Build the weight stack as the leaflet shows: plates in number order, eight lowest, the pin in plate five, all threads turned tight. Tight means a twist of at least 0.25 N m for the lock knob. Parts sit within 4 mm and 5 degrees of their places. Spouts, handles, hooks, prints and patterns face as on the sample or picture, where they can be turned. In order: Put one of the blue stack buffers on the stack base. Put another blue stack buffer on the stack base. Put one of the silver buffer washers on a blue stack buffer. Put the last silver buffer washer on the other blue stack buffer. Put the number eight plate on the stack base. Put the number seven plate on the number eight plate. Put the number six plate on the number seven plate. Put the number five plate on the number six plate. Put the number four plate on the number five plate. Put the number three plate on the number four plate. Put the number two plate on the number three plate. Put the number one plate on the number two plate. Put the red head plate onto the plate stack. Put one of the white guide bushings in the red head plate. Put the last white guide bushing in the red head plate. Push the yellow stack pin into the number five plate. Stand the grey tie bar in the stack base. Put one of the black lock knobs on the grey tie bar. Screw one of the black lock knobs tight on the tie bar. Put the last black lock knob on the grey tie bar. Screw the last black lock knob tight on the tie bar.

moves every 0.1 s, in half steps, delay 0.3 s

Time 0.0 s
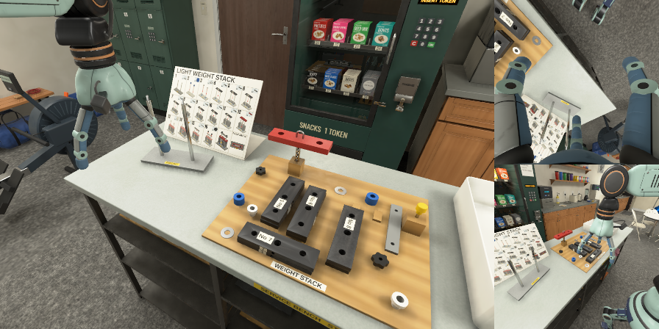C536 R440565356500600500401500516142t500418647i571541647m429541647e433502269

hold
R500494500
R500480500e500482500
R501462502e500462500
R501448504e499450498
R501448504500500500500e500452500
R500450500e499452498
R500460500e499454498
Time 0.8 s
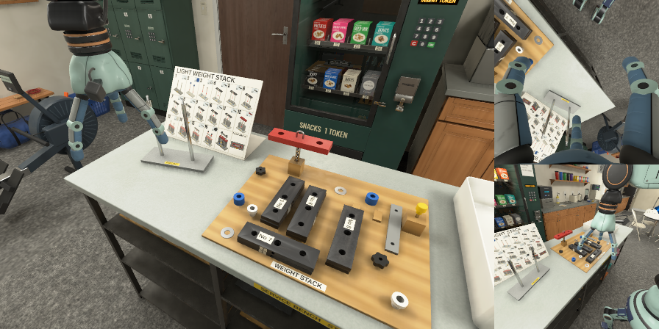C536 R440558355500600500401500516142t500418647i571541647m429541647e433498269

R500464500e499454498
R500478500e500456500
R500496500e500472500
R499504498
hold
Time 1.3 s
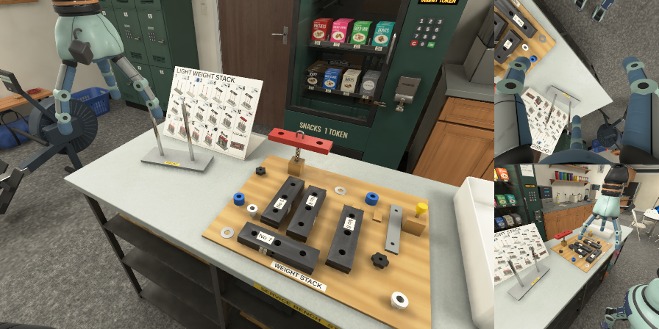C536 R440546356500600500401500516142t500418647i571541647m429541647e432486269

R499494493500500500500
hold
R504498505t500505500i495497500m505497500
R516492507502506499500t500512500i490494500m510494500
R533486506503512497500i490494500m510494500
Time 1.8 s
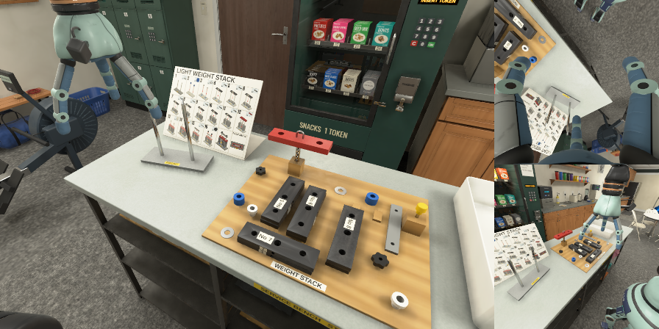C536 R440546355500600500401500516142t500418647i571541647m429541647e432482269

R561494512506522498500t500510499i491495499m509495499
R586508518507532497500t500506500i491495500m509495500
R600518522510536497500t500505500i490495500m510495500
R601524524510536497500t500505500i490494500m510494500
R603528522510538497500t500507500i490494500m510494500
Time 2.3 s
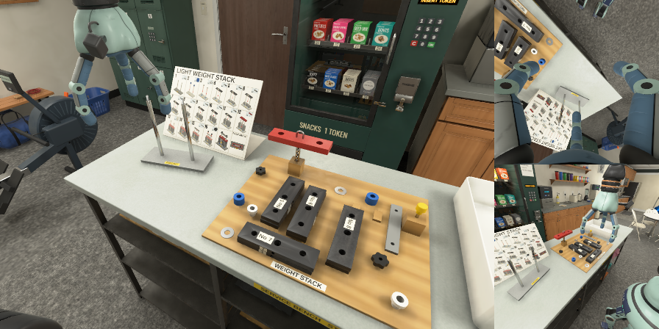C536 R450545358501600503404500528119t500432647i558534647m442534647e432482270

R603532522510538497500t500508500i490494500m510494500
R603532522510536497500t500508500i490494500m510494500
R601534524510536497500t500508500i490494500m510494500
R601534524512536498500t500508500i490494500m510494500
R600536522512536498500t500509500i496497500m505498500
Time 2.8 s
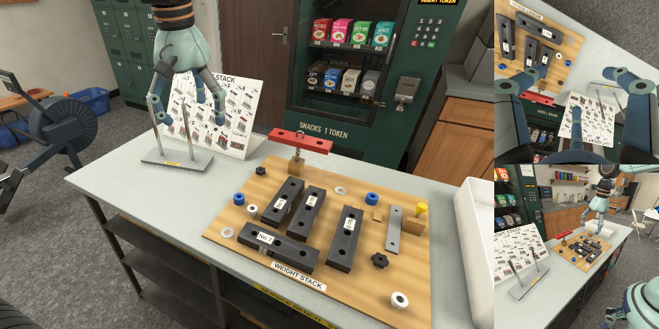C536 R477553364505599510419498559090t500442647i544525647m456525647e435483278

R603536522513538500500t500510500i495497500m505497500
R600536522513536500500t500512500i496498500
R600536522511536501500t500501500i498499500
R600538522513536503500t500508499i488493497m512493497
R598540523514534501500t500505500i499500500m501499500
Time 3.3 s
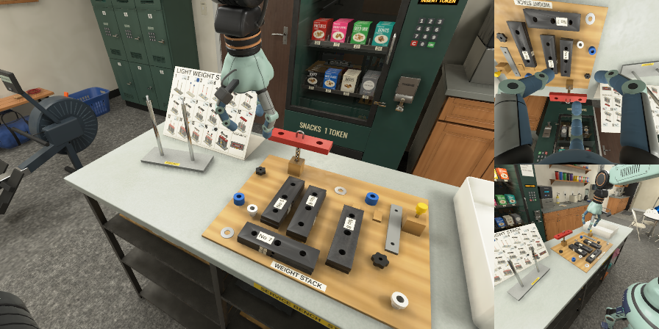C536 R505562370509598518443490582066t500455647i534519647m466520647e445486290

R600542522514534501500t500509498i491495497m508495497
R598542523514534504500t500502500i504503501m495503501
R597544522514534504500i504502501
R596546523514534504500
R593546523514534504500
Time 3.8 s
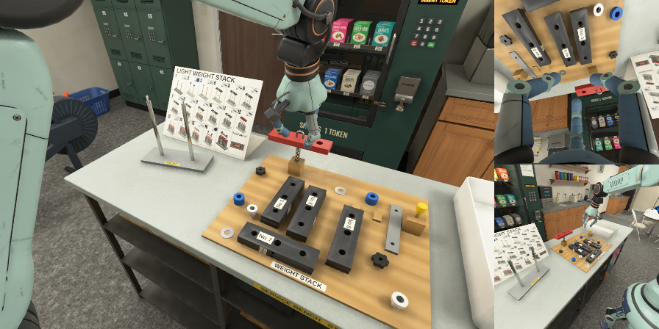C536 R532573375513596525473479594047t500465646i526515645m474515645e460493300

R594550521514532504500
R593554520515530506500
R592558521515530506500
R589562521515530506500
R583566520514528504500
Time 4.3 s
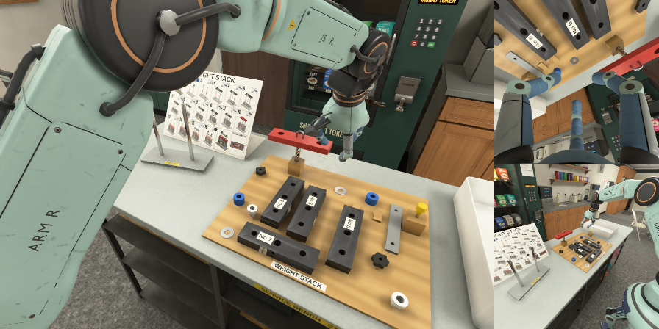C536 R558585381517593532504467594055t500464646i531518647m469518647e478506309

R580572520514528504500
R575578519512524506500
R567586516512522506500
R550588514511518504500
R536590512508512504500
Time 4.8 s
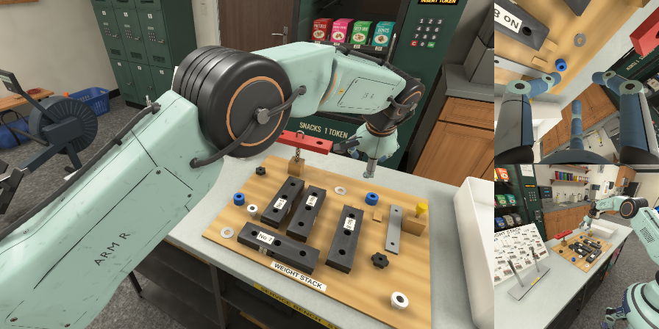C536 R581603386520590538530457585056t500464646i531518647m469518647e495526315

R521572506504506502500
R511552504
R503524503
R498508501
hold
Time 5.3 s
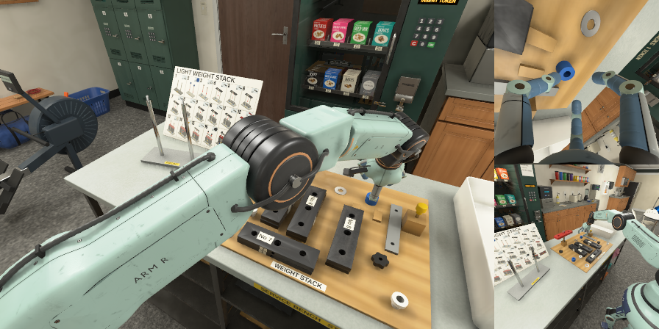C536 R592624388521589541542454578056t500464646i531518647m469518647e506549318

hold
R501512494
R500526490
R500534490
R499534496
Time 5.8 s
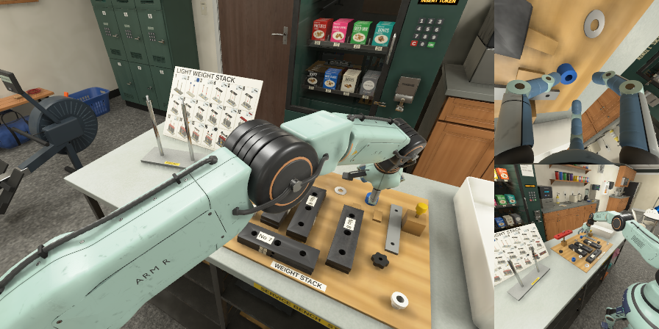C536 R592627389522588541542453578056t500464646i531518647m469518647e507550318

R499530498
R500522500
Rt500498501
Rt500502502i495497500m504498500
hold
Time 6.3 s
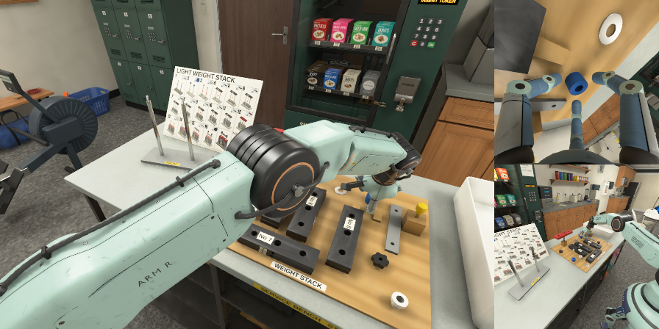C536 R592634387522588541542453578054t500467645i531518647m469518647e507552318

Rt500502501m504498500
Rt500503501i495497500m504498500
Rt500503501i495497500m504498500
Ri495497500m504498500
Rt500503501i495497500m504497500
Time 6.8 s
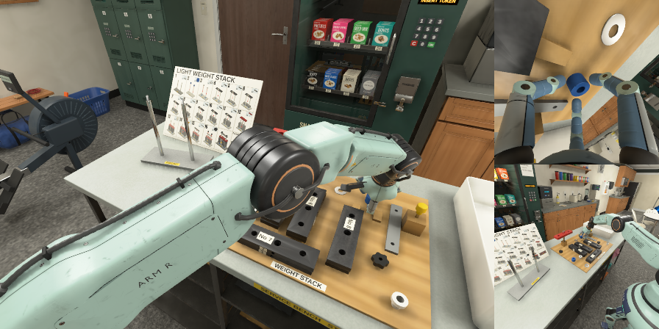C536 R592635386522589541542454578044t500473646i526515647m472516647e507553318

Rt500503501i495497500m504497500
Rt500504501i495497500m504497500
Rt500502500i499500499m500501500
Rt500502499i495497498m505497498
Rt500505497i490495495m509495496
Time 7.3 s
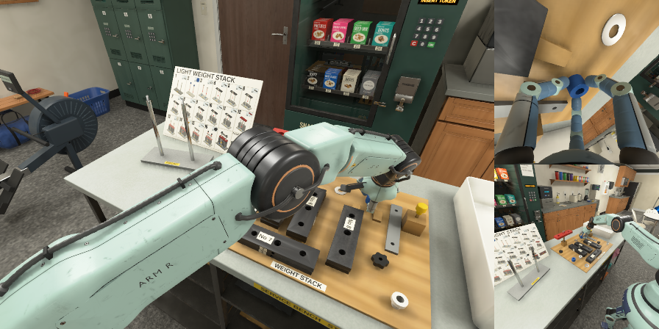C536 R592635387522588541542453578031t500479647i520512647m477513647e508553318

Rt500503498i493496497m507495497
hold
Rm507497498
hold
hold
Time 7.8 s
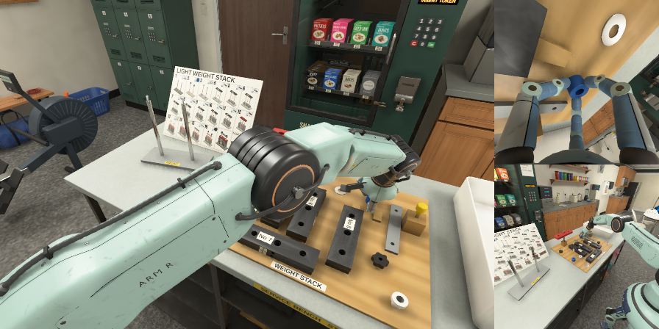C536 R592635387522588541542453578029t500480646i519511646m477512646e508553318

R500486500
R498468501
R490446503i493498498m506497498
R478430508500498500500i493499498
R459418515499494498500
R442414524497490500500
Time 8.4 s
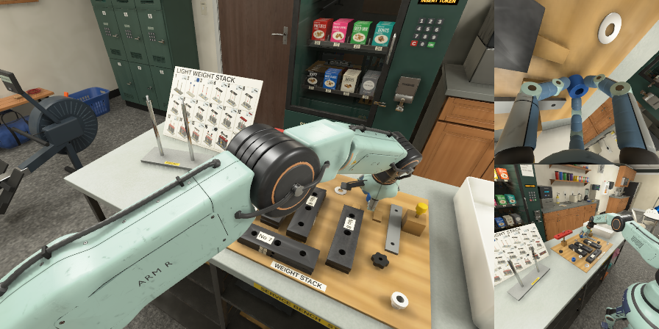C536 R592632387522588541542453578029t500480646i520510646m478513646e507551318

R432418527497490503500i493498497m507496497
R430420528497490503500t500504498m508496497
R426424529497488500500i492497497
R424424530497488500500t500505498m509496497
R423428529498490501500i492497497
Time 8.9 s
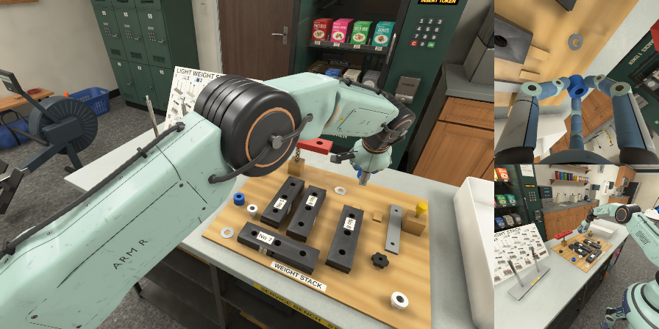C536 R580611392520589542537454581029t500480646i519510647m477512647e498533318

R421430530498488501500
R420436531497488503500
R417438534497488503500m510496496
R415442535498486501500
R411448536498486501500
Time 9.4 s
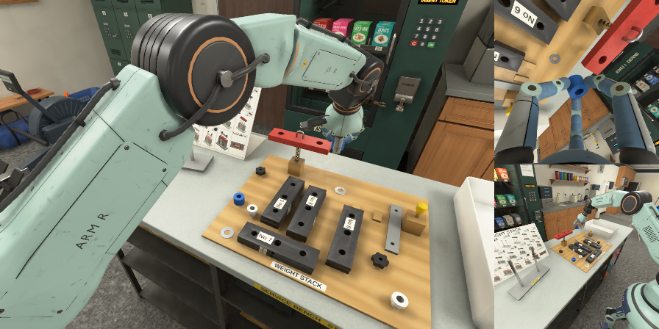C536 R559591400516589542528455585029t500480646i519510646m477512646e485517318

R408456536498486501500
R408460536498486501500
R405466538498486501500i491498497m509496497
R401470539498484501500
R401476539498484501500
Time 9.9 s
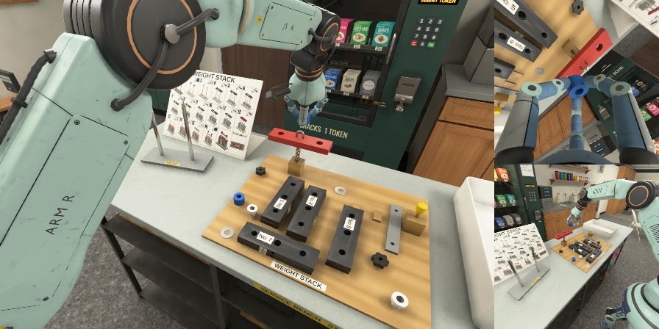C536 R535576409510590542518457589028t500480646i519510646m478512646e472508319

R399482540498484501500
R401488539500486500500
R401490539501484502500
R401494539500484503500
R397498542498484501500
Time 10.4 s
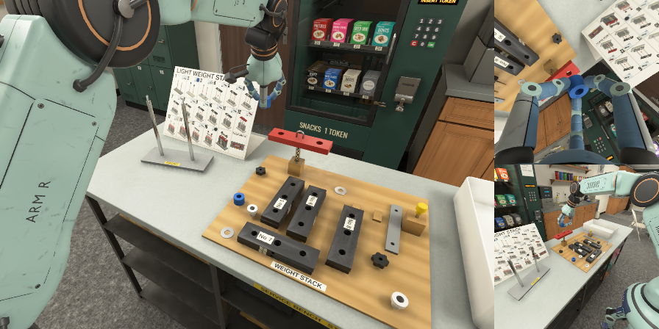C536 R509569420504591541506459591028t500480646i519510646m478512646e461504320

R397500542500484500500
R399500540501484502500
R399500540501484502500
R401500539501486502500
R405500538501486502500
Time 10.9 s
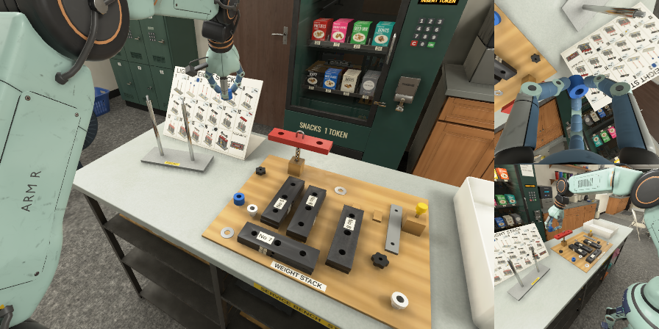C536 R481568431498591541492459591028t500480646i519510646m478512646e452504324

R410500534501486502500
R427500528501488502500
R452500521501492502500
R478500510
hold
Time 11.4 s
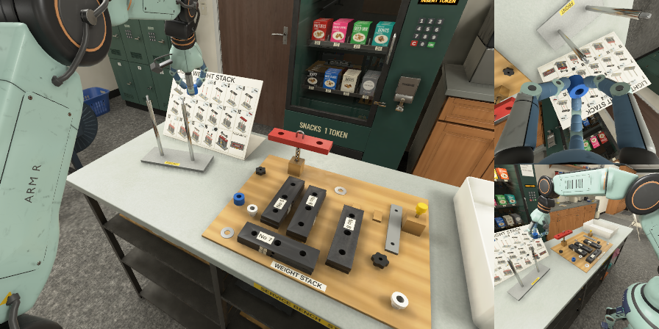C536 R454568442491591541480459589028t500480646i519510646m478512646e443508331

hold
hold
R504490505
R509484511t500504499i491499497m510495496
R508488509
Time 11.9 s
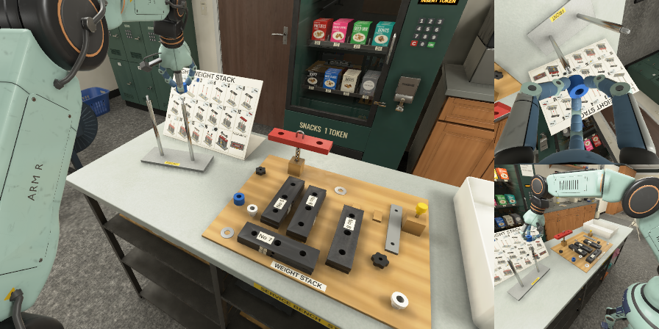C536 R448568444490591541478458588028t500480646i519510646m478512646e441509333

R503496503500498500500
hold
hold
R496514495
R492530491
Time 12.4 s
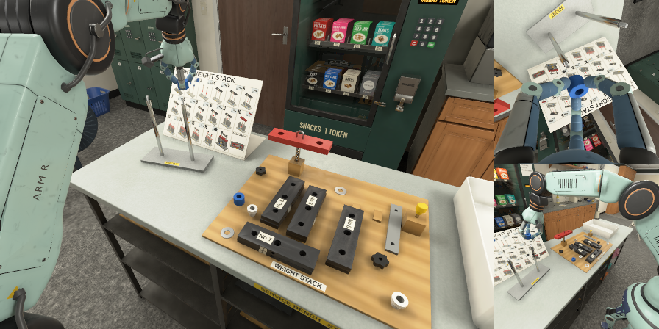C536 R449565446489591540477458588029t500480646i519511646m478512646e442511334

R491536489499500498500
R492534491
R496530495
R499526498
R499524498
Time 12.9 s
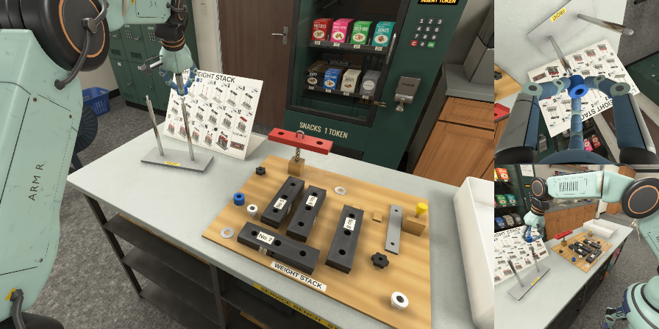C536 R448570444490591540477458588028t500480646i519511646m477512646e441510333

R498524501
R500532500
R500540500503500500500m510497496
R500552500506500501500
R502564499507500502500
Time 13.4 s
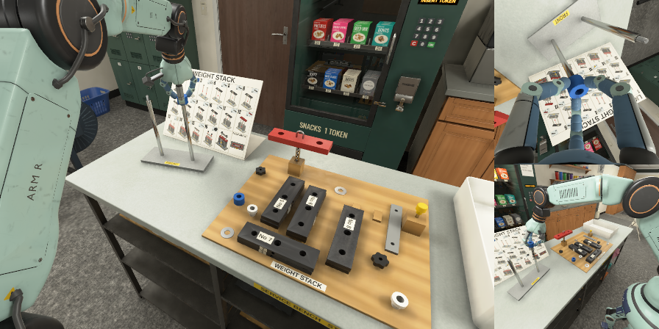C536 R447578444490591540477459588028t500480646i519511646m477512646e441509333

R500572500
R500578500503500500500
R498582501
R501580502
R501582502i492498497
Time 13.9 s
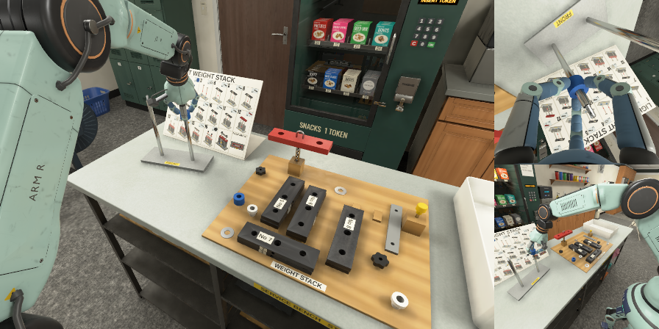C536 R447592443489589544477455586029t500480646i519511646m478513646e441511334

R500582503
R498584501
R500580503
R500568503
R500554503
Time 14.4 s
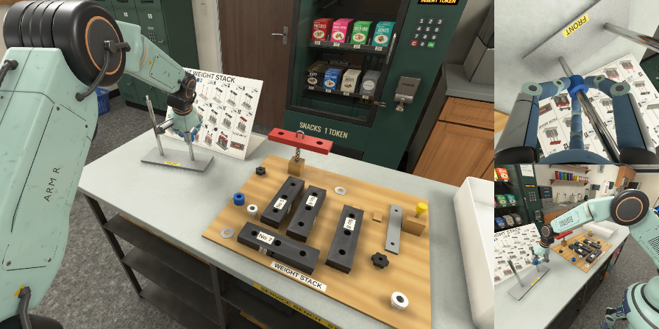C536 R447615443489589544477455586029t500480646i519511646m478513646e442518340

R500540503
R500532503
R500518503
hold
hold
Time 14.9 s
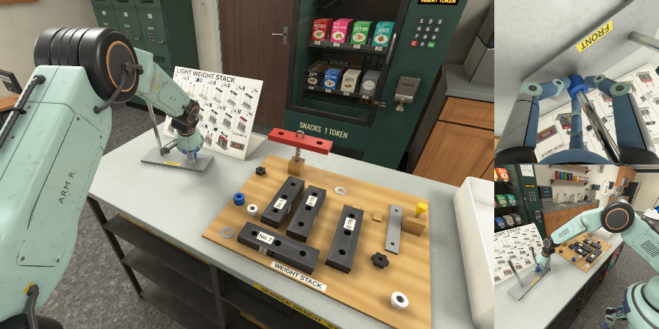C536 R447632443489589544477455586029t500480646i519511646m478513646e443525345

hold
Rt500502499i496499499m505498498
Rt500501500i499500500m501500500
Rt500498500i502501500m498501500
Rt500496500i504502500m496502500
Rt500490500i507505500m494504500
Rt500489500
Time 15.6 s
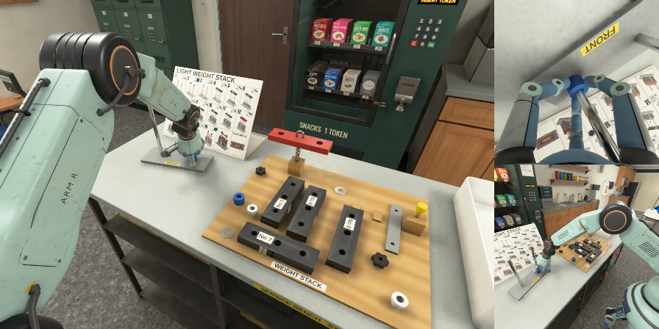C536 R447634443489589544477455586029t500480646i520510647m477513646e443526346

Rt500489501m499501500
Rt500490501
Rt500491502
Rt500491502
hold
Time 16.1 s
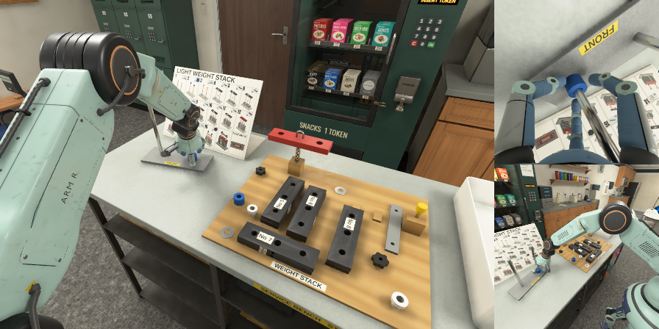C536 R447633444489589544477454586044t500472645i526515647m471516646e443526346

Rt500491503
hold
R501494494t500491503
R501476489t500491503
R504454486
R506430485500498500500t500502500
R517426473496488498500t500501499i504503500m496502500
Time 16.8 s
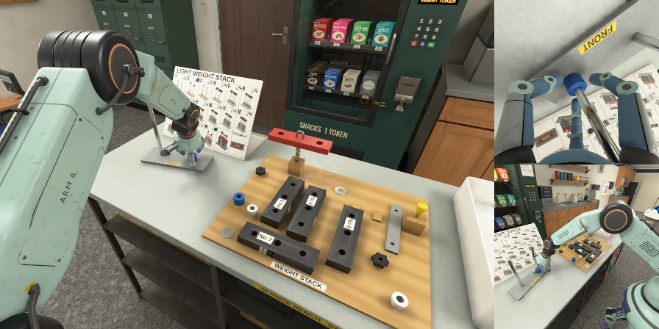C536 R447632443489589544477455586049t500465647i527515647m473516646e443526346

R539432456493470495500t500502498
R559450439491454495500
R572470427489444496500i502501500
R578488422492438496500
R576498423493438498500
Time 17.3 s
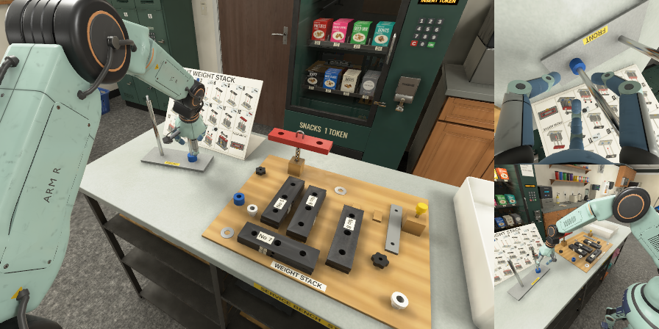C536 R453615435485590540463457583054t500464647i530518647m470517646e445515337

R577506420493438501500
R575510421495438504500
R578514422499438506500
R578518422501438507500
R572528427502442509500
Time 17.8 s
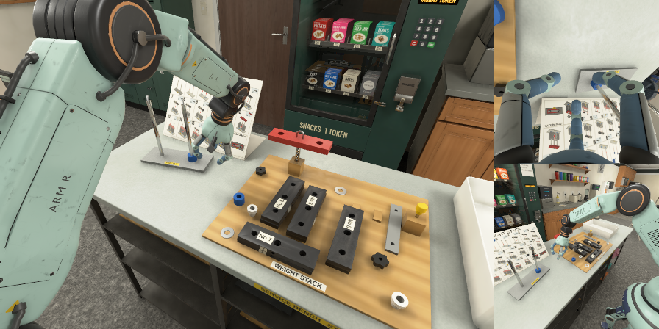C536 R473613413469593521423462552056t500464646i531518647m469518646e458513331

R567538433503446510500
R553544447502458509500
R529544469501476504500
R511532488501490502500
R502516496
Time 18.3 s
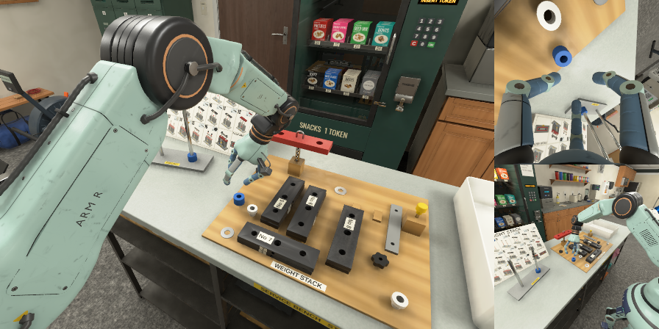C536 R492620393455589502411455506056t500464646i531518647m469518646e473520330

hold
hold
hold
R500514500
R500530500
R500538500
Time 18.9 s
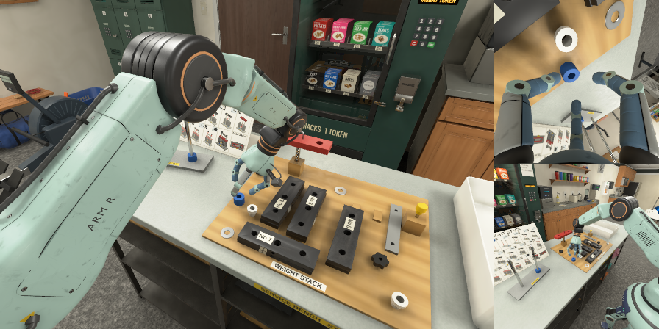C536 R494625390453588500412453499056t500464646i531518647m469518646e477525332

R500536500
R500528500
R500520500
R500512500t500499501
hold
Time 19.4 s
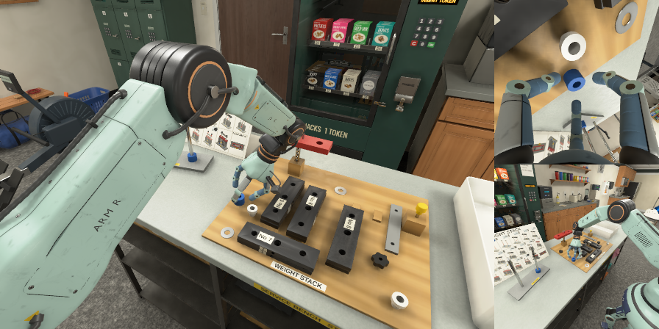C536 R494632390453588500412453499056t500464646i531518647m469518646e478528333

Rt500501502i495497500m504498500
Rt500501502
Rt500502501m504498500
Rt500502501i495497500m504498500
Rt500502501i495497500m504498500
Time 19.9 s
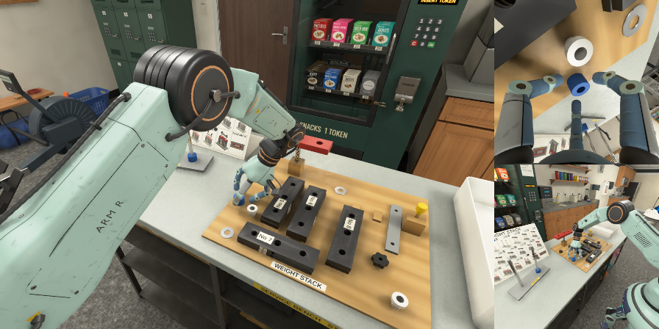C536 R495634390454589500411454499052t500469645i531518647m469517646e479529334

Rt500502501i495497500m504498500
Rt500502501i495497500m504498500
Rt500503501i495497500m504498500
Rt500503501i495497500m504498500
R500500500t500504501i500500499m500501500
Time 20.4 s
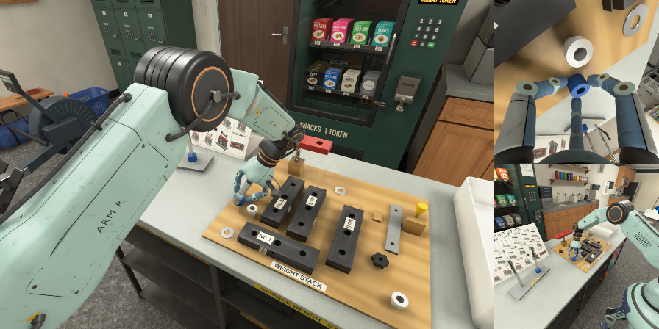C536 R494635390454589500411454499037t500475646i523513647m475514646e479530334

Rt500505500m500501500
Rt500501499i495498498m503498499
Rt500503498i490494497m509494497
Rt500505497i488493496m511492496
Rm511494496
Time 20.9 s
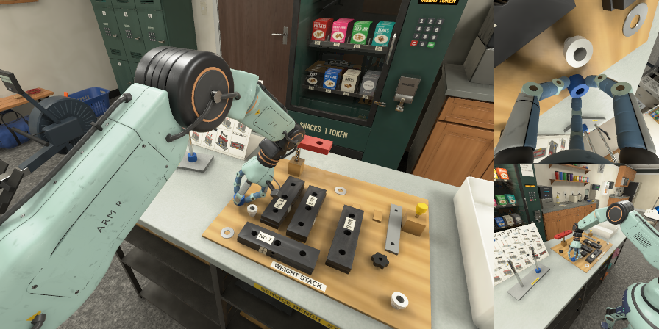C536 R494635390453588500412453499032t500480647i521512647m476514647e479530334

Ri490496496m510496496
hold
hold
R500486500
R498470501
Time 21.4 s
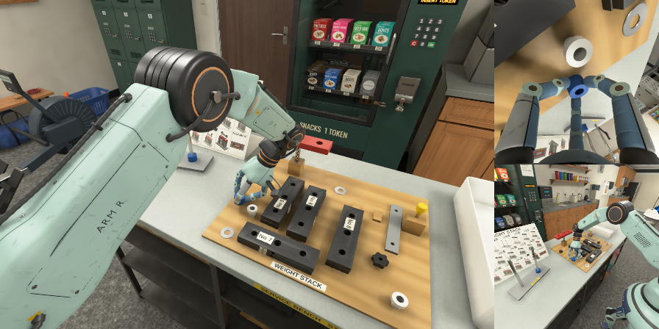C536 R494635390453588500412453499028t500480646i519510647m477512647e479530334

R494450505499504498500
R483436511497510497500
R468422524495520494500
R454420535494528492500
R446422544492534491500i490498497
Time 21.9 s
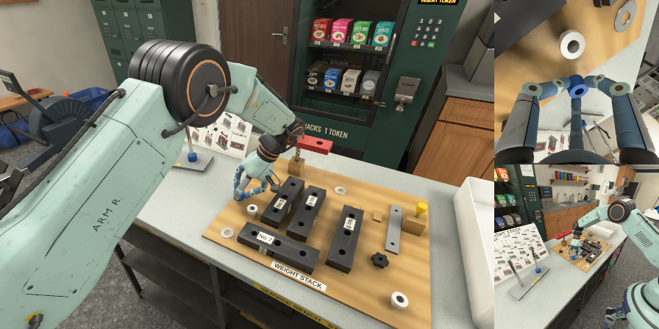C536 R494629390454589500411454500028t500480646i519510647m478512647e477526333

R442426546492538491500
R438426547494540489500
R438428547495542491500
R438432547497542493500
R438434550497544493500
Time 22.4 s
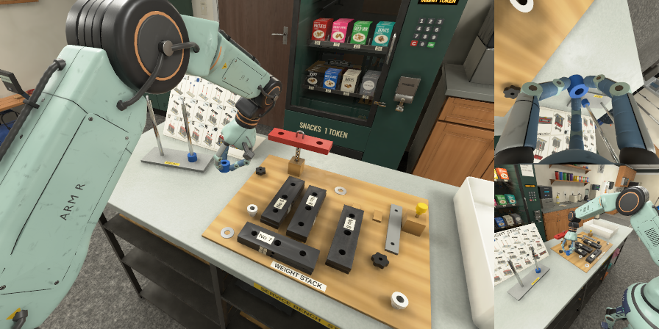C536 R482608400462592506412462527028t500480646i519510647m478512647e465513329

R436434552497544493500
R435434550499544493500
R433438551501546494500
R430438554502548496500
R430444554505548496500
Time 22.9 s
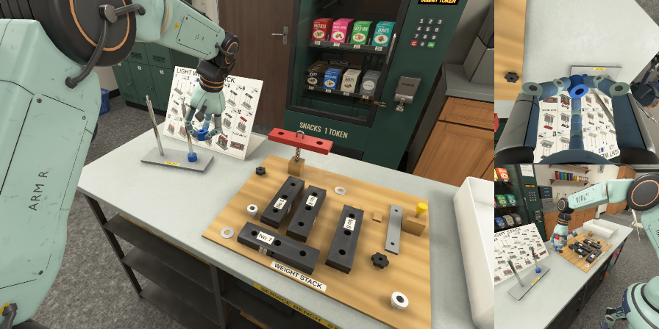C536 R465590414474596515426471561028t500481646i519511647m477512647e452506326

R430446557505550496500
R426454557506552498500i490497496m511497496
R422462560509554498500
R422472563511554501500
R421484564513556503500
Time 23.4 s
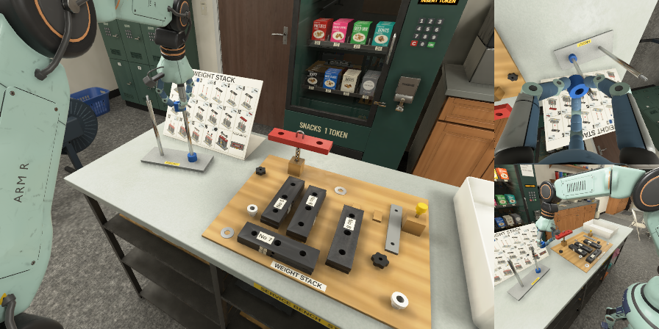C536 R447574429488596525458472586028t500481646i519511647m477512647e441505328

R422494563514552501500
R427500556515548503500
R443500544513538503500
R463500530510526502500
R481500515507514502500
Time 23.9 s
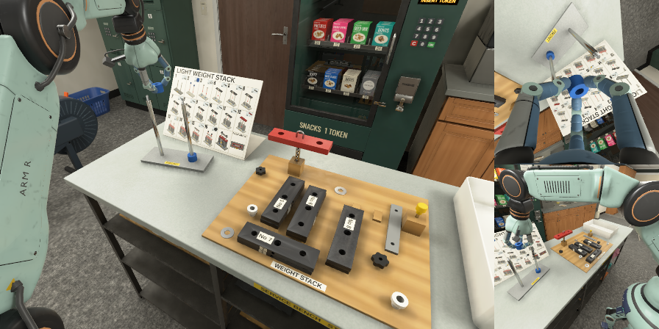C536 R427567446504593536504464593028t500481646i519511647m478513647e428513337

R495500504
hold
hold
R493514498t500503499i489498496
R487528497498500501500
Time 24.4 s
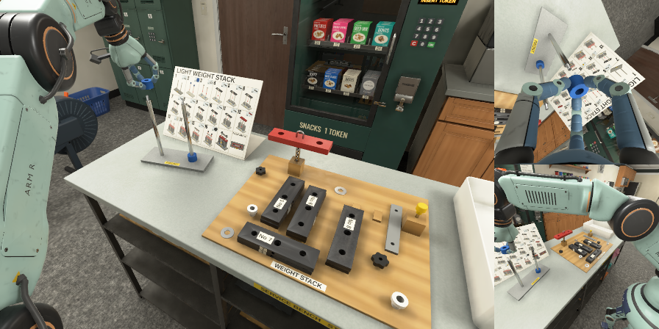C536 R418567453511591541524458587028t500481646i519511647m478513647e422520342

R487530497
R492528499
R496526498
R500524500
R500524500
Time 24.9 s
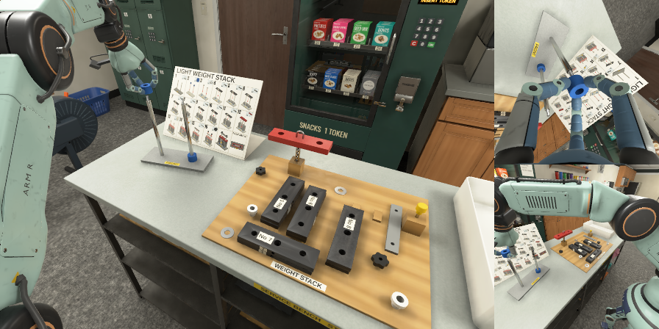C536 R416572453510591540524458588028t500481646i519511647m478513647e422519341

R500528500
R500534500
R500544500504500499500
R500556500
R500564500504500499500
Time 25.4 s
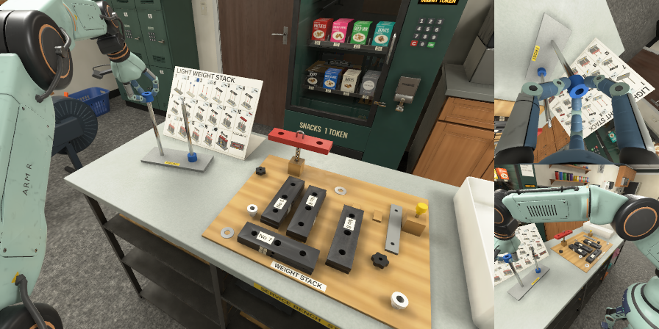C536 R415579453510591540524458588028t500481646i519511647m478513647e421519341

R501572502504500499500
R500576500
R501580502
R501578502
R501582502
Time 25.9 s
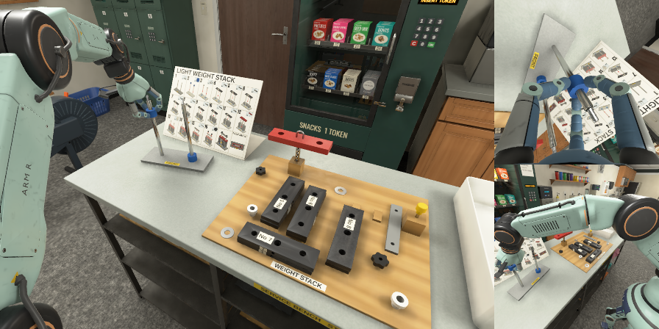C536 R415594453511589543524455586028t500481646i519511647m478513647e421519341

R501582502
R501580502
R501576502
R500564503
R500552503
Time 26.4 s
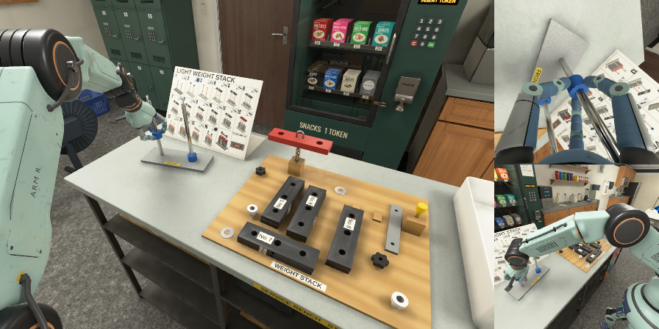C536 R415616452511589544524455586028t500481646i519511647m478513647e421526346

R501538502
R501530502
R501516502
hold
hold
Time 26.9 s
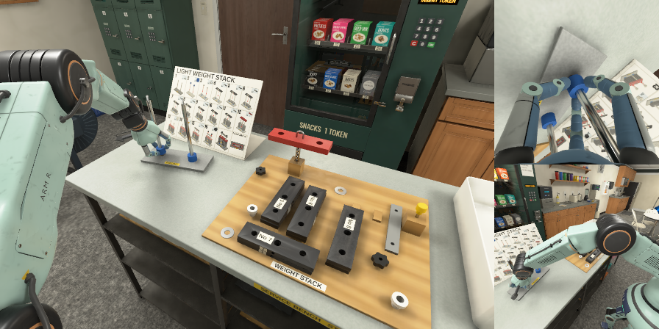C536 R415632452511589544524455586028t500481646i519511647m478513647e420533350

Rt500502499i492499497m508497497
Rt500501500i497500499m503499499
Rt500499500i501501500m499501500
Rt500497500i503502500m497502500
Rt500495500i504503500m496503500
Rt500489500i508505499m493504499
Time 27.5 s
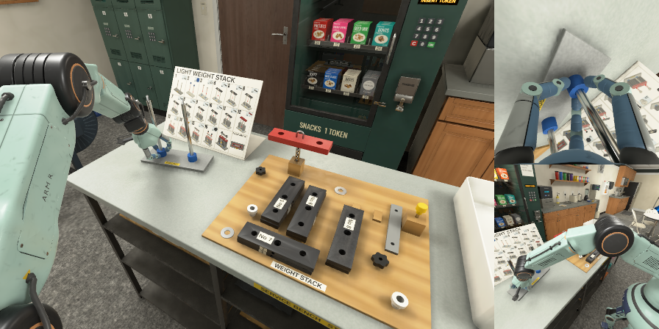C536 R415634452511589544524455586029t500480646i519511647m477513647e420534351

Rt500490501i506504500m497502500
Rt500491501i504502500m500501500
R499498498t500492501m502499500
R498484494t500492501
R496466488
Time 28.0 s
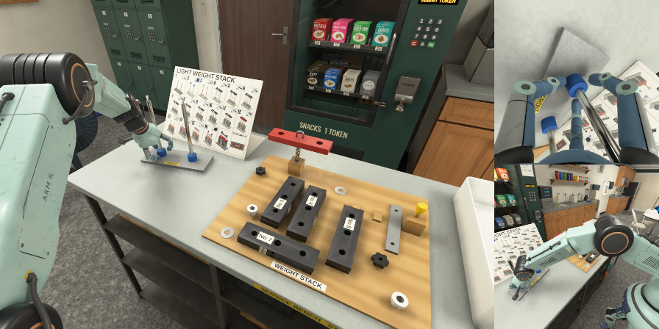C536 R415633453511589544524455586045t500473646i527515647m471516646e420534351

R496456485t500500501
R497458487t500503500
R499476493t500504500
hold
hold
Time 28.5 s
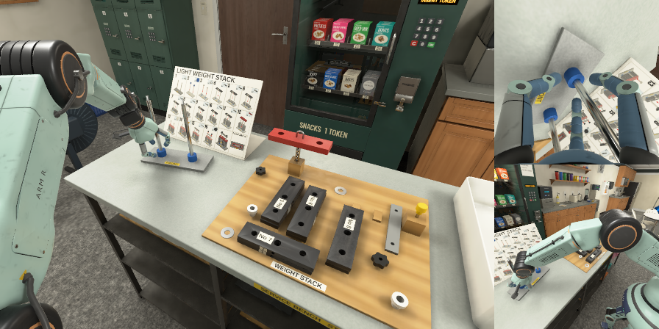C536 R415626450511589544524455586048t500466647i527515647m473516646e420529348

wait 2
Rt500493502i506504502m494504502
Rt500480504i520512504m479512504
Rt500459502i535520502m467519503
Rt500459499i537522498m463521498
Rt500468496i527516496m473515496
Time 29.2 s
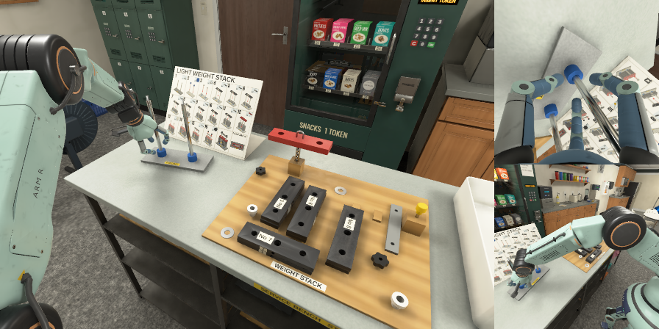C536 R415624450511589544524455586048t500468647i528516647m472516647e420527347

Rt500486496
Rt500494498
hold
Rt500499500
R500496500t500506501i495497500m505498500
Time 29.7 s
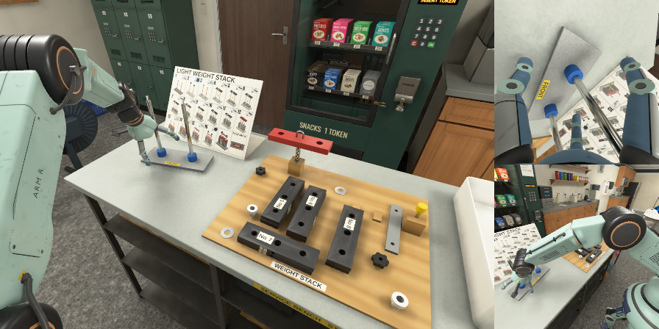C536 R415624450511589544524455586142t500419647i570540648m431540647e420527347

R500480500t500513500i490494500m510494500
R500458500m510495500
R500430497t500509499i492495499m509495499
R503410495t500506499i492495499m509495499
R507398492497500500500t500506500i491495500m509495500
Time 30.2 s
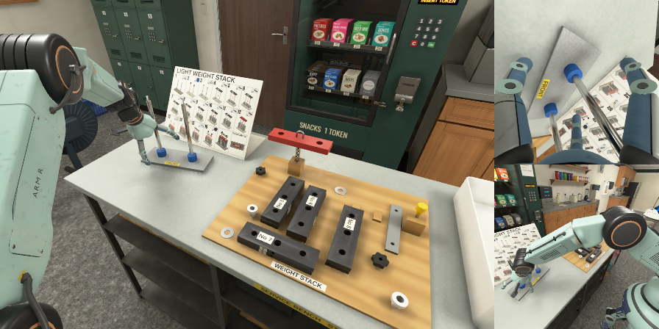C536 R415623450511589544524455586136t500423647i566538648m434538647e420526346

R508396488497498500500t500506500i491495500m510494500
R513396484497498500500t500507500i490494500m511494500
R520398476496496498500t500507500i491495500m510494500
R528404465493494498500t500508500i490495500m510494500
R536416453492492499500t500508500i490494498m510494495
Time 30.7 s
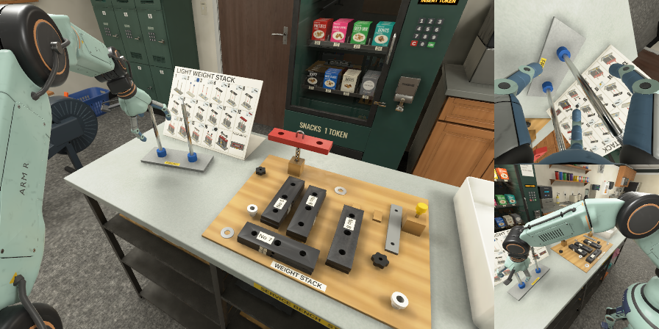C536 R416599448511590543523455587107t500436647i553530647m449530647e422516339

R551444439489490499500t500508500i490494495m510494492
R561474425486488499500t500508500i490494490m511493487
R567498420485488497500t500510498i490494488m504498494
R564516420485488497500t500512493i496498494m504498494
R564530420486486499500t500512490i497498495
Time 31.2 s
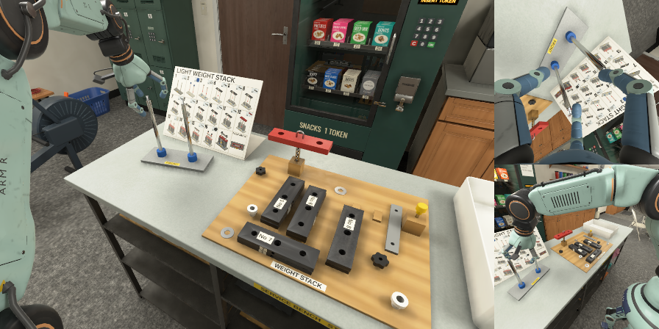C536 R424576437509592538517461590075t500448647i538522645m465520643e427504327

R564538423486486499500t500511488m502499497
R562542424486488499500t500507497i496498497m503498498
R561548425486488499500t500499501i499500499m500500499
R559550427487488500500t500500499
R559552429489488499500t500500498i499499499m501499499
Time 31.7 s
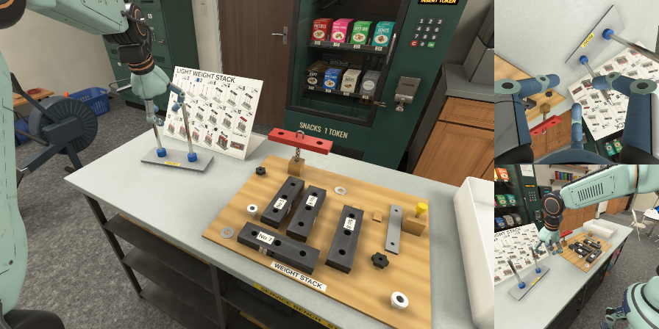C536 R442580415506596528504472596050t500465637i528516634m472516633e434495314

R559556429489488499500t500503499i496497498m505497498
R557556431487488500500t500501498i501500500m500500501
R556558432487488500500t500500499
R556560432487488500500
R556560432489488499500t500500499
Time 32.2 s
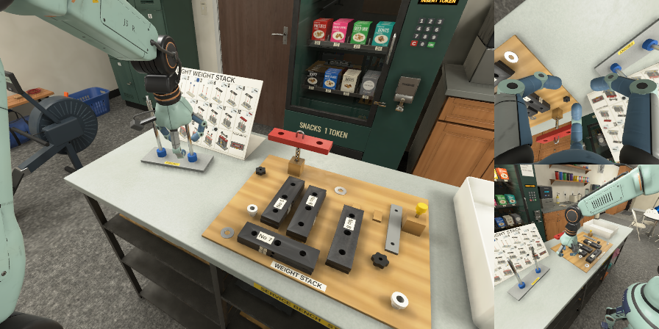C536 R458594395504598518493482598045t500467635i526515632m474515631e440492308

R555562435490488500500
R554566436488488502500
R552568437488490502500
R547568444490490500500
R541570449492492499500
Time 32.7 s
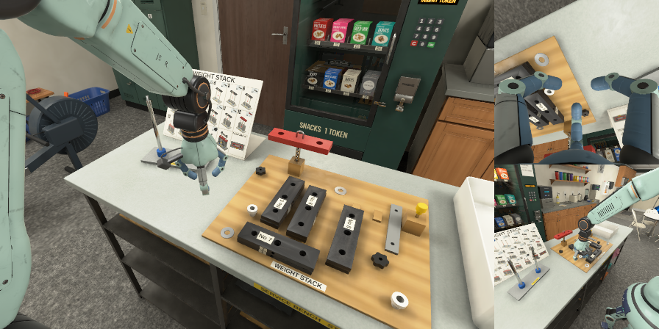C536 R473611376502600508482492598047t500468633i527516632m473516633e446493308

R526558466494494499500
R513542482
R505524493
hold
R500500500
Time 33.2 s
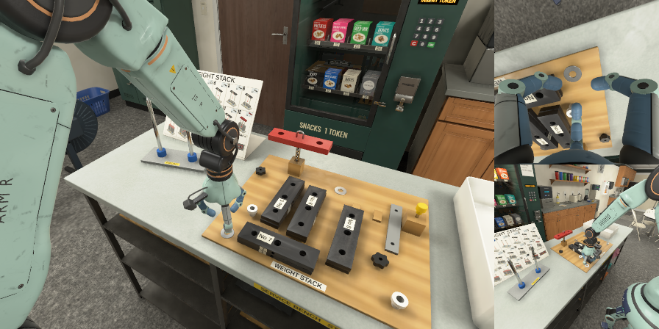C536 R484628361500600500473500596047t500468633i528516632m473516633e455498314

hold
R500502500
R501516502
R501532502
R501540502
R501540502
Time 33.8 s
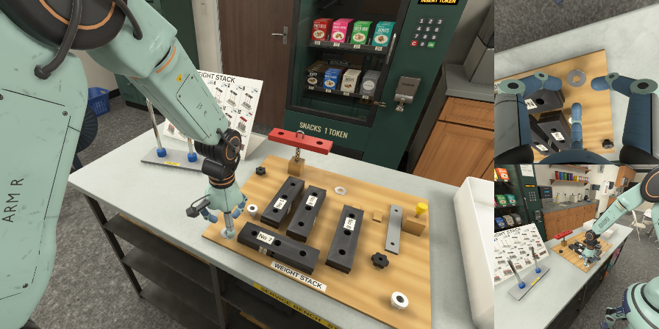C536 R485632360500600500473500596047t500468633i528516632m473516633e457499316

R500532500
R500522500
hold
R499510498t500504501i496498501m504498501
hold
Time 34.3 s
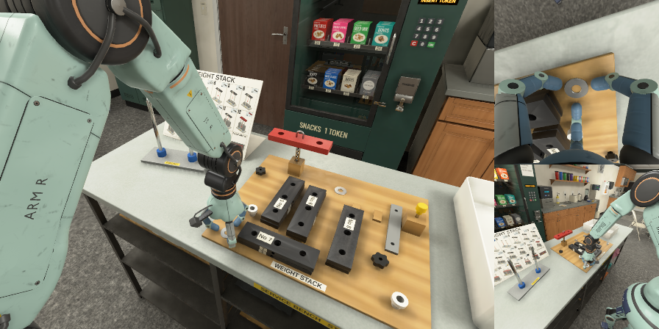C536 R485641361500600500473500596047t500468633i528516632m473516633e460504321

hold
Rt500505501i496498501m504498501
Rt500505501m504498501
Ri497498501m504498501
Rt500503501i497498501m504498501
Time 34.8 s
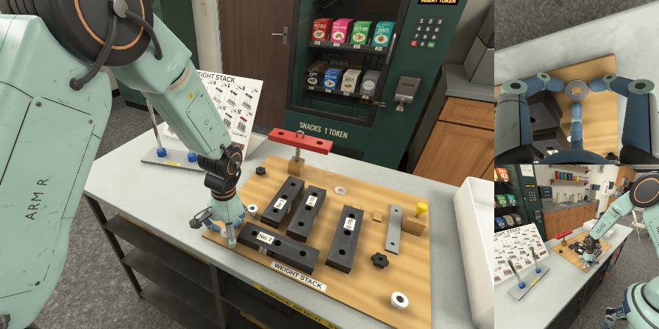C536 R485641361500600500473500596040t500472632i524514632m476514632e460505321

Ri497498501m504498501
Rt500498501i501500501m500500501
Rt500500499i498499499m502499499
Rt500501499i496498498m504498498
R500508500
Rt500502500i495498499
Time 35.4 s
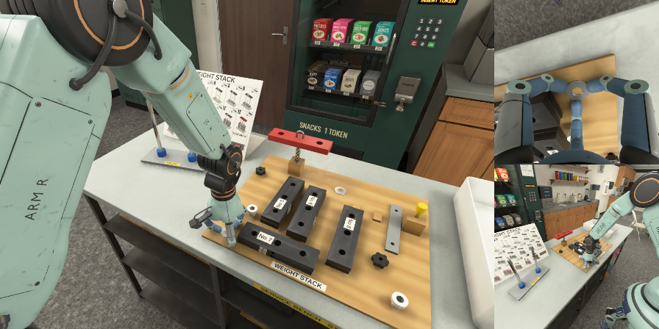C536 R485641361500600500473500596031t500476632i521512632m480511632e460505321

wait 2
R500500500
R500490500
R500476500
R497460500t500503499i495497498m505498498
R483440501500494500500i495497497m506497497
R467424504500490500500t500504498i494496497
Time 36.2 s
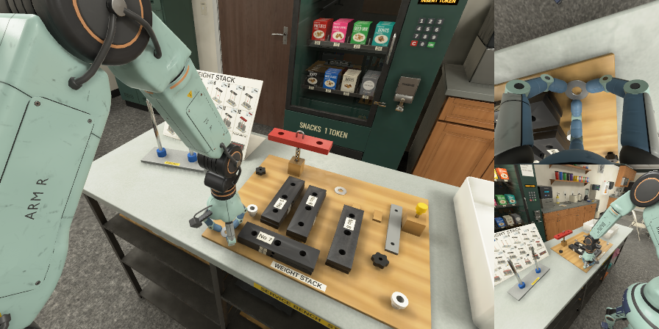C536 R485640361500600500473500596031t500476632i521512632m481511632e460504321

R454416506498486501500i493496496m507496496
R442416508498484501500
R435416509500482500500
R434418507500482500500
R432420508498480501500
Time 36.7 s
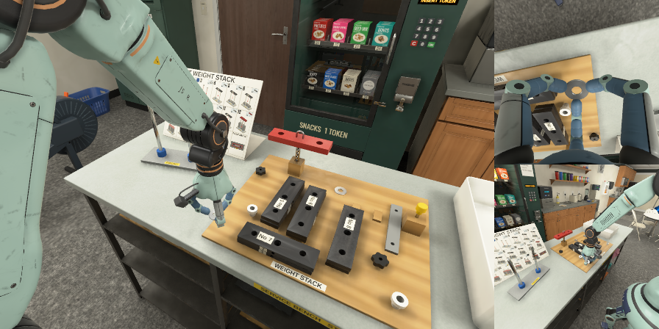C536 R477621362500600500465500594031t500476632i521511632m481511632e451495311

R432422511498480501500
R429422511498480501500
R428422509500480503500
R429422508500480503500
R428420509500480500500
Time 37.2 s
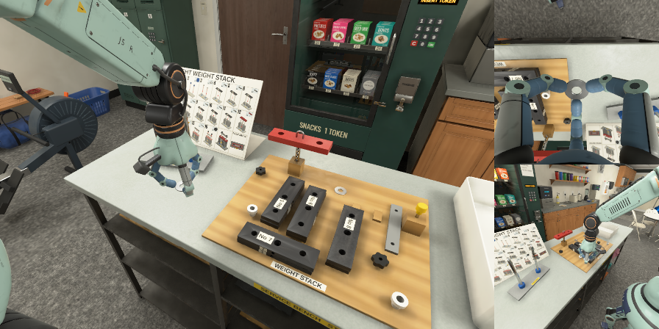C536 R459599364501600500449500586031t500476632i521511632m481511632e439487297

R429424511500480500500
R429424511500480503500
R432426508500480503500
R438432509498482501500
R451446506498486501500
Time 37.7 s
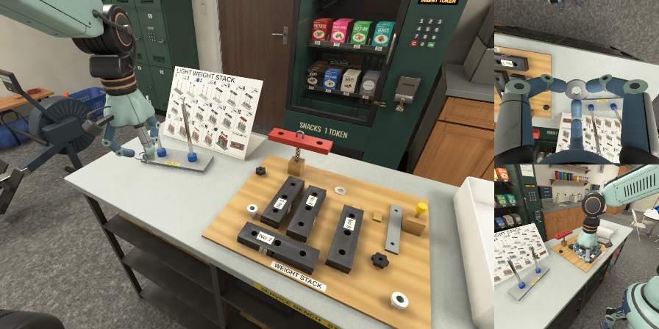C536 R439578367501600500434500575031t500476632i521511632m481511632e434484286

R468464505500490500500
R484484503
hold
R500500500500500503500
hold
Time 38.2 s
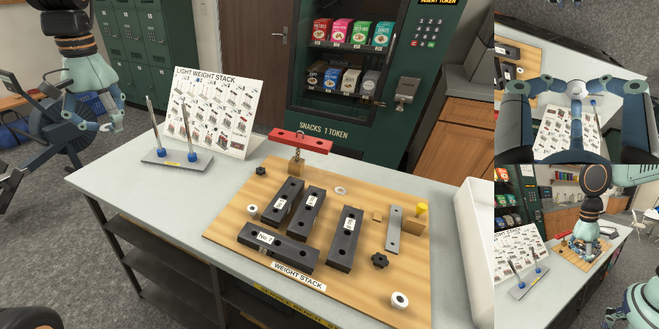C536 R426563369501600500424501565031t500476632i521511632m481511632e432484284

hold
B501500499
B505501491
B512502479
B515502474
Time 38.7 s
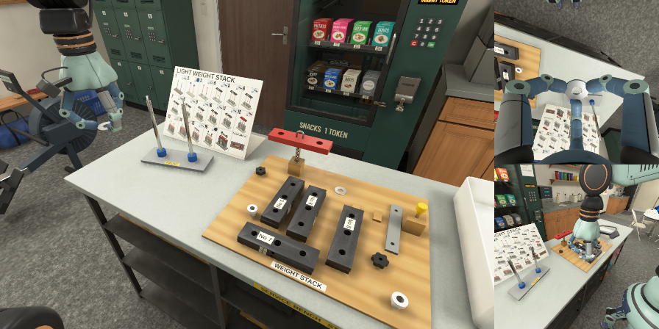C536 R426563369500600500424500565031t500476632i521511632m481511632e432484284

B511502481
B507501488
B509502484
B513503477
B513503478
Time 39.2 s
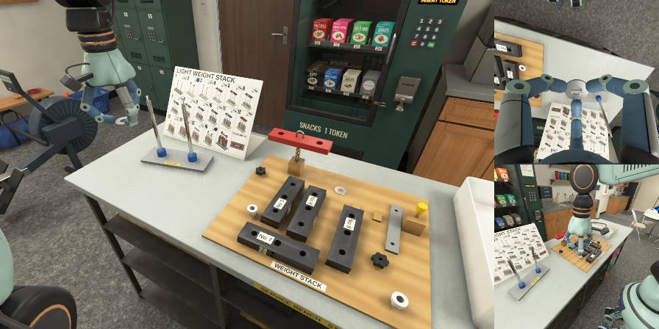C536 R433563376500600500429500570031t500476632i521511632m481511632e433484289

B508501487
B508502486
B511503478
B513504475
Rm506496497 B509503484
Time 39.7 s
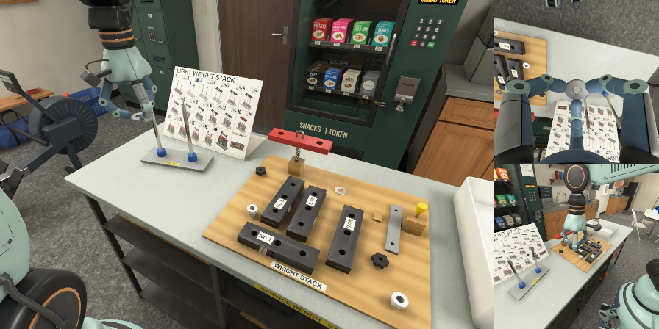C536 R439563381500600500433500574031t500476632i521511632m481511632e434484294

B507502488
B510503481
B513505475
B512504479
B507503487
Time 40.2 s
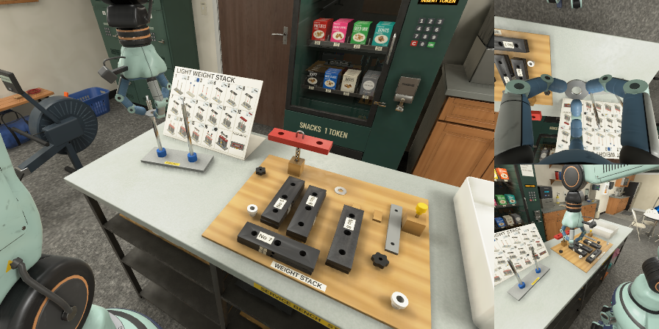C536 R446563385500600500439500579031t500476632i521512632m481511632e435484300

B508503485
B512505477
B513505476
B508504485
B507503488
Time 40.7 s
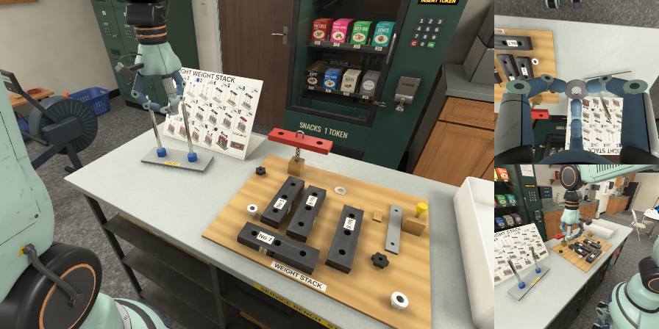C536 R454563389500600500445499583031t500476632i521512632m481510632e436484305

B510505480
B513506474
B509505482
Ri494495496
hold
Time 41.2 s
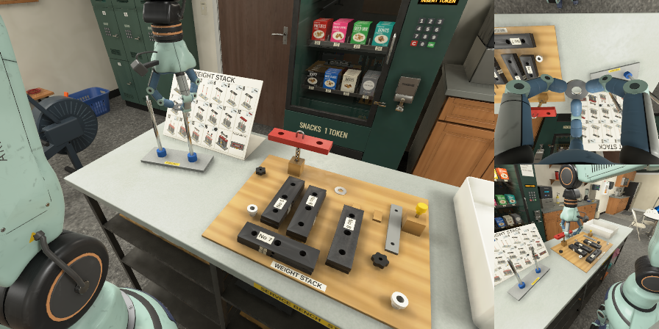C536 R461563393500600501451499587031t500476632i521512632m481510632e438484311

hold
hold
hold
hold
hold
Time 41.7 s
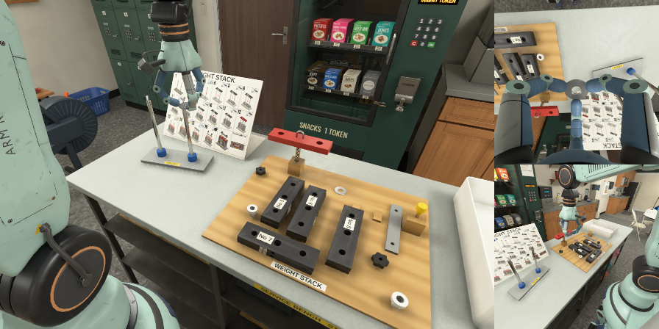C536 R463563394500600500453500588031t500475632i521511632m481510632e438484313

hold
hold
R499498502500502500500
R492484509500508500500
R484472521500518500500
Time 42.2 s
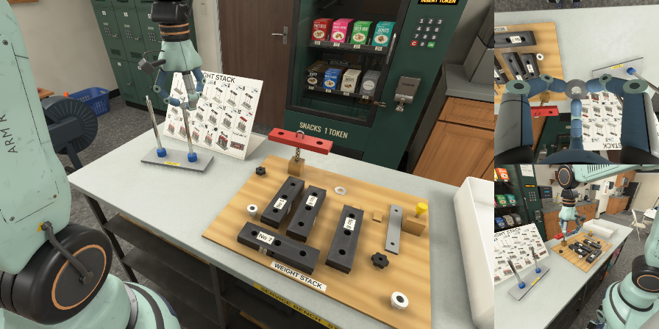C536 R463563395500600500453500588031t500475632i521511632m481510632e438484313

R465470545500540500500
R448478567500560500500
R434490582500572500500
R431500585501576503500
R431504585501578503500
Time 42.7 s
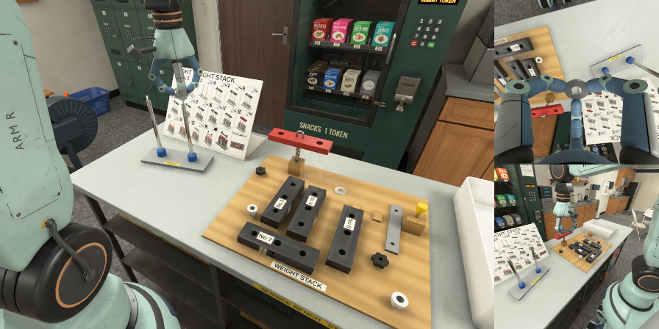C536 R458558402500600500473500596031t500475632i521511632m481510632e438484316

R433508584502578501500
R433512584502578501500
R433514584502578501500
R433518584502578501500
R433522584502576501500
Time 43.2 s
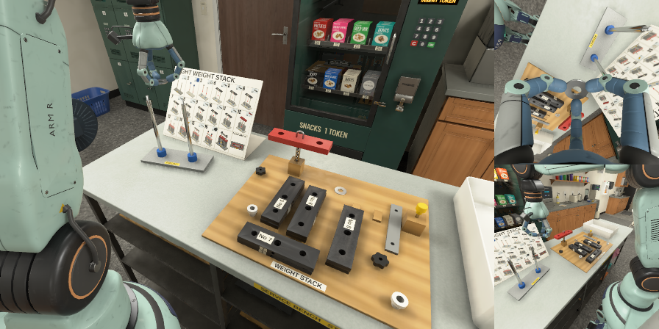C536 R439558425500600499543500590031t500475632i521511632m481510632e436490336

R436530579502572501500
R445538572502564501500
R462540550502546501500
R481536526502524501500
R493520508502510501500
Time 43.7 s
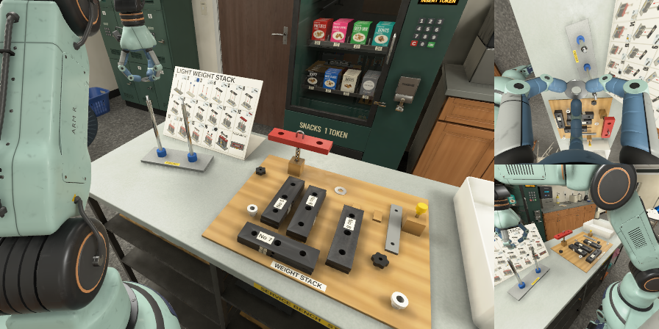C536 R422564447500600499591500542031t500475632i521511632m481510632e430504358

hold
hold
hold
R497516505
R494530510501500503500
R493536512500500504500
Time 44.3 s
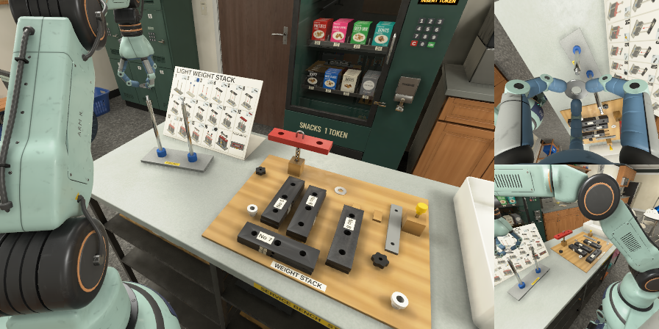C536 R418570452500600500597500526031t500475632i521511632m481510632e427511365

R495534509500500504500
R495532504
R497528501
R500526500
R500524500
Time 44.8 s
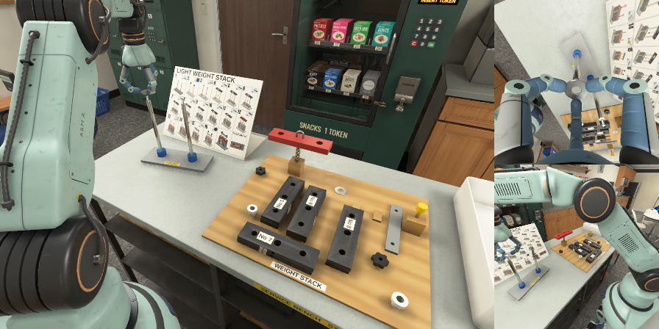C536 R416577454497600500597503526031t500475632i521511632m481510632e427513367

R500522500502500497500
R500520500503500490500
R497522501505500480500
R497522501507500472500
R496520500509500468500
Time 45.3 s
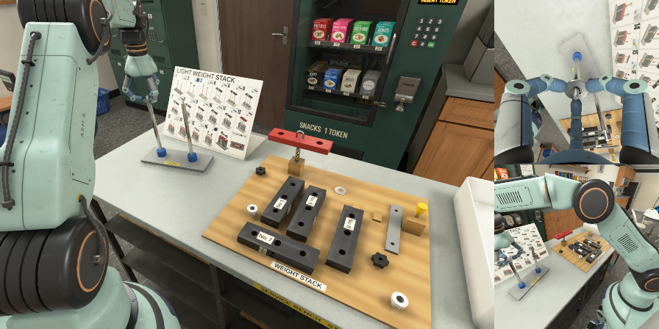C536 R416584454498600500597502526031t500475632i521511632m481510632e427513368

R496516500510500467500
R497510501510502467500
R497508501510502467500
R497508501508500466500
R497508501508500466500
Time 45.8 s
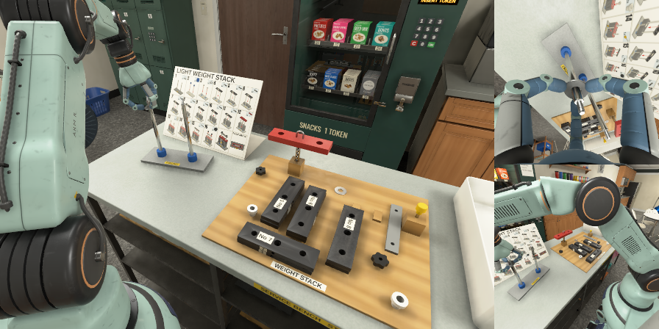C536 R416590454523597507594476525031t500475632i521511632m481510633e420512366

R497506501507500472500
R500504500506500481500m506494495
R500502500504500489500
R500502500501500498500
R500504500497500510500
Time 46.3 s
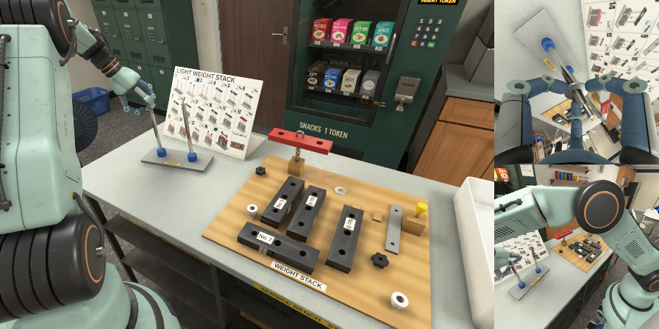C536 R416591454550585514583448522029t500477630i521510632m480511633e412514366

R502510501495500518500t500502501i493497496m508495495
R502536501
R500560500
R500572500499500502500
R500574500
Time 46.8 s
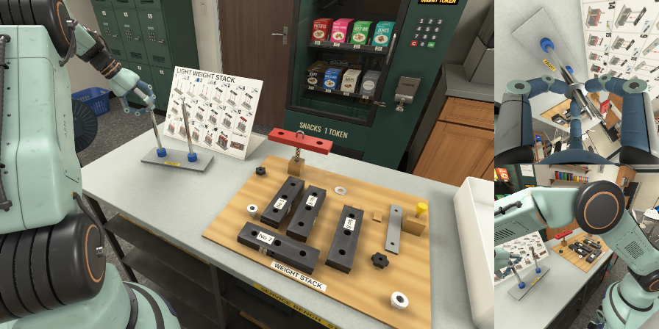C536 R416592454548587514584450522030t500477631i521510632m479510633e413514366

R500574500i493498496m509497494
R499574502
R499574502
R502574501
R502562501
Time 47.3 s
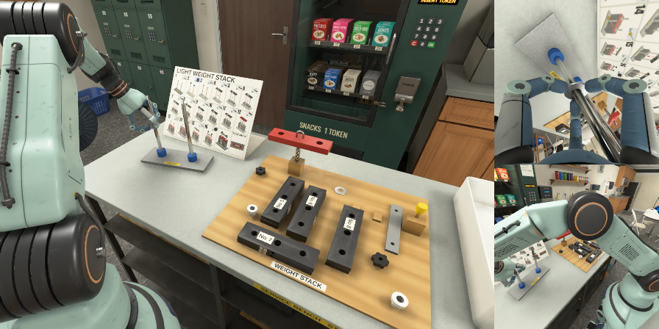C536 R416610454547588513585452522030t500477632i521510632m479510633e412519370

R502552501m510496494
R502542501
R501532503
R501518503
hold
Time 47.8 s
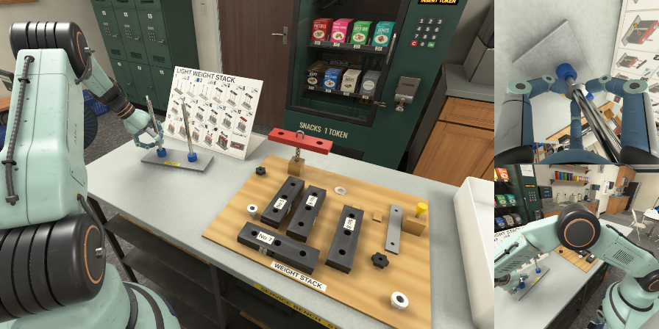C536 R416627454547587513584451522030t500478632i520511632m479510633e410527375

R502502501
hold
Rt500501500i495498498m508497496
Ri498499499m503499499
Rt500499500i501501500m499501500
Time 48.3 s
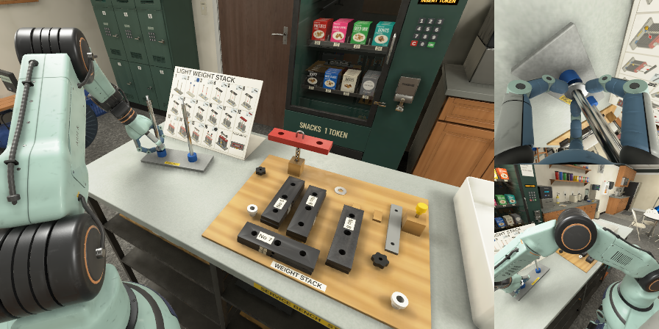C536 R416631454547587513584451522030t500478632i520511632m479511633e410529377

Rt500497500i503502500m497502500
Rt500494501i505503500m495503500
Rt500492502i505503501m494504500
Rt500494501i504503501m496503500
Rt500497500
hold
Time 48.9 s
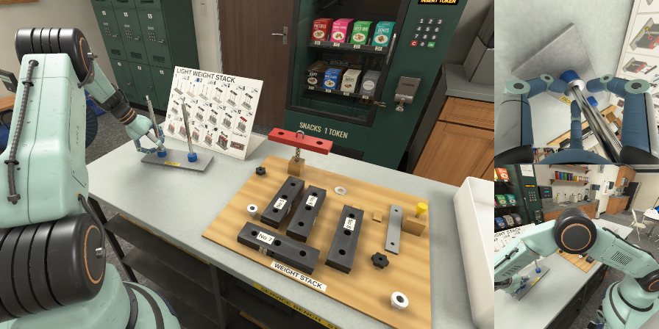C536 R416631454547587513584451522035t500475632i523512632m477512633e410529377

hold
R496482500
R490460497
R487438495
R487424495t500499500i501501500m499501500
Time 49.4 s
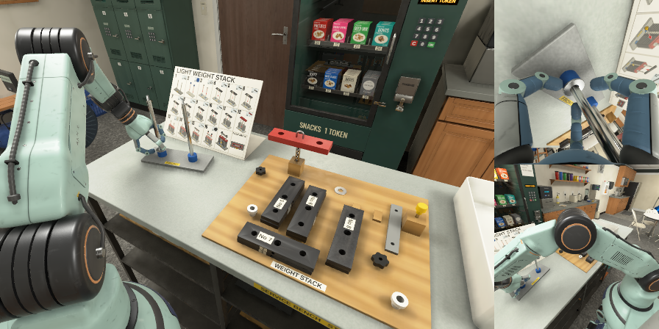C536 R416631454547587513584451522045t500469633i526515633m473515633e410529377

R490408497
R497396498
R501392498
R502390501
R500390500
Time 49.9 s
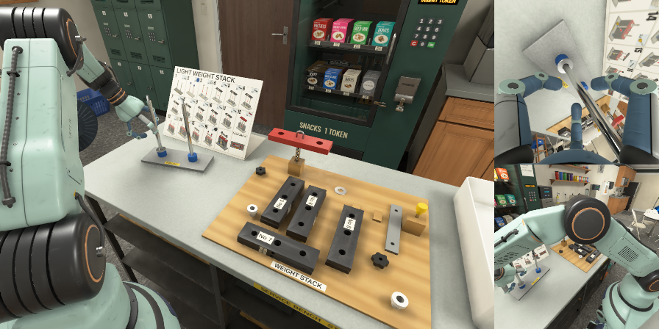C536 R413611453546588514585452522047t500468633i527516633m472516633e411521371

R501392498
R508390498498500499500
R515390495498496499500
R524394491496494500500
R534398489493492500500
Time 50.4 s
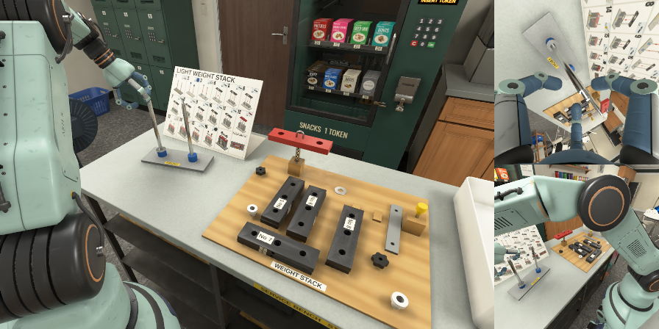C536 R413581453546588513585452523048t500468633i527516633m472516633e413512364

R547406486490488501500
R558412483490482501500
R573420477489478503500
R583436472486476504500
R593450470485474503500
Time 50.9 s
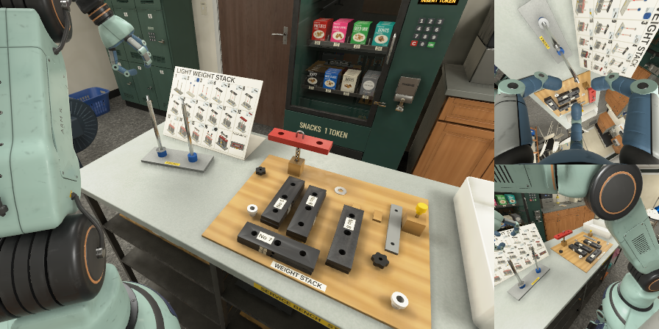C536 R422553451544589512583454533048t500468633i527516633m472516633e417507360

R598462471485472503500
R601474468484470504500
R604482467484468504500
R605492466485468505500
R605498466485468505500
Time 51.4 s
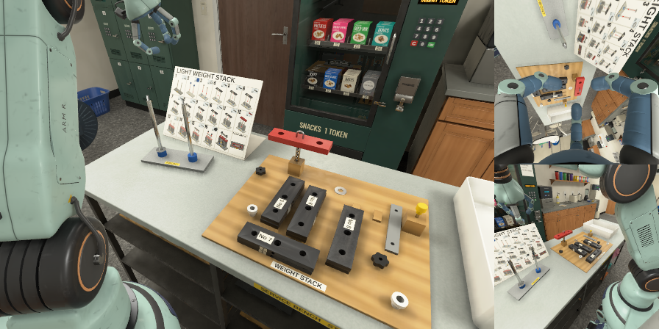C536 R446539443538592511573463558048t500468633i527516633m472516633e429499352

R604502467485468505500
R606502468488466505500
R607506467488466505500
R602508466488468505500
R607510467488466505500
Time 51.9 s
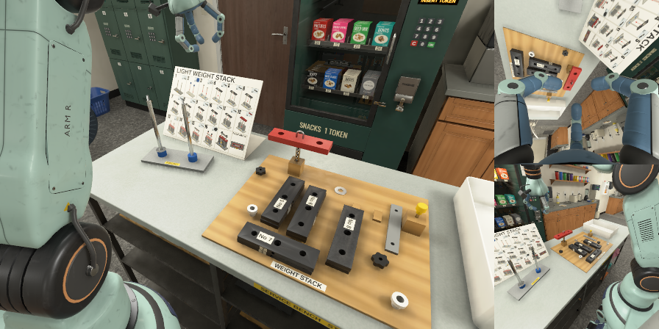C536 R475537434529595508553477581048t500468633i527516633m472516633e440495345

R604512467488466505500
R604516467490466506500
R603520469490468506500
R604522467490466506500
R604526467490466506500
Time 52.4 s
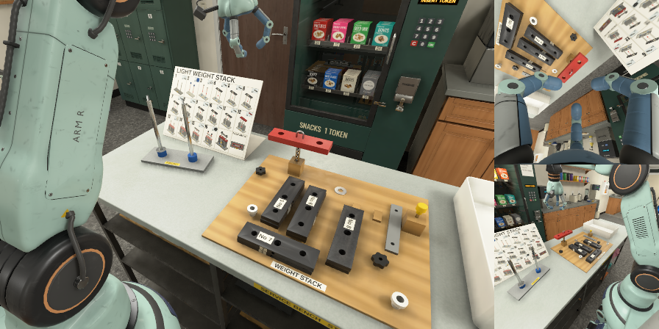C536 R503540424521598506526488596048t500468633i527516633m472516633e452496343

R601528468492468507500
R600534470493468508500
R598538471494468506500
R596542470494468506500
R590552471494470506500
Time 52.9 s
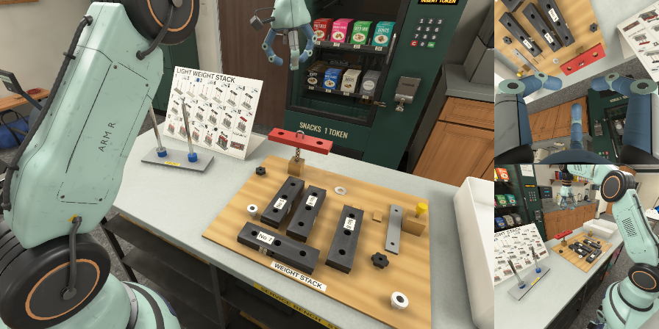C536 R531547415512599503496497600048t500468633i527516633m472516633e468504347

R587564474495472504500
R576574477497474505500
R565584480497478505500
R557592485498482503500
R549596487499486502500
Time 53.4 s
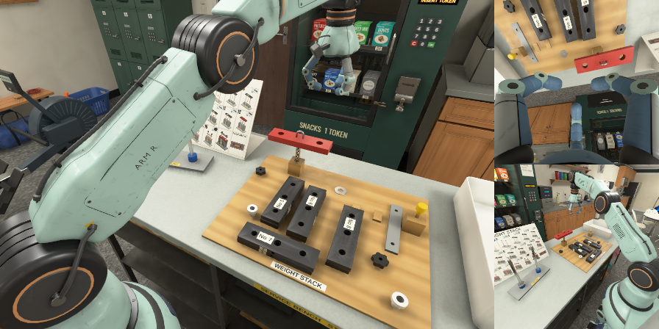C536 R555561407505600502468500595048t500468633i527516633m472516633e488522351

R541600489499488502500
R533604491499488502500
R526604494499490502500
R522606494500494500500
R516608496500496500500
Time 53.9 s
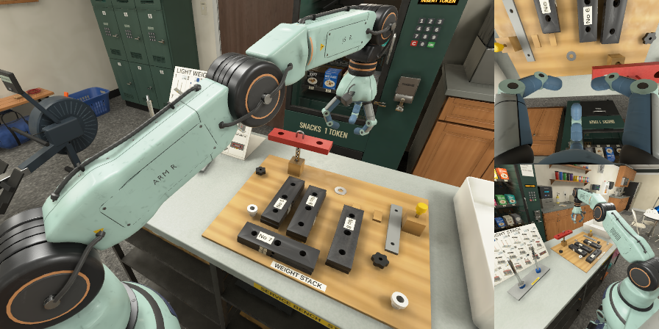C536 R569587403501600501454500589048t500468633i527516633m472516633e498536351

R513604498500496500500
R508604498
R505596499
R503574499
R502552501
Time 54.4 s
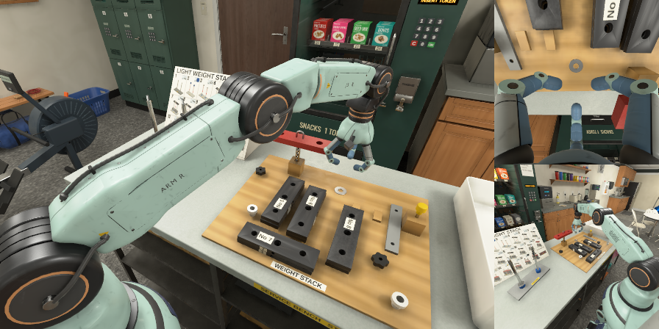C536 R573617401500600500449500586048t500468633i527516633m472516633e502544351

R501526503
hold
hold
hold
R498516499
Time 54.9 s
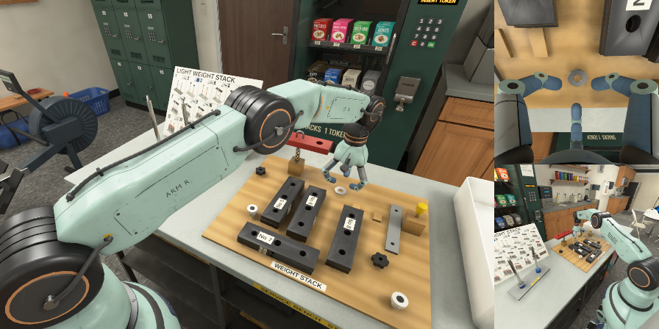C536 R574632401500600500449500586048t500468633i527516633m472516633e504550352

R497532501
R497540501
R499538502
R500532500
R500522500
R500510500
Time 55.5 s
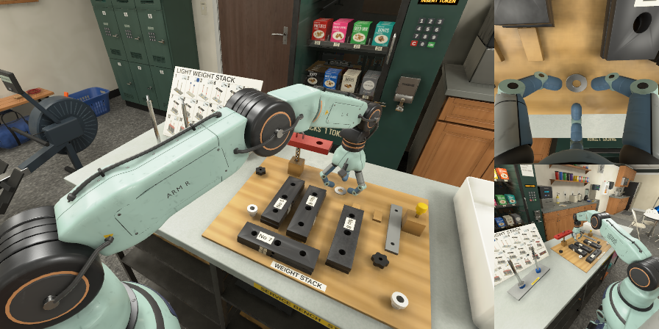C536 R573637401500600500449500586048t500468633i527516633m472516633e504552353

hold
Rt500504500i496498500m505498500
hold
Rt500504500
R500506500t500505501i497498501m504498501
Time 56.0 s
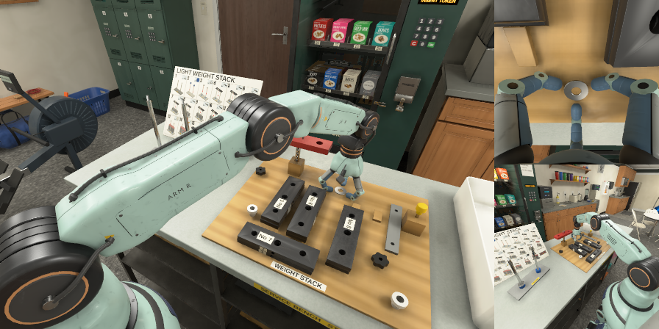C536 R573641401500600500449500586048t500468632i527516632m472516632e505554353

Rt500505501i497498501m504498501
Ri497498501m504498501
Rt500503500i496498500m504497500
Rt500503500i496498500m504497500
Rt500498500i499499500m499500500
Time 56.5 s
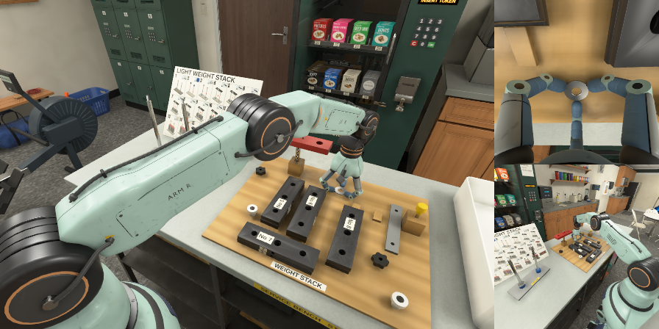C536 R573641401500600500449500586034t500475633i522513632m478513632e505555353

Rt500500499i498499499m502498499
Rt500502498i496498497m505497497
Ri496498498
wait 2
R501496498
R501486498
R500472500
R498458499t500504499i494497498m505497498
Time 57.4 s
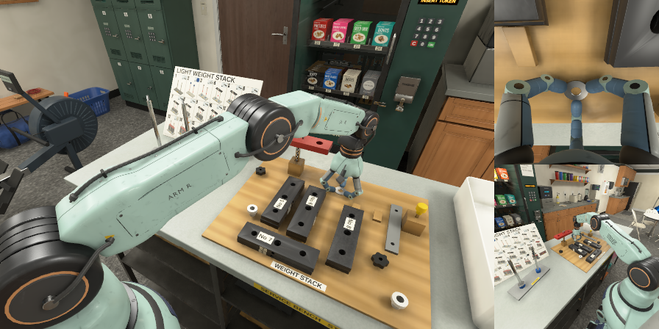C536 R573642401500600500449500586031t500476632i520512632m480511632e505555353

R497436501i494496497m506497497
R497412501t500505498i493496496m507496496
R495398501m507496496
R493394500
R489390503
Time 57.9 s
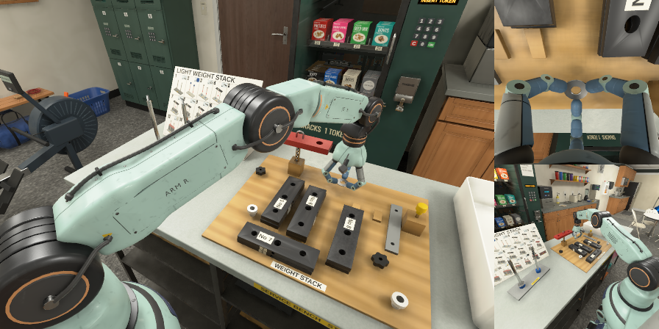C536 R573630401500600500449500586030t500476632i520512632m481511632e504549352

R485392505
R477394508
R472396509
R460402514
R445414519
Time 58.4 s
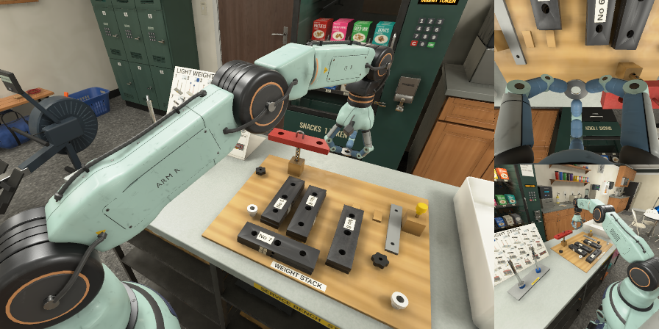C536 R570601403501600500449500586030t500476633i520512632m481511632e500539351

R427430527
R413448531
R407464534
R403472536
R399480539
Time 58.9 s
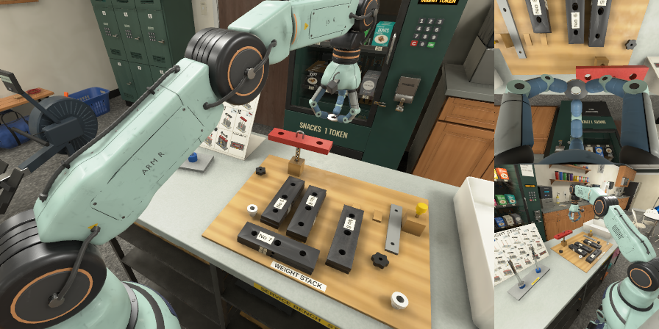C536 R556578408501600500449500586030t500476633i520512632m481511632e492527351

R397486538
R398490536
R400490537i493495496
R397494538
R397496538
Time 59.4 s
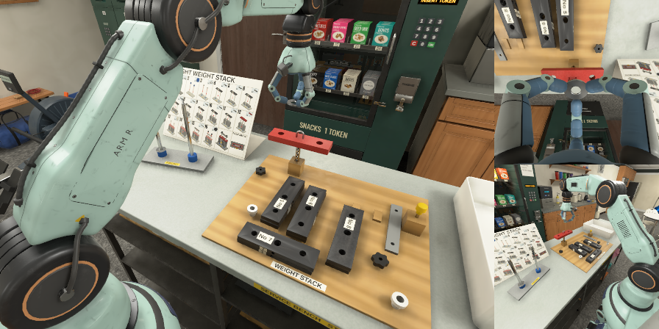C536 R529572418501600500449500586030t500476633i520512632m481511632e475511351

R399496539
R400498537
R397500538
R399502539
R399500539501502503500
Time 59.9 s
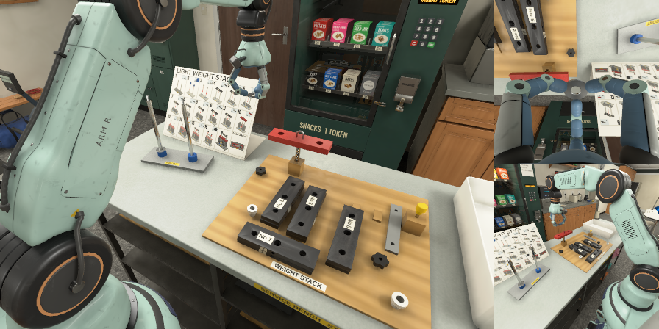C536 R501570429501600500449500586030t500476633i520511632m481511632e461505352

R397500538
R397500538
R397500538
R400500537
R411500534
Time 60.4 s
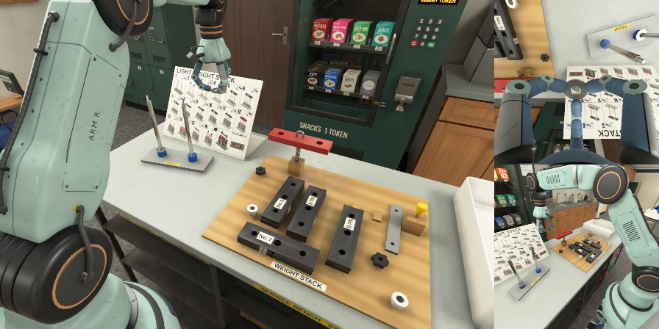C536 R473570439500600500450500587030t500476633i520511632m481511632e450504355

R429500526
R453500517
R477498508
hold
hold
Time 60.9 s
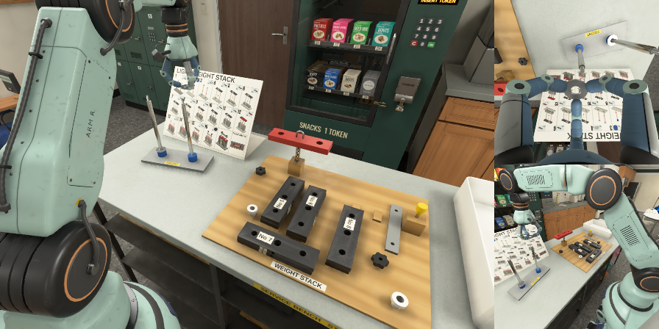C536 R450570448500600500450500587030t500476633i520511632m481511632e441507361

hold
R497516494497500498500
R494530487494500499500i493494496m506497497
R491534488494500499500
R493534489495500497500
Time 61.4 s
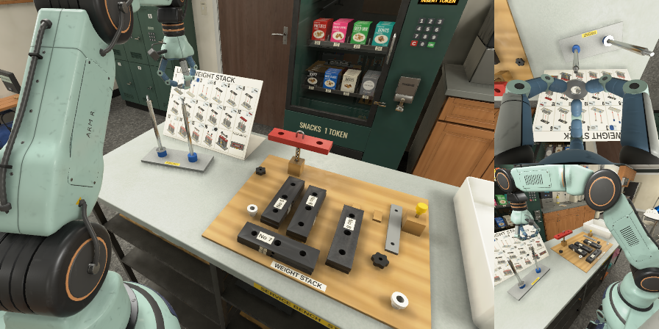C536 R449570448500600500450500587030t500476633i520511632m481511632e440507362

R497532494
R499528497498500499500
R500526500
R500524500
R500522500503500502500
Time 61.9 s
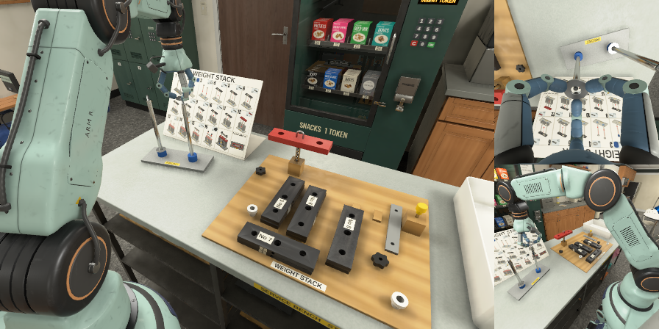C536 R447579445502600495450505586030t500476633i521511632m481511632e439507362

R501520498509500505500
R501522498517500510500
R501522498524500514500
R502518497528500519500
R502514497530500520500
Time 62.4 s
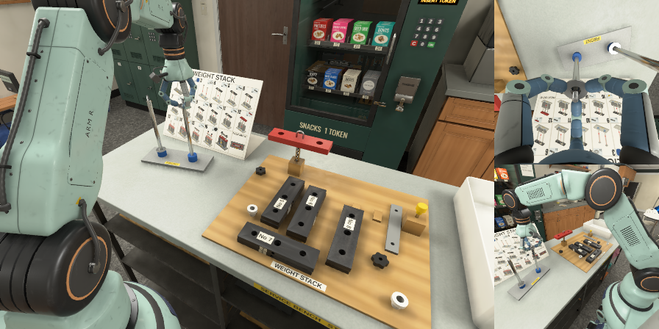C536 R447586445499600499450500587030t500476633i520510632m480511633e439507361

R499510497531500518500
R499506497531500518500
R499504497531500518500
R501506498529500517500
R501506498524500514500i493498496m507495496
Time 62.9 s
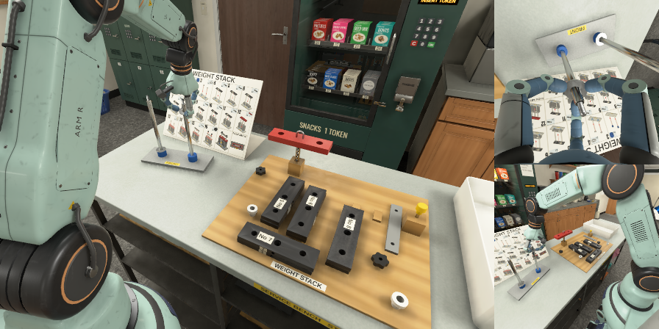C536 R447590445484595526453469582030t500475632i520510632m480511633e443499350

R497504501517500510500t500505499i497500499m508494496
R497502501509500505500
R496502502501500503500
R495504504490500497500t500502500m509494494
R495510504484498491500
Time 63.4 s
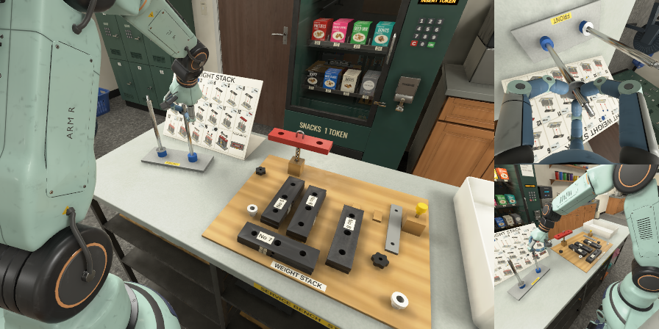C536 R447590445473585546458447574024t500478630i514507629m480512633e445495343

R495536504488498493500
R495564504
R496576502
R496578502
R496578502
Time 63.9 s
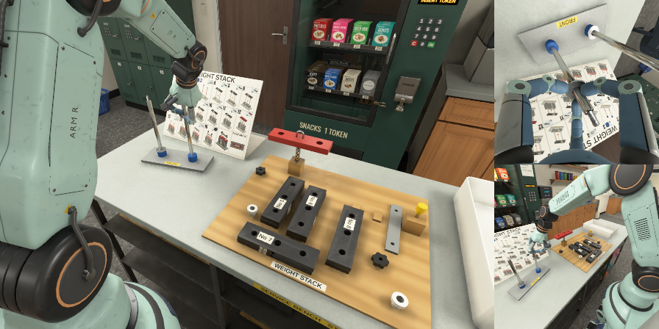C536 R447595445476588540456453577024t500478631i514507629m481512633e445496345

R495580501
R495580501
R493582505t500503499m508495495
R494570503
R494558503i497500499m508496495
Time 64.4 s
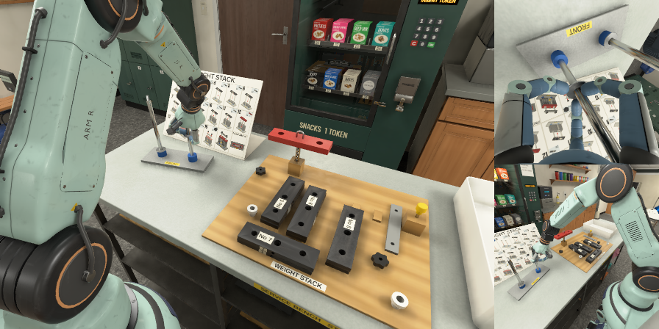C536 R448614445476588541456453577023t500479631i515507629m481511633e447502354

R494546503
R494538503t500502500
R494524503
hold
hold
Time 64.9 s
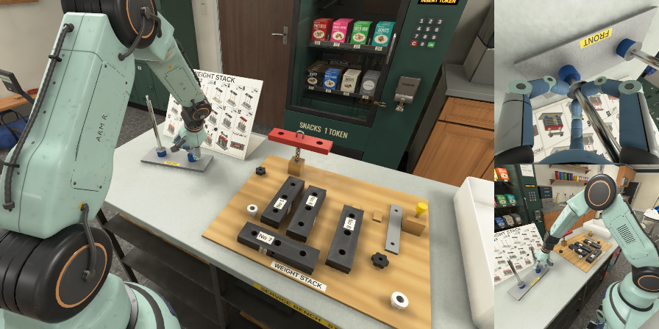C536 R448629445476588541457453577023t500480630i515508629m481511633e449509362

Rm506497497
R496506502t500501500i499500500m502499499
Rt500499500i501500500m499500500
Rt500496500i503501500m497501500
Rt500494500i504502500m495502500
R496502502t500490502i510507502m493504500
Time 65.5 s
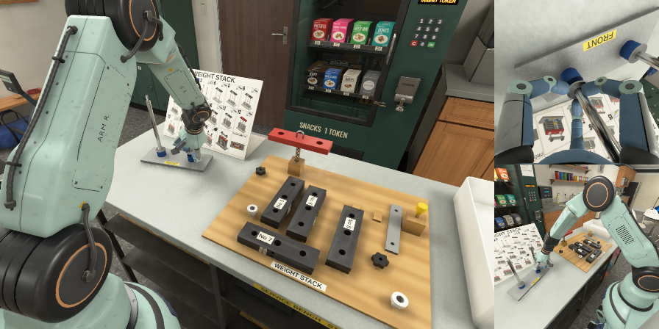C536 R447631445476588540456453577024t500480631i515508629m481512633e449510363

Rt500493502
Ri507505502
R497498501
R500482496i502501501
R505466491
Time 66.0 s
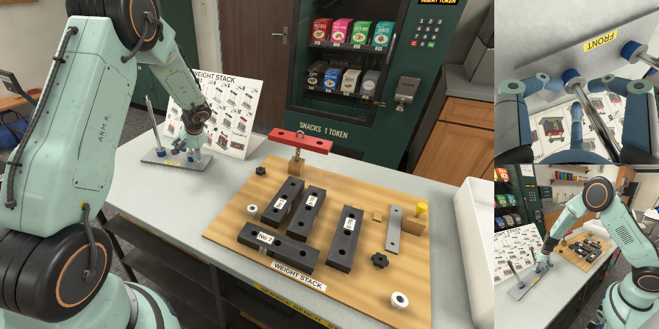C536 R447631445476588540456453577042t500470632i524514631m474515633e449511363

R507458488
R505460487
R504476493
hold
hold
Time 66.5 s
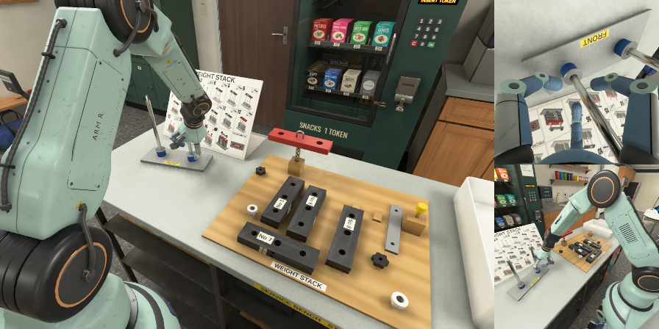C536 R448624443476589540456454577045t500469633i527515632m473516633e449507359

hold
Ri500500501
Rt500494505i505503506m494503505
Rt500479514i519511514m481511513
Rt500466515i530517515m470517515
Rt500459509i534520509m466520509
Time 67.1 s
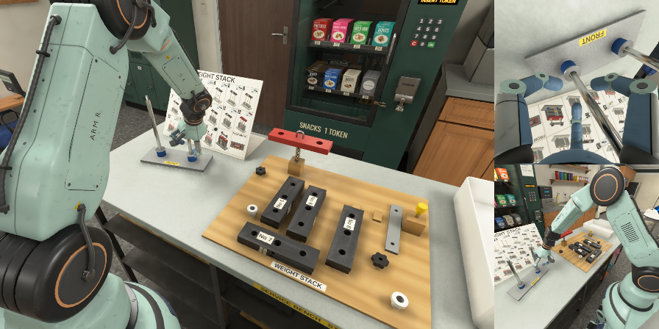C536 R449622443476589540456454577046t500469633i527515633m473516633e449505357

Rt500470501i524514502
Rt500481498i516510498m484509498
Ri508505498
hold
hold
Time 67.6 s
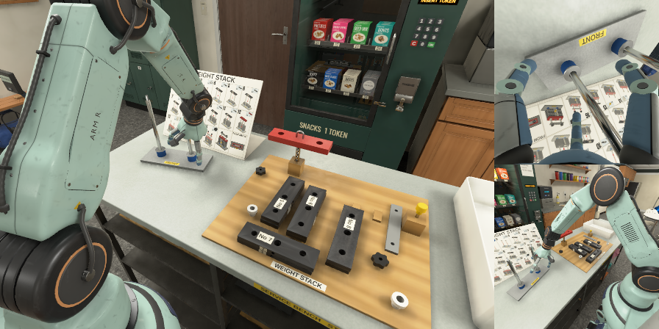C536 R449622443476589539456454577135t500423648i565537648m435538648e449505357

R509486492498500499500t500506500i495497500m505497500
R523474481498498496500t500513500i490494500m510494500
R546472464497494494500t500512500i490494500m510494500
R566478450495492493500t500510500i491495500m509495500
R580482442493490492500t500506500i491494500m509495500
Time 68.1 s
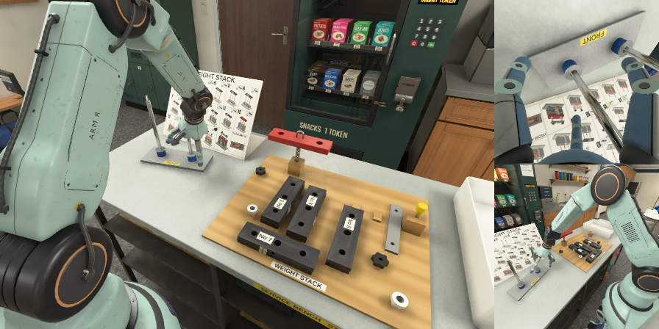C536 R450620442477589539456455577140t500421647i568539647m433539647e449505357

R583488435493488489500t500505500i490494500m509495500
R583492435493488489500t500505500i491494500m509495500
R585494436492490491500t500506500i496498500m503498500
R586498434492490491500t500508500i496498500m503498500
R585500436492488491500t500504500i499500500m500500499
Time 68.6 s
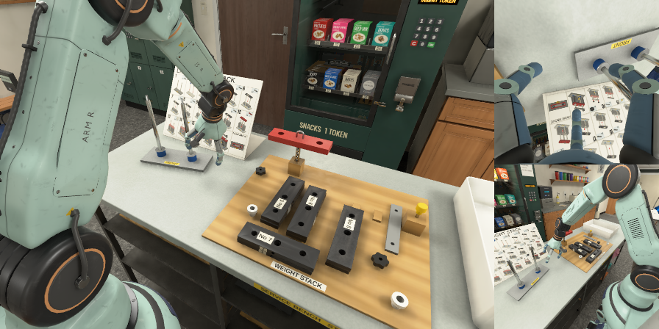C536 R469615427481592533445462575107t500435647i552530647m447530647e454499348

R585500436493488489500t500499500i493496500m506496500
R585500436493490489500t500501500i499499500m502499500
R583500435492490491500t500504500
R583502435491488492500i497498500m504498500
R583504437492488491500i501501500m499500500
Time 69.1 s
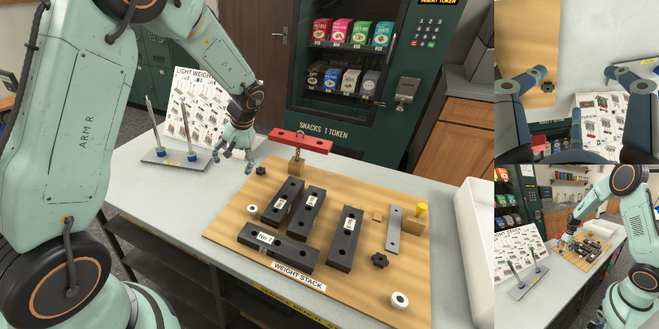C536 R492614409485596525435471570095t500441647i546527647m453527647e461498341

R585504436492488491500t500502500i496498500m504498500
R585502436490490490500t500500499i502502500m498501500
R585504436489490491500
R583506437491488492500t500499500
R583506435492488491500
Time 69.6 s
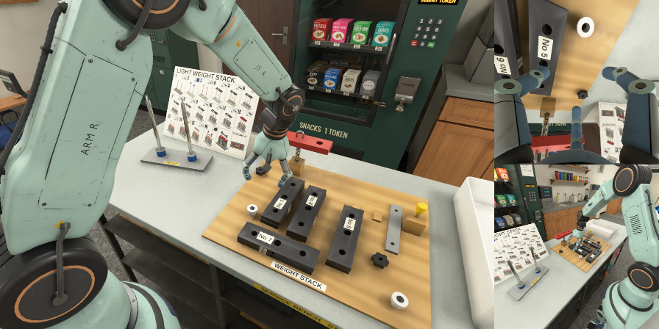C536 R515615391490598517426482564089t500446647i545526647m455526647e468498336

R584508433491488492500
R583508437491488492500
R584512438491490492500
R584514438491490492500
R578520441491488492500
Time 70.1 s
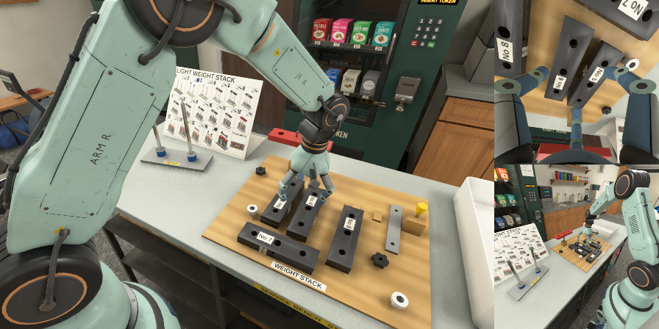C536 R537616373495600508418491557092t500445647i547527647m453527647e478502332

R568526447492490493500
R550528462494494494500
R529526477496496495500
R512516491
hold
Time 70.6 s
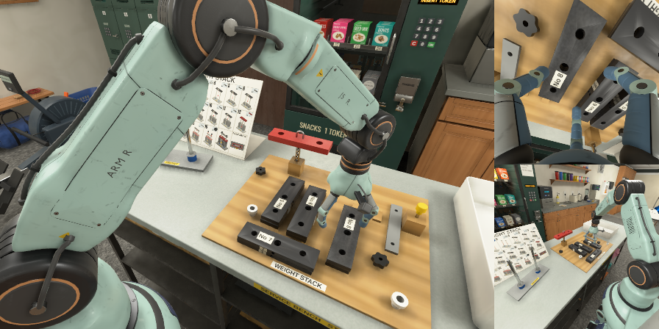C536 R558622357500600501413500549092t500445647i547527647m453527647e490509329

R500500500500500500500
hold
R500504500
R500516500500498500500
R500530500
R499536502500498500500
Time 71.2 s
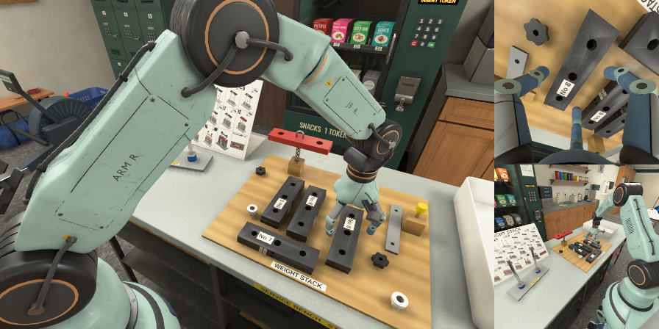C536 R560625355502600499412502548092t500445647i547527647m453527647e493512329

R499538502
R500530500
R500522500
hold
R500504500
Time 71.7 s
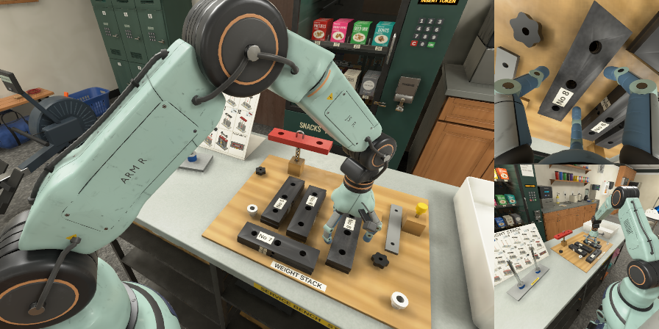C536 R560633355501600499411502546092t500445647i547527647m453527647e496515330

Rt500505500i496497500m504498500
hold
Rm504498500
Rt500505500i496498500m504498500
Ri496498500m504497500
Rt500505500i496498500m504497500
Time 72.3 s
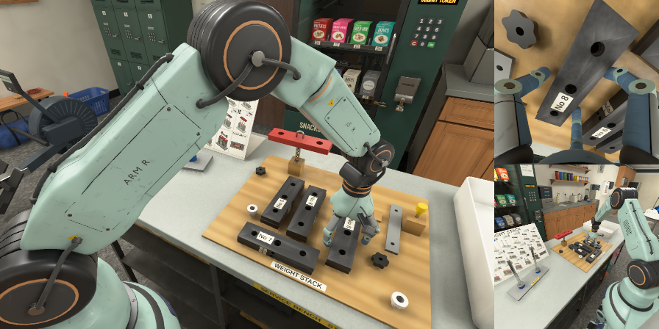C536 R560635355501600499411502546087t500449647i544526647m455526647e497517331

Rt500505500i496497500m499500500
Rt500505500i496497500m499500500
Rt500505500i496497500
Rt500500499
Ri496496500
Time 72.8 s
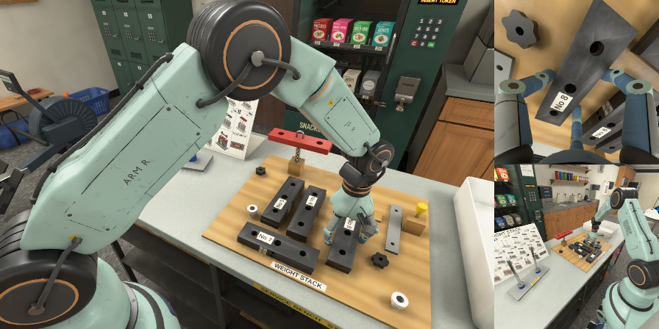C536 R560635355501600499411502546077t500455647i540524647m459524647e497517331

Rt500499500
Ri496496499
Rt500511499i488492497m514492498
Rt500523494i474484491m528484492
Rt500532489i466478484m537479485
Rt500532489i472478486m527480488
Rt500537486i479475487m519478489
Rt500534489i487474490m510476493
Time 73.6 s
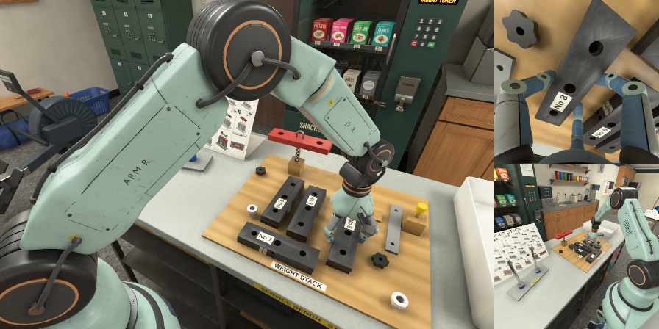C536 R560635355502600499411502546060t500457646i527522645m471522645e497517331

Rt500534488i488473490m509475492
Ri489472490
Ri490472490m508475492
R503500499498500499500i491471490
Ri492471491m507474493
R503500499499500497500i493470491m506474493
Ri494470491m504474493
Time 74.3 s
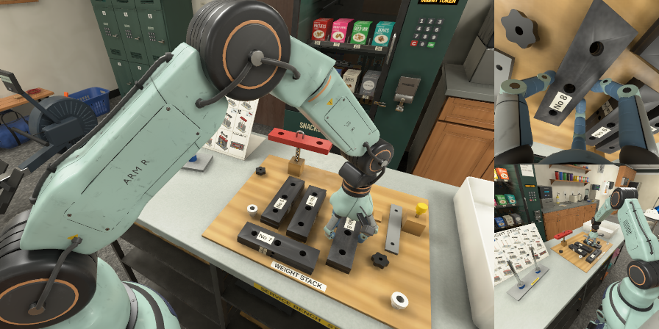C536 R560635355501600499411502546050t500458646i518521643m479521643e497517331

R501502498499500497500
Ri496470491m503474493
Rt500536487i497470492m502474494
R502502501498500496500
hold
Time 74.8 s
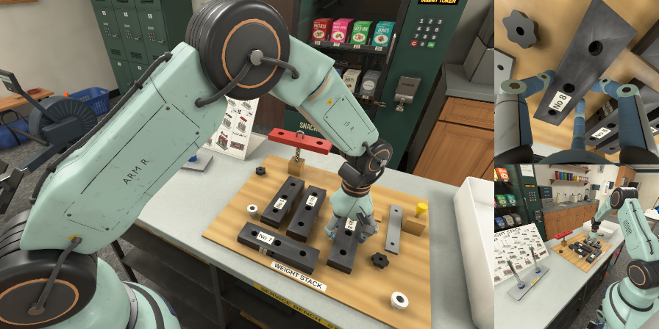C536 R560635355503600499411503546050t500456647i519520643m479519643e496516331

R500502500i497472492m501475494
hold
R500502500498500496500
hold
R499502502
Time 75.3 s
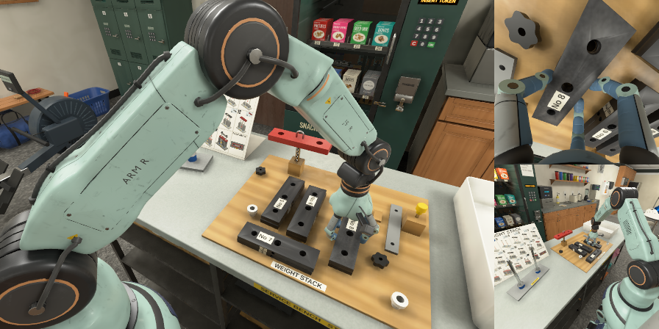C536 R560635355504600498411504546050t500454647i519517643m479517643e496516331

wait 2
Ri498475494m500478496
hold
R497498501500500500500t500538487i500476494m499479496
R497496501
R499494502
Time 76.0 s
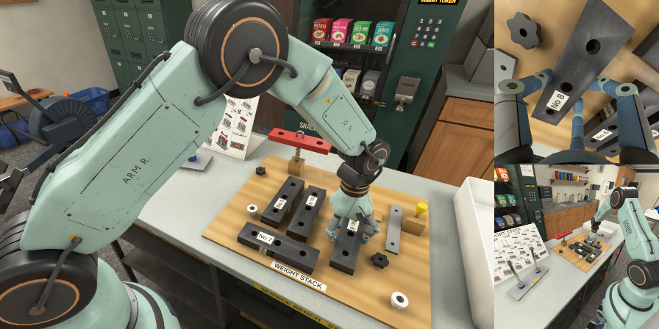C536 R561635355505600498411505546050t500453647i519516643m478516643e496516331

R499490502500500500500t500537488i500476494m499479496
R499488502
R500482500i500476494
R500470500
R496458502500498500500m499479495
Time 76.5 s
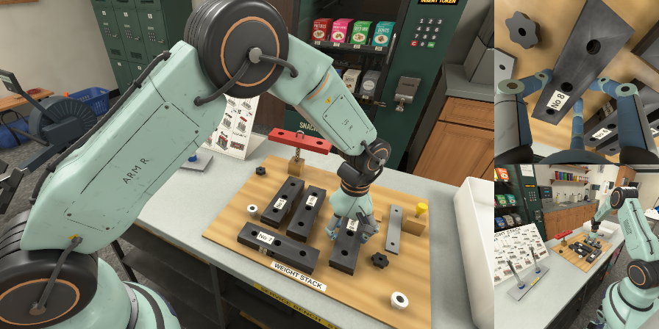C536 R560635355504600498411504546050t500453646i519517644m478516644e496516331

R478442510498492499500
R458434522498486499500
R437434533500478500500
R424438540500472500500
R418440543498470499500
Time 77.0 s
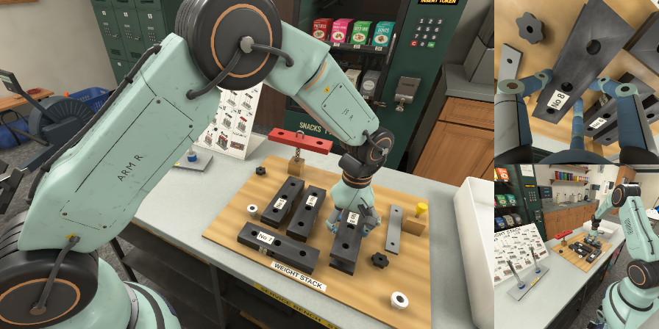C536 R559627356503600498410503544050t500453647i519517644m478516645e492512330

R414440545499468502500
R413444547499468502500
R414446545500468500500
R414446545500468500500
R413448547499468502500
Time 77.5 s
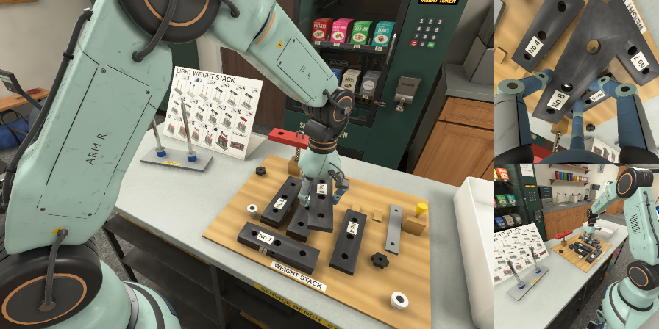C536 R539612367503600499402503520050t500453647i519517644m478516645e476500330

R411448546499468502500
R410448548502468501500
R410448548502466501500
R413450547499466502500
R413450547499468502500
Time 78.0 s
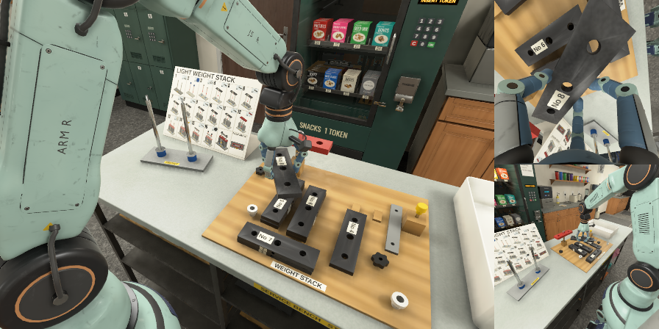C536 R516599380503600499401503490050t500453647i519517644m478516645e460492329

R413452547502468501500
R410450548502466501500
R410450548502466501500
R410450548502468501500
R413452547502468501500
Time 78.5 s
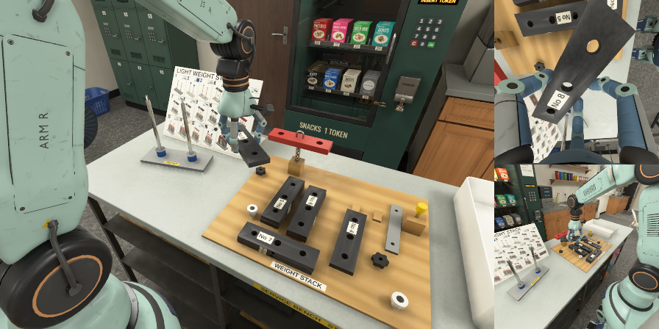C536 R492588393502600499408502460050t500453647i519517644m478516645e448488326

R410450548502468501500
R413452547500468500500
R410450548500466500500
R410450548502466501500
R410450548502468501500
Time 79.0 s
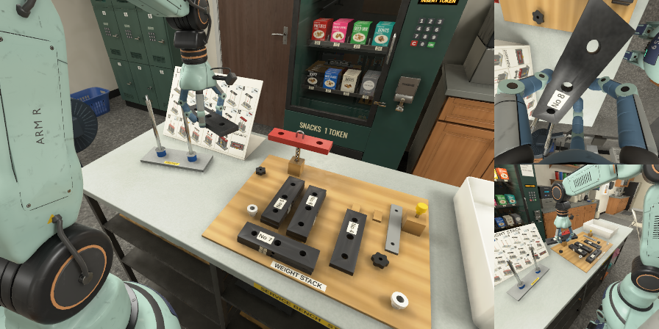C536 R468576406502600500425502434050t500453647i519517644m478516645e442487326

R413450547502468501500
R413450547502468501500
R417454544502470501500
R428458537502472501500
R440464532502476501500
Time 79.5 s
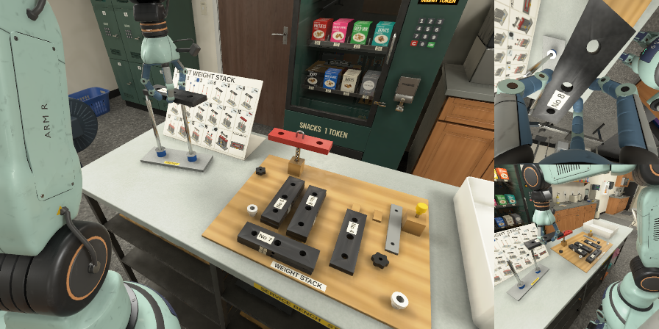C536 R444564419502600500449501414050t500453647i519517644m478516645e437489333

R457472523502484501500
R470480515502490501500
R485486505502494501500
hold
hold
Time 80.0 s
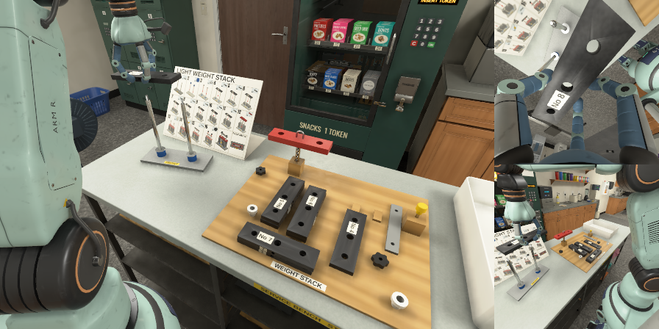C536 R425555430501600501471501404050t500453647i519517644m478516645e432493342

hold
R506504510
R509518521502500501500
R514532531502498501500
R518538538502498501500
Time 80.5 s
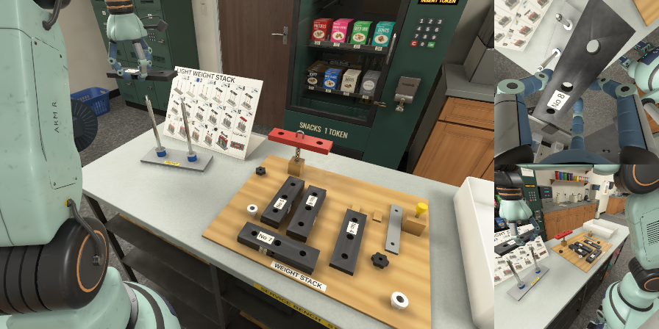C536 R423554430501600501473501404050t500453647i519517644m478516645e431494343

R518542540502498501500
R518544540502498501500
R516542537503496502500
R513538530
R508530518
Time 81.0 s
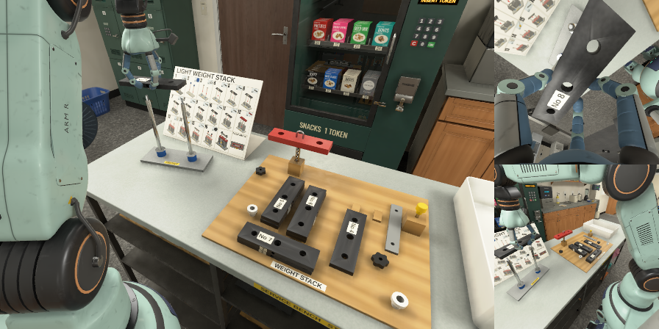C536 R427565439499600501475500403050t500453647i519517644m478516645e432499352

R503526506
R502522501
R500516500
R500514500
R499516497
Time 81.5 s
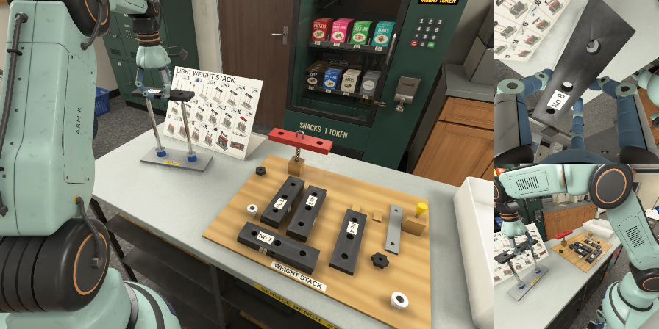C536 R430577446498600501476501403050t500453647i519517644m478516645e433504359

R499520497
R501526498
R501542498
R500558500
R500566500
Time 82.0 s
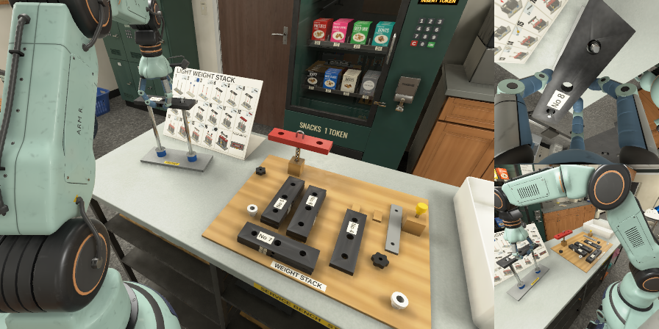C536 R430583446498600501476501403050t500453647i519517644m478516645e433505359

R500570500
R500570500
R500570500
R500572500
R500570500
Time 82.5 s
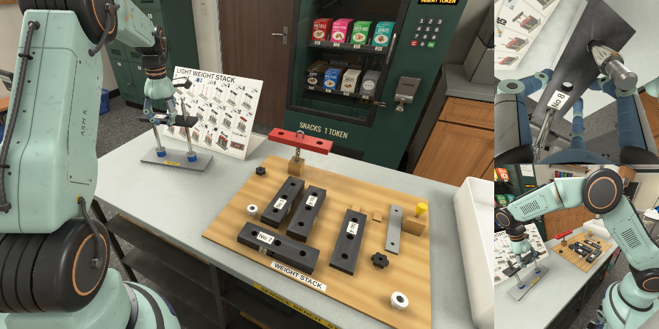C536 R430600446498600501476501403050t500453647i519517644m478516645e433508363

R500562500
R500552500
R500536500
R500524500
R500516500
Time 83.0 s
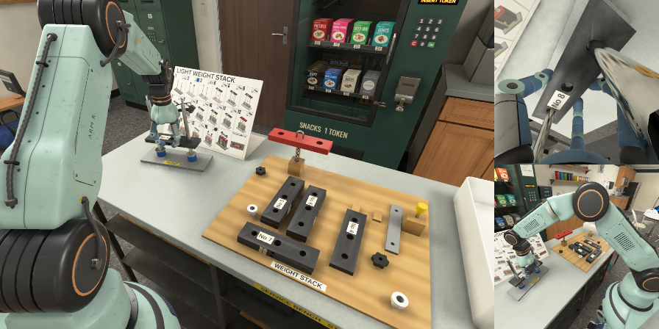C536 R430621446498600501476501403050t500453646i519517644m478516645e433515370

R500514500
R500506500
hold
hold
R500504500t500519496i497491498m500490498
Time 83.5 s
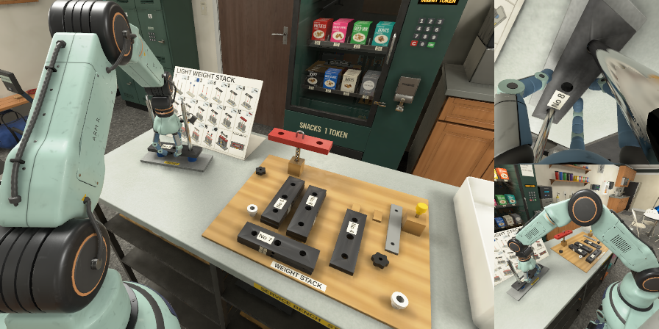C536 R430630446498600501476501403050t500453646i519517644m478516644e433519373

Rt500501500i499500500m501500500
Rt500498500i502501500m498501500
Rt500496500i505501500m496501500
Rt500490500i518506501m483507501
Rt500488500i527511502m476509502
Rt500492500i525508502
Rt500501500i513503501m490504501
Rt500508500i503499500m498500500
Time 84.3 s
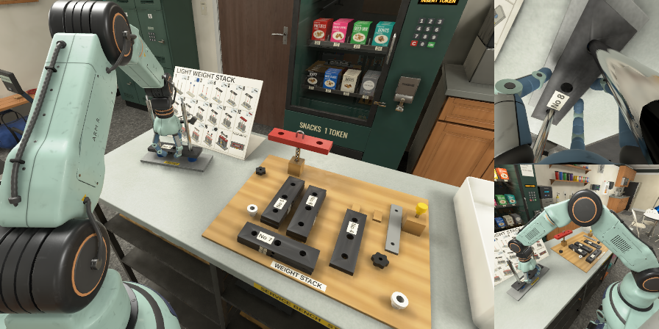C536 R430630446499600502476502403061t500448647i524520644m473519645e433519373

hold
hold
hold
Rt500501500
hold
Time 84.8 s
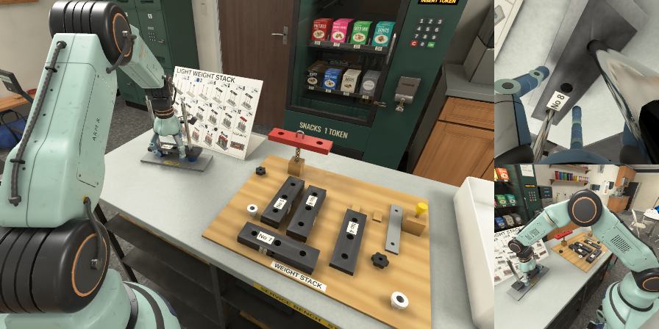C536 R430630446499600502476502403089t500447647i545526646m455526646e433519373

hold
R500480500
R500456500
R501428498
R501408498
R500396500
R500392500
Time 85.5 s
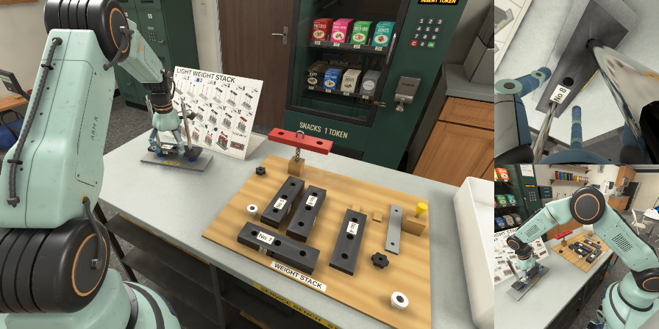C536 R430624446499600502476502403087t500448647i545526646m455526646e433517371

R500392500
R500390500
R501390498
R502394497499502502500
R512400486499514502500
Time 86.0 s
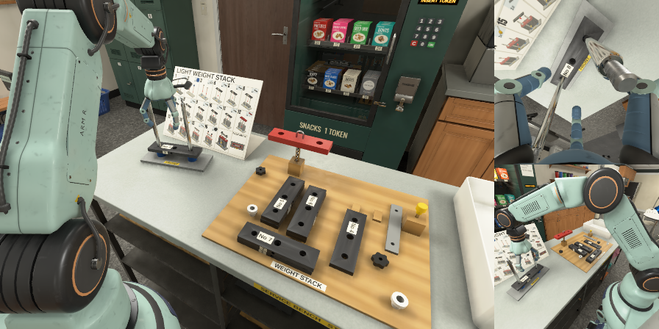C536 R430596446499600503476502403087t500448647i545526646m455526646e433508362

R527414469497530501500t500497500i502501500m498502500
R548438449497550501500
R562466432497568501500
R569488424497576501500
R569498424497576501500m499500500
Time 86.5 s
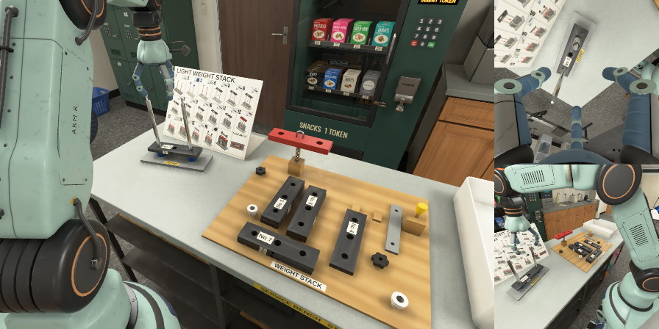C536 R434570442498600502461501408089t500447647i545527646m455526646e434501355

R569508424497576501500
R568516426496576500500
R569524424496578500500
R568530426497576501500
R568536426497576501500
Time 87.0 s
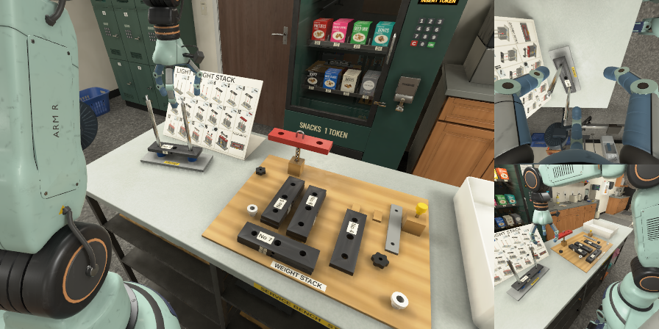C536 R453568421498600502411499455092t500446647i546527646m453527646e440491337

R568540426497574501500
R568542426497574498500
R567546428497574498500
R566548429497574498500
R563550430498572499500
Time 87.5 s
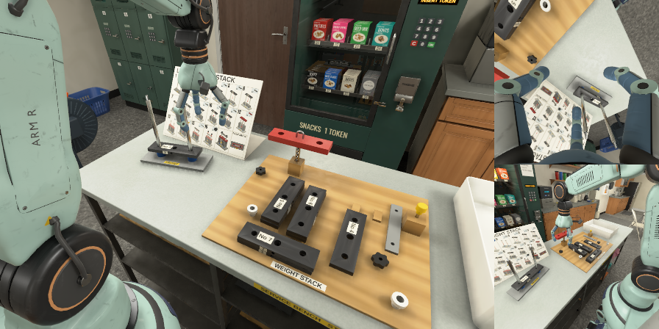C536 R471577401498600501403497525092t500446647i546527646m453527646e442487324

R564552428498570499500
R563552430497570498500
R562554432497568498500
R565558431498570499500
R562556432498568499500
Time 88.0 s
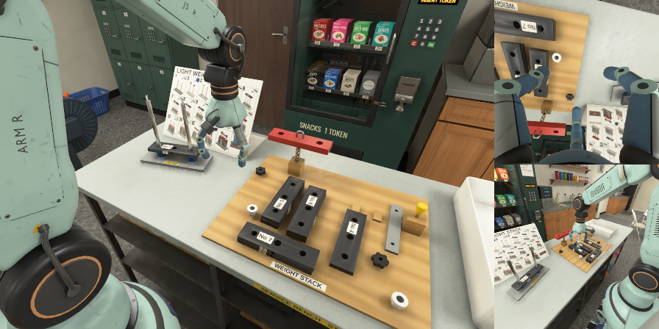C536 R488591381498600500441499580092t500446647i546527646m453527646e445485319

R561558434497568498500
R560560435497566498500
R559564437498564499500
R555568440499560497500
R548564449498552496500
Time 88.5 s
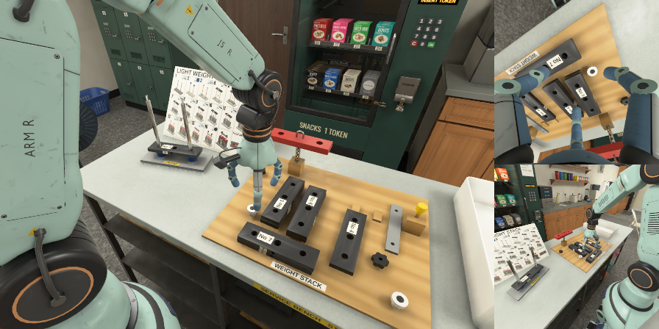C536 R505606363498600499502501600092t500446647i546527646m453527646e453487320

R532556465498536499500
R517542482498520499500
R507524492
hold
hold
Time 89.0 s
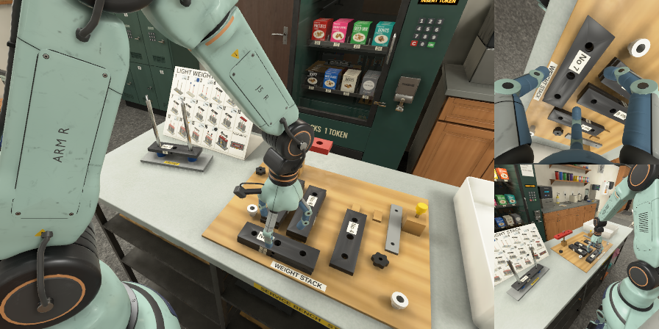C536 R517623350498600499546502589092t500446647i546527646m453527646e467493324

hold
R500514500
R500530500500498500500
R502538501
R502536501500498500500
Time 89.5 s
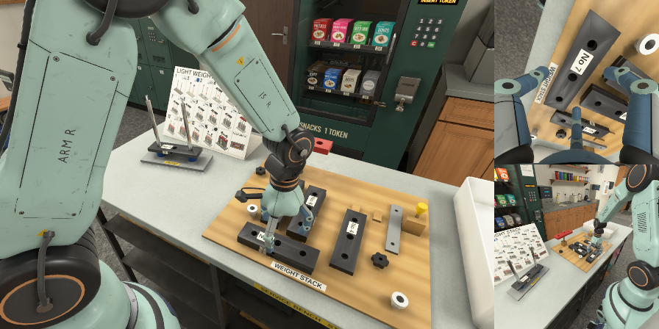C536 R518625349499600498547502588092t500446647i546527646m453527646e469494324

R500528500
R498520499
hold
hold
R500500500
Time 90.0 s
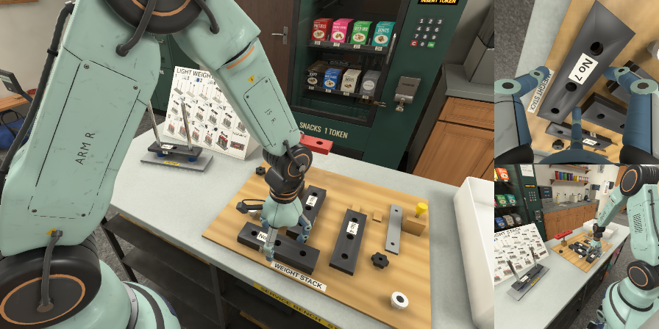C536 R518633349499600498546502589092t500446647i546527646m453527646e475498328

Rt500505500i495497500m504497500
hold
Rm505497500
Rt500505500i496497500m500500501
R501500498t500505500i496497500m499500500
Rt500505500i496497500
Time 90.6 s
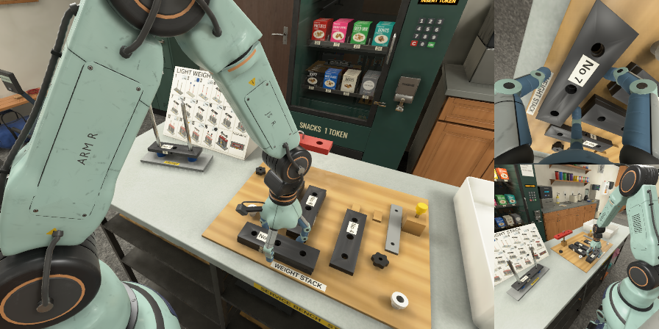C536 R518634349499600498546502589086t500449647i544526646m455526646e476499328

Rt500505500i496497500
Rt500505500
Rt500505500i496496500
Rt500501500i500498500m501499500
Rt500511497i486490497m515491498
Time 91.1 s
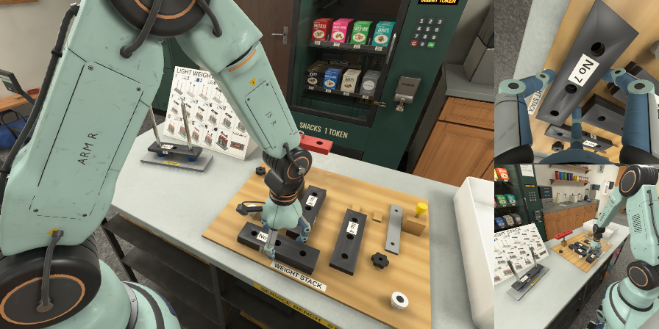C536 R518634349499600498546502589080t500456647i541525646m455526647e476499328

Rt500522493i472482491m530483492
Rt500530489i463476484m537478486
Rt500530489i471477487m527479489
Rt500536487i479475489m519477491
Rt500534488i487474491m511476493
Ri489473491m510475493
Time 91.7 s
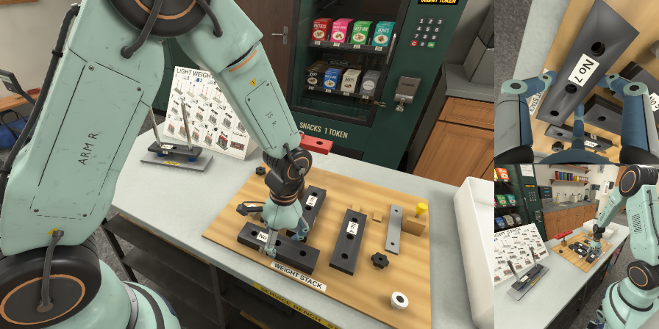C536 R518635349499600498546502589058t500460646i526523644m473523644e476499328

hold
Ri490472491m509475492
Ri491472492m508475493
Ri492471492m507474493
R500500500499500502500
R500500500497500501500i494471491m506474493
R500502500497500501500t500536487i495471492m505474494
Ri496471492m503474494
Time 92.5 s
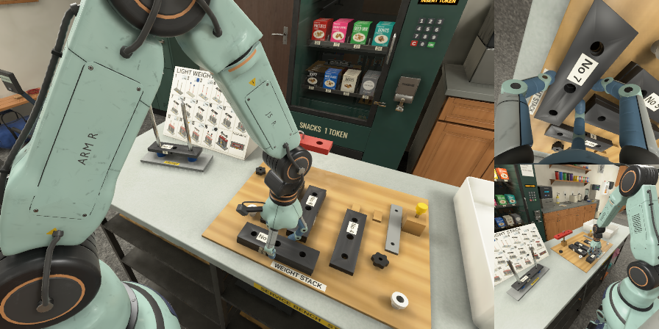C536 R518634349499600498546502589052t500458647i521521644m476521644e476499328

R500502500497500501500i497471492
R500502500496500502500m502474494
hold
hold
R500502500497500501500t500539486i498473493
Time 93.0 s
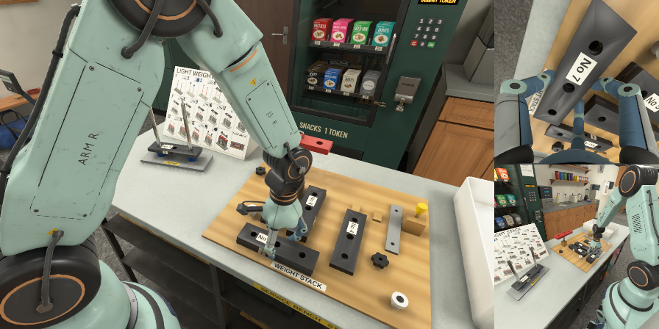C536 R518634349499600497546503589052t500456647i521520643m476519644e476499329

hold
hold
Rt500539486i498474494m501476495
hold
R501498503t500538487i499475495m500478496
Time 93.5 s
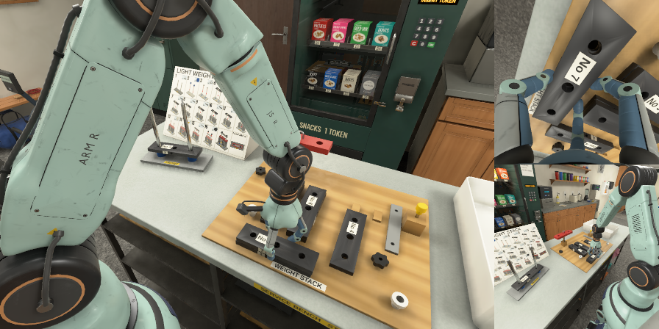C536 R517635349498600496546504589052t500455647i521518643m476517644e476499329

R501496503
R502494501t500536488i501476495m499479496
R502492501500500500500
R502488501
R500484500i500476494m500479495
R498472499500500500500
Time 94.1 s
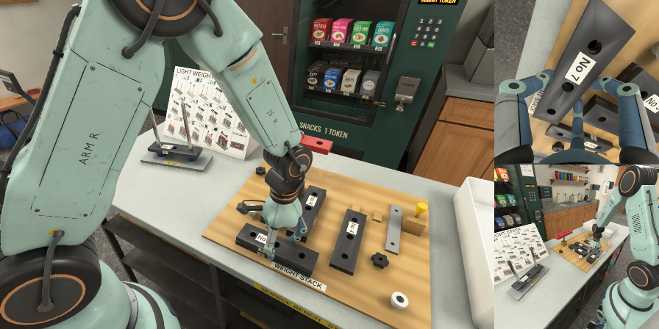C536 R518634349498600496546505589053t500455647i521518644m475517645e476499329

R495460501
R483442513
R469436530499498502500
R451438546499496502500
R439440557500496500500
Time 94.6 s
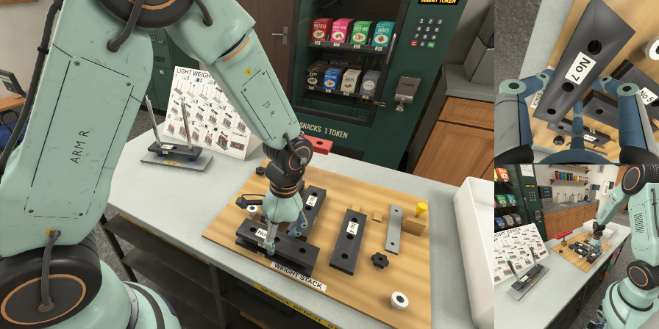C536 R517628350498600497546504589053t500455647i521518644m475517645e473497327

R432442562500494500500
R429444563
R427448567499494502500
R429450568502494501500
R429452568502494501500
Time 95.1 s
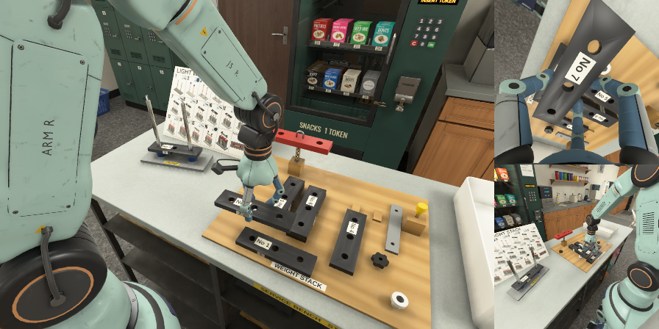C536 R502613364499600497543504590053t500455647i521518644m475517645e458490324

R427452567
R426452568501496503500
R426452568501494503500
R426454568499494502500
R425454570500494500500
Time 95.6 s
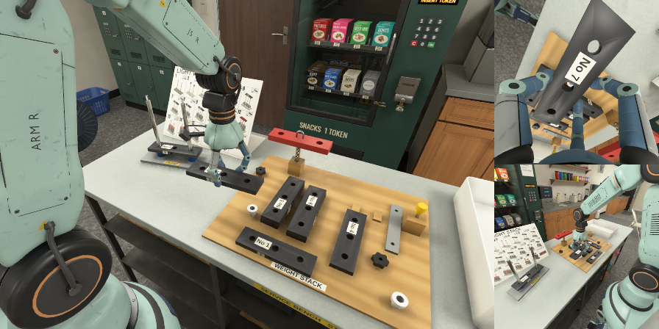C536 R483602382499600497539503592053t500455647i521518644m475517645e447487324

R428454569502494501500
R426454568501494503500
R427454567501496503500
R429454568502496501500
R428454569500494500500
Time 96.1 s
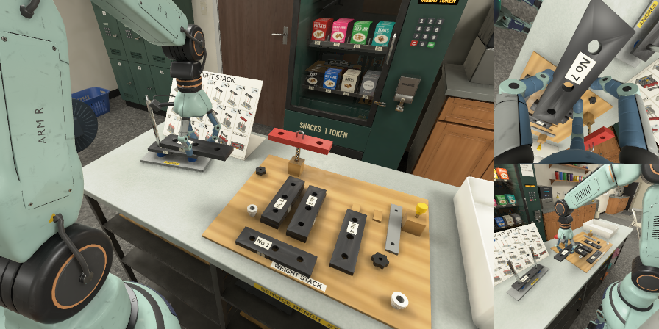C536 R463590401500600498534502594053t500455647i521518644m475517645e442487327

R426454568500494500500
R427456567501494503500
R431456564501494503500
R440460556
R448466546500496500500
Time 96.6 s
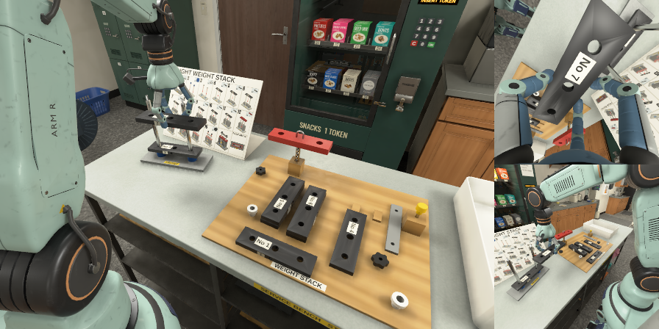C536 R444580419500600498529502596053t500455647i521518644m475517645e438491336

R463474532
R476480521
R490488510
hold
Rt500537487i501476495m499479496
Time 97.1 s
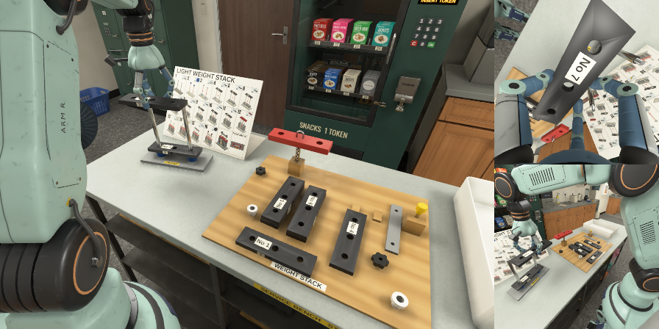C536 R430573432500600498526502597053t500455647i521518644m475517645e433496347

hold
R500492500
R501492514
R504494530500498500500
R507496548
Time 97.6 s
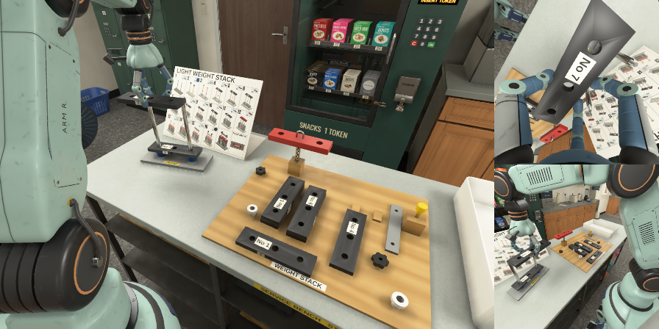C536 R429572433500600498526502597053t500455647i521518645m475518645e433496348

R507496560
R508496562
R507498560501498498500
R505506544
R502512529
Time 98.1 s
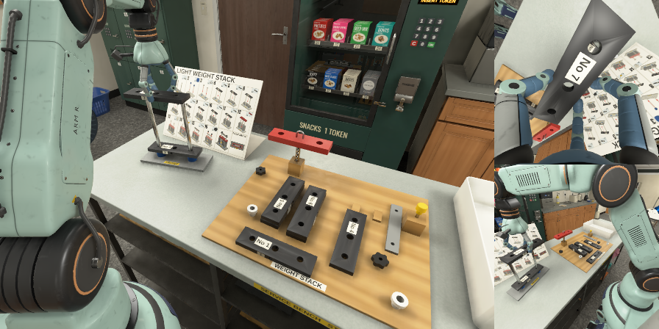C536 R430572445500600498525502597053t500455647i522518645m475518645e433503357

R502516513
R501516503
R499516497
R499516497
R499518497
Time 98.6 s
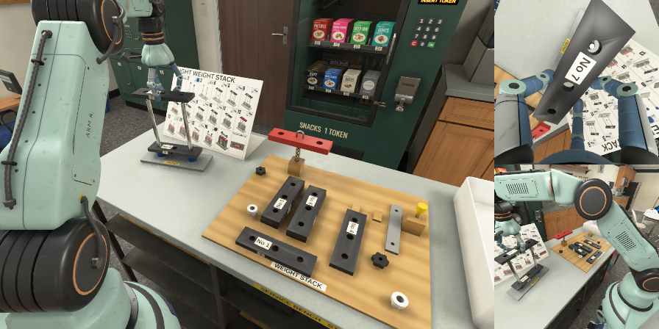C536 R431577454500600499524501597053t500455647i522519645m475518645e432513367

R501522498
R501534498
R501546498
R501560498
R500566500
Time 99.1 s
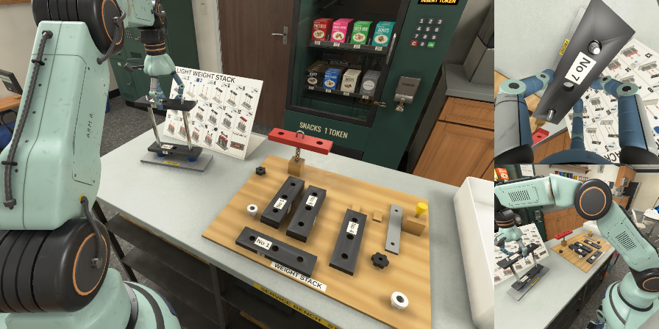C536 R431585454501600499524501597053t500455647i522518645m475518645e433513368

R500570500
R500570500
R500568500
R500568500
R500562500
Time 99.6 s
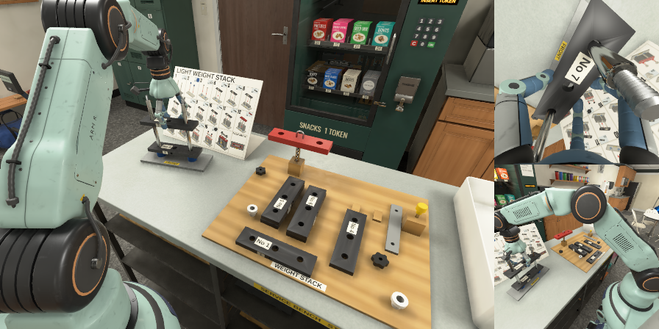C536 R431604454501600499524501597053t500455647i522518645m475518645e433516370

R500552500
R500536500
R500524500
R500514500
R500514500
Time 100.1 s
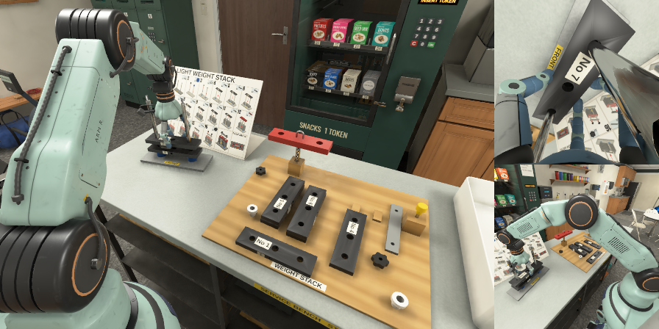C536 R431622454501600499524501597053t500455647i522518645m475518645e433522375

R500506500
hold
hold
R500502500t500519496i497491498m500490498
Rt500499500i499500500m501500500
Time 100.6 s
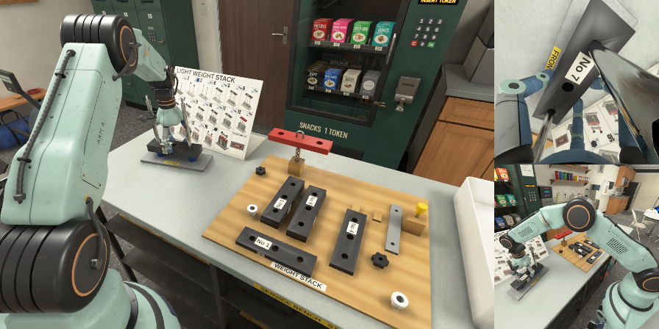C536 R431626454501600499524501597053t500455647i521518645m475518645e433524376

Rt500498500i502501500m498501500
Rt500496500i505501500m496502500
Rt500491500i518506501m484507501
Rt500488500i525509501m478509501
Rt500493500i521507501m484506501
Rt500502499i510502500m492502500
R500500500t500507500
Rt500506500i500499501
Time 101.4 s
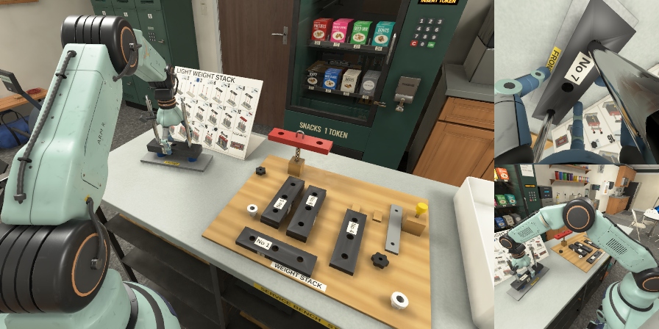C536 R431626454500600499524501597078t500445647i535524646m463524646e433525377

hold
hold
R500480500
R500456500
R500430500
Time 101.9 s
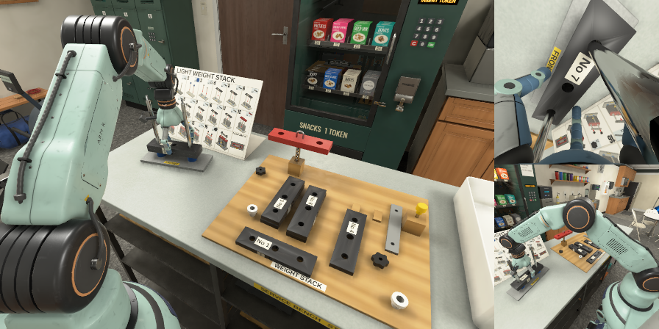C536 R431626454500600499524501597088t500448647i545526647m455526646e433525377

R501412498
R501398498
R500392500
R499394497
R501396498
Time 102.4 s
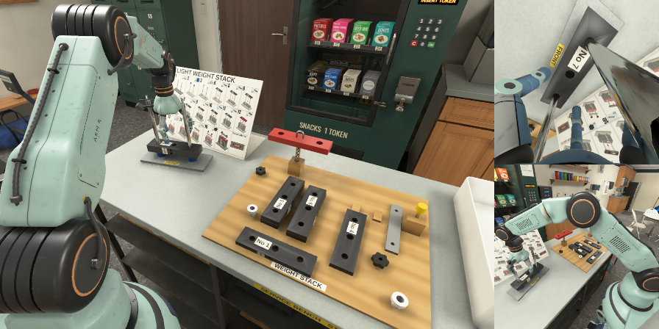C536 R431613454500600499524501597087t500448647i545526647m455526646e433519373

R500394500
R504398498
R523408483500492500500
R547426467500484500500t500497500i502501500m498501500
R567454451498476499500
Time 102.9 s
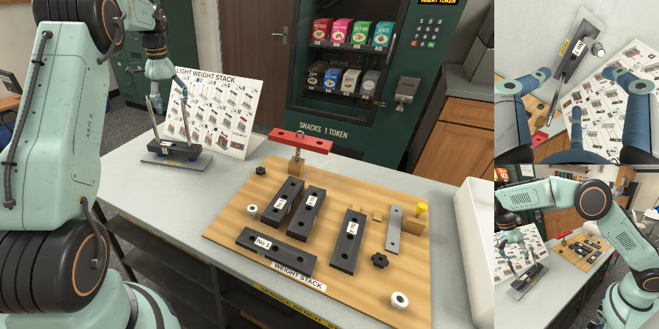C536 R431584454500600499524501597087t500448647i545526647m455526646e433513368

R581476443498472499500
R588492440500470500500
R588502440500470500500
R585512440498470499500
R584520442498470499500
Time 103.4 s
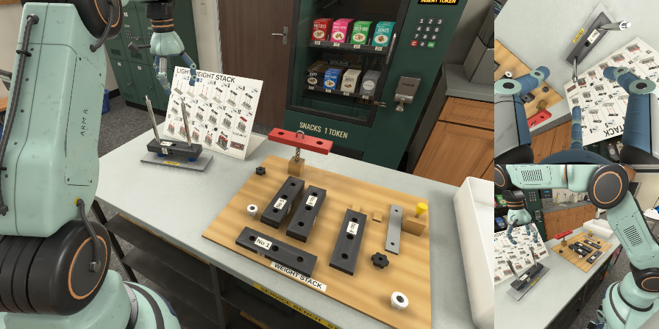C536 R445567444501600499508501600091t500446647i546527647m454527646e438504358

R585528440498470499500
R582532441498472499500
R581536443498472499500
R581540443499472497500
R580544445499472497500
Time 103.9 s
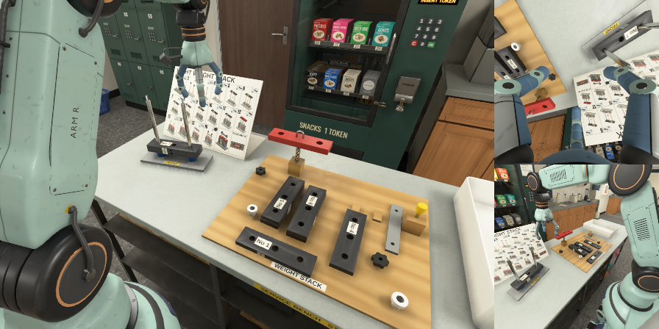C536 R468571428500600499479501598092t500446647i547527647m454527646e446496345

R579546446498472499500
R579548446500472500500
R577548447500472500500
R578550445498472499500
R577552447499474497500
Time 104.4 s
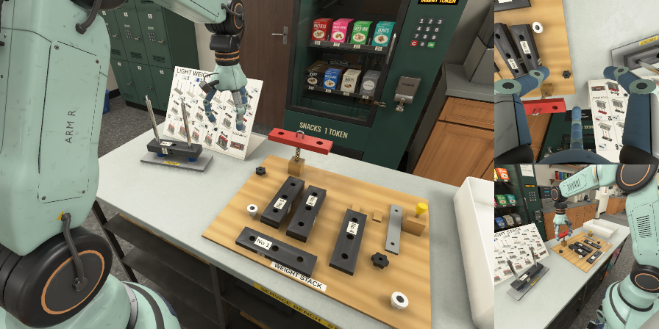C536 R490582412501600499455501589092t500446647i547527647m454527646e452494338

R574554448499474497500
R573554450498474499500
R574556448498474499500
R576556449501476498500
R572560451501476498500
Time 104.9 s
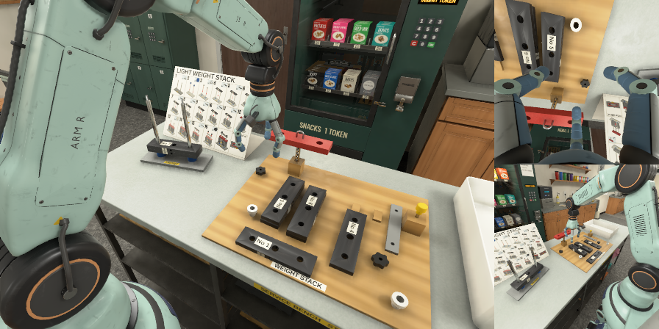C536 R511596397501600499433501575092t500446647i547527647m454527646e461496337

R570564450498476499500
R564564456498478499500
R557564461499480497500
R538554474499486497500
R520540486500492500500
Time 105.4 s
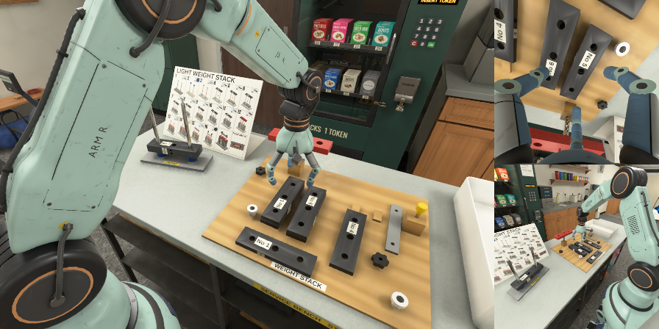C536 R530612384501600499418501557092t500446647i547527647m454527646e474502337

R507522495
hold
hold
hold
R500514500
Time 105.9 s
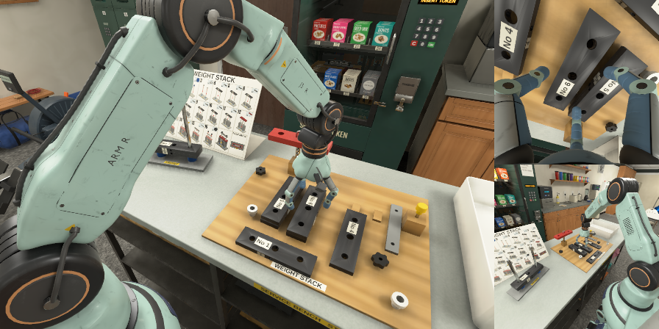C536 R540625377501600499412501547092t500446647i547527647m454527646e483508338

R501530498501498498500
R501538498
R500536500
R500532500
R500522500
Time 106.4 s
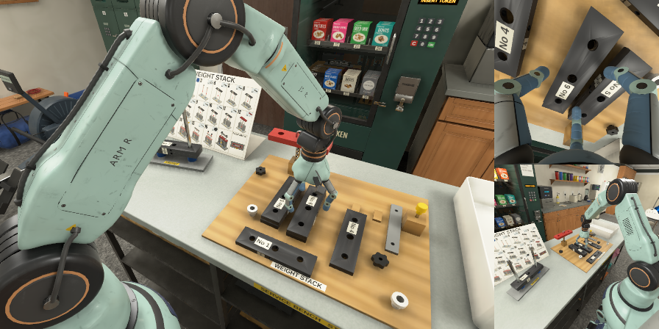C536 R540628377501600500412501547092t500446647i547527647m454527646e483509339

R500512500
hold
hold
Rt500505500i496498500m505497500
hold
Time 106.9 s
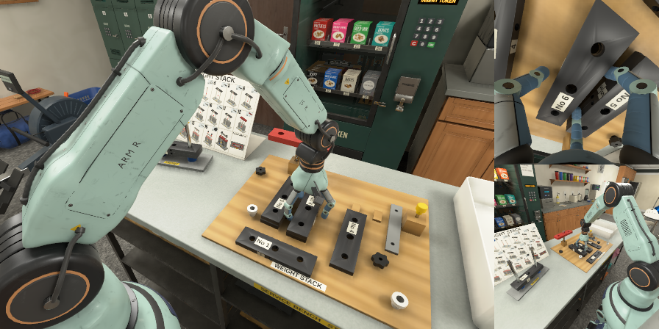C536 R540635377502600500412501547092t500446647i547527647m454527646e486513341

Ri496498500
Rt500505500i496497500m499500500
Rt500505500i496497500
Rt500505500
Rt500505500i496497500
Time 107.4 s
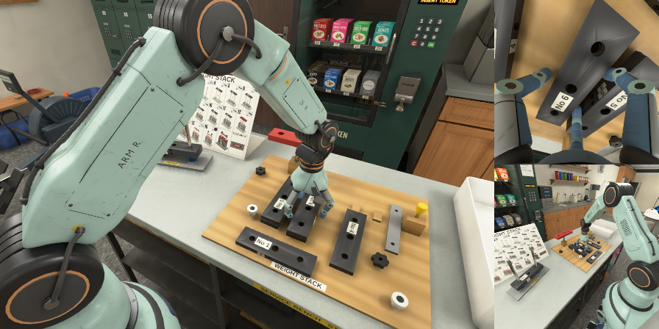C536 R540635377502600500412502547084t500450647i543526647m457525646e486513341

R500500500t500505500
Rt500505500i496497500
Rt500506499i493495499m508495500
Rt500517496i478486494m523487496
Rt500528490i466479486m536479488
Rt500531489i468477485m532479487
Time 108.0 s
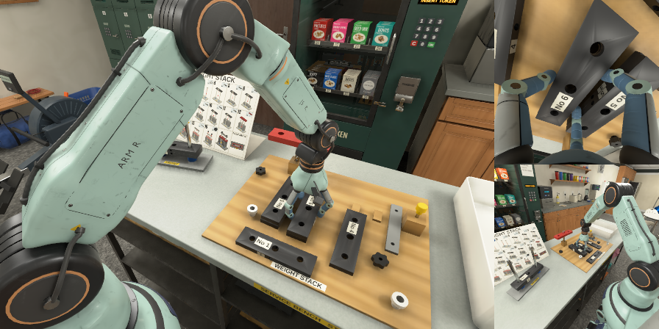C536 R540635377502600500412502547078t500457647i540524647m455526646e486513341

Rt500537486i475475486m524478488
Rt500534488i480477488m520479489
R501498498499500502500m518478490
Ri482476489m516478491
R500500500500500500500
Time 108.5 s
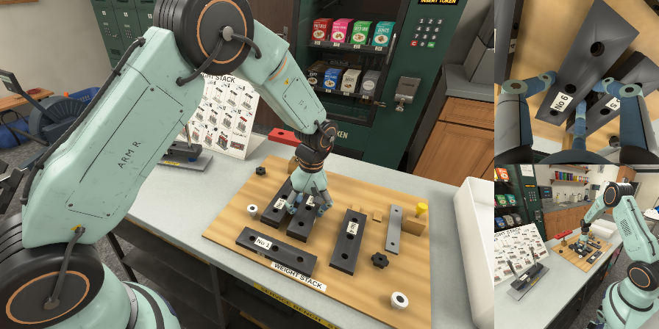C536 R539635377502600500411502547052t500459646i520522643m478522643e486513341

R500500500i485475489m513477491
R500500500498500499500
Ri486474489m513476491
R500500500499500497500
hold
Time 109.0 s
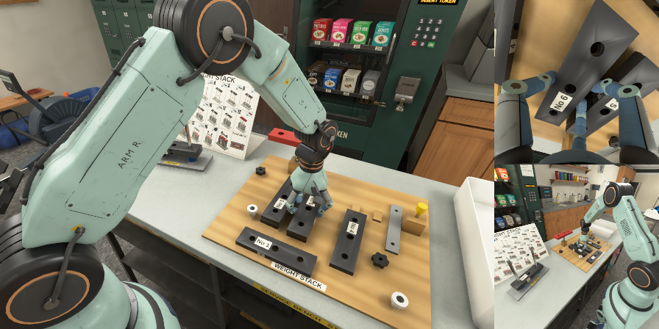C536 R539635377502600499411502546050t500459646i518522643m480522643e486513341

Ri488474489m511476491
R500502500498500499500
R500502500498500496500
Rt500536487i489474490m510477492
hold
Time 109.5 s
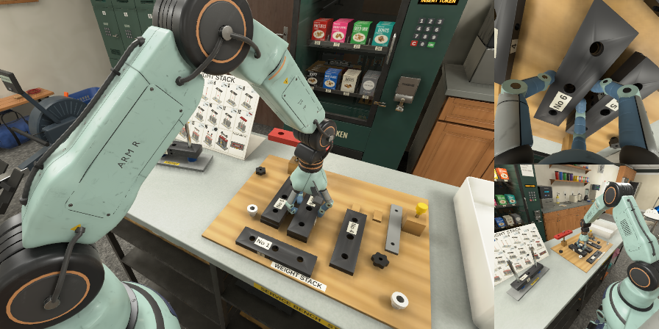C536 R540635377503600499411503546049t500458647i518521643m480521643e486512341

hold
Ri490474491m509477493
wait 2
Rt500536487i492474492m507478493
Ri494475492m506478494
R499498502t500535488i495475493m505478495
R499496502
R499494502i496475493m504479495
R498490499t500535488m502479495
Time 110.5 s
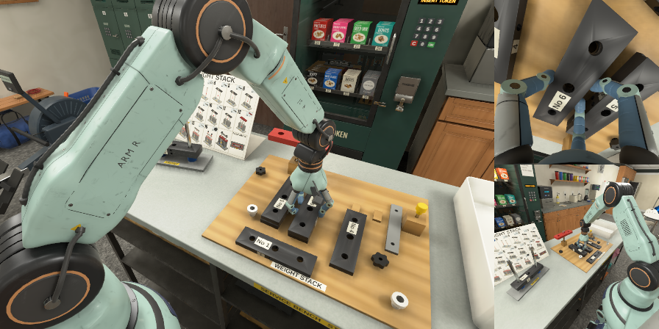C536 R540635377504600498411504546049t500456647i518519643m480519643e485512341

R500488500500500500500i496475493
R500482500
R500470500i497475493
R495458501500498500500
R479440509498490499500
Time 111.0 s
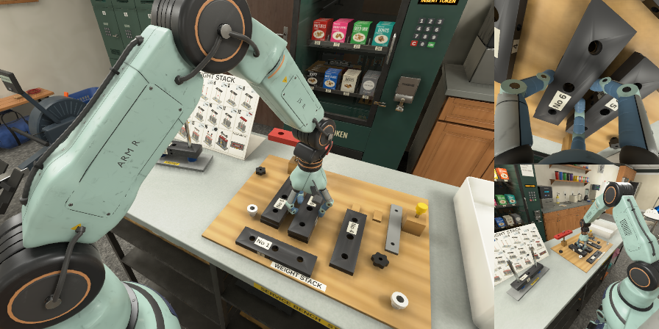C536 R540634377503600498411504546050t500456647i519519644m479519644e485512341

R460430518498482499500m501478494
R438430527500474500500
R426432533500468500500
R417432536500464500500
R414434538499462502500
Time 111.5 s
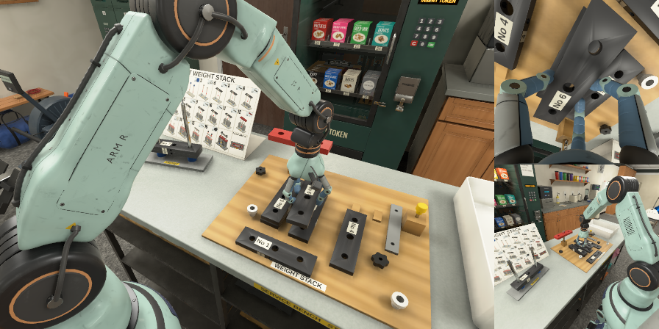C536 R535623379503600498408504540050t500456647i519519644m479519644e479506339

R413436540499462502500
R414438538499462502500
R414440538500462500500
R411440539500462500500
R411442539499462502500
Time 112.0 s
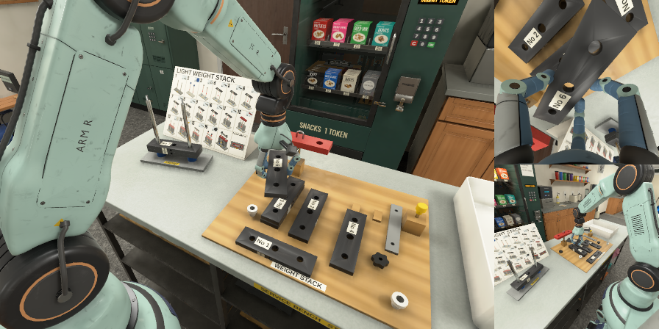C536 R514607389503600499400503508050t500456647i519519644m479519644e463496336

R413442540499462502500
R413442540502462501500
R413442540502462501500
R413444540502462501500
R415446539500462500500
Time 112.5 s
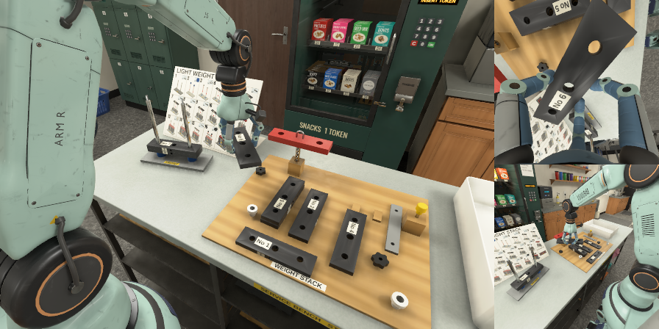C536 R490593400502600499404502473050t500456647i519519644m479519644e451491332

R413444540500462500500
R414444538501462503500
R414444538501462503500
R414444538502462501500
R413444540502462501500
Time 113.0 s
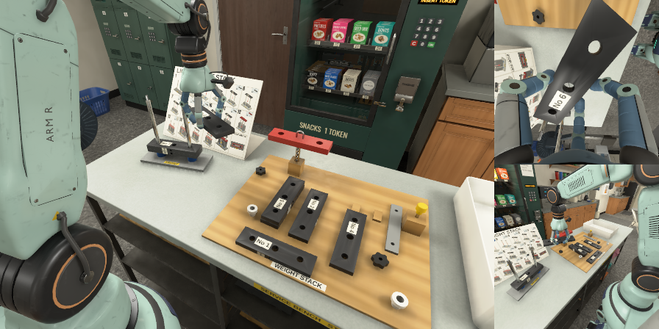C536 R467579411502600500420502440050t500456647i519519644m479519644e443489331

R413446540502462501500
R415446539502462501500
R419446537502464501500
R426450532502468501500
R438460527502474501500
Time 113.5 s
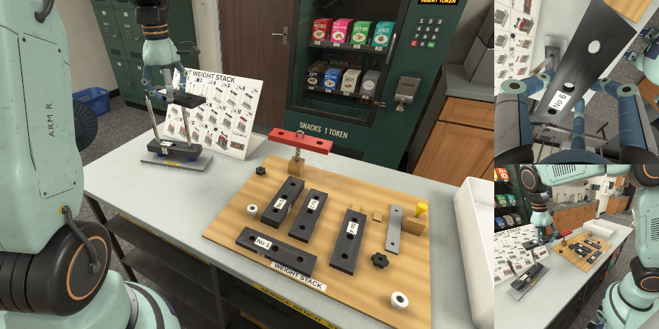C536 R443566422501600500446501416050t500456647i519519644m479519644e437490335

R454468520502480501500
R470476513502486501500
R485484505
hold
hold
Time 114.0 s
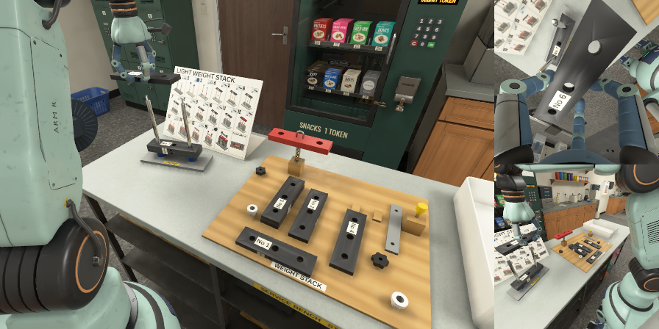C536 R425555430500600501471501404050t500456647i519519644m479519644e431493343

hold
R505504507
R511516518503498499500
R515528530
R517536535502498501500i497475494m501478495
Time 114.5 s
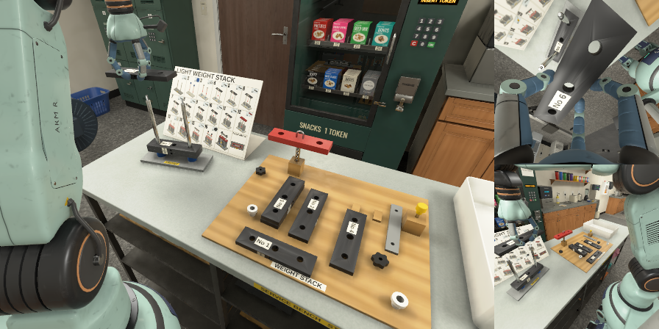C536 R423554431500600501474501403050t500456647i519519644m479519644e431494344

R518540538
R518540538
R517538535
R516538532502498501500
R512532523
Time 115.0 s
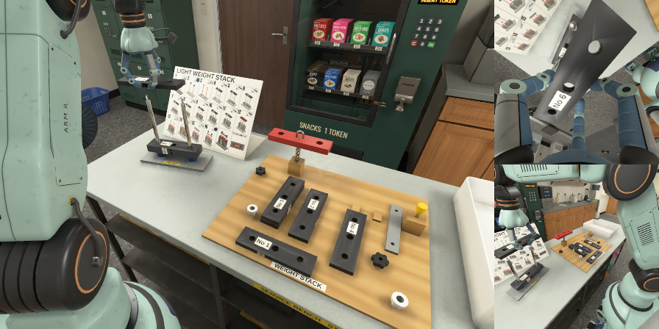C536 R427564439500600501475501403050t500456647i519519644m479519644e432499351

R506526513
R501520503
R500516500
R499514497
R501516498
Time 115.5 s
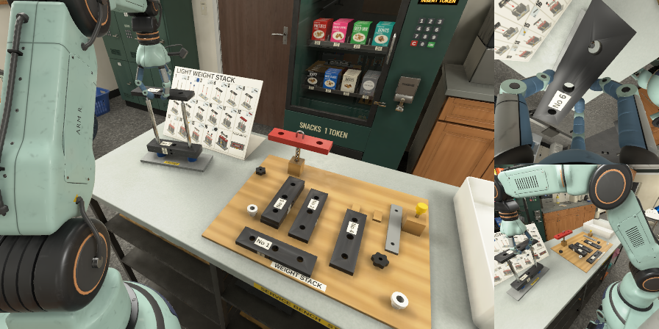C536 R430576447499600501476501403050t500456647i519519644m479519644e433505359

R499516497
R499518497
R500528500
R500540500
R500552500
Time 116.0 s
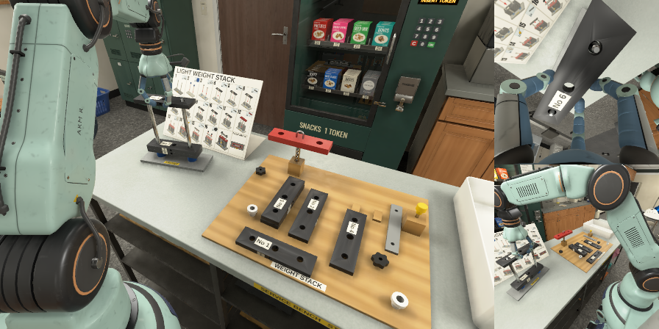C536 R430582447499600502476501403050t500456647i519519644m479519644e433505360

R501562498
R501564498
R500568500
R500564500
R500562500
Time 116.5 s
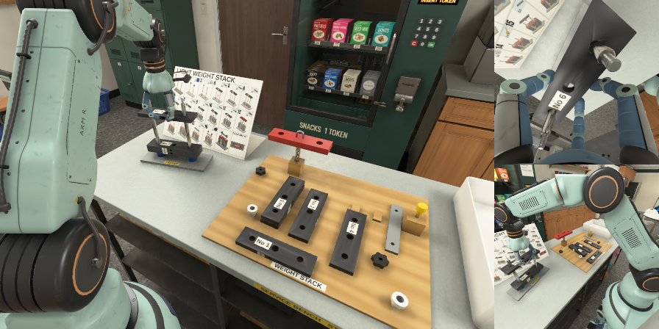C536 R430596447499600502476501403050t500456647i519519644m478519644e433508362

R500556500
R500546500
R500532500
R500522500
R500514500
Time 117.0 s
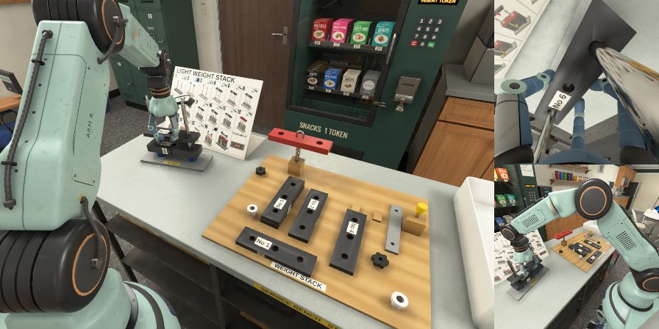C536 R430615447499600501476501403050t500456647i519519644m478519644e433513368

R500512500
R500506500
hold
hold
R500506500t500519496i496491497m501489498
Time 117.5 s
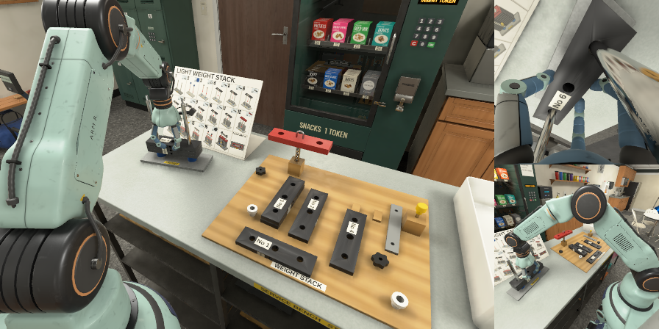C536 R430623447499600502476501403050t500456647i519519644m478519644e433516370

Rt500501500i500500501m500500501
Rt500498500i502501500m498501500
Rt500496500i504501500m496502500
Rt500490500i517506501m483506501
Rt500487500i525510502m477509502
Rt500491500i525506502m480506502
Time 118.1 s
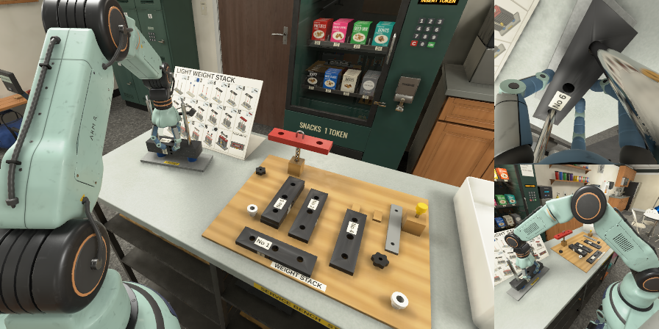C536 R430623447499600502476502403053t500454647i519521644m478520644e433516371

Rt500501500i513501501m490502501
Rt500506499m497499500
Ri500498500m500498500
Rt500503500m500499500
R500498500
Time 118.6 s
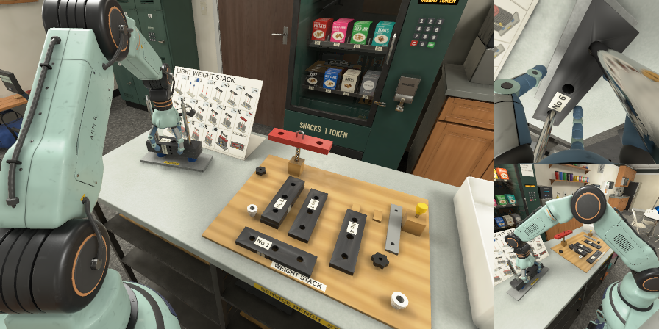C536 R430623447499600502476502403092t500442647i545528646m456527647e433516371

hold
hold
hold
R500480500
R500458500
R500430500
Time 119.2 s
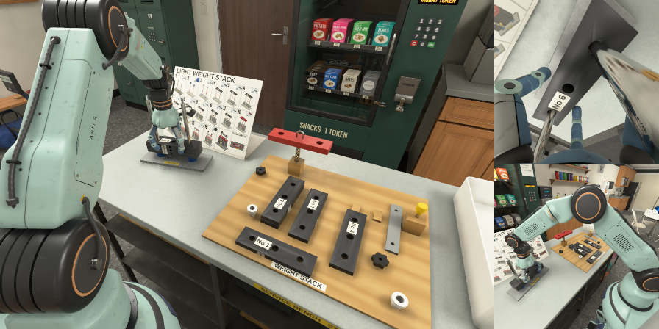C536 R430623447499600502476502403087t500448647i545526646m456526646e433516370

R501410498
R501398498
R500396500
R500394500
R500392500
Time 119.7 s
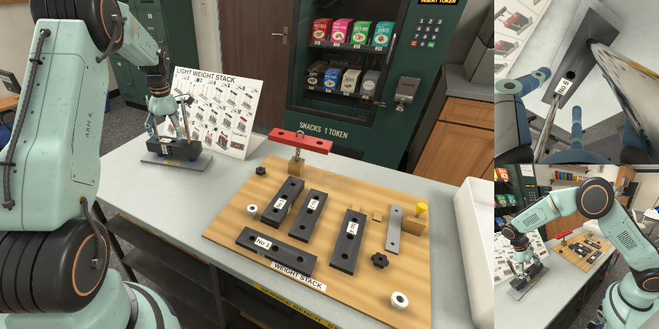C536 R430609447499600502476502403087t500448647i545526646m456526646e433511366

R501392498500502500500
R508400493500506500500t500501500i498499500m501499500
R535418479499520502500i499499500m500499500
R563444462497534501500
R582468450497546501500
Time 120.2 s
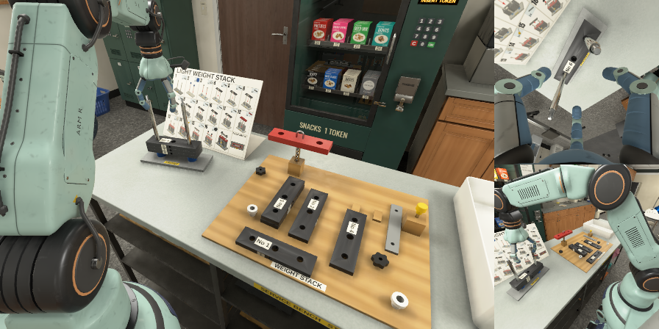C536 R430581447499600503475502403087t500448647i545526646m456526646e433505359

R588490447497550501500
R592506444498552499500
R588518447498550499500
R587530449498550499500
R587538449498550499500
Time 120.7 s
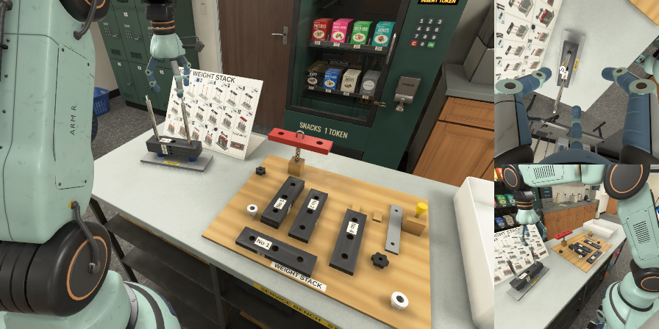C536 R447567437499600502445501416086t500449647i544526646m456525646e439497349

R584544449498548499500
R582548450498546499500
R581550452498546499500
R580554454498544499500
R579558455498544499500
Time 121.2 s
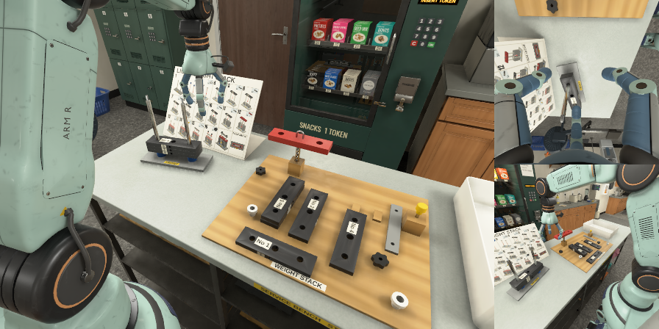C536 R471575422499600501413500450086t500449647i544526646m456525646e446493340

R576558456499542497500
R574558455499542497500
R575562453499544497500
R574564455501542498500
R573564457501542498500
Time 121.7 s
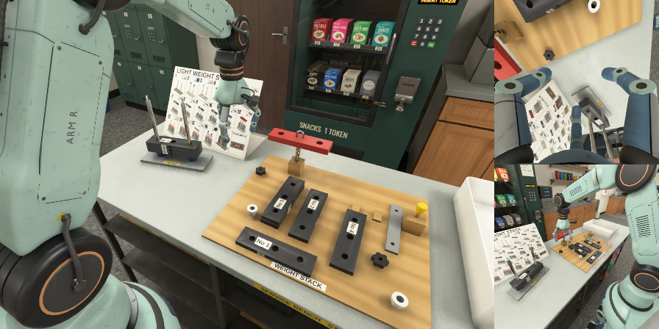C536 R492590409500600500401500490086t500449647i544526646m456525646e453494338

R571566457498540499500
R567568460498538499500
R562570464499536497500
R553568468499530497500
R536558477501520498500
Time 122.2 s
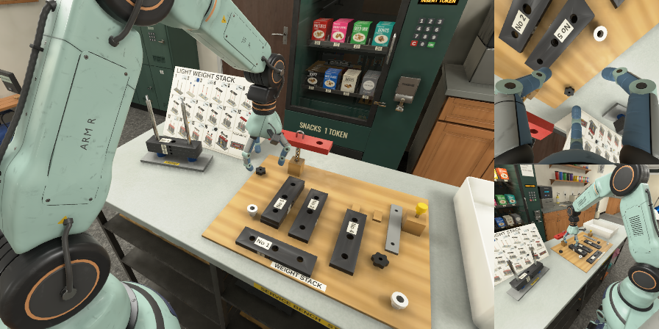C536 R512608397500600500404500529086t500449647i544526646m456525646e464499340

R520544489501512498500
R507522495
hold
hold
R499500502
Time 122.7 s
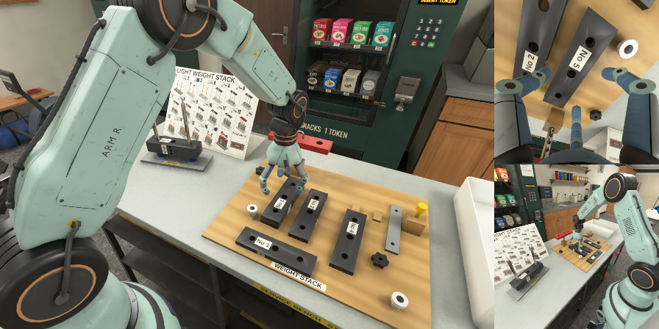C536 R524624390501600500414501551086t500449647i544526646m456525646e474506343

hold
hold
R500514500500498500500
R501530498
R501538498500498500500
R500536500
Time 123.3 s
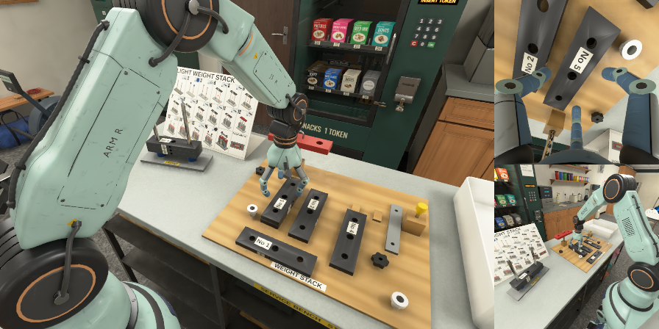C536 R524625390502600499414502551086t500449647i544526646m456525646e475506344

R500530500
R500522500500500500500
hold
hold
Rt500505500i495497500m505498500
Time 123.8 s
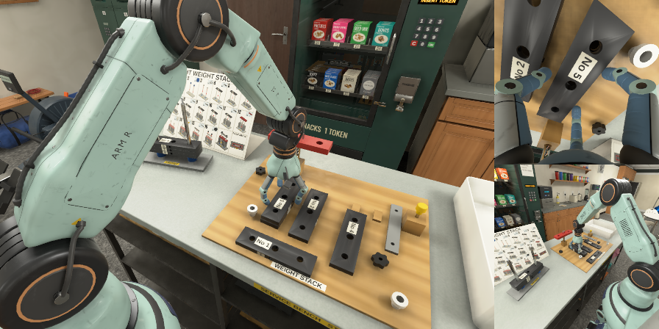C536 R524633389502600499414502550086t500449647i544526646m456525646e478510346

R500500500
Rt500505500
Rt500505500i496497500m504497500
Rt500505500i496497500m500499500
Rt500505500i496497500m499500500
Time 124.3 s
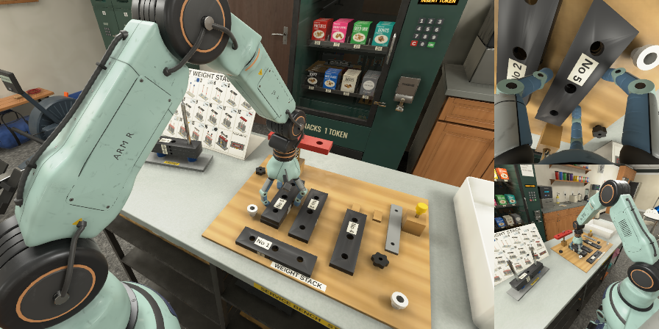C536 R524635389501600499414502550080t500452647i542524646m458524647e478511347

Rt500500499i496497500
hold
Ri496497500
Rt500505499i495496499m506496499
Rt500517497i481488495m521488495
Rt500528492i469480487m533480488
Rt500531490i468478485m532479487
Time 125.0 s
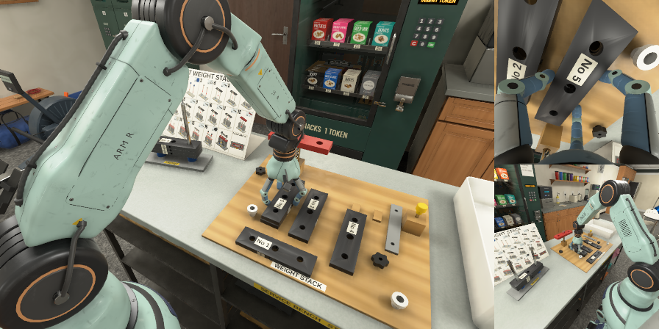C536 R524635389501600499414502550075t500455646i537523647m459524647e478511347

Rt500534489i472478485m528479486
Rt500535488i482478489m518479490
Rt500534489i487478491m513479491
R500500500500500500500i489476491m510478492
R500500500498500499500m510477492
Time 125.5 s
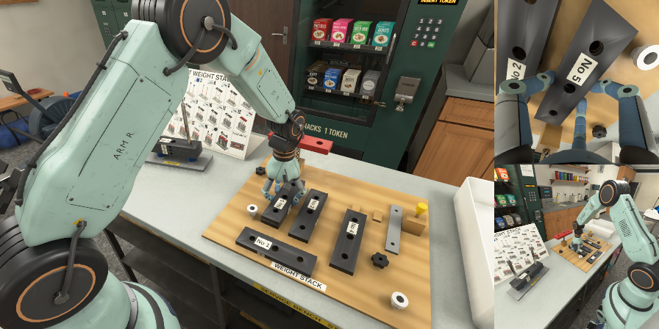C536 R524635389502600499414502550048t500458646i516521642m483521642e478511347

Ri490475491m509476492
hold
R500502500499500497500
Rt500535488i492475492m508476492
hold
R500502500498500499500i493475492m507477492
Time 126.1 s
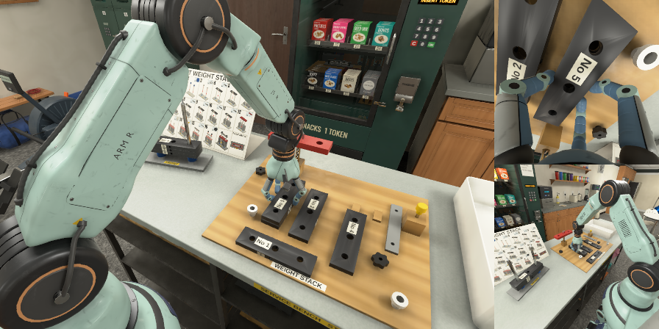C536 R524635389502600498414503550047t500457646i516520642m483520642e478511347

R500502500498500496500
Ri495475493m506476493
hold
Ri496475493m504477493
R500502500
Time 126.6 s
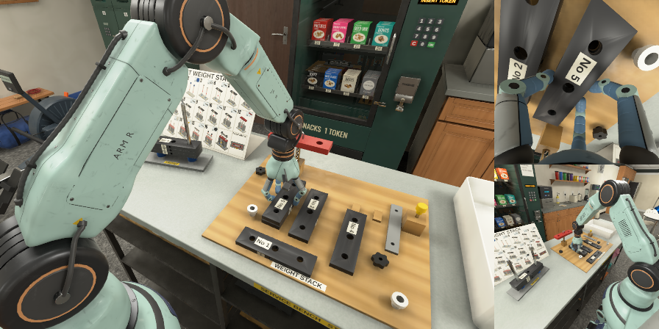C536 R524635389504600498414504550047t500456647i516519642m483519642e478511347

Rt500537487i497475493m503477494
hold
Ri498475494m502477495
hold
Ri500476495m500477495
Rt500537488i501477495m499478495
hold
R499498502
R499496502t500536489i501478496m498479496
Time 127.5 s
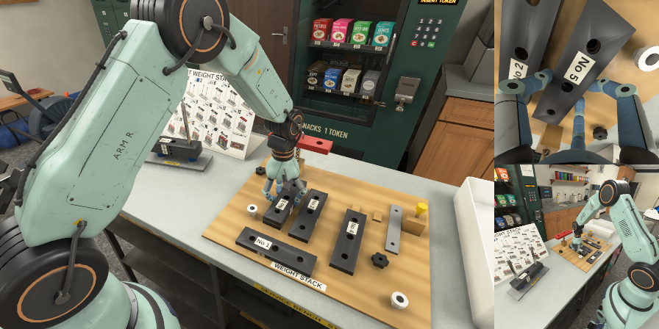C536 R524635389504600498414504550047t500453647i517517642m482516642e478511347

R499492502
R499490502500500500500
R500488500
R500480500
R500468500
R492456502500502500500
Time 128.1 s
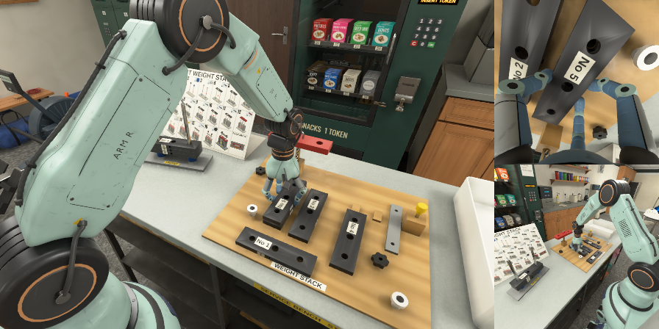C536 R524635389503600498414504550048t500454647i517517643m481517643e477510347

R476440509500508500500
R458432517501516498500
R438432527501524498500
R426436532500528500500
R422438536500530500500
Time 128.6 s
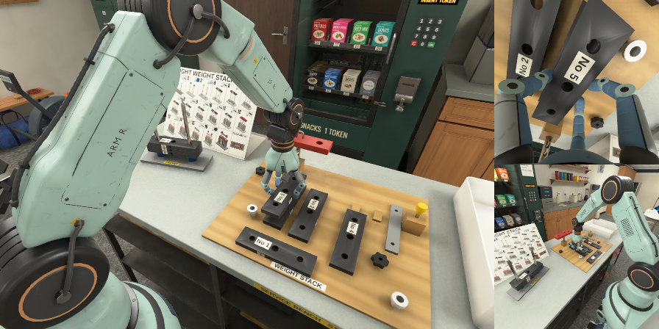C536 R522627390503600498415503552048t500454647i517517644m481517643e474506345

R419442537502532501500
R414444538502534501500
R415446536500534500500
R414446538500534500500
R415448539499532502500
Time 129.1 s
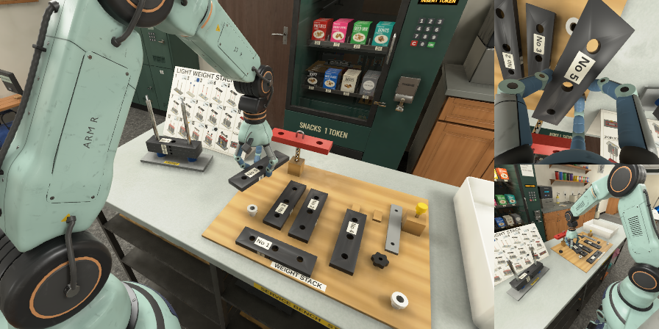C536 R503611399503600499431503573048t500454647i517517644m481517643e460498341

R414448538501534503500
R415448539502534501500
R414450538500534500500
R414450538499534502500
R414450538499534502500
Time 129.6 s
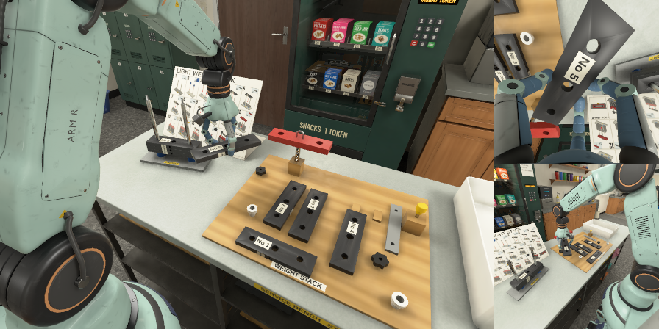C536 R480598410502600498458502591048t500454647i517517644m481517643e450494340

R414448538501534503500
R414448538502534501500
R415450536500532500500
R419452537499532502500
R425454535499530502500
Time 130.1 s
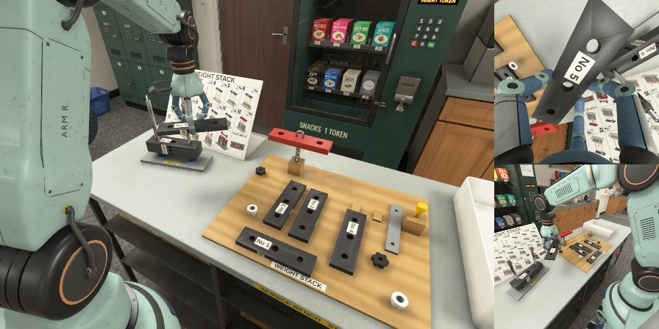C536 R456586421501600498489502599048t500454647i518517644m481517643e442493341

R433460528499526502500
R446466522499522502500
R463474516499516502500
R478482510501510503500
R489488503
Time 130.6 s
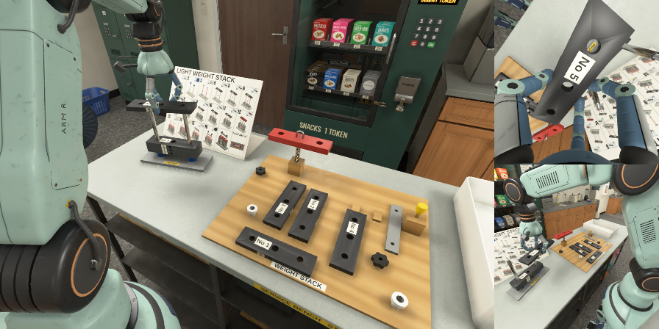C536 R435575431500600498517502598048t500454647i518517644m481517643e435495346

R497492501500500500500
hold
R501494498
R501494503
R503494518
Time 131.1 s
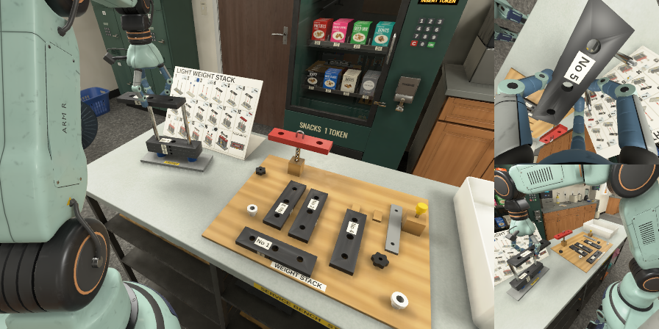C536 R429572433499600499526501597048t500454647i518517644m481517643e433496348

R504494537
R506494554
R508496562t500536488i502478495m498479496
R508498562500498500500
R507500557
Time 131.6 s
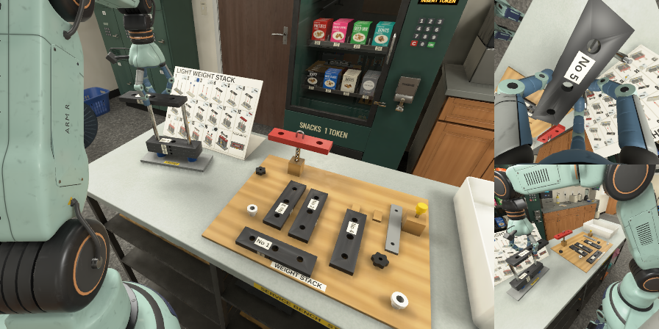C536 R430572438500600499525501597048t500454647i517517644m481517643e433499352

R505508540
R503516523
R500518507
R500516500
R499514497
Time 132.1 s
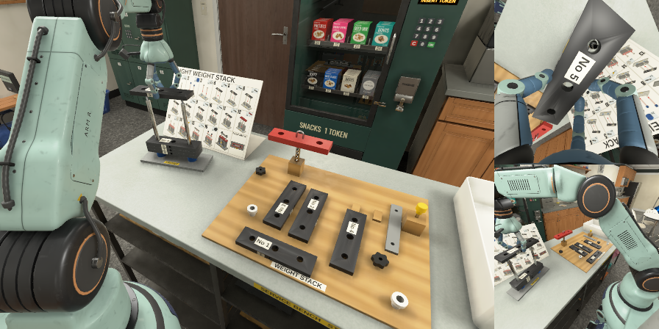C536 R431574453500600499524501597048t500454646i518517644m481517644e433512366

R501516498
R501522498
R501528498
R499542497
R500556500
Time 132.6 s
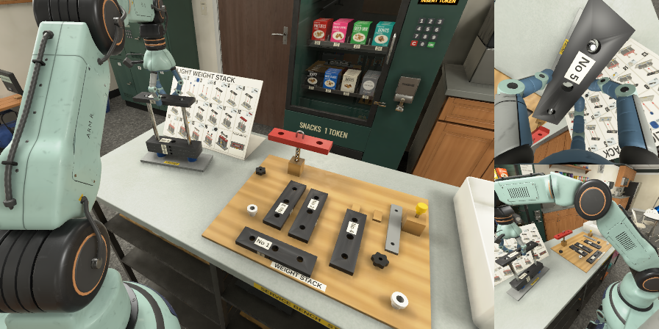C536 R432581454500600499524501597048t500454646i518517644m481517644e433513368

R500566500
R501568498
R500570500
R500568500
R500560500
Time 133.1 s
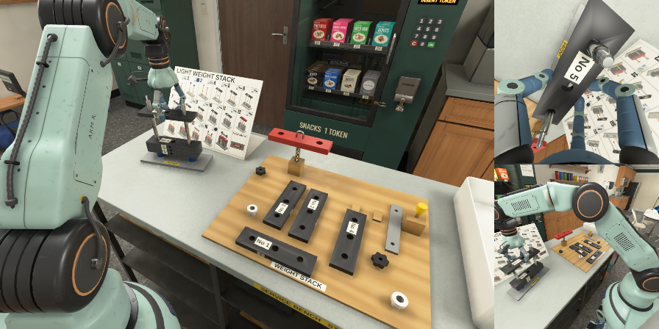C536 R432595454500600499525501597048t500454646i518517644m481517644e433515369

R500548500
R500534500
R500524500
R500516500
R500512500
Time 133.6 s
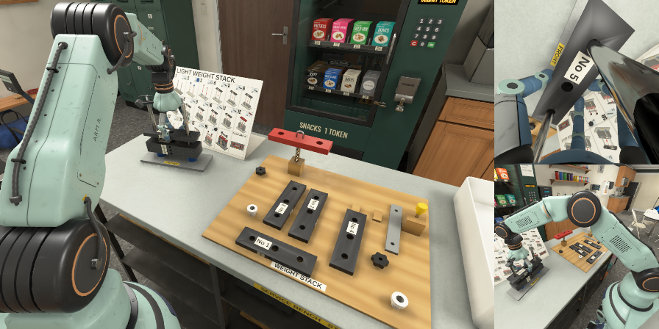C536 R432614454500600499525501597048t500454646i518517644m481517644e433520373

hold
hold
R500504500t500522495i500488498m501489498
Rt500504500i500498500m500498500
Rt500498500i502501500m498501500
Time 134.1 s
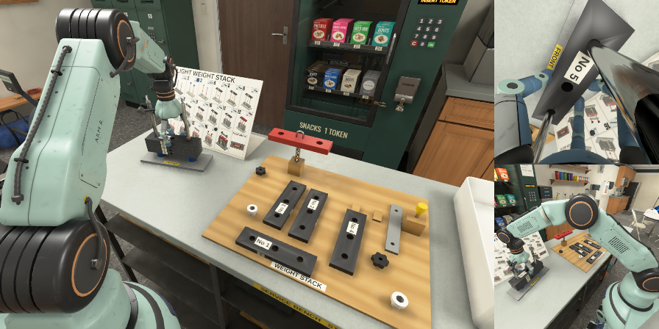C536 R432619454500600499525501597048t500454646i518517644m481516644e433522375

Rt500496500i504501500m496501500
Rt500493500i512505501m488505501
Rt500488500i527511502m474510502
Rt500491500i526509502m476509502
Rt500498500i517504501m485505501
Rt500506500i506500501
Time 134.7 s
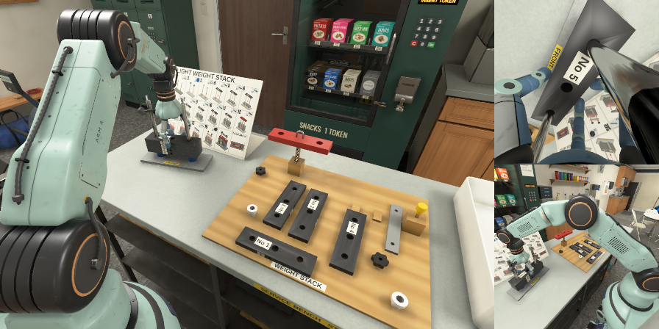C536 R432620454500600499525501597061t500447647i524520644m475520644e433522375

Rt500508500m499499500
hold
Ri500499500
hold
hold
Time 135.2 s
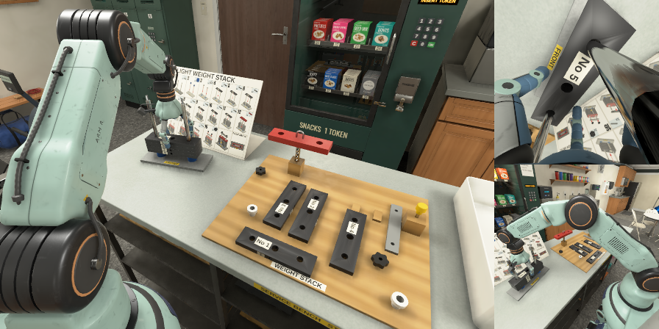C536 R432620454500600499525501597088t500447647i545527647m456526646e433522375

R500480500
R500456500
R500428500
R501408498
R501396498
R500394500
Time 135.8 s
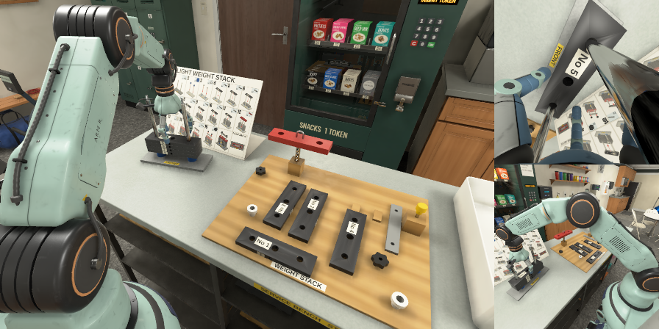C536 R432614454500600499525501597087t500448647i545526647m456526646e433521374

R500392500
R502396497
R512398491500504500500
R525408480500510500500t500497500i503502500m497501501
R551436460500520500500
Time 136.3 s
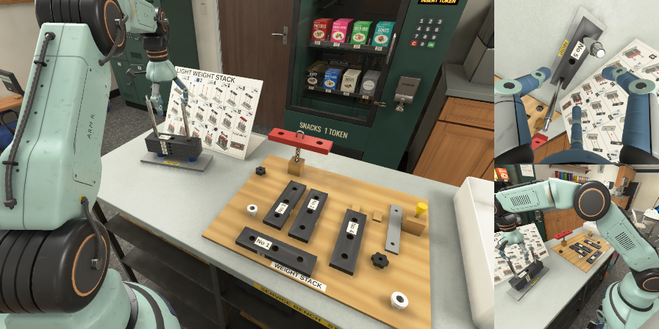C536 R432585454500600499524501597087t500448647i545526647m456526646e433514368

R573462445500528500500t500498500
R585480436500534500500
R588490435498534499500
R588500435498534499500
R584506438500534500500
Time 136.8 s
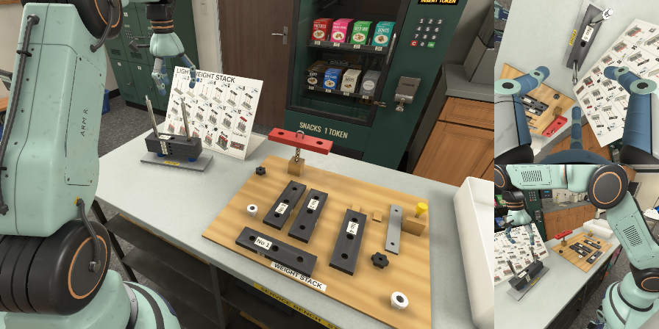C536 R444567445499600500540500591092t500446647i547527647m453527647e437505359

R585510436500534500500
R585516436498532499500
R585522436498532499500
R582526438498532499500
R581530440498532499500
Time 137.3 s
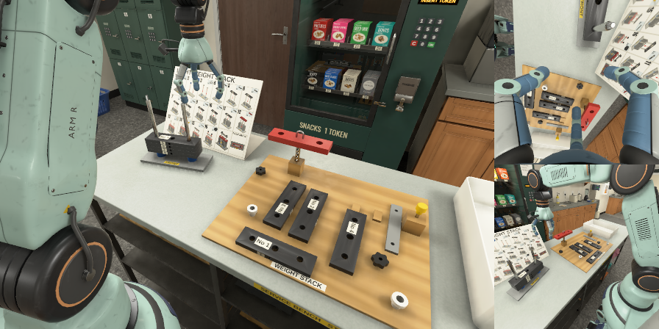C536 R468568427499600500567501574093t500446647i547527647m453527647e445496345

R582532438500534500500
R581536440500532500500
R581538440499532497500
R581538440499530497500
R581540440500530500500
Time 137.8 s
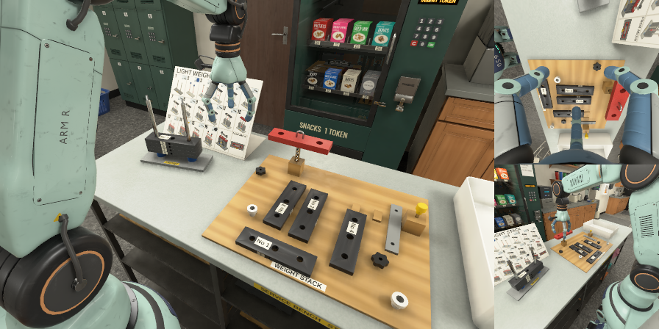C536 R490576410498600500587502550093t500446647i547527647m453527647e451492336

R581544440500532500500
R578544441498532499500
R577544443498530499500
R577546443500530500500
R577548443500530500500
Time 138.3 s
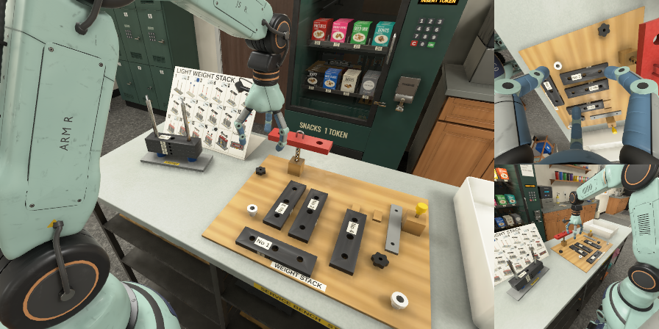C536 R512588393498600501598502522093t500446647i547527647m453527647e458493332

R578548441498530499500
R577550443499530497500
R577550443499530497500
R574550443500528500500
R576552444500530500500
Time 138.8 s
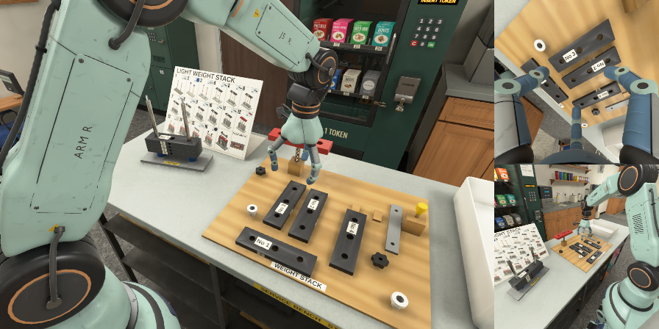C536 R533600377498600500600502494093t500446647i547527647m453527647e470497331

R576556444498530499500
R572556447499528497500
R568560449501526498500
R558560455500522500500
R540552470498516499500
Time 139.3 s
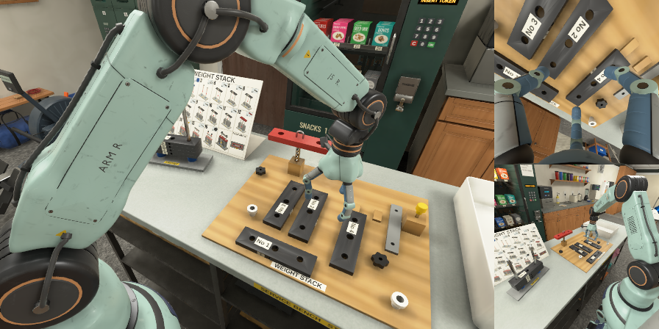C536 R553615362498600501594502467093t500446647i547527647m453527647e485506330

R523540483
R508520493501504498500
R501506498
hold
hold
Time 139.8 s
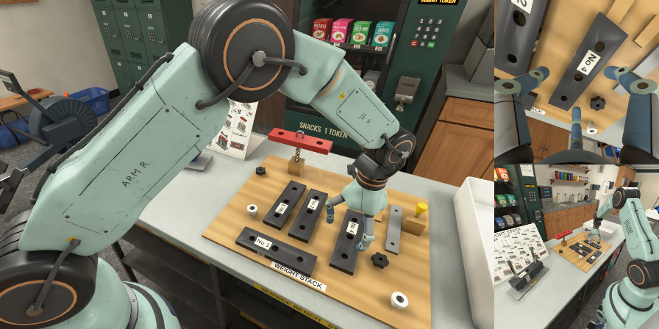C536 R564628353498600501588502453093t500446647i547527647m453527647e497516328

R507512500
R514526499
R514536499
R507536500
R503530499
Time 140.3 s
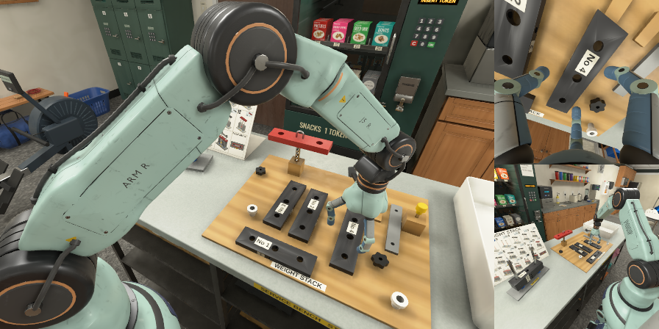C536 R565630353498600501588502452093t500446647i547527647m453527647e498517328

R500522500
R500510500
R500506500t500505500i496497500m504498500
R500506500500500500500
Rt500505500i496498500m505498500
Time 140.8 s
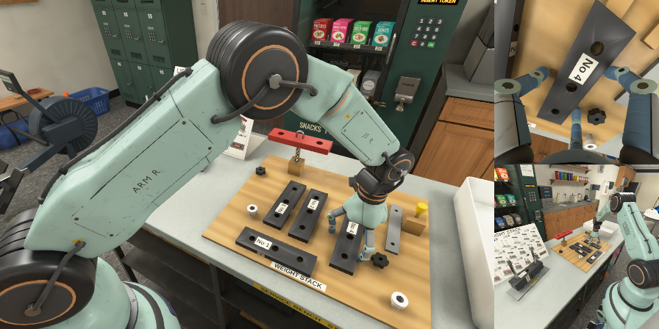C536 R567637353498600501588502452093t500446647i547527647m453527647e502522329

Rt500505500i495498500
Rt500505500m505498500
Rt500505500i495498500
Rt500505500i496497500m501500500
Rt500505500i496497500
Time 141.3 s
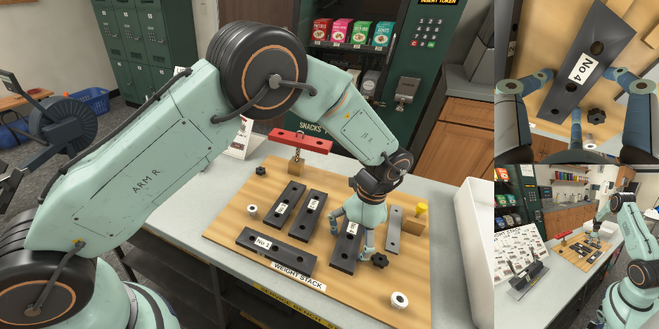C536 R567637353499600500588501452085t500452647i545526646m454526646e502522329

Rt500500499i496497500
Rt500505499i493495500m509495500
Rt500517496i478487495m524487496
Rt500528491i466480488m537479489
Rt500531490i466478487m534479488
Rt500536487i474477488m526477489
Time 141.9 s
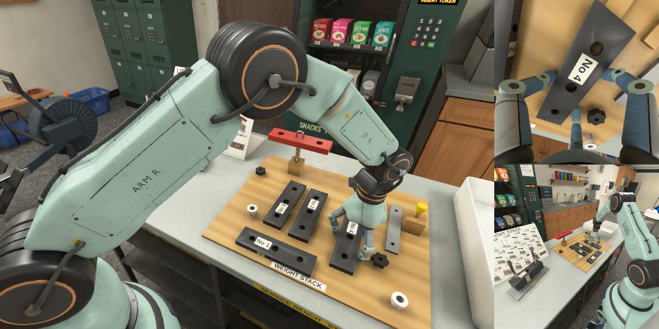C536 R567637353499600501588501452078t500457646i541524646m456525646e502522329

Rt500534488i485476491m514477492
Ri489474492m510476493
Ri490474492m509475493
Ri491473492m509475493
Rt500535488i492473492m508474493
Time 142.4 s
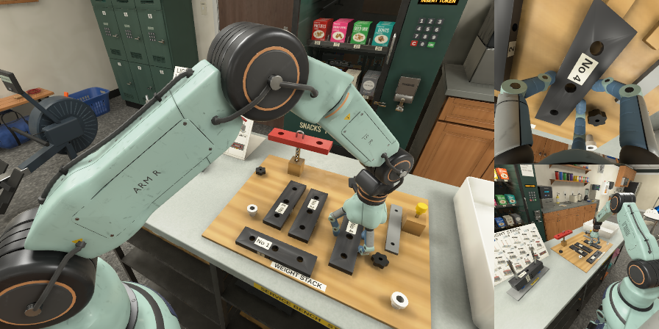C536 R567638353498600501588502452052t500459646i521522643m478522643e502523329

hold
Ri494472492m506474493
R500504500501500503500
Rt500536487i496472492m504474493
R500506500501500503500i497472493m503474494
R500508500502500504500i498472493m502474494
R500510500502500504500
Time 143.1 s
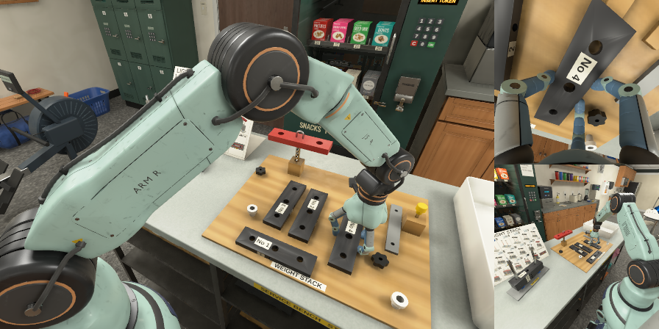C536 R567638353498600501588503452052t500457647i521520643m477520644e502523329

R500510500502500504500
R500512500501500505500
R500514500501500505500i499474494m501475494
R500514500503500506500
R500516500
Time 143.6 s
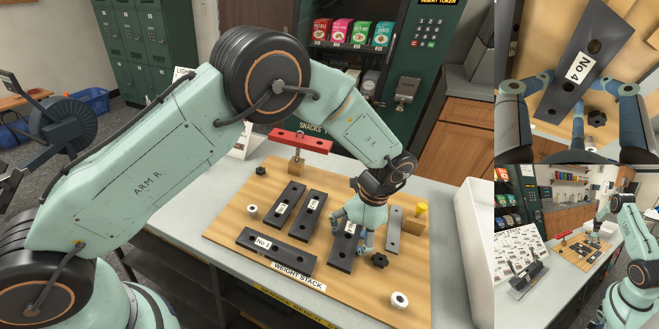C536 R567638353496600502588505452052t500455647i521518643m477518643e503523329

R500518500503500506500i499475495m500476496
R500518500
Ri481484490m520485491
hold
hold
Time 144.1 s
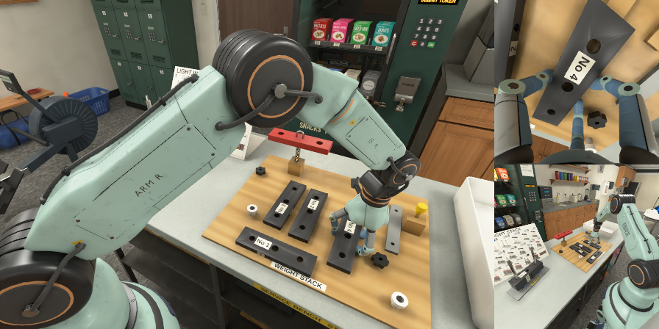C536 R567638353494600504588507453052t500454647i521517642m477517642e504525329

hold
R503514499
R503510499t500537488i487483492m513484493
R503504499
R503498499t500536488i488483493m512485494
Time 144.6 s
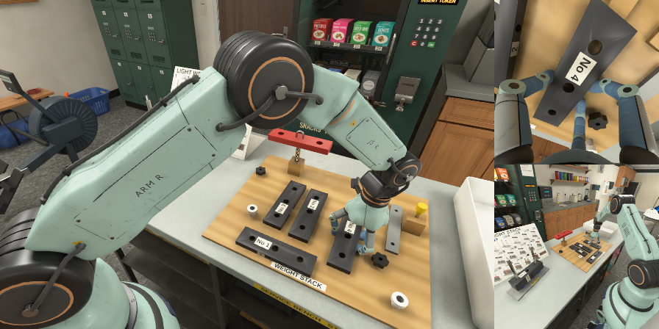C536 R567639353493600504588508453048t500456647i517519641m482519641e504525329

R503494499500500500500
R501490498t500535489i489483493
R501488498499502497500
R501484498t500532489i488480491m512482492
R499470502t500531490m512480492
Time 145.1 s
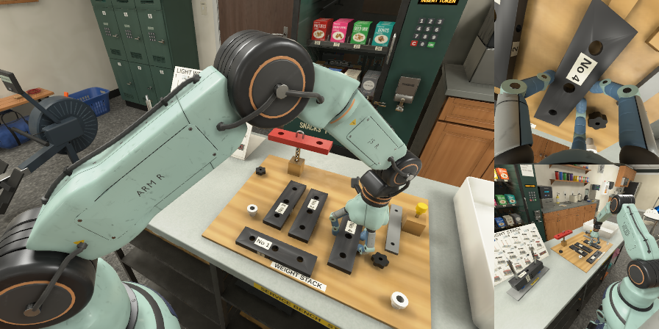C536 R567638353493600503588508453048t500457647i517521642m482521642e504525329

R495458504500498500500
R479450513500490500500
R458446522500484500500
R436436535503478499500
R423438541503472499500
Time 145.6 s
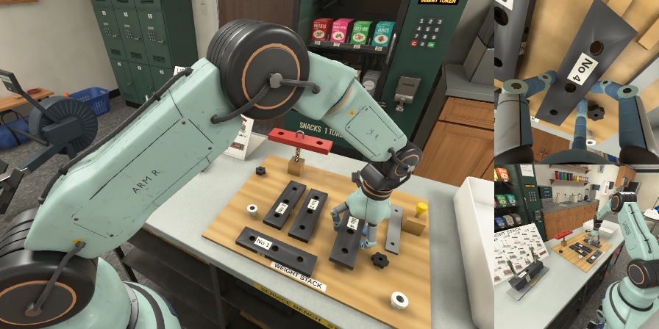C536 R566633354495600503588506453049t500458647i517522642m482522643e502522328

R416446546500468500500
R414452550500468500500
R413454551500468500500
R412454549502468501500
R409456549502468501500
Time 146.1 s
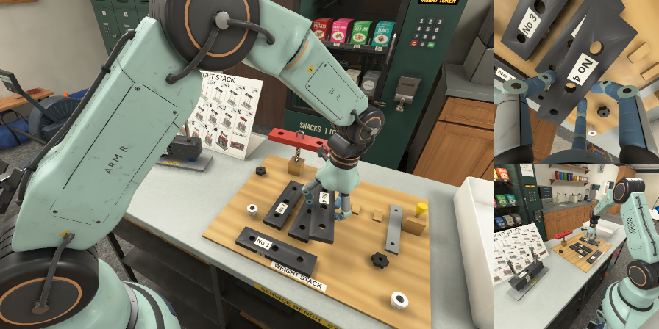C536 R547619364496600502597505476049t500458647i517522642m482522643e488508331

R411456550500466500500
R411456550500466500500
R412458549502468501500
R412460549502468501500
R410458552500466500500
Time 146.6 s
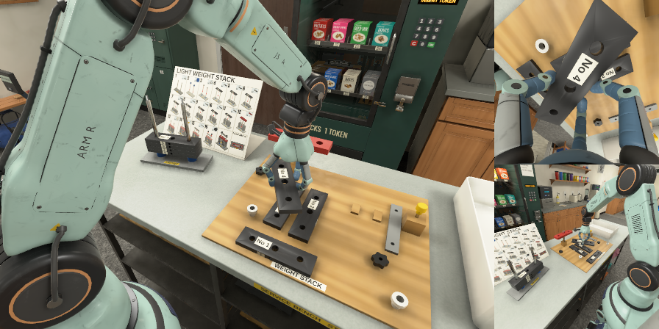C536 R524608378497600501600503507049t500458647i517522642m482522643e470498332

R410458552500466500500
R411460550499468502500
R409460549501468503500
R411460550502466501500m512480490
R410460552500466500500
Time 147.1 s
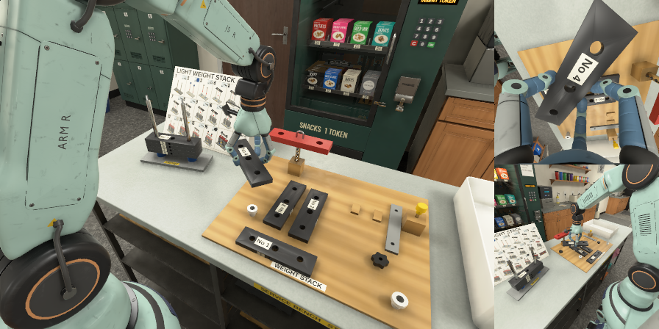C536 R500599392498600501593502538049t500458647i517522642m482522643e457492332

R410458552500466500500
R409460549499466502500
R411460550499466502500
R411460550499468502500
R411460550501468503500
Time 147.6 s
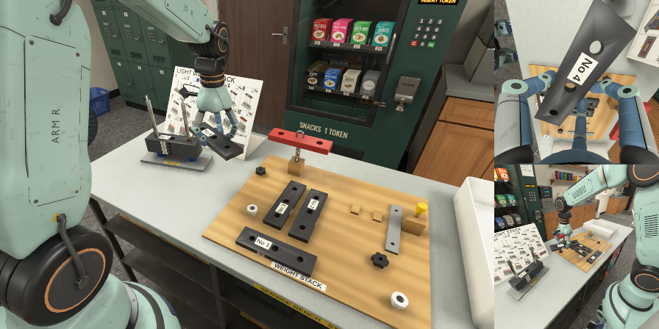C536 R476590406499600500576501565049t500458647i517522642m482521643e447490333

R412460549502468501500
R412460549500466500500
R412460549499466502500
R414462550499468502500
R428466542500474500500
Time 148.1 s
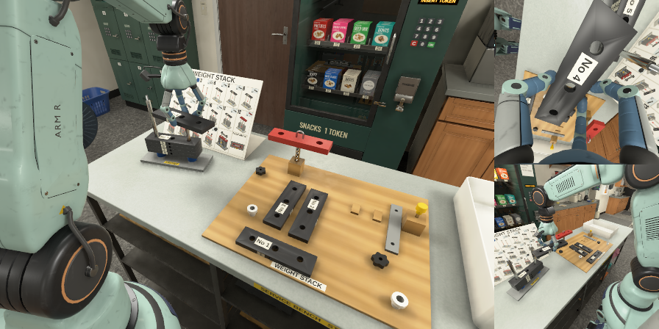C536 R451580420499600500553501585048t500458647i517522642m482521642e441491337

R442470533500478500500
R457476523499484502500
R470484515499488502500
R486488508
hold
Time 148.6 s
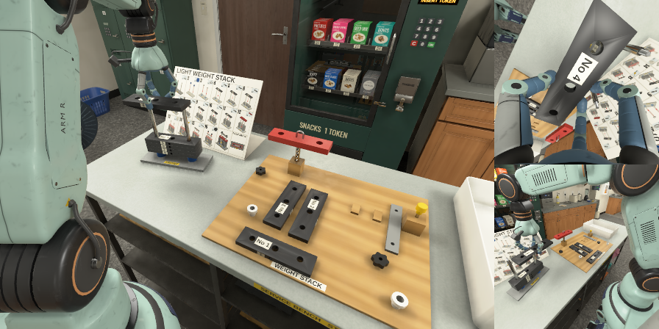C536 R431573432500600499529501596048t500458647i517522642m483521642e434495346

hold
R502494497
R500494500
R502494513
R505494528
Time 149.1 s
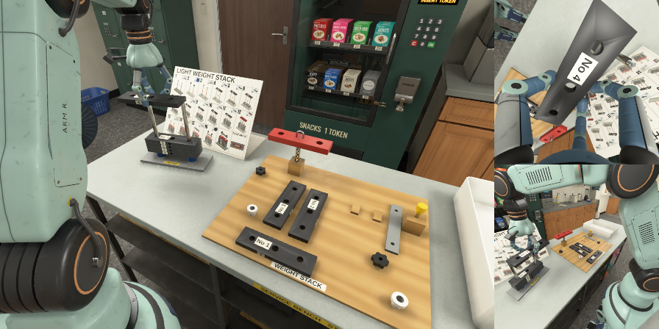C536 R429572434500600499525502597048t500458647i517522642m482521642e433497348

R508494546
R508496558499500502500
R509498561
R508500555
R505506540
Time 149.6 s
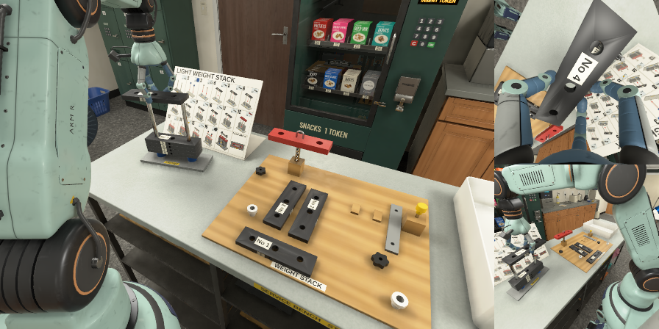C536 R430572441499600498526502597048t500458647i517522642m482521642e433500354

R502514524499500502500
R502516508
R502516501
R501514498
R499516497
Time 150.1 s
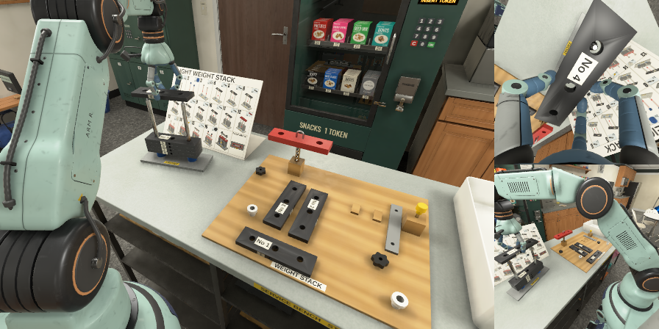C536 R431576453498600497525503597048t500458647i517522642m483521642e433512367

R499518497i487479490m512479490
R501520498
R501530498
R501544498
R499556497
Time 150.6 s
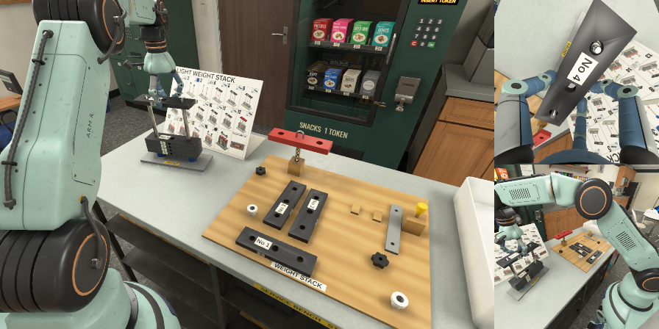C536 R431583453498600498526503597048t500458647i517521642m482521642e433513367

R498564499
R500566500
R501564498
R501556498
R499546497
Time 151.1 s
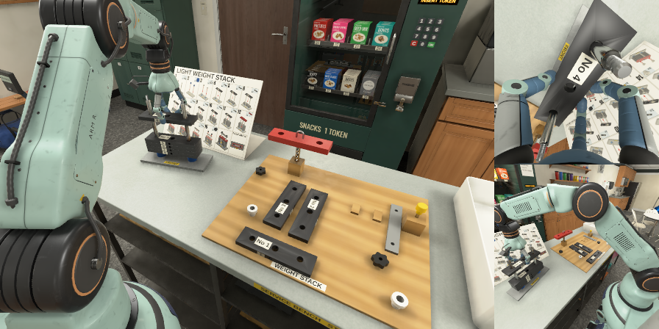C536 R431599453498600497526503597048t500458647i517521642m482521642e433515369

R498530499
R499520497
R501514498
R501512498
R500504500
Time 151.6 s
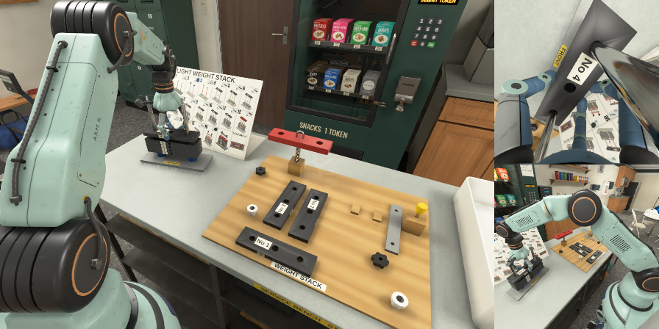C536 R431613453498600498526503597048t500458647i516521642m482521642e433519373

hold
hold
R499502497t500516497i492491496m508492496
Rt500499500i499500500m501500500
Rt500498500i502501500m498501500
R500502500t500496500i504501501m496501501
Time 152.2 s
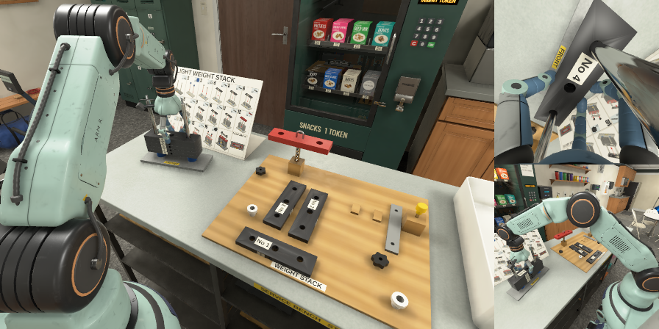C536 R431616453498600498526503597048t500458647i516521642m483521642e434520374

Rt500491500i517506502m484506502
Rt500486499i527508503m475510503
Rt500491500i525504503m475504503
Rt500500499i515500502m485499502
Ri505497501m494496501
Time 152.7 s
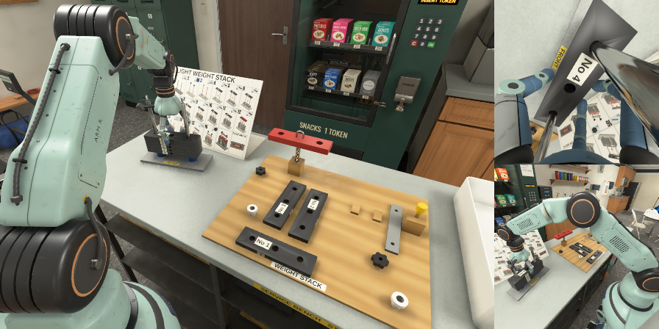C536 R431616453498600497526503597064t500451647i525526644m475525644e433520374

Rt500504500
Ri500498500
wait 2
R500480500
R500456500
R500430500
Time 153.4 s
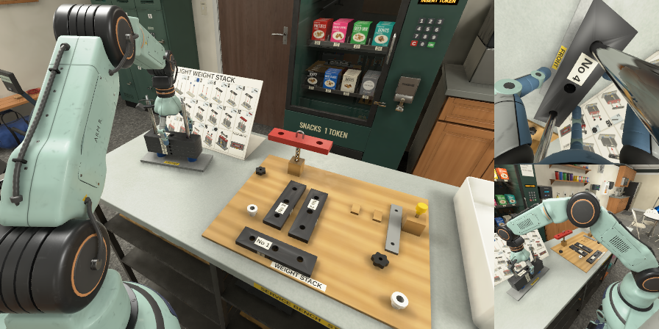C536 R431616453498600497526503597087t500448647i544526647m455526647e433520374

R500410500
R501398498
R501396498
R500394500
R504394498
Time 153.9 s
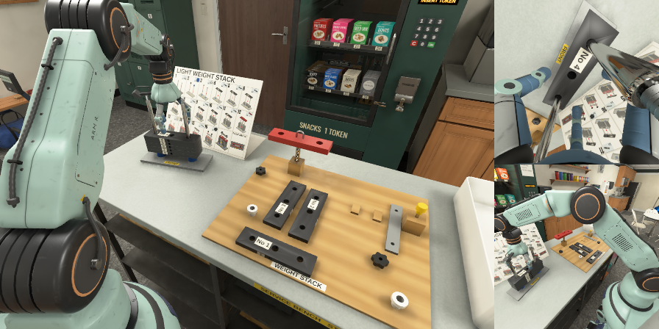C536 R431602453498600498526503597087t500448647i544526647m455526647e433516370

R520402486498510499500
R542422471498522499500t500497500i503502500m497501500
R563450458501534498500
R581474447501544498500
R588494440498550499500m499501500
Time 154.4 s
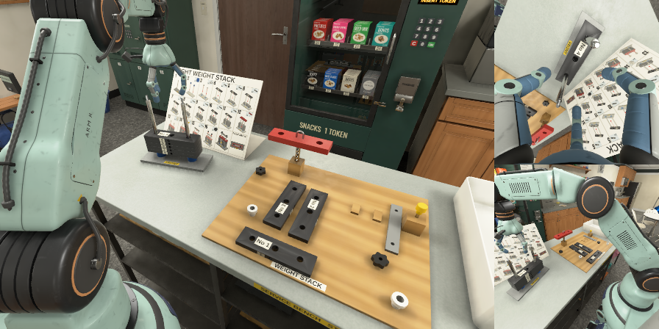C536 R433574452498600497528503596087t500448647i544526647m455526647e434511366

R587506441498548499500
R587518441500548500500
R586528443501546498500
R582536446499544497500
R582544446498546499500
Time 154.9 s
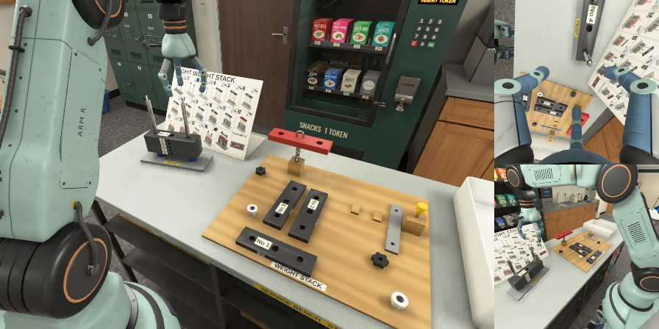C536 R454568437498600498563503577093t500445647i547527647m453527647e442500353

R581548447500544500500
R578550448501542498500
R576554449499542497500
R575556451498542499500
R575558451500540500500
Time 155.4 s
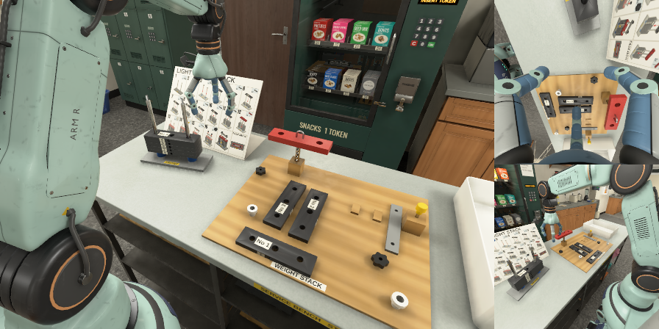C536 R477578422498600499590502544093t500445647i547527647m453527647e449495343

R575560451500540500500
R572560451499540497500
R571562453499538497500
R574564452501540498500
R571564453500538500500
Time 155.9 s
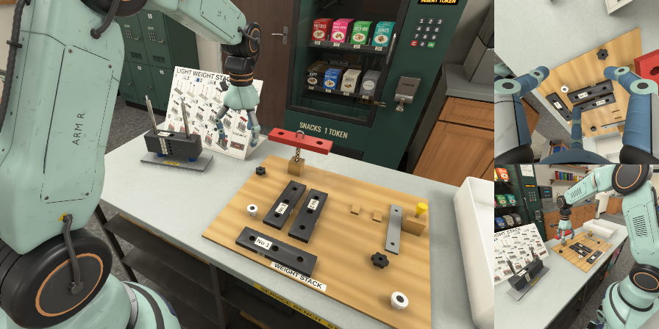C536 R497593408497600500600503506093t500445647i547527647m453527647e457496340

R569566452500538500500
R565570455500536500500
R561572459500534500500
R554570466499528497500
R536558477499520497500
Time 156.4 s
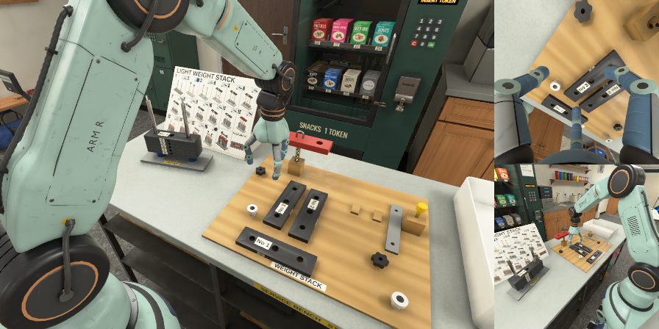C536 R516611395498600501595502469093t500445647i547527647m453527647e468501341

R519542488501510498500
R506522494
R501506498500500500500
hold
hold
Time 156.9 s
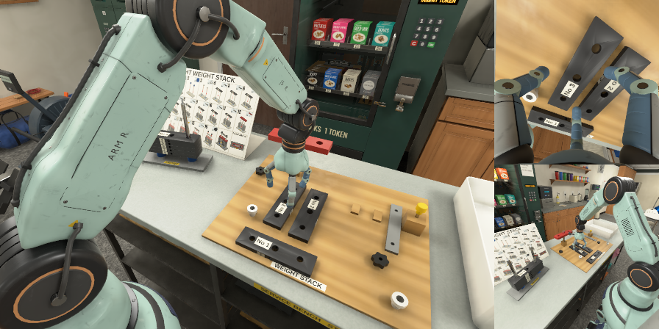C536 R528627387498600501586502449093t500445647i547527647m453527647e478508343

R505514496
R511528493
R510536494
R504536498
R500530500
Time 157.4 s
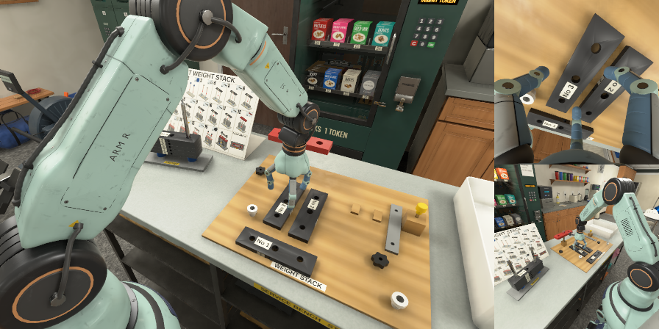C536 R528629387498600501586502449093t500445647i547527647m453527647e479509343

R500522500
R500510500
Rt500505500i496497500m505498500
hold
Rm505497500
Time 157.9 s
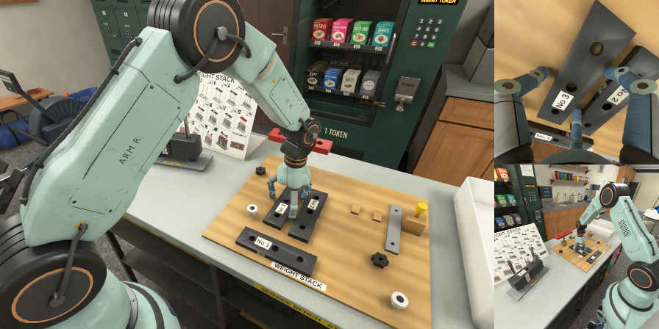C536 R530637386498600501586502449093t500445647i547527646m453527646e483513346

Rt500505500i495498500
Ri495498501m505497501
Rt500505500
Rt500505500i495498501m501500501
Rt500505500i496498500
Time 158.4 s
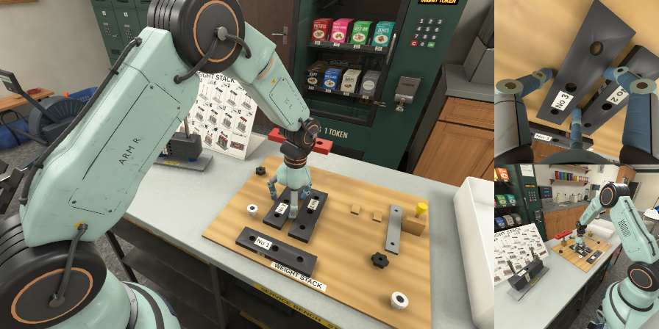C536 R530637386499600501586501449087t500451647i545526646m454526646e483513346

Rt500505500i496498500
Rt500505499i494496499m507497500
Rt500516496i480488496m522488496
Rt500526492i466480489m535479490
Rt500530490i466478487m536478487
Rt500536487i472477487m528477488
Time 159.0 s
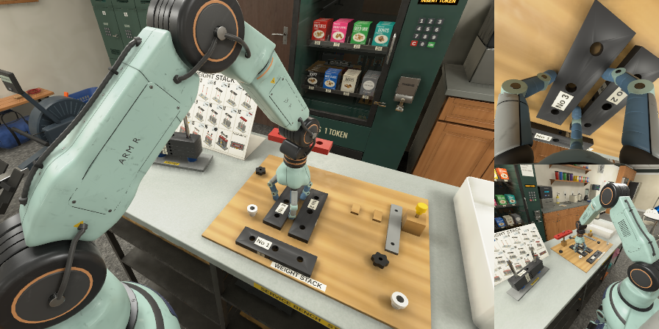C536 R530637386499600501586501449080t500457647i543525647m455526647e483513346

Rt500535488i477478488m523479488
Ri481478489m518479490
Ri483478489
Ri486478490m513478491
hold
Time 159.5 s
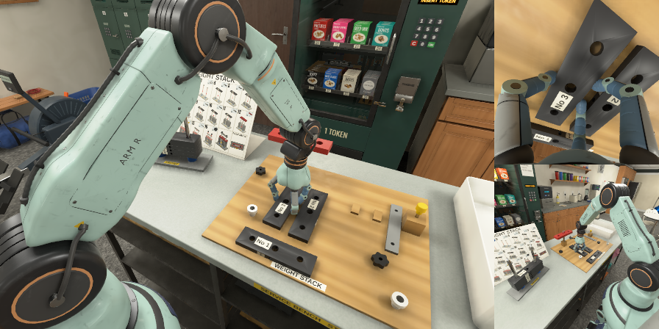C536 R530638386498600501586502449051t500459646i520522643m479522643e483514346

Ri487477490
hold
R500502500500500500500i487476490m512477491
R500504500
R500506500501500503500
R500508500i488475490m512476491
R500508500502500504500
R500510500
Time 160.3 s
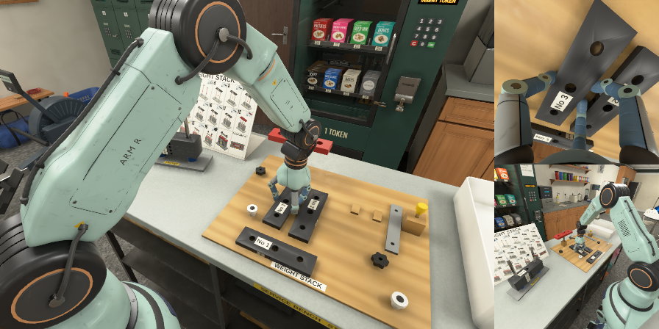C536 R530638386497600502586503449049t500459646i518522643m481522643e483514346

R500512500502500504500t500535487i489475491m511476492
R500512500
R501514498502500504500i490476492m509477493
R501516498501500505500
R501516498501500505500i492476493m508477494
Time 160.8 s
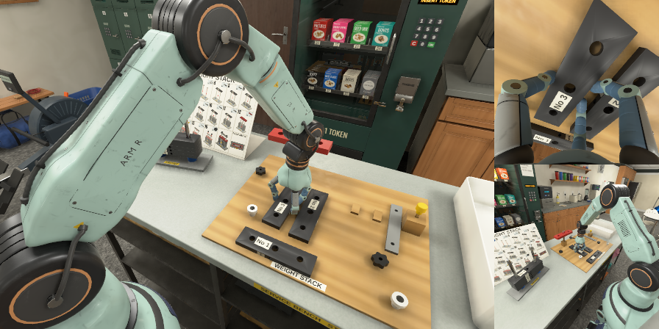C536 R530638386495600503586506449049t500458647i517521642m482521642e484514345

R500518500501500505500i485481491m515482492
hold
hold
R500514500t500536488i487482492m513483493
R500510500
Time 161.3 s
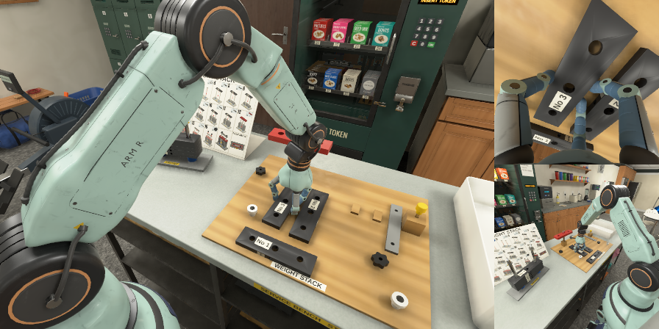C536 R530638386493600504586508450048t500457647i517520641m482520641e485515345

R500504500t500534488i489482493m511483494
R500498500500500500500
R500494500
R500490500500500500500
R501488498501500498500t500533489i489482493m510483493
R501484498501500498500m511482493
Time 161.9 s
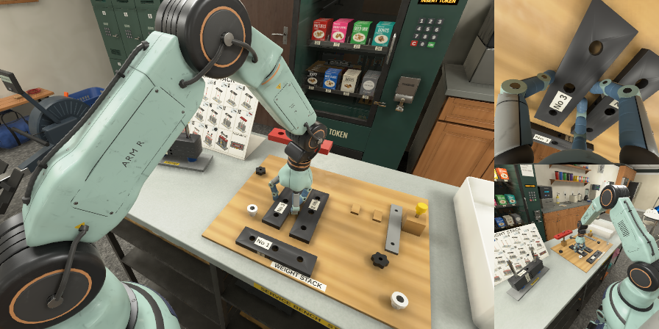C536 R530638386493600504586508450047t500457647i516521641m484521641e485515345

R498470499
R496458500500496500500t500532490m511481492
R489448503500486500500
R480450507500474500500
R473456510503466499500
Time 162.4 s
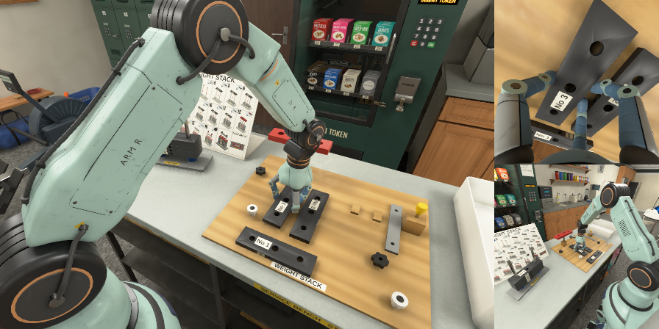C536 R530636386494600503586507449048t500458647i516522642m483522643e483513344

R471462511503462499500
R471464511503462499500
R471466511503462499500
R471468511501462498500
R471468511501462498500
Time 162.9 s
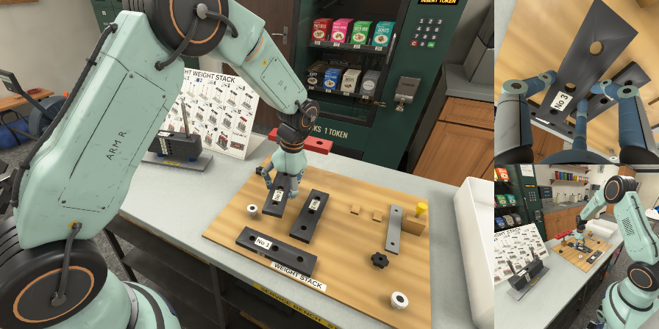C536 R525625388495600503596506472048t500458647i516522642m483522643e477506342

R470470513502462501500
R470470513502462501500
R471470511502460501500
R471470511501462498500
R471470511501462498500
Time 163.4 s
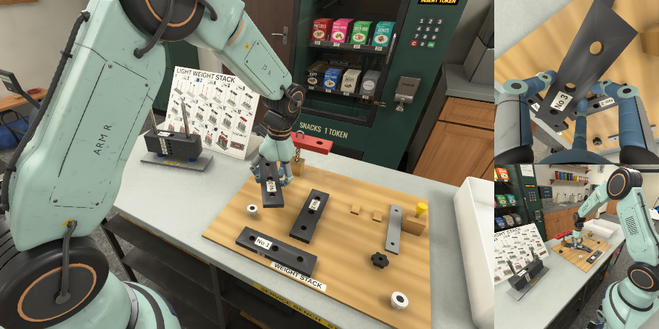C536 R517618392496600503600504508048t500458647i516522642m483522643e470502341

R471472511503462499500
R471472511502460501500
R469472510500460500500
R470472513501462498500
R471474511501462498500
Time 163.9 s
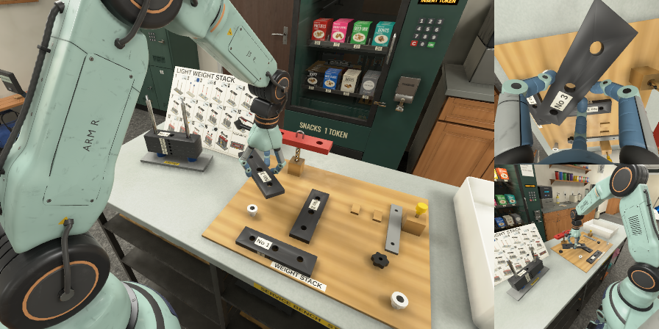C536 R509612395496600503590502543048t500458647i516522642m483522643e465498339

R471474511500462500500
R471472511500462500500
R470472513503460499500i488480491m512481491
R470472513503460499500
R471472511500462500500
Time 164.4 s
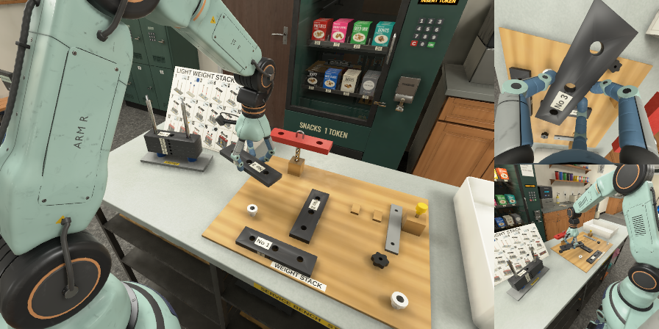C536 R501606398496600503569501573048t500458647i516522642m483522643e460496338

R471474511500462500500
R471474511501462498500
R471474511501462498500
R471474511501462498500
R471474511500462500500
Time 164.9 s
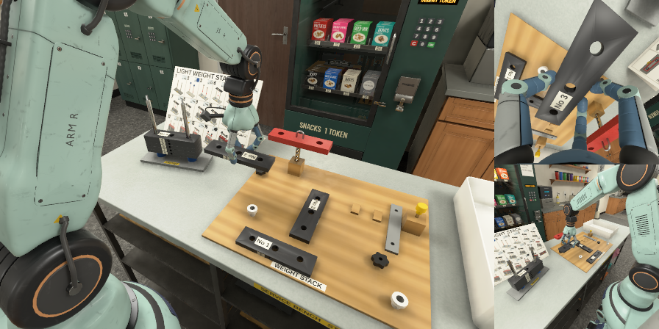C536 R493601402496600503538499593048t500458647i516522642m483522643e455493336

R471474511500460500500
R471474511501460498500
R471474511501462498500
R469474510501462498500
R471474511501462498500
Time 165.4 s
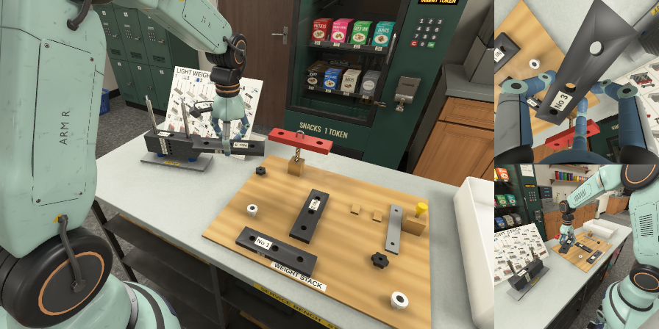C536 R485595405497600503502497600048t500458647i516522642m483522643e451492335

R471474511498462499500
R471474511498462499500
R471474511501462498500
R471474511501462498500
R471474511501460498500
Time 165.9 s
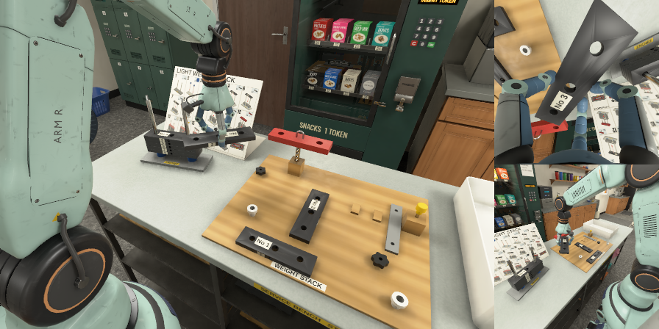C536 R477590408497600503466497594048t500458647i516522642m483522643e448491334

R471476511501460498500
R471476511501462498500
R471474511499462497500t500531490m513481490
R471474511499462497500
R471474511500462500500
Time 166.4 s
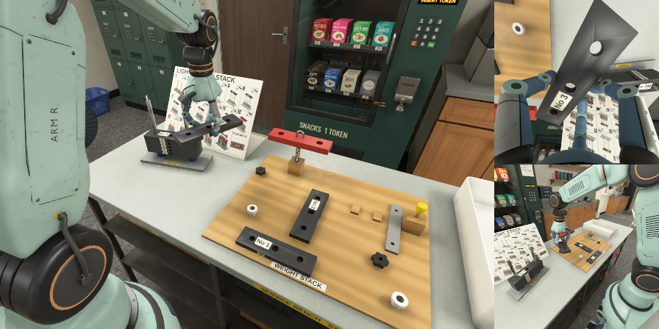C536 R470585412498600503434496575048t500458647i516522642m483522643e445490333

R471474511500462500500
R471474511501460498500
R471474511501460498500
R471472511501462498500
R471474511501462498500
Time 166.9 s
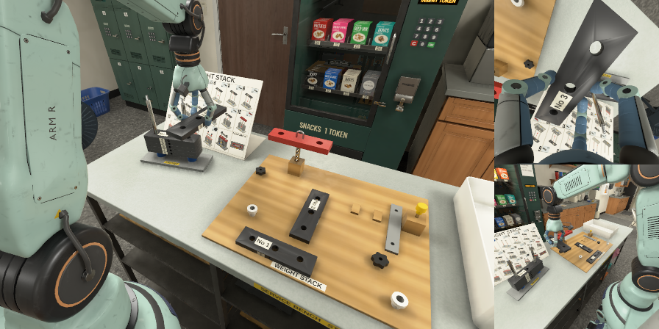C536 R462580415498600502412497547048t500458647i516522642m483521642e443490333

R471474511501462498500
R471474511501462498500
R471476511499462497500
R471474511499460497500
R471474511501462498500
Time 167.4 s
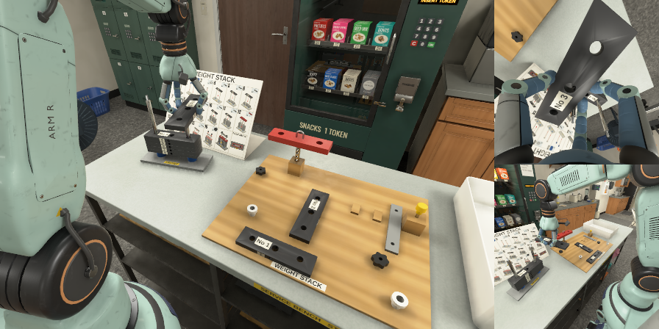C536 R454575418498600502401498512048t500458647i516522642m484521642e440490334

R471474511501462498500
R472476509501462498500
R471474511501462498500
R471474511501462498500
R471474511501460498500
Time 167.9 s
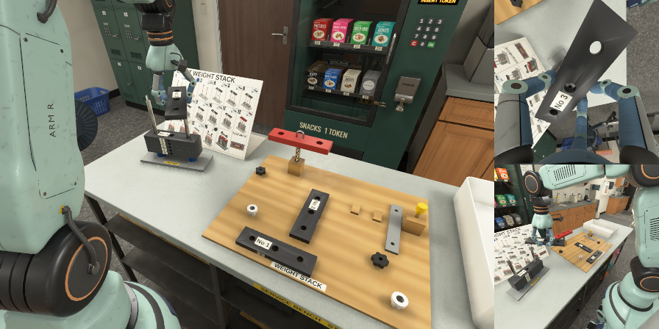C536 R446570422499600502403499476048t500458647i516522642m484521642e438490335

R472474509501462498500
R473474510501462498500
R471474511501462498500
R471476511501462498500
R471474511501462498500
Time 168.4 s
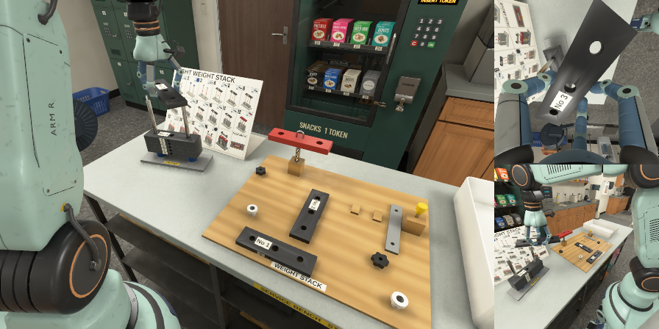C536 R438565425499600502418500443048t500458647i516522642m484521642e436491337

R471474511501462498500
R472474509501462498500
R473474510501462498500
R476476509500466500500
R477478508500470500500
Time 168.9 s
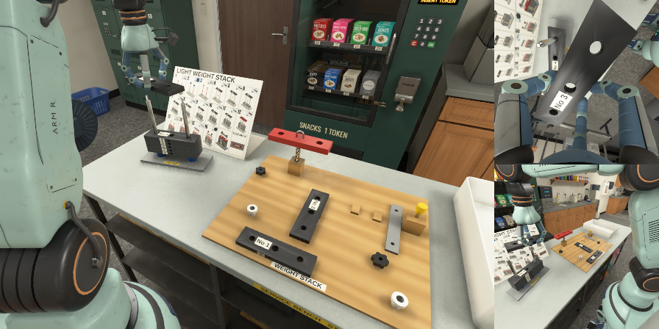C536 R430560428500600502444501417048t500458647i516522642m484521642e433492340

R484482504501478498500
R489486503501486498500
R495490501500492500500
hold
hold
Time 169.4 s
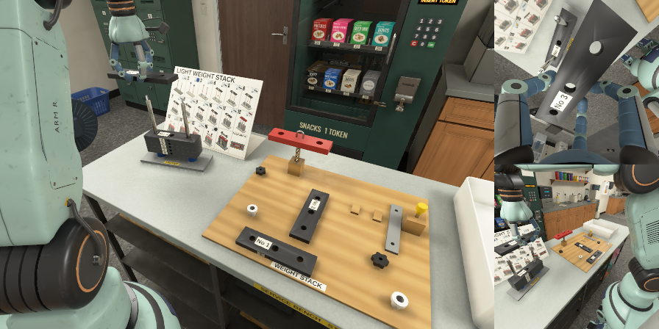C536 R424555431500600501471501404048t500458647i516522642m484521642e431494343

hold
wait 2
R499492497
R500492496
Rt500531491i488480490m513481490
hold
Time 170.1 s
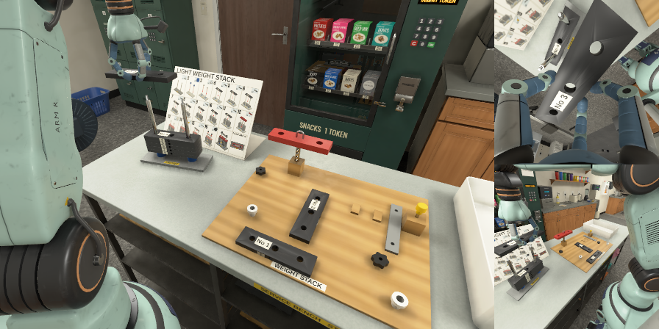C536 R423555431500600501474501403048t500458647i516522642m484521642e431494344

hold
R504504509503500499500
R509518521
R516530532
R518536540
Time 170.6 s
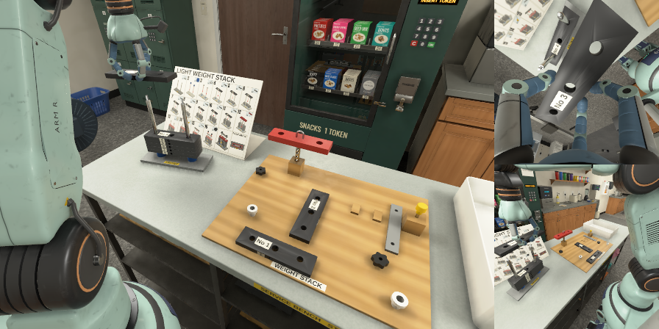C536 R423555431500600501474501403048t500458647i516522642m484521642e431494343

R520540541503500499500
R518542540504500500500
R516540537
R514536531503498499500
R510532522
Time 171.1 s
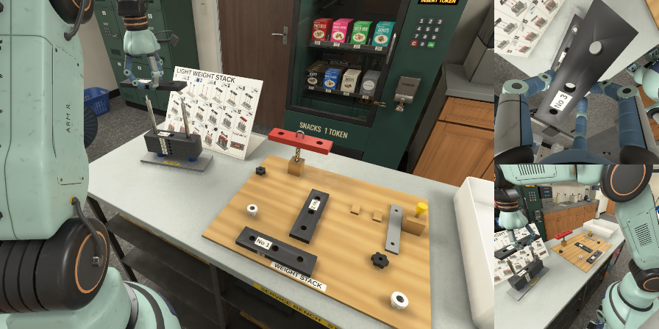C536 R428566441500600502474502403047t500458647i516521642m484521642e432499352

R506528510503500499500
R502520501i489480491m511481490
R499516497
R499514497
R499516497
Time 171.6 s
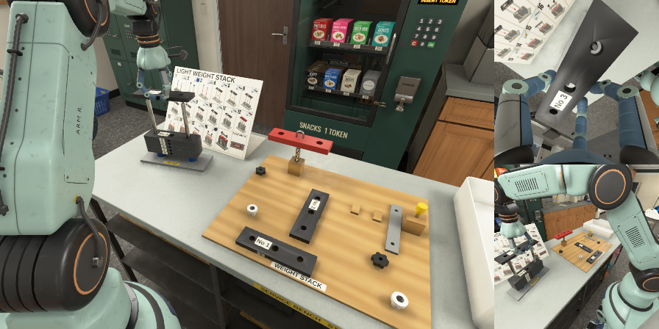C536 R430577448500600503475503403047t500458647i516521642m484521642e433504359

R500518500
R500526500
R499542497
R501558498
R500566500
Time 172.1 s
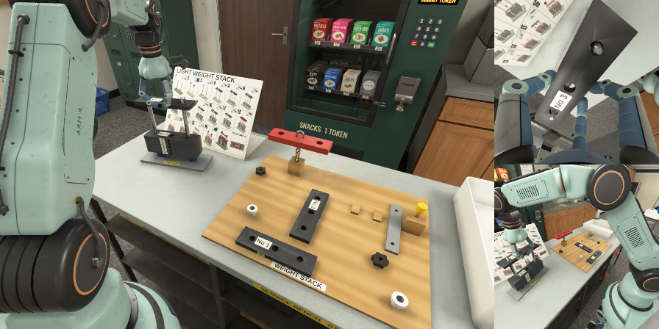C536 R430584448500600503475503403047t500457648i516521642m484521641e433505360

R500566500
R498562499i489479491m510480491
R500552500
R501536498
R501524498
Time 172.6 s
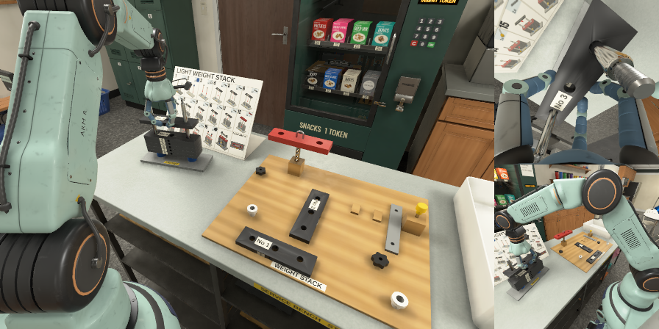C536 R430602448500600503475503403047t500457648i516521642m485521641e433508363

R500516500
R500512500
R500506500
hold
hold
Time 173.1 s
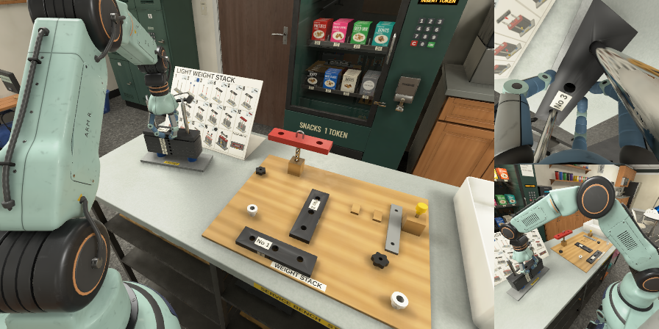C536 R430612448500600503475503403047t500457648i516521642m485521641e433511366

hold
R500504500t500523494i491485494m508486494
Rt500507499i498495499m502496499
Rt500499500i501501500m499501500
Rt500497500i503502500m497501500
Rt500495500i506502501m494502501
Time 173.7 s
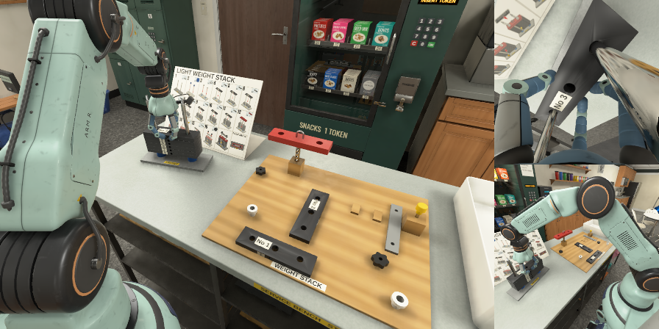C536 R430612447501600504475504403047t500457648i516521642m485521641e433512367

Rt500486499i523509503m477509504
Rt500488499i531506504m469507505
Rt500496499i522502503m476503503
Rt500504499i510498501m489498501
Rt500505500
hold
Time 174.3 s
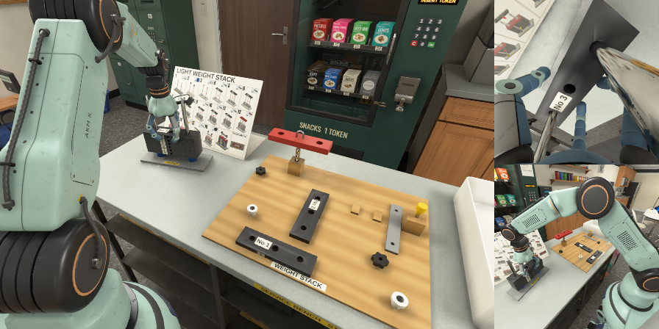C536 R430613448501600504475504403080t500444647i534528645m466528645e433512367

hold
hold
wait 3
R499478502
R500454500
R500424500
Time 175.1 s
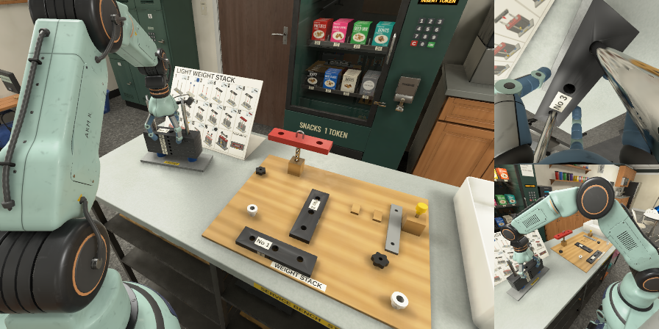C536 R430613447500600504475504403088t500448647i544527646m455526646e433512367

R500404500
R500394500
R501390498
R504388498500502500500
R512398491500506500500t500497500i503501501m498501501
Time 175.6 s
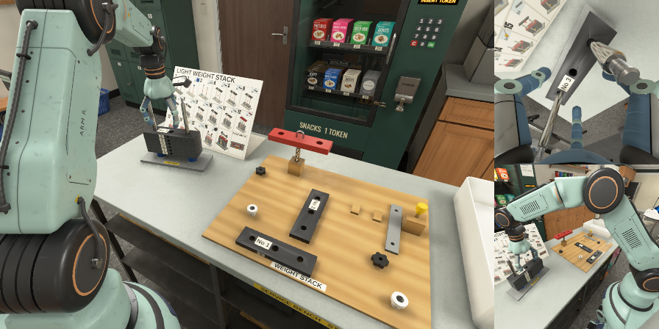C536 R430595448500600504475504403088t500448647i544527646m455526646e433508362

R541420473499520502500
R572446456497534501500m498501500
R589472445497540501500i501500500
R594490441499544502500
R595504439499544502500
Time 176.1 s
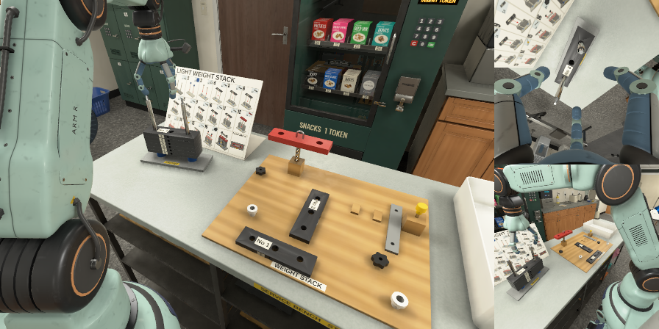C536 R436569444500600504465504406092t500446647i547527647m453527647e434502355

R592514440497544501500
R590524443498544499500
R590532443498544499500
R590538443498542499500
R589542445498540499500
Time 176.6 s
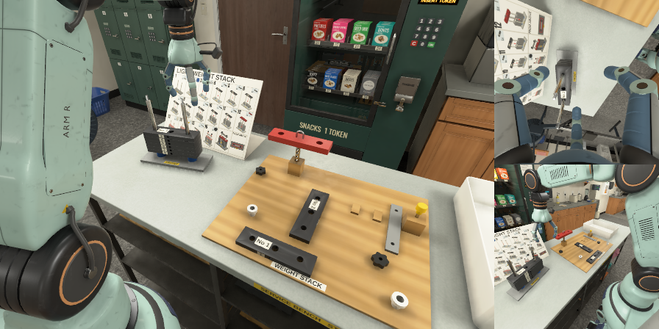C536 R461569428500600503431502428093t500445647i547527647m453527646e442494343

R584546447498540499500
R583548448498540499500
R582552450498538499500
R583554448500538500500
R580556449500538500500
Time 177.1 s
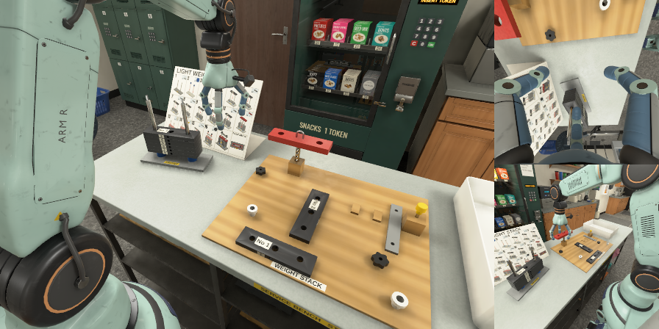C536 R485580412501600502408501460093t500445647i547527647m453527646e449492336

R580558449498538499500
R580560449498538499500
R580560449498538499500
R579562451499538497500
R576562452499536497500
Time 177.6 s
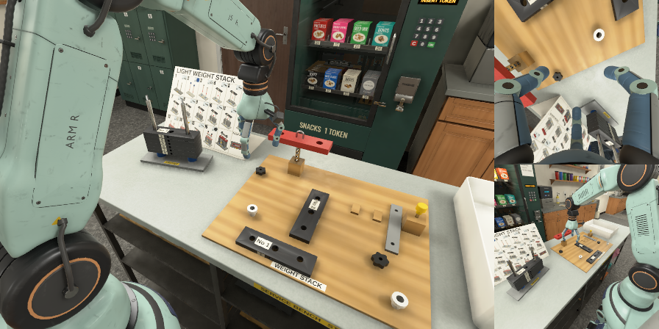C536 R507595398500600501400501495093t500445647i547527647m453527646e458494335

R575564453498536499500
R575568453498536499500
R571570457499532497500
R560570460501528498500
R540560475501520498500
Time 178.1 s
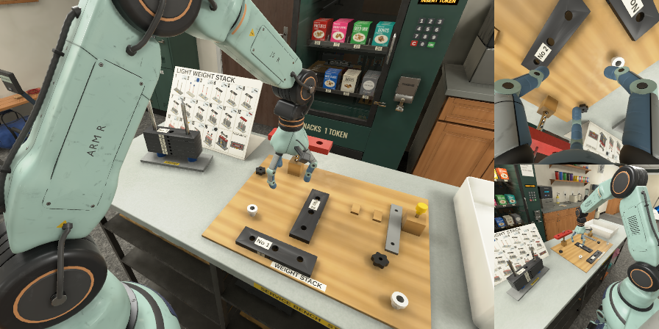C536 R528613385501600499405501530093t500445647i547527647m453527646e471500337

R521544487499510497500
R507522495498504499500
R501506498
R500500500
hold
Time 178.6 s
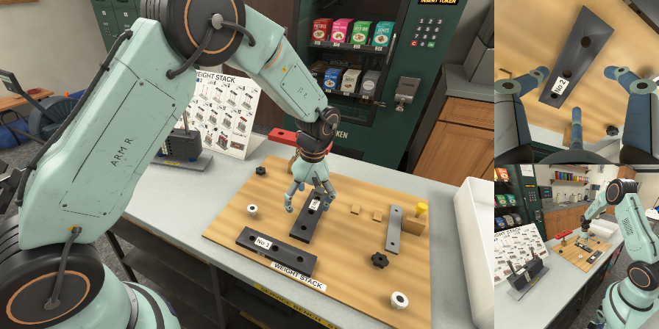C536 R539628377501600499412502548093t500445647i547527647m453527646e483509339

R500502500
R508514498
R515526495
R514534496
R507536500
R503532499
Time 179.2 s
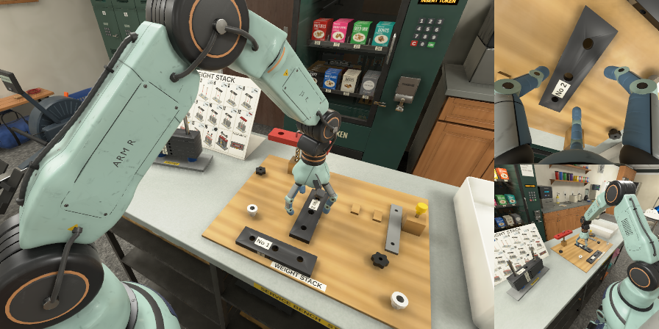C536 R540630377501600499412502548093t500445647i547527647m453527646e484511340

R500522500
hold
R500506500
R500506500t500505500i495498500m505497500
hold
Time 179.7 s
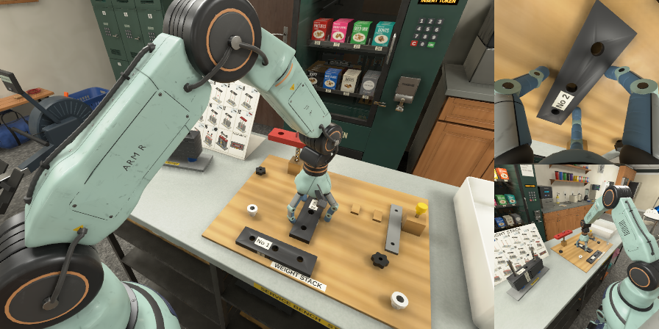C536 R542637377501600499412501548093t500445647i548527646m453527646e488515342

hold
Rt500505500i495497501m505497501
Rm505497501
Rt500505500i499500501
Rt500505500
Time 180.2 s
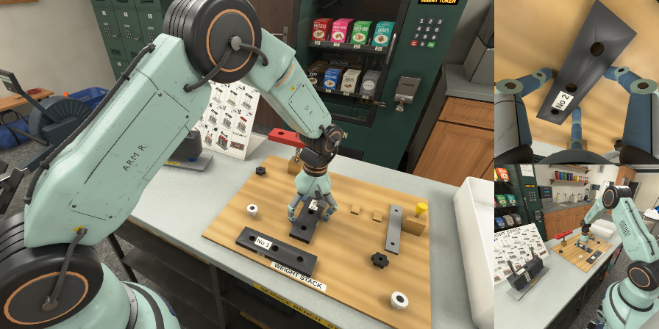C536 R542637377501600499412501548088t500450647i546527646m454526646e488515342

Rt500505500
Rt500505500i499500500m501500500
Rt500501500
Rt500511497i485491498m515491498
Rt500522494i470482494m529482493
Rt500530489i461477487m539477486
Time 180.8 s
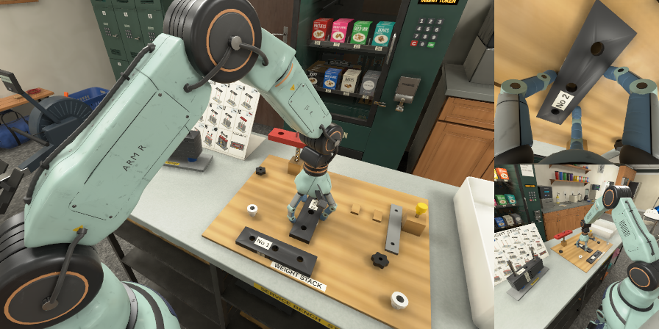C536 R542637377501600499412501548082t500458647i546527647m456526647e488515342

Rt500530489i469479489m531478488
Rt500535488i477477490m522476489
Ri489476493m512475492
Rt500534488i490475493m511474492
Ri491474493m510473492
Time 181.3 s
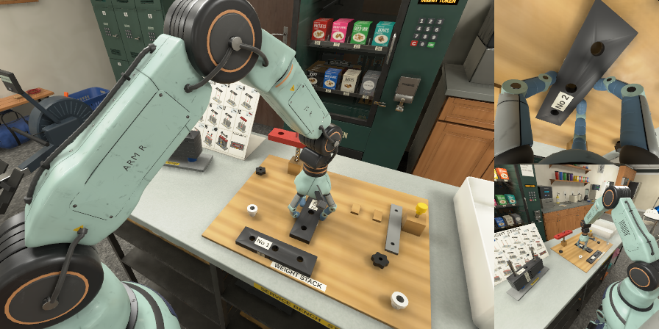C536 R542638377501600499412502548054t500460646i523523643m478523643e488515342

hold
Rt500535487i492474493m509473492
Ri493474493m508472492
Ri494474493m507472492
R500504500i495473494m506472493
R500506500499500497500i496473494m505471493
Ri497473494m504471493
R500508500499500497500i498473494m503471493
R500510500498500496500
R497512501498500496500
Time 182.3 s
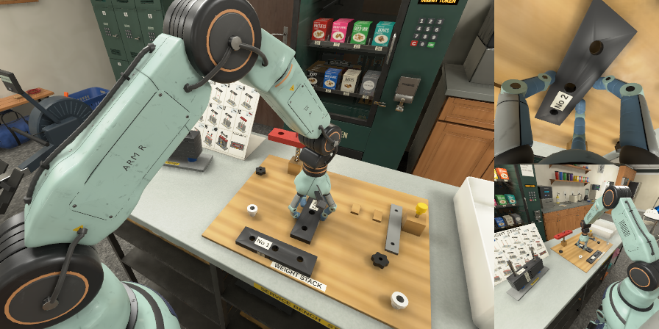C536 R542638377502600499412502548054t500458646i524521644m477521644e488515342

R497512501498500496500i499474495m502473494
R500514500498500496500
R500516500496500495500
R500518500497500494500i480484490m521483489
R500520500497500494500
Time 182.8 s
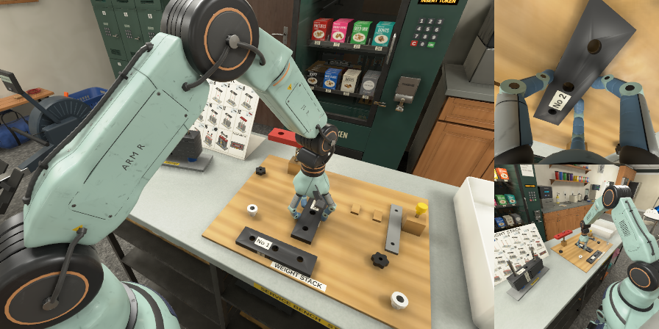C536 R542638377504600498412505548053t500455647i524518643m477518643e488515342

hold
R498520499496500495500
Ri485483493m516482492
hold
hold
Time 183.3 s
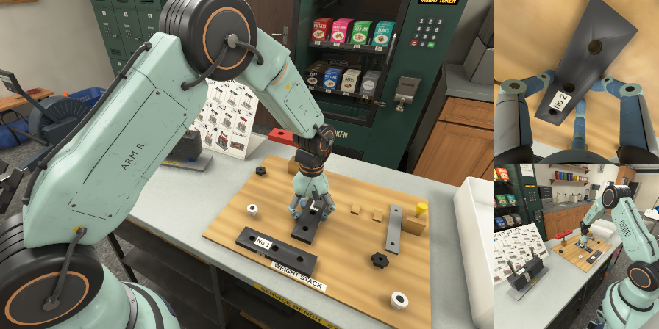C536 R542638377507600497412508548050t500456647i520520641m481520641e487515343

R497514501t500537487i487484494m513483493
R497510501
R498504499t500536488i488485495m512483494
R498498499500500500500
R497494501
R497492501499500502500
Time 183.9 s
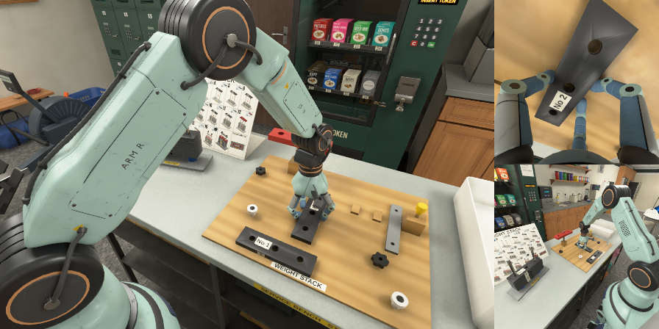C536 R542638377508600496413509548049t500456647i519520641m483520641e487515343

R497490501t500534489
R500486500502500501500
R500472500i488482493
R497456501500498500500
R479444509498490499500
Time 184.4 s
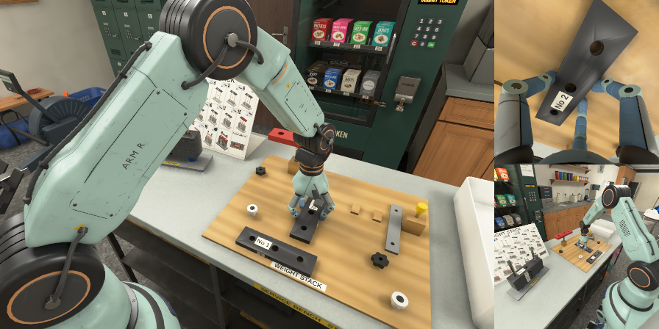C536 R542638377506600496412507548050t500459647i519522643m482522643e487514343

R458430517498482499500
R436424528499474502500
R424428532499468502500
R416432537499464502500
R415434536499464502500
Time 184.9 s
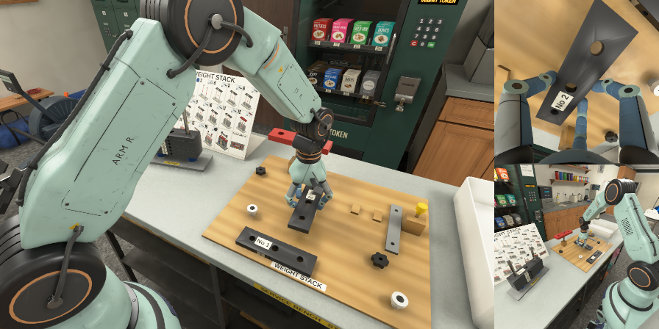C536 R538627379505600497409506541050t500459647i519523643m482523643e481508340

R414434538499462502500
R411436539499462502500
R413438540499462502500
R413440540499462502500
R411440539499462502500
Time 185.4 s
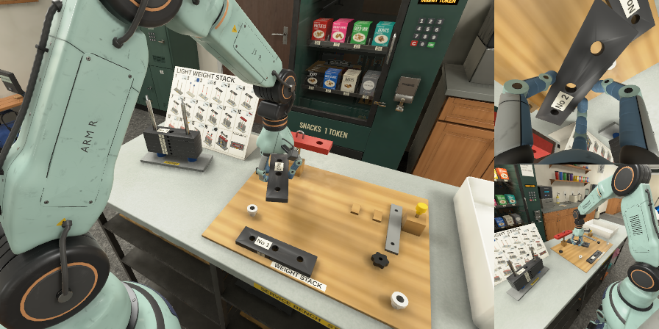C536 R516610389505600498401505509050t500459647i519523643m482523643e464497337

R412442537501462503500
R411440539501460503500
R411440539499460502500
R413442540499462502500
R410442540501462503500
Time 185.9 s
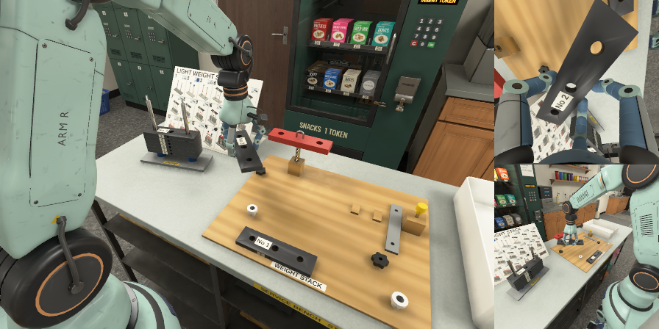C536 R492595400504600499404504474050t500459647i519523643m482523643e451491333

R410442540501462503500
R411442539501462503500
R413442540501462503500
R413440540502462501500
R413442540502462501500
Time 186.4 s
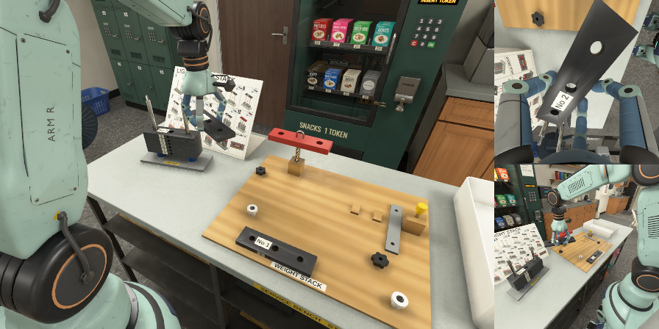C536 R468581411503600499419502441050t500459647i519523643m482523643e443489332

R411442539502460501500
R412442537501462503500
R415444536501464503500
R426450533502468501500
R438458527502472501500
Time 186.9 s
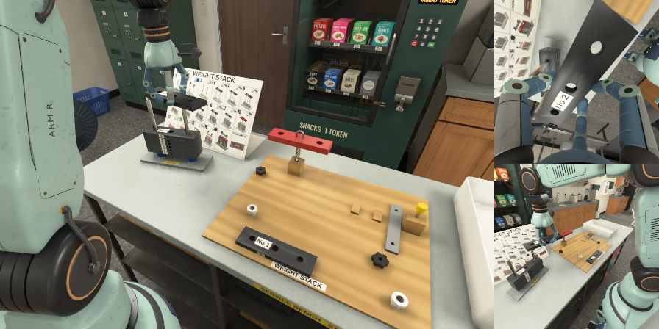C536 R444567422502600500446501416050t500459647i519523643m482523643e437490335

R455466518502480501500
R470476513502486501500
R485484505
hold
hold
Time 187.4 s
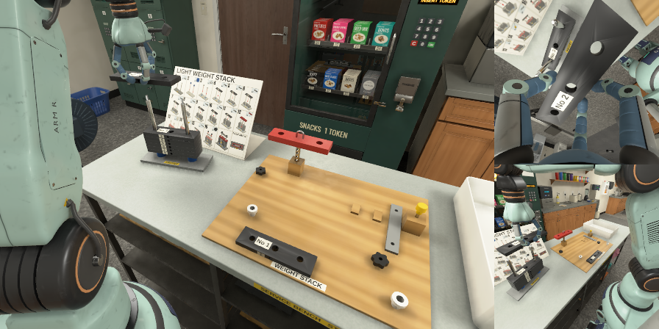C536 R425556430501600501471501404050t500459647i519523643m482523643e431493343

hold
R506504510
R509516521
R514528531
R516536537503500499500
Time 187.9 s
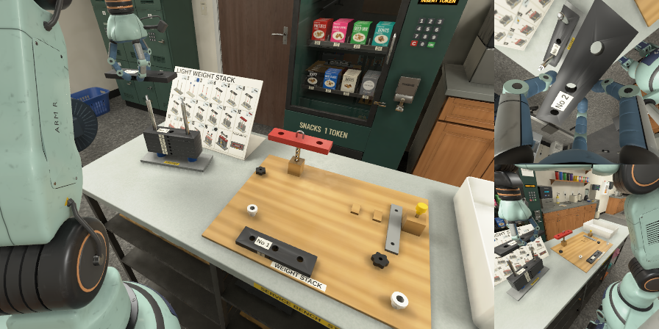C536 R423555431500600501474501403050t500459647i519523643m482523643e431494343

R518540540
R518540540
R517538539
R515536534
R510532522
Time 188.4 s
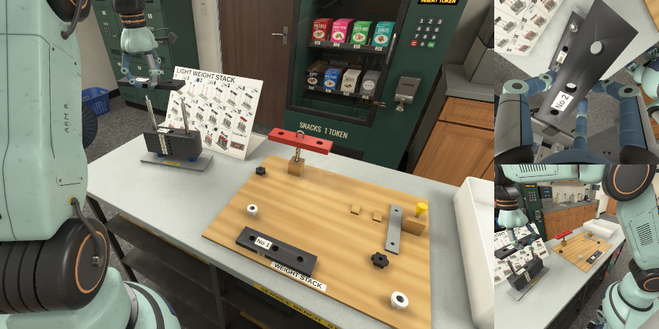C536 R427564440500600502474502403050t500459647i519523643m482523643e432499352

R505528512
R501520503
R501518498
R501516498
R501514498502500501500
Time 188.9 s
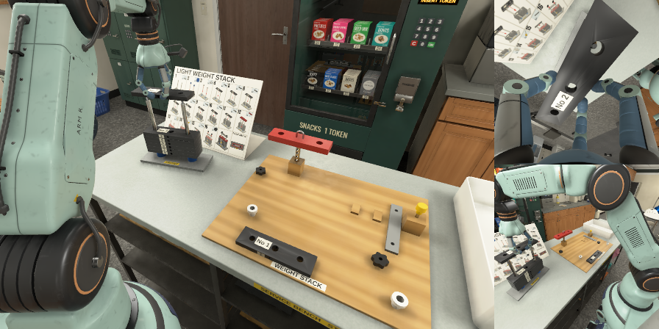C536 R430576448500600502474502403050t500459647i519523643m482523643e432505360

R498516499
R498520499
R498532499
R501544498503500499500
R501558498
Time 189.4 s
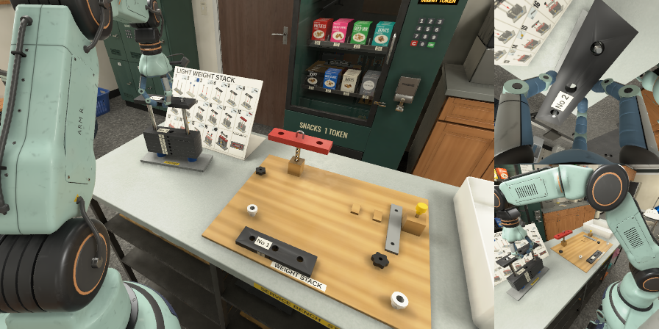C536 R430582448500600502474502403050t500459647i519523643m482523643e433506360

R500562500
R500558500
R500548500
R501534498
R501522498
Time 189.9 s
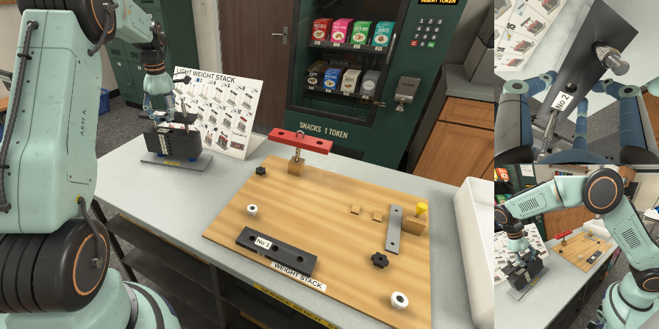C536 R430597448500600503474503403050t500460647i519523643m483523643e433508363

R500516500
R498512499
R498504499
hold
hold
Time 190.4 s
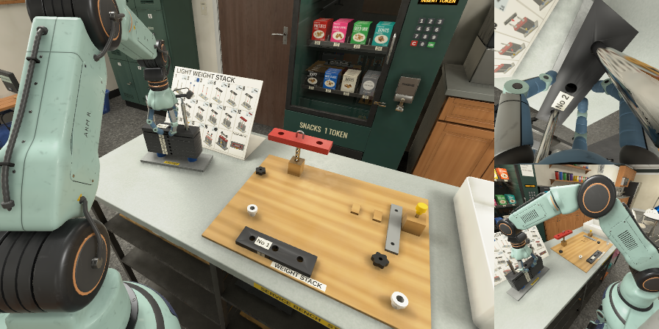C536 R430608448500600503474503403050t500460647i519523643m483523643e433511366

R501504498t500517496i493492497m507492497
Rt500499500i499500500m501500500
Rt500498500i502501500m498501500
Rt500496500i505501501m496501501
Rt500491500i515505502m484506502
Rt500486500i525506503m474507503
Rt500490499i522502502m477502502
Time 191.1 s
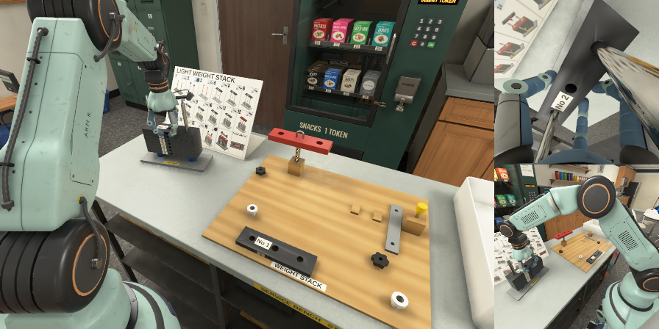C536 R430609448500600503474503403052t500457647i518524643m483524643e433511366

Rt500499499i513499501m486498501
hold
Rt500503500m498498500
Ri501499501
hold
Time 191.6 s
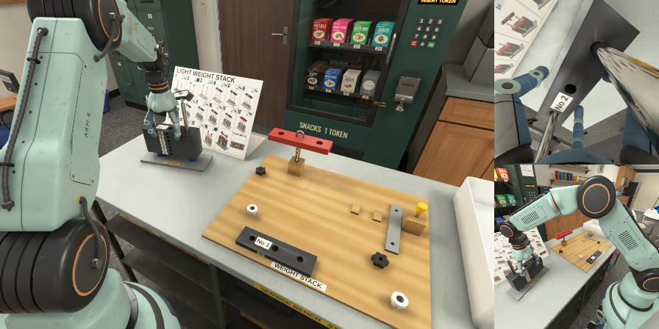C536 R430609448500600503474503403088t500445646i543528646m458528646e433511366

hold
R500478500
R500454500
R500426500
R500406500
R498392499
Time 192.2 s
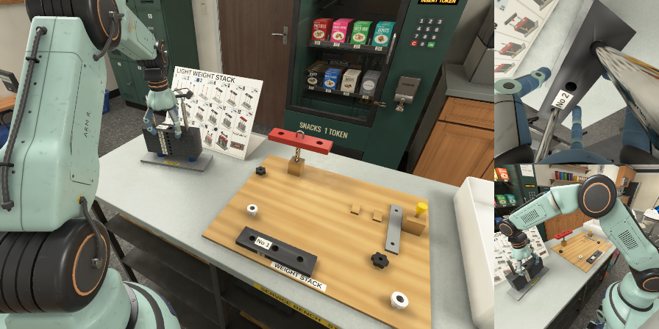C536 R430606448500600503474503403087t500448646i544526647m456526646e433511366

R502392497498502499500
R510394487497510501500
R521406475499524502500t500497500i503501499m497501500
R543430453499546502500i503501499
R562462432499566502500i502501500
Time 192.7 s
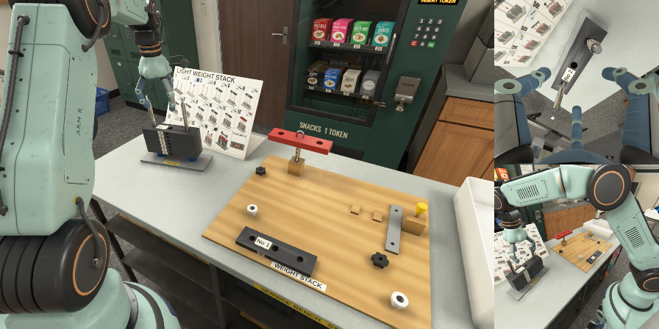C536 R431580448501600503473503404087t500448646i544526647m456526646e433505360

R571484421499576502500
R571496421498578503500
R571508421498580503500
R571516421497580501500
R570524423497576501500
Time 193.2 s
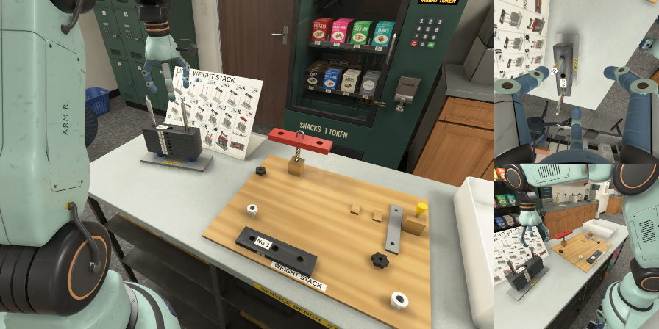C536 R445567432500600503427502431092t500445646i547527647m453527646e437495345

R569532424497576501500
R569540424497576501500
R568542426497574501500
R566546425497574501500
R565548427497572501500
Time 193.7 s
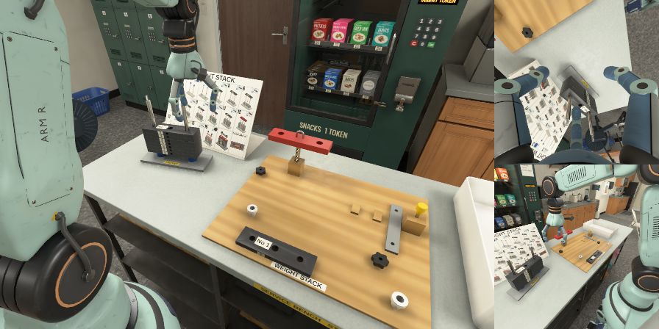C536 R464573410499600502400499498092t500445646i547527647m453527646e441488329

R564552428498572499500
R564554428498572499500
R564556428498570499500
R564556428498570499500
R563558430497568498500
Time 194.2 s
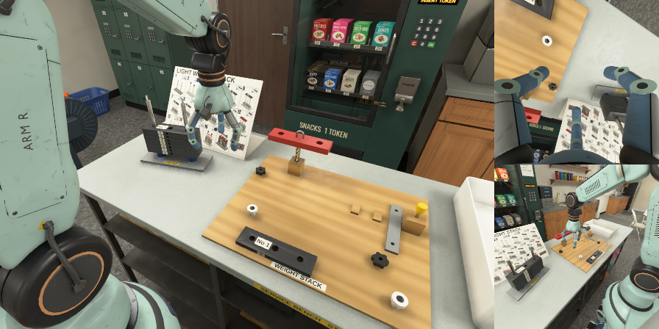C536 R481587390499600501422499563092t500445646i547527647m453527646e444486321

R562560432496568500500
R561560434498568499500
R562562432498566499500
R559564433498564499500
R557566436498564499500
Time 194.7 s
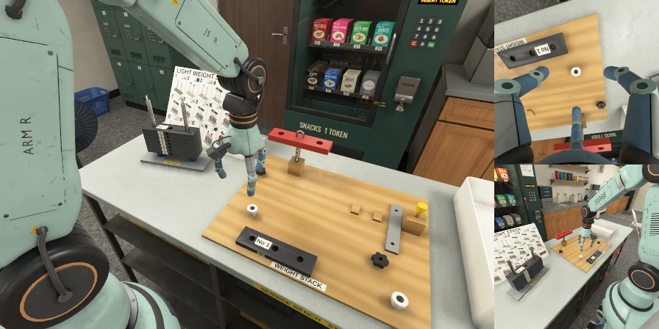C536 R498603370499600500477500597092t500445646i547527647m453527646e450487321

R554568441497560498500
R548568449497552498500
R533560463499536497500
R516544479499518497500
R507522492498508499500
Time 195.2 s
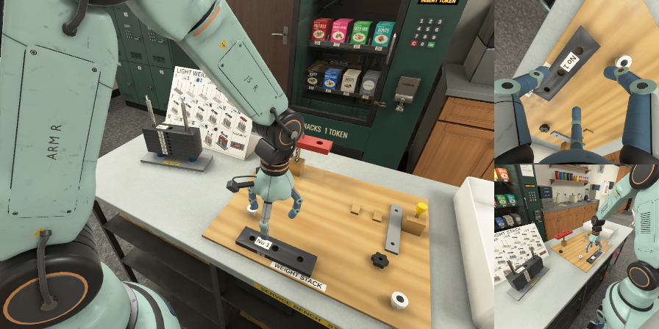C536 R514620353498600499536502593092t500445646i547527647m453527646e464492324

R501508498
R500500500
hold
R500502500
R496514495
R493526492
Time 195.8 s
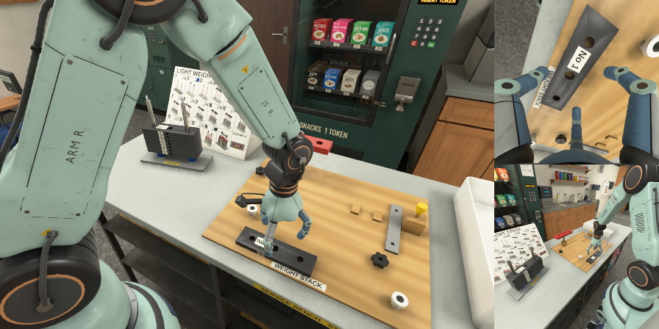C536 R517628349499600498548502588092t500445646i547527647m453527646e472496326

R495532493
R498534496
R500528500
R500520500
R500510500
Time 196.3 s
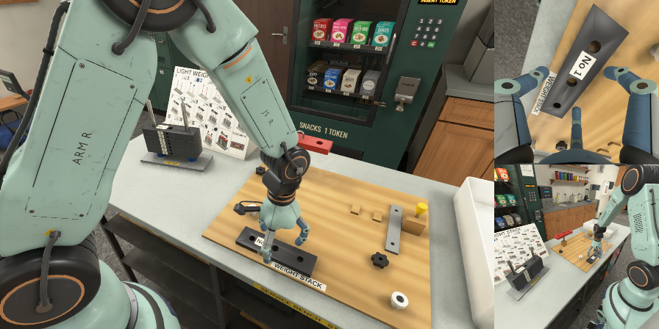C536 R516634348499600498548502588092t500445646i547527647m453527646e474498327

hold
hold
Rt500506500i496497500m505497500
hold
Ri495497500
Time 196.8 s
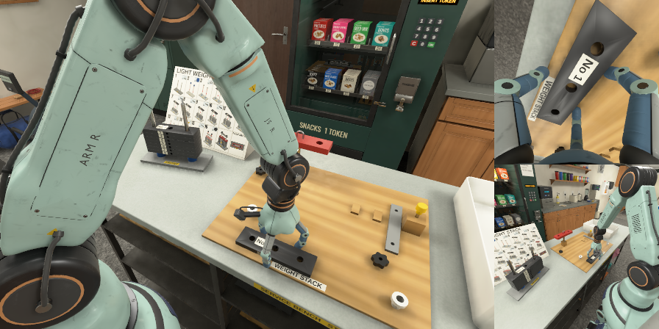C536 R516637348499600499548502588092t500445646i547527646m453527646e477500328

Rt500505500m505497500
Rt500505500i495497500
Rt500505500m505497500
Rt500505500i500500501m500500501
Rt500505500
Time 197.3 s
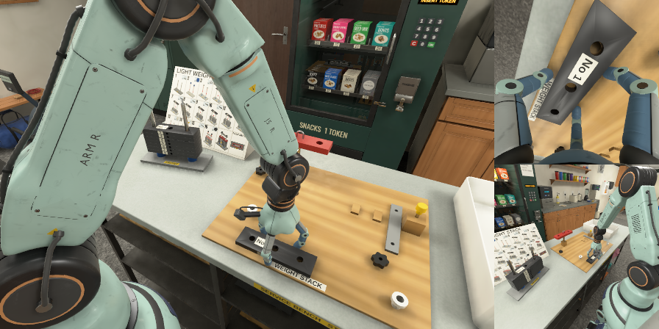C536 R516637348499600499548502588084t500453646i545526646m456525646e477500328

Rt500505499i492496500m507496500
Rt500515497i477486496m522486496
Rt500526492i464478488m536479488
Rt500529490i465478487m535478486
Rt500536487i473478488m528477487
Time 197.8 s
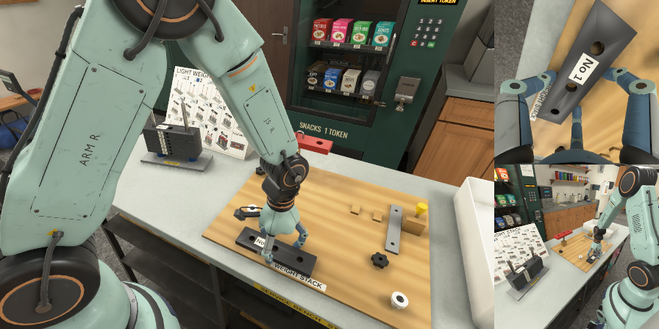C536 R516637348499600499548501588078t500457646i543525646m458525646e477499328

Rt500535488i485477492m515476491
Ri490476493m510475492
Ri491475493m509474492
Ri492475493
Ri493474493m508473492
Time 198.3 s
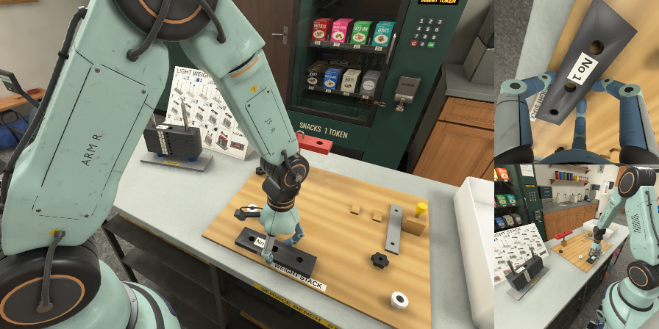C536 R516638348499600498548502588051t500458646i521521643m480521643e477500329

hold
Ri495474493m506473492
Rt500536487i496474493m505472492
R500504500
R500506500497500501500i498473493m503472492
R500506500496500502500i499473494m502472493
R500508500496500502500
R500510500496500502500
hold
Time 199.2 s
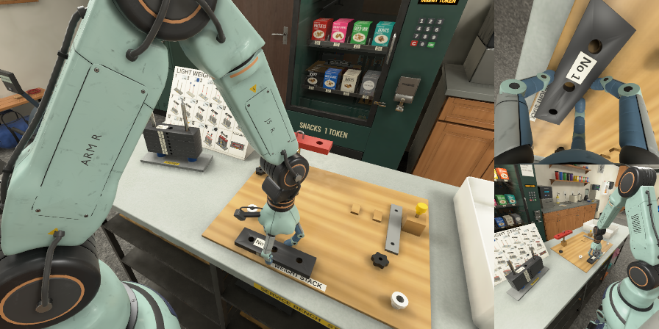C536 R516638348499600498548503588051t500456647i521519643m480519643e477500329

R500512500496500502500
R500514500494500503500
R500514500i500476495m501475494
R500516500494500503500i481484490m519484489
R500518500
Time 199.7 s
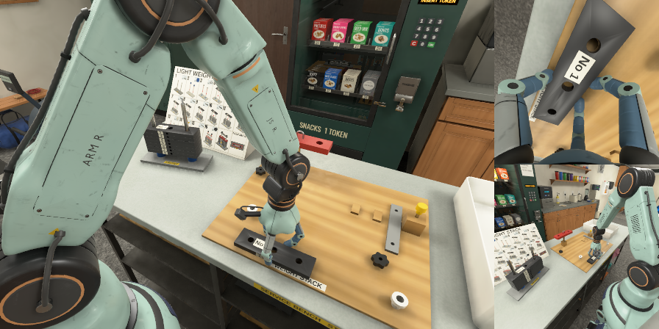C536 R516638348498600496548505588051t500454647i522517643m480517643e478501330

R500518500494500503500
hold
hold
hold
R502512501t500537488i486484493m513483492
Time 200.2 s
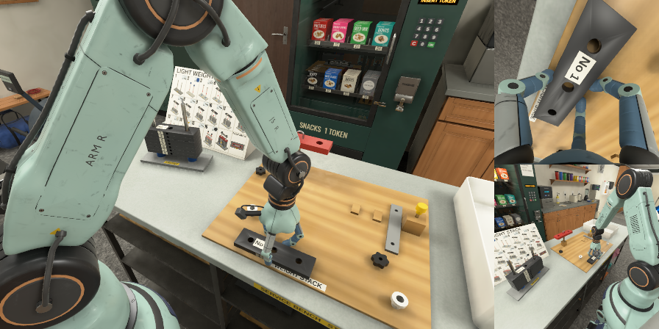C536 R516638348496600493547508588048t500455647i519518641m484518641e479502331

R502508501m512484493
R500502500t500536489i487485494
R500496500500500500500
R502494501t500534489i489485494m511484493
R502490501501500498500m511483493
R502488501i488483493
R500484500501500498500
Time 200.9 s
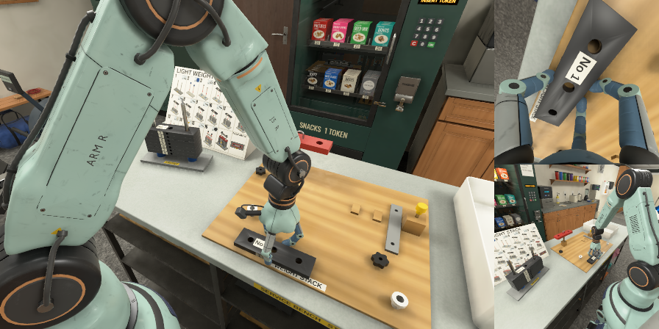C536 R516638347496600493547508588048t500456647i518520641m484520641e478501330

R500472500
R496460502
R482448515500498500500
R467434529
R451430546500496500500
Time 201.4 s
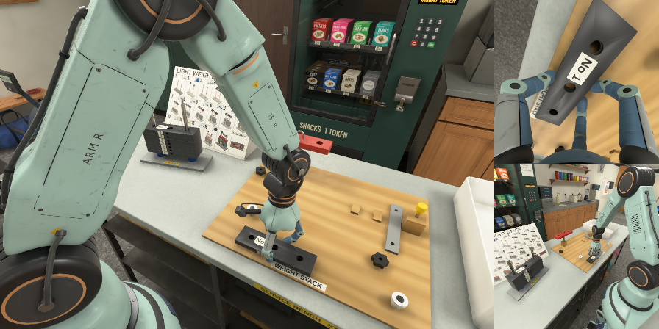C536 R516636348497600494547506588048t500457647i517521643m483521643e476499329

R439436557
R433440565501496503500
R432442567501494503500
R430444566502494501500
R430448566502494501500t500532490m513481491
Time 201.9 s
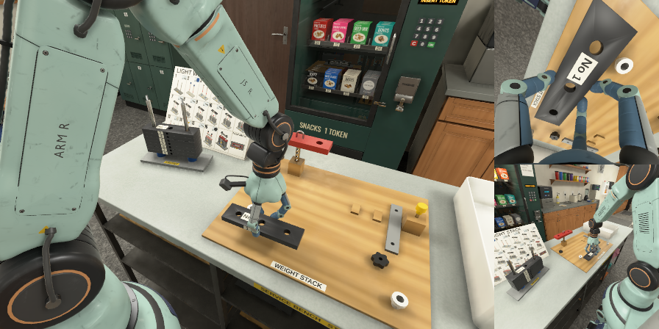C536 R507621357498600495545506589048t500458646i517521643m483521643e462492326

R429448568502494501500
R430450570
R428450569501496503500
R430450570502494501500
R427450571502494501500
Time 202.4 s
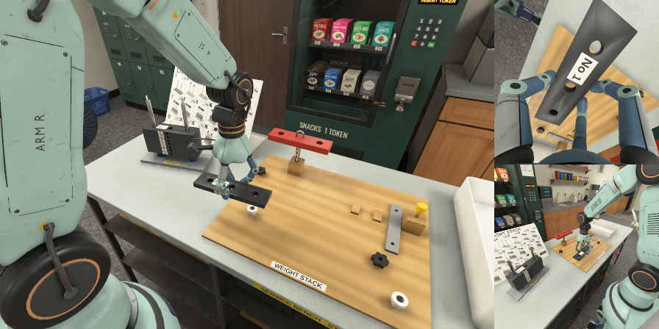C536 R488607376499600496541504591048t500458647i517521643m484521643e450488324

R428452569502494501500
R427452571502494501500
R427450571502494501500
R428452569501494503500
R428452569501494503500
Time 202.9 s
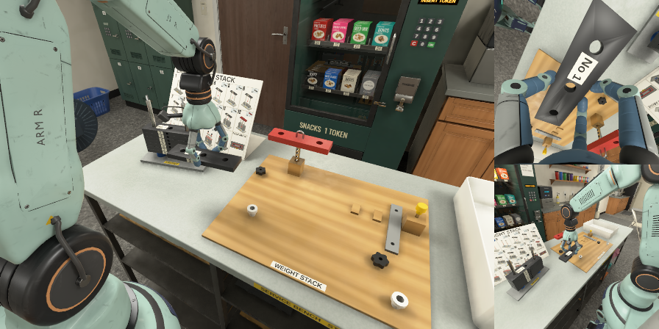C536 R469596394499600497536504593048t500458647i517522643m484521643e443487327

R428450569502494501500
R428450569502494501500
R431452569502496501500
R433454565500496500500
R440458556500496500500
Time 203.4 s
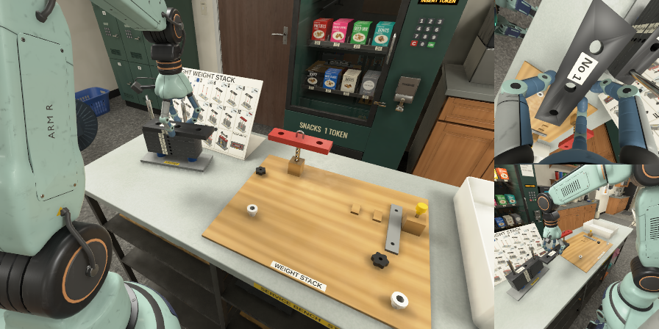C536 R449584414499600497531503595048t500458647i517522643m484521642e439490334

R451464546502496501500
R465472533502496501500
R478480522
R489486512
hold
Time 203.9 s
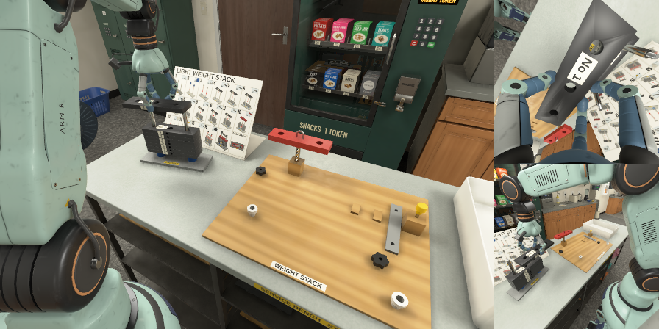C536 R432574431500600498527502596048t500458647i517522643m484521642e434495346

hold
R502494497
R500494500
R502494513
R505496528
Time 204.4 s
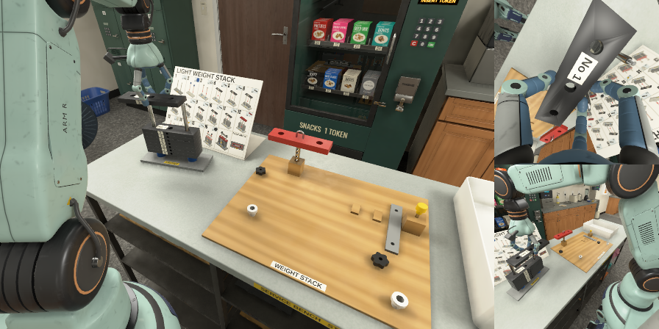C536 R429572434500600499526501597048t500458647i517522643m484521642e433497348

R507496543499500502500
R508496555
R507498557
R505500556
R506506542
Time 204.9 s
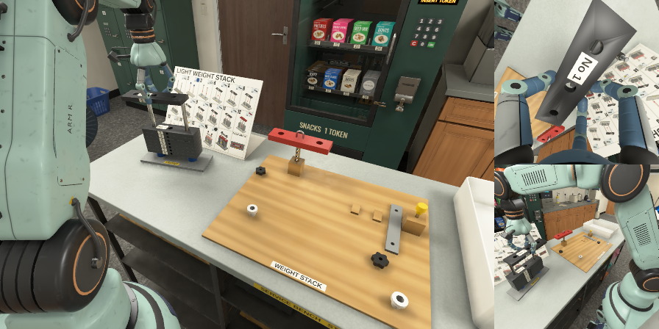C536 R430572440499600498526502597048t500458647i517522643m484521642e433500354

R505512528
R503516511499500502500
R500516500
R499514497
R499514497
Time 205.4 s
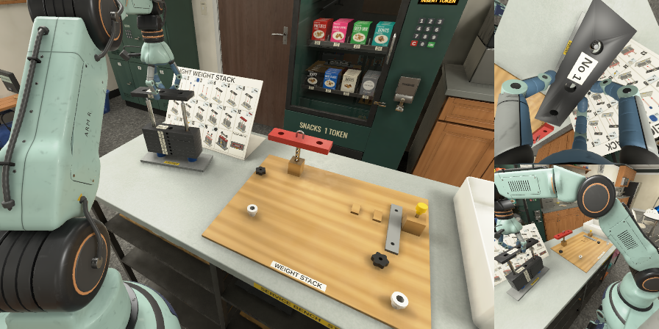C536 R432575453499600498526502597048t500458647i517522643m484522642e433511366

R501516498
R501516498
R501526498
R499536497
R498550499
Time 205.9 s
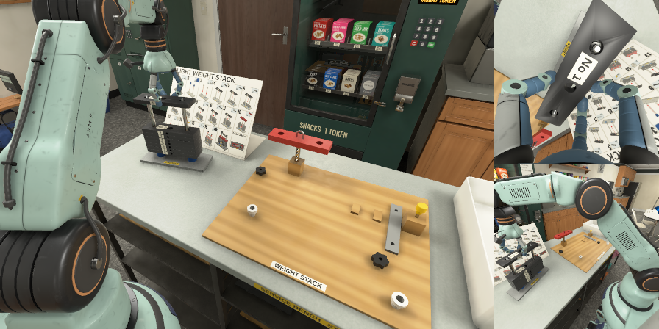C536 R432582453498600498526503597048t500458647i517522643m484522642e433512367

R500556500
R501554498
R501542498
R499528497
R498520499
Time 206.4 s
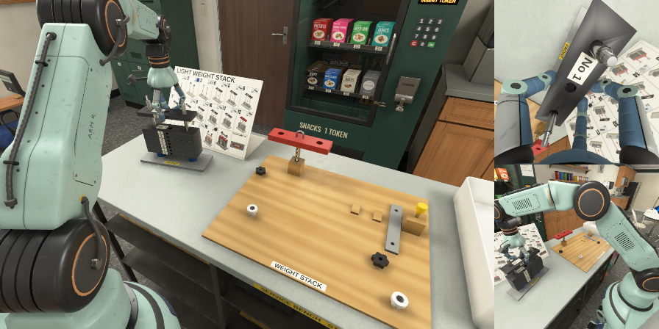C536 R431595453498600498526503596048t500458647i517522643m484522642e433514369

R499514497
R501510498
R501502498
hold
hold
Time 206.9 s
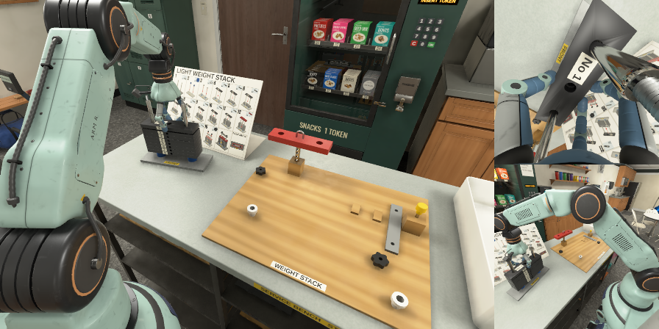C536 R431605453498600498526503596048t500458647i517522643m484522642e433516371

R500504500500500500500t500516496i493492496m507492496
Rt500501500i499500500m501500500
Rt500498500i502501500m498501500
Rt500496500i504501500m496501500
Rt500490500i517506502m483506502
Rt500485500i525510503m473508503
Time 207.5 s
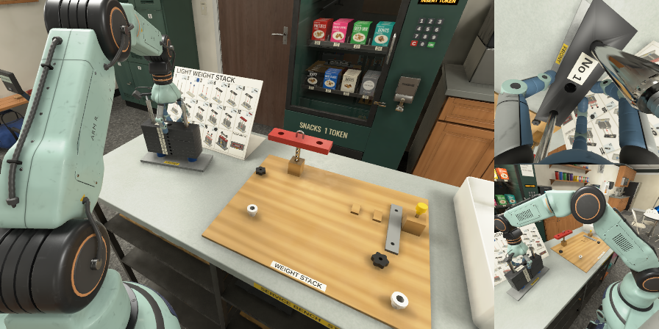C536 R431605453498600498526502596049t500458647i517523643m485523642e433517371

Rt500490500i524504503m475504503
Rt500499500i514499502m485499502
Rt500505500
Rt500505500
Ri500498500
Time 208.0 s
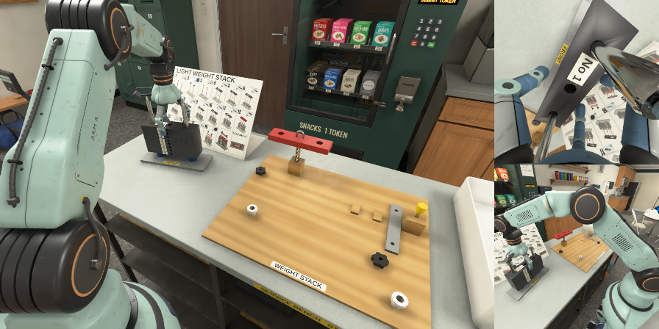C536 R432606453498600498526502596086t500443647i539530646m462529646e434517371

hold
Ri500499500
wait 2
R500478500
R501454498
R501426498
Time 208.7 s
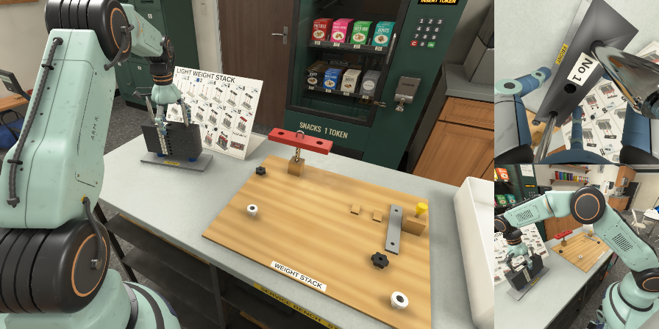C536 R432606453498600498526502596087t500448647i544526647m456526646e433517371

R501408498
R500396500
R504396498
R532416493500502500500
R563440487500504500500t500497500i503501500m497501500
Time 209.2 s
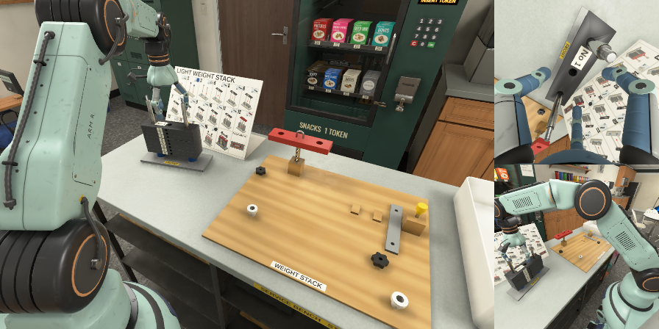C536 R432588453498600498526502597087t500448647i544526647m456526646e433513368

R591472483501506498500
R603496481501506498500t500498500
R607508478501508498500i501501500
R607512478501508498500
R607516478501506498500
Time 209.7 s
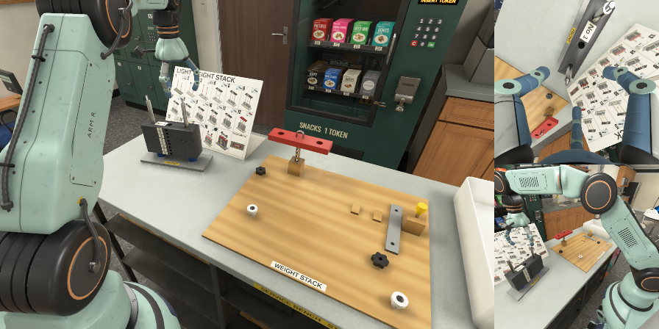C536 R446572450498600499529501596091t500446647i546526647m454527646e438510364

R607518478501506498500
R607520478501508498500
R606520480501508498500
R607522478501506498500
R607522478501506498500
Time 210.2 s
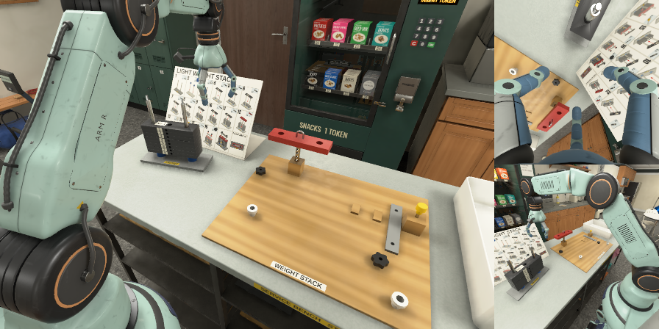C536 R475576444499600500535500594092t500446647i547527647m453527646e450508360

R604524479501508498500
R603524481502508497500
R604526479502506497500
R604526479501506498500
R602530480501506498500
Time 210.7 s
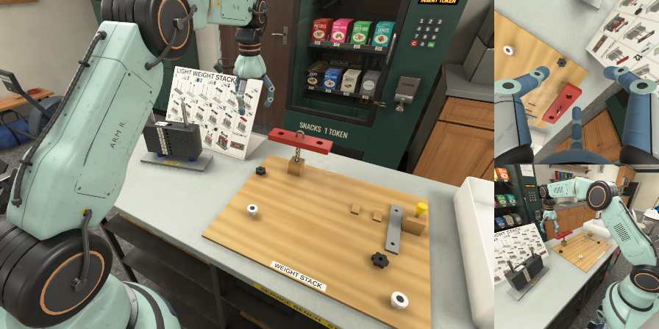C536 R504582438499600501542499591092t500446647i547527647m453527646e463513360

R603534481501506498500
R597538480501506498500
R586542483501506498500
R560542488501504498500
R534536494501502498500
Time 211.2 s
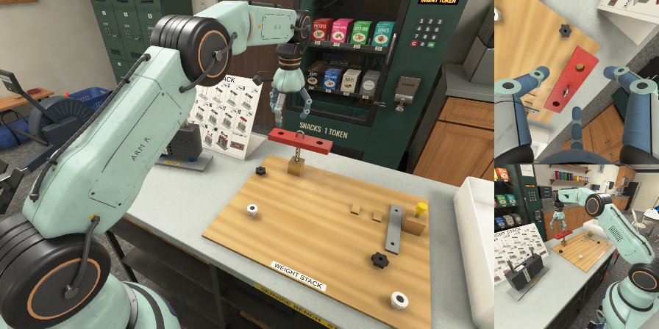C536 R532590432500600502547498588092t500446647i547527647m453527646e477524361

R513520498501502498500
hold
R500500500
hold
R500502500
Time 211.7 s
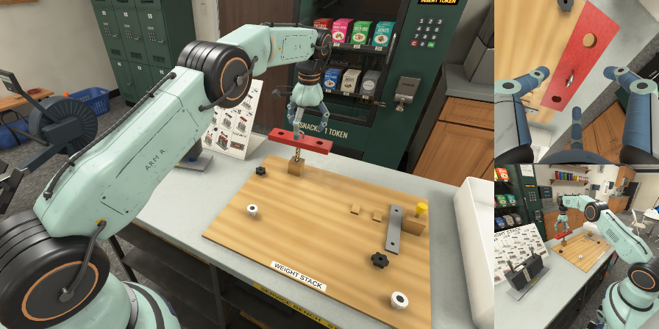C536 R543598430501600503549497587092t500446647i547527647m453527646e486534362

R497514498500498500500
R494528499500496500500
R496534500
R498536499
R500530500
R500520500
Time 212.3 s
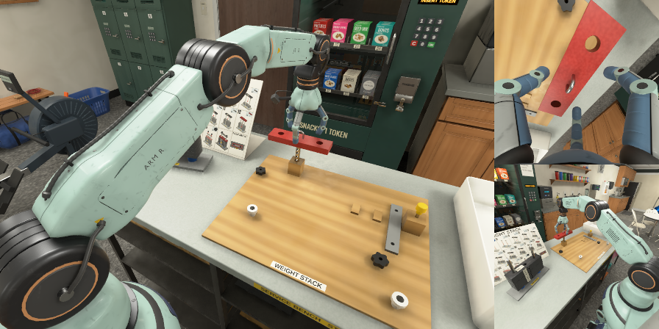C536 R543603430501600503548497588092t500446647i547527647m453527646e485533362

R500510500
hold
hold
Rt500505500i496498500m504497500
hold
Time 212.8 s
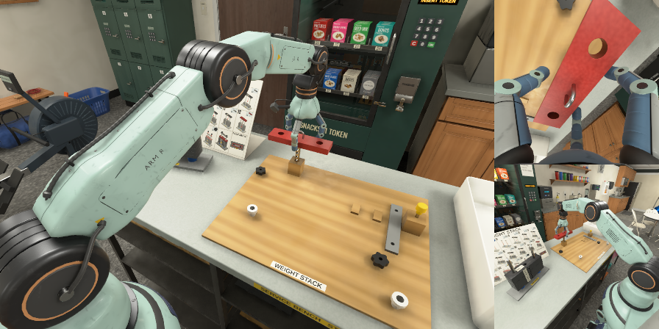C536 R543608430501600503548497588092t500446647i547527647m453527646e485533362

Rt500505500i496497500m504497500
Rt500505500i496497500m505498500
Rt500505500i496497500m504498500
Rt500505500i496498500m504498500
Rt500505500i496498500m504497500
Rt500499500i499500500m504497500
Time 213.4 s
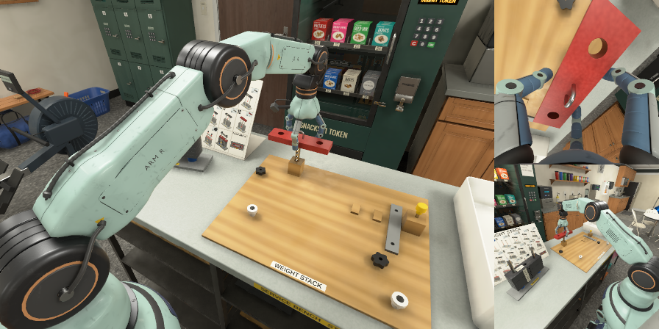C536 R543608430501600503548497588082t500451647i543524647m457524646e485533362

Rt500499500m504497500
Ri501500500m504497500
Rm504497500
Rm504497500
Rm504497500
Rt500506499i493496499m506496499
Rt500519496i478487494m520488493
Rt500530491i466480486m532480485
Rt500532490i468480485m532478483
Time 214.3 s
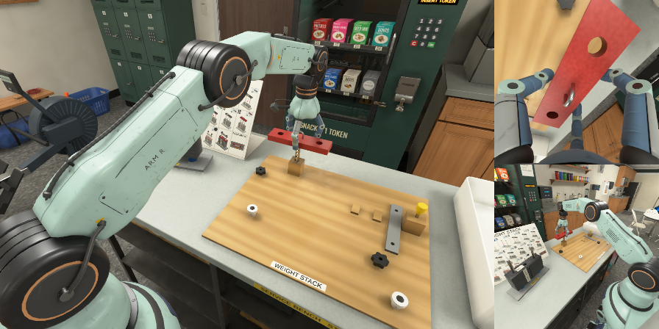C536 R543608430501600503548497588074t500453647i540523647m465521647e485533362

Rt500537487i477479487m524476485
Rt500536489i488479493m514476490
Ri493479494m510475491
Rt500536488i493478494m509474491
hold
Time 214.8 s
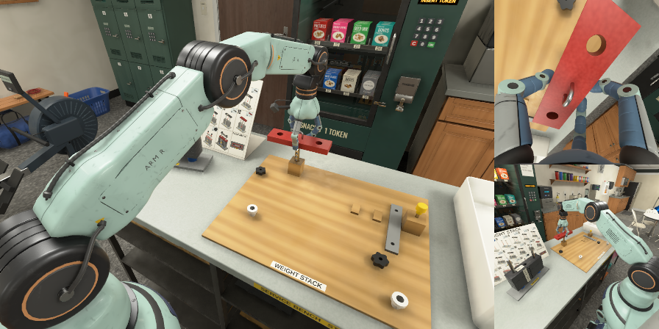C536 R543609429501600503548497588047t500454646i517519641m485519642e485534362

Ri494477493m508473490
Ri496477494m507473491
Ri497477494m506472491
hold
Ri498477494m504472491
R498498499i500477495m502472492
R498494499
R500490500t500537488i502476495m501473492
R500488500
R498480499
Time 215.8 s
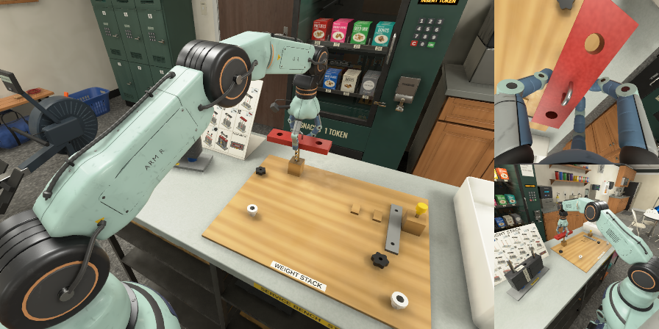C536 R543608430501600503548496588047t500452647i518516643m484517643e485533362

R498470499
R499458497
R498450496
R498434496
R498434496
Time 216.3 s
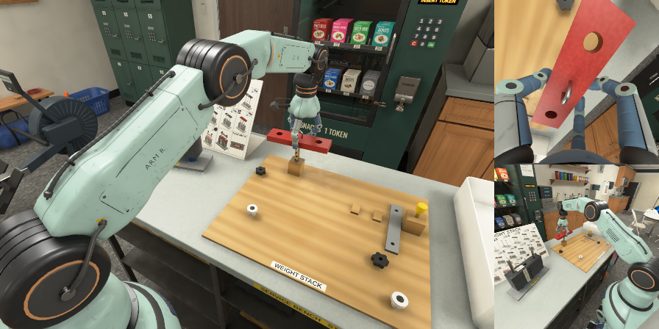C536 R543607430501600504548496588048t500451647i519515643m484516643e485533362

R493438496499498502500t500538489i482486488m518483487
R486440496
R464436498
R433442496497496501500i486482489m515480488
R406452495497494501500i487482490m515481488
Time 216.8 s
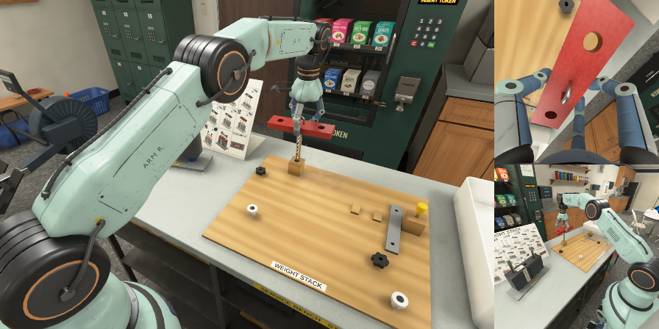C536 R542594430501600504547496588047t500451647i518515643m484516643e484531361

R394460497500494500500
R394468497500494500500
R394470497499494502500
R394472497498494503500
R393472498497494501500
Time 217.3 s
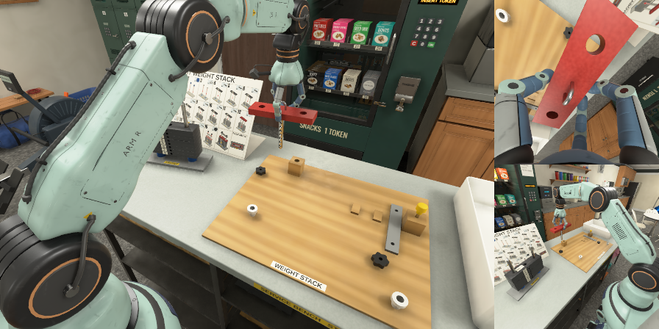C536 R524582430502600504544496590045t500454647i514518642m488519642e472515356

R393474498497494501500
R392476496499494502500
R392476496499494502500
R394476497499494502500
R393478498498494503500
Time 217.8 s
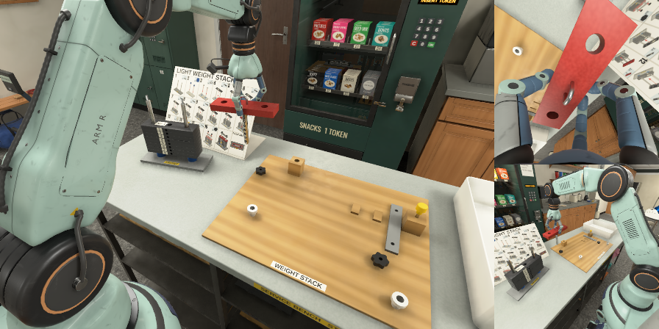C536 R496578430502600504539496592044t500454647i514518642m489519642e457502350

R393478498498492503500
R393476498499492502500
R394476497499494502500
R391478497499494502500
R396480496497494501500
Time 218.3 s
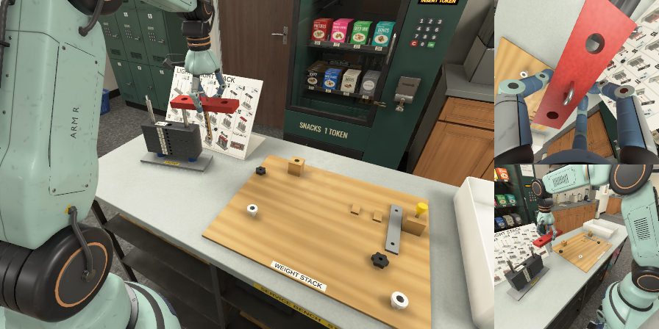C536 R466574430501600504533496594044t500454647i514518642m489519642e445495344

R404478498499494502500
R420480498499496502500
R439482497499496502500
R457484498
R474486497
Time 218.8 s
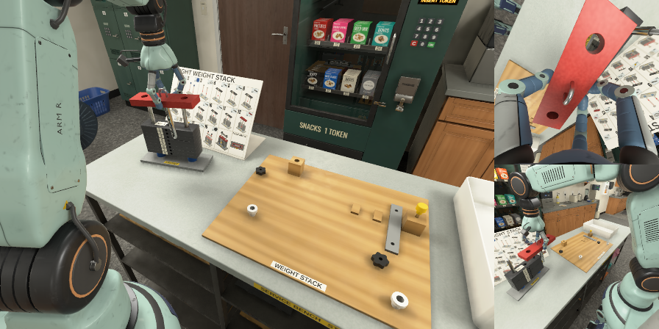C536 R438571430502600504528496596044t500454647i514518642m489519641e436493341

R490488497
hold
hold
R501490498
R501490498497500501500
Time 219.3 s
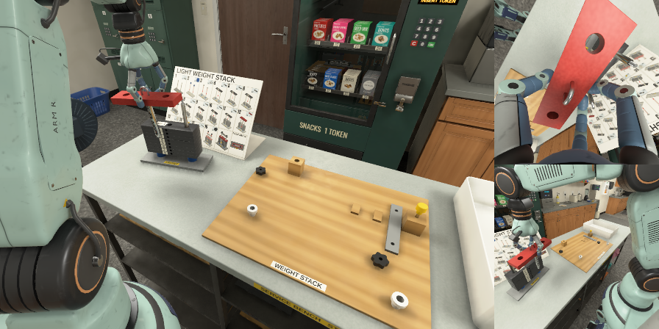C536 R428570430501600504526496596044t500454647i514518642m489519641e432493341

R500488500
R504488514498500503500
R506486529
R510486547498502503500m512480489
R512484560498502503500
R513484565498502503500
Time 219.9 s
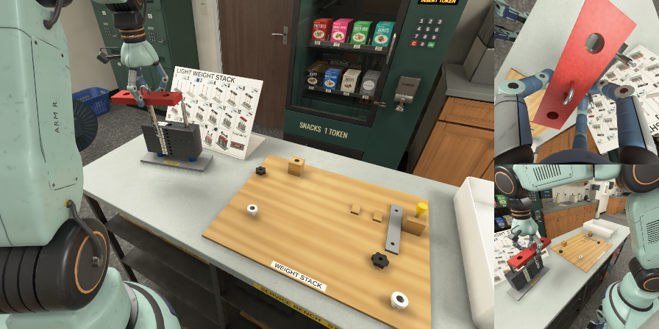C536 R428570431500600503526497596044t500454647i514518642m489519641e433493343

R513482563498502503500
R510486554
R509494544501502503500
R506502526
R502506508
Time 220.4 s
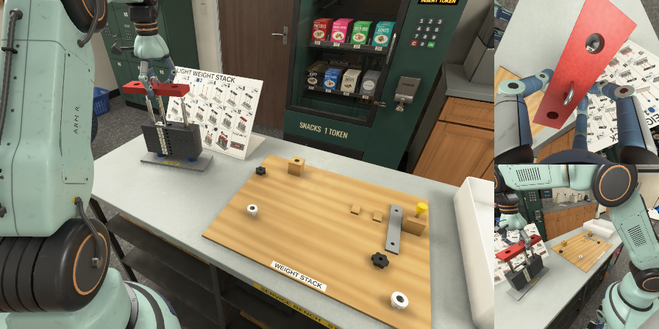C536 R431568447498600502528499596044t500454647i513518642m489519641e433504358

R499508497
R500506496
R499510497
R499516497
R499518497
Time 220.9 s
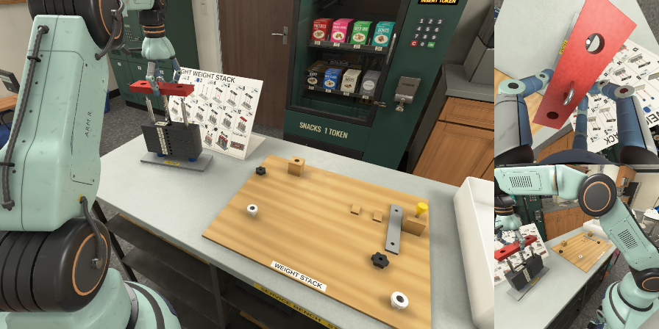C536 R432572454497600502529499596044t500454647i513518642m489519641e434510365

R500518496
R502516497
R500518496
R499520497
R499528497
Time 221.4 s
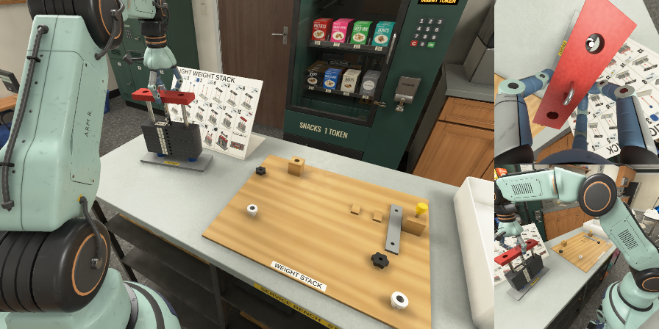C536 R432579454497600503529498596044t500454647i513518642m489519641e434510365

R501532498
R501534498
R499532497
R499532497
R499528497
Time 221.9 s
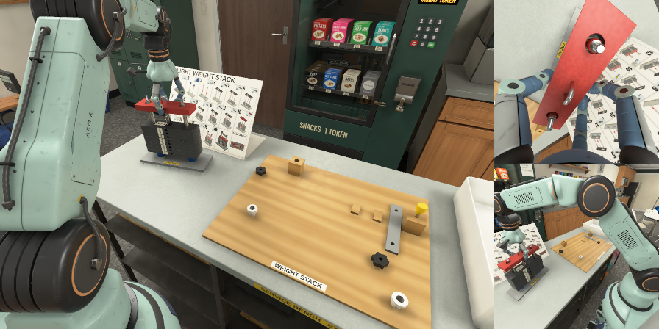C536 R432589454497600503529499596044t500454647i513518642m489519641e434511366

R501520498
R501512498
R501510498
R499502497
hold
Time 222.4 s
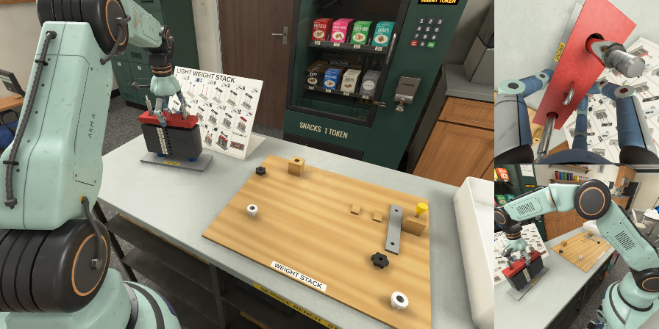C536 R432599454497600502529499596044t500454647i513518642m489519641e434513368

hold
R499502497t500527493i491487493m512489492
Rt500509499i497495498m503495498
R501500498t500499500i501500500m499500500
Rt500496500i503501501m496500501
Rt500495500i504501501m494501501
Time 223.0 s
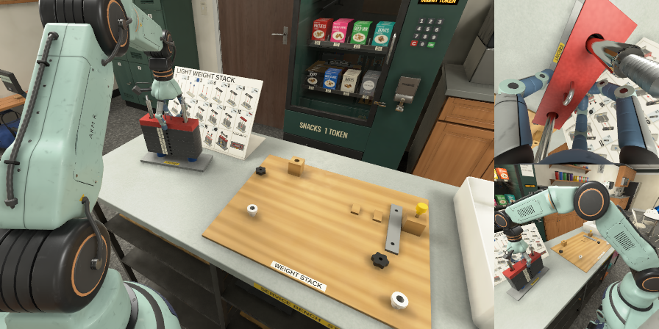C536 R432602454497600503529499596044t500454647i513518642m490519641e434514369

Rt500486499i526511503m470510504
Rt500489500i532513503m464512504
Rt500496500i529506503m466507503
Rt500505500i513499501m486500501
Rt500508500i502496501m498496501
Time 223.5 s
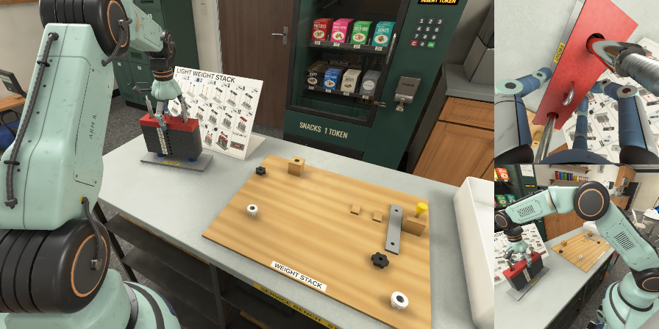C536 R432602454496600502529499596058t500447647i520522643m483523643e434514369

Rm503497500
hold
Ri500499500m501499500
hold
hold
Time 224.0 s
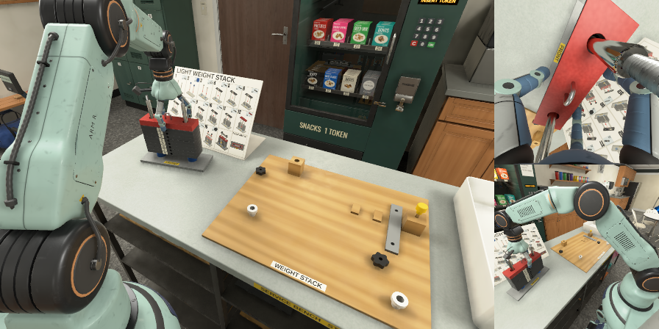C536 R432602453496600502529499596088t500448647i545526647m455527647e434514369

R500480500
R500456500
R500428500
R501408498
R501396498
R504398493
R527414474
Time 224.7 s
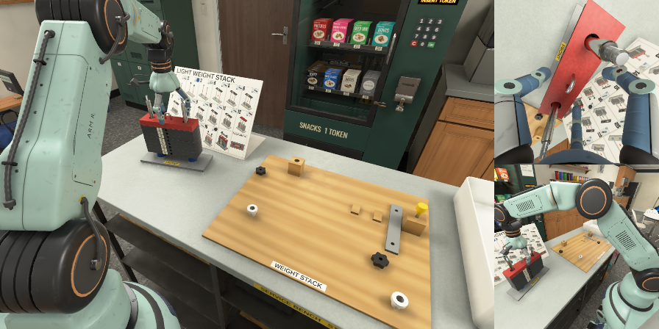C536 R432593454496600502529499596087t500448647i545526647m455526647e434512367

R552438449500502500500t500506500i495497500m505497500
R568462433500504500500t500512500i490494500m510494500
R575480426498504499500t500512500i490494500m510494500
R578492425t500512500i490494500m510494500
R577496426498504499500t500511500i489494500m510494500
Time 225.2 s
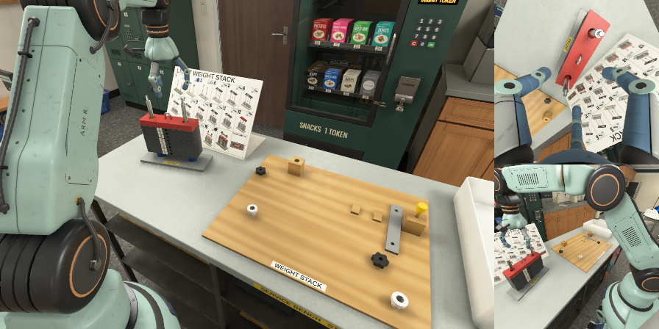C536 R438569448496600503529499596086t500449647i544525647m456526647e436505359

R579498423t500507498i491495498m509495498
R579502423498504499500t500504500i496498500m503498500
R578508425t500507498i492495497m508495497
R578512425498504499500t500515495i482490493m518490493
R574516427499504497500t500502499i496498499m504498499
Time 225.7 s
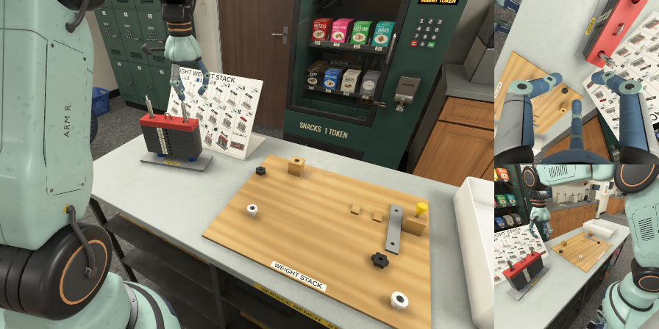C536 R459567427496600502532499595050t500467646i529516646m471517646e443493341

R574518427t500495502i505503503m495503503
R577520426497502498500
R577524426498504499500
R577526426498504499500
R574526427499504497500
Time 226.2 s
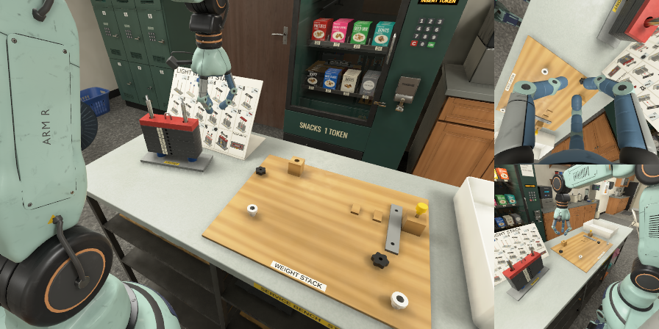C536 R479570407497600503535499594033t500474645i520512644m480512644e446488328

R575530426
R574530427498504499500
R575530430497504498500
R573534429497504498500
R573534429
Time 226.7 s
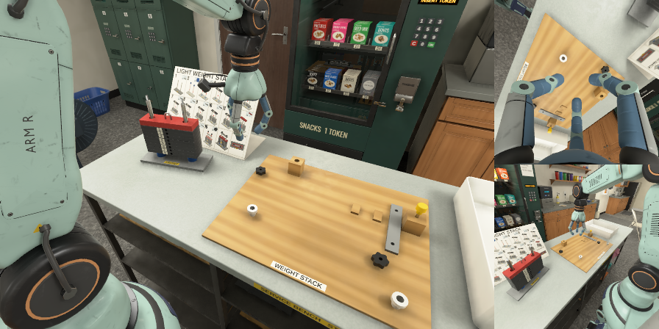C536 R500577386498600502538499593045t500469646i526515647m473516647e449487321

R573534429499502497500
R573536429499504497500
R573538429498504499500
R572538431498504499500
R575538430
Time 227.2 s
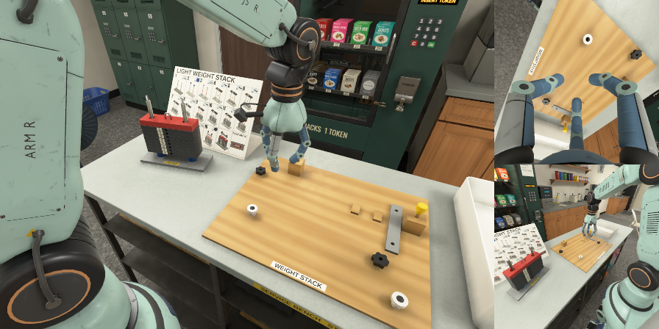C536 R520586367498600501541499591045t500469646i526515647m473516647e456488320

R573538429499504497500
R572540431
R572540431499502497500
R572540431498504499500
R569542431
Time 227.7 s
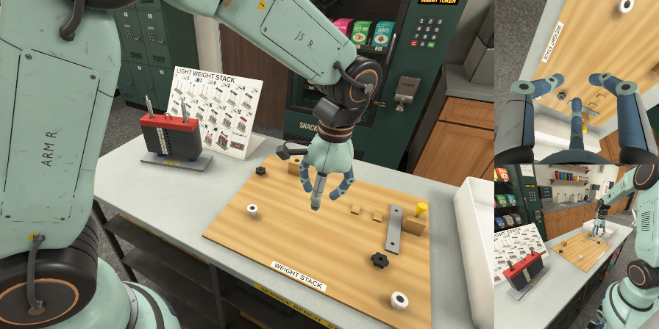C536 R540596347498600501544500590045t500469646i526515647m473516647e469492318

R569544431497504498500
R569546431
R568550433499502497500
R566552437499502497500
R557552445499504497500
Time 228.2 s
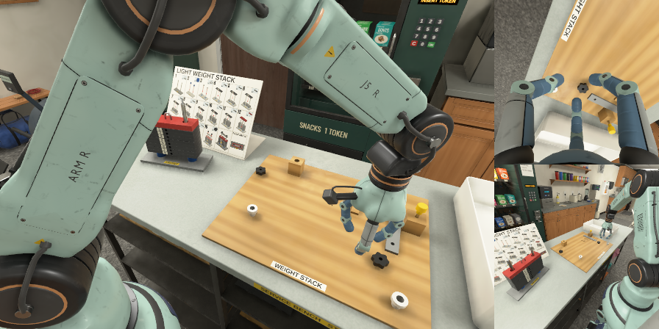C536 R559608328498600501547500588045t500469646i526515647m473516647e486501315

R539546460
R522538478
R508520493
R503506499
hold
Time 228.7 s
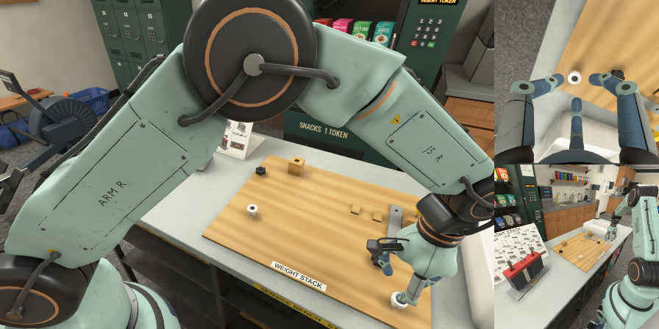C536 R574622313499600500549500587045t500469646i526515647m473516647e500513309

hold
R501516503
R501530505
R501538505
R501536503
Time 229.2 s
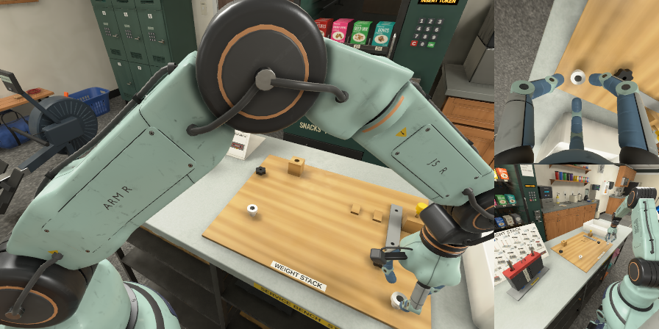C536 R576624312500600500549500587045t500469646i526515647m473516647e502515308

R500530500
R500520500
R500510500
hold
hold
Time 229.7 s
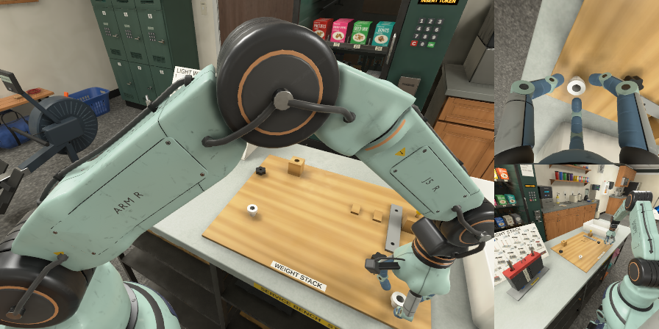C536 R576633312500600500549500587045t500469646i526515647m473516647e505519309

Rt500505500i495497500m505497500
hold
Ri495497500
Rt500505500i495497500m505497500
Rt500505500i495497500m505497500
Ri495497500m505497500
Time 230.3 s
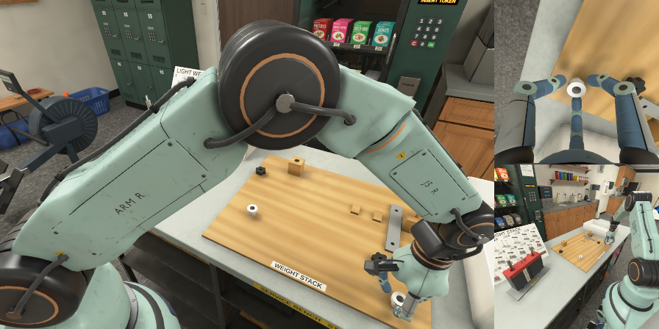C536 R576634312500600500549500587037t500473646i523513647m477513647e506520309

Rt500505500i495497499m505497499
Rt500501500i498499499m502499499
Rt500505498i492496496m508495496
Rt500510495i486492492m514492492
Rt500513494i483490491m517490491
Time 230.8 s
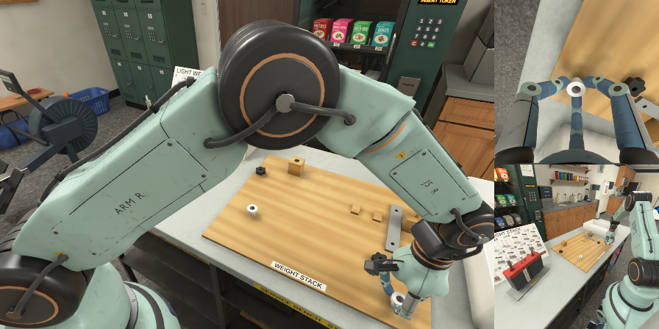C536 R576634312500600500549500587026t500478647i518510647m482511647e506520309

hold
hold
R500486500i484492492m515491492
R499470502
R486452513500496500500
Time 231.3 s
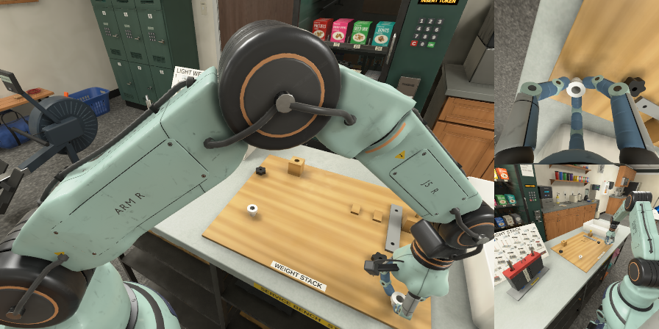C536 R576634313500600500549500587023t500479646i517509646m483510646e506520309

R471444530500490500500
R453444549500484500500
R438450564499478502500
R432458570499476502500
R429460575500476500500
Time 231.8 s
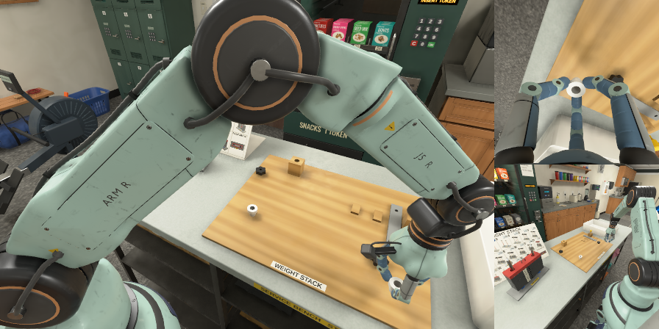C536 R572623317500600500545500590023t500479646i517509646m483510646e501514310

R430462573502476501500
R429464575501476503500
R429466575501476503500
R429466575502476501500
R430466573502476501500
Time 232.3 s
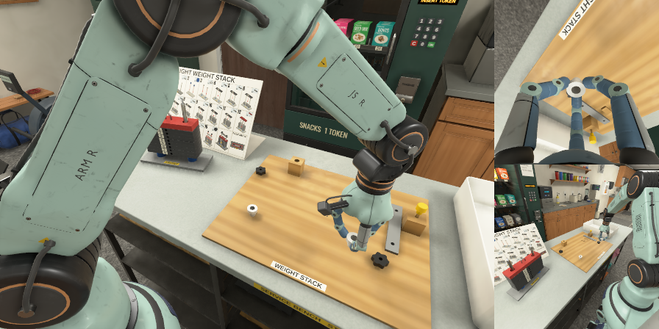C536 R553612336501600500523500597023t500479646i517509646m483510646e485501318

R428468574499476502500
R429470575499476502500
R429468575502474501500
R429468575502474501500
R427470575502476501500
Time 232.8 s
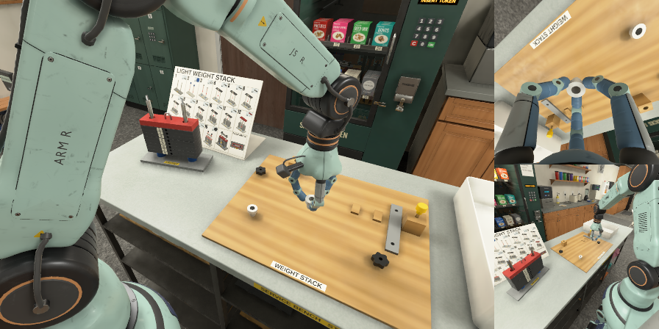C536 R534603357500600499501501600023t500479646i517509646m483510646e470494322

R428470576502476501500
R429472575501476503500
R430472573501476503500
R429470575500476500500
R427470575500474500500
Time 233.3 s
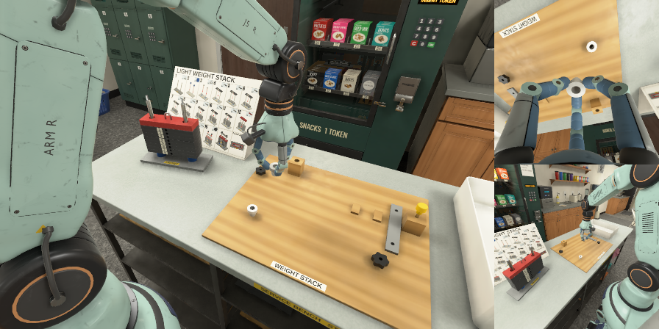C536 R514594378501600500477500597023t500479646i517509646m483510646e458490325

R427470575502474501500
R429472575501476503500
R428470576501476503500
R428470576502474501500
R428470574502474501500
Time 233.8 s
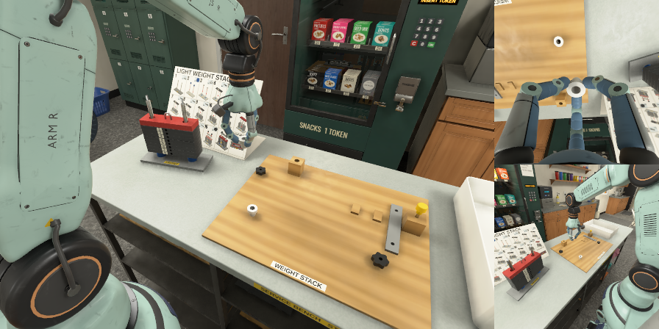C536 R495586398501600500455500589023t500479646i517509646m483510646e452490329

R427472576502476501500
R428472576502476501500
R429470575500476500500t500513494m514490493
R428470574500474500500
R427472575501474503500
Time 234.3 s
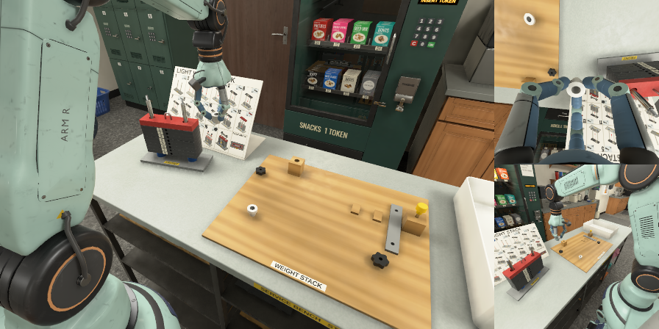C536 R475578419500600500436500577023t500479646i517509646m483510646e448493338

R427472575501476503500
R430472573502476501500
R436474567502478501500
R452480551500484500500i486490492m516491492
R466486536500488500500
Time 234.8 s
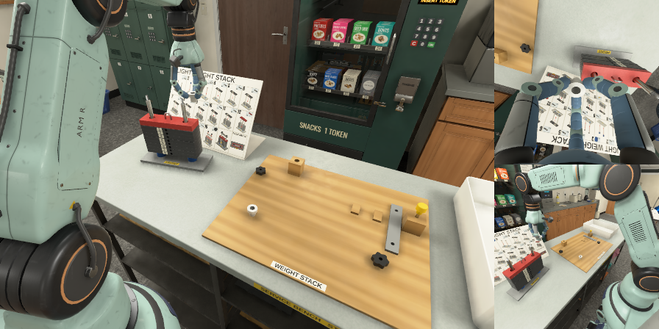C536 R456570439500600500420500559023t500480646i516510646m482510646e443500352

R483494518502494501500
hold
hold
hold
hold
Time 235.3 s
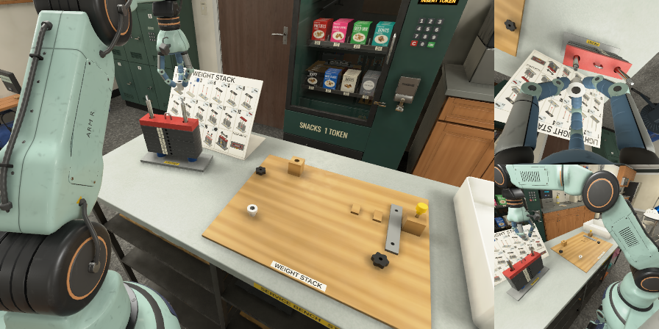C536 R446566450500600500413500550023t500480646i517509646m483510646e439508363

R501512491501500498500
R501522482
R501526482501500498500
R502526489
R500528496501500498500
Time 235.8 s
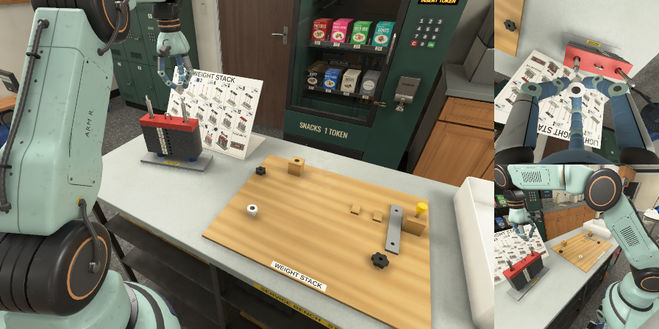C536 R446568448500600500413500550023t500480646i517509646m483510646e439507362

R501526498
R500524500
R500526500
R500536500
R500546500
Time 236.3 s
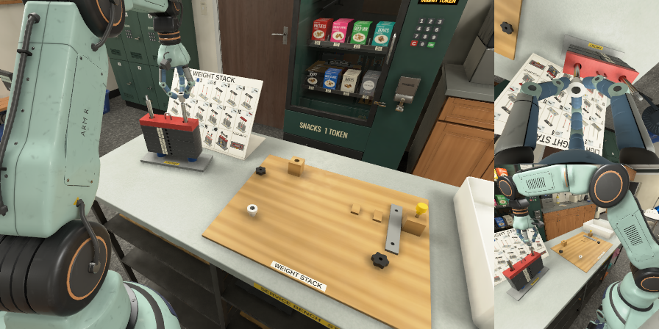C536 R446575446502600501413501550023t500480646i517509646m483510646e439504359

R500554500i485492492
R500554500
R500544500
R500530500
R500522500
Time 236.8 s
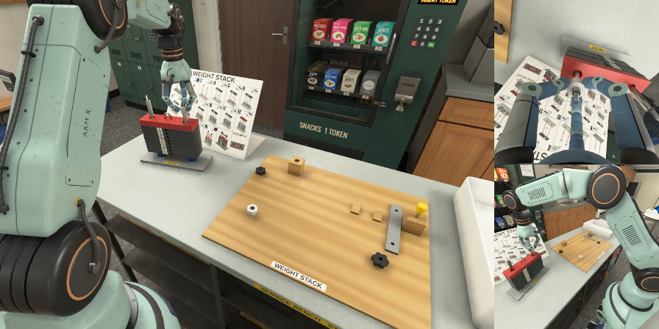C536 R446587446502600501413501550023t500480646i517509646m483510646e439506360

R500518500
R500512500
hold
hold
R502506501499524502500t500514493i482489491m518489490
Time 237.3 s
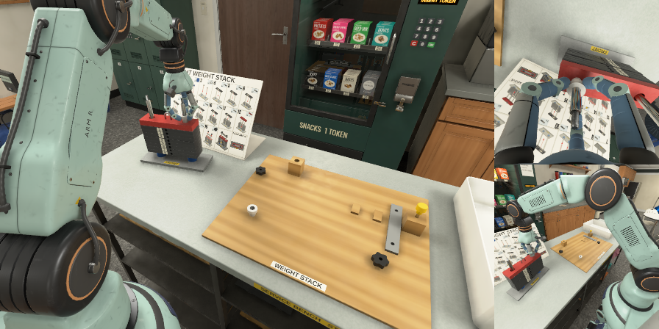C536 R446594446502600501413501550023t500480646i516510646m483510646e439507361

R502506501499548502500t500518491i479487487m522486486
R502508501499566502500i478487487
R500508500499574502500i476488486
R500508500499568502500t500518491
R500506500499554502500
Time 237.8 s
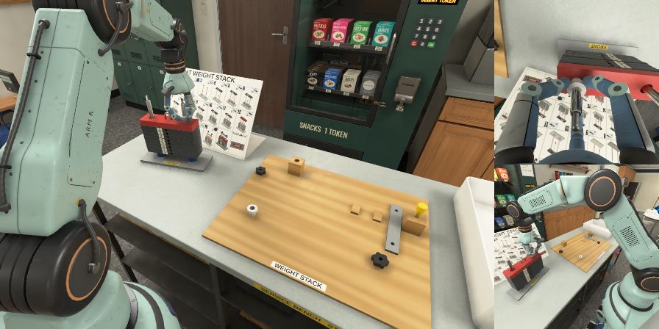C536 R446594446501600501427500568023t500480645i517509646m484511646e439507362

R500506500499534502500i475490486m519484487
hold
hold
Rt500514493i481492490m515488491
Rt500505498i493497497m505496497
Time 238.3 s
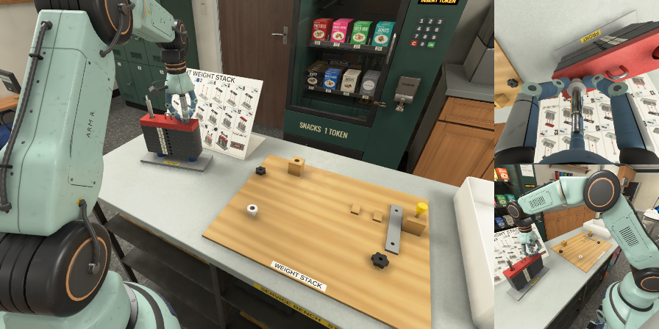C536 R446595446500600500465500594023t500480645i518508646m485511645e439508362

Rt500499500i501500500m499501500
Rt500497500i503501500m498502500
R500504500t500497500i502501500m498501500
hold
R500498500m499500500
R500488500i502501500m498500500
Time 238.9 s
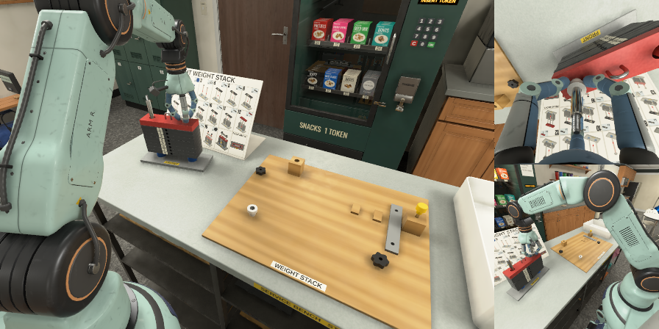C536 R446595446500600500466500594027t500479646i520509647m483513646e439508362

R500476500t500499501i502502500m497500501
R500470500i501502500
R500472500t500498501i500502500m498500501
R500484500
Ri500501500m499500500
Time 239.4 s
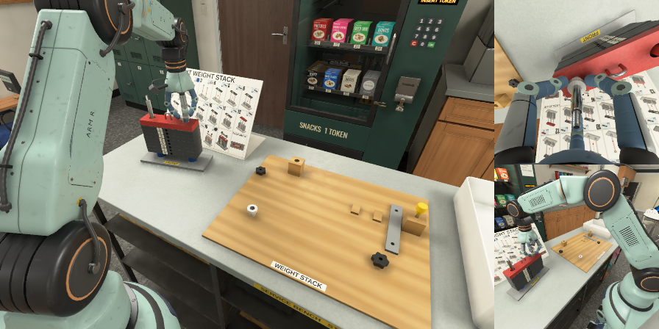C536 R447593446500600500466500594031t500476646i522511646m481513646e439508362

R500500500
Rt500505500i496498500m504497500
hold
Rt500505500i496498500
Rt500505500i496497500m505497500
Rt500505500i496497500m504497500
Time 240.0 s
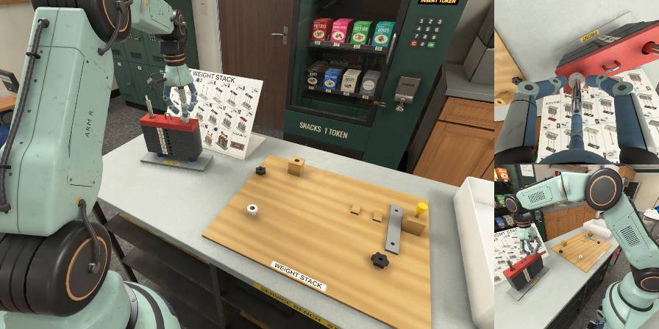C536 R447589446500600500466500594033t500475647i521512647m479512647e439507361

Rt500502500i498499500m502499500
Rt500504499i495497498m505497498
Rt500501500i499500500m501500500
R500502500t500504499i496498498m505497498
R500508500t500506497i493496496m507496496
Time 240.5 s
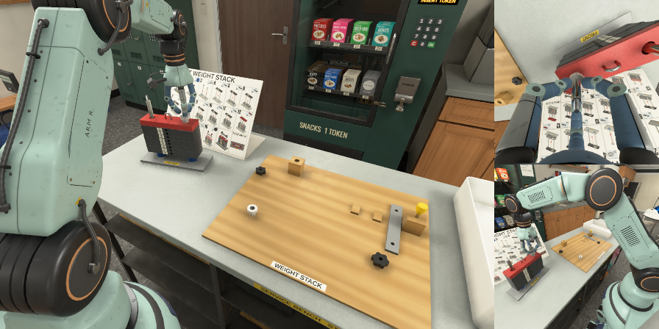C536 R447589446500600500466500594018t500483647i515509647m485508647e439507361

R500516500t500499501i500500501m499500501
R500520500t500498501
R500522500t500497501m497502502
R500524500
R500530500i502501502m497502502
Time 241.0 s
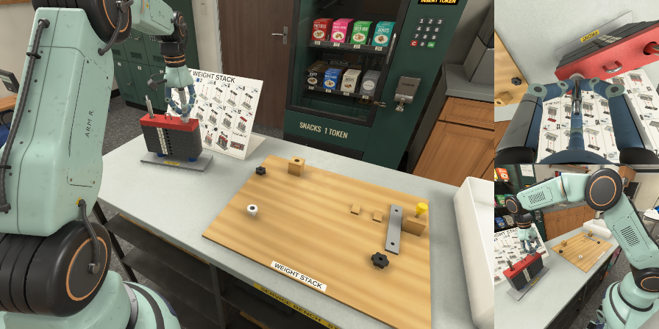C536 R447590446500600500466500594011t500487646i512507645m489506645e439507361

R500534500i502502502
R500532500t500499501m497503502
R500526500
Ri503503503m497504503
hold
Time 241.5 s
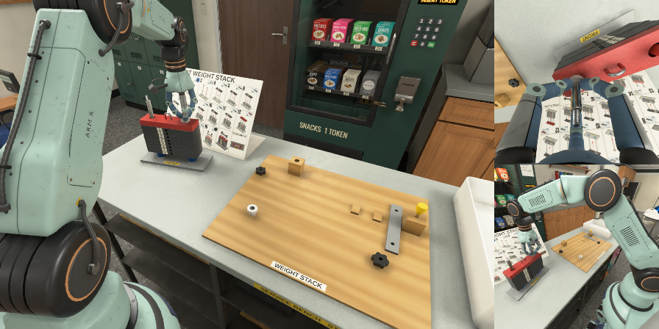C536 R446594446500600501466499594013t500484646i512507646m488506645e439508362

Rm497504503
R500520500t500493500i509507503m491508503
R500504500t500492500i510507503m490509503
R500480500t500492500i512508503m489509503
R502442501t500499500
R501408498i500500499m500499500
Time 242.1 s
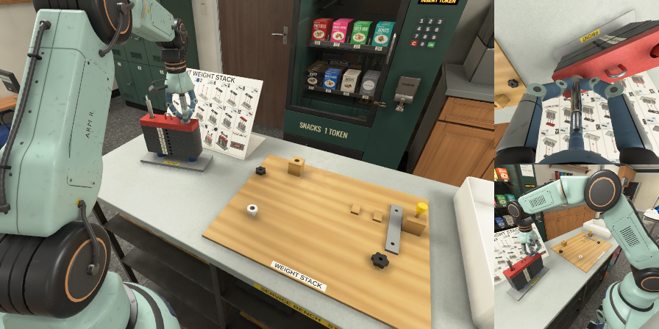C536 R446594446500600501466499594014t500483647i512507645m487506646e439508362

R505398491i496497499m504496499
R512402484500502500500t500494500i502500499m498500499
R533426459500506500500t500491500i506503499m494503499
R554458434500510500500
R565486420499512502500
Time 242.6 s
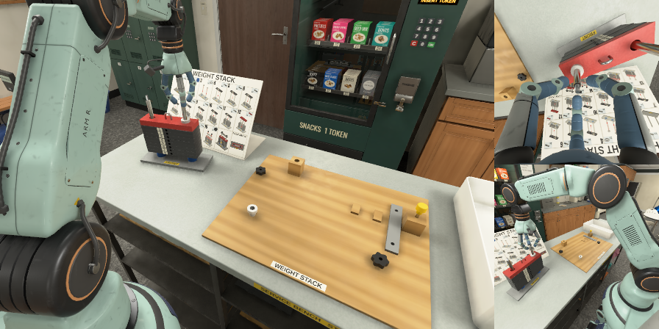C536 R447578445500600500466500594031t500478647i521513647m479513648e439505359

R566508418497512501500i502501500
R565530420498512499500
R562542425498510499500
R561552426498510499500
R559558430498510499500
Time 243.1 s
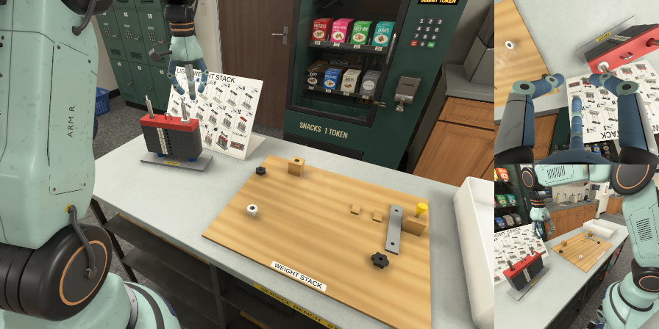C536 R461568428499600500474499597046t500469647i527516647m473516647e443495343

R556562431498510499500
R555564432500510500500
R554568434500510500500
R553570436498508499500
R552572438499508497500
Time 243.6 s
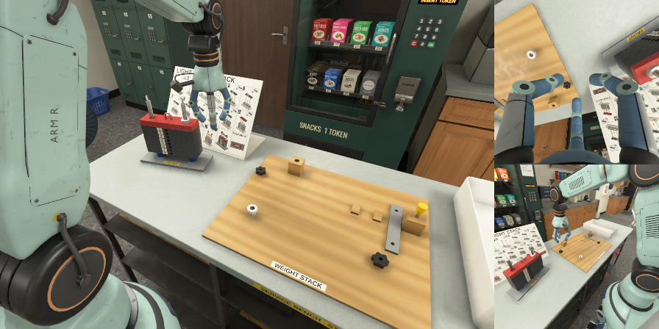C536 R477582409499600500484500599046t500469647i527516647m473516647e446490332

R549574438501510498500
R548576440500510500500
R547578442498508499500
R544580447498506499500
R538576455498506499500
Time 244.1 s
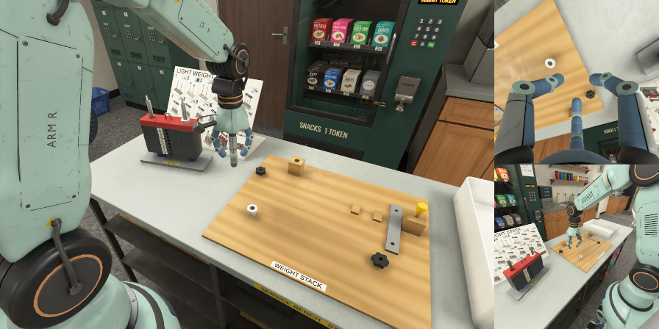C536 R491601391499600501492499600046t500469647i527516647m473516647e451490330

R524562470
R511546485501502498500
R503524495
hold
R500500500
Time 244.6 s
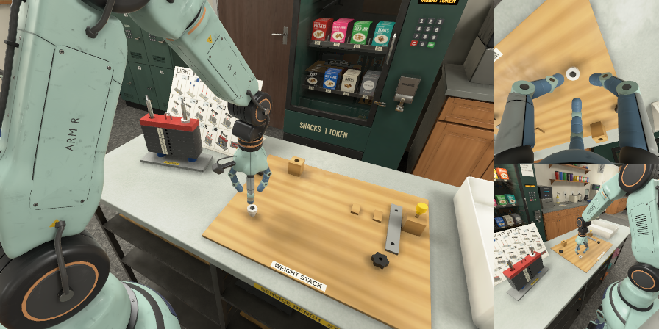C536 R501621378499600500498500600046t500469647i527516647m473516647e461494334

hold
R500502500
R501516498
R503530499
R503536499
R500536500
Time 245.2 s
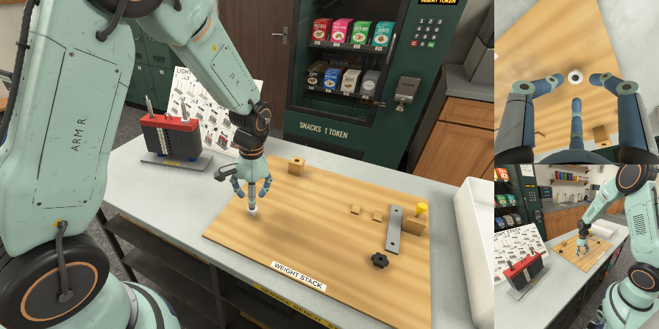C536 R501624377500600500498500600046t500469647i527516647m473516647e462495335

R500530500
R500522500
hold
R500502500
hold
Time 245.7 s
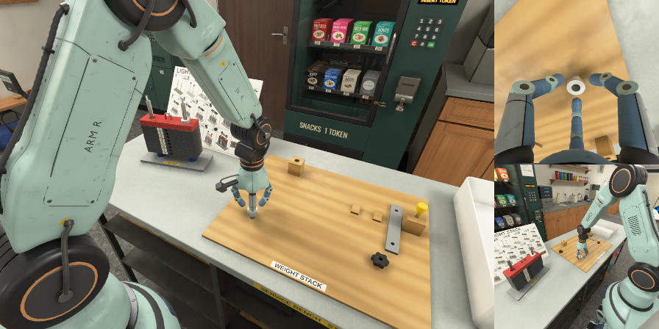C536 R502633377500600500498500600046t500469647i527516647m473516647e467499339

Rt500505500i496497500m505497500
hold
Rt500505500i496497500m505497500
Rt500505500i496498500m505497500
Rt500505500i496498500m505497500
Rt500505500i495498500m505497500
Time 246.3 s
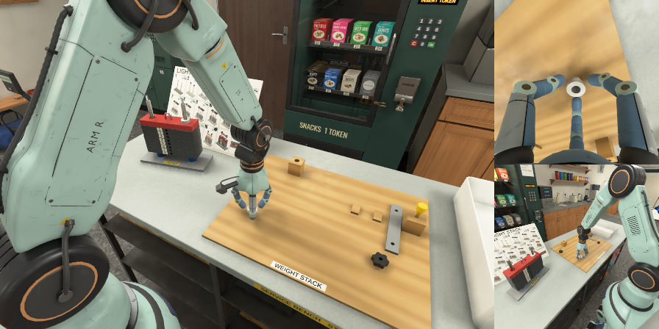C536 R502634377500600500498500600039t500473647i524514647m476514647e467500340

Rt500505500i495498500m506497499
Rt500501500i496498500m501499499
Rt500504498i496498498m505496497
Rt500508496i490494495m511493494
Rt500512494i486492492m516491492
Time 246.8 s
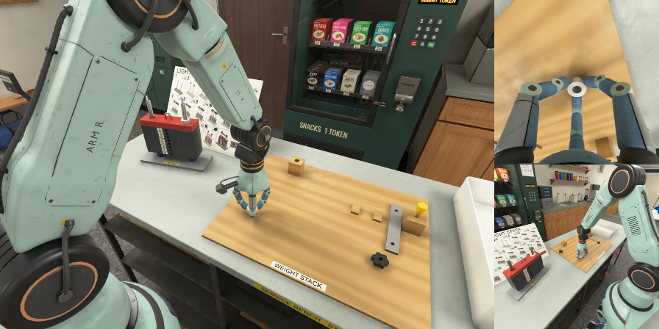C536 R502634377500600500498500600027t500479647i519511647m481511648e467500340

hold
hold
hold
R500486500t500508497i490493495m513493494
R497468501
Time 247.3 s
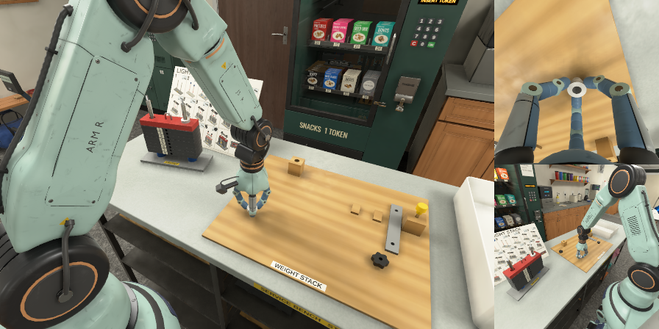C536 R502634377500600500498500600024t500480646i518511646m482510646e467500340

R492448507
R482436515500498500500
R466426531500494500500
R452424544499492502500
R444426553499490502500t500511495i489493494m514493493
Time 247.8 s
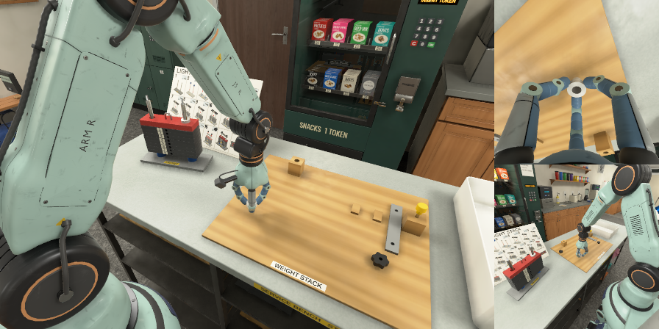C536 R501627378500600500498500600024t500480646i518510646m482510646e464497337

R441432554500490500500t500512495i487492493m516492492
R440434556500490500500t500513494i485491492m517491491
R437434558499488502500
R437438558499488502500
R437438558502490501500
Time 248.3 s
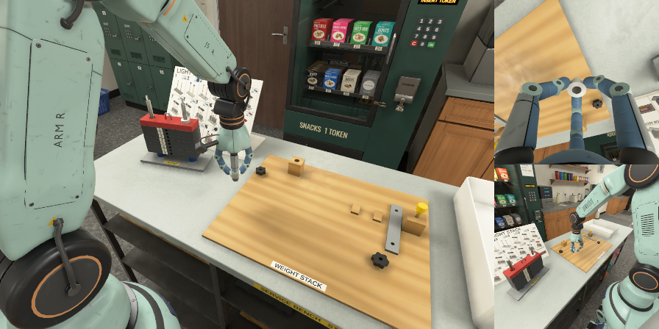C536 R489608389500600500491500600024t500480646i518510646m482510646e452491332

R438440559502490501500
R436442560499488502500
R435444562499488502500
R434444563502490501500
R432446562502490501500
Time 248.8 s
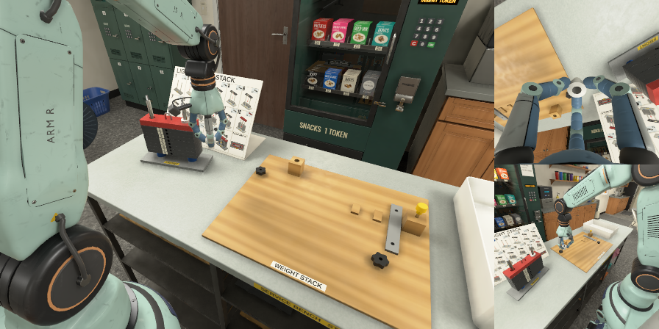C536 R471590405500600500481500598024t500480646i517510646m483510646e445489332

R432450562502488501500
R430454566502488501500
R429458568499488502500
R426464568499486502500
R425472570502486501500
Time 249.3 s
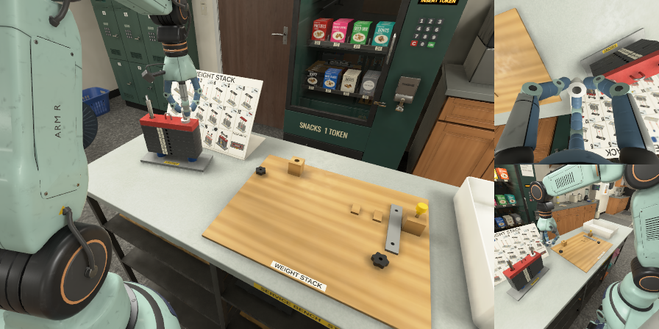C536 R453575422500600500471500596024t500480646i517510646m483510646e440492339

R424482572502486501500
R424492572500488500500
R424498572500488500500
R431502564502488501500
R446502550502490501500
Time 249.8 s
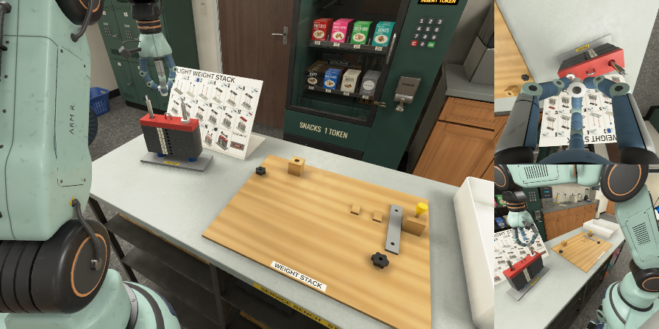C536 R434566441500600500459500591024t500480646i517510646m483510646e434501354

R466500531502494501500i486490492m517491492
R484500516t500511495i488491493m515492493
Rt500509497i491492495m512494495
Ri490493495
hold
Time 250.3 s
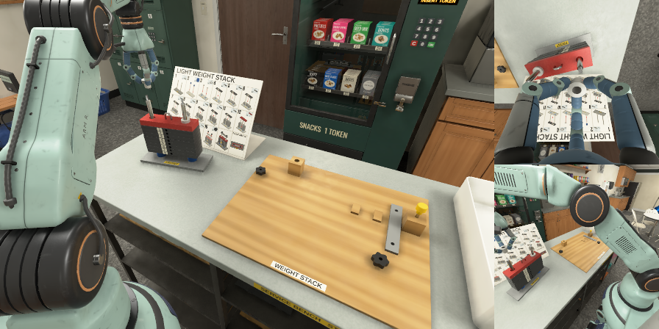C536 R417566456500600500451500587024t500480646i518510646m483510646e426517371

R500502500
R497512494
R493522489497500501500
R493526489
R495528493
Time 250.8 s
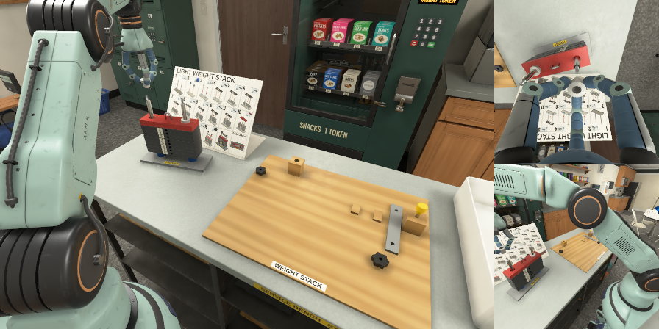C536 R417567457500600500450500587024t500480647i518510646m483510647e426517371

R498526496
R498526499
R500524500
R500526500
R500536500
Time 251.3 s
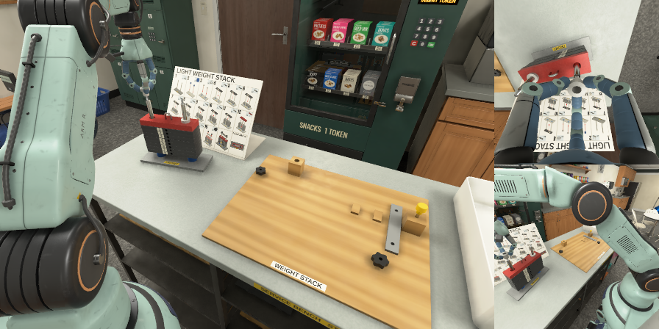C536 R415573455500600499450501587024t500480647i518510646m483510647e426514369

R500548500
R499554502
R499556502
R500544500t500510496i489494495m511493495
R500532500
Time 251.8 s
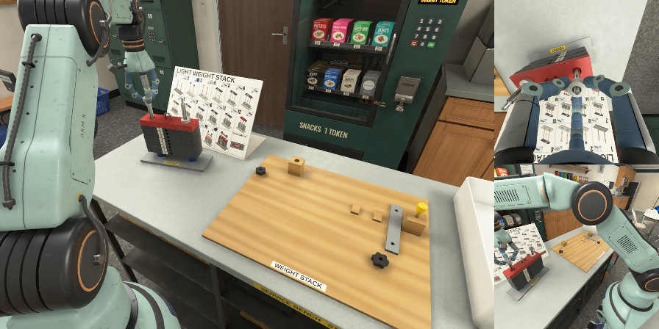C536 R415583455500600499450501587024t500480647i518510646m483510647e426514369

R500522500
R500518500
R500512500
Rt500511495i489492494m514492494
Rt500512494i487491493m515491492
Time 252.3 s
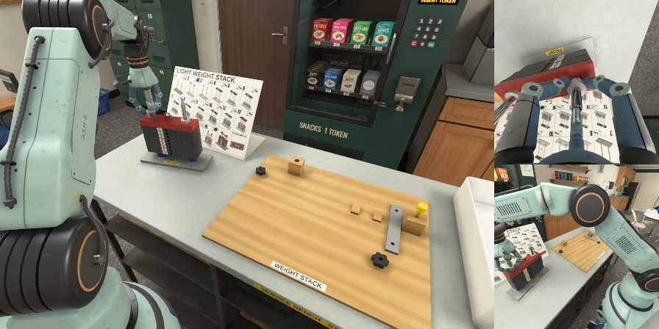C536 R415593455500600499451501587024t500480647i518511646m482510647e426516370

Rt500513493i486490492m517491491
R500506500500504500500t500515492i483489490m520489489
R500506500500524500500t500518491i479486488m523487487
R499506502500546500500i478486487m524486486
R499506502500564500500t500519491i478487487
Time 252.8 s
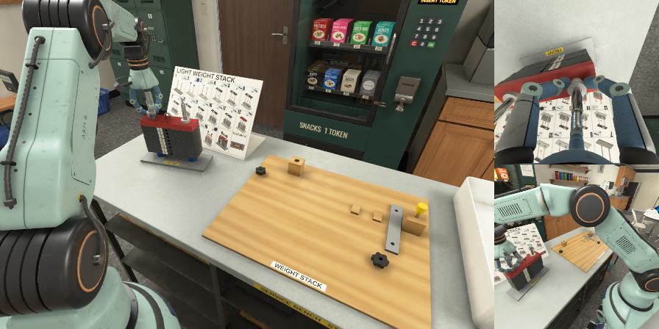C536 R415594455499600499451500587024t500481646i517510646m483510646e426516370

R499506502500574500500m523486486
R497506501500568500500
R497506501500556500500m521485487
R499506502500532500500i476490487m521484486
R499506502500512500500
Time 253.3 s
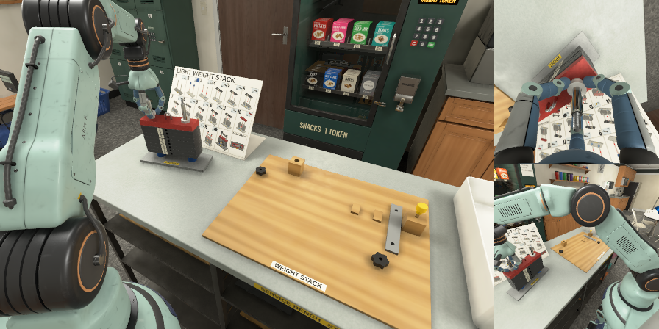C536 R415595455500600500499500600023t500481646i519508646m484511646e426516370

Ri474492487m520483487
hold
R499506502500496500500
R499506502500476500500
R499506502500454500500i475492487m520482487
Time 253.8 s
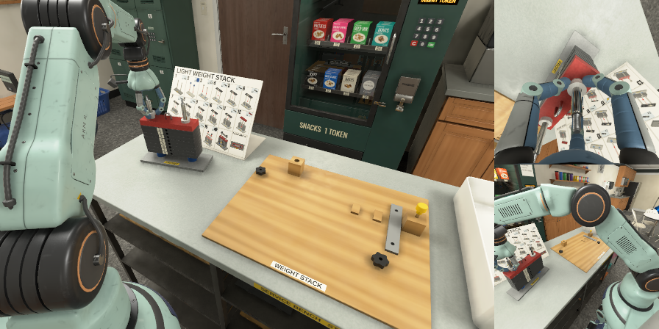C536 R415595455500600500518500598023t500481646i519508645m485512646e426516370

R499508502500436500500
R501508503500426500500i477491487m523485485
R501508503498432499500i478489487m525488485
R501508503498444499500i481486488m526490485
R501508503500468500500i483484488m526492486
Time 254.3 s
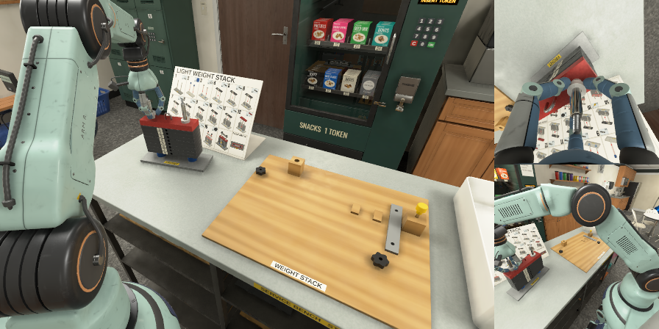C536 R415595455500600501482499598023t500481646i516512645m481507647e426515370

Ri484482489m527494487
hold
Ri485481489m528495486
Rt500515493i488486492m519493491
Rt500505498i495495498m507498498
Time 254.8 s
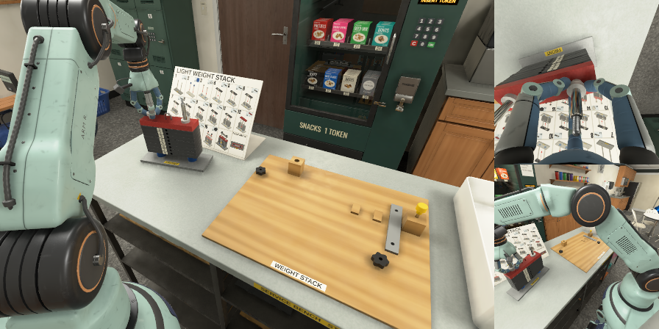C536 R415595455500600500451500587023t500481646i514513645m481505646e426516370

Rt500499500i500501500m499500500
Rt500497500i502502500m497501500
Rt500497500i502502500m497502500
Rm498501500
R500500500
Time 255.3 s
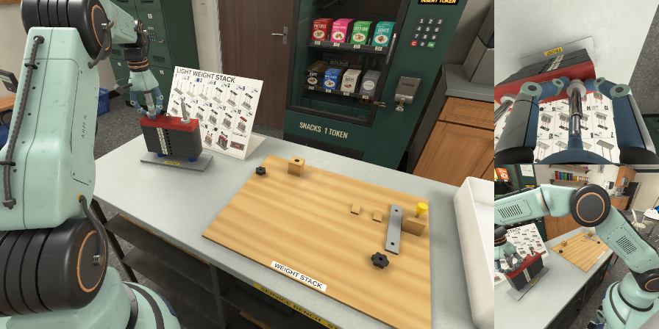C536 R415595455500600500451500587026t500479646i515514645m479506646e426516370

hold
R500498500i499500500
R500486500t500499500i501499500m499502500
R500474500i503498501m500504500
R498468499t500499500i504498501m500504500
R498472499t500499500i504499501m501503500
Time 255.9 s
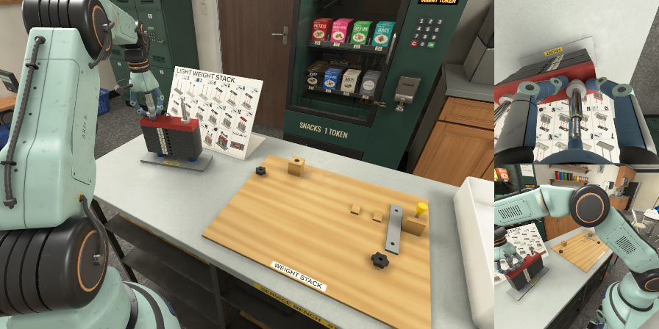C536 R415596455500600500451500587030t500476646i517515645m477507646e426516370

R500482500m500502500
hold
Rm500501500
Rt500505500i496497500m505498500
Rt500501500i499499500m502500500
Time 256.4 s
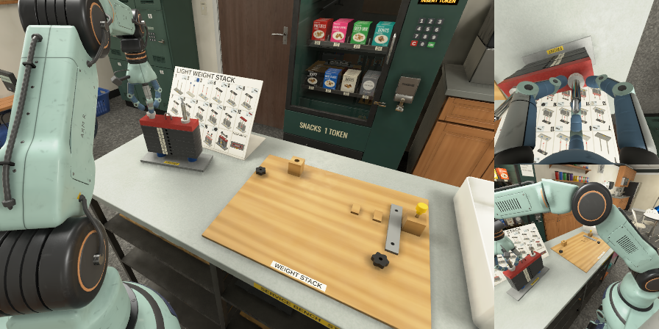C536 R415589455500600500451500587034t500475646i521513646m478512646e426515369

Rt500504499i494496498m506497498
Rt500504500i496497500m504498500
hold
Rt500503501m502499501
Rt500504501i497498501m503498501
Rt500502499i497498499m503498499
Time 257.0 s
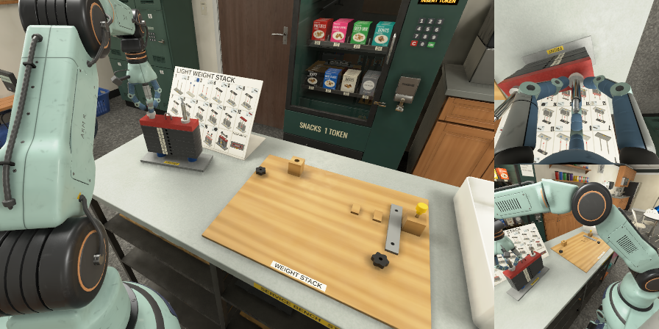C536 R415589455500600500451500587024t500479646i517510645m483510645e426515369

Rt500502500i498499500m502499500
hold
R500502500
R500508500
R500516500
R500518500
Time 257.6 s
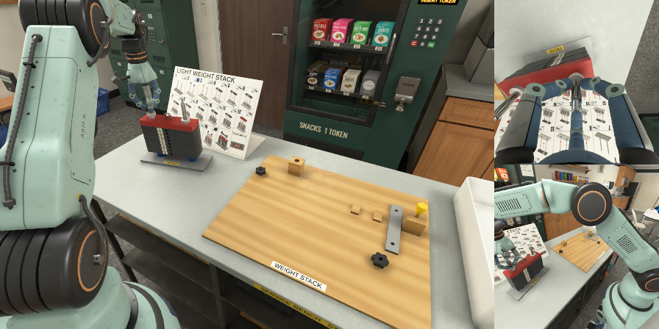C536 R415589455500600500451500587015t500484647i513508646m486508646e426515369

R500518500
R502526501
R502532501m501500500
R502536501m501499500
R502534501
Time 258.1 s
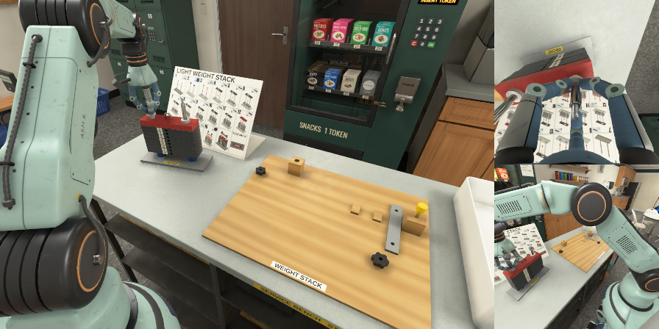C536 R415592455499600501451499587015t500484647i513507646m486508647e426515369

R502526501i501501502
hold
Rm501498500
Ri503502503m502498500
R501520503t500494500i509505503m497501500
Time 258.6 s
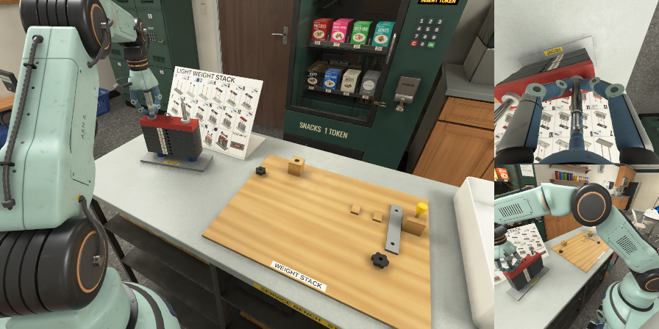C536 R415594455499600501451499587014t500485646i512507645m486509647e426515370

R501504503t500493501i510506504m496501500
R500478500t500492501i511507504m495502500
R500438500t500497500i512507504
R502406497t500500499i502501500
R514396492498498496500t500502500i498499498m500501500
R532408484495496493500t500495500i501501498m495504500
R562434473492494486500t500492500i505503498m493505500
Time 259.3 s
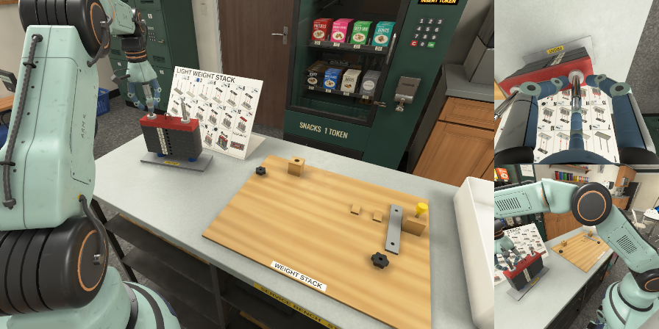C536 R415586455500600500451500587030t500477647i522513649m482510647e426515369

R585464461489494482500m493504500
R597482456488492481500i504502500
R600490454487492479500
R601498452485492478500
R599502453485492478500
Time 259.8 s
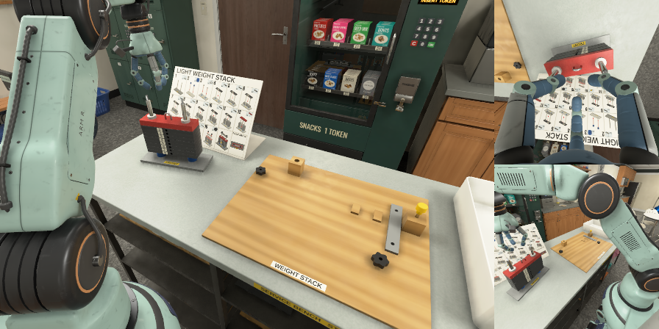C536 R430567448510599494448510585042t500471646i525515646m475515647e429510365

R600506454484492479500
R600508454484492479500
R600512454484492479500
R598516455485492478500
R599520456484492479500
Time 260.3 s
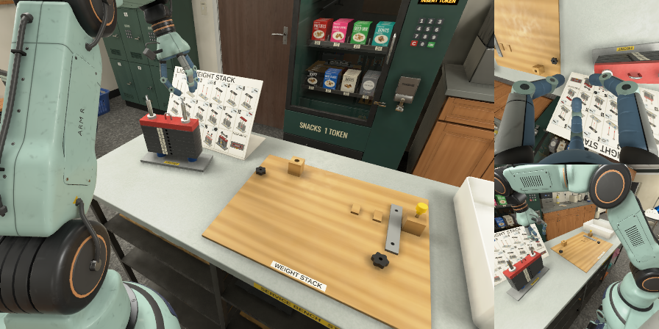C536 R458567435529594483445531577044t500470646i526515647m474515647e436504359

R597522456484492479500
R599526456484494479500
R598528455484494479500
R597528456483494481500
R598530455483492481500
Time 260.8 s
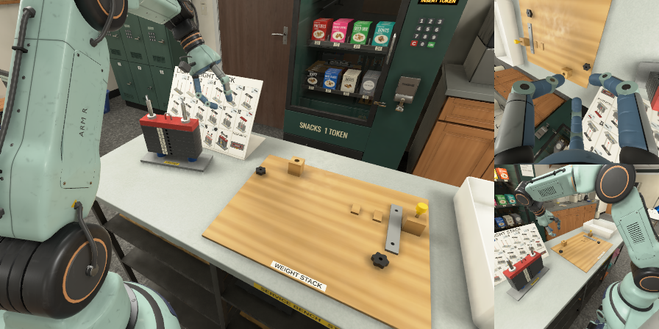C536 R485572422547584473447551567044t500470646i526515647m474515647e442502355

R597532456483494481500
R597532456483494481500
R597536456483494481500
R594534457483494481500
R597536456483494481500
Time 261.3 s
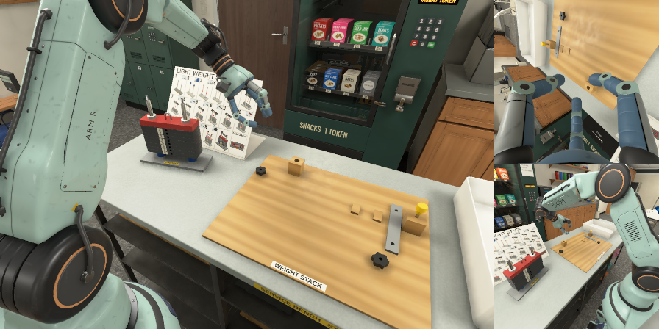C536 R512579409562570464454569555044t500470646i526515647m474515647e449502354

R597536456485496482500
R597540456483496481500
R596538458483496481500
R594540457482496483500
R594540457482496483500
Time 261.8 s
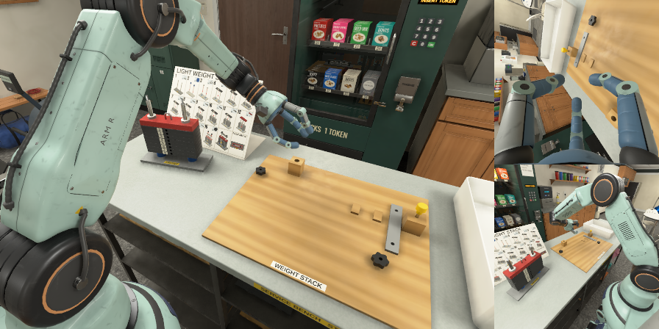C536 R538588397574553458464584541044t500470646i526515647m474515647e459508356

R596542458483496481500
R596542458483496481500
R594544457482496483500
R594546457482496483500
R594548457484498484500
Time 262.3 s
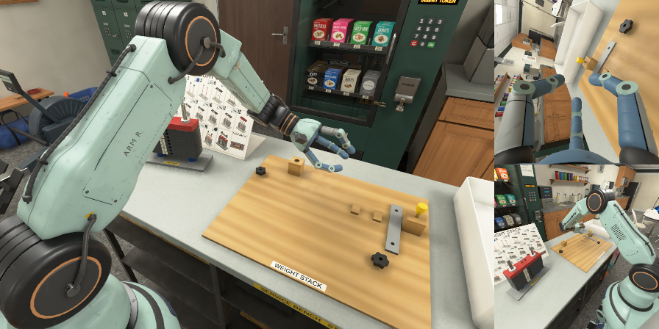C536 R564598385582533453477594525044t500470646i526515647m474515647e473519360

R593550459484498484500
R587554460484498484500
R575554465486498485500
R554550474490498490500
R531540486494498494500
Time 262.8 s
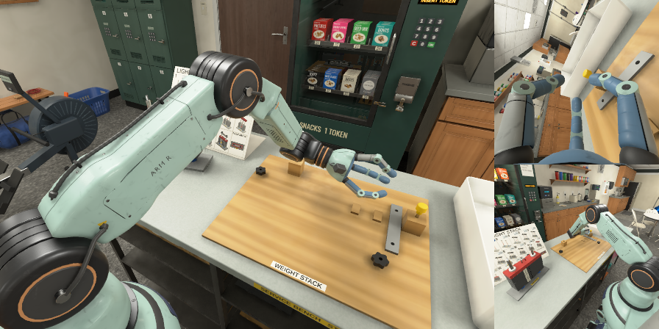C536 R590610373586513451490599509044t500470646i526515647m474515647e490538361

R515524495
hold
hold
hold
R515504495
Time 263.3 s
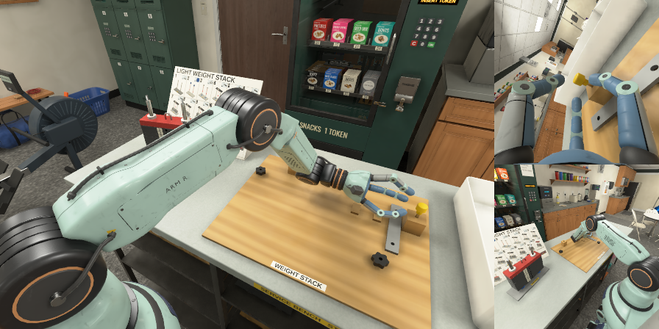C536 R600620368587504451496600502044t500470646i526515647m474515647e499554360

R529508489
R535510483
R533510482
R527508485
R518508489
R510504494
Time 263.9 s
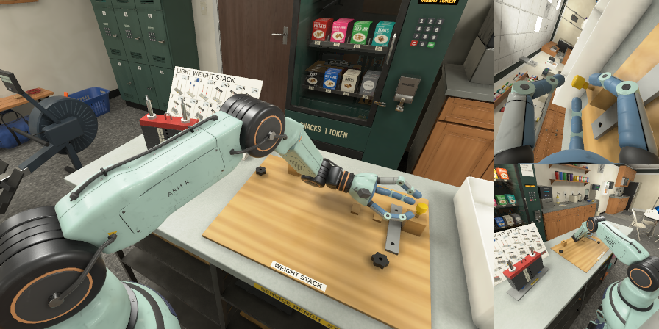C536 R605621366587504451496600502044t500470646i526515647m474515647e501557358

hold
hold
Rt500504500i496498500m504497500
hold
Rt500504500i496498500m504497500
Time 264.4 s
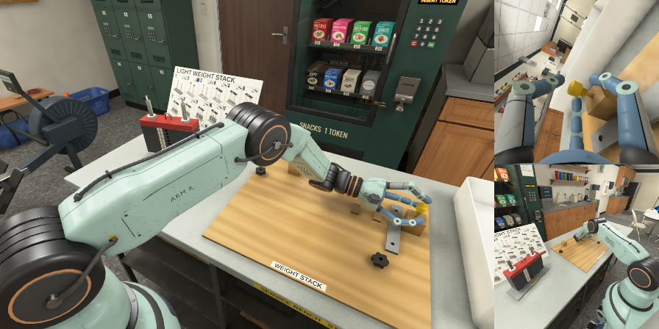C536 R610622363587504451496600502044t500470646i526515647m474515647e504560356

Rt500504500i496497500m505498500
Rt500504500i496497500m505498500
Rt500504500i496497500m505498500
Rt500504500i495498500m504497500
Rt500504500i495498500m504497500
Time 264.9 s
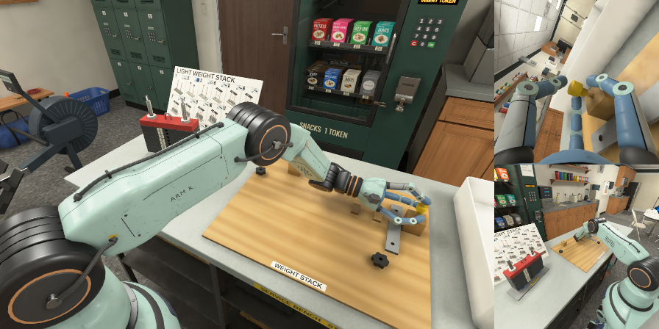C536 R610622363587504451496600502032t500476646i521512647m479512647e504560356

Rt500504500i495498500m504497500
Rt500504501i495497500m505497500
Rt500501500i498499499m502499499
Rt500506497i491495495m509495495
Rt500511493i484491490m516491490
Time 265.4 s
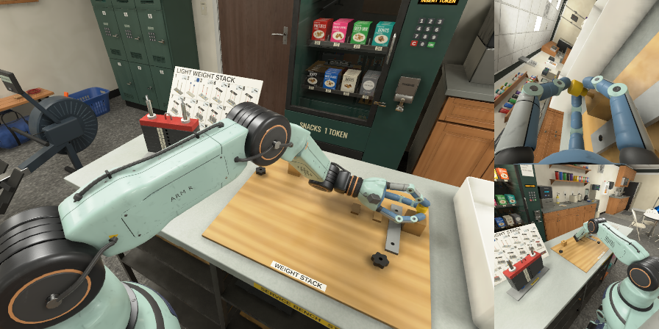C536 R610622363587504451496600502021t500481647i516510647m484509647e504560356

Rt500515492i481489488m520489488
Rt500514493
Rm518489489
Ri483489490
hold
hold
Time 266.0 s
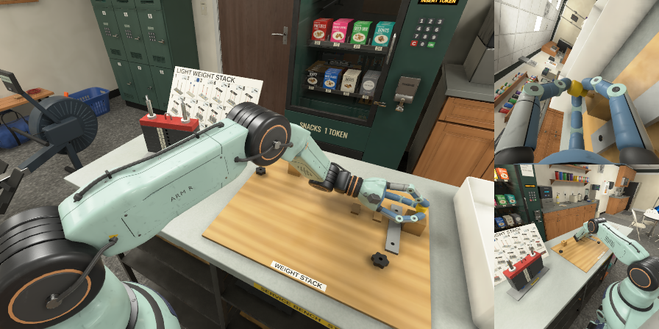C536 R610622363587504451496600502017t500483646i514509646m486508646e504560356

R500484500
R500466500
R498456499
R498456499
R500454500
R497452501
R485446505504502500500
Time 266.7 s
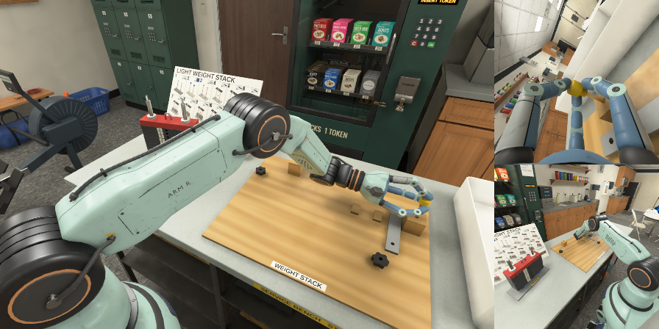C536 R609615363587504451496600502017t500483646i514509646m486508646e503555356

R466446511511502504500
R438452520523502508500
R411460527532502512500
R399470532536504514500m517488489
R394478532538506515500
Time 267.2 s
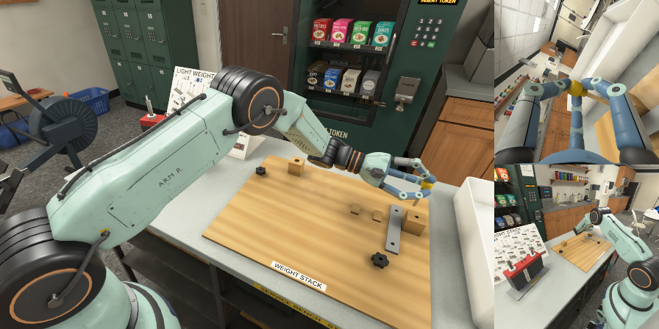C536 R604602365587509451494600508017t500483646i514509646m486508646e499542355

R393482533538508515500
R395484534537510516500
R395486534537510516500
R396488533537512516500
R396488533536514518500
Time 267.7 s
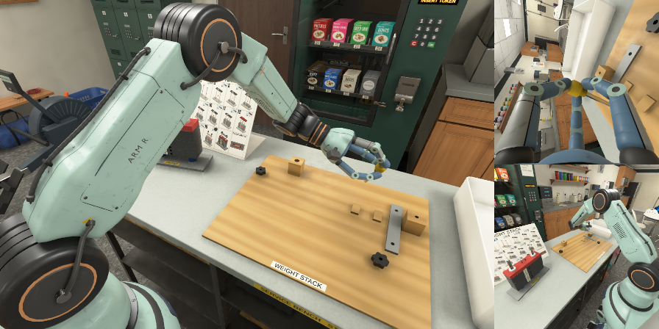C536 R577595374582535455484590541017t500483646i514509646m486508646e481519354

R395490534536514518500
R395492534534516517500
R393492533533518519500i484488490
R393490533533518519500
R393492533532518521500
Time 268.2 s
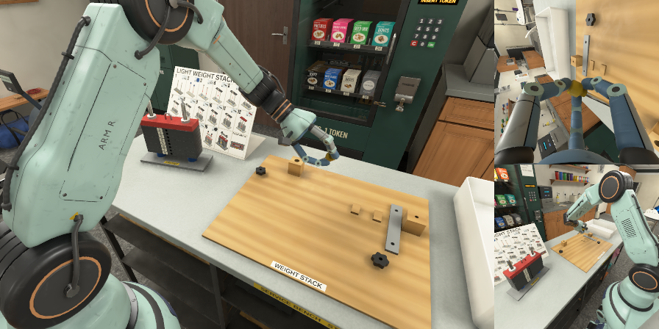C536 R548593383571560462479569569017t500483646i514509646m486508646e466505349

R393492533532520521500
R396492533531520522500
R396492533528522523500
R395494534528522523500
R395494534526524522500
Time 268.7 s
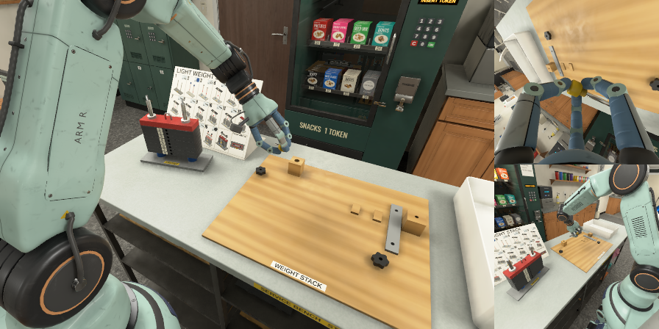C536 R519591392554580472483542589017t500482646i514508646m486508646e454496343

R396492533525524524500
R396492533525524526500
R398492534523524525500
R395494534522524526500m516488490
R395494534522524526500
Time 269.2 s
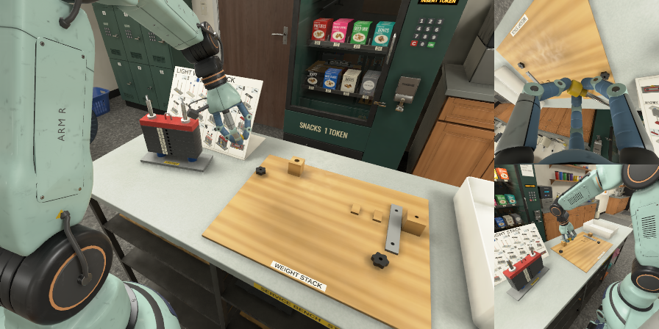C536 R491589401532594485498517599017t500482646i514508646m486508646e446492337

R398498534519524527500
R399502532517524526500
R410518529512518519500
R420534523506510513500
R433546519504504509500
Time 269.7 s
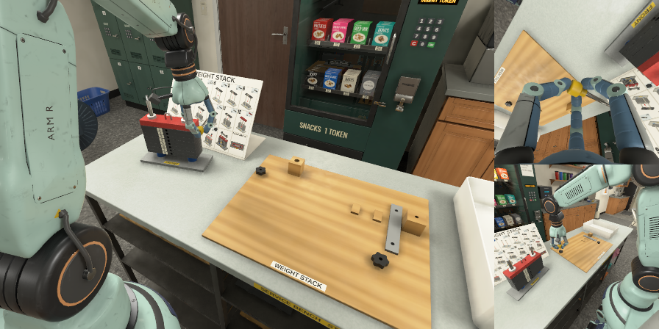C536 R462588410509600499519500598017t500482646i514508646m486508646e441489333

R443552518502502504500
R447556516
R445556515
R445554515
R448554514
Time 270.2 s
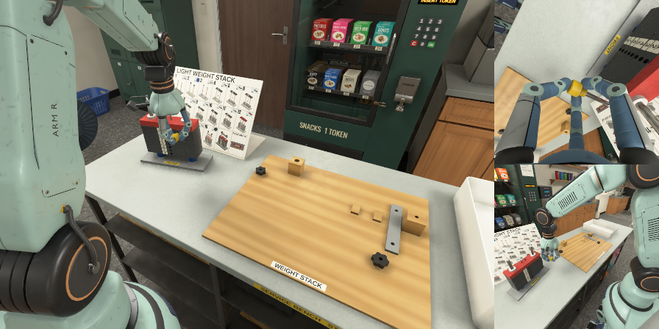C536 R443598416501600503526496597017t500482646i514508646m486507646e438491338

R448554514
R448552514
R456544512
R467534509
R484516504
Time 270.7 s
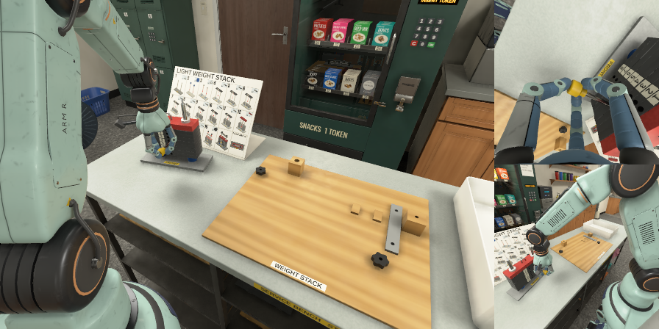C536 R429613420501600503526497597017t500482646i514508646m486507646e433496348

R495504501t500515493i485489491m516487490
hold
hold
R504502509497498501500
R507504520495498501500
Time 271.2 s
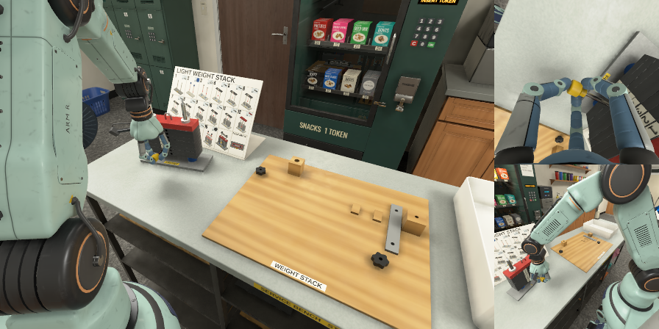C536 R423619421501600503526496597017t500482646i514508646m486507646e430500353

R506504522
R506502517
R505500512
R503498511
R502500508
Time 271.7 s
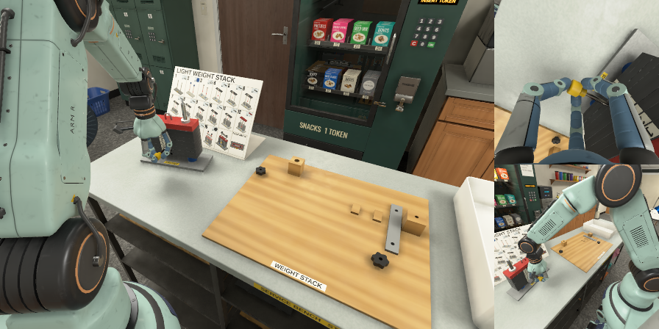C536 R424620425500600501525499597017t500482646i514508646m486507646e430502356

hold
hold
hold
R500498507
R503498515
R505500519
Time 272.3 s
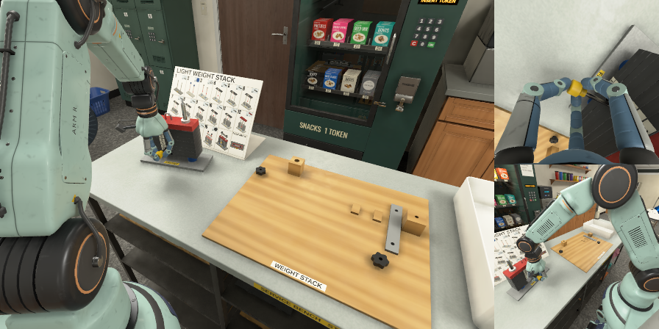C536 R425620427500600501525499597017t500482646i514508646m486507646e431503358

R507500520
R505498519t500516492i486488491m515488490
R504500516
R503500511
hold
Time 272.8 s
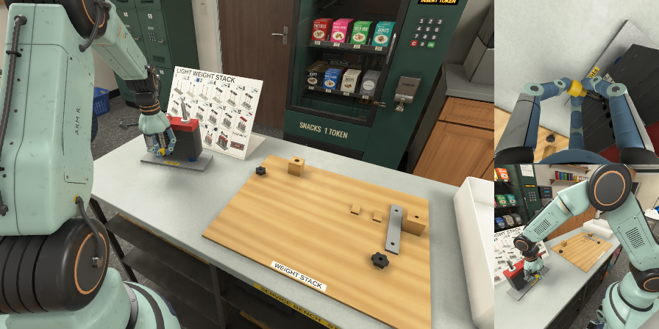C536 R426620431500600501525499597017t500482646i514508646m486507646e431505360

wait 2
Rt500508496i493494496m508494495
Rt500499500i499500500m501500500
Rt500498500i502501500m498501500
Rt500496500i504502500m496502500
Rt500494500i506504500m493504500
Rt500494500i506504500m493504500
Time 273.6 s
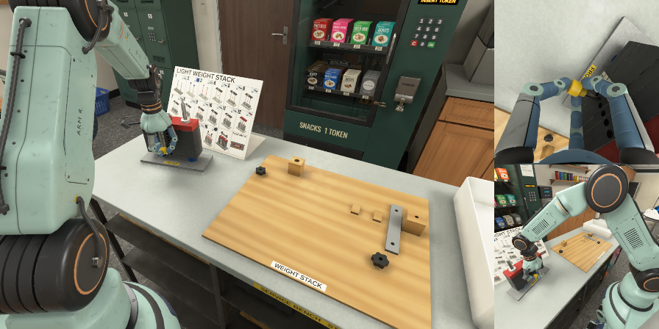C536 R426620433500600501525499597019t500481646i515508646m486507646e431506361

Rt500497500i504503500m495503500
Rm498502500
R498500492t500501500
R494500478
R491500467
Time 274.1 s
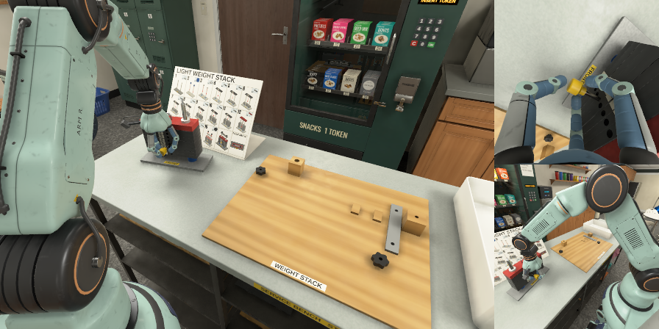C536 R426620433500600501525499597034t500474646i522512646m478512646e431506361

R490500465
R492500474
R497500489
hold
hold
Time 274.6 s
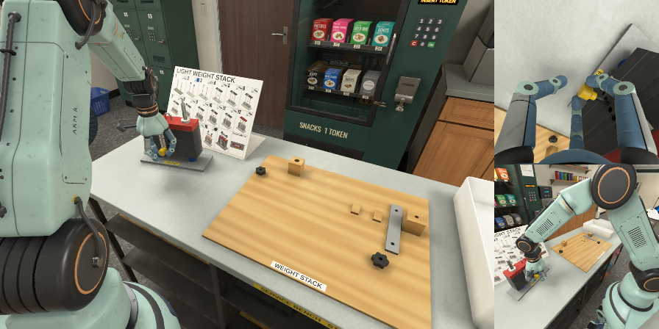C536 R425620427500600501525499597035t500475646i522513646m478513646e431503357

Rt500504500i496498500m504498500
hold
Rt500504500m504498500
Rt500504500i496498500m504498500
Rt500504500i496498500m504498500
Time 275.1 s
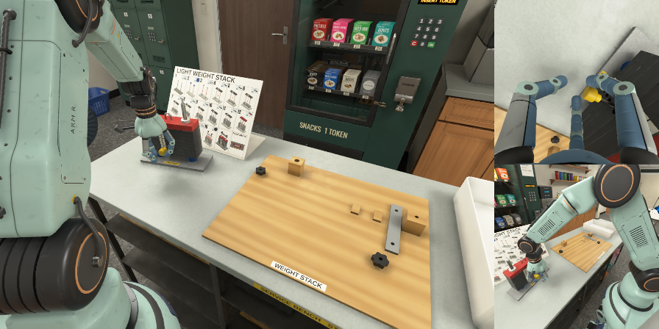C536 R424620425500600501525499597034t500475646i522512646m478512647e431503357

Rt500504500m504498500
Rt500504500i496498500m504497500
Rt500504500i496498500m504497500
Rt500504500i496498500m504497500
Rt500504500i496497500m505498500
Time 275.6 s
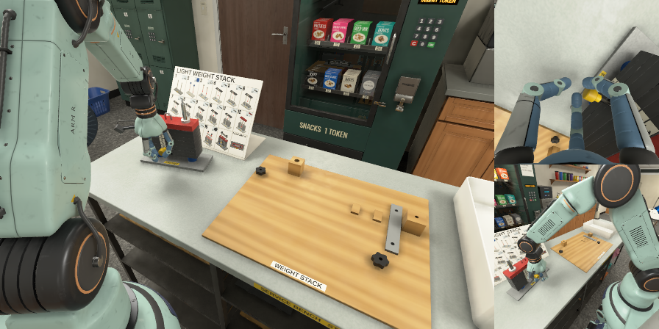C536 R424620425500600501525499597020t500482646i516509646m484509647e431503357

Rt500504500i496497500m505498500
Rt500504500i496497500m505498500
Rt500504500i496498500m505497500
Rt500504500i496498500m505497500
Rt500505500i496498500
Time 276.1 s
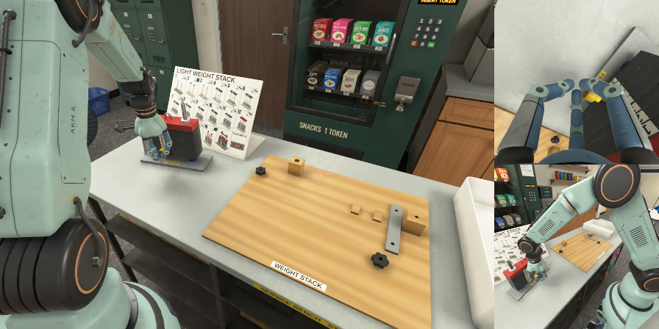C536 R424620425500600501525499597008t500488646i511506647m490506647e431503357

Rt500502500i499499500m502498499
R501500505t500504498i494497497m507496496
R504500514t500505498i493496497m507495496
R504500521t500505498
R505502524i494497497
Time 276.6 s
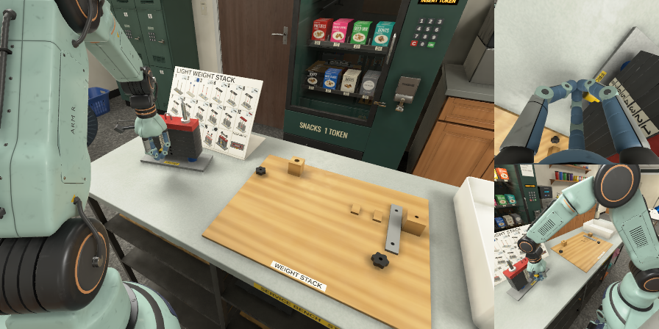C536 R424620425500600501525499597000t500492647i508504648m494504648e431503357

R507502525
R507500525
R507500525
R507500525
R504500516m507497496
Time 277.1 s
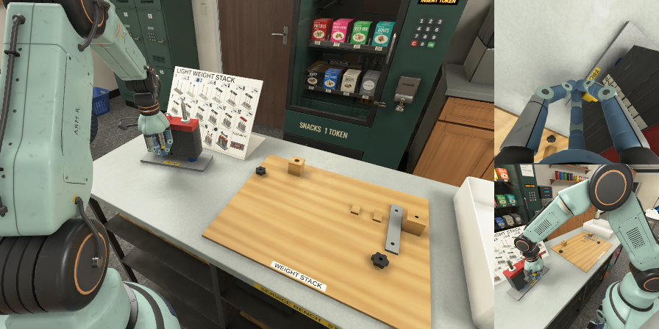C536 R426620430500600501525499597000t500492647i507503647m494503648e431505360

Rt500505497
Rt500505497
Rm506499497
Rt500505497
R499502497
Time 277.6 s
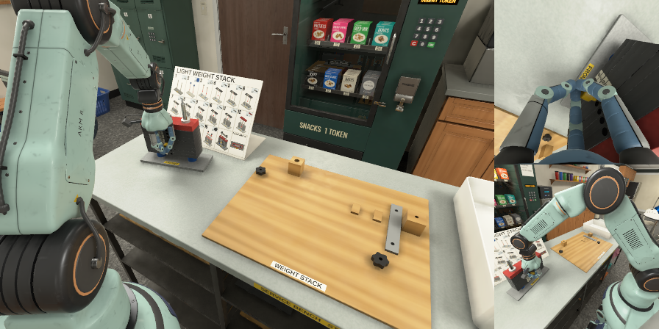C536 R427620434500600501525499597000t500491648i507501647m494501647e431508362

R497502482
R498494464
R506482450t500504498
R524464454
R545450470i495498497
R558442480
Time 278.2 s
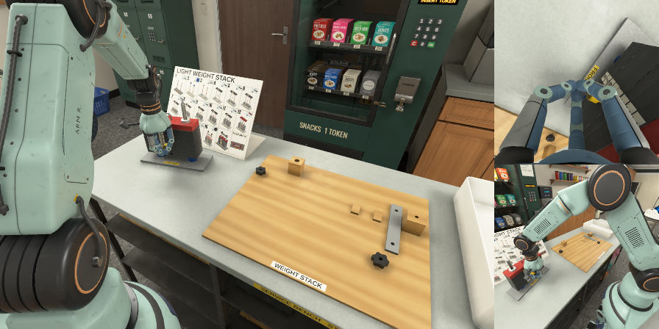C536 R426619429500600501525499597000t500492647i507503647m494503648e431505360

R560438484
R562436485
R560438484
R559440485
R557442485
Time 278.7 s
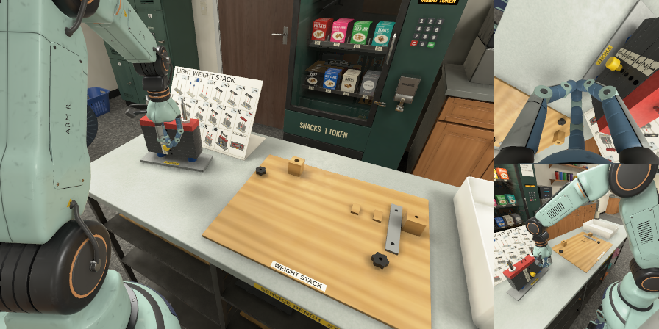C536 R439604422500600502525499597000t500492647i507503647m494503648e436496348

R549450487
R535462490m505498497
R519480495
R508492498i495498497
hold
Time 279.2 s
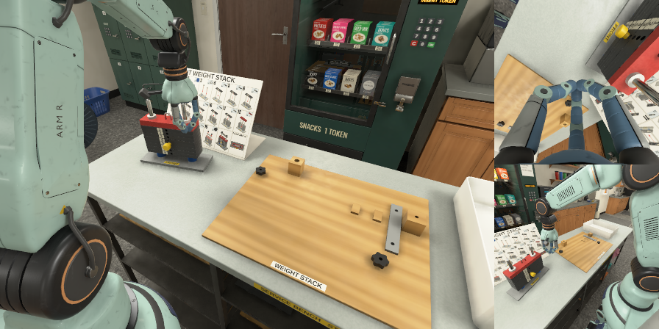C536 R454589418500600502525499597000t500492647i507503647m494503648e441492339

R500500500
hold
Rt500499500i499500499m501500499
Rt500483505i515509505m484510505
Rt500456507i535520507m461523506
Rt500439502i554531503m444532502
Rt500444496i551530497m449529496
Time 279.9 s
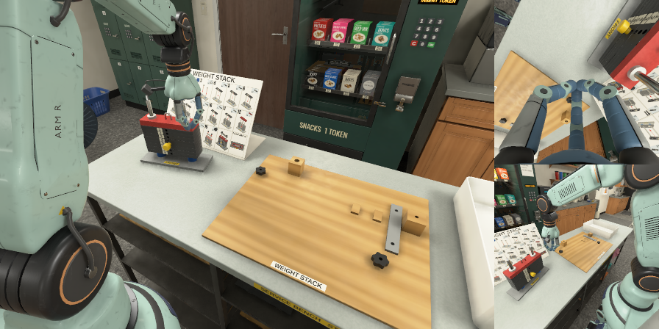C536 R456587418500600501525499597001t500491647i508504647m493504647e441491338

Rt500469495m466520493
Rt500486496i518511494m483510494
Rt500493497
Ri503502498
R509494496500496500500t500510499i490494499m510494499
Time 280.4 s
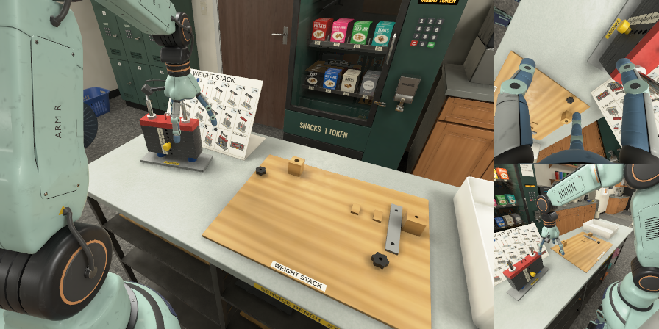C536 R456587418500600501525499597139t500423649i567538649m432539649e441491338

R522486490500492500500t500513500
R545486478500488500500t500513499
R572496463501480503500t500507499i492496499m508495499
R590508455501474503500t500505500i491495500m510494500
R598516450502472501500t500505500i491495500m510494500
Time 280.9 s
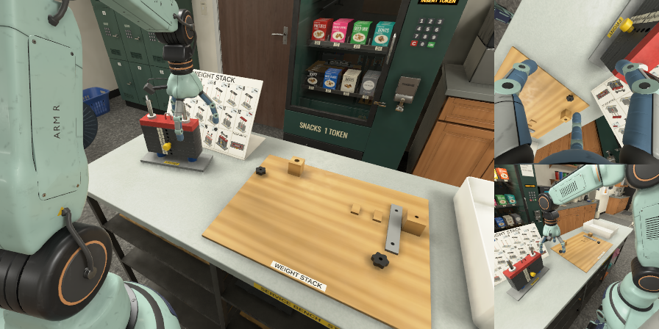C536 R459586416500600501521499598126t500429647i561535647m438536647e442491336

R597522452502472501500t500505500i490494500m510494500
R597524452502472501500t500507500i491495500m510494500
R597526452502472501500t500507500i490494500m510494500
R595528451502472501500t500508500i490494499m510494498
R595530451502470501500t500508500i490494496m510494495
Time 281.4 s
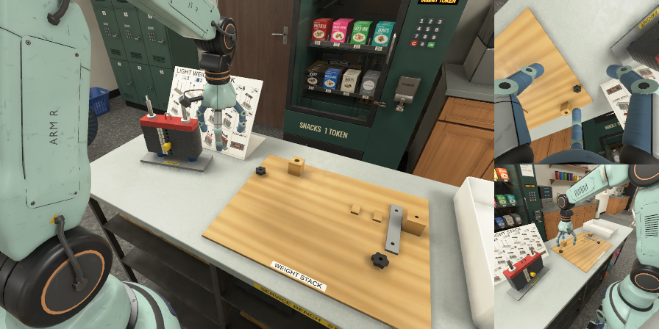C536 R484589404497600503497497600101t500438647i549528647m451528647e448490332

R597530452502470501500t500508500i490494491m510494491
R597530452503472499500t500508500i489494487m510494488
R597532452503472499500t500511495i496498494m504498494
R595532451503472499500t500512492i496498495m503498495
R594532453503472499500t500512489i498499497
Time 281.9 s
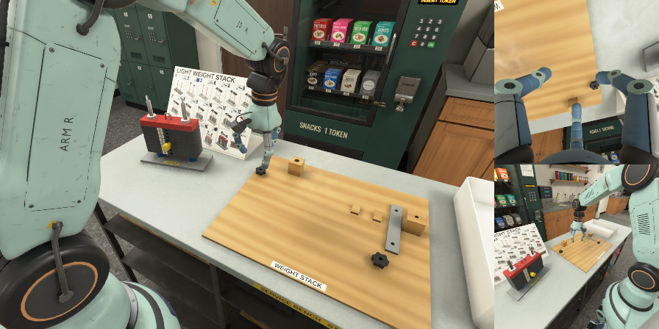C536 R509597390493600504471494595068t500450647i533519641m467519640e459493332

R594532453503472499500t500509493i498499498m502499498
R594532453502472501500t500506500i494496497m506496497
R595534451503472499500t500499500i500500499m500500499
R597536452504472500500t500501497i500500499m500500499
R594536453504474500500t500499497i503502501m498502501
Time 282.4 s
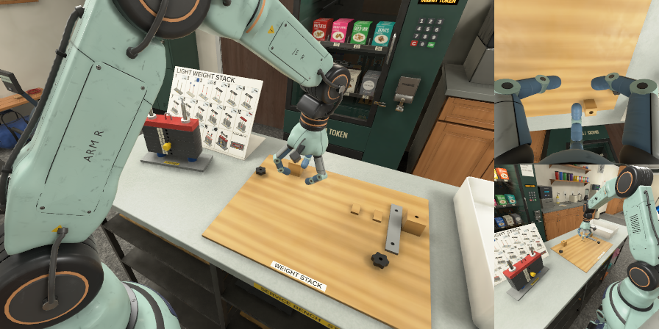C536 R535605377491599505447491584048t500467636i528516633m472516633e475500332

R594538453504474500500t500501496i502501500
R590540455503474499500
R590542455503474499500
R590546455505474499500
R584548458505476499500
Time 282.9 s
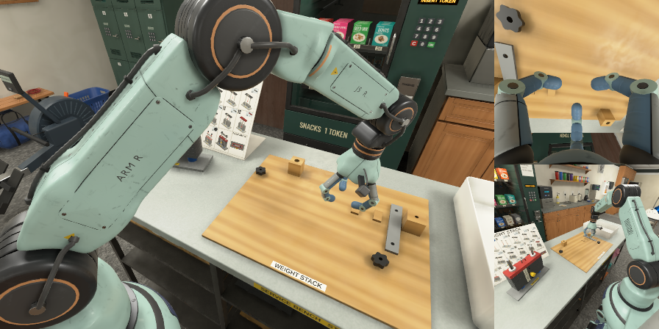C536 R561615364488599507428486568048t500468634i528516633m473516633e494513330

R568546465503480499500
R541540480501488498500
R519530490501494498500
R507514495
hold
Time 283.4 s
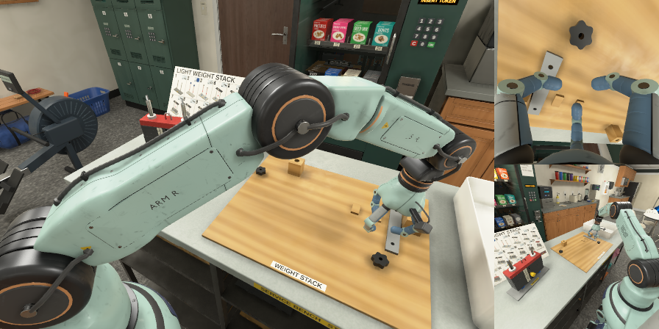C536 R582627353486599507415484550048t500468632i528516632m473516633e511534326

hold
hold
R501512503500498500500
R501526505
R501534505500498500500
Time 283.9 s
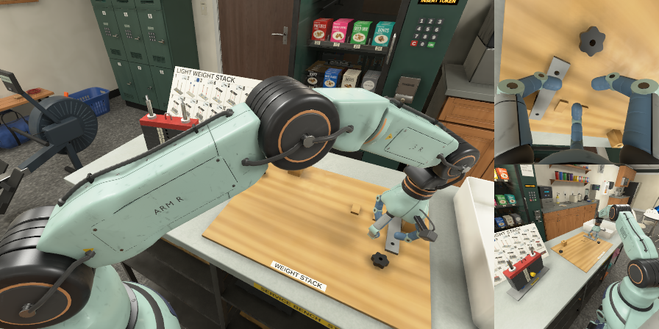C536 R583630352486599508414484549048t500468632i528516632m473516633e513538326

R502530504
R502524501
R498518499
R493512492
R489504482t500500501
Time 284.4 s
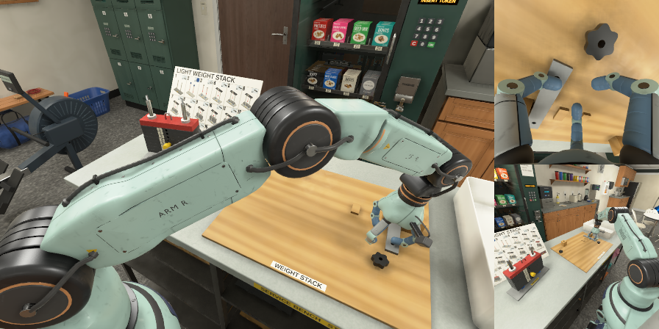C536 R584637353486599507413484547048t500468632i528516632m473516633e515542326

R488504477
R490504478
R492504486t500498502
Rt500497502
hold
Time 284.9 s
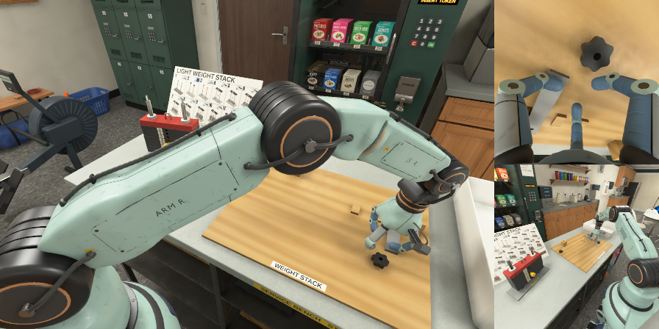C536 R582638350487599507413485547046t500470631i528516632m473516633e514540325

Rt500496502
R498500499t500496503
R498488499
R502472501500500500500t500496503
R515458513498500496500t500499500
R529454526495500493500t500502499
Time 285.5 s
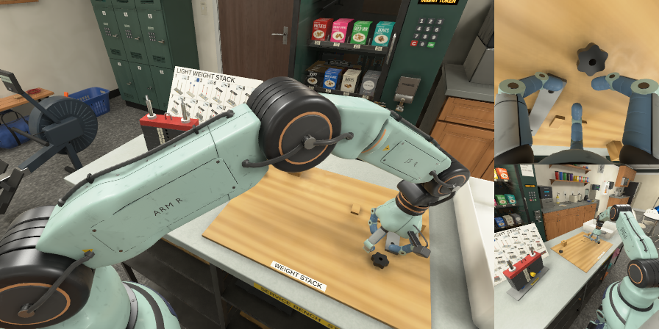C536 R581638349486599507413485547048t500468633i528516632m473516633e514538325

R543472541494500487500t500502498
R554496547493500484500
R547506543492500486500
R534506529494500490500
R516502516
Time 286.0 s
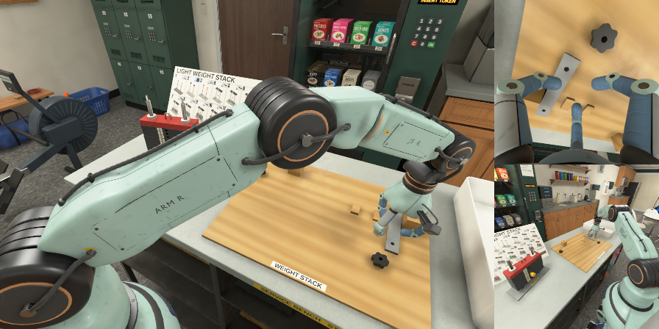C536 R589629355494600504412493548048t500468633i528516632m473516633e513539327

hold
R500500500501500498500
R501500498
hold
hold
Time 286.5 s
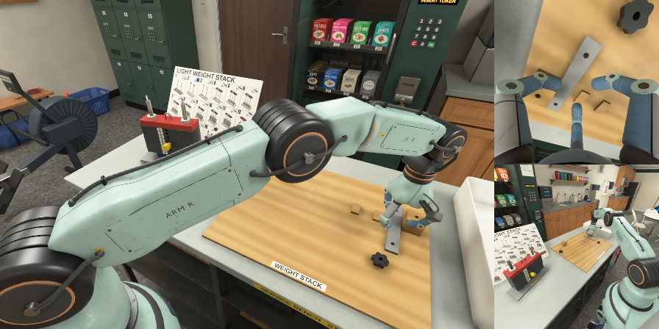C536 R595630360499600500412499548048t500468633i528516632m473516633e515549332

R500500500
R502506504
R507516511
R509526517
R510534519
R510536515
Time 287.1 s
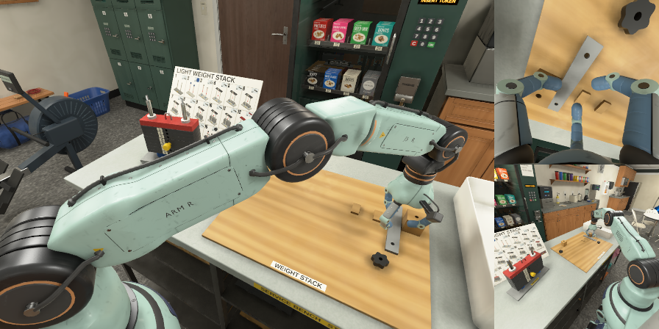C536 R595631360500600500412500548048t500468633i528516632m473516633e515549332

R506536510t500500501
R502532508t500500502
R501524505
R501516503
R499510502
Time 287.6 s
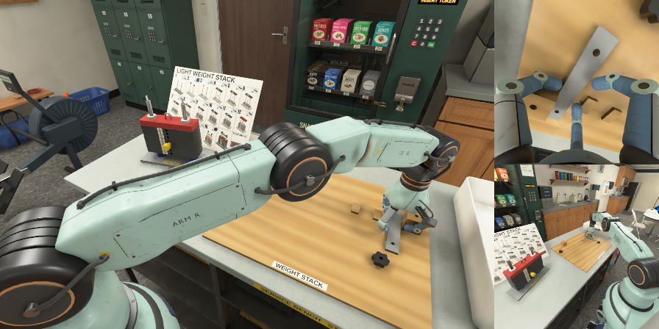C536 R597639363500600500413500548048t500468632i528516632m473516633e517560333

Rt500504500i495497501m504497500
hold
Ri496498500m504497500
Ri501501500m504497500
Rt500497500m504497500
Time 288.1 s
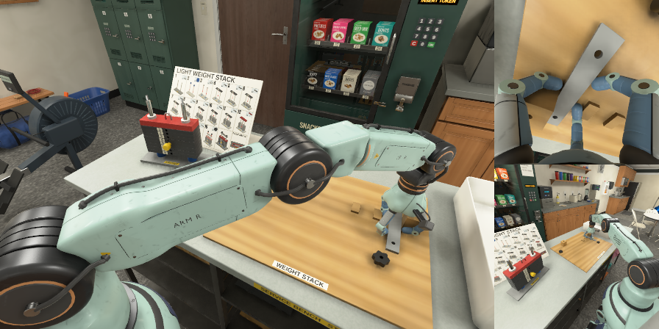C536 R598641364501600500412500548047t500468633i527516632m473516633e518562334

Rm504497500
Rm504497500
hold
Rt500499501m504498500
Rm500500501
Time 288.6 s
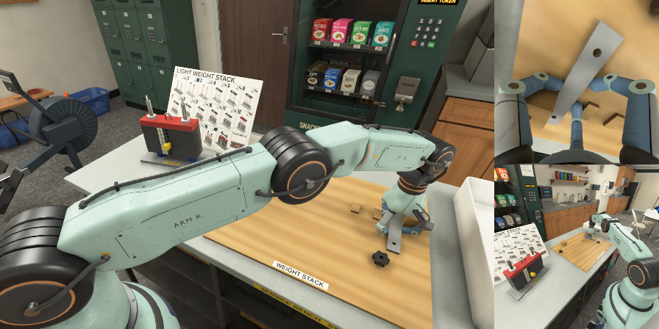C536 R597642364500600501412500548041t500469632i525515632m478513632e518562334

Rt500504499i495497498m505497497
Rt500508497i489494495m510494494
Rt500511496i486492493m514491491
hold
Rt500512495i492493496m514489491
Rt500513495i495492497m512489492
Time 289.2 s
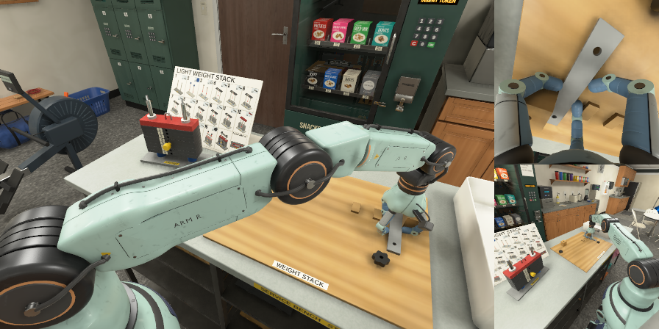C536 R597642364500600501413500548036t500470632i522513630m480513632e518562333

Ri496492498m510488493
hold
Ri497491498m505487495
R499506502i498491498m504488496
R499502502t500512495i500491498m503488496
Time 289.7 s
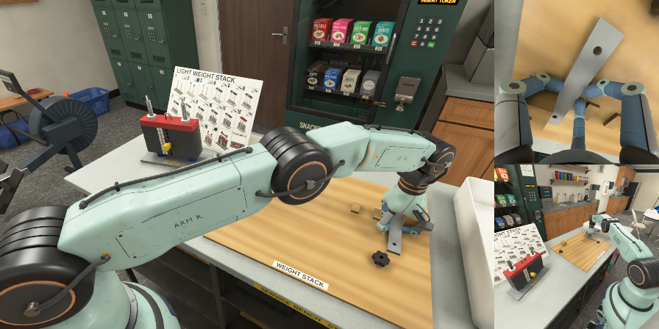C536 R597642364500600501413500549027t500471632i514512628m489513629e518562333

R499498502m502488496
R499496502t500511495i501492498m501488496
R499486502i502493499m499489497
R500474500
R487458506498502499500i502493499m499489497
R461448517498508499500
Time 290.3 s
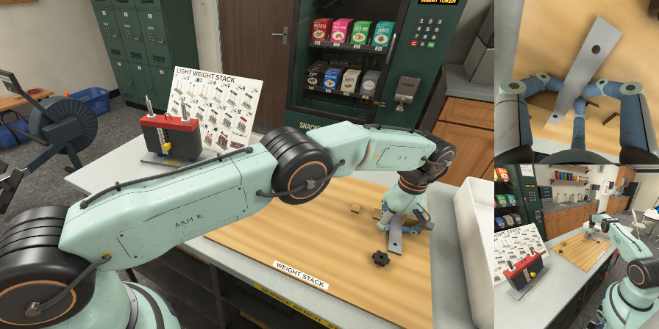C536 R597641364500600501412500548026t500470633i514511630m489512631e518562333

R434442527500514500500
R418444531500518500500
R409450538500520500500i503492498
R406454538499522502500
R404458539499522502500
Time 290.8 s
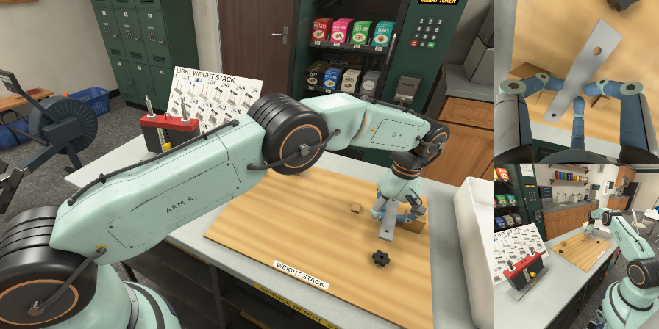C536 R590631368500600500415500553027t500470633i515511630m488511632e512544335

R401460540500522500500
R404462539500522500500
R405462540501522503500
R405464540501522503500
R404466539499522502500
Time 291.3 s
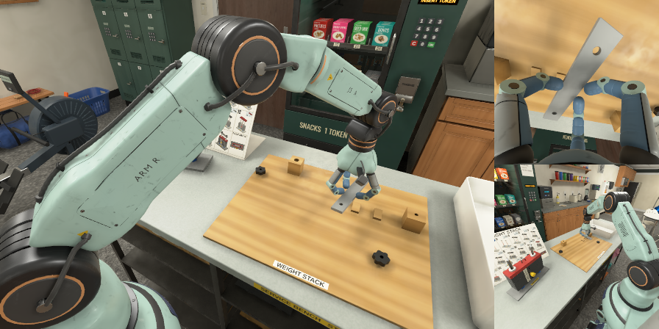C536 R564619378501600500428501569029t500470633i517511631m488511632e495520339

R403464541499522502500
R402464543501522503500
R403466541502522501500
R403466541500522500500
R401466540499522502500
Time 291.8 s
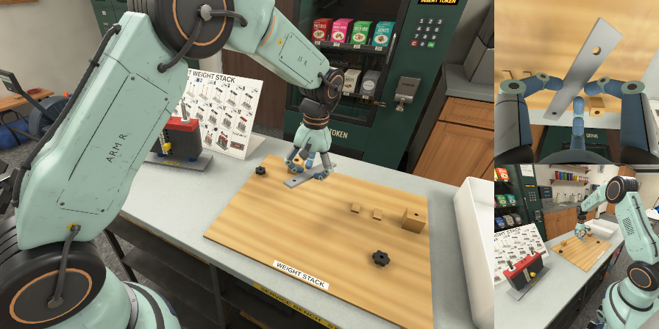C536 R538610389500600500444500583028t500470633i517511631m488511632e478506340

R403466541499520502500
R403466541501522503500
R403466541502522501500
R403468541500522500500t500512493i500492498m499490497
R402466543499522502500
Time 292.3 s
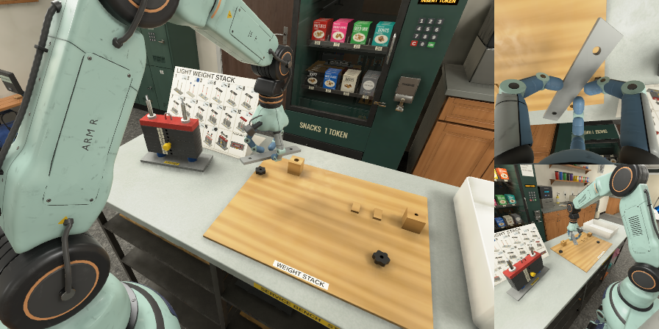C536 R511601400500600500462500592028t500470633i517511631m488511632e463498340

R403468541501522503500
R403468541502522501500
R404468539500522500500
R403466541499522502500
R403466541501522503500
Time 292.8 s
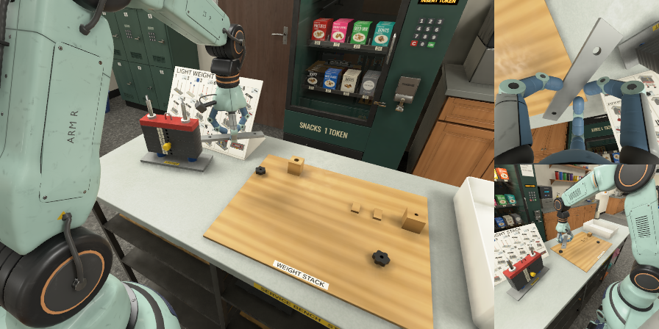C536 R485592412500600500482500598028t500470633i517511631m487511632e451494339

R404468542501522503500
R403468541501522503500
R401468540500522500500
R404468539500522500500
R409470538501520503500
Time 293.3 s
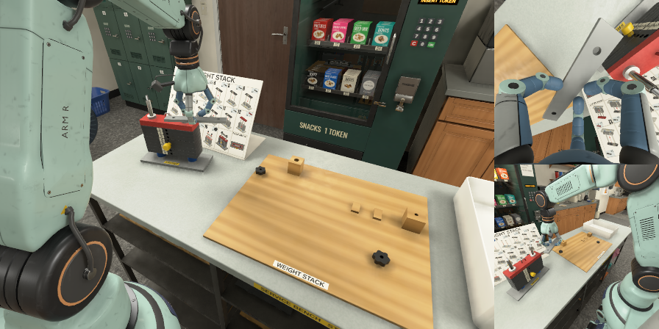C536 R459584423500600500503500600028t500469633i517511631m487511632e442493341

R424472532501518503500
R445480524500512500500
R467488513500508500500
R485494505
hold
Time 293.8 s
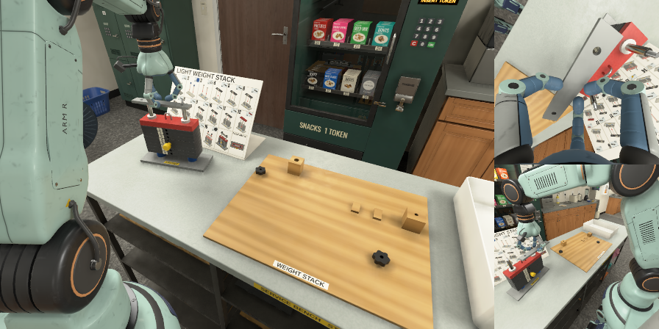C536 R434576433500600500523500597028t500469633i517511631m487511632e434496347

hold
hold
hold
R502498517503500499500
R503498534505500496500
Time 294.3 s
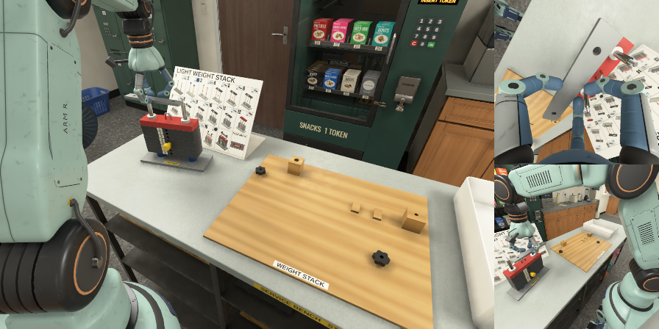C536 R429574435500600500526500597028t500469633i517511631m487511632e433497349

R504500549506500494500
R504500558506500494500
R505502556507502492500
R503504550508502493500
R501510535
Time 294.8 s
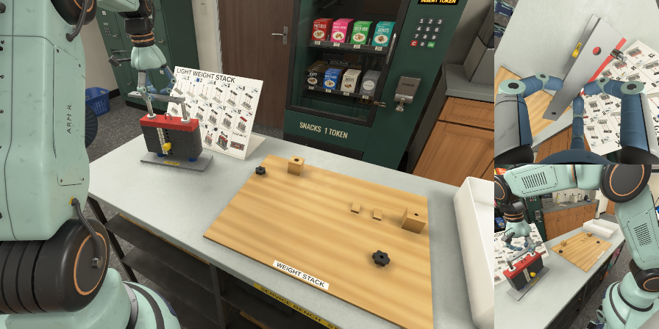C536 R430574442503600503526497597028t500469633i517511631m487511632e432500353

R501514519
R502514508501500498500
R502512501
R499512497
R498512499
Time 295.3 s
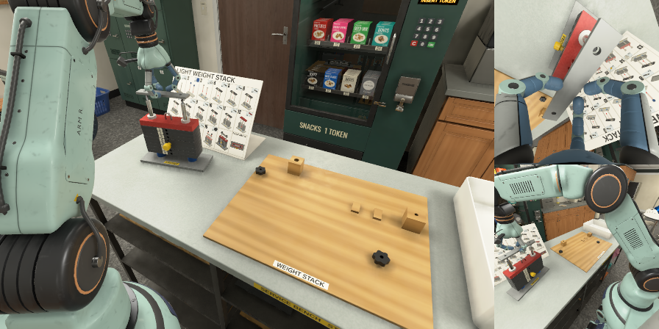C536 R431577453507600507527491596028t500469633i517511631m487511632e431507362

R500516500
R500516500
R500510500
hold
hold
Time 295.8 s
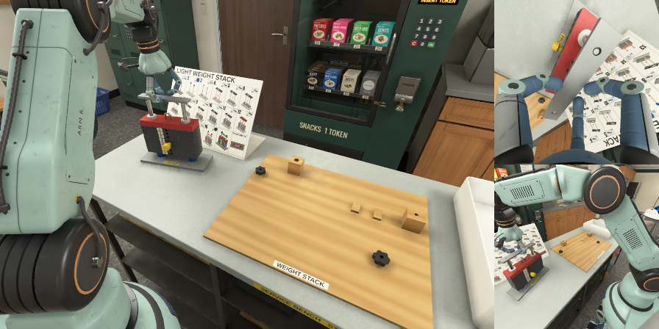C536 R431581453507599508526491596029t500469633i517511631m487511632e431507362

hold
R501500498t500510495i499496498m501496498
Rt500503498i500498499m500498499
Rt500499501i501500500m499500500
R500500500t500496505i503501500m497501500
Rt500496505i504502500m496502500
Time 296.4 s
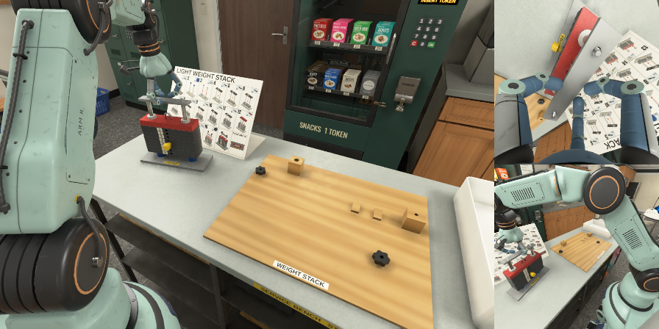C536 R431583453507599508527491596029t500470633i517511631m487511632e431507362

Rt500497504
Rt500500499i507503501m490505501
Rt500503495i506503501m490504501
Rt500504495m491502501
Ri503501501
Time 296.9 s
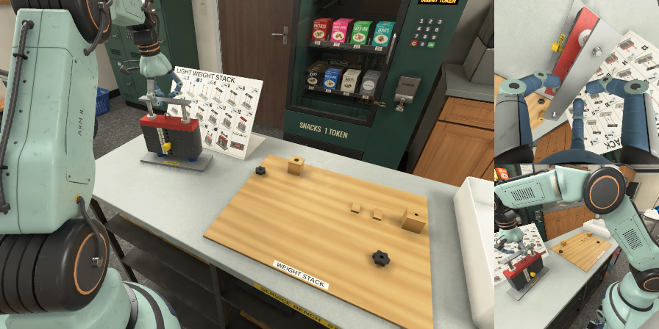C536 R431583453507599508527491596037t500465638i520513631m484513632e431507362

R500498500
R500488500
R500476500t500502499
R500466500t500501499
R500460500
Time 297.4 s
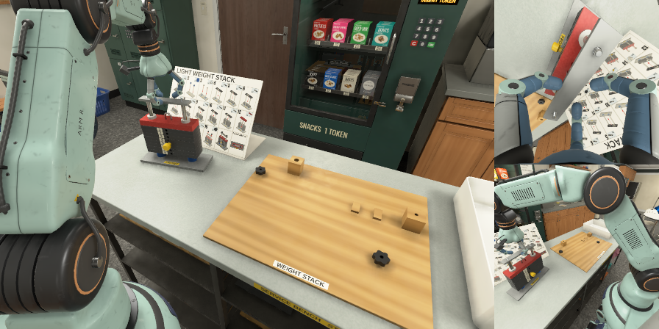C536 R431582453507599507527491596045t500468633i526515632m474515633e431507362

R500464500
R500472500
R500486500
hold
hold
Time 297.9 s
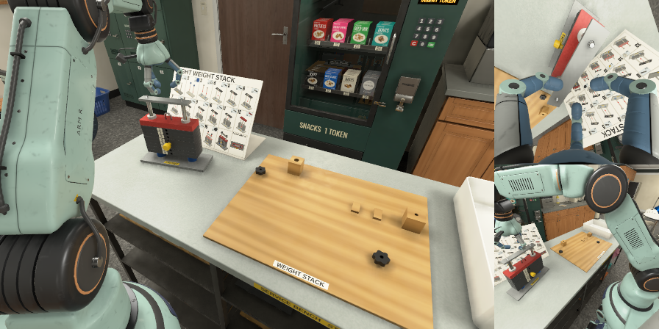C536 R431573453507599508527491596045t500470632i526515632m474515633e431507361

Rt500498502i502501502m498501502
Rt500487510i512507510m488506510
Rt500470515i528516515m472516515
Rt500459512i536521512m464521512
Rt500461505i533519505m468519505
Rt500476500i521512499m480512499
hold
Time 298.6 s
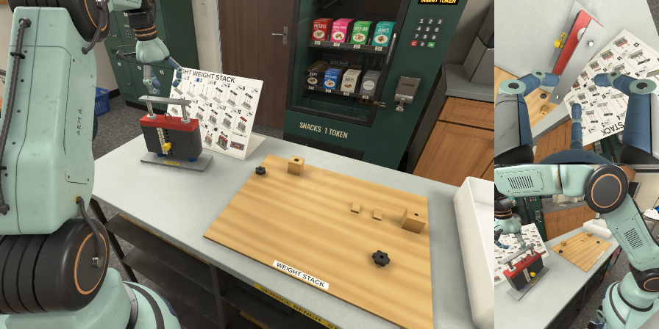C536 R431572453507599508527491596070t500457642i537522642m462521642e431507361

Rt500497499
hold
R504490498t500512500i489494500m510494500
R511476493500498500500i489494500
R529466477500494500500t500511500i490494500m509494500
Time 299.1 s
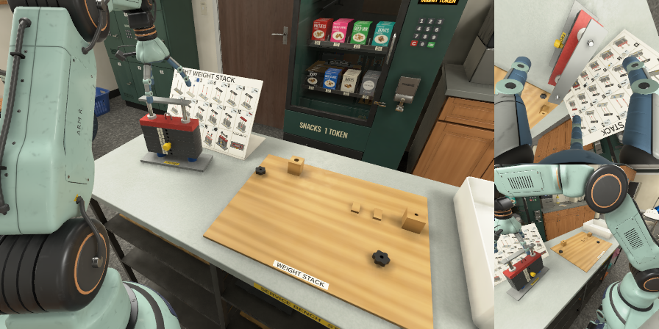C536 R431572453507599508527491596142t500418647i571541646m430541647e431507361

R553466456500492500500t500507499i491495499m508495499
R572472442497490501500t500505500i490494500m509495500
R582482434497488501500t500505500i490494500m509495500
R583492435497488501500t500506500i489494500m510494500
R582496434497488498500t500507500i490494500m510495500
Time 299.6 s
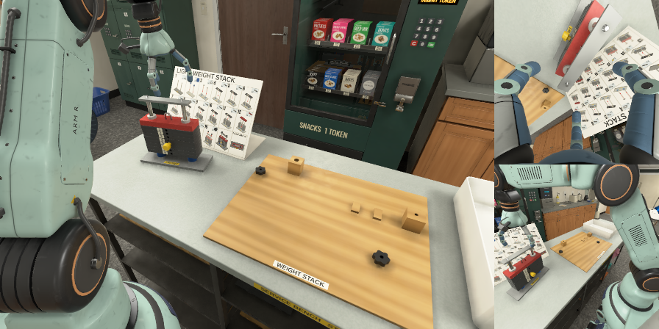C536 R439565447507599508522491597116t500433647i557533647m443533647e434502356

R582500434497488498500t500508500i490494500m510495500
R584506433496488500500t500508500i490494500m510494500
R583510435497488501500t500508500i490494500m510494500
R583516435498488499500t500509500i490494500m510494500
R581520436497488498500t500509500i490494500m511494500
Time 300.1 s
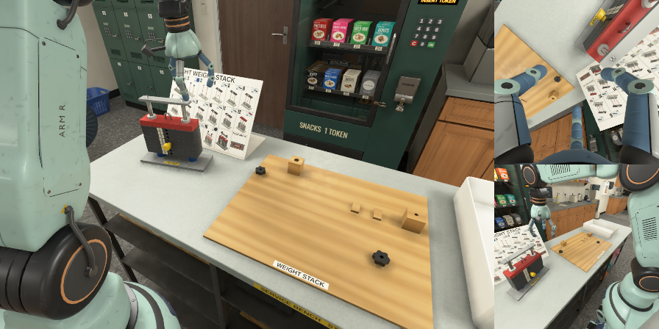C536 R462564428505600507511493599087t500443647i542524647m457525647e441493340

R581524436496488500500t500511500i495498500m505497500
R581526436497488501500t500512500i495498500m505497500
R580530437498488499500t500512500m503498500
R578532436497488498500t500502499i496497499m505497499
R577532438497488498500t500505498i491494497m510494497
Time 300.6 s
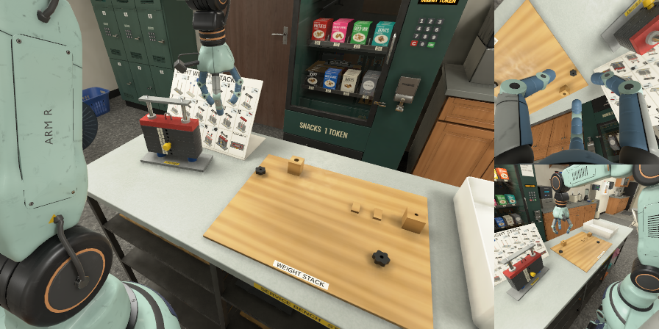C536 R484569410504600505499495600058t500457647i529517647m470518647e446489330

R576534440498488499500t500503499i498498499m503498499
R579536439497490501500t500509498i494497498m506496498
R580538437497490501500t500503501i505503502m495503502
R580540437498488499500m496503501
R578542436498488499500
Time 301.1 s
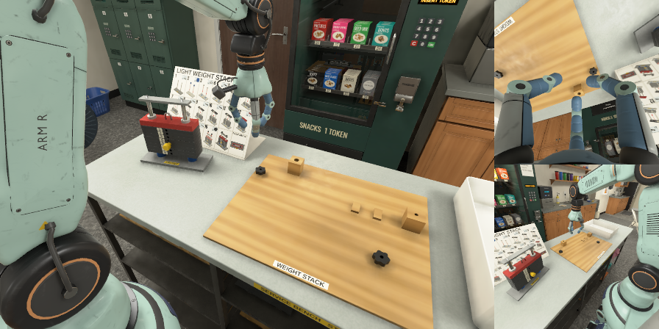C536 R505578393503600504487496599040t500467646i523513645m478513645e451488326

R577542438497488498500
R578542441497488498500m499500500
R575542442497490501500
R576544440497490501500
R576546440498488499500
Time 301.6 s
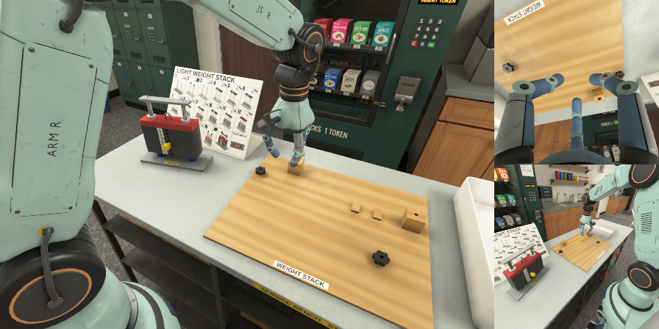C536 R527589376502600503476498597045t500469647i527516647m474516646e461491325

R576546440498488499500
R576546440498488499500
R573546441498490499500
R573548441498490499500
R575550442498490499500
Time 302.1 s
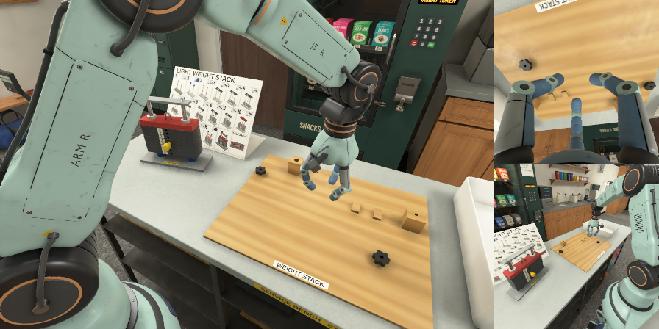C536 R547601360501600502466498594045t500469647i527516647m473515646e475497325

R575554442498488499500
R568554447498490499500
R563556451498490499500
R551554460498492499500
R533546475
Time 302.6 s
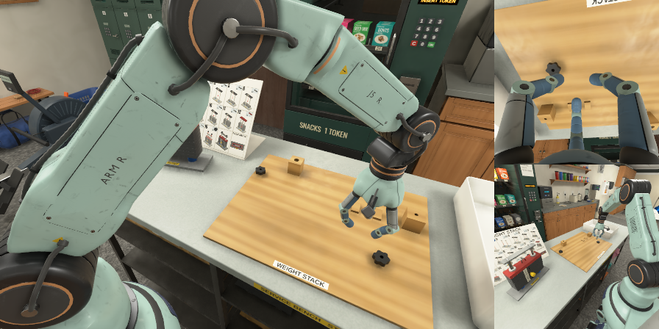C536 R567615344500600501457499590046t500469647i527516647m473515646e492508322

R516528488
R504512498
R498502499500498500500
hold
R500500500
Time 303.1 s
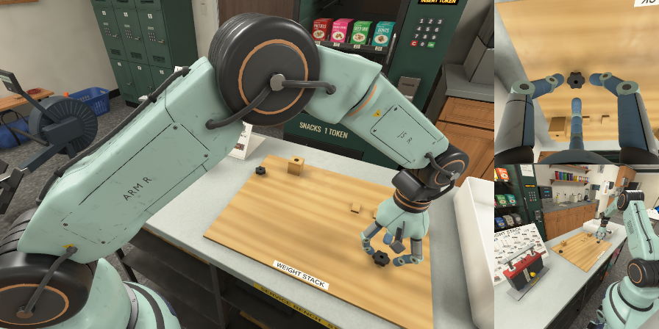C536 R577626336500600500453500588046t500469647i527516647m473515646e503519320

R502508504
R506522510500498500500
R507534511500496500500
R507538508
R502536504
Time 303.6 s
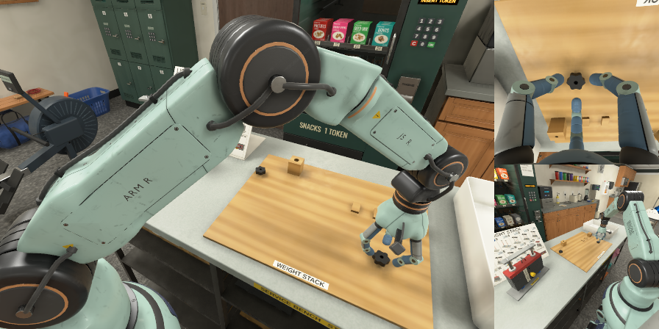C536 R577628336500600500452500588046t500469647i527516647m473515646e503520320

R500526500
R500516500
hold
hold
Rt500505500i495497500m504498500
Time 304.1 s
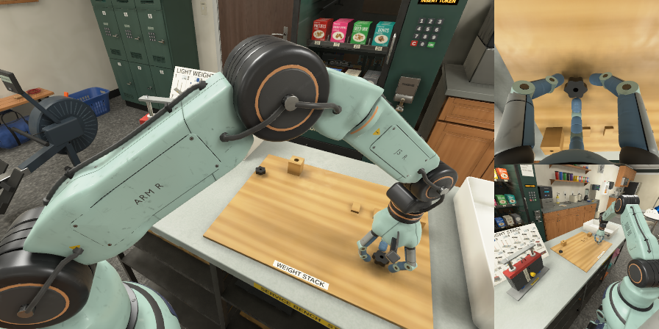C536 R578636338500600500450500587046t500469647i527516647m473515646e507525322

hold
Rt500505500
Rt500505500i495497500m504498500
Rt500505500i495497500m504498500
Rt500505500i495497500
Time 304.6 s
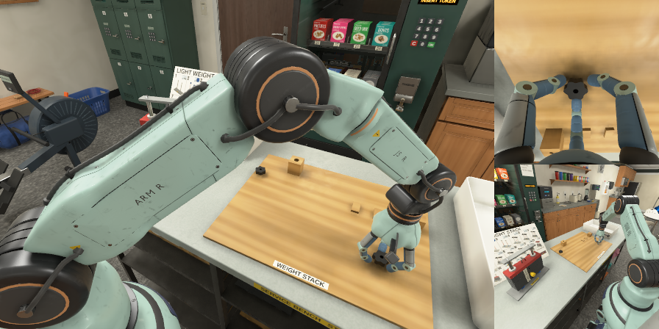C536 R578637338500600500451500587038t500473647i523513647m476514646e507525322

Rt500503499i496498498m503498499
Rt500508497i490494495m510494496
Rt500512494i484491491m516490492
Rt500509495i489493494m512493494
Rt500509496
Ri490494496
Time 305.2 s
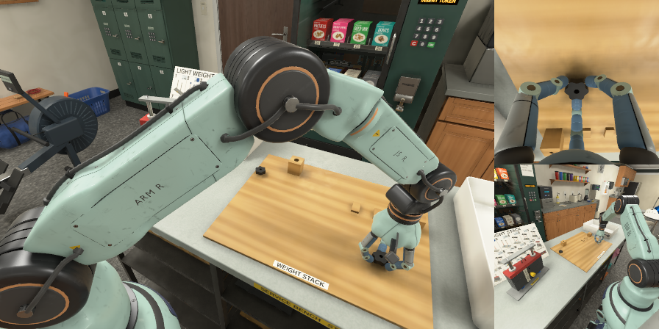C536 R578637338500600500451500587032t500477647i520512647m478513647e507525322

hold
hold
R500486500
R497468501500498500500
R485452510500496500500
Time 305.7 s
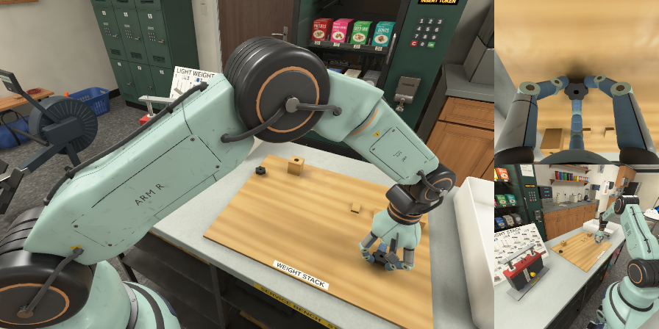C536 R578637338500600500451500587031t500477646i520511646m479513646e507525322

R470444524500492500500
R451442541500486500500i488495495m511492495
R434448554500482500500
R426454561500480500500
R422454564499478502500m512492495
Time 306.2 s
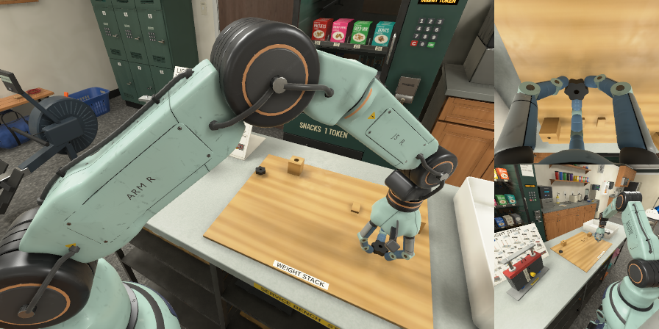C536 R575627340500600500448500585031t500477646i520511646m479513646e502519322

R422458564499478502500t500511496i487493494m514492494
R422460564499478502500t500512495i485492493m516491493
R422462564502478501500t500513495i485491492m517490492
R424462565502478501500
R424464565499478502500
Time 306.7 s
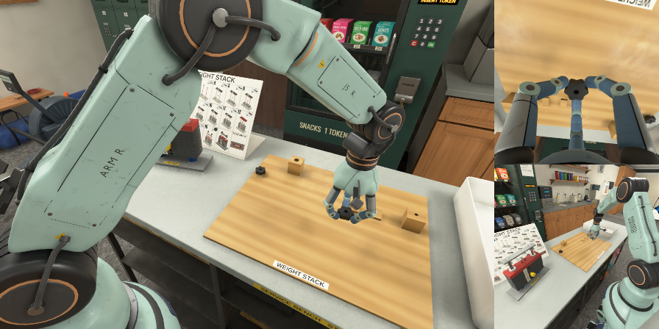C536 R555615356500600500433500574031t500477646i519512646m478512646e487506327

R421464565499478502500
R421464565502478501500t500511496i488494495m514491494
R419466564502478501500t500512495i486493493m516490492
R422466564501478503500t500511495i488494494m514491493
R423466566499478502500t500509496i489495495m513492494
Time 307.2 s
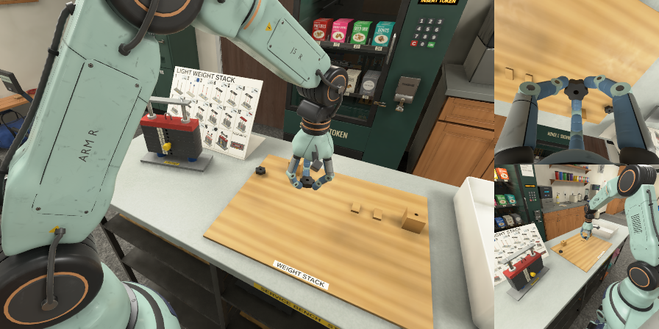C536 R534604374501600499419501558030t500477646i519511646m478512646e472498331

R421468565500478500500t500511495i488494494m514491493
R421466565502478501500i487493494m515491493
R422466564501478503500t500512495m516490492
R421466565501478503500i486492493m517490492
R421468565502478501500
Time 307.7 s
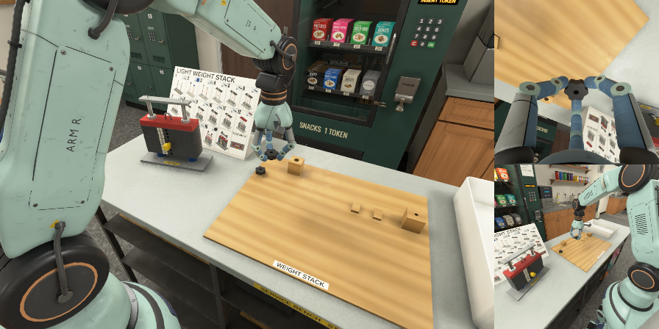C536 R513595392501600500408501540030t500477646i519511646m478512646e460494333

R422468564502478501500
R422468564500478500500
R421468565500478500500
R421468565501478503500
R421468565501478503500
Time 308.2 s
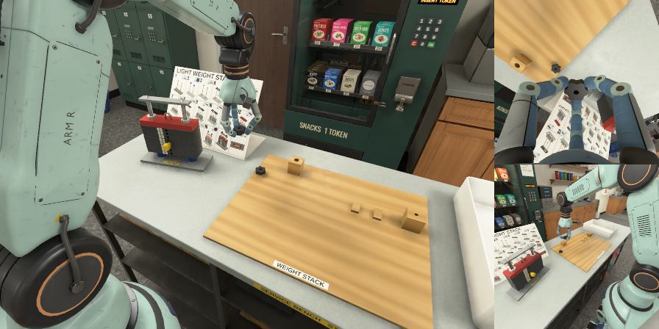C536 R491586409500600500402500520030t500477646i519511646m478512646e453493337

R422468564500478500500
R421466565500476500500
R421468565502478501500
R421468565501478503500
R426470561501478503500
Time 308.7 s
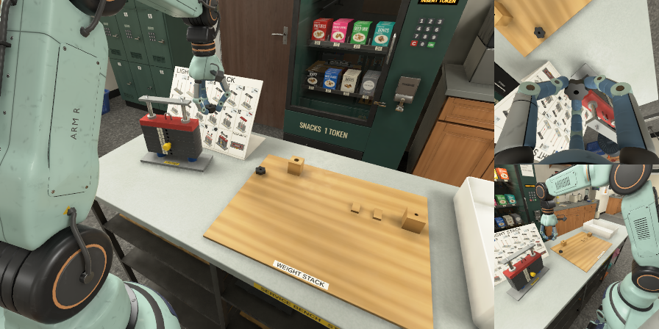C536 R470577427501600500400501499030t500477646i519511646m478512646e446496345

R430472557502480501500
R446478543500486500500
R463484527500490500500
R482492515
hold
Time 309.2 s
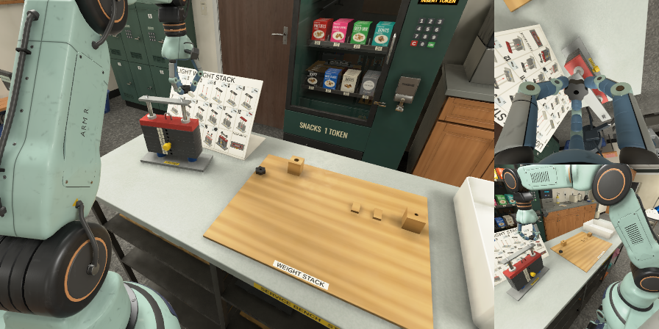C536 R449568445500600500402500479030t500477646i519511646m478512646e440504358

hold
hold
R506514494502500501500
R512526486504500500500
R515530486504500500500
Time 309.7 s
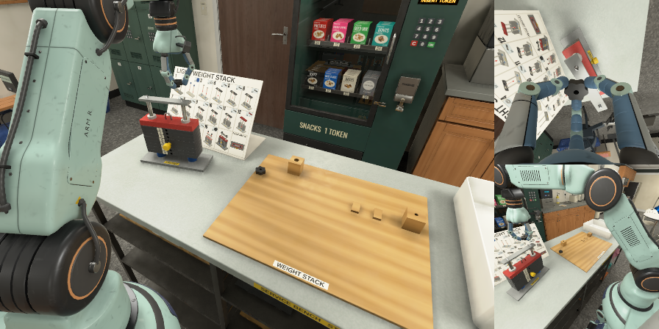C536 R444566448500600500403500475030t500477646i519511646m478512646e438507362

R511528488503500499500
R506524494
R501520498
R500518500t499512495i486492494m518490491
R500514500
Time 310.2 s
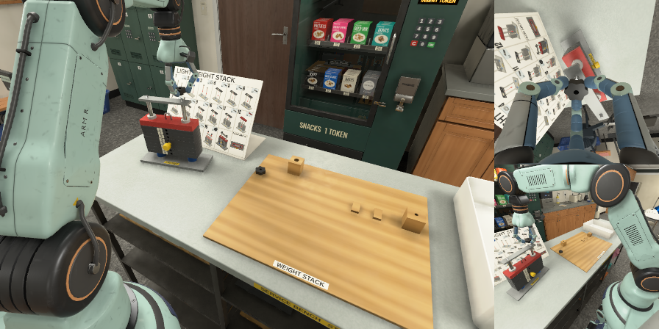C536 R447572446500600503403501474030t500477646i519511646m478512646e439504358

R502508501
hold
hold
R501502503497500501500
R501502503495508501500
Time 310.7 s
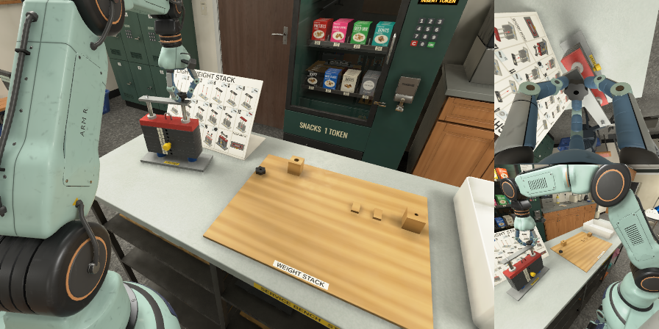C536 R447576446500600503403501474030t500478646i519511646m479513646e439504358

R501502503496546500500
R499502502498584499500
R499502502500604500500
R502502501500610500500t499512495i485494493m516488491
R502502501500608500500
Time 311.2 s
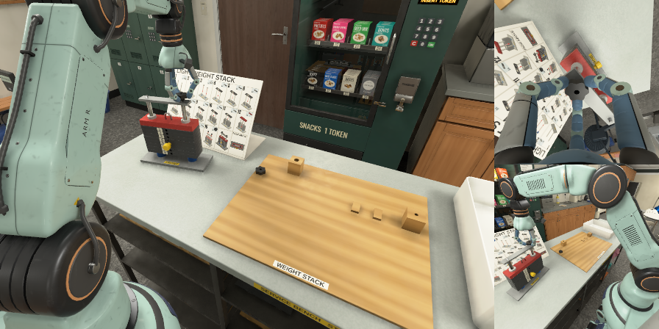C536 R447576446500600500400500497030t500478646i520510647m480514646e439505359

R502502501502608501500
R502502501502610501500
R502500501499610502500t499512495i483495493m515487491
R502500501499608502500
R502502501500608500500
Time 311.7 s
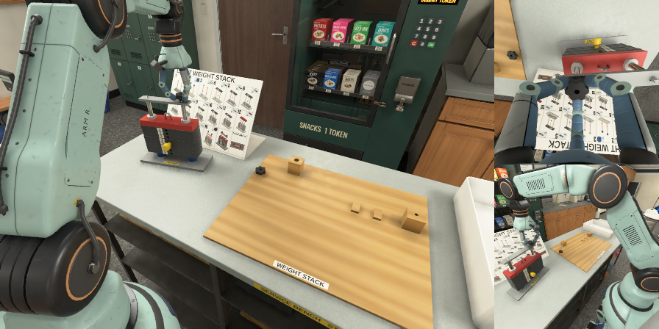C536 R447576446500600500443500583030t500478646i521510646m480513645e439505359

R502500501500610500500
R502500501500610500500
R503502499500608500500
R503500499500608500500
R503500499500608500500
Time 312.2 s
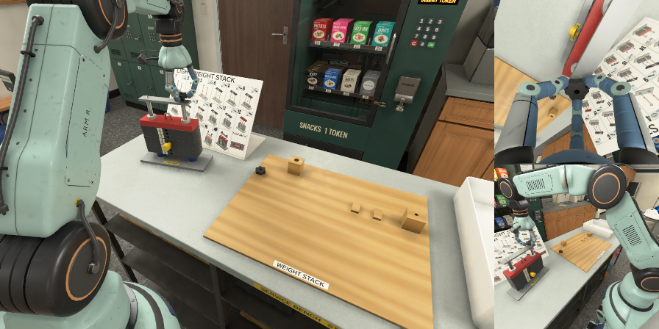C536 R446576446500600500540500592030t500478646i521511646m480513645e439506360

R503500499500610500500
R503500499500608500500
R503500499500606500500
R503500499500606500500
R501500498500610500500i483496493m515488492
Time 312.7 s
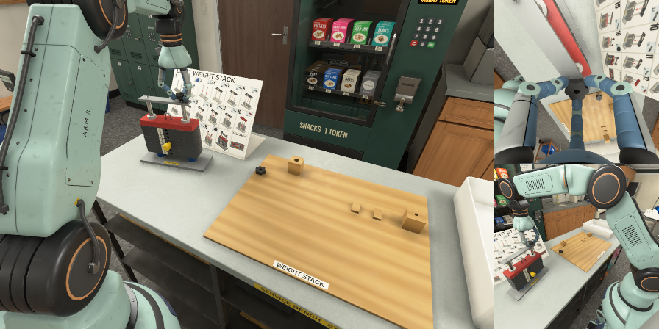C536 R446576446500600500599500514030t500477646i520511646m480512645e439505360

R501500498500608500500
R501500498500606500500
R501500498500608500500
R501500498500600500500
R501500498500564500500
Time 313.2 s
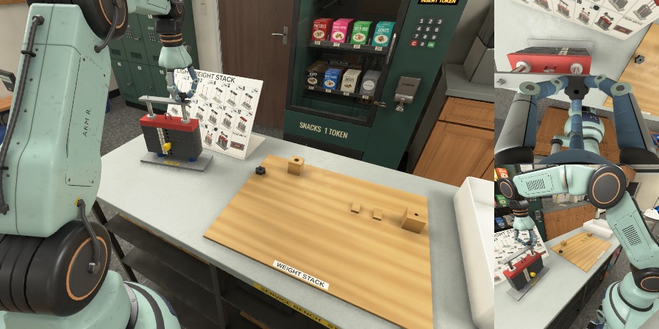C536 R447576446500600500565500424030t500477646i520511646m479512645e439505360

hold
R500500500500504500500
hold
Rt500509496i488496495m511491494
Rt500503499i496499499m504497499
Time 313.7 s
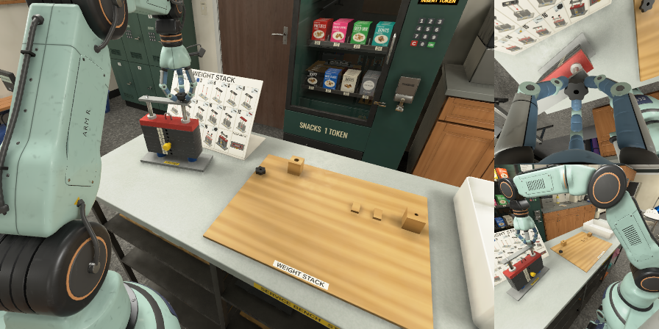C536 R447576446500600500513500401030t500477646i519511646m479512646e439505359

Rt500499500i501500500m499500500
Rt500497500i503502500m498501500
Rt500496500i503502500m497502500
hold
Ri503502500m499501500
Rt500499500
Rt500499500
hold
R500500500500492500500
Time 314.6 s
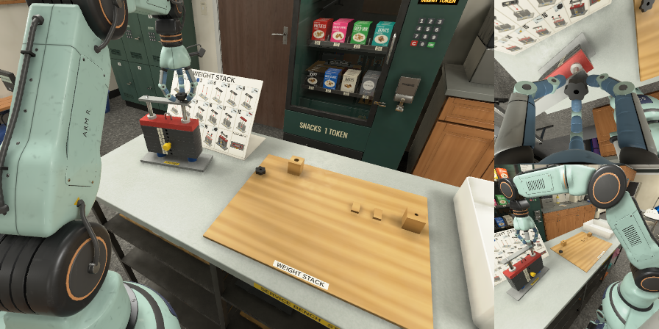C536 R447576446500600500513500401039t500472646i523513647m475514646e439505359

R500500500500454500500
R500500500500412500500m500500501
R500500500500394500500
R500500500500388500500
R500500500500390500500
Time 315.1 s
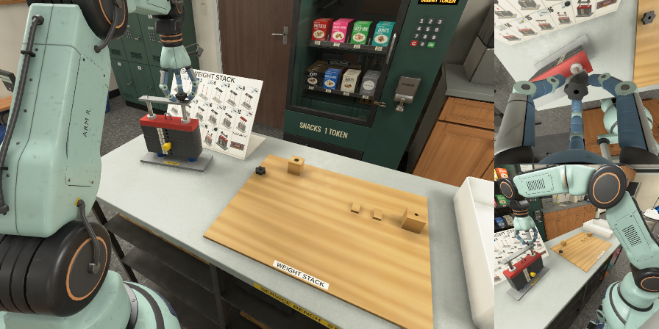C536 R447576446500600500535500406041t500471646i525514647m475514646e439505359

R500500500500392500500
R500500500501390498500
R500500500501388498500
R500500500498388499500
R500500500498390499500
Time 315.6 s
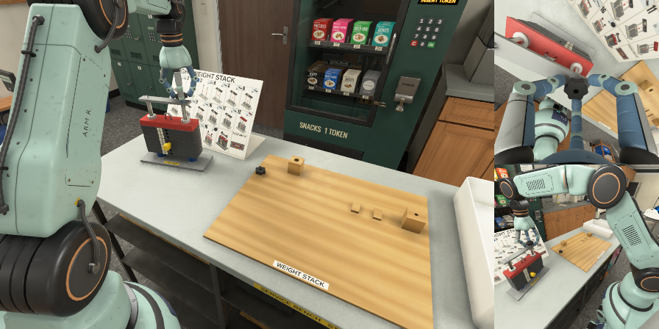C536 R447576446500600500598500481041t500471646i525514647m475514647e439505360

R500500500500390500500
R500500500500388500500
R501500498500390500500
R500500500500388500500
R500500500500388500500
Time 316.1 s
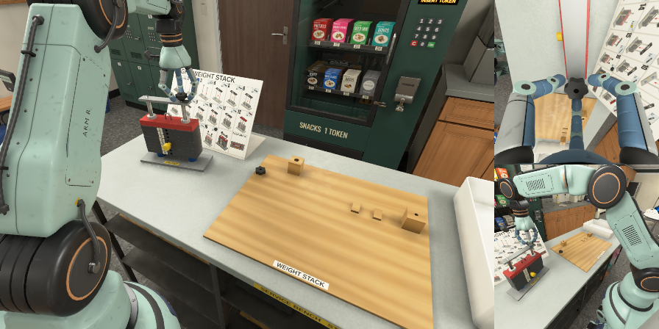C536 R447576446500600500566500575041t500471646i525514647m475514647e439505360

R500500500501390498500
R500500500501388498500
R500500500498388499500
R500500500498390499500
R500500500500390500500
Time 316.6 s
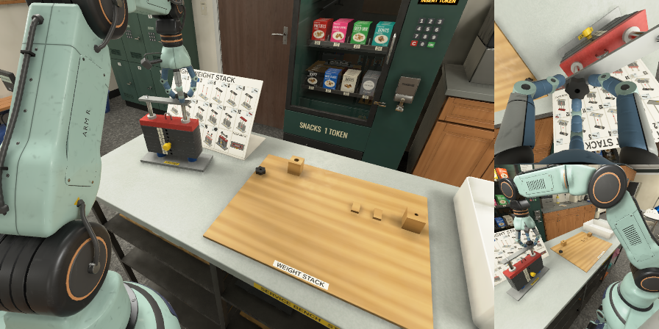C536 R447576446500600501468499595041t500471646i525514647m475514647e439505359

R500500500500392500500
R500500500501390498500
R500500500501388498500
R500500500500388500500
R500500500500390500500
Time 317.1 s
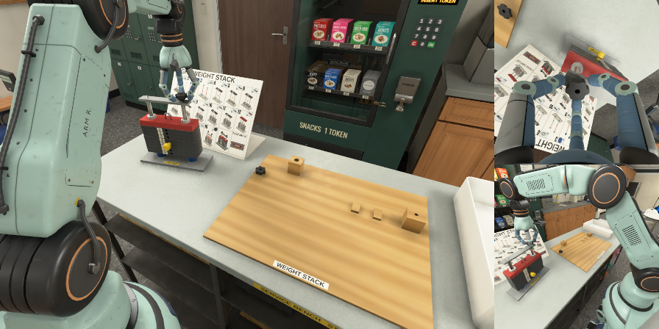C536 R447576446500600500402500522041t500471646i525514647m475514647e439505360

R500500500500390500500
R500500500501390498500
R500500500501396498500
R500500500500436500500
R500500500500478500500
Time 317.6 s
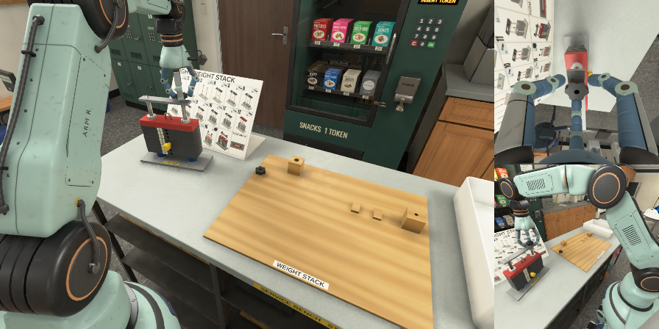C536 R447576446499600500432500427041t500471646i525514647m475514647e439505360

hold
R500500500500500500500t500505500i496498500m505497500
hold
R500500500i496498500m505497500
Rt500505500i496497500m501499499
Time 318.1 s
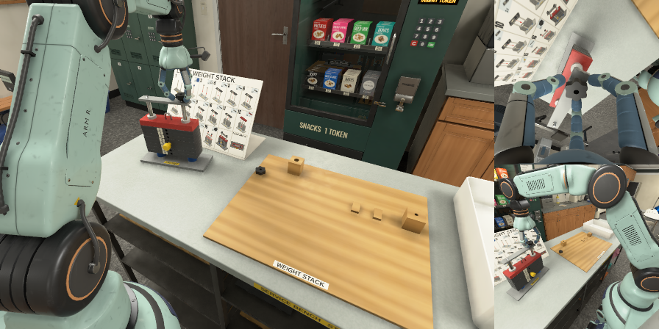C536 R447576446500600500465500406041t500472646i525514647m475514647e439505359

R500500500t500499500i496497500
Rt500501499i499499499m504498498
Rt500506497i493496496m511494496
Rt500511496i489494494m515491494
R500500500500508500500
R500498500500546500500
R500498500500586500500
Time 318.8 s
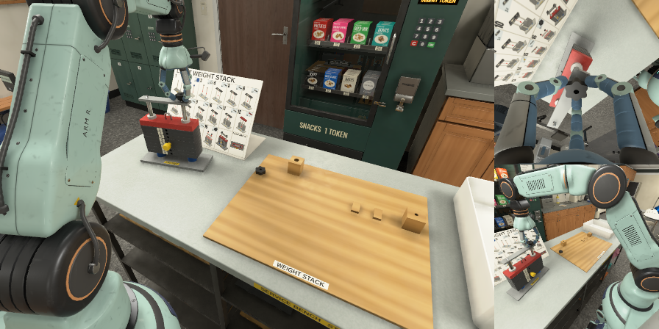C536 R447576446500600500465500406032t500476646i520511646m479512647e439505359

R500500500500606500500
R500500500500612500500i487495495m513490494
R500498500500612500500t500511496i485494494m514488493
R502498501500612500500t500512495i484494493m516487492
R502500501499610502500i483493492m516487491
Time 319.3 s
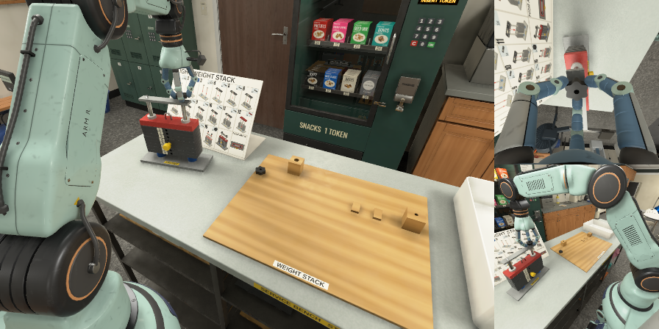C536 R447576446500600500417500445031t500477646i521511646m480513647e439505359

R502500501499612502500t500512495
R502498501500612500500
R502498501500610500500
R502498501502612501500
R502498501502610501500
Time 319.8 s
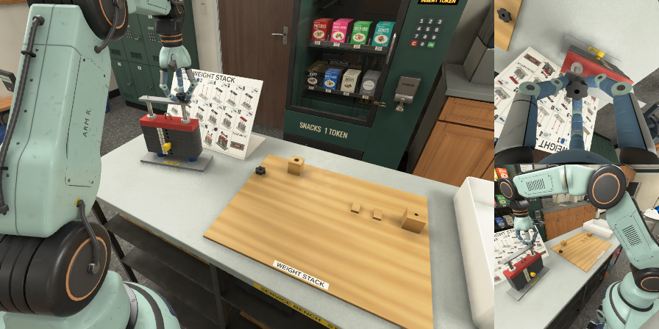C536 R447576446500600500410500544030t500477646i521511646m480513647e439506360

R502498501500612500500
R502498501500610500500i482494492m515487492
R503498499500610500500
R503498499502610501500
R503498499502612501500
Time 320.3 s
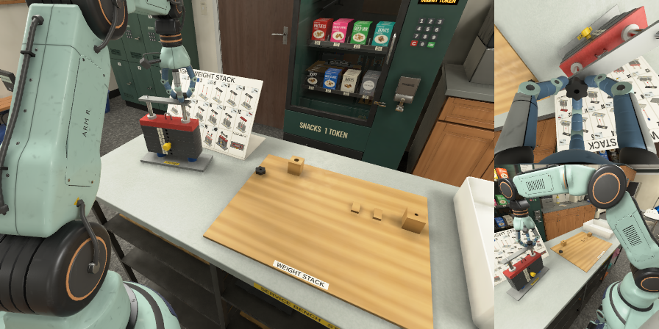C536 R446576446500600500493500600030t500477646i521511646m480512647e439505360

R503498499500612500500
R503498499499612502500
R503498499502610501500
R503498499500612500500
R503498499500612500500
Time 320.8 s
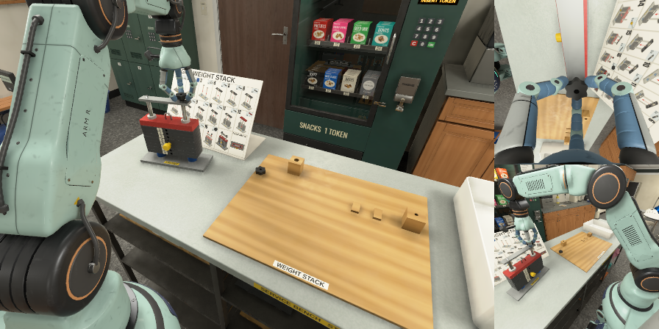C536 R446576446500600500582500557030t500477646i520511646m480512647e439505360

R503498499500612500500
R501498498500612500500
R501498498500612500500
R501498498500610500500
R501498498500612500500
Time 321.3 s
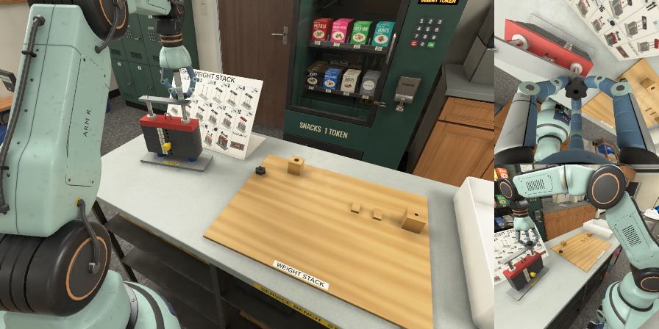C536 R447576446500600500591500458030t500477646i519511646m479511647e439506360

R501498498500602500500
R500498500500566500500
hold
hold
R500498500501500498500
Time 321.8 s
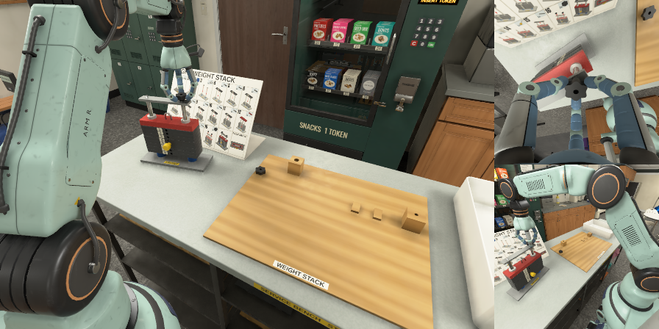C536 R447576446500600500517500402030t500477646i519511646m479511647e439506360

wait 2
Rt500510496i488495495m513491494
R500500500t500503499i496498499m505497499
Rt500499500i501501500m499500500
R500500500500492500500t500497500i503502500m497501500
R500500500500454500500t500496500i504502500m496502500
R500500500500414500500
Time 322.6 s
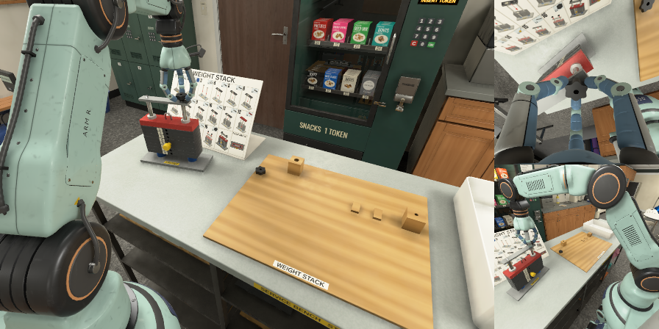C536 R447576446500600500513500401031t500477646i519512646m478512647e439505360

R500500500500394500500m498502500
R500500500500388500500t500499500i502501500m500501499
R500500500500390500500
R500500500500390500500
R500500500500388500500i501500500
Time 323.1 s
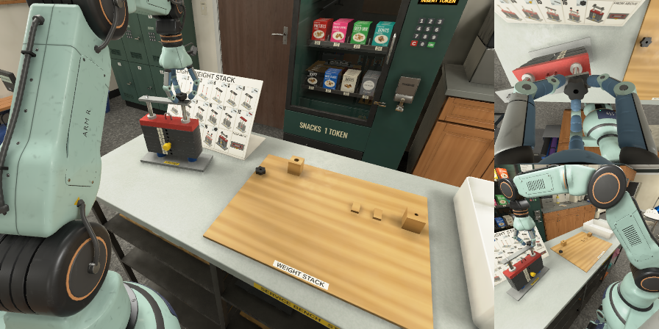C536 R447576446500600500562500422040t500472647i523514647m474514648e439505360

R500500500500390500500
R500500500501390498500
R500500500501390498500
R500500500500390500500
R500500500498390499500
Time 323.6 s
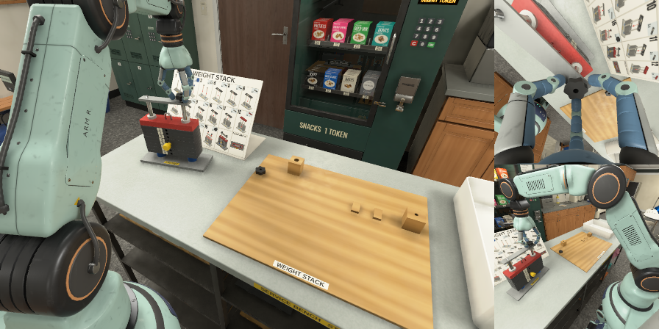C536 R447576446500600500599500513041t500472647i525515647m475514647e439506360

R500500500498392499500
R500500500500388500500
R500500500500390500500
R500500500500388500500
R500500500500388500500
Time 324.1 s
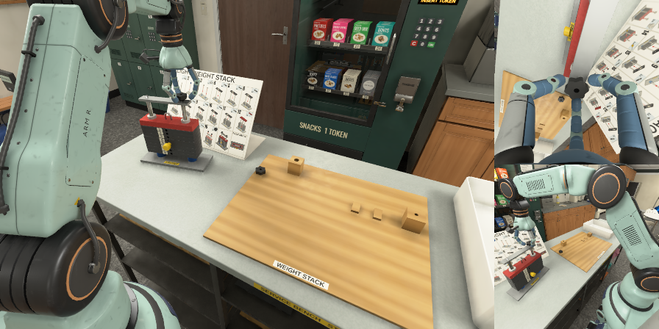C536 R447576446500600500539500592041t500472647i525515647m475514647e439506360

R500500500501388498500
R500500500501390498500
R500500500498388499500
R500500500498392499500
R500500500500388500500
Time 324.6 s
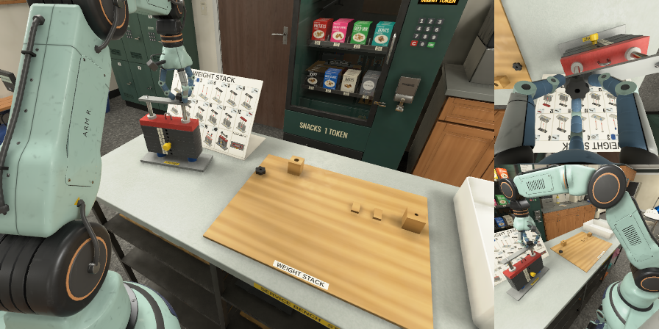C536 R447576446500600500441500581041t500472647i525515647m475514647e439505359

R500500500500388500500
R500500500500388500500
R500500500501388498500
R500500500501388498500
R498500499500390500500
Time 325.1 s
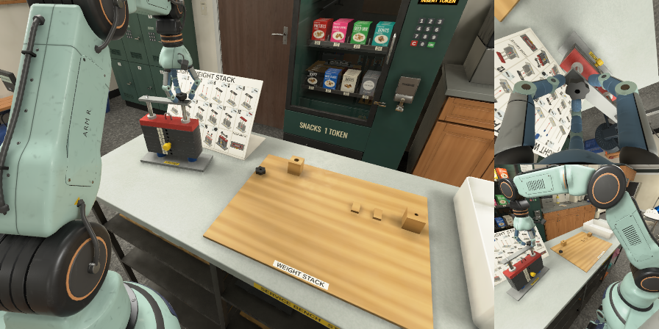C536 R447576446500600500400500491041t500472647i525515647m475514647e439506360

R500500500500396500500
R500500500500434500500
hold
R500500500500496500500
Rt500505500i496497500m505498500
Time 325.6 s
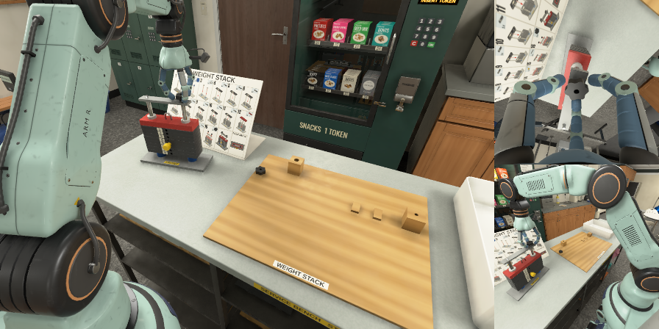C536 R447576446500600500456500410041t500472647i525515647m475514647e439505360

hold
Rt500505500i496498500
Rt500505500i496498500m502499500
Rt500500499i496498500m500500499
Rt500502499i499499499m502499499
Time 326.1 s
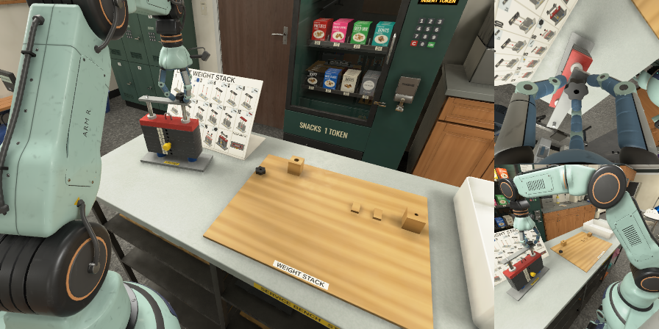C536 R447576446500600500466500406035t500475647i523513647m477513647e439505360

Rt500506498i493496497m508495497
Rt500511496i489494494m513492494
R500500500500508500500m513492495
R500500500500546500500i489494495
R500500500500588500500
R500500500500606500500m511492495
R500500500500608500500t500510496i488494495m512491494
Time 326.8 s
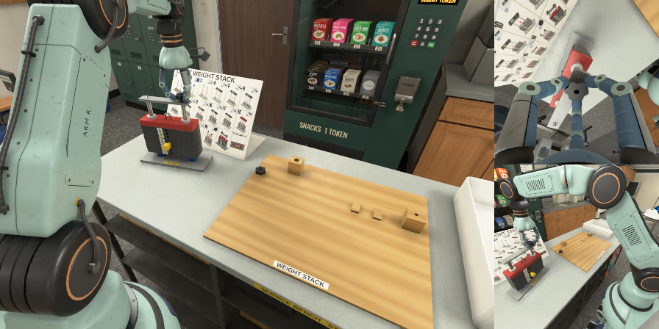C536 R447577446500600500464500407030t500477646i520511646m479513646e439505360

R500500500500610500500t500511496i486493494m514490494
R500498500500612500500t500513495i485492493m515490493
R502498501500612500500i484492492m516489492
R502500501502614501500
R500500500502612501500m515489492
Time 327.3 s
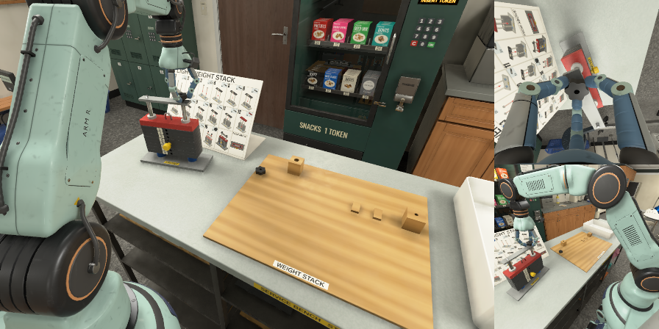C536 R447577446500600500404500474030t500477646i520511646m480513646e439505360

R502498501499610502500
R502498501499612502500
R502500501500612500500
R502498501500612500500
R502498501502612501500
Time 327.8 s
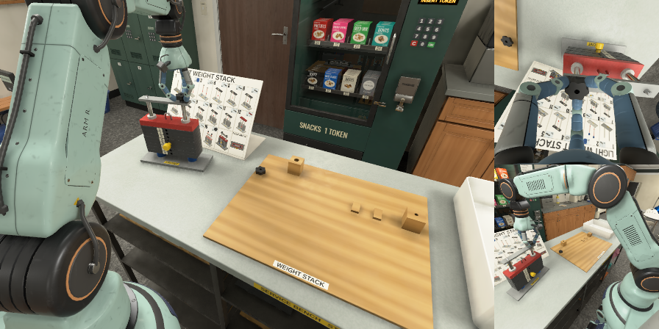C536 R447577446500600500428500570030t500478646i520511646m480513646e439505360

R502498501502612501500
R502498501500610500500
R502498501500610500500
R503498499500612500500
R503498499502610501500
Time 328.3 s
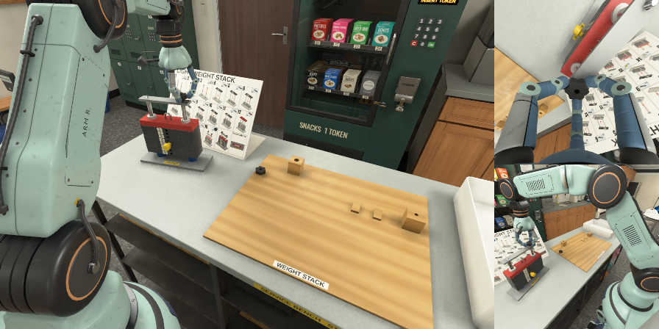C536 R446577446500600500524500597030t500477647i520511646m480512646e439505359

R503498499502610501500
R503498499500612500500
R503498499500612500500
R503498499500612500500
R503498499500612500500
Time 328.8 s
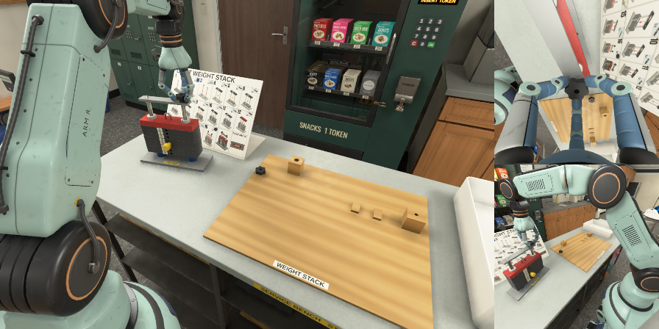C536 R446577446500600500595500530030t500477647i520511646m480512646e439505359

R503498499500612500500
R503498499500612500500
R501498498500612500500
R501498498500606500500
R501498498500566500500
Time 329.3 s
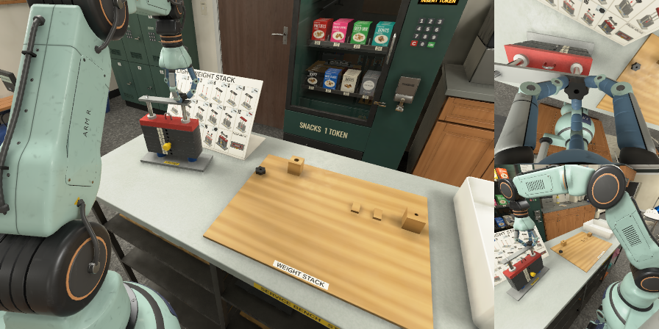C536 R447577446500600500574500433030t500477647i520511646m480512646e439506360

R501498498500524500500
hold
hold
Rt500510496i488494495m511492495
R501500498t500504499i496498499m504497499
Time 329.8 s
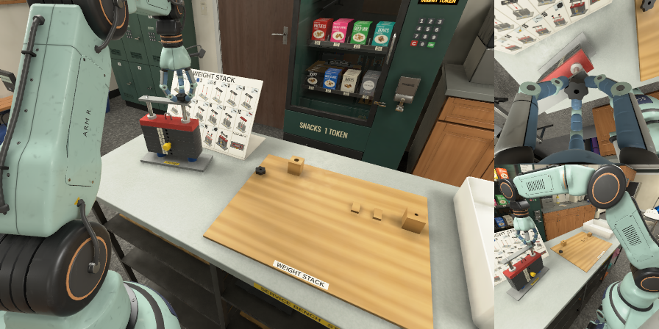C536 R447577446500600500513500401030t500477647i520511646m480512646e439505360

Rt500499500i501501500m499501500
R500500500500492500500t500497500i503502500m498502500
R500500500500454500500t500496500i504503500m496503500
R500500500501412498500
R500500500501392498500t500497500i502501500m498501500
R500500500500390500500i501501500
R500500500500390500500
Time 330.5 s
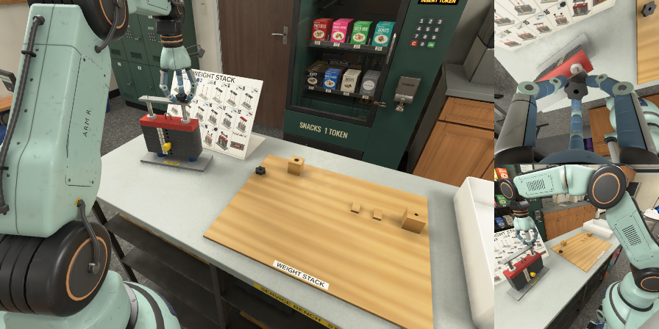C536 R447577446500600500526500404036t500474647i522513646m477513647e439506360

R502500501500390500500i501501500
R500500500500390500500
R500500500500388500500i501500500
R500500500501390498500
R500500500501388498500
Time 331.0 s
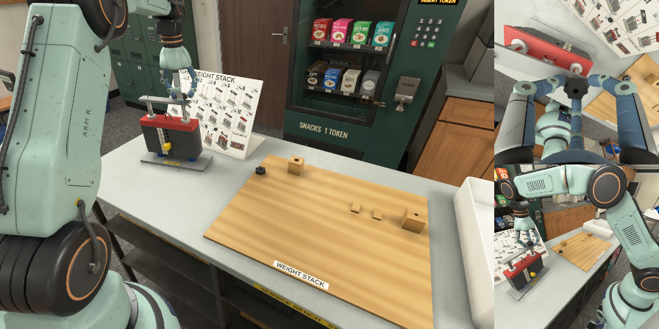C536 R447577446500600500596500472041t500471647i524514646m475514647e439505359

R500500500498390499500
R500500500498390499500
R500500500500388500500
R500500500500388500500
R500500500500390500500
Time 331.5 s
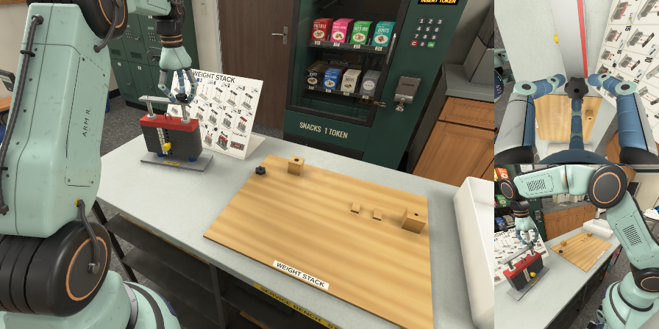C536 R447577446500600500573500568041t500471647i525514646m475514647e439505360

R500500500500388500500
R500500500501390498500
R500500500501390498500
R500500500498392499500
R500500500498388499500
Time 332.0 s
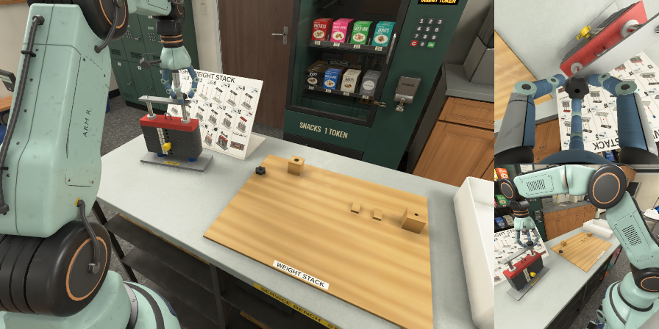C536 R447577446500600500478500598041t500471647i525514646m475514647e439505360

R500500500500388500500
R500500500500388500500
R500500500501390498500
R500500500501388498500
R500500500500388500500
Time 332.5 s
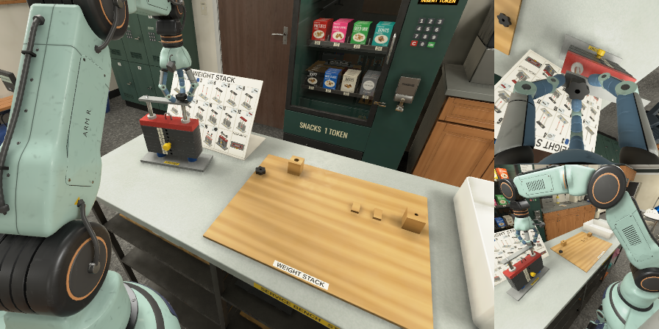C536 R447577446500600500405500530042t500471647i525514646m475514647e439505360

R500500500500390500500
R500500500500392500500
R500500500501398498500
R500500500501434498500
hold
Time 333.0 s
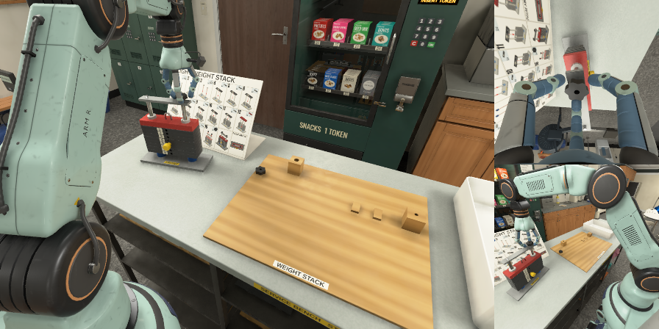C536 R447577446500600500425500434042t500471647i525514646m475514647e439505360

hold
Rt500506500i496498500m505497500
hold
Rt500506500i496498500
Ri496498500m501500499
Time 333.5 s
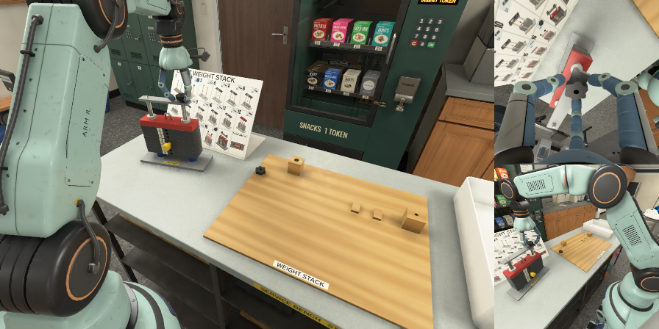C536 R447577446500600500465500406041t500471647i525514646m475514647e439505359

Rt500501499i496498500m500500499
Ri496498500
Rt500505498i497498498m505497498
Rt500510497i492495496m512493496
R500500500500506500500t500512496i490494495m514492495
R500500500500546500500
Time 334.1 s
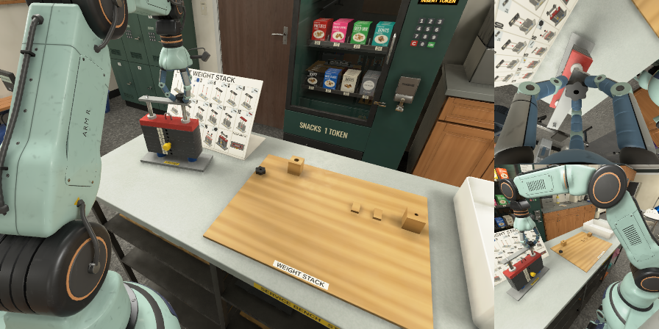C536 R447577446500600500465500406033t500476647i520512647m477513647e439505359

R500500500499588502500i489494495
R500500500499608502500t500511496i488494495m512491495
R500500500500610500500t500512495i486493493m513490493
R500500500500612500500t500513494i485492492m515489492
R500500500500610500500t500514494i484491492m516488491
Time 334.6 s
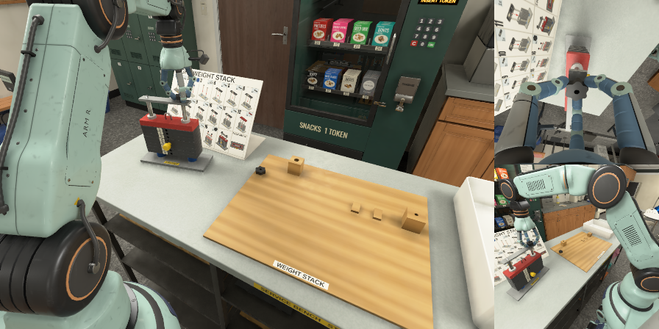C536 R447577446500600500429500429030t500478647i520511646m480513647e439505360

R500500500500610500500
R500498500500612500500
R502498501501614503500
R501500503502610501500
R502498501500610500500
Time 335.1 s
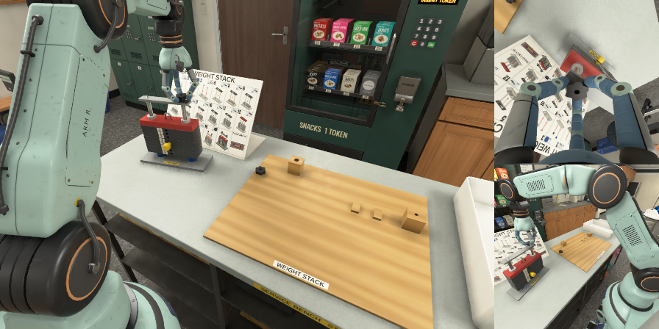C536 R447577446500600500403500525029t500478646i520511646m480513646e439505359

R502498501500612500500i483492491m515488492
R502498501500610500500
R502498501502614501500
R503498502502610501500
R503498502500610500500
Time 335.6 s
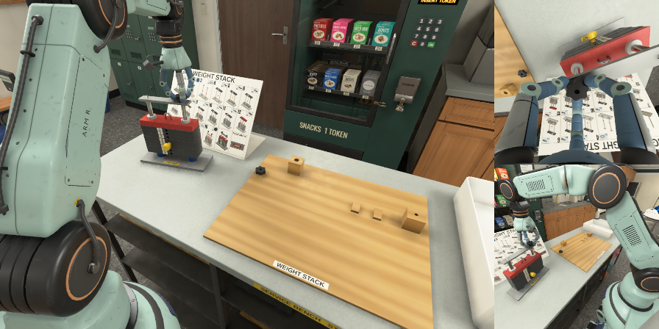C536 R447577446500600500472500596029t500478647i520511646m480513646e439505360

R503498502500612500500
R504498500502612501500
R504498500502612501500
R503498499500610500500i483493492m514488492
R503498499500610500500
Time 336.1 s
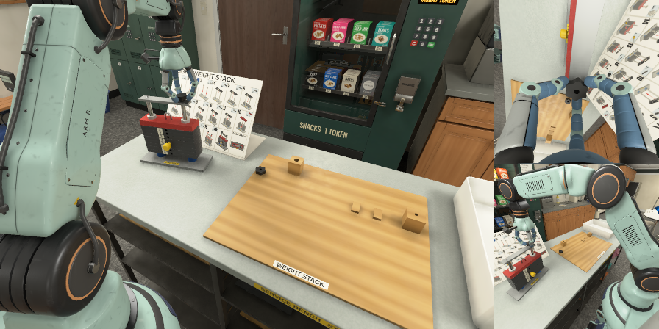C536 R446577446500600500569500573029t500478647i520511646m480512646e439506360

R503498499500610500500
R504498498500610500500
R504498498500610500500
R503498499500612500500
R501498498500612500500
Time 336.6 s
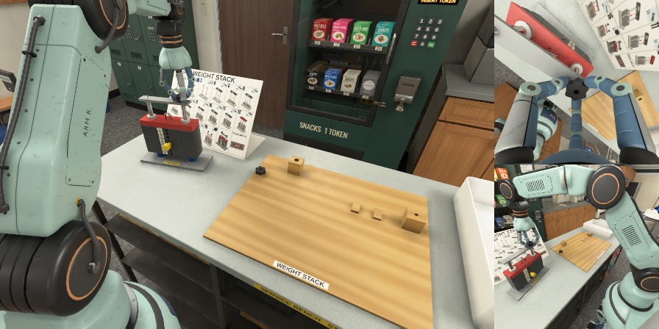C536 R447577446500600500598500479029t500478647i519511646m479511646e439506360

R501498498500612500500
R501498498500604500500m516490492
R501498498500564500500
hold
hold
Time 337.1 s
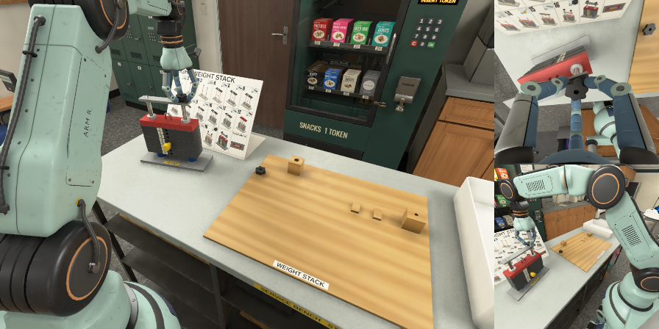C536 R447577446500600500532500405029t500478647i518512646m479511646e439506360

hold
hold
Ri485491492
R499496497
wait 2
Rt500507498i492496497m509495497
R501498498t500499500i499500500m501500500
Rt500498500i502501500m498501500
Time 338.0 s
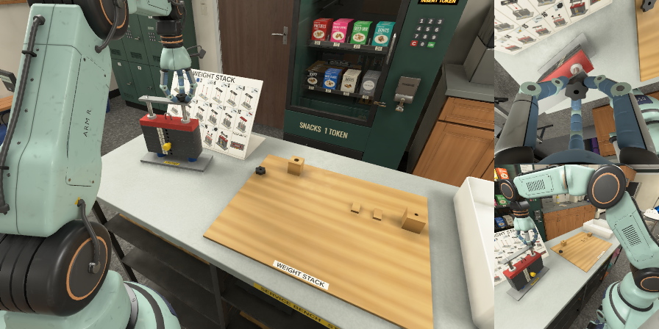C536 R447577446500600500513500401030t500477647i519511646m479512647e439505360

R499500497500494500500t500496500i504502500m497502500
R499500497500456500500t500496499m496502499
R500500500501416498500m498502500
R500500500501398498500t500498500i502501500m499501500
R500500500500394500500t500499500
R500500500498392499500i502501500
R500500500498392499500
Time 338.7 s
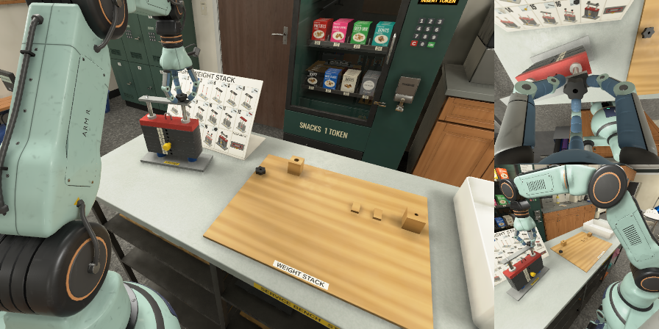C536 R447577446500600500552500415040t500472646i523513646m475514646e439505359

R500500500500392500500
R500500500500394500500
R500500500500394500500
R500500500500394500500
R502500501500396500500
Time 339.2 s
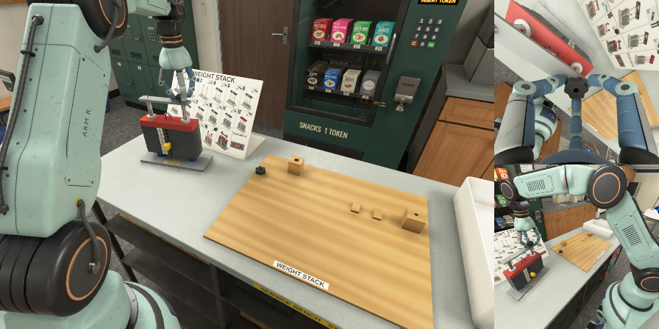C536 R447577446500600500600500498041t500471647i525515646m475514647e439505359

R500500500500394500500
R500500500500392500500
R500500500500394500500
R500500500501394498500
R500500500501392498500
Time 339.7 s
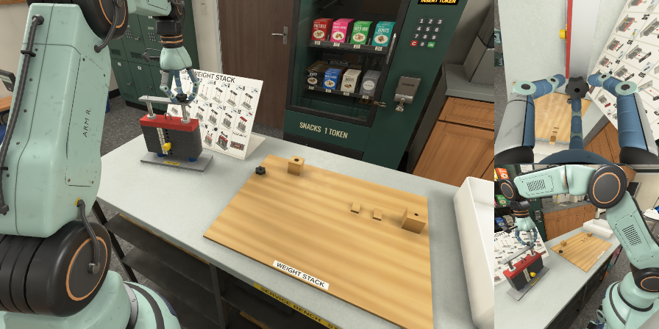C536 R447577446500600500556500583042t500471647i525515646m475514647e439505359

R500500500498394499500
R500500500498394499500
R499500502500394500500
R500500500500394500500
R500500500500392500500
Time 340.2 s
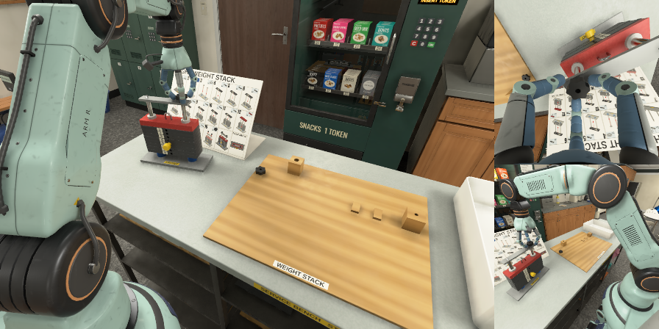C536 R447577446500600500461500592042t500471647i525515646m475514647e439505359

R500500500500396500500
R500500500501394498500
R500500500501392498500
R500500500500392500500
R500500500500402500500
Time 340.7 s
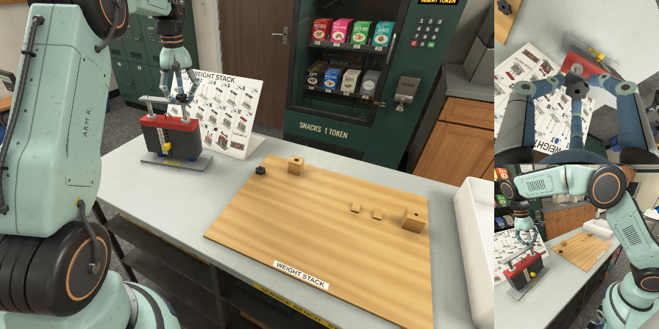C536 R447577446500600500402500518042t500471647i525515646m475514647e439505360

R500500500500438500500
hold
hold
R500500500501500498500t500505500i496498500m504498500
hold
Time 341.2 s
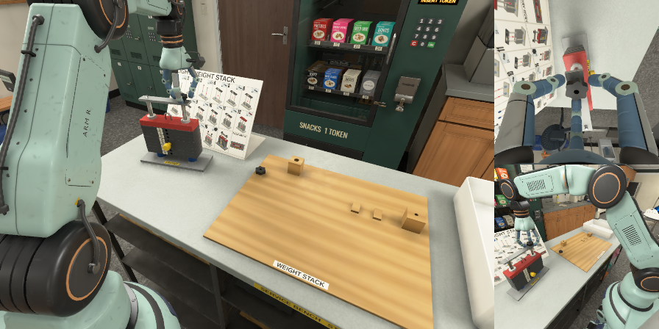C536 R447577446499600500418500443042t500471647i525515646m475514647e439505359

R500500500500500500500t500505500m505498500
Rt500505500i496498500m505498500
Rt500501500i496498500m500500499
Ri496497500m500500499
Rt500507497i494496497m509494496
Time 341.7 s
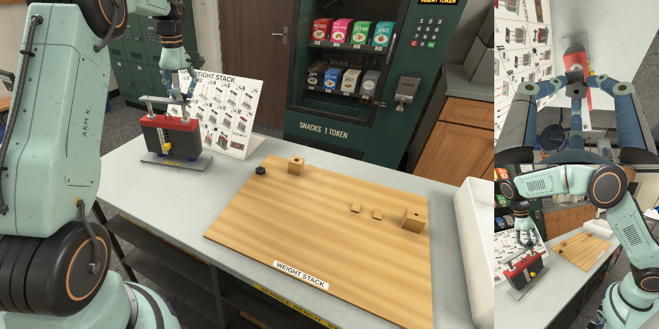C536 R447577446500600500418500443034t500476647i521513646m478513647e439505359

Rt500518492i482489490m523487489
R500500500500508500500t500522489i476486485m528484484
R500498500500546500500t500521490m526485485
R500498500500586500500
R500498500500604500500m525484486
R500498500500608500500t500521490i474486484m526483484
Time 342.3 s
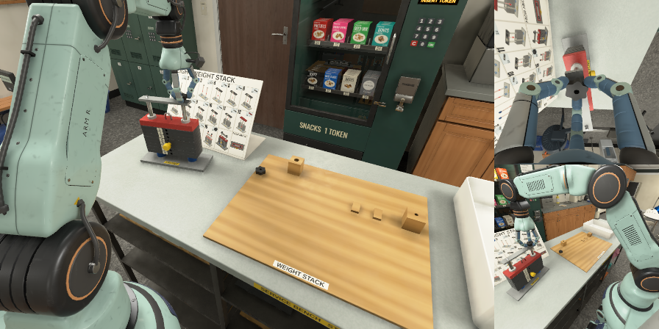C536 R447577446500600500414500449029t500478646i519511646m480512646e439505359

R500498500500612500500
R500498500502610501500t500524488i471485481m529481481
R502498501502610501500t500526486i468483478m531479478
R502498501499612502500t500527484i467483476m533479476
R502498501499612502500t500527485
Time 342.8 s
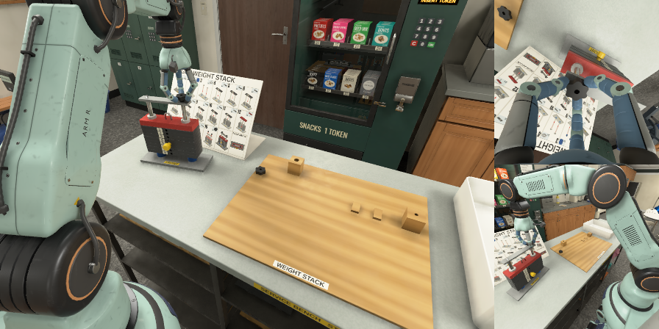C536 R447577446500600500409500542029t500478646i519511646m480513646e439505360

R502498501500608500500
R503498499500608500500
R503498499500610500500
R503498499502610501500m532478477
R504498500502612501500
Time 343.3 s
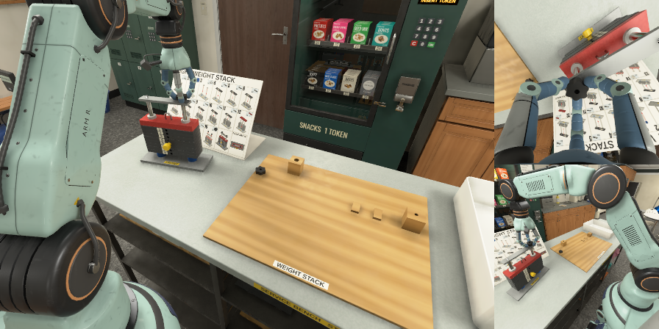C536 R446577446500600500489500599028t500479646i519511646m481512646e439505360

R504498500500610500500
R503498499500610500500
R503498499500610500500
R504498498500602500500
R504498498500566500500
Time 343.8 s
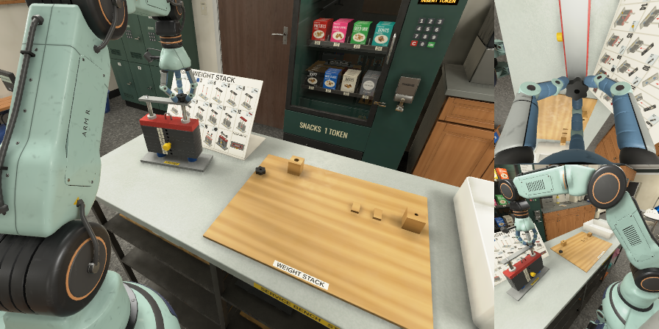C536 R446577446500600500579500561028t500478646i520510646m481512646e439505360

R504498498500524500500i465484475m531478477
hold
hold
R504496498500534500500
R504496498500562500500
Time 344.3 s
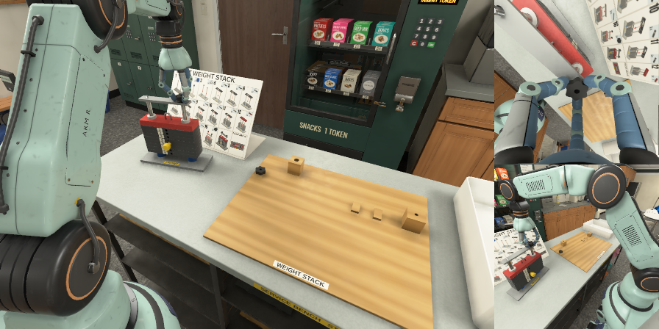C536 R446577446500600500600500506028t500478646i520510646m481512646e439505360

R504498498500546500500i465485475m530477477
hold
hold
Ri464487475m529476477
R504496498500506500500
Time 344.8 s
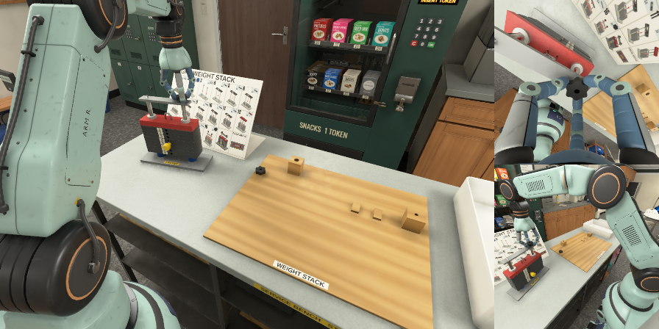C536 R446577446500600500597500477028t500478646i520509646m482513646e439505360

R504498498500534500500
R504498498500560500500
R504496498500546500500m528475478
R504498498500518500500
Ri463491475m527472477
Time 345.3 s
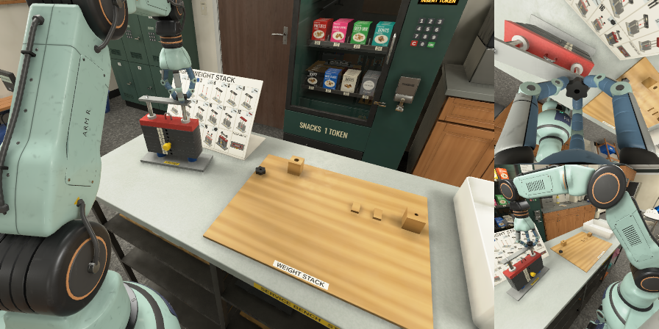C536 R446577446500600500592500461028t500478646i520509646m482513646e439505360

hold
R502496497500506500500m526471477
R502496497500532500500t501528484i462492476m526470477
R502496497500554500500
R502496497501542498500i462493476m526469477
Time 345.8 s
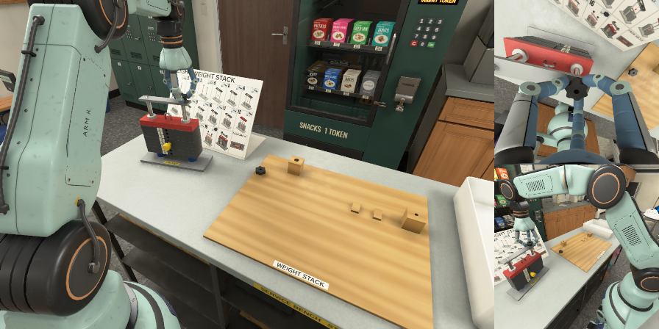C536 R447577446499600500586501449028t500478646i520507645m482515646e439505360

hold
Rt501528484i462496476m525467476
hold
Rt501521489i468495482m522474482
Rt500508497i489498496m508492496
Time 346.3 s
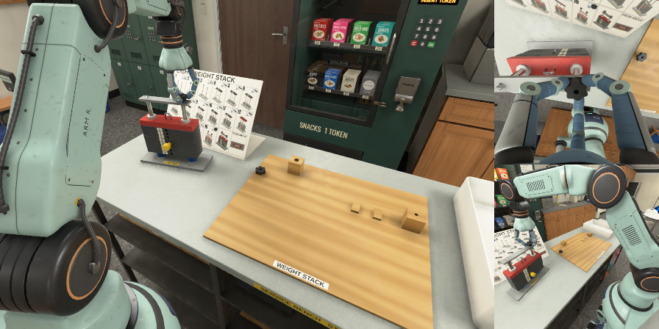C536 R447577446500600501570500428028t500478646i520506645m482515646e439505359

Rt500499500i501500500m499500500
Rt500497500i502502500m497501500
R501498498t500496500i503504500m495502500
Rt500493499i505507500m492501500
Rt500493499i504509500m493500500
Rt500496500i503506501m495499500
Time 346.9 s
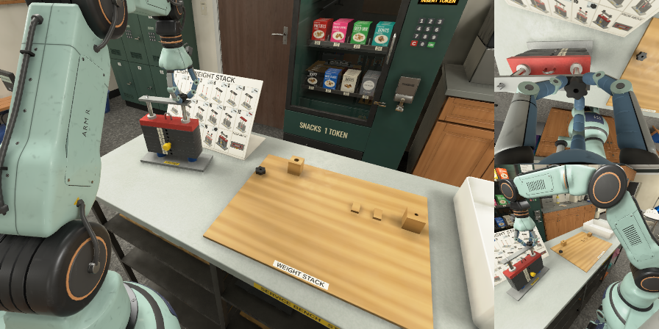C536 R447577446500600501569500428034t500474647i523506646m481517646e439505359

Ri501504501
Rt500501501m499499501
Rm500499500
Ri499500500m500499500
hold
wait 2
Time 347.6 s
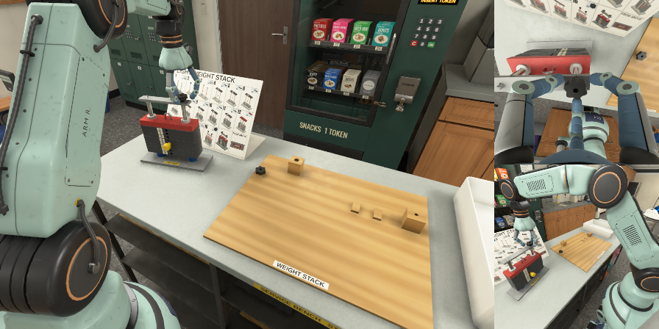C536 R447577446500600501569500427046t500469647i527515647m473516646e439505359

hold
R500502500
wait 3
R500480500
R502456501500498500500
R508436498500486500500
R517430494498470499500
R529444489498448499500
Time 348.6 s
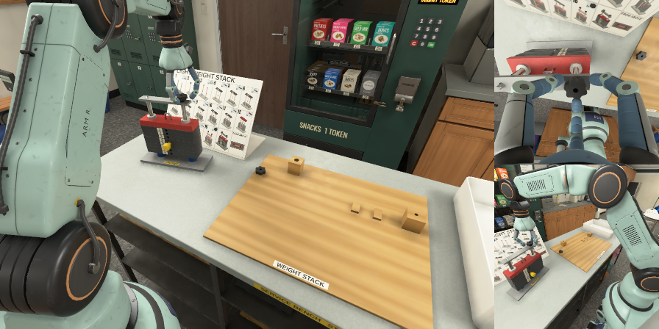C536 R447576446500600500569500427046t500469647i527515647m473516646e439505359

R537468487500432500500
R543486485500424500500
R543494485498422499500
R542502487498422499500
R542508487500422500500
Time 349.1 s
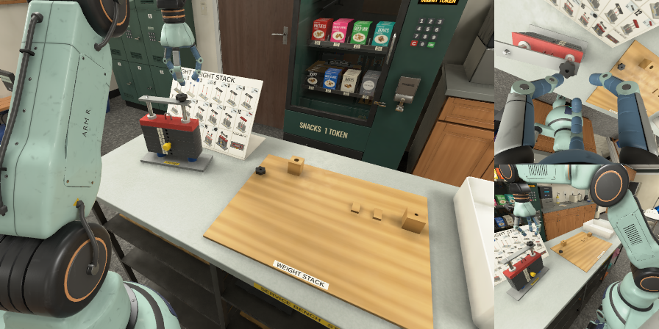C536 R453561444500600501590500457046t500469647i527515647m473516646e441504358

R543516485500422500500
R543524485500422500500
R545530486498422499500
R542534487499422497500
R542540487500422500500
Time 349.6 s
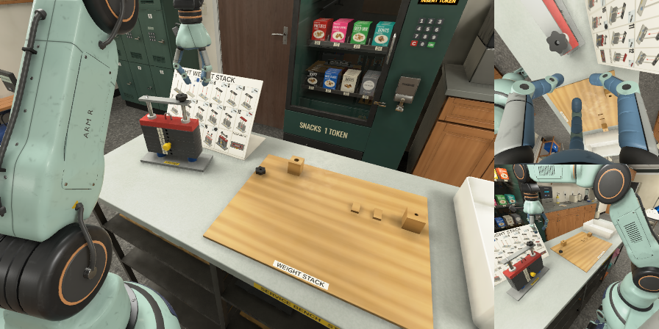C536 R464562440500600500596500528046t500469647i527515647m473516646e446503355

R543544485500422500500
R545548486500422500500
R543548485501422498500
R543554485501422498500
R543554485500422500500
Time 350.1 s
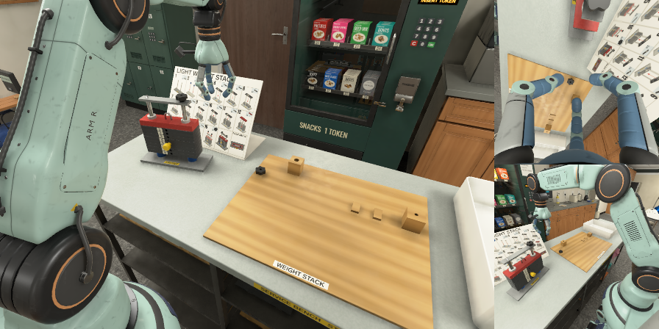C536 R476572436500600500552500585046t500469647i527515647m473516646e450502353

R542556487498422499500
R542558487501422498500
R543562485501420498500
R543560485500422500500
R544562488498422499500
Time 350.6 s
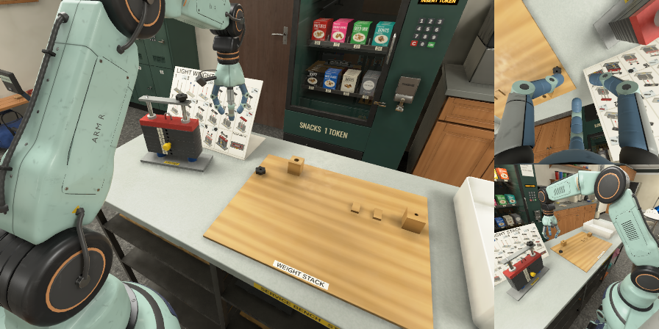C536 R488586432500600500483500599046t500469647i527515647m473516646e455504354

R544566488499422497500
R543568485501422498500
R543572485500422500500
R542578487500424500500
R536578489501432498500
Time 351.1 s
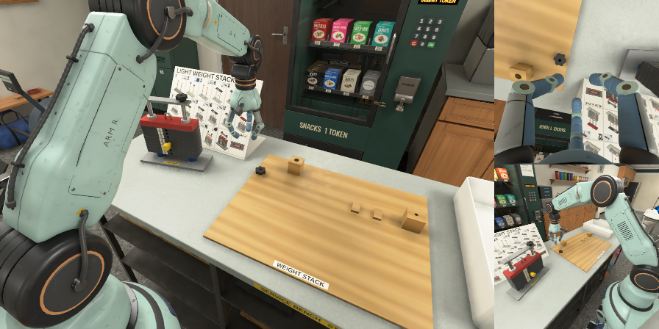C536 R499604429500600500422500562046t500469647i527515647m473516646e462509357

R526566492501452498500
R514546496501474498500
R505524499
R501506498500498500500
R500500500
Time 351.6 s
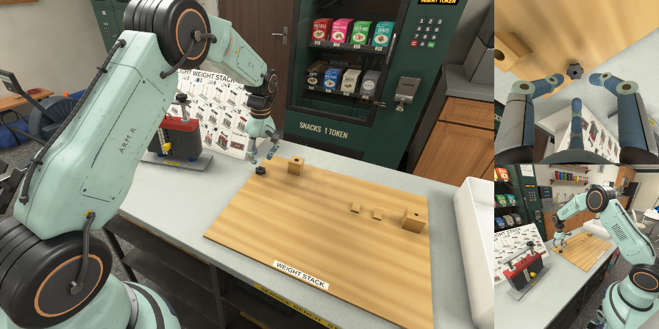C536 R509623425500600500400500504046t500469647i527515647m473516646e469517361

hold
R500502500
R500516500500496500500
R499530497500494500500
R501538498
R500536500
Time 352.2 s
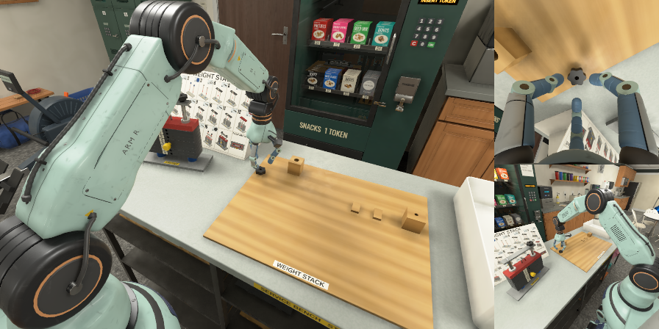C536 R510627425500600500400500499046t500469647i527515647m473516646e470519362

R500530500
R500522500
R500510500
hold
hold
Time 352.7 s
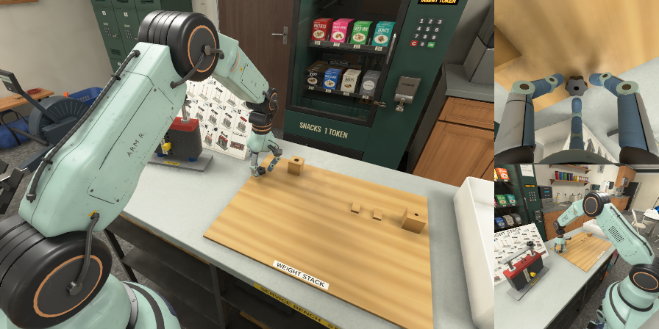C536 R510635425500600500400500497046t500469647i527515647m473516646e472523364

Rt500506500i495497500m504498500
hold
Rt500506500m504498500
Rt500506500i495497500m504497500
Rt500506500i495497500m504497500
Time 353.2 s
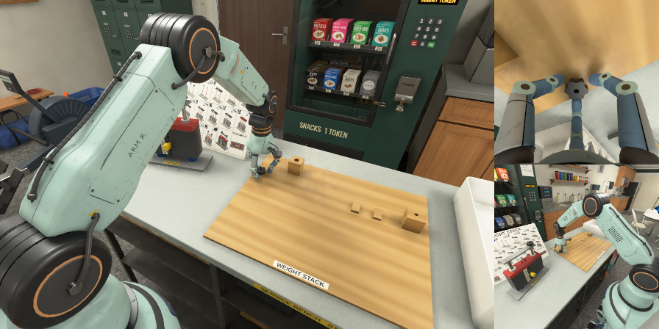C536 R510637425500600500400500497041t500472647i525514647m475515646e472523364

Rt500501500m501499500
Rt500505497i494497497m506496497
Rt500510495i488493494m512493494
Rt500513495i486492493m515492493
Rt500509497i489494495m512494495
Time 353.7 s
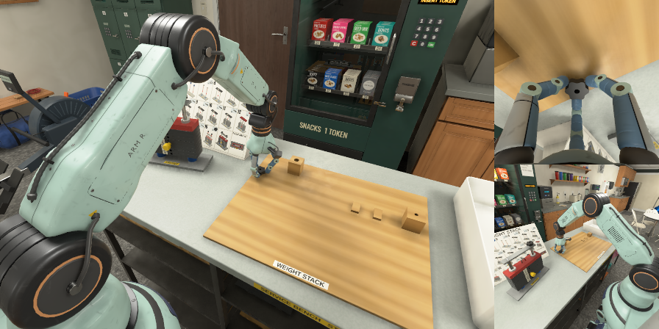C536 R510636425500600500400500497033t500476648i521512648m477513647e472523364

hold
Rm512493495
hold
R500498500
R500486500
R500470500
R498446499
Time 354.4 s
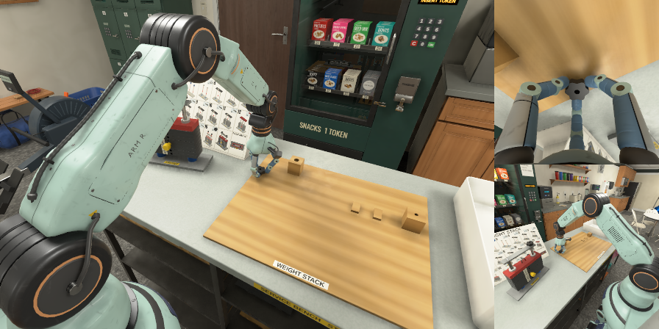C536 R510637425500600500400500497031t500478647i520511647m479513646e472523364

R496426500500498500500
R489412503500494500500
R481402505500492500500
R472400509500490500500
R461402512500486500500t500509496i487494494m512492495
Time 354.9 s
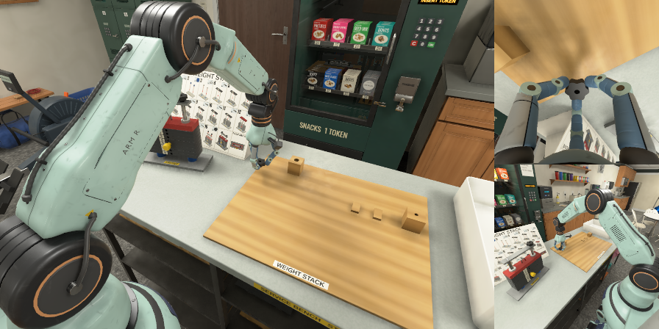C536 R510626425500600500400500496031t500478647i520511647m478513646e470518361

R453408514497482501500t500511495i486493493m514491493
R445412515497480501500t500512495i484492492m516491493
R439418518500478500500i484492492m517490492
R431420520500474500500t500512495
R425430522499472502500
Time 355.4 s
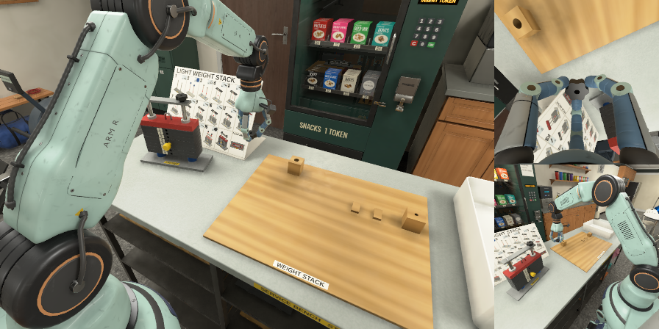C536 R501599427500600500401500484030t500478646i520511646m478513646e462508355

R422436524499470502500
R416442526500468500500
R411450527500466500500
R406458527499464502500
R403466528499464502500
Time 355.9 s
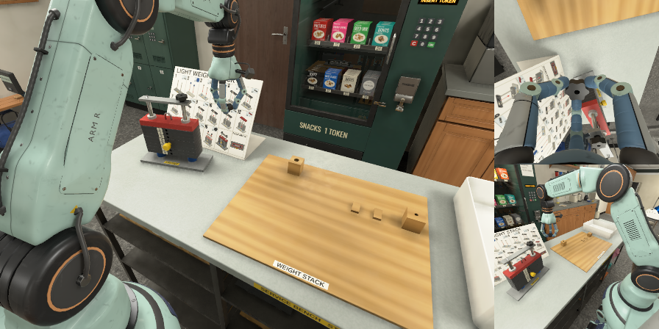C536 R482579433500600500408500461030t500478646i519511646m478512646e452502352

R400474530502464501500
R402482529502464501500
R400490530499462502500
R397496531499462502500
R397498531500462500500
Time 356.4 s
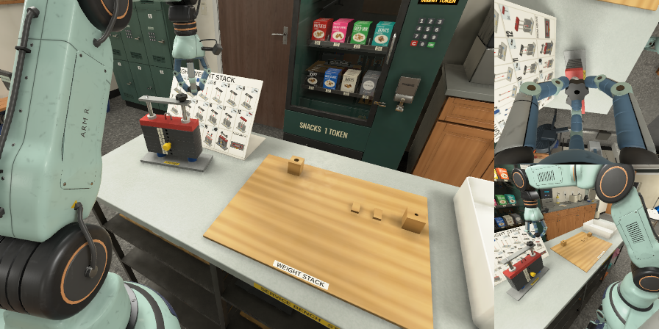C536 R457568441501600500426500433030t500478646i519511646m478512646e442502355

R398500529500462500500
R403500528502464501500
R412500528501466503500
R432500521499474502500
R454502515500482500500
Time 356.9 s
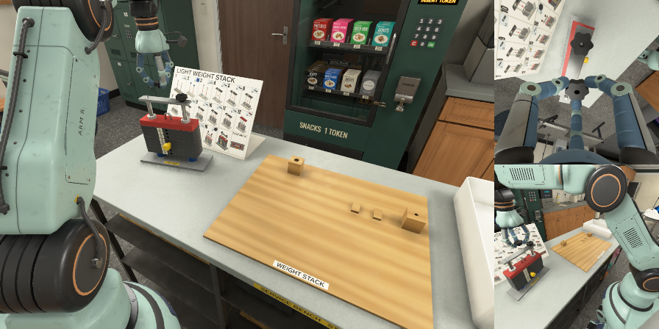C536 R429566449501600500454500411030t500478646i519511646m478512646e431507362

R475500507
Ri484493492m518491492
hold
hold
R508512502501500503500
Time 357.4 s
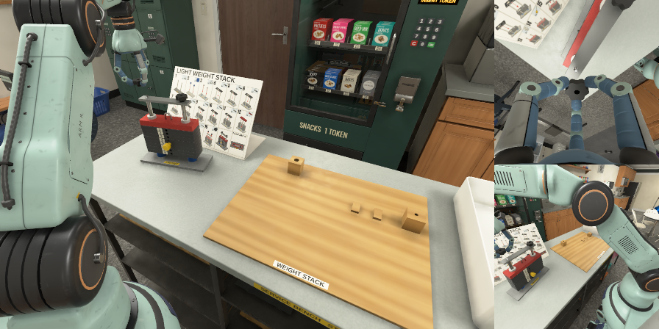C536 R413566454501600500474500403030t500478646i519511646m478512646e424514368

R515526506
R518530505502500501500
R515530506
R508524502
R502520501
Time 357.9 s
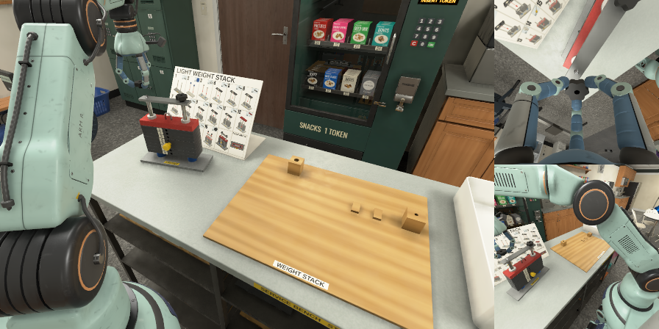C536 R414569454499600500474500403030t500478646i519511646m478513646e425514368

R500516500
R500514500
R500510500
hold
hold
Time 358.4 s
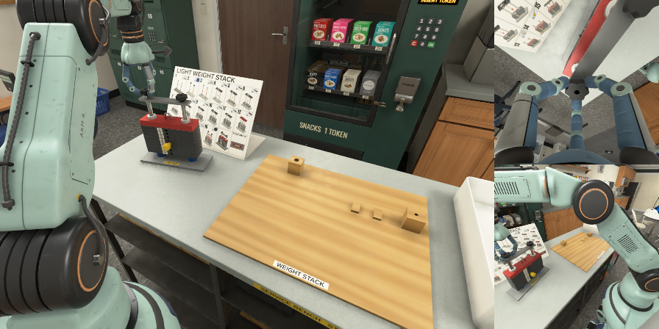C536 R416575455499600501474501403030t500478646i519511646m478513646e426513368

R498508499
R498508499497508498500
R498508499497546498500
R500502500500586500500
R500502500500604500500
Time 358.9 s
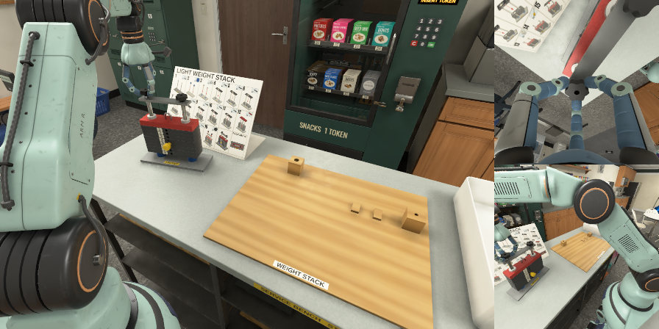C536 R416576455499600501473501404030t500478646i519511646m478513646e426513368

R500502500500608500500
R500502500500610500500
R500500500500610500500t499511495i482494493m517489491
R499500502499608502500
R499502502499608502500
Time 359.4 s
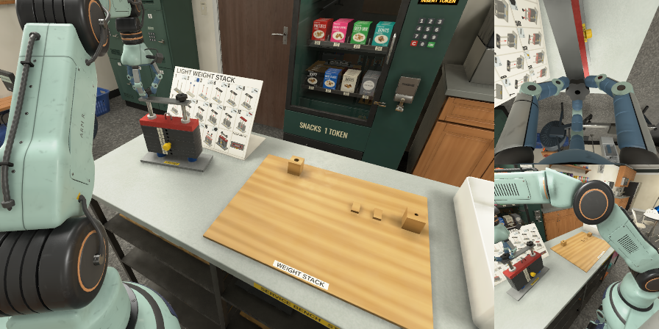C536 R416576455500600501411500454030t500479646i520511646m479514646e426514368

R501502503500608500500
R501500503500608500500
R501500503500610500500
R501502503500610500500
R501500503502608501500i481495492
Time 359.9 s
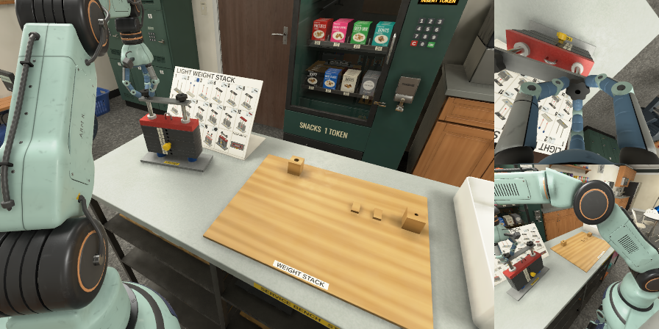C536 R416576455500600500414500551030t500479646i521511646m480514646e426514368

R502500504502610501500
R502500504500608500500
R502500504500606500500
R502500504500610500500i480496492m515489492
R505500503502610501500
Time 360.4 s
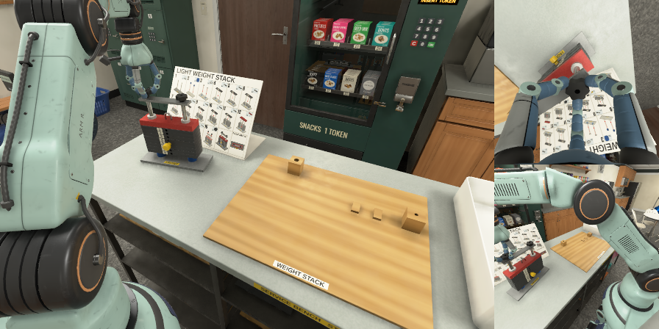C536 R415576454500600500498500600030t500478646i521511646m480513646e426514368

R505500503502608501500
R504500500500608500500
R504500500500610500500
R504500500500608500500
R504500500500608500500
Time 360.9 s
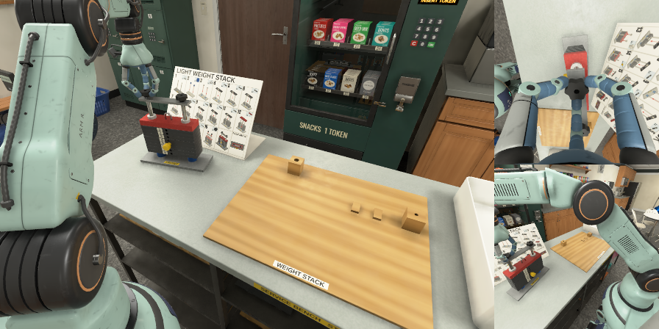C536 R415576455500600500584500554030t500477646i520511646m479512646e426514368

R504500500500608500500
R504500500500610500500
R504500500500608500500
R503500499500608500500i483496493m516492493
R503500499500602500500
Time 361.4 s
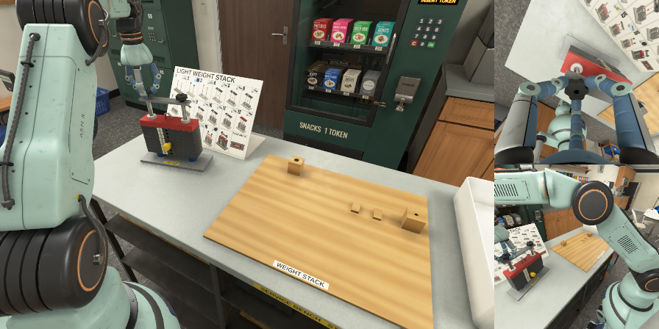C536 R415576455500600500590500457030t500478646i520511646m479511646e426514368

R503500499500564500500
R503500499500522500500
hold
hold
R501500498t500506498i492497497m509496497
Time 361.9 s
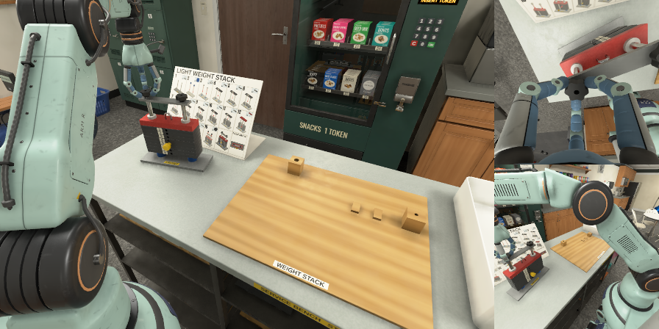C536 R416576455500600500533500406030t500478646i519512646m478512646e426514368

Rt500501500i499500500m501500500
Rt500498500i502501500m498501500
Rt500496500i503503500m497502500
Ri503502500m497502500
hold
Rt500498500i502501500m501500500
Rt500498500i502501500m501500500
hold
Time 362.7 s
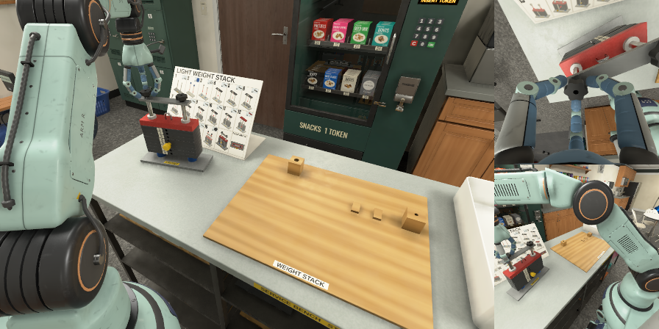C536 R416576455500600500533500406037t500474647i522514646m475514646e426514368

hold
R500500500500476500500i501500500
R500500500500432500500
R500500500500402500500
R500500500500390500500
R500500500500388500500
R500500500501388498500
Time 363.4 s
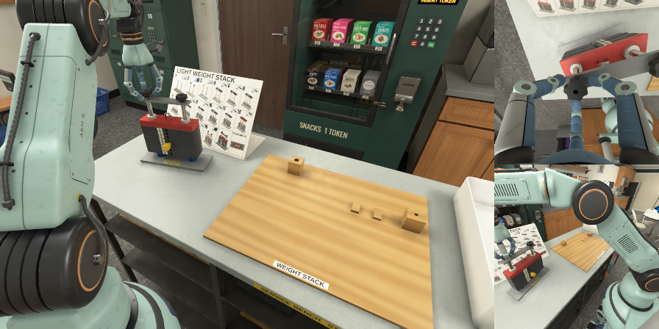C536 R416576455500600500553500415041t500471647i525515646m475514646e426514368

R500500500501388498500
R500500500500390500500
R500500500498388499500
R500500500498388499500
R500500500500390500500
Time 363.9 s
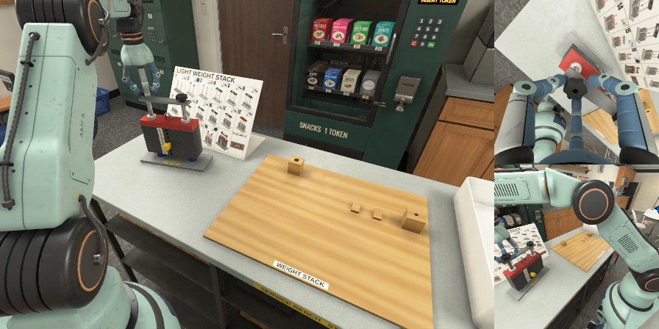C536 R416576455500600500600500502041t500471647i525515646m475514646e426514368

R500500500500390500500
R500498500500390500500
R500500500500390500500
R500500500500388500500
R500500500501390498500
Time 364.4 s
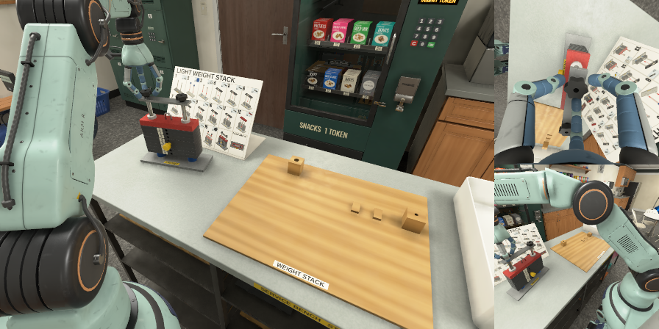C536 R416576455500600500548500588041t500471647i525515646m475514646e426514368

R500500500501388498500
R500500500500390500500
R500500500498390499500
R500500500498390499500
R500500500500388500500
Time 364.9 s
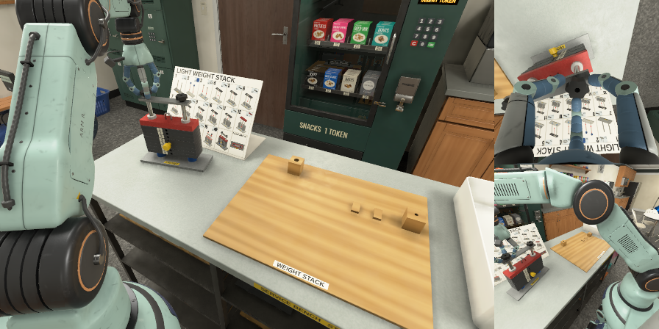C536 R416576455500600500449500586041t500471647i525515646m475514646e426514368

R500500500500390500500
R500500500501390498500
R500500500501388498500
R500500500500388500500
R500500500500390500500
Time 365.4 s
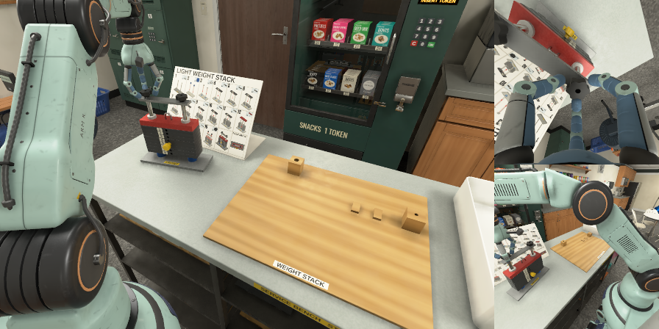C536 R416576455500600500400500501041t500471647i525515646m475514646e426514368

R500500500500390500500
R500500500500388500500
R500500500500414500500
R500500500501460498500
hold
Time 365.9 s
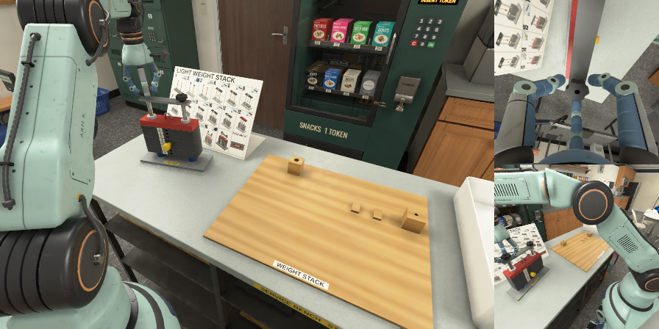C536 R416576455500600500449500414041t500471647i525515646m475514646e426514368

R500500500500498500500
Rt500505500i496498500m504498500
hold
Rt500505500i496498500m504498500
Rt500505500i496497500m499500500
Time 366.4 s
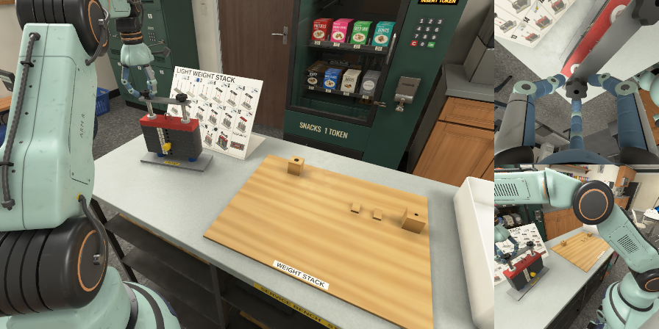C536 R416576455500600500486500401041t500471647i525515646m475514646e426514368

R500500500t500501500i496497500
Ri496497500
Rt500505498i495497498m508496498
Rt500509496i491495495m512493495
R500502500500526500500t500508497i494496496m509495497
R500500500500570500500t500508497i492495496m509494497
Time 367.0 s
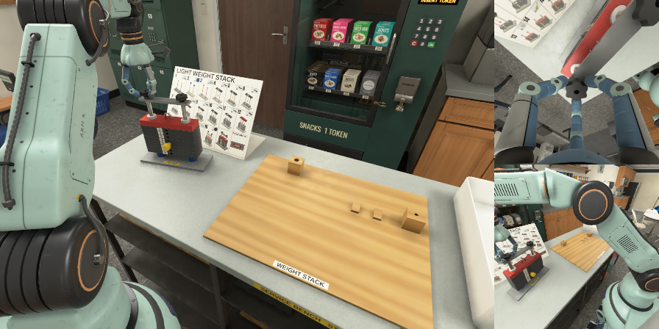C536 R416576455500600500486500401034t500476647i520512647m476514647e426514368

R500500500500600500500t500509497i490495496m510493496
R500500500500610500500t500510496i487494495m512491495
R500500500500612500500t500511496i485494494m513490494
R500500500502612501500t500512495i484493492m514488493
R499500502502610501500t500513494i483492491m515488492
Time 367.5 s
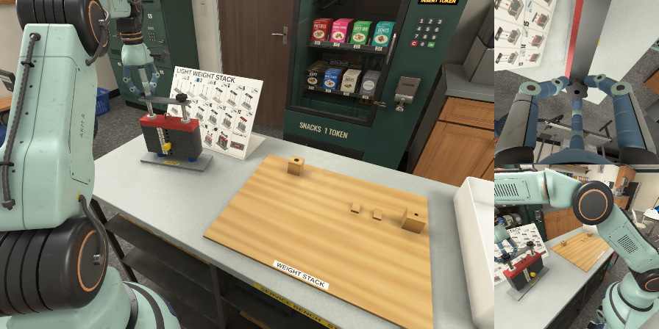C536 R416576455500600500437500422031t500478646i520511646m479514646e426514368

R499500502499612502500
R501500503499612502500
R501500503500612500500
R501498503500612500500t500512495i482494492m514488493
R501498503500610500500
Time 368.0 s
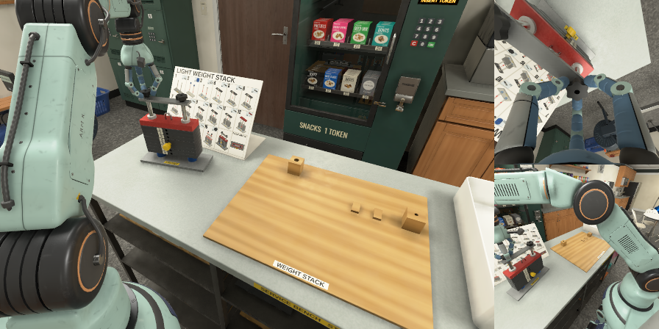C536 R416576455500600500401500515030t500479646i520510646m479513646e426514368

R502498504502612501500
R502498504502612501500
R502498504500612500500
R502500504500614500500i481495492m513488493
R503498502502612501500
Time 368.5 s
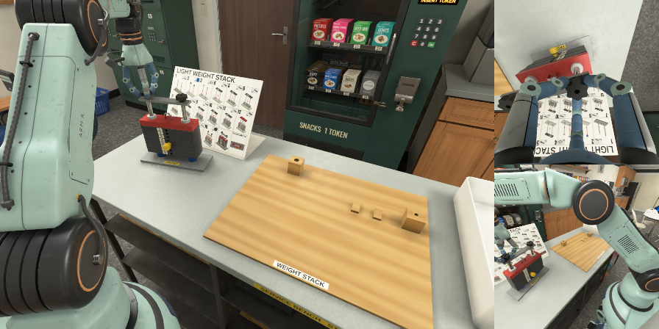C536 R415576454500600500462500592030t500478646i521510646m479513646e426514368

R505498503502612501500
R506498501500612500500
R506498501500612500500
R504498500500610500500
R504498500502612501500
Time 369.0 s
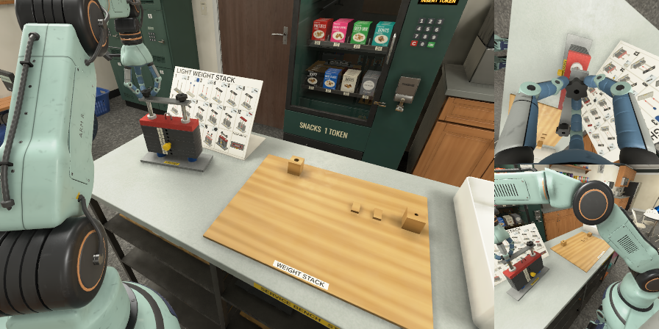C536 R415576455500600500561500579030t500478647i520510646m479512646e426514368

R505498499500612500500
R505498499500612500500
R504498498500612500500
R504498498500610500500
R504498498500610500500
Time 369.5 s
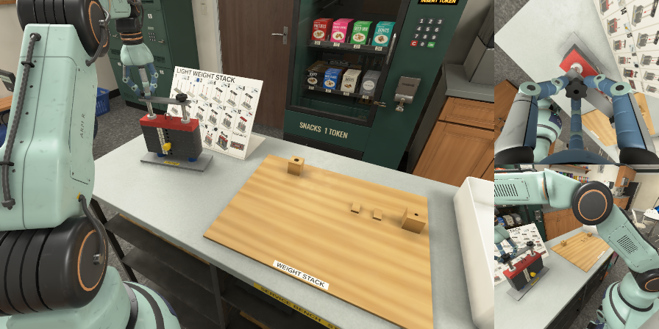C536 R415576455500600500599500488030t500477647i519510646m478511646e426514369

R501498498500612500500
R501498498500588500500
R501498498500542500500
hold
Rt501514494i485494493m516489492
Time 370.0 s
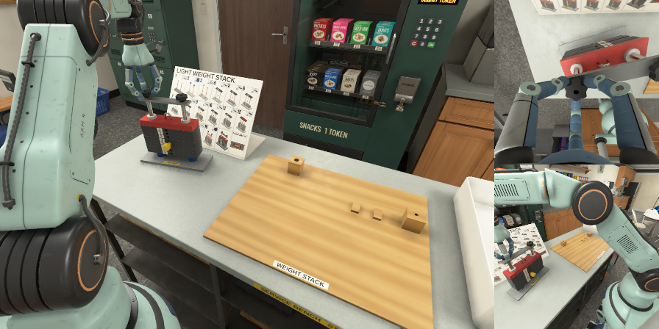C536 R416576455500600500543500410030t500478647i519511646m477511646e426514368

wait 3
R499496497
hold
hold
R499498497t500510496i489495495m512492495
Rt500504499i496498499m504497499
Rt500499500i501501500m499501500
R498498499500492500500t500497500i503502500m497502500
R498500499500454500500t500496499i504503499m496502499
R498500499501414498500m497502500
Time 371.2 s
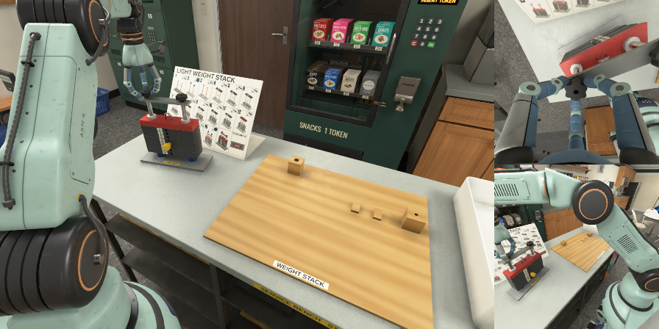C536 R416576455500600500533500406031t500477647i519510646m477511647e426514368

R500500500501394498500t500497500i503502500m499501500
R500500500500390500500m501501500
R502500501498390499500
R502500501498388499500i501501501
R500502500500388500500
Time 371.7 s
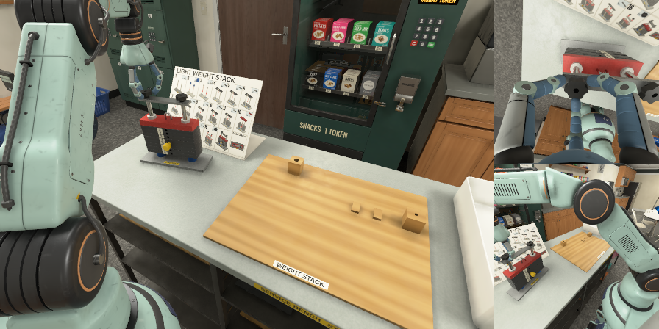C536 R415576455500600500583500444041t500472646i524513646m473514647e426513368

R500500500500390500500
R501498498500392500500
R500500500500390500500
R500500500500388500500
R500500500500386500500
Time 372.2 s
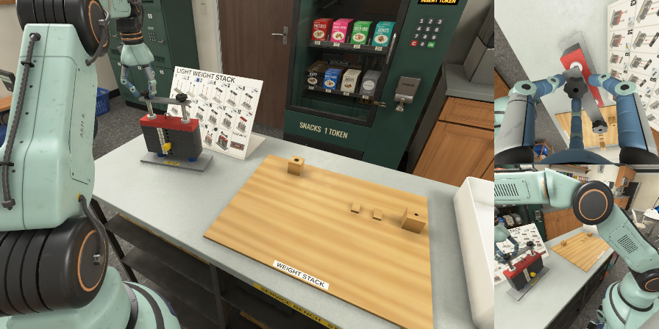C536 R416576455500600500590500543042t500471647i525515647m474514647e426514368

R500500500500390500500
R500500500501390498500
R500500500501388498500
R500500500500390500500
R500500500500390500500
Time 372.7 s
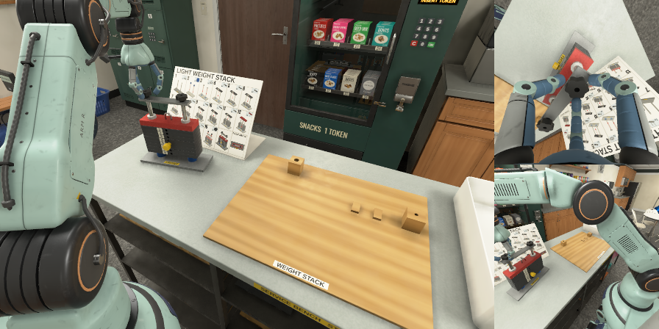C536 R416576455500600500509500600042t500471647i525515647m474514647e426514368

R500500500498390499500
R500500500499388497500
R500502500501388498500
R498500499500392500500
R500500500500392500500
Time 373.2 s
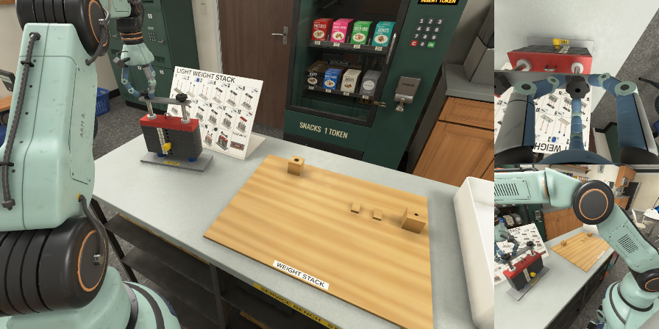C536 R416576455500600500419500558042t500471647i525515647m474514647e426514368

R500500500500388500500
R500500500500388500500
R500500500501388498500
R500500500501388498500
R500498500500390500500
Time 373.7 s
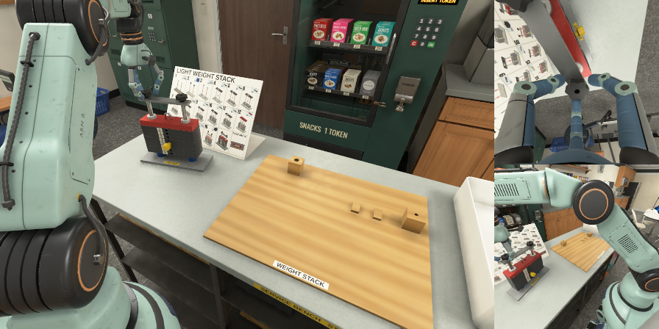C536 R416576455500600500408500460042t500471647i525515647m474514647e426514368

R500500500500398500500
R500500500500436500500
R500500500
hold
Rt500505500i495497500m504498500
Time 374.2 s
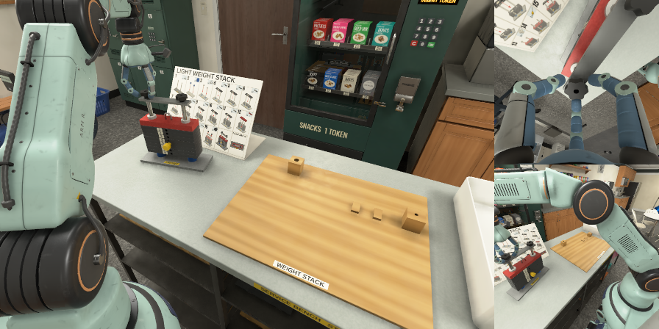C536 R416576455500600500481500402042t500471647i525515647m474514647e426514368

hold
Rt500505500i495497500m504498500
Rt500505500i495497500m504498500
Rt500500499i495497500m501500500
Rt500504498i495497498m505497498
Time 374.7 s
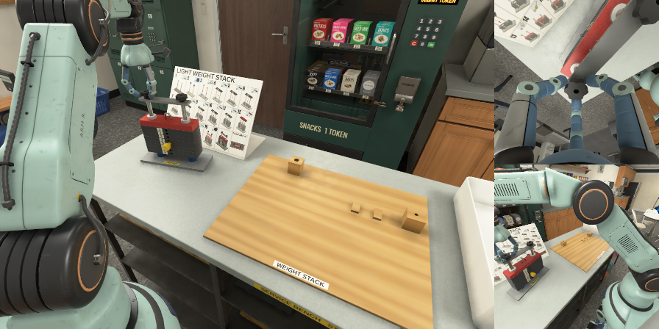C536 R416576455499600500485500401034t500475647i521512647m477513647e426514368

Rt500509496i489494494m511494495
Rt500511496i488493493m512493494
R500500500500506500500
R500500500500544500500m511493495
R500498500500588500500i489494495
R500498500500608500500
R500498500500612500500t500510496i487494494m511491495
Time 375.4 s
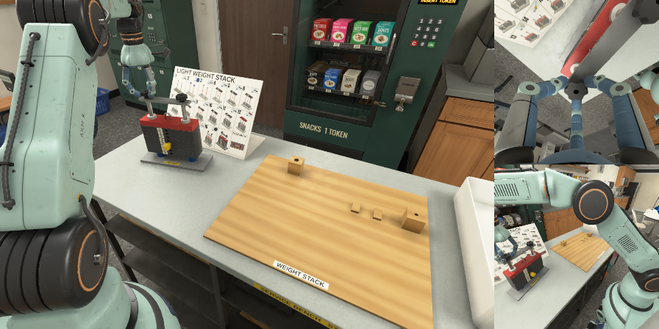C536 R416576455500600500483500401030t500477646i519511646m479513646e426514368

R499498502500612500500t500511496i485493493m513490494
R499500502500610500500t500512495i484492492m514489493
R499498502500610500500t500513494i483492491m515488492
R501498503499612502500
R502498501501612503500
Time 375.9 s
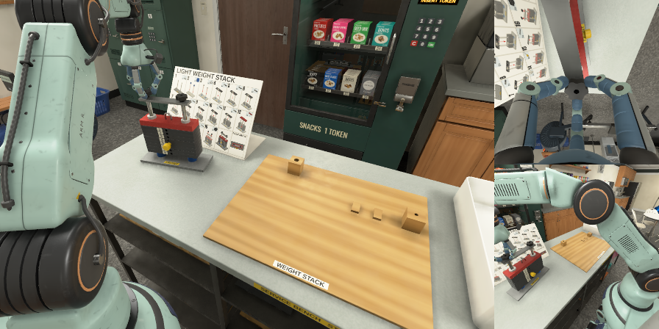C536 R415576455500600500411500455030t500477646i519511647m479513646e426514368

R502498501502610501500
R502498501500610500500
R501498503500612500500
R503498502500612500500
R503498502500612500500
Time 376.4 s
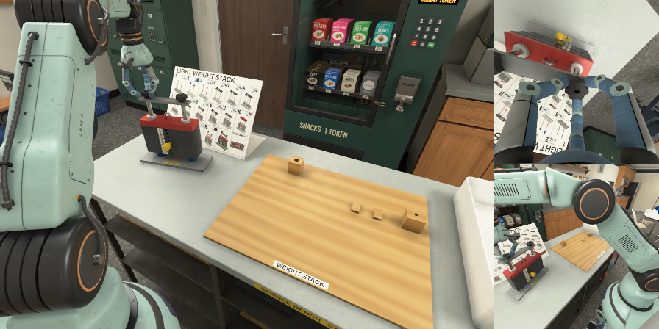C536 R415576454500600500415500553030t500478646i519511647m479513646e426513368

R503498502500610500500
R504498500502612501500
R504498500502612501500t500513495i482492491m513488493
R504498500500612500500
R504498500500612500500
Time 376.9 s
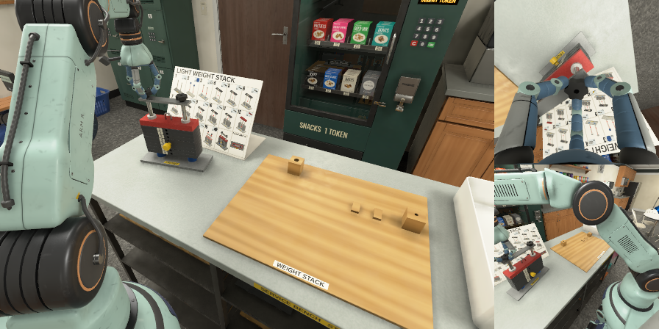C536 R415576455500600500503500600030t500477646i520511646m480512646e425514368

R504498498500612500500
R504498498502612501500
R504498498502610501500
R504498498500610500500
R503498499499610502500
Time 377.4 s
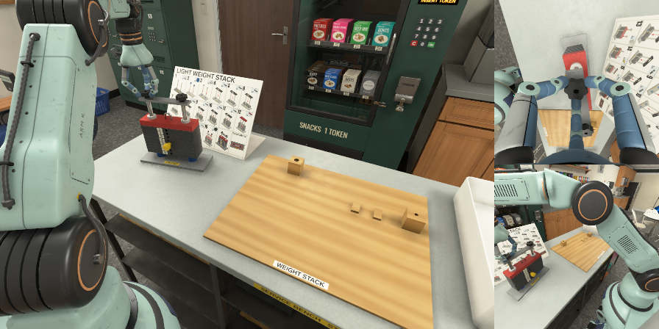C536 R415577455500600500588500548030t500477646i519511646m479511646e425514368

R501498498500610500500
R502498497500612500500i484492492m515491493
R501498498500612500500
R501498498500604500500
R499498497500566500500
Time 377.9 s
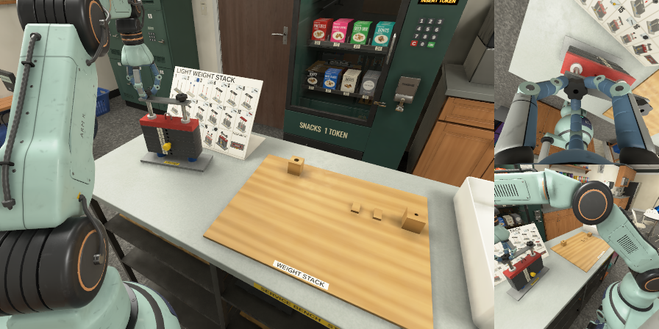C536 R415577455500600500586500450030t500477646i518511646m478511646e426514368

hold
R500496500500504500500
hold
hold
hold
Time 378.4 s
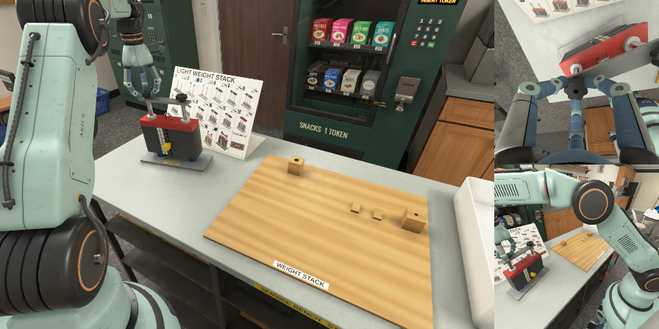C536 R416577455500600500533500406030t500477646i518511646m479511646e426514368

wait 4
Rt500507498i492495497m508495497
R498498499t500499500i499500500m501500500
Rt500498500i502501500m498501500
R500500500500492500500t500496500i503502500m496502500
R500500500500454500500t500496499i503502499
R500500500500414500500t500497500
R500500500501394498500i503502500m500501500
R500500500501388498500
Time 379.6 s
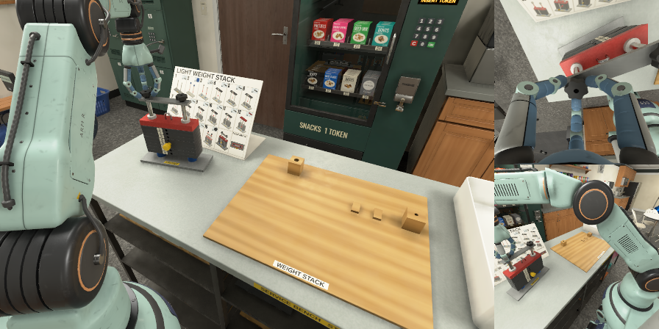C536 R415576455500600500539500408036t500474647i521513647m476513647e426514368

R500500500498388499500
R500500500498388499500i501500500
R500502500500390500500i501500500
R500500500500388500500
R501500498500388500500
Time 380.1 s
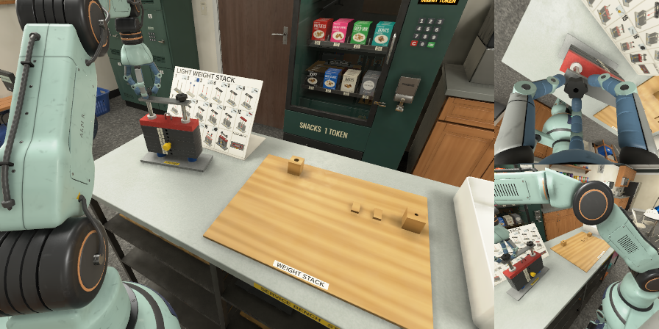C536 R415576455500600500598500482041t500471647i524515647m475515647e426514368

R500500500500390500500
R500500500500390500500
R500500500500388500500
R500500500500390500500
R500500500501390498500
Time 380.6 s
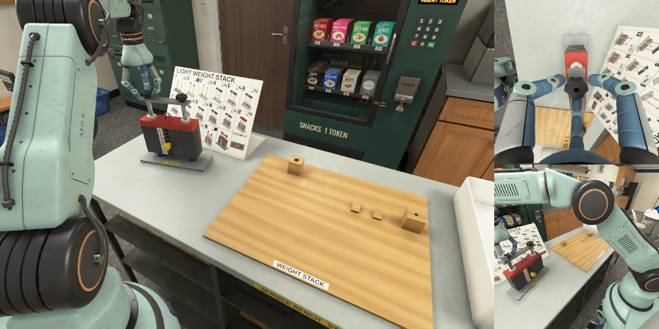C536 R415576455500600500565500576042t500471647i525515647m475515647e426514368

R500500500501390498500
R500500500500390500500
R500500500498390499500
R500500500499390497500
R500500500500388500500
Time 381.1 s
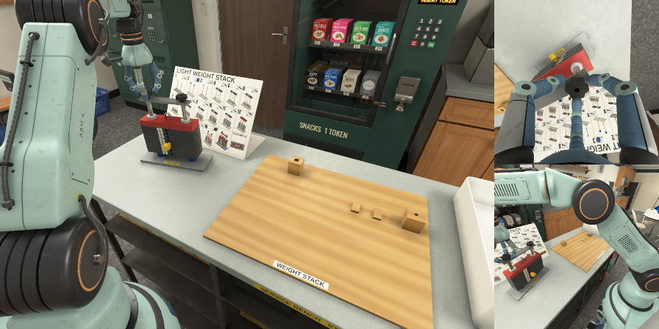C536 R415576455500600500468500595042t500471647i525515647m475515647e426513368

R500500500500390500500
R500500500500388500500
R500500500500388500500
R500500500501390498500
R500500500501388498500
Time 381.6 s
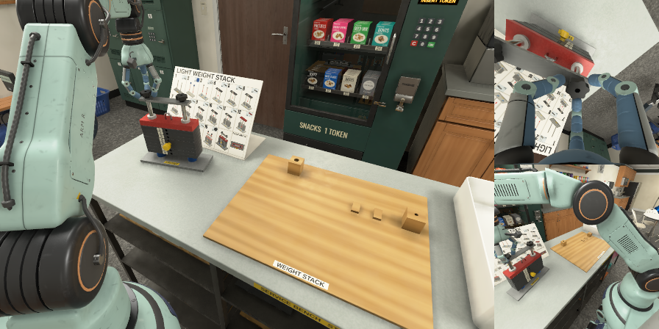C536 R416576455500600500402500521042t500471647i525515647m475515647e426514368

R500500500500390500500
R500500500500390500500
R500500500501388498500
R500500500501396498500
R500500500500436500500
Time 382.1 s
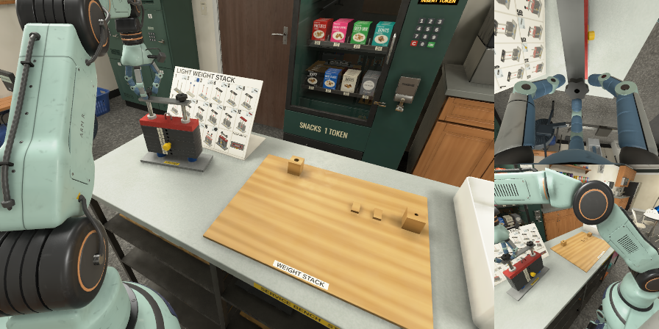C536 R416576455500600500432500427042t500471647i525515647m475515647e426514368

hold
hold
Rt500505500i496497500m505497500
hold
Rt500505500i495497500
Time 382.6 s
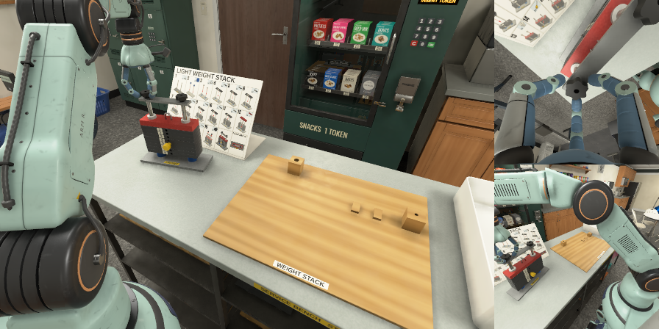C536 R416576455500600500486500401042t500471647i525515647m475515647e426514368

Rt500505500i495497500m501499500
Rt500501500i495498500
Rt500503498i496498498m505497498
R500500500t500508496i491495495m512493495
Rt500511496i489493494m514491494
R500500500500508500500t500510496m513492494
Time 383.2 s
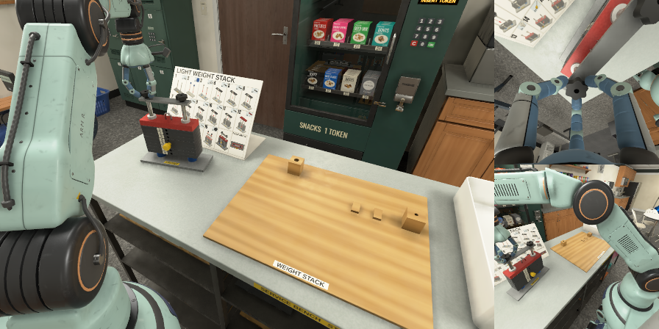C536 R416576455500600500485500401032t500476647i520512647m478513647e426514368

R500498500500546500500i489494495
R500498500500586500500
R500498500500606500500
R500498500500610500500i487494494m512491494
R500498500500612500500
R500498500500612500500t500511496i485493493m514490493
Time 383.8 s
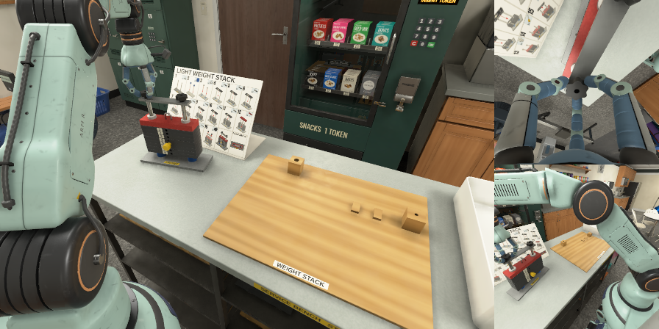C536 R415576455500600500453500412030t500477646i520511646m480513647e426514368

R502498501499612502500t500512495i484492492m516489492
R502498501501612503500t500513495i483492492m516488492
R502498501500610500500
R502498501500610500500
R501498503500610500500
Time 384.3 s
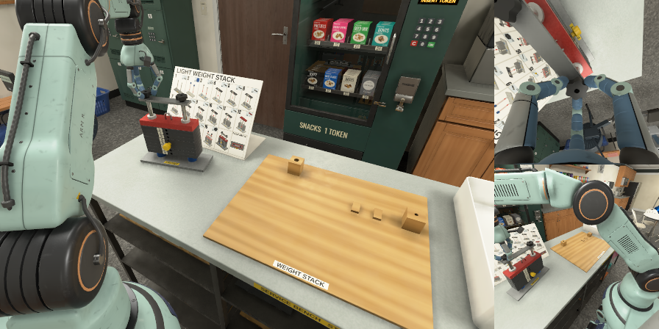C536 R415577455500600500400500494030t500478646i520511646m480513647e426514368

R502498501500612500500
R502498501500610500500
R502498501502610501500
R502498501502610501500
R502498501500612500500
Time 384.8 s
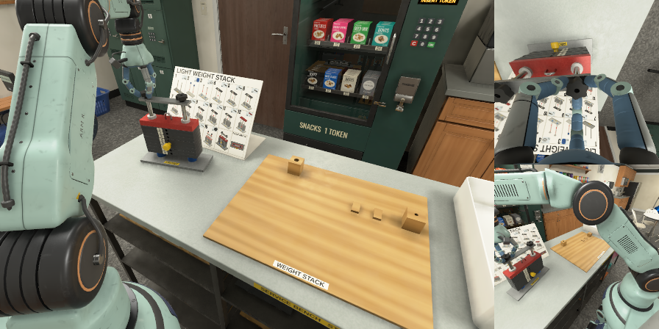C536 R415577455500600500444500583029t500478646i520511646m481512647e426514368

R503498502500612500500
R503498502502610501500
R503498499502612501500
R503498499500612500500
R502498501500612500500
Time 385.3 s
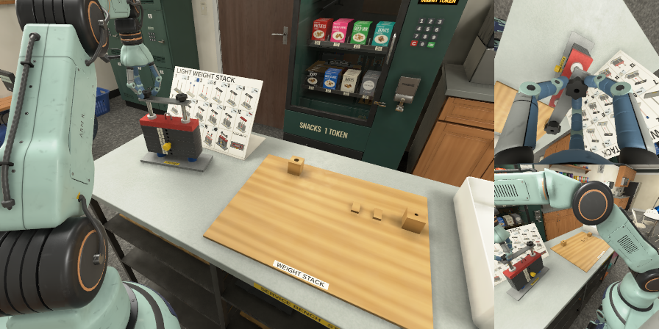C536 R415577455500600500542500591029t500477647i520510646m480512647e425514368

R503498499502612501500
R503498499502610501500
R503498499500612500500
R503498499500610500500
R503498499500610500500
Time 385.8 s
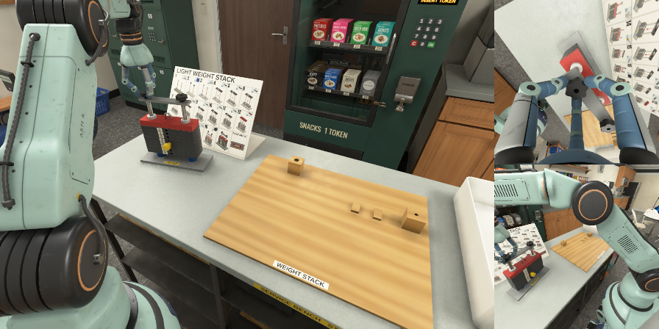C536 R415577455500600500600500509029t500477647i520511646m480512647e426514368

R503498499500612500500
R500498500500604500500
R500498500500566500500
R500498500500522500500
hold
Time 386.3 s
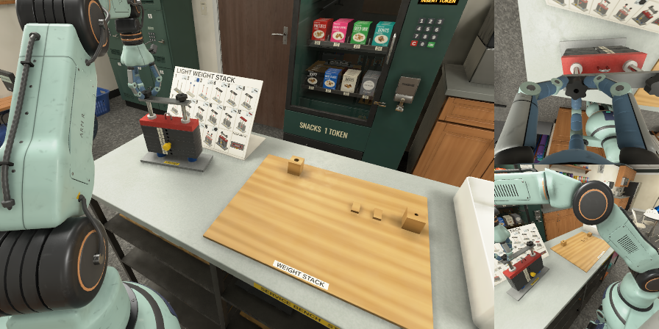C536 R415577455500600500559500419029t500477647i519511646m479511647e426514368

R500498500500500500500
Rt500510496i488494494m513492494
Rt500503498i496498498m504497498
R500500500t500499500i501501500m499500500
Rt500497500i503501500m497501500
R501500498500494500500t500495500i504502500m496502500
R500500500500456500500t500495500i505503500m496502500
R500500500500416500500i503502500m498502500
R500500500500398500500
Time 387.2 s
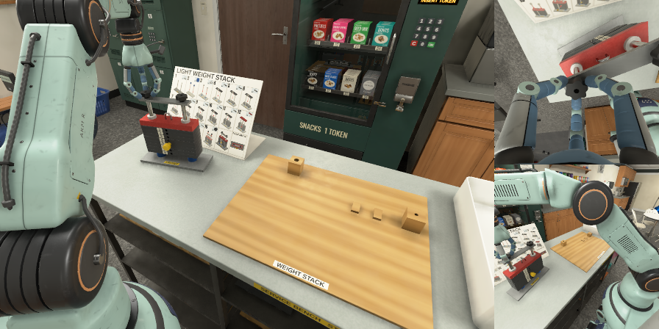C536 R415577455500600500533500406033t500475647i521512647m478513647e426514368

R500500500500396500500
R500500500501394498500
R500500500501392498500
R500500500500394500500
R500500500500396500500
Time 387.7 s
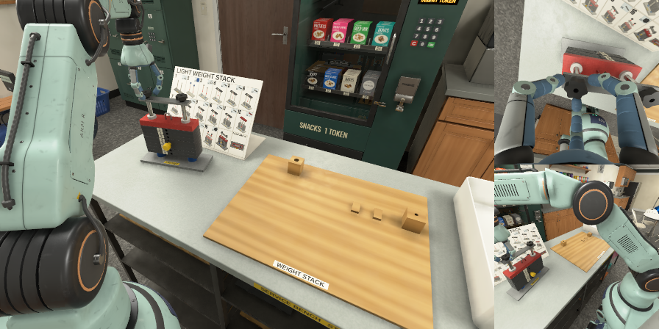C536 R415577455500600500586500450042t500471647i525514647m475515647e426514368

R500500500500394500500
R500500500500394500500
R500500500500396500500
R500500500500396500500
R500500500501396498500
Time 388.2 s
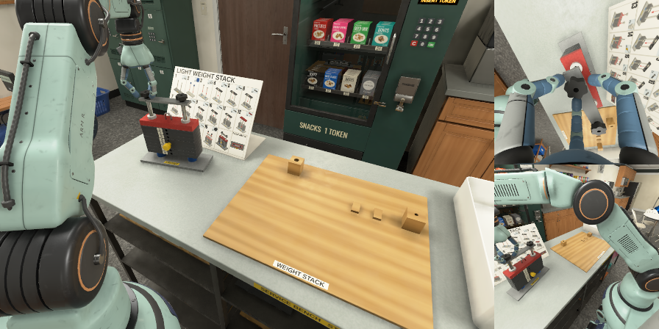C536 R415577455500600500589500546042t500470647i525514647m475515647e426514368

R500500500501394498500
R500500500498394499500
R500500500498392499500
R502500501500396500500
R500500500500394500500
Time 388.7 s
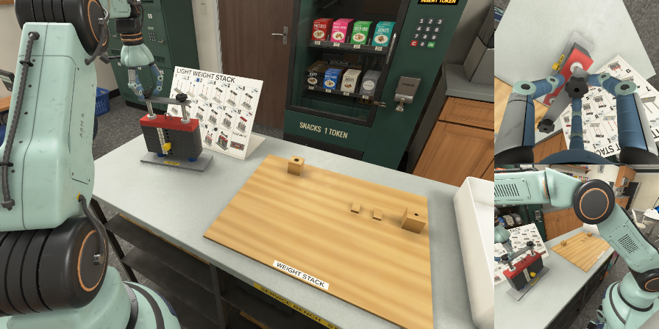C536 R415577455500600501512499599042t500470647i525514647m475515647e426513368

R500500500501394498500
R500500500501394498500
R500500500500392500500
R500500500500402500500
R500500500500438500500
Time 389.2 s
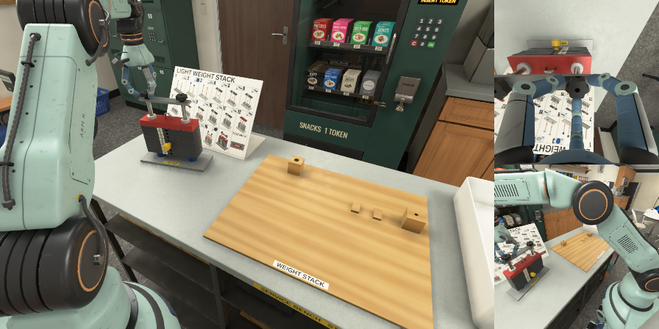C536 R416577455500600500423500564042t500470647i525514647m475515647e426514368

hold
hold
Rt500506500i496498500m505497500
hold
Ri496498500m505497499
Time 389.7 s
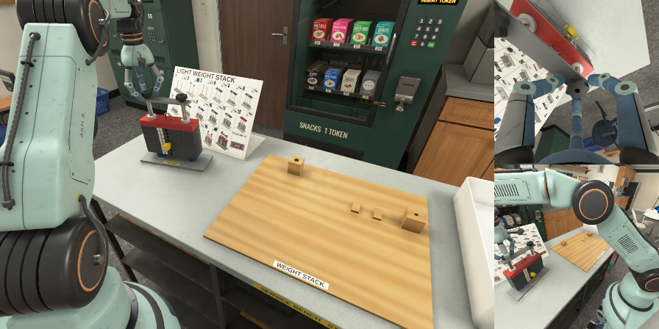C536 R416577455499600500400499502042t500470647i525514647m475515647e426514368

Rt500506500i496497500m506497499
Rt500505500i499500500m501499500
Rt500501499i498499499m502499499
Rt500511494i485491492m515491492
Rt500521488i472484483m528484482
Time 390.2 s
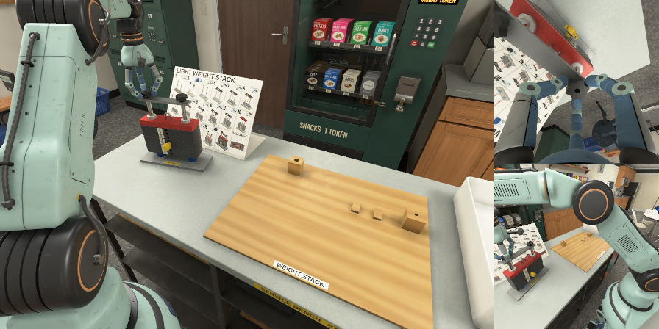C536 R415577455500600500400500503032t500477647i522512647m479512647e426514368

R500500500500506500500t500528484i465480475m535480474
R500498500500544500500i466481476m534481476
R500498500500586500500t500526485
R500498500500606500500m532480476
R500498500500608500500
R500498500500608500500
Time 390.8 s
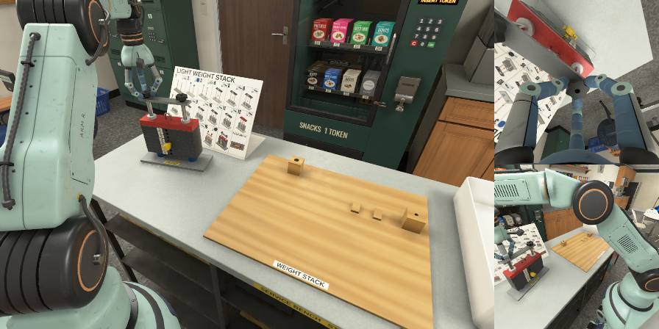C536 R416577455500600500401500516028t500479646i520511646m481512646e426514368

R500498500500608500500
R500498500500610500500
R499498502502608501500
R501498503502610501500
R501498503500612500500
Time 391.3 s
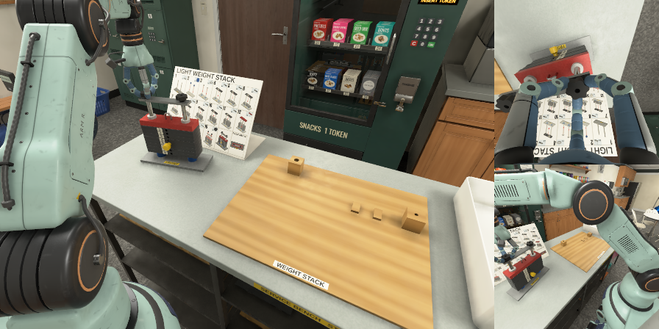C536 R415577455500600500461500592028t500479646i521511646m482512646e426514368

R501498503500612500500
R501498503502610501500i465484476
R502496501502608501500
R503496502500602500500
R503498502500566500500
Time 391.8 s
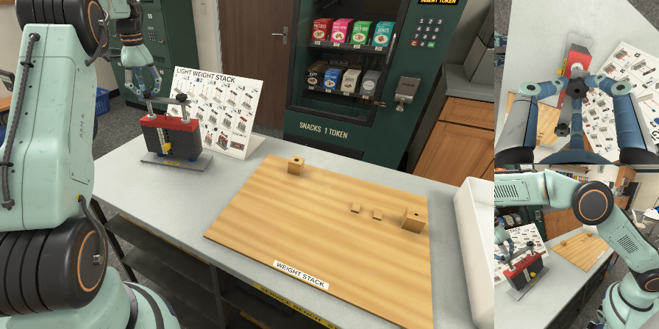C536 R415577455500600500558500582028t500479646i520510646m481511646e425514368

hold
R503496502
hold
R503496502500506500500
R503496502500534500500t500527485m532479477
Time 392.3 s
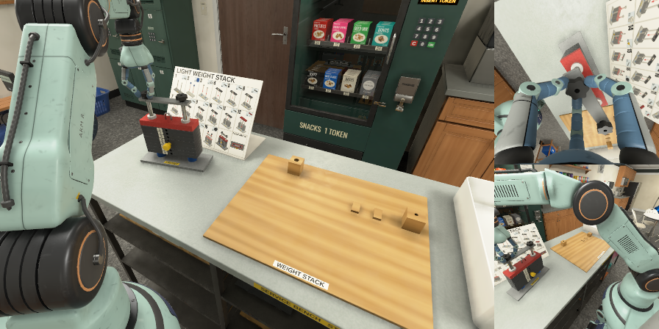C536 R415577455500600500596500527028t500479646i520510646m481512646e426514368

R503496502502558501500
R503496502502544501500
R503496502500518500500
hold
Ri464486476m530478476
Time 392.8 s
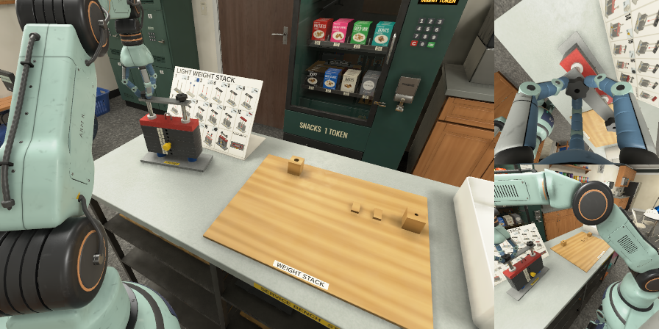C536 R415577455500600500600500504028t500479646i520510646m481512646e426514368

R503496502501506498500
R503496502501534498500
R503496502502558501500
R503496502502546501500
Ri463487476m529476476
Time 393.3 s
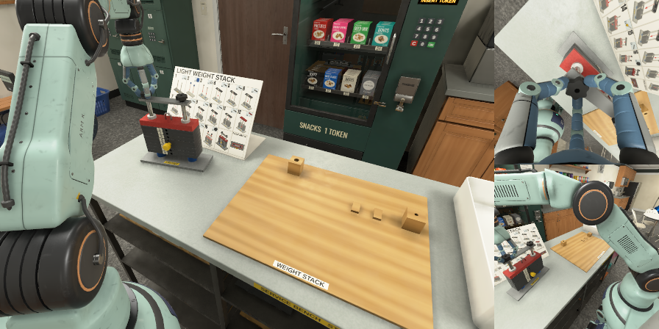C536 R415577455500600500600500495028t500479646i521510646m482512646e425514368

hold
R503496502500502500500
Ri462489476m528475477
R503496502500506500500
R503496502500526500500
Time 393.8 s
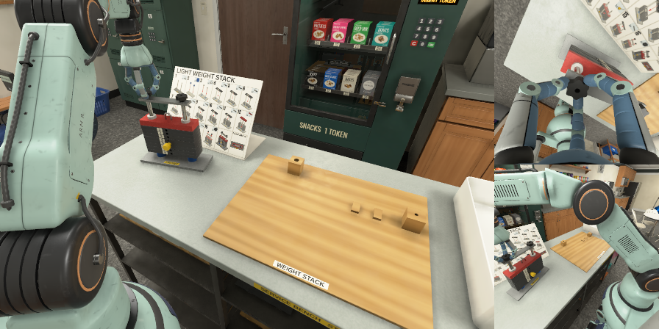C536 R415577455500600500595500468028t500479646i521509646m483513646e426514368

R503496502500544500500i462490476m528474477
R503496502500534500500
Rt501527485i461491476m527473476
hold
hold
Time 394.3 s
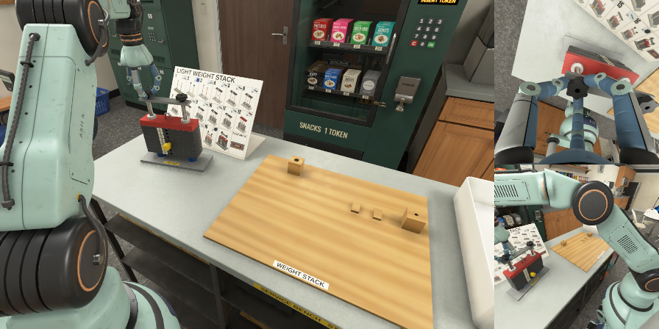C536 R415577455500600500587500450028t500479646i521509646m483513646e426514368

R504496500t500514494i479493490m516487491
Rt500500499i500499500m501500500
Rt500498500i502501500m498501500
Rt500496500i503503500m496501500
Rt500494500i504506500m493502500
Rt500493500m492501500
Ri502504500m494501500
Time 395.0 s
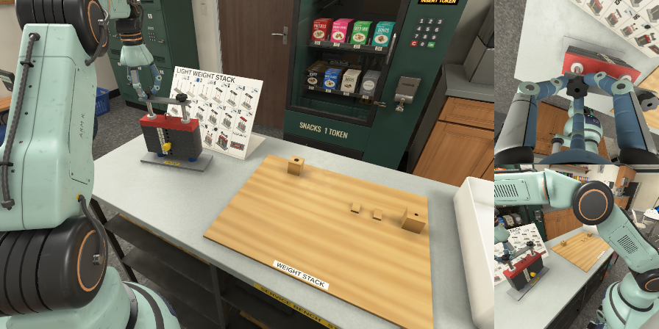C536 R415577455500600500586500448032t500476646i524508646m482515647e426514368

R500502500t500498500m497500500
Ri500502500
Rm500499500
hold
hold
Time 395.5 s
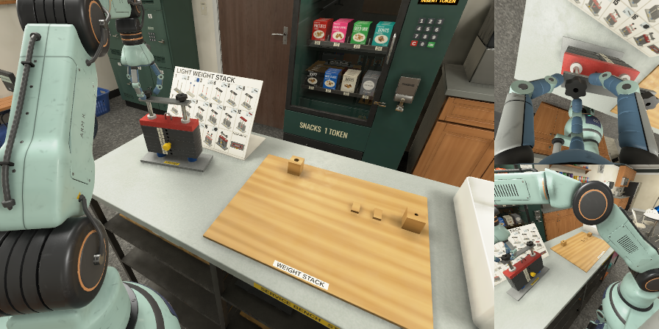C536 R416577455500600500585500448046t500469646i527514646m473516646e426514368

hold
hold
R500502500
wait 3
R500484500
R496468500
R481454494
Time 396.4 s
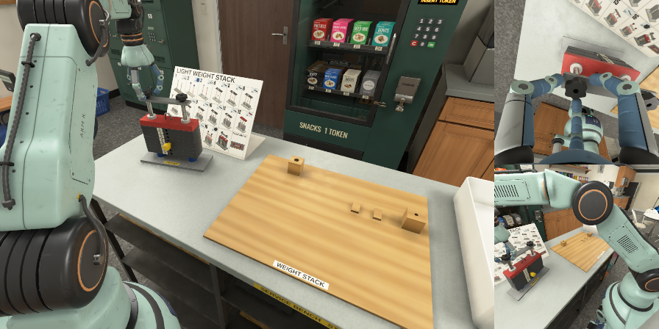C536 R415577455500600500585500448046t500469646i527515646m473516646e426514368

R462450485
R442454476
R429464471
R428468473
R438472476
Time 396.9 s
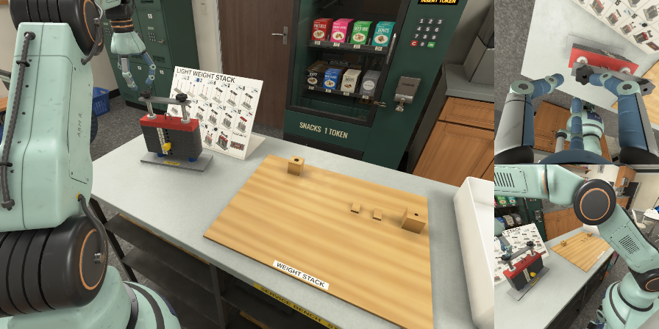C536 R410567453500600500585500448046t500469646i527515646m473516646e424513368

R453480482
R466486487
R483494493
hold
hold
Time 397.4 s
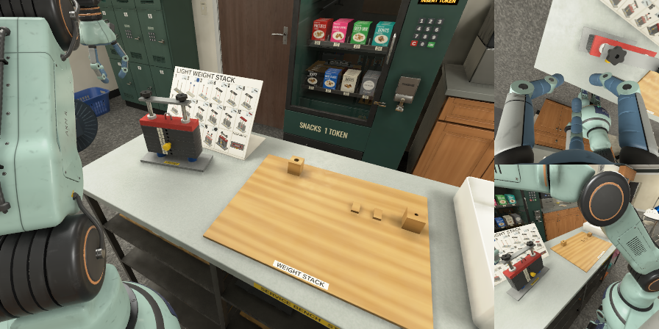C536 R394560447500600500585500448046t500469646i527515646m473516646e417511364

hold
hold
hold
hold
hold
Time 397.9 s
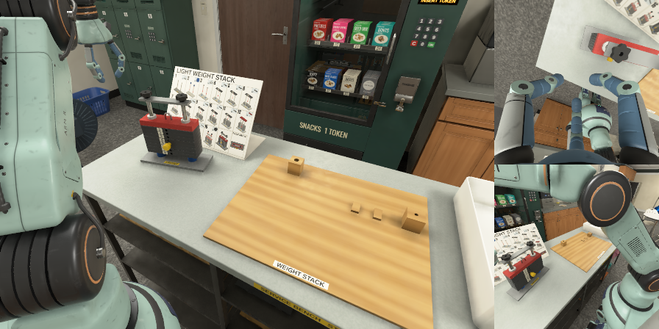C536 R392559446500600500585500448046t500469646i527515646m473516646e416510363

hold
hold
hold
hold
hold
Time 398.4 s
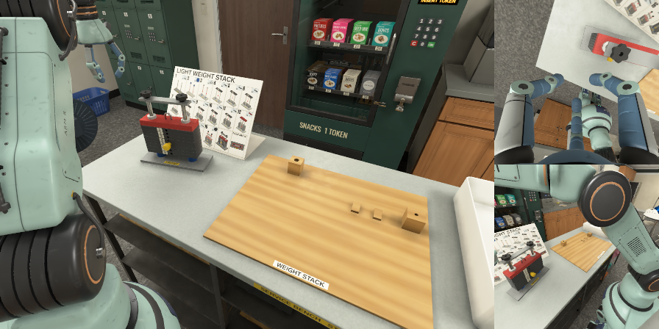C536 R392559446500600500585500448046t500469646i527515646m473516646e416510363

done
